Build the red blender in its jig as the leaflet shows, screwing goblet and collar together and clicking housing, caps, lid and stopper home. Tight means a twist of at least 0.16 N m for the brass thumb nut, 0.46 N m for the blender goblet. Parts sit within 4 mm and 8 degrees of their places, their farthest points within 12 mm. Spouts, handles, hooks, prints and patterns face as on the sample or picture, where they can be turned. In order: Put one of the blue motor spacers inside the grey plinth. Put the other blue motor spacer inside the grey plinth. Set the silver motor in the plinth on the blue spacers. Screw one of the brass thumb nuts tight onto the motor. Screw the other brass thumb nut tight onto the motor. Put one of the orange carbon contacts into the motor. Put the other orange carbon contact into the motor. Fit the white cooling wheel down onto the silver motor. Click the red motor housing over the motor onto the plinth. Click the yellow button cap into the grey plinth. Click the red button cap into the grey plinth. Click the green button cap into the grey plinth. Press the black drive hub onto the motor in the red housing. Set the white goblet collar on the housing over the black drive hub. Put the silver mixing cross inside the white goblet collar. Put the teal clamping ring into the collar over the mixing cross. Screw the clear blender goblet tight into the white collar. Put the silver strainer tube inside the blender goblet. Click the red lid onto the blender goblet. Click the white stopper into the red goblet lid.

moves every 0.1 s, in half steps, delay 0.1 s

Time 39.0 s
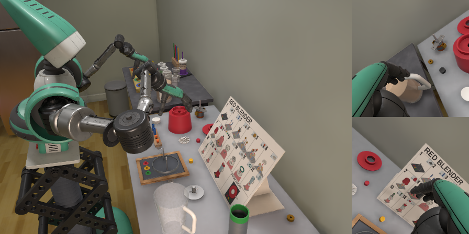C530 R493635505501600500594499533096t515488623i521606624m504606625r487607622l472604602e468600411 L451639614499600500406499467096t515512623i521394624m504394625r487393622l472396602e362643611

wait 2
Li501500500r500511501l500502501
Li502500500m501500500r500542494l502524507
Lm502500500r502564467l506554496
Li502500500r503552448l507562468
Lr502525456l504538454
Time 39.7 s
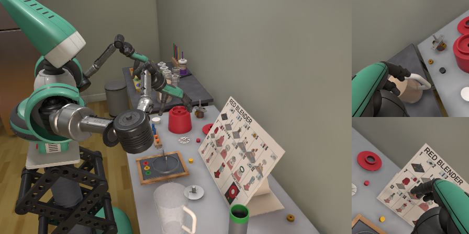C530 R493635505501600500594499533096t515488623i521606624m504606625r487607622l472604602e468600411 L451639614499600500406499467096t515512623i523395624m505394625r488436614l474422609e362643611

Ll502512463
Lr500500495l500500484
Li500502501r500499495l501500494
R508492501 L501504494500502500500t500494501i500509501m500506500
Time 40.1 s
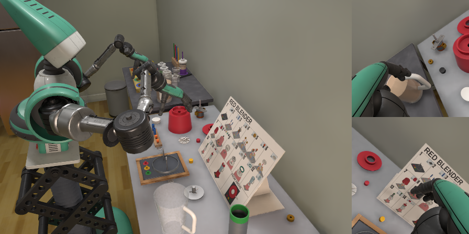C530 R493635505501600500594499533096t515488623i521606624m504606625r487607622l472604602e468600411 L451639614499600500406499467096t515512623i524395624m506394625r490461570l479462562e362643611

R521482505 L502512486500506500500t500489501i500514501m500512500
R534470510 L505520476500510500500t500489501i500512500m500512500
R545460514 L508528470500512500500t500487500i500510499m500512500
R545460514 L509534464500514500500t500487500i500511500m500512500
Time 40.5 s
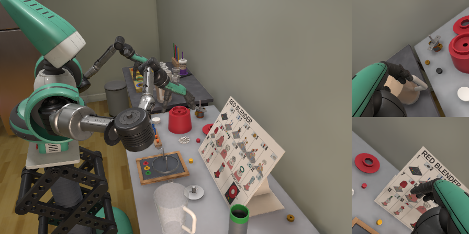C530 R499630506500600500594500533096t515488623i521606624m504606625r487607622l472604602e469599414 L452642610499600500404499472079t515501624i524409625m506406625r490460567l479461559e361645610

R537468510 L509538459500516500500t500487500i500512500m500512500
R522480506 L510540456500518500500t500487500i500513500m500512500
R508490501 L512542455500518500500t500489500i500512500m500512500
L512540455500518500500t500490500i500507500m501512500
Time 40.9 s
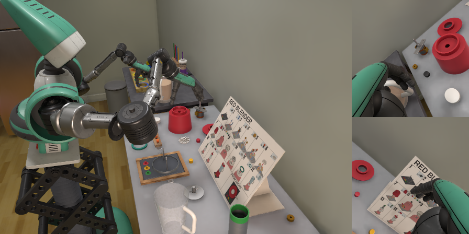C530 R505625508500600500594500533096t515488623i521606624m504606625r487607622l472604602e470597417 L454651602499600500401499484048t515485624i524424625m506420625r490460567l479461559e360649607

L510540456499518498500t500491500i500505500m501505500
L510540456499518498500t500498500i500503500m500505500
L510540456500518500500t500497500
L512540455500518500500t500496499i500503499m500504499
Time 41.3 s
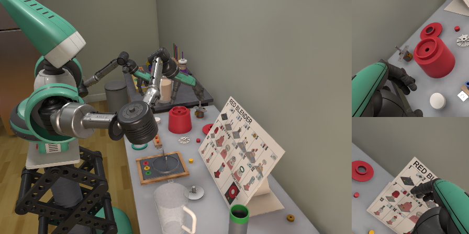C530 R505624508501600500594499533096t515488623i521606624m504606625r487607622l472604602e470597417 L456660592499600500400499497032t515477624i524431625m506430625r490460566l479461559e360652604

L512540455500518500500t501483496i499509498m500508497r500500497l500499498
L510540456500518500500t500497500i500501500m500502500r500500499l500499500
L510540456499516498500t501490498i499505499m500505499r500499498l500500499
L510542456499516498500t499508502i500495501m500496502r500500501l500500501
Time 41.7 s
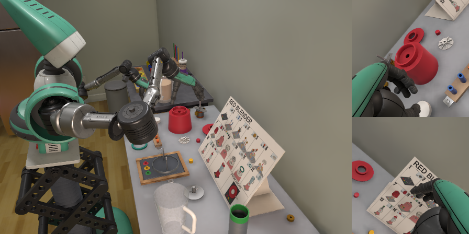C530 R505624508501600500594499533096t515488623i521606624m504606625r487607622l472604602e470597417 L458668583499600501400499509015t516467622i523437624m506436624r490460565l479461558e360654603

L510542456500518500500
L509538459500518500500i501495501
L510532463500514500500
L508526470500512500500
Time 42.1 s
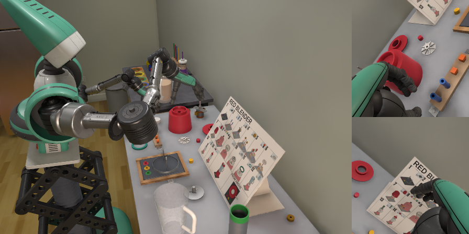C530 R505624508501600500594499533096t515488623i521606624m504606625r487607622l472604602e470597417 L461677573499600500403499523027t515474624i524432625m506432626r490460566l478461559e362658599

L505520476499510498500
L502512486
hold
hold
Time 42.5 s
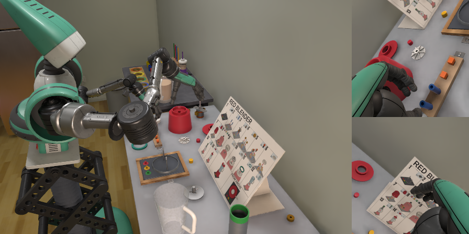C530 R505624508501600500594499533096t515488623i521606624m504606625r487607622l472604602e470597417 L462681569500600500404499528027t514474624i524432625m506432626r490460566l478461559e362659598

L500502500
L501518502
L500534503
L500540503
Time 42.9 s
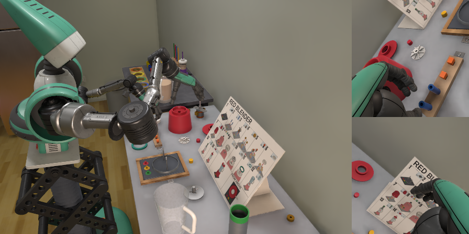C530 R505624508501600500594499533096t515488623i521606624m504606625r487607622l472604602e470597417 L462684569500600500404500528027t514474624i524432625m506432626r490460566l478461559e361660597

L500538503
L501530502
L500522500
L500512500
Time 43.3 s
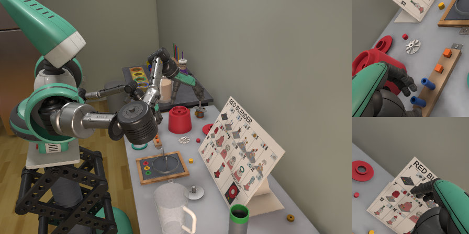C530 R505624508501600500594499533096t515488623i521606624m504606625r487607622l472604602e470597417 L462691569500600500404500528027t514474624i524432625m506432626r490460566l478461559e359661596

hold
hold
hold
Lt501494500i500504500m500506500
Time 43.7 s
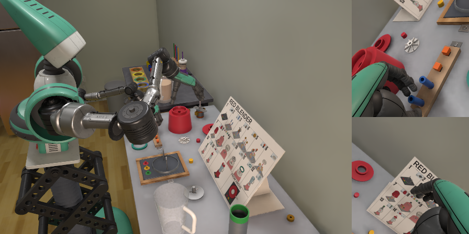C530 R505624508501600500594499533096t515488623i521606624m504606625r487607622l472604602e470597417 L462692569500600500404500528027t514474624i524432625m506432626r490460566l478461559e359661596

hold
Li500505500m500506500
Lt500496500i500505500m500506500
Lt500496500i500505500m500506500
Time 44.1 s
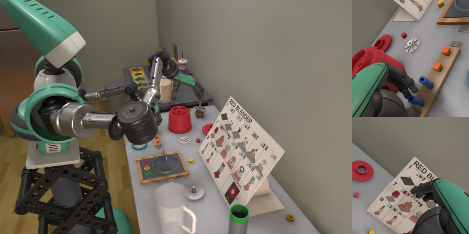C530 R505624508501600500594499533096t515488623i521606624m504606625r487607622l472604602e470597417 L462692569500600500404500528016t515469624i524436625m506438626r490460566l478461559e359661596

Lt500496500i500505500m500506500
Lt500496500i500505500m500506499
Lt499500500i500505500m500501499
Li500505500
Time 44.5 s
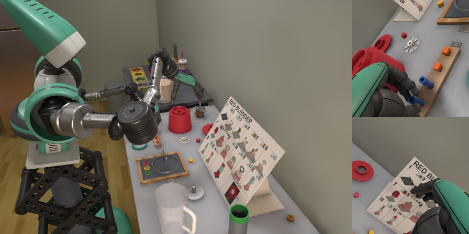C530 R505624508501600500594499533096t515488623i521606624m504606625r487607622l472604602e470597417 L462692569500600500404500528008t515466625i524442625m506444626r490460566l478461559e359661596

Li500505500
Lt500497500i499503500m500501500
Lt501492498i499502499m500503499
Lt502489497i499502498m500504498r500500497l501500497
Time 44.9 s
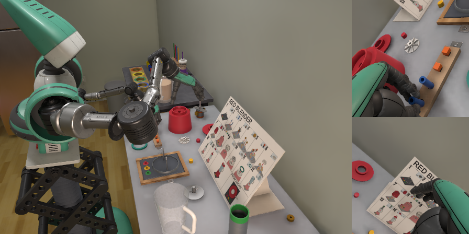C530 R505624508501600500594499533096t515488623i521606624m504606625r487607622l472604602e470597417 L462692569500600500404500528007t514467625i524446626m506443625r490460566l478461559e359661596

Li499503498
L500496500i499505498m499505498r500500497
L500488500r500500497l500500498
L500478500l500500498
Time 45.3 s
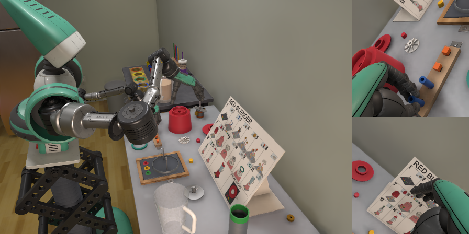C530 R505624508501600500594499533096t515488623i521606624m504606625r487607622l472604602e470597417 L462692569500600500404500528005t515464624i524445625m506444625r490460563l479461556e359660596

L500468500
L500472500t501491498r500499497l501499498
L498486501
L500496500l500499498
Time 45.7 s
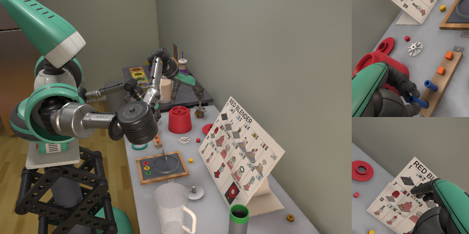C530 R505624508501600500594499533096t515488623i521606624m504606625r487607622l472604602e470597417 L462687569500600500404500528005t515465624i524445625m506444625r490460560l479460554e360660597

hold
Lr500499498l500499498
L500486497e508504497
L505460494500498500500e520502498
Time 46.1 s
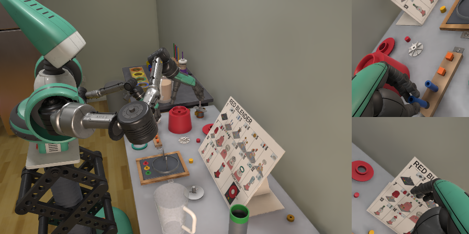C530 R505624508501600500594499533096t515488623i521606624m504606625r487607622l472604602e470597417 L462686569500600500404500528004t515464625i524445625m506444625r490459558l479459552e361660597

L518440480500496500500r499498499e546504499
L537432459501494502500e577506491
L554442438501492502500
L565458426500492500500
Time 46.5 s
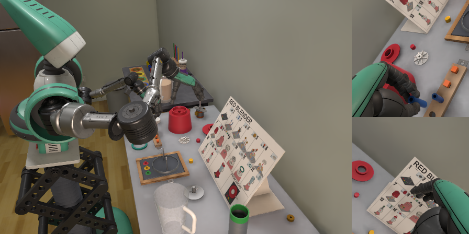C530 R505624508501600500594499533096t515488623i521606624m504606625r487607622l472604602e470597417 L466676565499600500403499526004t515464625i524445625m506444625r490458556l479458551e370661596

R502502499501500502500 L565476416500492500500
R500500500 L559480411500492500500
L547482404500492500500t500490497i498506498
L529484397500492500500t500489496m500505498
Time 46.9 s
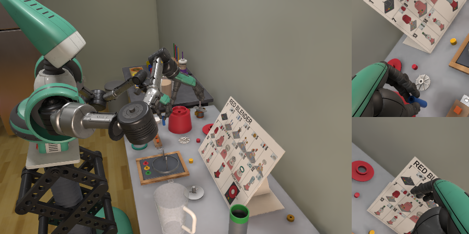C530 R505625508500600500594500533096t515488623i521606624m504606625r487607622l472604602e470597417 L481668545498600501402498519004t515464625i524445625m506444625r490457556l478458551e396662584

L511484393499492498500t500491497
L496484392499492498500t501491497i499505498
L484488393500492500500e545488463
L477494393500492500500e550470484
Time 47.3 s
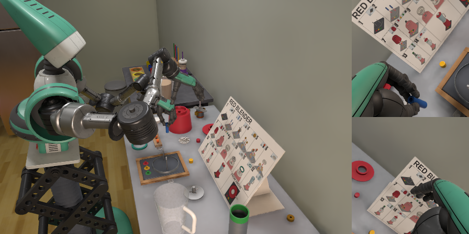C530 R505625508500600500594500533096t515488623i521606624m504606625r487607622l472604602e470597417 L482665522499600501401498513004t514465624i524445625m506444625r490457556l478458551e407661573

L478508412500494500500t502489497i499506498e543468494
L484524437498496501500t502488496m500506497e526480498
L491524464e511490502
L495512486498498501500t502489497m500505498e503496500
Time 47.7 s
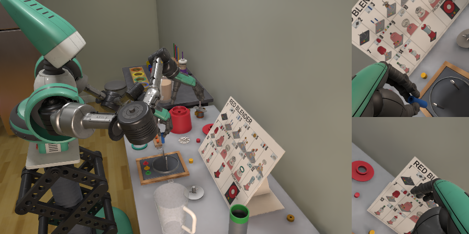C530 R505625508500600500594500533096t515488623i521606624m504606625r487607622l472604602e470597417 L479667506499600501400498509004t514464624i524446625m506444625r490457556l478458551e413657572

Lt501491497i498505498
hold
hold
L501504502500500497500
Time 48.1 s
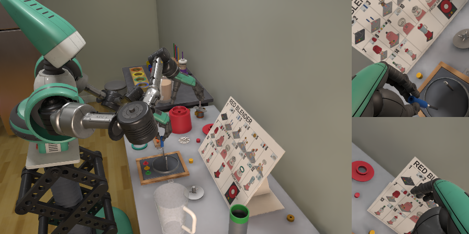C530 R505625508500600500594500533096t515488623i521606624m504606625r487607622l472604602e470597417 L478669504498600501400498508004t515465624i524445625m506445625r490457556l478458551e413656572

L501510504502500496500
L500512503
L500512500500500497500
L500514500
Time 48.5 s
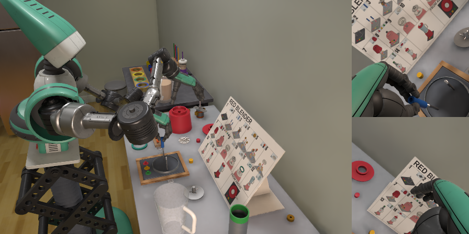C530 R505625508500600500594500533096t515488623i521606624m504606625r487607622l472604602e470597416 L478671505500600502400500508005t514465624i524445625m506445625r490457556l478458551e412657573

L500512500
L500508500
hold
hold
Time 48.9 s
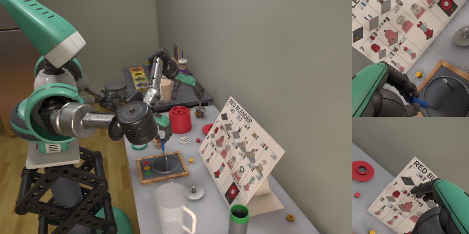C530 R505625508500600500594500533096t515488623i521606624m504606625r487607622l472604602e470597416 L478673505501600502400501508005t514465624i524445625m506445625r490457556l478458551e411658573

hold
L498516501
L500532500
L500540500
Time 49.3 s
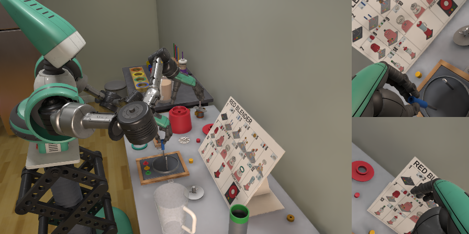C530 R505625508500600500594500533096t515488623i521606624m504606625r487607622l472604602e470597416 L478676505501600502400501508004t514465624i524445625m506445625r490457556l478458551e410659573

L500540500
L500542500
L500542500
L500534500
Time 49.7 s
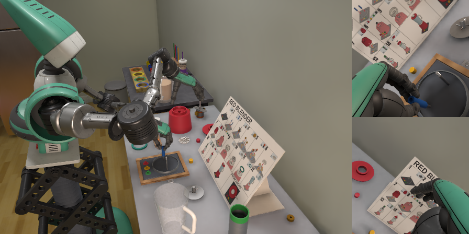C530 R505625508500600500594500533096t515488623i521606624m504606625r487607622l472604602e470597416 L479685505501600502400500508005t514465624i524445625m506445625r490457556l478458551e406661574

L500524500
hold
L498502501
hold
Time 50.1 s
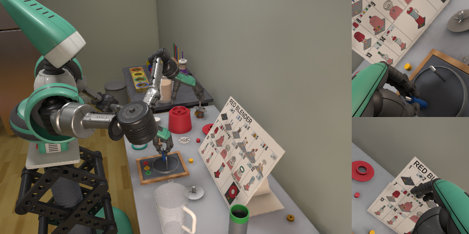C530 R505625508500600500594500533096t515488623i521606624m504606625r487607622l472604602e470597416 L479689505501600502400501508004t514465624i524446625m506445625r490457556l478458551e405662574

hold
Lt501493498i499503499m500504498
Lt500498500i500501500m500501500
Lt500501500i500499500m500499500
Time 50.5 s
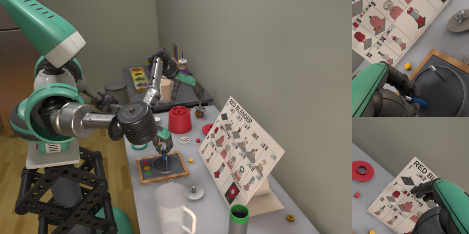C530 R505625508500600500594500533096t515488623i521606624m504606625r487607622l472604602e470597416 L478689505501600502400501508005t514465624i523445625m506445625r490457556l478458551e405662574

Lt500501500i500499500
Lt500502500i500498500m500498500
Lt500502500i500497500m500497500
Lt500505500i500492500m500493500r500501501l500501501
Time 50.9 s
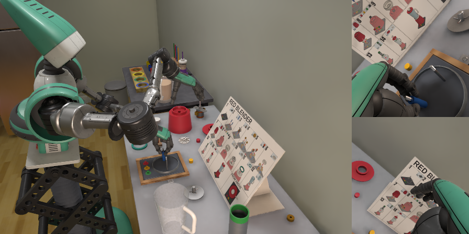C530 R505625508500600500594500533096t515488623i521606624m504606625r487607622l472604602e470597416 L478689505501600502400501508009t514467625i524443626m506443625r490457556l478458551e405662574

L500500500t501507500i500489500m500490500r500502504l500502504
Lt501505500i500492500r500501503l500501503
Lr500501507l501501505
Lm500499500l501501504
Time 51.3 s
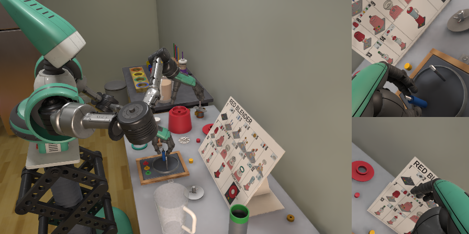C530 R505625508500600500594500533096t515488623i521606624m504606625r487607622l472604602e470597416 L478689505501600502400501508024t515473625i524434626m506434625r490459559l478460554e405662574

Ll501501504
L500498500r500500502l500500502
L500486500r500500502l500500502
L500474500
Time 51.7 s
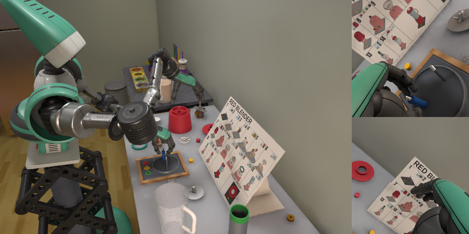C530 R505625508500600500594500533096t515488623i521606624m504606625r487607622l472604602e470597416 L478689505501600502400501508026t515474625i524433626m506433625r490460565l479461559e405662574

L500464500
L500462500e518486501
L499474498
hold
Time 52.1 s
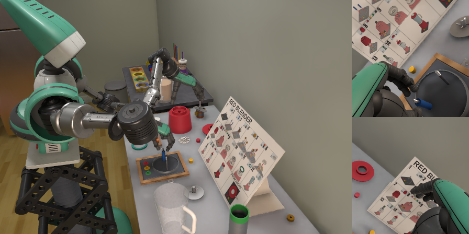C530 R505625508500600500594500533096t515488623i521606624m504606625r487607622l472604602e470597416 L479682505501600502400501508026t515474625i524433626m506433625r490460566l478461560e408659574

hold
hold
R512498521 L494484519500504500500t500501500i500499500m500499500
R525498544 L489472540500506500500
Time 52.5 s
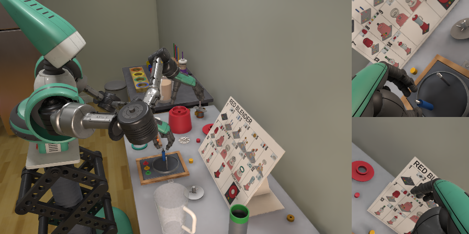C530 R506624508500600500594500533096t515488623i521606624m504606625r487607622l472604602e471597418 L478681505501600502400501508026t515474625i524433626m506433625r490460566l478461560e408659575

R537500567e521492569 L483476572500508500500
R545500579e519486580 L477490594498510501500
R540498572 L475500605498510501500
R529498553 L473506606501512502500
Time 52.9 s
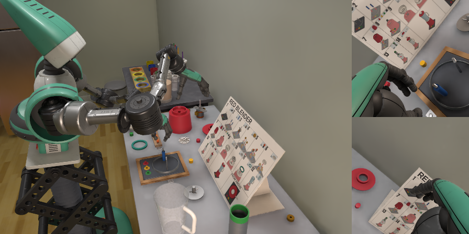C530 R514624523499600500594501533096t515488623i521606624m504606625r487607622l472604602e475595433 L474677521501600501401501514027t515475625i524432626m506432625r490460566l478461560e398657590

R514498527500500497500 L472510602501512502500
L472510602500510500500
L474510600500510500500
L476510599501510502500
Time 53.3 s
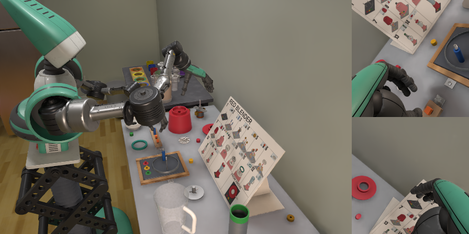C530 R517624528500600500594500533096t515488623i521606624m504606625r487607622l472604602e475595437 L469679544500600501403500522027t515475625i524432626m506432625r490460566l478461560e380649605

R500500500 L481508583501510502500
L485506561
L492502533498502501500
hold
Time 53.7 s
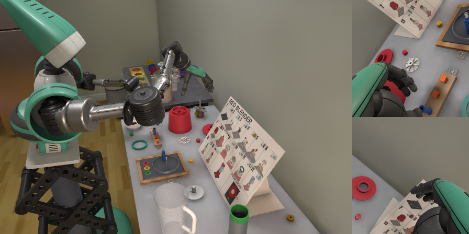C530 R517624528500600500594500533096t515488623i521606624m504606625r487607622l472604602e475595437 L464681560500600501404499528028t515475625i524432626m506432625r490460566l478461560e370642612

hold
hold
L499520498
L499538498502502499500e494504499
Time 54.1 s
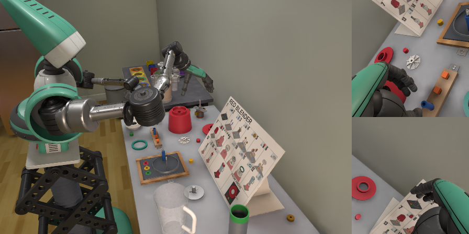C530 R517624528500600500594500533096t515488623i521606624m504606625r487607622l472604602e475595437 L465681560500600500404499528028t515475625i524432626m506432625r490460566l478461560e370642612

L499544498
L499538498500500500500
L499532498
L498524501
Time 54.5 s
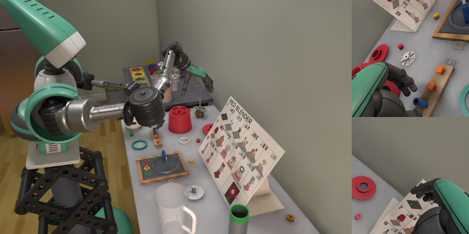C530 R517624528500600500594500533096t515488623i521606624m504606625r487607622l472604602e475595437 L464690560499600501404499529028t515475625i524432626m506432625r490460566l478461560e369644611

L500512500
hold
hold
hold
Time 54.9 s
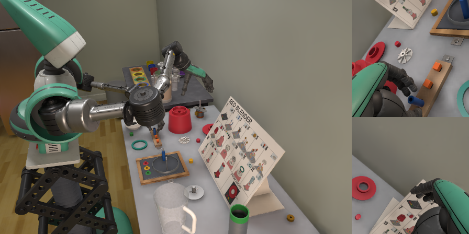C530 R517624528500600500594500533096t515488623i521606624m504606625r487607622l472604602e475595437 L464693560499600501404499529028t515475625i524432626m506432625r490460566l478461560e369644611

hold
Lt500496500i500503500m500503500
Lt500494500i500506500m500505500
Lt500494500m500505500
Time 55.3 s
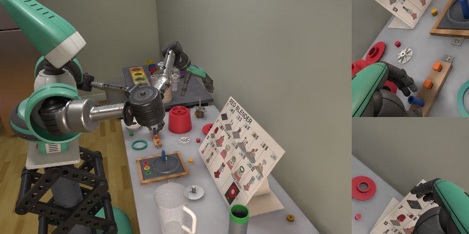C530 R517624528500600500594500533096t515488623i521606624m504606625r487607622l472604602e475595437 L464693560500600501404499529024t515473625i524433626m506433626r490460566l478461560e369644611

Lt500495500i500506500m500506500
Lt500495500i500506500m500506500
Lt500495500i500506500m500506500
Lt500495500i500506500m500506500
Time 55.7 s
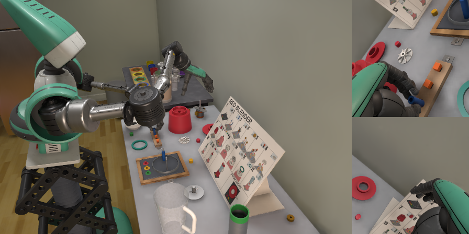C530 R517624528500600500594500533096t515488623i521606624m504606625r487607622l472604602e475595437 L464692560500600501404499529010t515466625i524441626m506440626r490460566l478461560e369644611

Li500506500m500506500
Lt500497499i500502499m500502499
Lt500492497i499503498m500502498r500500499l501500499
Lt501487496i499503498m500504497r500500497l501500497
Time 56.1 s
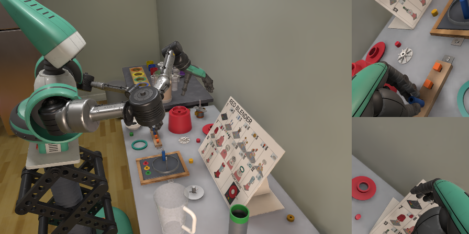C530 R517624528500600500594500533096t515488623i521606624m504606625r487607622l472604602e475595437 L464692560500600501404499529006t515466625i524445626m506443626r490460566l478461560e369644611

Lt502486495i498505498m499506497
Lt502488496r500500497l501500497
L500492500i498506498r500500497l501500497
L500484500i499507498m500507497
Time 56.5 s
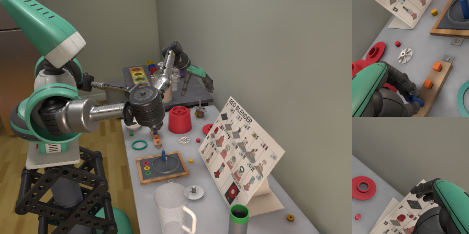C530 R517624528500600500594500533096t515488623i521606624m504606625r487607622l472604602e475595437 L464692560499600501404499529004t515463624i523444626m506443626r490460563l479461556e369644611

L500472500r500500497l500500498
L497468500r500499497l500500498
L497478500
Lm500506497r500499497l500499498
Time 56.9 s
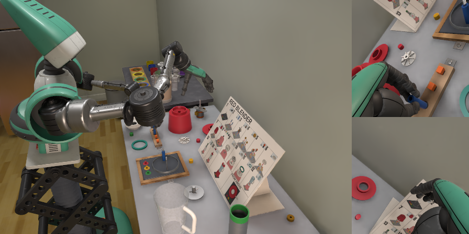C530 R517624528500600500594500533096t515488623i521606624m504606625r487607622l472604602e475595437 L464687560500600501404499529004t515463624i524445626m506443625r490459559l479461554e369643612

hold
hold
L504480485500506500500r500499499l500499499
L508460467500512500500
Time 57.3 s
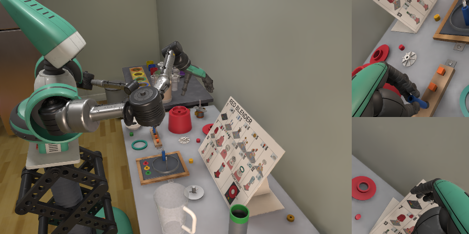C530 R517624528500600500594500533096t515488623i521606624m504606625r487607622l472604602e475595437 L464686560499600501404499529004t515463624i524445626m506443625r490459557l479460552e370643611

L514456441499518498500
L518460420499522498500r499499499l500499499
L522464408499524498500
L526470402499524498500
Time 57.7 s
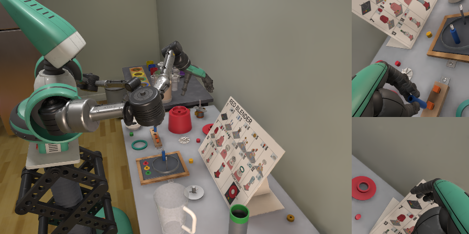C530 R517624528500600500594500533096t515488623i521606624m504606625r487607622l472604602e475595437 L468677546500600500409500542004t515463624i524445626m506443625r490458556l478459551e383647606

L524474401499524498500
L524474401499524498500
L523474402498522497500
L523476402496522498500
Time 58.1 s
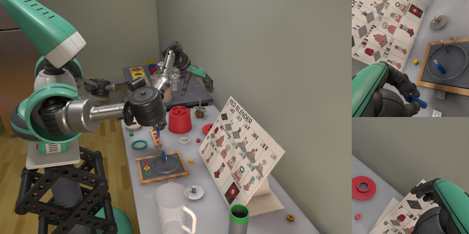C530 R517624528500600500594500533096t515488623i521606624m504606625r487607622l472604602e475595437 L473672524501600500418501558004t515463624i524445626m506443625r489457556l478458551e399651595

L524476401496524498500
L524478401499524498500
L524484401499524498500
L522492405496522498500
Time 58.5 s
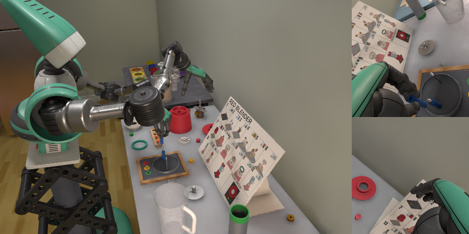C530 R517624528500600500594500533096t515488623i521606624m504606625r487607622l472604602e475595437 L479667503502600498430503571004t515463624i524445626m506443625r489457556l478458551e414650582

L516506427496518498500
L510518453499514498500
L506516478
hold
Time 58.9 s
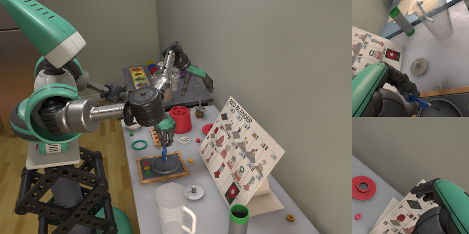C530 R517624528500600500594500533096t515488623i521606624m504606625r487607622l472604602e475595437 L482669489502600497439504579004t515463624i524445626m506443625r489457556l478458551e419649573

hold
hold
L500506503497500500500
L501510504
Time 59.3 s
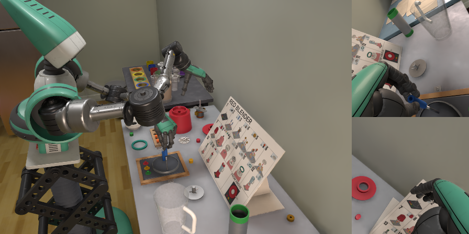C530 R517624528500600500594500533096t515488623i521606624m504606625r487607622l472604602e475595437 L482669489503600496439504579004t515463624i524445626m506443625r489457556l478458551e419650574

L501512504
L501512502
L500514500
L500512500
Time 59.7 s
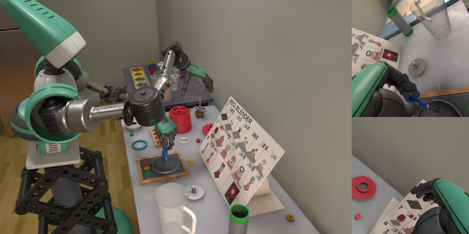C530 R517624528500600500594500533096t515488623i521606624m504606625r487607622l472604602e475595437 L482672489503600495439505579004t515463624i524445626m506443625r489457556l478458551e417651574

hold
hold
hold
L499516498
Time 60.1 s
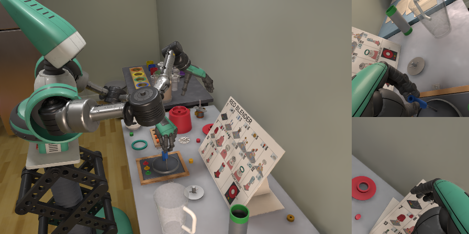C530 R517624528500600500594500533096t515488623i521606624m504606625r487607622l472604602e475595437 L482674489503600495439505579004t515463624i524445626m506443625r489457556l478458551e417651574

L499534498
L500542500
L500540500
L500542500
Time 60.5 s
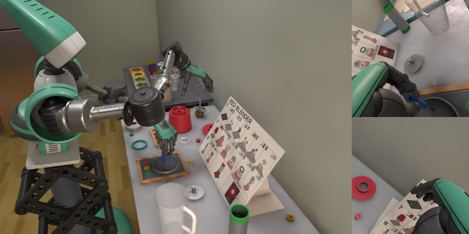C530 R517624528500600500594500533096t515488623i521606624m504606625r487607622l472604602e475595437 L482681489502600495439505579004t515463624i524445626m506443625r489457556l478458551e415654574

L500540500
L500534500500500500500
L500524500
L500512500
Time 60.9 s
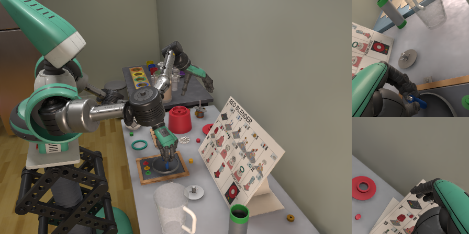C530 R517624528500600500594500533096t515488623i521606624m504606625r487607622l472604602e475595437 L482688489502600495439505579004t515463624i524445626m506443625r489457556l478458551e413656573

hold
hold
Lt501494499i499504499m500503499
Lt500501500i500501500m500501500
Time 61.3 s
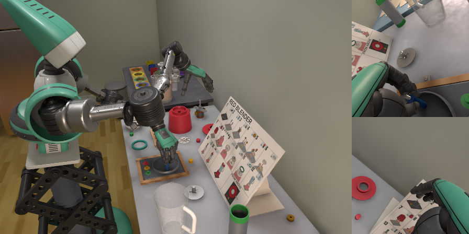C530 R516624528500600500594500533096t515488623i521606624m504606625r487607622l472604602e475595437 L482689489502600495439505579004t515463624i524445626m506443625r489457556l478458551e413656573

Li500499500m500499500
Lt500501500i500498500m500498500
Lt500501500i500497500m500497500
Lt500502500i500497500m500497500
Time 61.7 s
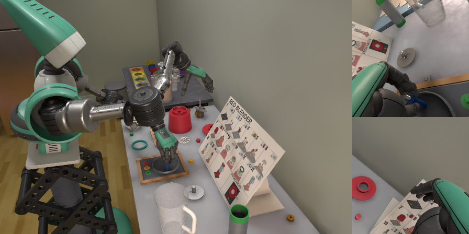C530 R517624528500600500594500533096t515488623i521606624m504606625r487607622l472604602e475595437 L482689489502600495439505579008t515466625i524443626m506442626r489457556l478458551e413656573

Lt500508500i500489500m500491500r500501504l501501503
Ll500501503
Li499493500r500502507l501502506
Ll500501503
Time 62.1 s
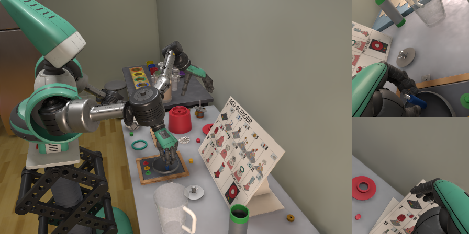C530 R517624528500600500594500533096t515488623i521606624m504606625r487607622l472604602e475595437 L482690489502600496439505579024t515472625i524433626m507433626r490458559l478459553e413656573

Lr500499503
Lr500500502l500500502
L500492500r500500502
L500480500r500501503
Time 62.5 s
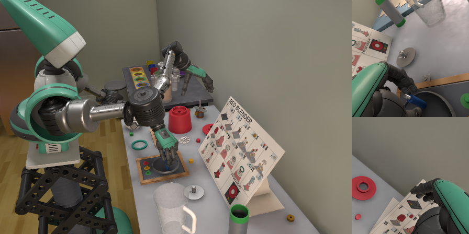C530 R517624528500600500594500533096t515488623i521606624m504606625r487607622l472604602e475595437 L482690489502600495439505579026t515473625i523433626m507432626r490459563l478460556e413656573

L499468498l501500502
L497460500e514482505
L498468501
L498484501l500501501
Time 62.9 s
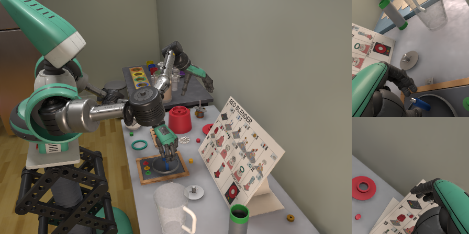C530 R517624528500600500594500533096t515488623i521606624m504606625r487607622l472604602e475595437 L482683489503600496439505579026t515474625i523433626m507432626r490460566l479460559e415653574

L500496500
hold
hold
R516486505 L502476506500492500500t500505500i500496500m500496500
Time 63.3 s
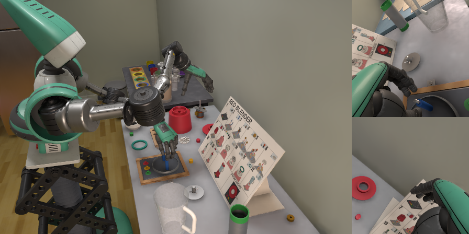C530 R517624528500600500594500533096t515488623i521606624m504606625r487607622l472604602e475595437 L482682489502600495439505579026t515474625i523433626m507432626r490460566l478461560e415653574

R537472513 L506452518501482502500t500510500i500490500m500490500
R556458519 L517444547501474502500t500515500i500485500m500485500
R565452522 L528450573500470500500t500517500i500483500m500483500
R557456521 L533462590500466500500t500518500i500482500m500483500
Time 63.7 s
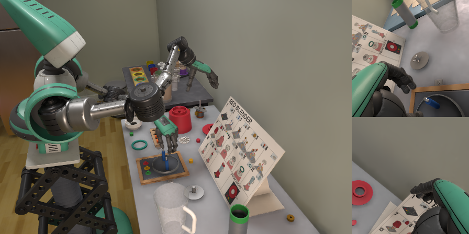C530 R525618531500600500594500533096t515488623i521606624m504606625r487607622l472604602e475592446 L485672496502600496428504570049t515485625i523421626m507420626r490460566l478461560e415650578

R542466517 L535478596501464502500t500517499i500484499m500484499
R523480508 L537488599501466502500
L539496598503466500500m500495500
L539500598503464500500
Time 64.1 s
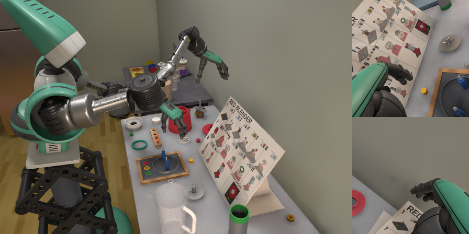C530 R533612534500600500594500533096t515488623i521606624m504606625r487607622l472604602e474590452 L493668517503600497413504549086t515504624i523403625m507402625r490460566l478461560e412648586

L539500598501464502500
L538500601501466502500
L538500601503466500500
L537500599501466502500
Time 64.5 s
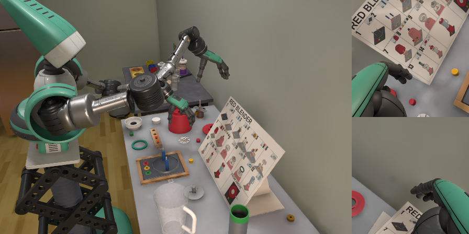C530 R533612533500600500594500533096t515488623i521606624m504606625r487607622l472604602e474590451 L501668539502600499403502525087t515505624i523402625m507402626r490460566l478461560e409647591

L537498599500464500500
L539498598502464499500
L540500599503466500500e507480513
L539500598501466502500
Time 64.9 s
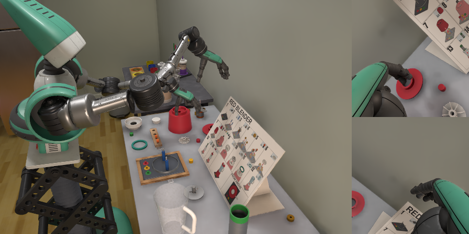C530 R533612533500600500594500533096t515488623i521606624m504606625r487607622l472604602e474590451 L510668560502600500400502499087t515505624i523402625m507402626r490460566l478461560e410644593

L537500599500464500500
L539500598500464500500
L539502598501466502500
L539510598501466502500
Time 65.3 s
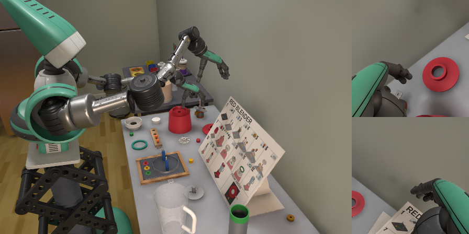C530 R533612533500600500594500533096t515488623i521606624m504606625r487607622l472604602e474590451 L518668582501600500404501473087t515505624i523402625m507402626r490460566l478461560e414639593

L538518596503464500500
L536534590502464499500
L531546576500468500500
L521554549500474500500
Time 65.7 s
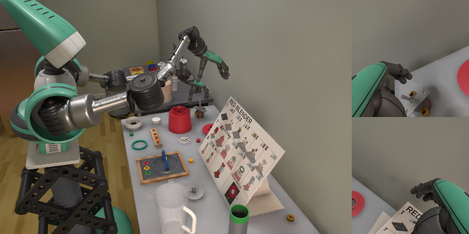C530 R533612533500600500594500533096t515488623i521606624m504606625r487607622l472604602e474590451 L525674602500600500414500449087t515505624i523402625m507402626r490460566l478461560e421634588

L512550523502480499500
L505530506
L501508502502496499500
hold
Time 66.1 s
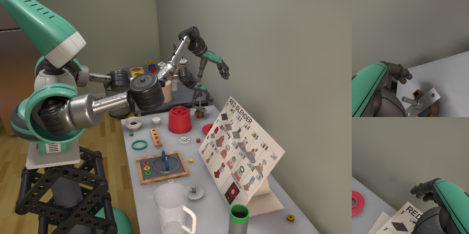C530 R533612533500600500594500533096t515488623i521606624m504606625r487607622l472604602e474590451 L528682607500600500421500439087t515505624i523402625m507402626r490460566l478461560e423634585

hold
L500500497
hold
hold
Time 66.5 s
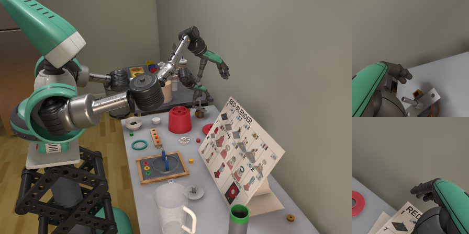C530 R533612533500600500594500533096t515488623i521606624m504606625r487607622l472604602e474590451 L528682607500600500421500439087t515505624i523402625m507402626r490460566l478461560e423634584

hold
hold
L497518500501500502500
L497534500
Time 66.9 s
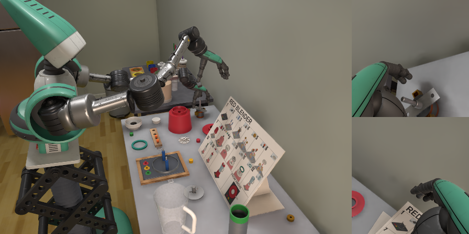C530 R533612533500600500594500533096t515488623i521606624m504606625r487607622l472604602e474590451 L528682607500600500421500439087t515505624i523402625m507402626r490460566l478461560e423634584

L497542500
L498536501
L498530501
L500522500
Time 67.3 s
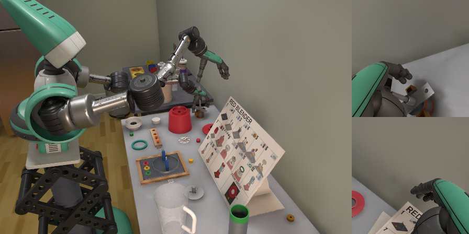C530 R533612533500600500594500533096t515488623i521606624m504606625r487607622l472604602e474590451 L527691607499600501421500439087t515505624i523402625m507402626r490460566l478461560e423636582

L500512500
hold
hold
hold
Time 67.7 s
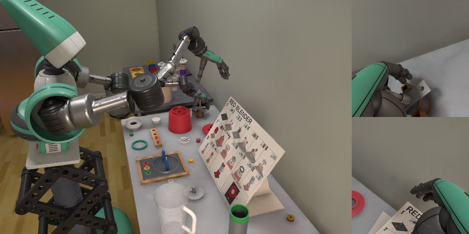C530 R533612533500600500594500533096t515488623i521606624m504606625r487607622l472604602e474590451 L527693607499600501421500439087t515505624i523402625m507402626r490460566l478461560e424636582

hold
L498498501
hold
L498498501
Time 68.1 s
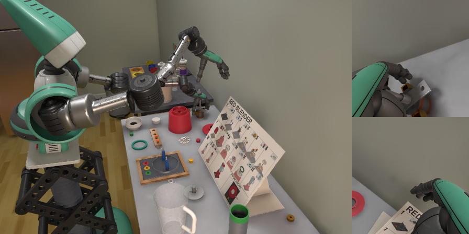C530 R533612533500600500594500533096t515488623i521606624m504606625r487607622l472604602e474590451 L527693607499600501421500439087t515505624i523402625m507402626r490460566l478461560e424636582

hold
hold
hold
Lt500492501i500507501m500505500
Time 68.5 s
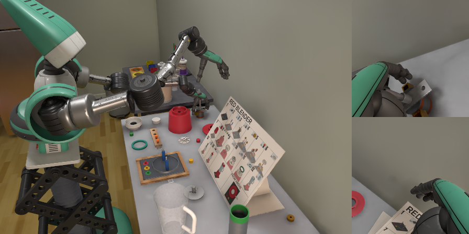C530 R533612533500600500594500533096t515488623i521606624m504606625r487607622l472604602e474590451 L527693607499600501421500439087t515505624i523402625m507402626r490460566l478461560e423636582

Lt500487501i500512501m500511500
Lt500487500i500512500m500511500
Lt500489500i500509500m500512500
Lt500503500i500509500m500499500
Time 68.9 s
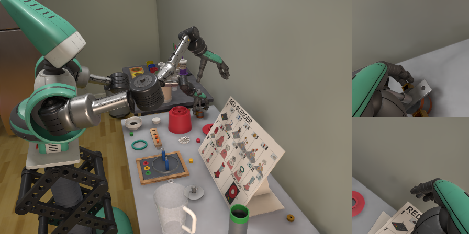C530 R533612533500600500594500533096t515488623i521606624m504606625r487607622l472604602e474590451 L527693607499600501421500439069t515495625i523412626m507410626r490460566l478461560e423636582

Li500511500
Li500511500
Lt501493500i500502499m500504499r500500499
Lt502472498i499508498m499514498r500500497l501499498
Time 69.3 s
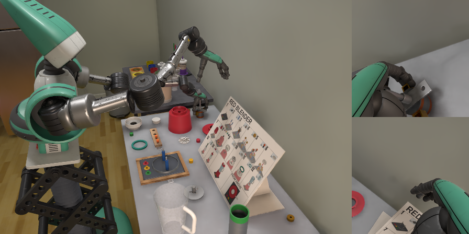C530 R533612533500600500594500533096t515488623i521606624m504606625r487607622l472604602e474590451 L527693607499600501421500439066t514498625i524424626m507409626r490460566l478461560e424636582

Lt503456492i498516496m499523496l501499497
Lt503453489i498520496m499525495r500500497
Lt503453487i498519495m500529493r500500497l501500497
L498494501m500530493r500500497
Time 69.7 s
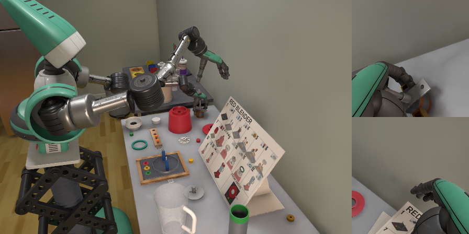C530 R533612533500600500594500533096t515488623i521606624m504606625r487607622l472604602e474590451 L527693607499600501421500439058t516491625i524427625m505410625r490460563l479460557e423636582

L498488501r500500497l500500498
L500478500t502453486r500500497l500500498
L502464499
L502462499r500499497l500499498
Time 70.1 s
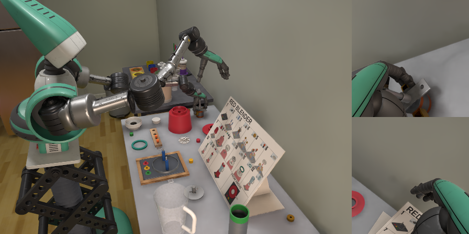C530 R533612534500600500594500533096t515488623i521606624m504606625r487607622l472604602e474590451 L527692608499600501421499439057t516491625i524427625m505410625r490460560l479460554e423636583

L500470497
L499482498
Lt501453487r500499498l500499498
hold
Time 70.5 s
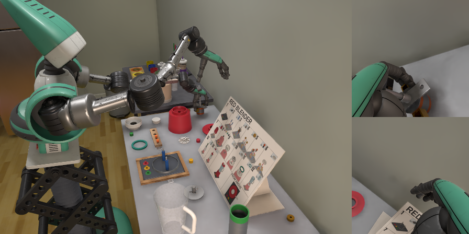C530 R533612534500600500594500533096t515488623i521606624m504606625r487607622l472604602e474590451 L527687608499600501421500439057t516491625i524427625m505410625r490459557l478459553e423635583

L497484492
L496468481502504499500r500498499
L493458460502508499500e491500514
L491458437501508502500e490504510
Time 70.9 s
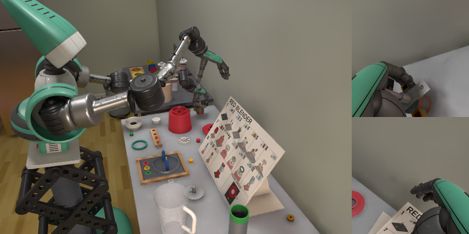C530 R533612534500600500594500533096t515488623i521606624m504606625r487607622l472604602e474590451 L527684605499600501420500440057t514491625i524427625m505410625r490457556l478459551e421636585

L488464419501510502500e492512503
L487472411500512500500e493516497
L487474408500512500500e495512494
L488476405500510500500e501510487
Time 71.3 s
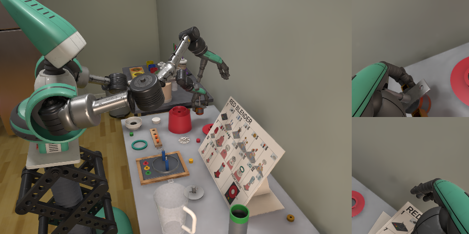C530 R533612534500600500594500533096t515488623i521606624m504606625r487607622l472604602e474590451 L525679588499600502415500447057t514491625i524427625m505410625r490457555l478459551e419639585

L486480406500510503500e503512483
L485480407500512503500e505510484
L482480407500512500500e504510485
L477480408500512500500e503510483
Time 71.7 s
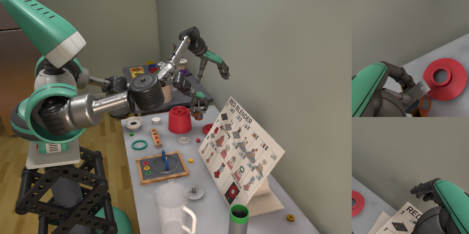C530 R533612534500600500594500533096t515488623i521606624m504606625r487607622l472604602e474590451 L522676568498600502411499454057t514491625i524427625m505410625r490457555l478459551e420642582

L473480408501512502500e503508480
L469480409501512502500e503508480
L467478413500510500500e503510483
L462480414500510500500e503510483
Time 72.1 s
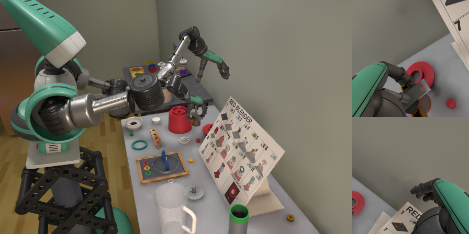C530 R533612534500600500594500533096t515488623i521606624m504606625r487607622l472604602e474590451 L516673549499600503408500461057t514491625i524427625m505410625r490457555l478459551e421644578

L457480417500512500500e501510482
L453480418500512500500e501508482
L448480419501512502500e501510482
L446480423501510502500e503510480
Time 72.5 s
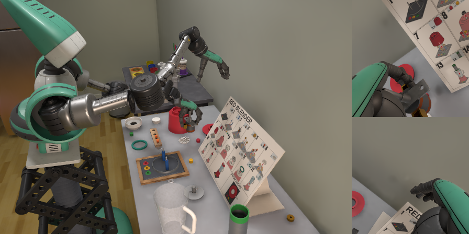C530 R533612534500600500594500533096t515488623i521606624m504606625r487607622l472604602e474590451 L507670531499600503405500469057t514491625i524427625m505410625r490457555l478459551e421647574

L443480425500510503500e501510482
L442480426500512503500e500508480
L440482427500512500500e501508477
L439482426500512500500e505504476
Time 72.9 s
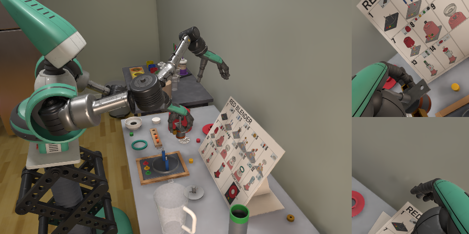C530 R533612533500600500594500533096t515488623i521606624m504606625r487607622l472604602e474590451 L495667515498600503403499477057t514491625i524427625m505410625r490457555l478459551e421649569

L440488427501510502500e511492485
L445496431501510502500e514490485
L456506446501510502500e505500484
L467518462e498510487
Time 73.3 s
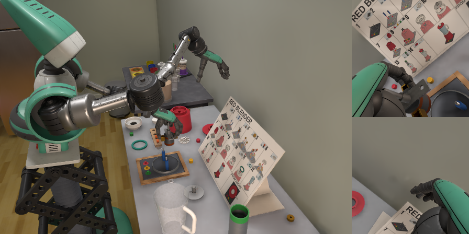C530 R533612533500600500594500533096t515488623i521606624m504606625r487607622l472604602e474590451 L483667500499600504401499485057t514491625i524427625m505410625r490457555l478459551e423649565

L482514479500504500500
L493504493
hold
hold
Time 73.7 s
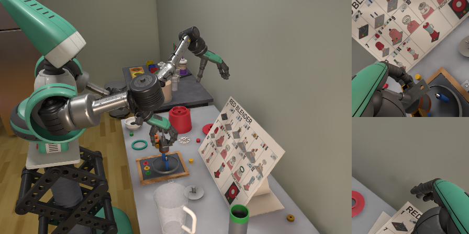C530 R533612533500600500594500533096t515488623i521606624m504606625r487607622l472604602e474590451 L480670496498600504401499488057t514491625i524427625m505410625r490457555l478459551e422650564

hold
L499500498498498501500
L500506500497496500500
L500508500
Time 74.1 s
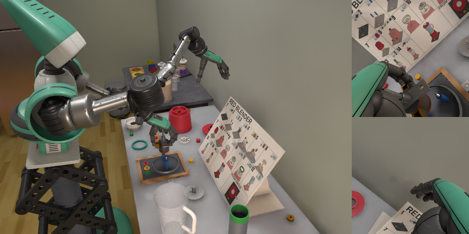C530 R533612533500600500594500533096t515488623i521606624m504606625r487607622l472604602e474590451 L480671496498600503401498487057t514491625i524427625m505410625r490457555l478459551e421650564

L498508501
L497510500
L499514498
L499524498
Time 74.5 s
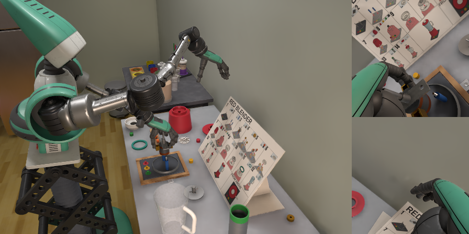C530 R533612533500600500594500533096t515488623i521606624m504606625r487607622l472604602e474590451 L480674496498600503401499486057t514491625i524427625m505410625r490457555l478459551e421651565

L500534500
L498530501
L499518498
L499504498
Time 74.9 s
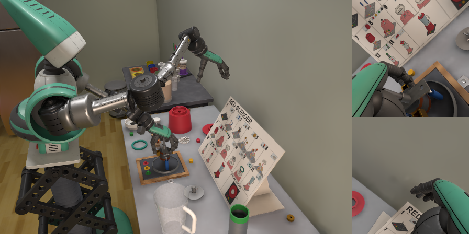C530 R533612533500600500594500533096t515488623i521606624m504606625r487607622l472604602e474590451 L480682496498600503401499486057t514491625i524427625m505410625r490457555l478459551e418654565

hold
hold
L498500501
L498506501
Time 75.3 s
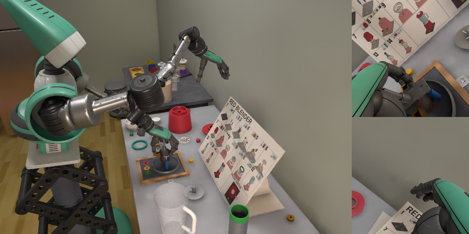C530 R533612533500600500594500533096t515488623i521606624m504606625r487607622l472604602e474590451 L480683496498600503401499486057t514491625i524427625m505410625r490457555l478459551e418654565

L498510501
L498508501
hold
L499496498
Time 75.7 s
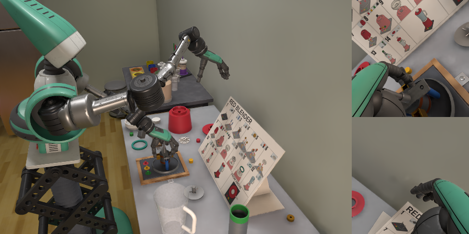C530 R533612533500600500594500533096t515488623i521606624m504606625r487607622l472604602e474590451 L480686496498600503401499486057t514491625i524427625m505410625r490457555l478459551e417655566

hold
hold
hold
hold
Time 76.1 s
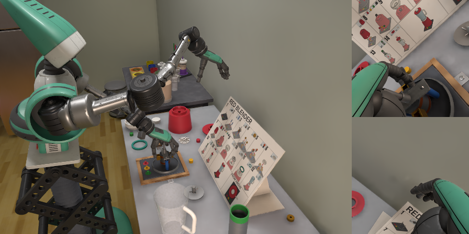C530 R533612533500600500594500533096t515488623i521606624m504606625r487607622l472604602e474590451 L480686496498600503401499486057t514491625i524427625m505410625r490457555l478459551e417655565

L500502500
L500510500
L498510501
L497504500
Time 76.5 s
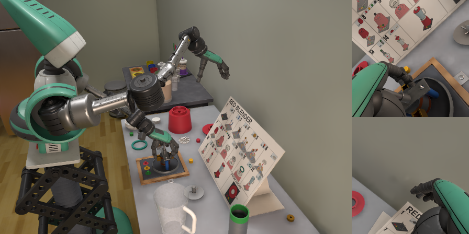C530 R533612533500600500594500533096t515488623i521606624m504606625r487607622l472604602e474590451 L480688496498600503401499486057t514491625i524427625m505410625r490457555l478459551e416656566

L497500500
hold
hold
L500500500t501475497i499509499m501516498
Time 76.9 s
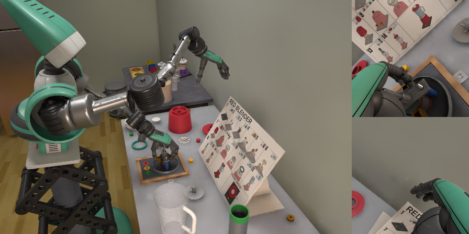C530 R533612533500600500594500533096t515488623i521606624m504606625r487607622l472604602e474590451 L480689496498600503401499486057t514491625i524427625m505410625r490457555l478459551e416656566

Lt501500500i500501500m500501500
Lt500501500i500499500m500499500
Lt500501500i500498500m499498500
Lt500501500i500498500m500498500
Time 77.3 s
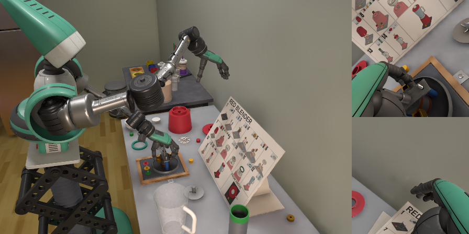C530 R533612533500600500594500533096t515488623i521606624m504606625r487607622l472604602e474590451 L480689496499600503401499486062t514494625i524426625m506408625r490457555l478459551e416656566

Lt500501500i500497500m500497500
Lt500507499i500487500m500492500r500502504l500501503
Lt500509499i500482500m501488500
Lt501509500i500482500m501489500r500502507l501502506
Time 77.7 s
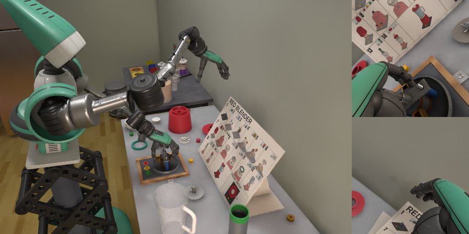C530 R533612533500600500594500533096t515488623i521606624m504606625r487607622l472604602e474590451 L480689496499600503401499486073t514498624i524417625m505402626r490458557l478459552e416656566

Lt501505500r500500504l501501504
Lt501501500m500499500r500500503l501500502
Lm500502500r500500502l500500502
Lm500504500
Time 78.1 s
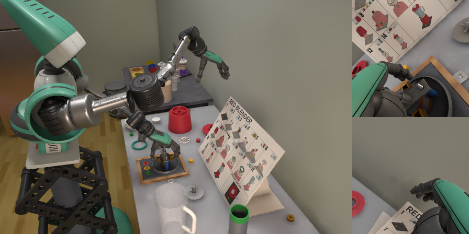C530 R533612533500600500594500533096t515488623i521606624m504606625r487607622l472604602e474590451 L480689496499600503401499486090t515504624i524403625m506394626r490459563l479460557e416656566

Lm500504500r500500502
L499492498m500504500r500500502l500500502e505494504
L499478498m500504500e510490503
L498464501m500504500r500501501l501500501
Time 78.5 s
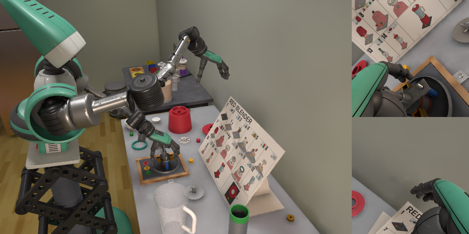C530 R533612533500600500594500533096t515488623i521606624m504606625r487607622l472604602e474590451 L480689496499600503401499486088t515504624i524403625m506399625r490459565l478461558e416656566

L498454501
L500462500
L500480500
L500494500
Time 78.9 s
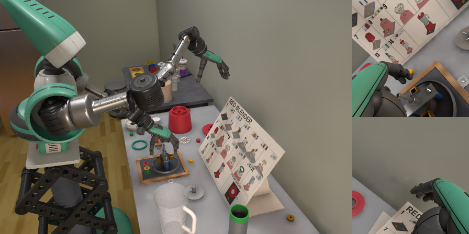C530 R533612533500600500594500533096t515488623i521606624m504606625r487607622l472604602e474590451 L480681496499600503401499486086t515504624i524403625m506402625r490460566l479461560e418654565

hold
hold
L503482518500496500500t500493500i500506500m500505500
L509464540503494500500t500487500i500512500m500511500
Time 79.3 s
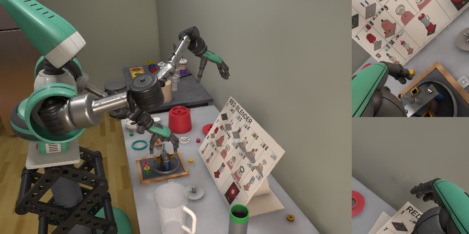C530 R533612533500600500594500533096t515488623i521606624m504606625r487607622l472604602e474590451 L480680496498600503401499486086t515504624i524403625m506402625r490460566l479461560e419653566

L518464569504494499500t500486500i500513500m500512500
L523472592506492501500t500487500i500512500m500512500
L525482606506492501500t500488500i500512500m500512500e484482563
L524486608506492501500t500495500i500502500e483480565
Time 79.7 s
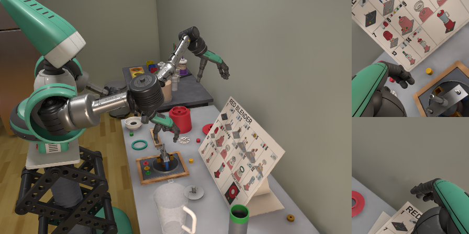C530 R533612533500600500594500533096t515488623i521606624m504606625r487607622l472604602e474590451 L483673509498600505402499481058t515490624i524417625m506415626r490460566l479461560e418651573

L524490608506490501500t500490499i499505500m500505499r500500499l500500499e479482560
L524492608506490501500t500501500i500502500m500502500r500500501l500501500
L527490609506492501500t500497500i500505500m500503500
L527490609506492501500t501487498i499507499m500509498r500500499l500500499
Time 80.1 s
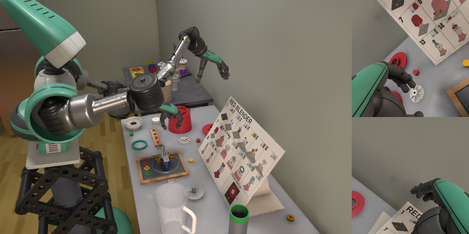C530 R533612533500600500594500533096t515488623i521606624m504606625r487607622l472604602e474590451 L489671536497600509404499474042t515481624i524425625m506424625r490460566l479461559e412646588

L526490607506490501500t500499500i500502500m500502500r499500500l500499500
L524492608507490503500t500491499i500505499m500505499r500500499l500499500
L524492608507492503500t499506501i501498500m500497501r500500501l500500501
L526492607506492501500e483474532
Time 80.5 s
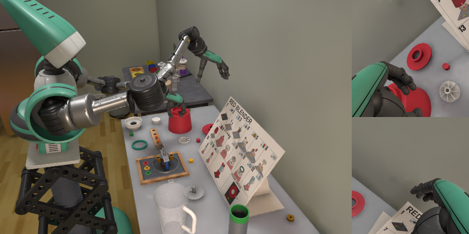C530 R533612533500600500594500533096t515488623i521606624m504606625r487607622l472604602e474590451 L494669557495599512405499468031t516475623i524429625m506429625r490460566l479461559e409644594

L526490607506490501500i500497501e487474529
L527490609506490501500e490476524
L526494607506492501500
L527494609506492501500
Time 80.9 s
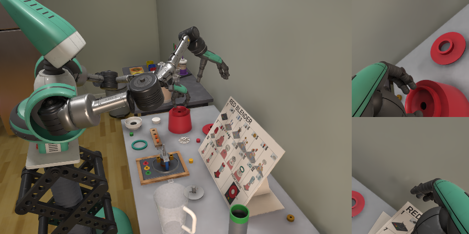C530 R533612533500600500594500533096t515488623i521606624m504606625r487607622l472604602e474590451 L500667583492598516408499461037t515479624i524427626m506427625r490460566l478461560e405637601

L526502607506490501500
L526508607506490501500
L525520606506492501500
L524536598506492501500
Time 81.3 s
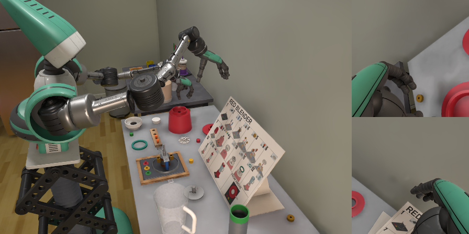C530 R533612533500600500594500533096t515488623i521606624m504606625r487607622l472604602e474590451 L505668604490598518410499455037t515479624i524427626m506427625r490460566l478461560e406635602

L521560584506490501500
L517578564506490501500
L510576537506494501500
L505562514506496501500
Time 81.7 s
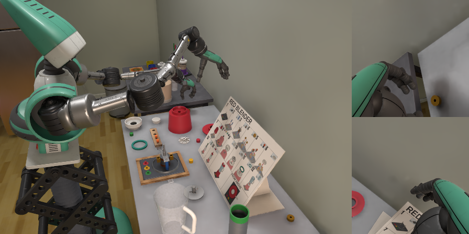C530 R533612533500600500594500533096t515488623i521606624m504606625r487607622l472604602e474590451 L510681624486597521414499449037t515479624i524427626m506427625r490460566l478461560e410636598

L502536503
hold
hold
hold
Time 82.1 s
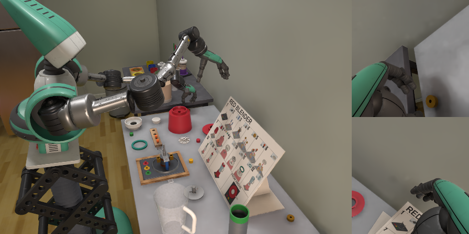C530 R533612533500600500594500533096t515488623i521606624m504606625r487607622l472604602e474590451 L510688625486596523415500448037t515479624i524427626m506427625r490460566l478461560e411637597

L499500498
hold
L499510498
L500528500e502502496
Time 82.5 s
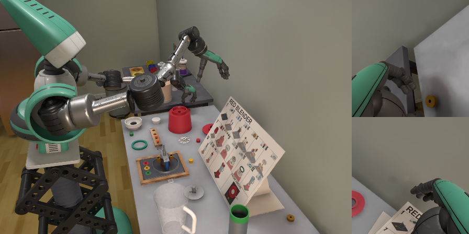C530 R533612533500600500594500533096t515488623i521606624m504606625r487607622l472604602e474590451 L510688625486596523415500448037t515479624i524427626m506427625r490460566l478461560e411637597

L502540499
L502542499
L500538497
L499528498
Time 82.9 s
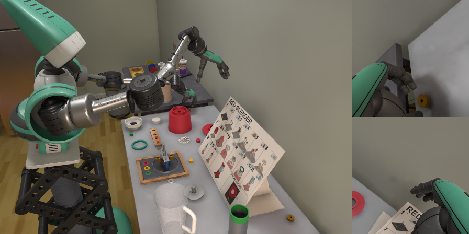C530 R533612533500600500594500533096t515488623i521606624m504606625r487607622l472604602e474590451 L510697625485596523415499448037t515479624i524427626m506427625r490460566l478461560e412639595

L499516498
hold
hold
hold
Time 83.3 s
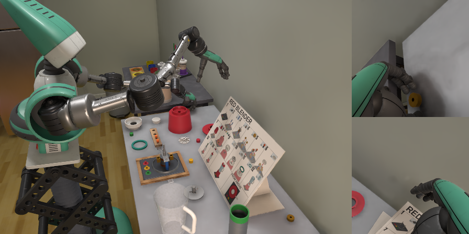C530 R533612533500600500594500533096t515488623i521606624m504606625r487607622l472604602e474590451 L510700624486596523415500448037t515479624i524427626m506427625r490460566l478461560e412640594

Lt500495500i500506500m500505500
Lt500489500i500512500m500511500
Lt500488500i500513500m500512500
Lt500490500i500506500m500510500
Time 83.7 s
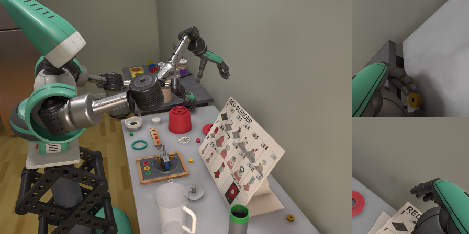C530 R533612533500600500594500533096t515488623i521606624m504606625r487607622l472604602e474590451 L510700624486596523415500448023t515473624i524435626m506434625r490460566l478461560e412640594

Lt500501500m500501500
L500500500t501493497i499505498m500502498r500500499l500500499
Lt502485495i498509497m500506497r500500497l501500497
Lt503479493i498511496m500508496
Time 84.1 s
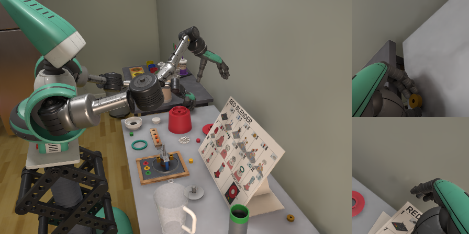C530 R533612533500600500594500533096t515488623i521606624m504606625r487607622l472604602e474590451 L510700624486596523415500448019t515472624i524438626m506437625r490460566l478461559e412640594

L500496500t502480494r500500497l501499497
L500490500i498511496m500508496r500500497l501499497
L500482500r500500497
L500476500m499508497r500500497l500500498
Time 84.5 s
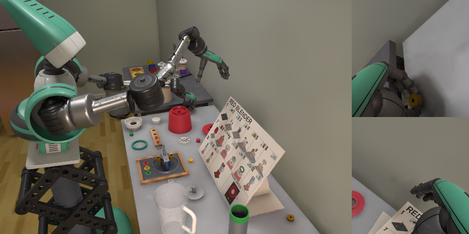C530 R533612533500600500594500533096t515488623i521606624m504606625r487607622l472604602e474590451 L510698624486596523415500448017t515471624i524438625m506438624r490460562l479460555e412639594

L500478500r500500497l500500498
hold
L500496500r500499498l500499498
hold
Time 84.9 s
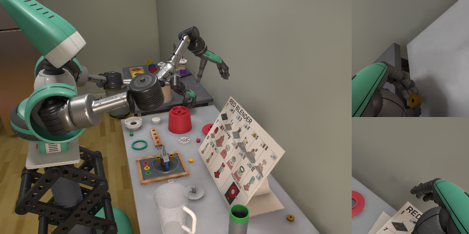C530 R533612533500600500594500533096t515488623i521606624m504606625r487607622l472604602e474590451 L510695624486596523415500448017t515470624i523438625m505438625r491460559l479460553e412639595

hold
L510492480i499511497r499499499l500499499
L523486456
L535480433499498498500
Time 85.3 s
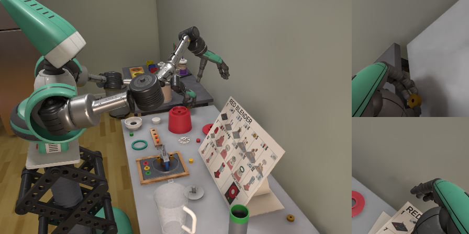C530 R533612534500600500594500533096t515488623i521606624m504606625r487607622l472604602e474590451 L511695623486596523415500448017t515470624i524438625m505438625r490459558l479459552e412638595

L539476417t501481494r500499499
L540470409
L536470407
L531470406e533484461
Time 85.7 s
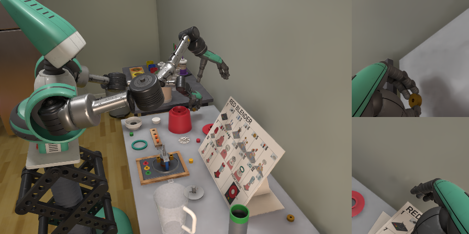C530 R533612533500600500594500533096t515488623i521606624m504606625r487607622l472604602e474590451 L520689604486597522415500447017t515470624i525438626m505438625r490458556l478458551e422637584

L522468405499500498500e530486466
L511466403e520492470
L498464402497500500500
L480464408
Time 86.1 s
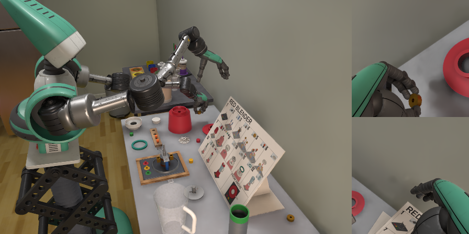C530 R533612533500600500594500533096t515488623i521606624m504606625r487607622l472604602e474590451 L524682583487597522415501447017t514470624i525438626m505438625r490458556l478458551e426635578

L461466415500498500500
L440470427500498500500
L424472439
L414480446497498500500
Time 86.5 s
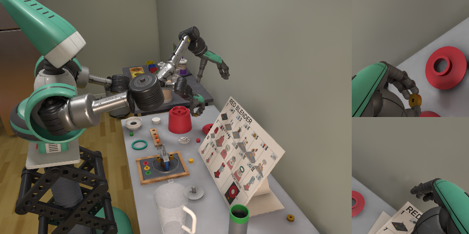C530 R533612533500600500594500533096t515488623i521606624m504606625r487607622l472604602e474590451 L515675566488597521416501446017t514470624i525438626m505438625r490458556l478458551e422640580

L412488450e467526526
L414508453e468526521
L422528458e469530512
L447542472
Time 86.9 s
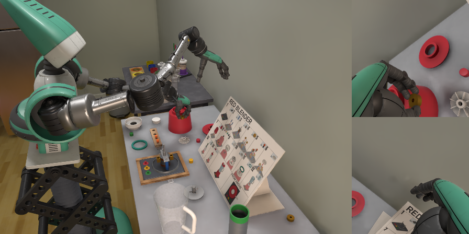C530 R533612533500600500594500533096t515488623i521606624m504606625r487607622l472604602e474590451 L497675555489597520416502446017t514470624i525438626m505438625r490458556l478458551e415646585

L473546487
L492530496
hold
L499500498
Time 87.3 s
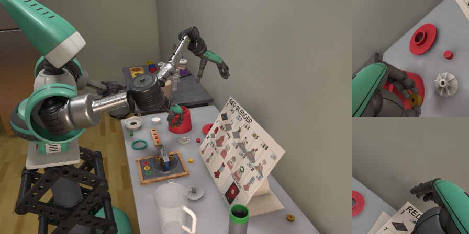C530 R533612533500600500594500533096t515488623i521606624m504606625r487607622l472604602e474590451 L492682552488597520416501446017t514470624i525438626m505438625r490458556l478458551e413649585

hold
hold
Lt502481494i497512496r500499499
R500494500 L500494500
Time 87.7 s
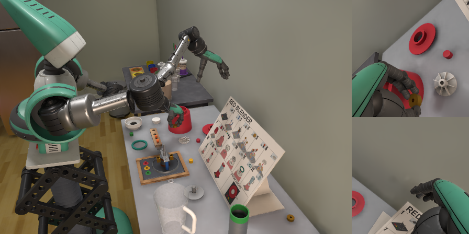C530 R533612533500600500594500533096t515488623i521606624m504606625r487607622l472604602e474590451 L491682552488597520416501446017t514470624i525438626m505438625r490458556l478458551e413649584

R497480500e497500507 L501480502499498498500e489500485
R497462500e495498514 L501464502e480494472
R497450500e490488517 L498452501500500497500e479482468
R496446498e488482521 L496446498e483476470
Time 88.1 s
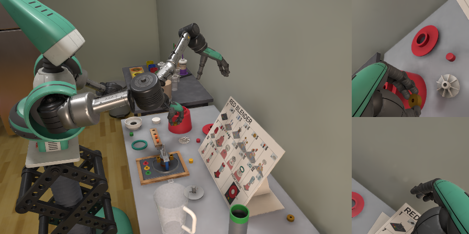C530 R533606533500600500594500533096t515488623i521606624m504606625r487607622l472604602e473589454 L492676552489597519416501445017t514470624i524438626m505438625r490457556l478458551e410647580

R497452500e487478517 L497452500e486472473
R501458502499500498500e488474514 L500458500e488468477
R503464500e489472513 L501462502e489468478
R502462499e489472513 L500460500e489468478
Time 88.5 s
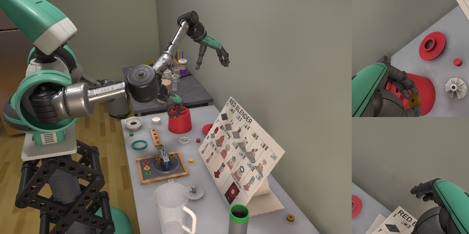C530 R533595533501600500594499533096t515488623i521606624m504606625r487607622l472604602e470583458 L492666552489597520416502445017t514470624i524438626m505438625r490457556l478458551e407641575

R500462500e488472514 L497462500e489468478
R500462500e488472514 L499462498e490468475
R501466502e489474515 L501464502e488470474
R501474502e489480515 L500474500501500502500e486474471
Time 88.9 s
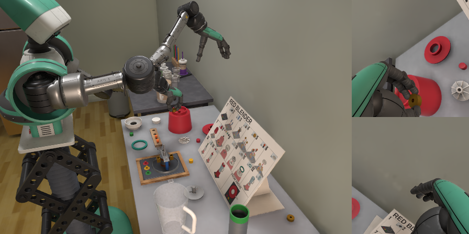C530 R533587533501600500594499534096t515488623i521606624m504606625r487607622l472604602e468577461 L492657552489597520416502445017t514470624i524438626m505438625r490457556l478458551e405634570

Re493496515 L498488501e486486471
R500500500501500502500 Le490500480
hold
R503498500500500500500
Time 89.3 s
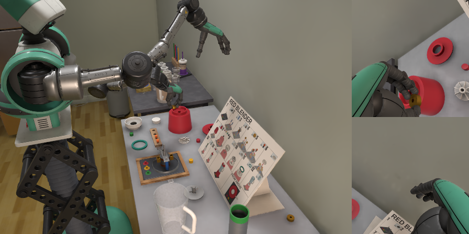C530 R533585533500600500594500534096t515488623i521606624m504606625r487607622l472604602e467577463 L491655552488597520416501445016t514469624i524438626m505439625r490457556l478458551e403633565

Lm501506498
hold
L495502486
L491512467
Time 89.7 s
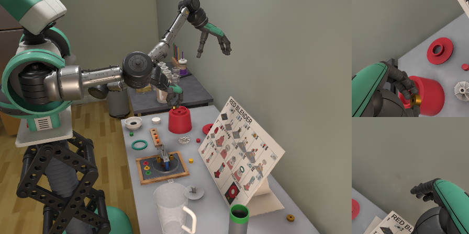C530 R533585534500600500594500534096t515488623i521606624m504606625r487607622l472604602e467576463 L492655552488597520416501445015t513469624i524438626m506439625r490457556l478458551e403633566

L485522442497500500500
R499498498 L480530425
L477534413499498498500
L476536409t504483495
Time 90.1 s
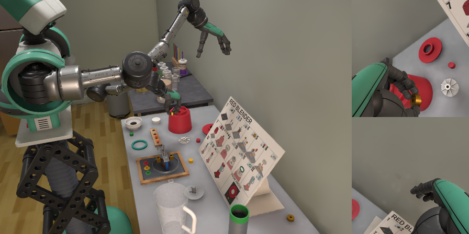C530 R533585533500600500594500534096t515488623i521606624m504606625r487607622l472604602e467576463 L488661539489598519416501445015t513469624i524438626m507438625r490457556l478458551e401636558

L476536409e503504466
L476534409497500500500e515492484
L478534412e525484490
L477536413497500500500e528478484
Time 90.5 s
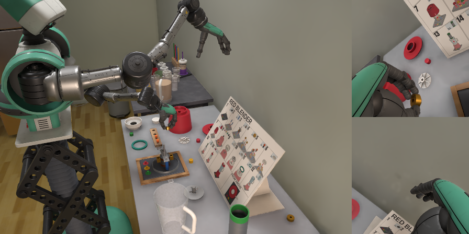C530 R533585533500600500594500533096t515488623i521606624m504606625r487607622l472604602e467576463 L483669519490598518417502445015t514469624i524438626m507439625r490457556l478458551e404635552

L479530424e526478481
L484522440499498498500t505483494i498513495e521482482
L489514464e513490488
L495504486
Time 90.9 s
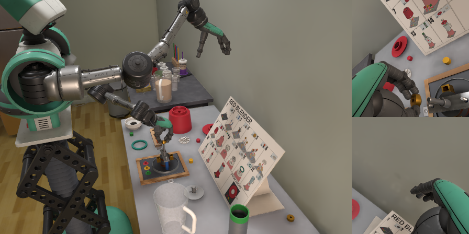C530 R533585533500600500594500533096t515488623i521606624m504606625r487607622l472604602e467576463 L479675505490598518417502444015t514469624i524438626m507439625r490457556l478458551e408632549

hold
hold
L500500500
L499500498506500501500
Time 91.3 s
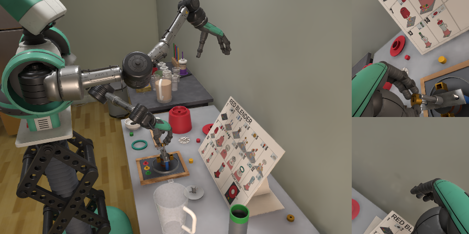C530 R533585534500600500594500534096t515488623i521606624m504606625r487607622l472604602e467576463 L479675504490598518417502444015t516469623i524438626m507439625r490457556l478458551e409631548

L499500496514500502500e518484487
L501502494522502504500e529472479
L501502494530500503500e532468469
L499502496532500504500e528468460
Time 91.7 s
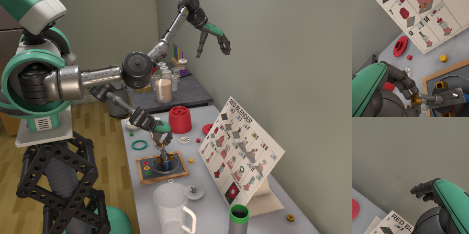C530 R533585533500600500594500533096t515488623i521606624m504606625r487607622l472604602e467576463 L479676503489596527417506445015t516469623i524438626m507439625r490457556l478458551e412628546

L499502496531500505500t502483495m499507497
L499502496524500502500
L498502497517500500500
L499500498510500500500
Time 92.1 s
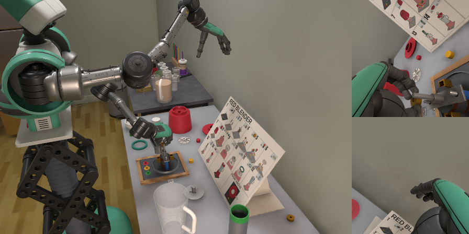C530 R533585533500600500594500533096t515488623i521606624m504606625r487607622l472604602e467576463 L479676503487587548417517447015t515469624i524438626m506439625r490457556l478458551e416623535

hold
hold
hold
Le507492507
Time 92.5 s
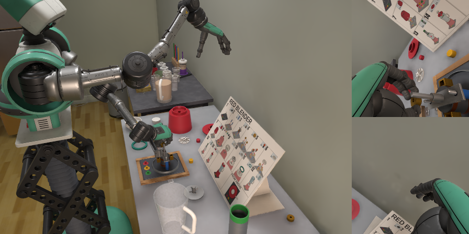C530 R533585533500600500594500534096t515488623i521606624m504606625r487607622l472604602e467576463 L479676504487585551417518447015t515469624i524438626m506439625r490457556l478458551e416622534

Le516482508
Le520474508
Le520470508
L499502498e517474503
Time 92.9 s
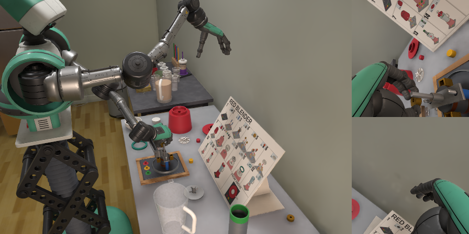C530 R533585533500600500594500533096t515488623i521606624m504606625r487607622l472604602e467576463 L479676504487585551417519447015t515469624i524438626m506439625r490457556l478458551e420618536

L499508498e509484496
L500512500501500502500e501494492
L500514500e499500491
L500516500
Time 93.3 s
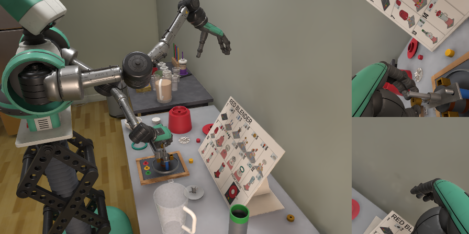C530 R533585533500600500594500534096t515488623i521606624m504606625r487607622l472604602e467576463 L479678504486585551417519447015t515469624i524438626m506439625r490457556l478458551e421616535

L500516500
L500518500
L498518501
Lt503483494i498511496m501508497
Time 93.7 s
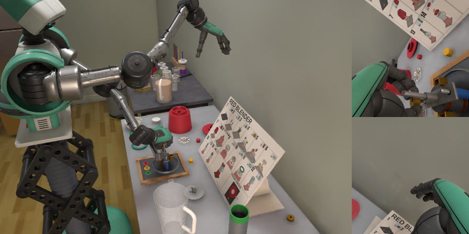C530 R533585533500600500594500534096t515488623i521606624m504606625r487607622l472604602e467576463 L479679504487584552417519447015t513469623i524438625m505439624r490457556l478458551e420616533

hold
hold
L498506501
L498494501
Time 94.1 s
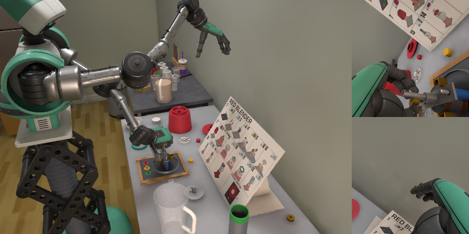C530 R533585533500600500594500534096t515488623i521606624m504606625r487607622l472604602e467576463 L479679503487584552417520448014t511467622i525438626m506437625r490457556l478458551e420616534

L500486503e497506512
L500480503e495506511
L498484501e499502506
hold
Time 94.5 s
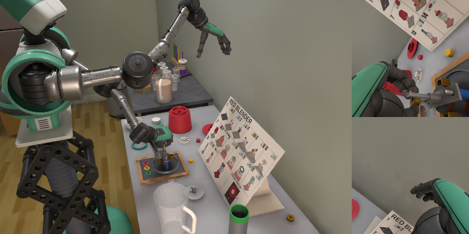C530 R533585533500600500594500533096t515488623i521606624m504606625r487607622l472604602e467576463 L479676504486585551417518448015t513467623i525437626m507438625r490457556l478458551e420617535

hold
hold
hold
hold
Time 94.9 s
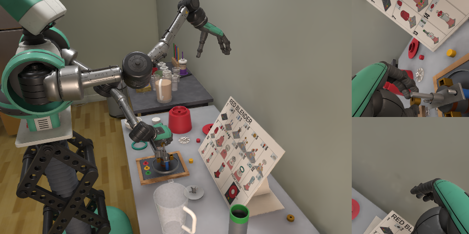C530 R533585533500600500594500533096t515488623i521606624m504606625r487607622l472604602e467576463 L479676504486585551417518448015t513467623i525437626m507438625r490457556l478458551e420617536

Lt503484495
L499500498e507488500
Le513480501
L500500500502500499500
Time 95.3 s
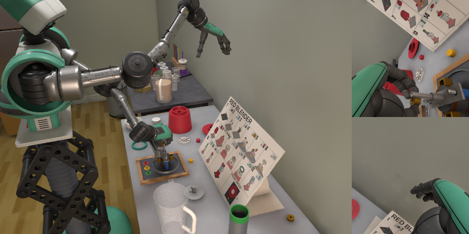C530 R533585533500600500594500533096t515488623i521606624m504606625r487607622l472604602e467576463 L479676504487585551417519448015t512468623i525438626m507438625r490457556l478458551e422614536

L498502501505500496500
L498502501507500493500
L497502500507500493500
L499502498506500495500t503484495i498511497e490510490
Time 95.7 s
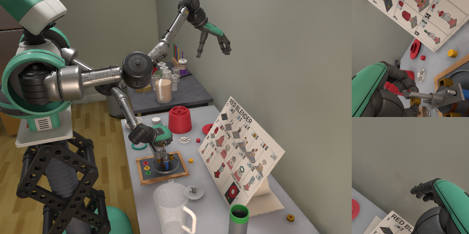C530 R533585533500600500594500533096t515488623i521606624m504606625r487607622l472604602e467576463 L479677504489583554417523448015t512468623i525438625m507438625r490457556l478458551e421614535

hold
L498500501502500499500
hold
hold
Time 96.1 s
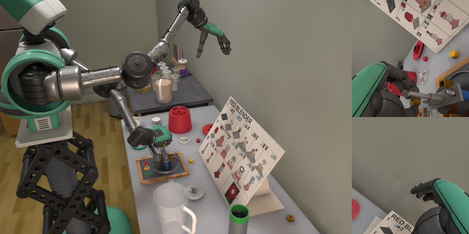C530 R533585533500600500594500534096t515488623i521606624m504606625r487607622l472604602e467576463 L479677504491582556418526449015t512468623i525438626m507438625r490457556l478458551e420616533

L500502500
hold
hold
L500500500
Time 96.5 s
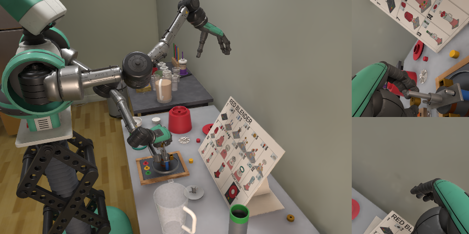C530 R533585533500600500594500534096t515488623i521606624m504606625r487607622l472604602e467576463 L479677504491582557418526449015t512468623i525438626m507438625r490457556l478458551e420616533

hold
hold
L496500501499532498500e498518551
L493500500499562498500e489532597
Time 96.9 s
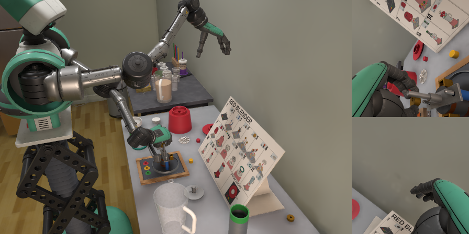C530 R533585533500600500594500534096t515488623i521606624m504606625r487607622l472604602e467576463 L479677504493582557417526451015t511468623i525438626m507438625r490457556l478458551e420617537

L489500505500574500500e478536612
L489500505500570500500e471530603
L494500505502544499500e478516565
Le492506523
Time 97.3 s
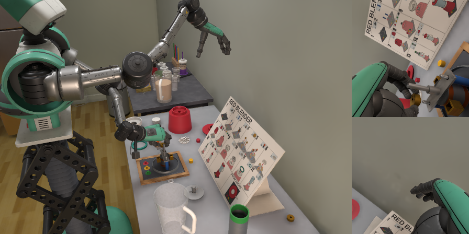C530 R533585534500600500594500534096t515488623i521606624m504606625r487607622l472604602e467576463 L478678504518582554404526494015t511468623i525438626m507438625r490457556l478458551e416623555

L500500497500502500500
hold
Lt502488497i498507498m499507497
Lt501496499i499502499m500502499
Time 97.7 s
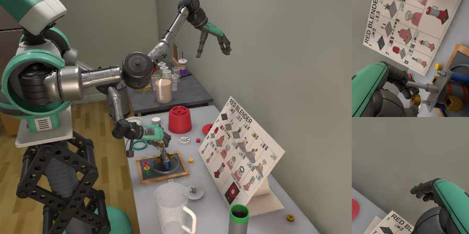C530 R533585533500600500594500533096t515488623i521606624m504606625r487607622l472604602e467576463 L478678504522582553403526500015t511468623i525438626m507438625r490457556l478458551e415623558

Lt500501500i500499500m500499500
Lt500501500i500499500m500498500
Lt500502500i500499500m500498500
Lt500502500i500498500m500497500
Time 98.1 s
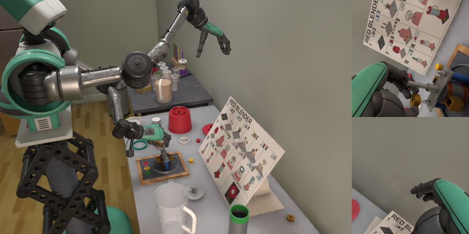C530 R533585533500600500594500534096t515488623i521606624m504606625r487607622l472604602e467576463 L478678504522582553403526500018t511470623i525436626m506436625r490457556l478458551e415623558

Lt501506500i500493499m500494500r500501501l500501501
Lt502510501i499489500m500490500r500501502
Lt503508501i499491500m500492500r500502506l500502505
Lt503505501r500501504l500501504
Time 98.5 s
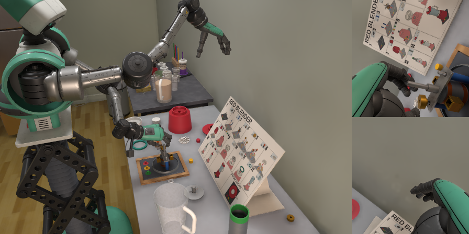C530 R533585533500600500594500534096t515488623i521606624m504606625r487607622l472604602e467576463 L478678504522582553403526500034t512477624i525428626m506428625r490458557l478459552e415623557

Li499499500r500501503
Lt501501500r500500502l501501503
L500498500l501501503
L500490500r500500502
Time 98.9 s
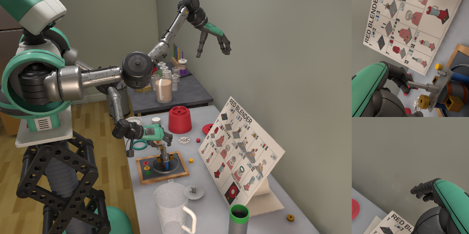C530 R533585533500600500594500534096t515488623i521606624m504606625r487607622l472604602e467576463 L478678504522582553403526500039t515480624i524425626m506426625r490459561l478460556e415623557

L500480500r500500502l500500502
L500470500r500500502
L500468500r500500502
L498478501r500500502
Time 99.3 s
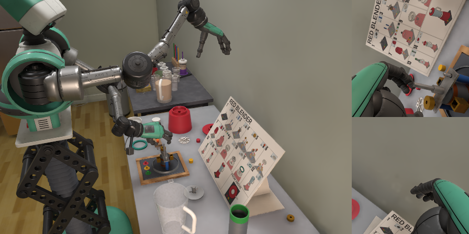C530 R533585533500600500594500534096t515488623i521606624m504606625r487607622l472604602e467576463 L478673504522582553403526500039t515480624i524425626m506426625r490459564l478461559e416622559

hold
hold
hold
L502500499494498502500
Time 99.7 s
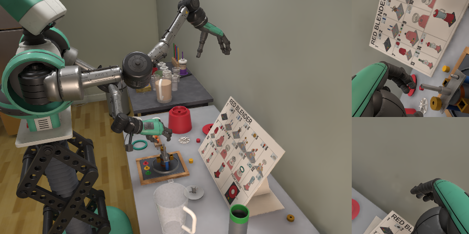C530 R533585533500600500594500533096t515488623i521606624m504606625r487607622l472604602e467576463 L478671504522582553403526500039t515480624i524425626m506426625r490459566l478461559e416622559

L504502499486496505500
L507504500480494510500
L508506501474492512500
L508508501469490512500
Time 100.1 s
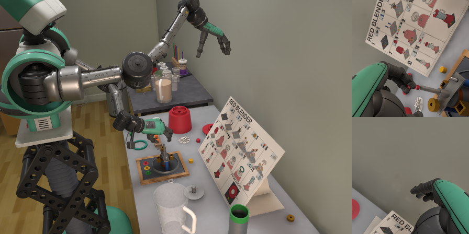C530 R533585533500600500594500533096t515488623i521606624m504606625r487607622l472604602e467576463 L479672504516588544402521494039t515480624i524425626m506426625r490459566l478461559e415623561

L508508501468490511500
L507508503467490509500e488504521
L506508501467490509500
L507508503467490509500
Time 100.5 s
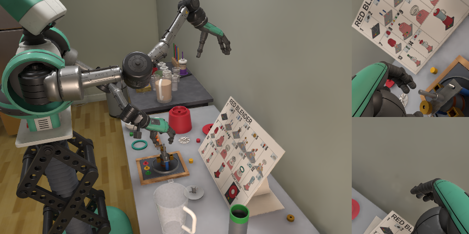C530 R533585533500600500594500534096t515488623i521606624m504606625r487607622l472604602e467576463 L480675503506597522402510483039t515480624i524425626m506426625r490459566l478461559e412624565

L505510504469492508500
L502516503476494505500
L501522502487496502500
L498516501494498502500
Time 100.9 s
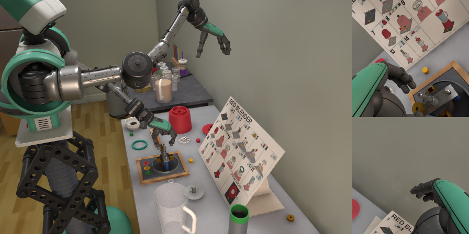C530 R533585533500600500594500533096t515488623i521606624m504606625r487607622l472604602e467576463 L481678503500600503403501476039t515480624i524425626m506426625r490459566l478461559e408627568

L500504500
hold
hold
hold
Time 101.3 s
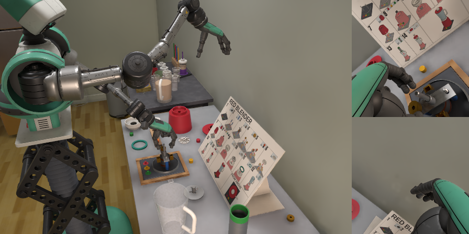C530 R533585533500600500594500533096t515488623i521606624m504606625r487607622l472604602e467576463 L481679503500600501403500476039t515480624i524425626m506426625r490459566l478461559e408627568

hold
L500516497
L503530498
L509522506
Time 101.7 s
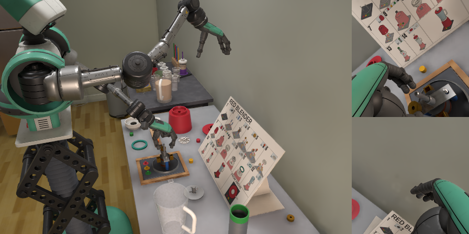C530 R533585533500600500594500533096t515488623i521606624m504606625r487607622l472604602e467576463 L481681503500600501403500476039t515480624i524425626m506426625r490459566l478461559e408628567

L513506515
L509498519
L501498519
L500500520
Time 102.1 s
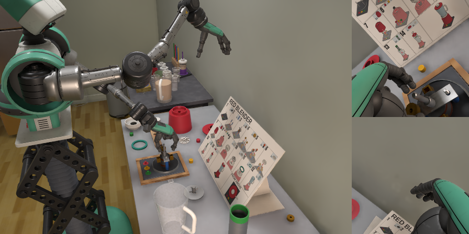C530 R533585533500600500594500533096t515488623i521606624m504606625r487607622l472604602e467576463 L482683505500600501403500476044t518484625i524425626m506426625r490459566l478461559e407628568

L501500522t497495500
L505500524t496493500
L511498522t496491500
L518498514t498489499e507490507
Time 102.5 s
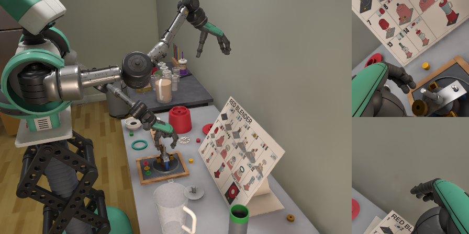C530 R533585533500600500594500534096t515488623i521606624m504606625r487607622l472604602e467576463 L482683509500600501403500476046t514486625i524425626m506426625r490459566l478461559e406628571

L522500506t500490499
L519498496t502492499
L517498490t504494499
L513498483t505497500
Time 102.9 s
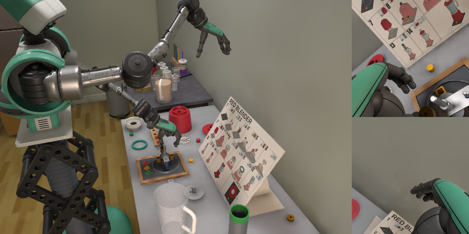C530 R533585534500600500594500534096t515488623i521606624m504606625r487607622l472604602e467576463 L486683510499600501403500476036t510477624i524425626m506426625r490459566l478461559e408626570

L508498480t507499500
L502498479t507502501
L502500479t507506501
L510500483t506509502
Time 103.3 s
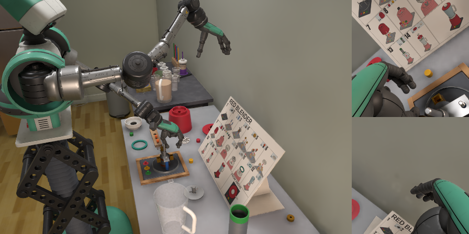C530 R533585534500600500594500534096t515488623i521606624m504606625r487607622l472604602e467576463 L488683507500600501403500476030t514471623i524425626m506426625r490459566l478461559e410626566

L517496490t503510501
L510480497t500508501
L493470500t497503500
L458480493t497500500
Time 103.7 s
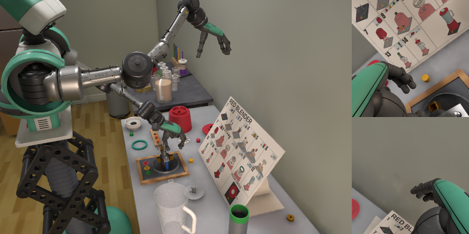C530 R533585533500600500594500533096t515488623i521606624m504606625r487607622l472604602e467576463 L491680505500600501403500476041t518482624i524425626m506426625r490459566l478461559e411625565

L433500487e480514520
L451520486
L484530495
L508522504500500500500t499500500
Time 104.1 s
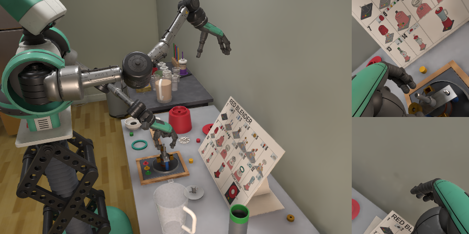C530 R533585533500600500594500534096t515488623i521606624m504606625r487607622l472604602e467576463 L481681503500600501403500476040t516481624i524425626m506426625r490459566l478461559e408628567

L517506513
L510498517
L501498519
L498498521t497495500
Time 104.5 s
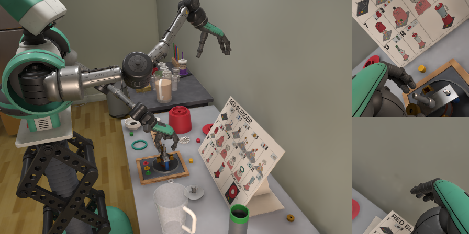C530 R533585533500600500594500533096t515488623i521606624m504606625r487607622l472604602e467576463 L483683505500600501403500476044t517485625i524425626m506426625r490459566l478461559e408628568

L501500522t496493499
L505500521t496491499
L511498519t497490499
L518498514t499489499
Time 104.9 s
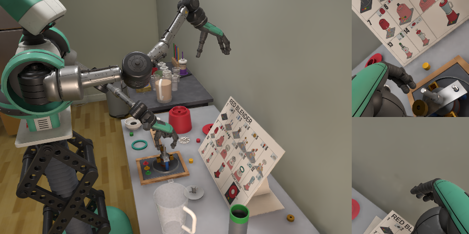C530 R533585533500600500594500534096t515488623i521606624m504606625r487607622l472604602e467576463 L482683509500600501403500476045t513486625i524425626m506426625r490459566l478461559e406627571

L522498506t501489499
L519498496t503492499
L516498488t505494499
L511498485t505498500
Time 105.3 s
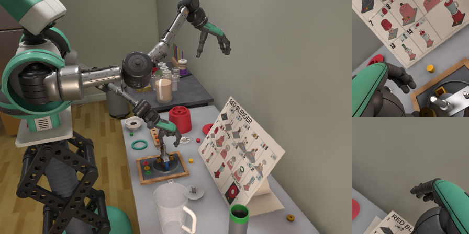C530 R533585534500600500594500534096t515488623i521606624m504606625r487607622l472604602e467576463 L486683510500600501403500476035t511476624i524425626m506426625r490459566l478461559e408627569

L506498481t506500500
L502500479t506504501
L502500479t506506501
L510500483t505509502e514492485
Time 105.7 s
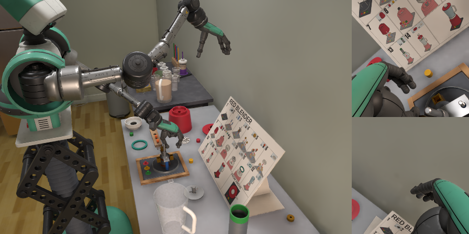C530 R533585534500600500594500534096t515488623i521606624m504606625r487607622l472604602e467576463 L488683507500600501403500476031t515471623i524425626m506426625r490459566l478461559e410627566

L517498490t503510502
L510482497t500508501
L493470500t498503500
L460478492t497500500
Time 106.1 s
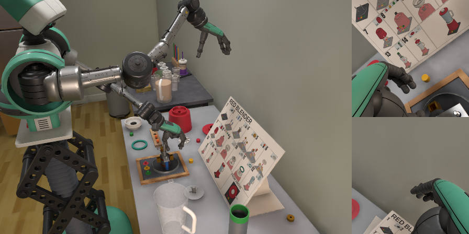C530 R533585533500600500594500533096t515488623i521606624m504606625r487607622l472604602e467576463 L490681505500600501403500476041t518482625i524425626m506426625r490459566l478461559e412625565

L433500487
L449520488
L484530495
L508522504
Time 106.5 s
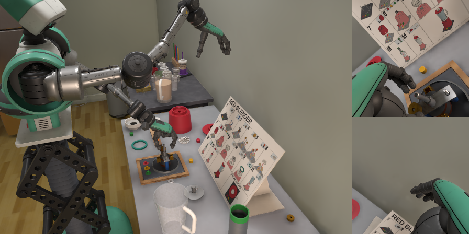C530 R533585533500600500594500534096t515488623i521606624m504606625r487607622l472604602e467576463 L481681503501600501403501476040t516481625i524425626m506426625r490459566l478461559e408628568

L517506513
L510498517
L501498519e499494516
L498500521t497495499e499494518
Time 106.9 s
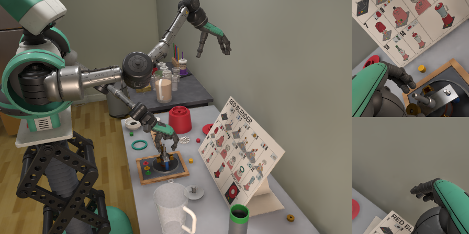C530 R533585533500600500594500533096t515488623i521606624m504606625r487607622l472604602e467576463 L483683505500600501403500476044t518485625i524425626m506426625r490459566l478461559e408628568

L501500522t496494499
L506498523t495492499
R501500502 L511498519t496491499
L517498513t498490499
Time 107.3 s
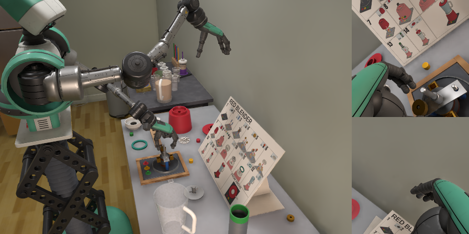C530 R533585533500600500594500534096t515488623i521606624m504606625r487607622l472604602e467576463 L482683509500600501403500476045t513486625i524425626m506426625r490459566l478461559e407627571

L521498505t501490499
L520498498t503492499
L517498490
L511498485t504497500
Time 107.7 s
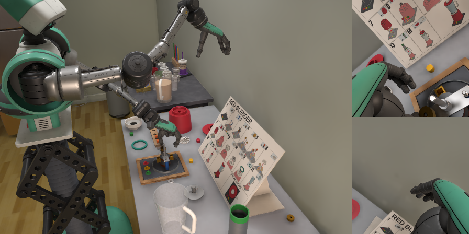C530 R533585534500600500594500534096t515488623i521606624m504606625r487607622l472604602e467576463 L486683510500600501403500476036t511477623i524425626m506426625r490459566l478461559e408626570

L507498483t505500501
L503500480t506503501
L502500479t506505501
L510500483t506508501
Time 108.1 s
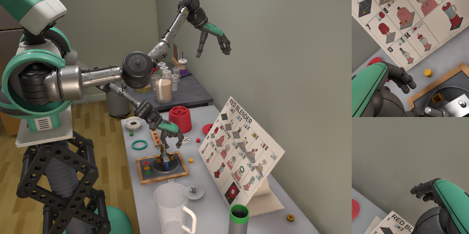C530 R533585534500600500594500534096t515488623i521606624m504606625r487607622l472604602e467576463 L488683508500600501403500476031t513472623i524425626m506426625r490459566l478461559e410626567

L517496490t504510502
L510482497t501508501
L500470503t498503500
L495476504t497500500
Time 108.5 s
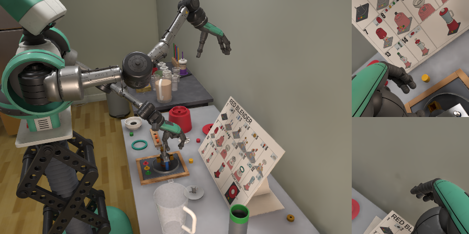C530 R533585533500600500594500533096t515488623i521606624m504606625r487607622l472604602e467576463 L491681505500600501403500476041t518481625i524425626m506426625r490459566l478461559e411625565

Lt497499500
hold
hold
hold
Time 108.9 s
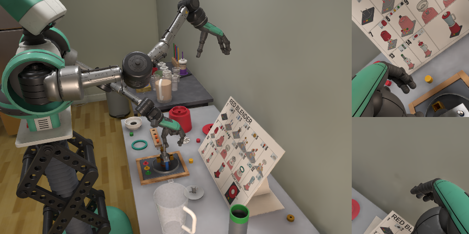C530 R533585534500600500594500534096t515488623i521606624m504606625r487607622l472604602e467576463 L490679506500600501403500476040t515481625i524425626m506426625r490459566l478461559e411625566

hold
L463502490e490504510
L433508482e479514515
L448520486e480516507
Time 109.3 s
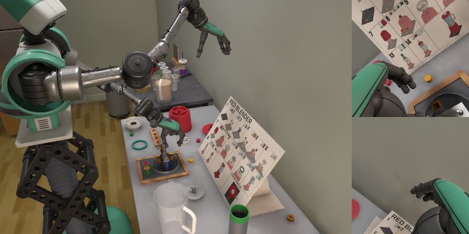C530 R533585533500600500594500534096t515488623i521606624m504606625r487607622l472604602e467576463 L487679505500600501403500476040t515481625i524425626m506426625r490459566l478461559e411625567

L484530495e490512497
L508520504
L517506513
L511498519
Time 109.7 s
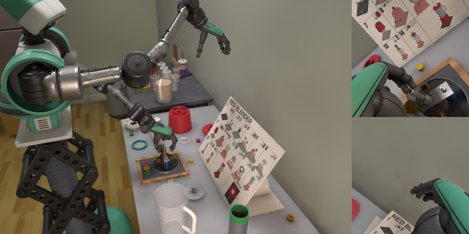C530 R533585533500600500594500533096t515488623i521606624m504606625r487607622l472604602e467576463 L482684504500600501403500476041t515481625i524425626m506426625r490459566l478461559e408628567

L501498519
L498498521t497495499
L501500522t496493499
L506500523t496492499
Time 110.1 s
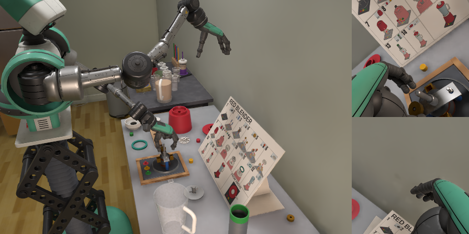C530 R533585533500600500594500533096t515488623i521606624m504606625r487607622l472604602e467576463 L482683507500600501403500476046t517486625i524425626m506426625r490459566l478461559e407627570

L511498519t497490499
L517498513t499490499
L521498505t501490499
L519498496t503492499
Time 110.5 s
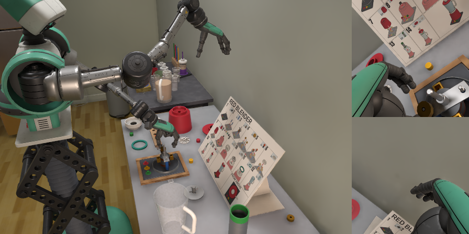C530 R533585534500600500594500534096t515488623i521606624m504606625r487607622l472604602e467576463 L484684510500600501403500476041t511482624i524425626m506426625r490459566l478461559e407627571

L517498490
L513498483t504497500
L509498481t505499500
L503498480t506503501
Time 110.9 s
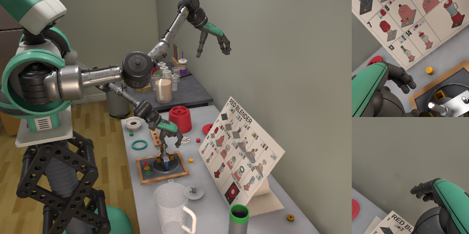C530 R533585534500600500594500534096t515488623i521606624m504606625r487607622l472604602e467576463 L488683509500600501403500476032t512473623i524425626m506426625r490459566l478461559e409626568

L500500480t506505501
L508500484t505508502
L517498490t503510502
L512482496t501509501e513488498
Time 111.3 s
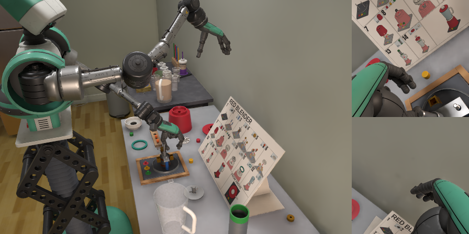C530 R533585533500600500594500533096t515488623i521606624m504606625r487607622l472604602e467576463 L490683505500600501403500476036t518477624i524425626m506426625r490459566l478461559e411626564

L493470500t498503500
L458478493t497500500
L435498485
L451520486
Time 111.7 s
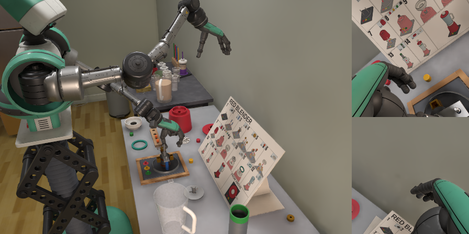C530 R533585534500600500594500534096t515488623i521606624m504606625r487607622l472604602e467576463 L485679504500600501403500476041t516481625i524425626m506426625r490459566l478461559e409627568

L484530495
L508522504
L517506513
L510498517
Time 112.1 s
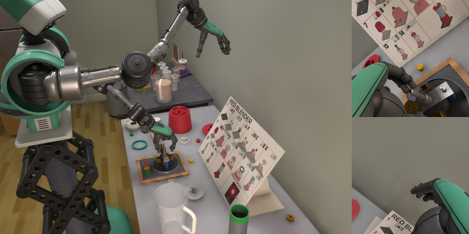C530 R533585533500600500594500533096t515488623i521606624m504606625r487607622l472604602e467576463 L482684504500600501403500476041t515481625i524425626m506426625r490459566l478461559e408628567

L500498520
L498500521t497495499
L501500522t496494499e497492517
L505498521t496492499
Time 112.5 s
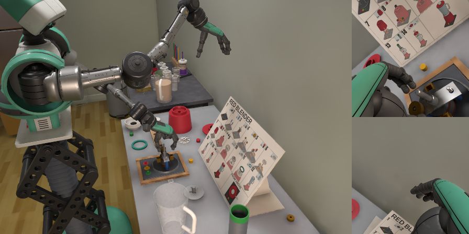C530 R533585533500600500594500533096t515488623i521606624m504606625r487607622l472604602e467576463 L482684507500600501403500476045t518486625i524425626m506426625r490459566l478461559e407627570

L511498519t496491499
L519498516t496490499
L523498511t496488498
L524498502t497485498
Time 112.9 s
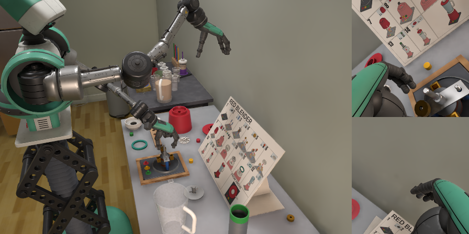C530 R533585533500600500594500533096t515488623i521606624m504606625r487607622l472604602e466576463 L484684510500600501403500476048t514489625i524425626m506426625r490459566l478461559e407626571

L525498497t500483498
L520498490t503480498
L518496487t506477498
L515496484t510475498
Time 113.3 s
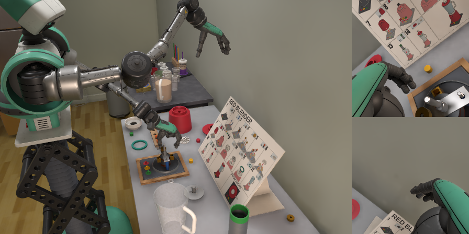C530 R532585534500600500594500534096t515488623i521606624m504606625r487607622l472604602e466576463 L486684509499600501403500476050t505491624i524425626m506426625r490459566l478461559e409626568

L516496481t513473498
L526496481t517472497
L535492484t520470497
L529478486t524467497
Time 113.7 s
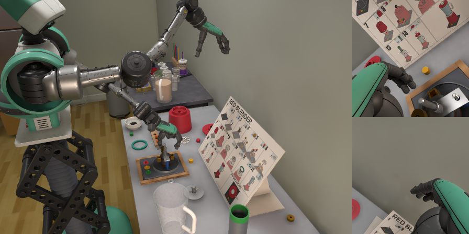C530 R532584534500600500594500534096t515488623i521606624m504606625r487607622l472604602e466576463 L487684507499600502403499476051t500491623i524425626m506426625r490459566l478461559e410626566

L512468486t527463496
L478478479t529463494e497502510
L449496470t530466493e485512511
L460518472t527472492e484516499
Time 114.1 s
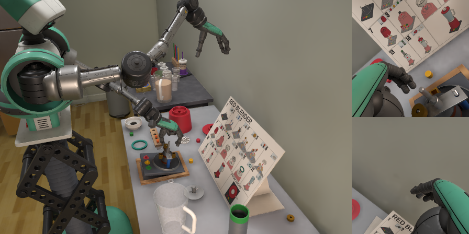C530 R533585534500600500594500534096t515488623i521606624m504606625r487607622l472604602e467576463 L484680506499600502403500477037t508477623i524425626m506426625r490459566l478461559e409626569

L490528480t523477492e493510487
L512524489t523485494
L523512494t524489496
L522506496t525490497
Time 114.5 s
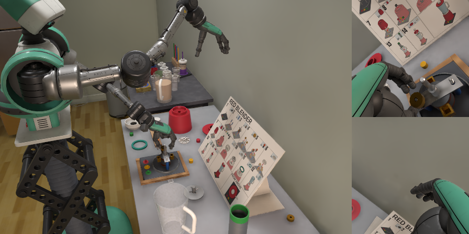C530 R532584535501600500594500534096t515488623i521606624m504606625r487607622l472604602e466576463 L481683507500600502403500476029t511470622i524425626m506426625r490459566l478461559e408627569

L513506498t524489497
L508506501t523488497
L508504501t522488496
L512502503t520489496
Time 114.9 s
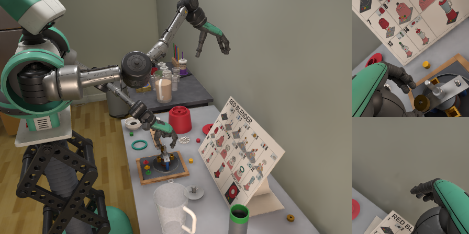C530 R533585534500600500594500533096t515488623i521606624m504606625r487607622l472604602e467576463 L481683509499600502403500477035t517476624i524425626m506426625r490459566l478461559e407627571

L515502504t518489496
L523502501t515489497
L528502497
L527502490t512485497
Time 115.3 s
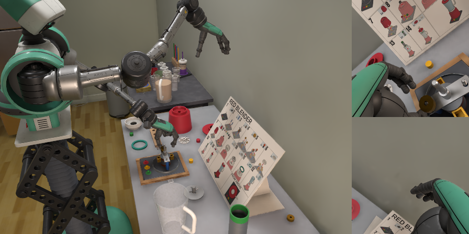C530 R532584534500600500594500533096t515488623i521606624m504606625r487607622l472604602e467576463 L483683511499600501403499477042t522483625i524425626m506426625r490459566l478461559e407626572

L527504486t511482497
L525504480t510478496
L522504476t511475496
L518504474t513472496
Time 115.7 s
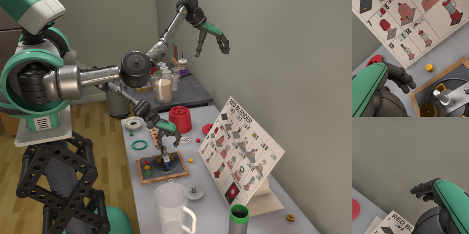C530 R532584534500600500594500534096t515488623i521606624m504606625r487607622l472604602e466576463 L486683510499600501403499477050t515491625i524425626m506426625r490459566l478461559e409626569

L517504473t516469495
L527502476t519467495
L536498479t522466494
L531484482t525464494
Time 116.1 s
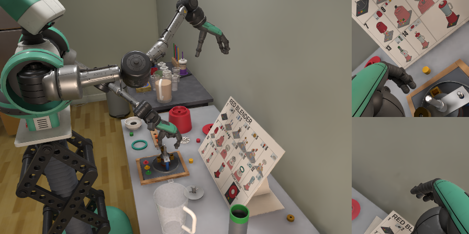C530 R532584534500600500594500534096t515488623i521606624m504606625r487607622l472604602e466576463 L487683508498600502403499477052t506493624i524425626m506426625r490459566l478461559e410626566

L521470485t528462493e512488496
L515474484t525470494
L505490489t504499500
Lt488518505
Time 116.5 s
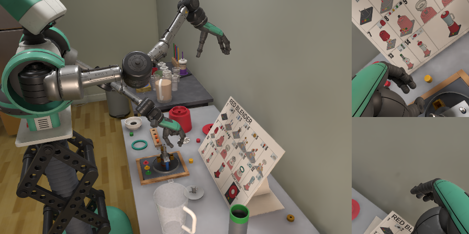C530 R534585533500600500594500533096t515488623i521606624m504606625r487607622l472604602e467576462 L491679505500600501403500477018t531458618i524425626m506426625r490459566l478461559e412624566

Lt486520505
Lt490514503
Lt495507501
L501502502
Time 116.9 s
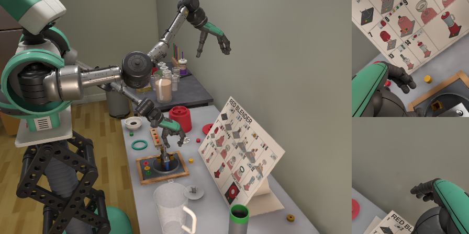C530 R533585534500600500594500534096t515488623i521606624m504606625r487607622l472604602e466576463 L490679506500600501403500476038t517479624i524425626m506426625r490459566l478461559e412624566

L501502502
hold
hold
hold
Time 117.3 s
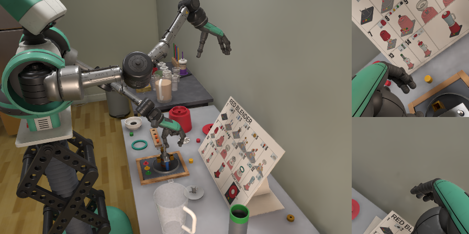C530 R533585533500600500594500533096t515488623i521606624m504606625r487607622l472604602e467576463 L490679506500600501403500476040t516480625i524425626m506426625r490459566l478461559e412624566

hold
L463504490
L433508482
L447520484
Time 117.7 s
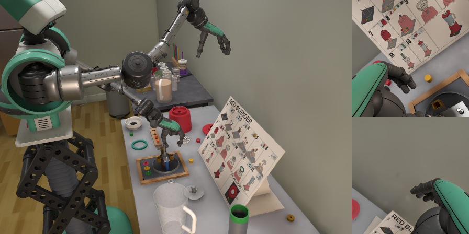C530 R533585533500600500594500533096t515488623i521606624m504606625r487607622l472604602e467576463 L485680504500600501403500476040t515480625i524425626m506426625r490459566l478461559e409626568

L484528495
L509520506
L517506513
L510500517
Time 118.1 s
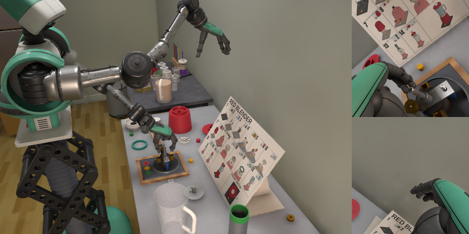C530 R533585533500600500594500533096t515488623i521606624m504606625r487607622l472604602e466576463 L482684504500600501403500476041t516482625i524425626m506426625r490459566l478461559e408628567

L501498519e500494517
L498500521t497495499
L500500524t495494499
L506500525t493493499
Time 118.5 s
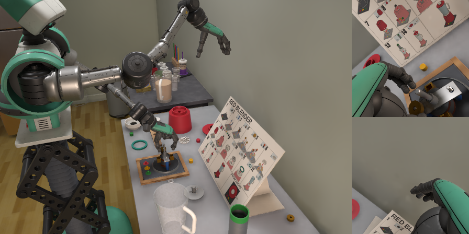C530 R533585533500600500594500533096t515488623i521606624m504606625r487607622l472604602e467576463 L482684507500600501403500476044t520485625i524425626m506426625r490459566l478461559e407627570

L512500523t491492499
L518500521t489490499
L523498515t491487498
L526498508t492483498
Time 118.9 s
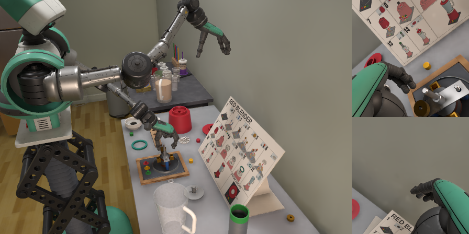C530 R533585533500600500594500533096t515488623i521606624m504606625r487607622l472604602e467576463 L483684509500600501403500476050t516490625i524425626m506426625r490459566l478461559e407627571

L522498496t498483498
L514500485
L507498483t503497500
L503498483t504501501
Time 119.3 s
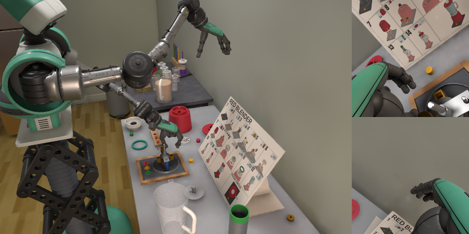C530 R533585534500600500594500534096t515488623i521606624m504606625r487607622l472604602e467576463 L488684509500600501403500476031t509472622i524425626m506426625r490459566l478461559e409626568

L501500482t505504501
L509500486t506507502
L517498490t507509502
L512482496t505510502
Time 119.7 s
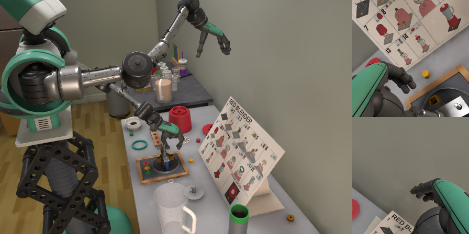C530 R533585534500600500594500534096t515488623i521606624m504606625r487607622l472604602e467576463 L489684506500600501403500476031t512471623i524425626m506426625r490459566l478461559e410626566

L498468501500494500500t501506501
L480474502500468500500t499503500e502500489
L467492502500438500500e500512463
L464500499500424500500e499518444
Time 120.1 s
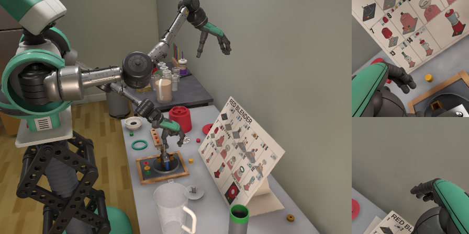C530 R533585534500600500594500533096t515488623i521606624m504606625r487607622l472604602e466576463 L488679506500600501408500461040t516481625i524425626m506426625r490459566l478461559e412626562

L463502497500422500500e507508441
L462500495501422502500e521486448
L463502497501426502500e529474454
L477510499503452500500e522480472
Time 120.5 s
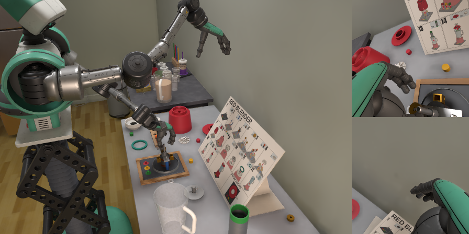C530 R533585533500600500594500533096t515488623i521606624m504606625r487607622l472604602e467576463 L480679505500600500443500418040t515481624i524425626m506426625r490459566l478461559e415625551

L491518501e511488487
L498520501500496500500e506494495
L500514500e504494499
L499508498e504496499
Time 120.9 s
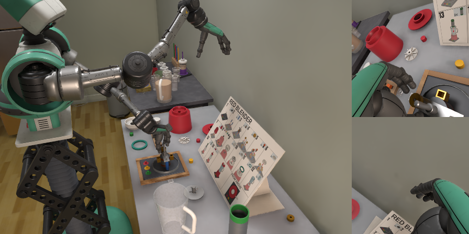C530 R533585534500600500594500534096t515488623i521606624m504606625r487607622l472604602e467576463 L478683505501600501456501410040t515481624i524425626m506426625r490459566l478461559e416623550

hold
hold
hold
hold
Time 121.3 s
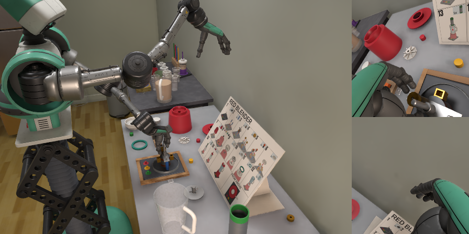C530 R533585533500600500594500534096t515488623i521606624m504606625r487607622l472604602e467576463 L478683505500600501456501410040t515481624i524425626m506426625r490459566l478461559e417623550

hold
L499498498
hold
hold
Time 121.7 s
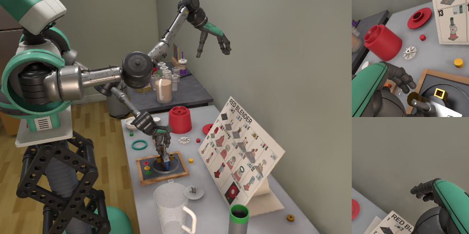C530 R533585533500600500594500533096t515488623i521606624m504606625r487607622l472604602e467576463 L478683505500600501456501410040t515481624i524425626m506426625r490459566l478461559e417623550

L500500500
hold
Lt500494500i500507500m500506500
Lt500488500i500513500m500511500
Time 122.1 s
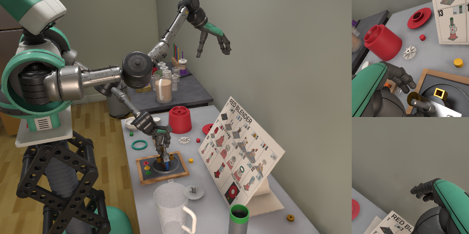C530 R533585533500600500594500533096t515488623i521606624m504606625r487607622l472604602e467576463 L478683505500600501456501410040t515481624i524425626m506426625r490459566l478461559e417623549

Lt500488500m500512500
Lt500493499i500504499m500503499r500500499
Lt501487496i499507497m499505497r500500497l501499498
Lt502478491i498512495m499509495
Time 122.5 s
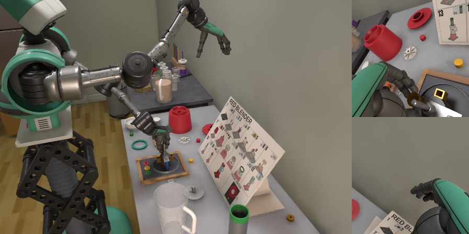C530 R533585534500600500594500534096t515488623i521606624m504606625r487607622l472604602e467576463 L478683505500600501456501410020t515470624i524435626m506435625r490459565l478461559e417623550

L500498500500510500500t502477491i498513496m499511496r500500497l501500497
L503498500500528500500t503477491i498515496m500512496r500500497l500500498
L504498502500546500500i498515495l500500498
L503498500500562500500t502479492i498513496m500509496r500500497l500500498
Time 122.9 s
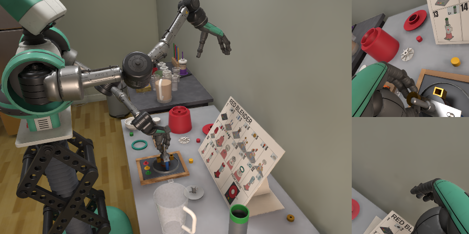C530 R533585533500600500594500533096t515488623i521606624m504606625r487607622l472604602e467576463 L478683505500600501448501415016t516468623i524436625m505437624r490459562l479461556e416623552

L503498500500576500500t500476490i498514495m500509496l501499498e497482574
L503498498500588500500t497475490r500500497l500499498
L503498498500596500500m501506497l500499498e493466586
L500498497499598498500t493476490r499499498l500500498
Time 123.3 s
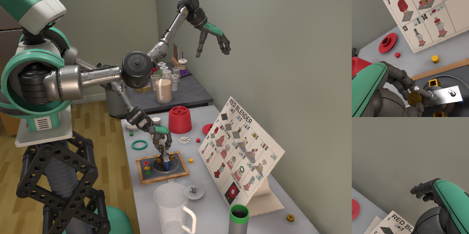C530 R533585534500600500594500534096t515488623i521606624m504606625r487607622l472604602e466576463 L478684506500600502412501452015t522468624i524436625m505440623r491460559l479460554e415620567

L500498497497592500500
L501496494498584501500t490476490m501505498r500499499l500499498e496458552
L500496493500572500500
L498496494499558498500t488477491i498516495m500504499r500499499
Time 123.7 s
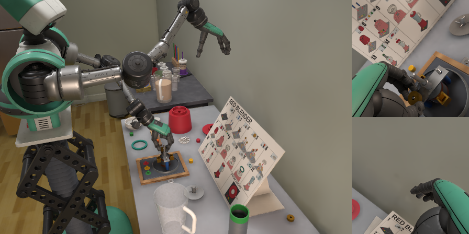C530 R533585534500600500594500534096t515488623i521606624m504606625r487607622l472604602e467576463 L479684506500600502402499522014t524467623i524435625m506441623r490459557l478459551e414610583

L498496494497540500500
L498496494497520500500t483477490r499499499
Lt482480491
L500496493500504500500t482482492i497515495m502502499
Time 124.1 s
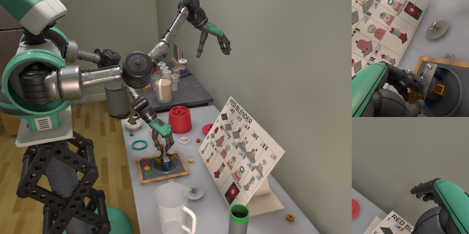C530 R533585534500600500594500534096t515488623i521606624m504606625r487607622l472604602e467576463 L479684506501600501410500543012t526465623i525435626m504442623r490458556l478458551e414607585

Lt483483493m502501499
Lt483484494i498514496
Lt494492498i499507498m501500500
Lt500499500i501500500m499500500
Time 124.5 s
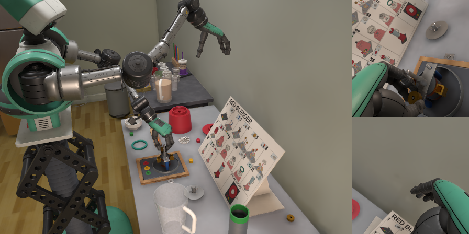C530 R533585534500600500594500534096t515488623i521606624m504606625r487607622l472604602e467576463 L479684506501600502410500543013t526466623i524435626m505442623r490458556l478458551e414607585

Lt500501500i500499500m500499500
Lt498501500i500498500m500498500
Lt498502500i500498500m500496500
Lt498503500i500497500m500495501
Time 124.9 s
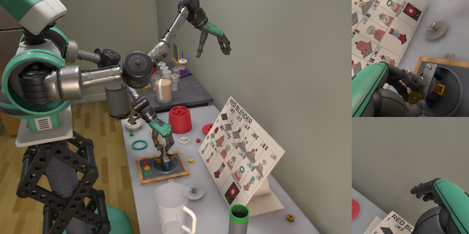C530 R533585534500600500594500534096t515488623i521606624m504606625r487607622l472604602e467576463 L479684506501600502410500544015t528468623i525433626m504442623r490458556l478458551e414607585

Lt493508501i500496500m501489502r500500503l500501503
L498498494t490508501i499498500m502487502r500501504
Lt491506501m502489501r500502507l501502506
Lt494502500m501497500l500501503
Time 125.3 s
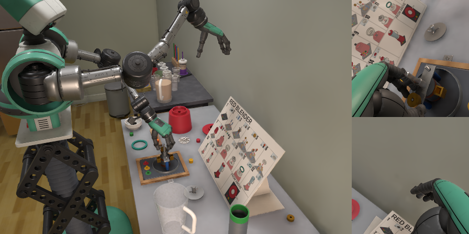C530 R533585533500600500594500533096t515488623i521606624m504606625r487607622l472604602e466576463 L479683505501600501410500544030t520475624i524429626m505430625r490458559l478459553e414607585

L498500501500488500500r500500504
L500500500500466500500m500502500r500500502l500500502e499516488
L500500497500440500500r500500502
L500500497500418500500t499501500
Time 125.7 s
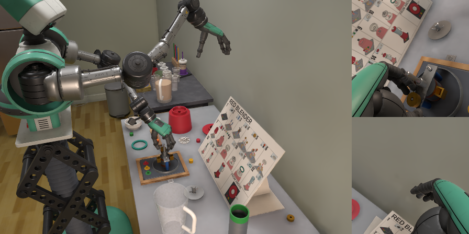C530 R533585534500600500594500533096t515488623i521606624m504606625r487607622l472604602e467576463 L479684506500600501404500528032t516476624i524430626m506429625r490459564l478460557e414611582

L500500500500404500500r500500502l501500502e507544438
L500498500500400500500
L502498499502410499500
L499500498503426500500
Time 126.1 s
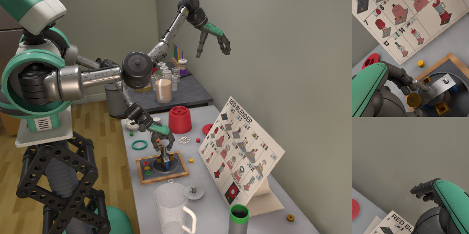C530 R533585533500600500594500533096t515488623i521606624m504606625r487607622l472604602e467576463 L479683505500600500408500461032t515477624i524430626m506429625r490459566l479461559e415620568

L499500498501450502500e508510453
L498500501500478500500
hold
hold
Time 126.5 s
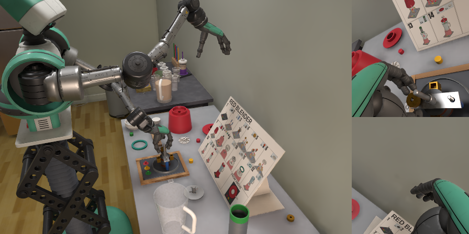C530 R533585533500600500594500533096t515488623i521606624m504606625r487607622l472604602e467576463 L479683505500600501423501436032t515477624i524430626m506429625r490459566l479460559e416621562

hold
Lt500495500i500506499m500505500
Lt500490500m500510500
Li500506500
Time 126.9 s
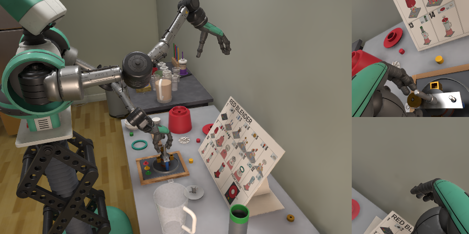C530 R533585533500600500594500534096t515488623i521606624m504606625r487607622l472604602e467576463 L479683505500600501423501436027t515475624i524432625m506432625r490459566l479460559e416621562

Lt500497500i500504500m500505500
Lt500502500i500504500m500499500
Lt501492498i499503499m500504498r500500499
Lt503474490i498511496m500513494r500500497l500500498
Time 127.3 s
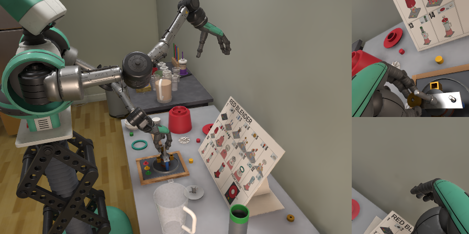C530 R533585534500600500594500534096t515488623i521606624m504606625r487607622l472604602e467576463 L479683505500600501423501436020t515472625i524436626m506436626r490459566l479460559e416621562

L499500498t504467486i498514495m499516493
L500500500500512500500t503469487i498514495r500500497l501500497
L500498500500534500500r500500497
L500498500500560500500i498514495l501499498
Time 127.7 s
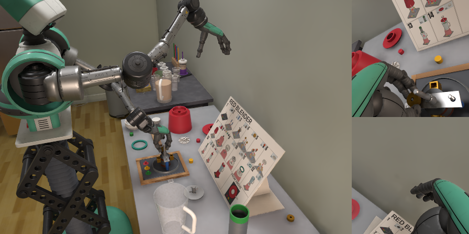C530 R533585533500600500594500533096t515488623i521606624m504606625r487607622l472604602e467576463 L479683505500600501419501442015t516468624i524437625m505439625r490459563l479460557e416621565

L500500500500582500500t502468486i498516494m501514493r500500497l500500498e493470572
L500498500500594500500t500466484i498518493m501514493l500500498
L499498498500600500500t497464482i497519492m501514493r500499497l500500498e492454570
L499498496498592501500t492465483i496520492r500499497l500499498
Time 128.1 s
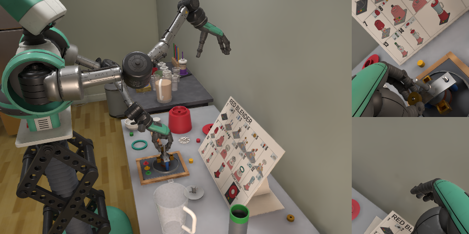C530 R533585534500600500594500534096t515488623i521606624m504606625r487607622l472604602e467576463 L478684506500600502401500489013t525467623i524436625m505442624r490460560l479460554e414616576

L500498493497574500500t489467484m500510495l500499498
L499496491497550500500t485470486m500507496r500499498l500499498
L496496491498524501500t482472487i499518494m500505497r500499498
Lt479476489i500517495m501503498l500499499
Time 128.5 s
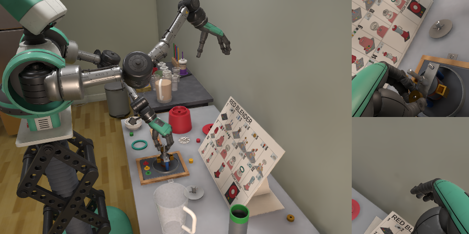C530 R533585534500600500594500534096t515488623i521606624m504606625r487607622l472604602e467576463 L479684507500600501410500543009t530464622i522434625m505446623r490458557l478459552e414608585

Lt478478490i500516495m501502499r500499499
L496498491500502500500t479480491i500515495m501501499
Lt479482492i500514496m501500499
Lt480483493i500513496
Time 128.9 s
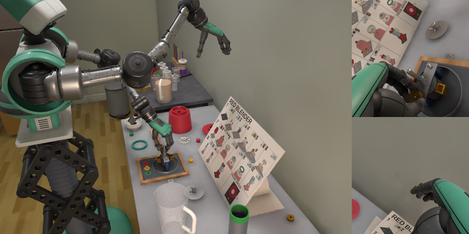C530 R533585534500600500594500533096t515488623i521606624m504606625r487607622l472604602e467576463 L479684507501600502410500543010t529465623i522434625m505445623r490457556l478458551e413608585

Lt493492498i500507499m501500500
Lt501500500i499500500m500501500
Lt500501500i499499500m500499500
L497498490t499501500i500499500m500498500
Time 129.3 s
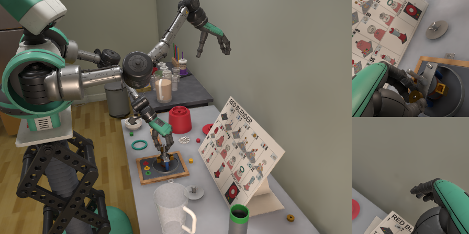C530 R533585534500600500594500534096t515488623i521606624m504606625r487607622l472604602e467576463 L479684507501600502410500543012t530466623i523433626m505445624r490457556l478458551e413608585

Lt498502500i500498500m500497500
Lt498503500i500497500m500496501
Lt492511501i500492499m500484501r500500503l501502502
Lt488514502i501492500m501477502r500501504l500501503
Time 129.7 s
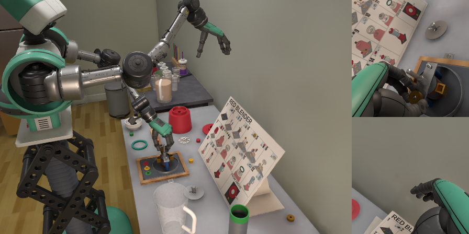C530 R533585534500600500594500534096t515488623i521606624m504606625r487607622l472604602e467576463 L479684507500600502410500544015t530468623i522431626m505444623r490457556l478458551e414607585

Lt489510501i501495500m502476501r500502507l501502506
Lt492505501i501500500m502491501l500500504
Lm501501501r500500503l500500502
L500500503t497501500m500505501r500500502l500500502
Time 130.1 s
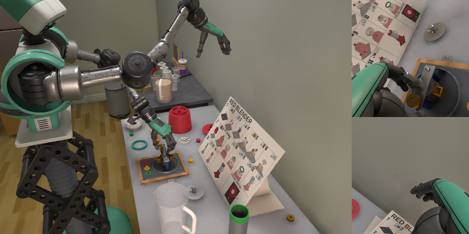C530 R533585533500600500594500533096t515488623i521606624m504606625r487607622l472604602e467576463 L479683505500600501410500544043t517481624i523424626m507421625r490459563l478460556e414607584

L498494501i500501500r500500502
L498484501t499500500m500502500e504486505
L500476500r500500502l500500501
L500470500
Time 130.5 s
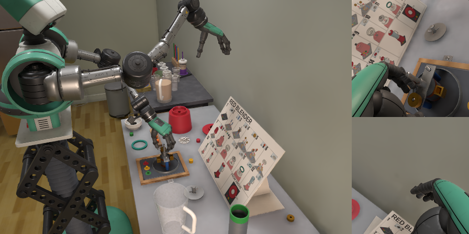C530 R533585534500600500594500534096t515488623i521606624m504606625r487607622l472604602e467576463 L478682506500600501410500544041t515481624i523425625m506425626r490459565l478460558e414606585

L500472500
Ll501501501
Lr500501500
hold
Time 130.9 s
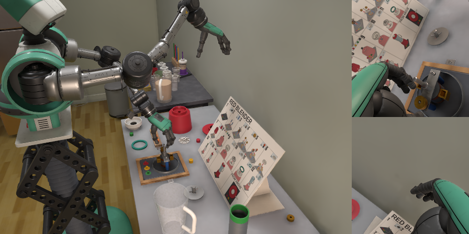C530 R533585534500600500594500534096t515488623i521606624m504606625r487607622l472604602e467576463 L479677506500600501410500544040t515481625i523426625m507425626r490459566l479461559e415604586

hold
L499484498
L499464498
L500448500
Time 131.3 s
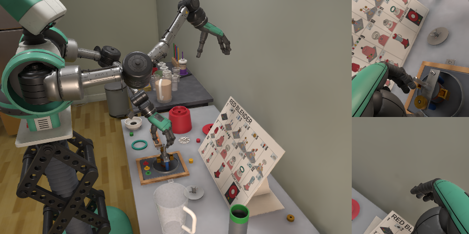C530 R533585533500600500594500533096t515488623i521606624m504606625r487607622l472604602e467576463 L478675505500600501410500544040t515481625i523426625m507425626r490460566l479461560e415602587

L498442501
L498448501e504470512
L500460500e505474506
L502478499
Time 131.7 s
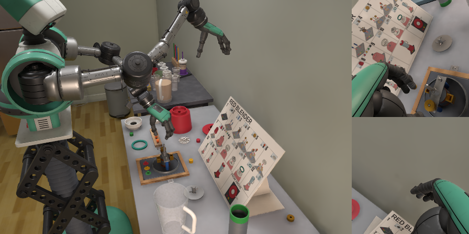C530 R533585534500600500594500533096t515488623i521606624m504606625r487607622l472604602e467576463 L478664506500600501410500544040t515481625i523426625m507425626r490460566l479461559e415597589

hold
hold
hold
B500499500
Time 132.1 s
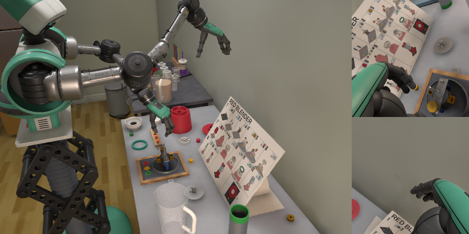C530 R533585534500600500594500534096t515488623i521606624m504606625r487607622l472604602e467576463 L479662506500600501410499544040t515481625i523426625m507425626r490460566l479461559e416596589

B501493502
B503481505
B506467509
B508455512
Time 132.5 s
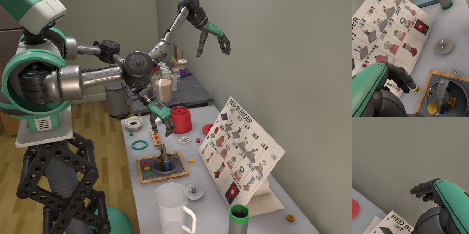C530 R534585532500600500594500534096t515488623i521606624m504606625r487607622l472604602e471576457 L480662503500600501410500543040t515481625i523426625m507425626r490460566l479461559e418596583

B509446514
B509442515
B509442515
L497498502 B509447514
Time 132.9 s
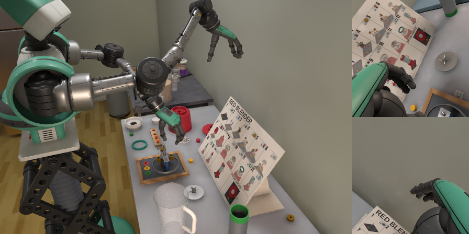C530 R545585516500600500592500538096t515488623i521606624m504606625r487607622l472604602e484576440 L492662485500600501408499539040t515481625i523426625m507425626r490460566l479461559e426596563

B508454512
B506464510
B504477506
B501490503
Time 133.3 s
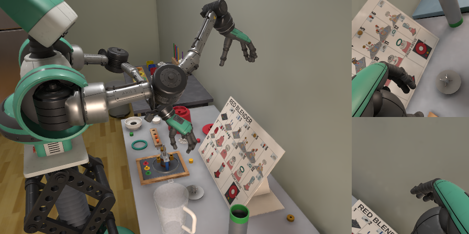C530 R554585505500600501591500542096t515488623i521606624m504606625r487607622l472604602e493576429 L502662473500600502407499536040t515481625i523426625m507425626r490460566l479461559e432596551

hold
hold
hold
hold
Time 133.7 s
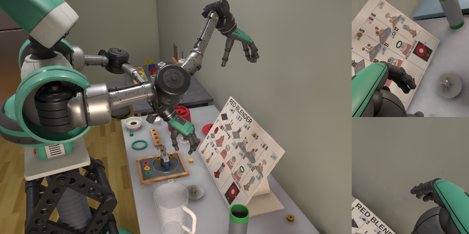C530 R553585506500600500591500542096t515488623i521606624m504606625r487607622l472604602e493576429 L501662474500600501407500536040t515481625i523426625m507425626r490460566l479461559e431596551

hold
hold
hold
hold
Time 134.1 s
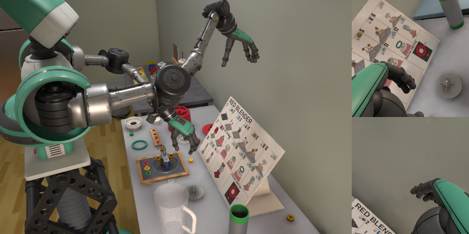C530 R554585505500600500591500542096t515488623i521606624m504606625r487607622l472604602e494576429 L502662473500600501407499536040t515481625i523426625m507425626r490460566l479461559e432596550

hold
hold
Rr500499500
Ri501500500m501500500r500480501l501492504
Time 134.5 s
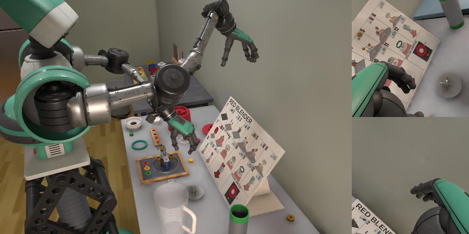C530 R553585506500600500591500542096t515488623i521606624m504606625r487607622l472604602e493576429 L501662473500600501407500536040t515481625i523426625m507425626r490460566l479461559e431596551

Ri502500500m502500500r501448487l503463506
Rr502437457l507439486
Ri502500500r502457447l506445457
Rr502485460l505473453
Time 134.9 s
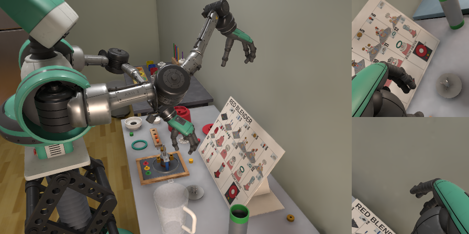C530 R553585506500600500591500542096t515488623i523606624m506606625r489545595l476552601e493576429 L502662473500600501407500536040t515481625i523426625m507425626r490460566l479461559e431596550

Rr501499486
Rr500500498l500501493
Rt500502501i500494501m500497500r500500497l500501497 L498498504
R502498496t500508501i500489501m500492500 L492488523
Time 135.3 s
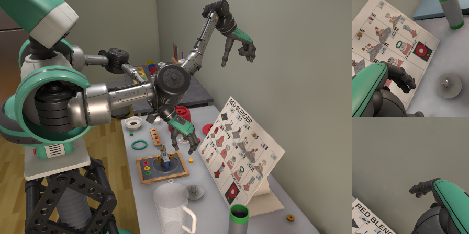C530 R553585506500600500591500542096t515488623i524605624m506606625r490540569l479539561e493576429 L502662473500600501407499536040t515481625i523426625m507425626r490460566l479461559e431596550

R503496490500498500500t500511501i500486501m500488500l500500498 L487478547
R503494488t500512501i500488500m500488500 L480468571
R505494486500498500500t500512500i500489500m500488500 L475460588
R507492483500496500500t500512500i500489500m500488500 L473456596e432458559
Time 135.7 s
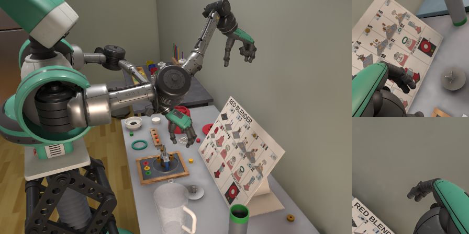C530 R554584504500600500590500543076t515500625i524589626m506593625r490540566l479539559e494576427 L498657485500600501407500535040t515481625i523426625m507425626r490460566l479461559e422592561

R508490480t500512500i500489500m501488500 L473456596
R508490477500496500500t500512500i500489500m501488500 L475458595
R511490475500496500500t500511500i500495500m500490500 L475458595
R513490473500496500500t500503500i500496500m500495500 L473456596
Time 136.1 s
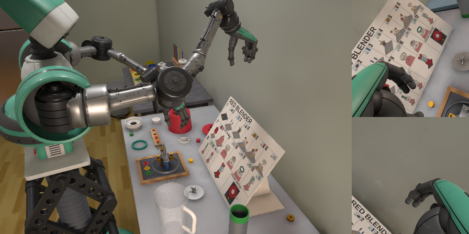C530 R556582499500600500589500545047t515515625i524575626m507578625r490540566l479539559e495576424 L493648505500600501406500535040t515481625i523426625m507425626r490460566l479461559e405584571

R512488472500496500500t500502500m500497500 L475458592
R510488473500496500500t500502500i500497500m500498500 L479466577
R510490476500494500500t501514497i499493498m500493498r500501498l500501498 L484474556e461480508
R511492477t500502500i500499500m500499500r500501500l501500500 L492486530
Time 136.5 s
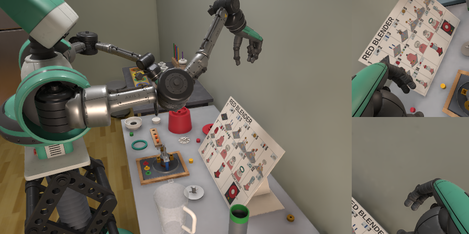C530 R559580494500600500588500548038t515519624i524572626m506573625r490540566l479539559e496576421 L488640523500600501407500536040t515481625i523426625m507425626r490460566l479461559e392580575

R511492477500496500500i500502500m500501500l500500501
R509492481r500500501
R507494485500498500500
R505494489500498500500i500501500
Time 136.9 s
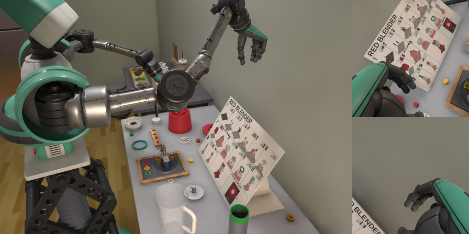C530 R561579489500600500586500551037t515521624i524573625m506573625r490541566l478539560e497576419 L487639525500600501407500536040t515481625i523426625m507425626r490460566l479461559e391579575

R503496490
hold
hold
hold
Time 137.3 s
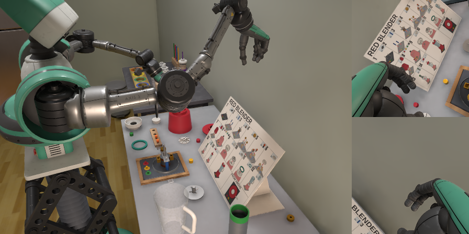C530 R561578488500600500586500551037t515520625i524573625m506573625r490540566l478539560e497575418 L487639526500600501407499535040t515481625i523426625m507425626r490460566l479461559e391579575

hold
hold
R500506500 L500506500e502520499
R500520500e502526506 L500518500e498544501
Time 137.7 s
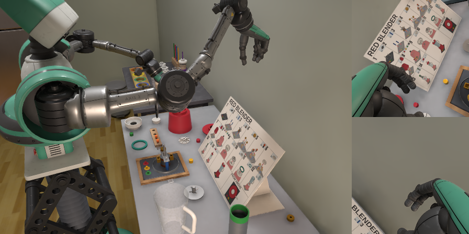C530 R561578488500600500586500551038t515520625i524573625m506573625r490540566l478539560e497576418 L487639525500600501407500536040t515481625i523426625m507425626r490460566l479461559e391581575

R503534500e504546512 L498534501498500501500e498562501
R501546502498500501500e505556511 L501544502e500570503
R501554502e507564507 L501552502e501574502
R501552502e507564507 L500552500e501572502
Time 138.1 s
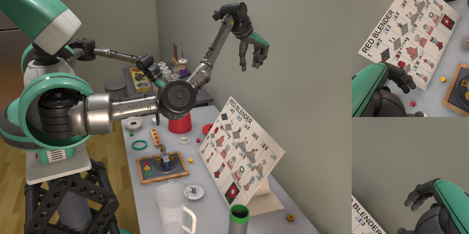C530 R562587488500600500586500551038t515520625i524573625m506573625r490540566l478539560e498588420 L487647526499600500407499536040t515481625i523426625m507425626r490460566l479461559e391595575

R500546500e507558507 L500546500e501564502
R499538498e508550504 L500538500e502554503
R499538498e508550504 L500538500501500502500e502552503
R500536500e509548506 L499538498e502552503
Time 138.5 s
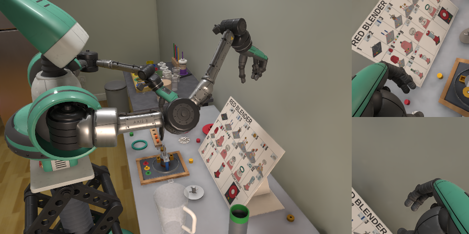C530 R562597488500600500586500551038t515520625i524573625m506573625r490540566l478539560e500600421 L487657526499600500407499536040t515481625i523426625m507425626r490460566l479461559e392608576

R501538502e509548506 L499538498e502552503
R500536500e511548505 L500536500e501550504
R500538500e511550505 L501538502e501552504
R500536500e512550506 L500538500e501554504
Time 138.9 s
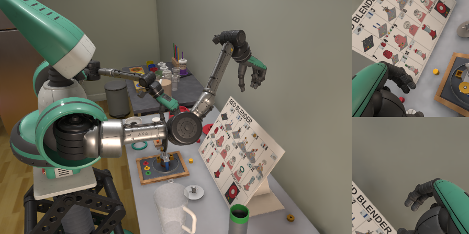C530 R562606488500600500586500551038t515520625i524573625m506573625r490540566l478539560e502611422 L487666526498600500407498536040t515481625i523426625m507425626r490460566l479461559e392619577

R497538500e510554507 L499540498e501556504
R497536500e510550507 L500536500e502552503
R500534500e510546507 L500532500e501550504
R499530498e511546509 L499532498e501552504
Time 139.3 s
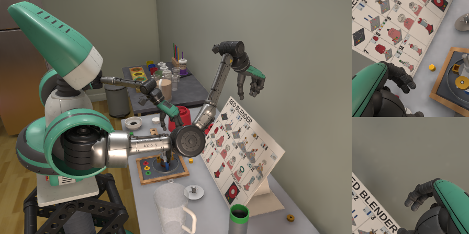C530 R562614488500600500586500551038t515520625i524573625m506573625r490540566l478539560e504622423 L487674526498600500407498536040t515481625i523426625m507425626r490460566l479461559e393631577

R497528500e513548511 L500530500e502554503
R497518500e514540512 L500520500502500499500e504552505
Re507524510 L500508500500500497500e501536502
R496498498 L498500501e499516498
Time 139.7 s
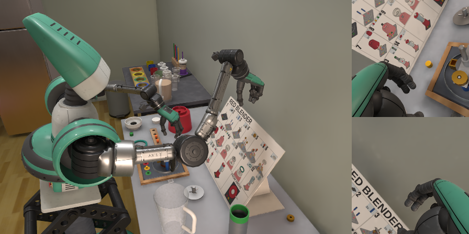C530 R562619488500600500586500551038t515520625i524573625m506573625r490540566l478539560e507630425 L487680526499600501407499536040t515481625i523426625m507425626r490460566l479461559e393641578

L497496500
R496502498500500500500
hold
R503504500
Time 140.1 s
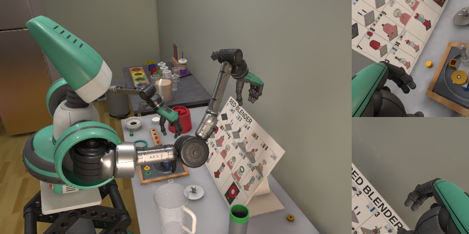C530 R561618488500600500586500551038t515520625i524573625m506573625r490540566l478539560e506630425 L487679525500600500407500536040t515481625i523426625m507425626r490460566l479461559e393641578

R495500484500498500500
R486494461500496500500
R479488431500494500500
R476484409500494500500
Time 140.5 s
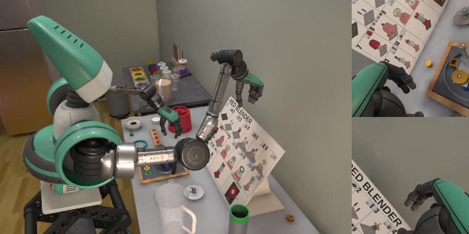C530 R559617482500600500585500553038t515520625i524573625m506573625r490540566l478539560e507632420 L487679526500600500407499536040t515481625i523426625m507425626r490460566l479461559e393641578

R476482396500492500500e508510415
R480482394501492502500e506492392
R486482392500492503500e499480382
R493480391498490501500e490472384
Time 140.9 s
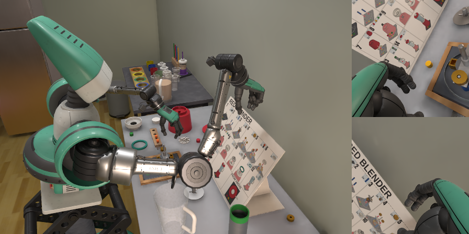C530 R555614463501600501582499557038t515520625i524573625m506573625r490540566l478539560e508633405 L487679526499600500407499536040t515481625i523426625m507425626r490460566l479461559e393641578

R506478392498490501500e483464391
R521476396501492502500e476458402
R541476403501492502500e477456428
R560478412501492502500e487464465
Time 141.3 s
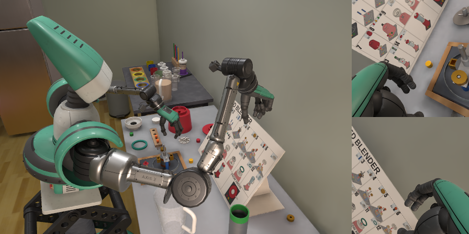C530 R558609438501600500578499563038t515520625i524573625m506573625r490540566l478539560e504624379 L487679526500600500407499536040t515481625i523426625m507425626r490460566l479461559e393641578

R578486431500492500500e501468502
R591496449500492500500
R589522460500494500500
R583552467499494498500
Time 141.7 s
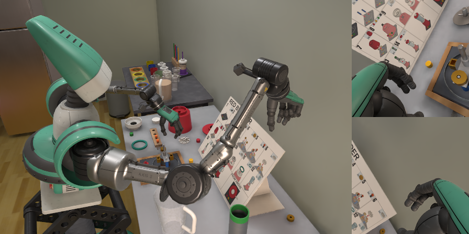C530 R575607424499600501574500568038t515520625i524573625m506573625r490540566l478539560e505617382 L487679526500600500407499536040t515481625i523426625m507425626r490460566l479461559e393641578

R567578473499492498500
R550594481499492498500
R538602487499492498500
R529604489500492497500
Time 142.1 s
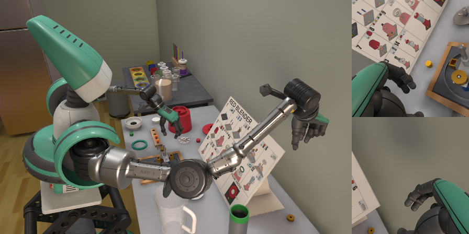C530 R588624419499600501570500572038t515520625i524573625m506573625r490540566l478539560e505622383 L487679525499600500407499536040t515481625i523426625m507425626r490460566l479461559e393641578

R521606492500492497500
R517608493499492498500
R513608493500492500500
R511608495500492500500
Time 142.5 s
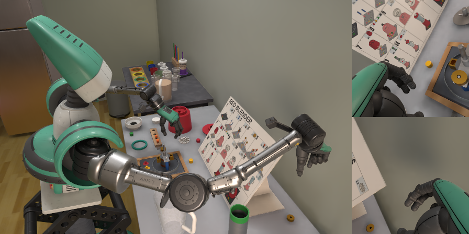C530 R593647417500600501565499576038t515520625i524573625m506573625r490540566l478539560e503632381 L487679526500600500407499536040t515481625i523426625m507425626r490460566l479461559e393641578

R508608497500492500500
R506608498500492500500
R503608498500492500500
R502606499500492500500
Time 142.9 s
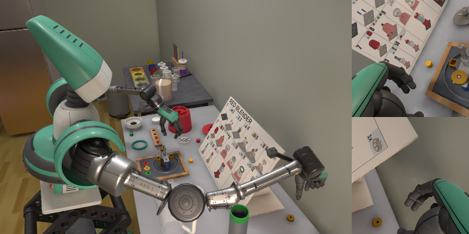C530 R594667416500600501561499579038t515520625i524573625m506573625r490540566l478539560e502639381 L487679526499600500407499536040t515481625i523426625m507425626r490460566l479461559e393641578

R500590500500494500500
R499568498499496498500
R499540498499496498500
hold
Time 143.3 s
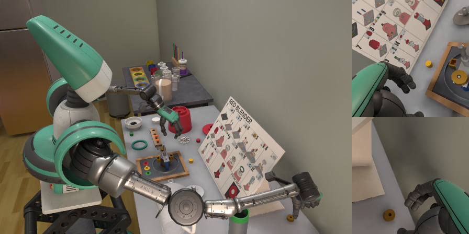C530 R595688416500600501557500582038t515520625i524573625m506573625r490540566l478539560e501645384 L487679526499600500407499536040t515481625i523426625m507425626r490460566l479461559e393641578

R500500500
hold
hold
R495496514
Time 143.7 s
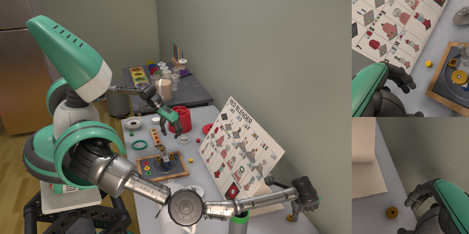C530 R595689416500600501556499583038t515520625i524573625m506573625r490540566l478539560e501645384 L487679526499600500407499536040t515481625i523426625m507425626r490460566l479461559e393641578

R488494531
R487496529
R492498513
hold
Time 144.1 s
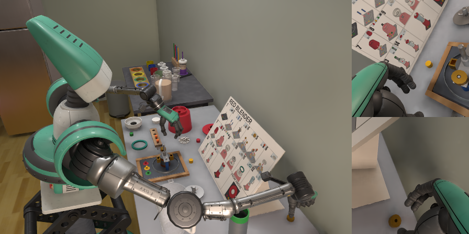C530 R593688421500600500556500583038t515520625i524573625m506573625r490540566l478539560e500647383 L487679526499600500407499536040t515481625i523426625m507425626r490460566l479461559e393641578

hold
hold
hold
hold
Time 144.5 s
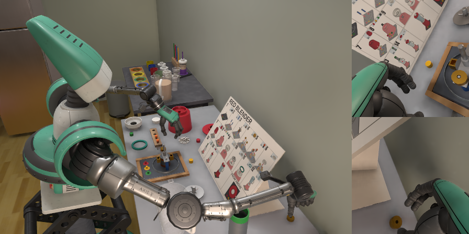C530 R593688421500600501556499583038t515520625i524573625m506573625r490540566l478539560e500647383 L487679526499600500407499536040t515481625i523426625m507425626r490460566l479461559e393641578

Re501488487
Re501480482
Re501478482
Re501480484
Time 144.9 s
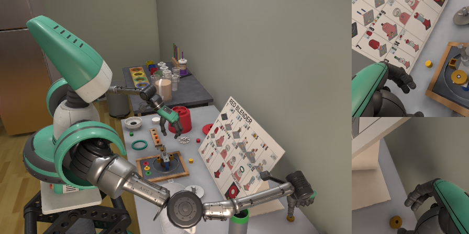C530 R593688421500600500556500583038t515520625i524573625m506573625r490540566l478539560e500644380 L487679526499600500407499536040t515481625i523426625m507425626r490460566l479461559e393641578

Re501480487
hold
hold
L500500500
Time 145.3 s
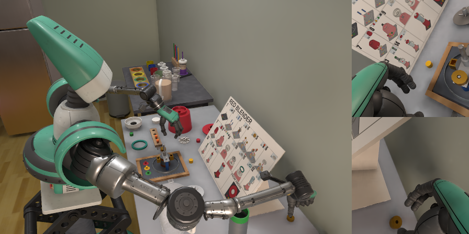C530 R593688421500600501556499583038t515520625i524573625m506573625r490540566l478539560e500641379 L487679526499600500407499536040t515481625i523426625m507425626r490460566l479461559e393641578

hold
hold
R499518498500502500500
R499534498
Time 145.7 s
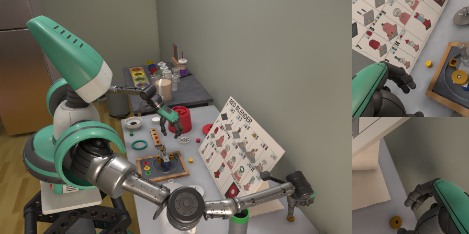C530 R593688421500600501556499583038t515520625i524573625m506573625r490540566l478539560e500641379 L487679526499600500407499536040t515481625i523426625m507425626r490460566l479461559e393641578

R499542498
R500538497502500499500
R499530498
R500522500
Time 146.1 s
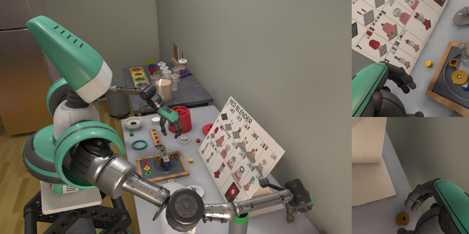C530 R593697421500600501557499582038t515520625i524573625m506573625r490540566l478539560e500645380 L487679526499600500407499536040t515481625i523426625m507425626r490460566l479461559e393641578

R500512500
hold
hold
Rt500506500i500495500m500495500
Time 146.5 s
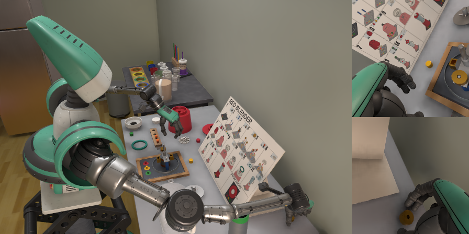C530 R593699421500600501557499582038t515520624i524573625m506573625r490540566l478539560e500645381 L487679526500600500407499536040t515481625i523426625m507425626r490460566l479461559e393641578

Rt500512500i500489500m500489500
Rt500513500i500488500m500488500
Rm500492500
Rt501506498i500498499m500499499r500500499l501500499
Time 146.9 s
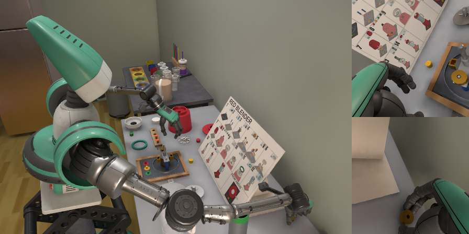C530 R592699421500600501557499582020t515528625i524563626m506563625r490540566l478539560e500645380 L487679526500600500407499536040t515481625i523426625m507425626r490460566l479461559e393641578

Rt501513496i499496498m500497498r500500497l501500497
Rt502521493i498492497m499493496
Rr500500497l501500497
R500498500i498489497m499491497r500500497l501500497
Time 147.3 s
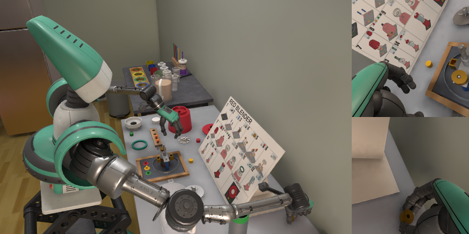C530 R593699421500600501557499582018t515531624i524564625m506563625r490540563l479539557e500645380 L487679526499600500407499536040t515481625i523426625m507425626r490460566l479461559e393641578

R500492500r500500497
R500482500t501515495i499490497m500493497r500500497l500500498
R500474500t501512496i499492497m501495498r500500497l500500498
R500478500l500500498
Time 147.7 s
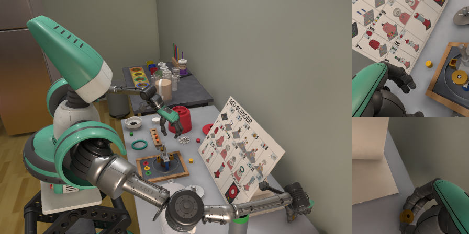C530 R593697421500600501557499582017t515530624i524564625m506562625r490540560l479539554e500644380 L487679526499600500407499536040t515481625i523426625m507425626r490460566l479461559e393641578

R500488500i499493498r500501497l500501498
Rt501514496
hold
Rr499501499l500501499
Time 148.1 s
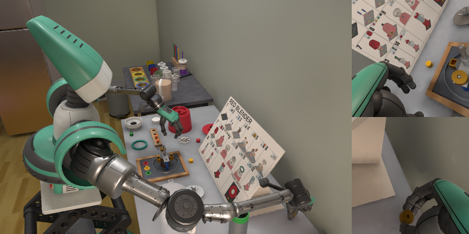C530 R593695421500600501557499582018t515530624i524563625m507562625r491541557l479540552e500644379 L487679526499600500407499536040t515481625i523426625m507425626r490460566l479461559e393641578

R497486500
R492462499500502500500
R479436491500504500500r500502499l500501499e487476455
R460420482501504502500
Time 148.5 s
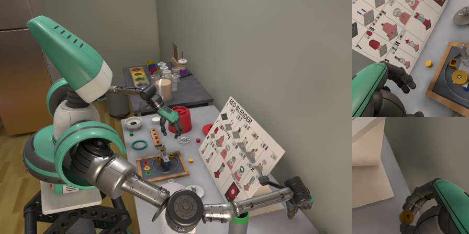C530 R592690420501600501558499582018t514530624i524563625m507562625r490542556l478541551e498642374 L487679526499600500407499536040t515481625i523426625m507425626r490460566l479461559e393641578

R441416473501504502500t502514496i499492498
R428422468501504502500t502516495i498491497m499493497
R418430465500504500500t503518495i498490497
R414438466500504500500t503519494m499492497
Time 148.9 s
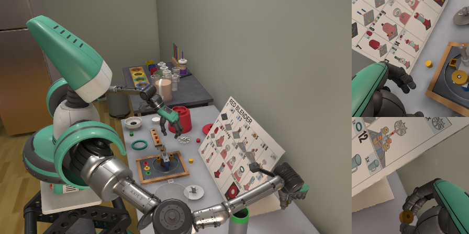C530 R579673414501600501560499580017t514530624i524563625m506562625r490543556l478542550e488634357 L487679526499600500407499536040t515481625i523426625m507425626r490460566l479461559e393641578

R413438472501504502500
R412434485
R420430506500504503500
R431426531501504502500
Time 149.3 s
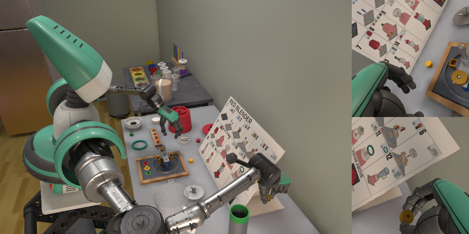C530 R560659409501600501563499578017t515530624i524563625m506562625r490543556l478542550e474621344 L487679525499600500407499536040t515481625i523426625m507425626r490460566l479461559e393641578

R448426555501504502500
R467430573501504502500
R483438589501504502500
R490446596501504502500e577544562
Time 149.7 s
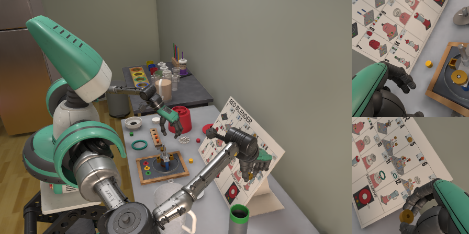C530 R551646420501600501565498576017t515530624i524563625m506562625r490543556l478542550e476621345 L487679526500600500407499536040t515481625i523426625m507425626r490460566l479461559e393641578

R494462601501504502500e575534569
R495480602500504500500t501513497i499492498m500496499e567526572
R497504584500504500500
R496532550m500496498
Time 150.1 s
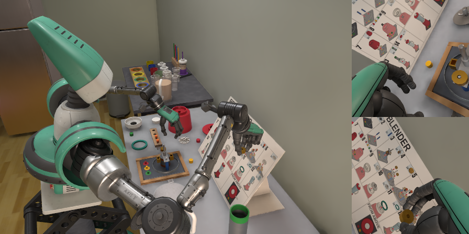C530 R549638441500600501567499574017t515530624i524564625m506562625r490543556l478542550e491629360 L487679526499600500407499536040t515481625i523426625m507425626r490460566l479461559e393641578

R497538520
hold
R500504500
R500500500
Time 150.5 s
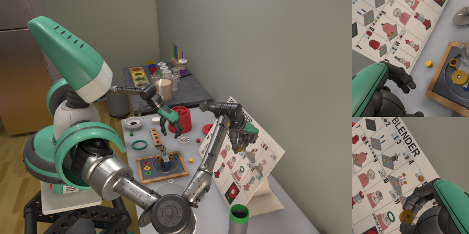C530 R549643448500600501568499573017t515530624i524564626m506562625r490543556l478542550e494632363 L487679525499600500407499536040t515481625i523426625m507425626r490460566l479461559e393641578

hold
R499494498 L500494500
R499480498e498494504 L499482498e498494494
R497464500500502497500e494482509 L499466498502500499500e496484488
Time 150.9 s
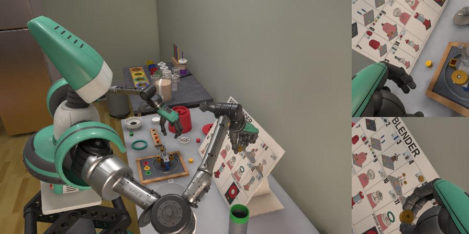C530 R549643448500600501568499573017t515530624i524564626m506562625r490543556l478542550e494632363 L487678526499600500407499536040t515481625i523426625m507425626r490460566l479461559e393641578

R497450500e493470510 L498454501e494472485
R496446498e495466514 L497448500e495468486
R499448498e497464512 L499446498e496466488
R500452500e495462511 L500450500e497466490
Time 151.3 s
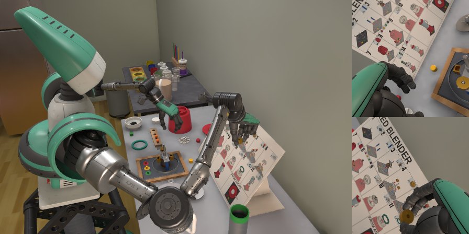C530 R548633447501600502569498573017t515530624i524564626m506562625r490543556l478542550e493626365 L487669526500600501407500536040t515481625i523426625m507425626r490460566l479461559e392636575

R501458502e494464509 L500458500e497466490
R501460502e494464509 L500462500e495466489
R500460500e493464507 L500460500e495464489
R500460500e493462507 L500460500e496464491
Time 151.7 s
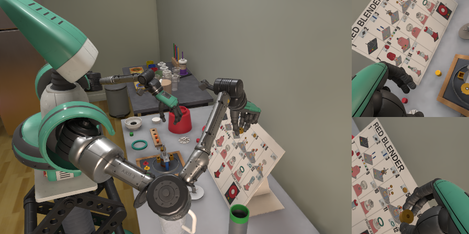C530 R548622448501600502569498573017t515530624i524564626m506562625r490543556l478542550e491616368 L487658526500600501407499536040t515481625i523426625m507425626r490460566l479461559e392627572

R500462500e494464509 L500460500e497466490
R500464500e494466509 L500462500e497468490
R502466499e494468509 L500466500e496470488
R501478502498500501500e493474507 L500478500e496476488
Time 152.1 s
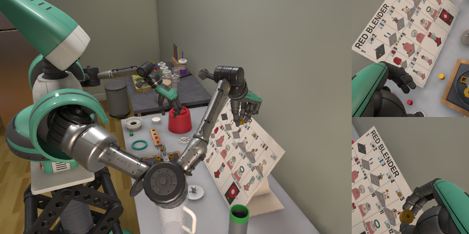C530 R549614447501600502569498573017t515530624i524564626m506562625r490543556l478542550e490609370 L487650526500600501407500536040t515481625i523426625m507425626r490460566l479461559e391620570

Re496490508 L500490500498500501500e497490490
L500500500e499502496
Ri498491497
hold
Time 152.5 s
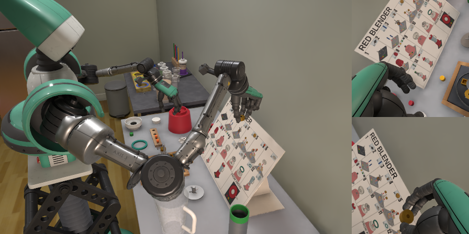C530 R548612448501600501569499573017t515530624i524564626m506562625r490543556l478542550e489608371 L487648525499600500407499536040t515481625i523426625m507425626r490460566l479461559e390619569

hold
R483512507
R465530520500502500500
R449546532500504500500
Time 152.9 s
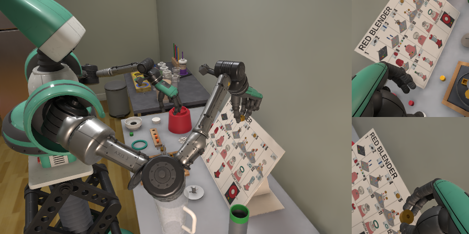C530 R546614449501600501569499573018t514530624i523563625m506562625r490543556l478542550e488610370 L487648525499600500407499536040t515481625i523426625m507425626r490460566l479461559e390619569

R438556537500506500500
R432562542501506502500t501514496i499491497
R432564542501506502500t502516495i499490497m501494498
R432564542500506500500t502518494i499489496
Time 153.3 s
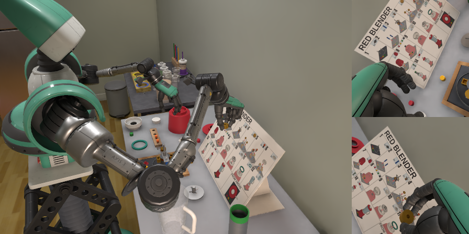C530 R535625456500600501572499570017t514530624i523563625m506562625r490543556l478542550e486614368 L487648526499600500407499536040t515481625i523426625m507425626r490460566l479461559e390619569

R432564542500506500500t503519494m500493498
R432562542500506500500
R432562542500506500500i497489496
R430564543500506503500t503516495m500494497
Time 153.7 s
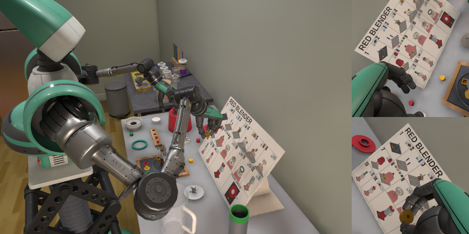C530 R519641466501600501575498566017t514531624i524563625m506562625r490543556l478542550e482623371 L487648526499600500407499536040t515481625i523426625m507425626r490460566l479461559e390619569

R431564541500508503500t503518494m500493497
R432564542500508500500t502512496i499491497m500496498
R432564542500506500500
R432564542500506500500i499492498
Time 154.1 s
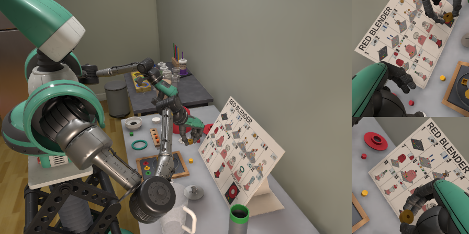C530 R504655475500600501579499561018t514530624i523563625m506562625r490543556l478542550e479632378 L487648526499600500407499536040t515481625i523426625m507425626r490460566l479461559e391619569

R432564542500506500500
R433562541500506500500e478536538
R435560540500506500500t502513497
R446550532
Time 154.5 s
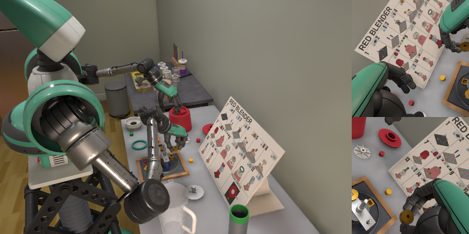C530 R490669485500600501582499558018t514530624i523563625m506562625r490543556l478542550e474641386 L487648526499600500407499536040t515481625i523426625m507425626r490460566l479461559e390618569

R459536522500502500500
R479518512
R494506505500502500500
hold
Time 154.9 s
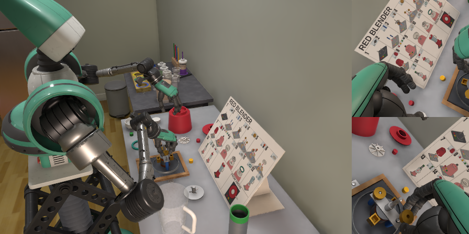C530 R483675489500600501583499556018t514530624i523563625m506562625r490543556l478542550e471644389 L487648526499600500407499536040t515481625i523426625m507425626r490460566l479461559e390618569

hold
hold
hold
R502498499
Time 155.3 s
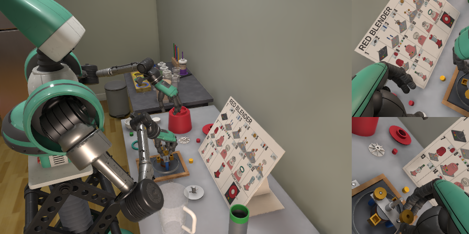C530 R483676489500600501583499556018t514530624i523563625m506562625r490543556l478542550e471644390 L487648526499600500407499536040t515481625i523426625m507425626r490460566l479461559e390618569

hold
hold
hold
R500506500
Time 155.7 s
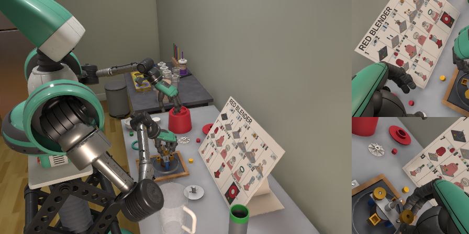C530 R483675489500600501583499556018t514530624i523563625m506562625r490543556l478542550e471644390 L487648526499600500407499536040t515481625i523426625m507425626r490460566l479461559e390618569

R502514499501500502500
R502518499
R500516500
R497516500
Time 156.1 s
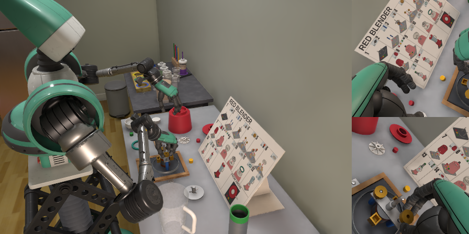C530 R483678489499600502583500556018t514530624i523563625m506562625r490543556l478542550e470644389 L487648526499600500407499536040t515481625i523426625m507425626r490460566l479461559e390618569

R497516500
R500512500
hold
hold
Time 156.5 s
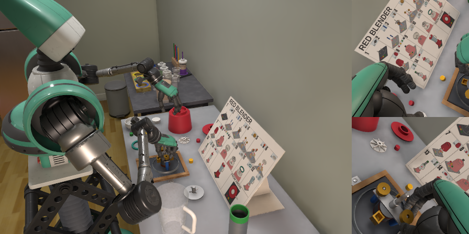C530 R483681489499600502583500556018t514530624i523563625m506562625r490543556l478542550e469645388 L487648526499600500407499536040t515481625i523426625m507425626r490460566l479461559e390618569

hold
R499498498500530500500
R499498498500562500500e475528550
R499500498500576500500
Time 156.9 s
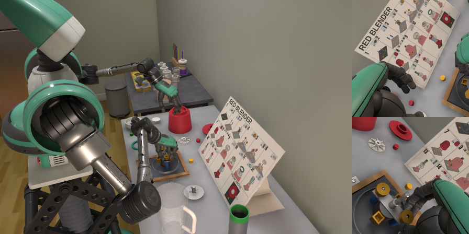C530 R483681489499600502590500543018t515530624i523564625m506562625r490543556l478542550e467648393 L487648525499600500407499536040t515481625i523426625m507425626r490460566l479461559e390619569

R499500498499570498500i499491497
R499500498499544498500
hold
Rt503513496
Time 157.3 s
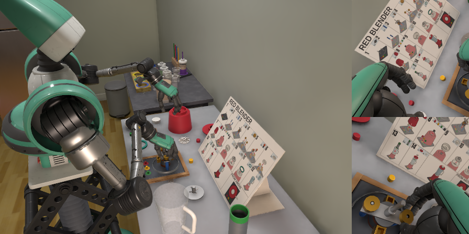C530 R483681489501600502600499504017t514530624i524563625m506562625r490543556l478542550e462651402 L487648526499600500407499536040t515481625i523426625m507425626r490460566l479461559e390619569

hold
Rt502510497i499493498m500497499
Rt500504499i500497499m500499499
Rt499500500i500501500m500501500
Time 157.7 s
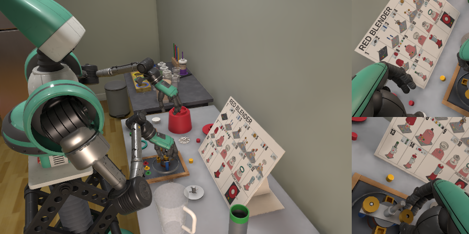C530 R483681489501600502600499503018t515530624i524564625m506562625r490543556l478542550e462651402 L487648526499600500407499536040t515481625i523426625m507425626r490460566l479461559e390619569

Rt499499500m500502500
Rt499498500i499502500m500502500
Rt499498500i500502500m500503500
Rt500494500i500506500m500506500r500499501l500499501
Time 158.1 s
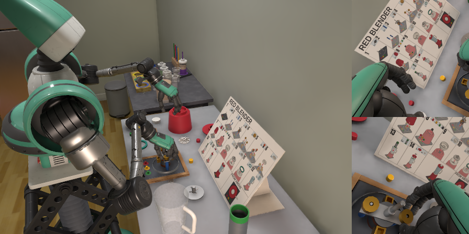C530 R483681488501600502600499504022t515528624i524566625m506564625r490543556l478542550e462651402 L487648526499600500407499536040t515481625i523426625m507425626r490460566l479461559e390619569

Rt500492500i500508500m500509501r500499502l501497503
Rr500498506l500499504
Rr500499504l500499503
Rr500499507l500499506
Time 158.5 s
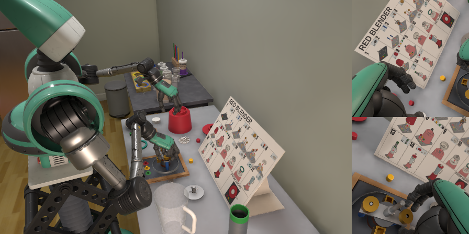C530 R483681488501600502600499504038t514520624i524573625m506573625r490541560l478540554e462651402 L487648526499600500407499536040t515481625i523426625m507425626r490460566l479461559e390619569

Rt501499500m500501500r500499505
R500496500l501500504
R501486502500488500500r500500502
R501476502498478501500r500500501
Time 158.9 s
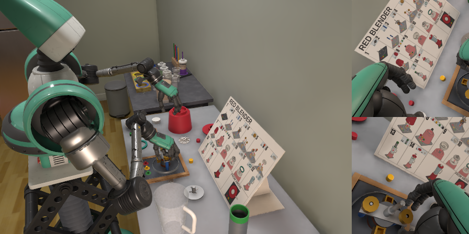C530 R483681488501600502600499505040t515519624i524574625m507574625r490540565l479539559e462651401 L487648526499600500407499536040t515481625i523426625m507425626r490460566l479461559e390619569

R500474500498472501500
R504476502498474501500e524484485
R522488514500484500500
R541502522
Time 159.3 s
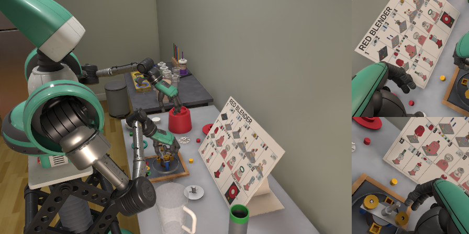C530 R483676489500600501598500522040t515519624i524574625m507574625r490540566l479539559e466649399 L487648525499600500407499536040t515481625i523426625m507425626r490460566l479461559e390619569

R550508528
R547512528500500500500
R529520519
R506528505
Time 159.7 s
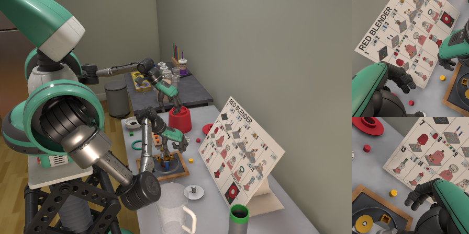C530 R494678495500600500597500524040t515519624i524574625m507574625r490540566l479539559e468647403 L487648526499600500407499536040t515481625i523426625m507425626r490460566l479461559e390618569

R488520494
R484506485
R489500481
R496500481t497494501
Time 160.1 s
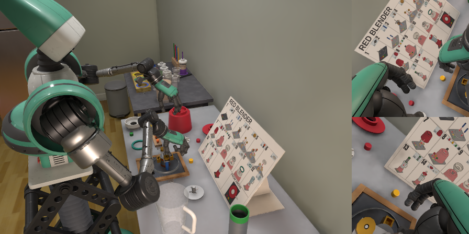C530 R492681494500600501597500524034t519525624i524574625m507574625r490540566l479539559e467648401 L487648526499600500407499536040t515481625i523426625m507425626r490460566l479461559e390618569

R499502478t494491501
R498502477t491490501
R492502476t490487501e505496479
R485504476t490484501
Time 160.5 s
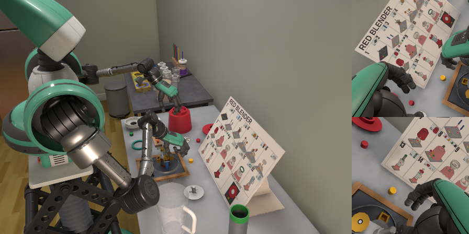C530 R493681490500600501597499523030t519529623i524574625m507574625r490540566l479539559e468647398 L487648526499600500407499536040t515481625i523426625m507425626r490460566l479461559e390619569

R478504484t493482501
R474502494t498483501
R478500504t501490500
R483500510t504500500
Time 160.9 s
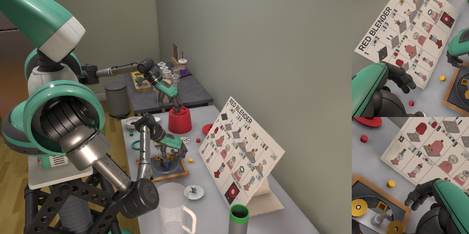C530 R489681488500600501597500524047t510511624i524574625m507574625r490540566l479539559e466648396 L487648525499600500407499536040t515481625i523426625m507425626r490460566l479461559e390619569

R489500513t505507500
R493498515t504509500
R496498515
R497498517t503508500
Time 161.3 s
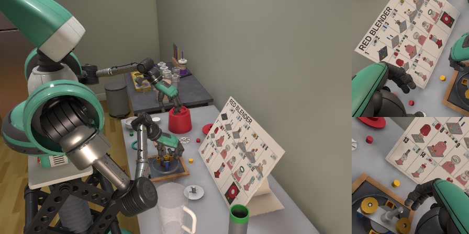C530 R487681490500600501597500524046t512513624i524574625m507574625r490540566l479539559e466649399 L487648525499600500407499536040t515481625i523426625m507425626r490460566l479461559e390619569

R489498513t503508500
R481494509t504509500
R490480503
R506470498t500501500
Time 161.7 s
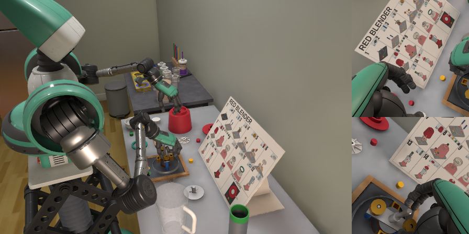C530 R484681493500600501597500524038t516521625i524574625m507574625r490540566l479539559e465649402 L487648526499600500407499536040t515481625i523426625m507425626r490460566l479461559e390619569

R541480505t499498500
R566500516t499497500e524484512
R551520515
R516528505
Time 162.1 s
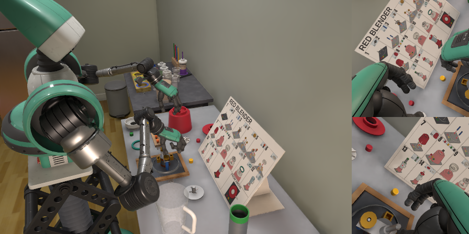C530 R493678495500600501597500524039t516520625i524574625m507574625r490540566l479539559e469647403 L487648525499600500407499536040t515481625i523426625m507425626r490460566l479461559e390618569

R488520494
R482506486
R490500483t499498500
R498500480
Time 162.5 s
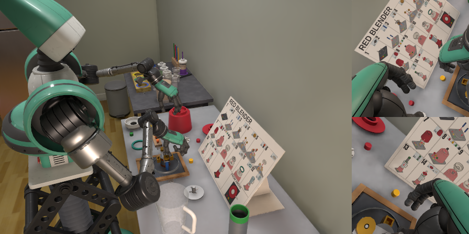C530 R492681494500600501597500524033t519526624i524574625m507574625r490540566l479539559e467648401 L487648526499600500407499536040t515481625i523426625m507425626r490460566l479461559e390619569

R499500478t494491501
R496502478t492489501
R491502477t491487501
R485504479t491484501
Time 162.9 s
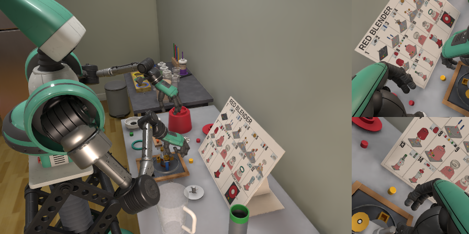C530 R493681490500600501597499523030t518529623i524574625m507574625r490540566l479539559e467648398 L487648526499600500407499536040t515481625i523426625m507425626r490460566l479461559e390619569

R479504485t493482501
R475502493t498482501
R477500502t501489500
R483500510t503499500
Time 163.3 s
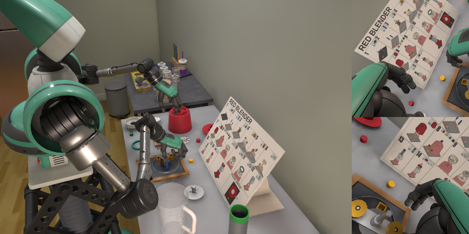C530 R489681488500600501597500524048t510511624i524574625m507574625r490540566l479539559e466648396 L487648525499600500407499536040t515481625i523426625m507425626r490460566l479461559e390619569

R488500514t504507500
R493500515t504509500
R496498515t503508500
R497498517t504508500
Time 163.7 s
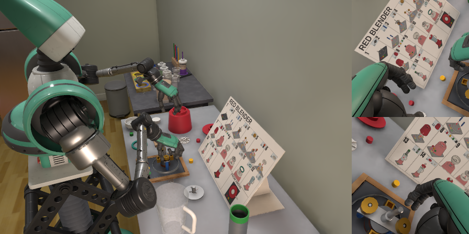C530 R487682490500600501597500524046t512513624i524574625m507574625r490540566l479539559e465649399 L487648525499600500407499536040t515481625i523426625m507425626r490460566l479461559e390619569

R488498514t504509500
R481494509t504509500e500500510
R488482501t503507500e506496505
R500470497t500500501
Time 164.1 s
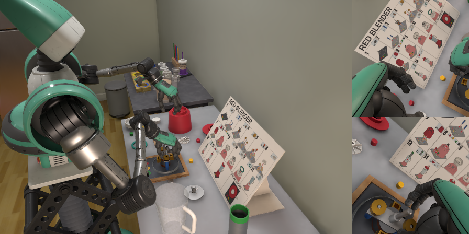C530 R484681493500600501597500524038t516521624i524574625m507574625r490540566l479539559e465649401 L487648526499600500407499536040t515481625i523426625m507425626r490460566l479461559e390618569

R505476496t499498500
Rt498497500
hold
hold
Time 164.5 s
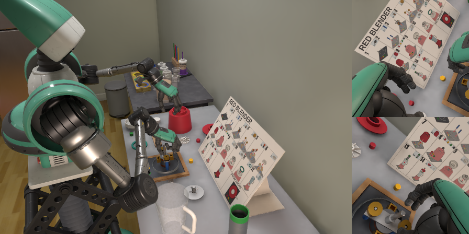C530 R485677492500600501597500524039t515520625i524574625m507574625r490540566l479539559e466649402 L487648525499600500407499536040t515481625i523426625m507425626r490460566l479461559e390619569

R536504509
R567508518
R551520515
R516528505
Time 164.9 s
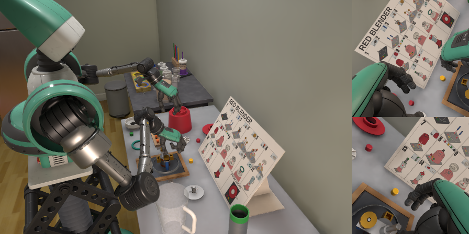C530 R493678495500600501597500524039t515520625i524574625m507574625r490540566l479539559e468647403 L487648525499600500407499536040t515481625i523426625m507425626r490460566l479461559e390618569

R491520494
R482506486
R487500482t500498500
R496500481
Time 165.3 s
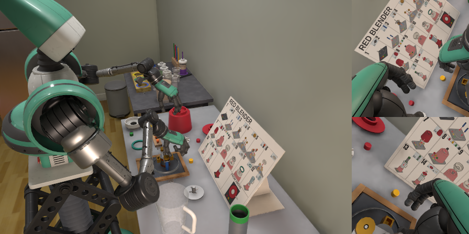C530 R492681494500600501597500524033t518526624i524574625m507574625r490540566l479539559e467648401 L487648526499600500407499536040t515481625i523426625m507425626r490460566l479461559e390618569

R500502480t495490501
R496502478t493488501
R491502477t492486501
R485502479t492484501
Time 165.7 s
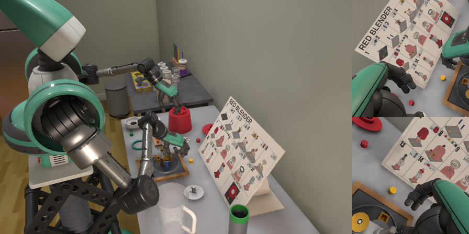C530 R493681490500600501597499523030t518529623i524574625m507574625r490540566l479539559e467648398 L487648526499600500407499536040t515481625i523426625m507425626r490460566l479461559e390618569

R477504485t494481501e499498486
R473504493t498482501
R478500504t501488501
R483498510t503498501
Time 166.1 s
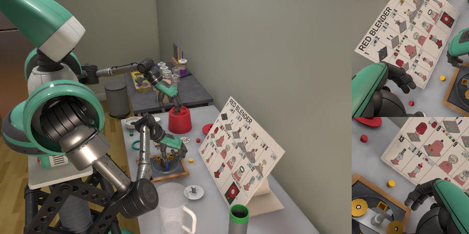C530 R490682487500600501597500524046t510513624i524574625m507574625r490540566l479539559e466648395 L487648525499600500407499536040t515481625i523426625m507425626r490460566l479461559e390618569

R488500514t504507500
R493500515t504510500
R496500515
R497498517t503508500
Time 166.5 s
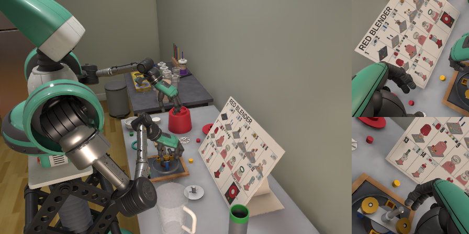C530 R487682490500600501597500524046t513513625i524574625m507574625r490540566l479539559e465649399 L487648525499600500407499536040t515481625i523426625m507425626r490460566l479461559e390618569

R489498513t503508499
R481494509t503509499
R488480501t502507499
R506470498t500501500
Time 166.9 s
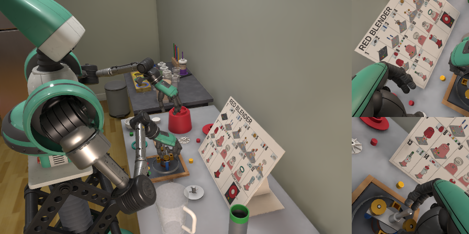C530 R484681493500600501597500524038t516521624i524574625m507574625r490540566l479539559e465649401 L487648526499600500407499536040t515481625i523426625m507425626r490460566l479461559e390618569

R542480507t499498501
R566500516t499497501
R549520514
R515528507t500499500e504498499
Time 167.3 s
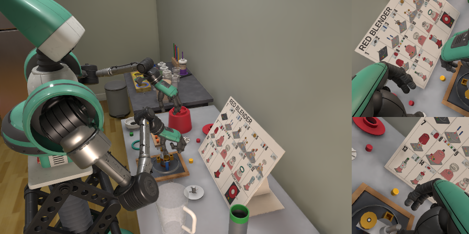C530 R493678495500600501597500524039t515520625i524574625m507574625r490540566l479539559e467648403 L487648525499600500407499536040t515481625i523426625m507425626r490460566l479461559e390618569

R491520494
R482504486
R489500481
R496500481t497494500
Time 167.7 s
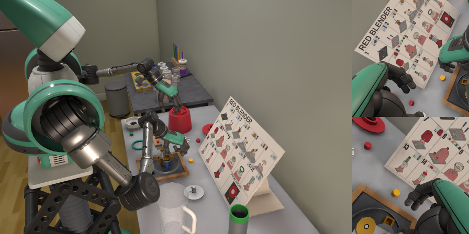C530 R492682494500600501597500524033t518526624i524574625m507574625r490540566l479539559e467648401 L487648526499600500407499536040t515481625i523426625m507425626r490460566l479461559e390618569

R499502478t494491501
R498502477t492489501
R492502476t491486501
R485504479t491484501
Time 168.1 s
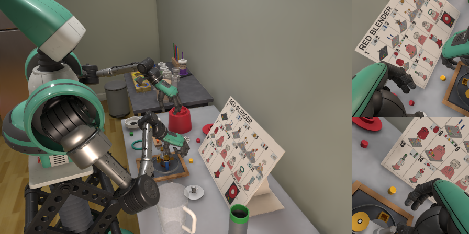C530 R493681490500600501597499523031t518528623i524574625m507574625r490540566l479539559e467648397 L487648526499600500407499536040t515481625i523426625m507425626r490460566l479461559e390618569

R478504486t495482501
R474502494t499484501
R478500504t502490500
R484500509t503499500
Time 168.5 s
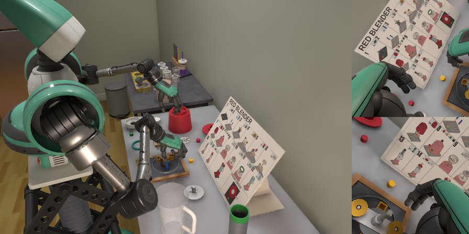C530 R489682488500600501597500524048t510511624i524574625m507574625r490540566l479539559e466649396 L487648525499600500407499536040t515481625i523426625m507425626r490460566l479461559e390618569

R489500513t504507500
R493500515t503509500
R495498516t503508500
R497498517t503508500
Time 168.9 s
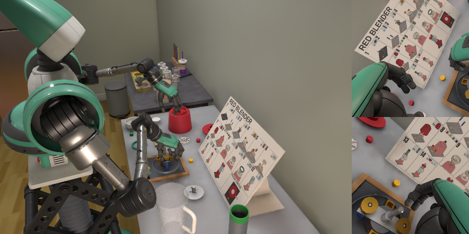C530 R487682490500600501597500524046t512513624i524574625m507574625r490540566l479539559e465649399 L487648525499600500407499536040t515481625i523426625m507425626r490460566l479461559e390618569

R489498513t504509500
R481494509t503509500
R487482502t503507500
R506470498t500500499
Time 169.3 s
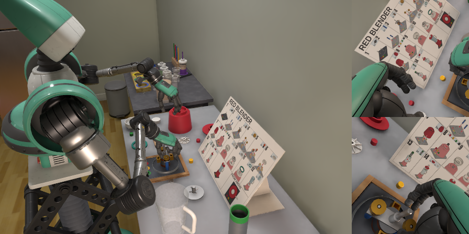C530 R484681493500600501597500524038t516521624i524574625m507574625r490540566l479539559e464650401 L487648526499600500407499536040t515481625i523426625m507425626r490460566l479461559e390618569

R542480507t499497500e523486508
R566500516
R549520514
R516528505
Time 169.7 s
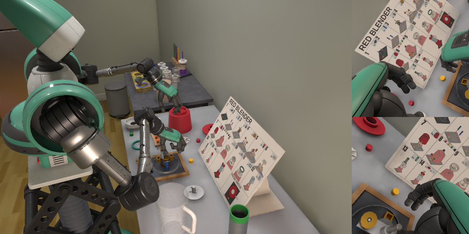C530 R493679495500600501597500524039t515520624i524574625m507574625r490540566l479539559e468647403 L487648525499600500407499536040t515481625i523426625m507425626r490460566l479461559e390619569

R491520494
R482504486
R487498482
R496500481
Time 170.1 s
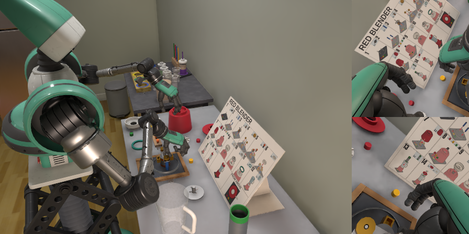C530 R493682494500600501597500524035t517524624i524574625m507574625r490540566l479539559e467648402 L487648526499600500407499536040t515481625i523426625m507425626r490460566l479461559e390619569

R500502480t495491501
R498502477t492489501
R492502476t491487501
R485504479t490484501
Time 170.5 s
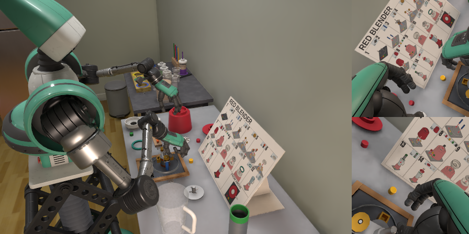C530 R493681490500600501597499523030t519529623i524574625m507574625r490540566l479539559e467648398 L487648526499600500407499536040t515481625i523426625m507425626r490460566l479461559e390618569

R477504485t493482501
R473502493t498483501
R478500504t501489501
R484500509t504499500
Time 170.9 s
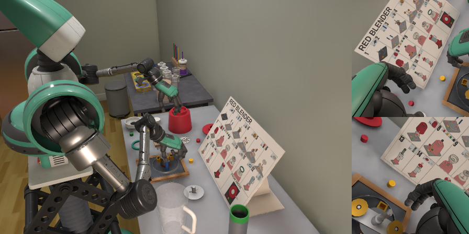C530 R489682488500600501597500524047t510512624i524574625m507574625r490540566l479539559e465649396 L487648525499600500407499536040t515481625i523426625m507425626r490460566l479461559e390619569

R489500513t505507500
R493500515t504509500
R496498515t503507500e506498518
R497498517t503508500
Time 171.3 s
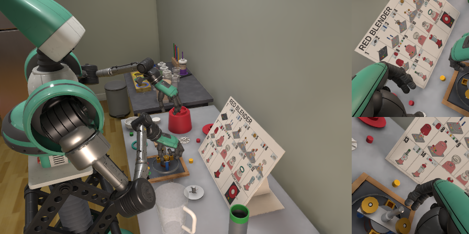C530 R487682490500600501597500524046t513513624i524574625m507574625r490540566l479539559e465649399 L487648525499600500407499536040t515481625i523426625m507425626r490460566l479461559e390619569

R488498514t503509500
R481494509t503509500
R488482501t502507499
R500470497t500500499
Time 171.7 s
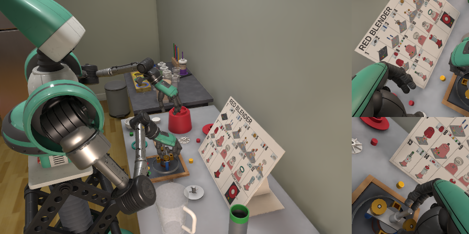C530 R484681493500600501597500524037t516521625i524574625m507574625r490540566l479539559e465650401 L487648526499600500407499536040t515481625i523426625m507425626r490460566l479461559e390619569

R503476498t499497500
hold
hold
hold
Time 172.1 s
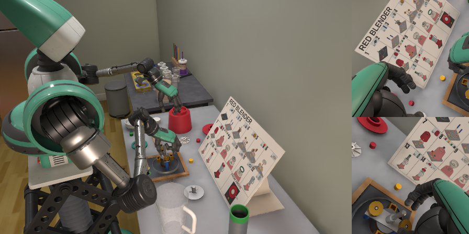C530 R485677492500600501597500524039t515520624i524574625m507574625r490540566l479539559e465649402 L487648526499600500407499536040t515481625i523426625m507425626r490460566l479461559e390619569

R539502509
R569508517
R552520514
R515530507
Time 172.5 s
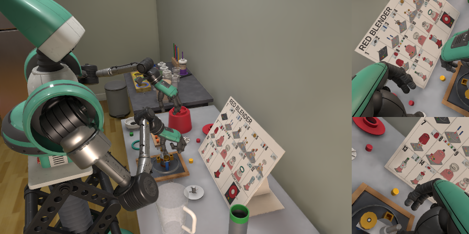C530 R493679495500600501597500524040t515519624i524574625m507574625r490540566l479539559e467648403 L487648525499600500407499536040t515481625i523426625m507425626r490460566l479461559e390619569

R491520494e497500490
R481504484
R487498482
R496502481t497494500
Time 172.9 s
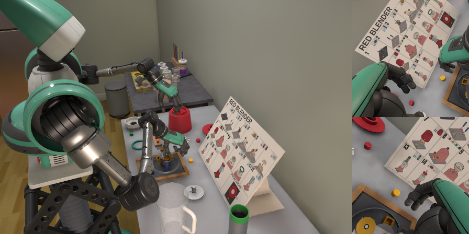C530 R492682494500600501597499524033t518526624i524574625m507574625r490540566l479539559e467648401 L487648526499600500407499536040t515481625i523426625m507425626r490460566l479461559e390618569

R500502480t495491501
R498502477t492489501
R492502476t491487501
R486504478t490484501
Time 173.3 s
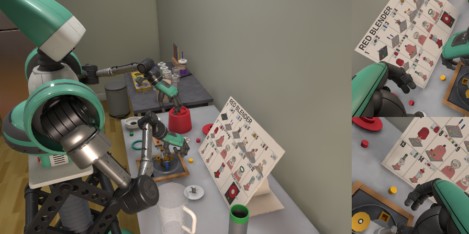C530 R493681490500600501597499523030t519529623i524574625m507574625r490540566l479539559e467648398 L487648526499600500407499536040t515481625i523426625m507425626r490460566l479461559e390618569

R479504485t493482501
R474504494t498483501
R477502502t501489501
R483500510t503497501
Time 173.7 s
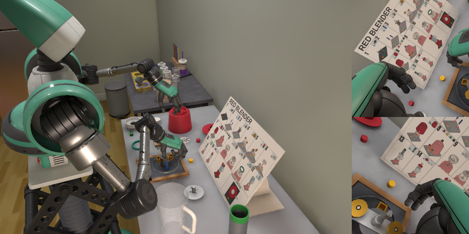C530 R489682488500600501597500524047t510512624i524574625m507574625r490540566l479539559e465649396 L487648525499600500407499536040t515481625i523426625m507425626r490460566l479461559e390618569

R489498513t504507500
R492498513t504509500
R496500515t503508500
R497498517t504507500
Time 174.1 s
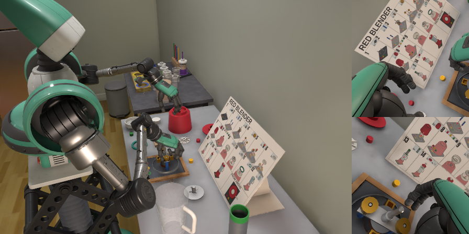C530 R487682490500600501597500524046t512513625i524574625m507574625r490540566l479539559e464649399 L487648525499600500407499536040t515481625i523426625m507425626r490460566l479461559e390618569

R491498514t504508500
R481494509t504509499
R487482502t503507499
R504470499t500501500
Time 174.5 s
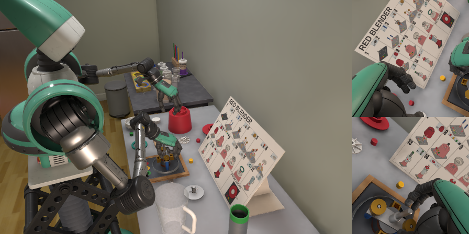C530 R484681493500600501597500524038t516521624i524574625m507574625r490540566l479539559e464650401 L487648526499600500407499536040t515481625i523426625m507425626r490460566l479461559e390618569

R542480507t499497500e524486510
R566500516
R549518514t499498500
R516528505
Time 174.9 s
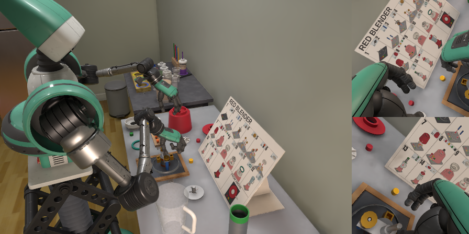C530 R493679495500600501597500524039t516520624i524574625m507574625r490540566l479539559e468648403 L487648525499600500407499536040t515481625i523426625m507425626r490460566l479461559e390619569

R491520494
R481506484
R487500482
R496500481t497494501
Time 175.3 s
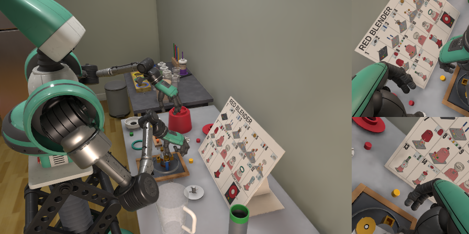C530 R492682494500600501597500524033t518526623i524574625m507574625r490540566l479539559e466648401 L487648526499600500407499536040t515481625i523426625m507425626r490460566l479461559e390618569

R500502480t495491501
R498502477t492489501
R492502476t490487501
R488502477t489485501
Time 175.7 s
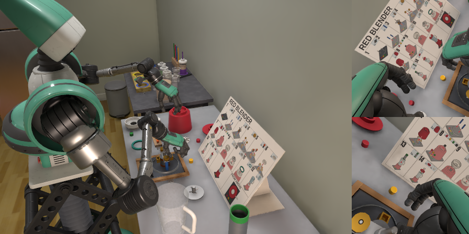C530 R493682491500600501597499523031t521528623i524574625m507574625r490540566l479539559e466648398 L487648526499600500407499536040t515481625i523426625m507425626r490460566l479461559e390619569

R480504480t488482501
R473506487t489479501
R472504498t495479501
R480500510t500487501
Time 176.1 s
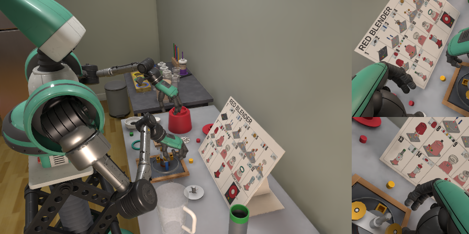C530 R490682488500600501597500524045t508514624i524574625m507574625r490540566l479539559e465649396 L487648525499600500407499536040t515481625i523426625m507425626r490460566l479461559e390619569

R488500514t505504501
R493500515t507510500
R496500515t506511500
R496498515t504508500
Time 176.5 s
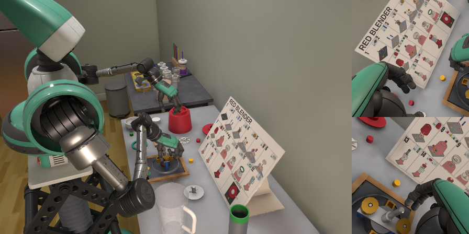C530 R487682490500600501597500524046t511513625i524574625m507574625r490540566l479539559e464650399 L487648526499600500407499536040t515481625i523426625m507425626r490460566l479461559e390619569

R488496514t505508500
R481494511t506509500e501500512
R488482504t504508499
R500470497500496500500t500501500
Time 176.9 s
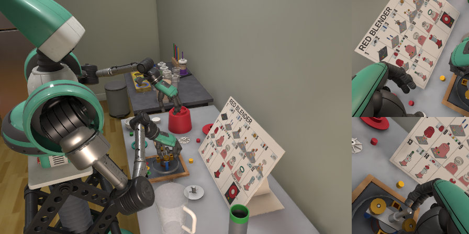C530 R484682493500600501597500524039t515519625i524574625m507574625r490540566l479539559e464650401 L487648525499600500407499536040t515481625i523426625m507425626r490460566l479461559e390619569

R501476492500476500500t499498500
R497490490500454500500
R495498489500442500500
R495500489500440500500
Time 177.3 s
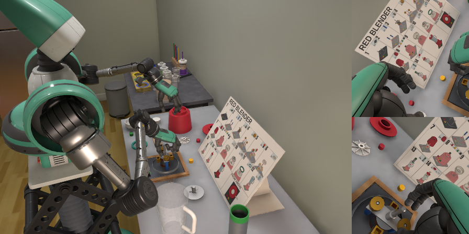C530 R484678491500600500589500546039t516520624i524574625m507574625r490540566l479539559e468647393 L487648526499600500407499536040t515481625i523426625m507425626r490460566l479461559e390619569

R495498489500440500500
R496500491501444502500e526464451
R495510494501466502500e517476468
R498520497
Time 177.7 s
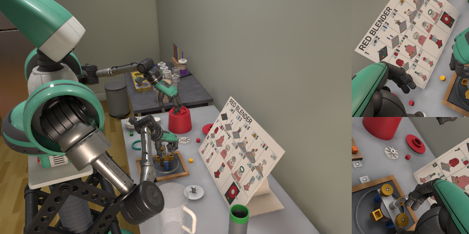C530 R483678489500600500563500578039t515520624i524574625m507574625r490540566l479539559e473640384 L487648526499600500407499536040t515481625i523426625m507425626r490460566l479461559e390618569

R499522498500498500500
R500514500
R500508500
hold
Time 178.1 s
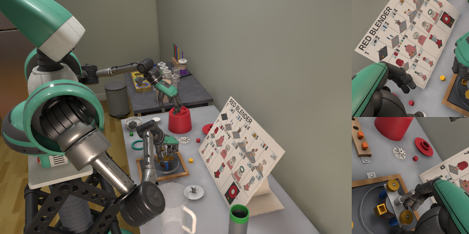C530 R483682489500600500561500579039t515520624i524574625m507574625r490540566l479539559e472641383 L487648526499600500407499536040t515481625i523426625m507425626r490460566l479461559e390618569

hold
hold
Rt500506500i500495500m500494500
Rt500511500i500489500m500488500
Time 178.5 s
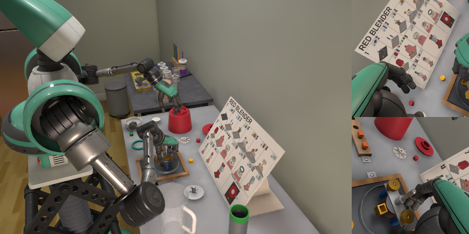C530 R483682489500600500561500579039t515520624i524574625m507574625r490540566l479539559e472641383 L487648525499600500407499536040t515481625i523426625m507425626r490460566l479461559e390618569

Rt500509500i500491500m500491500
Rt500507498i499496499m500496498r500500499
Rt501516495i499493498m499493497r500500497l500500498
Rt502523492i498489496m499489495
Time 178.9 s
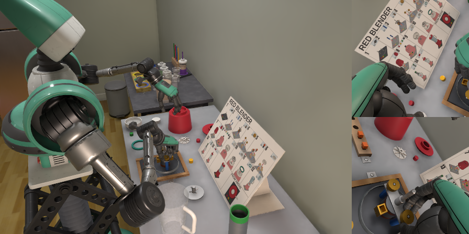C530 R483682489500600500561500579020t515530624i523565625m506565625r490540566l479539559e472641383 L487648526499600500407499536040t515481625i523426625m507425626r490460566l479461559e390618569

R500498500500512500500i499489497r500500497l501500497
R498498501500532500500t502521493i499489497m500490496r500500497
R498498501500556500500t503523492i498488497m500489496r500500497l501501498
R498500501500576500500t504525490i498488496m500488495r500500497l500500498
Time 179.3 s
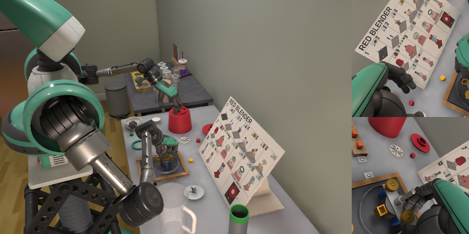C530 R483682489500600500569500572017t514532623i524563625m506564624r490540562l479539556e470643385 L487648525499600500407499536040t515481625i523426625m507425626r490460566l479461559e390618569

R500500500500590500500t506525490i498489496m499487495r500500497l500500498e458542575
R500500500499602498500l500500498
R502500499497602500500t509524490r500501497l500501498
R502500499498588501500
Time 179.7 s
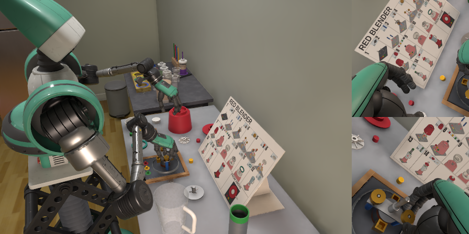C530 R482682490500600501600500507016t510532623i524562625m506565625r491540559l479540553e458653405 L487648526499600500407499536040t515481625i523426625m507425626r490460566l479461559e391619569

R502500499500574500500e410524580
R500500497499564498500t512524491m500486494r499501499l500501499e371522581
R499500496497554500500e380508577
R499500496497532500500t514525491r499501499l500501499
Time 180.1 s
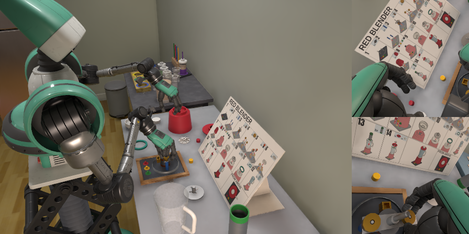C530 R483682490500600502592501460015t509533623i524561624m506565625r490541557l479541552e442657418 L487648526499600500407499536040t515481625i523426625m507425626r490460566l479461559e390619569

R499500496497512500500e477498516
R499500496t515524491r500502499
hold
Rt513518494i498493498m499489496r500501500
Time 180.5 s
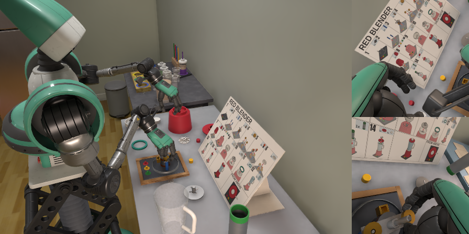C530 R483682490500600500585500447015t509533623i525561624m507565625r490543556l478542551e433656424 L487648526499600500407499536040t515481625i523426625m507425626r490460566l479461559e390618569

Rt504506499i499498500m499496499r500499500
Rt499500500i500501500m500501500
Rt499499500m500501500
Rt500498500i500502500m500502500
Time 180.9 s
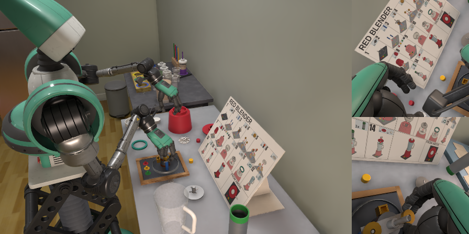C530 R483682489500600500585500447018t508531623i525562625m507566625r490542556l478542551e433656424 L487648526499600500407499536040t515481625i523426625m507425626r490460566l479461559e390618569

Rt501498500i500502500m500502500
Rt502493500i499506500m500505500r500499502l500499501
Rt504494501i499507500m500503500r500497503l500500503
Rt505495501i498507501r500499506l501498505
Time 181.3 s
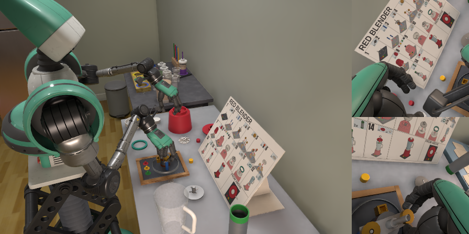C530 R482682489500600500585500447026t509527623i525567625m507570625r490541557l478541552e433656424 L487648525499600500407499536040t515481625i523426625m507425626r490460566l479461559e390618569

Ri499502501r500499504l500499503
R500498500502496499500r500500503l501497504
R500498500502476499500t502500500r500500502l501499503e526506471
R500500500500454500500t501500500r500500502e551508444
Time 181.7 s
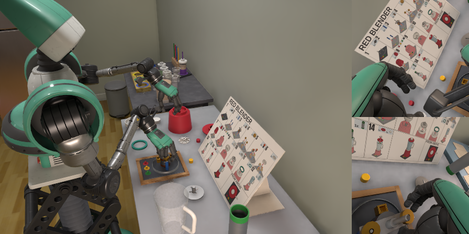C530 R482682489500600501586500449032t514524624i524571626m507571626r490540562l478539557e435657421 L487648526499600500407499536040t515481625i523426625m507425626r490460566l479461559e390618569

R502500499500428500500r500500502l500500502e566504420
R502498499501410502500r500500502
R499498498501402502500r500500502l500500501
R497498500501404502500
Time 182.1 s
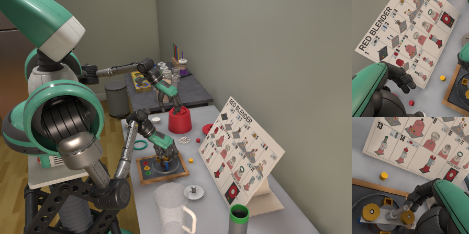C530 R483682489500600500600500503032t514524624i524570626m507571626r490540565l478539559e447657403 L487648525499600500407499536040t515481625i523426625m507425626r490460566l479461559e390619569

R497498500500418500500m499500500
R499498498502438499500
R500498500503464500500
hold
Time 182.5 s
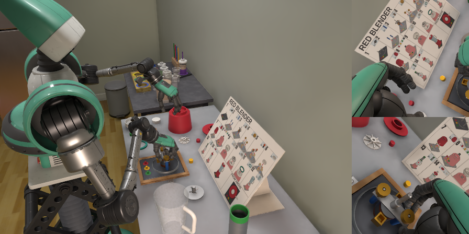C530 R482682489501600500584499554032t514524624i524570626m506571626r490540565l479539559e454654391 L487648526499600500407499536040t515481625i523426625m507425626r490460566l479461559e390619569

hold
R500500500
hold
hold
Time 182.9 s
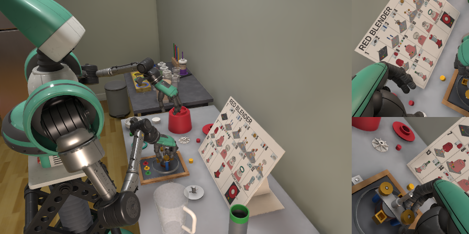C530 R482682489500600501583499556032t514524624i524570626m506571626r490540565l479539559e454654391 L487648526499600500407499536040t515481625i523426625m507425626r490460566l479461559e390619569

Rt501505500i500494500m500495500
Rt501510500
Rt500504501i500494500m500494500
Rt500504500i500494500m500494500
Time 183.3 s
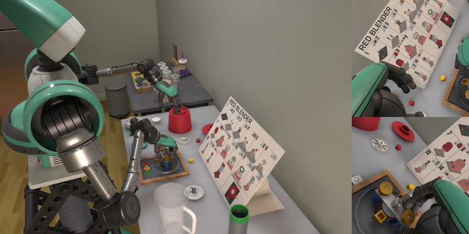C530 R482682489500600501583500556021t515529624i524565626m506567626r490540565l479539559e454654391 L487648526499600500407499536040t515481625i523426625m507425626r490460566l479461559e390619569

Rt500500499i500498499m500499499
Rt502518494i498491497m500492496r500501499l500500499
Rt504533486i497484494m500485493r500500497l501500497
Rt505542478i497478491m499479490
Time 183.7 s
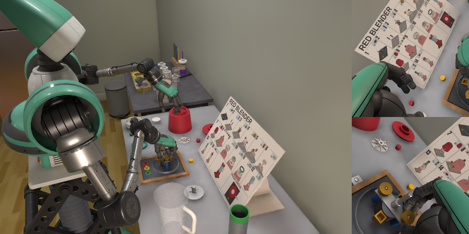C530 R482682489500600501583500556018t515531624i524563625m506565625r490540565l479539559e454654391 L487648526499600500407499536040t515481625i523426625m507425626r490460566l479461559e390619569

R500498500500512500500t504534484i497482493m499483492r500500497l501501497
R502498499500534500500t502528488i497486495m499485494r500500497l501501497
R503498500500560500500t502527488
R502500499497582500500t504530486i497485494m500484492r500500497l500500498
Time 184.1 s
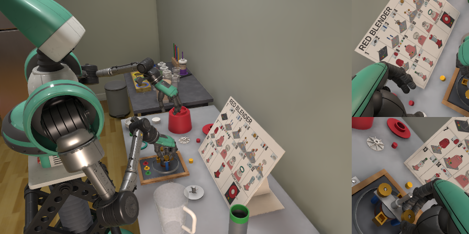C530 R482682489500600501589500546015t515533624i524562625m505565625r490540561l479540556e451655394 L487648526499600500407499536040t515481625i523426625m507425626r490460566l479461559e390619569

R502500499497596500500t506532485m500483492l500500498e455512592
R503500498497600500500t510532485i497485494m500482491r500501497l500500498
R502500496500592500500t513530487i497486495l500501498e470496588
R503498493500576500500t517529487i497489496e455494577
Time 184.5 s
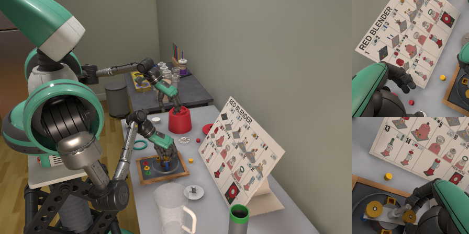C530 R482682490500600501597500475013t505534622i524558624m506566625r490540558l479540553e441657416 L487648526499600500407499536040t515481625i523426625m507425626r490460566l479461559e390619569

R499498491497550500500t519528488i497491496m499481492r499501499e446494559
R497500492497524500500t521527489i497493497m499483493l500501499e465494530
R499500491498508501500t522525490r499501499
Rt523525490i497493497r500501499
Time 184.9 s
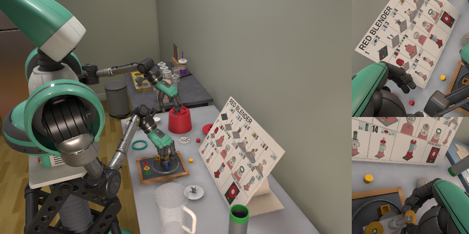C530 R483682490501600501586500448013t504534622i524558624m507566625r490541557l479541552e434657424 L487648526499600500407499536040t515481625i523426625m507425626r490460566l479461559e391618569

Rt523525490m499483493r500502499
Rt512513497i498496499m499491497r500501500
Rt498500500i500499500m499500500r500499500
Rt498500500i500500499m500501500
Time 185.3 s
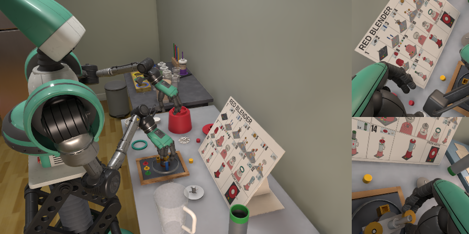C530 R483682490500600501585500448015t506533623i525560625m507566625r490543556l478542551e434656424 L487648526499600500407499536040t515481625i523426625m507425626r490460566l479461559e390618569

R498500494t499499499i500501499m500502500
Rt501499500i499502500m500502500
Rt501498500i499503501m500503500
Rt505490501i499510501m500508500r500499502l501498502
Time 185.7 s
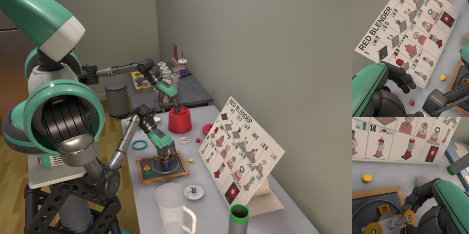C530 R483682490500600501585500447018t504531623i525561624m507568625r490541556l478542551e433656424 L487648526499600500407499536040t515481625i523426625m507425626r490460566l479461559e390618569

Rt507488501i499514500m500508500r500499506l500498505
Rt508491501i499512500m500505500r500499505l500499504
Rt506496501i499505500m499500500l500499503
Rm500498500r500500502
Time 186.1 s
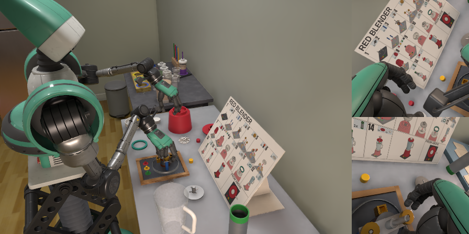C530 R483682489500600501585501447040t512520624i524575625m507576626r490540561l478540555e433656424 L487648525499600500407499536040t515481625i523426625m507425626r490460566l479461559e390618569

Rr500500502l500500502
R500494500t501500500r500500502l501500502
R500484500r500500502e487500509
R500474500r500500502l501500502e477498516
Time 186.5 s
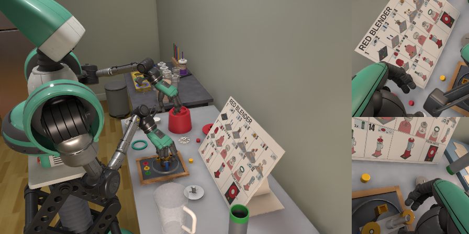C530 R483682489500600501585501447040t514520624i523575625m507574626r490540563l478539557e434656424 L487648526499600500407499536040t515481625i523426625m507425626r490460566l479461559e390618569

R500474500r500500502e477496516
R500482500r500500502l500500502e488496511
Rl500500501
hold
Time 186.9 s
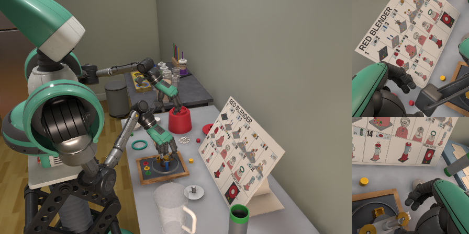C530 R483677489500600501585501447039t514520624i523575625m507574626r490540566l479539559e429656427 L487648526499600500407499536040t515481625i523426625m507425626r490460566l479461559e390619569

hold
Rt501499500i500501501
Rt501492501i499509502m499490495
Rt500481501i495520501m498478479
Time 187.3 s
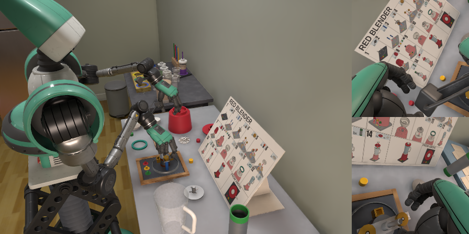C530 R483677489500600501585501447040t515519624i523576626m507574625r490540566l479539560e430656427 L487648526499600500407499536040t515481625i523426625m507425626r490460566l479461559e390619569

Rt500473500i493524499m499471460
Rt500476498i494522497m501481456
Ri496512497m501493472
hold
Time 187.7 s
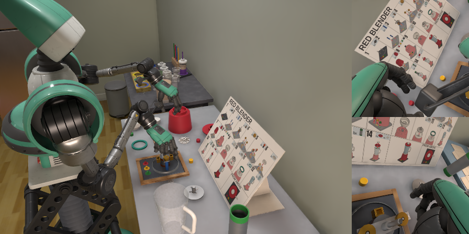C530 R483677489500600501585501447064t515494625i517600625m505544587r490540566l479539560e430656427 L487648526499600500407499536040t515481625i523426625m507425626r490460566l479461559e390619569

Rm500500497
hold
hold
hold
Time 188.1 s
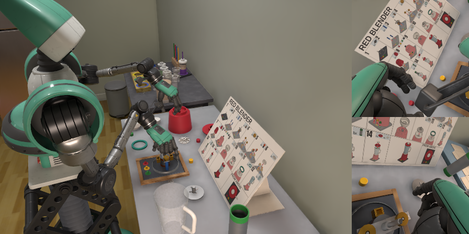C530 R483677489500600501585501447071t515488623i515605624m506544575r490540566l479539560e430656427 L487648526499600500407499536040t515481625i523426625m507425626r490460566l479461559e390619569

hold
hold
hold
R498492504498492501500t500507502i500491502 L511488522
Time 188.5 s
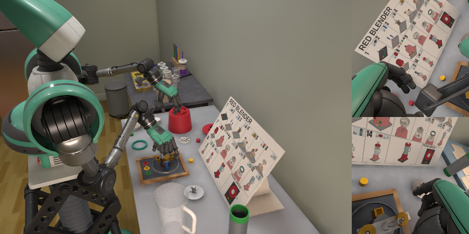C530 R483677489500600501585501447071t515488623i515605624m506544575r490540566l479539560e430656427 L487648526499600500407499536040t515481625i523426625m507425626r490460566l479461559e390619569

R497484507497482502500t500512501i500486502 L521478546
R496482518494474502500t500515501i500484501e519498499 L532466568
R494486529494468502500t500511500i500488500e532498499 L538462576
R493492535494464502500t500510500i500489500e543496498 L535464569
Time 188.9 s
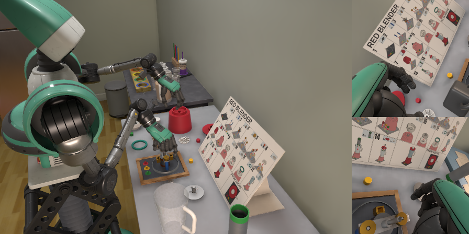C530 R482674491499600498590500457053t515499625i515592626m506544575r490540566l479539560e432656427 L491644534499600500407499536040t515481625i523426625m507425626r490460566l479461559e392617569

R491496536492462503500t500512500i500488500e552494497 L526474553
R491498536492462503500t500511500i500488500e558490498 L514484529502500499500
R490502534494462502500t500510500i500488500e559488497
R490504534494464502500t500509500i500495500e560484498
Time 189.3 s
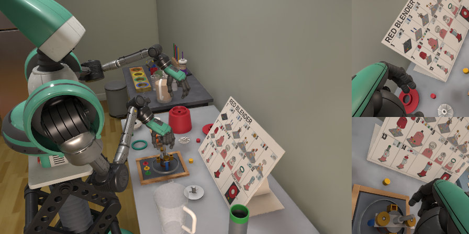C530 R480673499499600491599500487030t515514625i515576625m506544575r490540566l479539560e445654426 L497638546499600500407499536040t515481625i523426625m507425626r490460566l479461559e396614570

R490504534493464500500t500509500i500495500e558480502
R490504537493462500500t500502499i500495499e558476505
R490504537494462502500t501515496i502479495m500500497r500500498l500500498e554474506
R490506534493464500500t500503500i499498500m500499500r499500500l501500500e545476507
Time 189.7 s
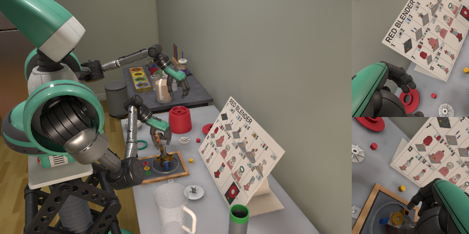C530 R478675507503599485599500515019t515522624i516568625m506544575r490540566l479539560e458649427 L497638546499600501407499536040t515481625i523426625m507425626r490460566l479461559e396614570

R490506534494464499500t501513497i501491497m500500499r500500499l500500499e539474509
R490506534494462499500t500496501i499510502m500500501r500500501l500500501e529478509
R490504534494462499500t500496501e517484510
R487508534493462497500m500500501e511490509
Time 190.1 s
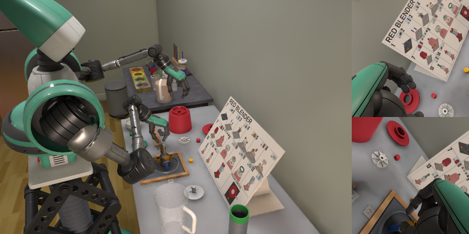C530 R476676514508598481591500541008t516530623i516563624m506544574r490540566l479539559e464644429 L497638546500600501407499536040t515481625i523426625m507425626r490460566l479461559e396614570

R489506535495462496500i499503501e520482510
R489506535495462496500e528474512
R490506534496464495500e525474511
R489506533496464495500e527472513
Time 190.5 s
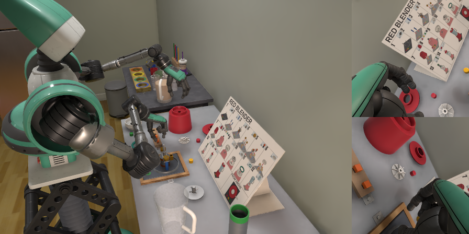C530 R474678522517596479576500565016t515525624i515569626m506544574r490540566l478539560e469639432 L497638546499600501407499536040t515481625i523426625m507425626r490460566l479461559e396614570

R489506533496462495500e533462515
R489506533496462495500e532460517
R489506533496464495500e519472513
R489508533496464495500e508484511
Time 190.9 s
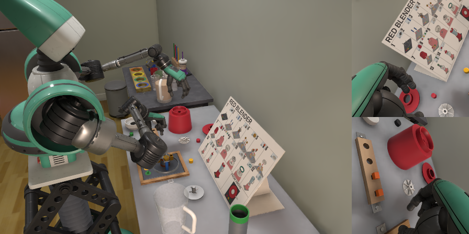C530 R472679529527595482555500583016t515525624i515569626m506544574r490540566l478539560e474632436 L497638546499600501407499536040t515481625i523426625m507425626r490460566l479461559e396614570

R489508533498462494500e504488509
R489506533498462494500
R488506531498462494500
R491506531500464493500e499500506
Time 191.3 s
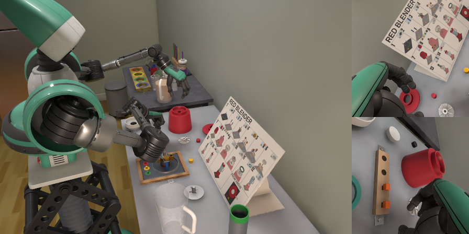C530 R470680536534593487533501594016t515525624i515569626m506544574r490540566l478539560e475630438 L497638546500600501407499536040t515481625i523426625m507425626r490460566l479461559e396614570

R491506531500464493500
R489508533501462494500
R491506531503462493500
R490508530503464493500
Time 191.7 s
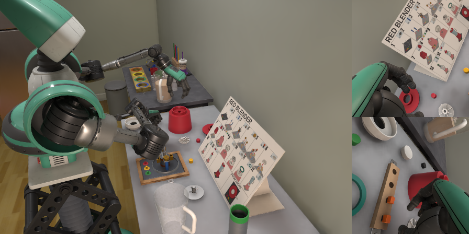C530 R468682543542591497506501600016t515525624i515569626m506544574r490540566l478539560e475629439 L497638546499600501407499536040t515481625i523426625m507425626r490460566l479461559e396614570

R491506529503466493500
R493504525501472494500
R495504516500480497500
R497500507502488499500
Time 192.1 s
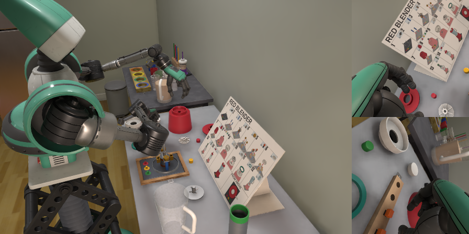C530 R466684550546588509480501598016t515525624i515569626m506544574r490540566l478539560e475626442 L497638546499600501407499536040t515481625i523426625m507425626r490460566l479461559e396614570

hold
R500500500
R500500500
R500502500
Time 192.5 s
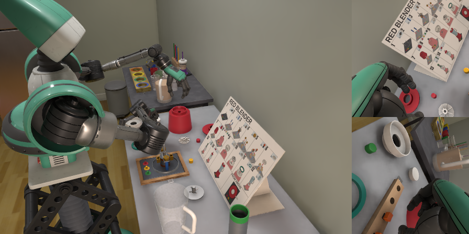C530 R466684551546588511476500597016t515525624i515569626m506544574r490540566l478539560e475626442 L497638546499600501407499536040t515481625i523426625m507425626r490460566l479461559e396614570

R500518500e489512498
R500536500e476526498
R502542499499502498500e476526498
R499538498
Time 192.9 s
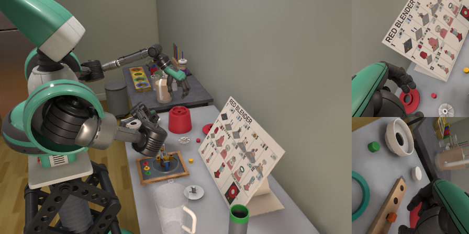C530 R467687551546588511476500597016t515525624i515569626m506544574r490540566l478539560e473629441 L497638546500600501407499536040t515481625i523426625m507425626r490460566l479461559e396614570

R499530498
R500522500
R500512500
hold
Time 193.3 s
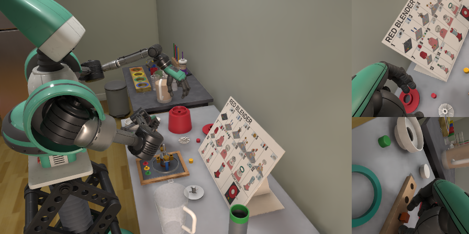C530 R467695551546588510477501597016t515525624i515569626m506544574r490540566l478539560e469632442 L497638546499600501407499536040t515481625i523426625m507425626r490460566l479461559e396614570

hold
hold
Rt500505500i500494500
hold
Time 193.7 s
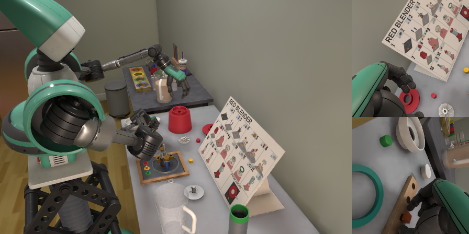C530 R467695551546588510477500597016t515525624i515568626m506544574r490540566l478539560e469632442 L497638546499600501407499536040t515481625i523426625m507425626r490460566l479461559e396614570

Rt499505500i500494500
Rt500504500i501494500
Rt500504500i501494500
Rt500504500i501494500
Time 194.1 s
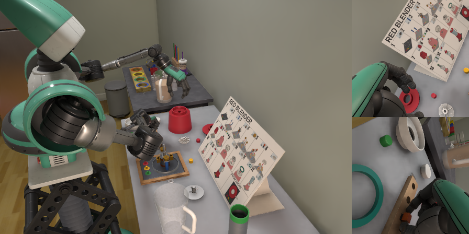C530 R467695551546588510477500597006t515531624i516561626m506544574r490540566l478539560e469632442 L497638546499600501407499536040t515481625i523426625m507425626r490460566l479461559e396614570

Rt500501500i500498499
Rt501509497i501490496m500500499r500500499l500500499
Rt502518493i503482492m500500497r500500497l501500497
Rt503524491i505477490
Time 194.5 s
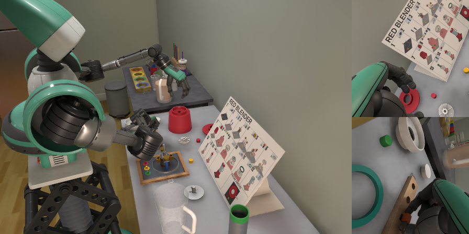C530 R467695551546588510477500597004t515532625i516558625m506544574r490540566l478539559e469632442 L497638546499600501407499536040t515481625i523426625m507425626r490460566l479461559e396614570

R500496500i504477490m500500497r500500497l501501497
R500490500m500500497r500500497l501501497
R500480500m500500497
R502470499m500500497r500500497l500500498
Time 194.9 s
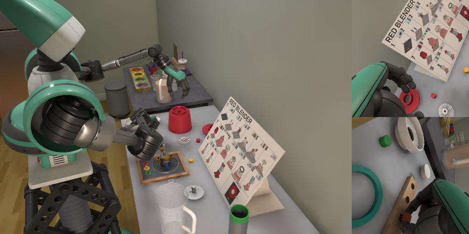C530 R467693551546588511477500597002t515534624i518557625m506544570r490540561l479540555e470631442 L497638546499600501407499536040t515481625i523426625m507425626r490460566l479461559e396614570

R502462499
R500456500m500500497r500501497l500500498
R498464501
R500482500t505522491m500500497r500501498l500501498
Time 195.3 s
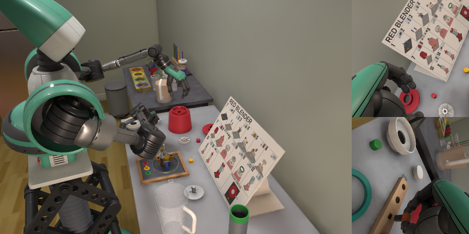C530 R467685551546588511477500597002t514534624i519557625m506544567r490540558l479540553e473629441 L497638546499600501407499536040t515481625i523426625m507425626r490460566l479461559e396614570

hold
Rm500501497r499501499
hold
R495498489
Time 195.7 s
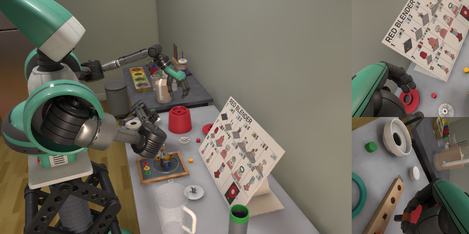C530 R467684551546588510477500597002t514534624i519558625m506544564r490541557l478541552e473629441 L497638546499600501407499536040t515481625i523426625m507425626r490460566l479461559e396614570

R485492469503502500500t506522492r500501499l500501499
R477488445
R471482422504502499500e527514436
R470480411506504501500e528514426
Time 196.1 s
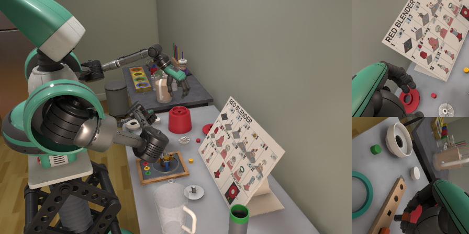C530 R463682543546588512478499598002t516534624i519557625m506545563r490542556l478542551e477632432 L497638546500600501407499536040t515481625i523426625m507425626r490460566l479461559e396614570

R473478406506504501500e524514421
R484478403504504499500e523510416
R496478402504504499500e523502412
R514478403504506499500e522494408
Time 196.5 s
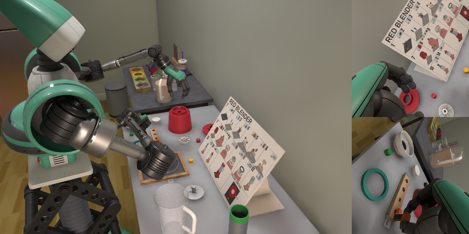C530 R459678522547587515481494598002t516534624i519557625m506545563r490542556l478542551e482634414 L497638546499600501407499536040t515481625i523426625m507425626r490460566l479461559e396614570

R533478409504506499500e521484403
R548484416504504499500e519476400
R557490422504504499500e513468399
R551504434503504500500
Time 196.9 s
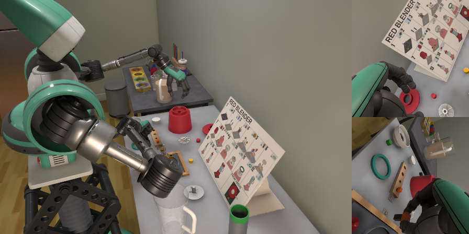C530 R466674503548586517484490598002t516534624i519557625m506545563r490542556l478542551e486629392 L497638546500600501407499536040t515481625i523426625m507425626r490460566l479461559e396614570

R534520455503502500500
R517524475
R506514491
hold
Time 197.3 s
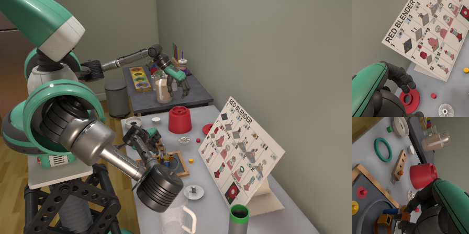C530 R473677495548586518485488598002t516534624i519557625m506545563r490542556l478542551e485627383 L497638546499600501407499536040t515481625i523426625m507425626r490460566l479461559e396614570

hold
Rt505523491r500501500
R502502499
R503508500
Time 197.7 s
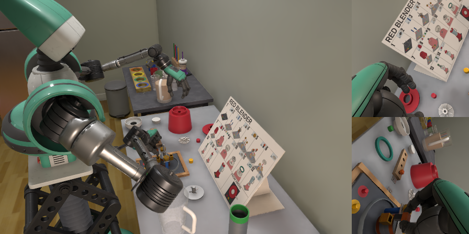C530 R473677495548586518485488598002t517534624i519558625m506545563r490543556l478542551e485627384 L497638546499600501407499536040t515481625i523426625m507425626r490460566l479461559e396614570

R501512502
R500514500
R499514498
R499514498
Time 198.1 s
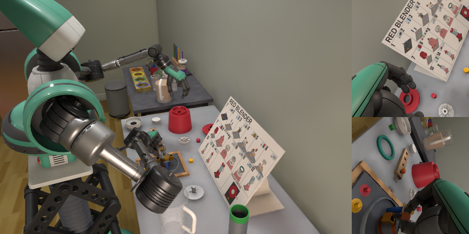C530 R473680495548586518485488598002t518534624i518557625m506545563r490543556l478542551e484628383 L497638546499600501407499536040t515481625i523426625m507425626r490460566l479461559e396614570

R500512500
hold
R500510500
hold
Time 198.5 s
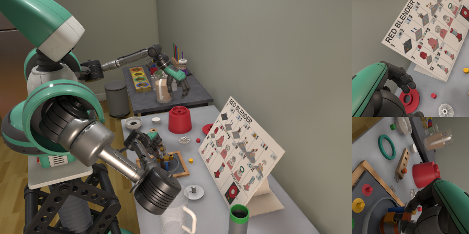C530 R473681495548586519485487598002t516534624i518557625m506545563r490543556l478542551e484629383 L497638546500600501407499536040t515481625i523426625m507425626r490460566l479461559e396614570

hold
R500494500
R500480500
R503480500499500498500
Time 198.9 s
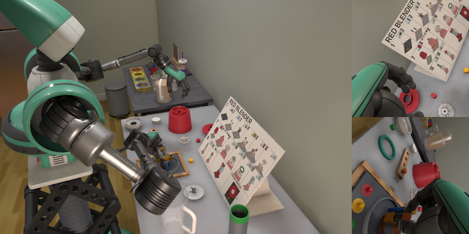C530 R473680495548586518485488598002t517534624i518558625m506545563r490543556l478542551e484629383 L497638546499600501407499536040t515481625i523426625m507425626r490460566l479461559e396614570

hold
hold
hold
R498500501498498497500
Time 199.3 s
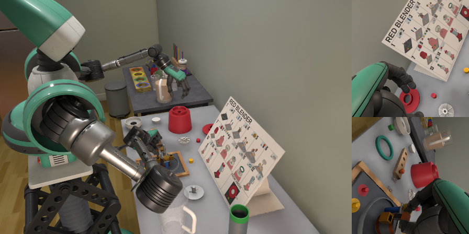C530 R473678495548586518485488598002t518534624i518558625m506545563r490543556l478542551e484628384 L497638546499600501407499536040t515481625i523426625m507425626r490460566l479461559e396614570

R498502501494496495500
R498502501493496493500
R500500500494496495500
R500500500
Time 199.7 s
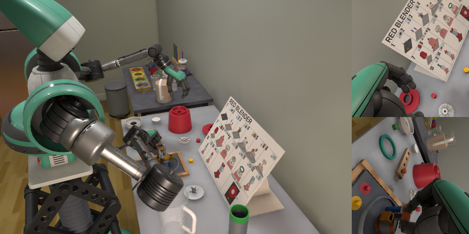C530 R473678495551584515482493598002t518534624i518558625m506545563r490543556l478542551e485627386 L497638546499600501407499536040t515481625i523426625m507425626r490460566l479461559e396614570

R500500500499498498500
hold
hold
R500502500
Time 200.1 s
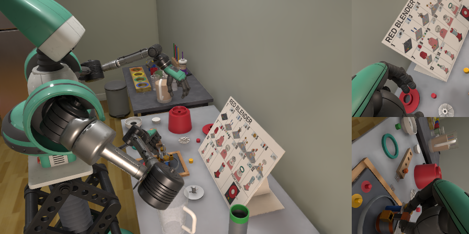C530 R473678495552584515481494598002t518534624i518558625m506545563r490543556l478542551e485627386 L497638546499600501407499536040t515481625i523426625m507425626r490460566l479461559e396614570

R500506500497498500500
R498510501
R498512501
R500514500
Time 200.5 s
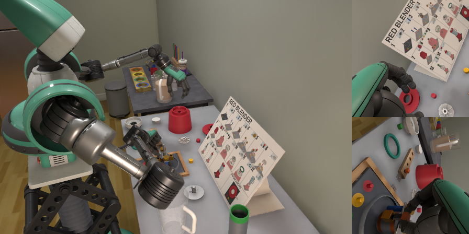C530 R473680495552584514480496598002t518534624i518558625m506545563r490543556l478542551e485628387 L497638546499600501407499536040t515481625i523426625m507425626r490460566l479461559e396614570

R500512500
R499508498
hold
hold
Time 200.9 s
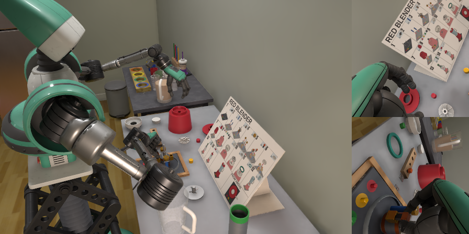C530 R473682495552584514480495598002t518534624i518558625m506545563r490543556l478542551e485628386 L497638546499600501407499536040t515481625i523426625m507425626r490460566l479461559e396614570

hold
R500508500e504498505
R500516500
R500520500
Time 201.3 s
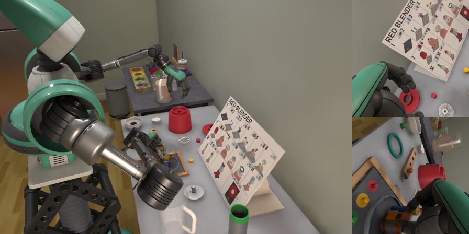C530 R473683495552584514480496598002t518534624i518558625m506545563r490543556l478542551e485628387 L497638546499600501407499536040t515481625i523426625m507425626r490460566l479461559e396614570

R500520500
hold
hold
R502502499
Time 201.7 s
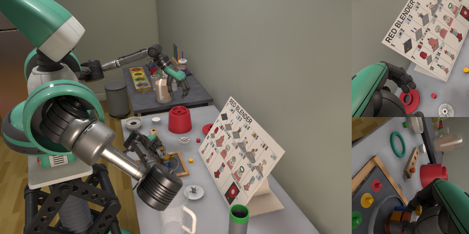C530 R473685495552584515480495598002t516534624i518558625m506545563r490543556l478542551e485629387 L497638546500600501407499536040t515481625i523426625m507425626r490460566l479461559e396614570

R502498499
R500498500
hold
hold
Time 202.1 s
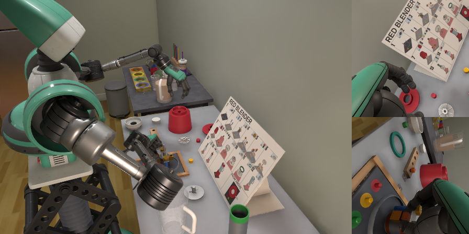C530 R473684495552584514480496598002t517534624i518558625m506545563r490543556l478542551e485629387 L497638546499600501407499536040t515481625i523426625m507425626r490460566l479461559e396614570

Rt502512497i500488496
Rt499500500i500499500
Rt500499500i500501500
Rt501499500i501501500
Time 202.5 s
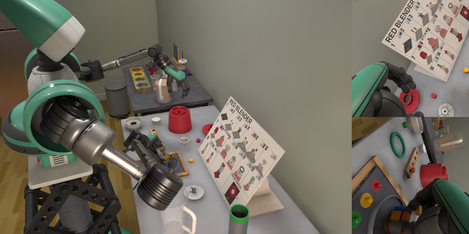C530 R473684495552584514480496598004t517532624i518559626m506545563r490543556l478542551e485629387 L497638546499600501407499536040t515481625i523426625m507425626r490460566l479461559e396614570

Rt501498500i501502500
Rt500498500i500502500
Rt499493500i498507500m500499504r500498503l500499503
Rt499495500m500499506r500497504
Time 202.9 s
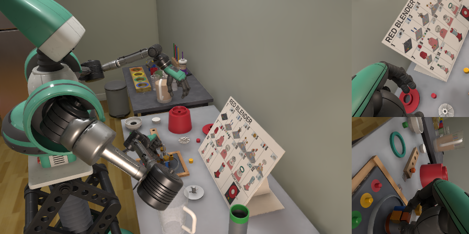C530 R473684495552584514480496598008t517530624i518561626m506545563r490543556l478542551e485629387 L497638546499600501407499536040t515481625i523426625m507425626r490460566l479461559e396614570

Rt499497500i498505499m500500506r500498506l501498506
Rt499500500i498502499m500500506l501499503
Rm500500502r500500503
Ri499500500m500500502r500500502l500500502
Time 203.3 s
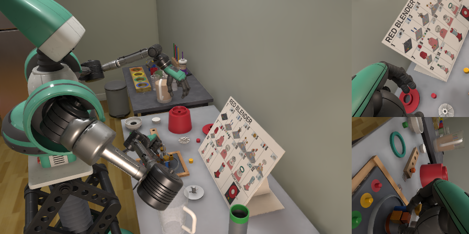C530 R473684495552584514480496598014t516526624i516567625m506544570r490540562l479540556e485629387 L497638546499600501407499536040t515481625i523426625m507425626r490460566l479461559e396614570

R500494500m500500502r500500502
R500484500r500500502
R502476499m500500502r500500502l500500502
R502470499m500500502r500500502
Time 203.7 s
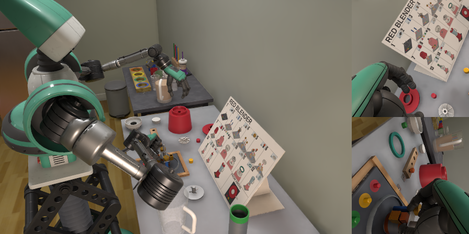C530 R473682495552584515480495598014t516526624i515568625m506544572r490540565l478540558e485628387 L497638546499600501407499536040t515481625i523426625m507425626r490460566l479461559e396614570

R500474500
R500486500l501499501
hold
hold
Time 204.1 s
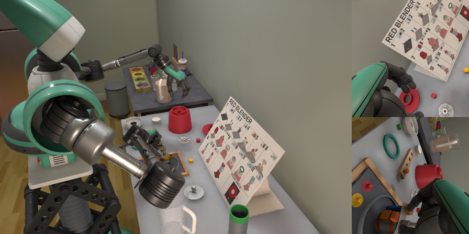C530 R473678495552584514480495598014t516526624i515567625m506544574r490540566l479539560e486627387 L497638546499600501407499536040t515481625i523426625m507425626r490460566l479461559e396614570

hold
Lt500501500i500498500m500501499
Lt500507501i499491502m499510495
Lt500518501i496480501m498522480
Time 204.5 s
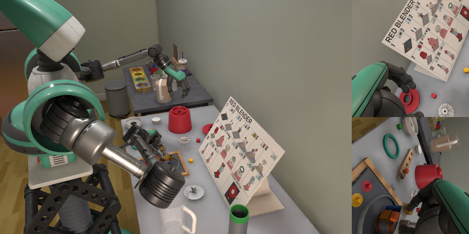C530 R473678495552584514480496598014t516526624i515567625m506544574r490540566l479539560e486627387 L497638546499600501407499536041t515481625i523425625m507426625r490460566l479461559e396614570

Lt500526499i493476499m499528461
Lt500524498i494478497m501520456
Li496488497m501508472
Li498495498
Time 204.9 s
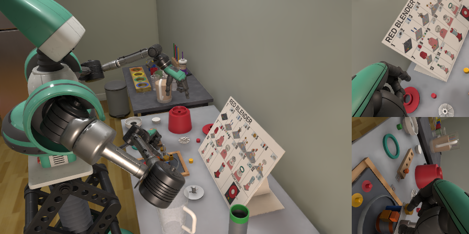C530 R473678495552584514480496598014t516526624i515567625m506544574r490540566l479539560e486627387 L497638546499600501407499536067t515509624i517396625m506456581r490460566l479461559e396614570

Lm500500496
Lt500501500
hold
hold
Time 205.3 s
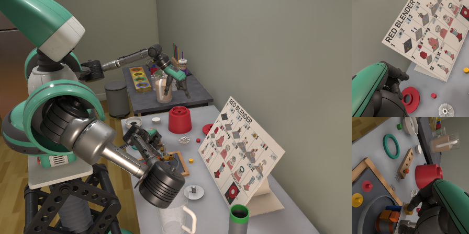C530 R473678495552584514480496598014t516526624i515567625m506544574r490540566l479539560e486627387 L497638546499600501407499536070t515512623i515398625m506456574r490460566l479461559e396614570

R504478502498506504500 L492508499500506500500t500498500i500501500
R512454506497512512500 L483520497500512500500t500493501i500506500
R527434510496518518500 L475530496500520500500t500487501i500510500
R544424513495522521500e527460517 L469536495500524500500t500486501
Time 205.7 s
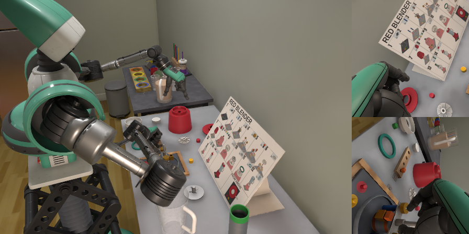C530 R474674496549586511484496599014t516526624i515567625m506544574r490540566l479539560e487625388 L495640545499600501408499540066t515511623i515402626m506456574r490460566l479461559e395615570

R558424515496524525500 L465542493500528500500i500509500
R569428517499524526500 L463544493500530500500i500511500
R573436516499524526500 L463546493500530500500t500498498i500511500
R577440518499524526500 L464544494500528500500t500492500i500510500
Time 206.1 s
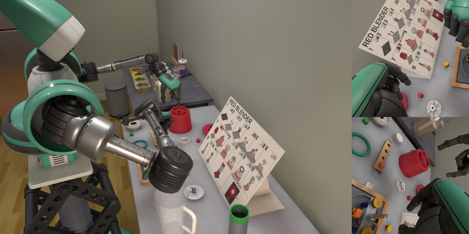C530 R487657499532595501504497600014t516526624i515567625m506544574r490540566l479539560e493615392 L487650544500600501420499559044t515496624i516417626m506456574r490460566l479461559e387616570

R580442518500526524500 L465544493498528501500t500488500i500512500
R582444517502526523500 L466546495498530501500t500488500i500511500
R582448517505524524500 L468548493500530500500t500490500i500506500
R578452515505522524500 L468548493501528502500t500490500i500503500
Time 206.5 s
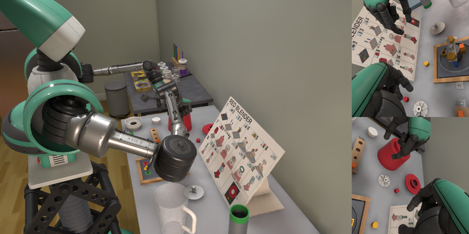C530 R504645502514599498523499597014t516526624i515567625m506544574r490540566l479539560e496610396 L479660543500600500435500576026t515484624i516430626m506457574r490460566l479461559e383618570

R564460513504520519500 L469548495501528502500t500498500i500506499
R546472509504514512500 L472550496500530500500t501485496i502519494m500500498r500499498l500500498
R524484505502508506500 L475552496500530500500t500497500i499500500m500500501r500499500l500499500
L476552495500528500500t500491499i500505499m501500500r500500499
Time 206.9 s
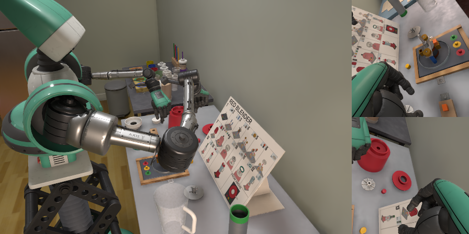C530 R515637505500600500535500594014t516526624i515567625m506544574r490540566l479539560e497608400 L473671542500600501453499588009t516473623i517442623m506457573r490460565l479461559e382621568

R502500499 L482552496498528501500t499503502i498489503m500500501r500500501l500500501
L488550497498526501500
L493540497501520502500
L496528501503514500500t500502500
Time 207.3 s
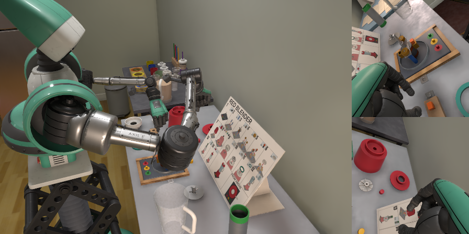C530 R516637505500600500535500594014t516526624i515567625m506544574r490540566l479539560e497608400 L469682541499600500471500596013t515473625i515433626m506456574r490460566l479461559e384624566

L497514500500508500500
hold
hold
hold
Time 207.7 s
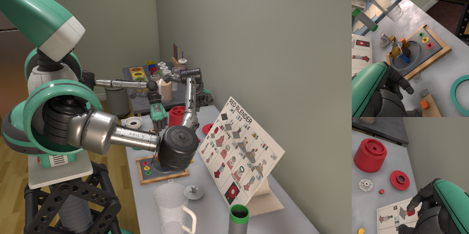C530 R516637505500600500535500594014t516526624i515567625m506544574r490540566l479539560e497608400 L469685541499600500476500597015t515475624i515432626m506456574r490460566l479461559e385625566

hold
hold
L503500500
hold
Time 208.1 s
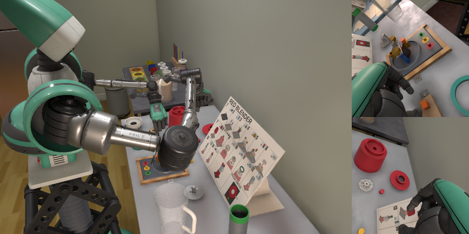C530 R516637505500600500535500594014t516526624i515567625m506544574r490540566l479539560e497608400 L469685541499600500476500597015t515475624i515432626m506456574r490460566l479461559e385625566

hold
hold
L500518500
L500536500
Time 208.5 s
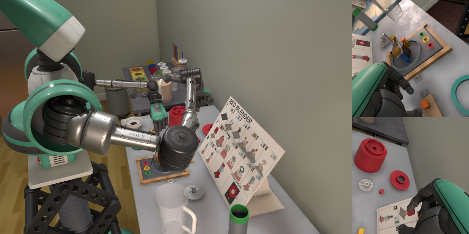C530 R516637505500600500535500594014t516526624i515567625m506544574r490540566l479539560e497608400 L469685541499600500476500597015t515475624i515432626m506456574r490460566l479461559e385626565

L499542498
L499538498502498499500
L499532498
L500524500
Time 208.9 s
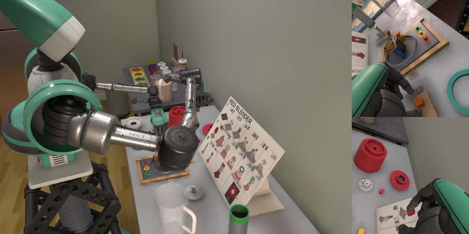C530 R516637505500600500535500594014t516526624i515567625m506544574r490540566l479539560e497608400 L469694541499600501475499597015t515475624i515432626m506456574r490460566l479461559e386629563

L500512500
hold
hold
hold
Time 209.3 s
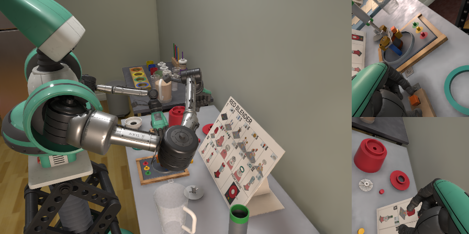C530 R516637505500600500535500594014t516526624i515567625m506544574r490540566l479539560e497608400 L469696541500600501475499597015t515475624i515432626m506456574r490460566l479461559e386629563

Lt500494500i500506500
hold
Li500507500
Lt500495500i501507500
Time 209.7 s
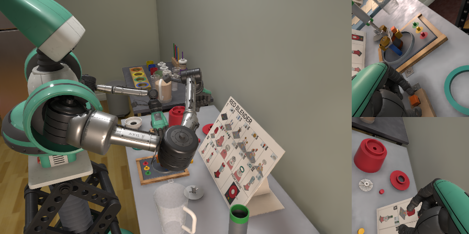C530 R516637505500600500535500594014t516526624i515567625m506544574r490540566l479539560e497608400 L469696541500600501475499597008t515470624i515437626m506457574r490460566l479461559e386629563

Lt500496500i501507500
Lt500496500i501507500
Lt501495498i501507497
Lt502486495i503516493m500500497r500500497l500500498
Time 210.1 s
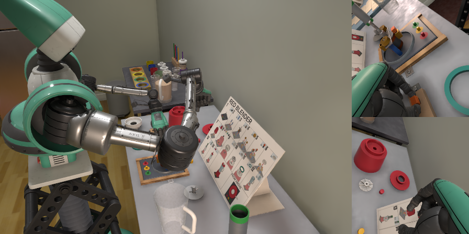C530 R516637505500600500535500594014t516526624i515567625m506544574r490540566l479539560e497608400 L469696541500600501475499597004t515468625i516441627m506457574r490460566l479461559e386629563

Lt502477491i504523489
Lt502476490i504523489m500500497l501500497
L498496501m500500497r500500497
L498490501t504477491i502524489m500500497l501499498
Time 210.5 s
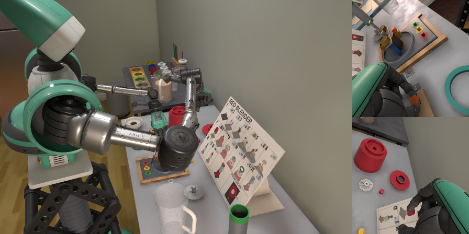C530 R516637505500600500535500594014t516526624i515567625m506544574r490540566l479539560e497608400 L469696541500600501475499597001t514466624i519442626m506456571r490460563l479461557e386629563

L498480501t505478492m500500497r500500497l501500498
L498468501m500500497r500500497l500500498
L500460500
L500458500m500500497r499500497l500500498
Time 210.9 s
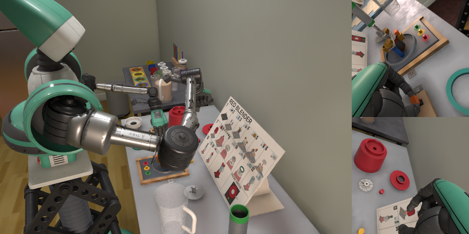C530 R516637505500600500535500594014t516526624i515567625m506544574r490540566l479539560e497608400 L469691541500600501475499597002t515466624i516443625m506456567r491460560l479460554e385627564

L500466500
L499482498m500500497r500499498l500499498
hold
hold
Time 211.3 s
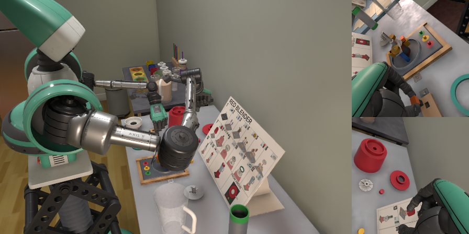C530 R516637505500600500535500594014t516526624i515567625m506544574r490540566l479539560e497608400 L469685541500600501475499597002t515467624i516443625m506456564r490459557l479460552e385626565

Lt504476491m500499499r499499499l500499499
hold
L502498496
L509490481i504523490r500498499
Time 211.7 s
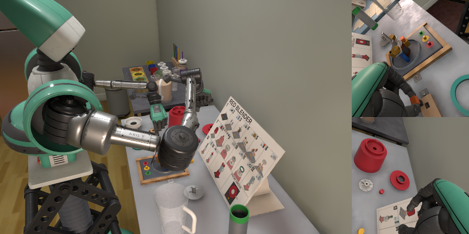C530 R516637505500600500535500594014t516526624i515567625m506544574r490540566l479539560e497608400 L469686541500600501475499597002t515467624i516443625m506455563r490458556l478459551e385626565

L516480461e517498500
L525470440
L530462426
L535460418500500503500
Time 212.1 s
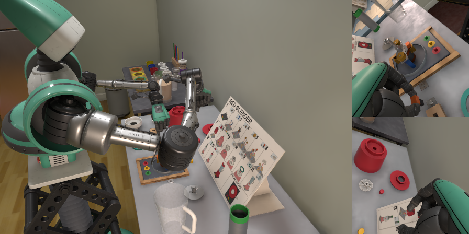C530 R516637505500600499535500594014t516526624i515567625m506544574r490540566l479539560e497608400 L473681531500600501475499597002t515466624i518442626m506455563r490457556l478459551e390627564

L536460417
L537464414
L535472413
L537490414
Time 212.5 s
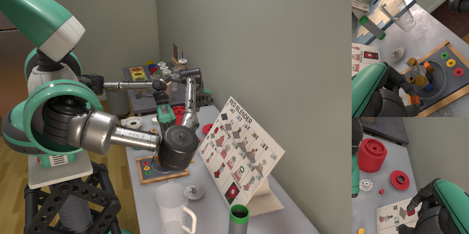C530 R516637505500600499535500594014t516526624i515567625m506544574r490540566l479539560e497608400 L481673513498600501475499597002t515466624i518442626m506455563r490457556l478459551e401630559

L534508421
L523528446t505478491i502524489
L510536473
L501526492
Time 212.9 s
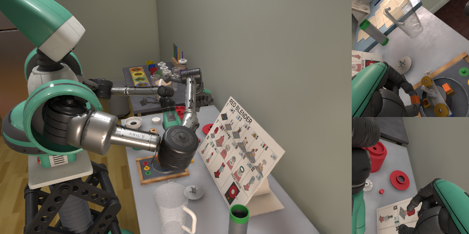C530 R516637505500600500535500594014t516526624i515567625m506544574r490540566l479539560e497608400 L487676499498600501475498597002t515466624i517442626m506455563r490457556l478459551e408633553

L499510498
hold
hold
L500504500498500501500
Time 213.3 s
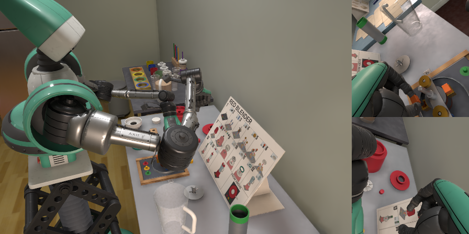C530 R516637505500600500535500594014t516526624i515567625m506544574r490540566l479539560e497608400 L487679498498600501475499597002t518466624i516442626m506455563r490457556l478459551e408634553

L503510500500502503500
L503514500
L500514500
L499514498
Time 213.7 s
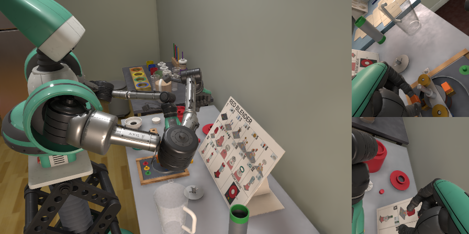C530 R516637505500600500535500594014t516526624i515567625m506544574r490540566l479539560e497608400 L488680498497600501476499597002t518466624i516442626m506455563r490457556l478459551e409634552

L499512498t501478491
L498510501
hold
hold
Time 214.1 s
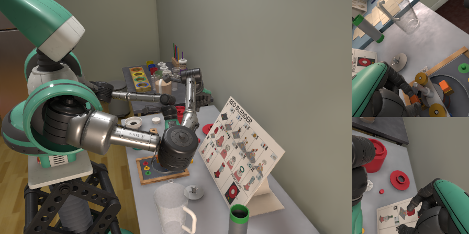C530 R516637505500600500535500594014t516526624i515567625m506544574r490540566l479539560e497608400 L488683498497600501476499597002t517466624i516442626m506455563r490457556l478459551e409635551

L500500500
L500502500
L500508500
L500516500
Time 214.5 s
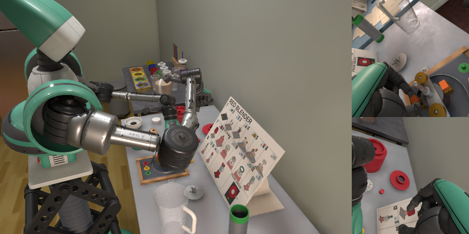C530 R516637505500600500535500594014t516526624i515567625m506544574r490540566l479539560e497608400 L488683498497600501476499597002t517466624i516442626m506455563r490457556l478459551e409635551

L500520500t500478491
L500520500
hold
hold
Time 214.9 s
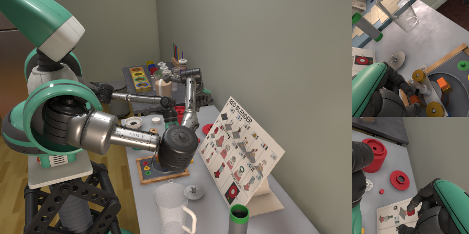C530 R515637505500600500535500594014t516526624i515567625m506544574r490540566l479539560e497608400 L488686498497600501476499597002t517466624i516443625m506455563r490457556l478459551e408636550

L498504501
L498498501
L500498500
L500498500
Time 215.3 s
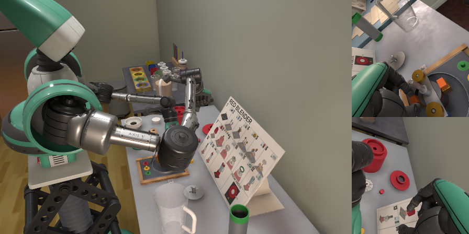C530 R516637505500600500535500594014t516526624i515567625m506544574r490540566l479539560e497608400 L488686498497600501476499597002t516466624i516442625m506455563r490457556l478459551e408636551

hold
hold
Lt500488497i502513496
Lt501500500i500501500
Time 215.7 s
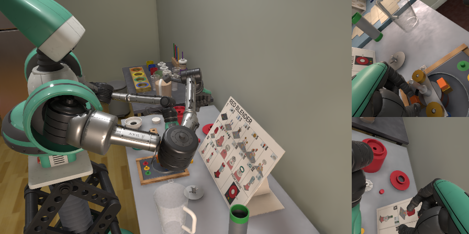C530 R516637505500600500535500594014t516526624i515567625m506544574r490540566l479539560e497608400 L488686498497600501476499597002t516466624i516442625m506455563r490457556l478459551e408635551

Lt500501500i500499500
Lt500501500i500499500
Lt500502499i500498499
Lt500502499i500498499
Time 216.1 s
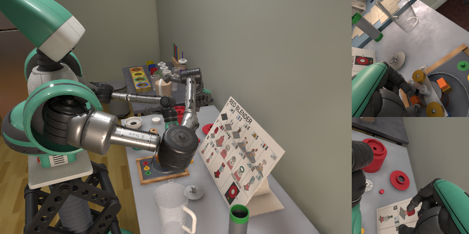C530 R516637505500600500535500594014t516526624i515567625m506544574r490540566l479539560e497608400 L488686498497600501476499597006t516468624i516440626m506455563r490457556l478459551e408635551

Lt499507500i499492499m500501504r500502504l500500502
Lt499505501l500501503
Lt499503501i499495500m500501508r500502507l501502506
Lm500500505r500500504
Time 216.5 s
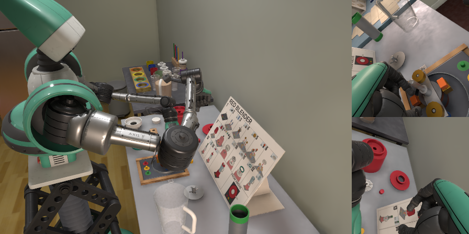C530 R516637505500600500535500594014t516526624i515567625m506544574r490540566l479539560e497608400 L488686498497600501476499597014t516474624i515433625m506456566r490459559l478459553e408635551

L500494500m500499504r500500504l500500503
L500486500m500500502r500500502l500500502
L500476500m500500502r500500502l500500502
L500468500m500500502r500500502
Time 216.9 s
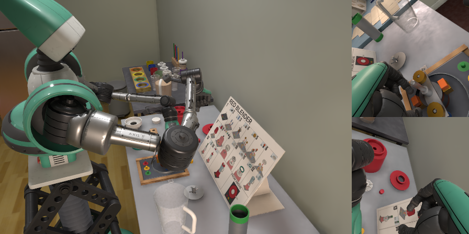C530 R516637505500600500535500594014t516526624i515567625m506544574r490540566l479539560e497608400 L488684498497600501476499597015t515474624i515432625m506456571r490459564l478460558e409635551

L500472500m500500502
Lm500500502r500501501
Lr500501501
hold
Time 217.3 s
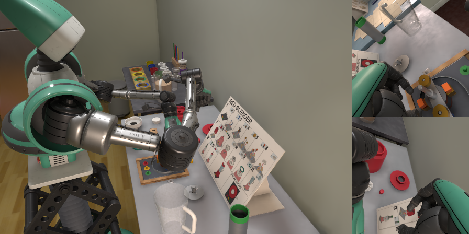C530 R516637505500600500535500594014t516526624i515567625m506544574r490540566l479539560e497608400 L488679498497600501476499597014t515474624i515432625m507457573r490459566l478461559e409634552

hold
hold
hold
L499500498
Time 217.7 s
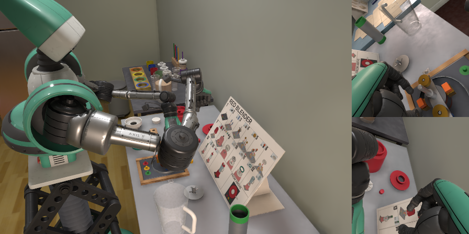C530 R516637505500600500535500594014t516526624i515567625m506544574r490540566l479539560e497608400 L488680498497600501476499597014t515474624i515432625m507457574r490460566l478461559e409634552

hold
hold
hold
L505488516499492498500t499506500i500494500
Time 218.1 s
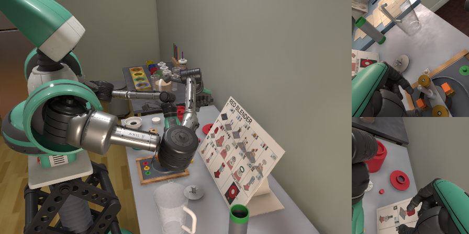C530 R516637505500600500535500594014t516526624i515567625m506544574r490540566l479539560e497608400 L488680498497600501476499597014t515474624i515432625m507457574r490460566l478461559e409634552

L510480537499484498500t499509500i500492500
L517490564500478500500t500508500
L524506584500474500500
L529518595500470500500e482488520
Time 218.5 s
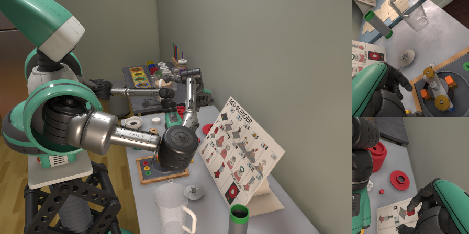C530 R516637505500600500535500594014t516526624i515567625m506544574r490540566l479539560e497608400 L490678508498600500464499593026t515482624i515425625m507457574r490460566l478461559e406632555

Re503494498 L529524595502468499500
L529528595502468499500
L527530592500470497500
L527530592500470497500
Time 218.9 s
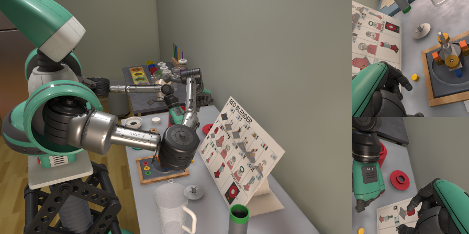C530 R516637505500600499535500594014t516526624i515567625m506544574r490540566l479539560e497607400 L497683528498600500443499582027t515482624i515424625m507457574r490460566l478461559e404631558

L525528588502472499500
L520522572502476499500
L516516553502482499500
L510508527502490499500
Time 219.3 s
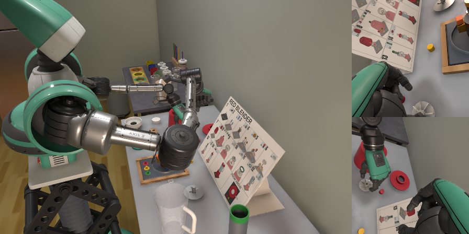C530 R516637505500600500535500594014t516526624i515567625m506544574r490540566l479539560e497607400 L501688544499600500430499571027t515483624i515424625m507457574r490460566l478461559e404631557

hold
hold
hold
L497518500
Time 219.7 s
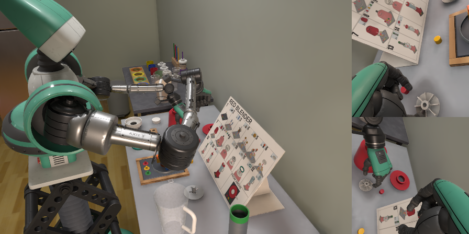C530 R516637505500600500535500594014t516526624i515567625m506544574r490540566l479539560e497607400 L503689548499600500426499568027t515483624i515424625m507457574r490460566l478461559e405631557

L498536501
L500542500
L500538500
L499532498
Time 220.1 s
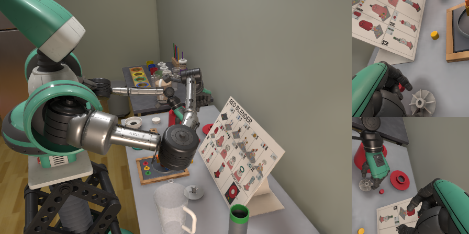C530 R516637505500600499535500594014t516526624i515567625m506544574r490540566l479539560e497607400 L502696548499600500427499568027t515483624i515424625m507457574r490460566l478461559e406633555

L499522498
L498512501
hold
hold
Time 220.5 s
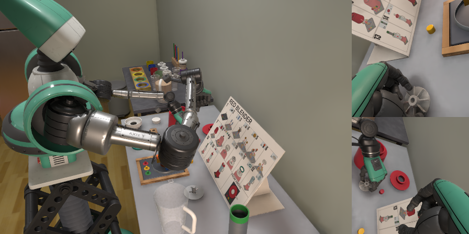C530 R516637505500600500535500594014t516526624i515567625m506544574r490540566l479539560e497607400 L502701548499600500427499568027t515482624i515424625m507457574r490460566l478461559e407634554

Lt500496500i500502500
Lt500490500i500508500
Lt500487500i500512500
Lt500488500i500502500
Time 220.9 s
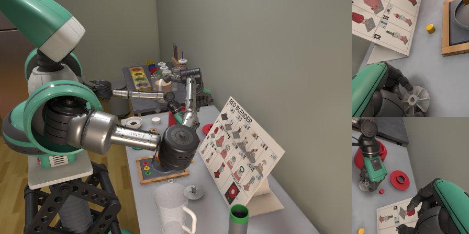C530 R516637505500600500535500594014t516526624i515567625m506544574r490540566l479539560e497607400 L502700548499600500427499568021t515478625i515427625m507457574r490460566l478461559e407634554

Lt500495499i501505499
Lt501486496i502515497m500500498r500500498l501500499
Lt502478492i503525493m500500497r500500497l501500497
Lt503474492i504528492m500500497
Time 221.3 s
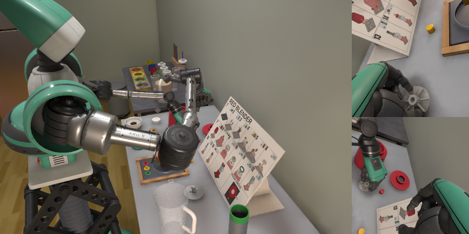C530 R516637505500600500535500594014t516526624i515567625m506544574r490540566l479539560e497607400 L502700548499600500427499568020t515477625i515426626m507457573r490460565l479461559e407634554

L500500500t503474492m500500497r500500497
L500494500m500500497r500500497l500500498
L500488500m500500497l500500498
L500480500m500500497r500500497l500499498
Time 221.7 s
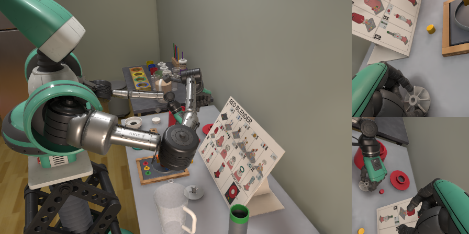C530 R516637505500600500535500594014t516526624i515567625m506544574r490540566l479539560e497607400 L502700548499600500427499568020t515477625i515427626m507456569r490460562l479460555e406633554

L500476500
L500482500m500500497r500499497l500499498
L500492500
hold
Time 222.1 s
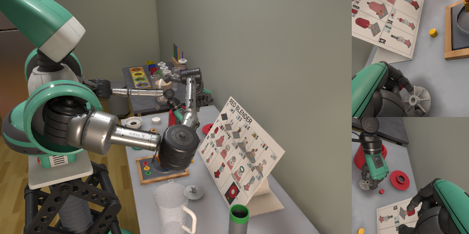C530 R516637505500600500535500594014t516526624i515567625m506544574r490540566l479539560e497607400 L502696548499600500427499568020t515477625i515427626m507456566r490460559l479459553e406633555

Lm500499498r500499498l500499498
R499500498500498500500 L499496498
R503506493502492499500 L495478489500494500500
R507512485502484499500 L491458477500486500500m500499499r499498499e471488521
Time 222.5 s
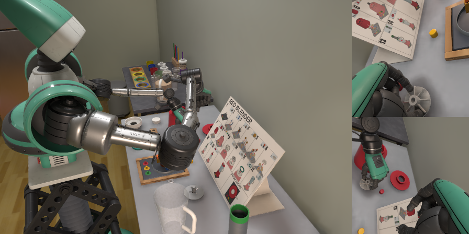C530 R516637505500600500534500594014t516526624i515567625m506544574r490540566l479539560e497607399 L502695547499600500426499567021t515477625i515427626m507455563r490459556l478458551e405632556

R510520476500476500500 L480444455500480500500e454488526
R512526469500468500500 L469440434500474500500
R514528468500466500500 L465444421500470500500
R514528468500464500500 L465446417497470500500
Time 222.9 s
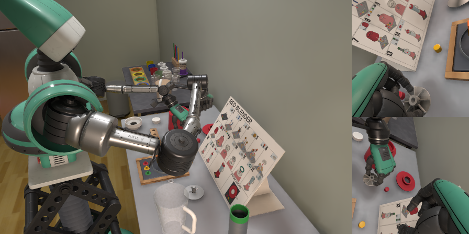C530 R518642499501600500515500599014t516526624i515567625m506544574r490540566l479539560e496609394 L497684537500600501416499554021t515477625i515427626m507455563r490457556l478458551e394630561

R514528468501464502500 L463450415497472500500
R515526469501466502500 L463450415498470501500
R511522475500474500500 L463452415498470501500
R507516483500480500500 L463454415497470500500
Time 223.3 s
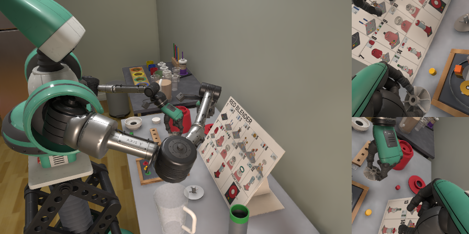C530 R521648493500600501490499599014t516526624i515567625m506544574r490540566l479539560e495611391 L490673519500600500406500535021t515477625i515427626m507455563r490457556l478458551e390632561

R503508490 L462458414497470500500
L465466417498472501500
L472486434500476500500
R500500500 L482506454500484500500
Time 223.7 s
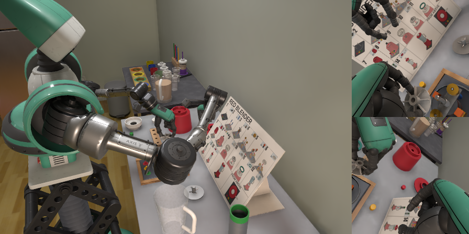C530 R522649491500600501483499599014t516526624i515567625m506544574r490540566l479539560e495612391 L482665501501600499401501514021t515477625i516427626m507455563r490457556l478458551e392638555

L491510477500492500500
hold
hold
L500500500
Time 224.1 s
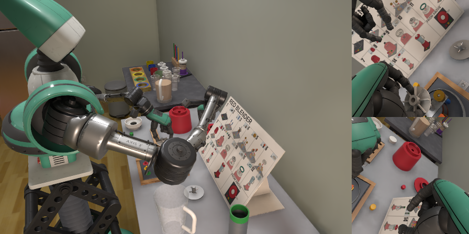C530 R522649491500600501483499599014t516526624i515567625m506544574r490540566l479539560e495612391 L480666497501600500400501508021t515477625i516427626m507455563r490457556l478458551e392640553

hold
L499508498501500502500
L499516498502500503500
L499518498
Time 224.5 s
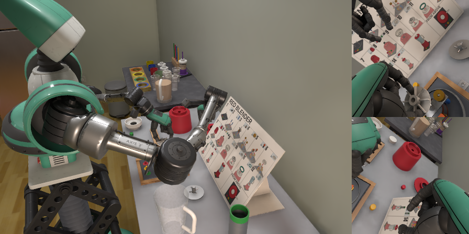C530 R522649491500600501483499599014t516526624i515567625m506544574r490540566l479539560e495612391 L480668497500600500400500509021t515477625i516427626m507455563r490457556l478458551e392640552

L500516500
L501510502
hold
hold
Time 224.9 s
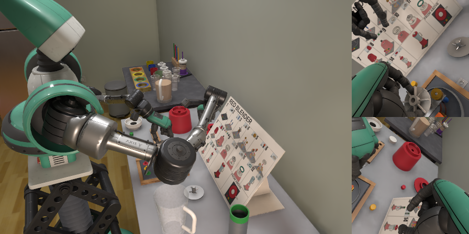C530 R521649491500600501483499599014t516526624i515567625m506544574r490540566l479539560e495612391 L480669496500600501400500509021t515477625i515427626m507455563r490457556l478458551e392641552

hold
L500496500
L498484501
L500482500
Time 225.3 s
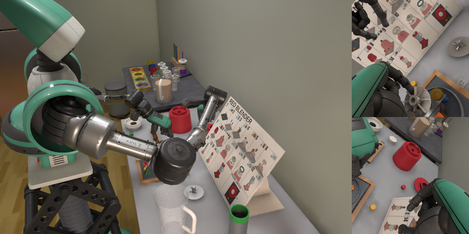C530 R522650491500600500483500599014t516526624i515567625m506544574r490540566l479539560e495612391 L480669496500600501400499509020t515477625i516428626m507455563r490457556l478458551e393640552

Lt502480493i502517494
Lt501485495i501514495
L500498500t500493498i500507498
Lt500499500i501502500
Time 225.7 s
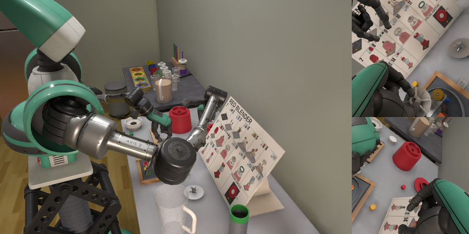C530 R522649491500600501483499599014t516526624i515567625m506544574r490540566l479539560e495612391 L480667496500600501400500509003t516465623i516440623m507455563r490457556l478458551e393640552

Lt500501500i501500500m500501502r500500501l501500501
L500498500496500501500m500501503r500501502l501501502
L501498502489500505500t500496499i500504499r500501503
L501498504484500509500t500494499i500505499r500501501
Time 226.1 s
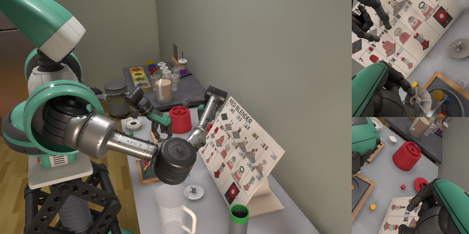C530 R522649491500600501483499599014t516526624i515567625m506544574r490540566l479539560e495612391 L480667496499600498400499509005t515467623i517438624m507456565r490458557l479459552e393640552

L501498504483500507500t500493499i500506499
L501498502486500505500t501493498i501508498m500500499r500499499l500500499
L500498500t501493498m500499498r500499498l500499499
L500498500498500501500t501492498i501509498
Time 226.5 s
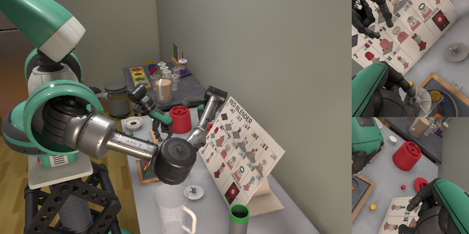C530 R522649491500600500483500599014t516526624i515567625m506544574r490540566l479539560e495612391 L480666497494599488401495509003t515466623i516440624m507456565r490458558l478459552e392640553

Lt500496499i500504499
Lt500498500m500501501r500500501l500500501
Lt500499500i500500501m500501502l501501501
Lt499505502i499496502m499501511r500502509l501503508
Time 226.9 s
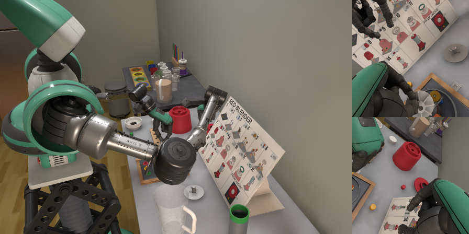C530 R522649491500600501483499599014t516526624i515567625m506544574r490540566l479539560e495612391 L480666497494599488401495509000t516461622i516445623m507455564r490457557l478458552e392640553

L500502500t500499500i500501500m499501509r500502508l501502507
L500506500t499505502i499496501m500500508r500502507
L500510500t500497499i500503499m500500502r500500502
Lt501490497i502510497m500500497r500500498l500500498
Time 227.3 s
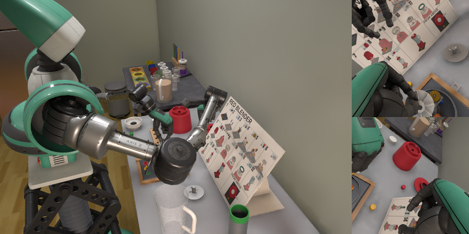C530 R522649491500600501483499599014t516526624i515567625m506544574r490540566l479539560e495612391 L480667497494599488401495509000t515463623i516443624m506457574r490460566l479461559e392640553

L498504501t501490497i501509497r500500497
Lt501497499i500501500r500500497l500500497
Lm500500497r500500497
L500512500l500499498
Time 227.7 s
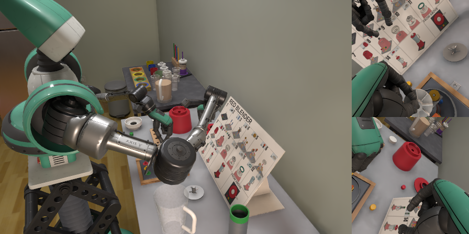C530 R522649491500600501483499599014t516526624i515567625m506544574r490540566l479539560e495612391 L480668497494599488401495509000t515460623i517448623m506457571r490460563l479461557e392640553

L500524500m500500497r500499498
L500534500t501496499m500500497r500499498l500499498
L500544500i500499500
L500554500r500499498
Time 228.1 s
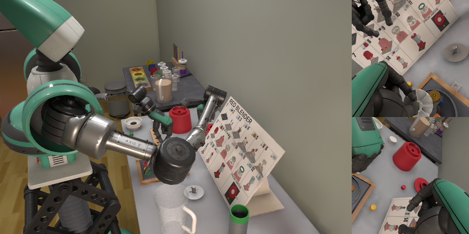C530 R521649491500600501483499599014t516526624i515567625m506544574r490540566l479539560e495612391 L480668497496599488400497509000t515464623i517449623m506456567r490459560l478460554e391640553

L500566500t501494499r500499500
L507502503500500500500m500500501
L506502501500500503500r500500501l501500501
Lm500500502
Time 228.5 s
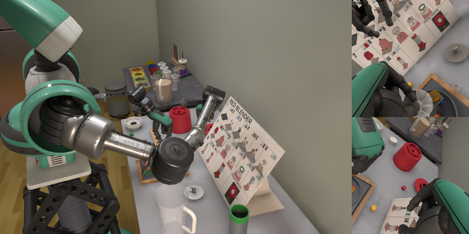C530 R521650491500600500484500599014t516526624i515567625m506544574r490540566l479539560e495612391 L481667497496599488400497509000t515462623i517448623m506456567r490458560l478459554e391640553

hold
hold
hold
L503506500
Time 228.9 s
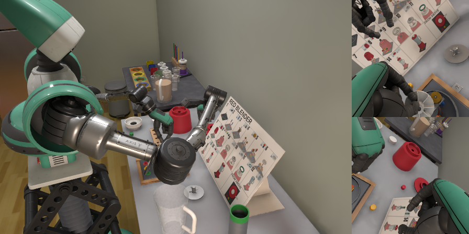C530 R521649491500600501483499599014t516526624i515567625m506544574r490540566l479539560e495612391 L481667497496599487400497509000t515462623i517448623m506456568r490458560l479459555e391640553

L501504502
L501502502
L500500500
L500502500
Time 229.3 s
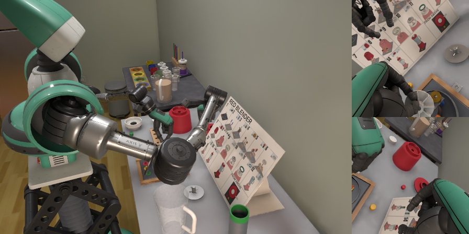C530 R522649491500600501483499599014t516526624i515567625m506544574r490540566l479539560e495612391 L481667497495599487400497509000t516462623i517447623m506456568r490458560l479459555e391640553

L500516500t500496499i500501500
L501532502t500497499m500500499
L501546502l500500499
L501558502
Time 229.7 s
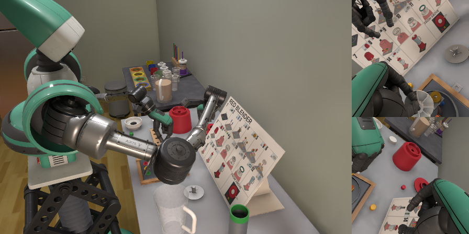C530 R521649491500600501483499599014t516526624i515567625m506544574r490540566l479539560e495612391 L481668497497599487400498509000t515462623i517450622m506456568r490458560l479459555e390640553

L502560499
L508504501501500502500i500497501
L508504501500500503500m500500501l500500501
hold
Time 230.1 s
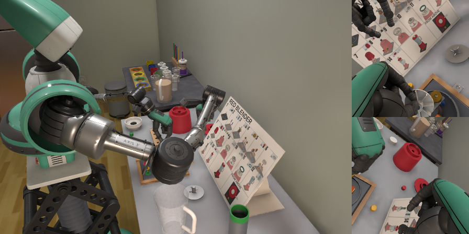C530 R521649491500600501483499599014t516526624i515567625m506544574r490540566l479539560e495612391 L481668497497599488400498509000t515462622i517449623m506456567r490458560l479460554e390640553

Lr500500501
hold
L499506498
L500506497500500500500t501502501i499498501m500500501r500501501l501501501
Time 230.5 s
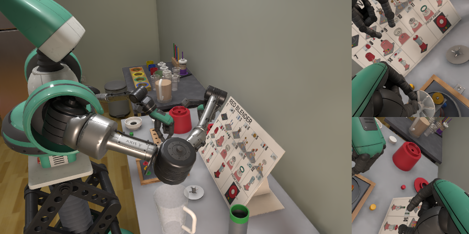C530 R521649491500600501483500599014t516526624i515567625m506544574r490540566l479539560e495612391 L482668497498599487400499509000t514460622i517446623m506456568r490458561l478460555e390640553

Lt501511502i498489502m500500502r500501503l501501502
Lt501519502i498481502m500501504r500502503l500501504
Lt501520502i498480502m500501504r500501503
Lt502521501i498479501
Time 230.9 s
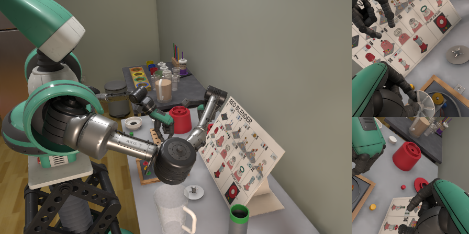C530 R522649491500600501483499599014t516526624i515567625m506544574r490540566l479539560e495612391 L482668497498599487400499509001t513465623i516442624m506457571r490460563l479461557e390640553

Lt503519501i499484501m500499502r500500502l500500501
L500500500t501505500i500497500
Lt500498500i501502500
L500492500i500504500
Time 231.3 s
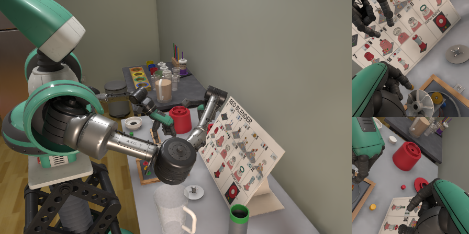C530 R522649491500600501483499599014t516526624i515567625m506544574r490540566l479539560e495612391 L482669497497599487400499509031t516486624i515422625m506456574r491460566l478461559e390640553

L498484501
L500474500
L500470500
L499476498
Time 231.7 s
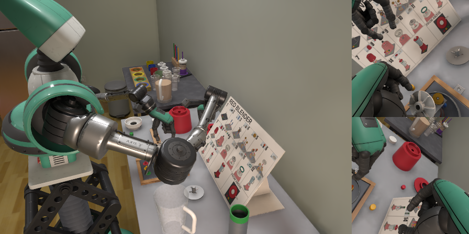C530 R522649491500600501483499599014t516526624i515567625m506544574r490540566l479539560e495612391 L482666497498599487400499509027t515482624i515424625m506456574r491460566l478461559e391640553

hold
L500498500
hold
hold
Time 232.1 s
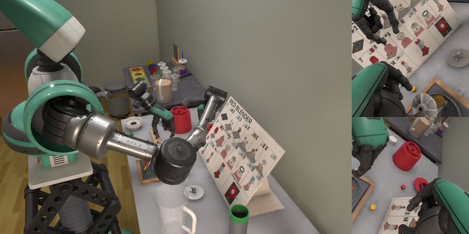C530 R522649491500600501483499599014t516526624i515567625m506544574r490540566l479539560e495612391 L482663497498599487400499509026t515482624i515424625m506456574r490460566l478461559e392639553

hold
hold
L498500501
hold
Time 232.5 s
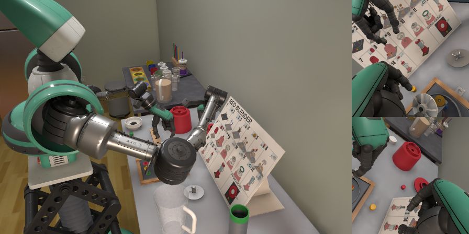C530 R522649491500600501483499599014t516526624i515567625m506544574r490540566l479539560e495612391 L482663497498599487400499509026t515482624i515424625m506456574r491460566l478461559e392639553

hold
L500500500500506500500i500501500
L499500498502514499500t499496500i500505500
L499498498504524499500
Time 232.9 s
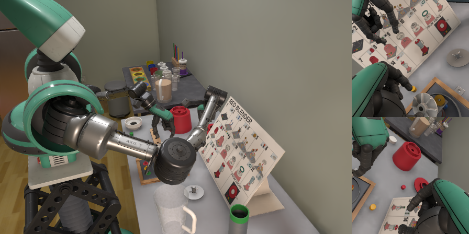C530 R522649491500600501483499599014t516526624i515567625m506544574r490540566l479539560e495612391 L482663497497599487401499512026t515482624i515425625m506456574r490460566l478461559e392639554

L499498498504534499500t500496500
L499500498506538498500t500497500i500504500
L498500497505538496500t501489498i501512498m500500498r500499498l501500499
L496500498503538498500t500498500i500503500m500501500r500499500l501500500
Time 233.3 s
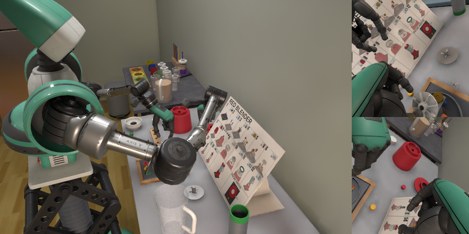C530 R522649491500600500483499599014t516526624i515567625m506544574r490540566l479539560e495612391 L481663497496600491406499533020t515478624i515429625m506456574r491460566l478461559e393636556

L496500498503538498500t500501500i500497500m500500501
L497500500505538496500m500500501l500500501
L499500498505538496500
L498498497503540498500
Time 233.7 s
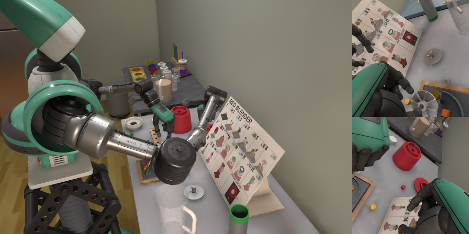C530 R522649491500600500483500599014t516526624i515567625m506544574r490540566l479539560e495612391 L481663497496600497421499561017t515476624i515430625m506456574r491459566l479461559e396633558

L498500497503540498500
L497500500504536495500
L497500500502534496500
L497500500500526497500
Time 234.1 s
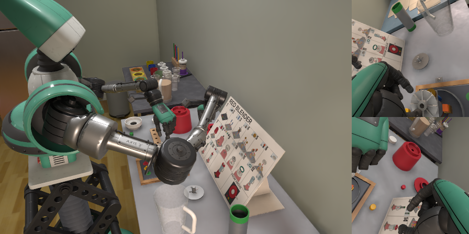C530 R522649491500600500483500599014t516526624i515567625m506544574r490540566l479539560e495612391 L480663497498600500441499581018t515476624i515430625m506456574r491459566l479461560e399632559

L499500498502516499500
L499500498502508499500
hold
hold
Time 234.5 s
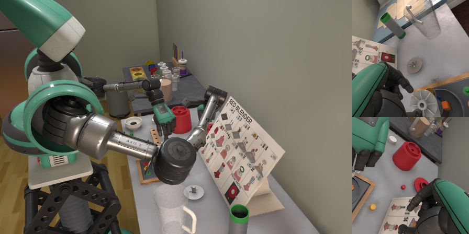C530 R522649491500600500483499599014t516526624i515567625m506544574r490540566l479539560e495612391 L480663497500600501450499587018t515476624i515430625m506456574r491459566l479461560e400631559

hold
L498512501
L500526503
L500526500
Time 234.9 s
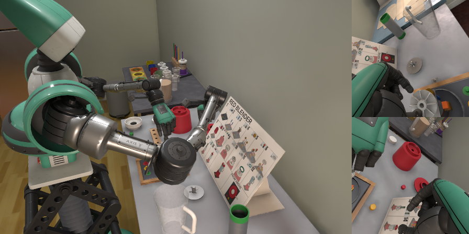C530 R522649491500600501483499599014t516526624i515567625m506544574r490540566l479539560e495612391 L480665497500600501450499587018t515476624i515430625m506456574r491459566l479461560e399632558

L500520500
L500516500
L498516501
hold
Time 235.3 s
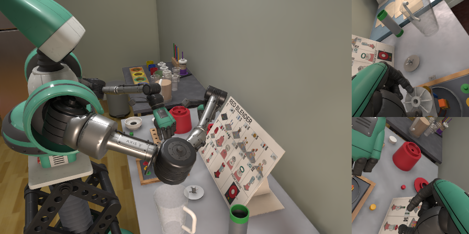C530 R522649491500600501483499599014t516526624i515567625m506544574r490540566l479539560e495612391 L480669497500600501450499587018t515476624i515430625m506456574r491459566l479461560e398633558

hold
L500502500i499500500
hold
Lt500498500i499502500
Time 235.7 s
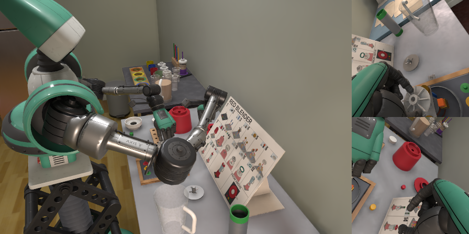C530 R522649491500600501483499599014t516526624i515567625m506544574r490540566l479539560e495612391 L480669497500600501450499587018t515476624i515430625m506456574r491459566l479461560e398633558

Lt500493500i500507500
Lt500494500
Lt501489498i502512497m500500499r499500499l500500499
Lt502477493i504524492m500500497r499500497l500500497
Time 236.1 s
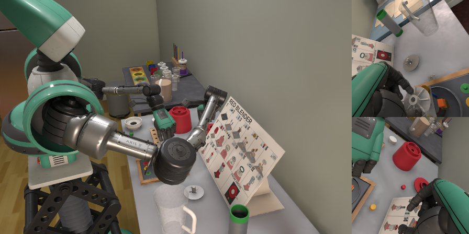C530 R522649491500600501483499599014t516526624i515567625m506544574r490540566l479539560e495612391 L480669497500600500450499587013t515473624i515432626m507457574r491459566l479461560e398633558

Lt503469488i505530487
Lt503472489m500500497r500500497
Lm500500497r500500497l501499498
Lm500500497l501499498
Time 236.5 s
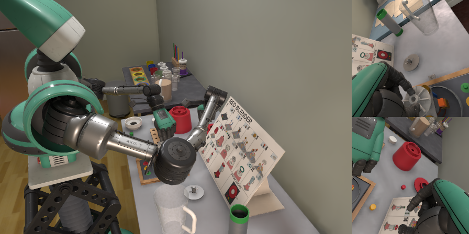C530 R522649491500600501483499599014t516526624i515567625m506544574r490540566l479539560e495612391 L480669497500600501450499587003t516466623i518438624m507456571r490460563l479461557e398633558

L497506500i502526489m500500497r500500497l501499498
L497510500t502475489m500500497l500500498
L497514500i502527488m500500497r500499497l500500498
L500518500
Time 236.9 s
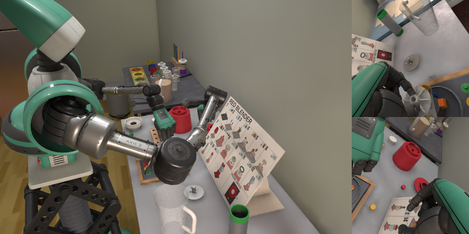C530 R522649491500600501483499599014t516526624i515567625m506544574r490540566l479539560e495612391 L480669497500600500450500587003t515466623i517439624m507456567r490460560l479460554e398633558

Lt504474489i504527488m500500497r500499498l500499498
L498516501500500503500
L498516501t504474489m500499498r500499498l500499498
hold
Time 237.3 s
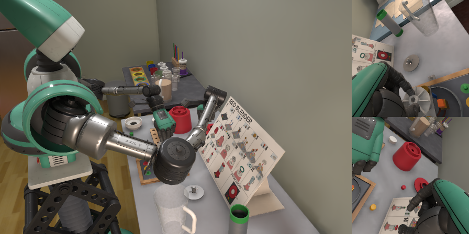C530 R521649491500600501483499599014t516526624i515567625m506544574r490540566l479539560e495612391 L480670497500600500450500587003t515466623i516439624m507456563r490459557l478459552e398633558

hold
L502514503
L505514504
L505516504t503473489i505527488r500499500
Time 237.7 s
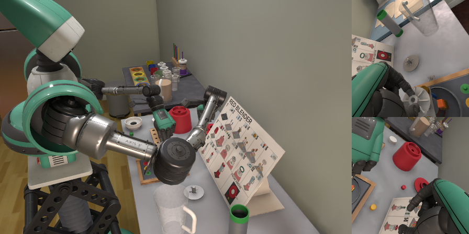C530 R521649491500600501483499599014t516526624i515567625m506544574r490540566l479539560e495612391 L480670496500600500450500587003t515466623i516440624m507456563r490458556l478458551e398633558

L504520505
L504522505
hold
hold
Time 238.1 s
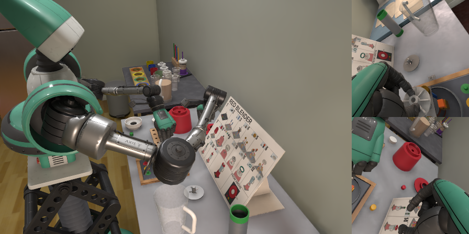C530 R521649491500600501483499599014t516526624i515567625m506544574r490540566l479539560e495612391 L480670497500600500450500587003t515466623i517440624m507456563r490457556l478458551e398633558

L506520505498500511500
L506518505496498518500
L506522505496488515500
L505524506500480507500
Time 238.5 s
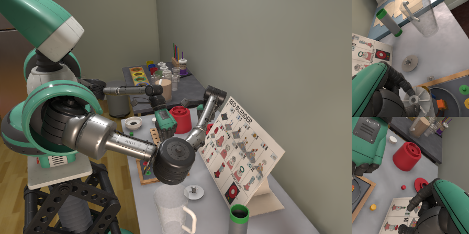C530 R521649491500600501483499599014t516526624i515567625m506544574r490540566l479539560e495612391 L480670497493600497449499586004t515466623i517440624m507456563r490457556l478458551e400633557

L502524506501484502500
hold
hold
hold
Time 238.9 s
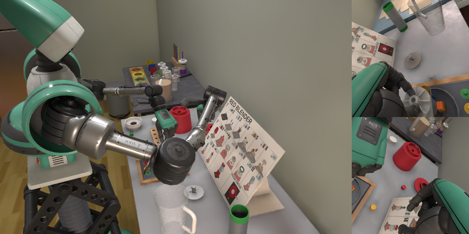C530 R521649491500600501483499599014t516526624i515567625m506544574r490540566l479539560e495612391 L481670497492600496442498581004t515466623i517440624m507456563r490457556l478458551e399634557

L501526504501490502500
L501530504501484502500
L502532506501480502500
L502532506501482502500
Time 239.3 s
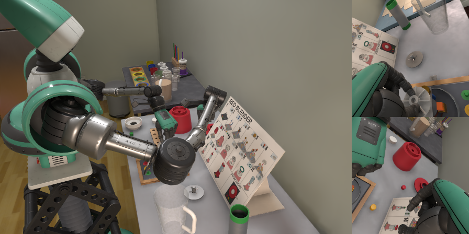C530 R521649491500600501483499599014t516526624i515567625m506544574r490540566l479539560e495612391 L481671497492600496437499578004t515467623i517440624m507456563r490457556l478458551e398634557

L502530506501488502500
hold
hold
hold
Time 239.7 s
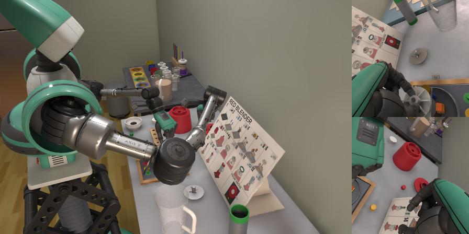C530 R521649491500600501483499599014t516526624i515567625m506544574r490540566l479539560e495612391 L481672497493600495431499572004t515467623i517440624m507456563r490457556l478458551e396635557

L501532504
L501538504
L501542504
L501544504
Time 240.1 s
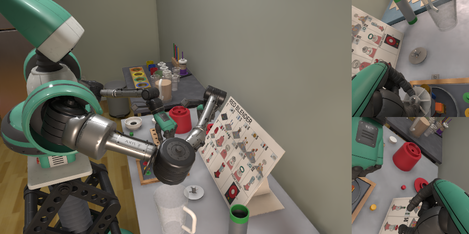C530 R521649491500600501483499599014t516526624i515567625m506544574r490540566l479539560e495612391 L481674497493600495431499572004t515467623i517440624m507456563r490457556l478458551e396635556

L500544507
L500544507
L500542507
L499540506
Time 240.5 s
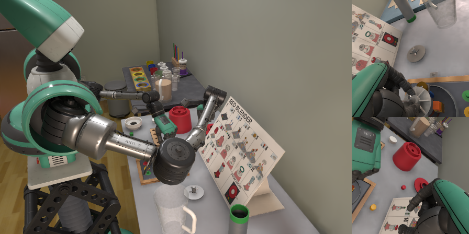C530 R521649491500600501483499599014t516526624i515567625m506544574r490540566l479539560e495612391 L481678497493600495431499572004t515467623i517440624m507456563r490457556l478458551e395636556

L499536506
L499536506
hold
hold
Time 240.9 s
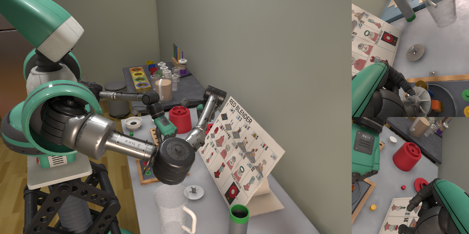C530 R521649491500600501483499599014t516526624i515567625m506544574r490540566l479539560e495612391 L481678497493600495431499572004t515467623i517440624m507456563r490457556l478458551e395636556

L501528504
L500518503
L498508501502500503500
L497502500
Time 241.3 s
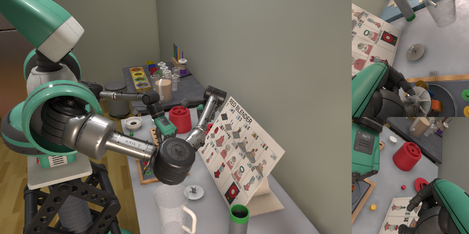C530 R521649491500600501483499599014t516526624i515567625m506544574r490540566l479539560e495612391 L481678497492600495431498572003t515466623i517440624m507456563r490457556l478458551e395636556

L497502500
hold
Lt504472488i504528487
L500502500
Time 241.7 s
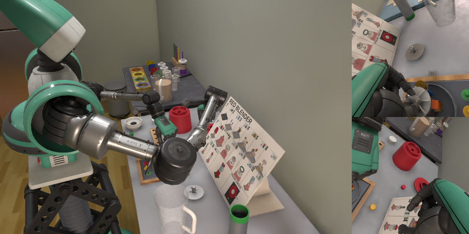C530 R522649491500600501483499599014t516526624i515567625m506544574r490540566l479539560e495612391 L480678497492600496431497572003t514466623i517440625m507456563r490457556l478458551e395636556

Lt503479492i503522491
Lt501493498i500507498
Lt500501500i500499500
Lt500501500i500498500
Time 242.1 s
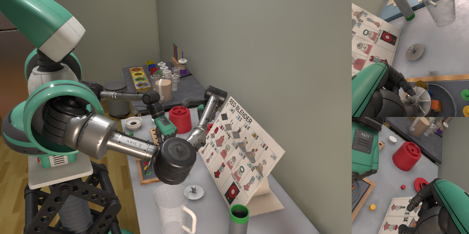C530 R522649491500600501483499599014t516526624i515567625m506544574r490540566l479539560e495612391 L480678497492600496431497572004t514467623i516439625m507456563r490457556l478458551e395636556

Lt500501500i500498500
Lt500502500i500498500
Lt500508500i499494500m500500502r500501501l500501501
Lt501516500i499485500m500501506r500502504
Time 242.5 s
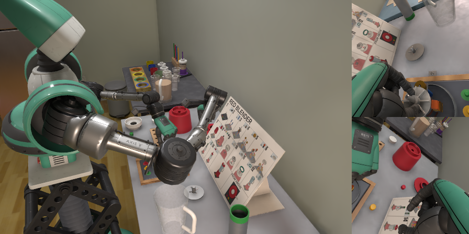C530 R522649491500600501483499599014t516526624i515567625m506544574r490540566l479539560e495612391 L480678497492600496431497572006t514468623i517437625m507455563r490457556l478458551e395636556

Lt501519501i499482500l501502505
Lt501516501i498483500m500500506r500501507l501501504
Lt501504501m500500506l501502504
Lt500497501i500502501r500500504l500500504
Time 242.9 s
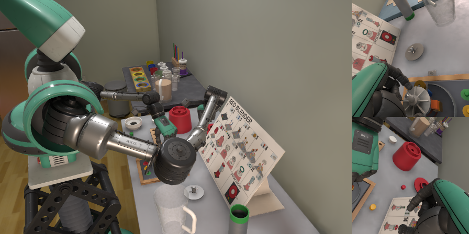C530 R522649491500600500483500599014t516526624i515567625m506544574r490540566l479539560e495612391 L480678497492600496431497572034t515486624i515419625m507456570r490459562l479460555e395636556

Li500507501l500500504
Lr500500502
hold
Lm500500501
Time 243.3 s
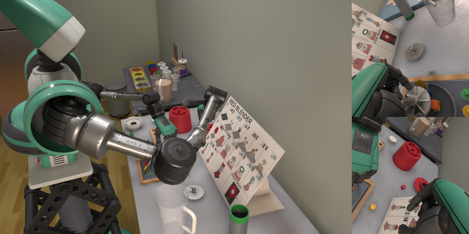C530 R522649491500600501483499599014t516526624i515567625m506544574r490540566l479539560e495612391 L480678497492600496431497572027t515482625i515424626m507457574r490459565l478461559e395636556

hold
hold
L500498500
L500490500
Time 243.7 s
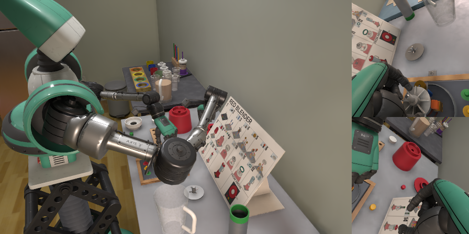C530 R522649491500600501483499599014t516526624i515567625m506544574r490540566l479539560e495612391 L480678497492600496431497572027t515482625i515424626m507457574r490459566l478461560e395636556

L500482500
L498474501
L497470500
L499480498
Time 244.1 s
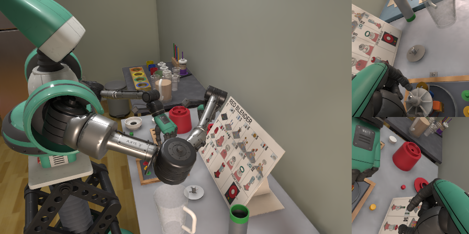C530 R522649491500600501483499599014t516526624i515567625m506544574r490540566l479539560e495612391 L480675497492600496431497572026t515482625i515424626m507457574r490459566l478461560e396635556

L500492500
hold
hold
hold
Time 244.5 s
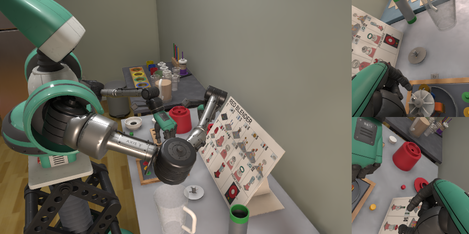C530 R522649491500600501483499599014t516526624i515567625m506544574r490540566l479539560e495612391 L480672497492600496431497572026t515482625i515424626m507457574r490459566l478461560e396635557

Lt500503500i501496501m499500504
Lt500512501i503486501m498495522
Lt500522500i504479500m498478541
Lt500526498i505479499m501446544
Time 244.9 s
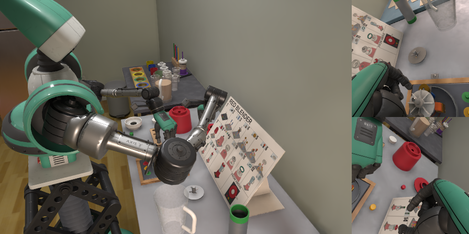C530 R522649491500600501483499599014t516526624i515567625m506544574r490540566l479539560e495612391 L480672497492600496431497572038t515489626i517415627m504456588r490459566l478461560e396635557

Lt500519497i503484497m502447528
Li505491498m501459509
Lm500482500
Lm500492500
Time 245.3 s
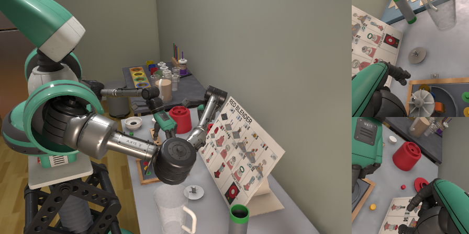C530 R522649491500600501483499599014t516526624i515567625m506544574r490540566l479539560e495612391 L480672497492600496431497572096t515511623i522397625m506399625r490459566l478461560e396635557

hold
hold
L504498522500490500500t500499501i499500500m500502500
L510496547502480499500i499500500
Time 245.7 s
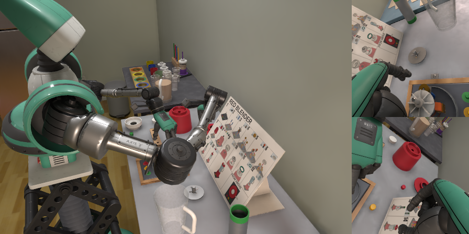C530 R522649491500600501483499599014t516526624i515567625m506544574r490540566l479539560e495612391 L480672497492600496430497572096t515512623i524396625m506394625r490459566l478461560e395635557

L514494574500472497500i500499500
L516492587500466497500i501500500
L518492596503464498500
L519490598503462498500
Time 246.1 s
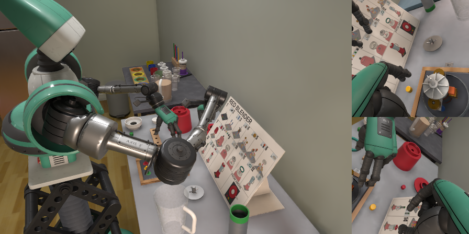C530 R522649491500600501483499599014t516526624i515567625m506544574r490540566l479539560e495612391 L484671513494600495416498554096t515511623i524396625m506396625r490459566l478461560e389631561

L519490595503462498500
L519492595503462498500
L519492595503462498500
L518492596504462499500
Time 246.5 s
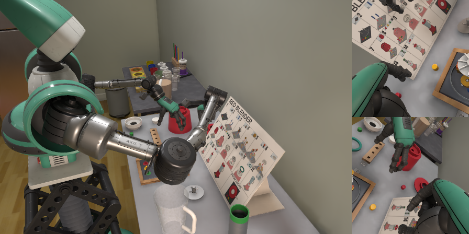C530 R522649491500600501483499599014t516526624i515567625m506544574r490540566l479539560e495612391 L488669534497600496404499528096t515511623i524396625m506396625r490459566l478461560e385627564

L519490595503464500500e498482511
L519490595503464500500
L519490595504462499500
L519492595504462499500
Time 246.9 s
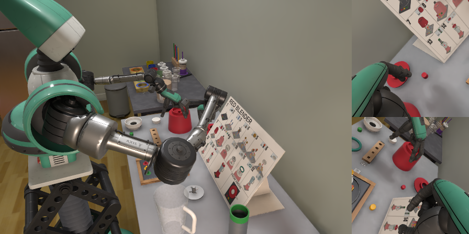C530 R522649491500600501484499599014t516526624i515567625m506544574r490540566l479539560e495612391 L492667555498600497400498501096t515511623i524396625m506396625r490459566l478461560e385625566

L518492593504462499500
L519490590504464499500
L515492575504470499500
L513494555503478500500
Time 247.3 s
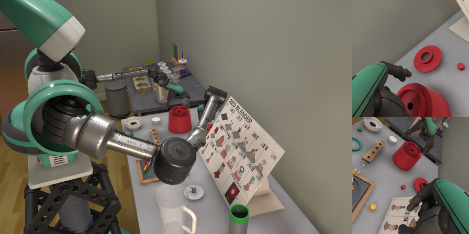C530 R522649491500600500483500599014t516526624i515567625m506544574r490540566l479539560e495612391 L496665575499600499403499474096t515511623i524396625m506396625r490459566l478461560e389624566

L506498528502488499500
L501498509
hold
hold
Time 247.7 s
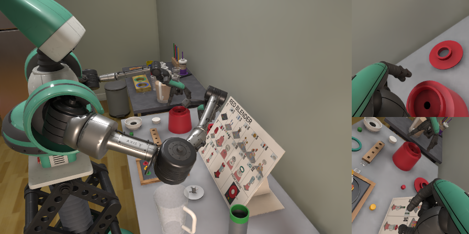C530 R522649491500600500483500599014t516526624i515567625m506544574r490540566l479539560e495612391 L497665580499600500406499467096t515511623i524396625m506396625r490459566l478461560e390624566

L499518498
L499536498501500502500
L500542500
L500538500
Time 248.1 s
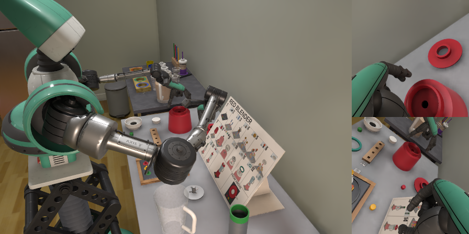C530 R522649491500600500483499599014t516526624i515567625m506544574r490540566l479539560e495612391 L497670580499600501406499467096t515511623i524396625m506396625r490459566l478461560e390626565

L499532498
L499522498
L500510500
hold
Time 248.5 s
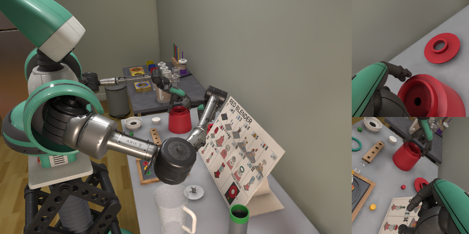C530 R522649491500600500483499599014t516526624i515567625m506544574r490540566l479539560e495612391 L497676580499600501406499467096t515511623i524396625m506396625r490459566l478461560e390627564

L500500500
hold
Lt500496501i500503500m500503500
Lt500490501i500509500m500509500
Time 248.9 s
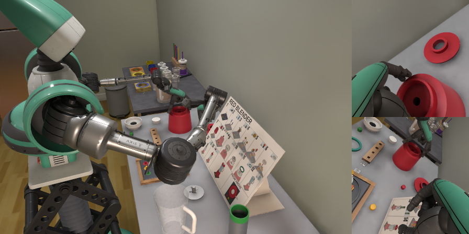C530 R522649491500600500483500599014t516526624i515567625m506544574r490540566l479539560e495612391 L497676580499600501406499467096t515511623i524396625m506396625r490459566l478461560e390627564

Lt500486501i500513500m500512500
Li500512500m500512500
Lt500495500i500505500m500510500
Lt500507499i500502500m500501500
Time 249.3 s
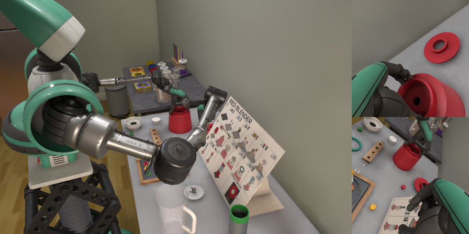C530 R522649491500600500483499599014t516526624i515567625m506544574r490540566l479539560e495612391 L497676580499600501406499467077t515500626i524408625m506408625r490459566l478461560e390627564

Lt500496501i499506501m500503500r500500499l500500499
Lt500481503i499511501m500507500r500500497l501500497
Lt501468500i499517499m500516498
L500494500t501472500i499517499r500500497
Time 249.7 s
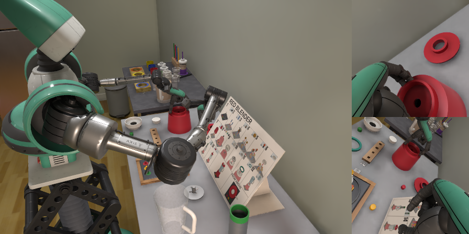C530 R522649491500600501483499599014t516526624i515567625m506544574r490540566l479539560e495612391 L497676580499600501406499467074t515500626i524411626m506411625r490459564l479461558e390627564

L500486500r500500497l501500498
L500476500l500500498
L500472500m500513498r500500497l500500498
L500478500r499500497l500500498
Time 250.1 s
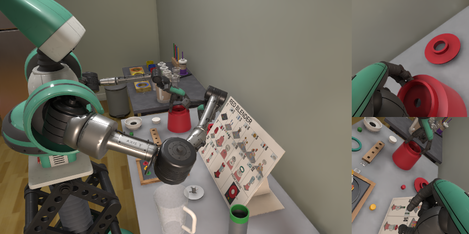C530 R522649491500600500483500599014t516526624i515567625m506544574r490540566l479539560e495612391 L497673580499600501406499467073t515500626i524412626m506412625r491460561l479461555e390626565

hold
Lr500499497l500499498
hold
L500496497500502500500
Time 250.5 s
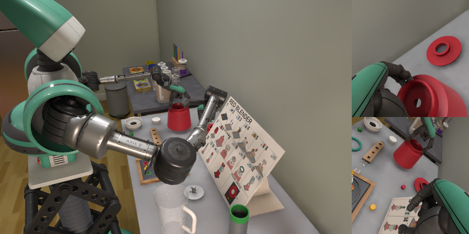C530 R522649491500600500483500599014t516526624i515567625m506544574r490540566l479539560e495612391 L497671580499600501406499467073t515500626i524412626m506412625r490459558l479460553e390626565

L499474491500510500500t502473500r499499499l500499499
L496448481500518500500
L490432455502526499500
L483432429500530500500r500499499l500499499
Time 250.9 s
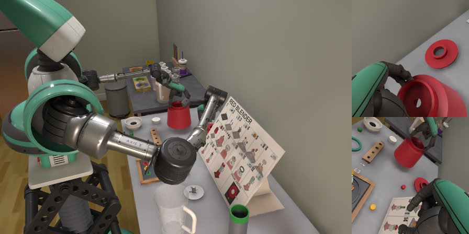C530 R522649491500600500483500599014t516526624i515567625m506544574r490540566l479539560e495612391 L497664577499600501403499475073t515500626i524412626m506412625r490458557l478459552e389623567

L481440410500534500500
L480450401500536500500
L479460396498536501500
L478468395498534501500
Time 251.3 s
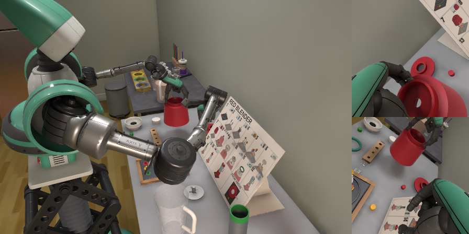C530 R522649491500600500483500599014t516526624i515567625m506544574r490540566l479539560e495612391 L493652558500600502400500500073t515500626i524412626m506412625r490457556l478458551e387621568

L479470392498534501500
L479472392500534500500
L479472392500536500500e520500498
L479474392498536501500
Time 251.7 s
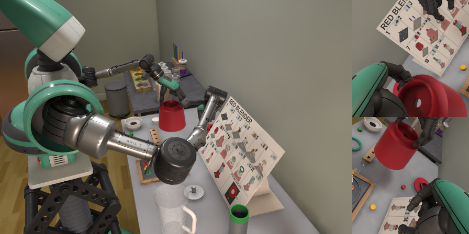C530 R522649491500600500483500599014t516526624i515567625m506544574r490540566l479539560e495612391 L488646535500600502403499526073t515500626i524412626m506412625r490457556l478458551e390622567

L480472394498534501500
L479474392498534501500
L479480392498534501500
L480488398500534500500
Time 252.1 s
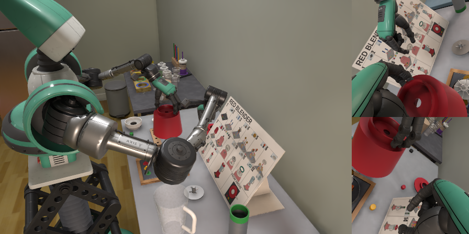C530 R522649491500600500483500599014t516526624i515567625m506544574r490540566l479539560e495612391 L484640512500600502413499550073t515500626i524412626m506412625r490457556l478458551e399624564

L484504420500528500500
L488516447497520500500
L493516473497510500500
hold
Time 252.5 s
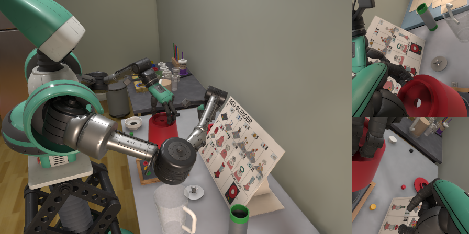C530 R522649491500600501483499599014t516526624i515567625m506544574r490540566l479539560e495612391 L481642496500600501424499565073t515500626i524412626m506412625r490457556l478458551e403627561

L500500500
L501498502500500500500
L500500500
L503506500
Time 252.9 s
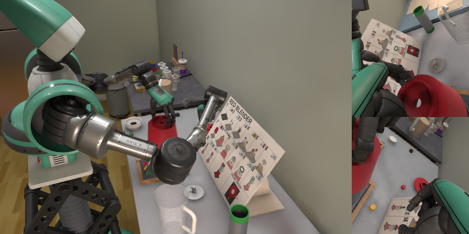C530 R522649491500600500483499599014t516526624i515567625m506544574r490540566l479539560e495612391 L481642496500600501424499565073t515500626i524412626m506412625r490457556l478458551e403627561

L503512500
L501516502
L501518502
L500524500
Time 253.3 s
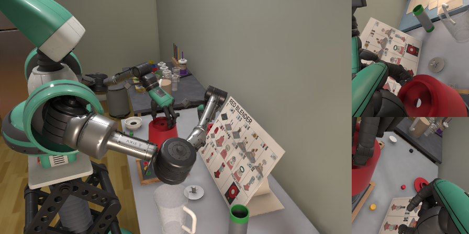C530 R522649491500600500483499599014t516526624i515567625m506544574r490540566l479539560e495612391 L481645496500600501424499565073t515500626i524412626m506412625r490457556l478458551e402628561

L500534500
L500548500
L500558500
L500562500
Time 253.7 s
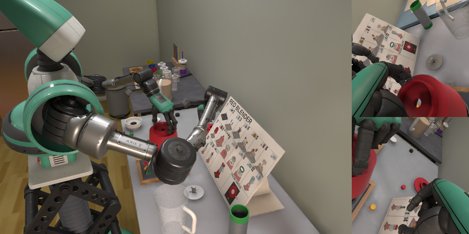C530 R522649491500600501483499599014t516526624i515567625m506544574r490540566l479539560e495612391 L481652496500600501424499565073t515500626i524412626m506412625r490457556l478458551e400629560

L499558498
L500544500
L500528500
hold
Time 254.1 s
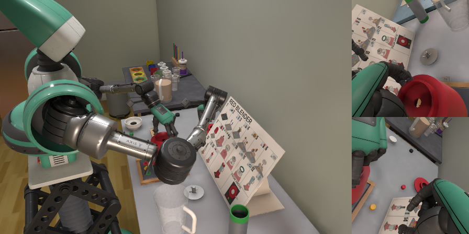C530 R522649491500600500483499599014t516526624i515567625m506544574r490540566l479539560e495612391 L481665496500600501424499565073t515500626i524412626m506412625r490457556l478458551e395633558

L498502501
hold
hold
L499506498
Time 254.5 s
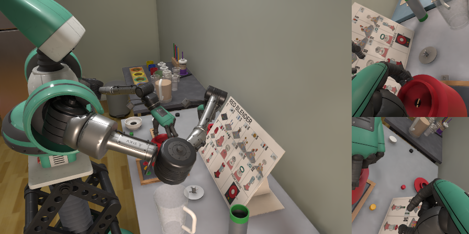C530 R522649491500600500483499599014t516526624i515567625m506544574r490540566l479539560e495612391 L481666497500600501424499565073t515500626i524412626m506412625r490457556l478458551e395633559

L499514498
L500518500
L500518500
L500518500
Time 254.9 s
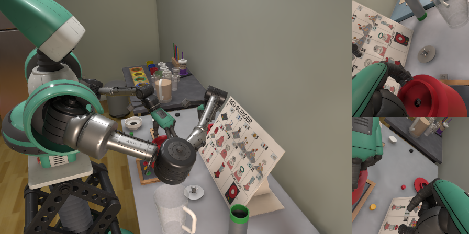C530 R522649491500600501483499599014t516526624i515567625m506544574r490540566l479539560e495612391 L481669497500600501424499565073t515500626i524412626m506412625r490457556l478458551e394634558

L500520500
L499514498
L499504498
hold
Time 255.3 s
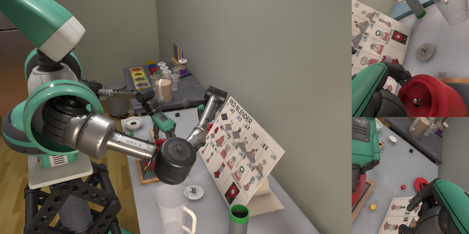C530 R522649491500600501483499599014t516526624i515567625m506544574r490540566l479539560e495612391 L481672496500600501424499565073t515500626i524412625m506413625r490457556l478458551e394634558

hold
L500508500
L500516500
L498522501
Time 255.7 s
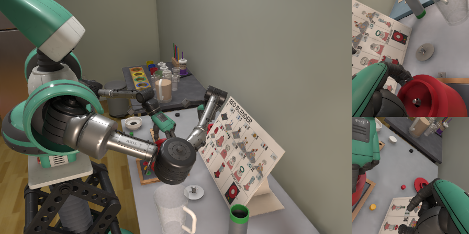C530 R522649491500600501483499599014t516526624i515567625m506544574r490540566l479539560e495612391 L481673496500600501424500565073t515501625i524413625m506413625r490457556l478458551e394635557

L498526501
L500532503
L500536503
hold
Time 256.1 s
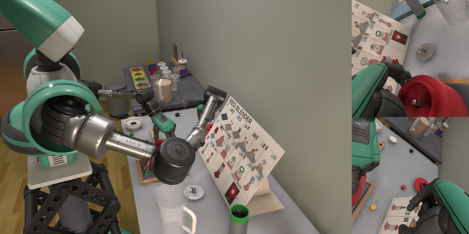C530 R521649491500600501483499599014t516526624i515567625m506544574r490540566l479539560e495612391 L482673496501600501424500565073t515503625i524414625m506415625r490457556l478458551e394635557

hold
L496526505
L496514505
L498506504
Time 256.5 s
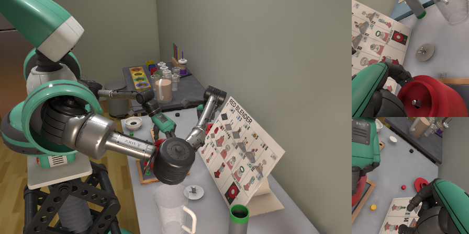C530 R521649491500600501483499599014t516526624i515567625m506544574r490540566l479539560e495612391 L481673496501600501424500565073t515502625i524414625m506414625r490457556l478458551e394635557

L497498502
L497492502
L498490501
L498490501
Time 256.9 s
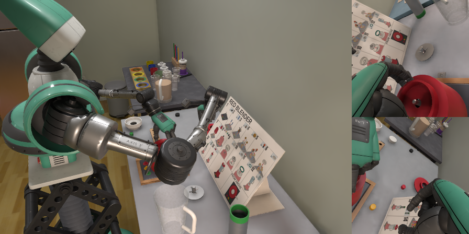C530 R522649491500600500483499599014t516526624i515567625m506544574r490540566l479539560e495612391 L481673496500600501424499565073t515501625i524413625m506413625r490457556l478458551e394635558

hold
L500490500
hold
Lt500479501i499512500m500510499
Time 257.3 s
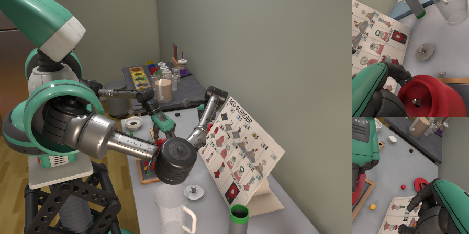C530 R522649491500600501483499599014t516526624i515567625m506544574r490540566l479539560e495612391 L481673496500600501424499565073t515501625i524413626m506413625r490457556l478458551e394635558

Lt500493501i500504500m500503500
Lt500501500i500499500m500499500
Lt500501500i500499500m500499500
Lt500501500i500498500m500498500
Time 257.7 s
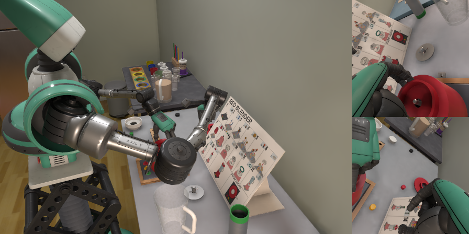C530 R522649491500600500483500599014t516526624i515567625m506544574r490540566l479539560e495612391 L481672496500600501424500565076t516503625i524411626m506412626r490457556l478458551e394634558

Lt500501500i500497500m500497500
Lt500506499i500493500m500493500r500501502l500501501
Lt500507499i499489500m500489500r500503503l500500503
Lr500502506l500501504
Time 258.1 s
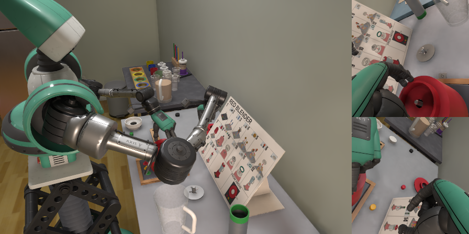C530 R522649491500600500483499599014t516526624i515567625m506544574r490540566l479539560e495612391 L481671496500600501424500565085t515506625i524406626m506406626r490458557l478458551e394634558

Lr500501504l501502506
Lt499500500r500500503
L498488501t500498501r500500502l501500502
L500476500t500498501r500500502l500500502
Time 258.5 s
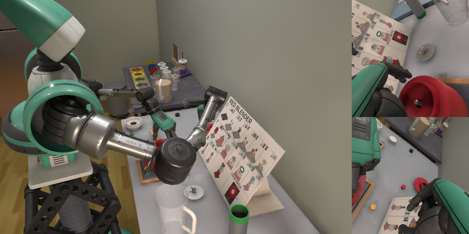C530 R522649491500600501483499599014t516526624i515567625m506544574r490540566l479539560e495612391 L481671496500600501424499565096t515510624i524399626m506399626r490460562l478460557e394634558

L500464500r500500502
L499460498r500500502
L498474501r500500502
Lr500500502l501501501
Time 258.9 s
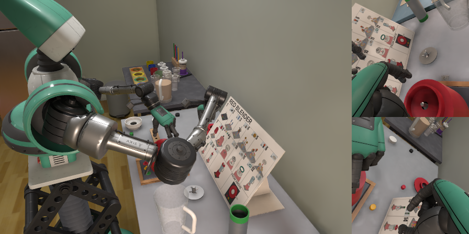C530 R522649491500600501483499599014t516526624i515567625m506544574r490540566l479539560e495612391 L481664496500600501424500565094t515508624i524399626m506399626r490460564l478460559e396632559

L500498500
hold
hold
hold
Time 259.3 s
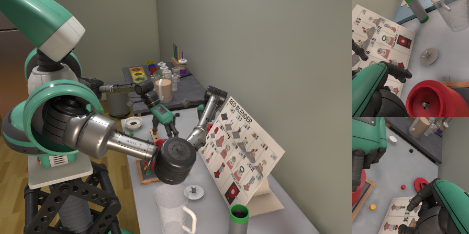C530 R522649491500600500483500599014t516526624i515567625m506544574r490540566l479539560e495612391 L481664497500600501424499565094t515508624i524399626m506399626r490460566l479461560e396632559

hold
Lt500501500i498499500m499514499
Lt500503499i495497499m498542484
Lt500504499i493496498m499553460
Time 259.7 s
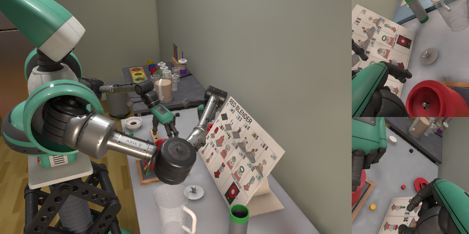C530 R522649491500600500483499599014t516526624i515567625m506544574r490540566l479539560e495612391 L481664497500600501424499565091t515508624i522398625m506408625r490460566l479461560e396632559

Li494497499m501539454
Lm501516465
hold
hold
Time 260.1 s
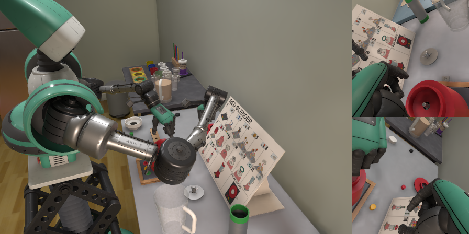C530 R522649491500600500483499599014t516526624i515567625m506544574r490540566l479539560e495612391 L481664497500600501424499565071t515512623i516395624m506456577r490460566l479461560e396632559

hold
hold
hold
hold
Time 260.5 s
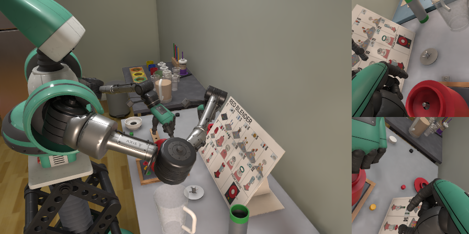C530 R522649491500600500483499599014t516526624i515567625m506544574r490540566l479539560e495612391 L481664497500600501424499565071t515512623i516394624m506456574r490460566l479461560e396632559

hold
hold
hold
hold
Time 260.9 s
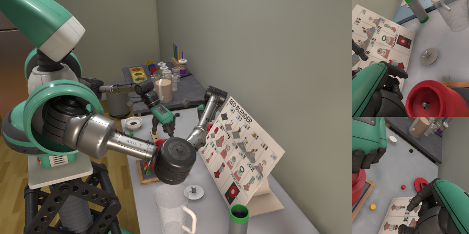C530 R522649491500600500483499599014t516526624i515567625m506544574r490540566l479539560e495612391 L481664497500600501424499565071t515512623i516394624m506456574r490460566l479461560e396632559

R500498500500502500500 L500498500t500497501i500502501
R508492504500508500500 L503490500502492499500t500490501i499512502
R517486507500516500500 L507482500505484496500t500485501i499517502
R525478511500524500500 L518482504508476494500
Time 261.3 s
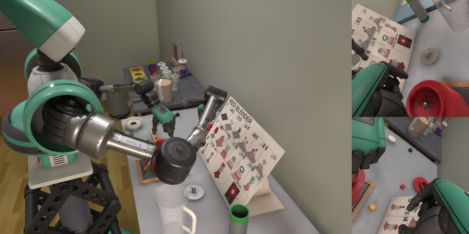C530 R523648492500600500488500599014t516526624i515567625m506544574r490540566l479539560e495611392 L482662497501600502422499562061t515505625i515402626m506456574r490460566l479461560e396633559

R533472515500530500500 L529486506508468494500t500489500i500510500
R537470517500534500500 L537492507508464494500t500488500i501510500
R537470517500536500500 L540500508511464495500t500486500i500510500
R536470516500536500500 L541504509511464495500t500488500i500510500
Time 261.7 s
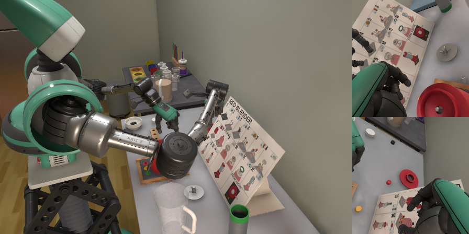C530 R530643495499600500510500599014t516526624i515567625m506544574r490540566l479539560e497608395 L488660498504600509409500542038t515490625i515417626m506456574r490460566l479461560e402635555

R535472514500534500500 L540508508511464495500t500495500i500502500
R528476512500526497500 L540512508512464496500t500495499i500508499m501500499r500500499l500500499
R519484509500518497500 L540514508513464498500t500501500i500504500m501500500r500499500
R511492505500510500500 L537518507513464498500t500497500i500505500
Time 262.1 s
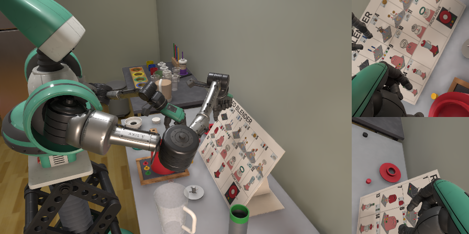C530 R537637498500600501532499595014t516526624i515567625m506544574r490540566l479539560e498606398 L497662501503598518401500516024t515481624i515425625m506457574r490460566l479461560e410637548

L534522505512466499500t501493499i501508499m500500499
L531528505512466499500t501480496i502519495m500500497r500500497l500499498
L528532504513464501500t500499500i500501500m499500500r500501500l500500501
L525536504513464501500t499505501i499493501l500500501
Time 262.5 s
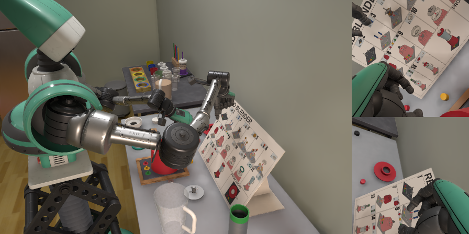C530 R538637498500600501535500594014t516526624i515567625m506544574r490540566l479539560e498605399 L504667502497596527400500490006t516469622i516439623m507457572r490459564l478461558e418639539

L520538503512464503500m500500502r500500502
L517540503512464503500m500500501
L514542499512466503500
L510542500511466505500
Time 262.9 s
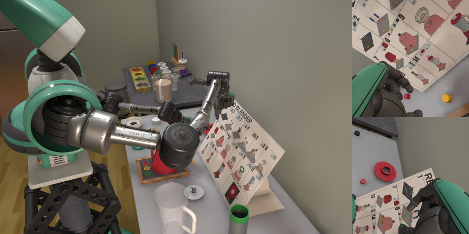C530 R538637498500600501535500594014t516526624i515567625m506544574r490540566l479539560e498605399 L508676503487593534407500464020t515478624i515429625m506457574r490460566l478461560e424640528

L508542501511464505500
L508542501509466506500e532488449
L507542500509468506500e536480454
L504532499508474504500e533480464
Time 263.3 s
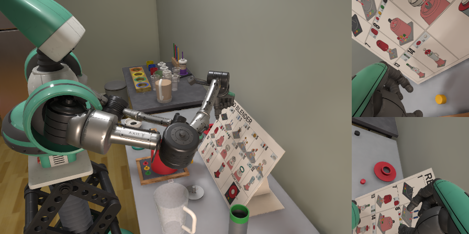C530 R538637498500600501535500594014t516526624i515567625m506544574r490540566l479539560e498605399 L510685504474590535419500441020t515478624i515428625m506457574r490460566l478461560e431638518

L502524499505480504500e523486474
L500512500e514492485
hold
L500498500500500500500
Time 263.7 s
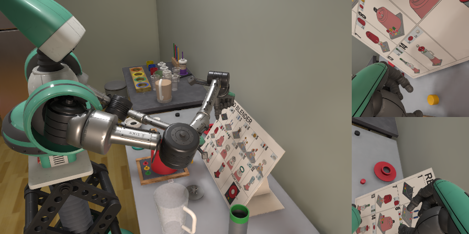C530 R538637498500600501535500594014t516526624i515567625m506544574r490540566l479539560e498605399 L510689504468588535427500432020t515478624i515428625m506457574r490460566l478461560e434636514

hold
L500498500
hold
hold
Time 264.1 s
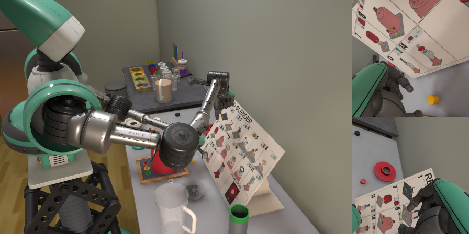C530 R538637498500600501535500594014t516526624i515567625m506544574r490540566l479539560e498605399 L510689504468588535427500432020t515478624i515428625m506457574r490460566l478461560e434636514

R498498501
R497498502
hold
hold
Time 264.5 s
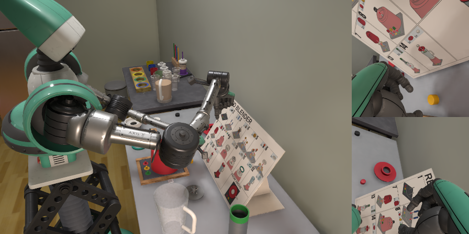C530 R537637499500600501535500594014t516526624i515567625m506544574r490540566l479539560e498605399 L510689504468588535427500432020t515478624i515428625m506457574r490460566l478461560e434636514

hold
L500508500500494500500
L501516502500486500500e513490483
L501526502500478500500e521482478
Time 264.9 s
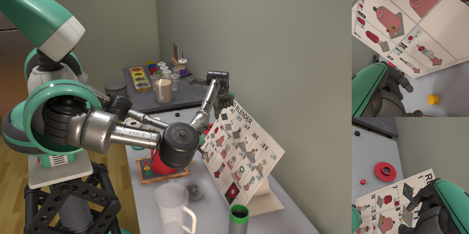C530 R537637499500600501535500594014t516526624i515567625m506544574r490540566l479539560e498605399 L510690504466588534429500429020t515478624i515428625m506457574r490460566l478461560e435635512

L501530502500474500500e525478470
R500500500 L500530500500480500500e521480468
L500528500500486500500e513484471
L500524500e509490479
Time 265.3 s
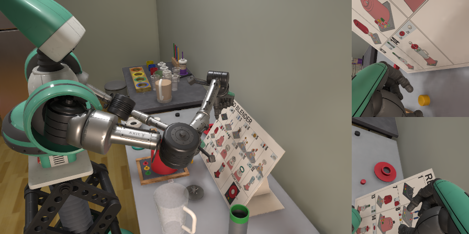C530 R538637499500600501535500594014t516526624i515567625m506544574r490540566l479539560e498605399 L510696504461588529441500419020t515478624i515428625m506457574r490460566l478461560e440631506

L497522500e506494488
L500512500e502498496
hold
L500500500
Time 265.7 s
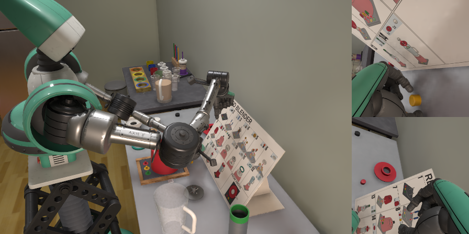C530 R537637499500600501535500594014t516526624i515567625m506544574r490540566l479539560e498605399 L510700504461588528443500418020t515478624i515428625m506457574r490460566l478461560e440630504

hold
Lt500497500i500502500
Lt500495500i500504500
hold
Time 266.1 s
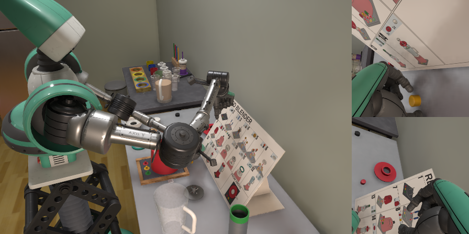C530 R537637499500600501535500594014t516526624i515567625m506544574r490540566l479539560e498605399 L510700504461588528443500418019t515477624i515429625m506457574r490460566l478461560e440630504

Lt500496500i500504500
Lt500496500i500504500
Li500504500
Lt500496500i500504500
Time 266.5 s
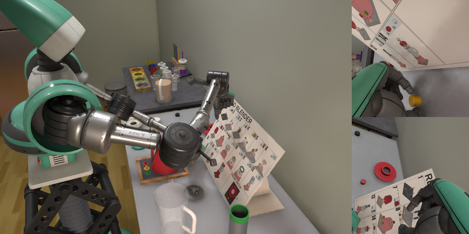C530 R537637499500600501535500594014t516526624i515567625m506544574r490540566l479539560e498605399 L510700504461588528443500418011t515472624i516434625m506457574r490460566l478461560e440630504

Lt500496500i500505500
Li500505500
Lt500499500i500501500
Lt501494498i501506498m500500499r500500499l501500499
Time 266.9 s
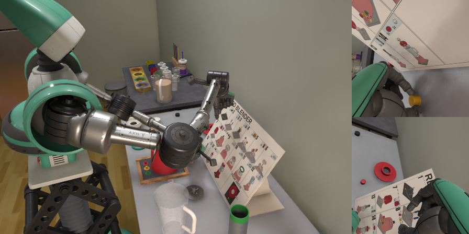C530 R537637499500600501535500594014t516526624i515567625m506544574r490540566l479539560e498605399 L510700504461588528443501418007t515469625i515437626m506457574r490460566l478461560e440630504

Lt501489496i501511496m500500497r500500497l501500497
Lt501486495i502514495
L500494500t501487496m500500497r500500497l501500497
L500486500t501486496m500500497r500500497l501500497
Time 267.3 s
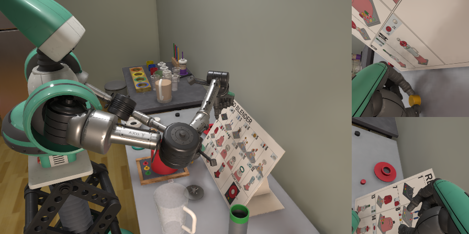C530 R537637499500600501535500594014t516526624i515567625m506544574r490540566l479539560e498605399 L510700504461588528443500418005t515468624i515439625m506456572r490460563l479461557e440630504

L500478500m500500497e505492516
L500476500m500500497r500500497l500500498e507490520
L500482500t502487496m500500497r500500497l500500498
Lt502491498i501508498m500500497l500500498
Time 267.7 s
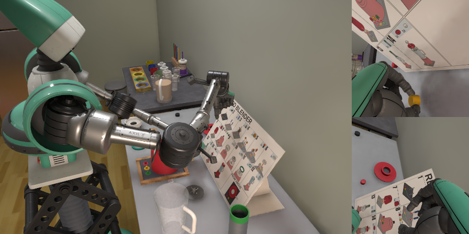C530 R537637499500600501535500594014t516526624i515567625m506544574r490540566l479539560e498605399 L510696504461588528443501418005t514468624i516439625m506456568r490460560l479461554e441629508

Lt502495499i501505499m500500497r500499498l500499498
Lm500499498l500499499
L499496498r499498499l500499500
L498480494500508500500l500499500e501496522
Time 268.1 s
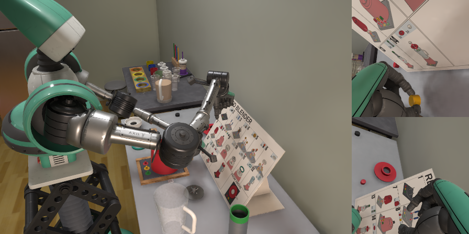C530 R537637499500600501535500594014t516526624i515567625m506544574r490540566l479539560e498605399 L510695504461588528443500418006t515468624i516438625m506456565r490459558l479460552e441629508

L498460487500518500500e502490540
L495448466500528500500e506482545
L489446444500534500500e511472536
L486454426500538500500t500493498i500507498e514472519
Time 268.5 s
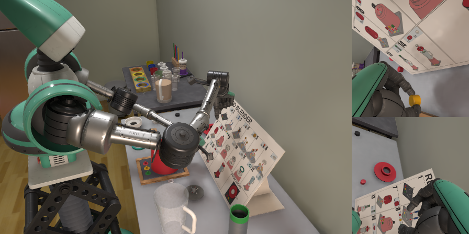C530 R537637499500600501535500594014t516526624i515567625m506544574r490540566l479539560e498605399 L509687499466588534430501428007t515468624i516438625m506455565r490458558l478459552e442625517

L486464419500538500500t501491498i501508498m500500499r500499499e510482500
L485476415500538503500t501493498i501507498l500499499e506492488
L487482413498538501500t501494499i501505499e503502480
L485486412498538501500m500500501l501500500e501506474
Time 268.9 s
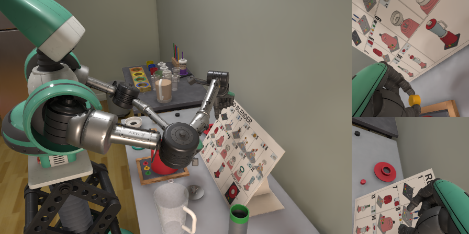C530 R537637499500600501535500594014t516526624i515567625m506544574r490540566l479539560e498605399 L507680482477588542413500451006t515468624i516438625m506455564r490457557l478459552e444623515

L484488413500538500500r500500501l501501501
L483488411500538500500
L478490415500538500500
L470488421498538501500e493516483
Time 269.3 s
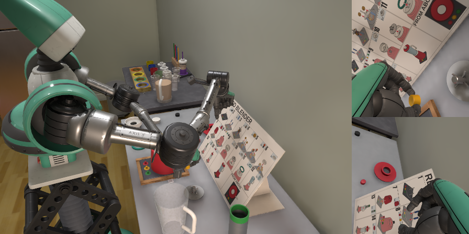C530 R537637499500600501535500594014t516526624i515567625m506544574r490540566l479539560e498605399 L504678463489588547403500477006t515468624i516437626m506455565r490458558l479459552e444623509

L457484430498538501500e483528493
L439482463500538500500e473538524
L426480500499538498500i500506498e461544555
L426484534500538500500t501493498i501508498e453538586
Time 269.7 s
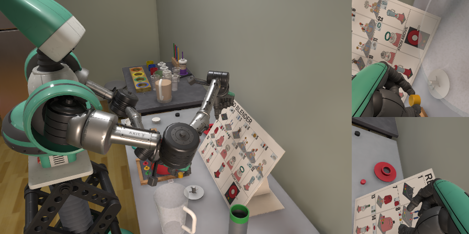C530 R537637498500600501535499594014t516526624i515567625m506544574r490540566l479539560e498606399 L493674451503588548400500506006t515468624i516437626m506455565r490457558l479459552e439631513

L432484557500538500500t500492497i501509497m500500499r500500499l500499499
L439488569500538500500t501490497i502510497
L444492573501538502500t501489496i502512496r500499498
L445498574501538502500t501487496i502512496m500500499
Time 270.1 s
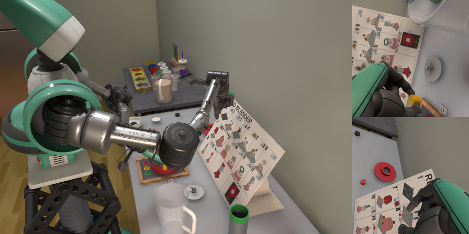C530 R537637499500600501535499594014t516526624i515567625m506544574r490540566l479539560e498605399 L480671463517588544406500535006t515468624i516438625m506455564r490458557l478458552e429631536

L445502574501538502500i502513496e434458617
L445508574501538502500e424450610
L448516572501538502500t502487496e410448600
L452532567498538501500e401450584
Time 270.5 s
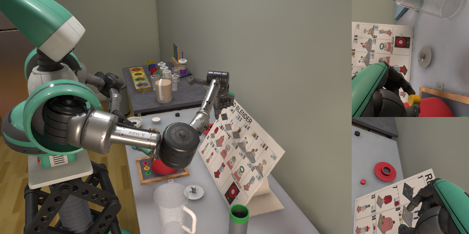C530 R537637499500600501535499594014t516526624i515567625m506544574r490540566l479539560e498605399 L470672476527588540418500557005t514467624i516439625m506455563r490457556l478458551e418624555

L457546561498538501500t502489497i501511496e402452566
L466560549501536502500t502487497i501513496e421462545
L476568535501536502500t502489497i501511497
L485564521500530500500t502490497i501509497l500500499
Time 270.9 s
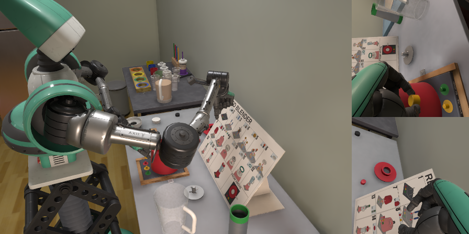C530 R537637499500600501535500594014t516526624i515567625m506544574r490540566l479539560e498605399 L461681489536588531437499578006t515468624i516439625m506455563r490457556l478458551e398615569

L491550509498522501500t502492498i501508498
L498526501498512501500t501494498i501507498
L500508500t501495499i501505499r500500501l500500501
Lm500500501r500501501
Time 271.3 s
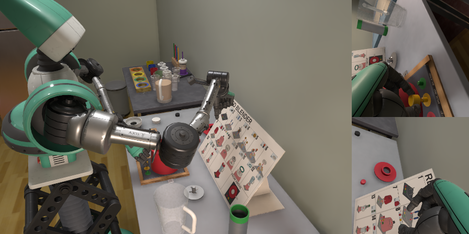C530 R537637499500600501535500594014t516526624i515567625m506544574r490540566l479539560e498605399 L459692492540588524451499587006t515468624i515438625m506455563r490457556l478458550e394614570

L500498500500500500500m500500502l501501502
L500500500r500501501
L500506500
L502510499
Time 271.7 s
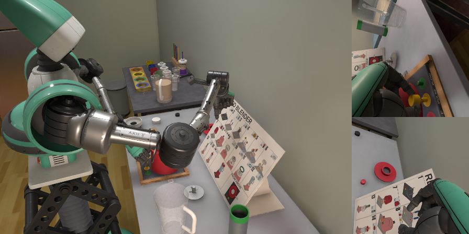C530 R537637499500600501535500594014t516526624i515567625m506544574r490540566l479539560e498605399 L459692492541588524451499587006t515468624i516438626m506456565r490458557l479459552e393614570

L502512499
L500514500
L500516500
L500514500
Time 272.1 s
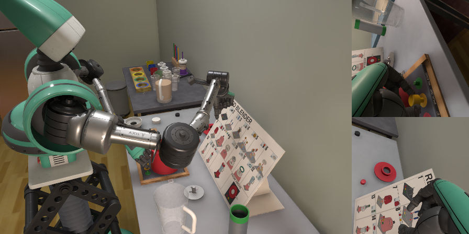C530 R537637499500600501535500594014t516526624i515567625m506544574r490540566l479539560e498605399 L459695492540588524451499587006t515468624i516438626m506455565r490458558l479459552e394615570

hold
hold
L499500498
hold
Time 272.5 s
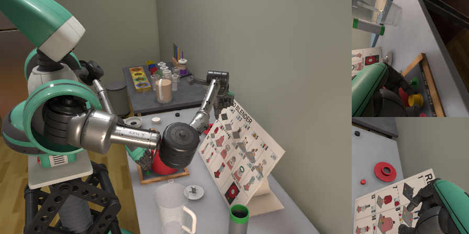C530 R537637499500600501535500594014t516526624i515567625m506544574r490540566l479539560e498605399 L459697492541588524451499587006t515468624i516438626m506455565r490458558l479459552e394616569

Lt500496499i500504499
Lt500498500i500501500
Lt500501500i500499500
Lt500501500i500498500
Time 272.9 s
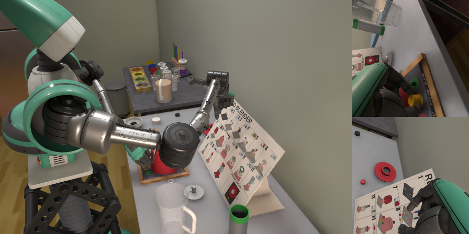C530 R537637499500600501535500594014t516526624i515567625m506544574r490540566l479539560e498605399 L459697491541588524451499587007t515469625i515437626m507455565r490458558l479459552e394616569

Lt500502500i500498500
Lt501502500i500497500
Lt501505500i500495500m500500501r500500501l500500501
Lt500504500m500500502r500501504l500501504
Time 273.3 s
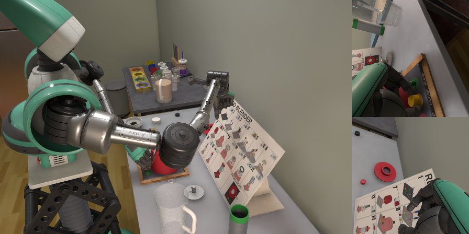C530 R537637499500600501535500594014t516526624i515567625m506544574r490540566l479539560e498605399 L459697491540588524451499587011t515471625i516434626m506455565r490458558l479459552e394616569

Lm500503505r500501504l500501503
Lm500501507r500500504l500500503
L500498500m500500503r500500503l500500503
L500490500i499500500m500500502l500500502
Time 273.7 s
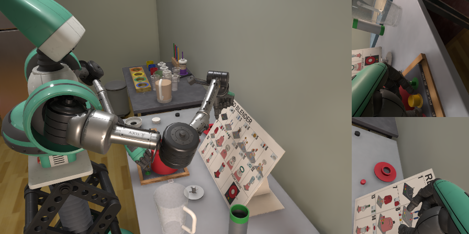C530 R537637499500600501535500594014t516526624i515567625m506544574r490540566l479539560e498605399 L459697491540588524451499587015t515475625i516431626m507458570r490459562l478460556e394616569

L500480500m500500502r500500502l500500502
L500470500r500500502l501500502
L500468500l501500501
L500478500m500499502r500501501l501501501
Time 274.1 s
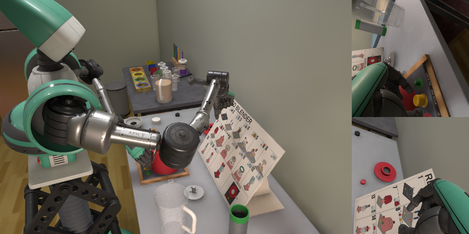C530 R537637499500600501535500594014t516526624i515567625m506544574r490540566l479539560e498605399 L459692491541588524451499587015t515475625i515431626m507457573r490459565l479460559e393614571

Lr500501501
hold
hold
L500502500t500494500i501506500
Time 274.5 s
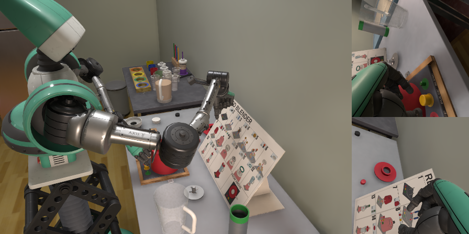C530 R537637499500600501535500594014t516526624i515567625m506544574r490540566l479539560e498605399 L459690491540588524451499587016t515475625i515431626m507456574r490460566l479461560e393613571

hold
L500504500i501506500
L500504500t500495500i500506500
L500504500t500495500i500506500
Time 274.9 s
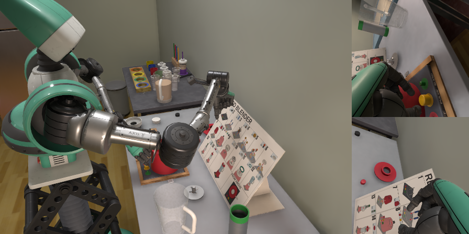C530 R537637499500600501535500594014t516526624i515567625m506544574r490540566l479539560e498605399 L459691491540588524451499587008t515469625i516437626m507456574r490460566l479461560e393613571

L500504500i500506500
L500504500t500495500i501506500
L500504500t500495500i501506500
L500510500t500495500i501506500
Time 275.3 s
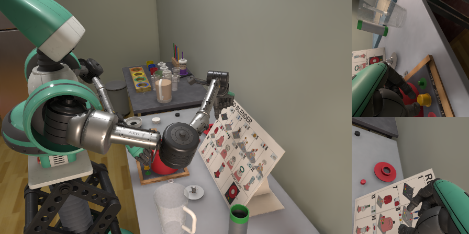C530 R537637499500600501535500594014t516526624i515567625m506544574r490540566l479539560e498605399 L459692491541588524451499587000t515464625i516444626m507456574r490460566l479461560e393614570

L500518500t500495500e506504498
L500522500t500495498i501507498
L500524503t501491497i502510497m500500498r500500498l500500499
L500528503t502490496i502511496m500500497r500500497l500500498
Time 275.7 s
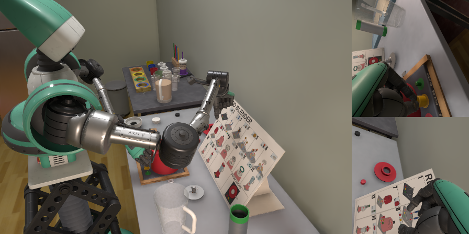C530 R537637499500600501535499594014t516526624i515567625m506544574r490540566l479539560e498605399 L459694491541588523452499587000t513461625i516448626m507456574r490460566l479461560e394615570

L498530504t503489496i502512496m500500497
L497532507t503487495i502512495m500500497r500499498l500499498
Lt504485495i503513495r500499498
hold
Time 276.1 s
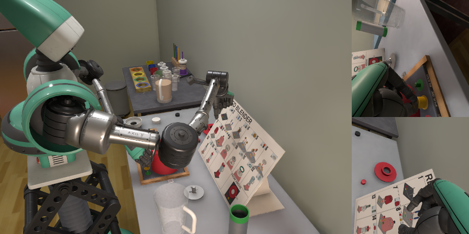C530 R537637499500600501535499594014t516526624i515567625m506544574r490540566l479539560e498605399 L460694491542587523452500588000t512462624i517450625m507456571r490460563l479461557e394616570

Lt504483494i502515494m500500499l500500499
L495530506t503482494
L491514509t501487496i497509496m500500501
L487496509t502496498i493495500m500500503r499500502l500500502
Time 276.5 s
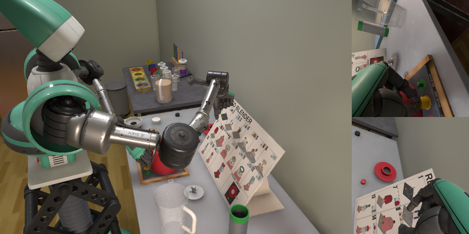C530 R537637498500600501535499594014t516526624i515567625m506544574r490540566l479539560e498606399 L461694490544587523452501588000t512458623i524456624m507456569r490459562l479461555e394616570

L489476513t502511502i493486502m500500505l500500502
L499462508t504511502i497488501r500500502
L498472501t504508501r500500502l500500502
L500488497i499495500
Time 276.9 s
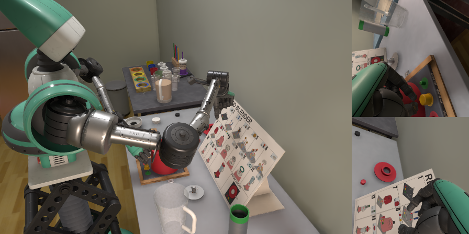C530 R537637499500600501535500594014t516526624i515567625m506544574r490540566l479539560e498605399 L459689492541588524451499587001t514466624i516441626m507456574r490459564l479461557e393612571

Ll500500502
Lr500501501
L498498504t500502501i499498500
L497484520t500508501i499492500
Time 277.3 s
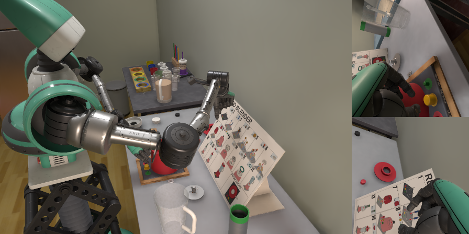C530 R537637499500600501535499594014t516526624i515567625m506544574r490540566l479539560e498605399 L459688491540588524451499587005t515468624i516439626m507456575r490460566l478461559e393612571

L492470540t500510500i499490500
L487470571500502500500i500492500
L483482596
L481492610500502500500
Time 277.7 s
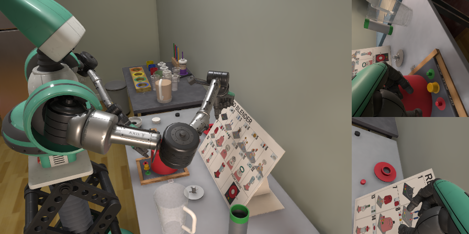C530 R537637499500600501535499594014t516526624i515567625m506544574r490540566l479539560e498605399 L457683503541588523452499588019t515477624i515429626m507456575r490460566l478461560e380601575

L481498610
L484500598
L488500585501502502500
L490500579
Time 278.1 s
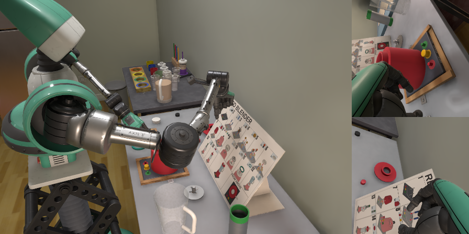C530 R537637499500600501535499594014t516526624i515567625m506544574r490540566l479539560e498605399 L453682525541588523453499588020t515478624i515429626m507456575r490460566l478461560e363592574

L495500578
L498502578
L504502581500502500500
L525502588
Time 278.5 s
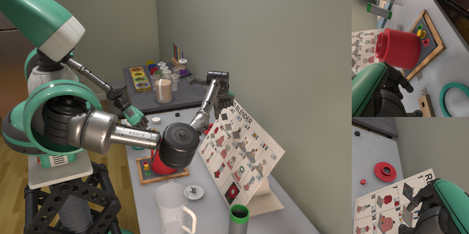C530 R537637499500600501535499594014t516526624i515567625m506544574r490540566l479539560e498605399 L452682540541588523453499588020t515478624i515429626m507456575r490460566l478461560e358591573

L551500584500502500500
L581500560500502500500e575506518
L601500530500502500500
L608502503500502500500
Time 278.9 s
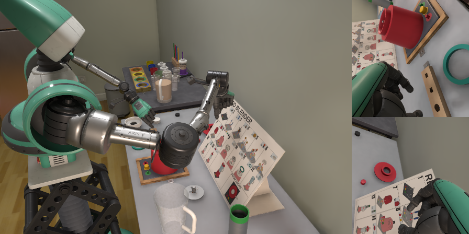C530 R537637499500600501535500594014t516526624i515567625m506544574r490540566l479539560e498605399 L465683557541588522454499589020t515478624i515429626m507456575r490460566l478461560e371592576

L610500485
L608500471502502499500e611506496
L607500464
L607500464
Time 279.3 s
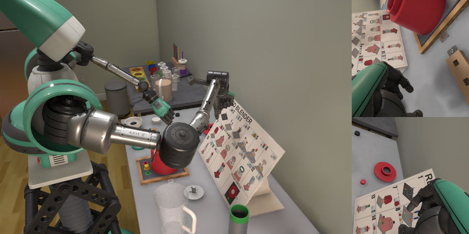C530 R537637499500600501535500594014t516526624i515567625m506544574r490540566l479539560e498605399 L489683554542588521456499590020t515478624i515429626m507456575r490460566l478461560e394594575

L606506465500502500500
L606510465
L593520467e587528457
L567530476
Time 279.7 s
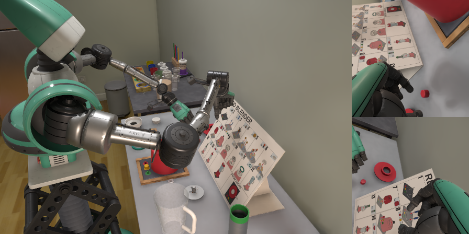C530 R537637499500600501535500594014t516526624i515567625m506544574r490540566l479539560e498605399 L512684547542589521457499590020t515478624i515429626m507456575r490460566l478461560e414599568

L539530486
L514518495
L502506499
hold
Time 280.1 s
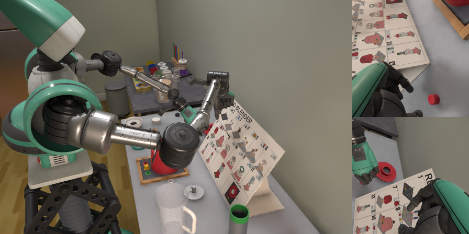C530 R537637499500600501535500594014t516526624i515567625m506544574r490540566l479539560e498605399 L520689545542588521457499590020t515478624i515429626m507456575r490460566l478461560e419603564

hold
L498518501
L498536501
L497542500500502500500
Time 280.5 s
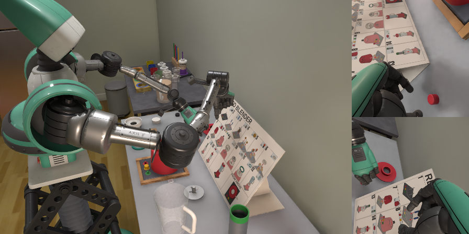C530 R537637499500600501535500594014t516526624i515567625m506544574r490540566l479539560e498605399 L519692545542588521457499590020t515478624i515429626m507456575r490460566l478461560e420607562

L498538501
L498532501
L500524500
hold
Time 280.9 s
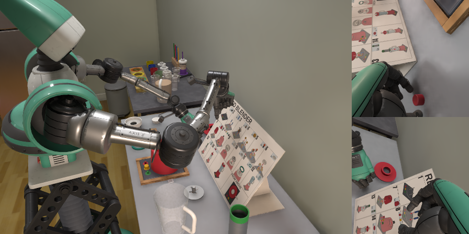C530 R537637499500600501535500594014t516526624i515567625m506544574r490540566l479539560e498605399 L519700545542588521458499591020t515478624i515429626m507456575r490460566l478461560e420612560

L499502498
hold
hold
L500500500t500497500i500503500
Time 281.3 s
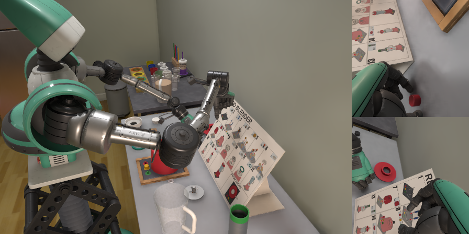C530 R537637499500600501535500594014t516526624i515567625m506544574r490540566l479539560e498605399 L519701545542588521458499591020t515478624i515429626m507456575r490460566l478461560e420613560

Lt500495500i500505500
Li500506500
Lt500496500i500506500
Lt500496500i500506500
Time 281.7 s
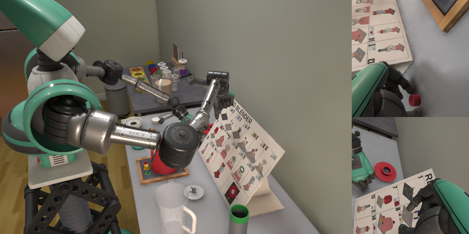C530 R537637499500600501535500594014t516526624i515567625m506544574r490540566l479539560e498605399 L519701545542588521458499591013t515473624i515433626m507456575r490460566l478461560e420613560

Li500506500
Lt500496500i501506500
Lt500496500i501507499
Lt500497499i501505498m499500499
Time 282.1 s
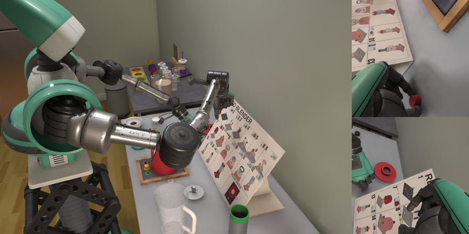C530 R537637499500600501535500594014t516526624i515567625m506544574r490540566l479539560e498605399 L519700545542588521458499591008t515471624i515438626m507456575r490460566l478461560e420613560

Lt501492497i502510496m500500497r500500498l501500498
L500500500t501490497r500500497
L500494500t501493499i501505499m500500497l501500497
L500486500t501494499m500500497r500500497
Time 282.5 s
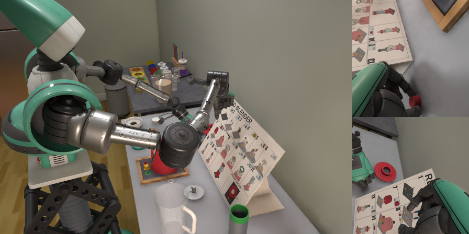C530 R537637499500600501535500594014t516526624i515567625m506544574r490540566l479539560e498605399 L519701545542588521458499591007t515470624i516441625m507456572r490460564l479461558e420612560

L500478500i500505499m500500497r500500497l500500498e500480510
L499476498m500500497l500500498e500476510
L499484498m500500497r500499497l500500498
L500492500
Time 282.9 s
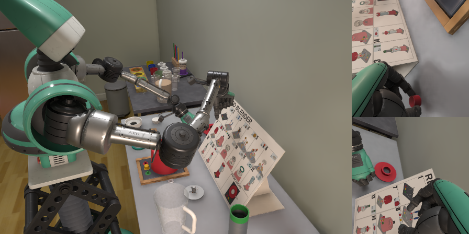C530 R537637499500600501535500594014t516526624i515567625m506544574r490540566l479539560e498605399 L519697545542588521458499591007t515470624i516440626m507456569r490460561l479461555e420609561

Lm500500497l500499498
hold
R498500497 L497498500r500499499
R487508489500492500500 L478494496500508500500
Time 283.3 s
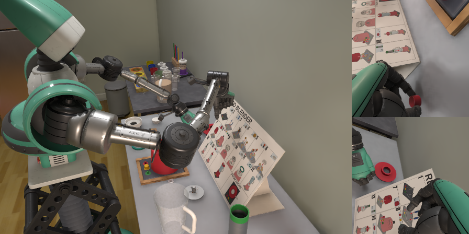C530 R537637499500600501535500594014t516526624i515567625m506544574r490540566l479539560e498605399 L519696545542588521457499591007t515470624i515440626m507456565r490459559l478460553e420608562

R475516479500482500500 L453488492500516500500
R461522467500474500500 L428484486500524500500
R452526458500468500500 L413478479499528498500t501493498i501507498e437480539
R447530454500464500500e488512449 L405478475500532500500t501492498i501508498m500500499r499499499l500499499e433476537
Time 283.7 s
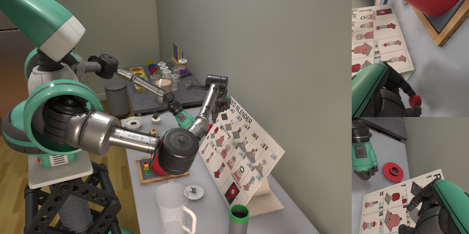C530 R531641493500600500521500598014t516526624i515567625m506544574r490540566l479539560e496609391 L508694542545588515470499595007t515470624i515440626m507456565r490458558l478460553e409605569

R447532454500464500500e486510451 L403476472500534500500t501490497i502509497e434480528
R448534456500464500500e484510455 L404478466498534501500t501489497i502511496m500499498r500499498l500499499e438480523
R448534456498464501500 L407478461498534501500t501488497i502512496
R449534453498462501500 L413478455498534501500t501486496i502513495l500500499
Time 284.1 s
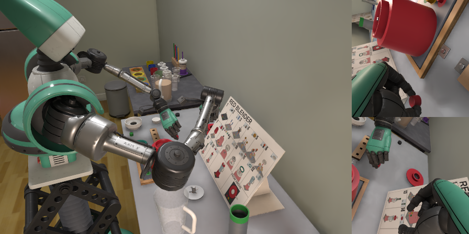C530 R520648484501600501494500600014t516526624i515567625m506544574r490540566l479539560e493611381 L487689535547588504493499600007t515470624i516440625m507455564r490457557l478458552e395601574

R449532453501462502500 L418476448501534502500
R449532453501464502500 L424478436501532502500
R447532454498464501500 L433478428498532501500e485486503
R448532456498464501500 L440482420498534501500
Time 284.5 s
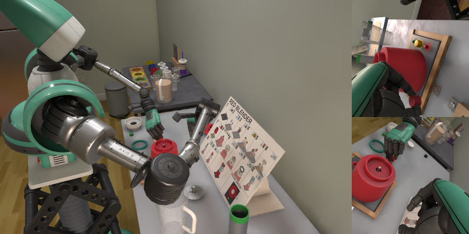C530 R509655474501600501467499594014t516526624i515567625m506544574r490540566l479539560e489613373 L470684522547588493517499598007t515470624i516441625m507455563r490457556l478458551e388598576

R452532458498466501500 L448492419500534503500
R460526465500472500500 L454514420500532503500t501488497i501510497
R471518474500478500500 L461534429498530501500t502490497i501509497
R485508486 L474546454500526500500t501494498i500504499e537522490
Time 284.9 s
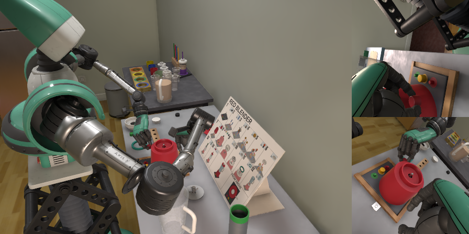C530 R499661465501600501446500584014t516526624i515567625m506544574r490540566l479539560e485613368 L459684505543588482541499591007t515470624i516440625m507455563r490457556l478458551e392600575

L489546481500520500500m500501501e533518491
R500500500 L496528495r500500501l501500501
Lt500495499i501506499
L500500500500500500500
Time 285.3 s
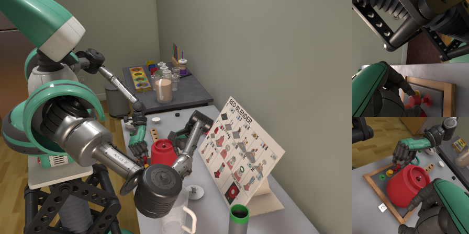C530 R498662464501600501444500583014t516526624i515567625m506544574r490540566l479539560e485614367 L457692500540588477551500586007t516470624i515439626m507456564r490457557l478459551e397603573

hold
hold
L500506500
L502512499
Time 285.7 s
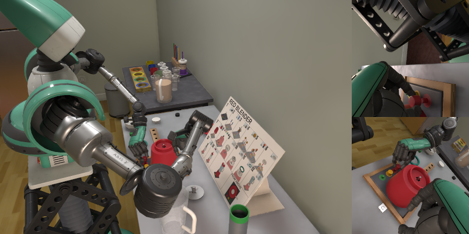C530 R498662464501600500444500583014t516526624i515567625m506544574r490540566l479539560e485614367 L457692500540588477551499586007t516470624i516440626m507456564r490457557l478458552e397603573

L502514499
L500512500
L500514500
L500514500
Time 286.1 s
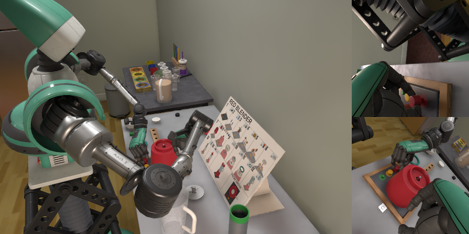C530 R498662464501600500444500583014t516526624i515567625m506544574r490540566l479539560e485614367 L457695500540589477551500586007t516470624i516440626m507456564r490457557l478458552e398605573

L500508500
hold
hold
Lt500497499i500503499
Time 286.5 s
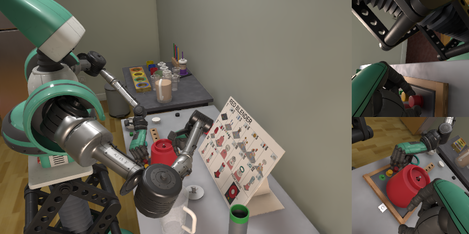C530 R498662464501600500444500583014t516526624i515567625m506544574r490540566l479539560e485614367 L457697500540588477551500586007t515470624i516440626m507456564r490457557l478458552e398606572

Lt501500500i500501500
Lt500501500i500499500
Lt500502500i500498500
Lt500502500i500498500
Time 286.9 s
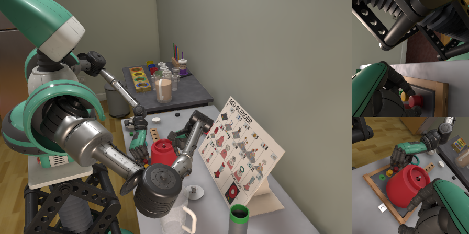C530 R498662464501600500444500583014t516526624i515567625m506544574r490540566l479539560e485614367 L457697500540588477551499586009t515471624i516438626m507456564r490457557l478458552e398606572

Lt500503500i500497500
Lt500505500i500493499m500500502r500500502l500501502
Lt500503500m500500504l500500503
Lt500501500m500501504r500503504l500502505
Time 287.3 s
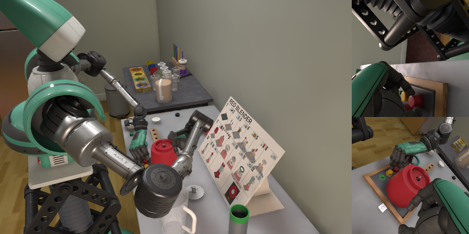C530 R498662464501600500444500583014t516526624i515567625m506544574r490540566l479539560e485614367 L457697500540588477551499586015t515475624i516434625m507456565r490458558l478459553e398606572

Li499499500m500500506r500503504l500500503
L500494500m499500506r500501503l500500502
L500484500m500500502r500500502l500500502
L500474500m500500502r500500502
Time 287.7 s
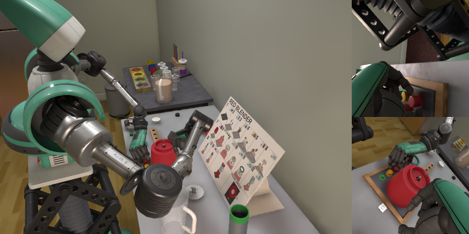C530 R498662464501600500444500583014t516526624i515567625m506544574r490540566l479539560e485614367 L457696500540589477551500586017t515475624i515431625m506456572r490460563l478459557e398605573

L500468500m500500502r500500502
L500472500r500500502
Lr500500502l501501501
hold
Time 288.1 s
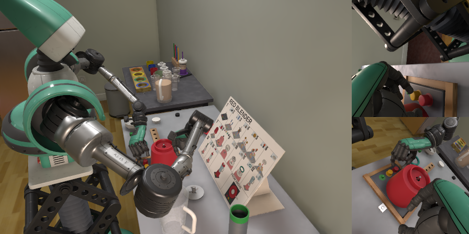C530 R498662464501600500444500583014t516526624i515567625m506544574r490540566l479539560e485614367 L457690500540588477551499586016t515475624i515431625m506456574r490460565l478460558e396603573

hold
Lt500496500i500505500
L500502500
L500504500t500496500
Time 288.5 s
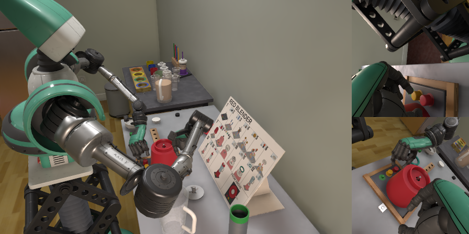C530 R498662464501600500444500583014t516526624i515567625m506544574r490540566l479539560e485614367 L457690500540588477551499586014t515474624i515433625m506456574r490460566l479461559e396603573

Lt500497500i501505500
L500502503t500497500i501505500
L500504503t500497500i501505500
L500504500t499497500i500505500
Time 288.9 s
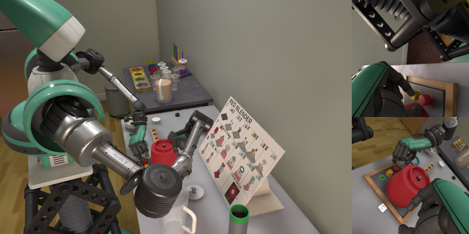C530 R498662464501600500444500583014t516526624i515567625m506544574r490540566l479539560e485614367 L457691501540588477551500586007t515470624i516439625m506456574r490460566l479461559e396603573

L500504500t499497500i500505500
Lt500497500i500505500
L500502500t500496500i500505500
L500510500t500496500i500505500
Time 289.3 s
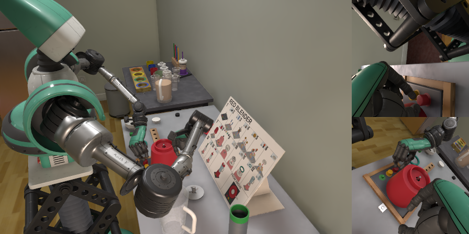C530 R498662464501600500444500583014t516526624i515567625m506544574r490540566l479539560e485614367 L457692501540588477551500586001t515466624i516445626m506456574r490460566l479461559e396604573

L500518500t500496500
L500520500t500496500
L501520502t500496500i500501499e509504496
L501524502t501496500
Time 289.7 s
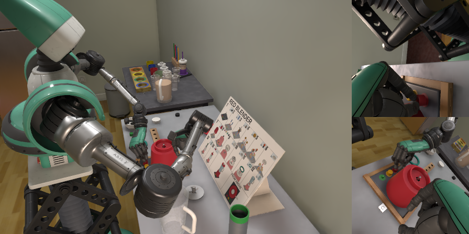C530 R498662464501600501444500583014t516526624i515567625m506544574r490540566l479539560e485613367 L457694500541588476551500586000t514462624i516447626m506456574r490460566l479461559e397605573

L501528504t501495500
L501528504t502491497i502510497
Lt504475488i505527487m500500497r500500498l500500498
Lt507461477i509540474r500500497
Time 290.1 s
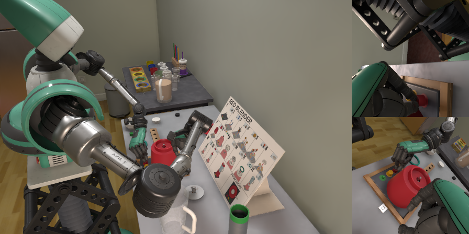C530 R498662464501600501444500583014t516526624i515567625m506544574r490540566l479539560e485613368 L457694500541588476551500586000t513461625i517448626m506456574r490460566l479461559e397605572

Lt509459474i510543470m500500497l501500497
L502524506t509459475i510542471m500500498r500500498
L502508506t507469484i507531482m500500499l501500499
L502490506t504490495i501507496m500500502r500500502l500500502
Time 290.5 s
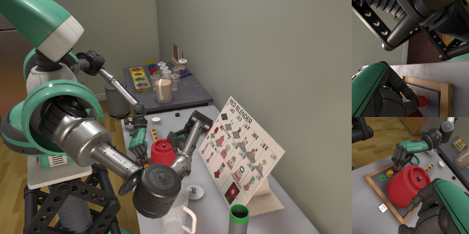C530 R498662464501600501444500583014t516526624i515567625m506544574r490540566l479539560e485613367 L457694500541588476551500586000t512460624i517449625m506456571r491460563l479461557e397605572

L502470506t503506500i499489501m500500504r499499503l500500503
L501458504t503509501i499489500
L498472501t502509502
Li499496500r500500501l500500501
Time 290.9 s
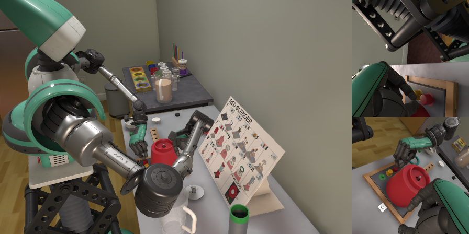C530 R499662464501600500444500583014t516526624i515567625m506544574r490540566l479539560e485613368 L457689501540588476551500586000t515463623i516443625m506456574r490460565l479461559e396602574

L500498500
hold
Lt500502500i500498500
L495500511500492500500t500508500i500492500
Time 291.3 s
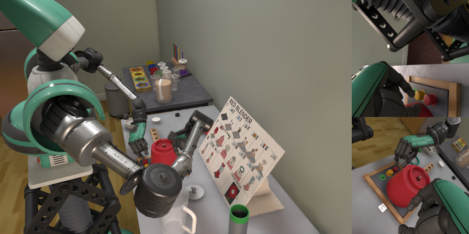C530 R498662464501600500444500583014t516526624i515567625m506544574r490540566l479539560e485613367 L457688501540588477551500586005t515468624i515439625m506456574r490460566l479461560e395602574

L489500525500482500500t500510500i500490500
L483500537500472500500e448486510
L478502545500464500500e438480510
L478502551500460500500
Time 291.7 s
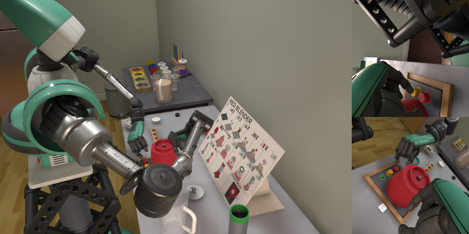C530 R498662464500600500444500583014t516526624i515567625m506544574r490540566l479539560e485614367 L455688507543589483537499593019t515477624i516429625m506456574r490460566l479461560e385599576

L478500551500462500500t500501500
L478500551500462500500
L479502550500462500500
L479502550500460500500
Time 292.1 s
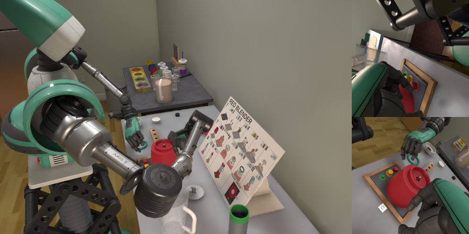C530 R498662464501600501444500583014t516526624i515567625m506544574r490540566l479539560e485613367 L450688519546588497508499600020t515478624i515429625m506456574r490460566l479461560e371596575

L479502550500460500500
L479502550500462500500
L479500550500462500500
L480500551500462500500
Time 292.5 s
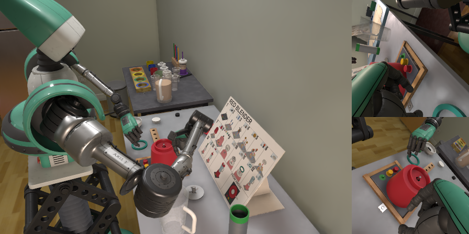C530 R498662464501600500444500583014t516526624i515567625m506544574r490540566l479539560e485613367 L446689530546588510480500598020t515478624i515429625m506456574r490460566l479461560e359593573

L480502551500462500500
L480502551500462500500
L479500550500462500500
L480500547502464499500
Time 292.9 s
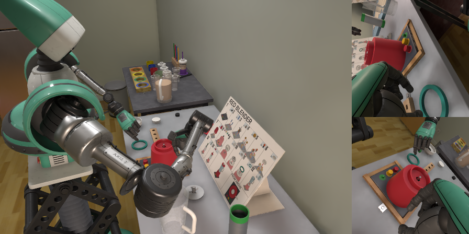C530 R498662464501600500444500583014t516526624i515567625m506544574r490540566l479539560e485613367 L441689541541589522453500588020t515478624i515429625m506456574r490460566l479461560e350590570

Re501500502 L483502545502466499500e468496483
L482502547500464500500
L483500552500462500500
L480500551501462502500e452520468
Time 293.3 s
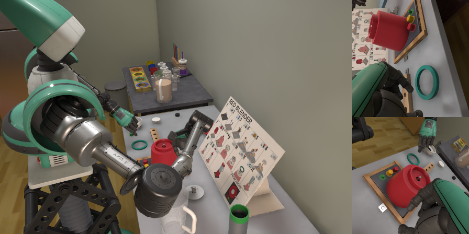C530 R498662464500600500444500583014t516526624i515567625m506544574r490540566l479539560e485613367 L437689552534588532431500573020t515478624i515429625m506456574r490460566l479461560e342591565

L482500550500462500500e459522468
R500500500 L483500545500466500500e467520472
L489498535500474500500
L491500521500484500500
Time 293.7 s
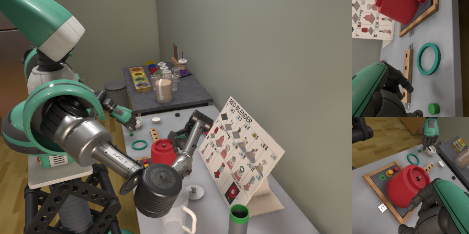C530 R498662464501600500444500583014t516526624i515567625m506544574r490540566l479539560e485614367 L433690562524588540415500553020t515478624i515429625m506456574r490460566l479461560e335595560

L497500510500492500500
hold
hold
hold
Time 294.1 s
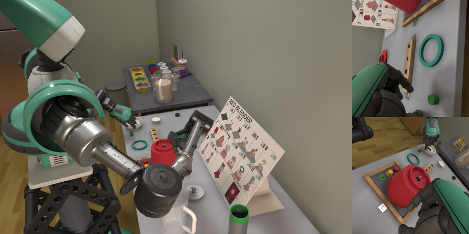C530 R498662464501600500444500583014t516526624i515567625m506544574r490540566l479539560e485614367 L432690564522588541412500548020t515478624i515429625m506456574r490460566l479461560e334596559

L497506500500506500500
L497516502501514502500
L497524502501522502500
L498530501500524500500
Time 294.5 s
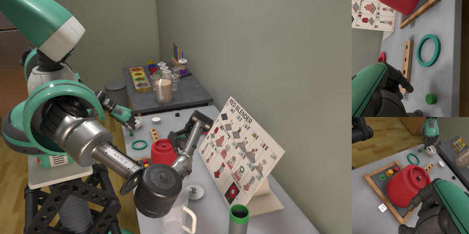C530 R498662464501600500444500583014t516526624i515567625m506544574r490540566l479539560e485614367 L432691564524588540415499552020t515478624i515429625m506456574r490460566l479461560e336594561

L500530500500522500500
L500528500500516500500
L499526498
L500520500
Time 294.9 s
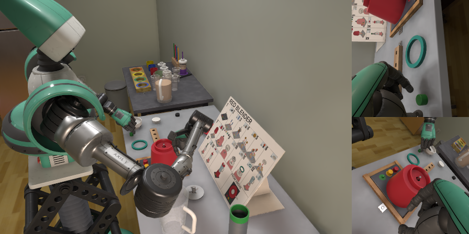C530 R498662464501600500444500583014t516526624i515567625m506544574r490540566l479539560e485614367 L432698564530588536424499565020t515478624i515429625m506456574r490460566l479461560e345592567

L501512502
hold
hold
hold
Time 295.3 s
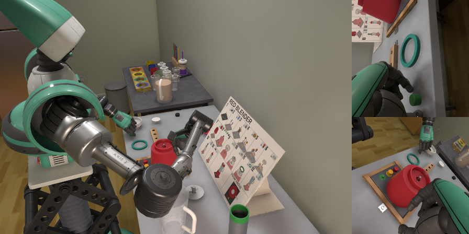C530 R498662464501600500444500583014t516526624i515567625m506544574r490540566l479539560e485614367 L432700564530588536424499565020t515478624i515429625m506456574r490460566l479461560e346593567

Lt500495500i500505500
hold
Lt500495500i500505500
Lt500496500i500505500
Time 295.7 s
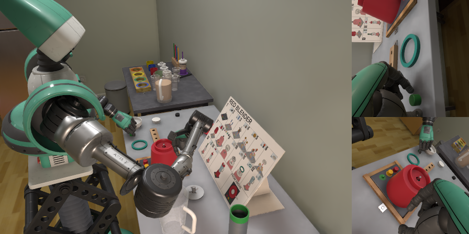C530 R498662464501600500444500583014t516526624i515567625m506544574r490540566l479539560e485614367 L432700564530588536424499565014t515474624i516433626m506456574r490460566l479461560e346593567

Lt500496500i500505500
Lt500496500i500505500
Lt500496500i500506500
Lt500499500i500502500
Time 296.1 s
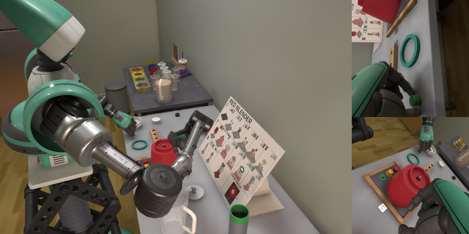C530 R498662464501600500444500583014t516526624i515567625m506544574r490540566l479539560e485614367 L432700564530588536424499565008t515470625i516437626m506456574r490460566l479461560e346593567

Lt500494498i501507498m500500499r500500499l500500499
Lt501488496i502511495m500500497r500500497l500500497
Lt501485496i502514495l501500497
Lt502486496m500500497r500500497
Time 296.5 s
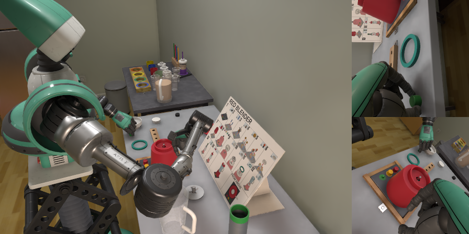C530 R498662464501600500444500583014t516526624i515567625m506544574r490540566l479539560e485614367 L432701564530588536424499565006t515470624i516440625m506456572r490460564l479461558e346593567

L500496500t502485496m500500497r500500497l501499497
L500490500m500500497
L500484500m500500497r500500497
L500478500m500500497r500500497l500500498
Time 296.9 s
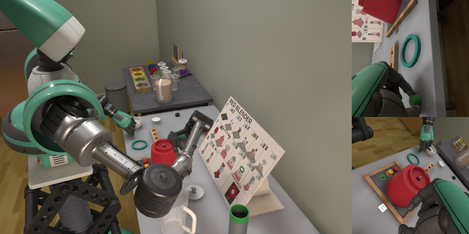C530 R498662464501600500444500583014t516526624i515567625m506544574r490540566l479539560e485614367 L432700564530588536424499565006t515469624i516440625m506456569r490460561l479460555e345593567

L502480499
L500488500m500500497r500499497l500500498
hold
Lm500500497l500499498
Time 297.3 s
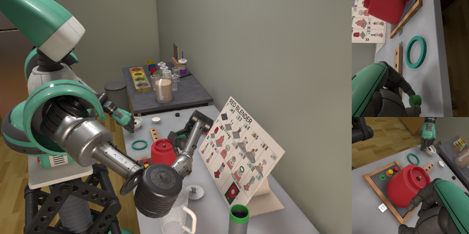C530 R498662464501600500444500583014t516526624i515567625m506544574r490540566l479539560e485614367 L432696564530588536424499565006t515469624i516440625m507456566r490460558l479460553e345589567

hold
L499500491m500499498r500499499
L498498474500498500500
L501496460
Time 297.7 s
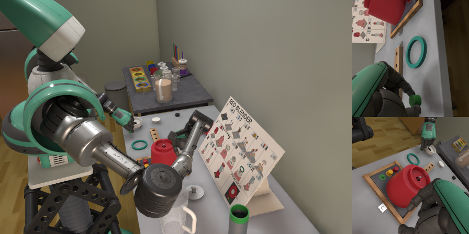C530 R498662464501600500444500583014t516526624i515567625m506544574r490540566l479539560e485614367 L432696563529588536424499565006t515469624i516440625m507455563r490459557l478459551e343591566

L503498453500498500500r499498499l500499500e486518491
L502500454e507506503
L503498456498498501500e513498508
L503496456500498500500e515494511
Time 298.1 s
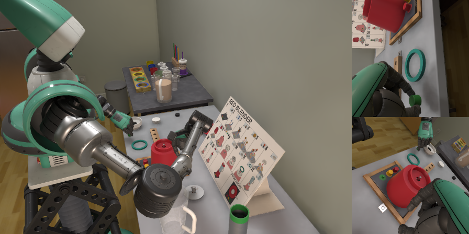C530 R498662464501600500444500583014t516526624i515567625m506544574r490540566l479539560e485613367 L432696553529588537423499564007t515469624i516440625m507455563r490457556l478458551e342593565

L505496449500496500500e525498514
L510496429
L516494409500496500500
L522494400500494500500e597516536
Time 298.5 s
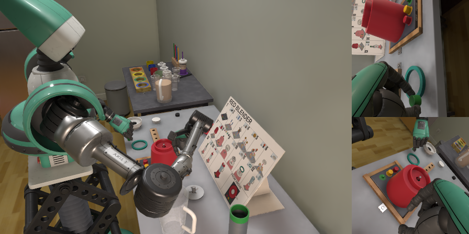C530 R498662464501600500444500583014t516526624i515567625m506544574r490540566l479539560e485613368 L434695540528588538422498562007t515469624i516440625m507455563r490457556l478458551e352593571

L528494398499494498500e606534530
L530494399499494498500e602554515
L536494403500494500500e597566504
L540494405500494500500e602572490
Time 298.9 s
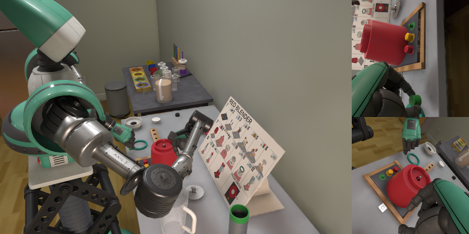C530 R498662464501600500444500583014t516526624i515567625m506544574r490540566l479539560e485613367 L440694519527588539419499558007t515469624i516440625m507455563r490457556l478458551e374603575

L545494408500494500500
L550494412500494500500
L554494414500494500500
L558494416500494500500e603552448
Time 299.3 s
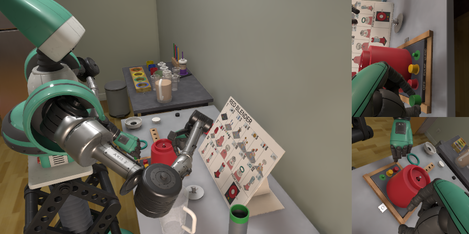C530 R498662464501600500444500583014t516526624i515567625m506544574r490540566l479539560e485614367 L450693500525588540416499554007t515469624i516440625m507455563r490457556l478458551e397618568

L556494424500496500500e590542444
L548494440502498499500e566530452
L532496459500498500500e541520465
L516498481499498498500
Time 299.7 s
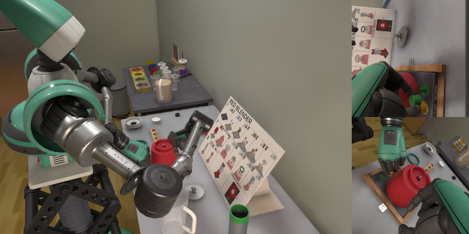C530 R498662464501600500444500583014t516526624i515567625m506544574r490540566l479539560e485614368 L460692486523588541415498552007t515469624i516440625m507455563r490457556l478458551e410624559

L504500495
hold
L500498500
hold
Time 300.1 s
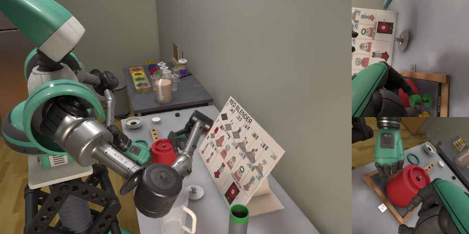C530 R498662464501600500444500583014t516526624i515567625m506544574r490540566l479539560e485613368 L462692483524588541414499551007t515469624i516440625m507455563r490457556l478458551e413625557

hold
L501500502
hold
hold
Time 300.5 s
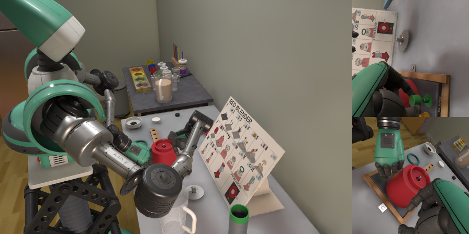C530 R498662464501600500444500583014t516526624i515567625m506544574r490540566l479539560e485613367 L462692483524588541414499551007t515469624i516440625m507455563r490457556l478458551e413625557

L498504501
L497510500
L497514500
L499516498
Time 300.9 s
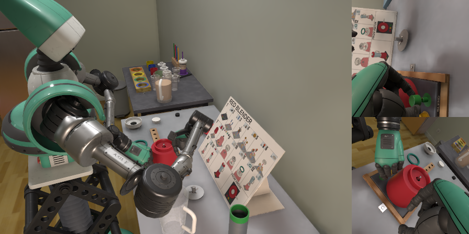C530 R498662464501600500444500583014t516526624i515567625m506544574r490540566l479539560e485613367 L462693484524588541414499551007t515469624i516440625m507455563r490457556l478458551e412626557

L500516500
L500514500
L500508500
L500504500
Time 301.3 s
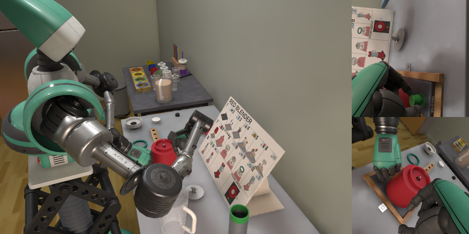C530 R498662464501600500444500583014t516526624i515567625m506544574r490540566l479539560e485613367 L462696483524588541414499551007t515469624i516440625m507455563r490457556l478458551e412627556

hold
hold
Lt502489497i502510497
Lt501496499i501503499
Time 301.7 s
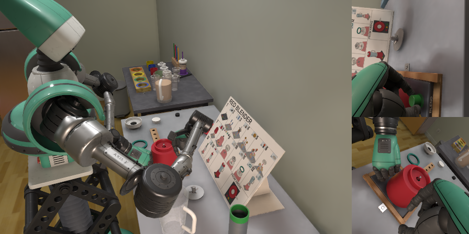C530 R498662464501600500444500583014t516526624i515567625m506544574r490540566l479539560e485613367 L462696483524588541414499551007t515469624i516440625m507455563r490457556l478458551e412627556

Lt500501500i500499500
Lt500501500i499499500
Lt500502500i499498500
Lt500502500
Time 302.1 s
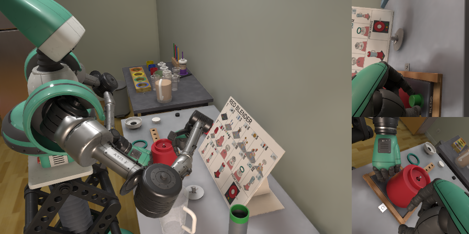C530 R498662464501600500444500583014t516526624i515567625m506544574r490540566l479539560e485613367 L462696483524588541414499551009t515471624i515438625m507455563r490457556l478458551e412627556

Lt500505500i500494500m500500502r500501501l500501501
Lr500501502l500500503
Lt500503500m500501505r500502506l500501504
Lm500502508r500501504l501502506
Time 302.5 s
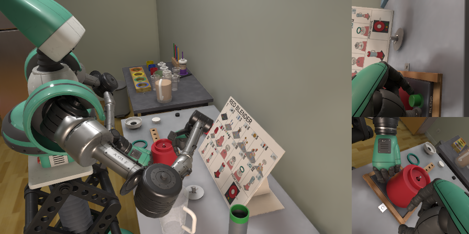C530 R498662464501600500444500583014t516526624i515567625m506544574r490540566l479539560e485613367 L462697484524588541414499551016t515475624i515432625m507455564r490458557l478458553e412627556

L500498500m500502508r500501507
L500490500m500501504r500501505l501500502
L500478500m499500502l500500502
L500470500m499499502
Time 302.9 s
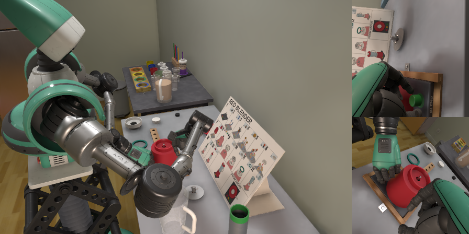C530 R498662464501600500444500583014t516526624i515567625m506544574r490540566l479539560e485613367 L462695484524588541414499551016t514476624i515431625m507457572r490460565l478460558e412626557

L500468500r500500501e507486507
L500478500
Lm500500501l501501501
hold
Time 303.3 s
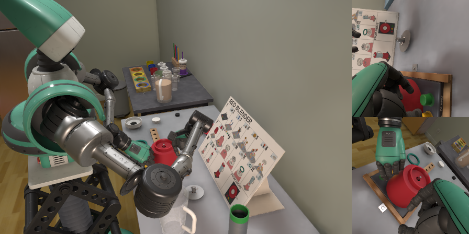C530 R498662464501600500444500583014t516526624i515567625m506544574r490540566l479539560e485614367 L462690484524588541414499551017t514476624i515431625m506456574r490460566l478460559e413624558

hold
hold
hold
L497500500
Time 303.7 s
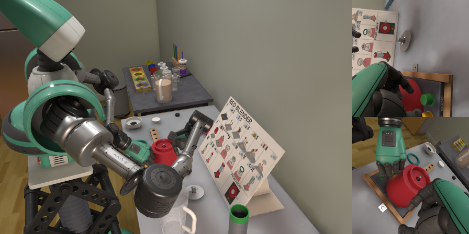C530 R498662464501600500444500583014t516526624i515567625m506544574r490540566l479539560e485614367 L462690484524588541414499551017t514476624i515431625m506457574r490460566l479461560e413625558

hold
L499500498
hold
hold
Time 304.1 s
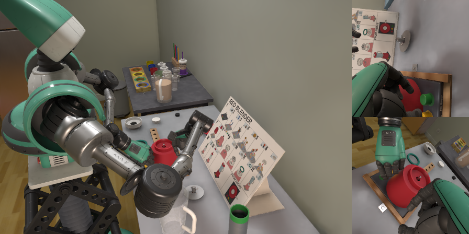C530 R498662464501600500444500583014t516526624i515567625m506544574r490540566l479539560e485614367 L462690483524588541414499551017t514476624i515431625m506457574r490460566l479461560e413625557

L500500500t501497500i500503500
L500502500t501495500i500505500
L498504501i500505500
Lt500495500i500505500
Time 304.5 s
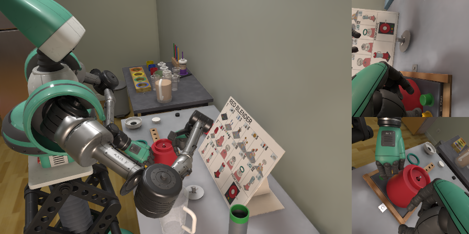C530 R498662464501600500444500583014t516526624i515567625m506544574r490540566l479539560e485614367 L462690483524588541414499551012t515472624i516434626m506457574r490460566l479461560e413625557

L500502500t500496500i500505500
L500504500t500496500i500506500
Lt500496500i501506500
L500502500t500496500i501506500
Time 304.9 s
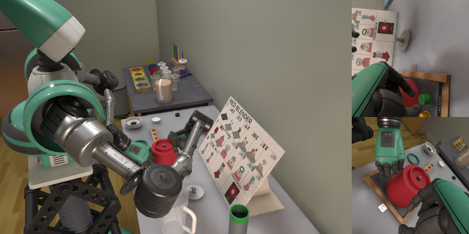C530 R498662464501600500444500583014t516526624i515567625m506544574r490540566l479539560e485614367 L462691483524588541414499551004t515468624i516441626m506457574r490460566l479461560e413625557

L500502500t500496500i501506500
L500504500t499496500i500506500
L500510500t499495500
L500518500t500495500i500503499
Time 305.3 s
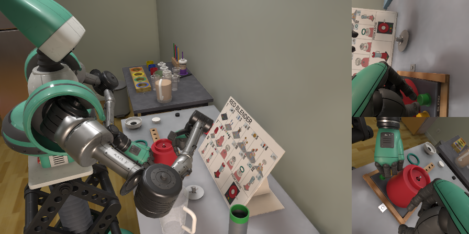C530 R498662464501600500444500583014t516526624i515567625m506544574r490540566l479539560e485614367 L462692483524588541414499551000t515463624i516447626m506457574r490460566l479461560e412626557

L499520498t500495500
L496524501t501490497i501509497m500500499r500500499l500500499
L497528502t504475490i505524489m500500498r500500498l500499498
L496530505t505475489i505525488m500500497r500500497l501500497
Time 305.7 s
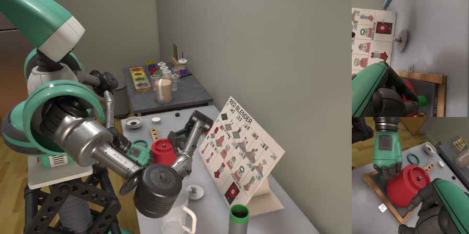C530 R498662464501600501444500583014t516526624i515567625m506544574r490540566l479539560e485614367 L462694483525588541414500551000t512461625i517449625m506457574r490460566l479461559e412627556

L495530506t506474489i505525487m500500497r500500497l501500497
Lt506473488i505526486m500500497r500500497l501500498
hold
Lt507471487i506528485m500500497r500499498l500499498
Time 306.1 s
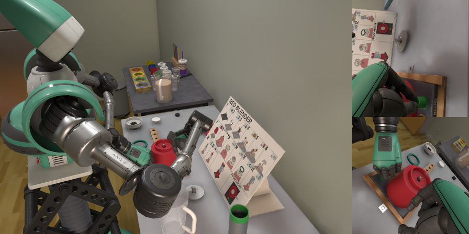C530 R498662464501600501444500583014t516526624i515567625m506544574r490540566l479539560e485614368 L463694483526587541414501551000t511461625i517450625m506456570r490460562l479461556e412627556

L495526506
L495508506t506478491i504520490m501500500r500499500l501500500
L495490506t505494497i501503498m500500504r500500502l500501502e503488508
L496470505t504506500i499491500m500500506r500499504l500501504e506482508
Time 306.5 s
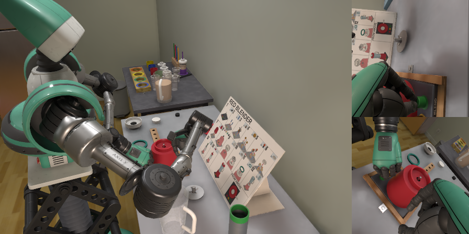C530 R498662464501600501444500583014t516526624i515567625m506544574r490540566l479539560e485614367 L462694483525588541414500551000t511460624i517449625m506456568r490459561l479460555e412627556

L497458502t503509500i499490499
L497470500t501508501i498490500r500500502
Lr500501501l500500502
Li500499501r500501501
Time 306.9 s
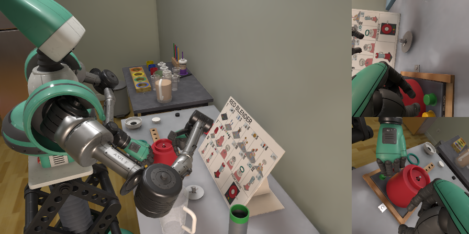C530 R498662464501600500444500583014t516526624i515567625m506544574r490540566l479539560e485614367 L462688483524588541414499551004t515467624i516439625m506456574r490459565l479461559e413624558

hold
hold
hold
R504500499500506500500 L500474503498492501500t500505500i499495500
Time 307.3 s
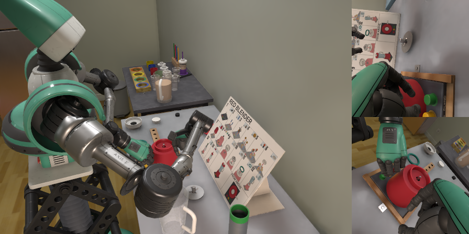C530 R498662464501600500444500583014t516526624i515567625m506544574r490540566l479539560e485614367 L462688483524588541414499551005t515468624i516439626m506456574r490460566l478461560e413624558

R512500496500516500500 L502446503497484502500t500510500i499489500
R519500491500526500500 L507422510495476504500t500512500i499487500e514484505
R523500488500532500500 L512408521492472503500i500491500e513476508
R526498488500536500500 L523406538492468503500e505470516
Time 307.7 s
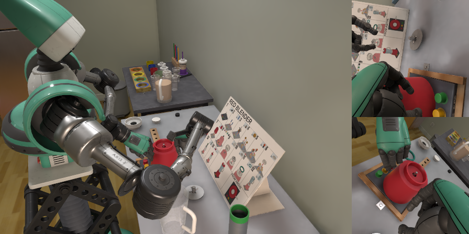C530 R501662463500600500456500590014t516526624i515567625m506544574r490540566l479539560e484612364 L463675485517590541408499539021t515478625i515428626m506456574r490460566l478461560e415621559

R527498490500538500500 L532416554492468503500e495466521
R526500491500538500500 L540438572491468501500e481464529
R525500490500536500500 L547460585491466501500e469468532
R527500490500536500500 L551484591491466501500e466476527
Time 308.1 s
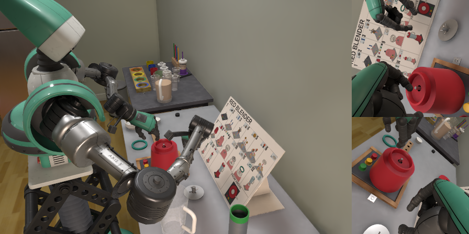C530 R506662461500600500479500598014t516526624i515567625m506544574r490540566l479539560e482610361 L468661495507592538402500519024t515480624i515426626m506456574r490460566l478461560e413615563

R527498490500538500500 L554500594491468501500e465480523
R526500488500538500500 L552514596492468499500e467488519
R527500490500536500500 L549518595492468499500e472494513
R526500491500536500500 L545522596492468499500e475494510
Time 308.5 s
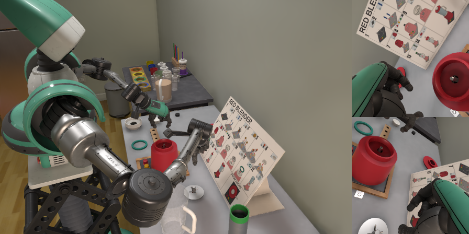C530 R513662459500600500510500599014t516526624i515567625m506544574r490540566l479539560e480608357 L480660518497595531400499492024t515481624i515426626m506456574r490460566l478461560e404611569

R523500491499534498500 L542524598490468497500e479494508
R519500491499528498500 L538524601492468496500e481496509
R514500495500520500500 L531524601492468496500e485498506
R508498497 L528522603492466496500e486498505
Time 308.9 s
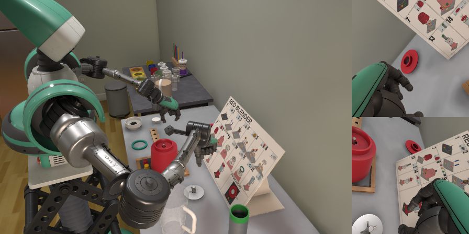C530 R518662457500600500533500595014t516526624i515567625m506544574r490540566l479539560e479608355 L489666539491597523405499468024t515481624i515426626m506456574r490460566l478461560e400610571

L524524604492466496500e490498503
L518524603494468495500
L514522604494468495500
L509524605493468493500
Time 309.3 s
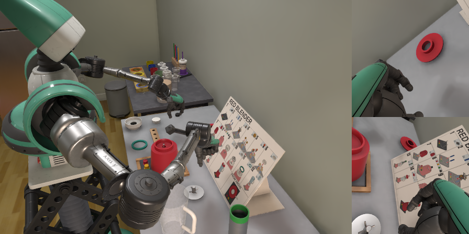C530 R518662457500600500535500594014t516526624i515567625m506544574r490540566l479539560e479607355 L493671561490598515416499446024t515481624i515426626m506456574r490460566l478461560e398610571

L505524605494468492500
L500522606495468494500
L500522606495468494500
R500500500 L499524604494468492500e510502497
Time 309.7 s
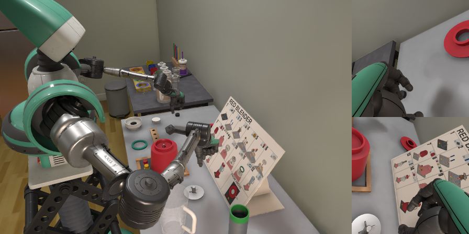C530 R518662457500600500535500594014t516526624i515567625m506544574r490540566l479539560e479607355 L494676584491599507431499427024t515481624i515426626m506456574r490460566l478461560e398611571

L496526604496466491500e516502495
L497532601497466492500
L498538593497470492500
L499542567497476492500
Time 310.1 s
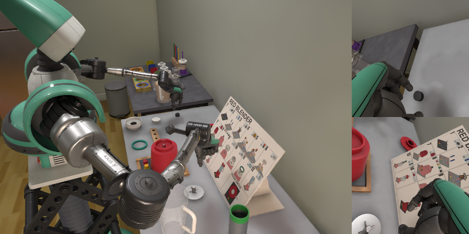C530 R518662457500600500535500594014t516526624i515567625m506544574r490540566l479539560e479607355 L494681603495600502449500414024t515481624i515426626m506456574r490460566l478461560e401612569

L499538540499482496500
L500524517500490497500
hold
hold
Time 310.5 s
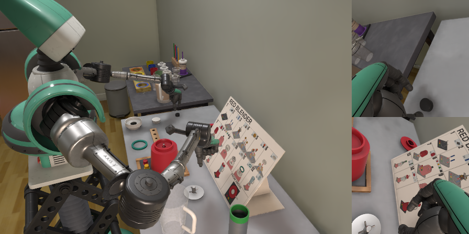C530 R518662457500600500535500594014t516526624i515567625m506544574r490540566l479539560e479607355 L494689614499600500461499408024t515481624i515426626m506456574r490460566l478461560e406615566

hold
L500508500502492499500
L500516500502486499500
L500526497500480500500
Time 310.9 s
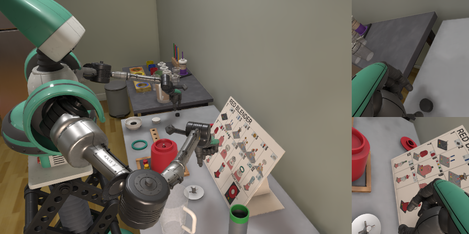C530 R518662457500600500535500594014t516526624i515567625m506544574r490540566l479539560e479607355 L494690613499600501465500406024t515481624i515426626m506456574r490460566l478461560e408616565

L499530498501476502500
L502532499501478502500
L500530500500484500500
L499526498
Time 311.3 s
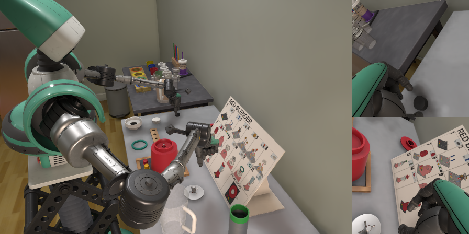C530 R518662457500600500535500594014t516526624i515567625m506544574r490540566l479539560e479607355 L494697613499600501480501402024t515481624i515426626m506456574r490460566l478461560e414619560

L497522500
hold
hold
L500500500
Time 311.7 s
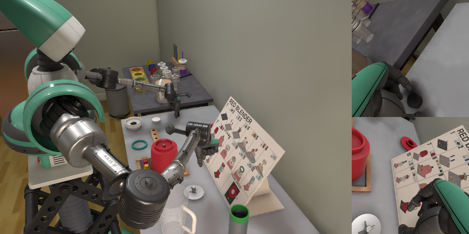C530 R518662457500600500535500594014t516526624i515567625m506544574r490540566l479539560e479607355 L494700613499600501481501402024t515481624i515426626m506456574r490460566l478461560e415620559

hold
Lt500496500i499504500
Lt500490500i500509500
Lt500487500i500513500
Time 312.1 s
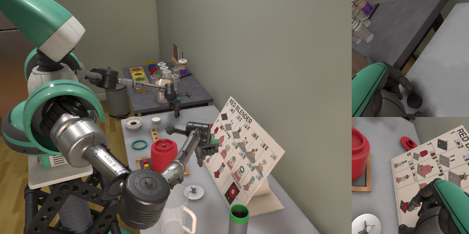C530 R518662457500600500535500594014t516526624i515567625m506544574r490540566l479539560e479607355 L494700613499600501481501402022t515479624i515427626m506456574r490460566l478461560e415620559

Lt500488500i501513500
Lt501496499i501507498l501500499
Lt501492497i502511496m500500497r500500498l501500498
Lt501487495i502515494r500500497l501500497
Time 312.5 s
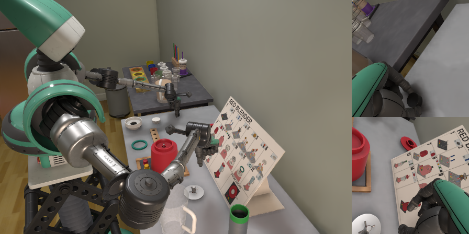C530 R518662457500600500535500594014t516526624i515567625m506544574r490540566l479539560e479607355 L494700613499600501481501402010t515471625i515436626m506456574r490460566l479461560e415620559

Lt501485495i501513496m500500497
L500498500t501485496m500500497r500500497l501500497
L500492500i502512496m500500497r500500497
L500486500i502513496m500500497l500500498
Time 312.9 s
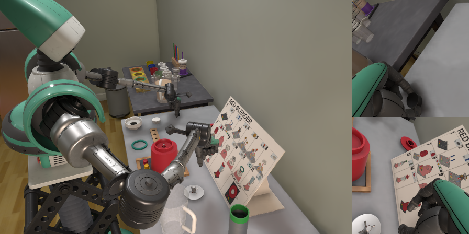C530 R518662457500600500535500594014t516526624i515567625m506544574r490540566l479539560e479607355 L494700613499600501481501402009t515470624i515437625m506456571r490460563l479461557e415620559

L500480500m500500497r500500497l500500498
L500476500
L500482500m500500497r500499497l500499498
hold
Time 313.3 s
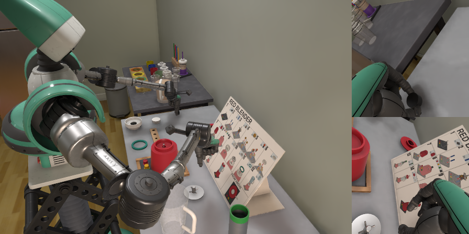C530 R518662457500600500535500594014t516526624i515567625m506544574r490540566l479539560e479607355 L494696613499600501481501402009t515470624i515436625m506456567r491460559l479461554e413619561

Lm500500497l500499498
Lm500499498r499499498
L501500494
L508498474500504500500
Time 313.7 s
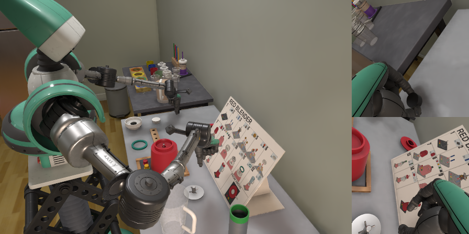C530 R518662457500600500535500594014t516526624i515567625m506544574r490540566l479539560e479607355 L494696613499600501481501402009t515470624i515436625m507455563r490459557l479460552e413619561

L515494449503508500500m500500499r500498499l500499499e492496506
L518492420503512500500e487496509
L519490400500514500500
L515490391500516500500
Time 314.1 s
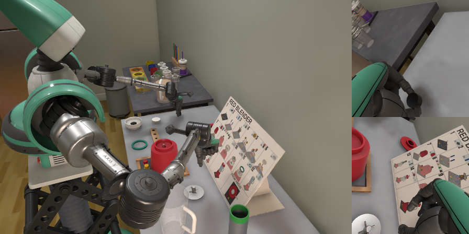C530 R518662457500600500535500594014t516526624i515567625m506544574r490540566l479539560e479607355 L497695600499600502475502403009t515470624i515436625m507455562r490457556l478459551e410619563

L508488388500516500500
L496488389500516500500
L487488391500516500500
L480488391500518500500e485500506
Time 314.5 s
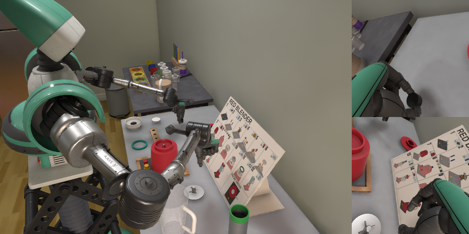C530 R518662457500600500535500594014t516526624i515567625m506544574r490540566l479539560e479607355 L498692576500600503463503407009t515470624i515436625m507455562r490457556l478459551e406621563

L472488394500518503500
L462490397500516503500
L456492401500516500500
L460492421500514500500
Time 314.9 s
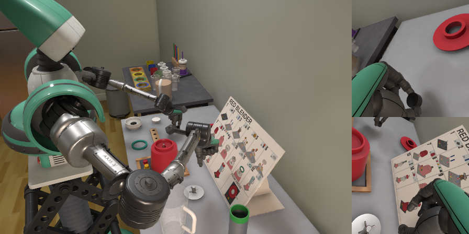C530 R518662457500600500535500594014t516526624i515567625m506544574r490540566l479539560e479607355 L491690553500600504452503412009t515470624i515436625m507455562r490457556l478459551e403621564

L469494443498510501500
L483496470
hold
hold
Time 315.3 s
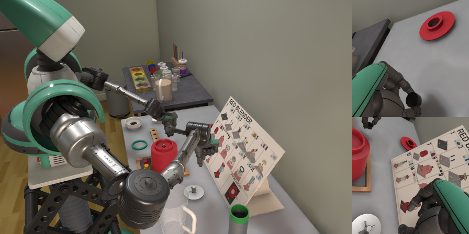C530 R518662457500600500535500594014t516526624i515567625m506544574r490540566l479539560e479607355 L486689543500600503447503415009t515470624i515437625m507455562r490457556l478459551e401622564

hold
L500500500
hold
hold
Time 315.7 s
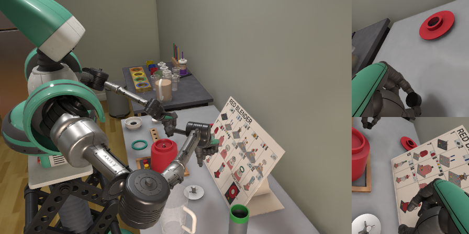C530 R518662457500600500535500594014t516526624i515567625m506544574r490540566l479539560e479607355 L486689543500600503447503415009t515470624i515436625m507455562r490457556l478459551e401622564

R500494500 L500492500
R500480500e494496502 L500478500502500499500e484510485
R500462500e488486504 L501460502e470514470
R497448500e488476504 L498450501e470504462
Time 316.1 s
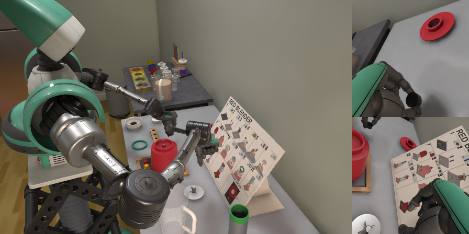C530 R519659457500600500535500594014t516526624i515567625m506544574r490540566l479539560e478606356 L486686543500600504447503415009t515470624i515436625m507455562r490457556l478459551e398624561

R497446500e488472504 L497448502e474500464
R500450500e491474504 L498452501e480496465
R501458502e491474504 L500458500e483494466
R500466500e491476504 L500464500e485496462
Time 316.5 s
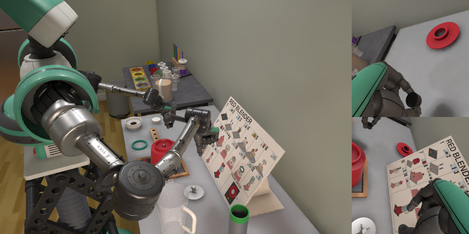C530 R518648457500600500535500594014t516526624i515567625m506544574r490540566l479539560e476600357 L486674543500600503447503415009t515470624i515436625m507455562r490457556l478459551e393623554

R500474500e489478505 L500474500e483498456
Re492492506 Le485510456
L498498501500500500500
hold
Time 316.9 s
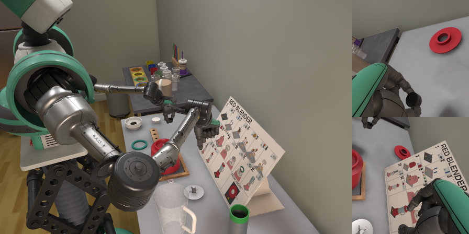C530 R518643457500600500535500594014t516526624i515567625m506544574r490540566l479539560e474598358 L486670543500600503447503415009t515470624i515436625m507455562r490457556l478459551e390624546

L501498502
hold
L499498496
L497492475500504500500
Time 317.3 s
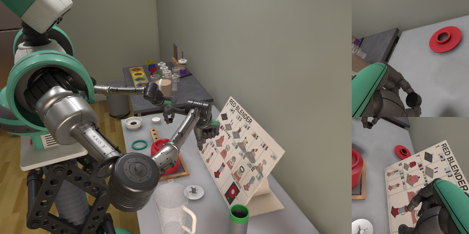C530 R518644457500600500535500594014t516526624i515567625m506544574r490540566l479539560e474598358 L486670543500600503447503415009t515470624i515436625m507455562r490457556l478459551e390624547

L494486447500508500500
L491482420502512499500
L487478401502514499500
L486476392501516502500
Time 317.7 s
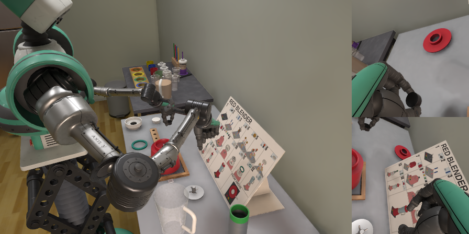C530 R518643457500600500535500594014t516526624i515567625m506544574r490540566l479539560e474598358 L484668531501600504441504419009t515470624i515436625m507455562r490457556l478459551e391627543

L486478389501516502500
L487484391500516500500
L487490393500516500500
L489506414500514500500
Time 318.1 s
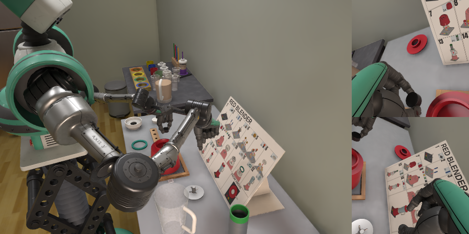C530 R518643457500600500535500594014t516526624i515567625m506544574r490540566l479539560e474598358 L482663507501600504432504427009t515470624i515436625m507455562r490457556l478459551e395631534

L494520440500510500500
L496518471498506501500
hold
hold
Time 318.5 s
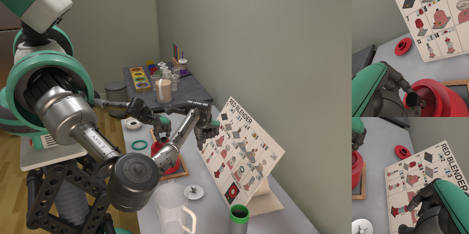C530 R518643457500600500535500594014t516526624i515567625m506544574r490540566l479539560e474598358 L480666496501600505427504431009t515470624i515436625m507455562r490457556l478459551e396632531

L501500502
hold
L500506500
L498512501e499498506
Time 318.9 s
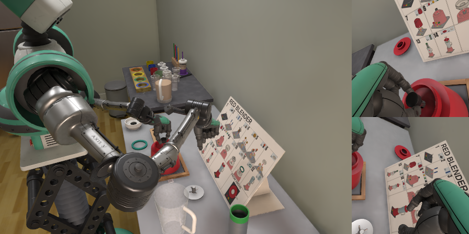C530 R518643457500600500535500594014t516526624i515567625m506544574r490540566l479539560e474598358 L480667496501600504427504432009t515470624i515436625m507455562r490457556l478459551e396632531

L500516503
L500516503
L500516500
L499516498
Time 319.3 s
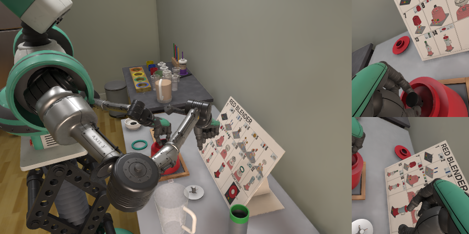C530 R518643457500600500535500594014t516526624i515567625m506544574r490540566l479539560e474598358 L480670496501600504427504431009t515470624i515436625m507455562r490457556l478459551e395632531

L500510500
L500504500
hold
hold
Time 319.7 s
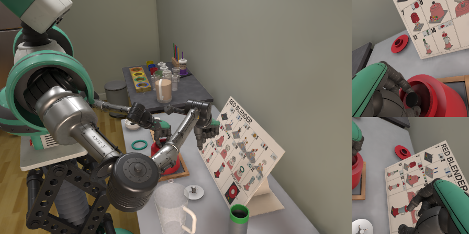C530 R518643457500600500535500594014t516526624i515567625m506544574r490540566l479539560e474598358 L480672496501600504427504431009t514470624i515436625m507455562r490457556l478459551e395632531

Lt501492498i501507498
Lt500499500i500501500
Lt500501500i500499500
Lt500502500i500499500
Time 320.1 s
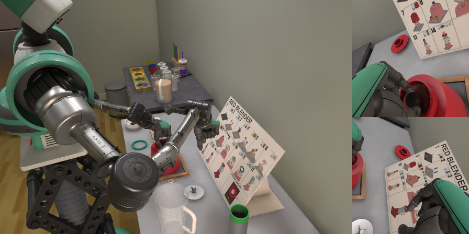C530 R518643457500600500535500594014t516526624i515567625m506544574r490540566l479539560e474598358 L480672496501600504427504431010t514471624i515435625m507455562r490457556l478459551e395632531

Lt500502500i500498500
Lt500502500i500498500
Lt501505500i500495500m500501504r500501502l500501502
Lm500502507r500502506l501502505
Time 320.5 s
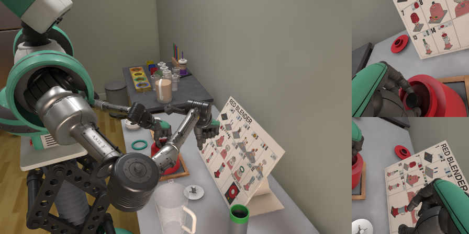C530 R518643457500600500535500594014t516526624i515567625m506544574r490540566l479539560e474598358 L480672496501600504427504432014t514473624i515433625m507455562r490457556l478459551e395632531

Lm500501509r500502504l500501504
Lr500503504l500501503
L500496500m500499505r500502504l500500502
L500486500t501502500m500500502
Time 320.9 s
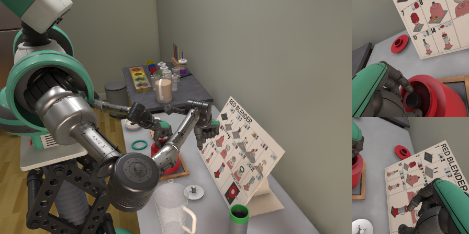C530 R518643457500600500535500594014t516526624i515567625m506544574r490540566l479539560e474598358 L480672496501600504427504431019t515477624i515429625m507457571r490460561l478461555e395632531

L500476500m500500502l501500502
L500468500t500501500r500500502
L500472500l500500502
L500484500r500499501l500500502
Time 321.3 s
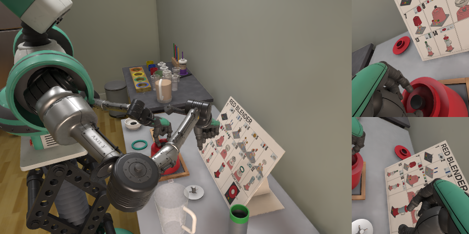C530 R518643457500600500535500594014t516526624i515567625m506544574r490540566l479539560e474598358 L480667496501600504427504431020t515478624i515429625m507457574r490461565l479461557e396632531

Lt500499500r500499501
hold
hold
L498502501t500496500i500505500
Lt500496500
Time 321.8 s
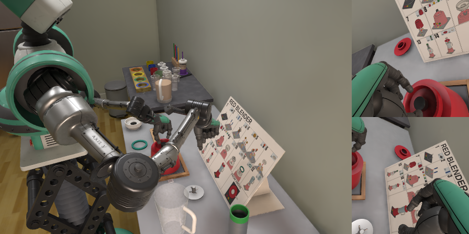C530 R518643457500600500535500594014t516526624i515567625m506544574r490540566l479539560e474598358 L480666496501600504427504431018t515477624i515429626m507457574r490460566l478461559e396632531

L500504500t500496500i500506500
L500504500t500496500i500506500
L499504498i501506500
Lt500497500i501506500
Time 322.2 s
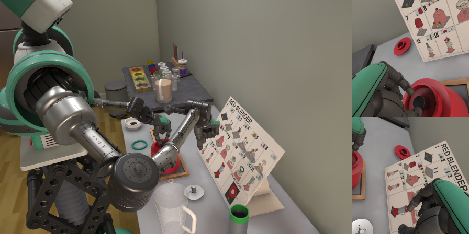C530 R518643457500600500535500594014t516526624i515567625m506544574r490540566l479539560e474598358 L480666496501600504427504431011t515472624i515436626m507457574r490460566l478461559e396632531

L500502500t500496500i501506500
L500504500i500505500
L498504501t500496500
L498504501t500496500
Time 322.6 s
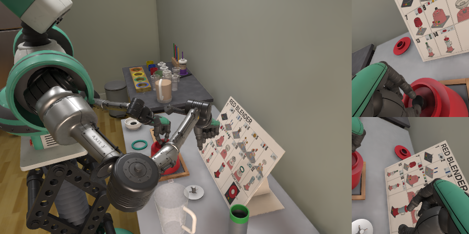C530 R518643457500600500535500594014t516526624i515567625m506544574r490540566l479539560e474598358 L480667496501600504427504432003t515468624i516443626m507457574r490460566l478461559e395632531

L500510500t499496500
L500518500t499496500
L500522500t500497499i501505498
L498528501t501488496i502513495m500500498r500500498l501500498
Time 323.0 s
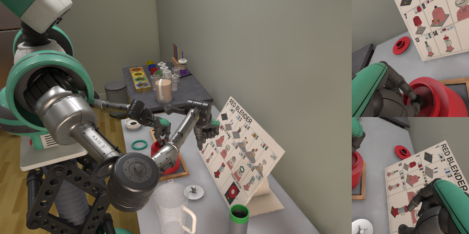C530 R518643457500600500535500594014t516526624i515567625m506544574r490540566l479539560e474598358 L480669496502600504427505431000t515465624i516445625m507457574r490460566l478461559e395632531

L497534500t503479492i504521491m500500497r500500497e497500502
L497540500t503475490i505526488m500500497l501500497
L498540501t504473488i505525487m500500497r500500497
Lt505476490i504519490m500500497r500500497l500500498
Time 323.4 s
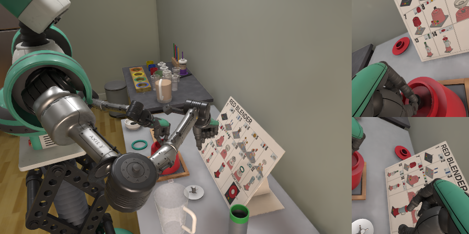C530 R517643456500600501535499594014t516526624i515567625m506544574r490540566l479539560e474598358 L480669496503600504427505431000t513462623i518454622m507457571r490460563l479461556e395632531

Lt505478491i503515492m500500497r500500497l500500498
Lt505481493i503512494m500500497r500500497l500500498
L498536504t505483494i502510495
L498518504t504488496i501504498m499500500r499500500l501500500
L498496504t503498500i499493502m500500505r500499504l500500502
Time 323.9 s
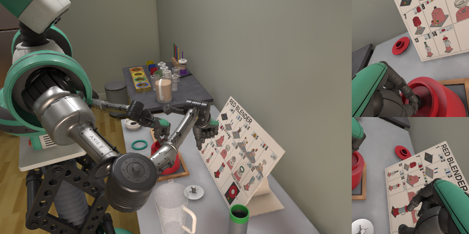C530 R518643456500600500535499594014t516526624i515567625m506544574r490540566l479539560e474598358 L480669496503600504427504431000t512462623i518454622m507457567r490460559l479461554e395632531

L499476506t503505501i498485503m500500506r500500504l500500505
L500460503t502506501i498486502m500500506r500501503
L497470500m500500502r500500502l500500503
Lm500500502r500500502
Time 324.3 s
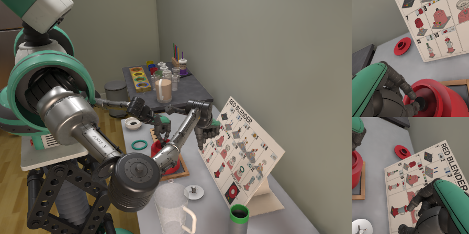C530 R519643457500600500535500594014t516526624i515567625m506544574r490540566l479539560e474598358 L480664497501600504427504431002t515466624i516440625m506457573r490461563l479461558e396632531

hold
Lr500500502
hold
hold
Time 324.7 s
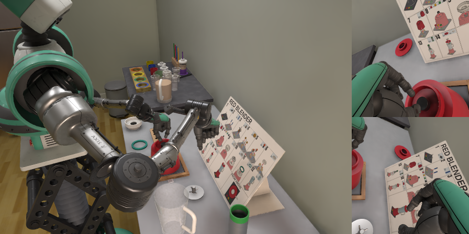C530 R518643457500600500535500594014t516526624i515567625m506544574r490540566l479539560e474598358 L480664496501600504427504431005t515468624i516438625m506457575r490460566l479461559e396632531

Lt500502501i500498501
Lt499511502i500487503m499499511
L500498500t499526502i500473502m498489531
Lt500537499i504465499m498464546
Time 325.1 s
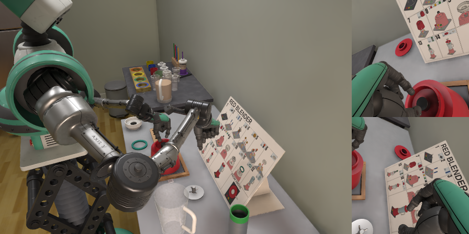C530 R518643457500600500535500594014t516526624i515567625m506544574r490540566l479539560e474598358 L480664496501600504427504431023t514479626i516425628m506456588r490460566l479461559e396632531

Lt501534497i507469496m498442538
Lm502449519
Li505492498m502470503
Lm502489499
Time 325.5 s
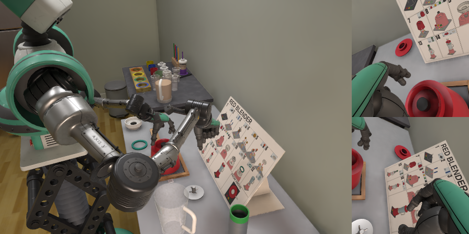C530 R518643457500600500535500594014t516526624i515567625m506544574r490540566l479539560e474598358 L480663496501600504427504431096t515512623i523395624m506398626r490460566l479461559e396632531

hold
hold
hold
L488504521500498500500
L476510545500494500500
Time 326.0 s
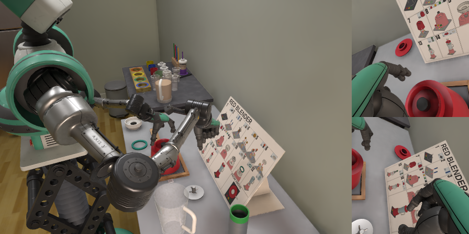C530 R518643457500600500535500594014t516526624i515567625m506544574r490540566l479539560e474598358 L480663497501600504427504431096t515512623i524394624m506394625r490460566l479461559e395632532

L463516569500490500500e450486546
L455518584500488500500e438480555
L453520591498488501500e433474554
L451522592498488501500e430470551
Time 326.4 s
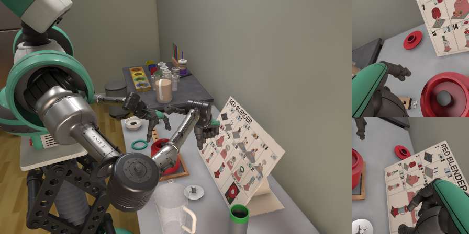C530 R518643457500600500535500594014t516526624i515567625m506544574r490540566l479539560e474598358 L472667512501600504433503426096t515512623i524394624m506394625r490460566l479461559e383628543

L453520591500488500500e434464548
L453520591500488500500e437460546
L453518591500488500500e440456543
L453520591498486501500e444452538
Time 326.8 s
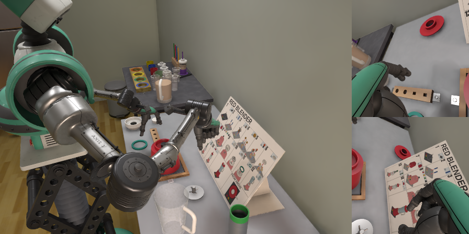C530 R518643457500600500535500594014t516526624i515567625m506544574r490540566l479539560e474598358 L461672532500600503439502421096t515512623i524394624m506394625r490460566l479461559e369619553

L451520590498486501500e448446538
L451520590500488500500
L453520591500488500500
L453520591498488501500
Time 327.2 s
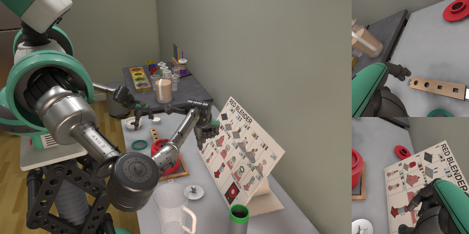C530 R518643457500600500535500594014t516526624i515567625m506544574r490540566l479539560e474598358 L451676552500600502447502415096t515512623i524394624m506394625r490460566l479461559e358607560

L453520591498488501500
L453520591500488500500
L451520590500488500500
L453520586500488500500
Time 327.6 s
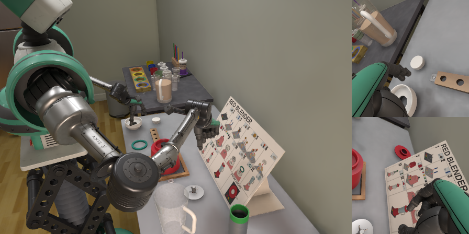C530 R518643457500600500535500594014t516526624i515567625m506544574r490540566l479539560e474598358 L441680571500600501455501411096t515512623i524394624m506394625r490460566l479461559e353595565

L463514571500490500500
L473510552500492500500
L486506528
L494502509
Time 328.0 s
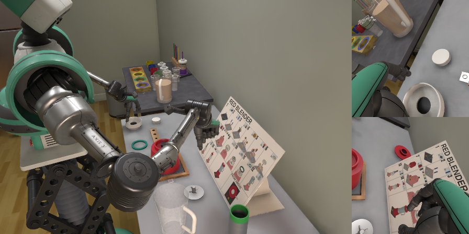C530 R518643457500600500535500594014t516526624i515567625m506544574r490540566l479539560e474598358 L434683584500600500461500408096t515512623i524394624m506394625r490460566l479461559e351590567

hold
hold
hold
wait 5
L500506500498494501500
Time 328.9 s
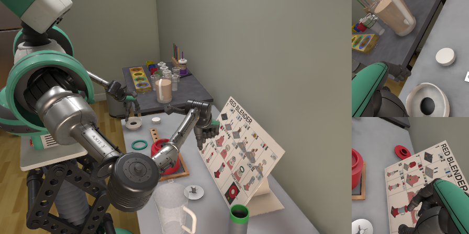C530 R518643457500600500535500594014t516526624i515567625m506544574r490540566l479539560e474598358 L433684586500600501461501408096t515512623i524394624m506394625r490460566l479461559e351589567

L500514500498486501500
L499524498500478500500e509538489
L499530498501474502500
L502530499501478502500
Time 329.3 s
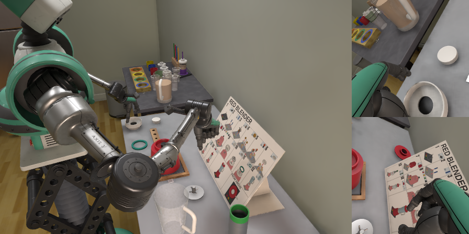C530 R518643457500600500535500594014t516526624i515567625m506544574r490540566l479539560e474598358 L433687585499600500473500404096t515512623i524394624m506394625r490460566l479461559e353597564

L500530497500486500500
L499528498500494500500
L498522501
L500512500
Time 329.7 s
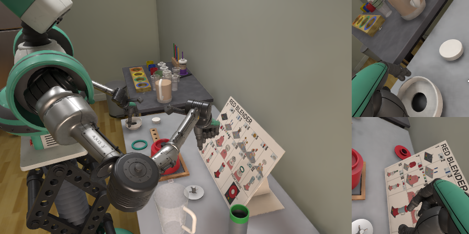C530 R518643457500600500535500594014t516526624i515567625m506544574r490540566l479539560e474598358 L433694585498600500481500402096t515512623i524394624m506394625r490460566l479461559e354603561

L500504500
hold
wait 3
Lt500491501i500508501m500505500
Li500514501m500511500
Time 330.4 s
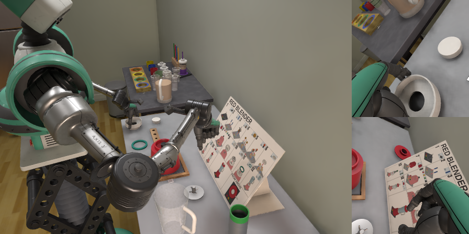C530 R518643457500600500535500594014t516526624i515567625m506544574r490540566l479539560e474598358 L433695585498600500481500402096t515512623i524394624m506394625r490460566l479461559e354604561

Lt500492501i500508501m500513500
Lt500499500i499500500m500506500
Lt500495501i499503500m500501500
Lt500485502i499508501m500504500r500499498l500500499
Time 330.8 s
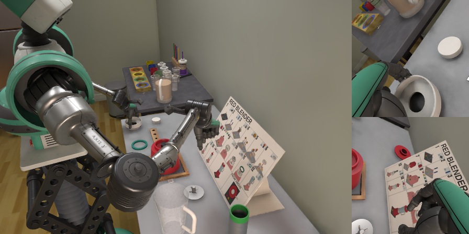C530 R518643457500600500535500594014t516526624i515567625m506544574r490540566l479539560e474598358 L433695585498600500481500402088t515507624i524402625m506404625r490460566l479461559e354604561

Lt500477502i500512501m500509500r500500497l500500497
Lt500473501i500513501m500512500l501500497
L500496500t501475501i499514501r500500497
L500490500r500500497l501499498
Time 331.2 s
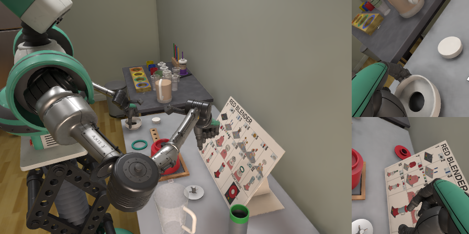C530 R518643457500600500535500594014t516526624i515567625m506544574r490540566l479539560e474598358 L433695585498600500481500402085t515504624i524404625m506403625r490460564l479461557e354604561

L500484500m500512500l500500498
L500476500r500500497l500500498
L500474500l500500498
L500484500r500500497l500499498
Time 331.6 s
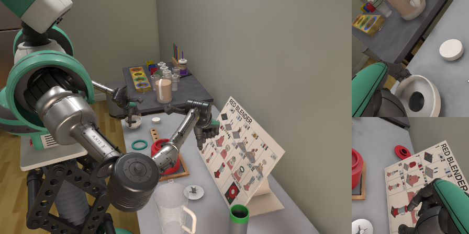C530 R518643457500600500535500594014t516526624i515567625m506544574r490540566l479539560e474598358 L433691585499600500481500402085t515503624i524404625m506404625r491460560l479460554e354600563

hold
hold
L507478485500508500500r499499499l500499498
L517458468500516500500
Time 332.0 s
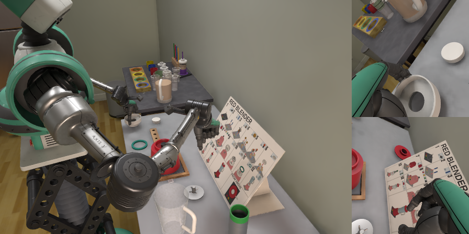C530 R518643457500600500535500594014t516526624i515567625m506544574r490540566l479539560e474598358 L433689585498600500481500402085t515503624i524404625m506403625r491460558l479459552e353599563

L531450443500522500500
L541452421500528500500t502476501r500498499
L546458410500530500500
L549464408500530500500
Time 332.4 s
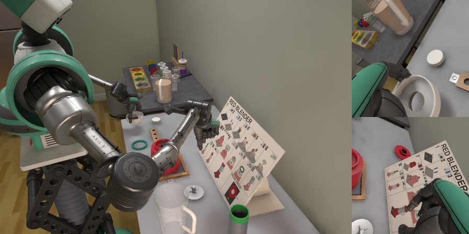C530 R518643457500600500535500594014t516526624i515567625m506544574r490540566l479539560e474598358 L440679571499600501463500407085t515503624i524404625m506404625r490459557l478459551e354599564

L551466406500530500500
L552466405500532500500e531538488
L550468405498532501500e535538487
L550468405498532501500e539542482
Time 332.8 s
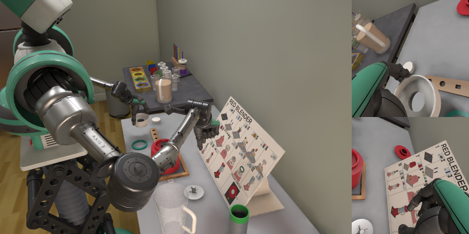C530 R518643457500600500535500594014t516526624i515567625m506544574r490540566l479539560e474598358 L450673554498600501446500416085t516503624i524404625m506404625r490458556l478459551e358605562

L550468405500530500500e544544478
L551466406500530500500
L551468406499530498500
L551468406499530498500
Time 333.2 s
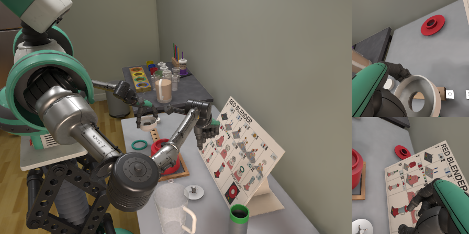C530 R518643457500600500535500594014t516526624i515567625m506544574r490540566l479539560e474598358 L462665531498600502426500433085t516503624i524404625m506404625r490458556l478459551e371617555

L551468406500532500500
L550470405500532500500
L550474405498530501500e573524467
L547482409498528501500e571518466
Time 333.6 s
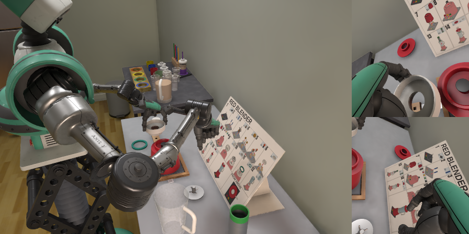C530 R518643457500600500535500594014t516526624i515567625m506544574r490540566l479539560e474598358 L473659510498600502412500452085t516503624i524404625m506404625r490458556l478459551e386624548

L539500427500524500500
L526516451499518498500
L511516477499510498500
L501506494
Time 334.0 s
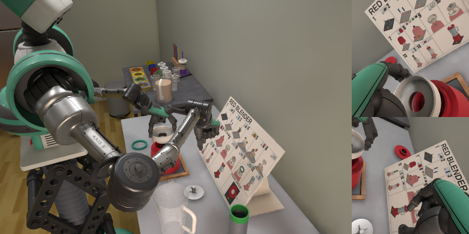C530 R519643457500600500535500594014t516526624i515567625m506544574r490540566l479539560e474598358 L480660496498600502406499467085t516503624i524404625m506404625r490458556l478459551e394626543

hold
hold
hold
Lt500476501i498514501r500499499
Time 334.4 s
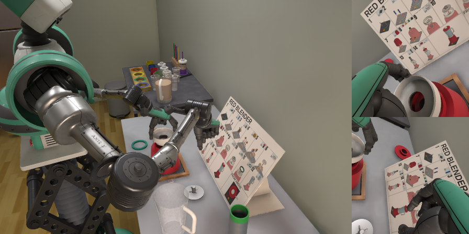C530 R518643457500600500535500594014t516526624i515567625m506544574r490540566l479539560e474598358 L480660496499600502406499467085t516503624i524404625m506404625r490458556l478459551e393626543

L501502502
L500508503
L500514503
L500516503
L500516500
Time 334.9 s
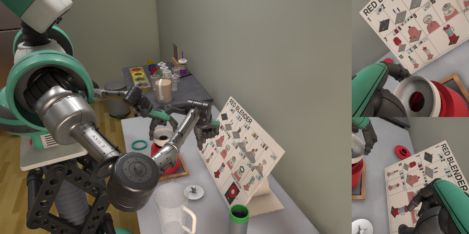C530 R518643457500600500535500594014t516526624i515567625m506544574r490540566l479539560e474598358 L480662497499600502406499467085t515503624i523404625m506404625r490457556l478459551e392626543

L500516500
L500516500
L500518500
L500514500
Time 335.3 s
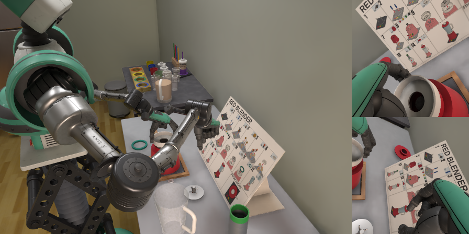C530 R518643457500600500535500594014t516526624i515567625m506544574r490540566l479539560e474598358 L480666497499600502406499467085t515503624i523404625m506404625r490457556l478459551e391627542

L500506500
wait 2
Lt500488501i500507501m501506500
Lt501500500i500500501m500501500
Lt500501500i500499500m500499500
Lt500501500i500498500m500498500
Lt500501500i500498499m500498500
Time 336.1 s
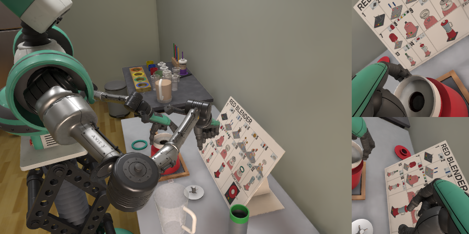C530 R518643457500600500535500594014t516526624i515567625m506544574r490540566l479539560e474598358 L480667497499600502406499467090t516506624i524402625m506402625r490457556l478459551e391627542

Lt500502500i500497500m500497500
L500500500t500507499i500495500m500492500r500502504l500501503
Lt500505499
Li500496499r500502507l501502506
Ll500501503
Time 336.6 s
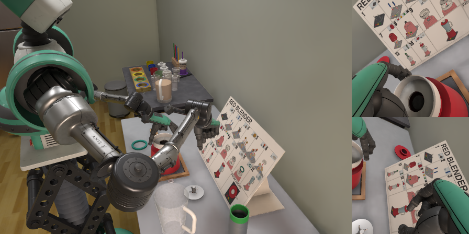C530 R518643457500600500535500594014t516526624i515567625m506544574r490540566l479539560e474598358 L480667497499600502406499467096t516512623i524396625m506394625r490459560l478460554e391627542

Lr500501504
Lr500500502l500500502
Lr500500502
Lr500500502
Ll500500502
hold
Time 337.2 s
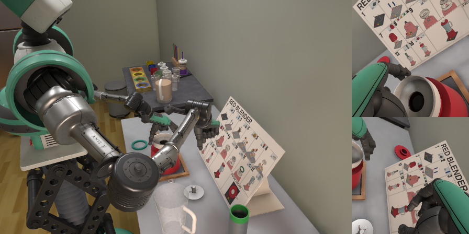C530 R518643457500600500535500594014t516526624i515567625m506544574r490540566l479539560e474598358 L480667497499600502406499467096t516512623i524394624m506394625r490460566l478461559e391627542

hold
Ll501500501
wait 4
L500494500
L500484500
L500472500
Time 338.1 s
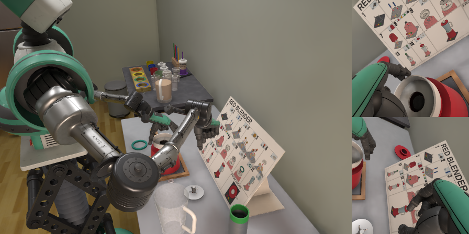C530 R518643457500600500535500594014t516526624i515567625m506544574r490540566l479539560e474598358 L480666497499600502406499467096t516512623i524394624m506394625r490460566l479461560e392627542

L498462501
L499468498
L499484498
hold
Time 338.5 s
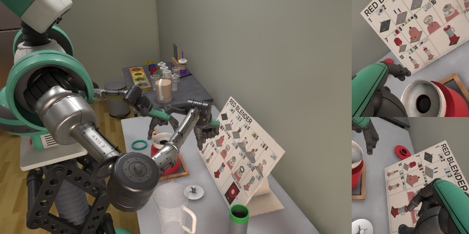C530 R518643457500600500535500594014t516526624i515567625m506544574r490540566l479539560e474598358 L480660497499600502406499467096t516512623i524394624m506394625r490460566l479461560e393626542

hold
hold
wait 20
R517492507 L505490494500506500500t499490501i500508501m500504500
R536484516 L514480482500514500500t499485501i500514501m500510500
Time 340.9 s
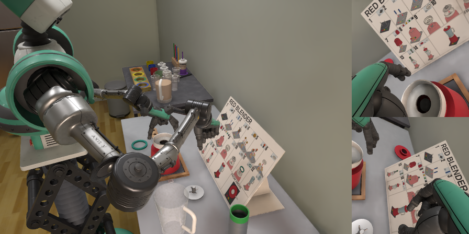C530 R520643457500600500535500594014t516526624i515567625m506544574r490540566l479539560e475598359 L481659496499600502405499468096t516510623i524396624m506394625r490460566l479461560e393626542

R555478524 L526486464500520500500t499483501i500515501m500513500e534496493
R563476529 L535500450500524500500t500486500i500513500m500512500e543498484
R556478526 L542508442500528500500t500486500i500513500m500512500e542500477
R543482518 L543514439499528498500t500486500i500512500m500512500e540500473
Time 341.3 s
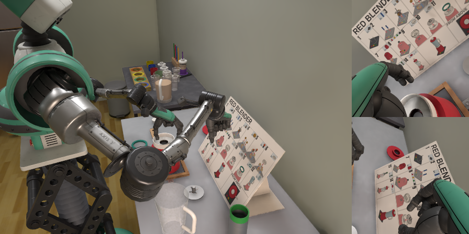C530 R532638463500600500534500594014t516526624i515567625m506544574r490540566l479539560e481600368 L488658487499600502401499485063t515490624i524415625m506410625r490460566l479461560e402626539

R521490509 L540518439499528498500t500487500i500512500m500512500
L538522440499528498500t500489500i500512500m500512500
R499498498499502498500 L538522440499530498500i500505500m500512500
L539526442498530501500t500499500i500505500m500510500
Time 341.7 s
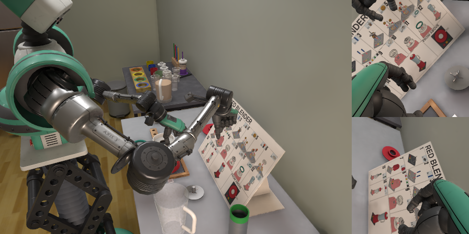C530 R534637464500600500535500594014t516526624i515567625m506544574r490540566l479539560e482600371 L496663474499600502400499507034t515476624i524429625m506425625r490460566l479461560e410625533

L541530443498528501500t500499500i500503500m500505500
L539534445499528498500t500501500i500501500m501500500
R500500500 L536540447499528498500t501492499i499504499m500502499r500500499l500500499
L532546452499528498500t501500500i500501500m500501500r499500500l500501500
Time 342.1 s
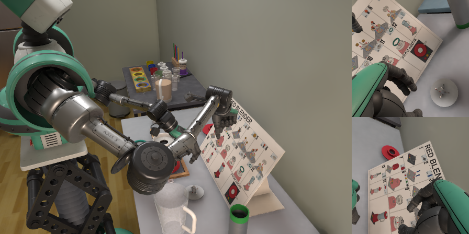C530 R534637464500600500535500594014t516526624i515567625m506544574r490540566l479539560e482600371 L504669463499600502403499525031t515476624i524431625m506430625r490460566l479461560e417624527

L526552461499528498500t501493498i500504499m500505499r500500499l500500499
L520556470497526500500t500502501i500499501m500501501r500500501l500500501
L513550483497520500500t500496500i500501500m500501500r500499500l500500499
L505538494499514498500t499503501i500498500m500499500r500500501l500500501
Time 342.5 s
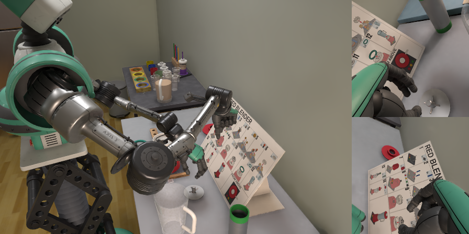C530 R534637464500600500535500594014t516526624i515567625m506544574r490540566l479539560e482600371 L509681455499600502411499545024t516472624i524433625m506433625r490460566l479461559e423623519

L500520497499508498500i500499500m500499500
hold
L498502501
Lt500501500
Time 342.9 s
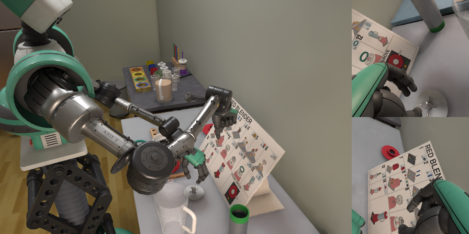C530 R534637464500600500535500594014t516526624i515567625m506544574r490540566l479539560e482600371 L510684455500600501412499548027t515474624i524432625m506432625r490460566l479461560e423623518

hold
hold
L500506500500494500500
L500516500500486500500
L500524500500480500500
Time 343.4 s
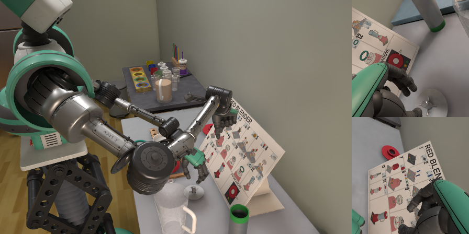C530 R534637464500600500535500594014t516526624i515567625m506544574r490540566l479539560e482600371 L510685455500600501412499547028t515474624i524432625m506432625r490460566l479461560e423623518

L499530498500476500500e493510480
L499530498500478500500
L500528500502484499500
L498526501
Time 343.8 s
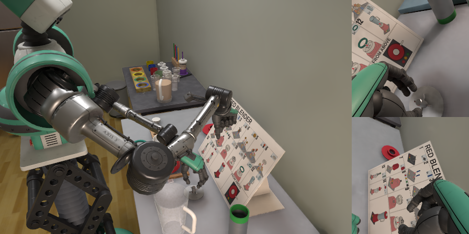C530 R534637464500600500535500594014t516526624i515567625m506544574r490540566l479539560e482600371 L509691455500600501405499531028t515474624i524432625m506432625r490460566l479461560e421626513

L500522500500498500500
L500512500
hold
hold
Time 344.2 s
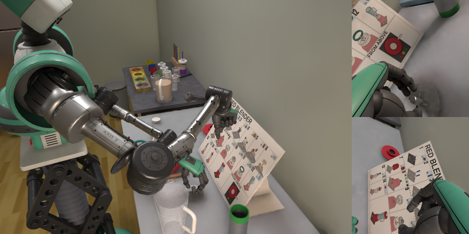C530 R534637464500600500535500594014t516526624i515567625m506544574r490540566l479539560e482600371 L509695455500600501404499529028t515474624i524432625m506432625r490460566l479461560e421626512

Lt500498500i500503500m500502500
Lt500496500i500505500m500505500
Lt500496500i500505500
Lt500496500i500505500m500505500
Lt500496500i500505500m500505500
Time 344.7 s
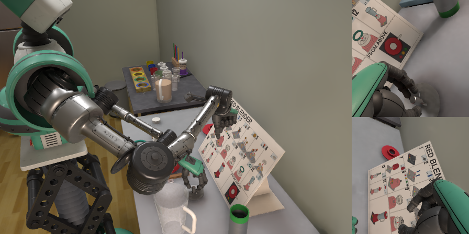C530 R534637464500600500535500594014t516526624i515567625m506544574r490540566l479539560e482600371 L509695455500600501404499529019t515471624i524436625m506436625r490460566l479461560e421626512

Li500505500m500505500
Lt500497500i500505500m500505500
Lt500496500i500505500m500505500
Li500505500m500505500
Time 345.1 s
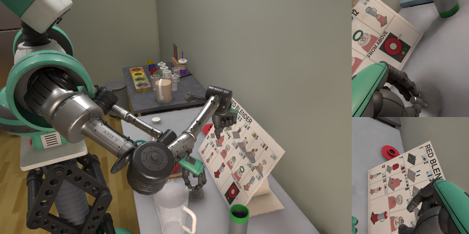C530 R534637464500600500535500594014t516526624i515567625m506544574r490540566l479539560e482600371 L509695455500600501404499529009t515467624i524443626m506443625r490460566l479461560e421626512

Lt500501500i500501500m500505500
Lt500496499i499502499m500501499l500500499
Lt501490497i499504498m500502498r500499498l500500498
Lt501485495i499506497m500503497r500500497l501500497
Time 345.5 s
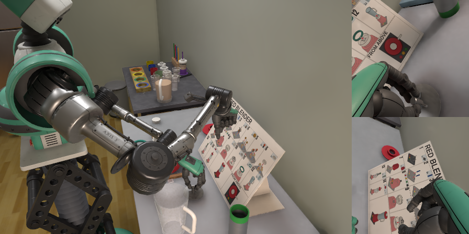C530 R534637464500600500535500594014t516526624i515567625m506544574r490540566l479539560e482600371 L509695455500600501404499529007t515467624i524444626m506444625r490460566l478461559e421626512

Lt501489497i499505498r500500497
Li499506498m499505498r500500497l501499497
L500492500r500500497
L500486500t501490497r500500497l500500498
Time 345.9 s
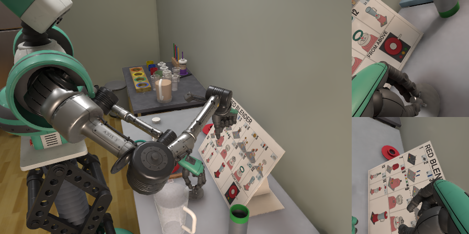C530 R534637464500600500535500594014t516526624i515567625m506544574r490540566l479539560e482600371 L509695455500600501404499529006t515465624i524444625m506445625r490460562l479460556e421626512

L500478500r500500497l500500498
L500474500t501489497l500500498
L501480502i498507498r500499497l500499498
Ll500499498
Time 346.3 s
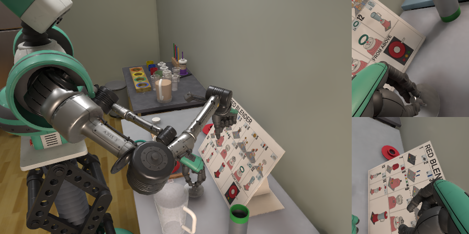C530 R534637464500600500535500594014t516526624i515567625m506544574r490540566l479539560e482600371 L509690455500600501404499529004t515464624i524444626m505445625r490460559l479460553e421626513

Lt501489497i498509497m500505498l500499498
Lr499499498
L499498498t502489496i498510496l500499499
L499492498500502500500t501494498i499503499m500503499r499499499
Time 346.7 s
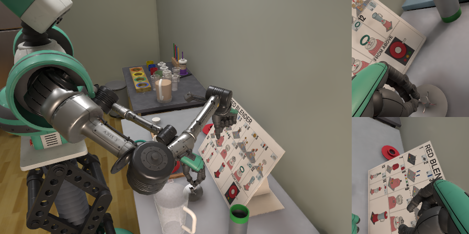C530 R534637464500600500535500594014t516526624i515567625m506544574r490540566l479539560e482600371 L510690455500600501404499529000t515458622i523449624m505449623r490458556l478459551e421626513

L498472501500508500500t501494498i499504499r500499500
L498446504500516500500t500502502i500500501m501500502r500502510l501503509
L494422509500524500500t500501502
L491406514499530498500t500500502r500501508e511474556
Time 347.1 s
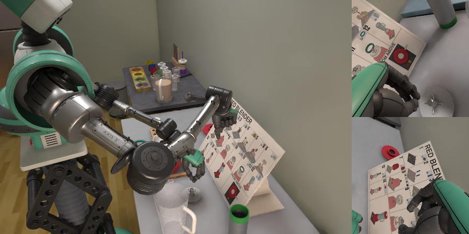C530 R534637464500600500535500594014t516526624i515567625m506544574r490540566l479539560e482600371 L509680456500600501408500539000t515459624i524449625m506449625r490460564l479461558e422624519

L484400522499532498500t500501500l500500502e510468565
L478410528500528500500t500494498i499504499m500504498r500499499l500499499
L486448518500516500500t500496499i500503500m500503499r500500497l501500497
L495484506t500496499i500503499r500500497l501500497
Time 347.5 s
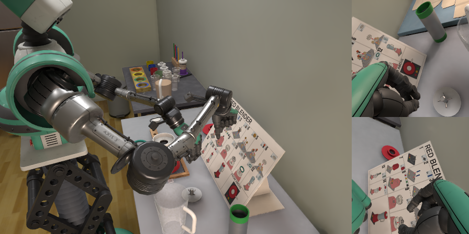C530 R534637464500600500535500594014t516526624i515567625m506544574r490540566l479539560e482600371 L506663460502600501417501555000t515459624i524449626m507450625r490459565l479461559e422618530

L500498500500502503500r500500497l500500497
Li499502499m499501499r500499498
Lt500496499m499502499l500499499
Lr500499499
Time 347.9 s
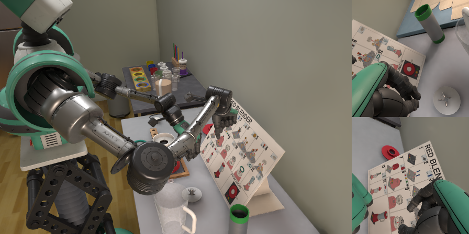C530 R534637464500600500535500594014t516526624i515567625m506544574r490540566l479539560e482600371 L506662460501600501417500556000t515458624i524449625m506450625r490459562l478461556e423618530

R498488501 L500508493500496500500t500497499i500501499m500500499
R500464500 L504528478500488500500t500504500i500494500m501493500r500500501l500500501
R500446500 L505554466500478500500t500513500i500486500m500485500r500500502l500501503
R500442500 L506580464500468500500t500516500i500486500m500483500
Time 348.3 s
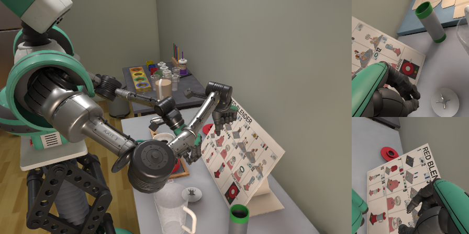C530 R534632464500600500535500594014t516526624i515567625m506544574r490540566l479539560e482599371 L506667458500600501414500551000t515460624i524447625m506446625r490459562l479460556e423619528

R500454500 L504588472500466500500i500488500r500500502
R500476500 L503578483500472500500r500500502l500500502
L500554493500480500500
L499524498r500501501
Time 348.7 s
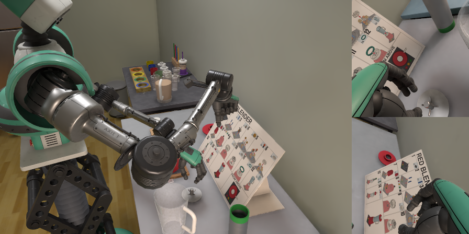C530 R534624464500600500535500594014t516526624i515567625m506544574r490540566l479539560e484596371 L507684452499600501405499530027t515474624i524432625m506431625r490459565l478461560e420626515

L500506500r500501501
hold
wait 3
L501498502
hold
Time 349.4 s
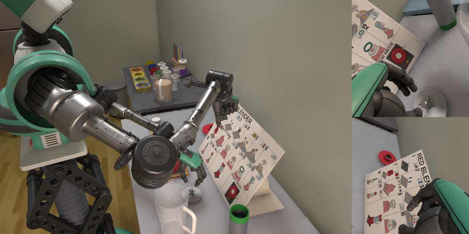C530 R534624464500600500535500594014t516526624i515567625m506544574r490540566l479539560e484596371 L507685452500600501404500529028t515475624i524432625m506431625r490460566l478461560e420626514

hold
hold
L500516500
L498534501
L497538500
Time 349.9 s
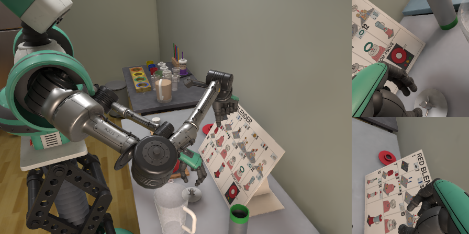C530 R534624464500600500535500594014t516526624i515567625m506544574r490540566l479539560e484596371 L507687452500600501404499529028t515475624i524432625m506431625r490460566l478461560e420626514

L499534498502498499500
L500528500
L500522500500500500500
L500512500
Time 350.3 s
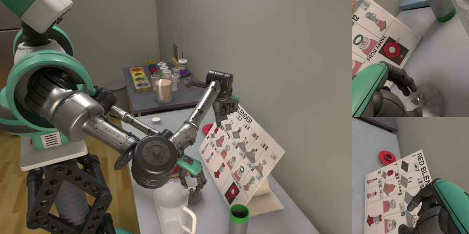C530 R534624464500600500535500594014t516526624i515567625m506544574r490540566l479539560e484596371 L507694452500600502404499529028t515475624i524432625m506431625r490460566l478461560e420627511

hold
hold
hold
Lt500496500i500505500m500504500
hold
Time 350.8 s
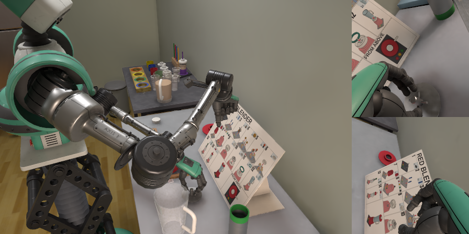C530 R534624464500600500535500594014t516526624i515567625m506544574r490540566l479539560e484596371 L507695452500600501404499529026t515474624i524433625m506432625r490460566l478461560e420627511

Lt500496500i500505500m500504500
Lt500496500i500505500m500504500
Li500505500m500504500
Lt499497500i500505500m500504500
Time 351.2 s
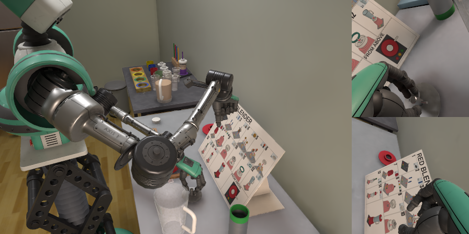C530 R534624464500600500535500594014t516526624i515567625m506544574r490540566l479539560e484596371 L507695452500600501404499529015t516469624i524440625m506438625r490460566l478461560e420627511

Lt499497500i500505500m500504500
Lt500496500i500505500m500504500
Lt500498500i500506500m500504500
Lt500501500i500500499m500504500
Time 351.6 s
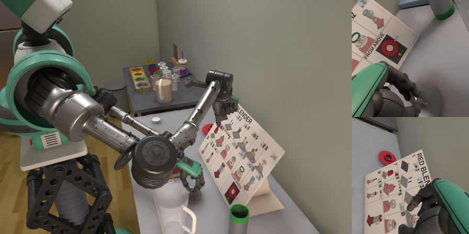C530 R534624464500600500535500594014t516526624i515567625m506544574r490540566l479539560e484596371 L507695452500600501404499529009t515467625i524444626m506442625r490460566l478461560e420627511

Lm500504500
Li499499499m500504500
Lm500505500
Lt501495499i499501500m500500499
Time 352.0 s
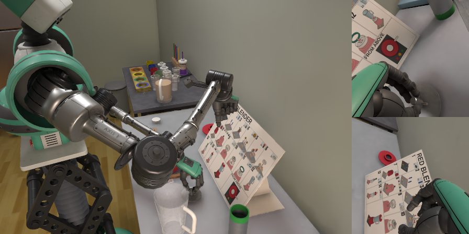C530 R534624464500600500535500594014t516526624i515567625m506544574r490540566l479539560e484596371 L507695452500600501404499529009t515469625i524443625m506446625r490460566l478461560e420627511

Lt501490497i499503499m500501498r500500498l501500498
Lt501491498m500500499r500500497
L500496500t500492498m500503499l501500497
L500490500t501492498i499505498m500504498r500500497
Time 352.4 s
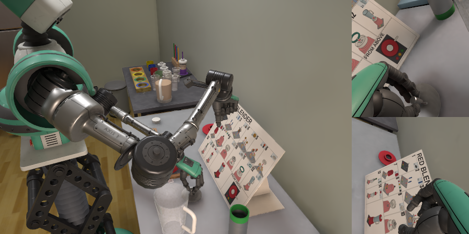C530 R534624464500600500535500594014t516526624i515567625m506544574r490540566l479539560e484596371 L507695452500600501404499529007t515466624i523443625m506445625r490460564l479461558e420627511

L500480500m499505497r500500497l501500497
L500474500t501491498m499505498e505494514
L498476501r500500497l501499498
L498488501l500500498
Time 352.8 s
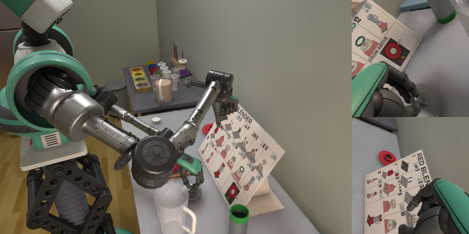C530 R534624464500600500535500594014t516526624i515567625m506544574r490540566l479539560e484596371 L507691452500600501404500529006t515466624i523444625m506446625r490460560l479461555e420626513

hold
Lr500499498l500500498
hold
L500486500500504500500
L498462501500512500500t500491497r499499499l500499499
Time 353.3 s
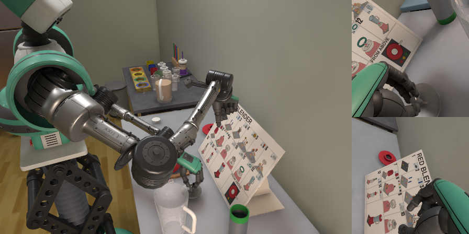C530 R534624464500600500535500594014t516526624i515567625m506544574r490540566l479539560e484596371 L507690452500600501404499529006t515466624i523444625m506446625r490459558l479460552e420626513

L496434505500520500500
L494412512500526500500
L489400518500530500500t500490497r500499499l500499499
L483398527498532501500t501489496i499506498m500505497
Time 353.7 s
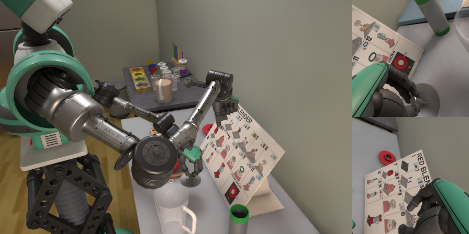C530 R534624464500600500535500594014t516526624i515567625m506544574r490540566l479539560e484596371 L506672455500600501411500546006t514466624i523444625m506446625r490458557l478459552e422622523

L475406540498532501500t501488496i499507498m500506497r500499499l500499499
L466418555498532501500t501487496r500499499e491464576
L459434569501532502500
L453452581501534502500
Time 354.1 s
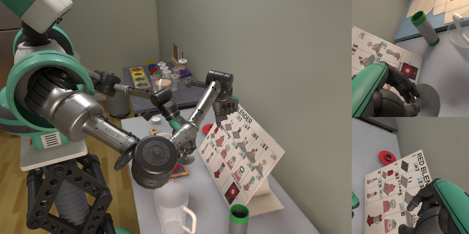C530 R534624464500600500535500594014t516526624i515567625m506544574r490540566l479539560e484596371 L499655466501600501424500565005t514465624i524444625m506446625r490457556l478458551e420615538

L447470588500534503500
L445482592500532503500
L445492592498532501500
L447502590500532503500
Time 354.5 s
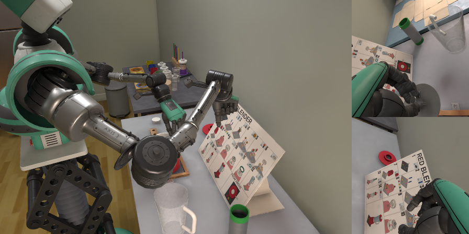C530 R534624464500600500535500594014t516526624i515567625m506544574r490540566l479539560e484596371 L488650484500600500442500582005t514465624i524444625m506446625r490457556l478458551e408610554

L455512577500528503500
L468524555500522503500
L481526531501514502500t501490497m500505498
L492514513t501492498i499505498m500504498
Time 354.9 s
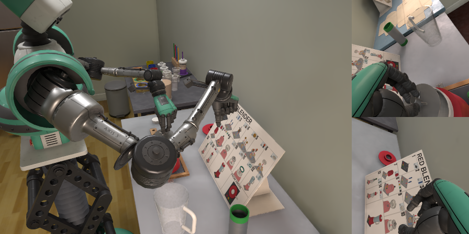C530 R534624464500600500535500594014t516526624i515567625m506544574r490540566l479539560e484596371 L481654497500600500456500590005t514465624i524444625m506446625r490457556l478458551e400608559

hold
hold
hold
L500506500498500501500
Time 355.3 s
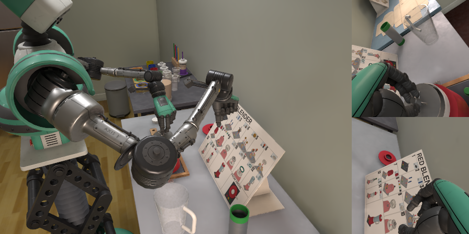C530 R534624464500600500535500594014t516526624i515567625m506544574r490540566l479539560e484596371 L481655497499600501457499590006t514466624i524444625m506446625r490457556l478458551e400607559

L500514500496500501500
L500516500
L500516500
L500518500
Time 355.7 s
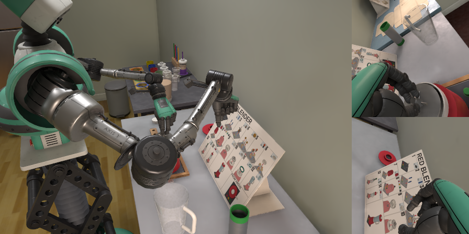C530 R534624464500600500535500594014t516526624i515567625m506544574r490540566l479539560e484596371 L481658497499600499457501590006t514466624i524444625m506446625r490457556l478458551e399609559

L500520500
L500520500
L499520498
L499512498
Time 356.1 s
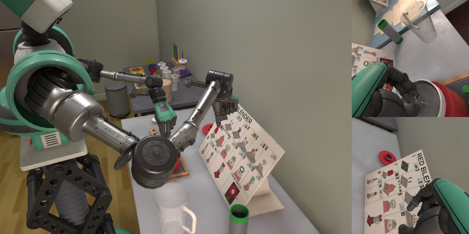C530 R534624464500600500535500594014t516526624i515567625m506544574r490540566l479539560e484596371 L481662497499600499457501590006t514466624i524444625m506446625r490457556l478458551e399610558

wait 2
L500500500t501493498i499503499m500503499
Lt500498500i500501500m500501500
Lt500501500i500499500m500499500
Lt500501500i500499500m500499500
Lt500502500i500498500m500498500
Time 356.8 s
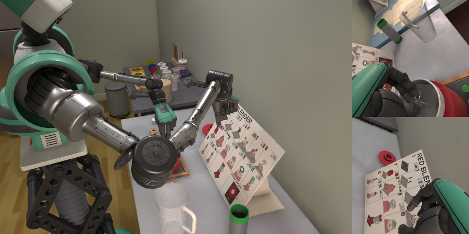C530 R534624464500600500535500594014t516526624i515567625m506544574r490540566l479539560e484596371 L481663497499600499457501590008t514468625i524443625m506445625r490457556l478458551e399610558

Lt500502500i500497500m500497500
Lt500505500i500493500m500492500r500501501l500501501
Li500493500m500491500r500501502
Lt501503500r500501505l501502505
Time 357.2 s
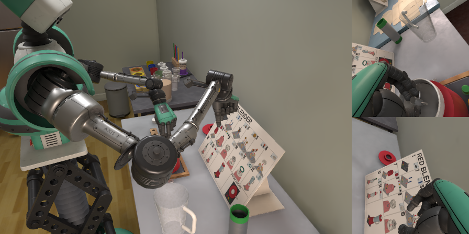C530 R534624464500600500535500594014t516526624i515567625m506544574r490540566l479539560e484596371 L481663497499600499457501590017t514471625i524438625m506440625r490458556l478459551e399610558

Lr500501504l501501504
L500498500t501500500i500499500r500501507l501502504
L500490500m500499500l500501505
L500478500r500501505
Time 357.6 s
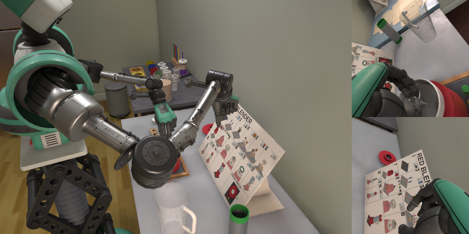C530 R534624464500600500535500594014t516526624i515567625m506544574r490540566l479539560e484596371 L481662497499600499457501590023t515473625i524435625m506435625r490459564l479461557e399610558

L498470501r500500502
L498470501r500500501
L500480500
Ll501500500
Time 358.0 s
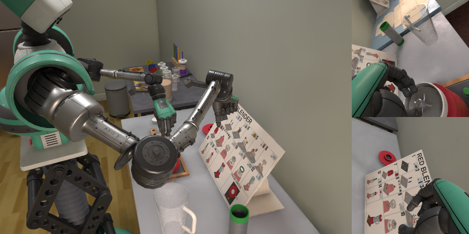C530 R534624464500600500535500594014t516526624i515567625m506544574r490540566l479539560e484596371 L480657497499600499457501590023t515473625i524435625m506434625r490460566l478461559e399609559

L500498500
hold
L498498501t500502500i500497500m500497500
L493488507500504500500t500508500i500491500m500492500
L484480519500506500500t500513500i500486500m500487500
L471486536500508500500t500517500i500483500m500484500
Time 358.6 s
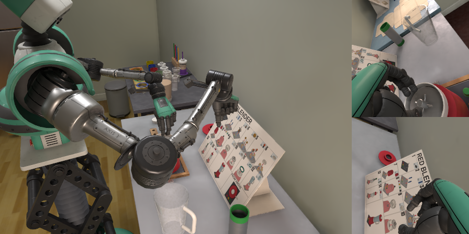C530 R534624464500600500535500594014t516526624i515567625m506544574r490540566l479539560e484596371 L480655498499600499458501591033t515477625i524429625m506429625r490460566l479461559e398607560

L460498551500510500500t500518500i500483500m500482500
L453508558500512500500t500518500i500483500m500482500
L450514561500514500500t500518500i500483500m500482500
L450520561501514502500
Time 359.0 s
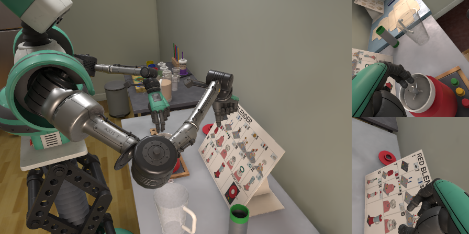C530 R534624464500600500535500594014t516526624i515567625m506544574r490540566l479539560e484596371 L471655509499600499465501594077t515499625i524407626m507407626r490460566l479461559e387603565

L453520561501514502500
L455524560500514500500e459474518
L453528558500512500500
L455532557503512500500
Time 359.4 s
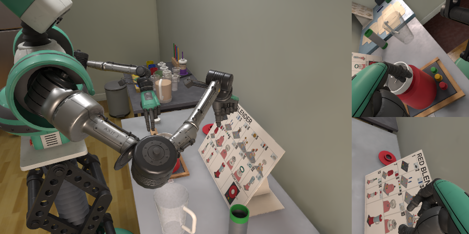C530 R534625464500600500535500594014t516526624i515567625m506544574r490540566l479539560e484597371 L461660522500600499475501597094t515508624i524398625m507398625r490460566l479461559e378598569

L457536556501514502500
L460544551500514500500
L464552546500512500500
L469560540501512502500
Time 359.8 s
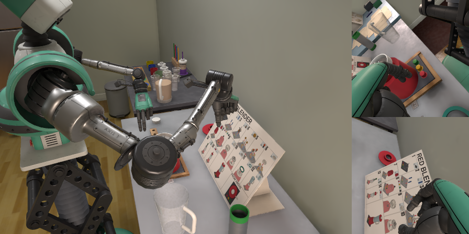C530 R534624464500600500535500594014t516526624i515567625m506544574r490540566l479539560e484596371 L452668534500600499485501599095t515508624i524398625m507398625r490460566l479461559e373597569

L475566533503512500500
L482570523502512499500
L488568514500512500500
L495554506500510500500
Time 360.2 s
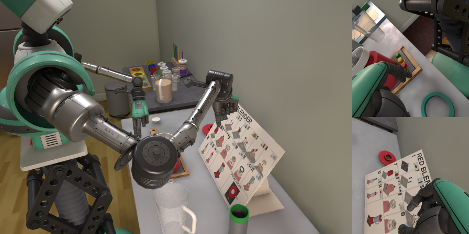C530 R534624464500600500535500594014t516526624i515567625m506544574r490540566l479539560e484596371 L447683540499600500494500600095t515508624i524398625m507398625r490460566l479461559e374602567

L498538501502506499500
L498520501
L498506501
L500500500500500500500
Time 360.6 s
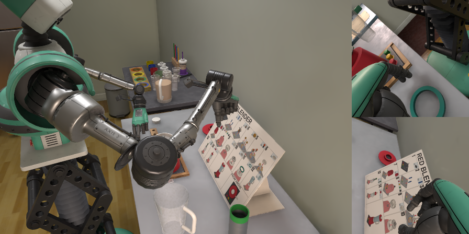C530 R534624464500600500535500594014t516526624i515567625m506544574r490540566l479539560e484596371 L446690541500600500498500600095t515508624i524398625m507398625r490460566l479461559e375604565

hold
L502502499
L502516499
L499534498
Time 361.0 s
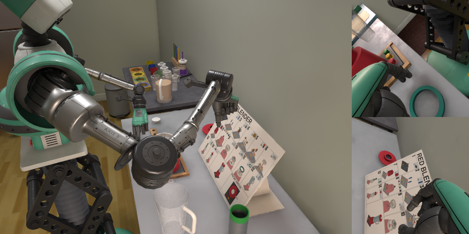C530 R534624464500600500535500594014t516526624i515567625m506544574r490540566l479539560e484596371 L446691541500600500498500600095t515508624i524398625m507398625r490460566l479461559e376605565

L499540498
L500538500
L500530500
L499522498
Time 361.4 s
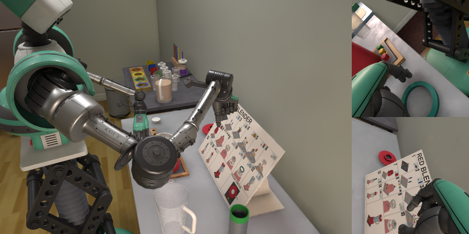C530 R534624464500600500535500594014t516526624i515567625m506544574r490540566l479539560e484596371 L446699541499600500498500600095t515508624i524398625m507398625r490460566l479461559e378608563

L500512500
L500504500
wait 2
Lt500495500i500505500m500506500
Lt500489500i500511500m500511500
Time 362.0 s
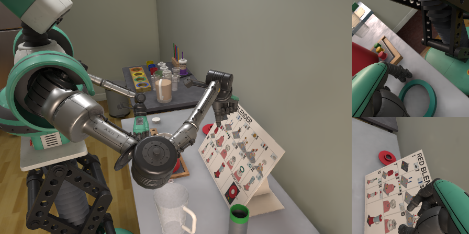C530 R534624464500600500535500594014t516526624i515567625m506544574r490540566l479539560e484596371 L446701540500600500498500600094t515508624i524398625m507398625r490460566l479461559e379610562

Lt500489500i500511500m500512500
Lt500489500i500510500m500512501
Lt500498500i499500500m500501500
Lt500494501i499502500m500501500r500500498l500499498
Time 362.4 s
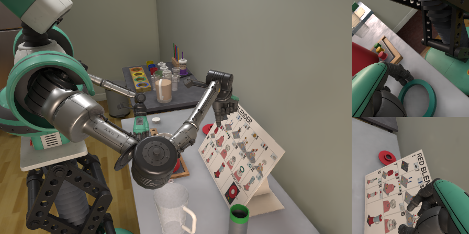C530 R534624464500600500535500594014t516526624i515567625m506544574r490540566l479539560e484596371 L446701540500600500498500600075t515498624i524409625m507408625r490460566l479461559e379610562

Lt501489501i499504501m499503500r500500497l501500497
hold
L500498500t501489500i500507500m500506500r500500497l501500497
L500492500r500500497
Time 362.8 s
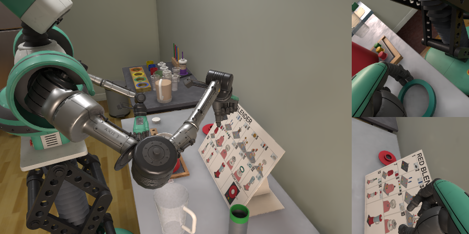C530 R534624464500600500535500594014t516526624i515567625m506544574r490540566l479539560e484596371 L446701540500600500498500600074t515497625i524408626m506407625r490460563l479461557e379610562

L500484500l500500498
L500476500r500500497l500500498
L500478500
Lr500499497l500499498e504490505
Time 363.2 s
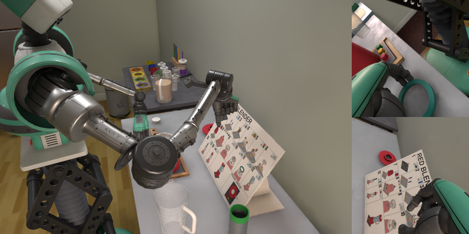C530 R534624464500600500535500594014t516526624i515567625m506544574r490540566l479539560e484596371 L446697541500600500498500600074t515498624i524409625m507408625r490460560l479461554e377608563

hold
hold
Lr499499498l500499499
L500498500500502500500
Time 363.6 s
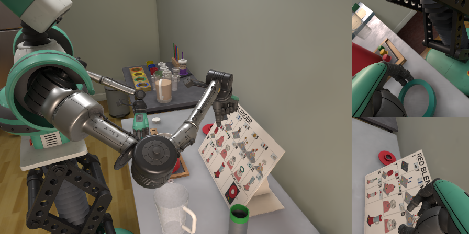C530 R534625464500600500535500594014t516526624i515567625m506544574r490540566l479539560e484596371 L446697541500600500498500600074t515498624i524409625m507408625r490459557l479460552e378607563

L500494500
L502472499500498500500
L500446497500496500500r500498499l500499499
L504418492500494500500
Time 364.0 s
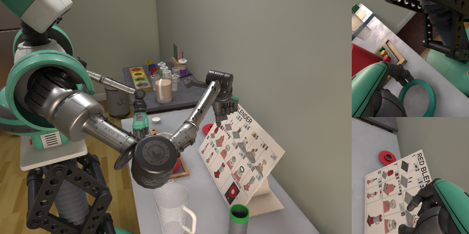C530 R534624464500600500535500594014t516526624i515567625m506544574r490540566l479539560e484596371 L446693540500600500497500600074t515498624i524409625m507408625r490458556l478459551e376604565

L509400486500492500500
L518396477499492498500
L527402466499492498500
L536412451499492498500
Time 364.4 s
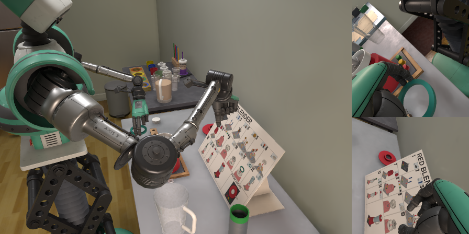C530 R534624464500600500535500594014t516526624i515567625m506544574r490540566l479539560e484596371 L448675537501600500493500600074t515498624i524409625m507408625r490457555l478458551e373598568

L545424440500492500500
L554440428500492500500e546512496
L561456421499492498500e559522489
L565470416499492498500e566528482
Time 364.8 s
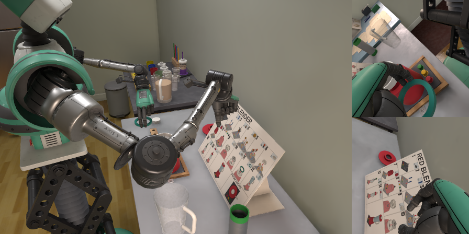C530 R534624464500600500535500594014t516526624i515567625m506544574r490540566l479539560e484596371 L460657523501600501486499599074t515498624i524409625m507408625r490457555l478458550e382599568

L567480415499492498500e571530476
L567488415500492497500
L562498418500492497500
L549510438499494498500
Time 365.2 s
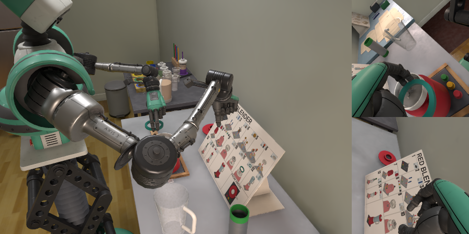C530 R534624464500600500535500594014t516526624i515567625m506544574r490540566l479539560e484596371 L474654505502600501480499598074t515498624i524409625m507408625r490457555l478458550e397605561

L532522459499496498500
L515518479
hold
hold
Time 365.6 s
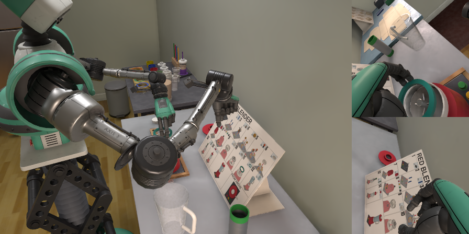C530 R534624464500600500535500594014t516526624i515567625m506544574r490540566l479539560e484596371 L480657497502600501478500597074t515498624i524409625m507408625r490457555l478458550e402608558

hold
L501508502500500497500
L502514503
L501518502
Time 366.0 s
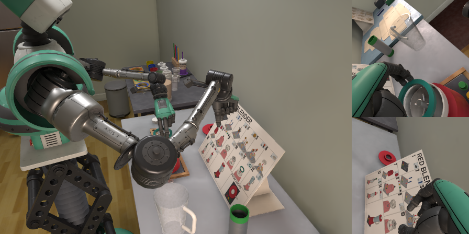C530 R534624464500600500535500594014t516526624i515567625m506544574r490540566l479539560e484596371 L480657497504600501478500597074t515498624i524409625m507408625r490457555l478458550e402608558

L500516500
L500518500
L500516500
L500510500t500488501i499506501
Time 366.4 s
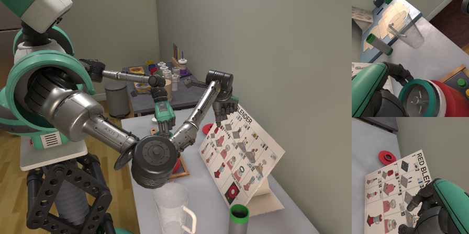C530 R534624464500600500535500594014t516526624i515567625m506544574r490540566l479539560e484596371 L480662497504600501478500597074t515498624i524409625m507408625r490457555l478458550e401610557

hold
hold
hold
Lt500492500i499505500m500503500
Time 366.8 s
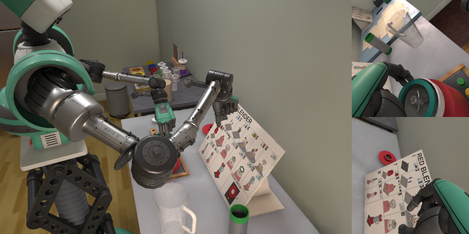C530 R534624464500600500535500594014t516526624i515567625m506544574r490540566l479539560e484596371 L480663497504600501478500597074t515497625i524408626m507408625r490457555l478458550e401610557

Lt500497500i500502500m500501500
Lt500501500i500499500m500499500
Lt500501500i500498500
Lt500502500i500498500m500498500
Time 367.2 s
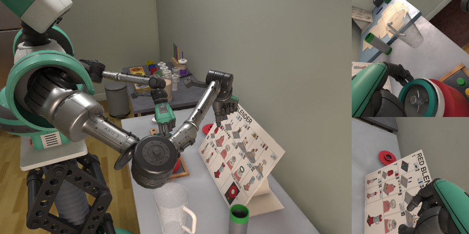C530 R534624464500600500535500594014t516526624i515567625m506544574r490540566l479539560e484596371 L480663497504600501478500597076t515499625i524408626m507408625r490457555l478458550e401610557

Lt500502500i500497500m500497500
Lt500504500i500496500m500494500r500501501l500501501
Lt500504500i500496500r500501502l501503503
Lr500502506l500501504
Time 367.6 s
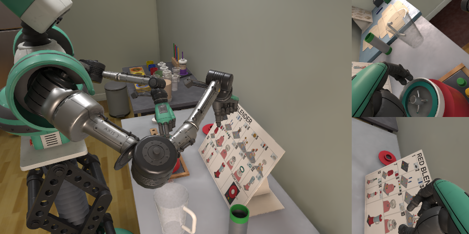C530 R534624464500600500535500594014t516526624i515567625m506544574r490540566l479539560e484596371 L480663497504600501478500597084t515502625i524403626m507403625r490457556l478459551e401610557

Lt500502500r500501504l501502504
Li500499500r500501507l501501505
Lr500501505l501501504
L500498500r500501504
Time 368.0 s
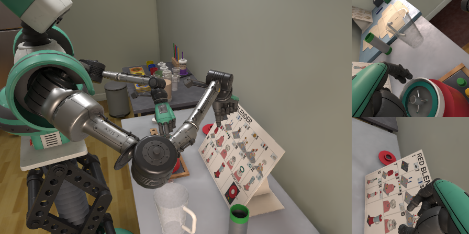C530 R534624464500600500535500594014t516526624i515567625m506544574r490540566l479539560e484596371 L480663497504600501478500597088t515505625i524402626m507401625r490459561l479461556e401610557

L500490500l500500502
L498480501r500500501
L498472501
L499470498
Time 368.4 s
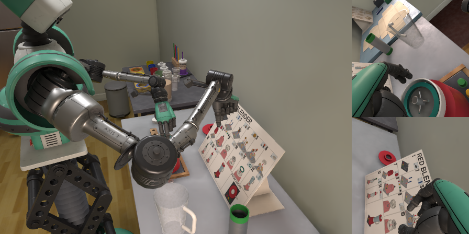C530 R534624464500600500535500594014t516526624i515567625m506544574r490540566l479539560e484596371 L480661497504600501478500597089t515505625i524401626m507401625r490460565l479461559e401609557

L499480498
hold
hold
hold
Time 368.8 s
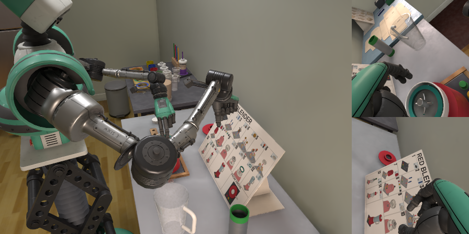C530 R534624464500600500535500594014t516526624i515567625m506544574r490540566l479539560e484596371 L480657497504600501478500597089t515505625i524401626m507401625r490460566l479461559e401608558

L501486487494498499500t500495500i500505500m500506500
L501474467488496497500t500490500i500511500m500511500
L501478443482494496500t500489500i500511500m500512500
L502488422478494496500t500490500i500511500m500512500
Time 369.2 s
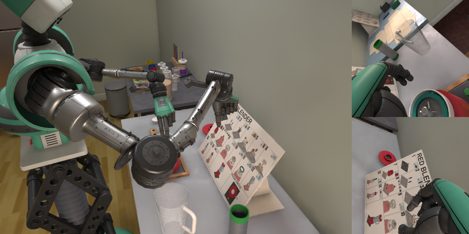C530 R534624464500600500535500594014t516526624i515567625m506544574r490540566l479539560e484596371 L481653490506600493475508597070t515496625i524411626m507411625r490460566l479461559e401610557

L503498409475494496500t500490500i500511500m500512500
L503506406475492493500t500490500i500511500m500512500
L502510407475492493500t500491500i500512500m500512500e501534467
L502510407475492493500t500491500i500505500m500505500e500534466
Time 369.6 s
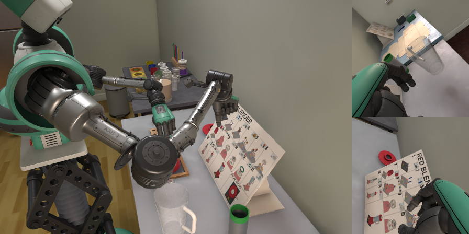C530 R534624464500600500535500594014t516526624i515567625m506544574r490540566l479539560e484596371 L482654470510596476471526592045t515485625i524424626m507426625r490460566l479461559e402617550

L502512407474492492500t500491500i500506500m500505500
L502512407474492492500t500499499
L503512409477492492500t501495499i499507499m500506499r500500498l500499499
L502512407477492492500t500500499i500501500m499500500r500500501l500499500
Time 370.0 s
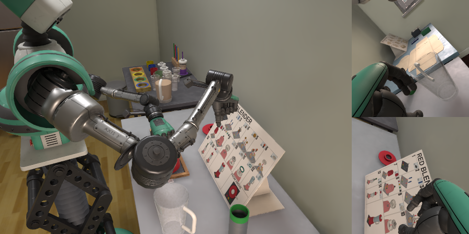C530 R534624464500600500535500594014t516526624i515567625m506544574r490540566l479539560e484596371 L482656449517590460468544584033t515479624i524430626m507431625r490460566l478461559e402625540

L503512409476492490500t500495499i500502499m500501499r500500499
L502512414477492489500t500500501i500499500m500499500r500500501
L501510430483494493500t500499500i500501500m500501500
L500508448486496495500t500496500i500502500m500503500r500500499l501500499
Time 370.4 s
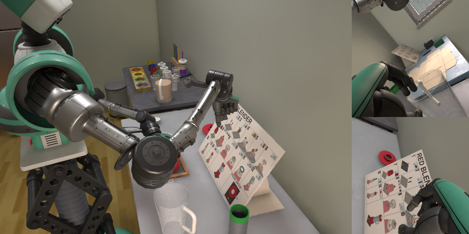C530 R534624464500600500535500594014t516526624i515567625m506544574r490540566l479539560e484596371 L483658430525581447467558574030t515476624i524432625m506431625r490460566l478460559e401632528

L500504473t500499500i500499500m500499500r500500501l501501500
hold
Lr500500501
hold
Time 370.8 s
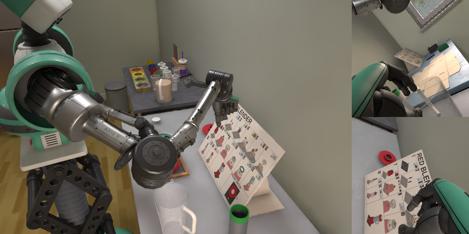C530 R534624464500600500535500594014t516526624i515567625m506544574r490540566l479539560e484596371 L483659427526579445467561572029t515475624i524431625m506431625r490460566l479461559e401633525

L500502500
L500518500500498500500
L500534500
L500540500
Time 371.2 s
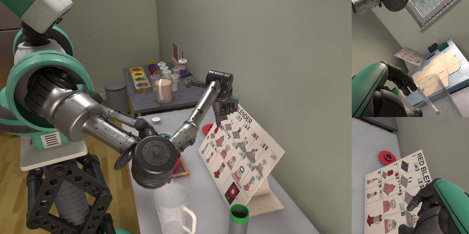C530 R534624464500600500535500594014t516526624i515567625m506544574r490540566l479539560e484596371 L483663427526579445466561572030t515475624i524431625m506430625r490460566l479461559e400633524

L502540499
L500532500
L500522500
L500512500
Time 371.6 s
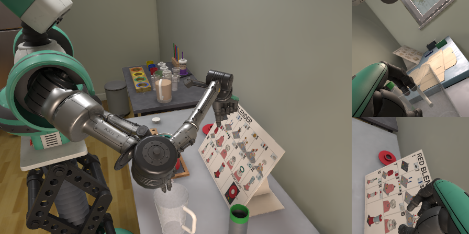C530 R534624464500600500535500594014t516526624i515567625m506544574r490540566l479539560e484596371 L483670427527579445466561572030t515475624i524431625m506430625r490460566l479461559e399635522

hold
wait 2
Lt500495500i500504500m500504500
hold
Lt500495500i500504500
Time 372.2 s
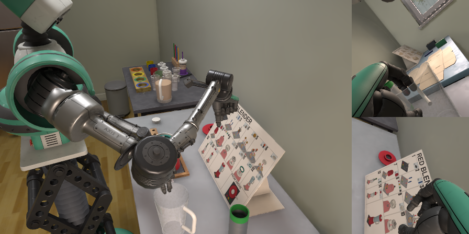C530 R534624464500600500535500594014t516526624i515567625m506544574r490540566l479539560e484596371 L483670427526579445466561572026t515473624i524432625m506432625r490460566l479461559e399635521

Lt500496500i500504500m500504500
Lt500497500i500504500m500504500
Lt500497500i500504500m500504500
Lt500496500i500504500m500504500
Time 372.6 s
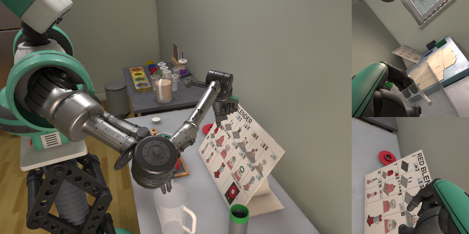C530 R534624464500600500535500594014t516526624i515567625m506544574r490540566l479539560e484596371 L483670427526579445466561572016t515468624i524437625m506437625r490460566l479461559e399635521

Lt500496500i500504500m500504500
Lt500496500i500502500m500504500
Lt500496500i500499500m500504500
Lt500496500m500504500
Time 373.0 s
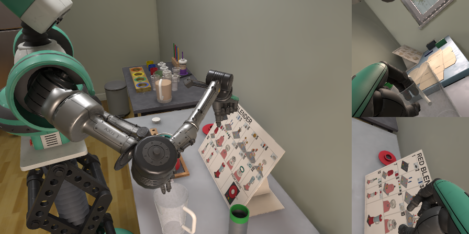C530 R534624464500600500535500594014t516526624i515567625m506544574r490540566l479539560e484596371 L483670427526579445466561572009t515464624i524440625m506441625r490460566l479461559e399635521

Lt500496500m500499500
Lt499496500
Lt500496498i499503499m500504498
Lt501490496i499507498m499509497r500500497l500499498
Lt502483492i498510497m499513495l500500497
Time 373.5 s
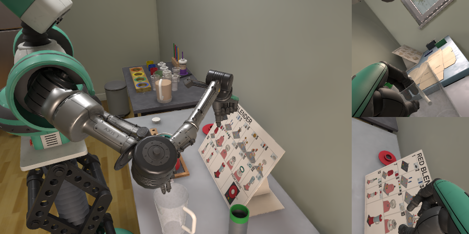C530 R534624464500600500535500594014t516526624i515567625m506544574r490540566l479539560e484596371 L483670427526579445466561572005t515460624i524439625m507441625r490460566l479461559e399635521

Lt502481492i499509497m499512495r500500497l501500497
Lr500500497l501500497
Li499506498r500500497
Lr500500497l500500498
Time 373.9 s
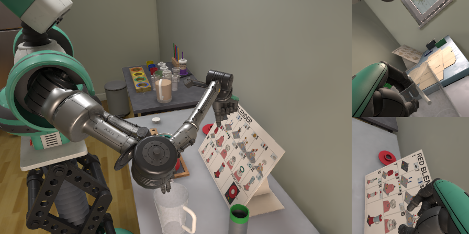C530 R534624464500600500535500594014t516526624i515567625m506544574r490540566l479539560e484596371 L483670427526579445466561572001t515459624i523443624m506444625r490460563l479461556e399635521

L500494500r500500497l500500498
L500488500
L500476500r500499497l500499498
L500466500
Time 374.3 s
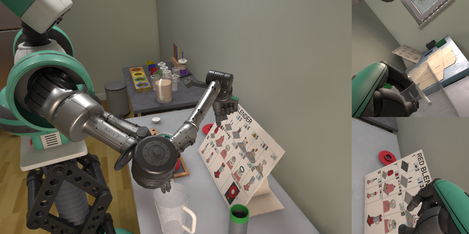C530 R534624464500600500535500594014t516526624i515567625m506544574r490540566l479539560e484596371 L483669427526580446466560572001t515460624i523442624m506444625r490460559l479461553e400634522

L500468500
L498480501497500500500
Lr499499499l500499499
hold
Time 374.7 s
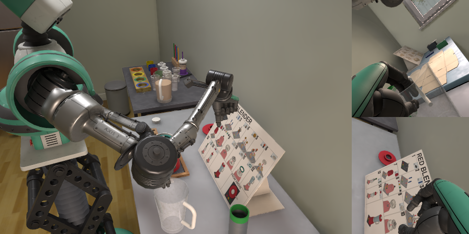C530 R534624464500600500535500594014t516526624i515567625m506544574r490540566l479539560e484596371 L483664427526579445466561572001t515460624i523442624m506444625r491459557l479460552e400634524

L500498500499500498500
Lr500498499l500499499
hold
Rt499498500i500503500m500500501
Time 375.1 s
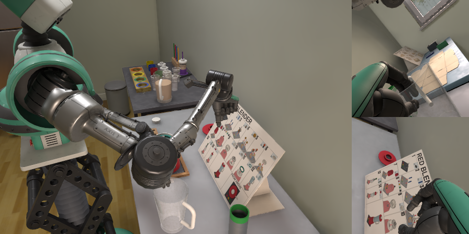C530 R534624464500600500535500594014t516526624i515567625m506544574r490540566l479539560e484596371 L483664427527579445466561572001t515460624i523442624m506444625r490458556l478458551e400634524

Rt499484502i500520500m499502508r500499505l500500501
Rt499463498i499542493m498525534r498509529l500500515
Rt499449488i501553484m496565539r496544547l497520540
Rt500454481i503542482m498580523r496579536l492562539
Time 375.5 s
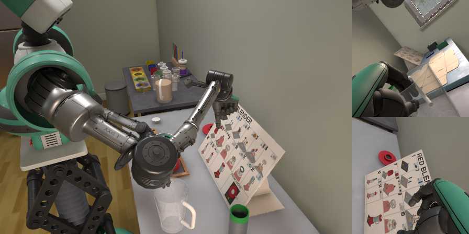C530 R534624464500600500535500594041t514511626i515587625m505547586r490540575l479538563e484596371 L483664427527579445466561572001t515460624i523442624m506444625r490457556l478458550e400634524

Rt499472484i504522487m500560502r497577511l489584508
Rt501488491i505509494r502545494l492566485
Rm501511495r502517493l498530480
Rt502497497r502509495l501508491
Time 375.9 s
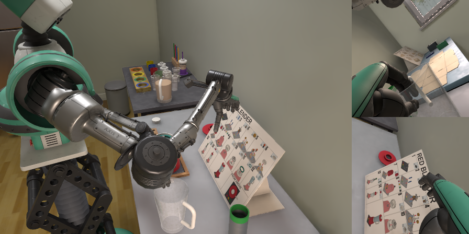C530 R534624464500600500535500594096t514465608i520629607m504625610r487623609l468621589e484596371 L483664427527579445466561572001t515460624i523442624m506444625r490457556l478458550e400634524

Rt500507506i501495505m500497505r500498504l504492508 L498486504
Rt500513510i500489510m500489510r500490509l502490510 L497466507497498500500
Rt500512509i500487510m500488510r500488509l501495505 L495448521499496498500
Rt500507505i500495503m500499500r500496503l500499501 L493434537499496498500e493484545
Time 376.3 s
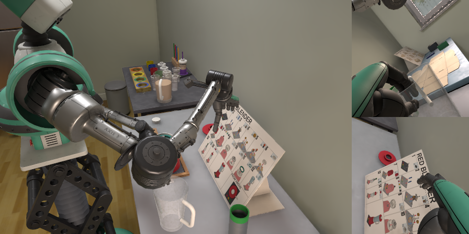C530 R534624464500600500535500594096t515473614i521623614m504622616r488621614l472614595e484596371 L483660428527579445465561571001t515460624i523442624m506444625r490457556l478458550e399633527

Rt500501500i500498500m500499499r500498501l500499500 L491434556499496498500
Rt500493495i500497502m500496502r500499501l500499501 L488440565497494500500
Rt500497498m500495504r500498501 L487448574497494500500t501482492i500505498m499511493
Rt500501500m500496503 L486454577499496498500
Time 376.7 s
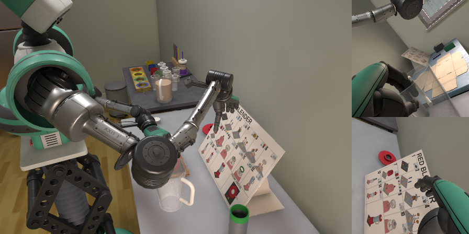C530 R534625464500600500535500594096t515473614i521617617m504618618r488617616l472613596e484596371 L481647440530579446463562569001t515460624i523442624m506444625r490457556l478458550e395629538

R496502501502504503500t500502501 L488458578499496498500
R488508501504508509500t500502501 L487462581497494500500
R481516501506512515500t500502502 L487466584497494500500
R475522503511518522500t500504503i500499501 L487468584499496498500
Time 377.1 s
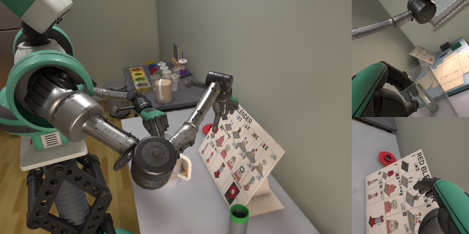C530 R533626464496600502539500592096t515475616i521615619m504616620r488616616l472613596e483597370 L479638458532578447460562567002t515460623i524442624m506443625r490457556l478458550e386622550

R471526504513520525500t500509503i500494502m500496501 L488466583499496498500
R468526503514522527500t500499499i500499500m500500501 L488466583499494498500
R468528503514522527500t500501500m500501500 L488468583499494498500
R470528502516522525500t501497499i500504499m500502500 L488468583499494498500
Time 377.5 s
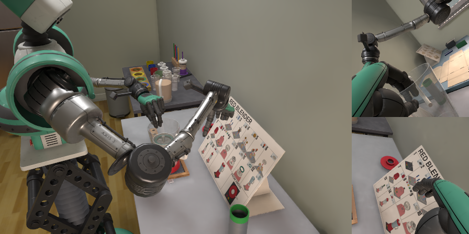C530 R526631465478597514553500585096t515480618i521612620m504614620r488616616l472613596e479601367 L476631476535578448458563566001t515459623i524442624m506443625r490457556l478458550e377614558

R468528503518520524500i500502500 L487468584
R467530502519520523500t500499500 L488468585497496500500
R467528502519522523500 L489472584497494500500
R468530501521522522500 L489480584500494500500e461462518
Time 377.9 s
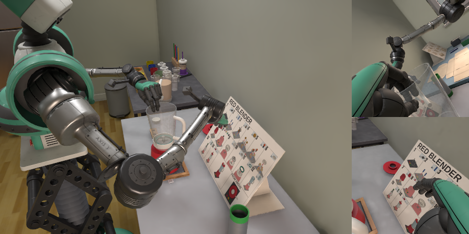C530 R519637467465588531565500576096t516479618i521615619m504616620r488616616l472613596e473604361 L474625494537578449456563564002t515459623i524442624m506443625r490457556l478458550e368607563

R467530502521522522500 L490492574500494500500
R467530502522522521500 L493510555
R465530503524520520500 L497516530499498498500
R466532500523520518500 L499508513
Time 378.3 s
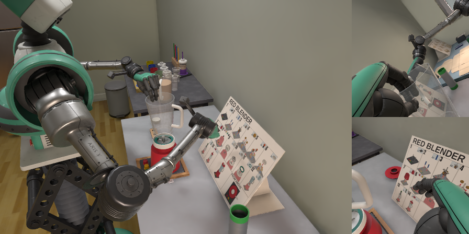C530 R511643468458576551577500564096t515479618i521615619m504616620r488616616l472613596e465606356 L472625507539578450453563562002t515459623i524442624m506443625r490457556l478458550e362603564

R464532501523522518500
R464530501525522517500
R462530503526522516500 L499498498
R462532503528522514500
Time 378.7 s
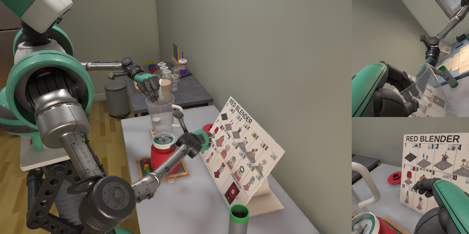C530 R504650469459559569586500551096t515479618i521615619m504616620r488616616l472613596e457609351 L472625508539578451453563562002t515459623i524442624m506443625r490457556l478458550e362603564

R464532504527520513500
R464532504527520513500
R462532505528522512500
R462534505527522510500
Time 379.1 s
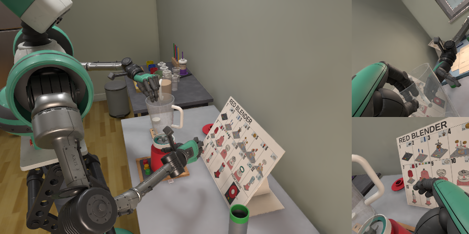C530 R496656471466539585593500537096t515479618i521615619m504616620r488616616l472613596e442619353 L472625508539578451453563562002t515459623i524442624m506443625r490457556l478458550e362603564

R461532504529522509500
R461532504530522508500
R461534504529522506500
R462532505528520504500
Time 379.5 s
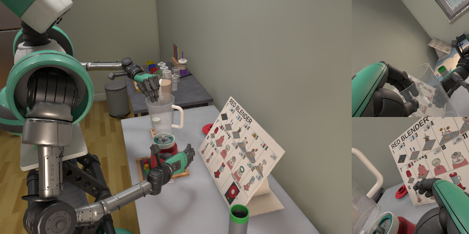C530 R489662472479517596598500521096t515479618i521615619m504616620r488616616l472613596e410632370 L472625508539578451453563562002t515459623i524442624m506443625r490457556l478458550e362603564

R467528506525518504500
R475520506520514503500
R485512503513510501500
R494506502
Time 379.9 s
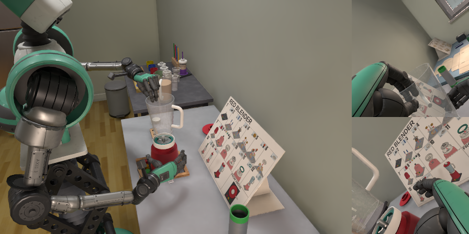C530 R483667473491501600600500509096t515479618i521615619m504616620r488616616l472613596e397633386 L472625508539578451453563562002t515459623i524442624m506443625r490457556l478458550e362603564

hold
hold
hold
R497498520e511504495 L499502496
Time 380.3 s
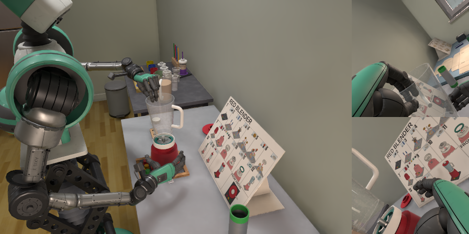C530 R483667473492499600600499508096t515479618i521615619m504616620r488616616l472613596e396633386 L472625508539578451453563562002t515459623i524442624m506443625r490457556l478458550e362603564

R495498538e516508498 L498506494
R496500550e514510512 L498510494
R497498554 L500512497
R496498555 L500512500
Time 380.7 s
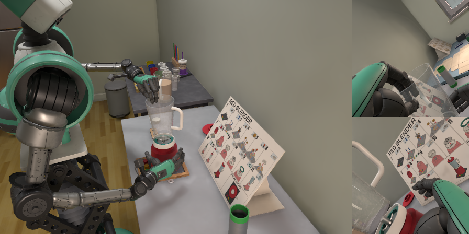C530 R482667481492499600600499508096t515479618i521615619m504616620r488616616l472613596e399635389 L472627507539578451453563562002t515459623i524442624m506443625r490457556l478458550e362605563

R496500555 L498510501
R495500548 L500506500
R497498540e512504516
R498500531e515504507
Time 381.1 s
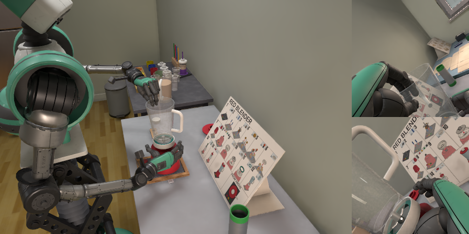C530 R481667492492499600600499508096t515479618i521615619m504616620r488616616l472613596e401636395 L472630507539578451453563562002t515459623i524442624m506443625r490457556l478458550e362605563

R498500524e512504506
R498500514
hold
hold
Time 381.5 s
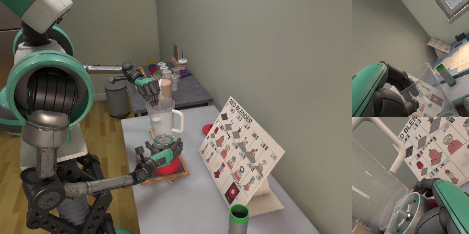C530 R481667497492499600600499508096t515479618i521615619m504616620r488616616l472613596e402637396 L472630507539578451453563562002t515459623i524442624m506443625r490457556l478458550e362605563

hold
Lt503482493i499505499
hold
hold
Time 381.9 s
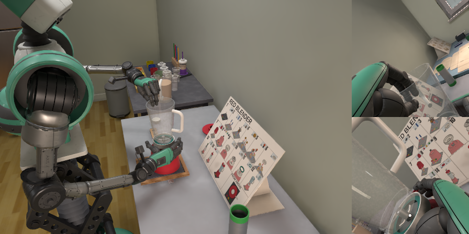C530 R481667497492499600600499508096t515479618i521615619m504616620r488616616l472613596e402637396 L472630507539578451453563562002t515460623i524441625m506443625r490457556l478458550e362605563

R500500497
hold
hold
hold
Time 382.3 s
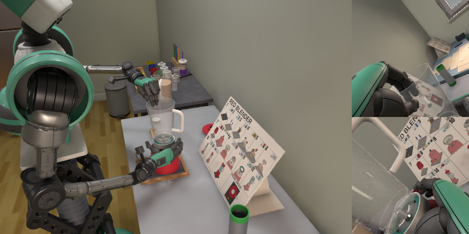C530 R481667496492499600600499508096t515479618i521615619m504616620r488616616l472613596e402637396 L472630507539578451453563562002t516459624i524441625m506443625r490457556l478458550e362605563

Rt500505503i500493504m500494504r500495503l500495504
Rt500511505i500487506m500488505r500489505l500490507
Rt500513505i500486505m500487504r500488505l500490507
Rt500511504i500488503m500487502r500489503l500493505
Rt500507502i500492501m500489500r500503499l500499501
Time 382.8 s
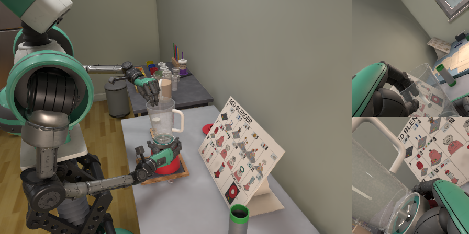C530 R481667496492499600600499508096t515487622i521604624m504605625r488607621l472606601e402637396 L472630507539578451453563562002t516460624i524441625m506443625r490457556l478458550e362605563

Ri500494500m500495500
Rt500498499i500498500m500495500
Rt500497499m500500501
Rt500501500i500497501m500499500l500498501
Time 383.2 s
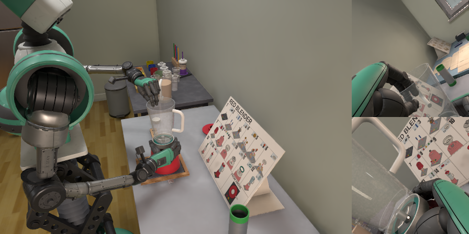C530 R481667496492500600600499508090t515492624i521597625m504597625r488610620l472606601e402637396 L472630507539578451453563562002t516460624i524441625m506443625r490457556l478458550e362605563

Ri500496501m500498500l500499501
Rt500508503i500491501m500493500
Rm500493500l500501500
Ri500492500l500499500
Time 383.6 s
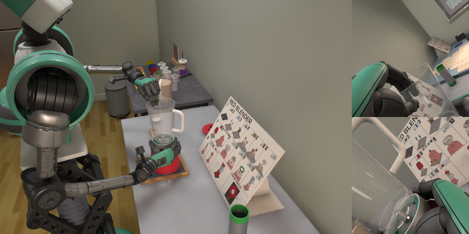C530 R482667496492499600600499508088t515492624i521595625m504596625r488610620l472606601e402637396 L472630507539578451453563562002t516460624i524441625m506443625r490457556l478458550e362605563

Ri500493500m500495500l500498501
Ri500494500
Rt500508502l500498501
hold
L496498501
L493500500
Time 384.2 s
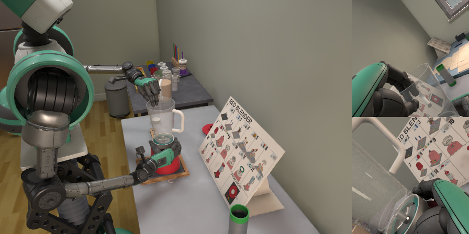C530 R482667496493500600600499507089t515491624i521594625m504595625r488610620l472604602e402637396 L472630507539578451453563562002t516459624i524441625m506443625r490457556l478458550e362605563

Lt501482493i499507498m499511495
hold
hold
hold
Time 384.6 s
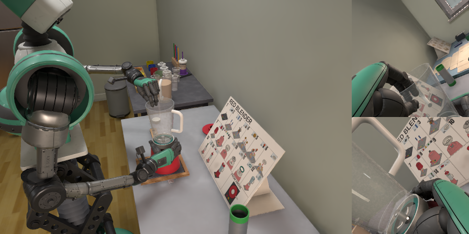C530 R482667496492500600600499508089t515491624i521594625m504595625r488610620l472604602e402637396 L471630507539578451453563562002t515460624i524442625m506444625r490457556l478458550e361605563

hold
L496498501
hold
hold
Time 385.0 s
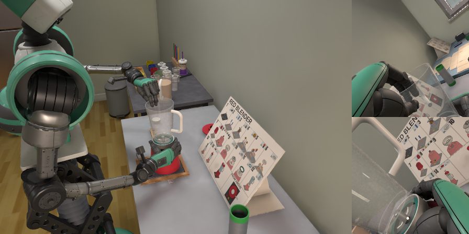C530 R482667496492500600600499508089t515491624i521594625m504595625r488610620l472604602e402637396 L471630507539578451453563562002t515460624i524442625m506444625r490457556l478458550e361605563

Lt502481492i499505498
hold
hold
L497502500
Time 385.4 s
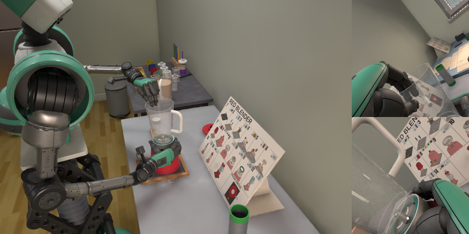C530 R482667496492500600600499508089t515491624i521594625m504595625r488610620l472604602e402637396 L471630507539578451453563562002t515460624i524442625m506444625r490457556l478458550e361605563

L498506501
L498508501
L498508501
hold
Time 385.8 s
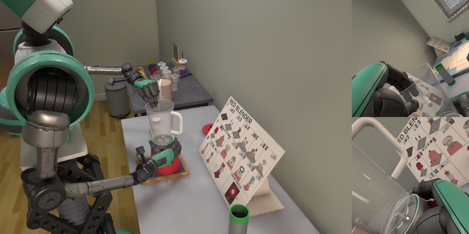C530 R482667496492500600600499508089t515491624i521594625m504595625r488610620l472604602e402637396 L471632507539578451453563562002t515460624i524442625m506444625r490457556l478458550e361606562

Ri499493501l499500500
hold
hold
L499500498500500500500t501490497i500503499m500506497
Lt500499500i500501500m500501500
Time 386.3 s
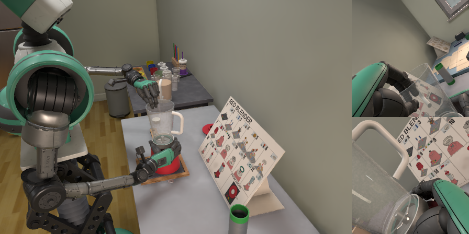C530 R482667496492500600600499508089t515490624i521594625m504595625r488610620l472605602e402637396 L471632507539578451453563562002t515460624i524442625m506444625r490457556l478458550e361606562

Lt500501500i500499500m500499500
Lt500501500i500498500m500498500
Lt500502500i500498500m500498500
Lt500503500i500497500m500497500
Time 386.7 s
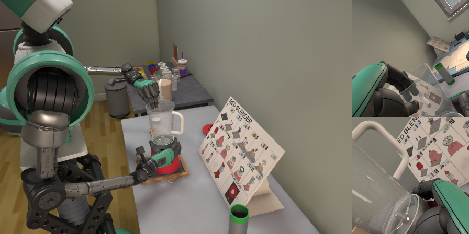C530 R482667496492500600600499508089t515491624i521594625m504595625r488610620l472605602e402637396 L471632507539578451453563562006t515461624i524439625m506442626r490457556l478458550e361606562

Lt500512500i500491500m500492500r500502504l500501503
Rt501508502l499501500 Lt500513500m500492500r500501503
Lt500509500i500495500r500502507l501502506
Lt500503500i500501500r500500504l500501503
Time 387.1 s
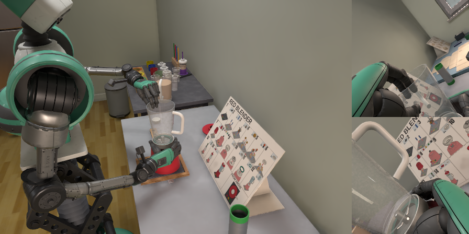C530 R482667496492500600600499508089t515491624i521595625m504595625r488610620l472605602e402637396 L471632507539578451453563562022t515471624i524432625m506435626r490458558l478459553e361606562

Rt500507502l500502499 L498492501r500500504l501502503
Rl501500500 L498482501r500500502l501501503
L498468501r500500502
L497454500r500500502
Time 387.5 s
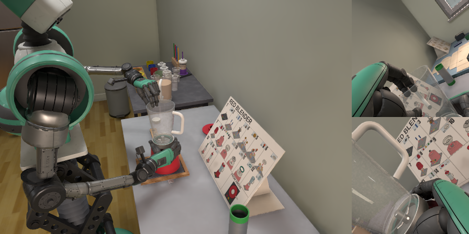C530 R481667496492499600600499508089t515491624i521595625m504595625r488610620l472606601e402637396 L471630507539578451453563562026t515474624i524433625m506433626r490459564l479461558e361605563

L499450498l500500501e502472516
L500456500r500501501l500500501
L498468501r500501501
hold
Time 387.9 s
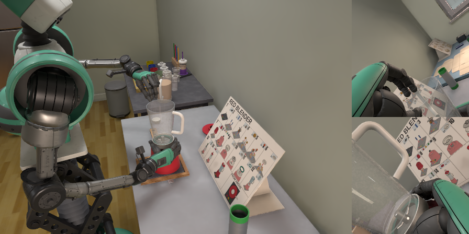C530 R481667496492499600600499508089t515491624i521595625m504595625r488610620l472606601e402637396 L471620507539578451453563562026t515474624i524433625m506433626r490459566l479461559e362600565

Rt500507502l499499501
hold
hold
L499476498502492503500t500506500i500494500m500494499
L499450498506484505500t500512500i500488500m500488499
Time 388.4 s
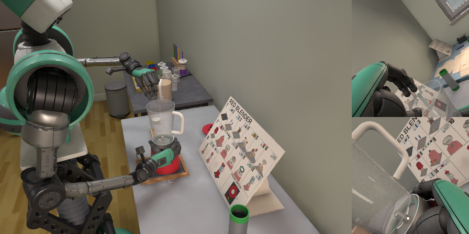C530 R482667496492499600600499508089t515491624i521595625m504595625r488610620l471606601e402637396 L471619507539578451452563562026t515474624i524433625m506433626r490460566l479461559e361598566

L499424496510478507500t500516500i500483500m500484500
L498410494511474512500t500518500i500482500m500482500
L499402491512470513500t500518500i500482500m500482500
L499402491511470515500t500518500i500483500m500482500
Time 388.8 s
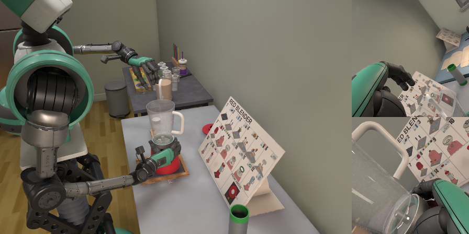C530 R481667496492500600600499508089t515491624i521595625m504595625r488610620l471606601e402637396 L471605507541583462440555558058t515489624i524416625m506416625r490460566l479461559e361585571

L501400492509468516500t500517498i500487500m500483500
L507400493509468516500
L510400490508468514500t500506499i500495499
L517408485506468515500
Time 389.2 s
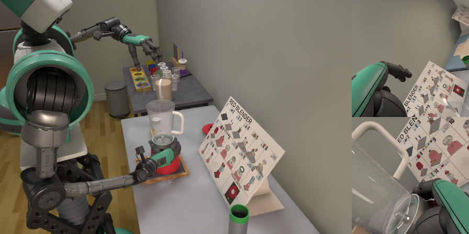C530 R481667496493500600600499507089t515491624i521595625m504595625r488610620l471606601e402637396 L472581506537591481421542545096t515511623i524397625m506394625r490460566l479461559e377582574

L526438471506468515500
L533476461507468517500
L530528466506468518500
L519572479503468518500
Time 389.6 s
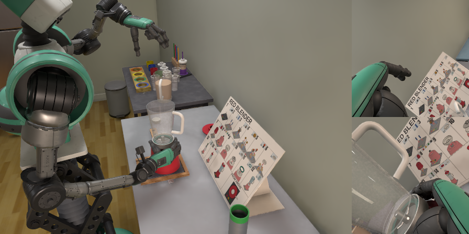C530 R482667496492500600600499508089t515491624i521595625m504595625r488610620l471606601e402637396 L477571501530595491409531529096t515513623i524395624m506394625r490460566l479461559e399579571

L512592489503470518500
L507596493503470518500
L506596495500470517500
L506596495500470517500
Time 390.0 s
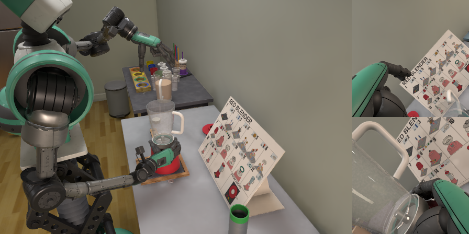C530 R481667496493500600600499507089t515491624i521595625m504595625r488610620l471606601e402637396 L480592498516599500401516504096t515513623i524394624m506394625r490460566l479461559e409584566

L505596496499470518500
L503592498497470517500
L500576500498476514500e511524485
L500554500500482510500e509514491
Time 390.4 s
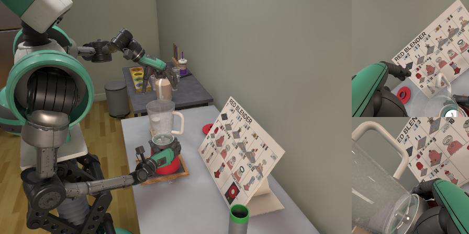C530 R482667496492500600600499508089t515491624i521595625m504595625r488610620l471606601e402637396 L480612497503600501402503482096t515513623i524394624m506394625r490460566l479461559e412591562

L500528500499490506500
hold
hold
L498498501
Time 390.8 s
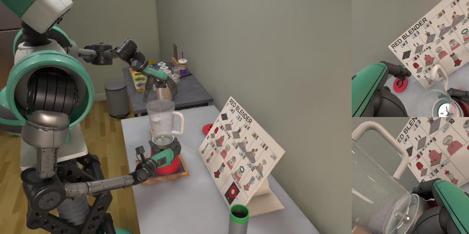C530 R481667496492500600600499508089t515491624i521595625m504595625r488610620l471606601e402637396 L480617497500600500403500476096t515513623i524394624m506394625r490460566l479461559e413592561

hold
Li500499500
Lt500503499i499495498m500498499r500500502
Lt500511495i499487493m499491495r499497518l500501507
Lt500518489i498481487m498484490r497473543l498491532
Lt501519486i498481486m498484488r496432543l494455545
Lt499513488i498487488m498485488r496419521l489419521
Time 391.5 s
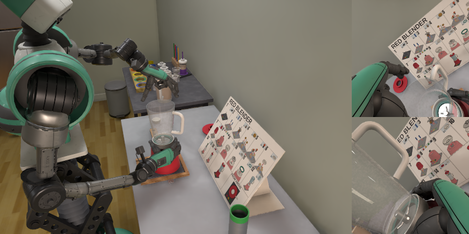C530 R481667496492499600600499508089t515491624i521595625m504595625r488610620l471606601e402637396 L480617497500600500403500476096t515523618i523383619m506385621r489457587l479462570e413592562

Lt499507493i499493493m499490492r501440499l491426495
Ll497460482
Lt501501499r502487493l501488489
Rt499506502l501500500 L498504501t501497503i500505504m500504503r500499501l503500500
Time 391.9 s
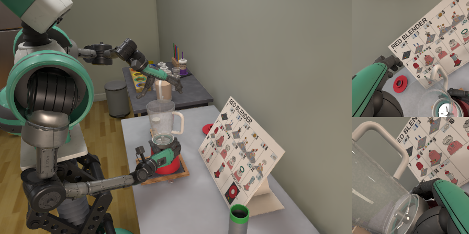C530 R481667496492499600600499508089t515491624i521595625m504595625r488610620l471606601e402637396 L480617497500600500403500476096t514536607i521370607m504370608r488376608l469382591e413592562

L498518501t501496505i500506505m500505505r499503503
L498534501t500496504m500505504r500505504
L498540501t500495504i500505504m500505504r500504504
L500538500t500495503i500504503m500505504
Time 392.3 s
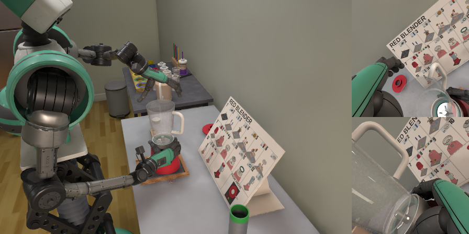C530 R481667496492499600600499508090t514489623i521595625m504595625r488610620l472606601e402637396 L480621497499600500403500476096t515533611i521376612m504374613r487376610l472382591e412594562

L500532500
L497524500i500501500m501500500
L497514500t500498501i500503502m500501500
Rt501506502l499499500 Lt500501500i500500501
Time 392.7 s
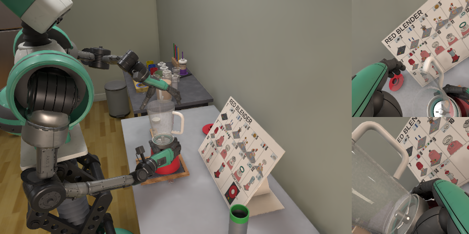C530 R481667496493499600600499507088t514492624i521595625m504595625r488610620l472606601e402637396 L480629497499600500403500476096t515527614i521380614m504378616r488378613l472382591e409597561

Lt500498501i500501501m500502501
Rl499501500 Lt500501500i500499499m500500501
Lt500497502i500504503m500502502r500505503l500504503
Lt500492505i500510507m500508506r500511507l500509507
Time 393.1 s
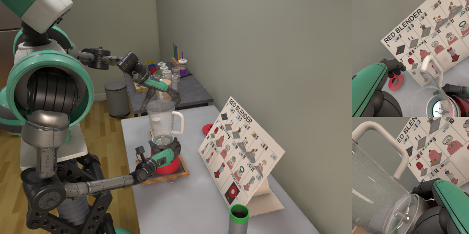C530 R481667496492499600600499508089t515491624i521595625m504595625r488610620l471606601e402637396 L480629497500600500403500476096t515527615i521380615m504379617r488378613l472382592e409597561

Lt500488507i500512508m500513508r500513508l500511509
Li500514507m500513507r500513506l500510508
Lt500497502i500504502m500512504r500508503l501509506
Lt501499499i500508503m500499499l500504502
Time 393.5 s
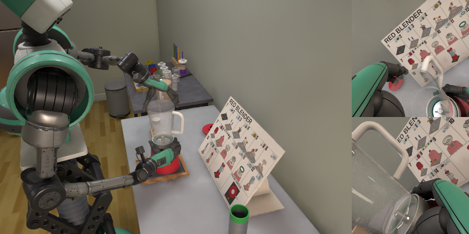C530 R481667496492499600600499508089t515491624i521595625m504595625r488610620l471607601e402637396 L480629497500600500403500476096t514520620i521388622m504393625r488393621l472394601e409597561

hold
Lm500495497
L497500500501508502500t501498500i500505502m500498499l500499500
L497502500501536502500
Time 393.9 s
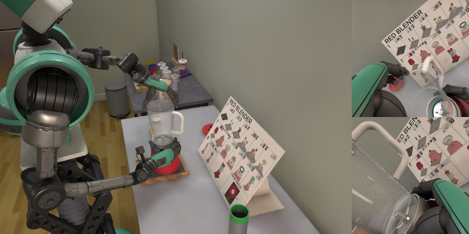C530 R481667496492499600600499508089t515491624i521595625m504595625r488610620l471607601e402637396 L481629497500600501403500477096t515520618i521390623m504390623r488395622l472397602e409596562

L498502501500566500500
L497504502498578501500t499499500
L497504502498582501500e463472524
L498502501501582502500
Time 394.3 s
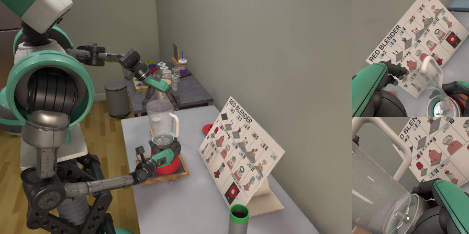C530 R481667496493499600600499507089t515491624i521595625m504595625r488610620l471607601e402637396 L480629497500600501403500523096t515519618i521389622m504390623r488395622l472396603e401592567

L498502501501582502500t500499501
L498504504500582500500
L498504504500582500500
L498504504501580502500i500505502
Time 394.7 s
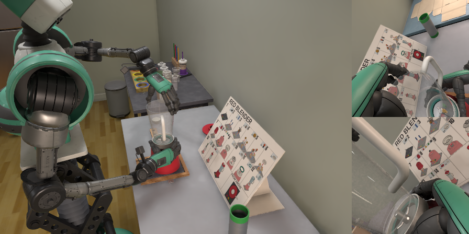C530 R481667496492499600600499508089t515491624i521595625m504595625r488610620l471607601e402637396 L480629497500600501433500575096t515519618i521389622m504390623r488395622l472397603e401589568

L500504503501580502500
L500504503501582502500
L500504503501582502500
L501504504500582500500
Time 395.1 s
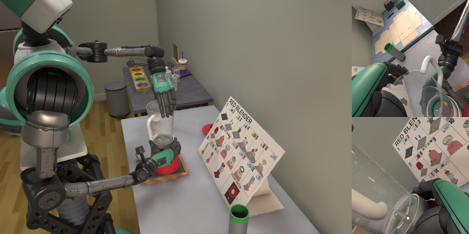C530 R481667496493499600600499507089t515491624i521595625m504595625r488610620l471607601e402637396 L480629497500600500487500599096t515519619i521389622m504390623r488395622l472397603e411591563

L501504504500582500500t500498500
L500504503503582500500e564490459
L501504502503576500500
L502502503503546500500
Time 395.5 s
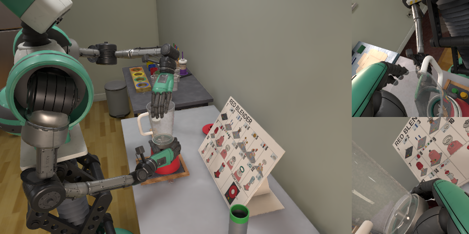C530 R481667496493499600600499507089t515491624i521595625m504595625r488610620l471607601e402637396 L480629497500600500538500592096t516519618i521389622m504390623r488395622l472397603e421590557

hold
L501502504502502499500
hold
hold
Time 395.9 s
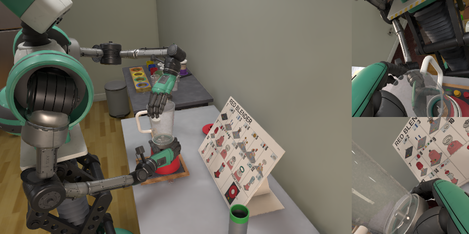C530 R481667496493499600600499507089t515491624i521595625m504596625r488610620l471607601e402637396 L480629497500600500556501583096t516518618i521389622m504390623r488395622l472397603e425589554

Lt501500501i500504501
Lt500500501i500501500
Lt500501500i500499500m500499500r500499500
L500502503t501501499i500498499m500498499r500498500l500499499
Lt500502498i500498499m500497498r500497499l500498499
Lt499503498i500499499m500497498r500497499l500496497
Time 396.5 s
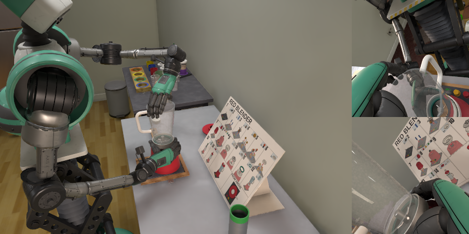C530 R481667496492499600600499508089t515491624i521595625m504595625r488610620l471607601e402637396 L480629497500600500556500583096t517520618i521386620m504388622r488394622l472397603e425589554

Lt499506497i500493495m500493495r500492495l500491494
Lt496506497i500490492m500493495r500486491l500487490
Lt500504498i500494495m500494496
Li500499498
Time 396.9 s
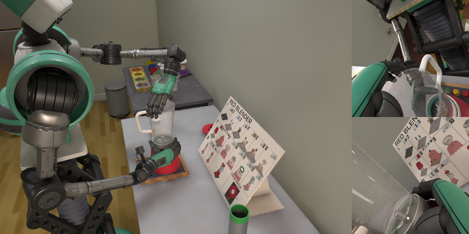C530 R481667496492499600600499508089t515491624i521595625m504595625r488610620l471607601e402637396 L480630497500600500556500583096t514526615i521379615m504381617r488383615l472387596e425589554

L499494498t501500500i500502501l500497498
L499480498500494500500
L499466498500480500500
L498470501500450500500
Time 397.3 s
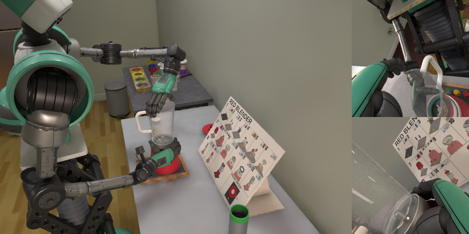C530 R481667496492499600600499508089t515491624i521595625m504595625r488610620l471607601e402637396 L480627497500600500553500585096t515526615i521379615m504380616r488379612l472384593e424588555

L498480501500422500500t500501499e446494544
L497490502500410500500
L498496501499408498500
L500500500499406498500
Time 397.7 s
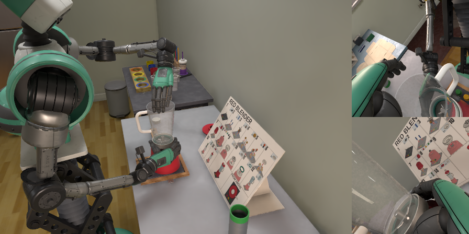C530 R481667496492499600600499508089t515491624i521595625m504596625r488610620l471607601e402637396 L480623497500600501500499600096t515526614i521380615m504380616r488379612l472384593e412588564

L500500500499406498500
L497498500498408501500
L497498500498408501500
L499500498499408498500
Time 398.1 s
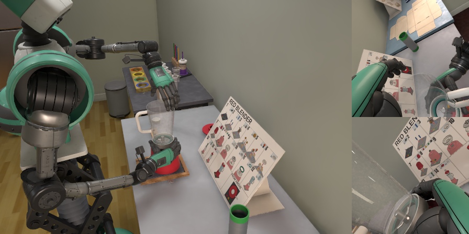C530 R481667496492499600600499508089t515491624i521595625m504596625r488610620l471607601e402637396 L480623497499600501436499577096t515526614i521380615m504380616r488379612l472384593e401586569

L499504498499414498500
L499518498500442500500e503506498
L500532500500472500500
L500530500
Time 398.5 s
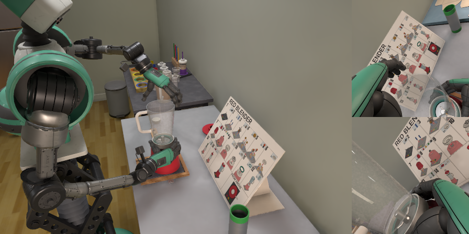C530 R481667496492499600600499508089t515491624i521595625m504596625r488610620l471607601e402637396 L480626497500600500406499535096t515526614i521380615m504380616r488379612l472384593e401588569

L498520501500498500500
L498508501
hold
hold
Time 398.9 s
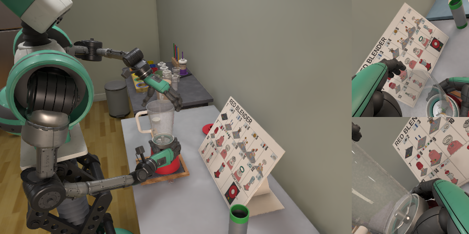C530 R481667496493499600600499507089t515491624i521595625m504596625r488610620l471607601e402637396 L480630497500600500406500533096t515526614i521380615m504380616r488379612l472384593e400589568

Lt500497502i500503502m500503502r500503502l500504503
Lt500491506i500509506m500508506r500508506l500509507
Lt500488508i500511508m500511508r500511508l500511508
Li500511507m500512507r500512507l499509506
Lt500498501i500512505m500512504r500513504
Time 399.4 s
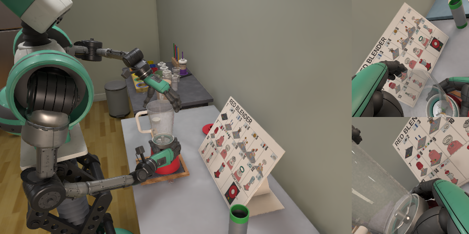C530 R481667496492499600600499508089t515491624i521595625m504595625r488610620l471607601e402637396 L480630497500600500406500533096t515520619i521386620m504386621r488385617l473394601e400589569

Lt501493501i499513505m500506502r500511502l499502501
Lt501492502
Lt501491502i499508503m500501500
L497502500501508502500t500495501m500502500
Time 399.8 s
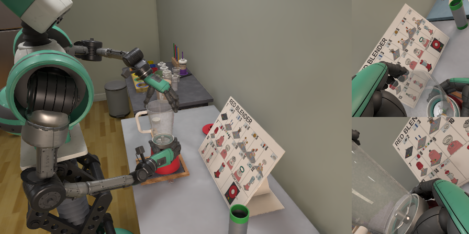C530 R481667496492499600600499508089t515491624i521595625m504595625r488610620l471607601e402637396 L481629497501600500406501533096t515517620i521389622m504394625r488400622l472402606e400589569

L497504500501536502500t500495501i500511504l500498499
L497504500501566502500
L498502501501580502500t499494502i500512505m500504501
L498504501502582503500t499492502i500513505
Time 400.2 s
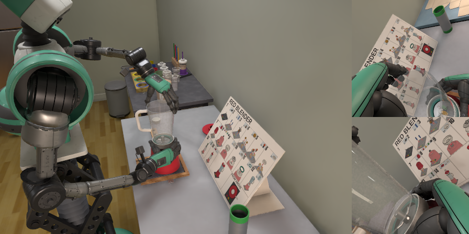C530 R481667496492499600600499508089t515491624i521595625m504595625r488610620l471607601e402637396 L480629497501600500421501562096t515516620i521388622m504394625r488400622l473402606e399587569

L498504501502584503500
L498504501502584503500t499494501i500512504m500503500
L498504501502584503500
L498504501501584502500
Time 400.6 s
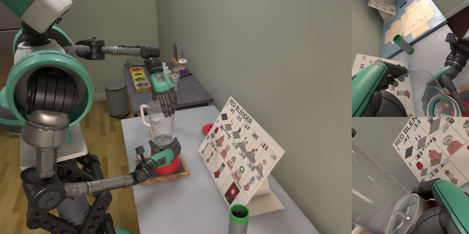C530 R481667496493499600600499507089t515491624i521595625m504596625r488610620l471607601e402637396 L480629497500600500471500596096t516515621i521388622m504394625r488399622l473402606e408588566

L498504501503584500500t498494502i500512505m500505501r500502500
L498504501503584500500
L498504501503584500500t498491502i500513505r500503500e568490458
L500504500503576500500t498489503
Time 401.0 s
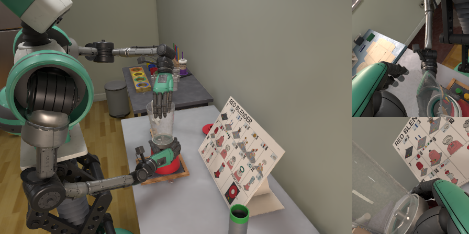C530 R481667496493499600600499507089t515491624i521595625m504596625r488610620l471607601e402637396 L480629497500600499531501595096t515516621i521389622m504394625r488400621l473402606e421588558

L501504502503546500500
Lt498488503i500516506m501506501r500502501
hold
hold
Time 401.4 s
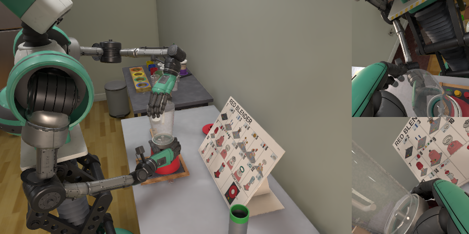C530 R481667496493499600600499507089t515491624i521595625m504596625r488610620l471607601e402637396 L480629497499600499556501583096t515516621i522388622m504394625r487400622l473402606e425588554

Lt499490502i499511504m500504500
Lt500497501i500503501m500501500r500501500l500499500
Lt500501500i500499500m500499500r500499500
Lt500502499i500499499m500499499r500498500l500499499
Lt500502499i500498499m500498499r500498500l500498499
Lt500502498i500497498m500497498r500497500
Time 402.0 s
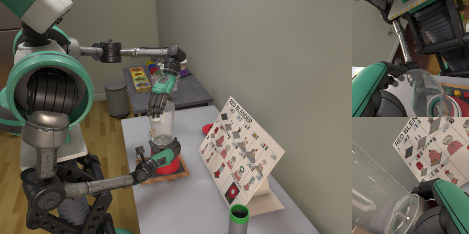C530 R481667496493499600600499507089t515491624i521595625m504596625r488610620l471607601e402637396 L480629497499600499556501583096t515518620i522386621m504393625r487399622l473401605e425588554

Lt500504497i500494495m500492495r500492498l500494497
L498502501t500509494i499491491m500488492r500482491l500487491
Lt499507496i499494492l499484488
Lt498504498i499496494r500489493
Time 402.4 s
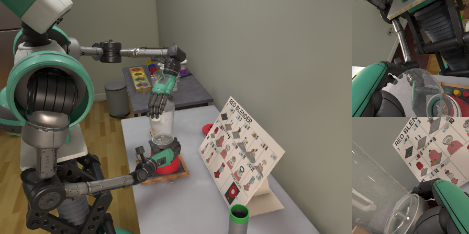C530 R481667496492499600600499508089t515491624i521595625m504596625r488610620l471607601e402637396 L480630497500600500556500583096t515525616i521379616m504383619r487386617l473392600e425588555

Lt500500499i500500499
Li500501502
L500494500i500502503
L500478500500494500500
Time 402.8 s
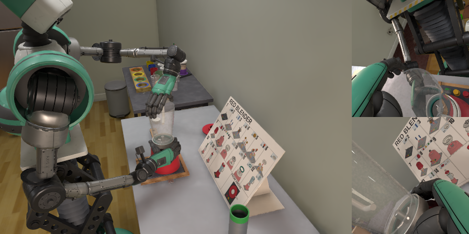C530 R481667496492499600600499508089t515491624i521595625m504596625r488610620l471607601e402637396 L480630497500600500556500583096t515525615i521378614m504380616r487379612l472384593e425588555

L500464500500480500500i500501501
L498468501500450500500t501501500
L497480500500422500500e445494543
L498490501500410500500e432494547
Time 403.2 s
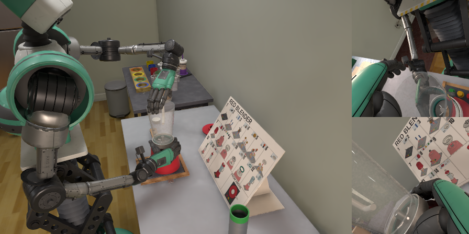C530 R481667496492499600600499508089t515491624i521595625m504596625r488610620l471607601e402637396 L481624497500600501533499594096t515527614i521379615m504379616r487379612l472384593e419586560

L498496501500408500500e432494542
L497502500500408500500
L497502500499408498500
L499500498499408498500
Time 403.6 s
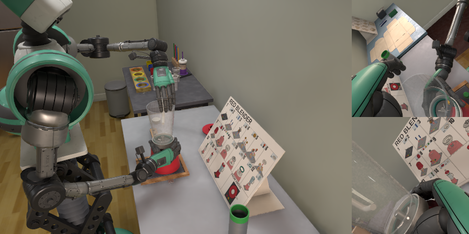C530 R481667496492499600600499508089t515491624i521595625m504596625r488610620l471607601e402637396 L480624497499600501466498594096t515527614i521379615m504379616r487379612l472384593e405585568

L499498498499408498500
L499498498499408498500
L499498498500408500500
L500498500500406500500
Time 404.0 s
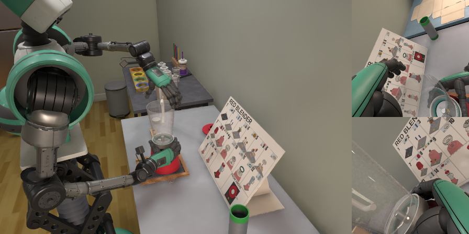C530 R481667496492499600600499508089t515491624i521595625m504596625r488610620l471607601e402637396 L480623497500600501414499551096t515527614i521379615m504379616r487379612l472384593e401584570

L500500500500406500500e540510483
L500500500500408500500
L500504500500414500500
L500520500500442500500
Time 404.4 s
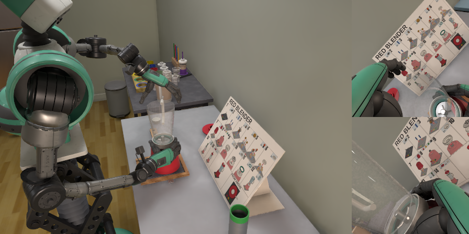C530 R481667496492499600600499508089t515491624i521595625m504596625r488610620l471607601e402637396 L480623497500600500401500486096t515527614i521379615m504379616r487379612l472384593e411587565

L500534500501472502500
L498532501501490502500
L497522500
hold
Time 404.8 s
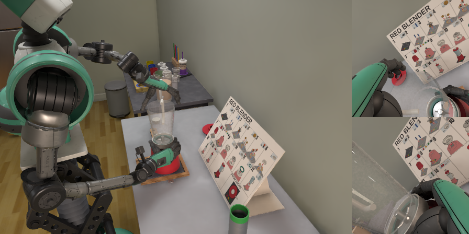C530 R481667496492499600600499508089t515491624i521595625m504596625r488610620l471607601e402637396 L480629497500600500406500466096t515527614i521379615m504379616r487379612l472384593e413591562

hold
L498500501t500499500i500502501l500501501
Lt500495503i500507505m500506504r500506504l500506505
Lt500488507i500513508m500511508r500512508l500511509
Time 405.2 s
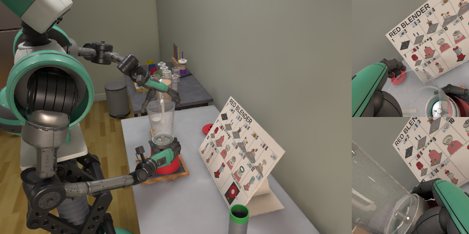C530 R481667496492499600600499508089t515491624i521595625m504596625r488610620l471607601e402637396 L480630497500600500406500466096t515526615i521381616m504380617r487380613l472385595e413591562

Lt500489507i500513508m500512508r500512508l500511508
Lt500492505i500513506m500512505r500512505l500509506
Lt501497501i500505502m500501500r500506502l500503502
Lt501499499i500506502
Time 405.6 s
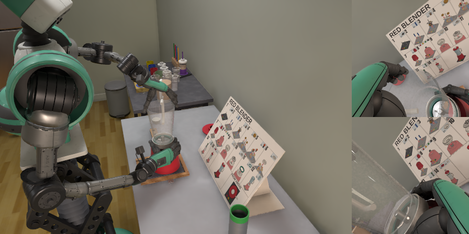C530 R481667496492499600600499508089t515491624i521595625m504596625r488610620l471607601e402637396 L480629497500600500406500466096t514521620i521389622m504394625r487394621l472397603e413590562

Lt502498499
Lt501499499
L497502500500522500500
L499500498500556500500t500499500e461478528
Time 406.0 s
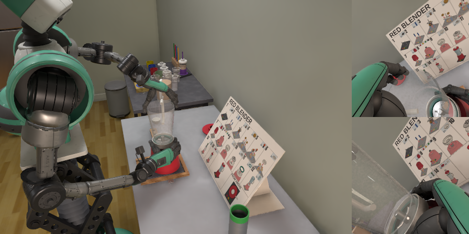C530 R481667496492499600600499508089t515491624i521595625m504595625r488610620l471607601e402637396 L480630497500600500405500468096t516519618i521390622m504390623r487394621l472397603e413591562

L497500500501578502500t500498501i500505502m500503501r500501500
L497500500500584500500t500495502i500506503r500503500l500501501
L497500500498584501500
L498502501498586501500i500508503m500502500
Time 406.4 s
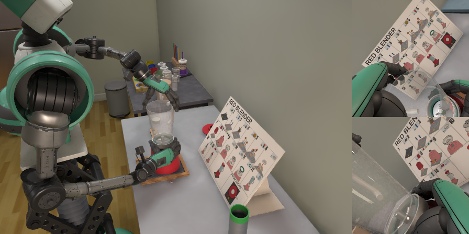C530 R481667496493499600600499507089t515491624i521595625m504596625r488610620l471607601e402637396 L480630497500600501405500530096t515517619i521387621m504392624r487397621l472398604e402585569

L498502501500586500500t500496501i500511504
L498502501500586500500
L500502503501584502500t500495502i500510504
L500502503501584502500t500494502i500511504m500501501
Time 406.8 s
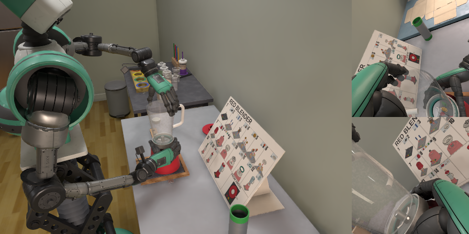C530 R481667496493499600600499507089t515491624i521595625m504596625r488610620l471607601e402637396 L480630497500600501441499581096t516516620i521388622m504394624r487397621l472398604e402583570

L498502501500586500500
L500504500500586500500t499493502i499514505m500502501e554506473
L500504500501586502500t499492502m500503500
L500504500501586502500t498491502i500514505
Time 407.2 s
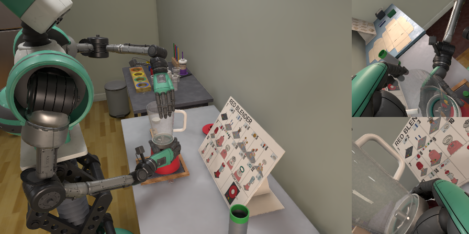C530 R481667496493499600600499507089t515491624i521595625m504596625r488610620l471607601e402637396 L480630497500600500499500600096t516515621i521388622m504394625r487397621l472398604e412585564

L500504500501586502500t498490502i500516505m500503500
L500504500503586500500
L500504500502564499500e549492465
L500504500500530500500t498489502i499516505m500505501
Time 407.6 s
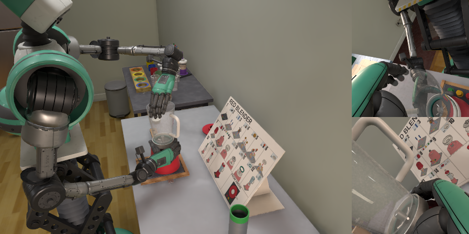C530 R481667496493499600600499507089t515491624i521595625m504596625r488610620l471607601e402637396 L480630497500600500553500585096t517515621i521389622m504394624r487397621l472398604e425585556

Lt496488503
Lt495487503i500517506
Lt497486503
Lt498493502i500508503m501502500
Lt501500500i500501500m500499500
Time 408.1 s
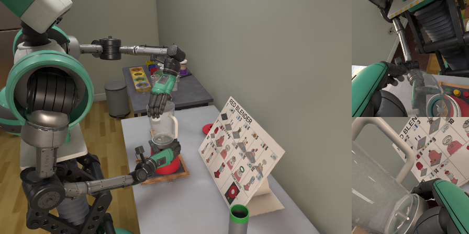C530 R481667496493499600600499507089t515491624i521595625m504596625r488610620l471607601e402637396 L480630497500600500555500583096t517515621i520388622m504394625r487397621l472398604e425584556

Lt500501499i500500499m500499500r500499500l500499499
Lt500501499i500499499m500498500r500498500l500498498
Lt499501498i500498499m500498499r500497500l500497498
L500500500500502500500t499503498i500497498m500496498r500496500l500496498
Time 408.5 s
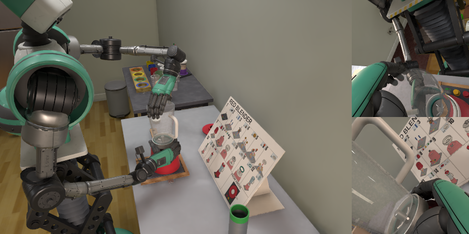C530 R481667496493499600600499507089t515491624i521595625m504596625r488610620l471607601e402637396 L480630497500600500556500583096t518517620i520386620m504392624r487395621l472396602e425584555

Lt499509495i500492494m500488492r500488494l500488492
Lt501509496i501493494m500488492r500484491l500488491
Lt499506497i501495496
Lt498502498i501499499r500494496
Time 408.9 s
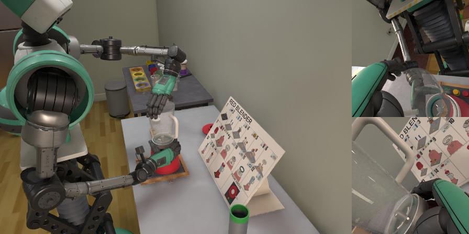C530 R481667496493499600600499507089t515491624i521595625m504596625r488610620l471607601e402637396 L480630497500600500556500583096t518526615i521379614m504380616r487380614l471384593e426584555

hold
Ll500499499
L497486500502496499500
L497468500502488499500
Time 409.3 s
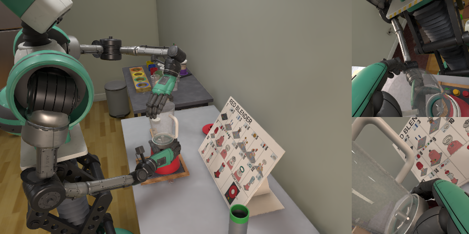C530 R481667496493499600600499507089t515491624i521595625m504595625r488610620l471607601e402637396 L480629497500600501555500583096t515526614i521379614m504379616r487379613l471383592e425584556

L498462501500462500500t500501500
L500472500500430500500
L498486501500410500500e434492548
L498494501499402498500e426488548
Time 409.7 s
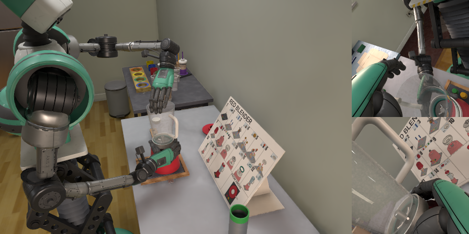C530 R481667496492499600600499508089t515491624i521595625m504596625r488610620l471607601e402637396 L480624497500600502514498599096t515527614i521379614m504379616r487379613l471383592e417582563

L498496501499402498500
L497500500497402500500
L497500500497402500500
L499500498499402498500
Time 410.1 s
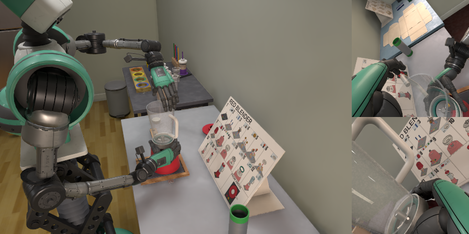C530 R481667496492499600600499508089t515491624i521595625m504596625r488610620l471607601e402637396 L480624498499600501444499583096t515527614i521379614m504379616r487379613l471383592e403580570

L499498498500402500500
L499498498500402500500
L500500500500402500500
L500500500500402500500e548508480
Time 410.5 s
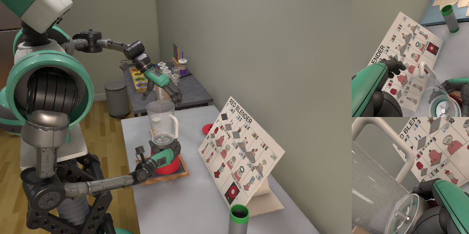C530 R481667496492499600600499508089t515491624i521595625m504596625r488610620l471607601e402637396 L480623497499600501403499525096t515527614i521379614m504379616r487379612l471383592e403580570

L500510500500422500500
L500528500502456499500
L498536501502482499500
L498530501
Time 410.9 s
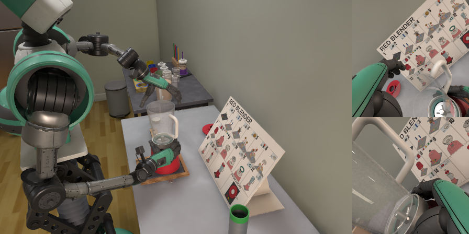C530 R481667496492499600600499508089t515491624i521595625m504595625r488610620l471607601e402637396 L480628497500600500401500487096t515527614i521379615m504379616r487379612l471383592e409583567

L497518500501500502500
hold
hold
Lt500499500l500501501
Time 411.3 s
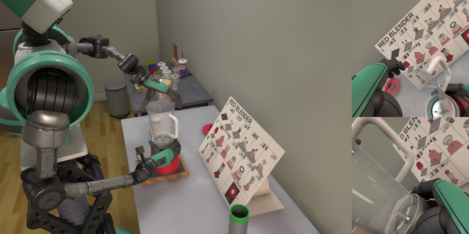C530 R481667496492499600600499508089t515491624i521595625m504596625r488610620l471607601e402637396 L480630497500600501401500487096t515527614i521379615m504379616r487379612l471383592e409584566

Lt500495503i500506504m500506504r500506504l500506505
Lt500488507i500511508m500511508r500511508l500511509
L500500500i500511508m500512508r500512508l500511508
Lt500492505i500512507m500512506r500512505l501510507
Lt501500500i500505502m500500499r500506502l501504503
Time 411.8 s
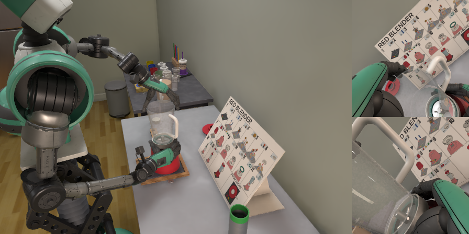C530 R481667496492499600600499508089t515491624i521595625m504596625r488610620l471607601e402637396 L480630497500600501401500487096t514520619i521386621m504390624r487390620l471394601e409584566

Lt501499498i499507502m500498498
Lt502498499
Lt500494502i500510504m500506503r500503500l500501501
L497500500500504500500t500491504r500507500l500503502
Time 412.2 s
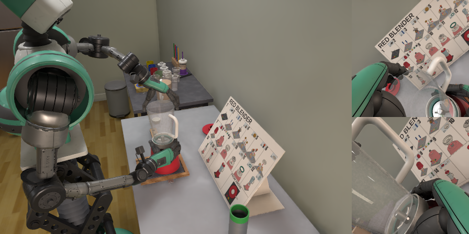C530 R481667496492499600600499508089t515491624i521595625m504595625r488610620l471607601e402637396 L481630497500600501401500487096t515519618i521390622m504390622r487394621l473398603e409584566

L497500500500512500500t499490504i500509504m500506503
L498502501500528500500i500512504m500503501
L498504501498546501500t498491502i500514505m501504501r500502501
L498504501501558502500t495490502i501515505
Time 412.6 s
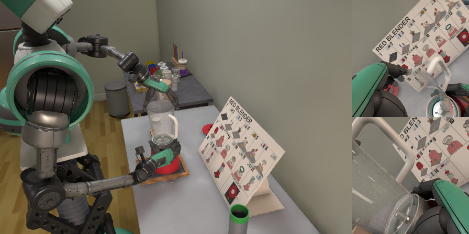C530 R481667496493499600600499507089t515491624i521595625m504596625r488610620l471607601e402637396 L480630497500600501400500496096t517516621i520388622m503394625r487400621l473401605e407583567

L497504500500562500500t492490501r501502501e471482514
L499504498500562500500
Rt499506501m501495500l501499500 L500504500500562500500t490490501i503515505m501505500
L498504501498564501500t489489502i503516506
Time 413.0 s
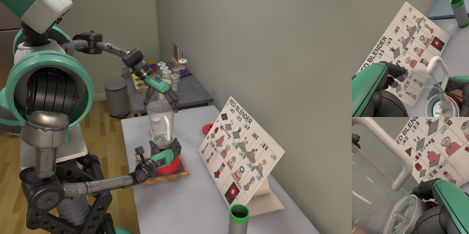C530 R482667495494499600600499506088t515492624i521595625m504595625r488610620l471606601e401637396 L480630497500600501409500541096t519514621i519389622m503394626r487400622l473402606e401580571

Rl501500500 L498504501498564501500
Rl500501499 L498504501500564500500t491486503i503517506m501506501
L497504500501564502500t490484503
L498506501501564502500
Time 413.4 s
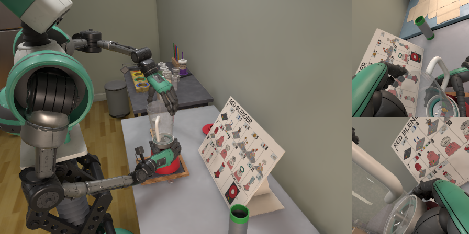C530 R482667495494499600600500506087t515493624i520595625m505595625r488610620l472606601e401637396 L480630497501600500435500576096t516517621i521389622m504395626r487400622l473402606e402579570

L500506503501564502500
L498506501501550502500
hold
Lt490481503r501501500
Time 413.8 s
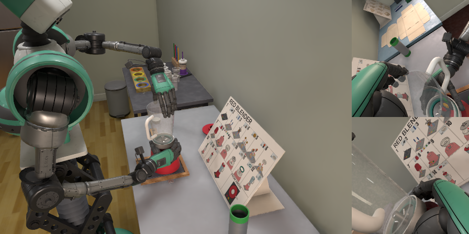C530 R482667495494499600600499506087t515493624i520595625m505595624r488610620l472606600e401637396 L480630497500600500465500594096t516517621i521389622m504395626r487401622l473402606e406581568

Lt490480503i502518506
Rt501505502i501493501 Lt490479503i502519506m500506501r501502500
Rt500502501i500497501m500498501 Lt490478503
Rt499500500i499500500m500500501 Lt490479503i503518506
Rt500499500i500501500m500501500r500501499l500501499 Lt489482502i503517505m500506500
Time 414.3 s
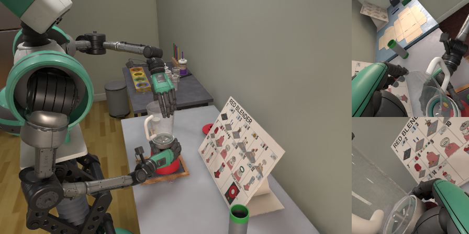C530 R482667495495499600600499505088t515492624i521596625m505595625r488610620l472606600e401637396 L480630497500600500466500594096t516516621i521389622m504395626r488400622l473402606e406581568

Rt500499500i500501500m500501500r500502499l500502499 L500506503502506499500t492484502i502516505
Rt500498499i500501500r500503498l500503498 Lt496485502i501516505
Rt500497499i500502500m500502500r500504498l500504497 Lt497487503
Rt500492496i500511498m500511499r500509494l500508494 Lt498487503i501516506m499506501
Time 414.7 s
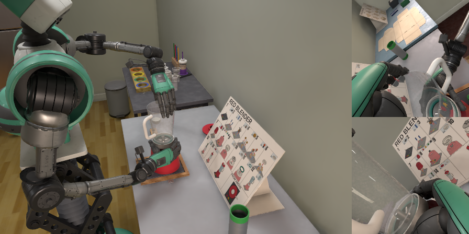C530 R481667496493499600600499507093t514491624i520599625m505599625r488612618l472609599e402637396 L480630497500600499467501594096t512515621i523388621m505394626r488399622l473402606e406581568

Rt501487494i501517495m499518496r500511493l499511490 Lt498487503
Rt501490495i501512495m499514496r500509493l499509492 Lt500486503i500514505
Rt501496498i500504498m499506498r500505496l499503497
Rt500501500i500500499r500501500l500499501 Lt501487503m498505500r499503501
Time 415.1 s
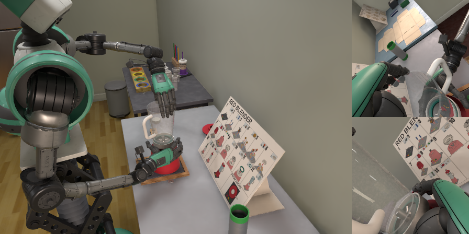C530 R481667496492499600600499508096t515479618i521614620m504615621r488623611l471620589e402637396 L480630497500600499468501595096t511516621i523389622m505394626r488399622l473402606e406581568

Rm500499500r500498502l501497503
R502500486m500499500r500496503l501497504 Lt502488503
R504500468r500495503l501496504
R505500449t502500500r500496503l500496504
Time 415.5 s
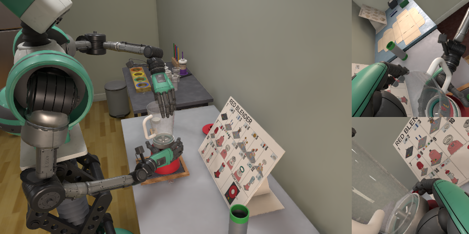C530 R481667495492499600600499508096t515481619i521613620m504614621r488622612l472618592e402637395 L480630497500600499468501595096t513516621i522389622m505394625r488399622l473402606e406581568

R504500438r500496503l500496503 L500506500t501488503i499514505r500502500
R505498432r500496503l500497502 Lt501488503
R505498432t499500500r500496503
R507500438r500497502
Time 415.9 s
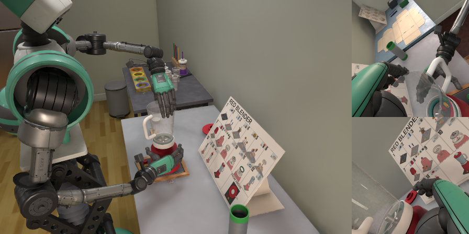C530 R482667483492500600600499508096t517481619i521613620m504614621r488617616l472612597e400635387 L480630497500600499468501595096t514516621i522389622m504394625r487400622l473402606e406581568

R507500448e501490467
R503500466
R502498486
hold
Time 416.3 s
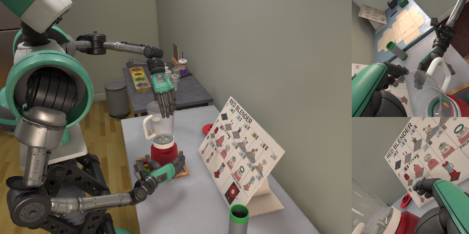C530 R483667472492500600600499508096t515481619i521613620m504614621r488614617l472611597e400633380 L480630497500600500468501595096t514516621i522389622m504394625r487400622l473402606e406581568

hold
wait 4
R501500502
Lt501488503i500513505r500503501
hold
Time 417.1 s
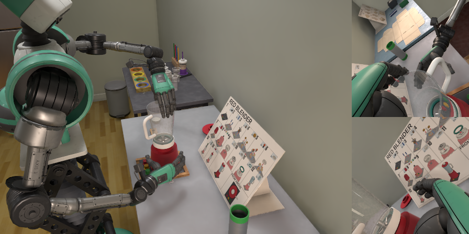C530 R483667472492499600600499508096t515481619i521613620m504614621r488614618l472611597e400633380 L480630497500600500468501595096t515516621i521388622m504394625r487400622l473402606e406581568

hold
L498504501501474502500
L498502501501448502500i500513505r501501500e473482514
L498502501502436499500
L500502500502436499500t499489503m499506501
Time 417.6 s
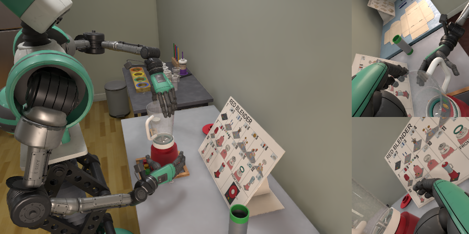C530 R483667472492499600600499508096t515481619i521613620m504614621r488614618l472611597e400633380 L480630497500600500447500585096t516516621i521389622m504394625r488400622l473402606e402579570

L500504500501436502500
L501504502501436502500
L500504500501436502500
L500506500501440502500
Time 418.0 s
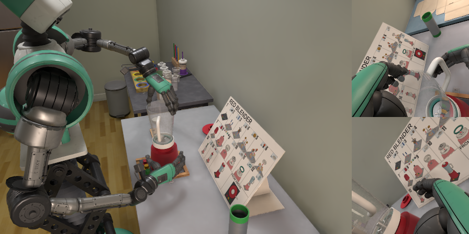C530 R483667472492499600600499508096t515481619i521613620m504614621r488614618l472611597e400633380 L480630497500600500414500551096t515517621i522389622m504394626r488399622l473402606e401579571

L500506500501462502500
L500504503503484500500
hold
Lt499489502i500512504r500503501
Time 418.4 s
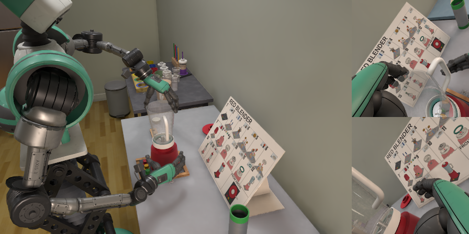C530 R483667472492499600600499508096t515481619i521613620m504614621r488614618l472611597e400633380 L480630497500600500405500530096t515517621i522389622m504394626r488399622l473402606e402580570

Lt499492502i500509504m499505501r500502500
Lt500497500i500503501m500502500r500501500l500499500
Lt500501500i500501500m500500499r500499500
Lt500502499i500499500m500499499r500498500
L498504501t500502499i500498499m500498499r500497500l500498499
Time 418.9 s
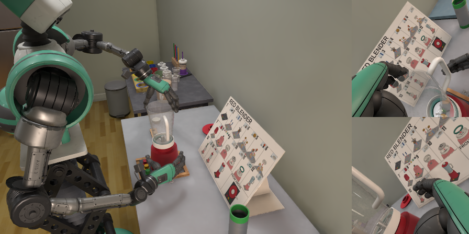C530 R483667472492499600600499508096t515481619i521613620m504614621r488614618l472611597e400633380 L481630497501600501405501530096t516519620i522387621m504393625r488398622l473401605e402580570

Lt500501499i500496498m500497499r500497500l500498499
Lt499504497i500494495m500492496r500493498l500495497
Lt499508495i500491492m500487492r500484491l500488492
Lt500507496i500490492l499484489
Lt499504497i500497497r500489493
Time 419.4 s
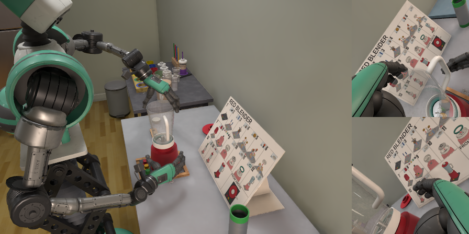C530 R483667472492499600600499508096t515481619i521613620m504614621r488614618l472611597e400633380 L480630498500600501405500530096t515525616i522380615m504383619r488386617l473392600e402580570

L500498500t500501499r500495497l499493494
L500486500i499503502
L500472500
L499460498i500501501
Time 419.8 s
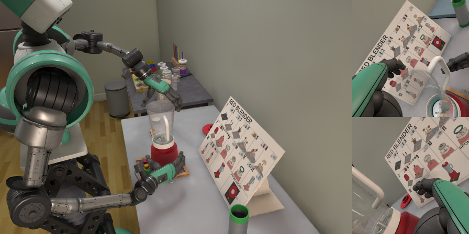C530 R483667472492499600600499508096t515481619i521613620m504614621r488614618l472611597e400633380 L480628497500600501405500530096t515527614i521379614m504379616r488379612l471383592e402579570

L497456500
L500470500
hold
hold
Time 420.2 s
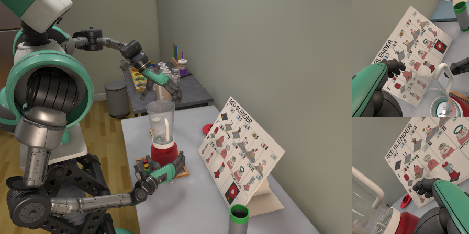C530 R483667472492499600600499508096t515481619i521613620m504614621r488614618l472611597e400633380 L480621497500600501405500530096t515527614i521379615m504379616r488379612l471382592e403576571

R500500500 L500500500
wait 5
Ri500499500m500498500
Rt500501501i499498502m500483502r500491502l500498501
Rt499504503i496495503m500453491r500459500l501479509
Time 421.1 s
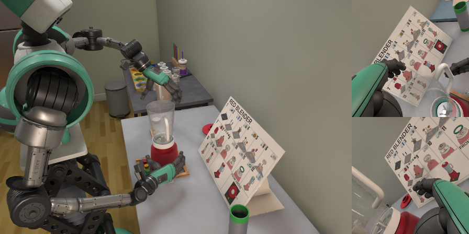C530 R483667472492499600600499508096t515481619i521613620m504609622r488612618l472610597e400633380 L480621497500600501405500530096t515527614i521379615m504379616r488379612l471382592e403577571

Rt500506504i495493504m502439469r501432475l504446503
Rt500506503m502451455r502441454l506433476
Ri498497501m503476463r501468453l506451457
Rr501492472l503481463
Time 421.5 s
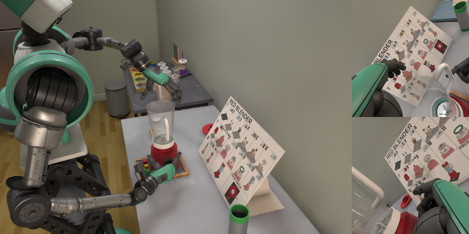C530 R483667472492499600600499508074t515487623i516606624m506545581r489542578l478540580e400633380 L480621497500600501405500530096t515527614i521379615m504379616r488379612l471382592e403577571

Rm500498494l500498481 L502500499
Rr501500495l501500496
Rm500500499r500500498l501500498
Rl501500498
Rl500501497
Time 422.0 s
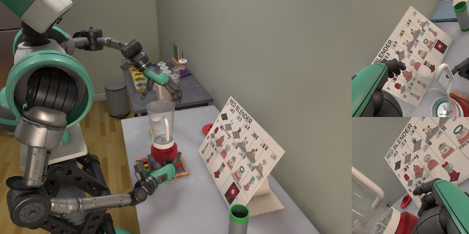C530 R483667472492499600600499508072t515488623i515606624m506544574r490540566l479539560e400633380 L480621497500600501405500530096t515527614i521379615m504379616r488379612l471382592e403577570

Rl500500499
Rl500501499
Rt500502501i500493502 L500500503
R504488495496494501500t500507502i500489502 L506504518
R511476487487488499500t500512501 L513512538e479494508
R524470475480484497500t500513501i499494500 L522522561
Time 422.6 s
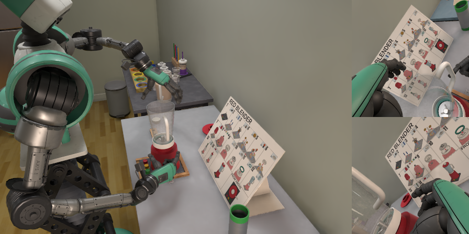C530 R484665470488504599599500512061t515493624i516596626m506544574r490540566l479539559e403632374 L481623501500600501405500530096t515527614i521379615m504379616r488379612l471382592e401576571

R535470463475480496500i499496500 L529528578
R542474455471476494500t500497500i500498500 L532532588
R544478451471474491500t500499500i500493501m500500498r500501498l500500499 L531532591
R544482451473474490500t500493498i500498500m499500500r501500500l500499500 L531532591
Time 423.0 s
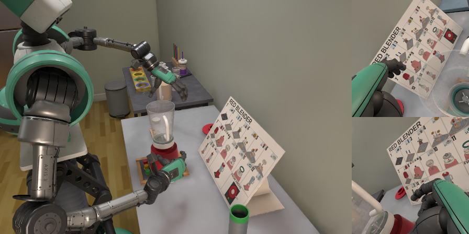C530 R491660461473524593596499529054t515499625i515591626m506544574r490540566l479539559e424623354 L488629519500600501405499530096t515527614i521379615m504379616r488379612l471382592e394577573

R544486451473476490500t500501499m500500501e598434444 L531530591500500500500
R542488452472476488500m500500501r500500501e589434455 L530530589
R542490452472474488500t500503500 L529532588
R542490452473474487500t500501500i500499500 L526526573
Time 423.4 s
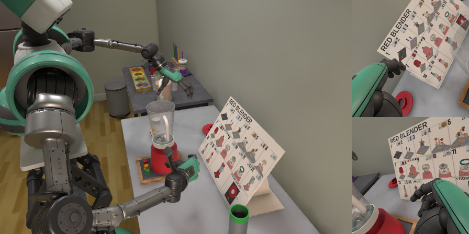C530 R500658450459545579589499546052t515500624i515590626m506544574r490540566l478539560e442609344 L494636538499600500405499530096t515527614i521379615m504379616r488379612l471382592e393579573

R543490454475476486500t500507501i500492501m500500498r500500498l500501499 L520518555
R542492452475476483500t500503500i500501500m501500500r500500499l500501500 L511510532
R539490452477474482500t500504500i500497500m500500499
R539490452476474480500t500497499i500505499m500500501r500500501
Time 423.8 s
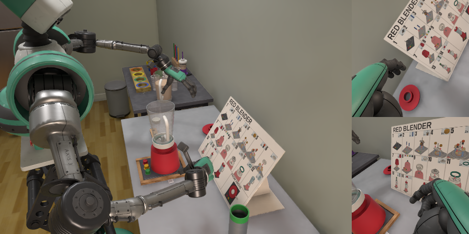C530 R508657439453563561579499562047t515504625i515588626m507544574r490540565l478539559e452601343 L497639546499600501405499530096t515527614i521379615m504379616r488379612l471382592e393580573

R540492453478476479500t500499500 L499500498
R540492453478476479500t500499500
R539490455479474478500i500501500
R538490453481474477500e524482505
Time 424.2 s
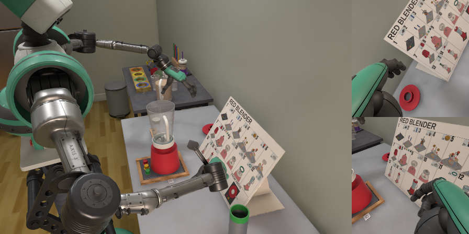C530 R517656428455579541566499575049t515503625i515591625m506544574r490540566l478539559e457597344 L497639546499600501405499530096t515527614i521379615m504379616r488379612l471382592e393580573

R538492453481476477500
R538492453482476476500
R536494454485476476500
R535492453486476473500
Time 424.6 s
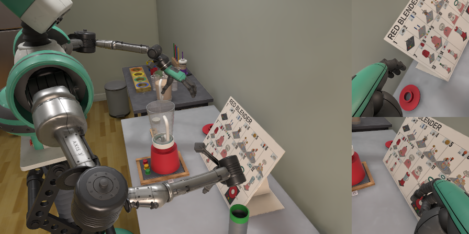C530 R525655419463590525553499585049t515503625i515591625m506544574r490540566l478539559e460595344 L497639546499600501405499530096t515527614i521379615m504379616r488379612l471382592e393580573

R535492453486474473500
R536492451486474473500
R536494451487476472500
R535494453490476473500
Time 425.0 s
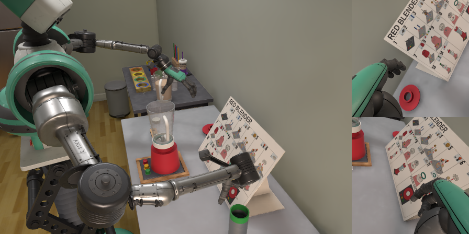C530 R533654408479597509536499593049t515503625i515591625m506544574r490540566l478539559e462594345 L497639546499600501405499530096t515527614i521379615m504379616r488379612l471382592e393580573

R533494454492476471500
R529494459492480476500
R521496468494484482500
R511498482497490490500
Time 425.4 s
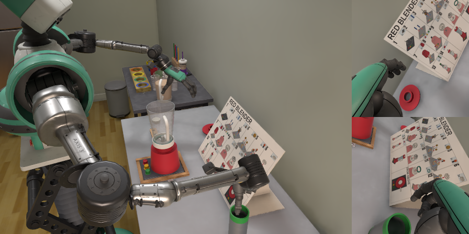C530 R541653398498600501519499598049t515503625i515591625m506544574r490540566l478539559e463592345 L497639546499600501405499530096t515527614i521379615m504379616r488379612l471382592e393580573

hold
hold
R498508501500508500500
R498516501500514500500
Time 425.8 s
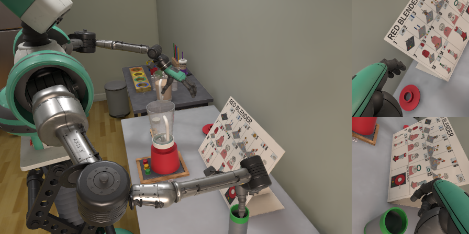C530 R541654397500600501520499598049t515503625i515591625m506544574r490540566l478539559e463592344 L497639546499600501405499530096t515527614i521379615m504379616r488379612l471382592e393580573

R498524501500520500500
R500528500500526500500
R500530500500522500500
R498528501500516500500
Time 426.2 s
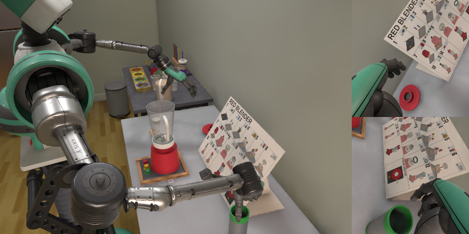C530 R541659397500600501535499594049t515503625i515591625m506544574r490540566l478539559e460592343 L497639546499600501405499530096t515527614i521379615m504379616r488379612l471382592e393580573

R498526501e497502500
R500522500
hold
hold
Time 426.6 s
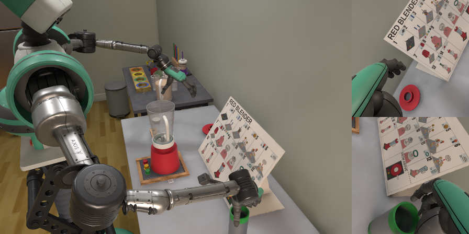C530 R541664397499600501538499592049t515503625i515591625m506544574r490540566l478539559e460593343 L497639546499600501405499530096t515527614i521379615m504379616r488379612l471382592e393580573

hold
R498500501
Rt500502500i500497500
Rt500507500i500491500
Rt500511500i500488500
Rt500510500i500488500
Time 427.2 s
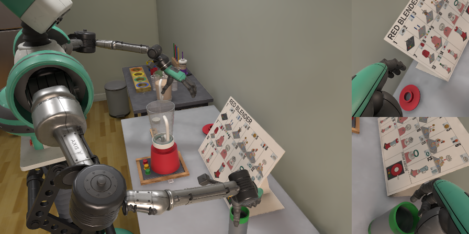C530 R541664397500600501538499592042t515507625i515585625m506544574r490540566l478539559e460593343 L497639546499600501405499530096t515527614i521379615m504379616r488379612l471382592e393580573

Rt500510500i500495500
Rt500499500
Rt500505499i501493499m500500498r500500499l501500499
Rt501510499i502487499m500500497r500500497l501500497
R500498500t501514498i502486498m500500497
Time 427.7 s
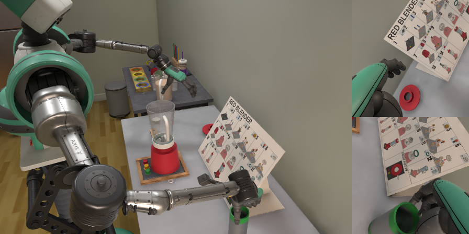C530 R541664397500600501538499592034t515512624i515579625m506544573r490540566l479539559e460593343 L497639546499600501405499530096t515527614i521379615m504379616r488379612l471382592e393580573

R500492500t501516498i501485498m500500497r500500497
R500486500i501485498m500500497r500500497l501500498
R500478500m500500497l501500498
R500472500m500500497r500500497l500500498
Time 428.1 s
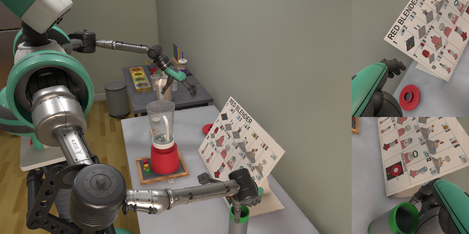C530 R541662397500600501538499592033t515513624i515578625m506544569r490540562l479540556e460592343 L497639546499600501405499530096t515527614i521379615m504379616r488379612l471382592e393580573

R500480500m500500497r500500497l500500498
hold
Rm500500497r500501497l500501498
hold
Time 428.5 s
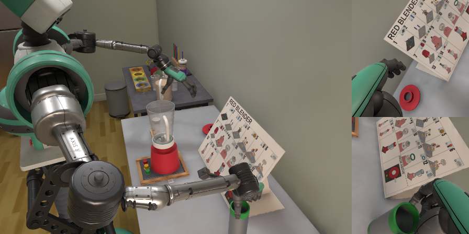C530 R541659397500600501538499592033t515513624i515578625m506544566r490540558l479540553e460590342 L497639546499600501405499530096t515527614i521379615m504379616r488379612l471382592e393580573

R500496500
R498478501500494500500m500501498r499501499l500501499
R498458504500486500500
R494438512500480500500
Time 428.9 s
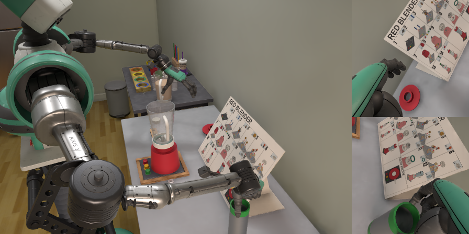C530 R541656397500600501535499594033t515513624i515578625m506544563r490541557l478541552e460589342 L497639546499600501405499530096t515527614i521379615m504379616r488379612l471382592e393580573

R487428519500478500500r500502499l500501499
R483424527500474500500
R479426535500474500500
R475432543501474502500
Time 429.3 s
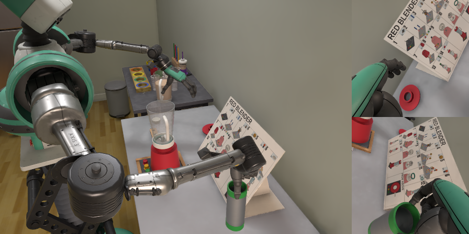C530 R538641402500600501518499598033t515513624i515578625m506545563r490543556l478542551e462585341 L497639546499600501405499530096t515527614i521379615m504379616r488379612l471382592e393580573

R471438546501474502500
R469442550501474502500
R467444553498474501500
R465448557500474500500
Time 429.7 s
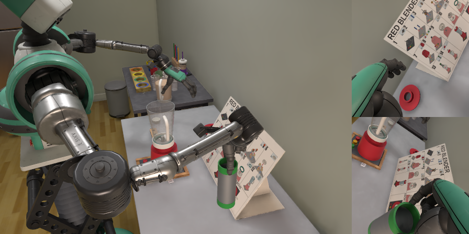C530 R531626414500600500497500600033t515513624i515578625m506545563r490543556l478542551e466586344 L497639546499600501405499530096t515527614i521379615m504379616r488379612l471382592e393580573

R465452560501474502500
R465454560501474502500
R463456561501474502500
R461458563501474502500t502515498
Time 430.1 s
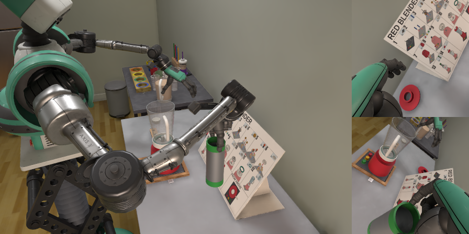C530 R523616426500600501477499597033t515513624i515578625m506545563r490543556l478542551e472591351 L497639546499600501405499530096t515527614i521379615m504379616r488379612l471382592e393580573

R461460563500474500500
R461460563500474500500
R461458563501474502500e536504550
R463458564501474502500
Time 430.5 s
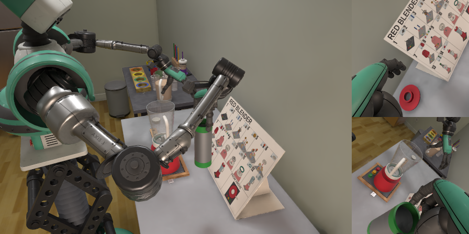C530 R516609438500600500461500592033t516513624i515578625m506545563r490543556l478542551e477593359 L497639546499600501405499530096t515527614i521379615m504379616r488379612l471382592e393580573

R463458564500474500500
R461460563500474500500
R461460563501474502500
R461460563501474502500e531488564
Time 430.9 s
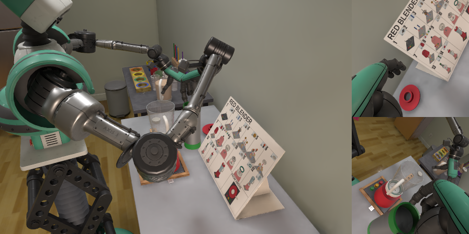C530 R507599454500600500441500581033t516513624i515578625m506545563r490543556l478542551e487593375 L497639546499600501405499530096t515527614i521379615m504379616r488379612l471382592e393579573

R461458563501474502500e531472557
R461458563501474502500e530464555
R461458563502474499500e527460557
R461460563502474499500e522458561
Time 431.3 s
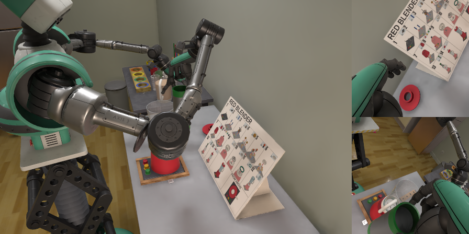C530 R499591465499600500428500569033t516513624i515578625m506545563r490543556l478542551e492588385 L497639546499600501405499530096t515527614i521379615m504379616r488379612l471382592e393580573

R461458563501474502500e518454559
R461460563501474502500e514460567
R463464564501474502500e508466576
R461468565502474499500e504460574
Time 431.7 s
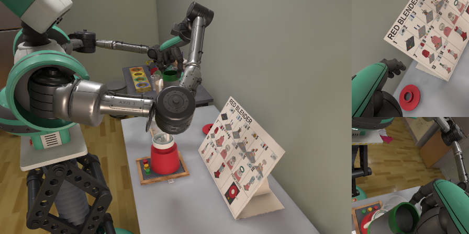C530 R490582481499600500414499552033t516513624i515578625m506545563r490543556l478542551e497577403 L497639546499600501405499530096t515527614i521379615m504379616r488379612l471382592e393580573

R459472567502474499500e499458570
R458490565502476499500e493474569
R462508560501476502500e489488567
R475526540501480502500
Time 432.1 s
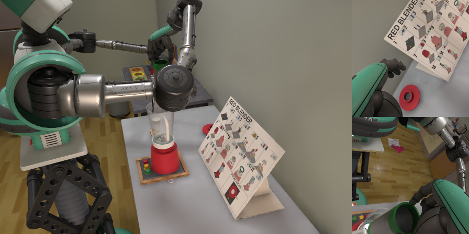C530 R481579495499600500406499535033t516513624i515578625m506545563r490543556l478542551e495571418 L497639546499600501405499530096t515527614i521379615m504379616r488379612l471382592e393579573

R489534518502486499500
R496524505502492499500
hold
hold
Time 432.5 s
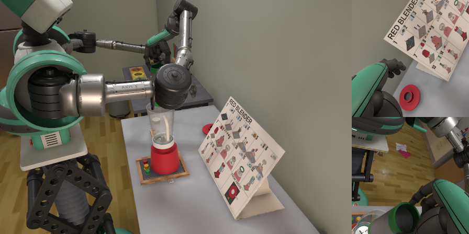C530 R480584497499600500404499528033t516513624i515578625m506545563r490543556l478542551e495573421 L497639546499600501405499530096t515527614i521379615m504379616r488379612l471382592e393579573

hold
Rt499514498i501484497
hold
R500504500
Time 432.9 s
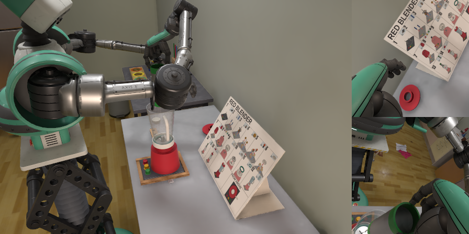C530 R480584497499600500404499528033t516513624i515578625m506545563r490543556l478542551e495573420 L497639546499600501405499530096t515527614i521379615m504379616r488379612l471382592e393579573

R499510498t501515499i502485498
R499516498
R499518498
R500526500
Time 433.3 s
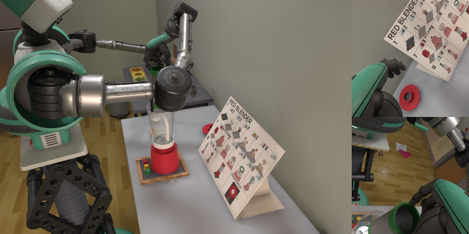C530 R480587497499600500404499528033t515512624i515577625m506545563r490543556l478542551e495575420 L497639546499600501405499530096t515527614i521379615m504379616r488379612l471382592e393579573

R500542500498500501500
R500556500
R499566498
R499570498
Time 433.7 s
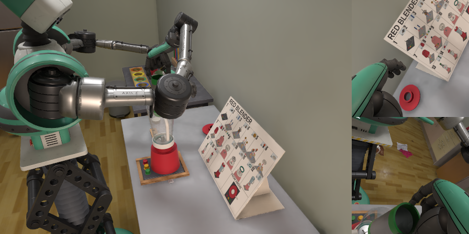C530 R480599497499600499404499528033t515512625i515577625m506545563r490543556l478542551e494581418 L497639546499600501405499530096t515527614i521379615m504379616r488379612l471382592e393579573

R499572498
R499570498e497526485
R500570500
R500558500
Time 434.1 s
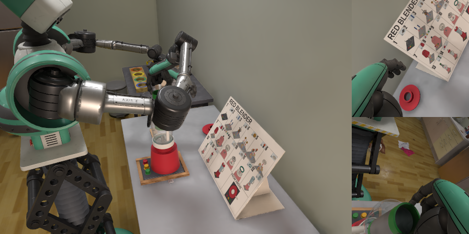C530 R480612497499600499404499528033t515512625i515577625m506545563r490543556l478542551e493586416 L497639546499600501405499530096t515527614i521379615m504379616r488379612l471382592e393579573

R499542498
R499524498
R500510500
hold
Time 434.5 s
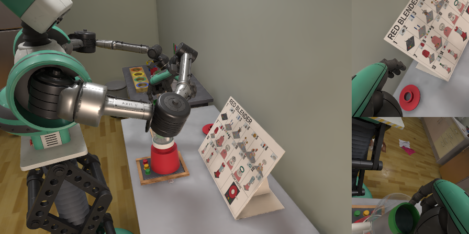C530 R480621497499600499404499528033t515512625i515577625m506545563r490543556l478542551e492591414 L497639546499600501405499530096t515527614i521379615m504379616r488379612l471382592e393579573

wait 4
R499498498
hold
hold
hold
R500504500499500498500
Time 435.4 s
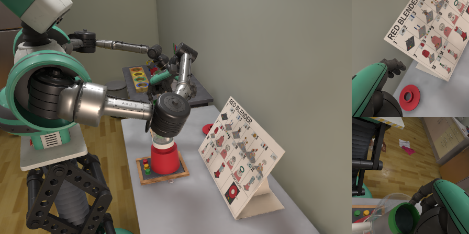C530 R480620497499600500404499528033t515512625i515577625m506545563r490543556l478542551e492591414 L497639546499600501405499530096t515527614i521379615m504379616r488379612l471382592e393579573

R500512500
R498514501499500498500
R500514500
R500516500
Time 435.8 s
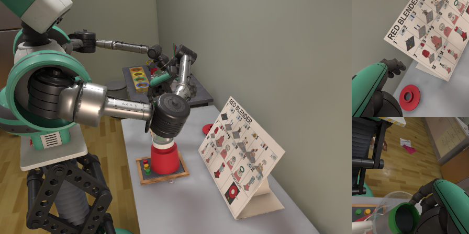C530 R480623497500600499404500528033t515512625i515577625m506545563r490543556l478542551e492592414 L497639546499600501405499530096t515527614i521379615m504379616r488379612l471382592e393579573

R499520498
R499520498
R500516500
R500510500
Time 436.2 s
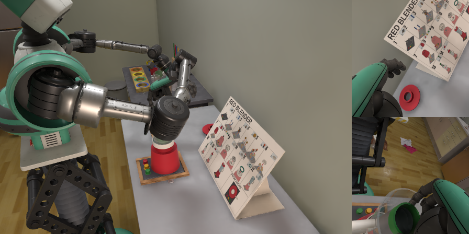C530 R480627497500600499404500528033t515512625i515577625m506545563r490543556l478542551e491593414 L497639546499600501405499530096t515527614i521379615m504379616r488379612l471382592e393579573

hold
hold
Rt502516498
Rt502512499i501489498
Rt500504500i500496500
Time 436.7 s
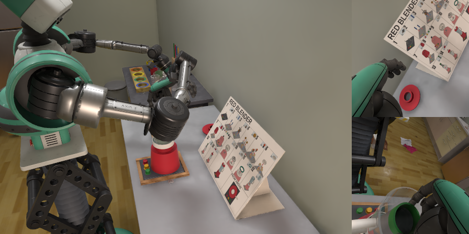C530 R480628497500600499404500528033t515512625i515577625m506545563r490543556l478542551e491594414 L497639546499600501405499530096t515527614i521379615m504379616r488379612l471382592e393579573

Rt499499500i500501500
Rt499499500i500501500
Rt499498500i500502500
Rt500498500i500502500
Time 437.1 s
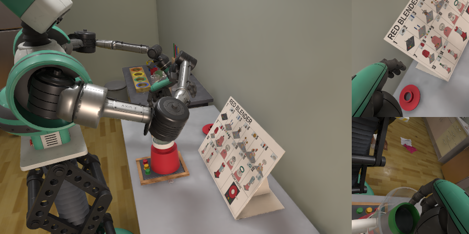C530 R480628497500600499404500528036t515511625i515579625m506545563r490543556l478542551e491594414 L497639546499600501405499530096t515527614i521379615m504379616r488379612l471382592e393579573

Rt500495500i500507500m500500502r500499501l500499501
Rm500499506r500499502l501498504
Rt500498500m500498507r500498506l500499503
Rm500499507r500499504l501498505
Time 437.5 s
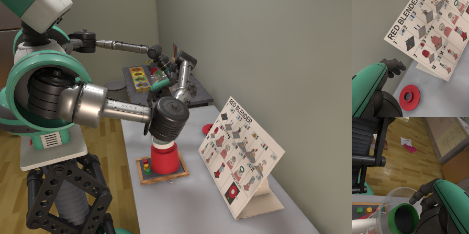C530 R480628497500600499404500528043t515506625i515586626m506544566r490542557l478541553e491594414 L497639546499600501405499530096t515527614i521379615m504379616r488379612l471382592e393579573

Rm500500506r500497504l500500503
Rr500498503l500500503
R500496500r500499503l500500502
R500486500m500500501r500500502
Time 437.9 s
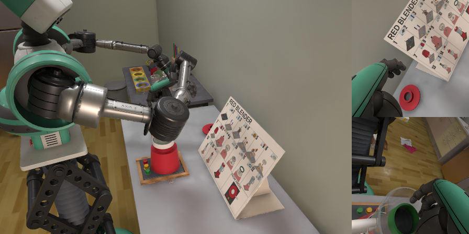C530 R480628497500600499404500528043t515507625i515586625m506543573r490539563l478540557e491593414 L497639546499600501405499530096t515527614i521379615m504379616r488379612l471382592e393579573

R500472500
R500460500r500501502l501500501
R500456500
R500472500
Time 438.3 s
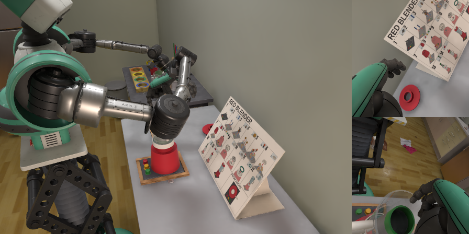C530 R480621497500600499404500528043t515507625i515586625m506543574r490540565l479540558e492591414 L497639546499600501405499530096t515527614i521379615m504379616r488379612l471382592e393579573

R498490501l500499501
hold
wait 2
Lt500498501i500502502m500501500r500501501
Lt501494504i501507505m501504503r499518504l500507505
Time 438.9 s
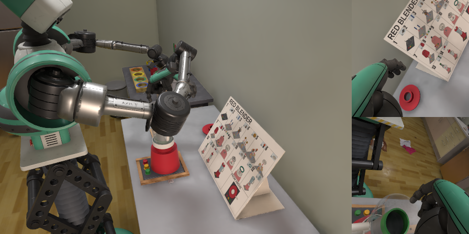C530 R480619497500600499404500528043t515507625i515586625m506543574r490540566l479539560e492590415 L497639546499600501405499530096t515527614i521379615m504379616r488379612l471382592e393579573

Lt502490506i502512507m502509506r500563494l503539515
Lt499488507i502513507m502512508r502575468l506570498
Lt501491505m501511506r503556451l507568466
Lt501494503l505539457
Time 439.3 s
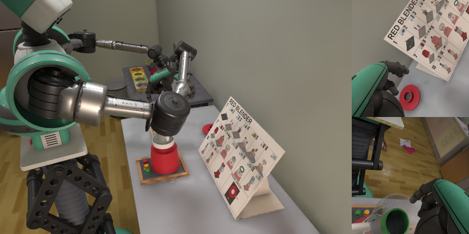C530 R480619497500600499404500528043t515507625i515586625m506543574r490540566l479539560e492590415 L497639546499600501405499530096t515516621i523392623m506389623r488450596l475439601e393579573

Lt500497501r501504482l502510469
Ll501501492
R500500497500502500500 Lr500500498l501500498
R505500494500508500500 Lr500500498l501500498
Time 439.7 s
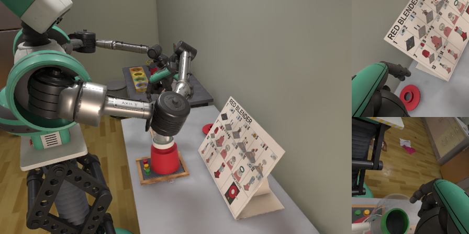C530 R480619497500600499404500528043t515507625i515586625m506543574r490540566l479539560e492590415 L497639546499600501405499530096t516512623i524394624m506394625r490460568l479462563e393579573

R512498489500516500500
R520498483502526499500 Ll500500498
R525498480502532499500e506498451
R525500477500536500500
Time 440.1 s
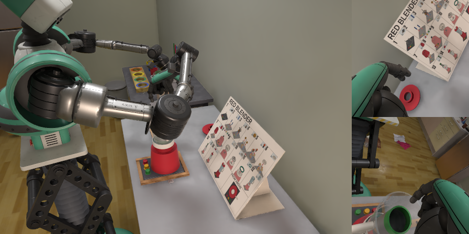C530 R482619495500600499408500539043t515507625i515586625m506543574r490540566l479539560e493591410 L497639546499600501405499530096t515512623i524394624m506394625r490460566l479461560e393579573

R525498477500536500500
R526498478500536500500
R526498478500536500500
R528500477500538500500
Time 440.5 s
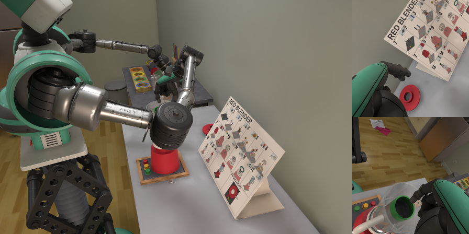C530 R488619490500600499424500565043t515507625i515586625m506543574r490540566l479539560e493591397 L497639546499600501405499530096t515512623i524394624m506394625r490460566l479461560e393580573

R527500476500538500500
R527498476500536500500
R525498477500536500500
R526500478502536499500
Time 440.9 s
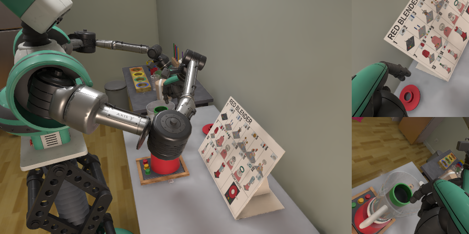C530 R494618485500600500444500583043t515507625i515586625m506543574r490540566l479539560e492591387 L497639546499600501405499530096t515512623i524394624m506394625r490460566l479461560e393580573

R526500478502536499500
R526500478500536500500
R525500477500536500500
R525500477499536498500e491486460
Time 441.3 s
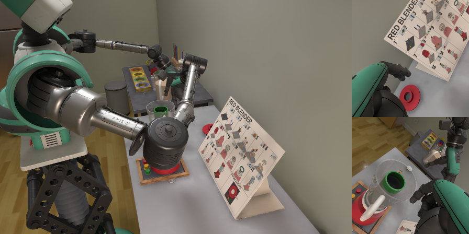C530 R500619480500600500469500595043t515507625i515586625m506543574r490540566l479539560e490590378 L497639546499600501405499530096t515512623i524394624m506394625r490460566l479461560e393580573

R526502478499538498500
R526504478500538500500
R525506477500536500500
R525506477500536500500
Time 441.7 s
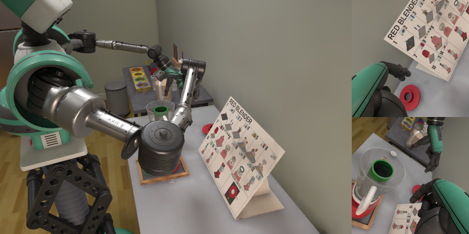C530 R505619476500600500493500600043t515507625i515586625m506543574r490540566l479539560e488588373 L497639546499600501405499530096t515512623i524394624m506394625r490460566l479461560e393580573

R525508480502536499500
R523514481499536498500
R520516483499534498500
R512516489500526500500
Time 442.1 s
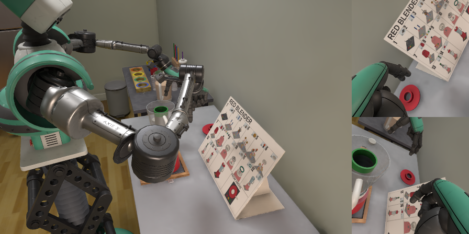C530 R511622471500600500524500597043t515507625i515586625m506543574r490540566l479539560e485588366 L497639546499600501405499530096t515512623i524394624m506394625r490460566l479461560e393580573

R505514494500518500500
R502508499500510500500
hold
hold
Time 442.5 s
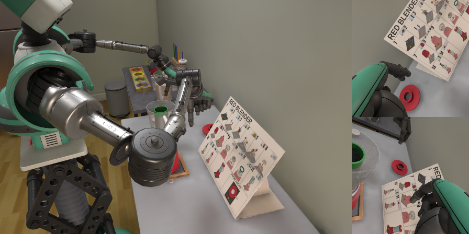C530 R512624470500600500535500594043t515507625i515586625m506543574r490540566l479539560e484588365 L497639546499600501405499530096t515512623i524394624m506394625r490460566l479461560e393580573

hold
hold
R500504500 L500504500
R500516500e498524501 L500514500e499526498
R500530500e498546504 L500528500e497554500
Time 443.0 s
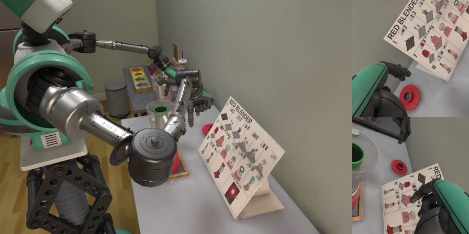C530 R512625470501600500535499594043t515507625i515586625m506543574r490540566l479539560e484590366 L497640546500600501405499530096t515512623i524394624m506394625r490460566l479461560e393581573

R500544500e501562504 L498544501e497572500
R500550500e500566503 L501550502e499574498
R500556500e500566503 L501556502498500501500e499574498
R500548500e501560504 L500548500e500566500
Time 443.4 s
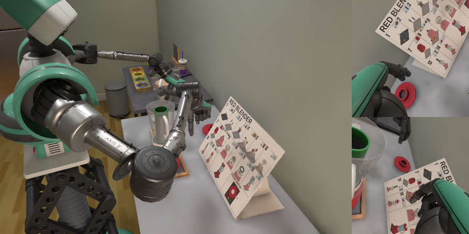C530 R512635470500600500535500594043t515507625i515586625m506543574r490540566l479539560e484600366 L497650546499600500405499530096t515512623i524394624m506394625r490460566l479461560e393593572

R500544500e502556503 L500544500e500562500
R500540500e504552505 L500540500e498558501
R500540500e505552504 L499542498e498556501
R500542500498500501500e505554504 L498542501e500556503
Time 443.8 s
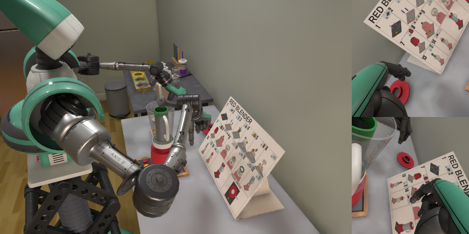C530 R512646470500600500535500594043t515507625i515586625m506543574r490540566l479539560e484615367 L497661546499600500405499530096t515512623i524394624m506394625r490460566l479461560e393610572

R500542500e505554504 L500542500e500558503
R498540501e504552502 L500538500e501558502
R497538500e503550500 L500538500e501556502
R499536498e503552500 L500536500e501556502
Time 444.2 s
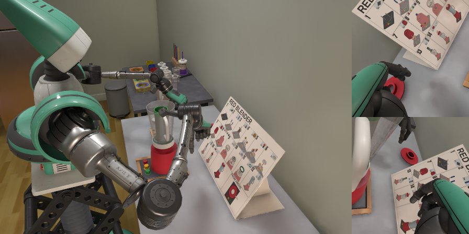C530 R512656470500600500535500594043t515507625i515586625m506543574r490540566l479539560e485627367 L497670546499600500405499530096t515512623i524394624m506394625r490460566l479461560e393622573

R500528500e507550503 L500530500e501554502
R500516500500500497500e506542505 L500516500502500499500e501546502
Re502522503 L500502500e499526498
Le499508498
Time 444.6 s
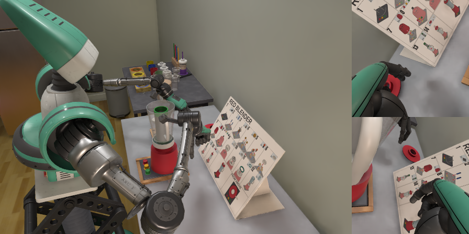C530 R513660470501600500535500594043t515507625i515586625m506543574r490540566l479539560e486635368 L497674546499600500405499530096t515512623i524394624m506394625r490460566l479461560e393632573

hold
L497504500
hold
hold
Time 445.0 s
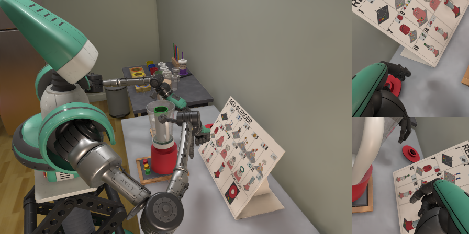C530 R512659470501600500535499594043t515507625i515586625m506543574r490540566l479539560e486635368 L497674546500600501405499530096t515512623i524394624m506394625r490460566l479461560e393632573

hold
L516506508500490500500t500491501i500509501m500505500
L535510517500480500500t500485501i500514501m500510500
L552516524500472500500t500486501i500514501m500512500
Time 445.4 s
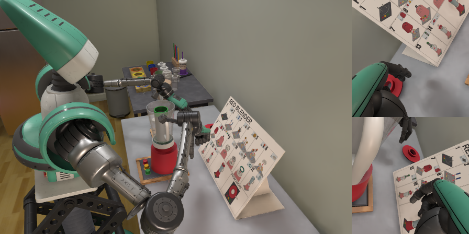C530 R512659470501600500535499594043t515507625i515586625m506543574r490540566l479539560e486635368 L500675548499600500403499524088t516504624i523403625m506399625r490460566l479461560e396633572

L563518529500466500500t499494500i500506500m500512500
L568520532500464500500t499497500i500503500m500505500
L568520532502462499500t500497500i500501500m501500500
L569520534502462499500t500498500m500502500
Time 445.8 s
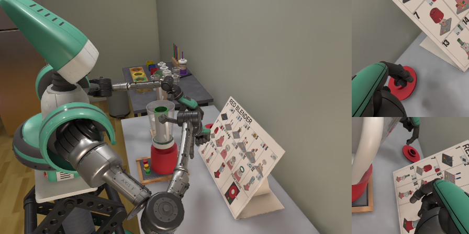C530 R512659470501600500535500594043t515507625i515586625m506543574r490540566l479539560e486635368 L514679555499600500400499498072t515496624i523410625m506408625r490460566l479461560e407636567

L569520534502462499500
L569520534502462499500m500503500
L568520532502460499500
L568520532502460499500
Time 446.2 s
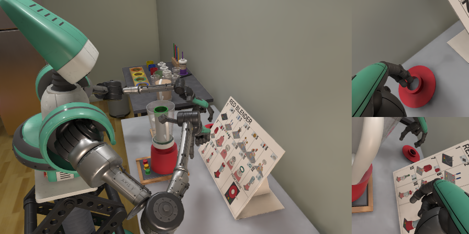C530 R512659470501600500535500594043t515507625i515586625m506543574r490540566l479539560e486635368 L529683562499600500405499470070t515495624i523410625m506411625r490460566l479461560e421638559

L568520532502464499500
L556516526502470499500
L540510518502478499500
L523504511502488499500
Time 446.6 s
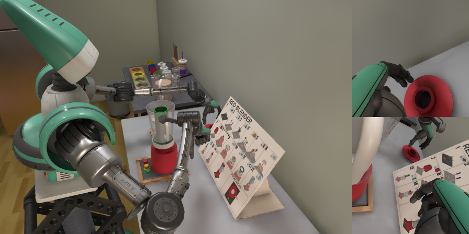C530 R513660470501600500535500594043t515507625i515586625m506543574r490540566l479539560e486635368 L541687567498600500414499450070t515495624i523410625m506411625r490460566l479461560e435635549

hold
hold
hold
hold
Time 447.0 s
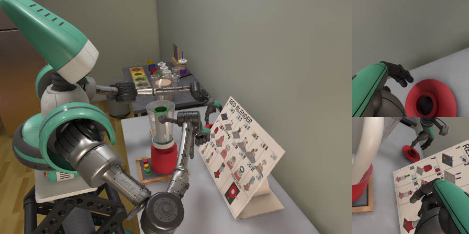C530 R512659470501600500535500594043t515507625i515586625m506543574r490540566l479539560e486635368 L542687568499600500415499448070t515495624i523410625m506411625r490460566l479461560e436634548

hold
L497518500
L497536500
L499544498
L502538499502500499500
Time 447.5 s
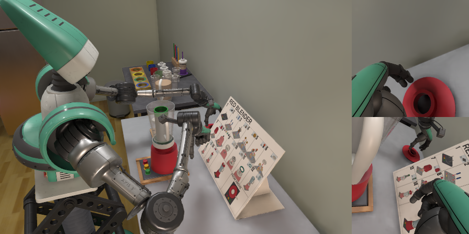C530 R512660470501600500535500594043t515507625i515586625m506543574r490540566l479539560e486635368 L542692568499600500415499448070t515495624i523410625m506411625r490460566l479461560e437636547

L499532498
L497522500
L500512500
hold
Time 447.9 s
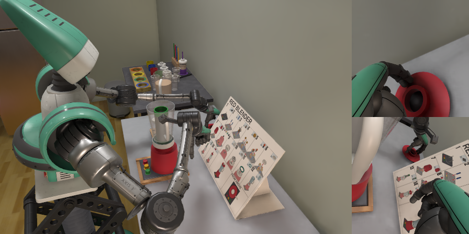C530 R512660470501600500535500594043t515507625i515586625m506543574r490540566l479539560e486635368 L542698568499600501415500448070t515495624i523410625m506411625r490460566l479461560e437637545

hold
hold
Lt500494500i500506500m500506500
Lt500488500i500511500m500511500
Lt500487500i500512500m500512500
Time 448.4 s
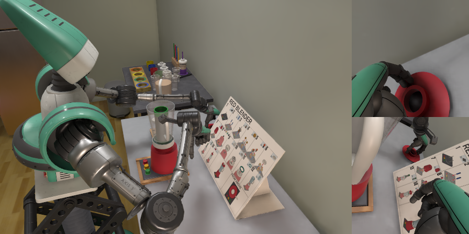C530 R512660470501600500535500594043t515507625i515586625m506543574r490540566l479539560e486635368 L542698568500600501415500448066t515494624i523413625m506413625r490460566l479461560e437637545

Lt500488500i500512500m500512500
L498502501t500490500i500505500m500505500
Lt501498500i500501500m500501500
Lt501490499i499505499m500505498r500500498l500500498
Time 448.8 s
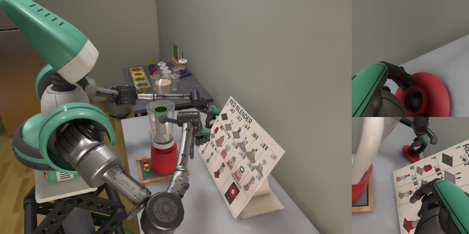C530 R512660470501600500535500594043t515507625i515586625m506543574r490540566l479539560e486635368 L542698568499600501415500448049t515486625i524422626m506422626r490460566l479461560e437637545

Lt502482497i499509498m500509497r500500497l501500497
L500500500t502481496i499510498r500500497
L500494500t501478496i499513498m500512497r500500497l501499497
L500484500r500500497
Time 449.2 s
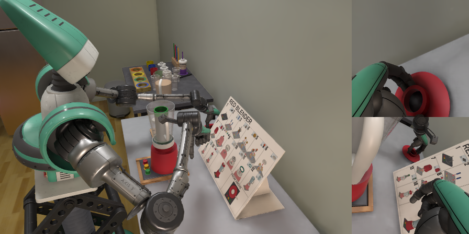C530 R512660470501600500535500594043t515507625i515586625m506543574r490540566l479539560e486635368 L542698568499600501415500448046t515484624i524422625m506423625r490460563l479461557e437637545

L500474500l501500497
L500474500r500500497l500500498
hold
Lm500511498r500499497l500500498
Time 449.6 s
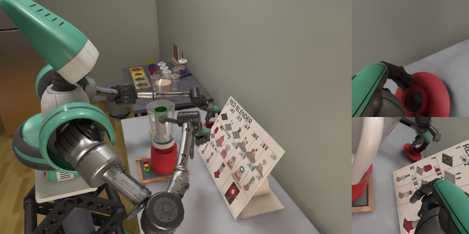C530 R512659470501600500535500594043t515507625i515586625m506543574r490540566l479539560e486635368 L542694568499600501415500448046t515485624i524423625m506424625r490460559l479461554e436636547

L500498500
Lt502478496l500499498
L499482498500502500500e497490510
L499458498500510500500r500499499
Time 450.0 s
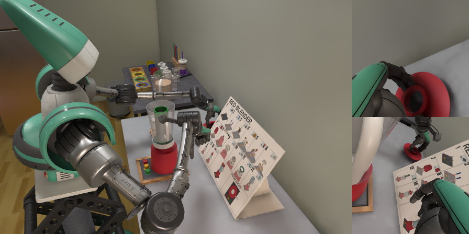C530 R512660470501600500535500594043t515507625i515586625m506543574r490540566l479539560e486635368 L542693568499600501414500448046t515485624i524423625m506424625r490459557l478460552e436636547

L495430496500518500500
L493406493500522500500r499499499l500499499
L489392488500526500500
L483390480498528501500
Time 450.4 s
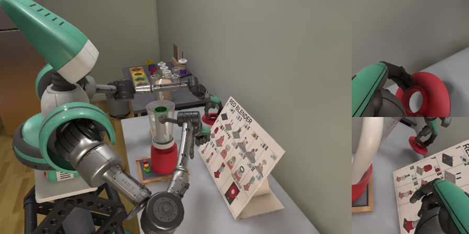C530 R512660470501600500535500594043t515507625i515586625m506543574r490540566l479539560e486635368 L541677567500600502408500460046t515485624i524423625m506424625r490458556l478459551e434633552

L477392475498528501500r500499499l500499500
L472394468500528500500e482470530
L465398461500528500500e481470529
L460404455498528501500e483474525
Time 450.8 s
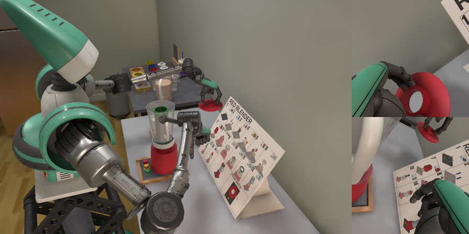C530 R512660470501600500535500594043t515507625i515586625m506543574r490540566l479539560e486635368 L535653560500600502402500482046t515485624i524423625m506424625r490457556l478458551e429626560

L455410448498528501500
L451418442498530501500
L446424436498530501500
L441432432498528501500
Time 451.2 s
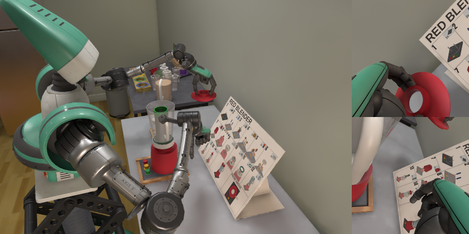C530 R512660470501600500535500594043t515507625i515586625m506543574r490540566l479539560e486635368 L524635548500600501400500503046t515485624i524423625m506424625r490457556l478458551e425622564

L438440429498528501500
L436446425498528501500
L434450422500528503500
L432454421500528503500
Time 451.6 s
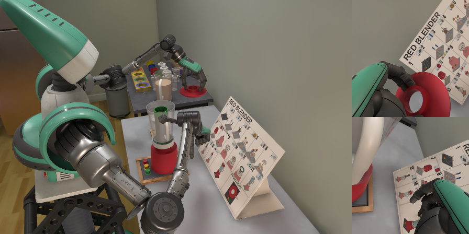C530 R512660470501600500535500594043t515507625i515586625m506543574r490540566l479539560e486635368 L511623532500600501403500524046t515485624i524423625m506424625r490457556l478458551e423621566

L431456422498528501500e498488504
L431458422497528502500
L432460421497528502500
L431464419498528501500
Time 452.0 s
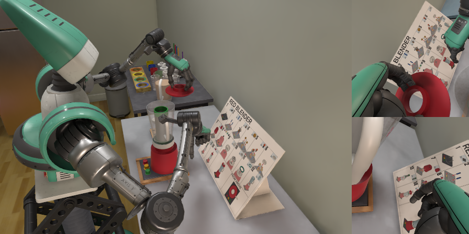C530 R512660470501600500535500594043t515507625i515586625m506543574r490540566l479539560e486635368 L496614515500600500410500543046t515485624i524423625m507424625r490457556l478458551e423619566

L431476419500528503500
L431494419500528503500
L443516432498524501500
L465536459498520501500
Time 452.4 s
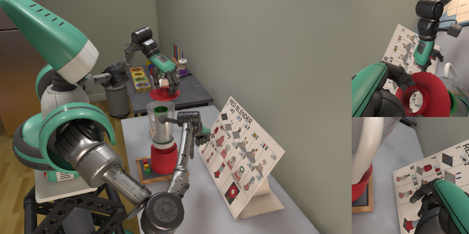C530 R512660470501600500535500594043t515507625i515586625m506543574r490540566l479539560e486635368 L483613499500600501420499560046t515485624i524423625m507424625r490457556l478458551e426619565

L484536482498512501500
L495518494498506501500
hold
L502498499498500501500
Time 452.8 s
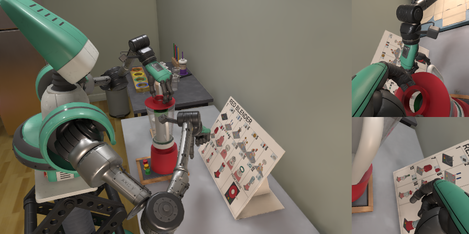C530 R512660470501600500535500594043t515507625i515586625m506543574r490540566l479539560e486635368 L481618497499600500424499565046t515485624i524423625m507424625r490457556l478458551e424623565

L500498500
L500502500
L498508501502500499500
L498512501
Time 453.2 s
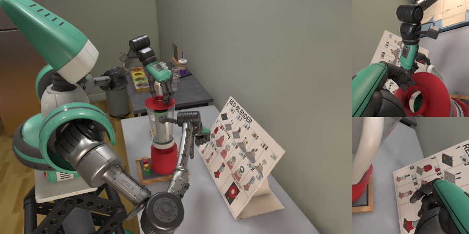C530 R512660470501600500535500594043t515507625i515586625m506543574r490540566l479539560e486635368 L481619497499600500424499565046t515485624i524423625m507424625r490457556l478458551e424623565

L500512500500500497500
L500512500
L498514501
L500510500
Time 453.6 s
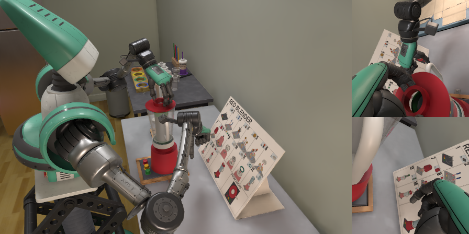C530 R512660470501600500535500594043t515507625i515586625m506543574r490540566l479539560e486635368 L481622497500600501424500565046t515485624i524423625m507424625r490457556l478458551e422625565

L500504500
hold
hold
L500510500
L500520500
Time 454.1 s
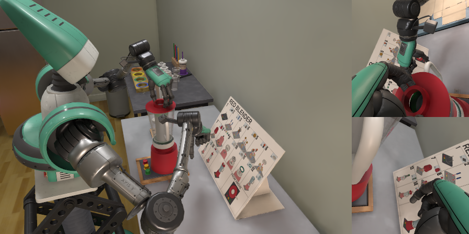C530 R512660470501600500535500594043t515507625i515586625m506543574r490540566l479539560e486635368 L481623497501600500424500565046t515485624i524423625m507424625r490457556l478458551e421626565

L500526500
L500530500501500502500
L500532500
hold
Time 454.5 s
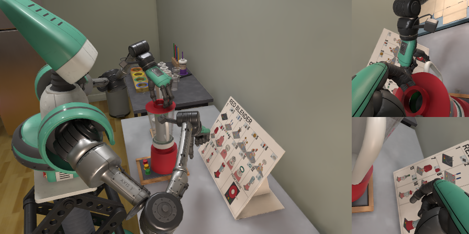C530 R512659470501600500535499594043t515507625i515586625m506543574r490540566l479539560e486635368 L481623497501600501423500564046t514485624i524424625m506424625r490457556l478458551e421626565

hold
L500534500
L500536500
R503502500 L504500502500500500500
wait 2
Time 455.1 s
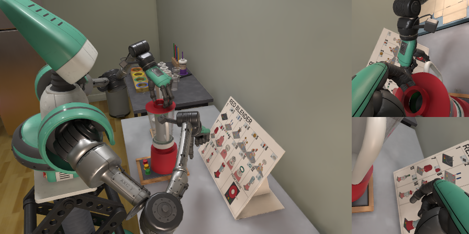C530 R512660470501600500535500594043t515507625i515586625m506543574r490540566l479539560e486635368 L481623497500600501423499564046t514485624i524424625m506424625r490457556l478458551e422626565

hold
hold
hold
R501500502 Lt501483498i499508499m500508498
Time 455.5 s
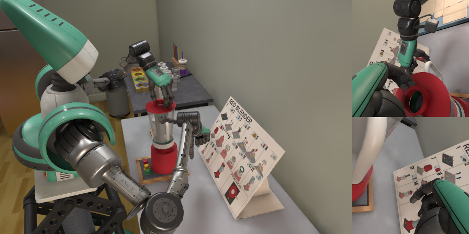C530 R512660470501600500535499594043t515507625i515586625m506543574r490540566l479539560e486635368 L481623497501600501423500564046t515485624i524424625m507424625r490457556l478458551e422626565

Lt500494500i500503500m500503500
L500502500t500501500i500499500m500499500
Lt500501500
Lt500501500i500498500m500498500
Lt500502500i500497500m500497500
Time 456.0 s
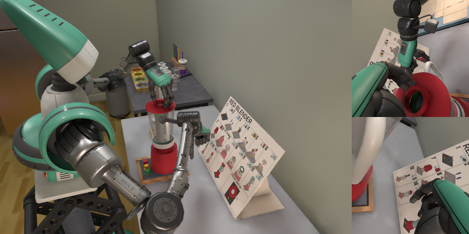C530 R512660470501600500535500594043t515507625i515586625m506543574r490540566l479539560e486635368 L481623497501600501423500564050t515488624i524422625m507423625r490457556l478458551e422626565

Lt500505500i500494500m500493500r500501502l500501501
Lt500510500i500490500m500489500l500500503
Lt500511500m500489500r500500505l500501504
Lt500510500m499491500r500501504l501502506
R500500500 Lm499494500r500501507
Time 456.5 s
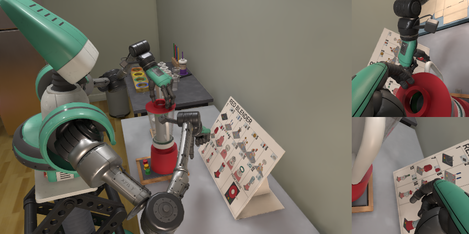C530 R512660470501600500535500594043t515507625i515586625m506543574r490540566l479539560e486635368 L481623497501600501423500564069t515496624i524412625m507413625r490458559l478459554e422626565

Ll501500502
Lt500499500i499501500m500499500r500501504l501501502
Lt500489501i499505500m500505500r500500501l501500501
Lt501480500i499509500m500510499r500500497l501500498
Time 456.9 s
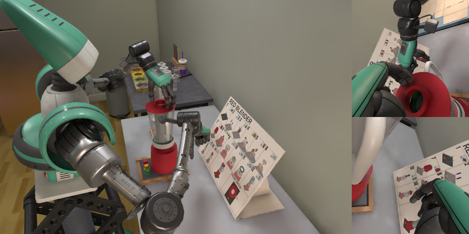C530 R512660470501600500535500594043t515507625i515586625m506543574r490540566l479539560e486635368 L481623497501600501423500564074t515500624i524412625m506410625r490460565l479461558e421626565

Lt501476499i499510500m500512499r500500497
Lt500500499i501495500m500498500r500500501l500500501
Li501492500r500500502l500500502
L502500499t500511500i501492500r500500502
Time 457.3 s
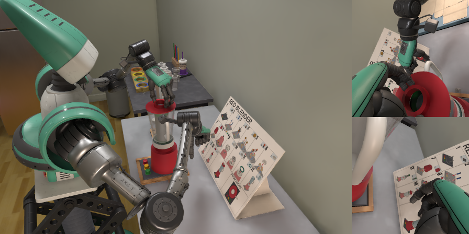C530 R512660470501600500535500594043t515507625i515586625m506543574r490540566l479539560e486635368 L481623497501600501423500564056t515488624i523417626m506417625r490460564l479460558e422626565

L500492500t500509500i500495500r500500501l500500501
L500480500t500504500i500497500r500500501
L500470500t500499500i499500500
L500468500i500501500
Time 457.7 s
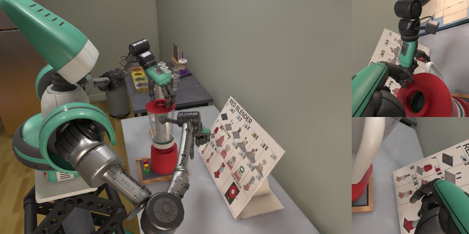C530 R512660470501600500535500594043t515507625i515586625m506543574r490540566l479539560e486635368 L481620497501600501423500564071t515497624i524410625m506412625r490460566l479460559e423624565

L500478500
hold
hold
hold
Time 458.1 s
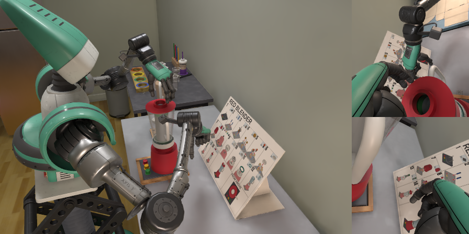C530 R512660470501600500535500594043t515507625i515586625m506543574r490540566l479539560e486635368 L481617497501600501423500564068t515495624i524411625m506412625r490460566l479460559e424622565

L501478512t500499500
L504462529500498500500t500493500i500503500m500503500r500500499
L509482560500496500500t500498500i500502500m500502500r500500501
L515518588500494500500t500495500i500502500m500503500r499500500
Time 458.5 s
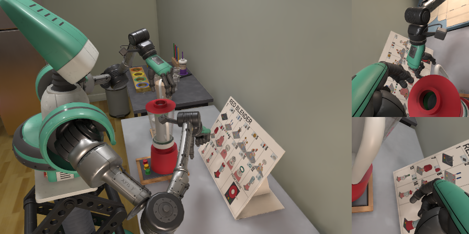C530 R512660470501600500535499594043t515507625i515586625m506543574r490540566l479539560e486635368 L482612504501600501423500563063t515491624i524413625m506414625r490460566l479460559e423620566

L516544600t500501500i500502500m500501500r500500501
L514558598500496500500
L514564591501494502500t500501500i500501500
L512568588501494502500
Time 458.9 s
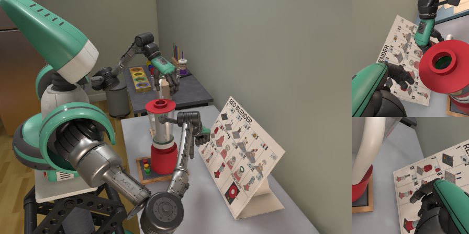C530 R512660470501600500535500594043t515507625i515586625m506543574r490540566l479539560e486635368 L486624525500600500420500560062t515492624i524415625m506415625r490460566l479460559e409626571

L507568589500496500500
L501570590500496500500
L494568591500494500500
L489570587
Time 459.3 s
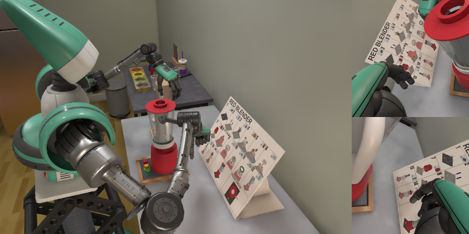C530 R512660470501600500535499594043t515507625i515586625m506543574r490540566l479539560e486635368 L486639544500600500418500557062t515492624i524415625m506415625r490460567l479460559e395630573

L483568586501496502500
L478568585501494502500
L472568584500494500500
L468568582502496499500
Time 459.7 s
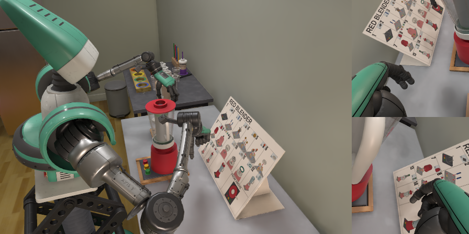C530 R512660470501600500535499594043t515507625i515586625m506543574r490540566l479539560e486635368 L481654563500600500416500554062t515492624i524415625m506415625r490460567l479460559e383630574

L463568581502496499500e448486500
L459568579501494502500e453484500
L456568579501494502500e462488498
L456570576500496500500e470496497
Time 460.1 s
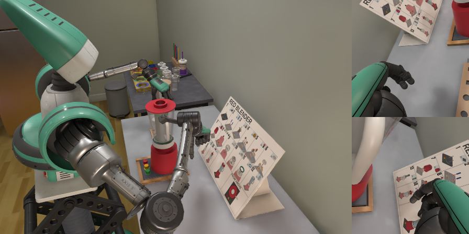C530 R512660470501600500535499594043t515507625i515586625m506543574r490540566l479539560e486635368 L472669580499600500414499551062t515492624i524415625m506415625r490460567l479460559e374628574

L460572574500496500500e479502495
L463576569500496500500
L474568549500496500500
L484554529501496502500
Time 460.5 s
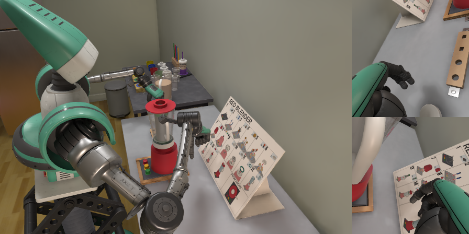C530 R512660470501600500535500594043t515507625i515586625m506543574r490540566l479539560e486635368 L465684594500600499413500549062t515492624i524415625m506415625r490460567l479460559e371630572

L492530513
hold
hold
hold
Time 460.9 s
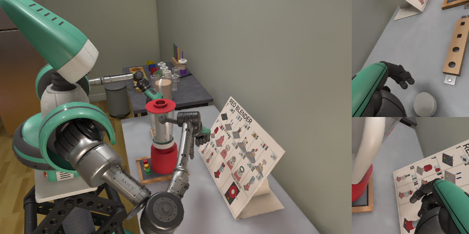C530 R512660470501600500535500594043t515507625i515586625m506543574r490540566l479539560e486635368 L464688596499600500412499548062t515492624i524415625m506415625r490460567l479460559e371631572

L502506499500494500500
L502514499500486500500
L500522500499478498500
L500528500500476497500
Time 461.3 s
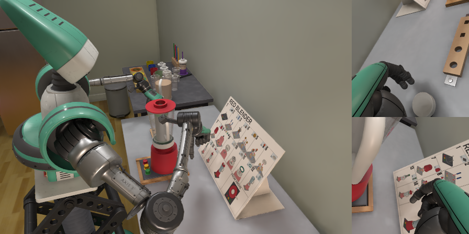C530 R512660470501600500535500594043t515507625i515586625m506543574r490540566l479539560e486635368 L464691596499600500408499540062t515492624i524415625m506415625r490460567l479460559e370631572

L500528500502480499500
L500526500500486500500
L500526500500492500500
L500524500
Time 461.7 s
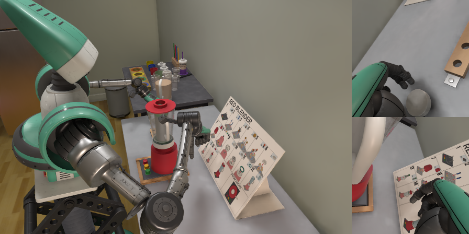C530 R512660470501600500535500594043t515507625i515586625m506543574r490540566l479539560e486635368 L464697596500600500404500529062t515492624i524415625m506415625r490460567l479460559e368632571

L500512500
hold
hold
Lt500494500i500505500m500505500
L500500500t500489500i500511500m500511500
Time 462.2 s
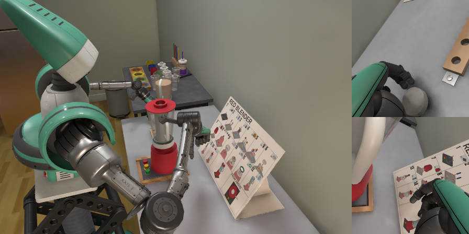C530 R512660470501600500535500594043t515507625i515586625m506543574r490540566l479539560e486635368 L464699596500600500404500529060t515491624i524416625m506416625r490460567l479460559e368633570

Lt500488500i500512500m500512500
Lt500489500i500511500m500511500
Lt500498500i500501500m501500500r500500499
Lt500491498i499502499m500501499r500500497l500500498
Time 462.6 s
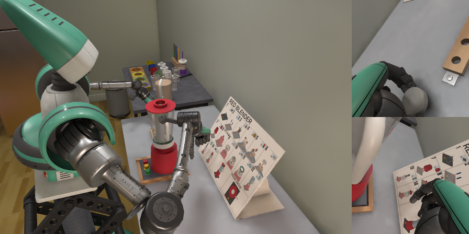C530 R512660470501600500535500594043t515507625i515586625m506543574r490540566l479539560e486635368 L464699596500600500404500529042t515483625i524426626m506426626r490460566l479460559e368633570

Lt501484497i499505499m500504498
Li499507499m500507498r500500497l501500497
L500496500t501484497i499511498m500510498r500500497
L500490500r500500497l501499498
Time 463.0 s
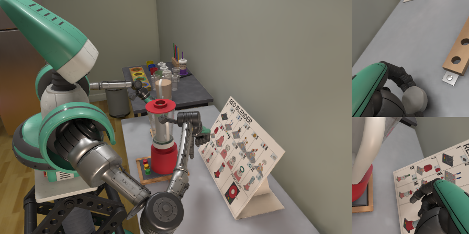C530 R512660470501600500535500594043t515507625i515586625m506543574r490540566l479539560e486635368 L464699596500600500404500529040t515480624i524424626m506425625r490460563l479460557e368633570

L500482500r500500497l501499498
L499476498t501483497r500500497l500500498
L500478500l500500498
L500488500r500499497l500500498
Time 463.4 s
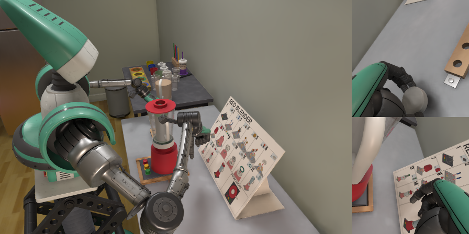C530 R512660470501600500535500594043t515507625i515586625m506543574r490540566l479539560e486635368 L464695596500600500404500529040t515481624i524426625m506426625r490460559l479460554e367631571

hold
Ll500499498
hold
L499486498500504500500r499499499
L500462493500510500500
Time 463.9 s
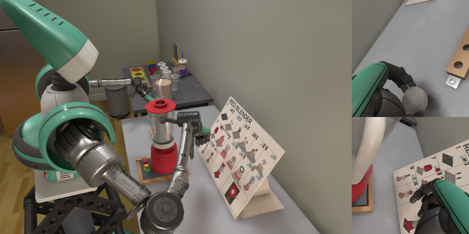C530 R512660470501600500535500594043t515507625i515586625m506543574r490540566l479539560e486635368 L464694596500600500404500529040t515481624i524426625m506426625r490459557l478459551e367630571

L503438480500520500500
L506420464500528500500r500499499
L508412447500532500500
L509414434500532500500
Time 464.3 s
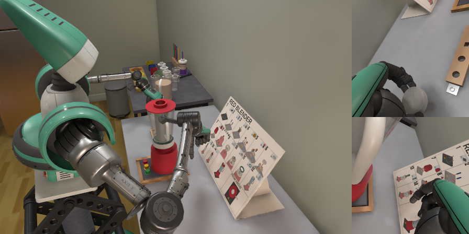C530 R512660470501600500535500594043t515507625i515586625m506543574r490540566l479539560e486635368 L465680590500600500410500544040t515481624i524426625m506426625r490458556l478459551e368626573

L510422429500532500500
L511426423500532500500
L511430420500532500500
L512432417498532501500
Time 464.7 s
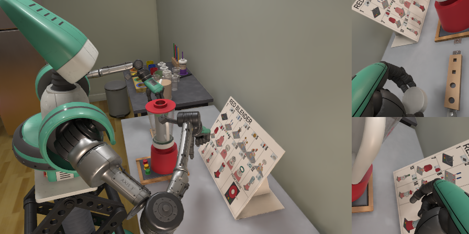C530 R512660470501600500535500594043t515507625i515586625m506543574r490540566l479539560e486635368 L467665577500600501421500562040t515481624i524426625m506426625r490458556l478459551e369624574

L512432417498532501500
L515432418500532500500
L515434418500532500500
L513434416497534500500
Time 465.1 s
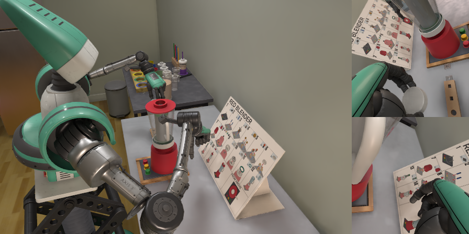C530 R512660470501600500535500594043t515507625i515586625m506543574r490540566l479539560e486635368 L470651559500600501438499579040t515481624i524426625m506426625r490458556l478459551e379627574

L512432417497534500500
L513432419500532500500
L513432419500532500500
L513434416498532501500
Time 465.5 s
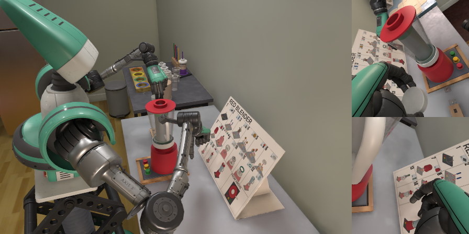C530 R512660470501600500535500594043t515507625i515586625m506543574r490540566l479539560e486635368 L473634539501600501463499593040t515481624i524426625m506426625r490458556l478459551e400629573

L513434416498532501500e582470487
L513432416499532498500e576452489
L513434416499532498500e571444486
L513436416498532501500e574446476
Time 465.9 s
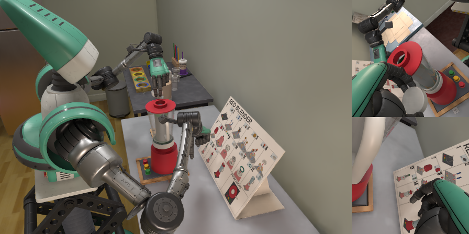C530 R512660470501600500535500594043t515507625i515586625m506543574r490540566l479539560e486635368 L476622523501600501483500599040t515481624i524426625m506426625r490458556l478459551e413623570

L513446412498532501500e569448469
L513462406499532498500e569456462
L512488422499528498500
L509522451499522498500
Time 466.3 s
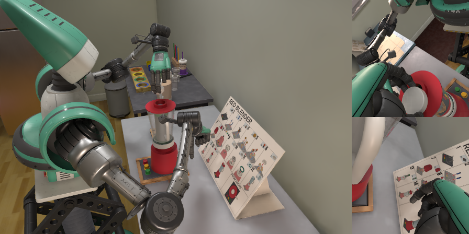C530 R512660470501600500535500594043t515507625i515586625m506543574r490540566l479539560e486635368 L479610502501600500510500599040t515481624i524426625m506426625r490458556l478459551e432611562

L505530479497514500500
L499518496t502482496r500499500
hold
hold
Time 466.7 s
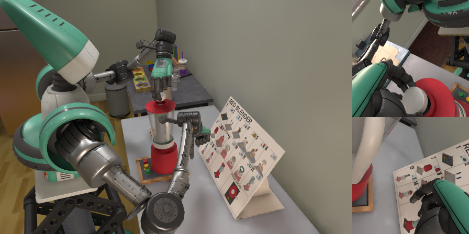C530 R512660470501600500535500594043t515507625i515586625m506543574r490540566l479539560e486635368 L480614497501600499519501598040t515481624i524426625m506426625r490457556l478459551e433614560

hold
L503506500502500499500
L503512500
L502514499502500499500
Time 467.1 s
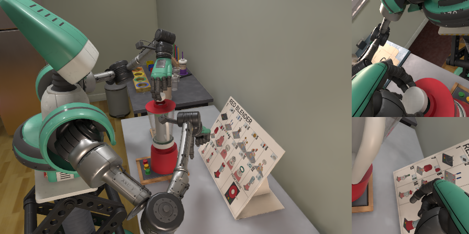C530 R512660470501600500535500594043t515507625i515586625m506543574r490540566l479539560e486635368 L480615497501600500518500598040t516481624i524426625m506426625r490457556l478459551e433614560

L500514500
L500514500
L500514500
hold
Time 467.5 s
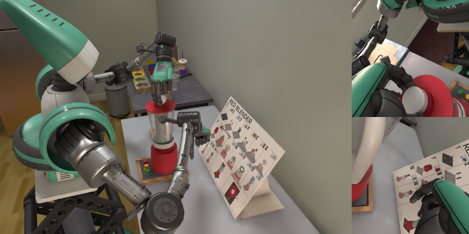C530 R512660470501600500535500594043t515507625i515586625m506543574r490540566l479539560e486635368 L481618497502600500518499598040t516481624i524426625m506426625r490457556l478459551e432616561

hold
hold
Lt500491499i500505500m500505499
Lt500499500i500501500m500501500
Lt500501500i500499500m500499500
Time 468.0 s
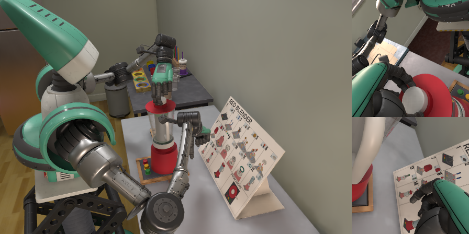C530 R512660470501600500535500594043t515507625i515586625m506543574r490540566l479539560e486635368 L481619497502600500518499598041t516481625i524425626m506426625r490457556l478459551e432616561

Lt500501500i500498500m500498500
Lt500502500i500498500m500498500
Lt500502500i500497500m500497500
Lt500508500i500492500m500492500r500502503l500500502
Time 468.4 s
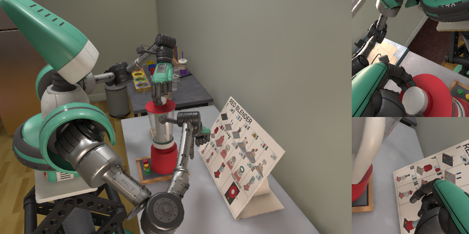C530 R512660470501600500535500594043t515507625i515586625m506543574r490540566l479539560e486635368 L481619497502600500518499598046t516484625i524423626m506423625r490457556l478459551e432616561

Lt500507500i500494500m500493500r500501503l500501503
Lt499505500r500502507l501502506
hold
L500496500r500500504l500500503
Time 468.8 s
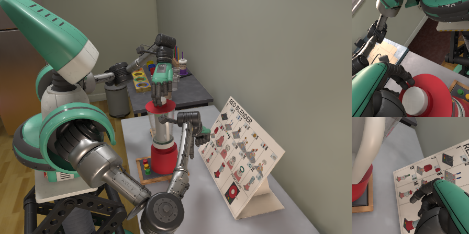C530 R512660470501600500535500594043t515507625i515586625m506543574r490540566l479539560e486635368 L481619497502600500518499598059t515490625i524417626m506416625r490459562l479461556e432616561

L499486498r500500502l500500502
L499474498r500500502l500500502
L500468500
L500472500
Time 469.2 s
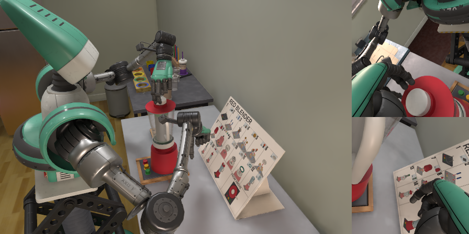C530 R512660470501600500535500594043t515507625i515586625m506543574r490540566l479539560e486635368 L481615497502600500518499598059t515491625i524417626m506416625r490459565l479461559e433614560

Lr500501501
L498496501
hold
hold
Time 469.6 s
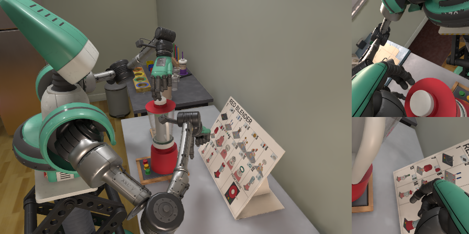C530 R512660470501600500535500594043t515507625i515586625m506543574r490540566l479539560e486635368 L481613497502600500518499598059t515491625i524417626m506416625r490460566l479461559e434613560

Lt500495500i500505500m500506500
L500502500t500490500i500511500m500511500
Lt500489500i500512500m500512500
L500502500t500489500i499512500m500512500
L499504498t500490500i499506500m500505500
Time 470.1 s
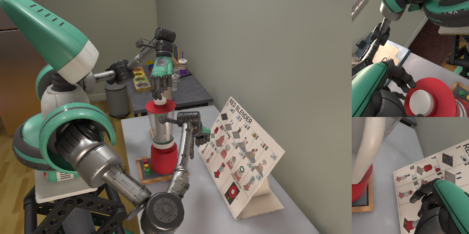C530 R512660470501600500535500594043t515507625i515586625m506543574r490540566l479539560e486635368 L481613497502600500518499598038t515481625i524428626m506427626r490460566l479461559e434613560

Lt500497500i500504500m500505500
L500502500t500496500
L501502502t501493498i500505499m500505499r500500499
L500504500t500498500i500501500m500501500r500499500
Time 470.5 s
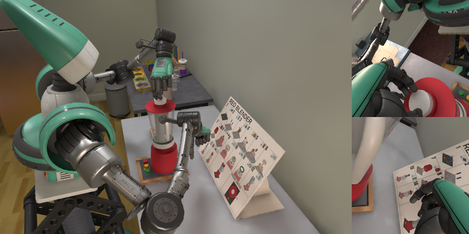C530 R512660470501600500535500594043t515507625i515586625m506543574r490540566l479539560e486635368 L481614497502600500518499598027t515475625i524433626m506433626r490460566l479461559e433613560

Lr500499500
L500502500r500500501
L500502500i500499500m500499500
L500508500
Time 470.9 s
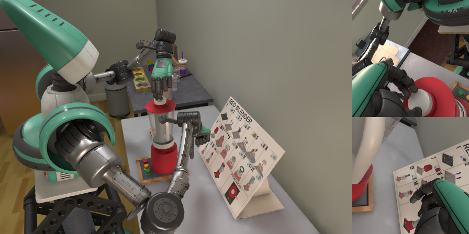C530 R512660470501600500535500594043t515507625i515586625m506543574r490540566l479539560e486635368 L481615497502600500518499598024t515473625i524434626m506434625r490460566l479461559e433614560

L498516501
L498518501
L500522500
L501526502
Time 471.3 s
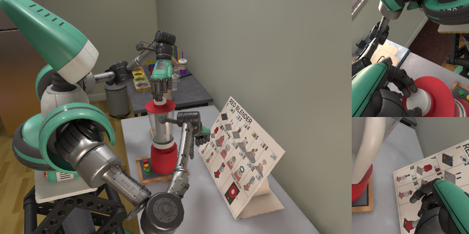C530 R512660470501600500535499594043t515507625i515586625m506543574r490540566l479539560e486635368 L480616497502600500518500598024t515474625i524434625m506434625r490460566l479461559e433615560

L502530503t501498499
L502530503
Lm500498501
Lt501496499i501497502
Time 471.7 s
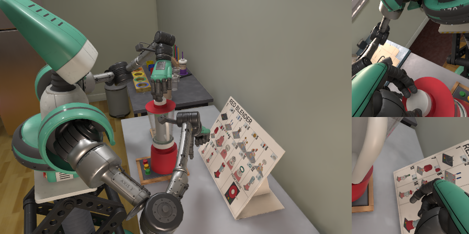C530 R512660470501600500535499594043t515507625i515586625m506543574r490540566l479539560e486635368 L480616497502600499518501598025t514475624i523436624m506435625r490460566l479461559e432615560

Lt501493499i500498501m500501500r500500499
L502530503t502486497i500502500m500504499r500500497l500500498
L502532503t503479494i499506499m500508497
L504534505t503477494r500500497l501500497
Lt503478494r500500497
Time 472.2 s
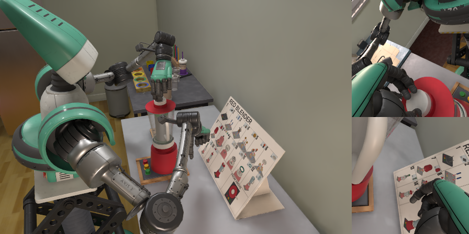C530 R512660470501600500535499594043t515507625i515586625m506543574r490540566l479539560e486635368 L480616497502600498518501598021t514474624i523435624m506442622r490460563l479461557e432616560

Lt503480495i499506499r500500497l501499498
L504534502t503484496i500505500m500498501r500500497l500499498
Lt503488497i500503500m500496502r500500497l500500498
L504530502t502490498i500502501m500496502l500500498
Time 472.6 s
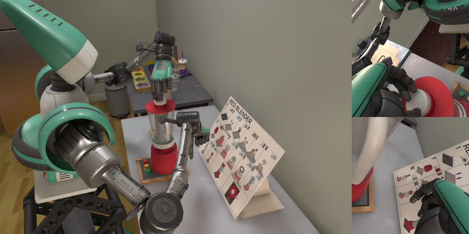C530 R512660470501600500535499594043t515507625i515586625m506543574r490540566l479539560e486635368 L480616497502600498518501598020t513474624i523434624m506442622r490460560l479460555e432616561

L503514500t502493499i500500501m500495502r499500500l501500500
L503494500t502500500i500496502m500491502r500500503l500500502
L503476500t501505500i500494501m500489501r500501504l500501506
L500462500i500494501e508470497
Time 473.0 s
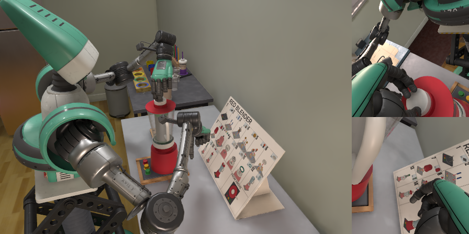C530 R513660470501600500535500594043t515507625i515586625m506543574r490540566l479539560e486636368 L481614497501600500518500598027t515473624i523431625m506432625r490460562l479460556e434614560

L497470500i500497500m500496500r500500502
Lr500500502
hold
Lr500500502
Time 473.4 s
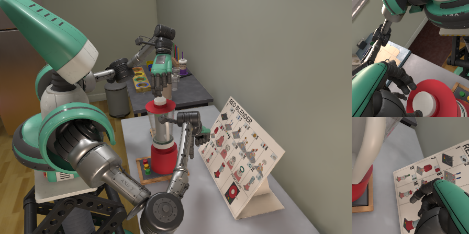C530 R512660470501600500535499594043t515507625i515586625m506543574r490540566l479539560e486635368 L480611497502600500518499598035t514478624i523428625m506428625r490461565l479461559e434611560

Lr500499501
hold
L498498504500498500500t501506500i500494500m500494500
L497498517500494500500t501511500i500489500m500489500
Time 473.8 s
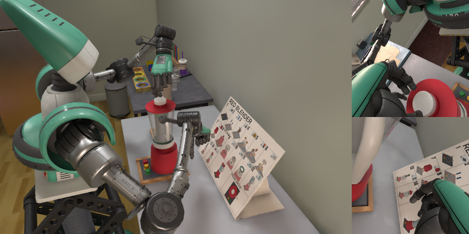C530 R512660470501600500535499594043t515507625i515586625m506543574r490540566l479539560e486635368 L481611497502600500518499598037t515479624i523427625m506427625r490460565l479461559e434611560

L497500530500490500500t500516500i500484500m500484500
L497500540500486500500t500518500i500483500m500483500
L495498548500484500500t500518500i500482500m500482500
L493496555501482502500t500518499i500487500m500482500
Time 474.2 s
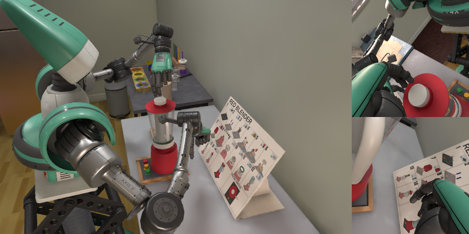C530 R512660470501600500535499594043t515507625i515586625m506543574r490540566l479539560e486635368 L480610506502600500508500600079t515500625i524406626m506406625r490460566l479461559e429612564

L492496557501480502500i500492500
L493498559500480500500i500494499
L493498559500480500500
L493496559500480500500i500497499
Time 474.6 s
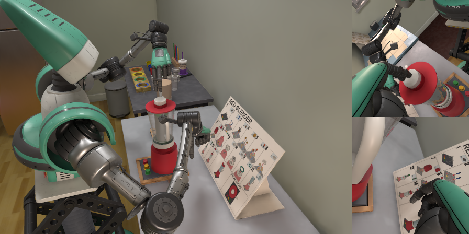C530 R512660470501600500535499594043t515507625i515586625m506543574r490540566l479539560e486635368 L478610518501600501493500600096t515512623i524396625m506394625r490460566l479461559e420612569

L493496559501480502500
L493496559501480502500
L495496558500480500500e463492517
L493496559500480500500e462492515
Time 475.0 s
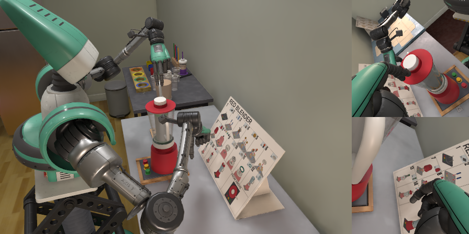C530 R512660470501600500535499594043t515507625i515586625m506543574r490540566l479539560e486635368 L477609531501600501478499598096t515512623i524394624m506394625r490460566l479461559e412611573

L493498559498480501500e465494513
L493498559498480501500
L496498555501482502500
L496496550501484502500
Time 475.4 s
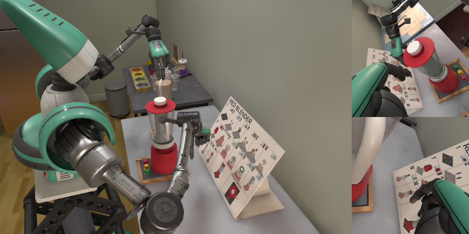C530 R512660470501600500535500594043t515507625i515586625m506543574r490540566l479539560e486635368 L476609544500600500464500593096t515512623i524394624m506394625r490460566l479461559e405610575

L497496540500488500500
L495498531502490499500
L497498520502494499500
L499498508500496500500
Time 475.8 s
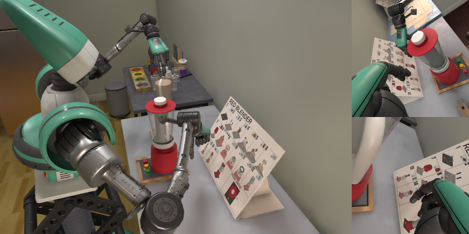C530 R512660470501600500535500594043t515507625i515586625m506543574r490540566l479539560e486635368 L475608551500600500457500590096t515512623i524394624m506394625r490460566l479461559e402610576

hold
hold
R506498491500506500500t500496500i500504500
R512496479500512500500t500491500i500510500 L499500498
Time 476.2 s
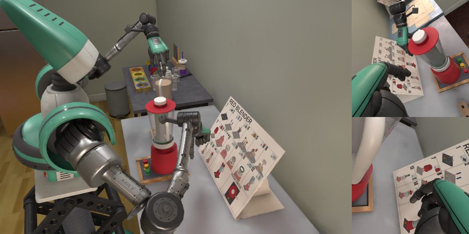C530 R513660470501600500537500593044t515506625i515587626m506543574r490540566l479539560e486635367 L475608551500600500456500590096t515512623i524394624m506394625r490460566l479461559e402610576

R521494468500516500500t500486500i500514500
R527494458500520500500t500485498i500515498
R527494456500522500500
R527494458500522500500
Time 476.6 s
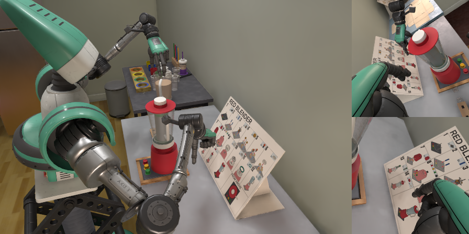C530 R518659461501600500549499587069t515490624i515604624m506543574r490540566l479539560e483631361 L475608551500600500457500590096t515512623i524394624m506394625r490460566l479461559e402610576

R521494468500518500500
R515496477500514500500
R508496487
hold
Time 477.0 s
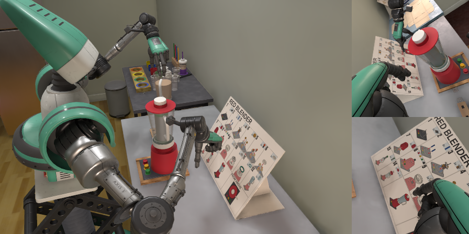C530 R521658456501600500558499581071t515488623i515606624m506543574r490540566l479539560e481628357 L475608551500600500457500590096t515512623i524394624m506394625r490460566l479461559e402610576

R500500500
hold
hold
hold
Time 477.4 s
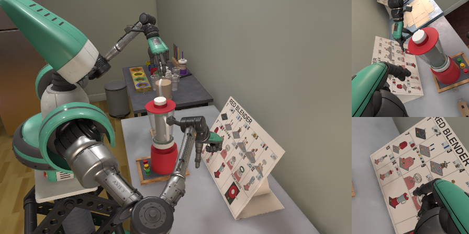C530 R522658456501600500558499581071t515488623i515606624m506543574r490540566l479539560e481628357 L475608551500600500457500590096t515512623i524394624m506394625r490460566l479461559e402610576

hold
hold
hold
hold
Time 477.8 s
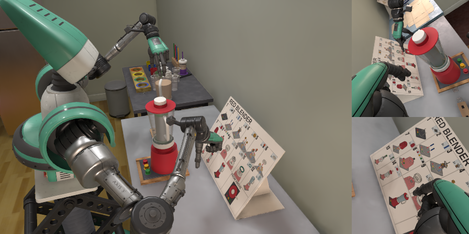C530 R522658456501600500558499582071t515488623i515606624m506543574r490540566l479539560e481628357 L475608551500600500457500590096t515512623i524394624m506394625r490460566l479461559e402610576

hold
hold
hold
hold
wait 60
done
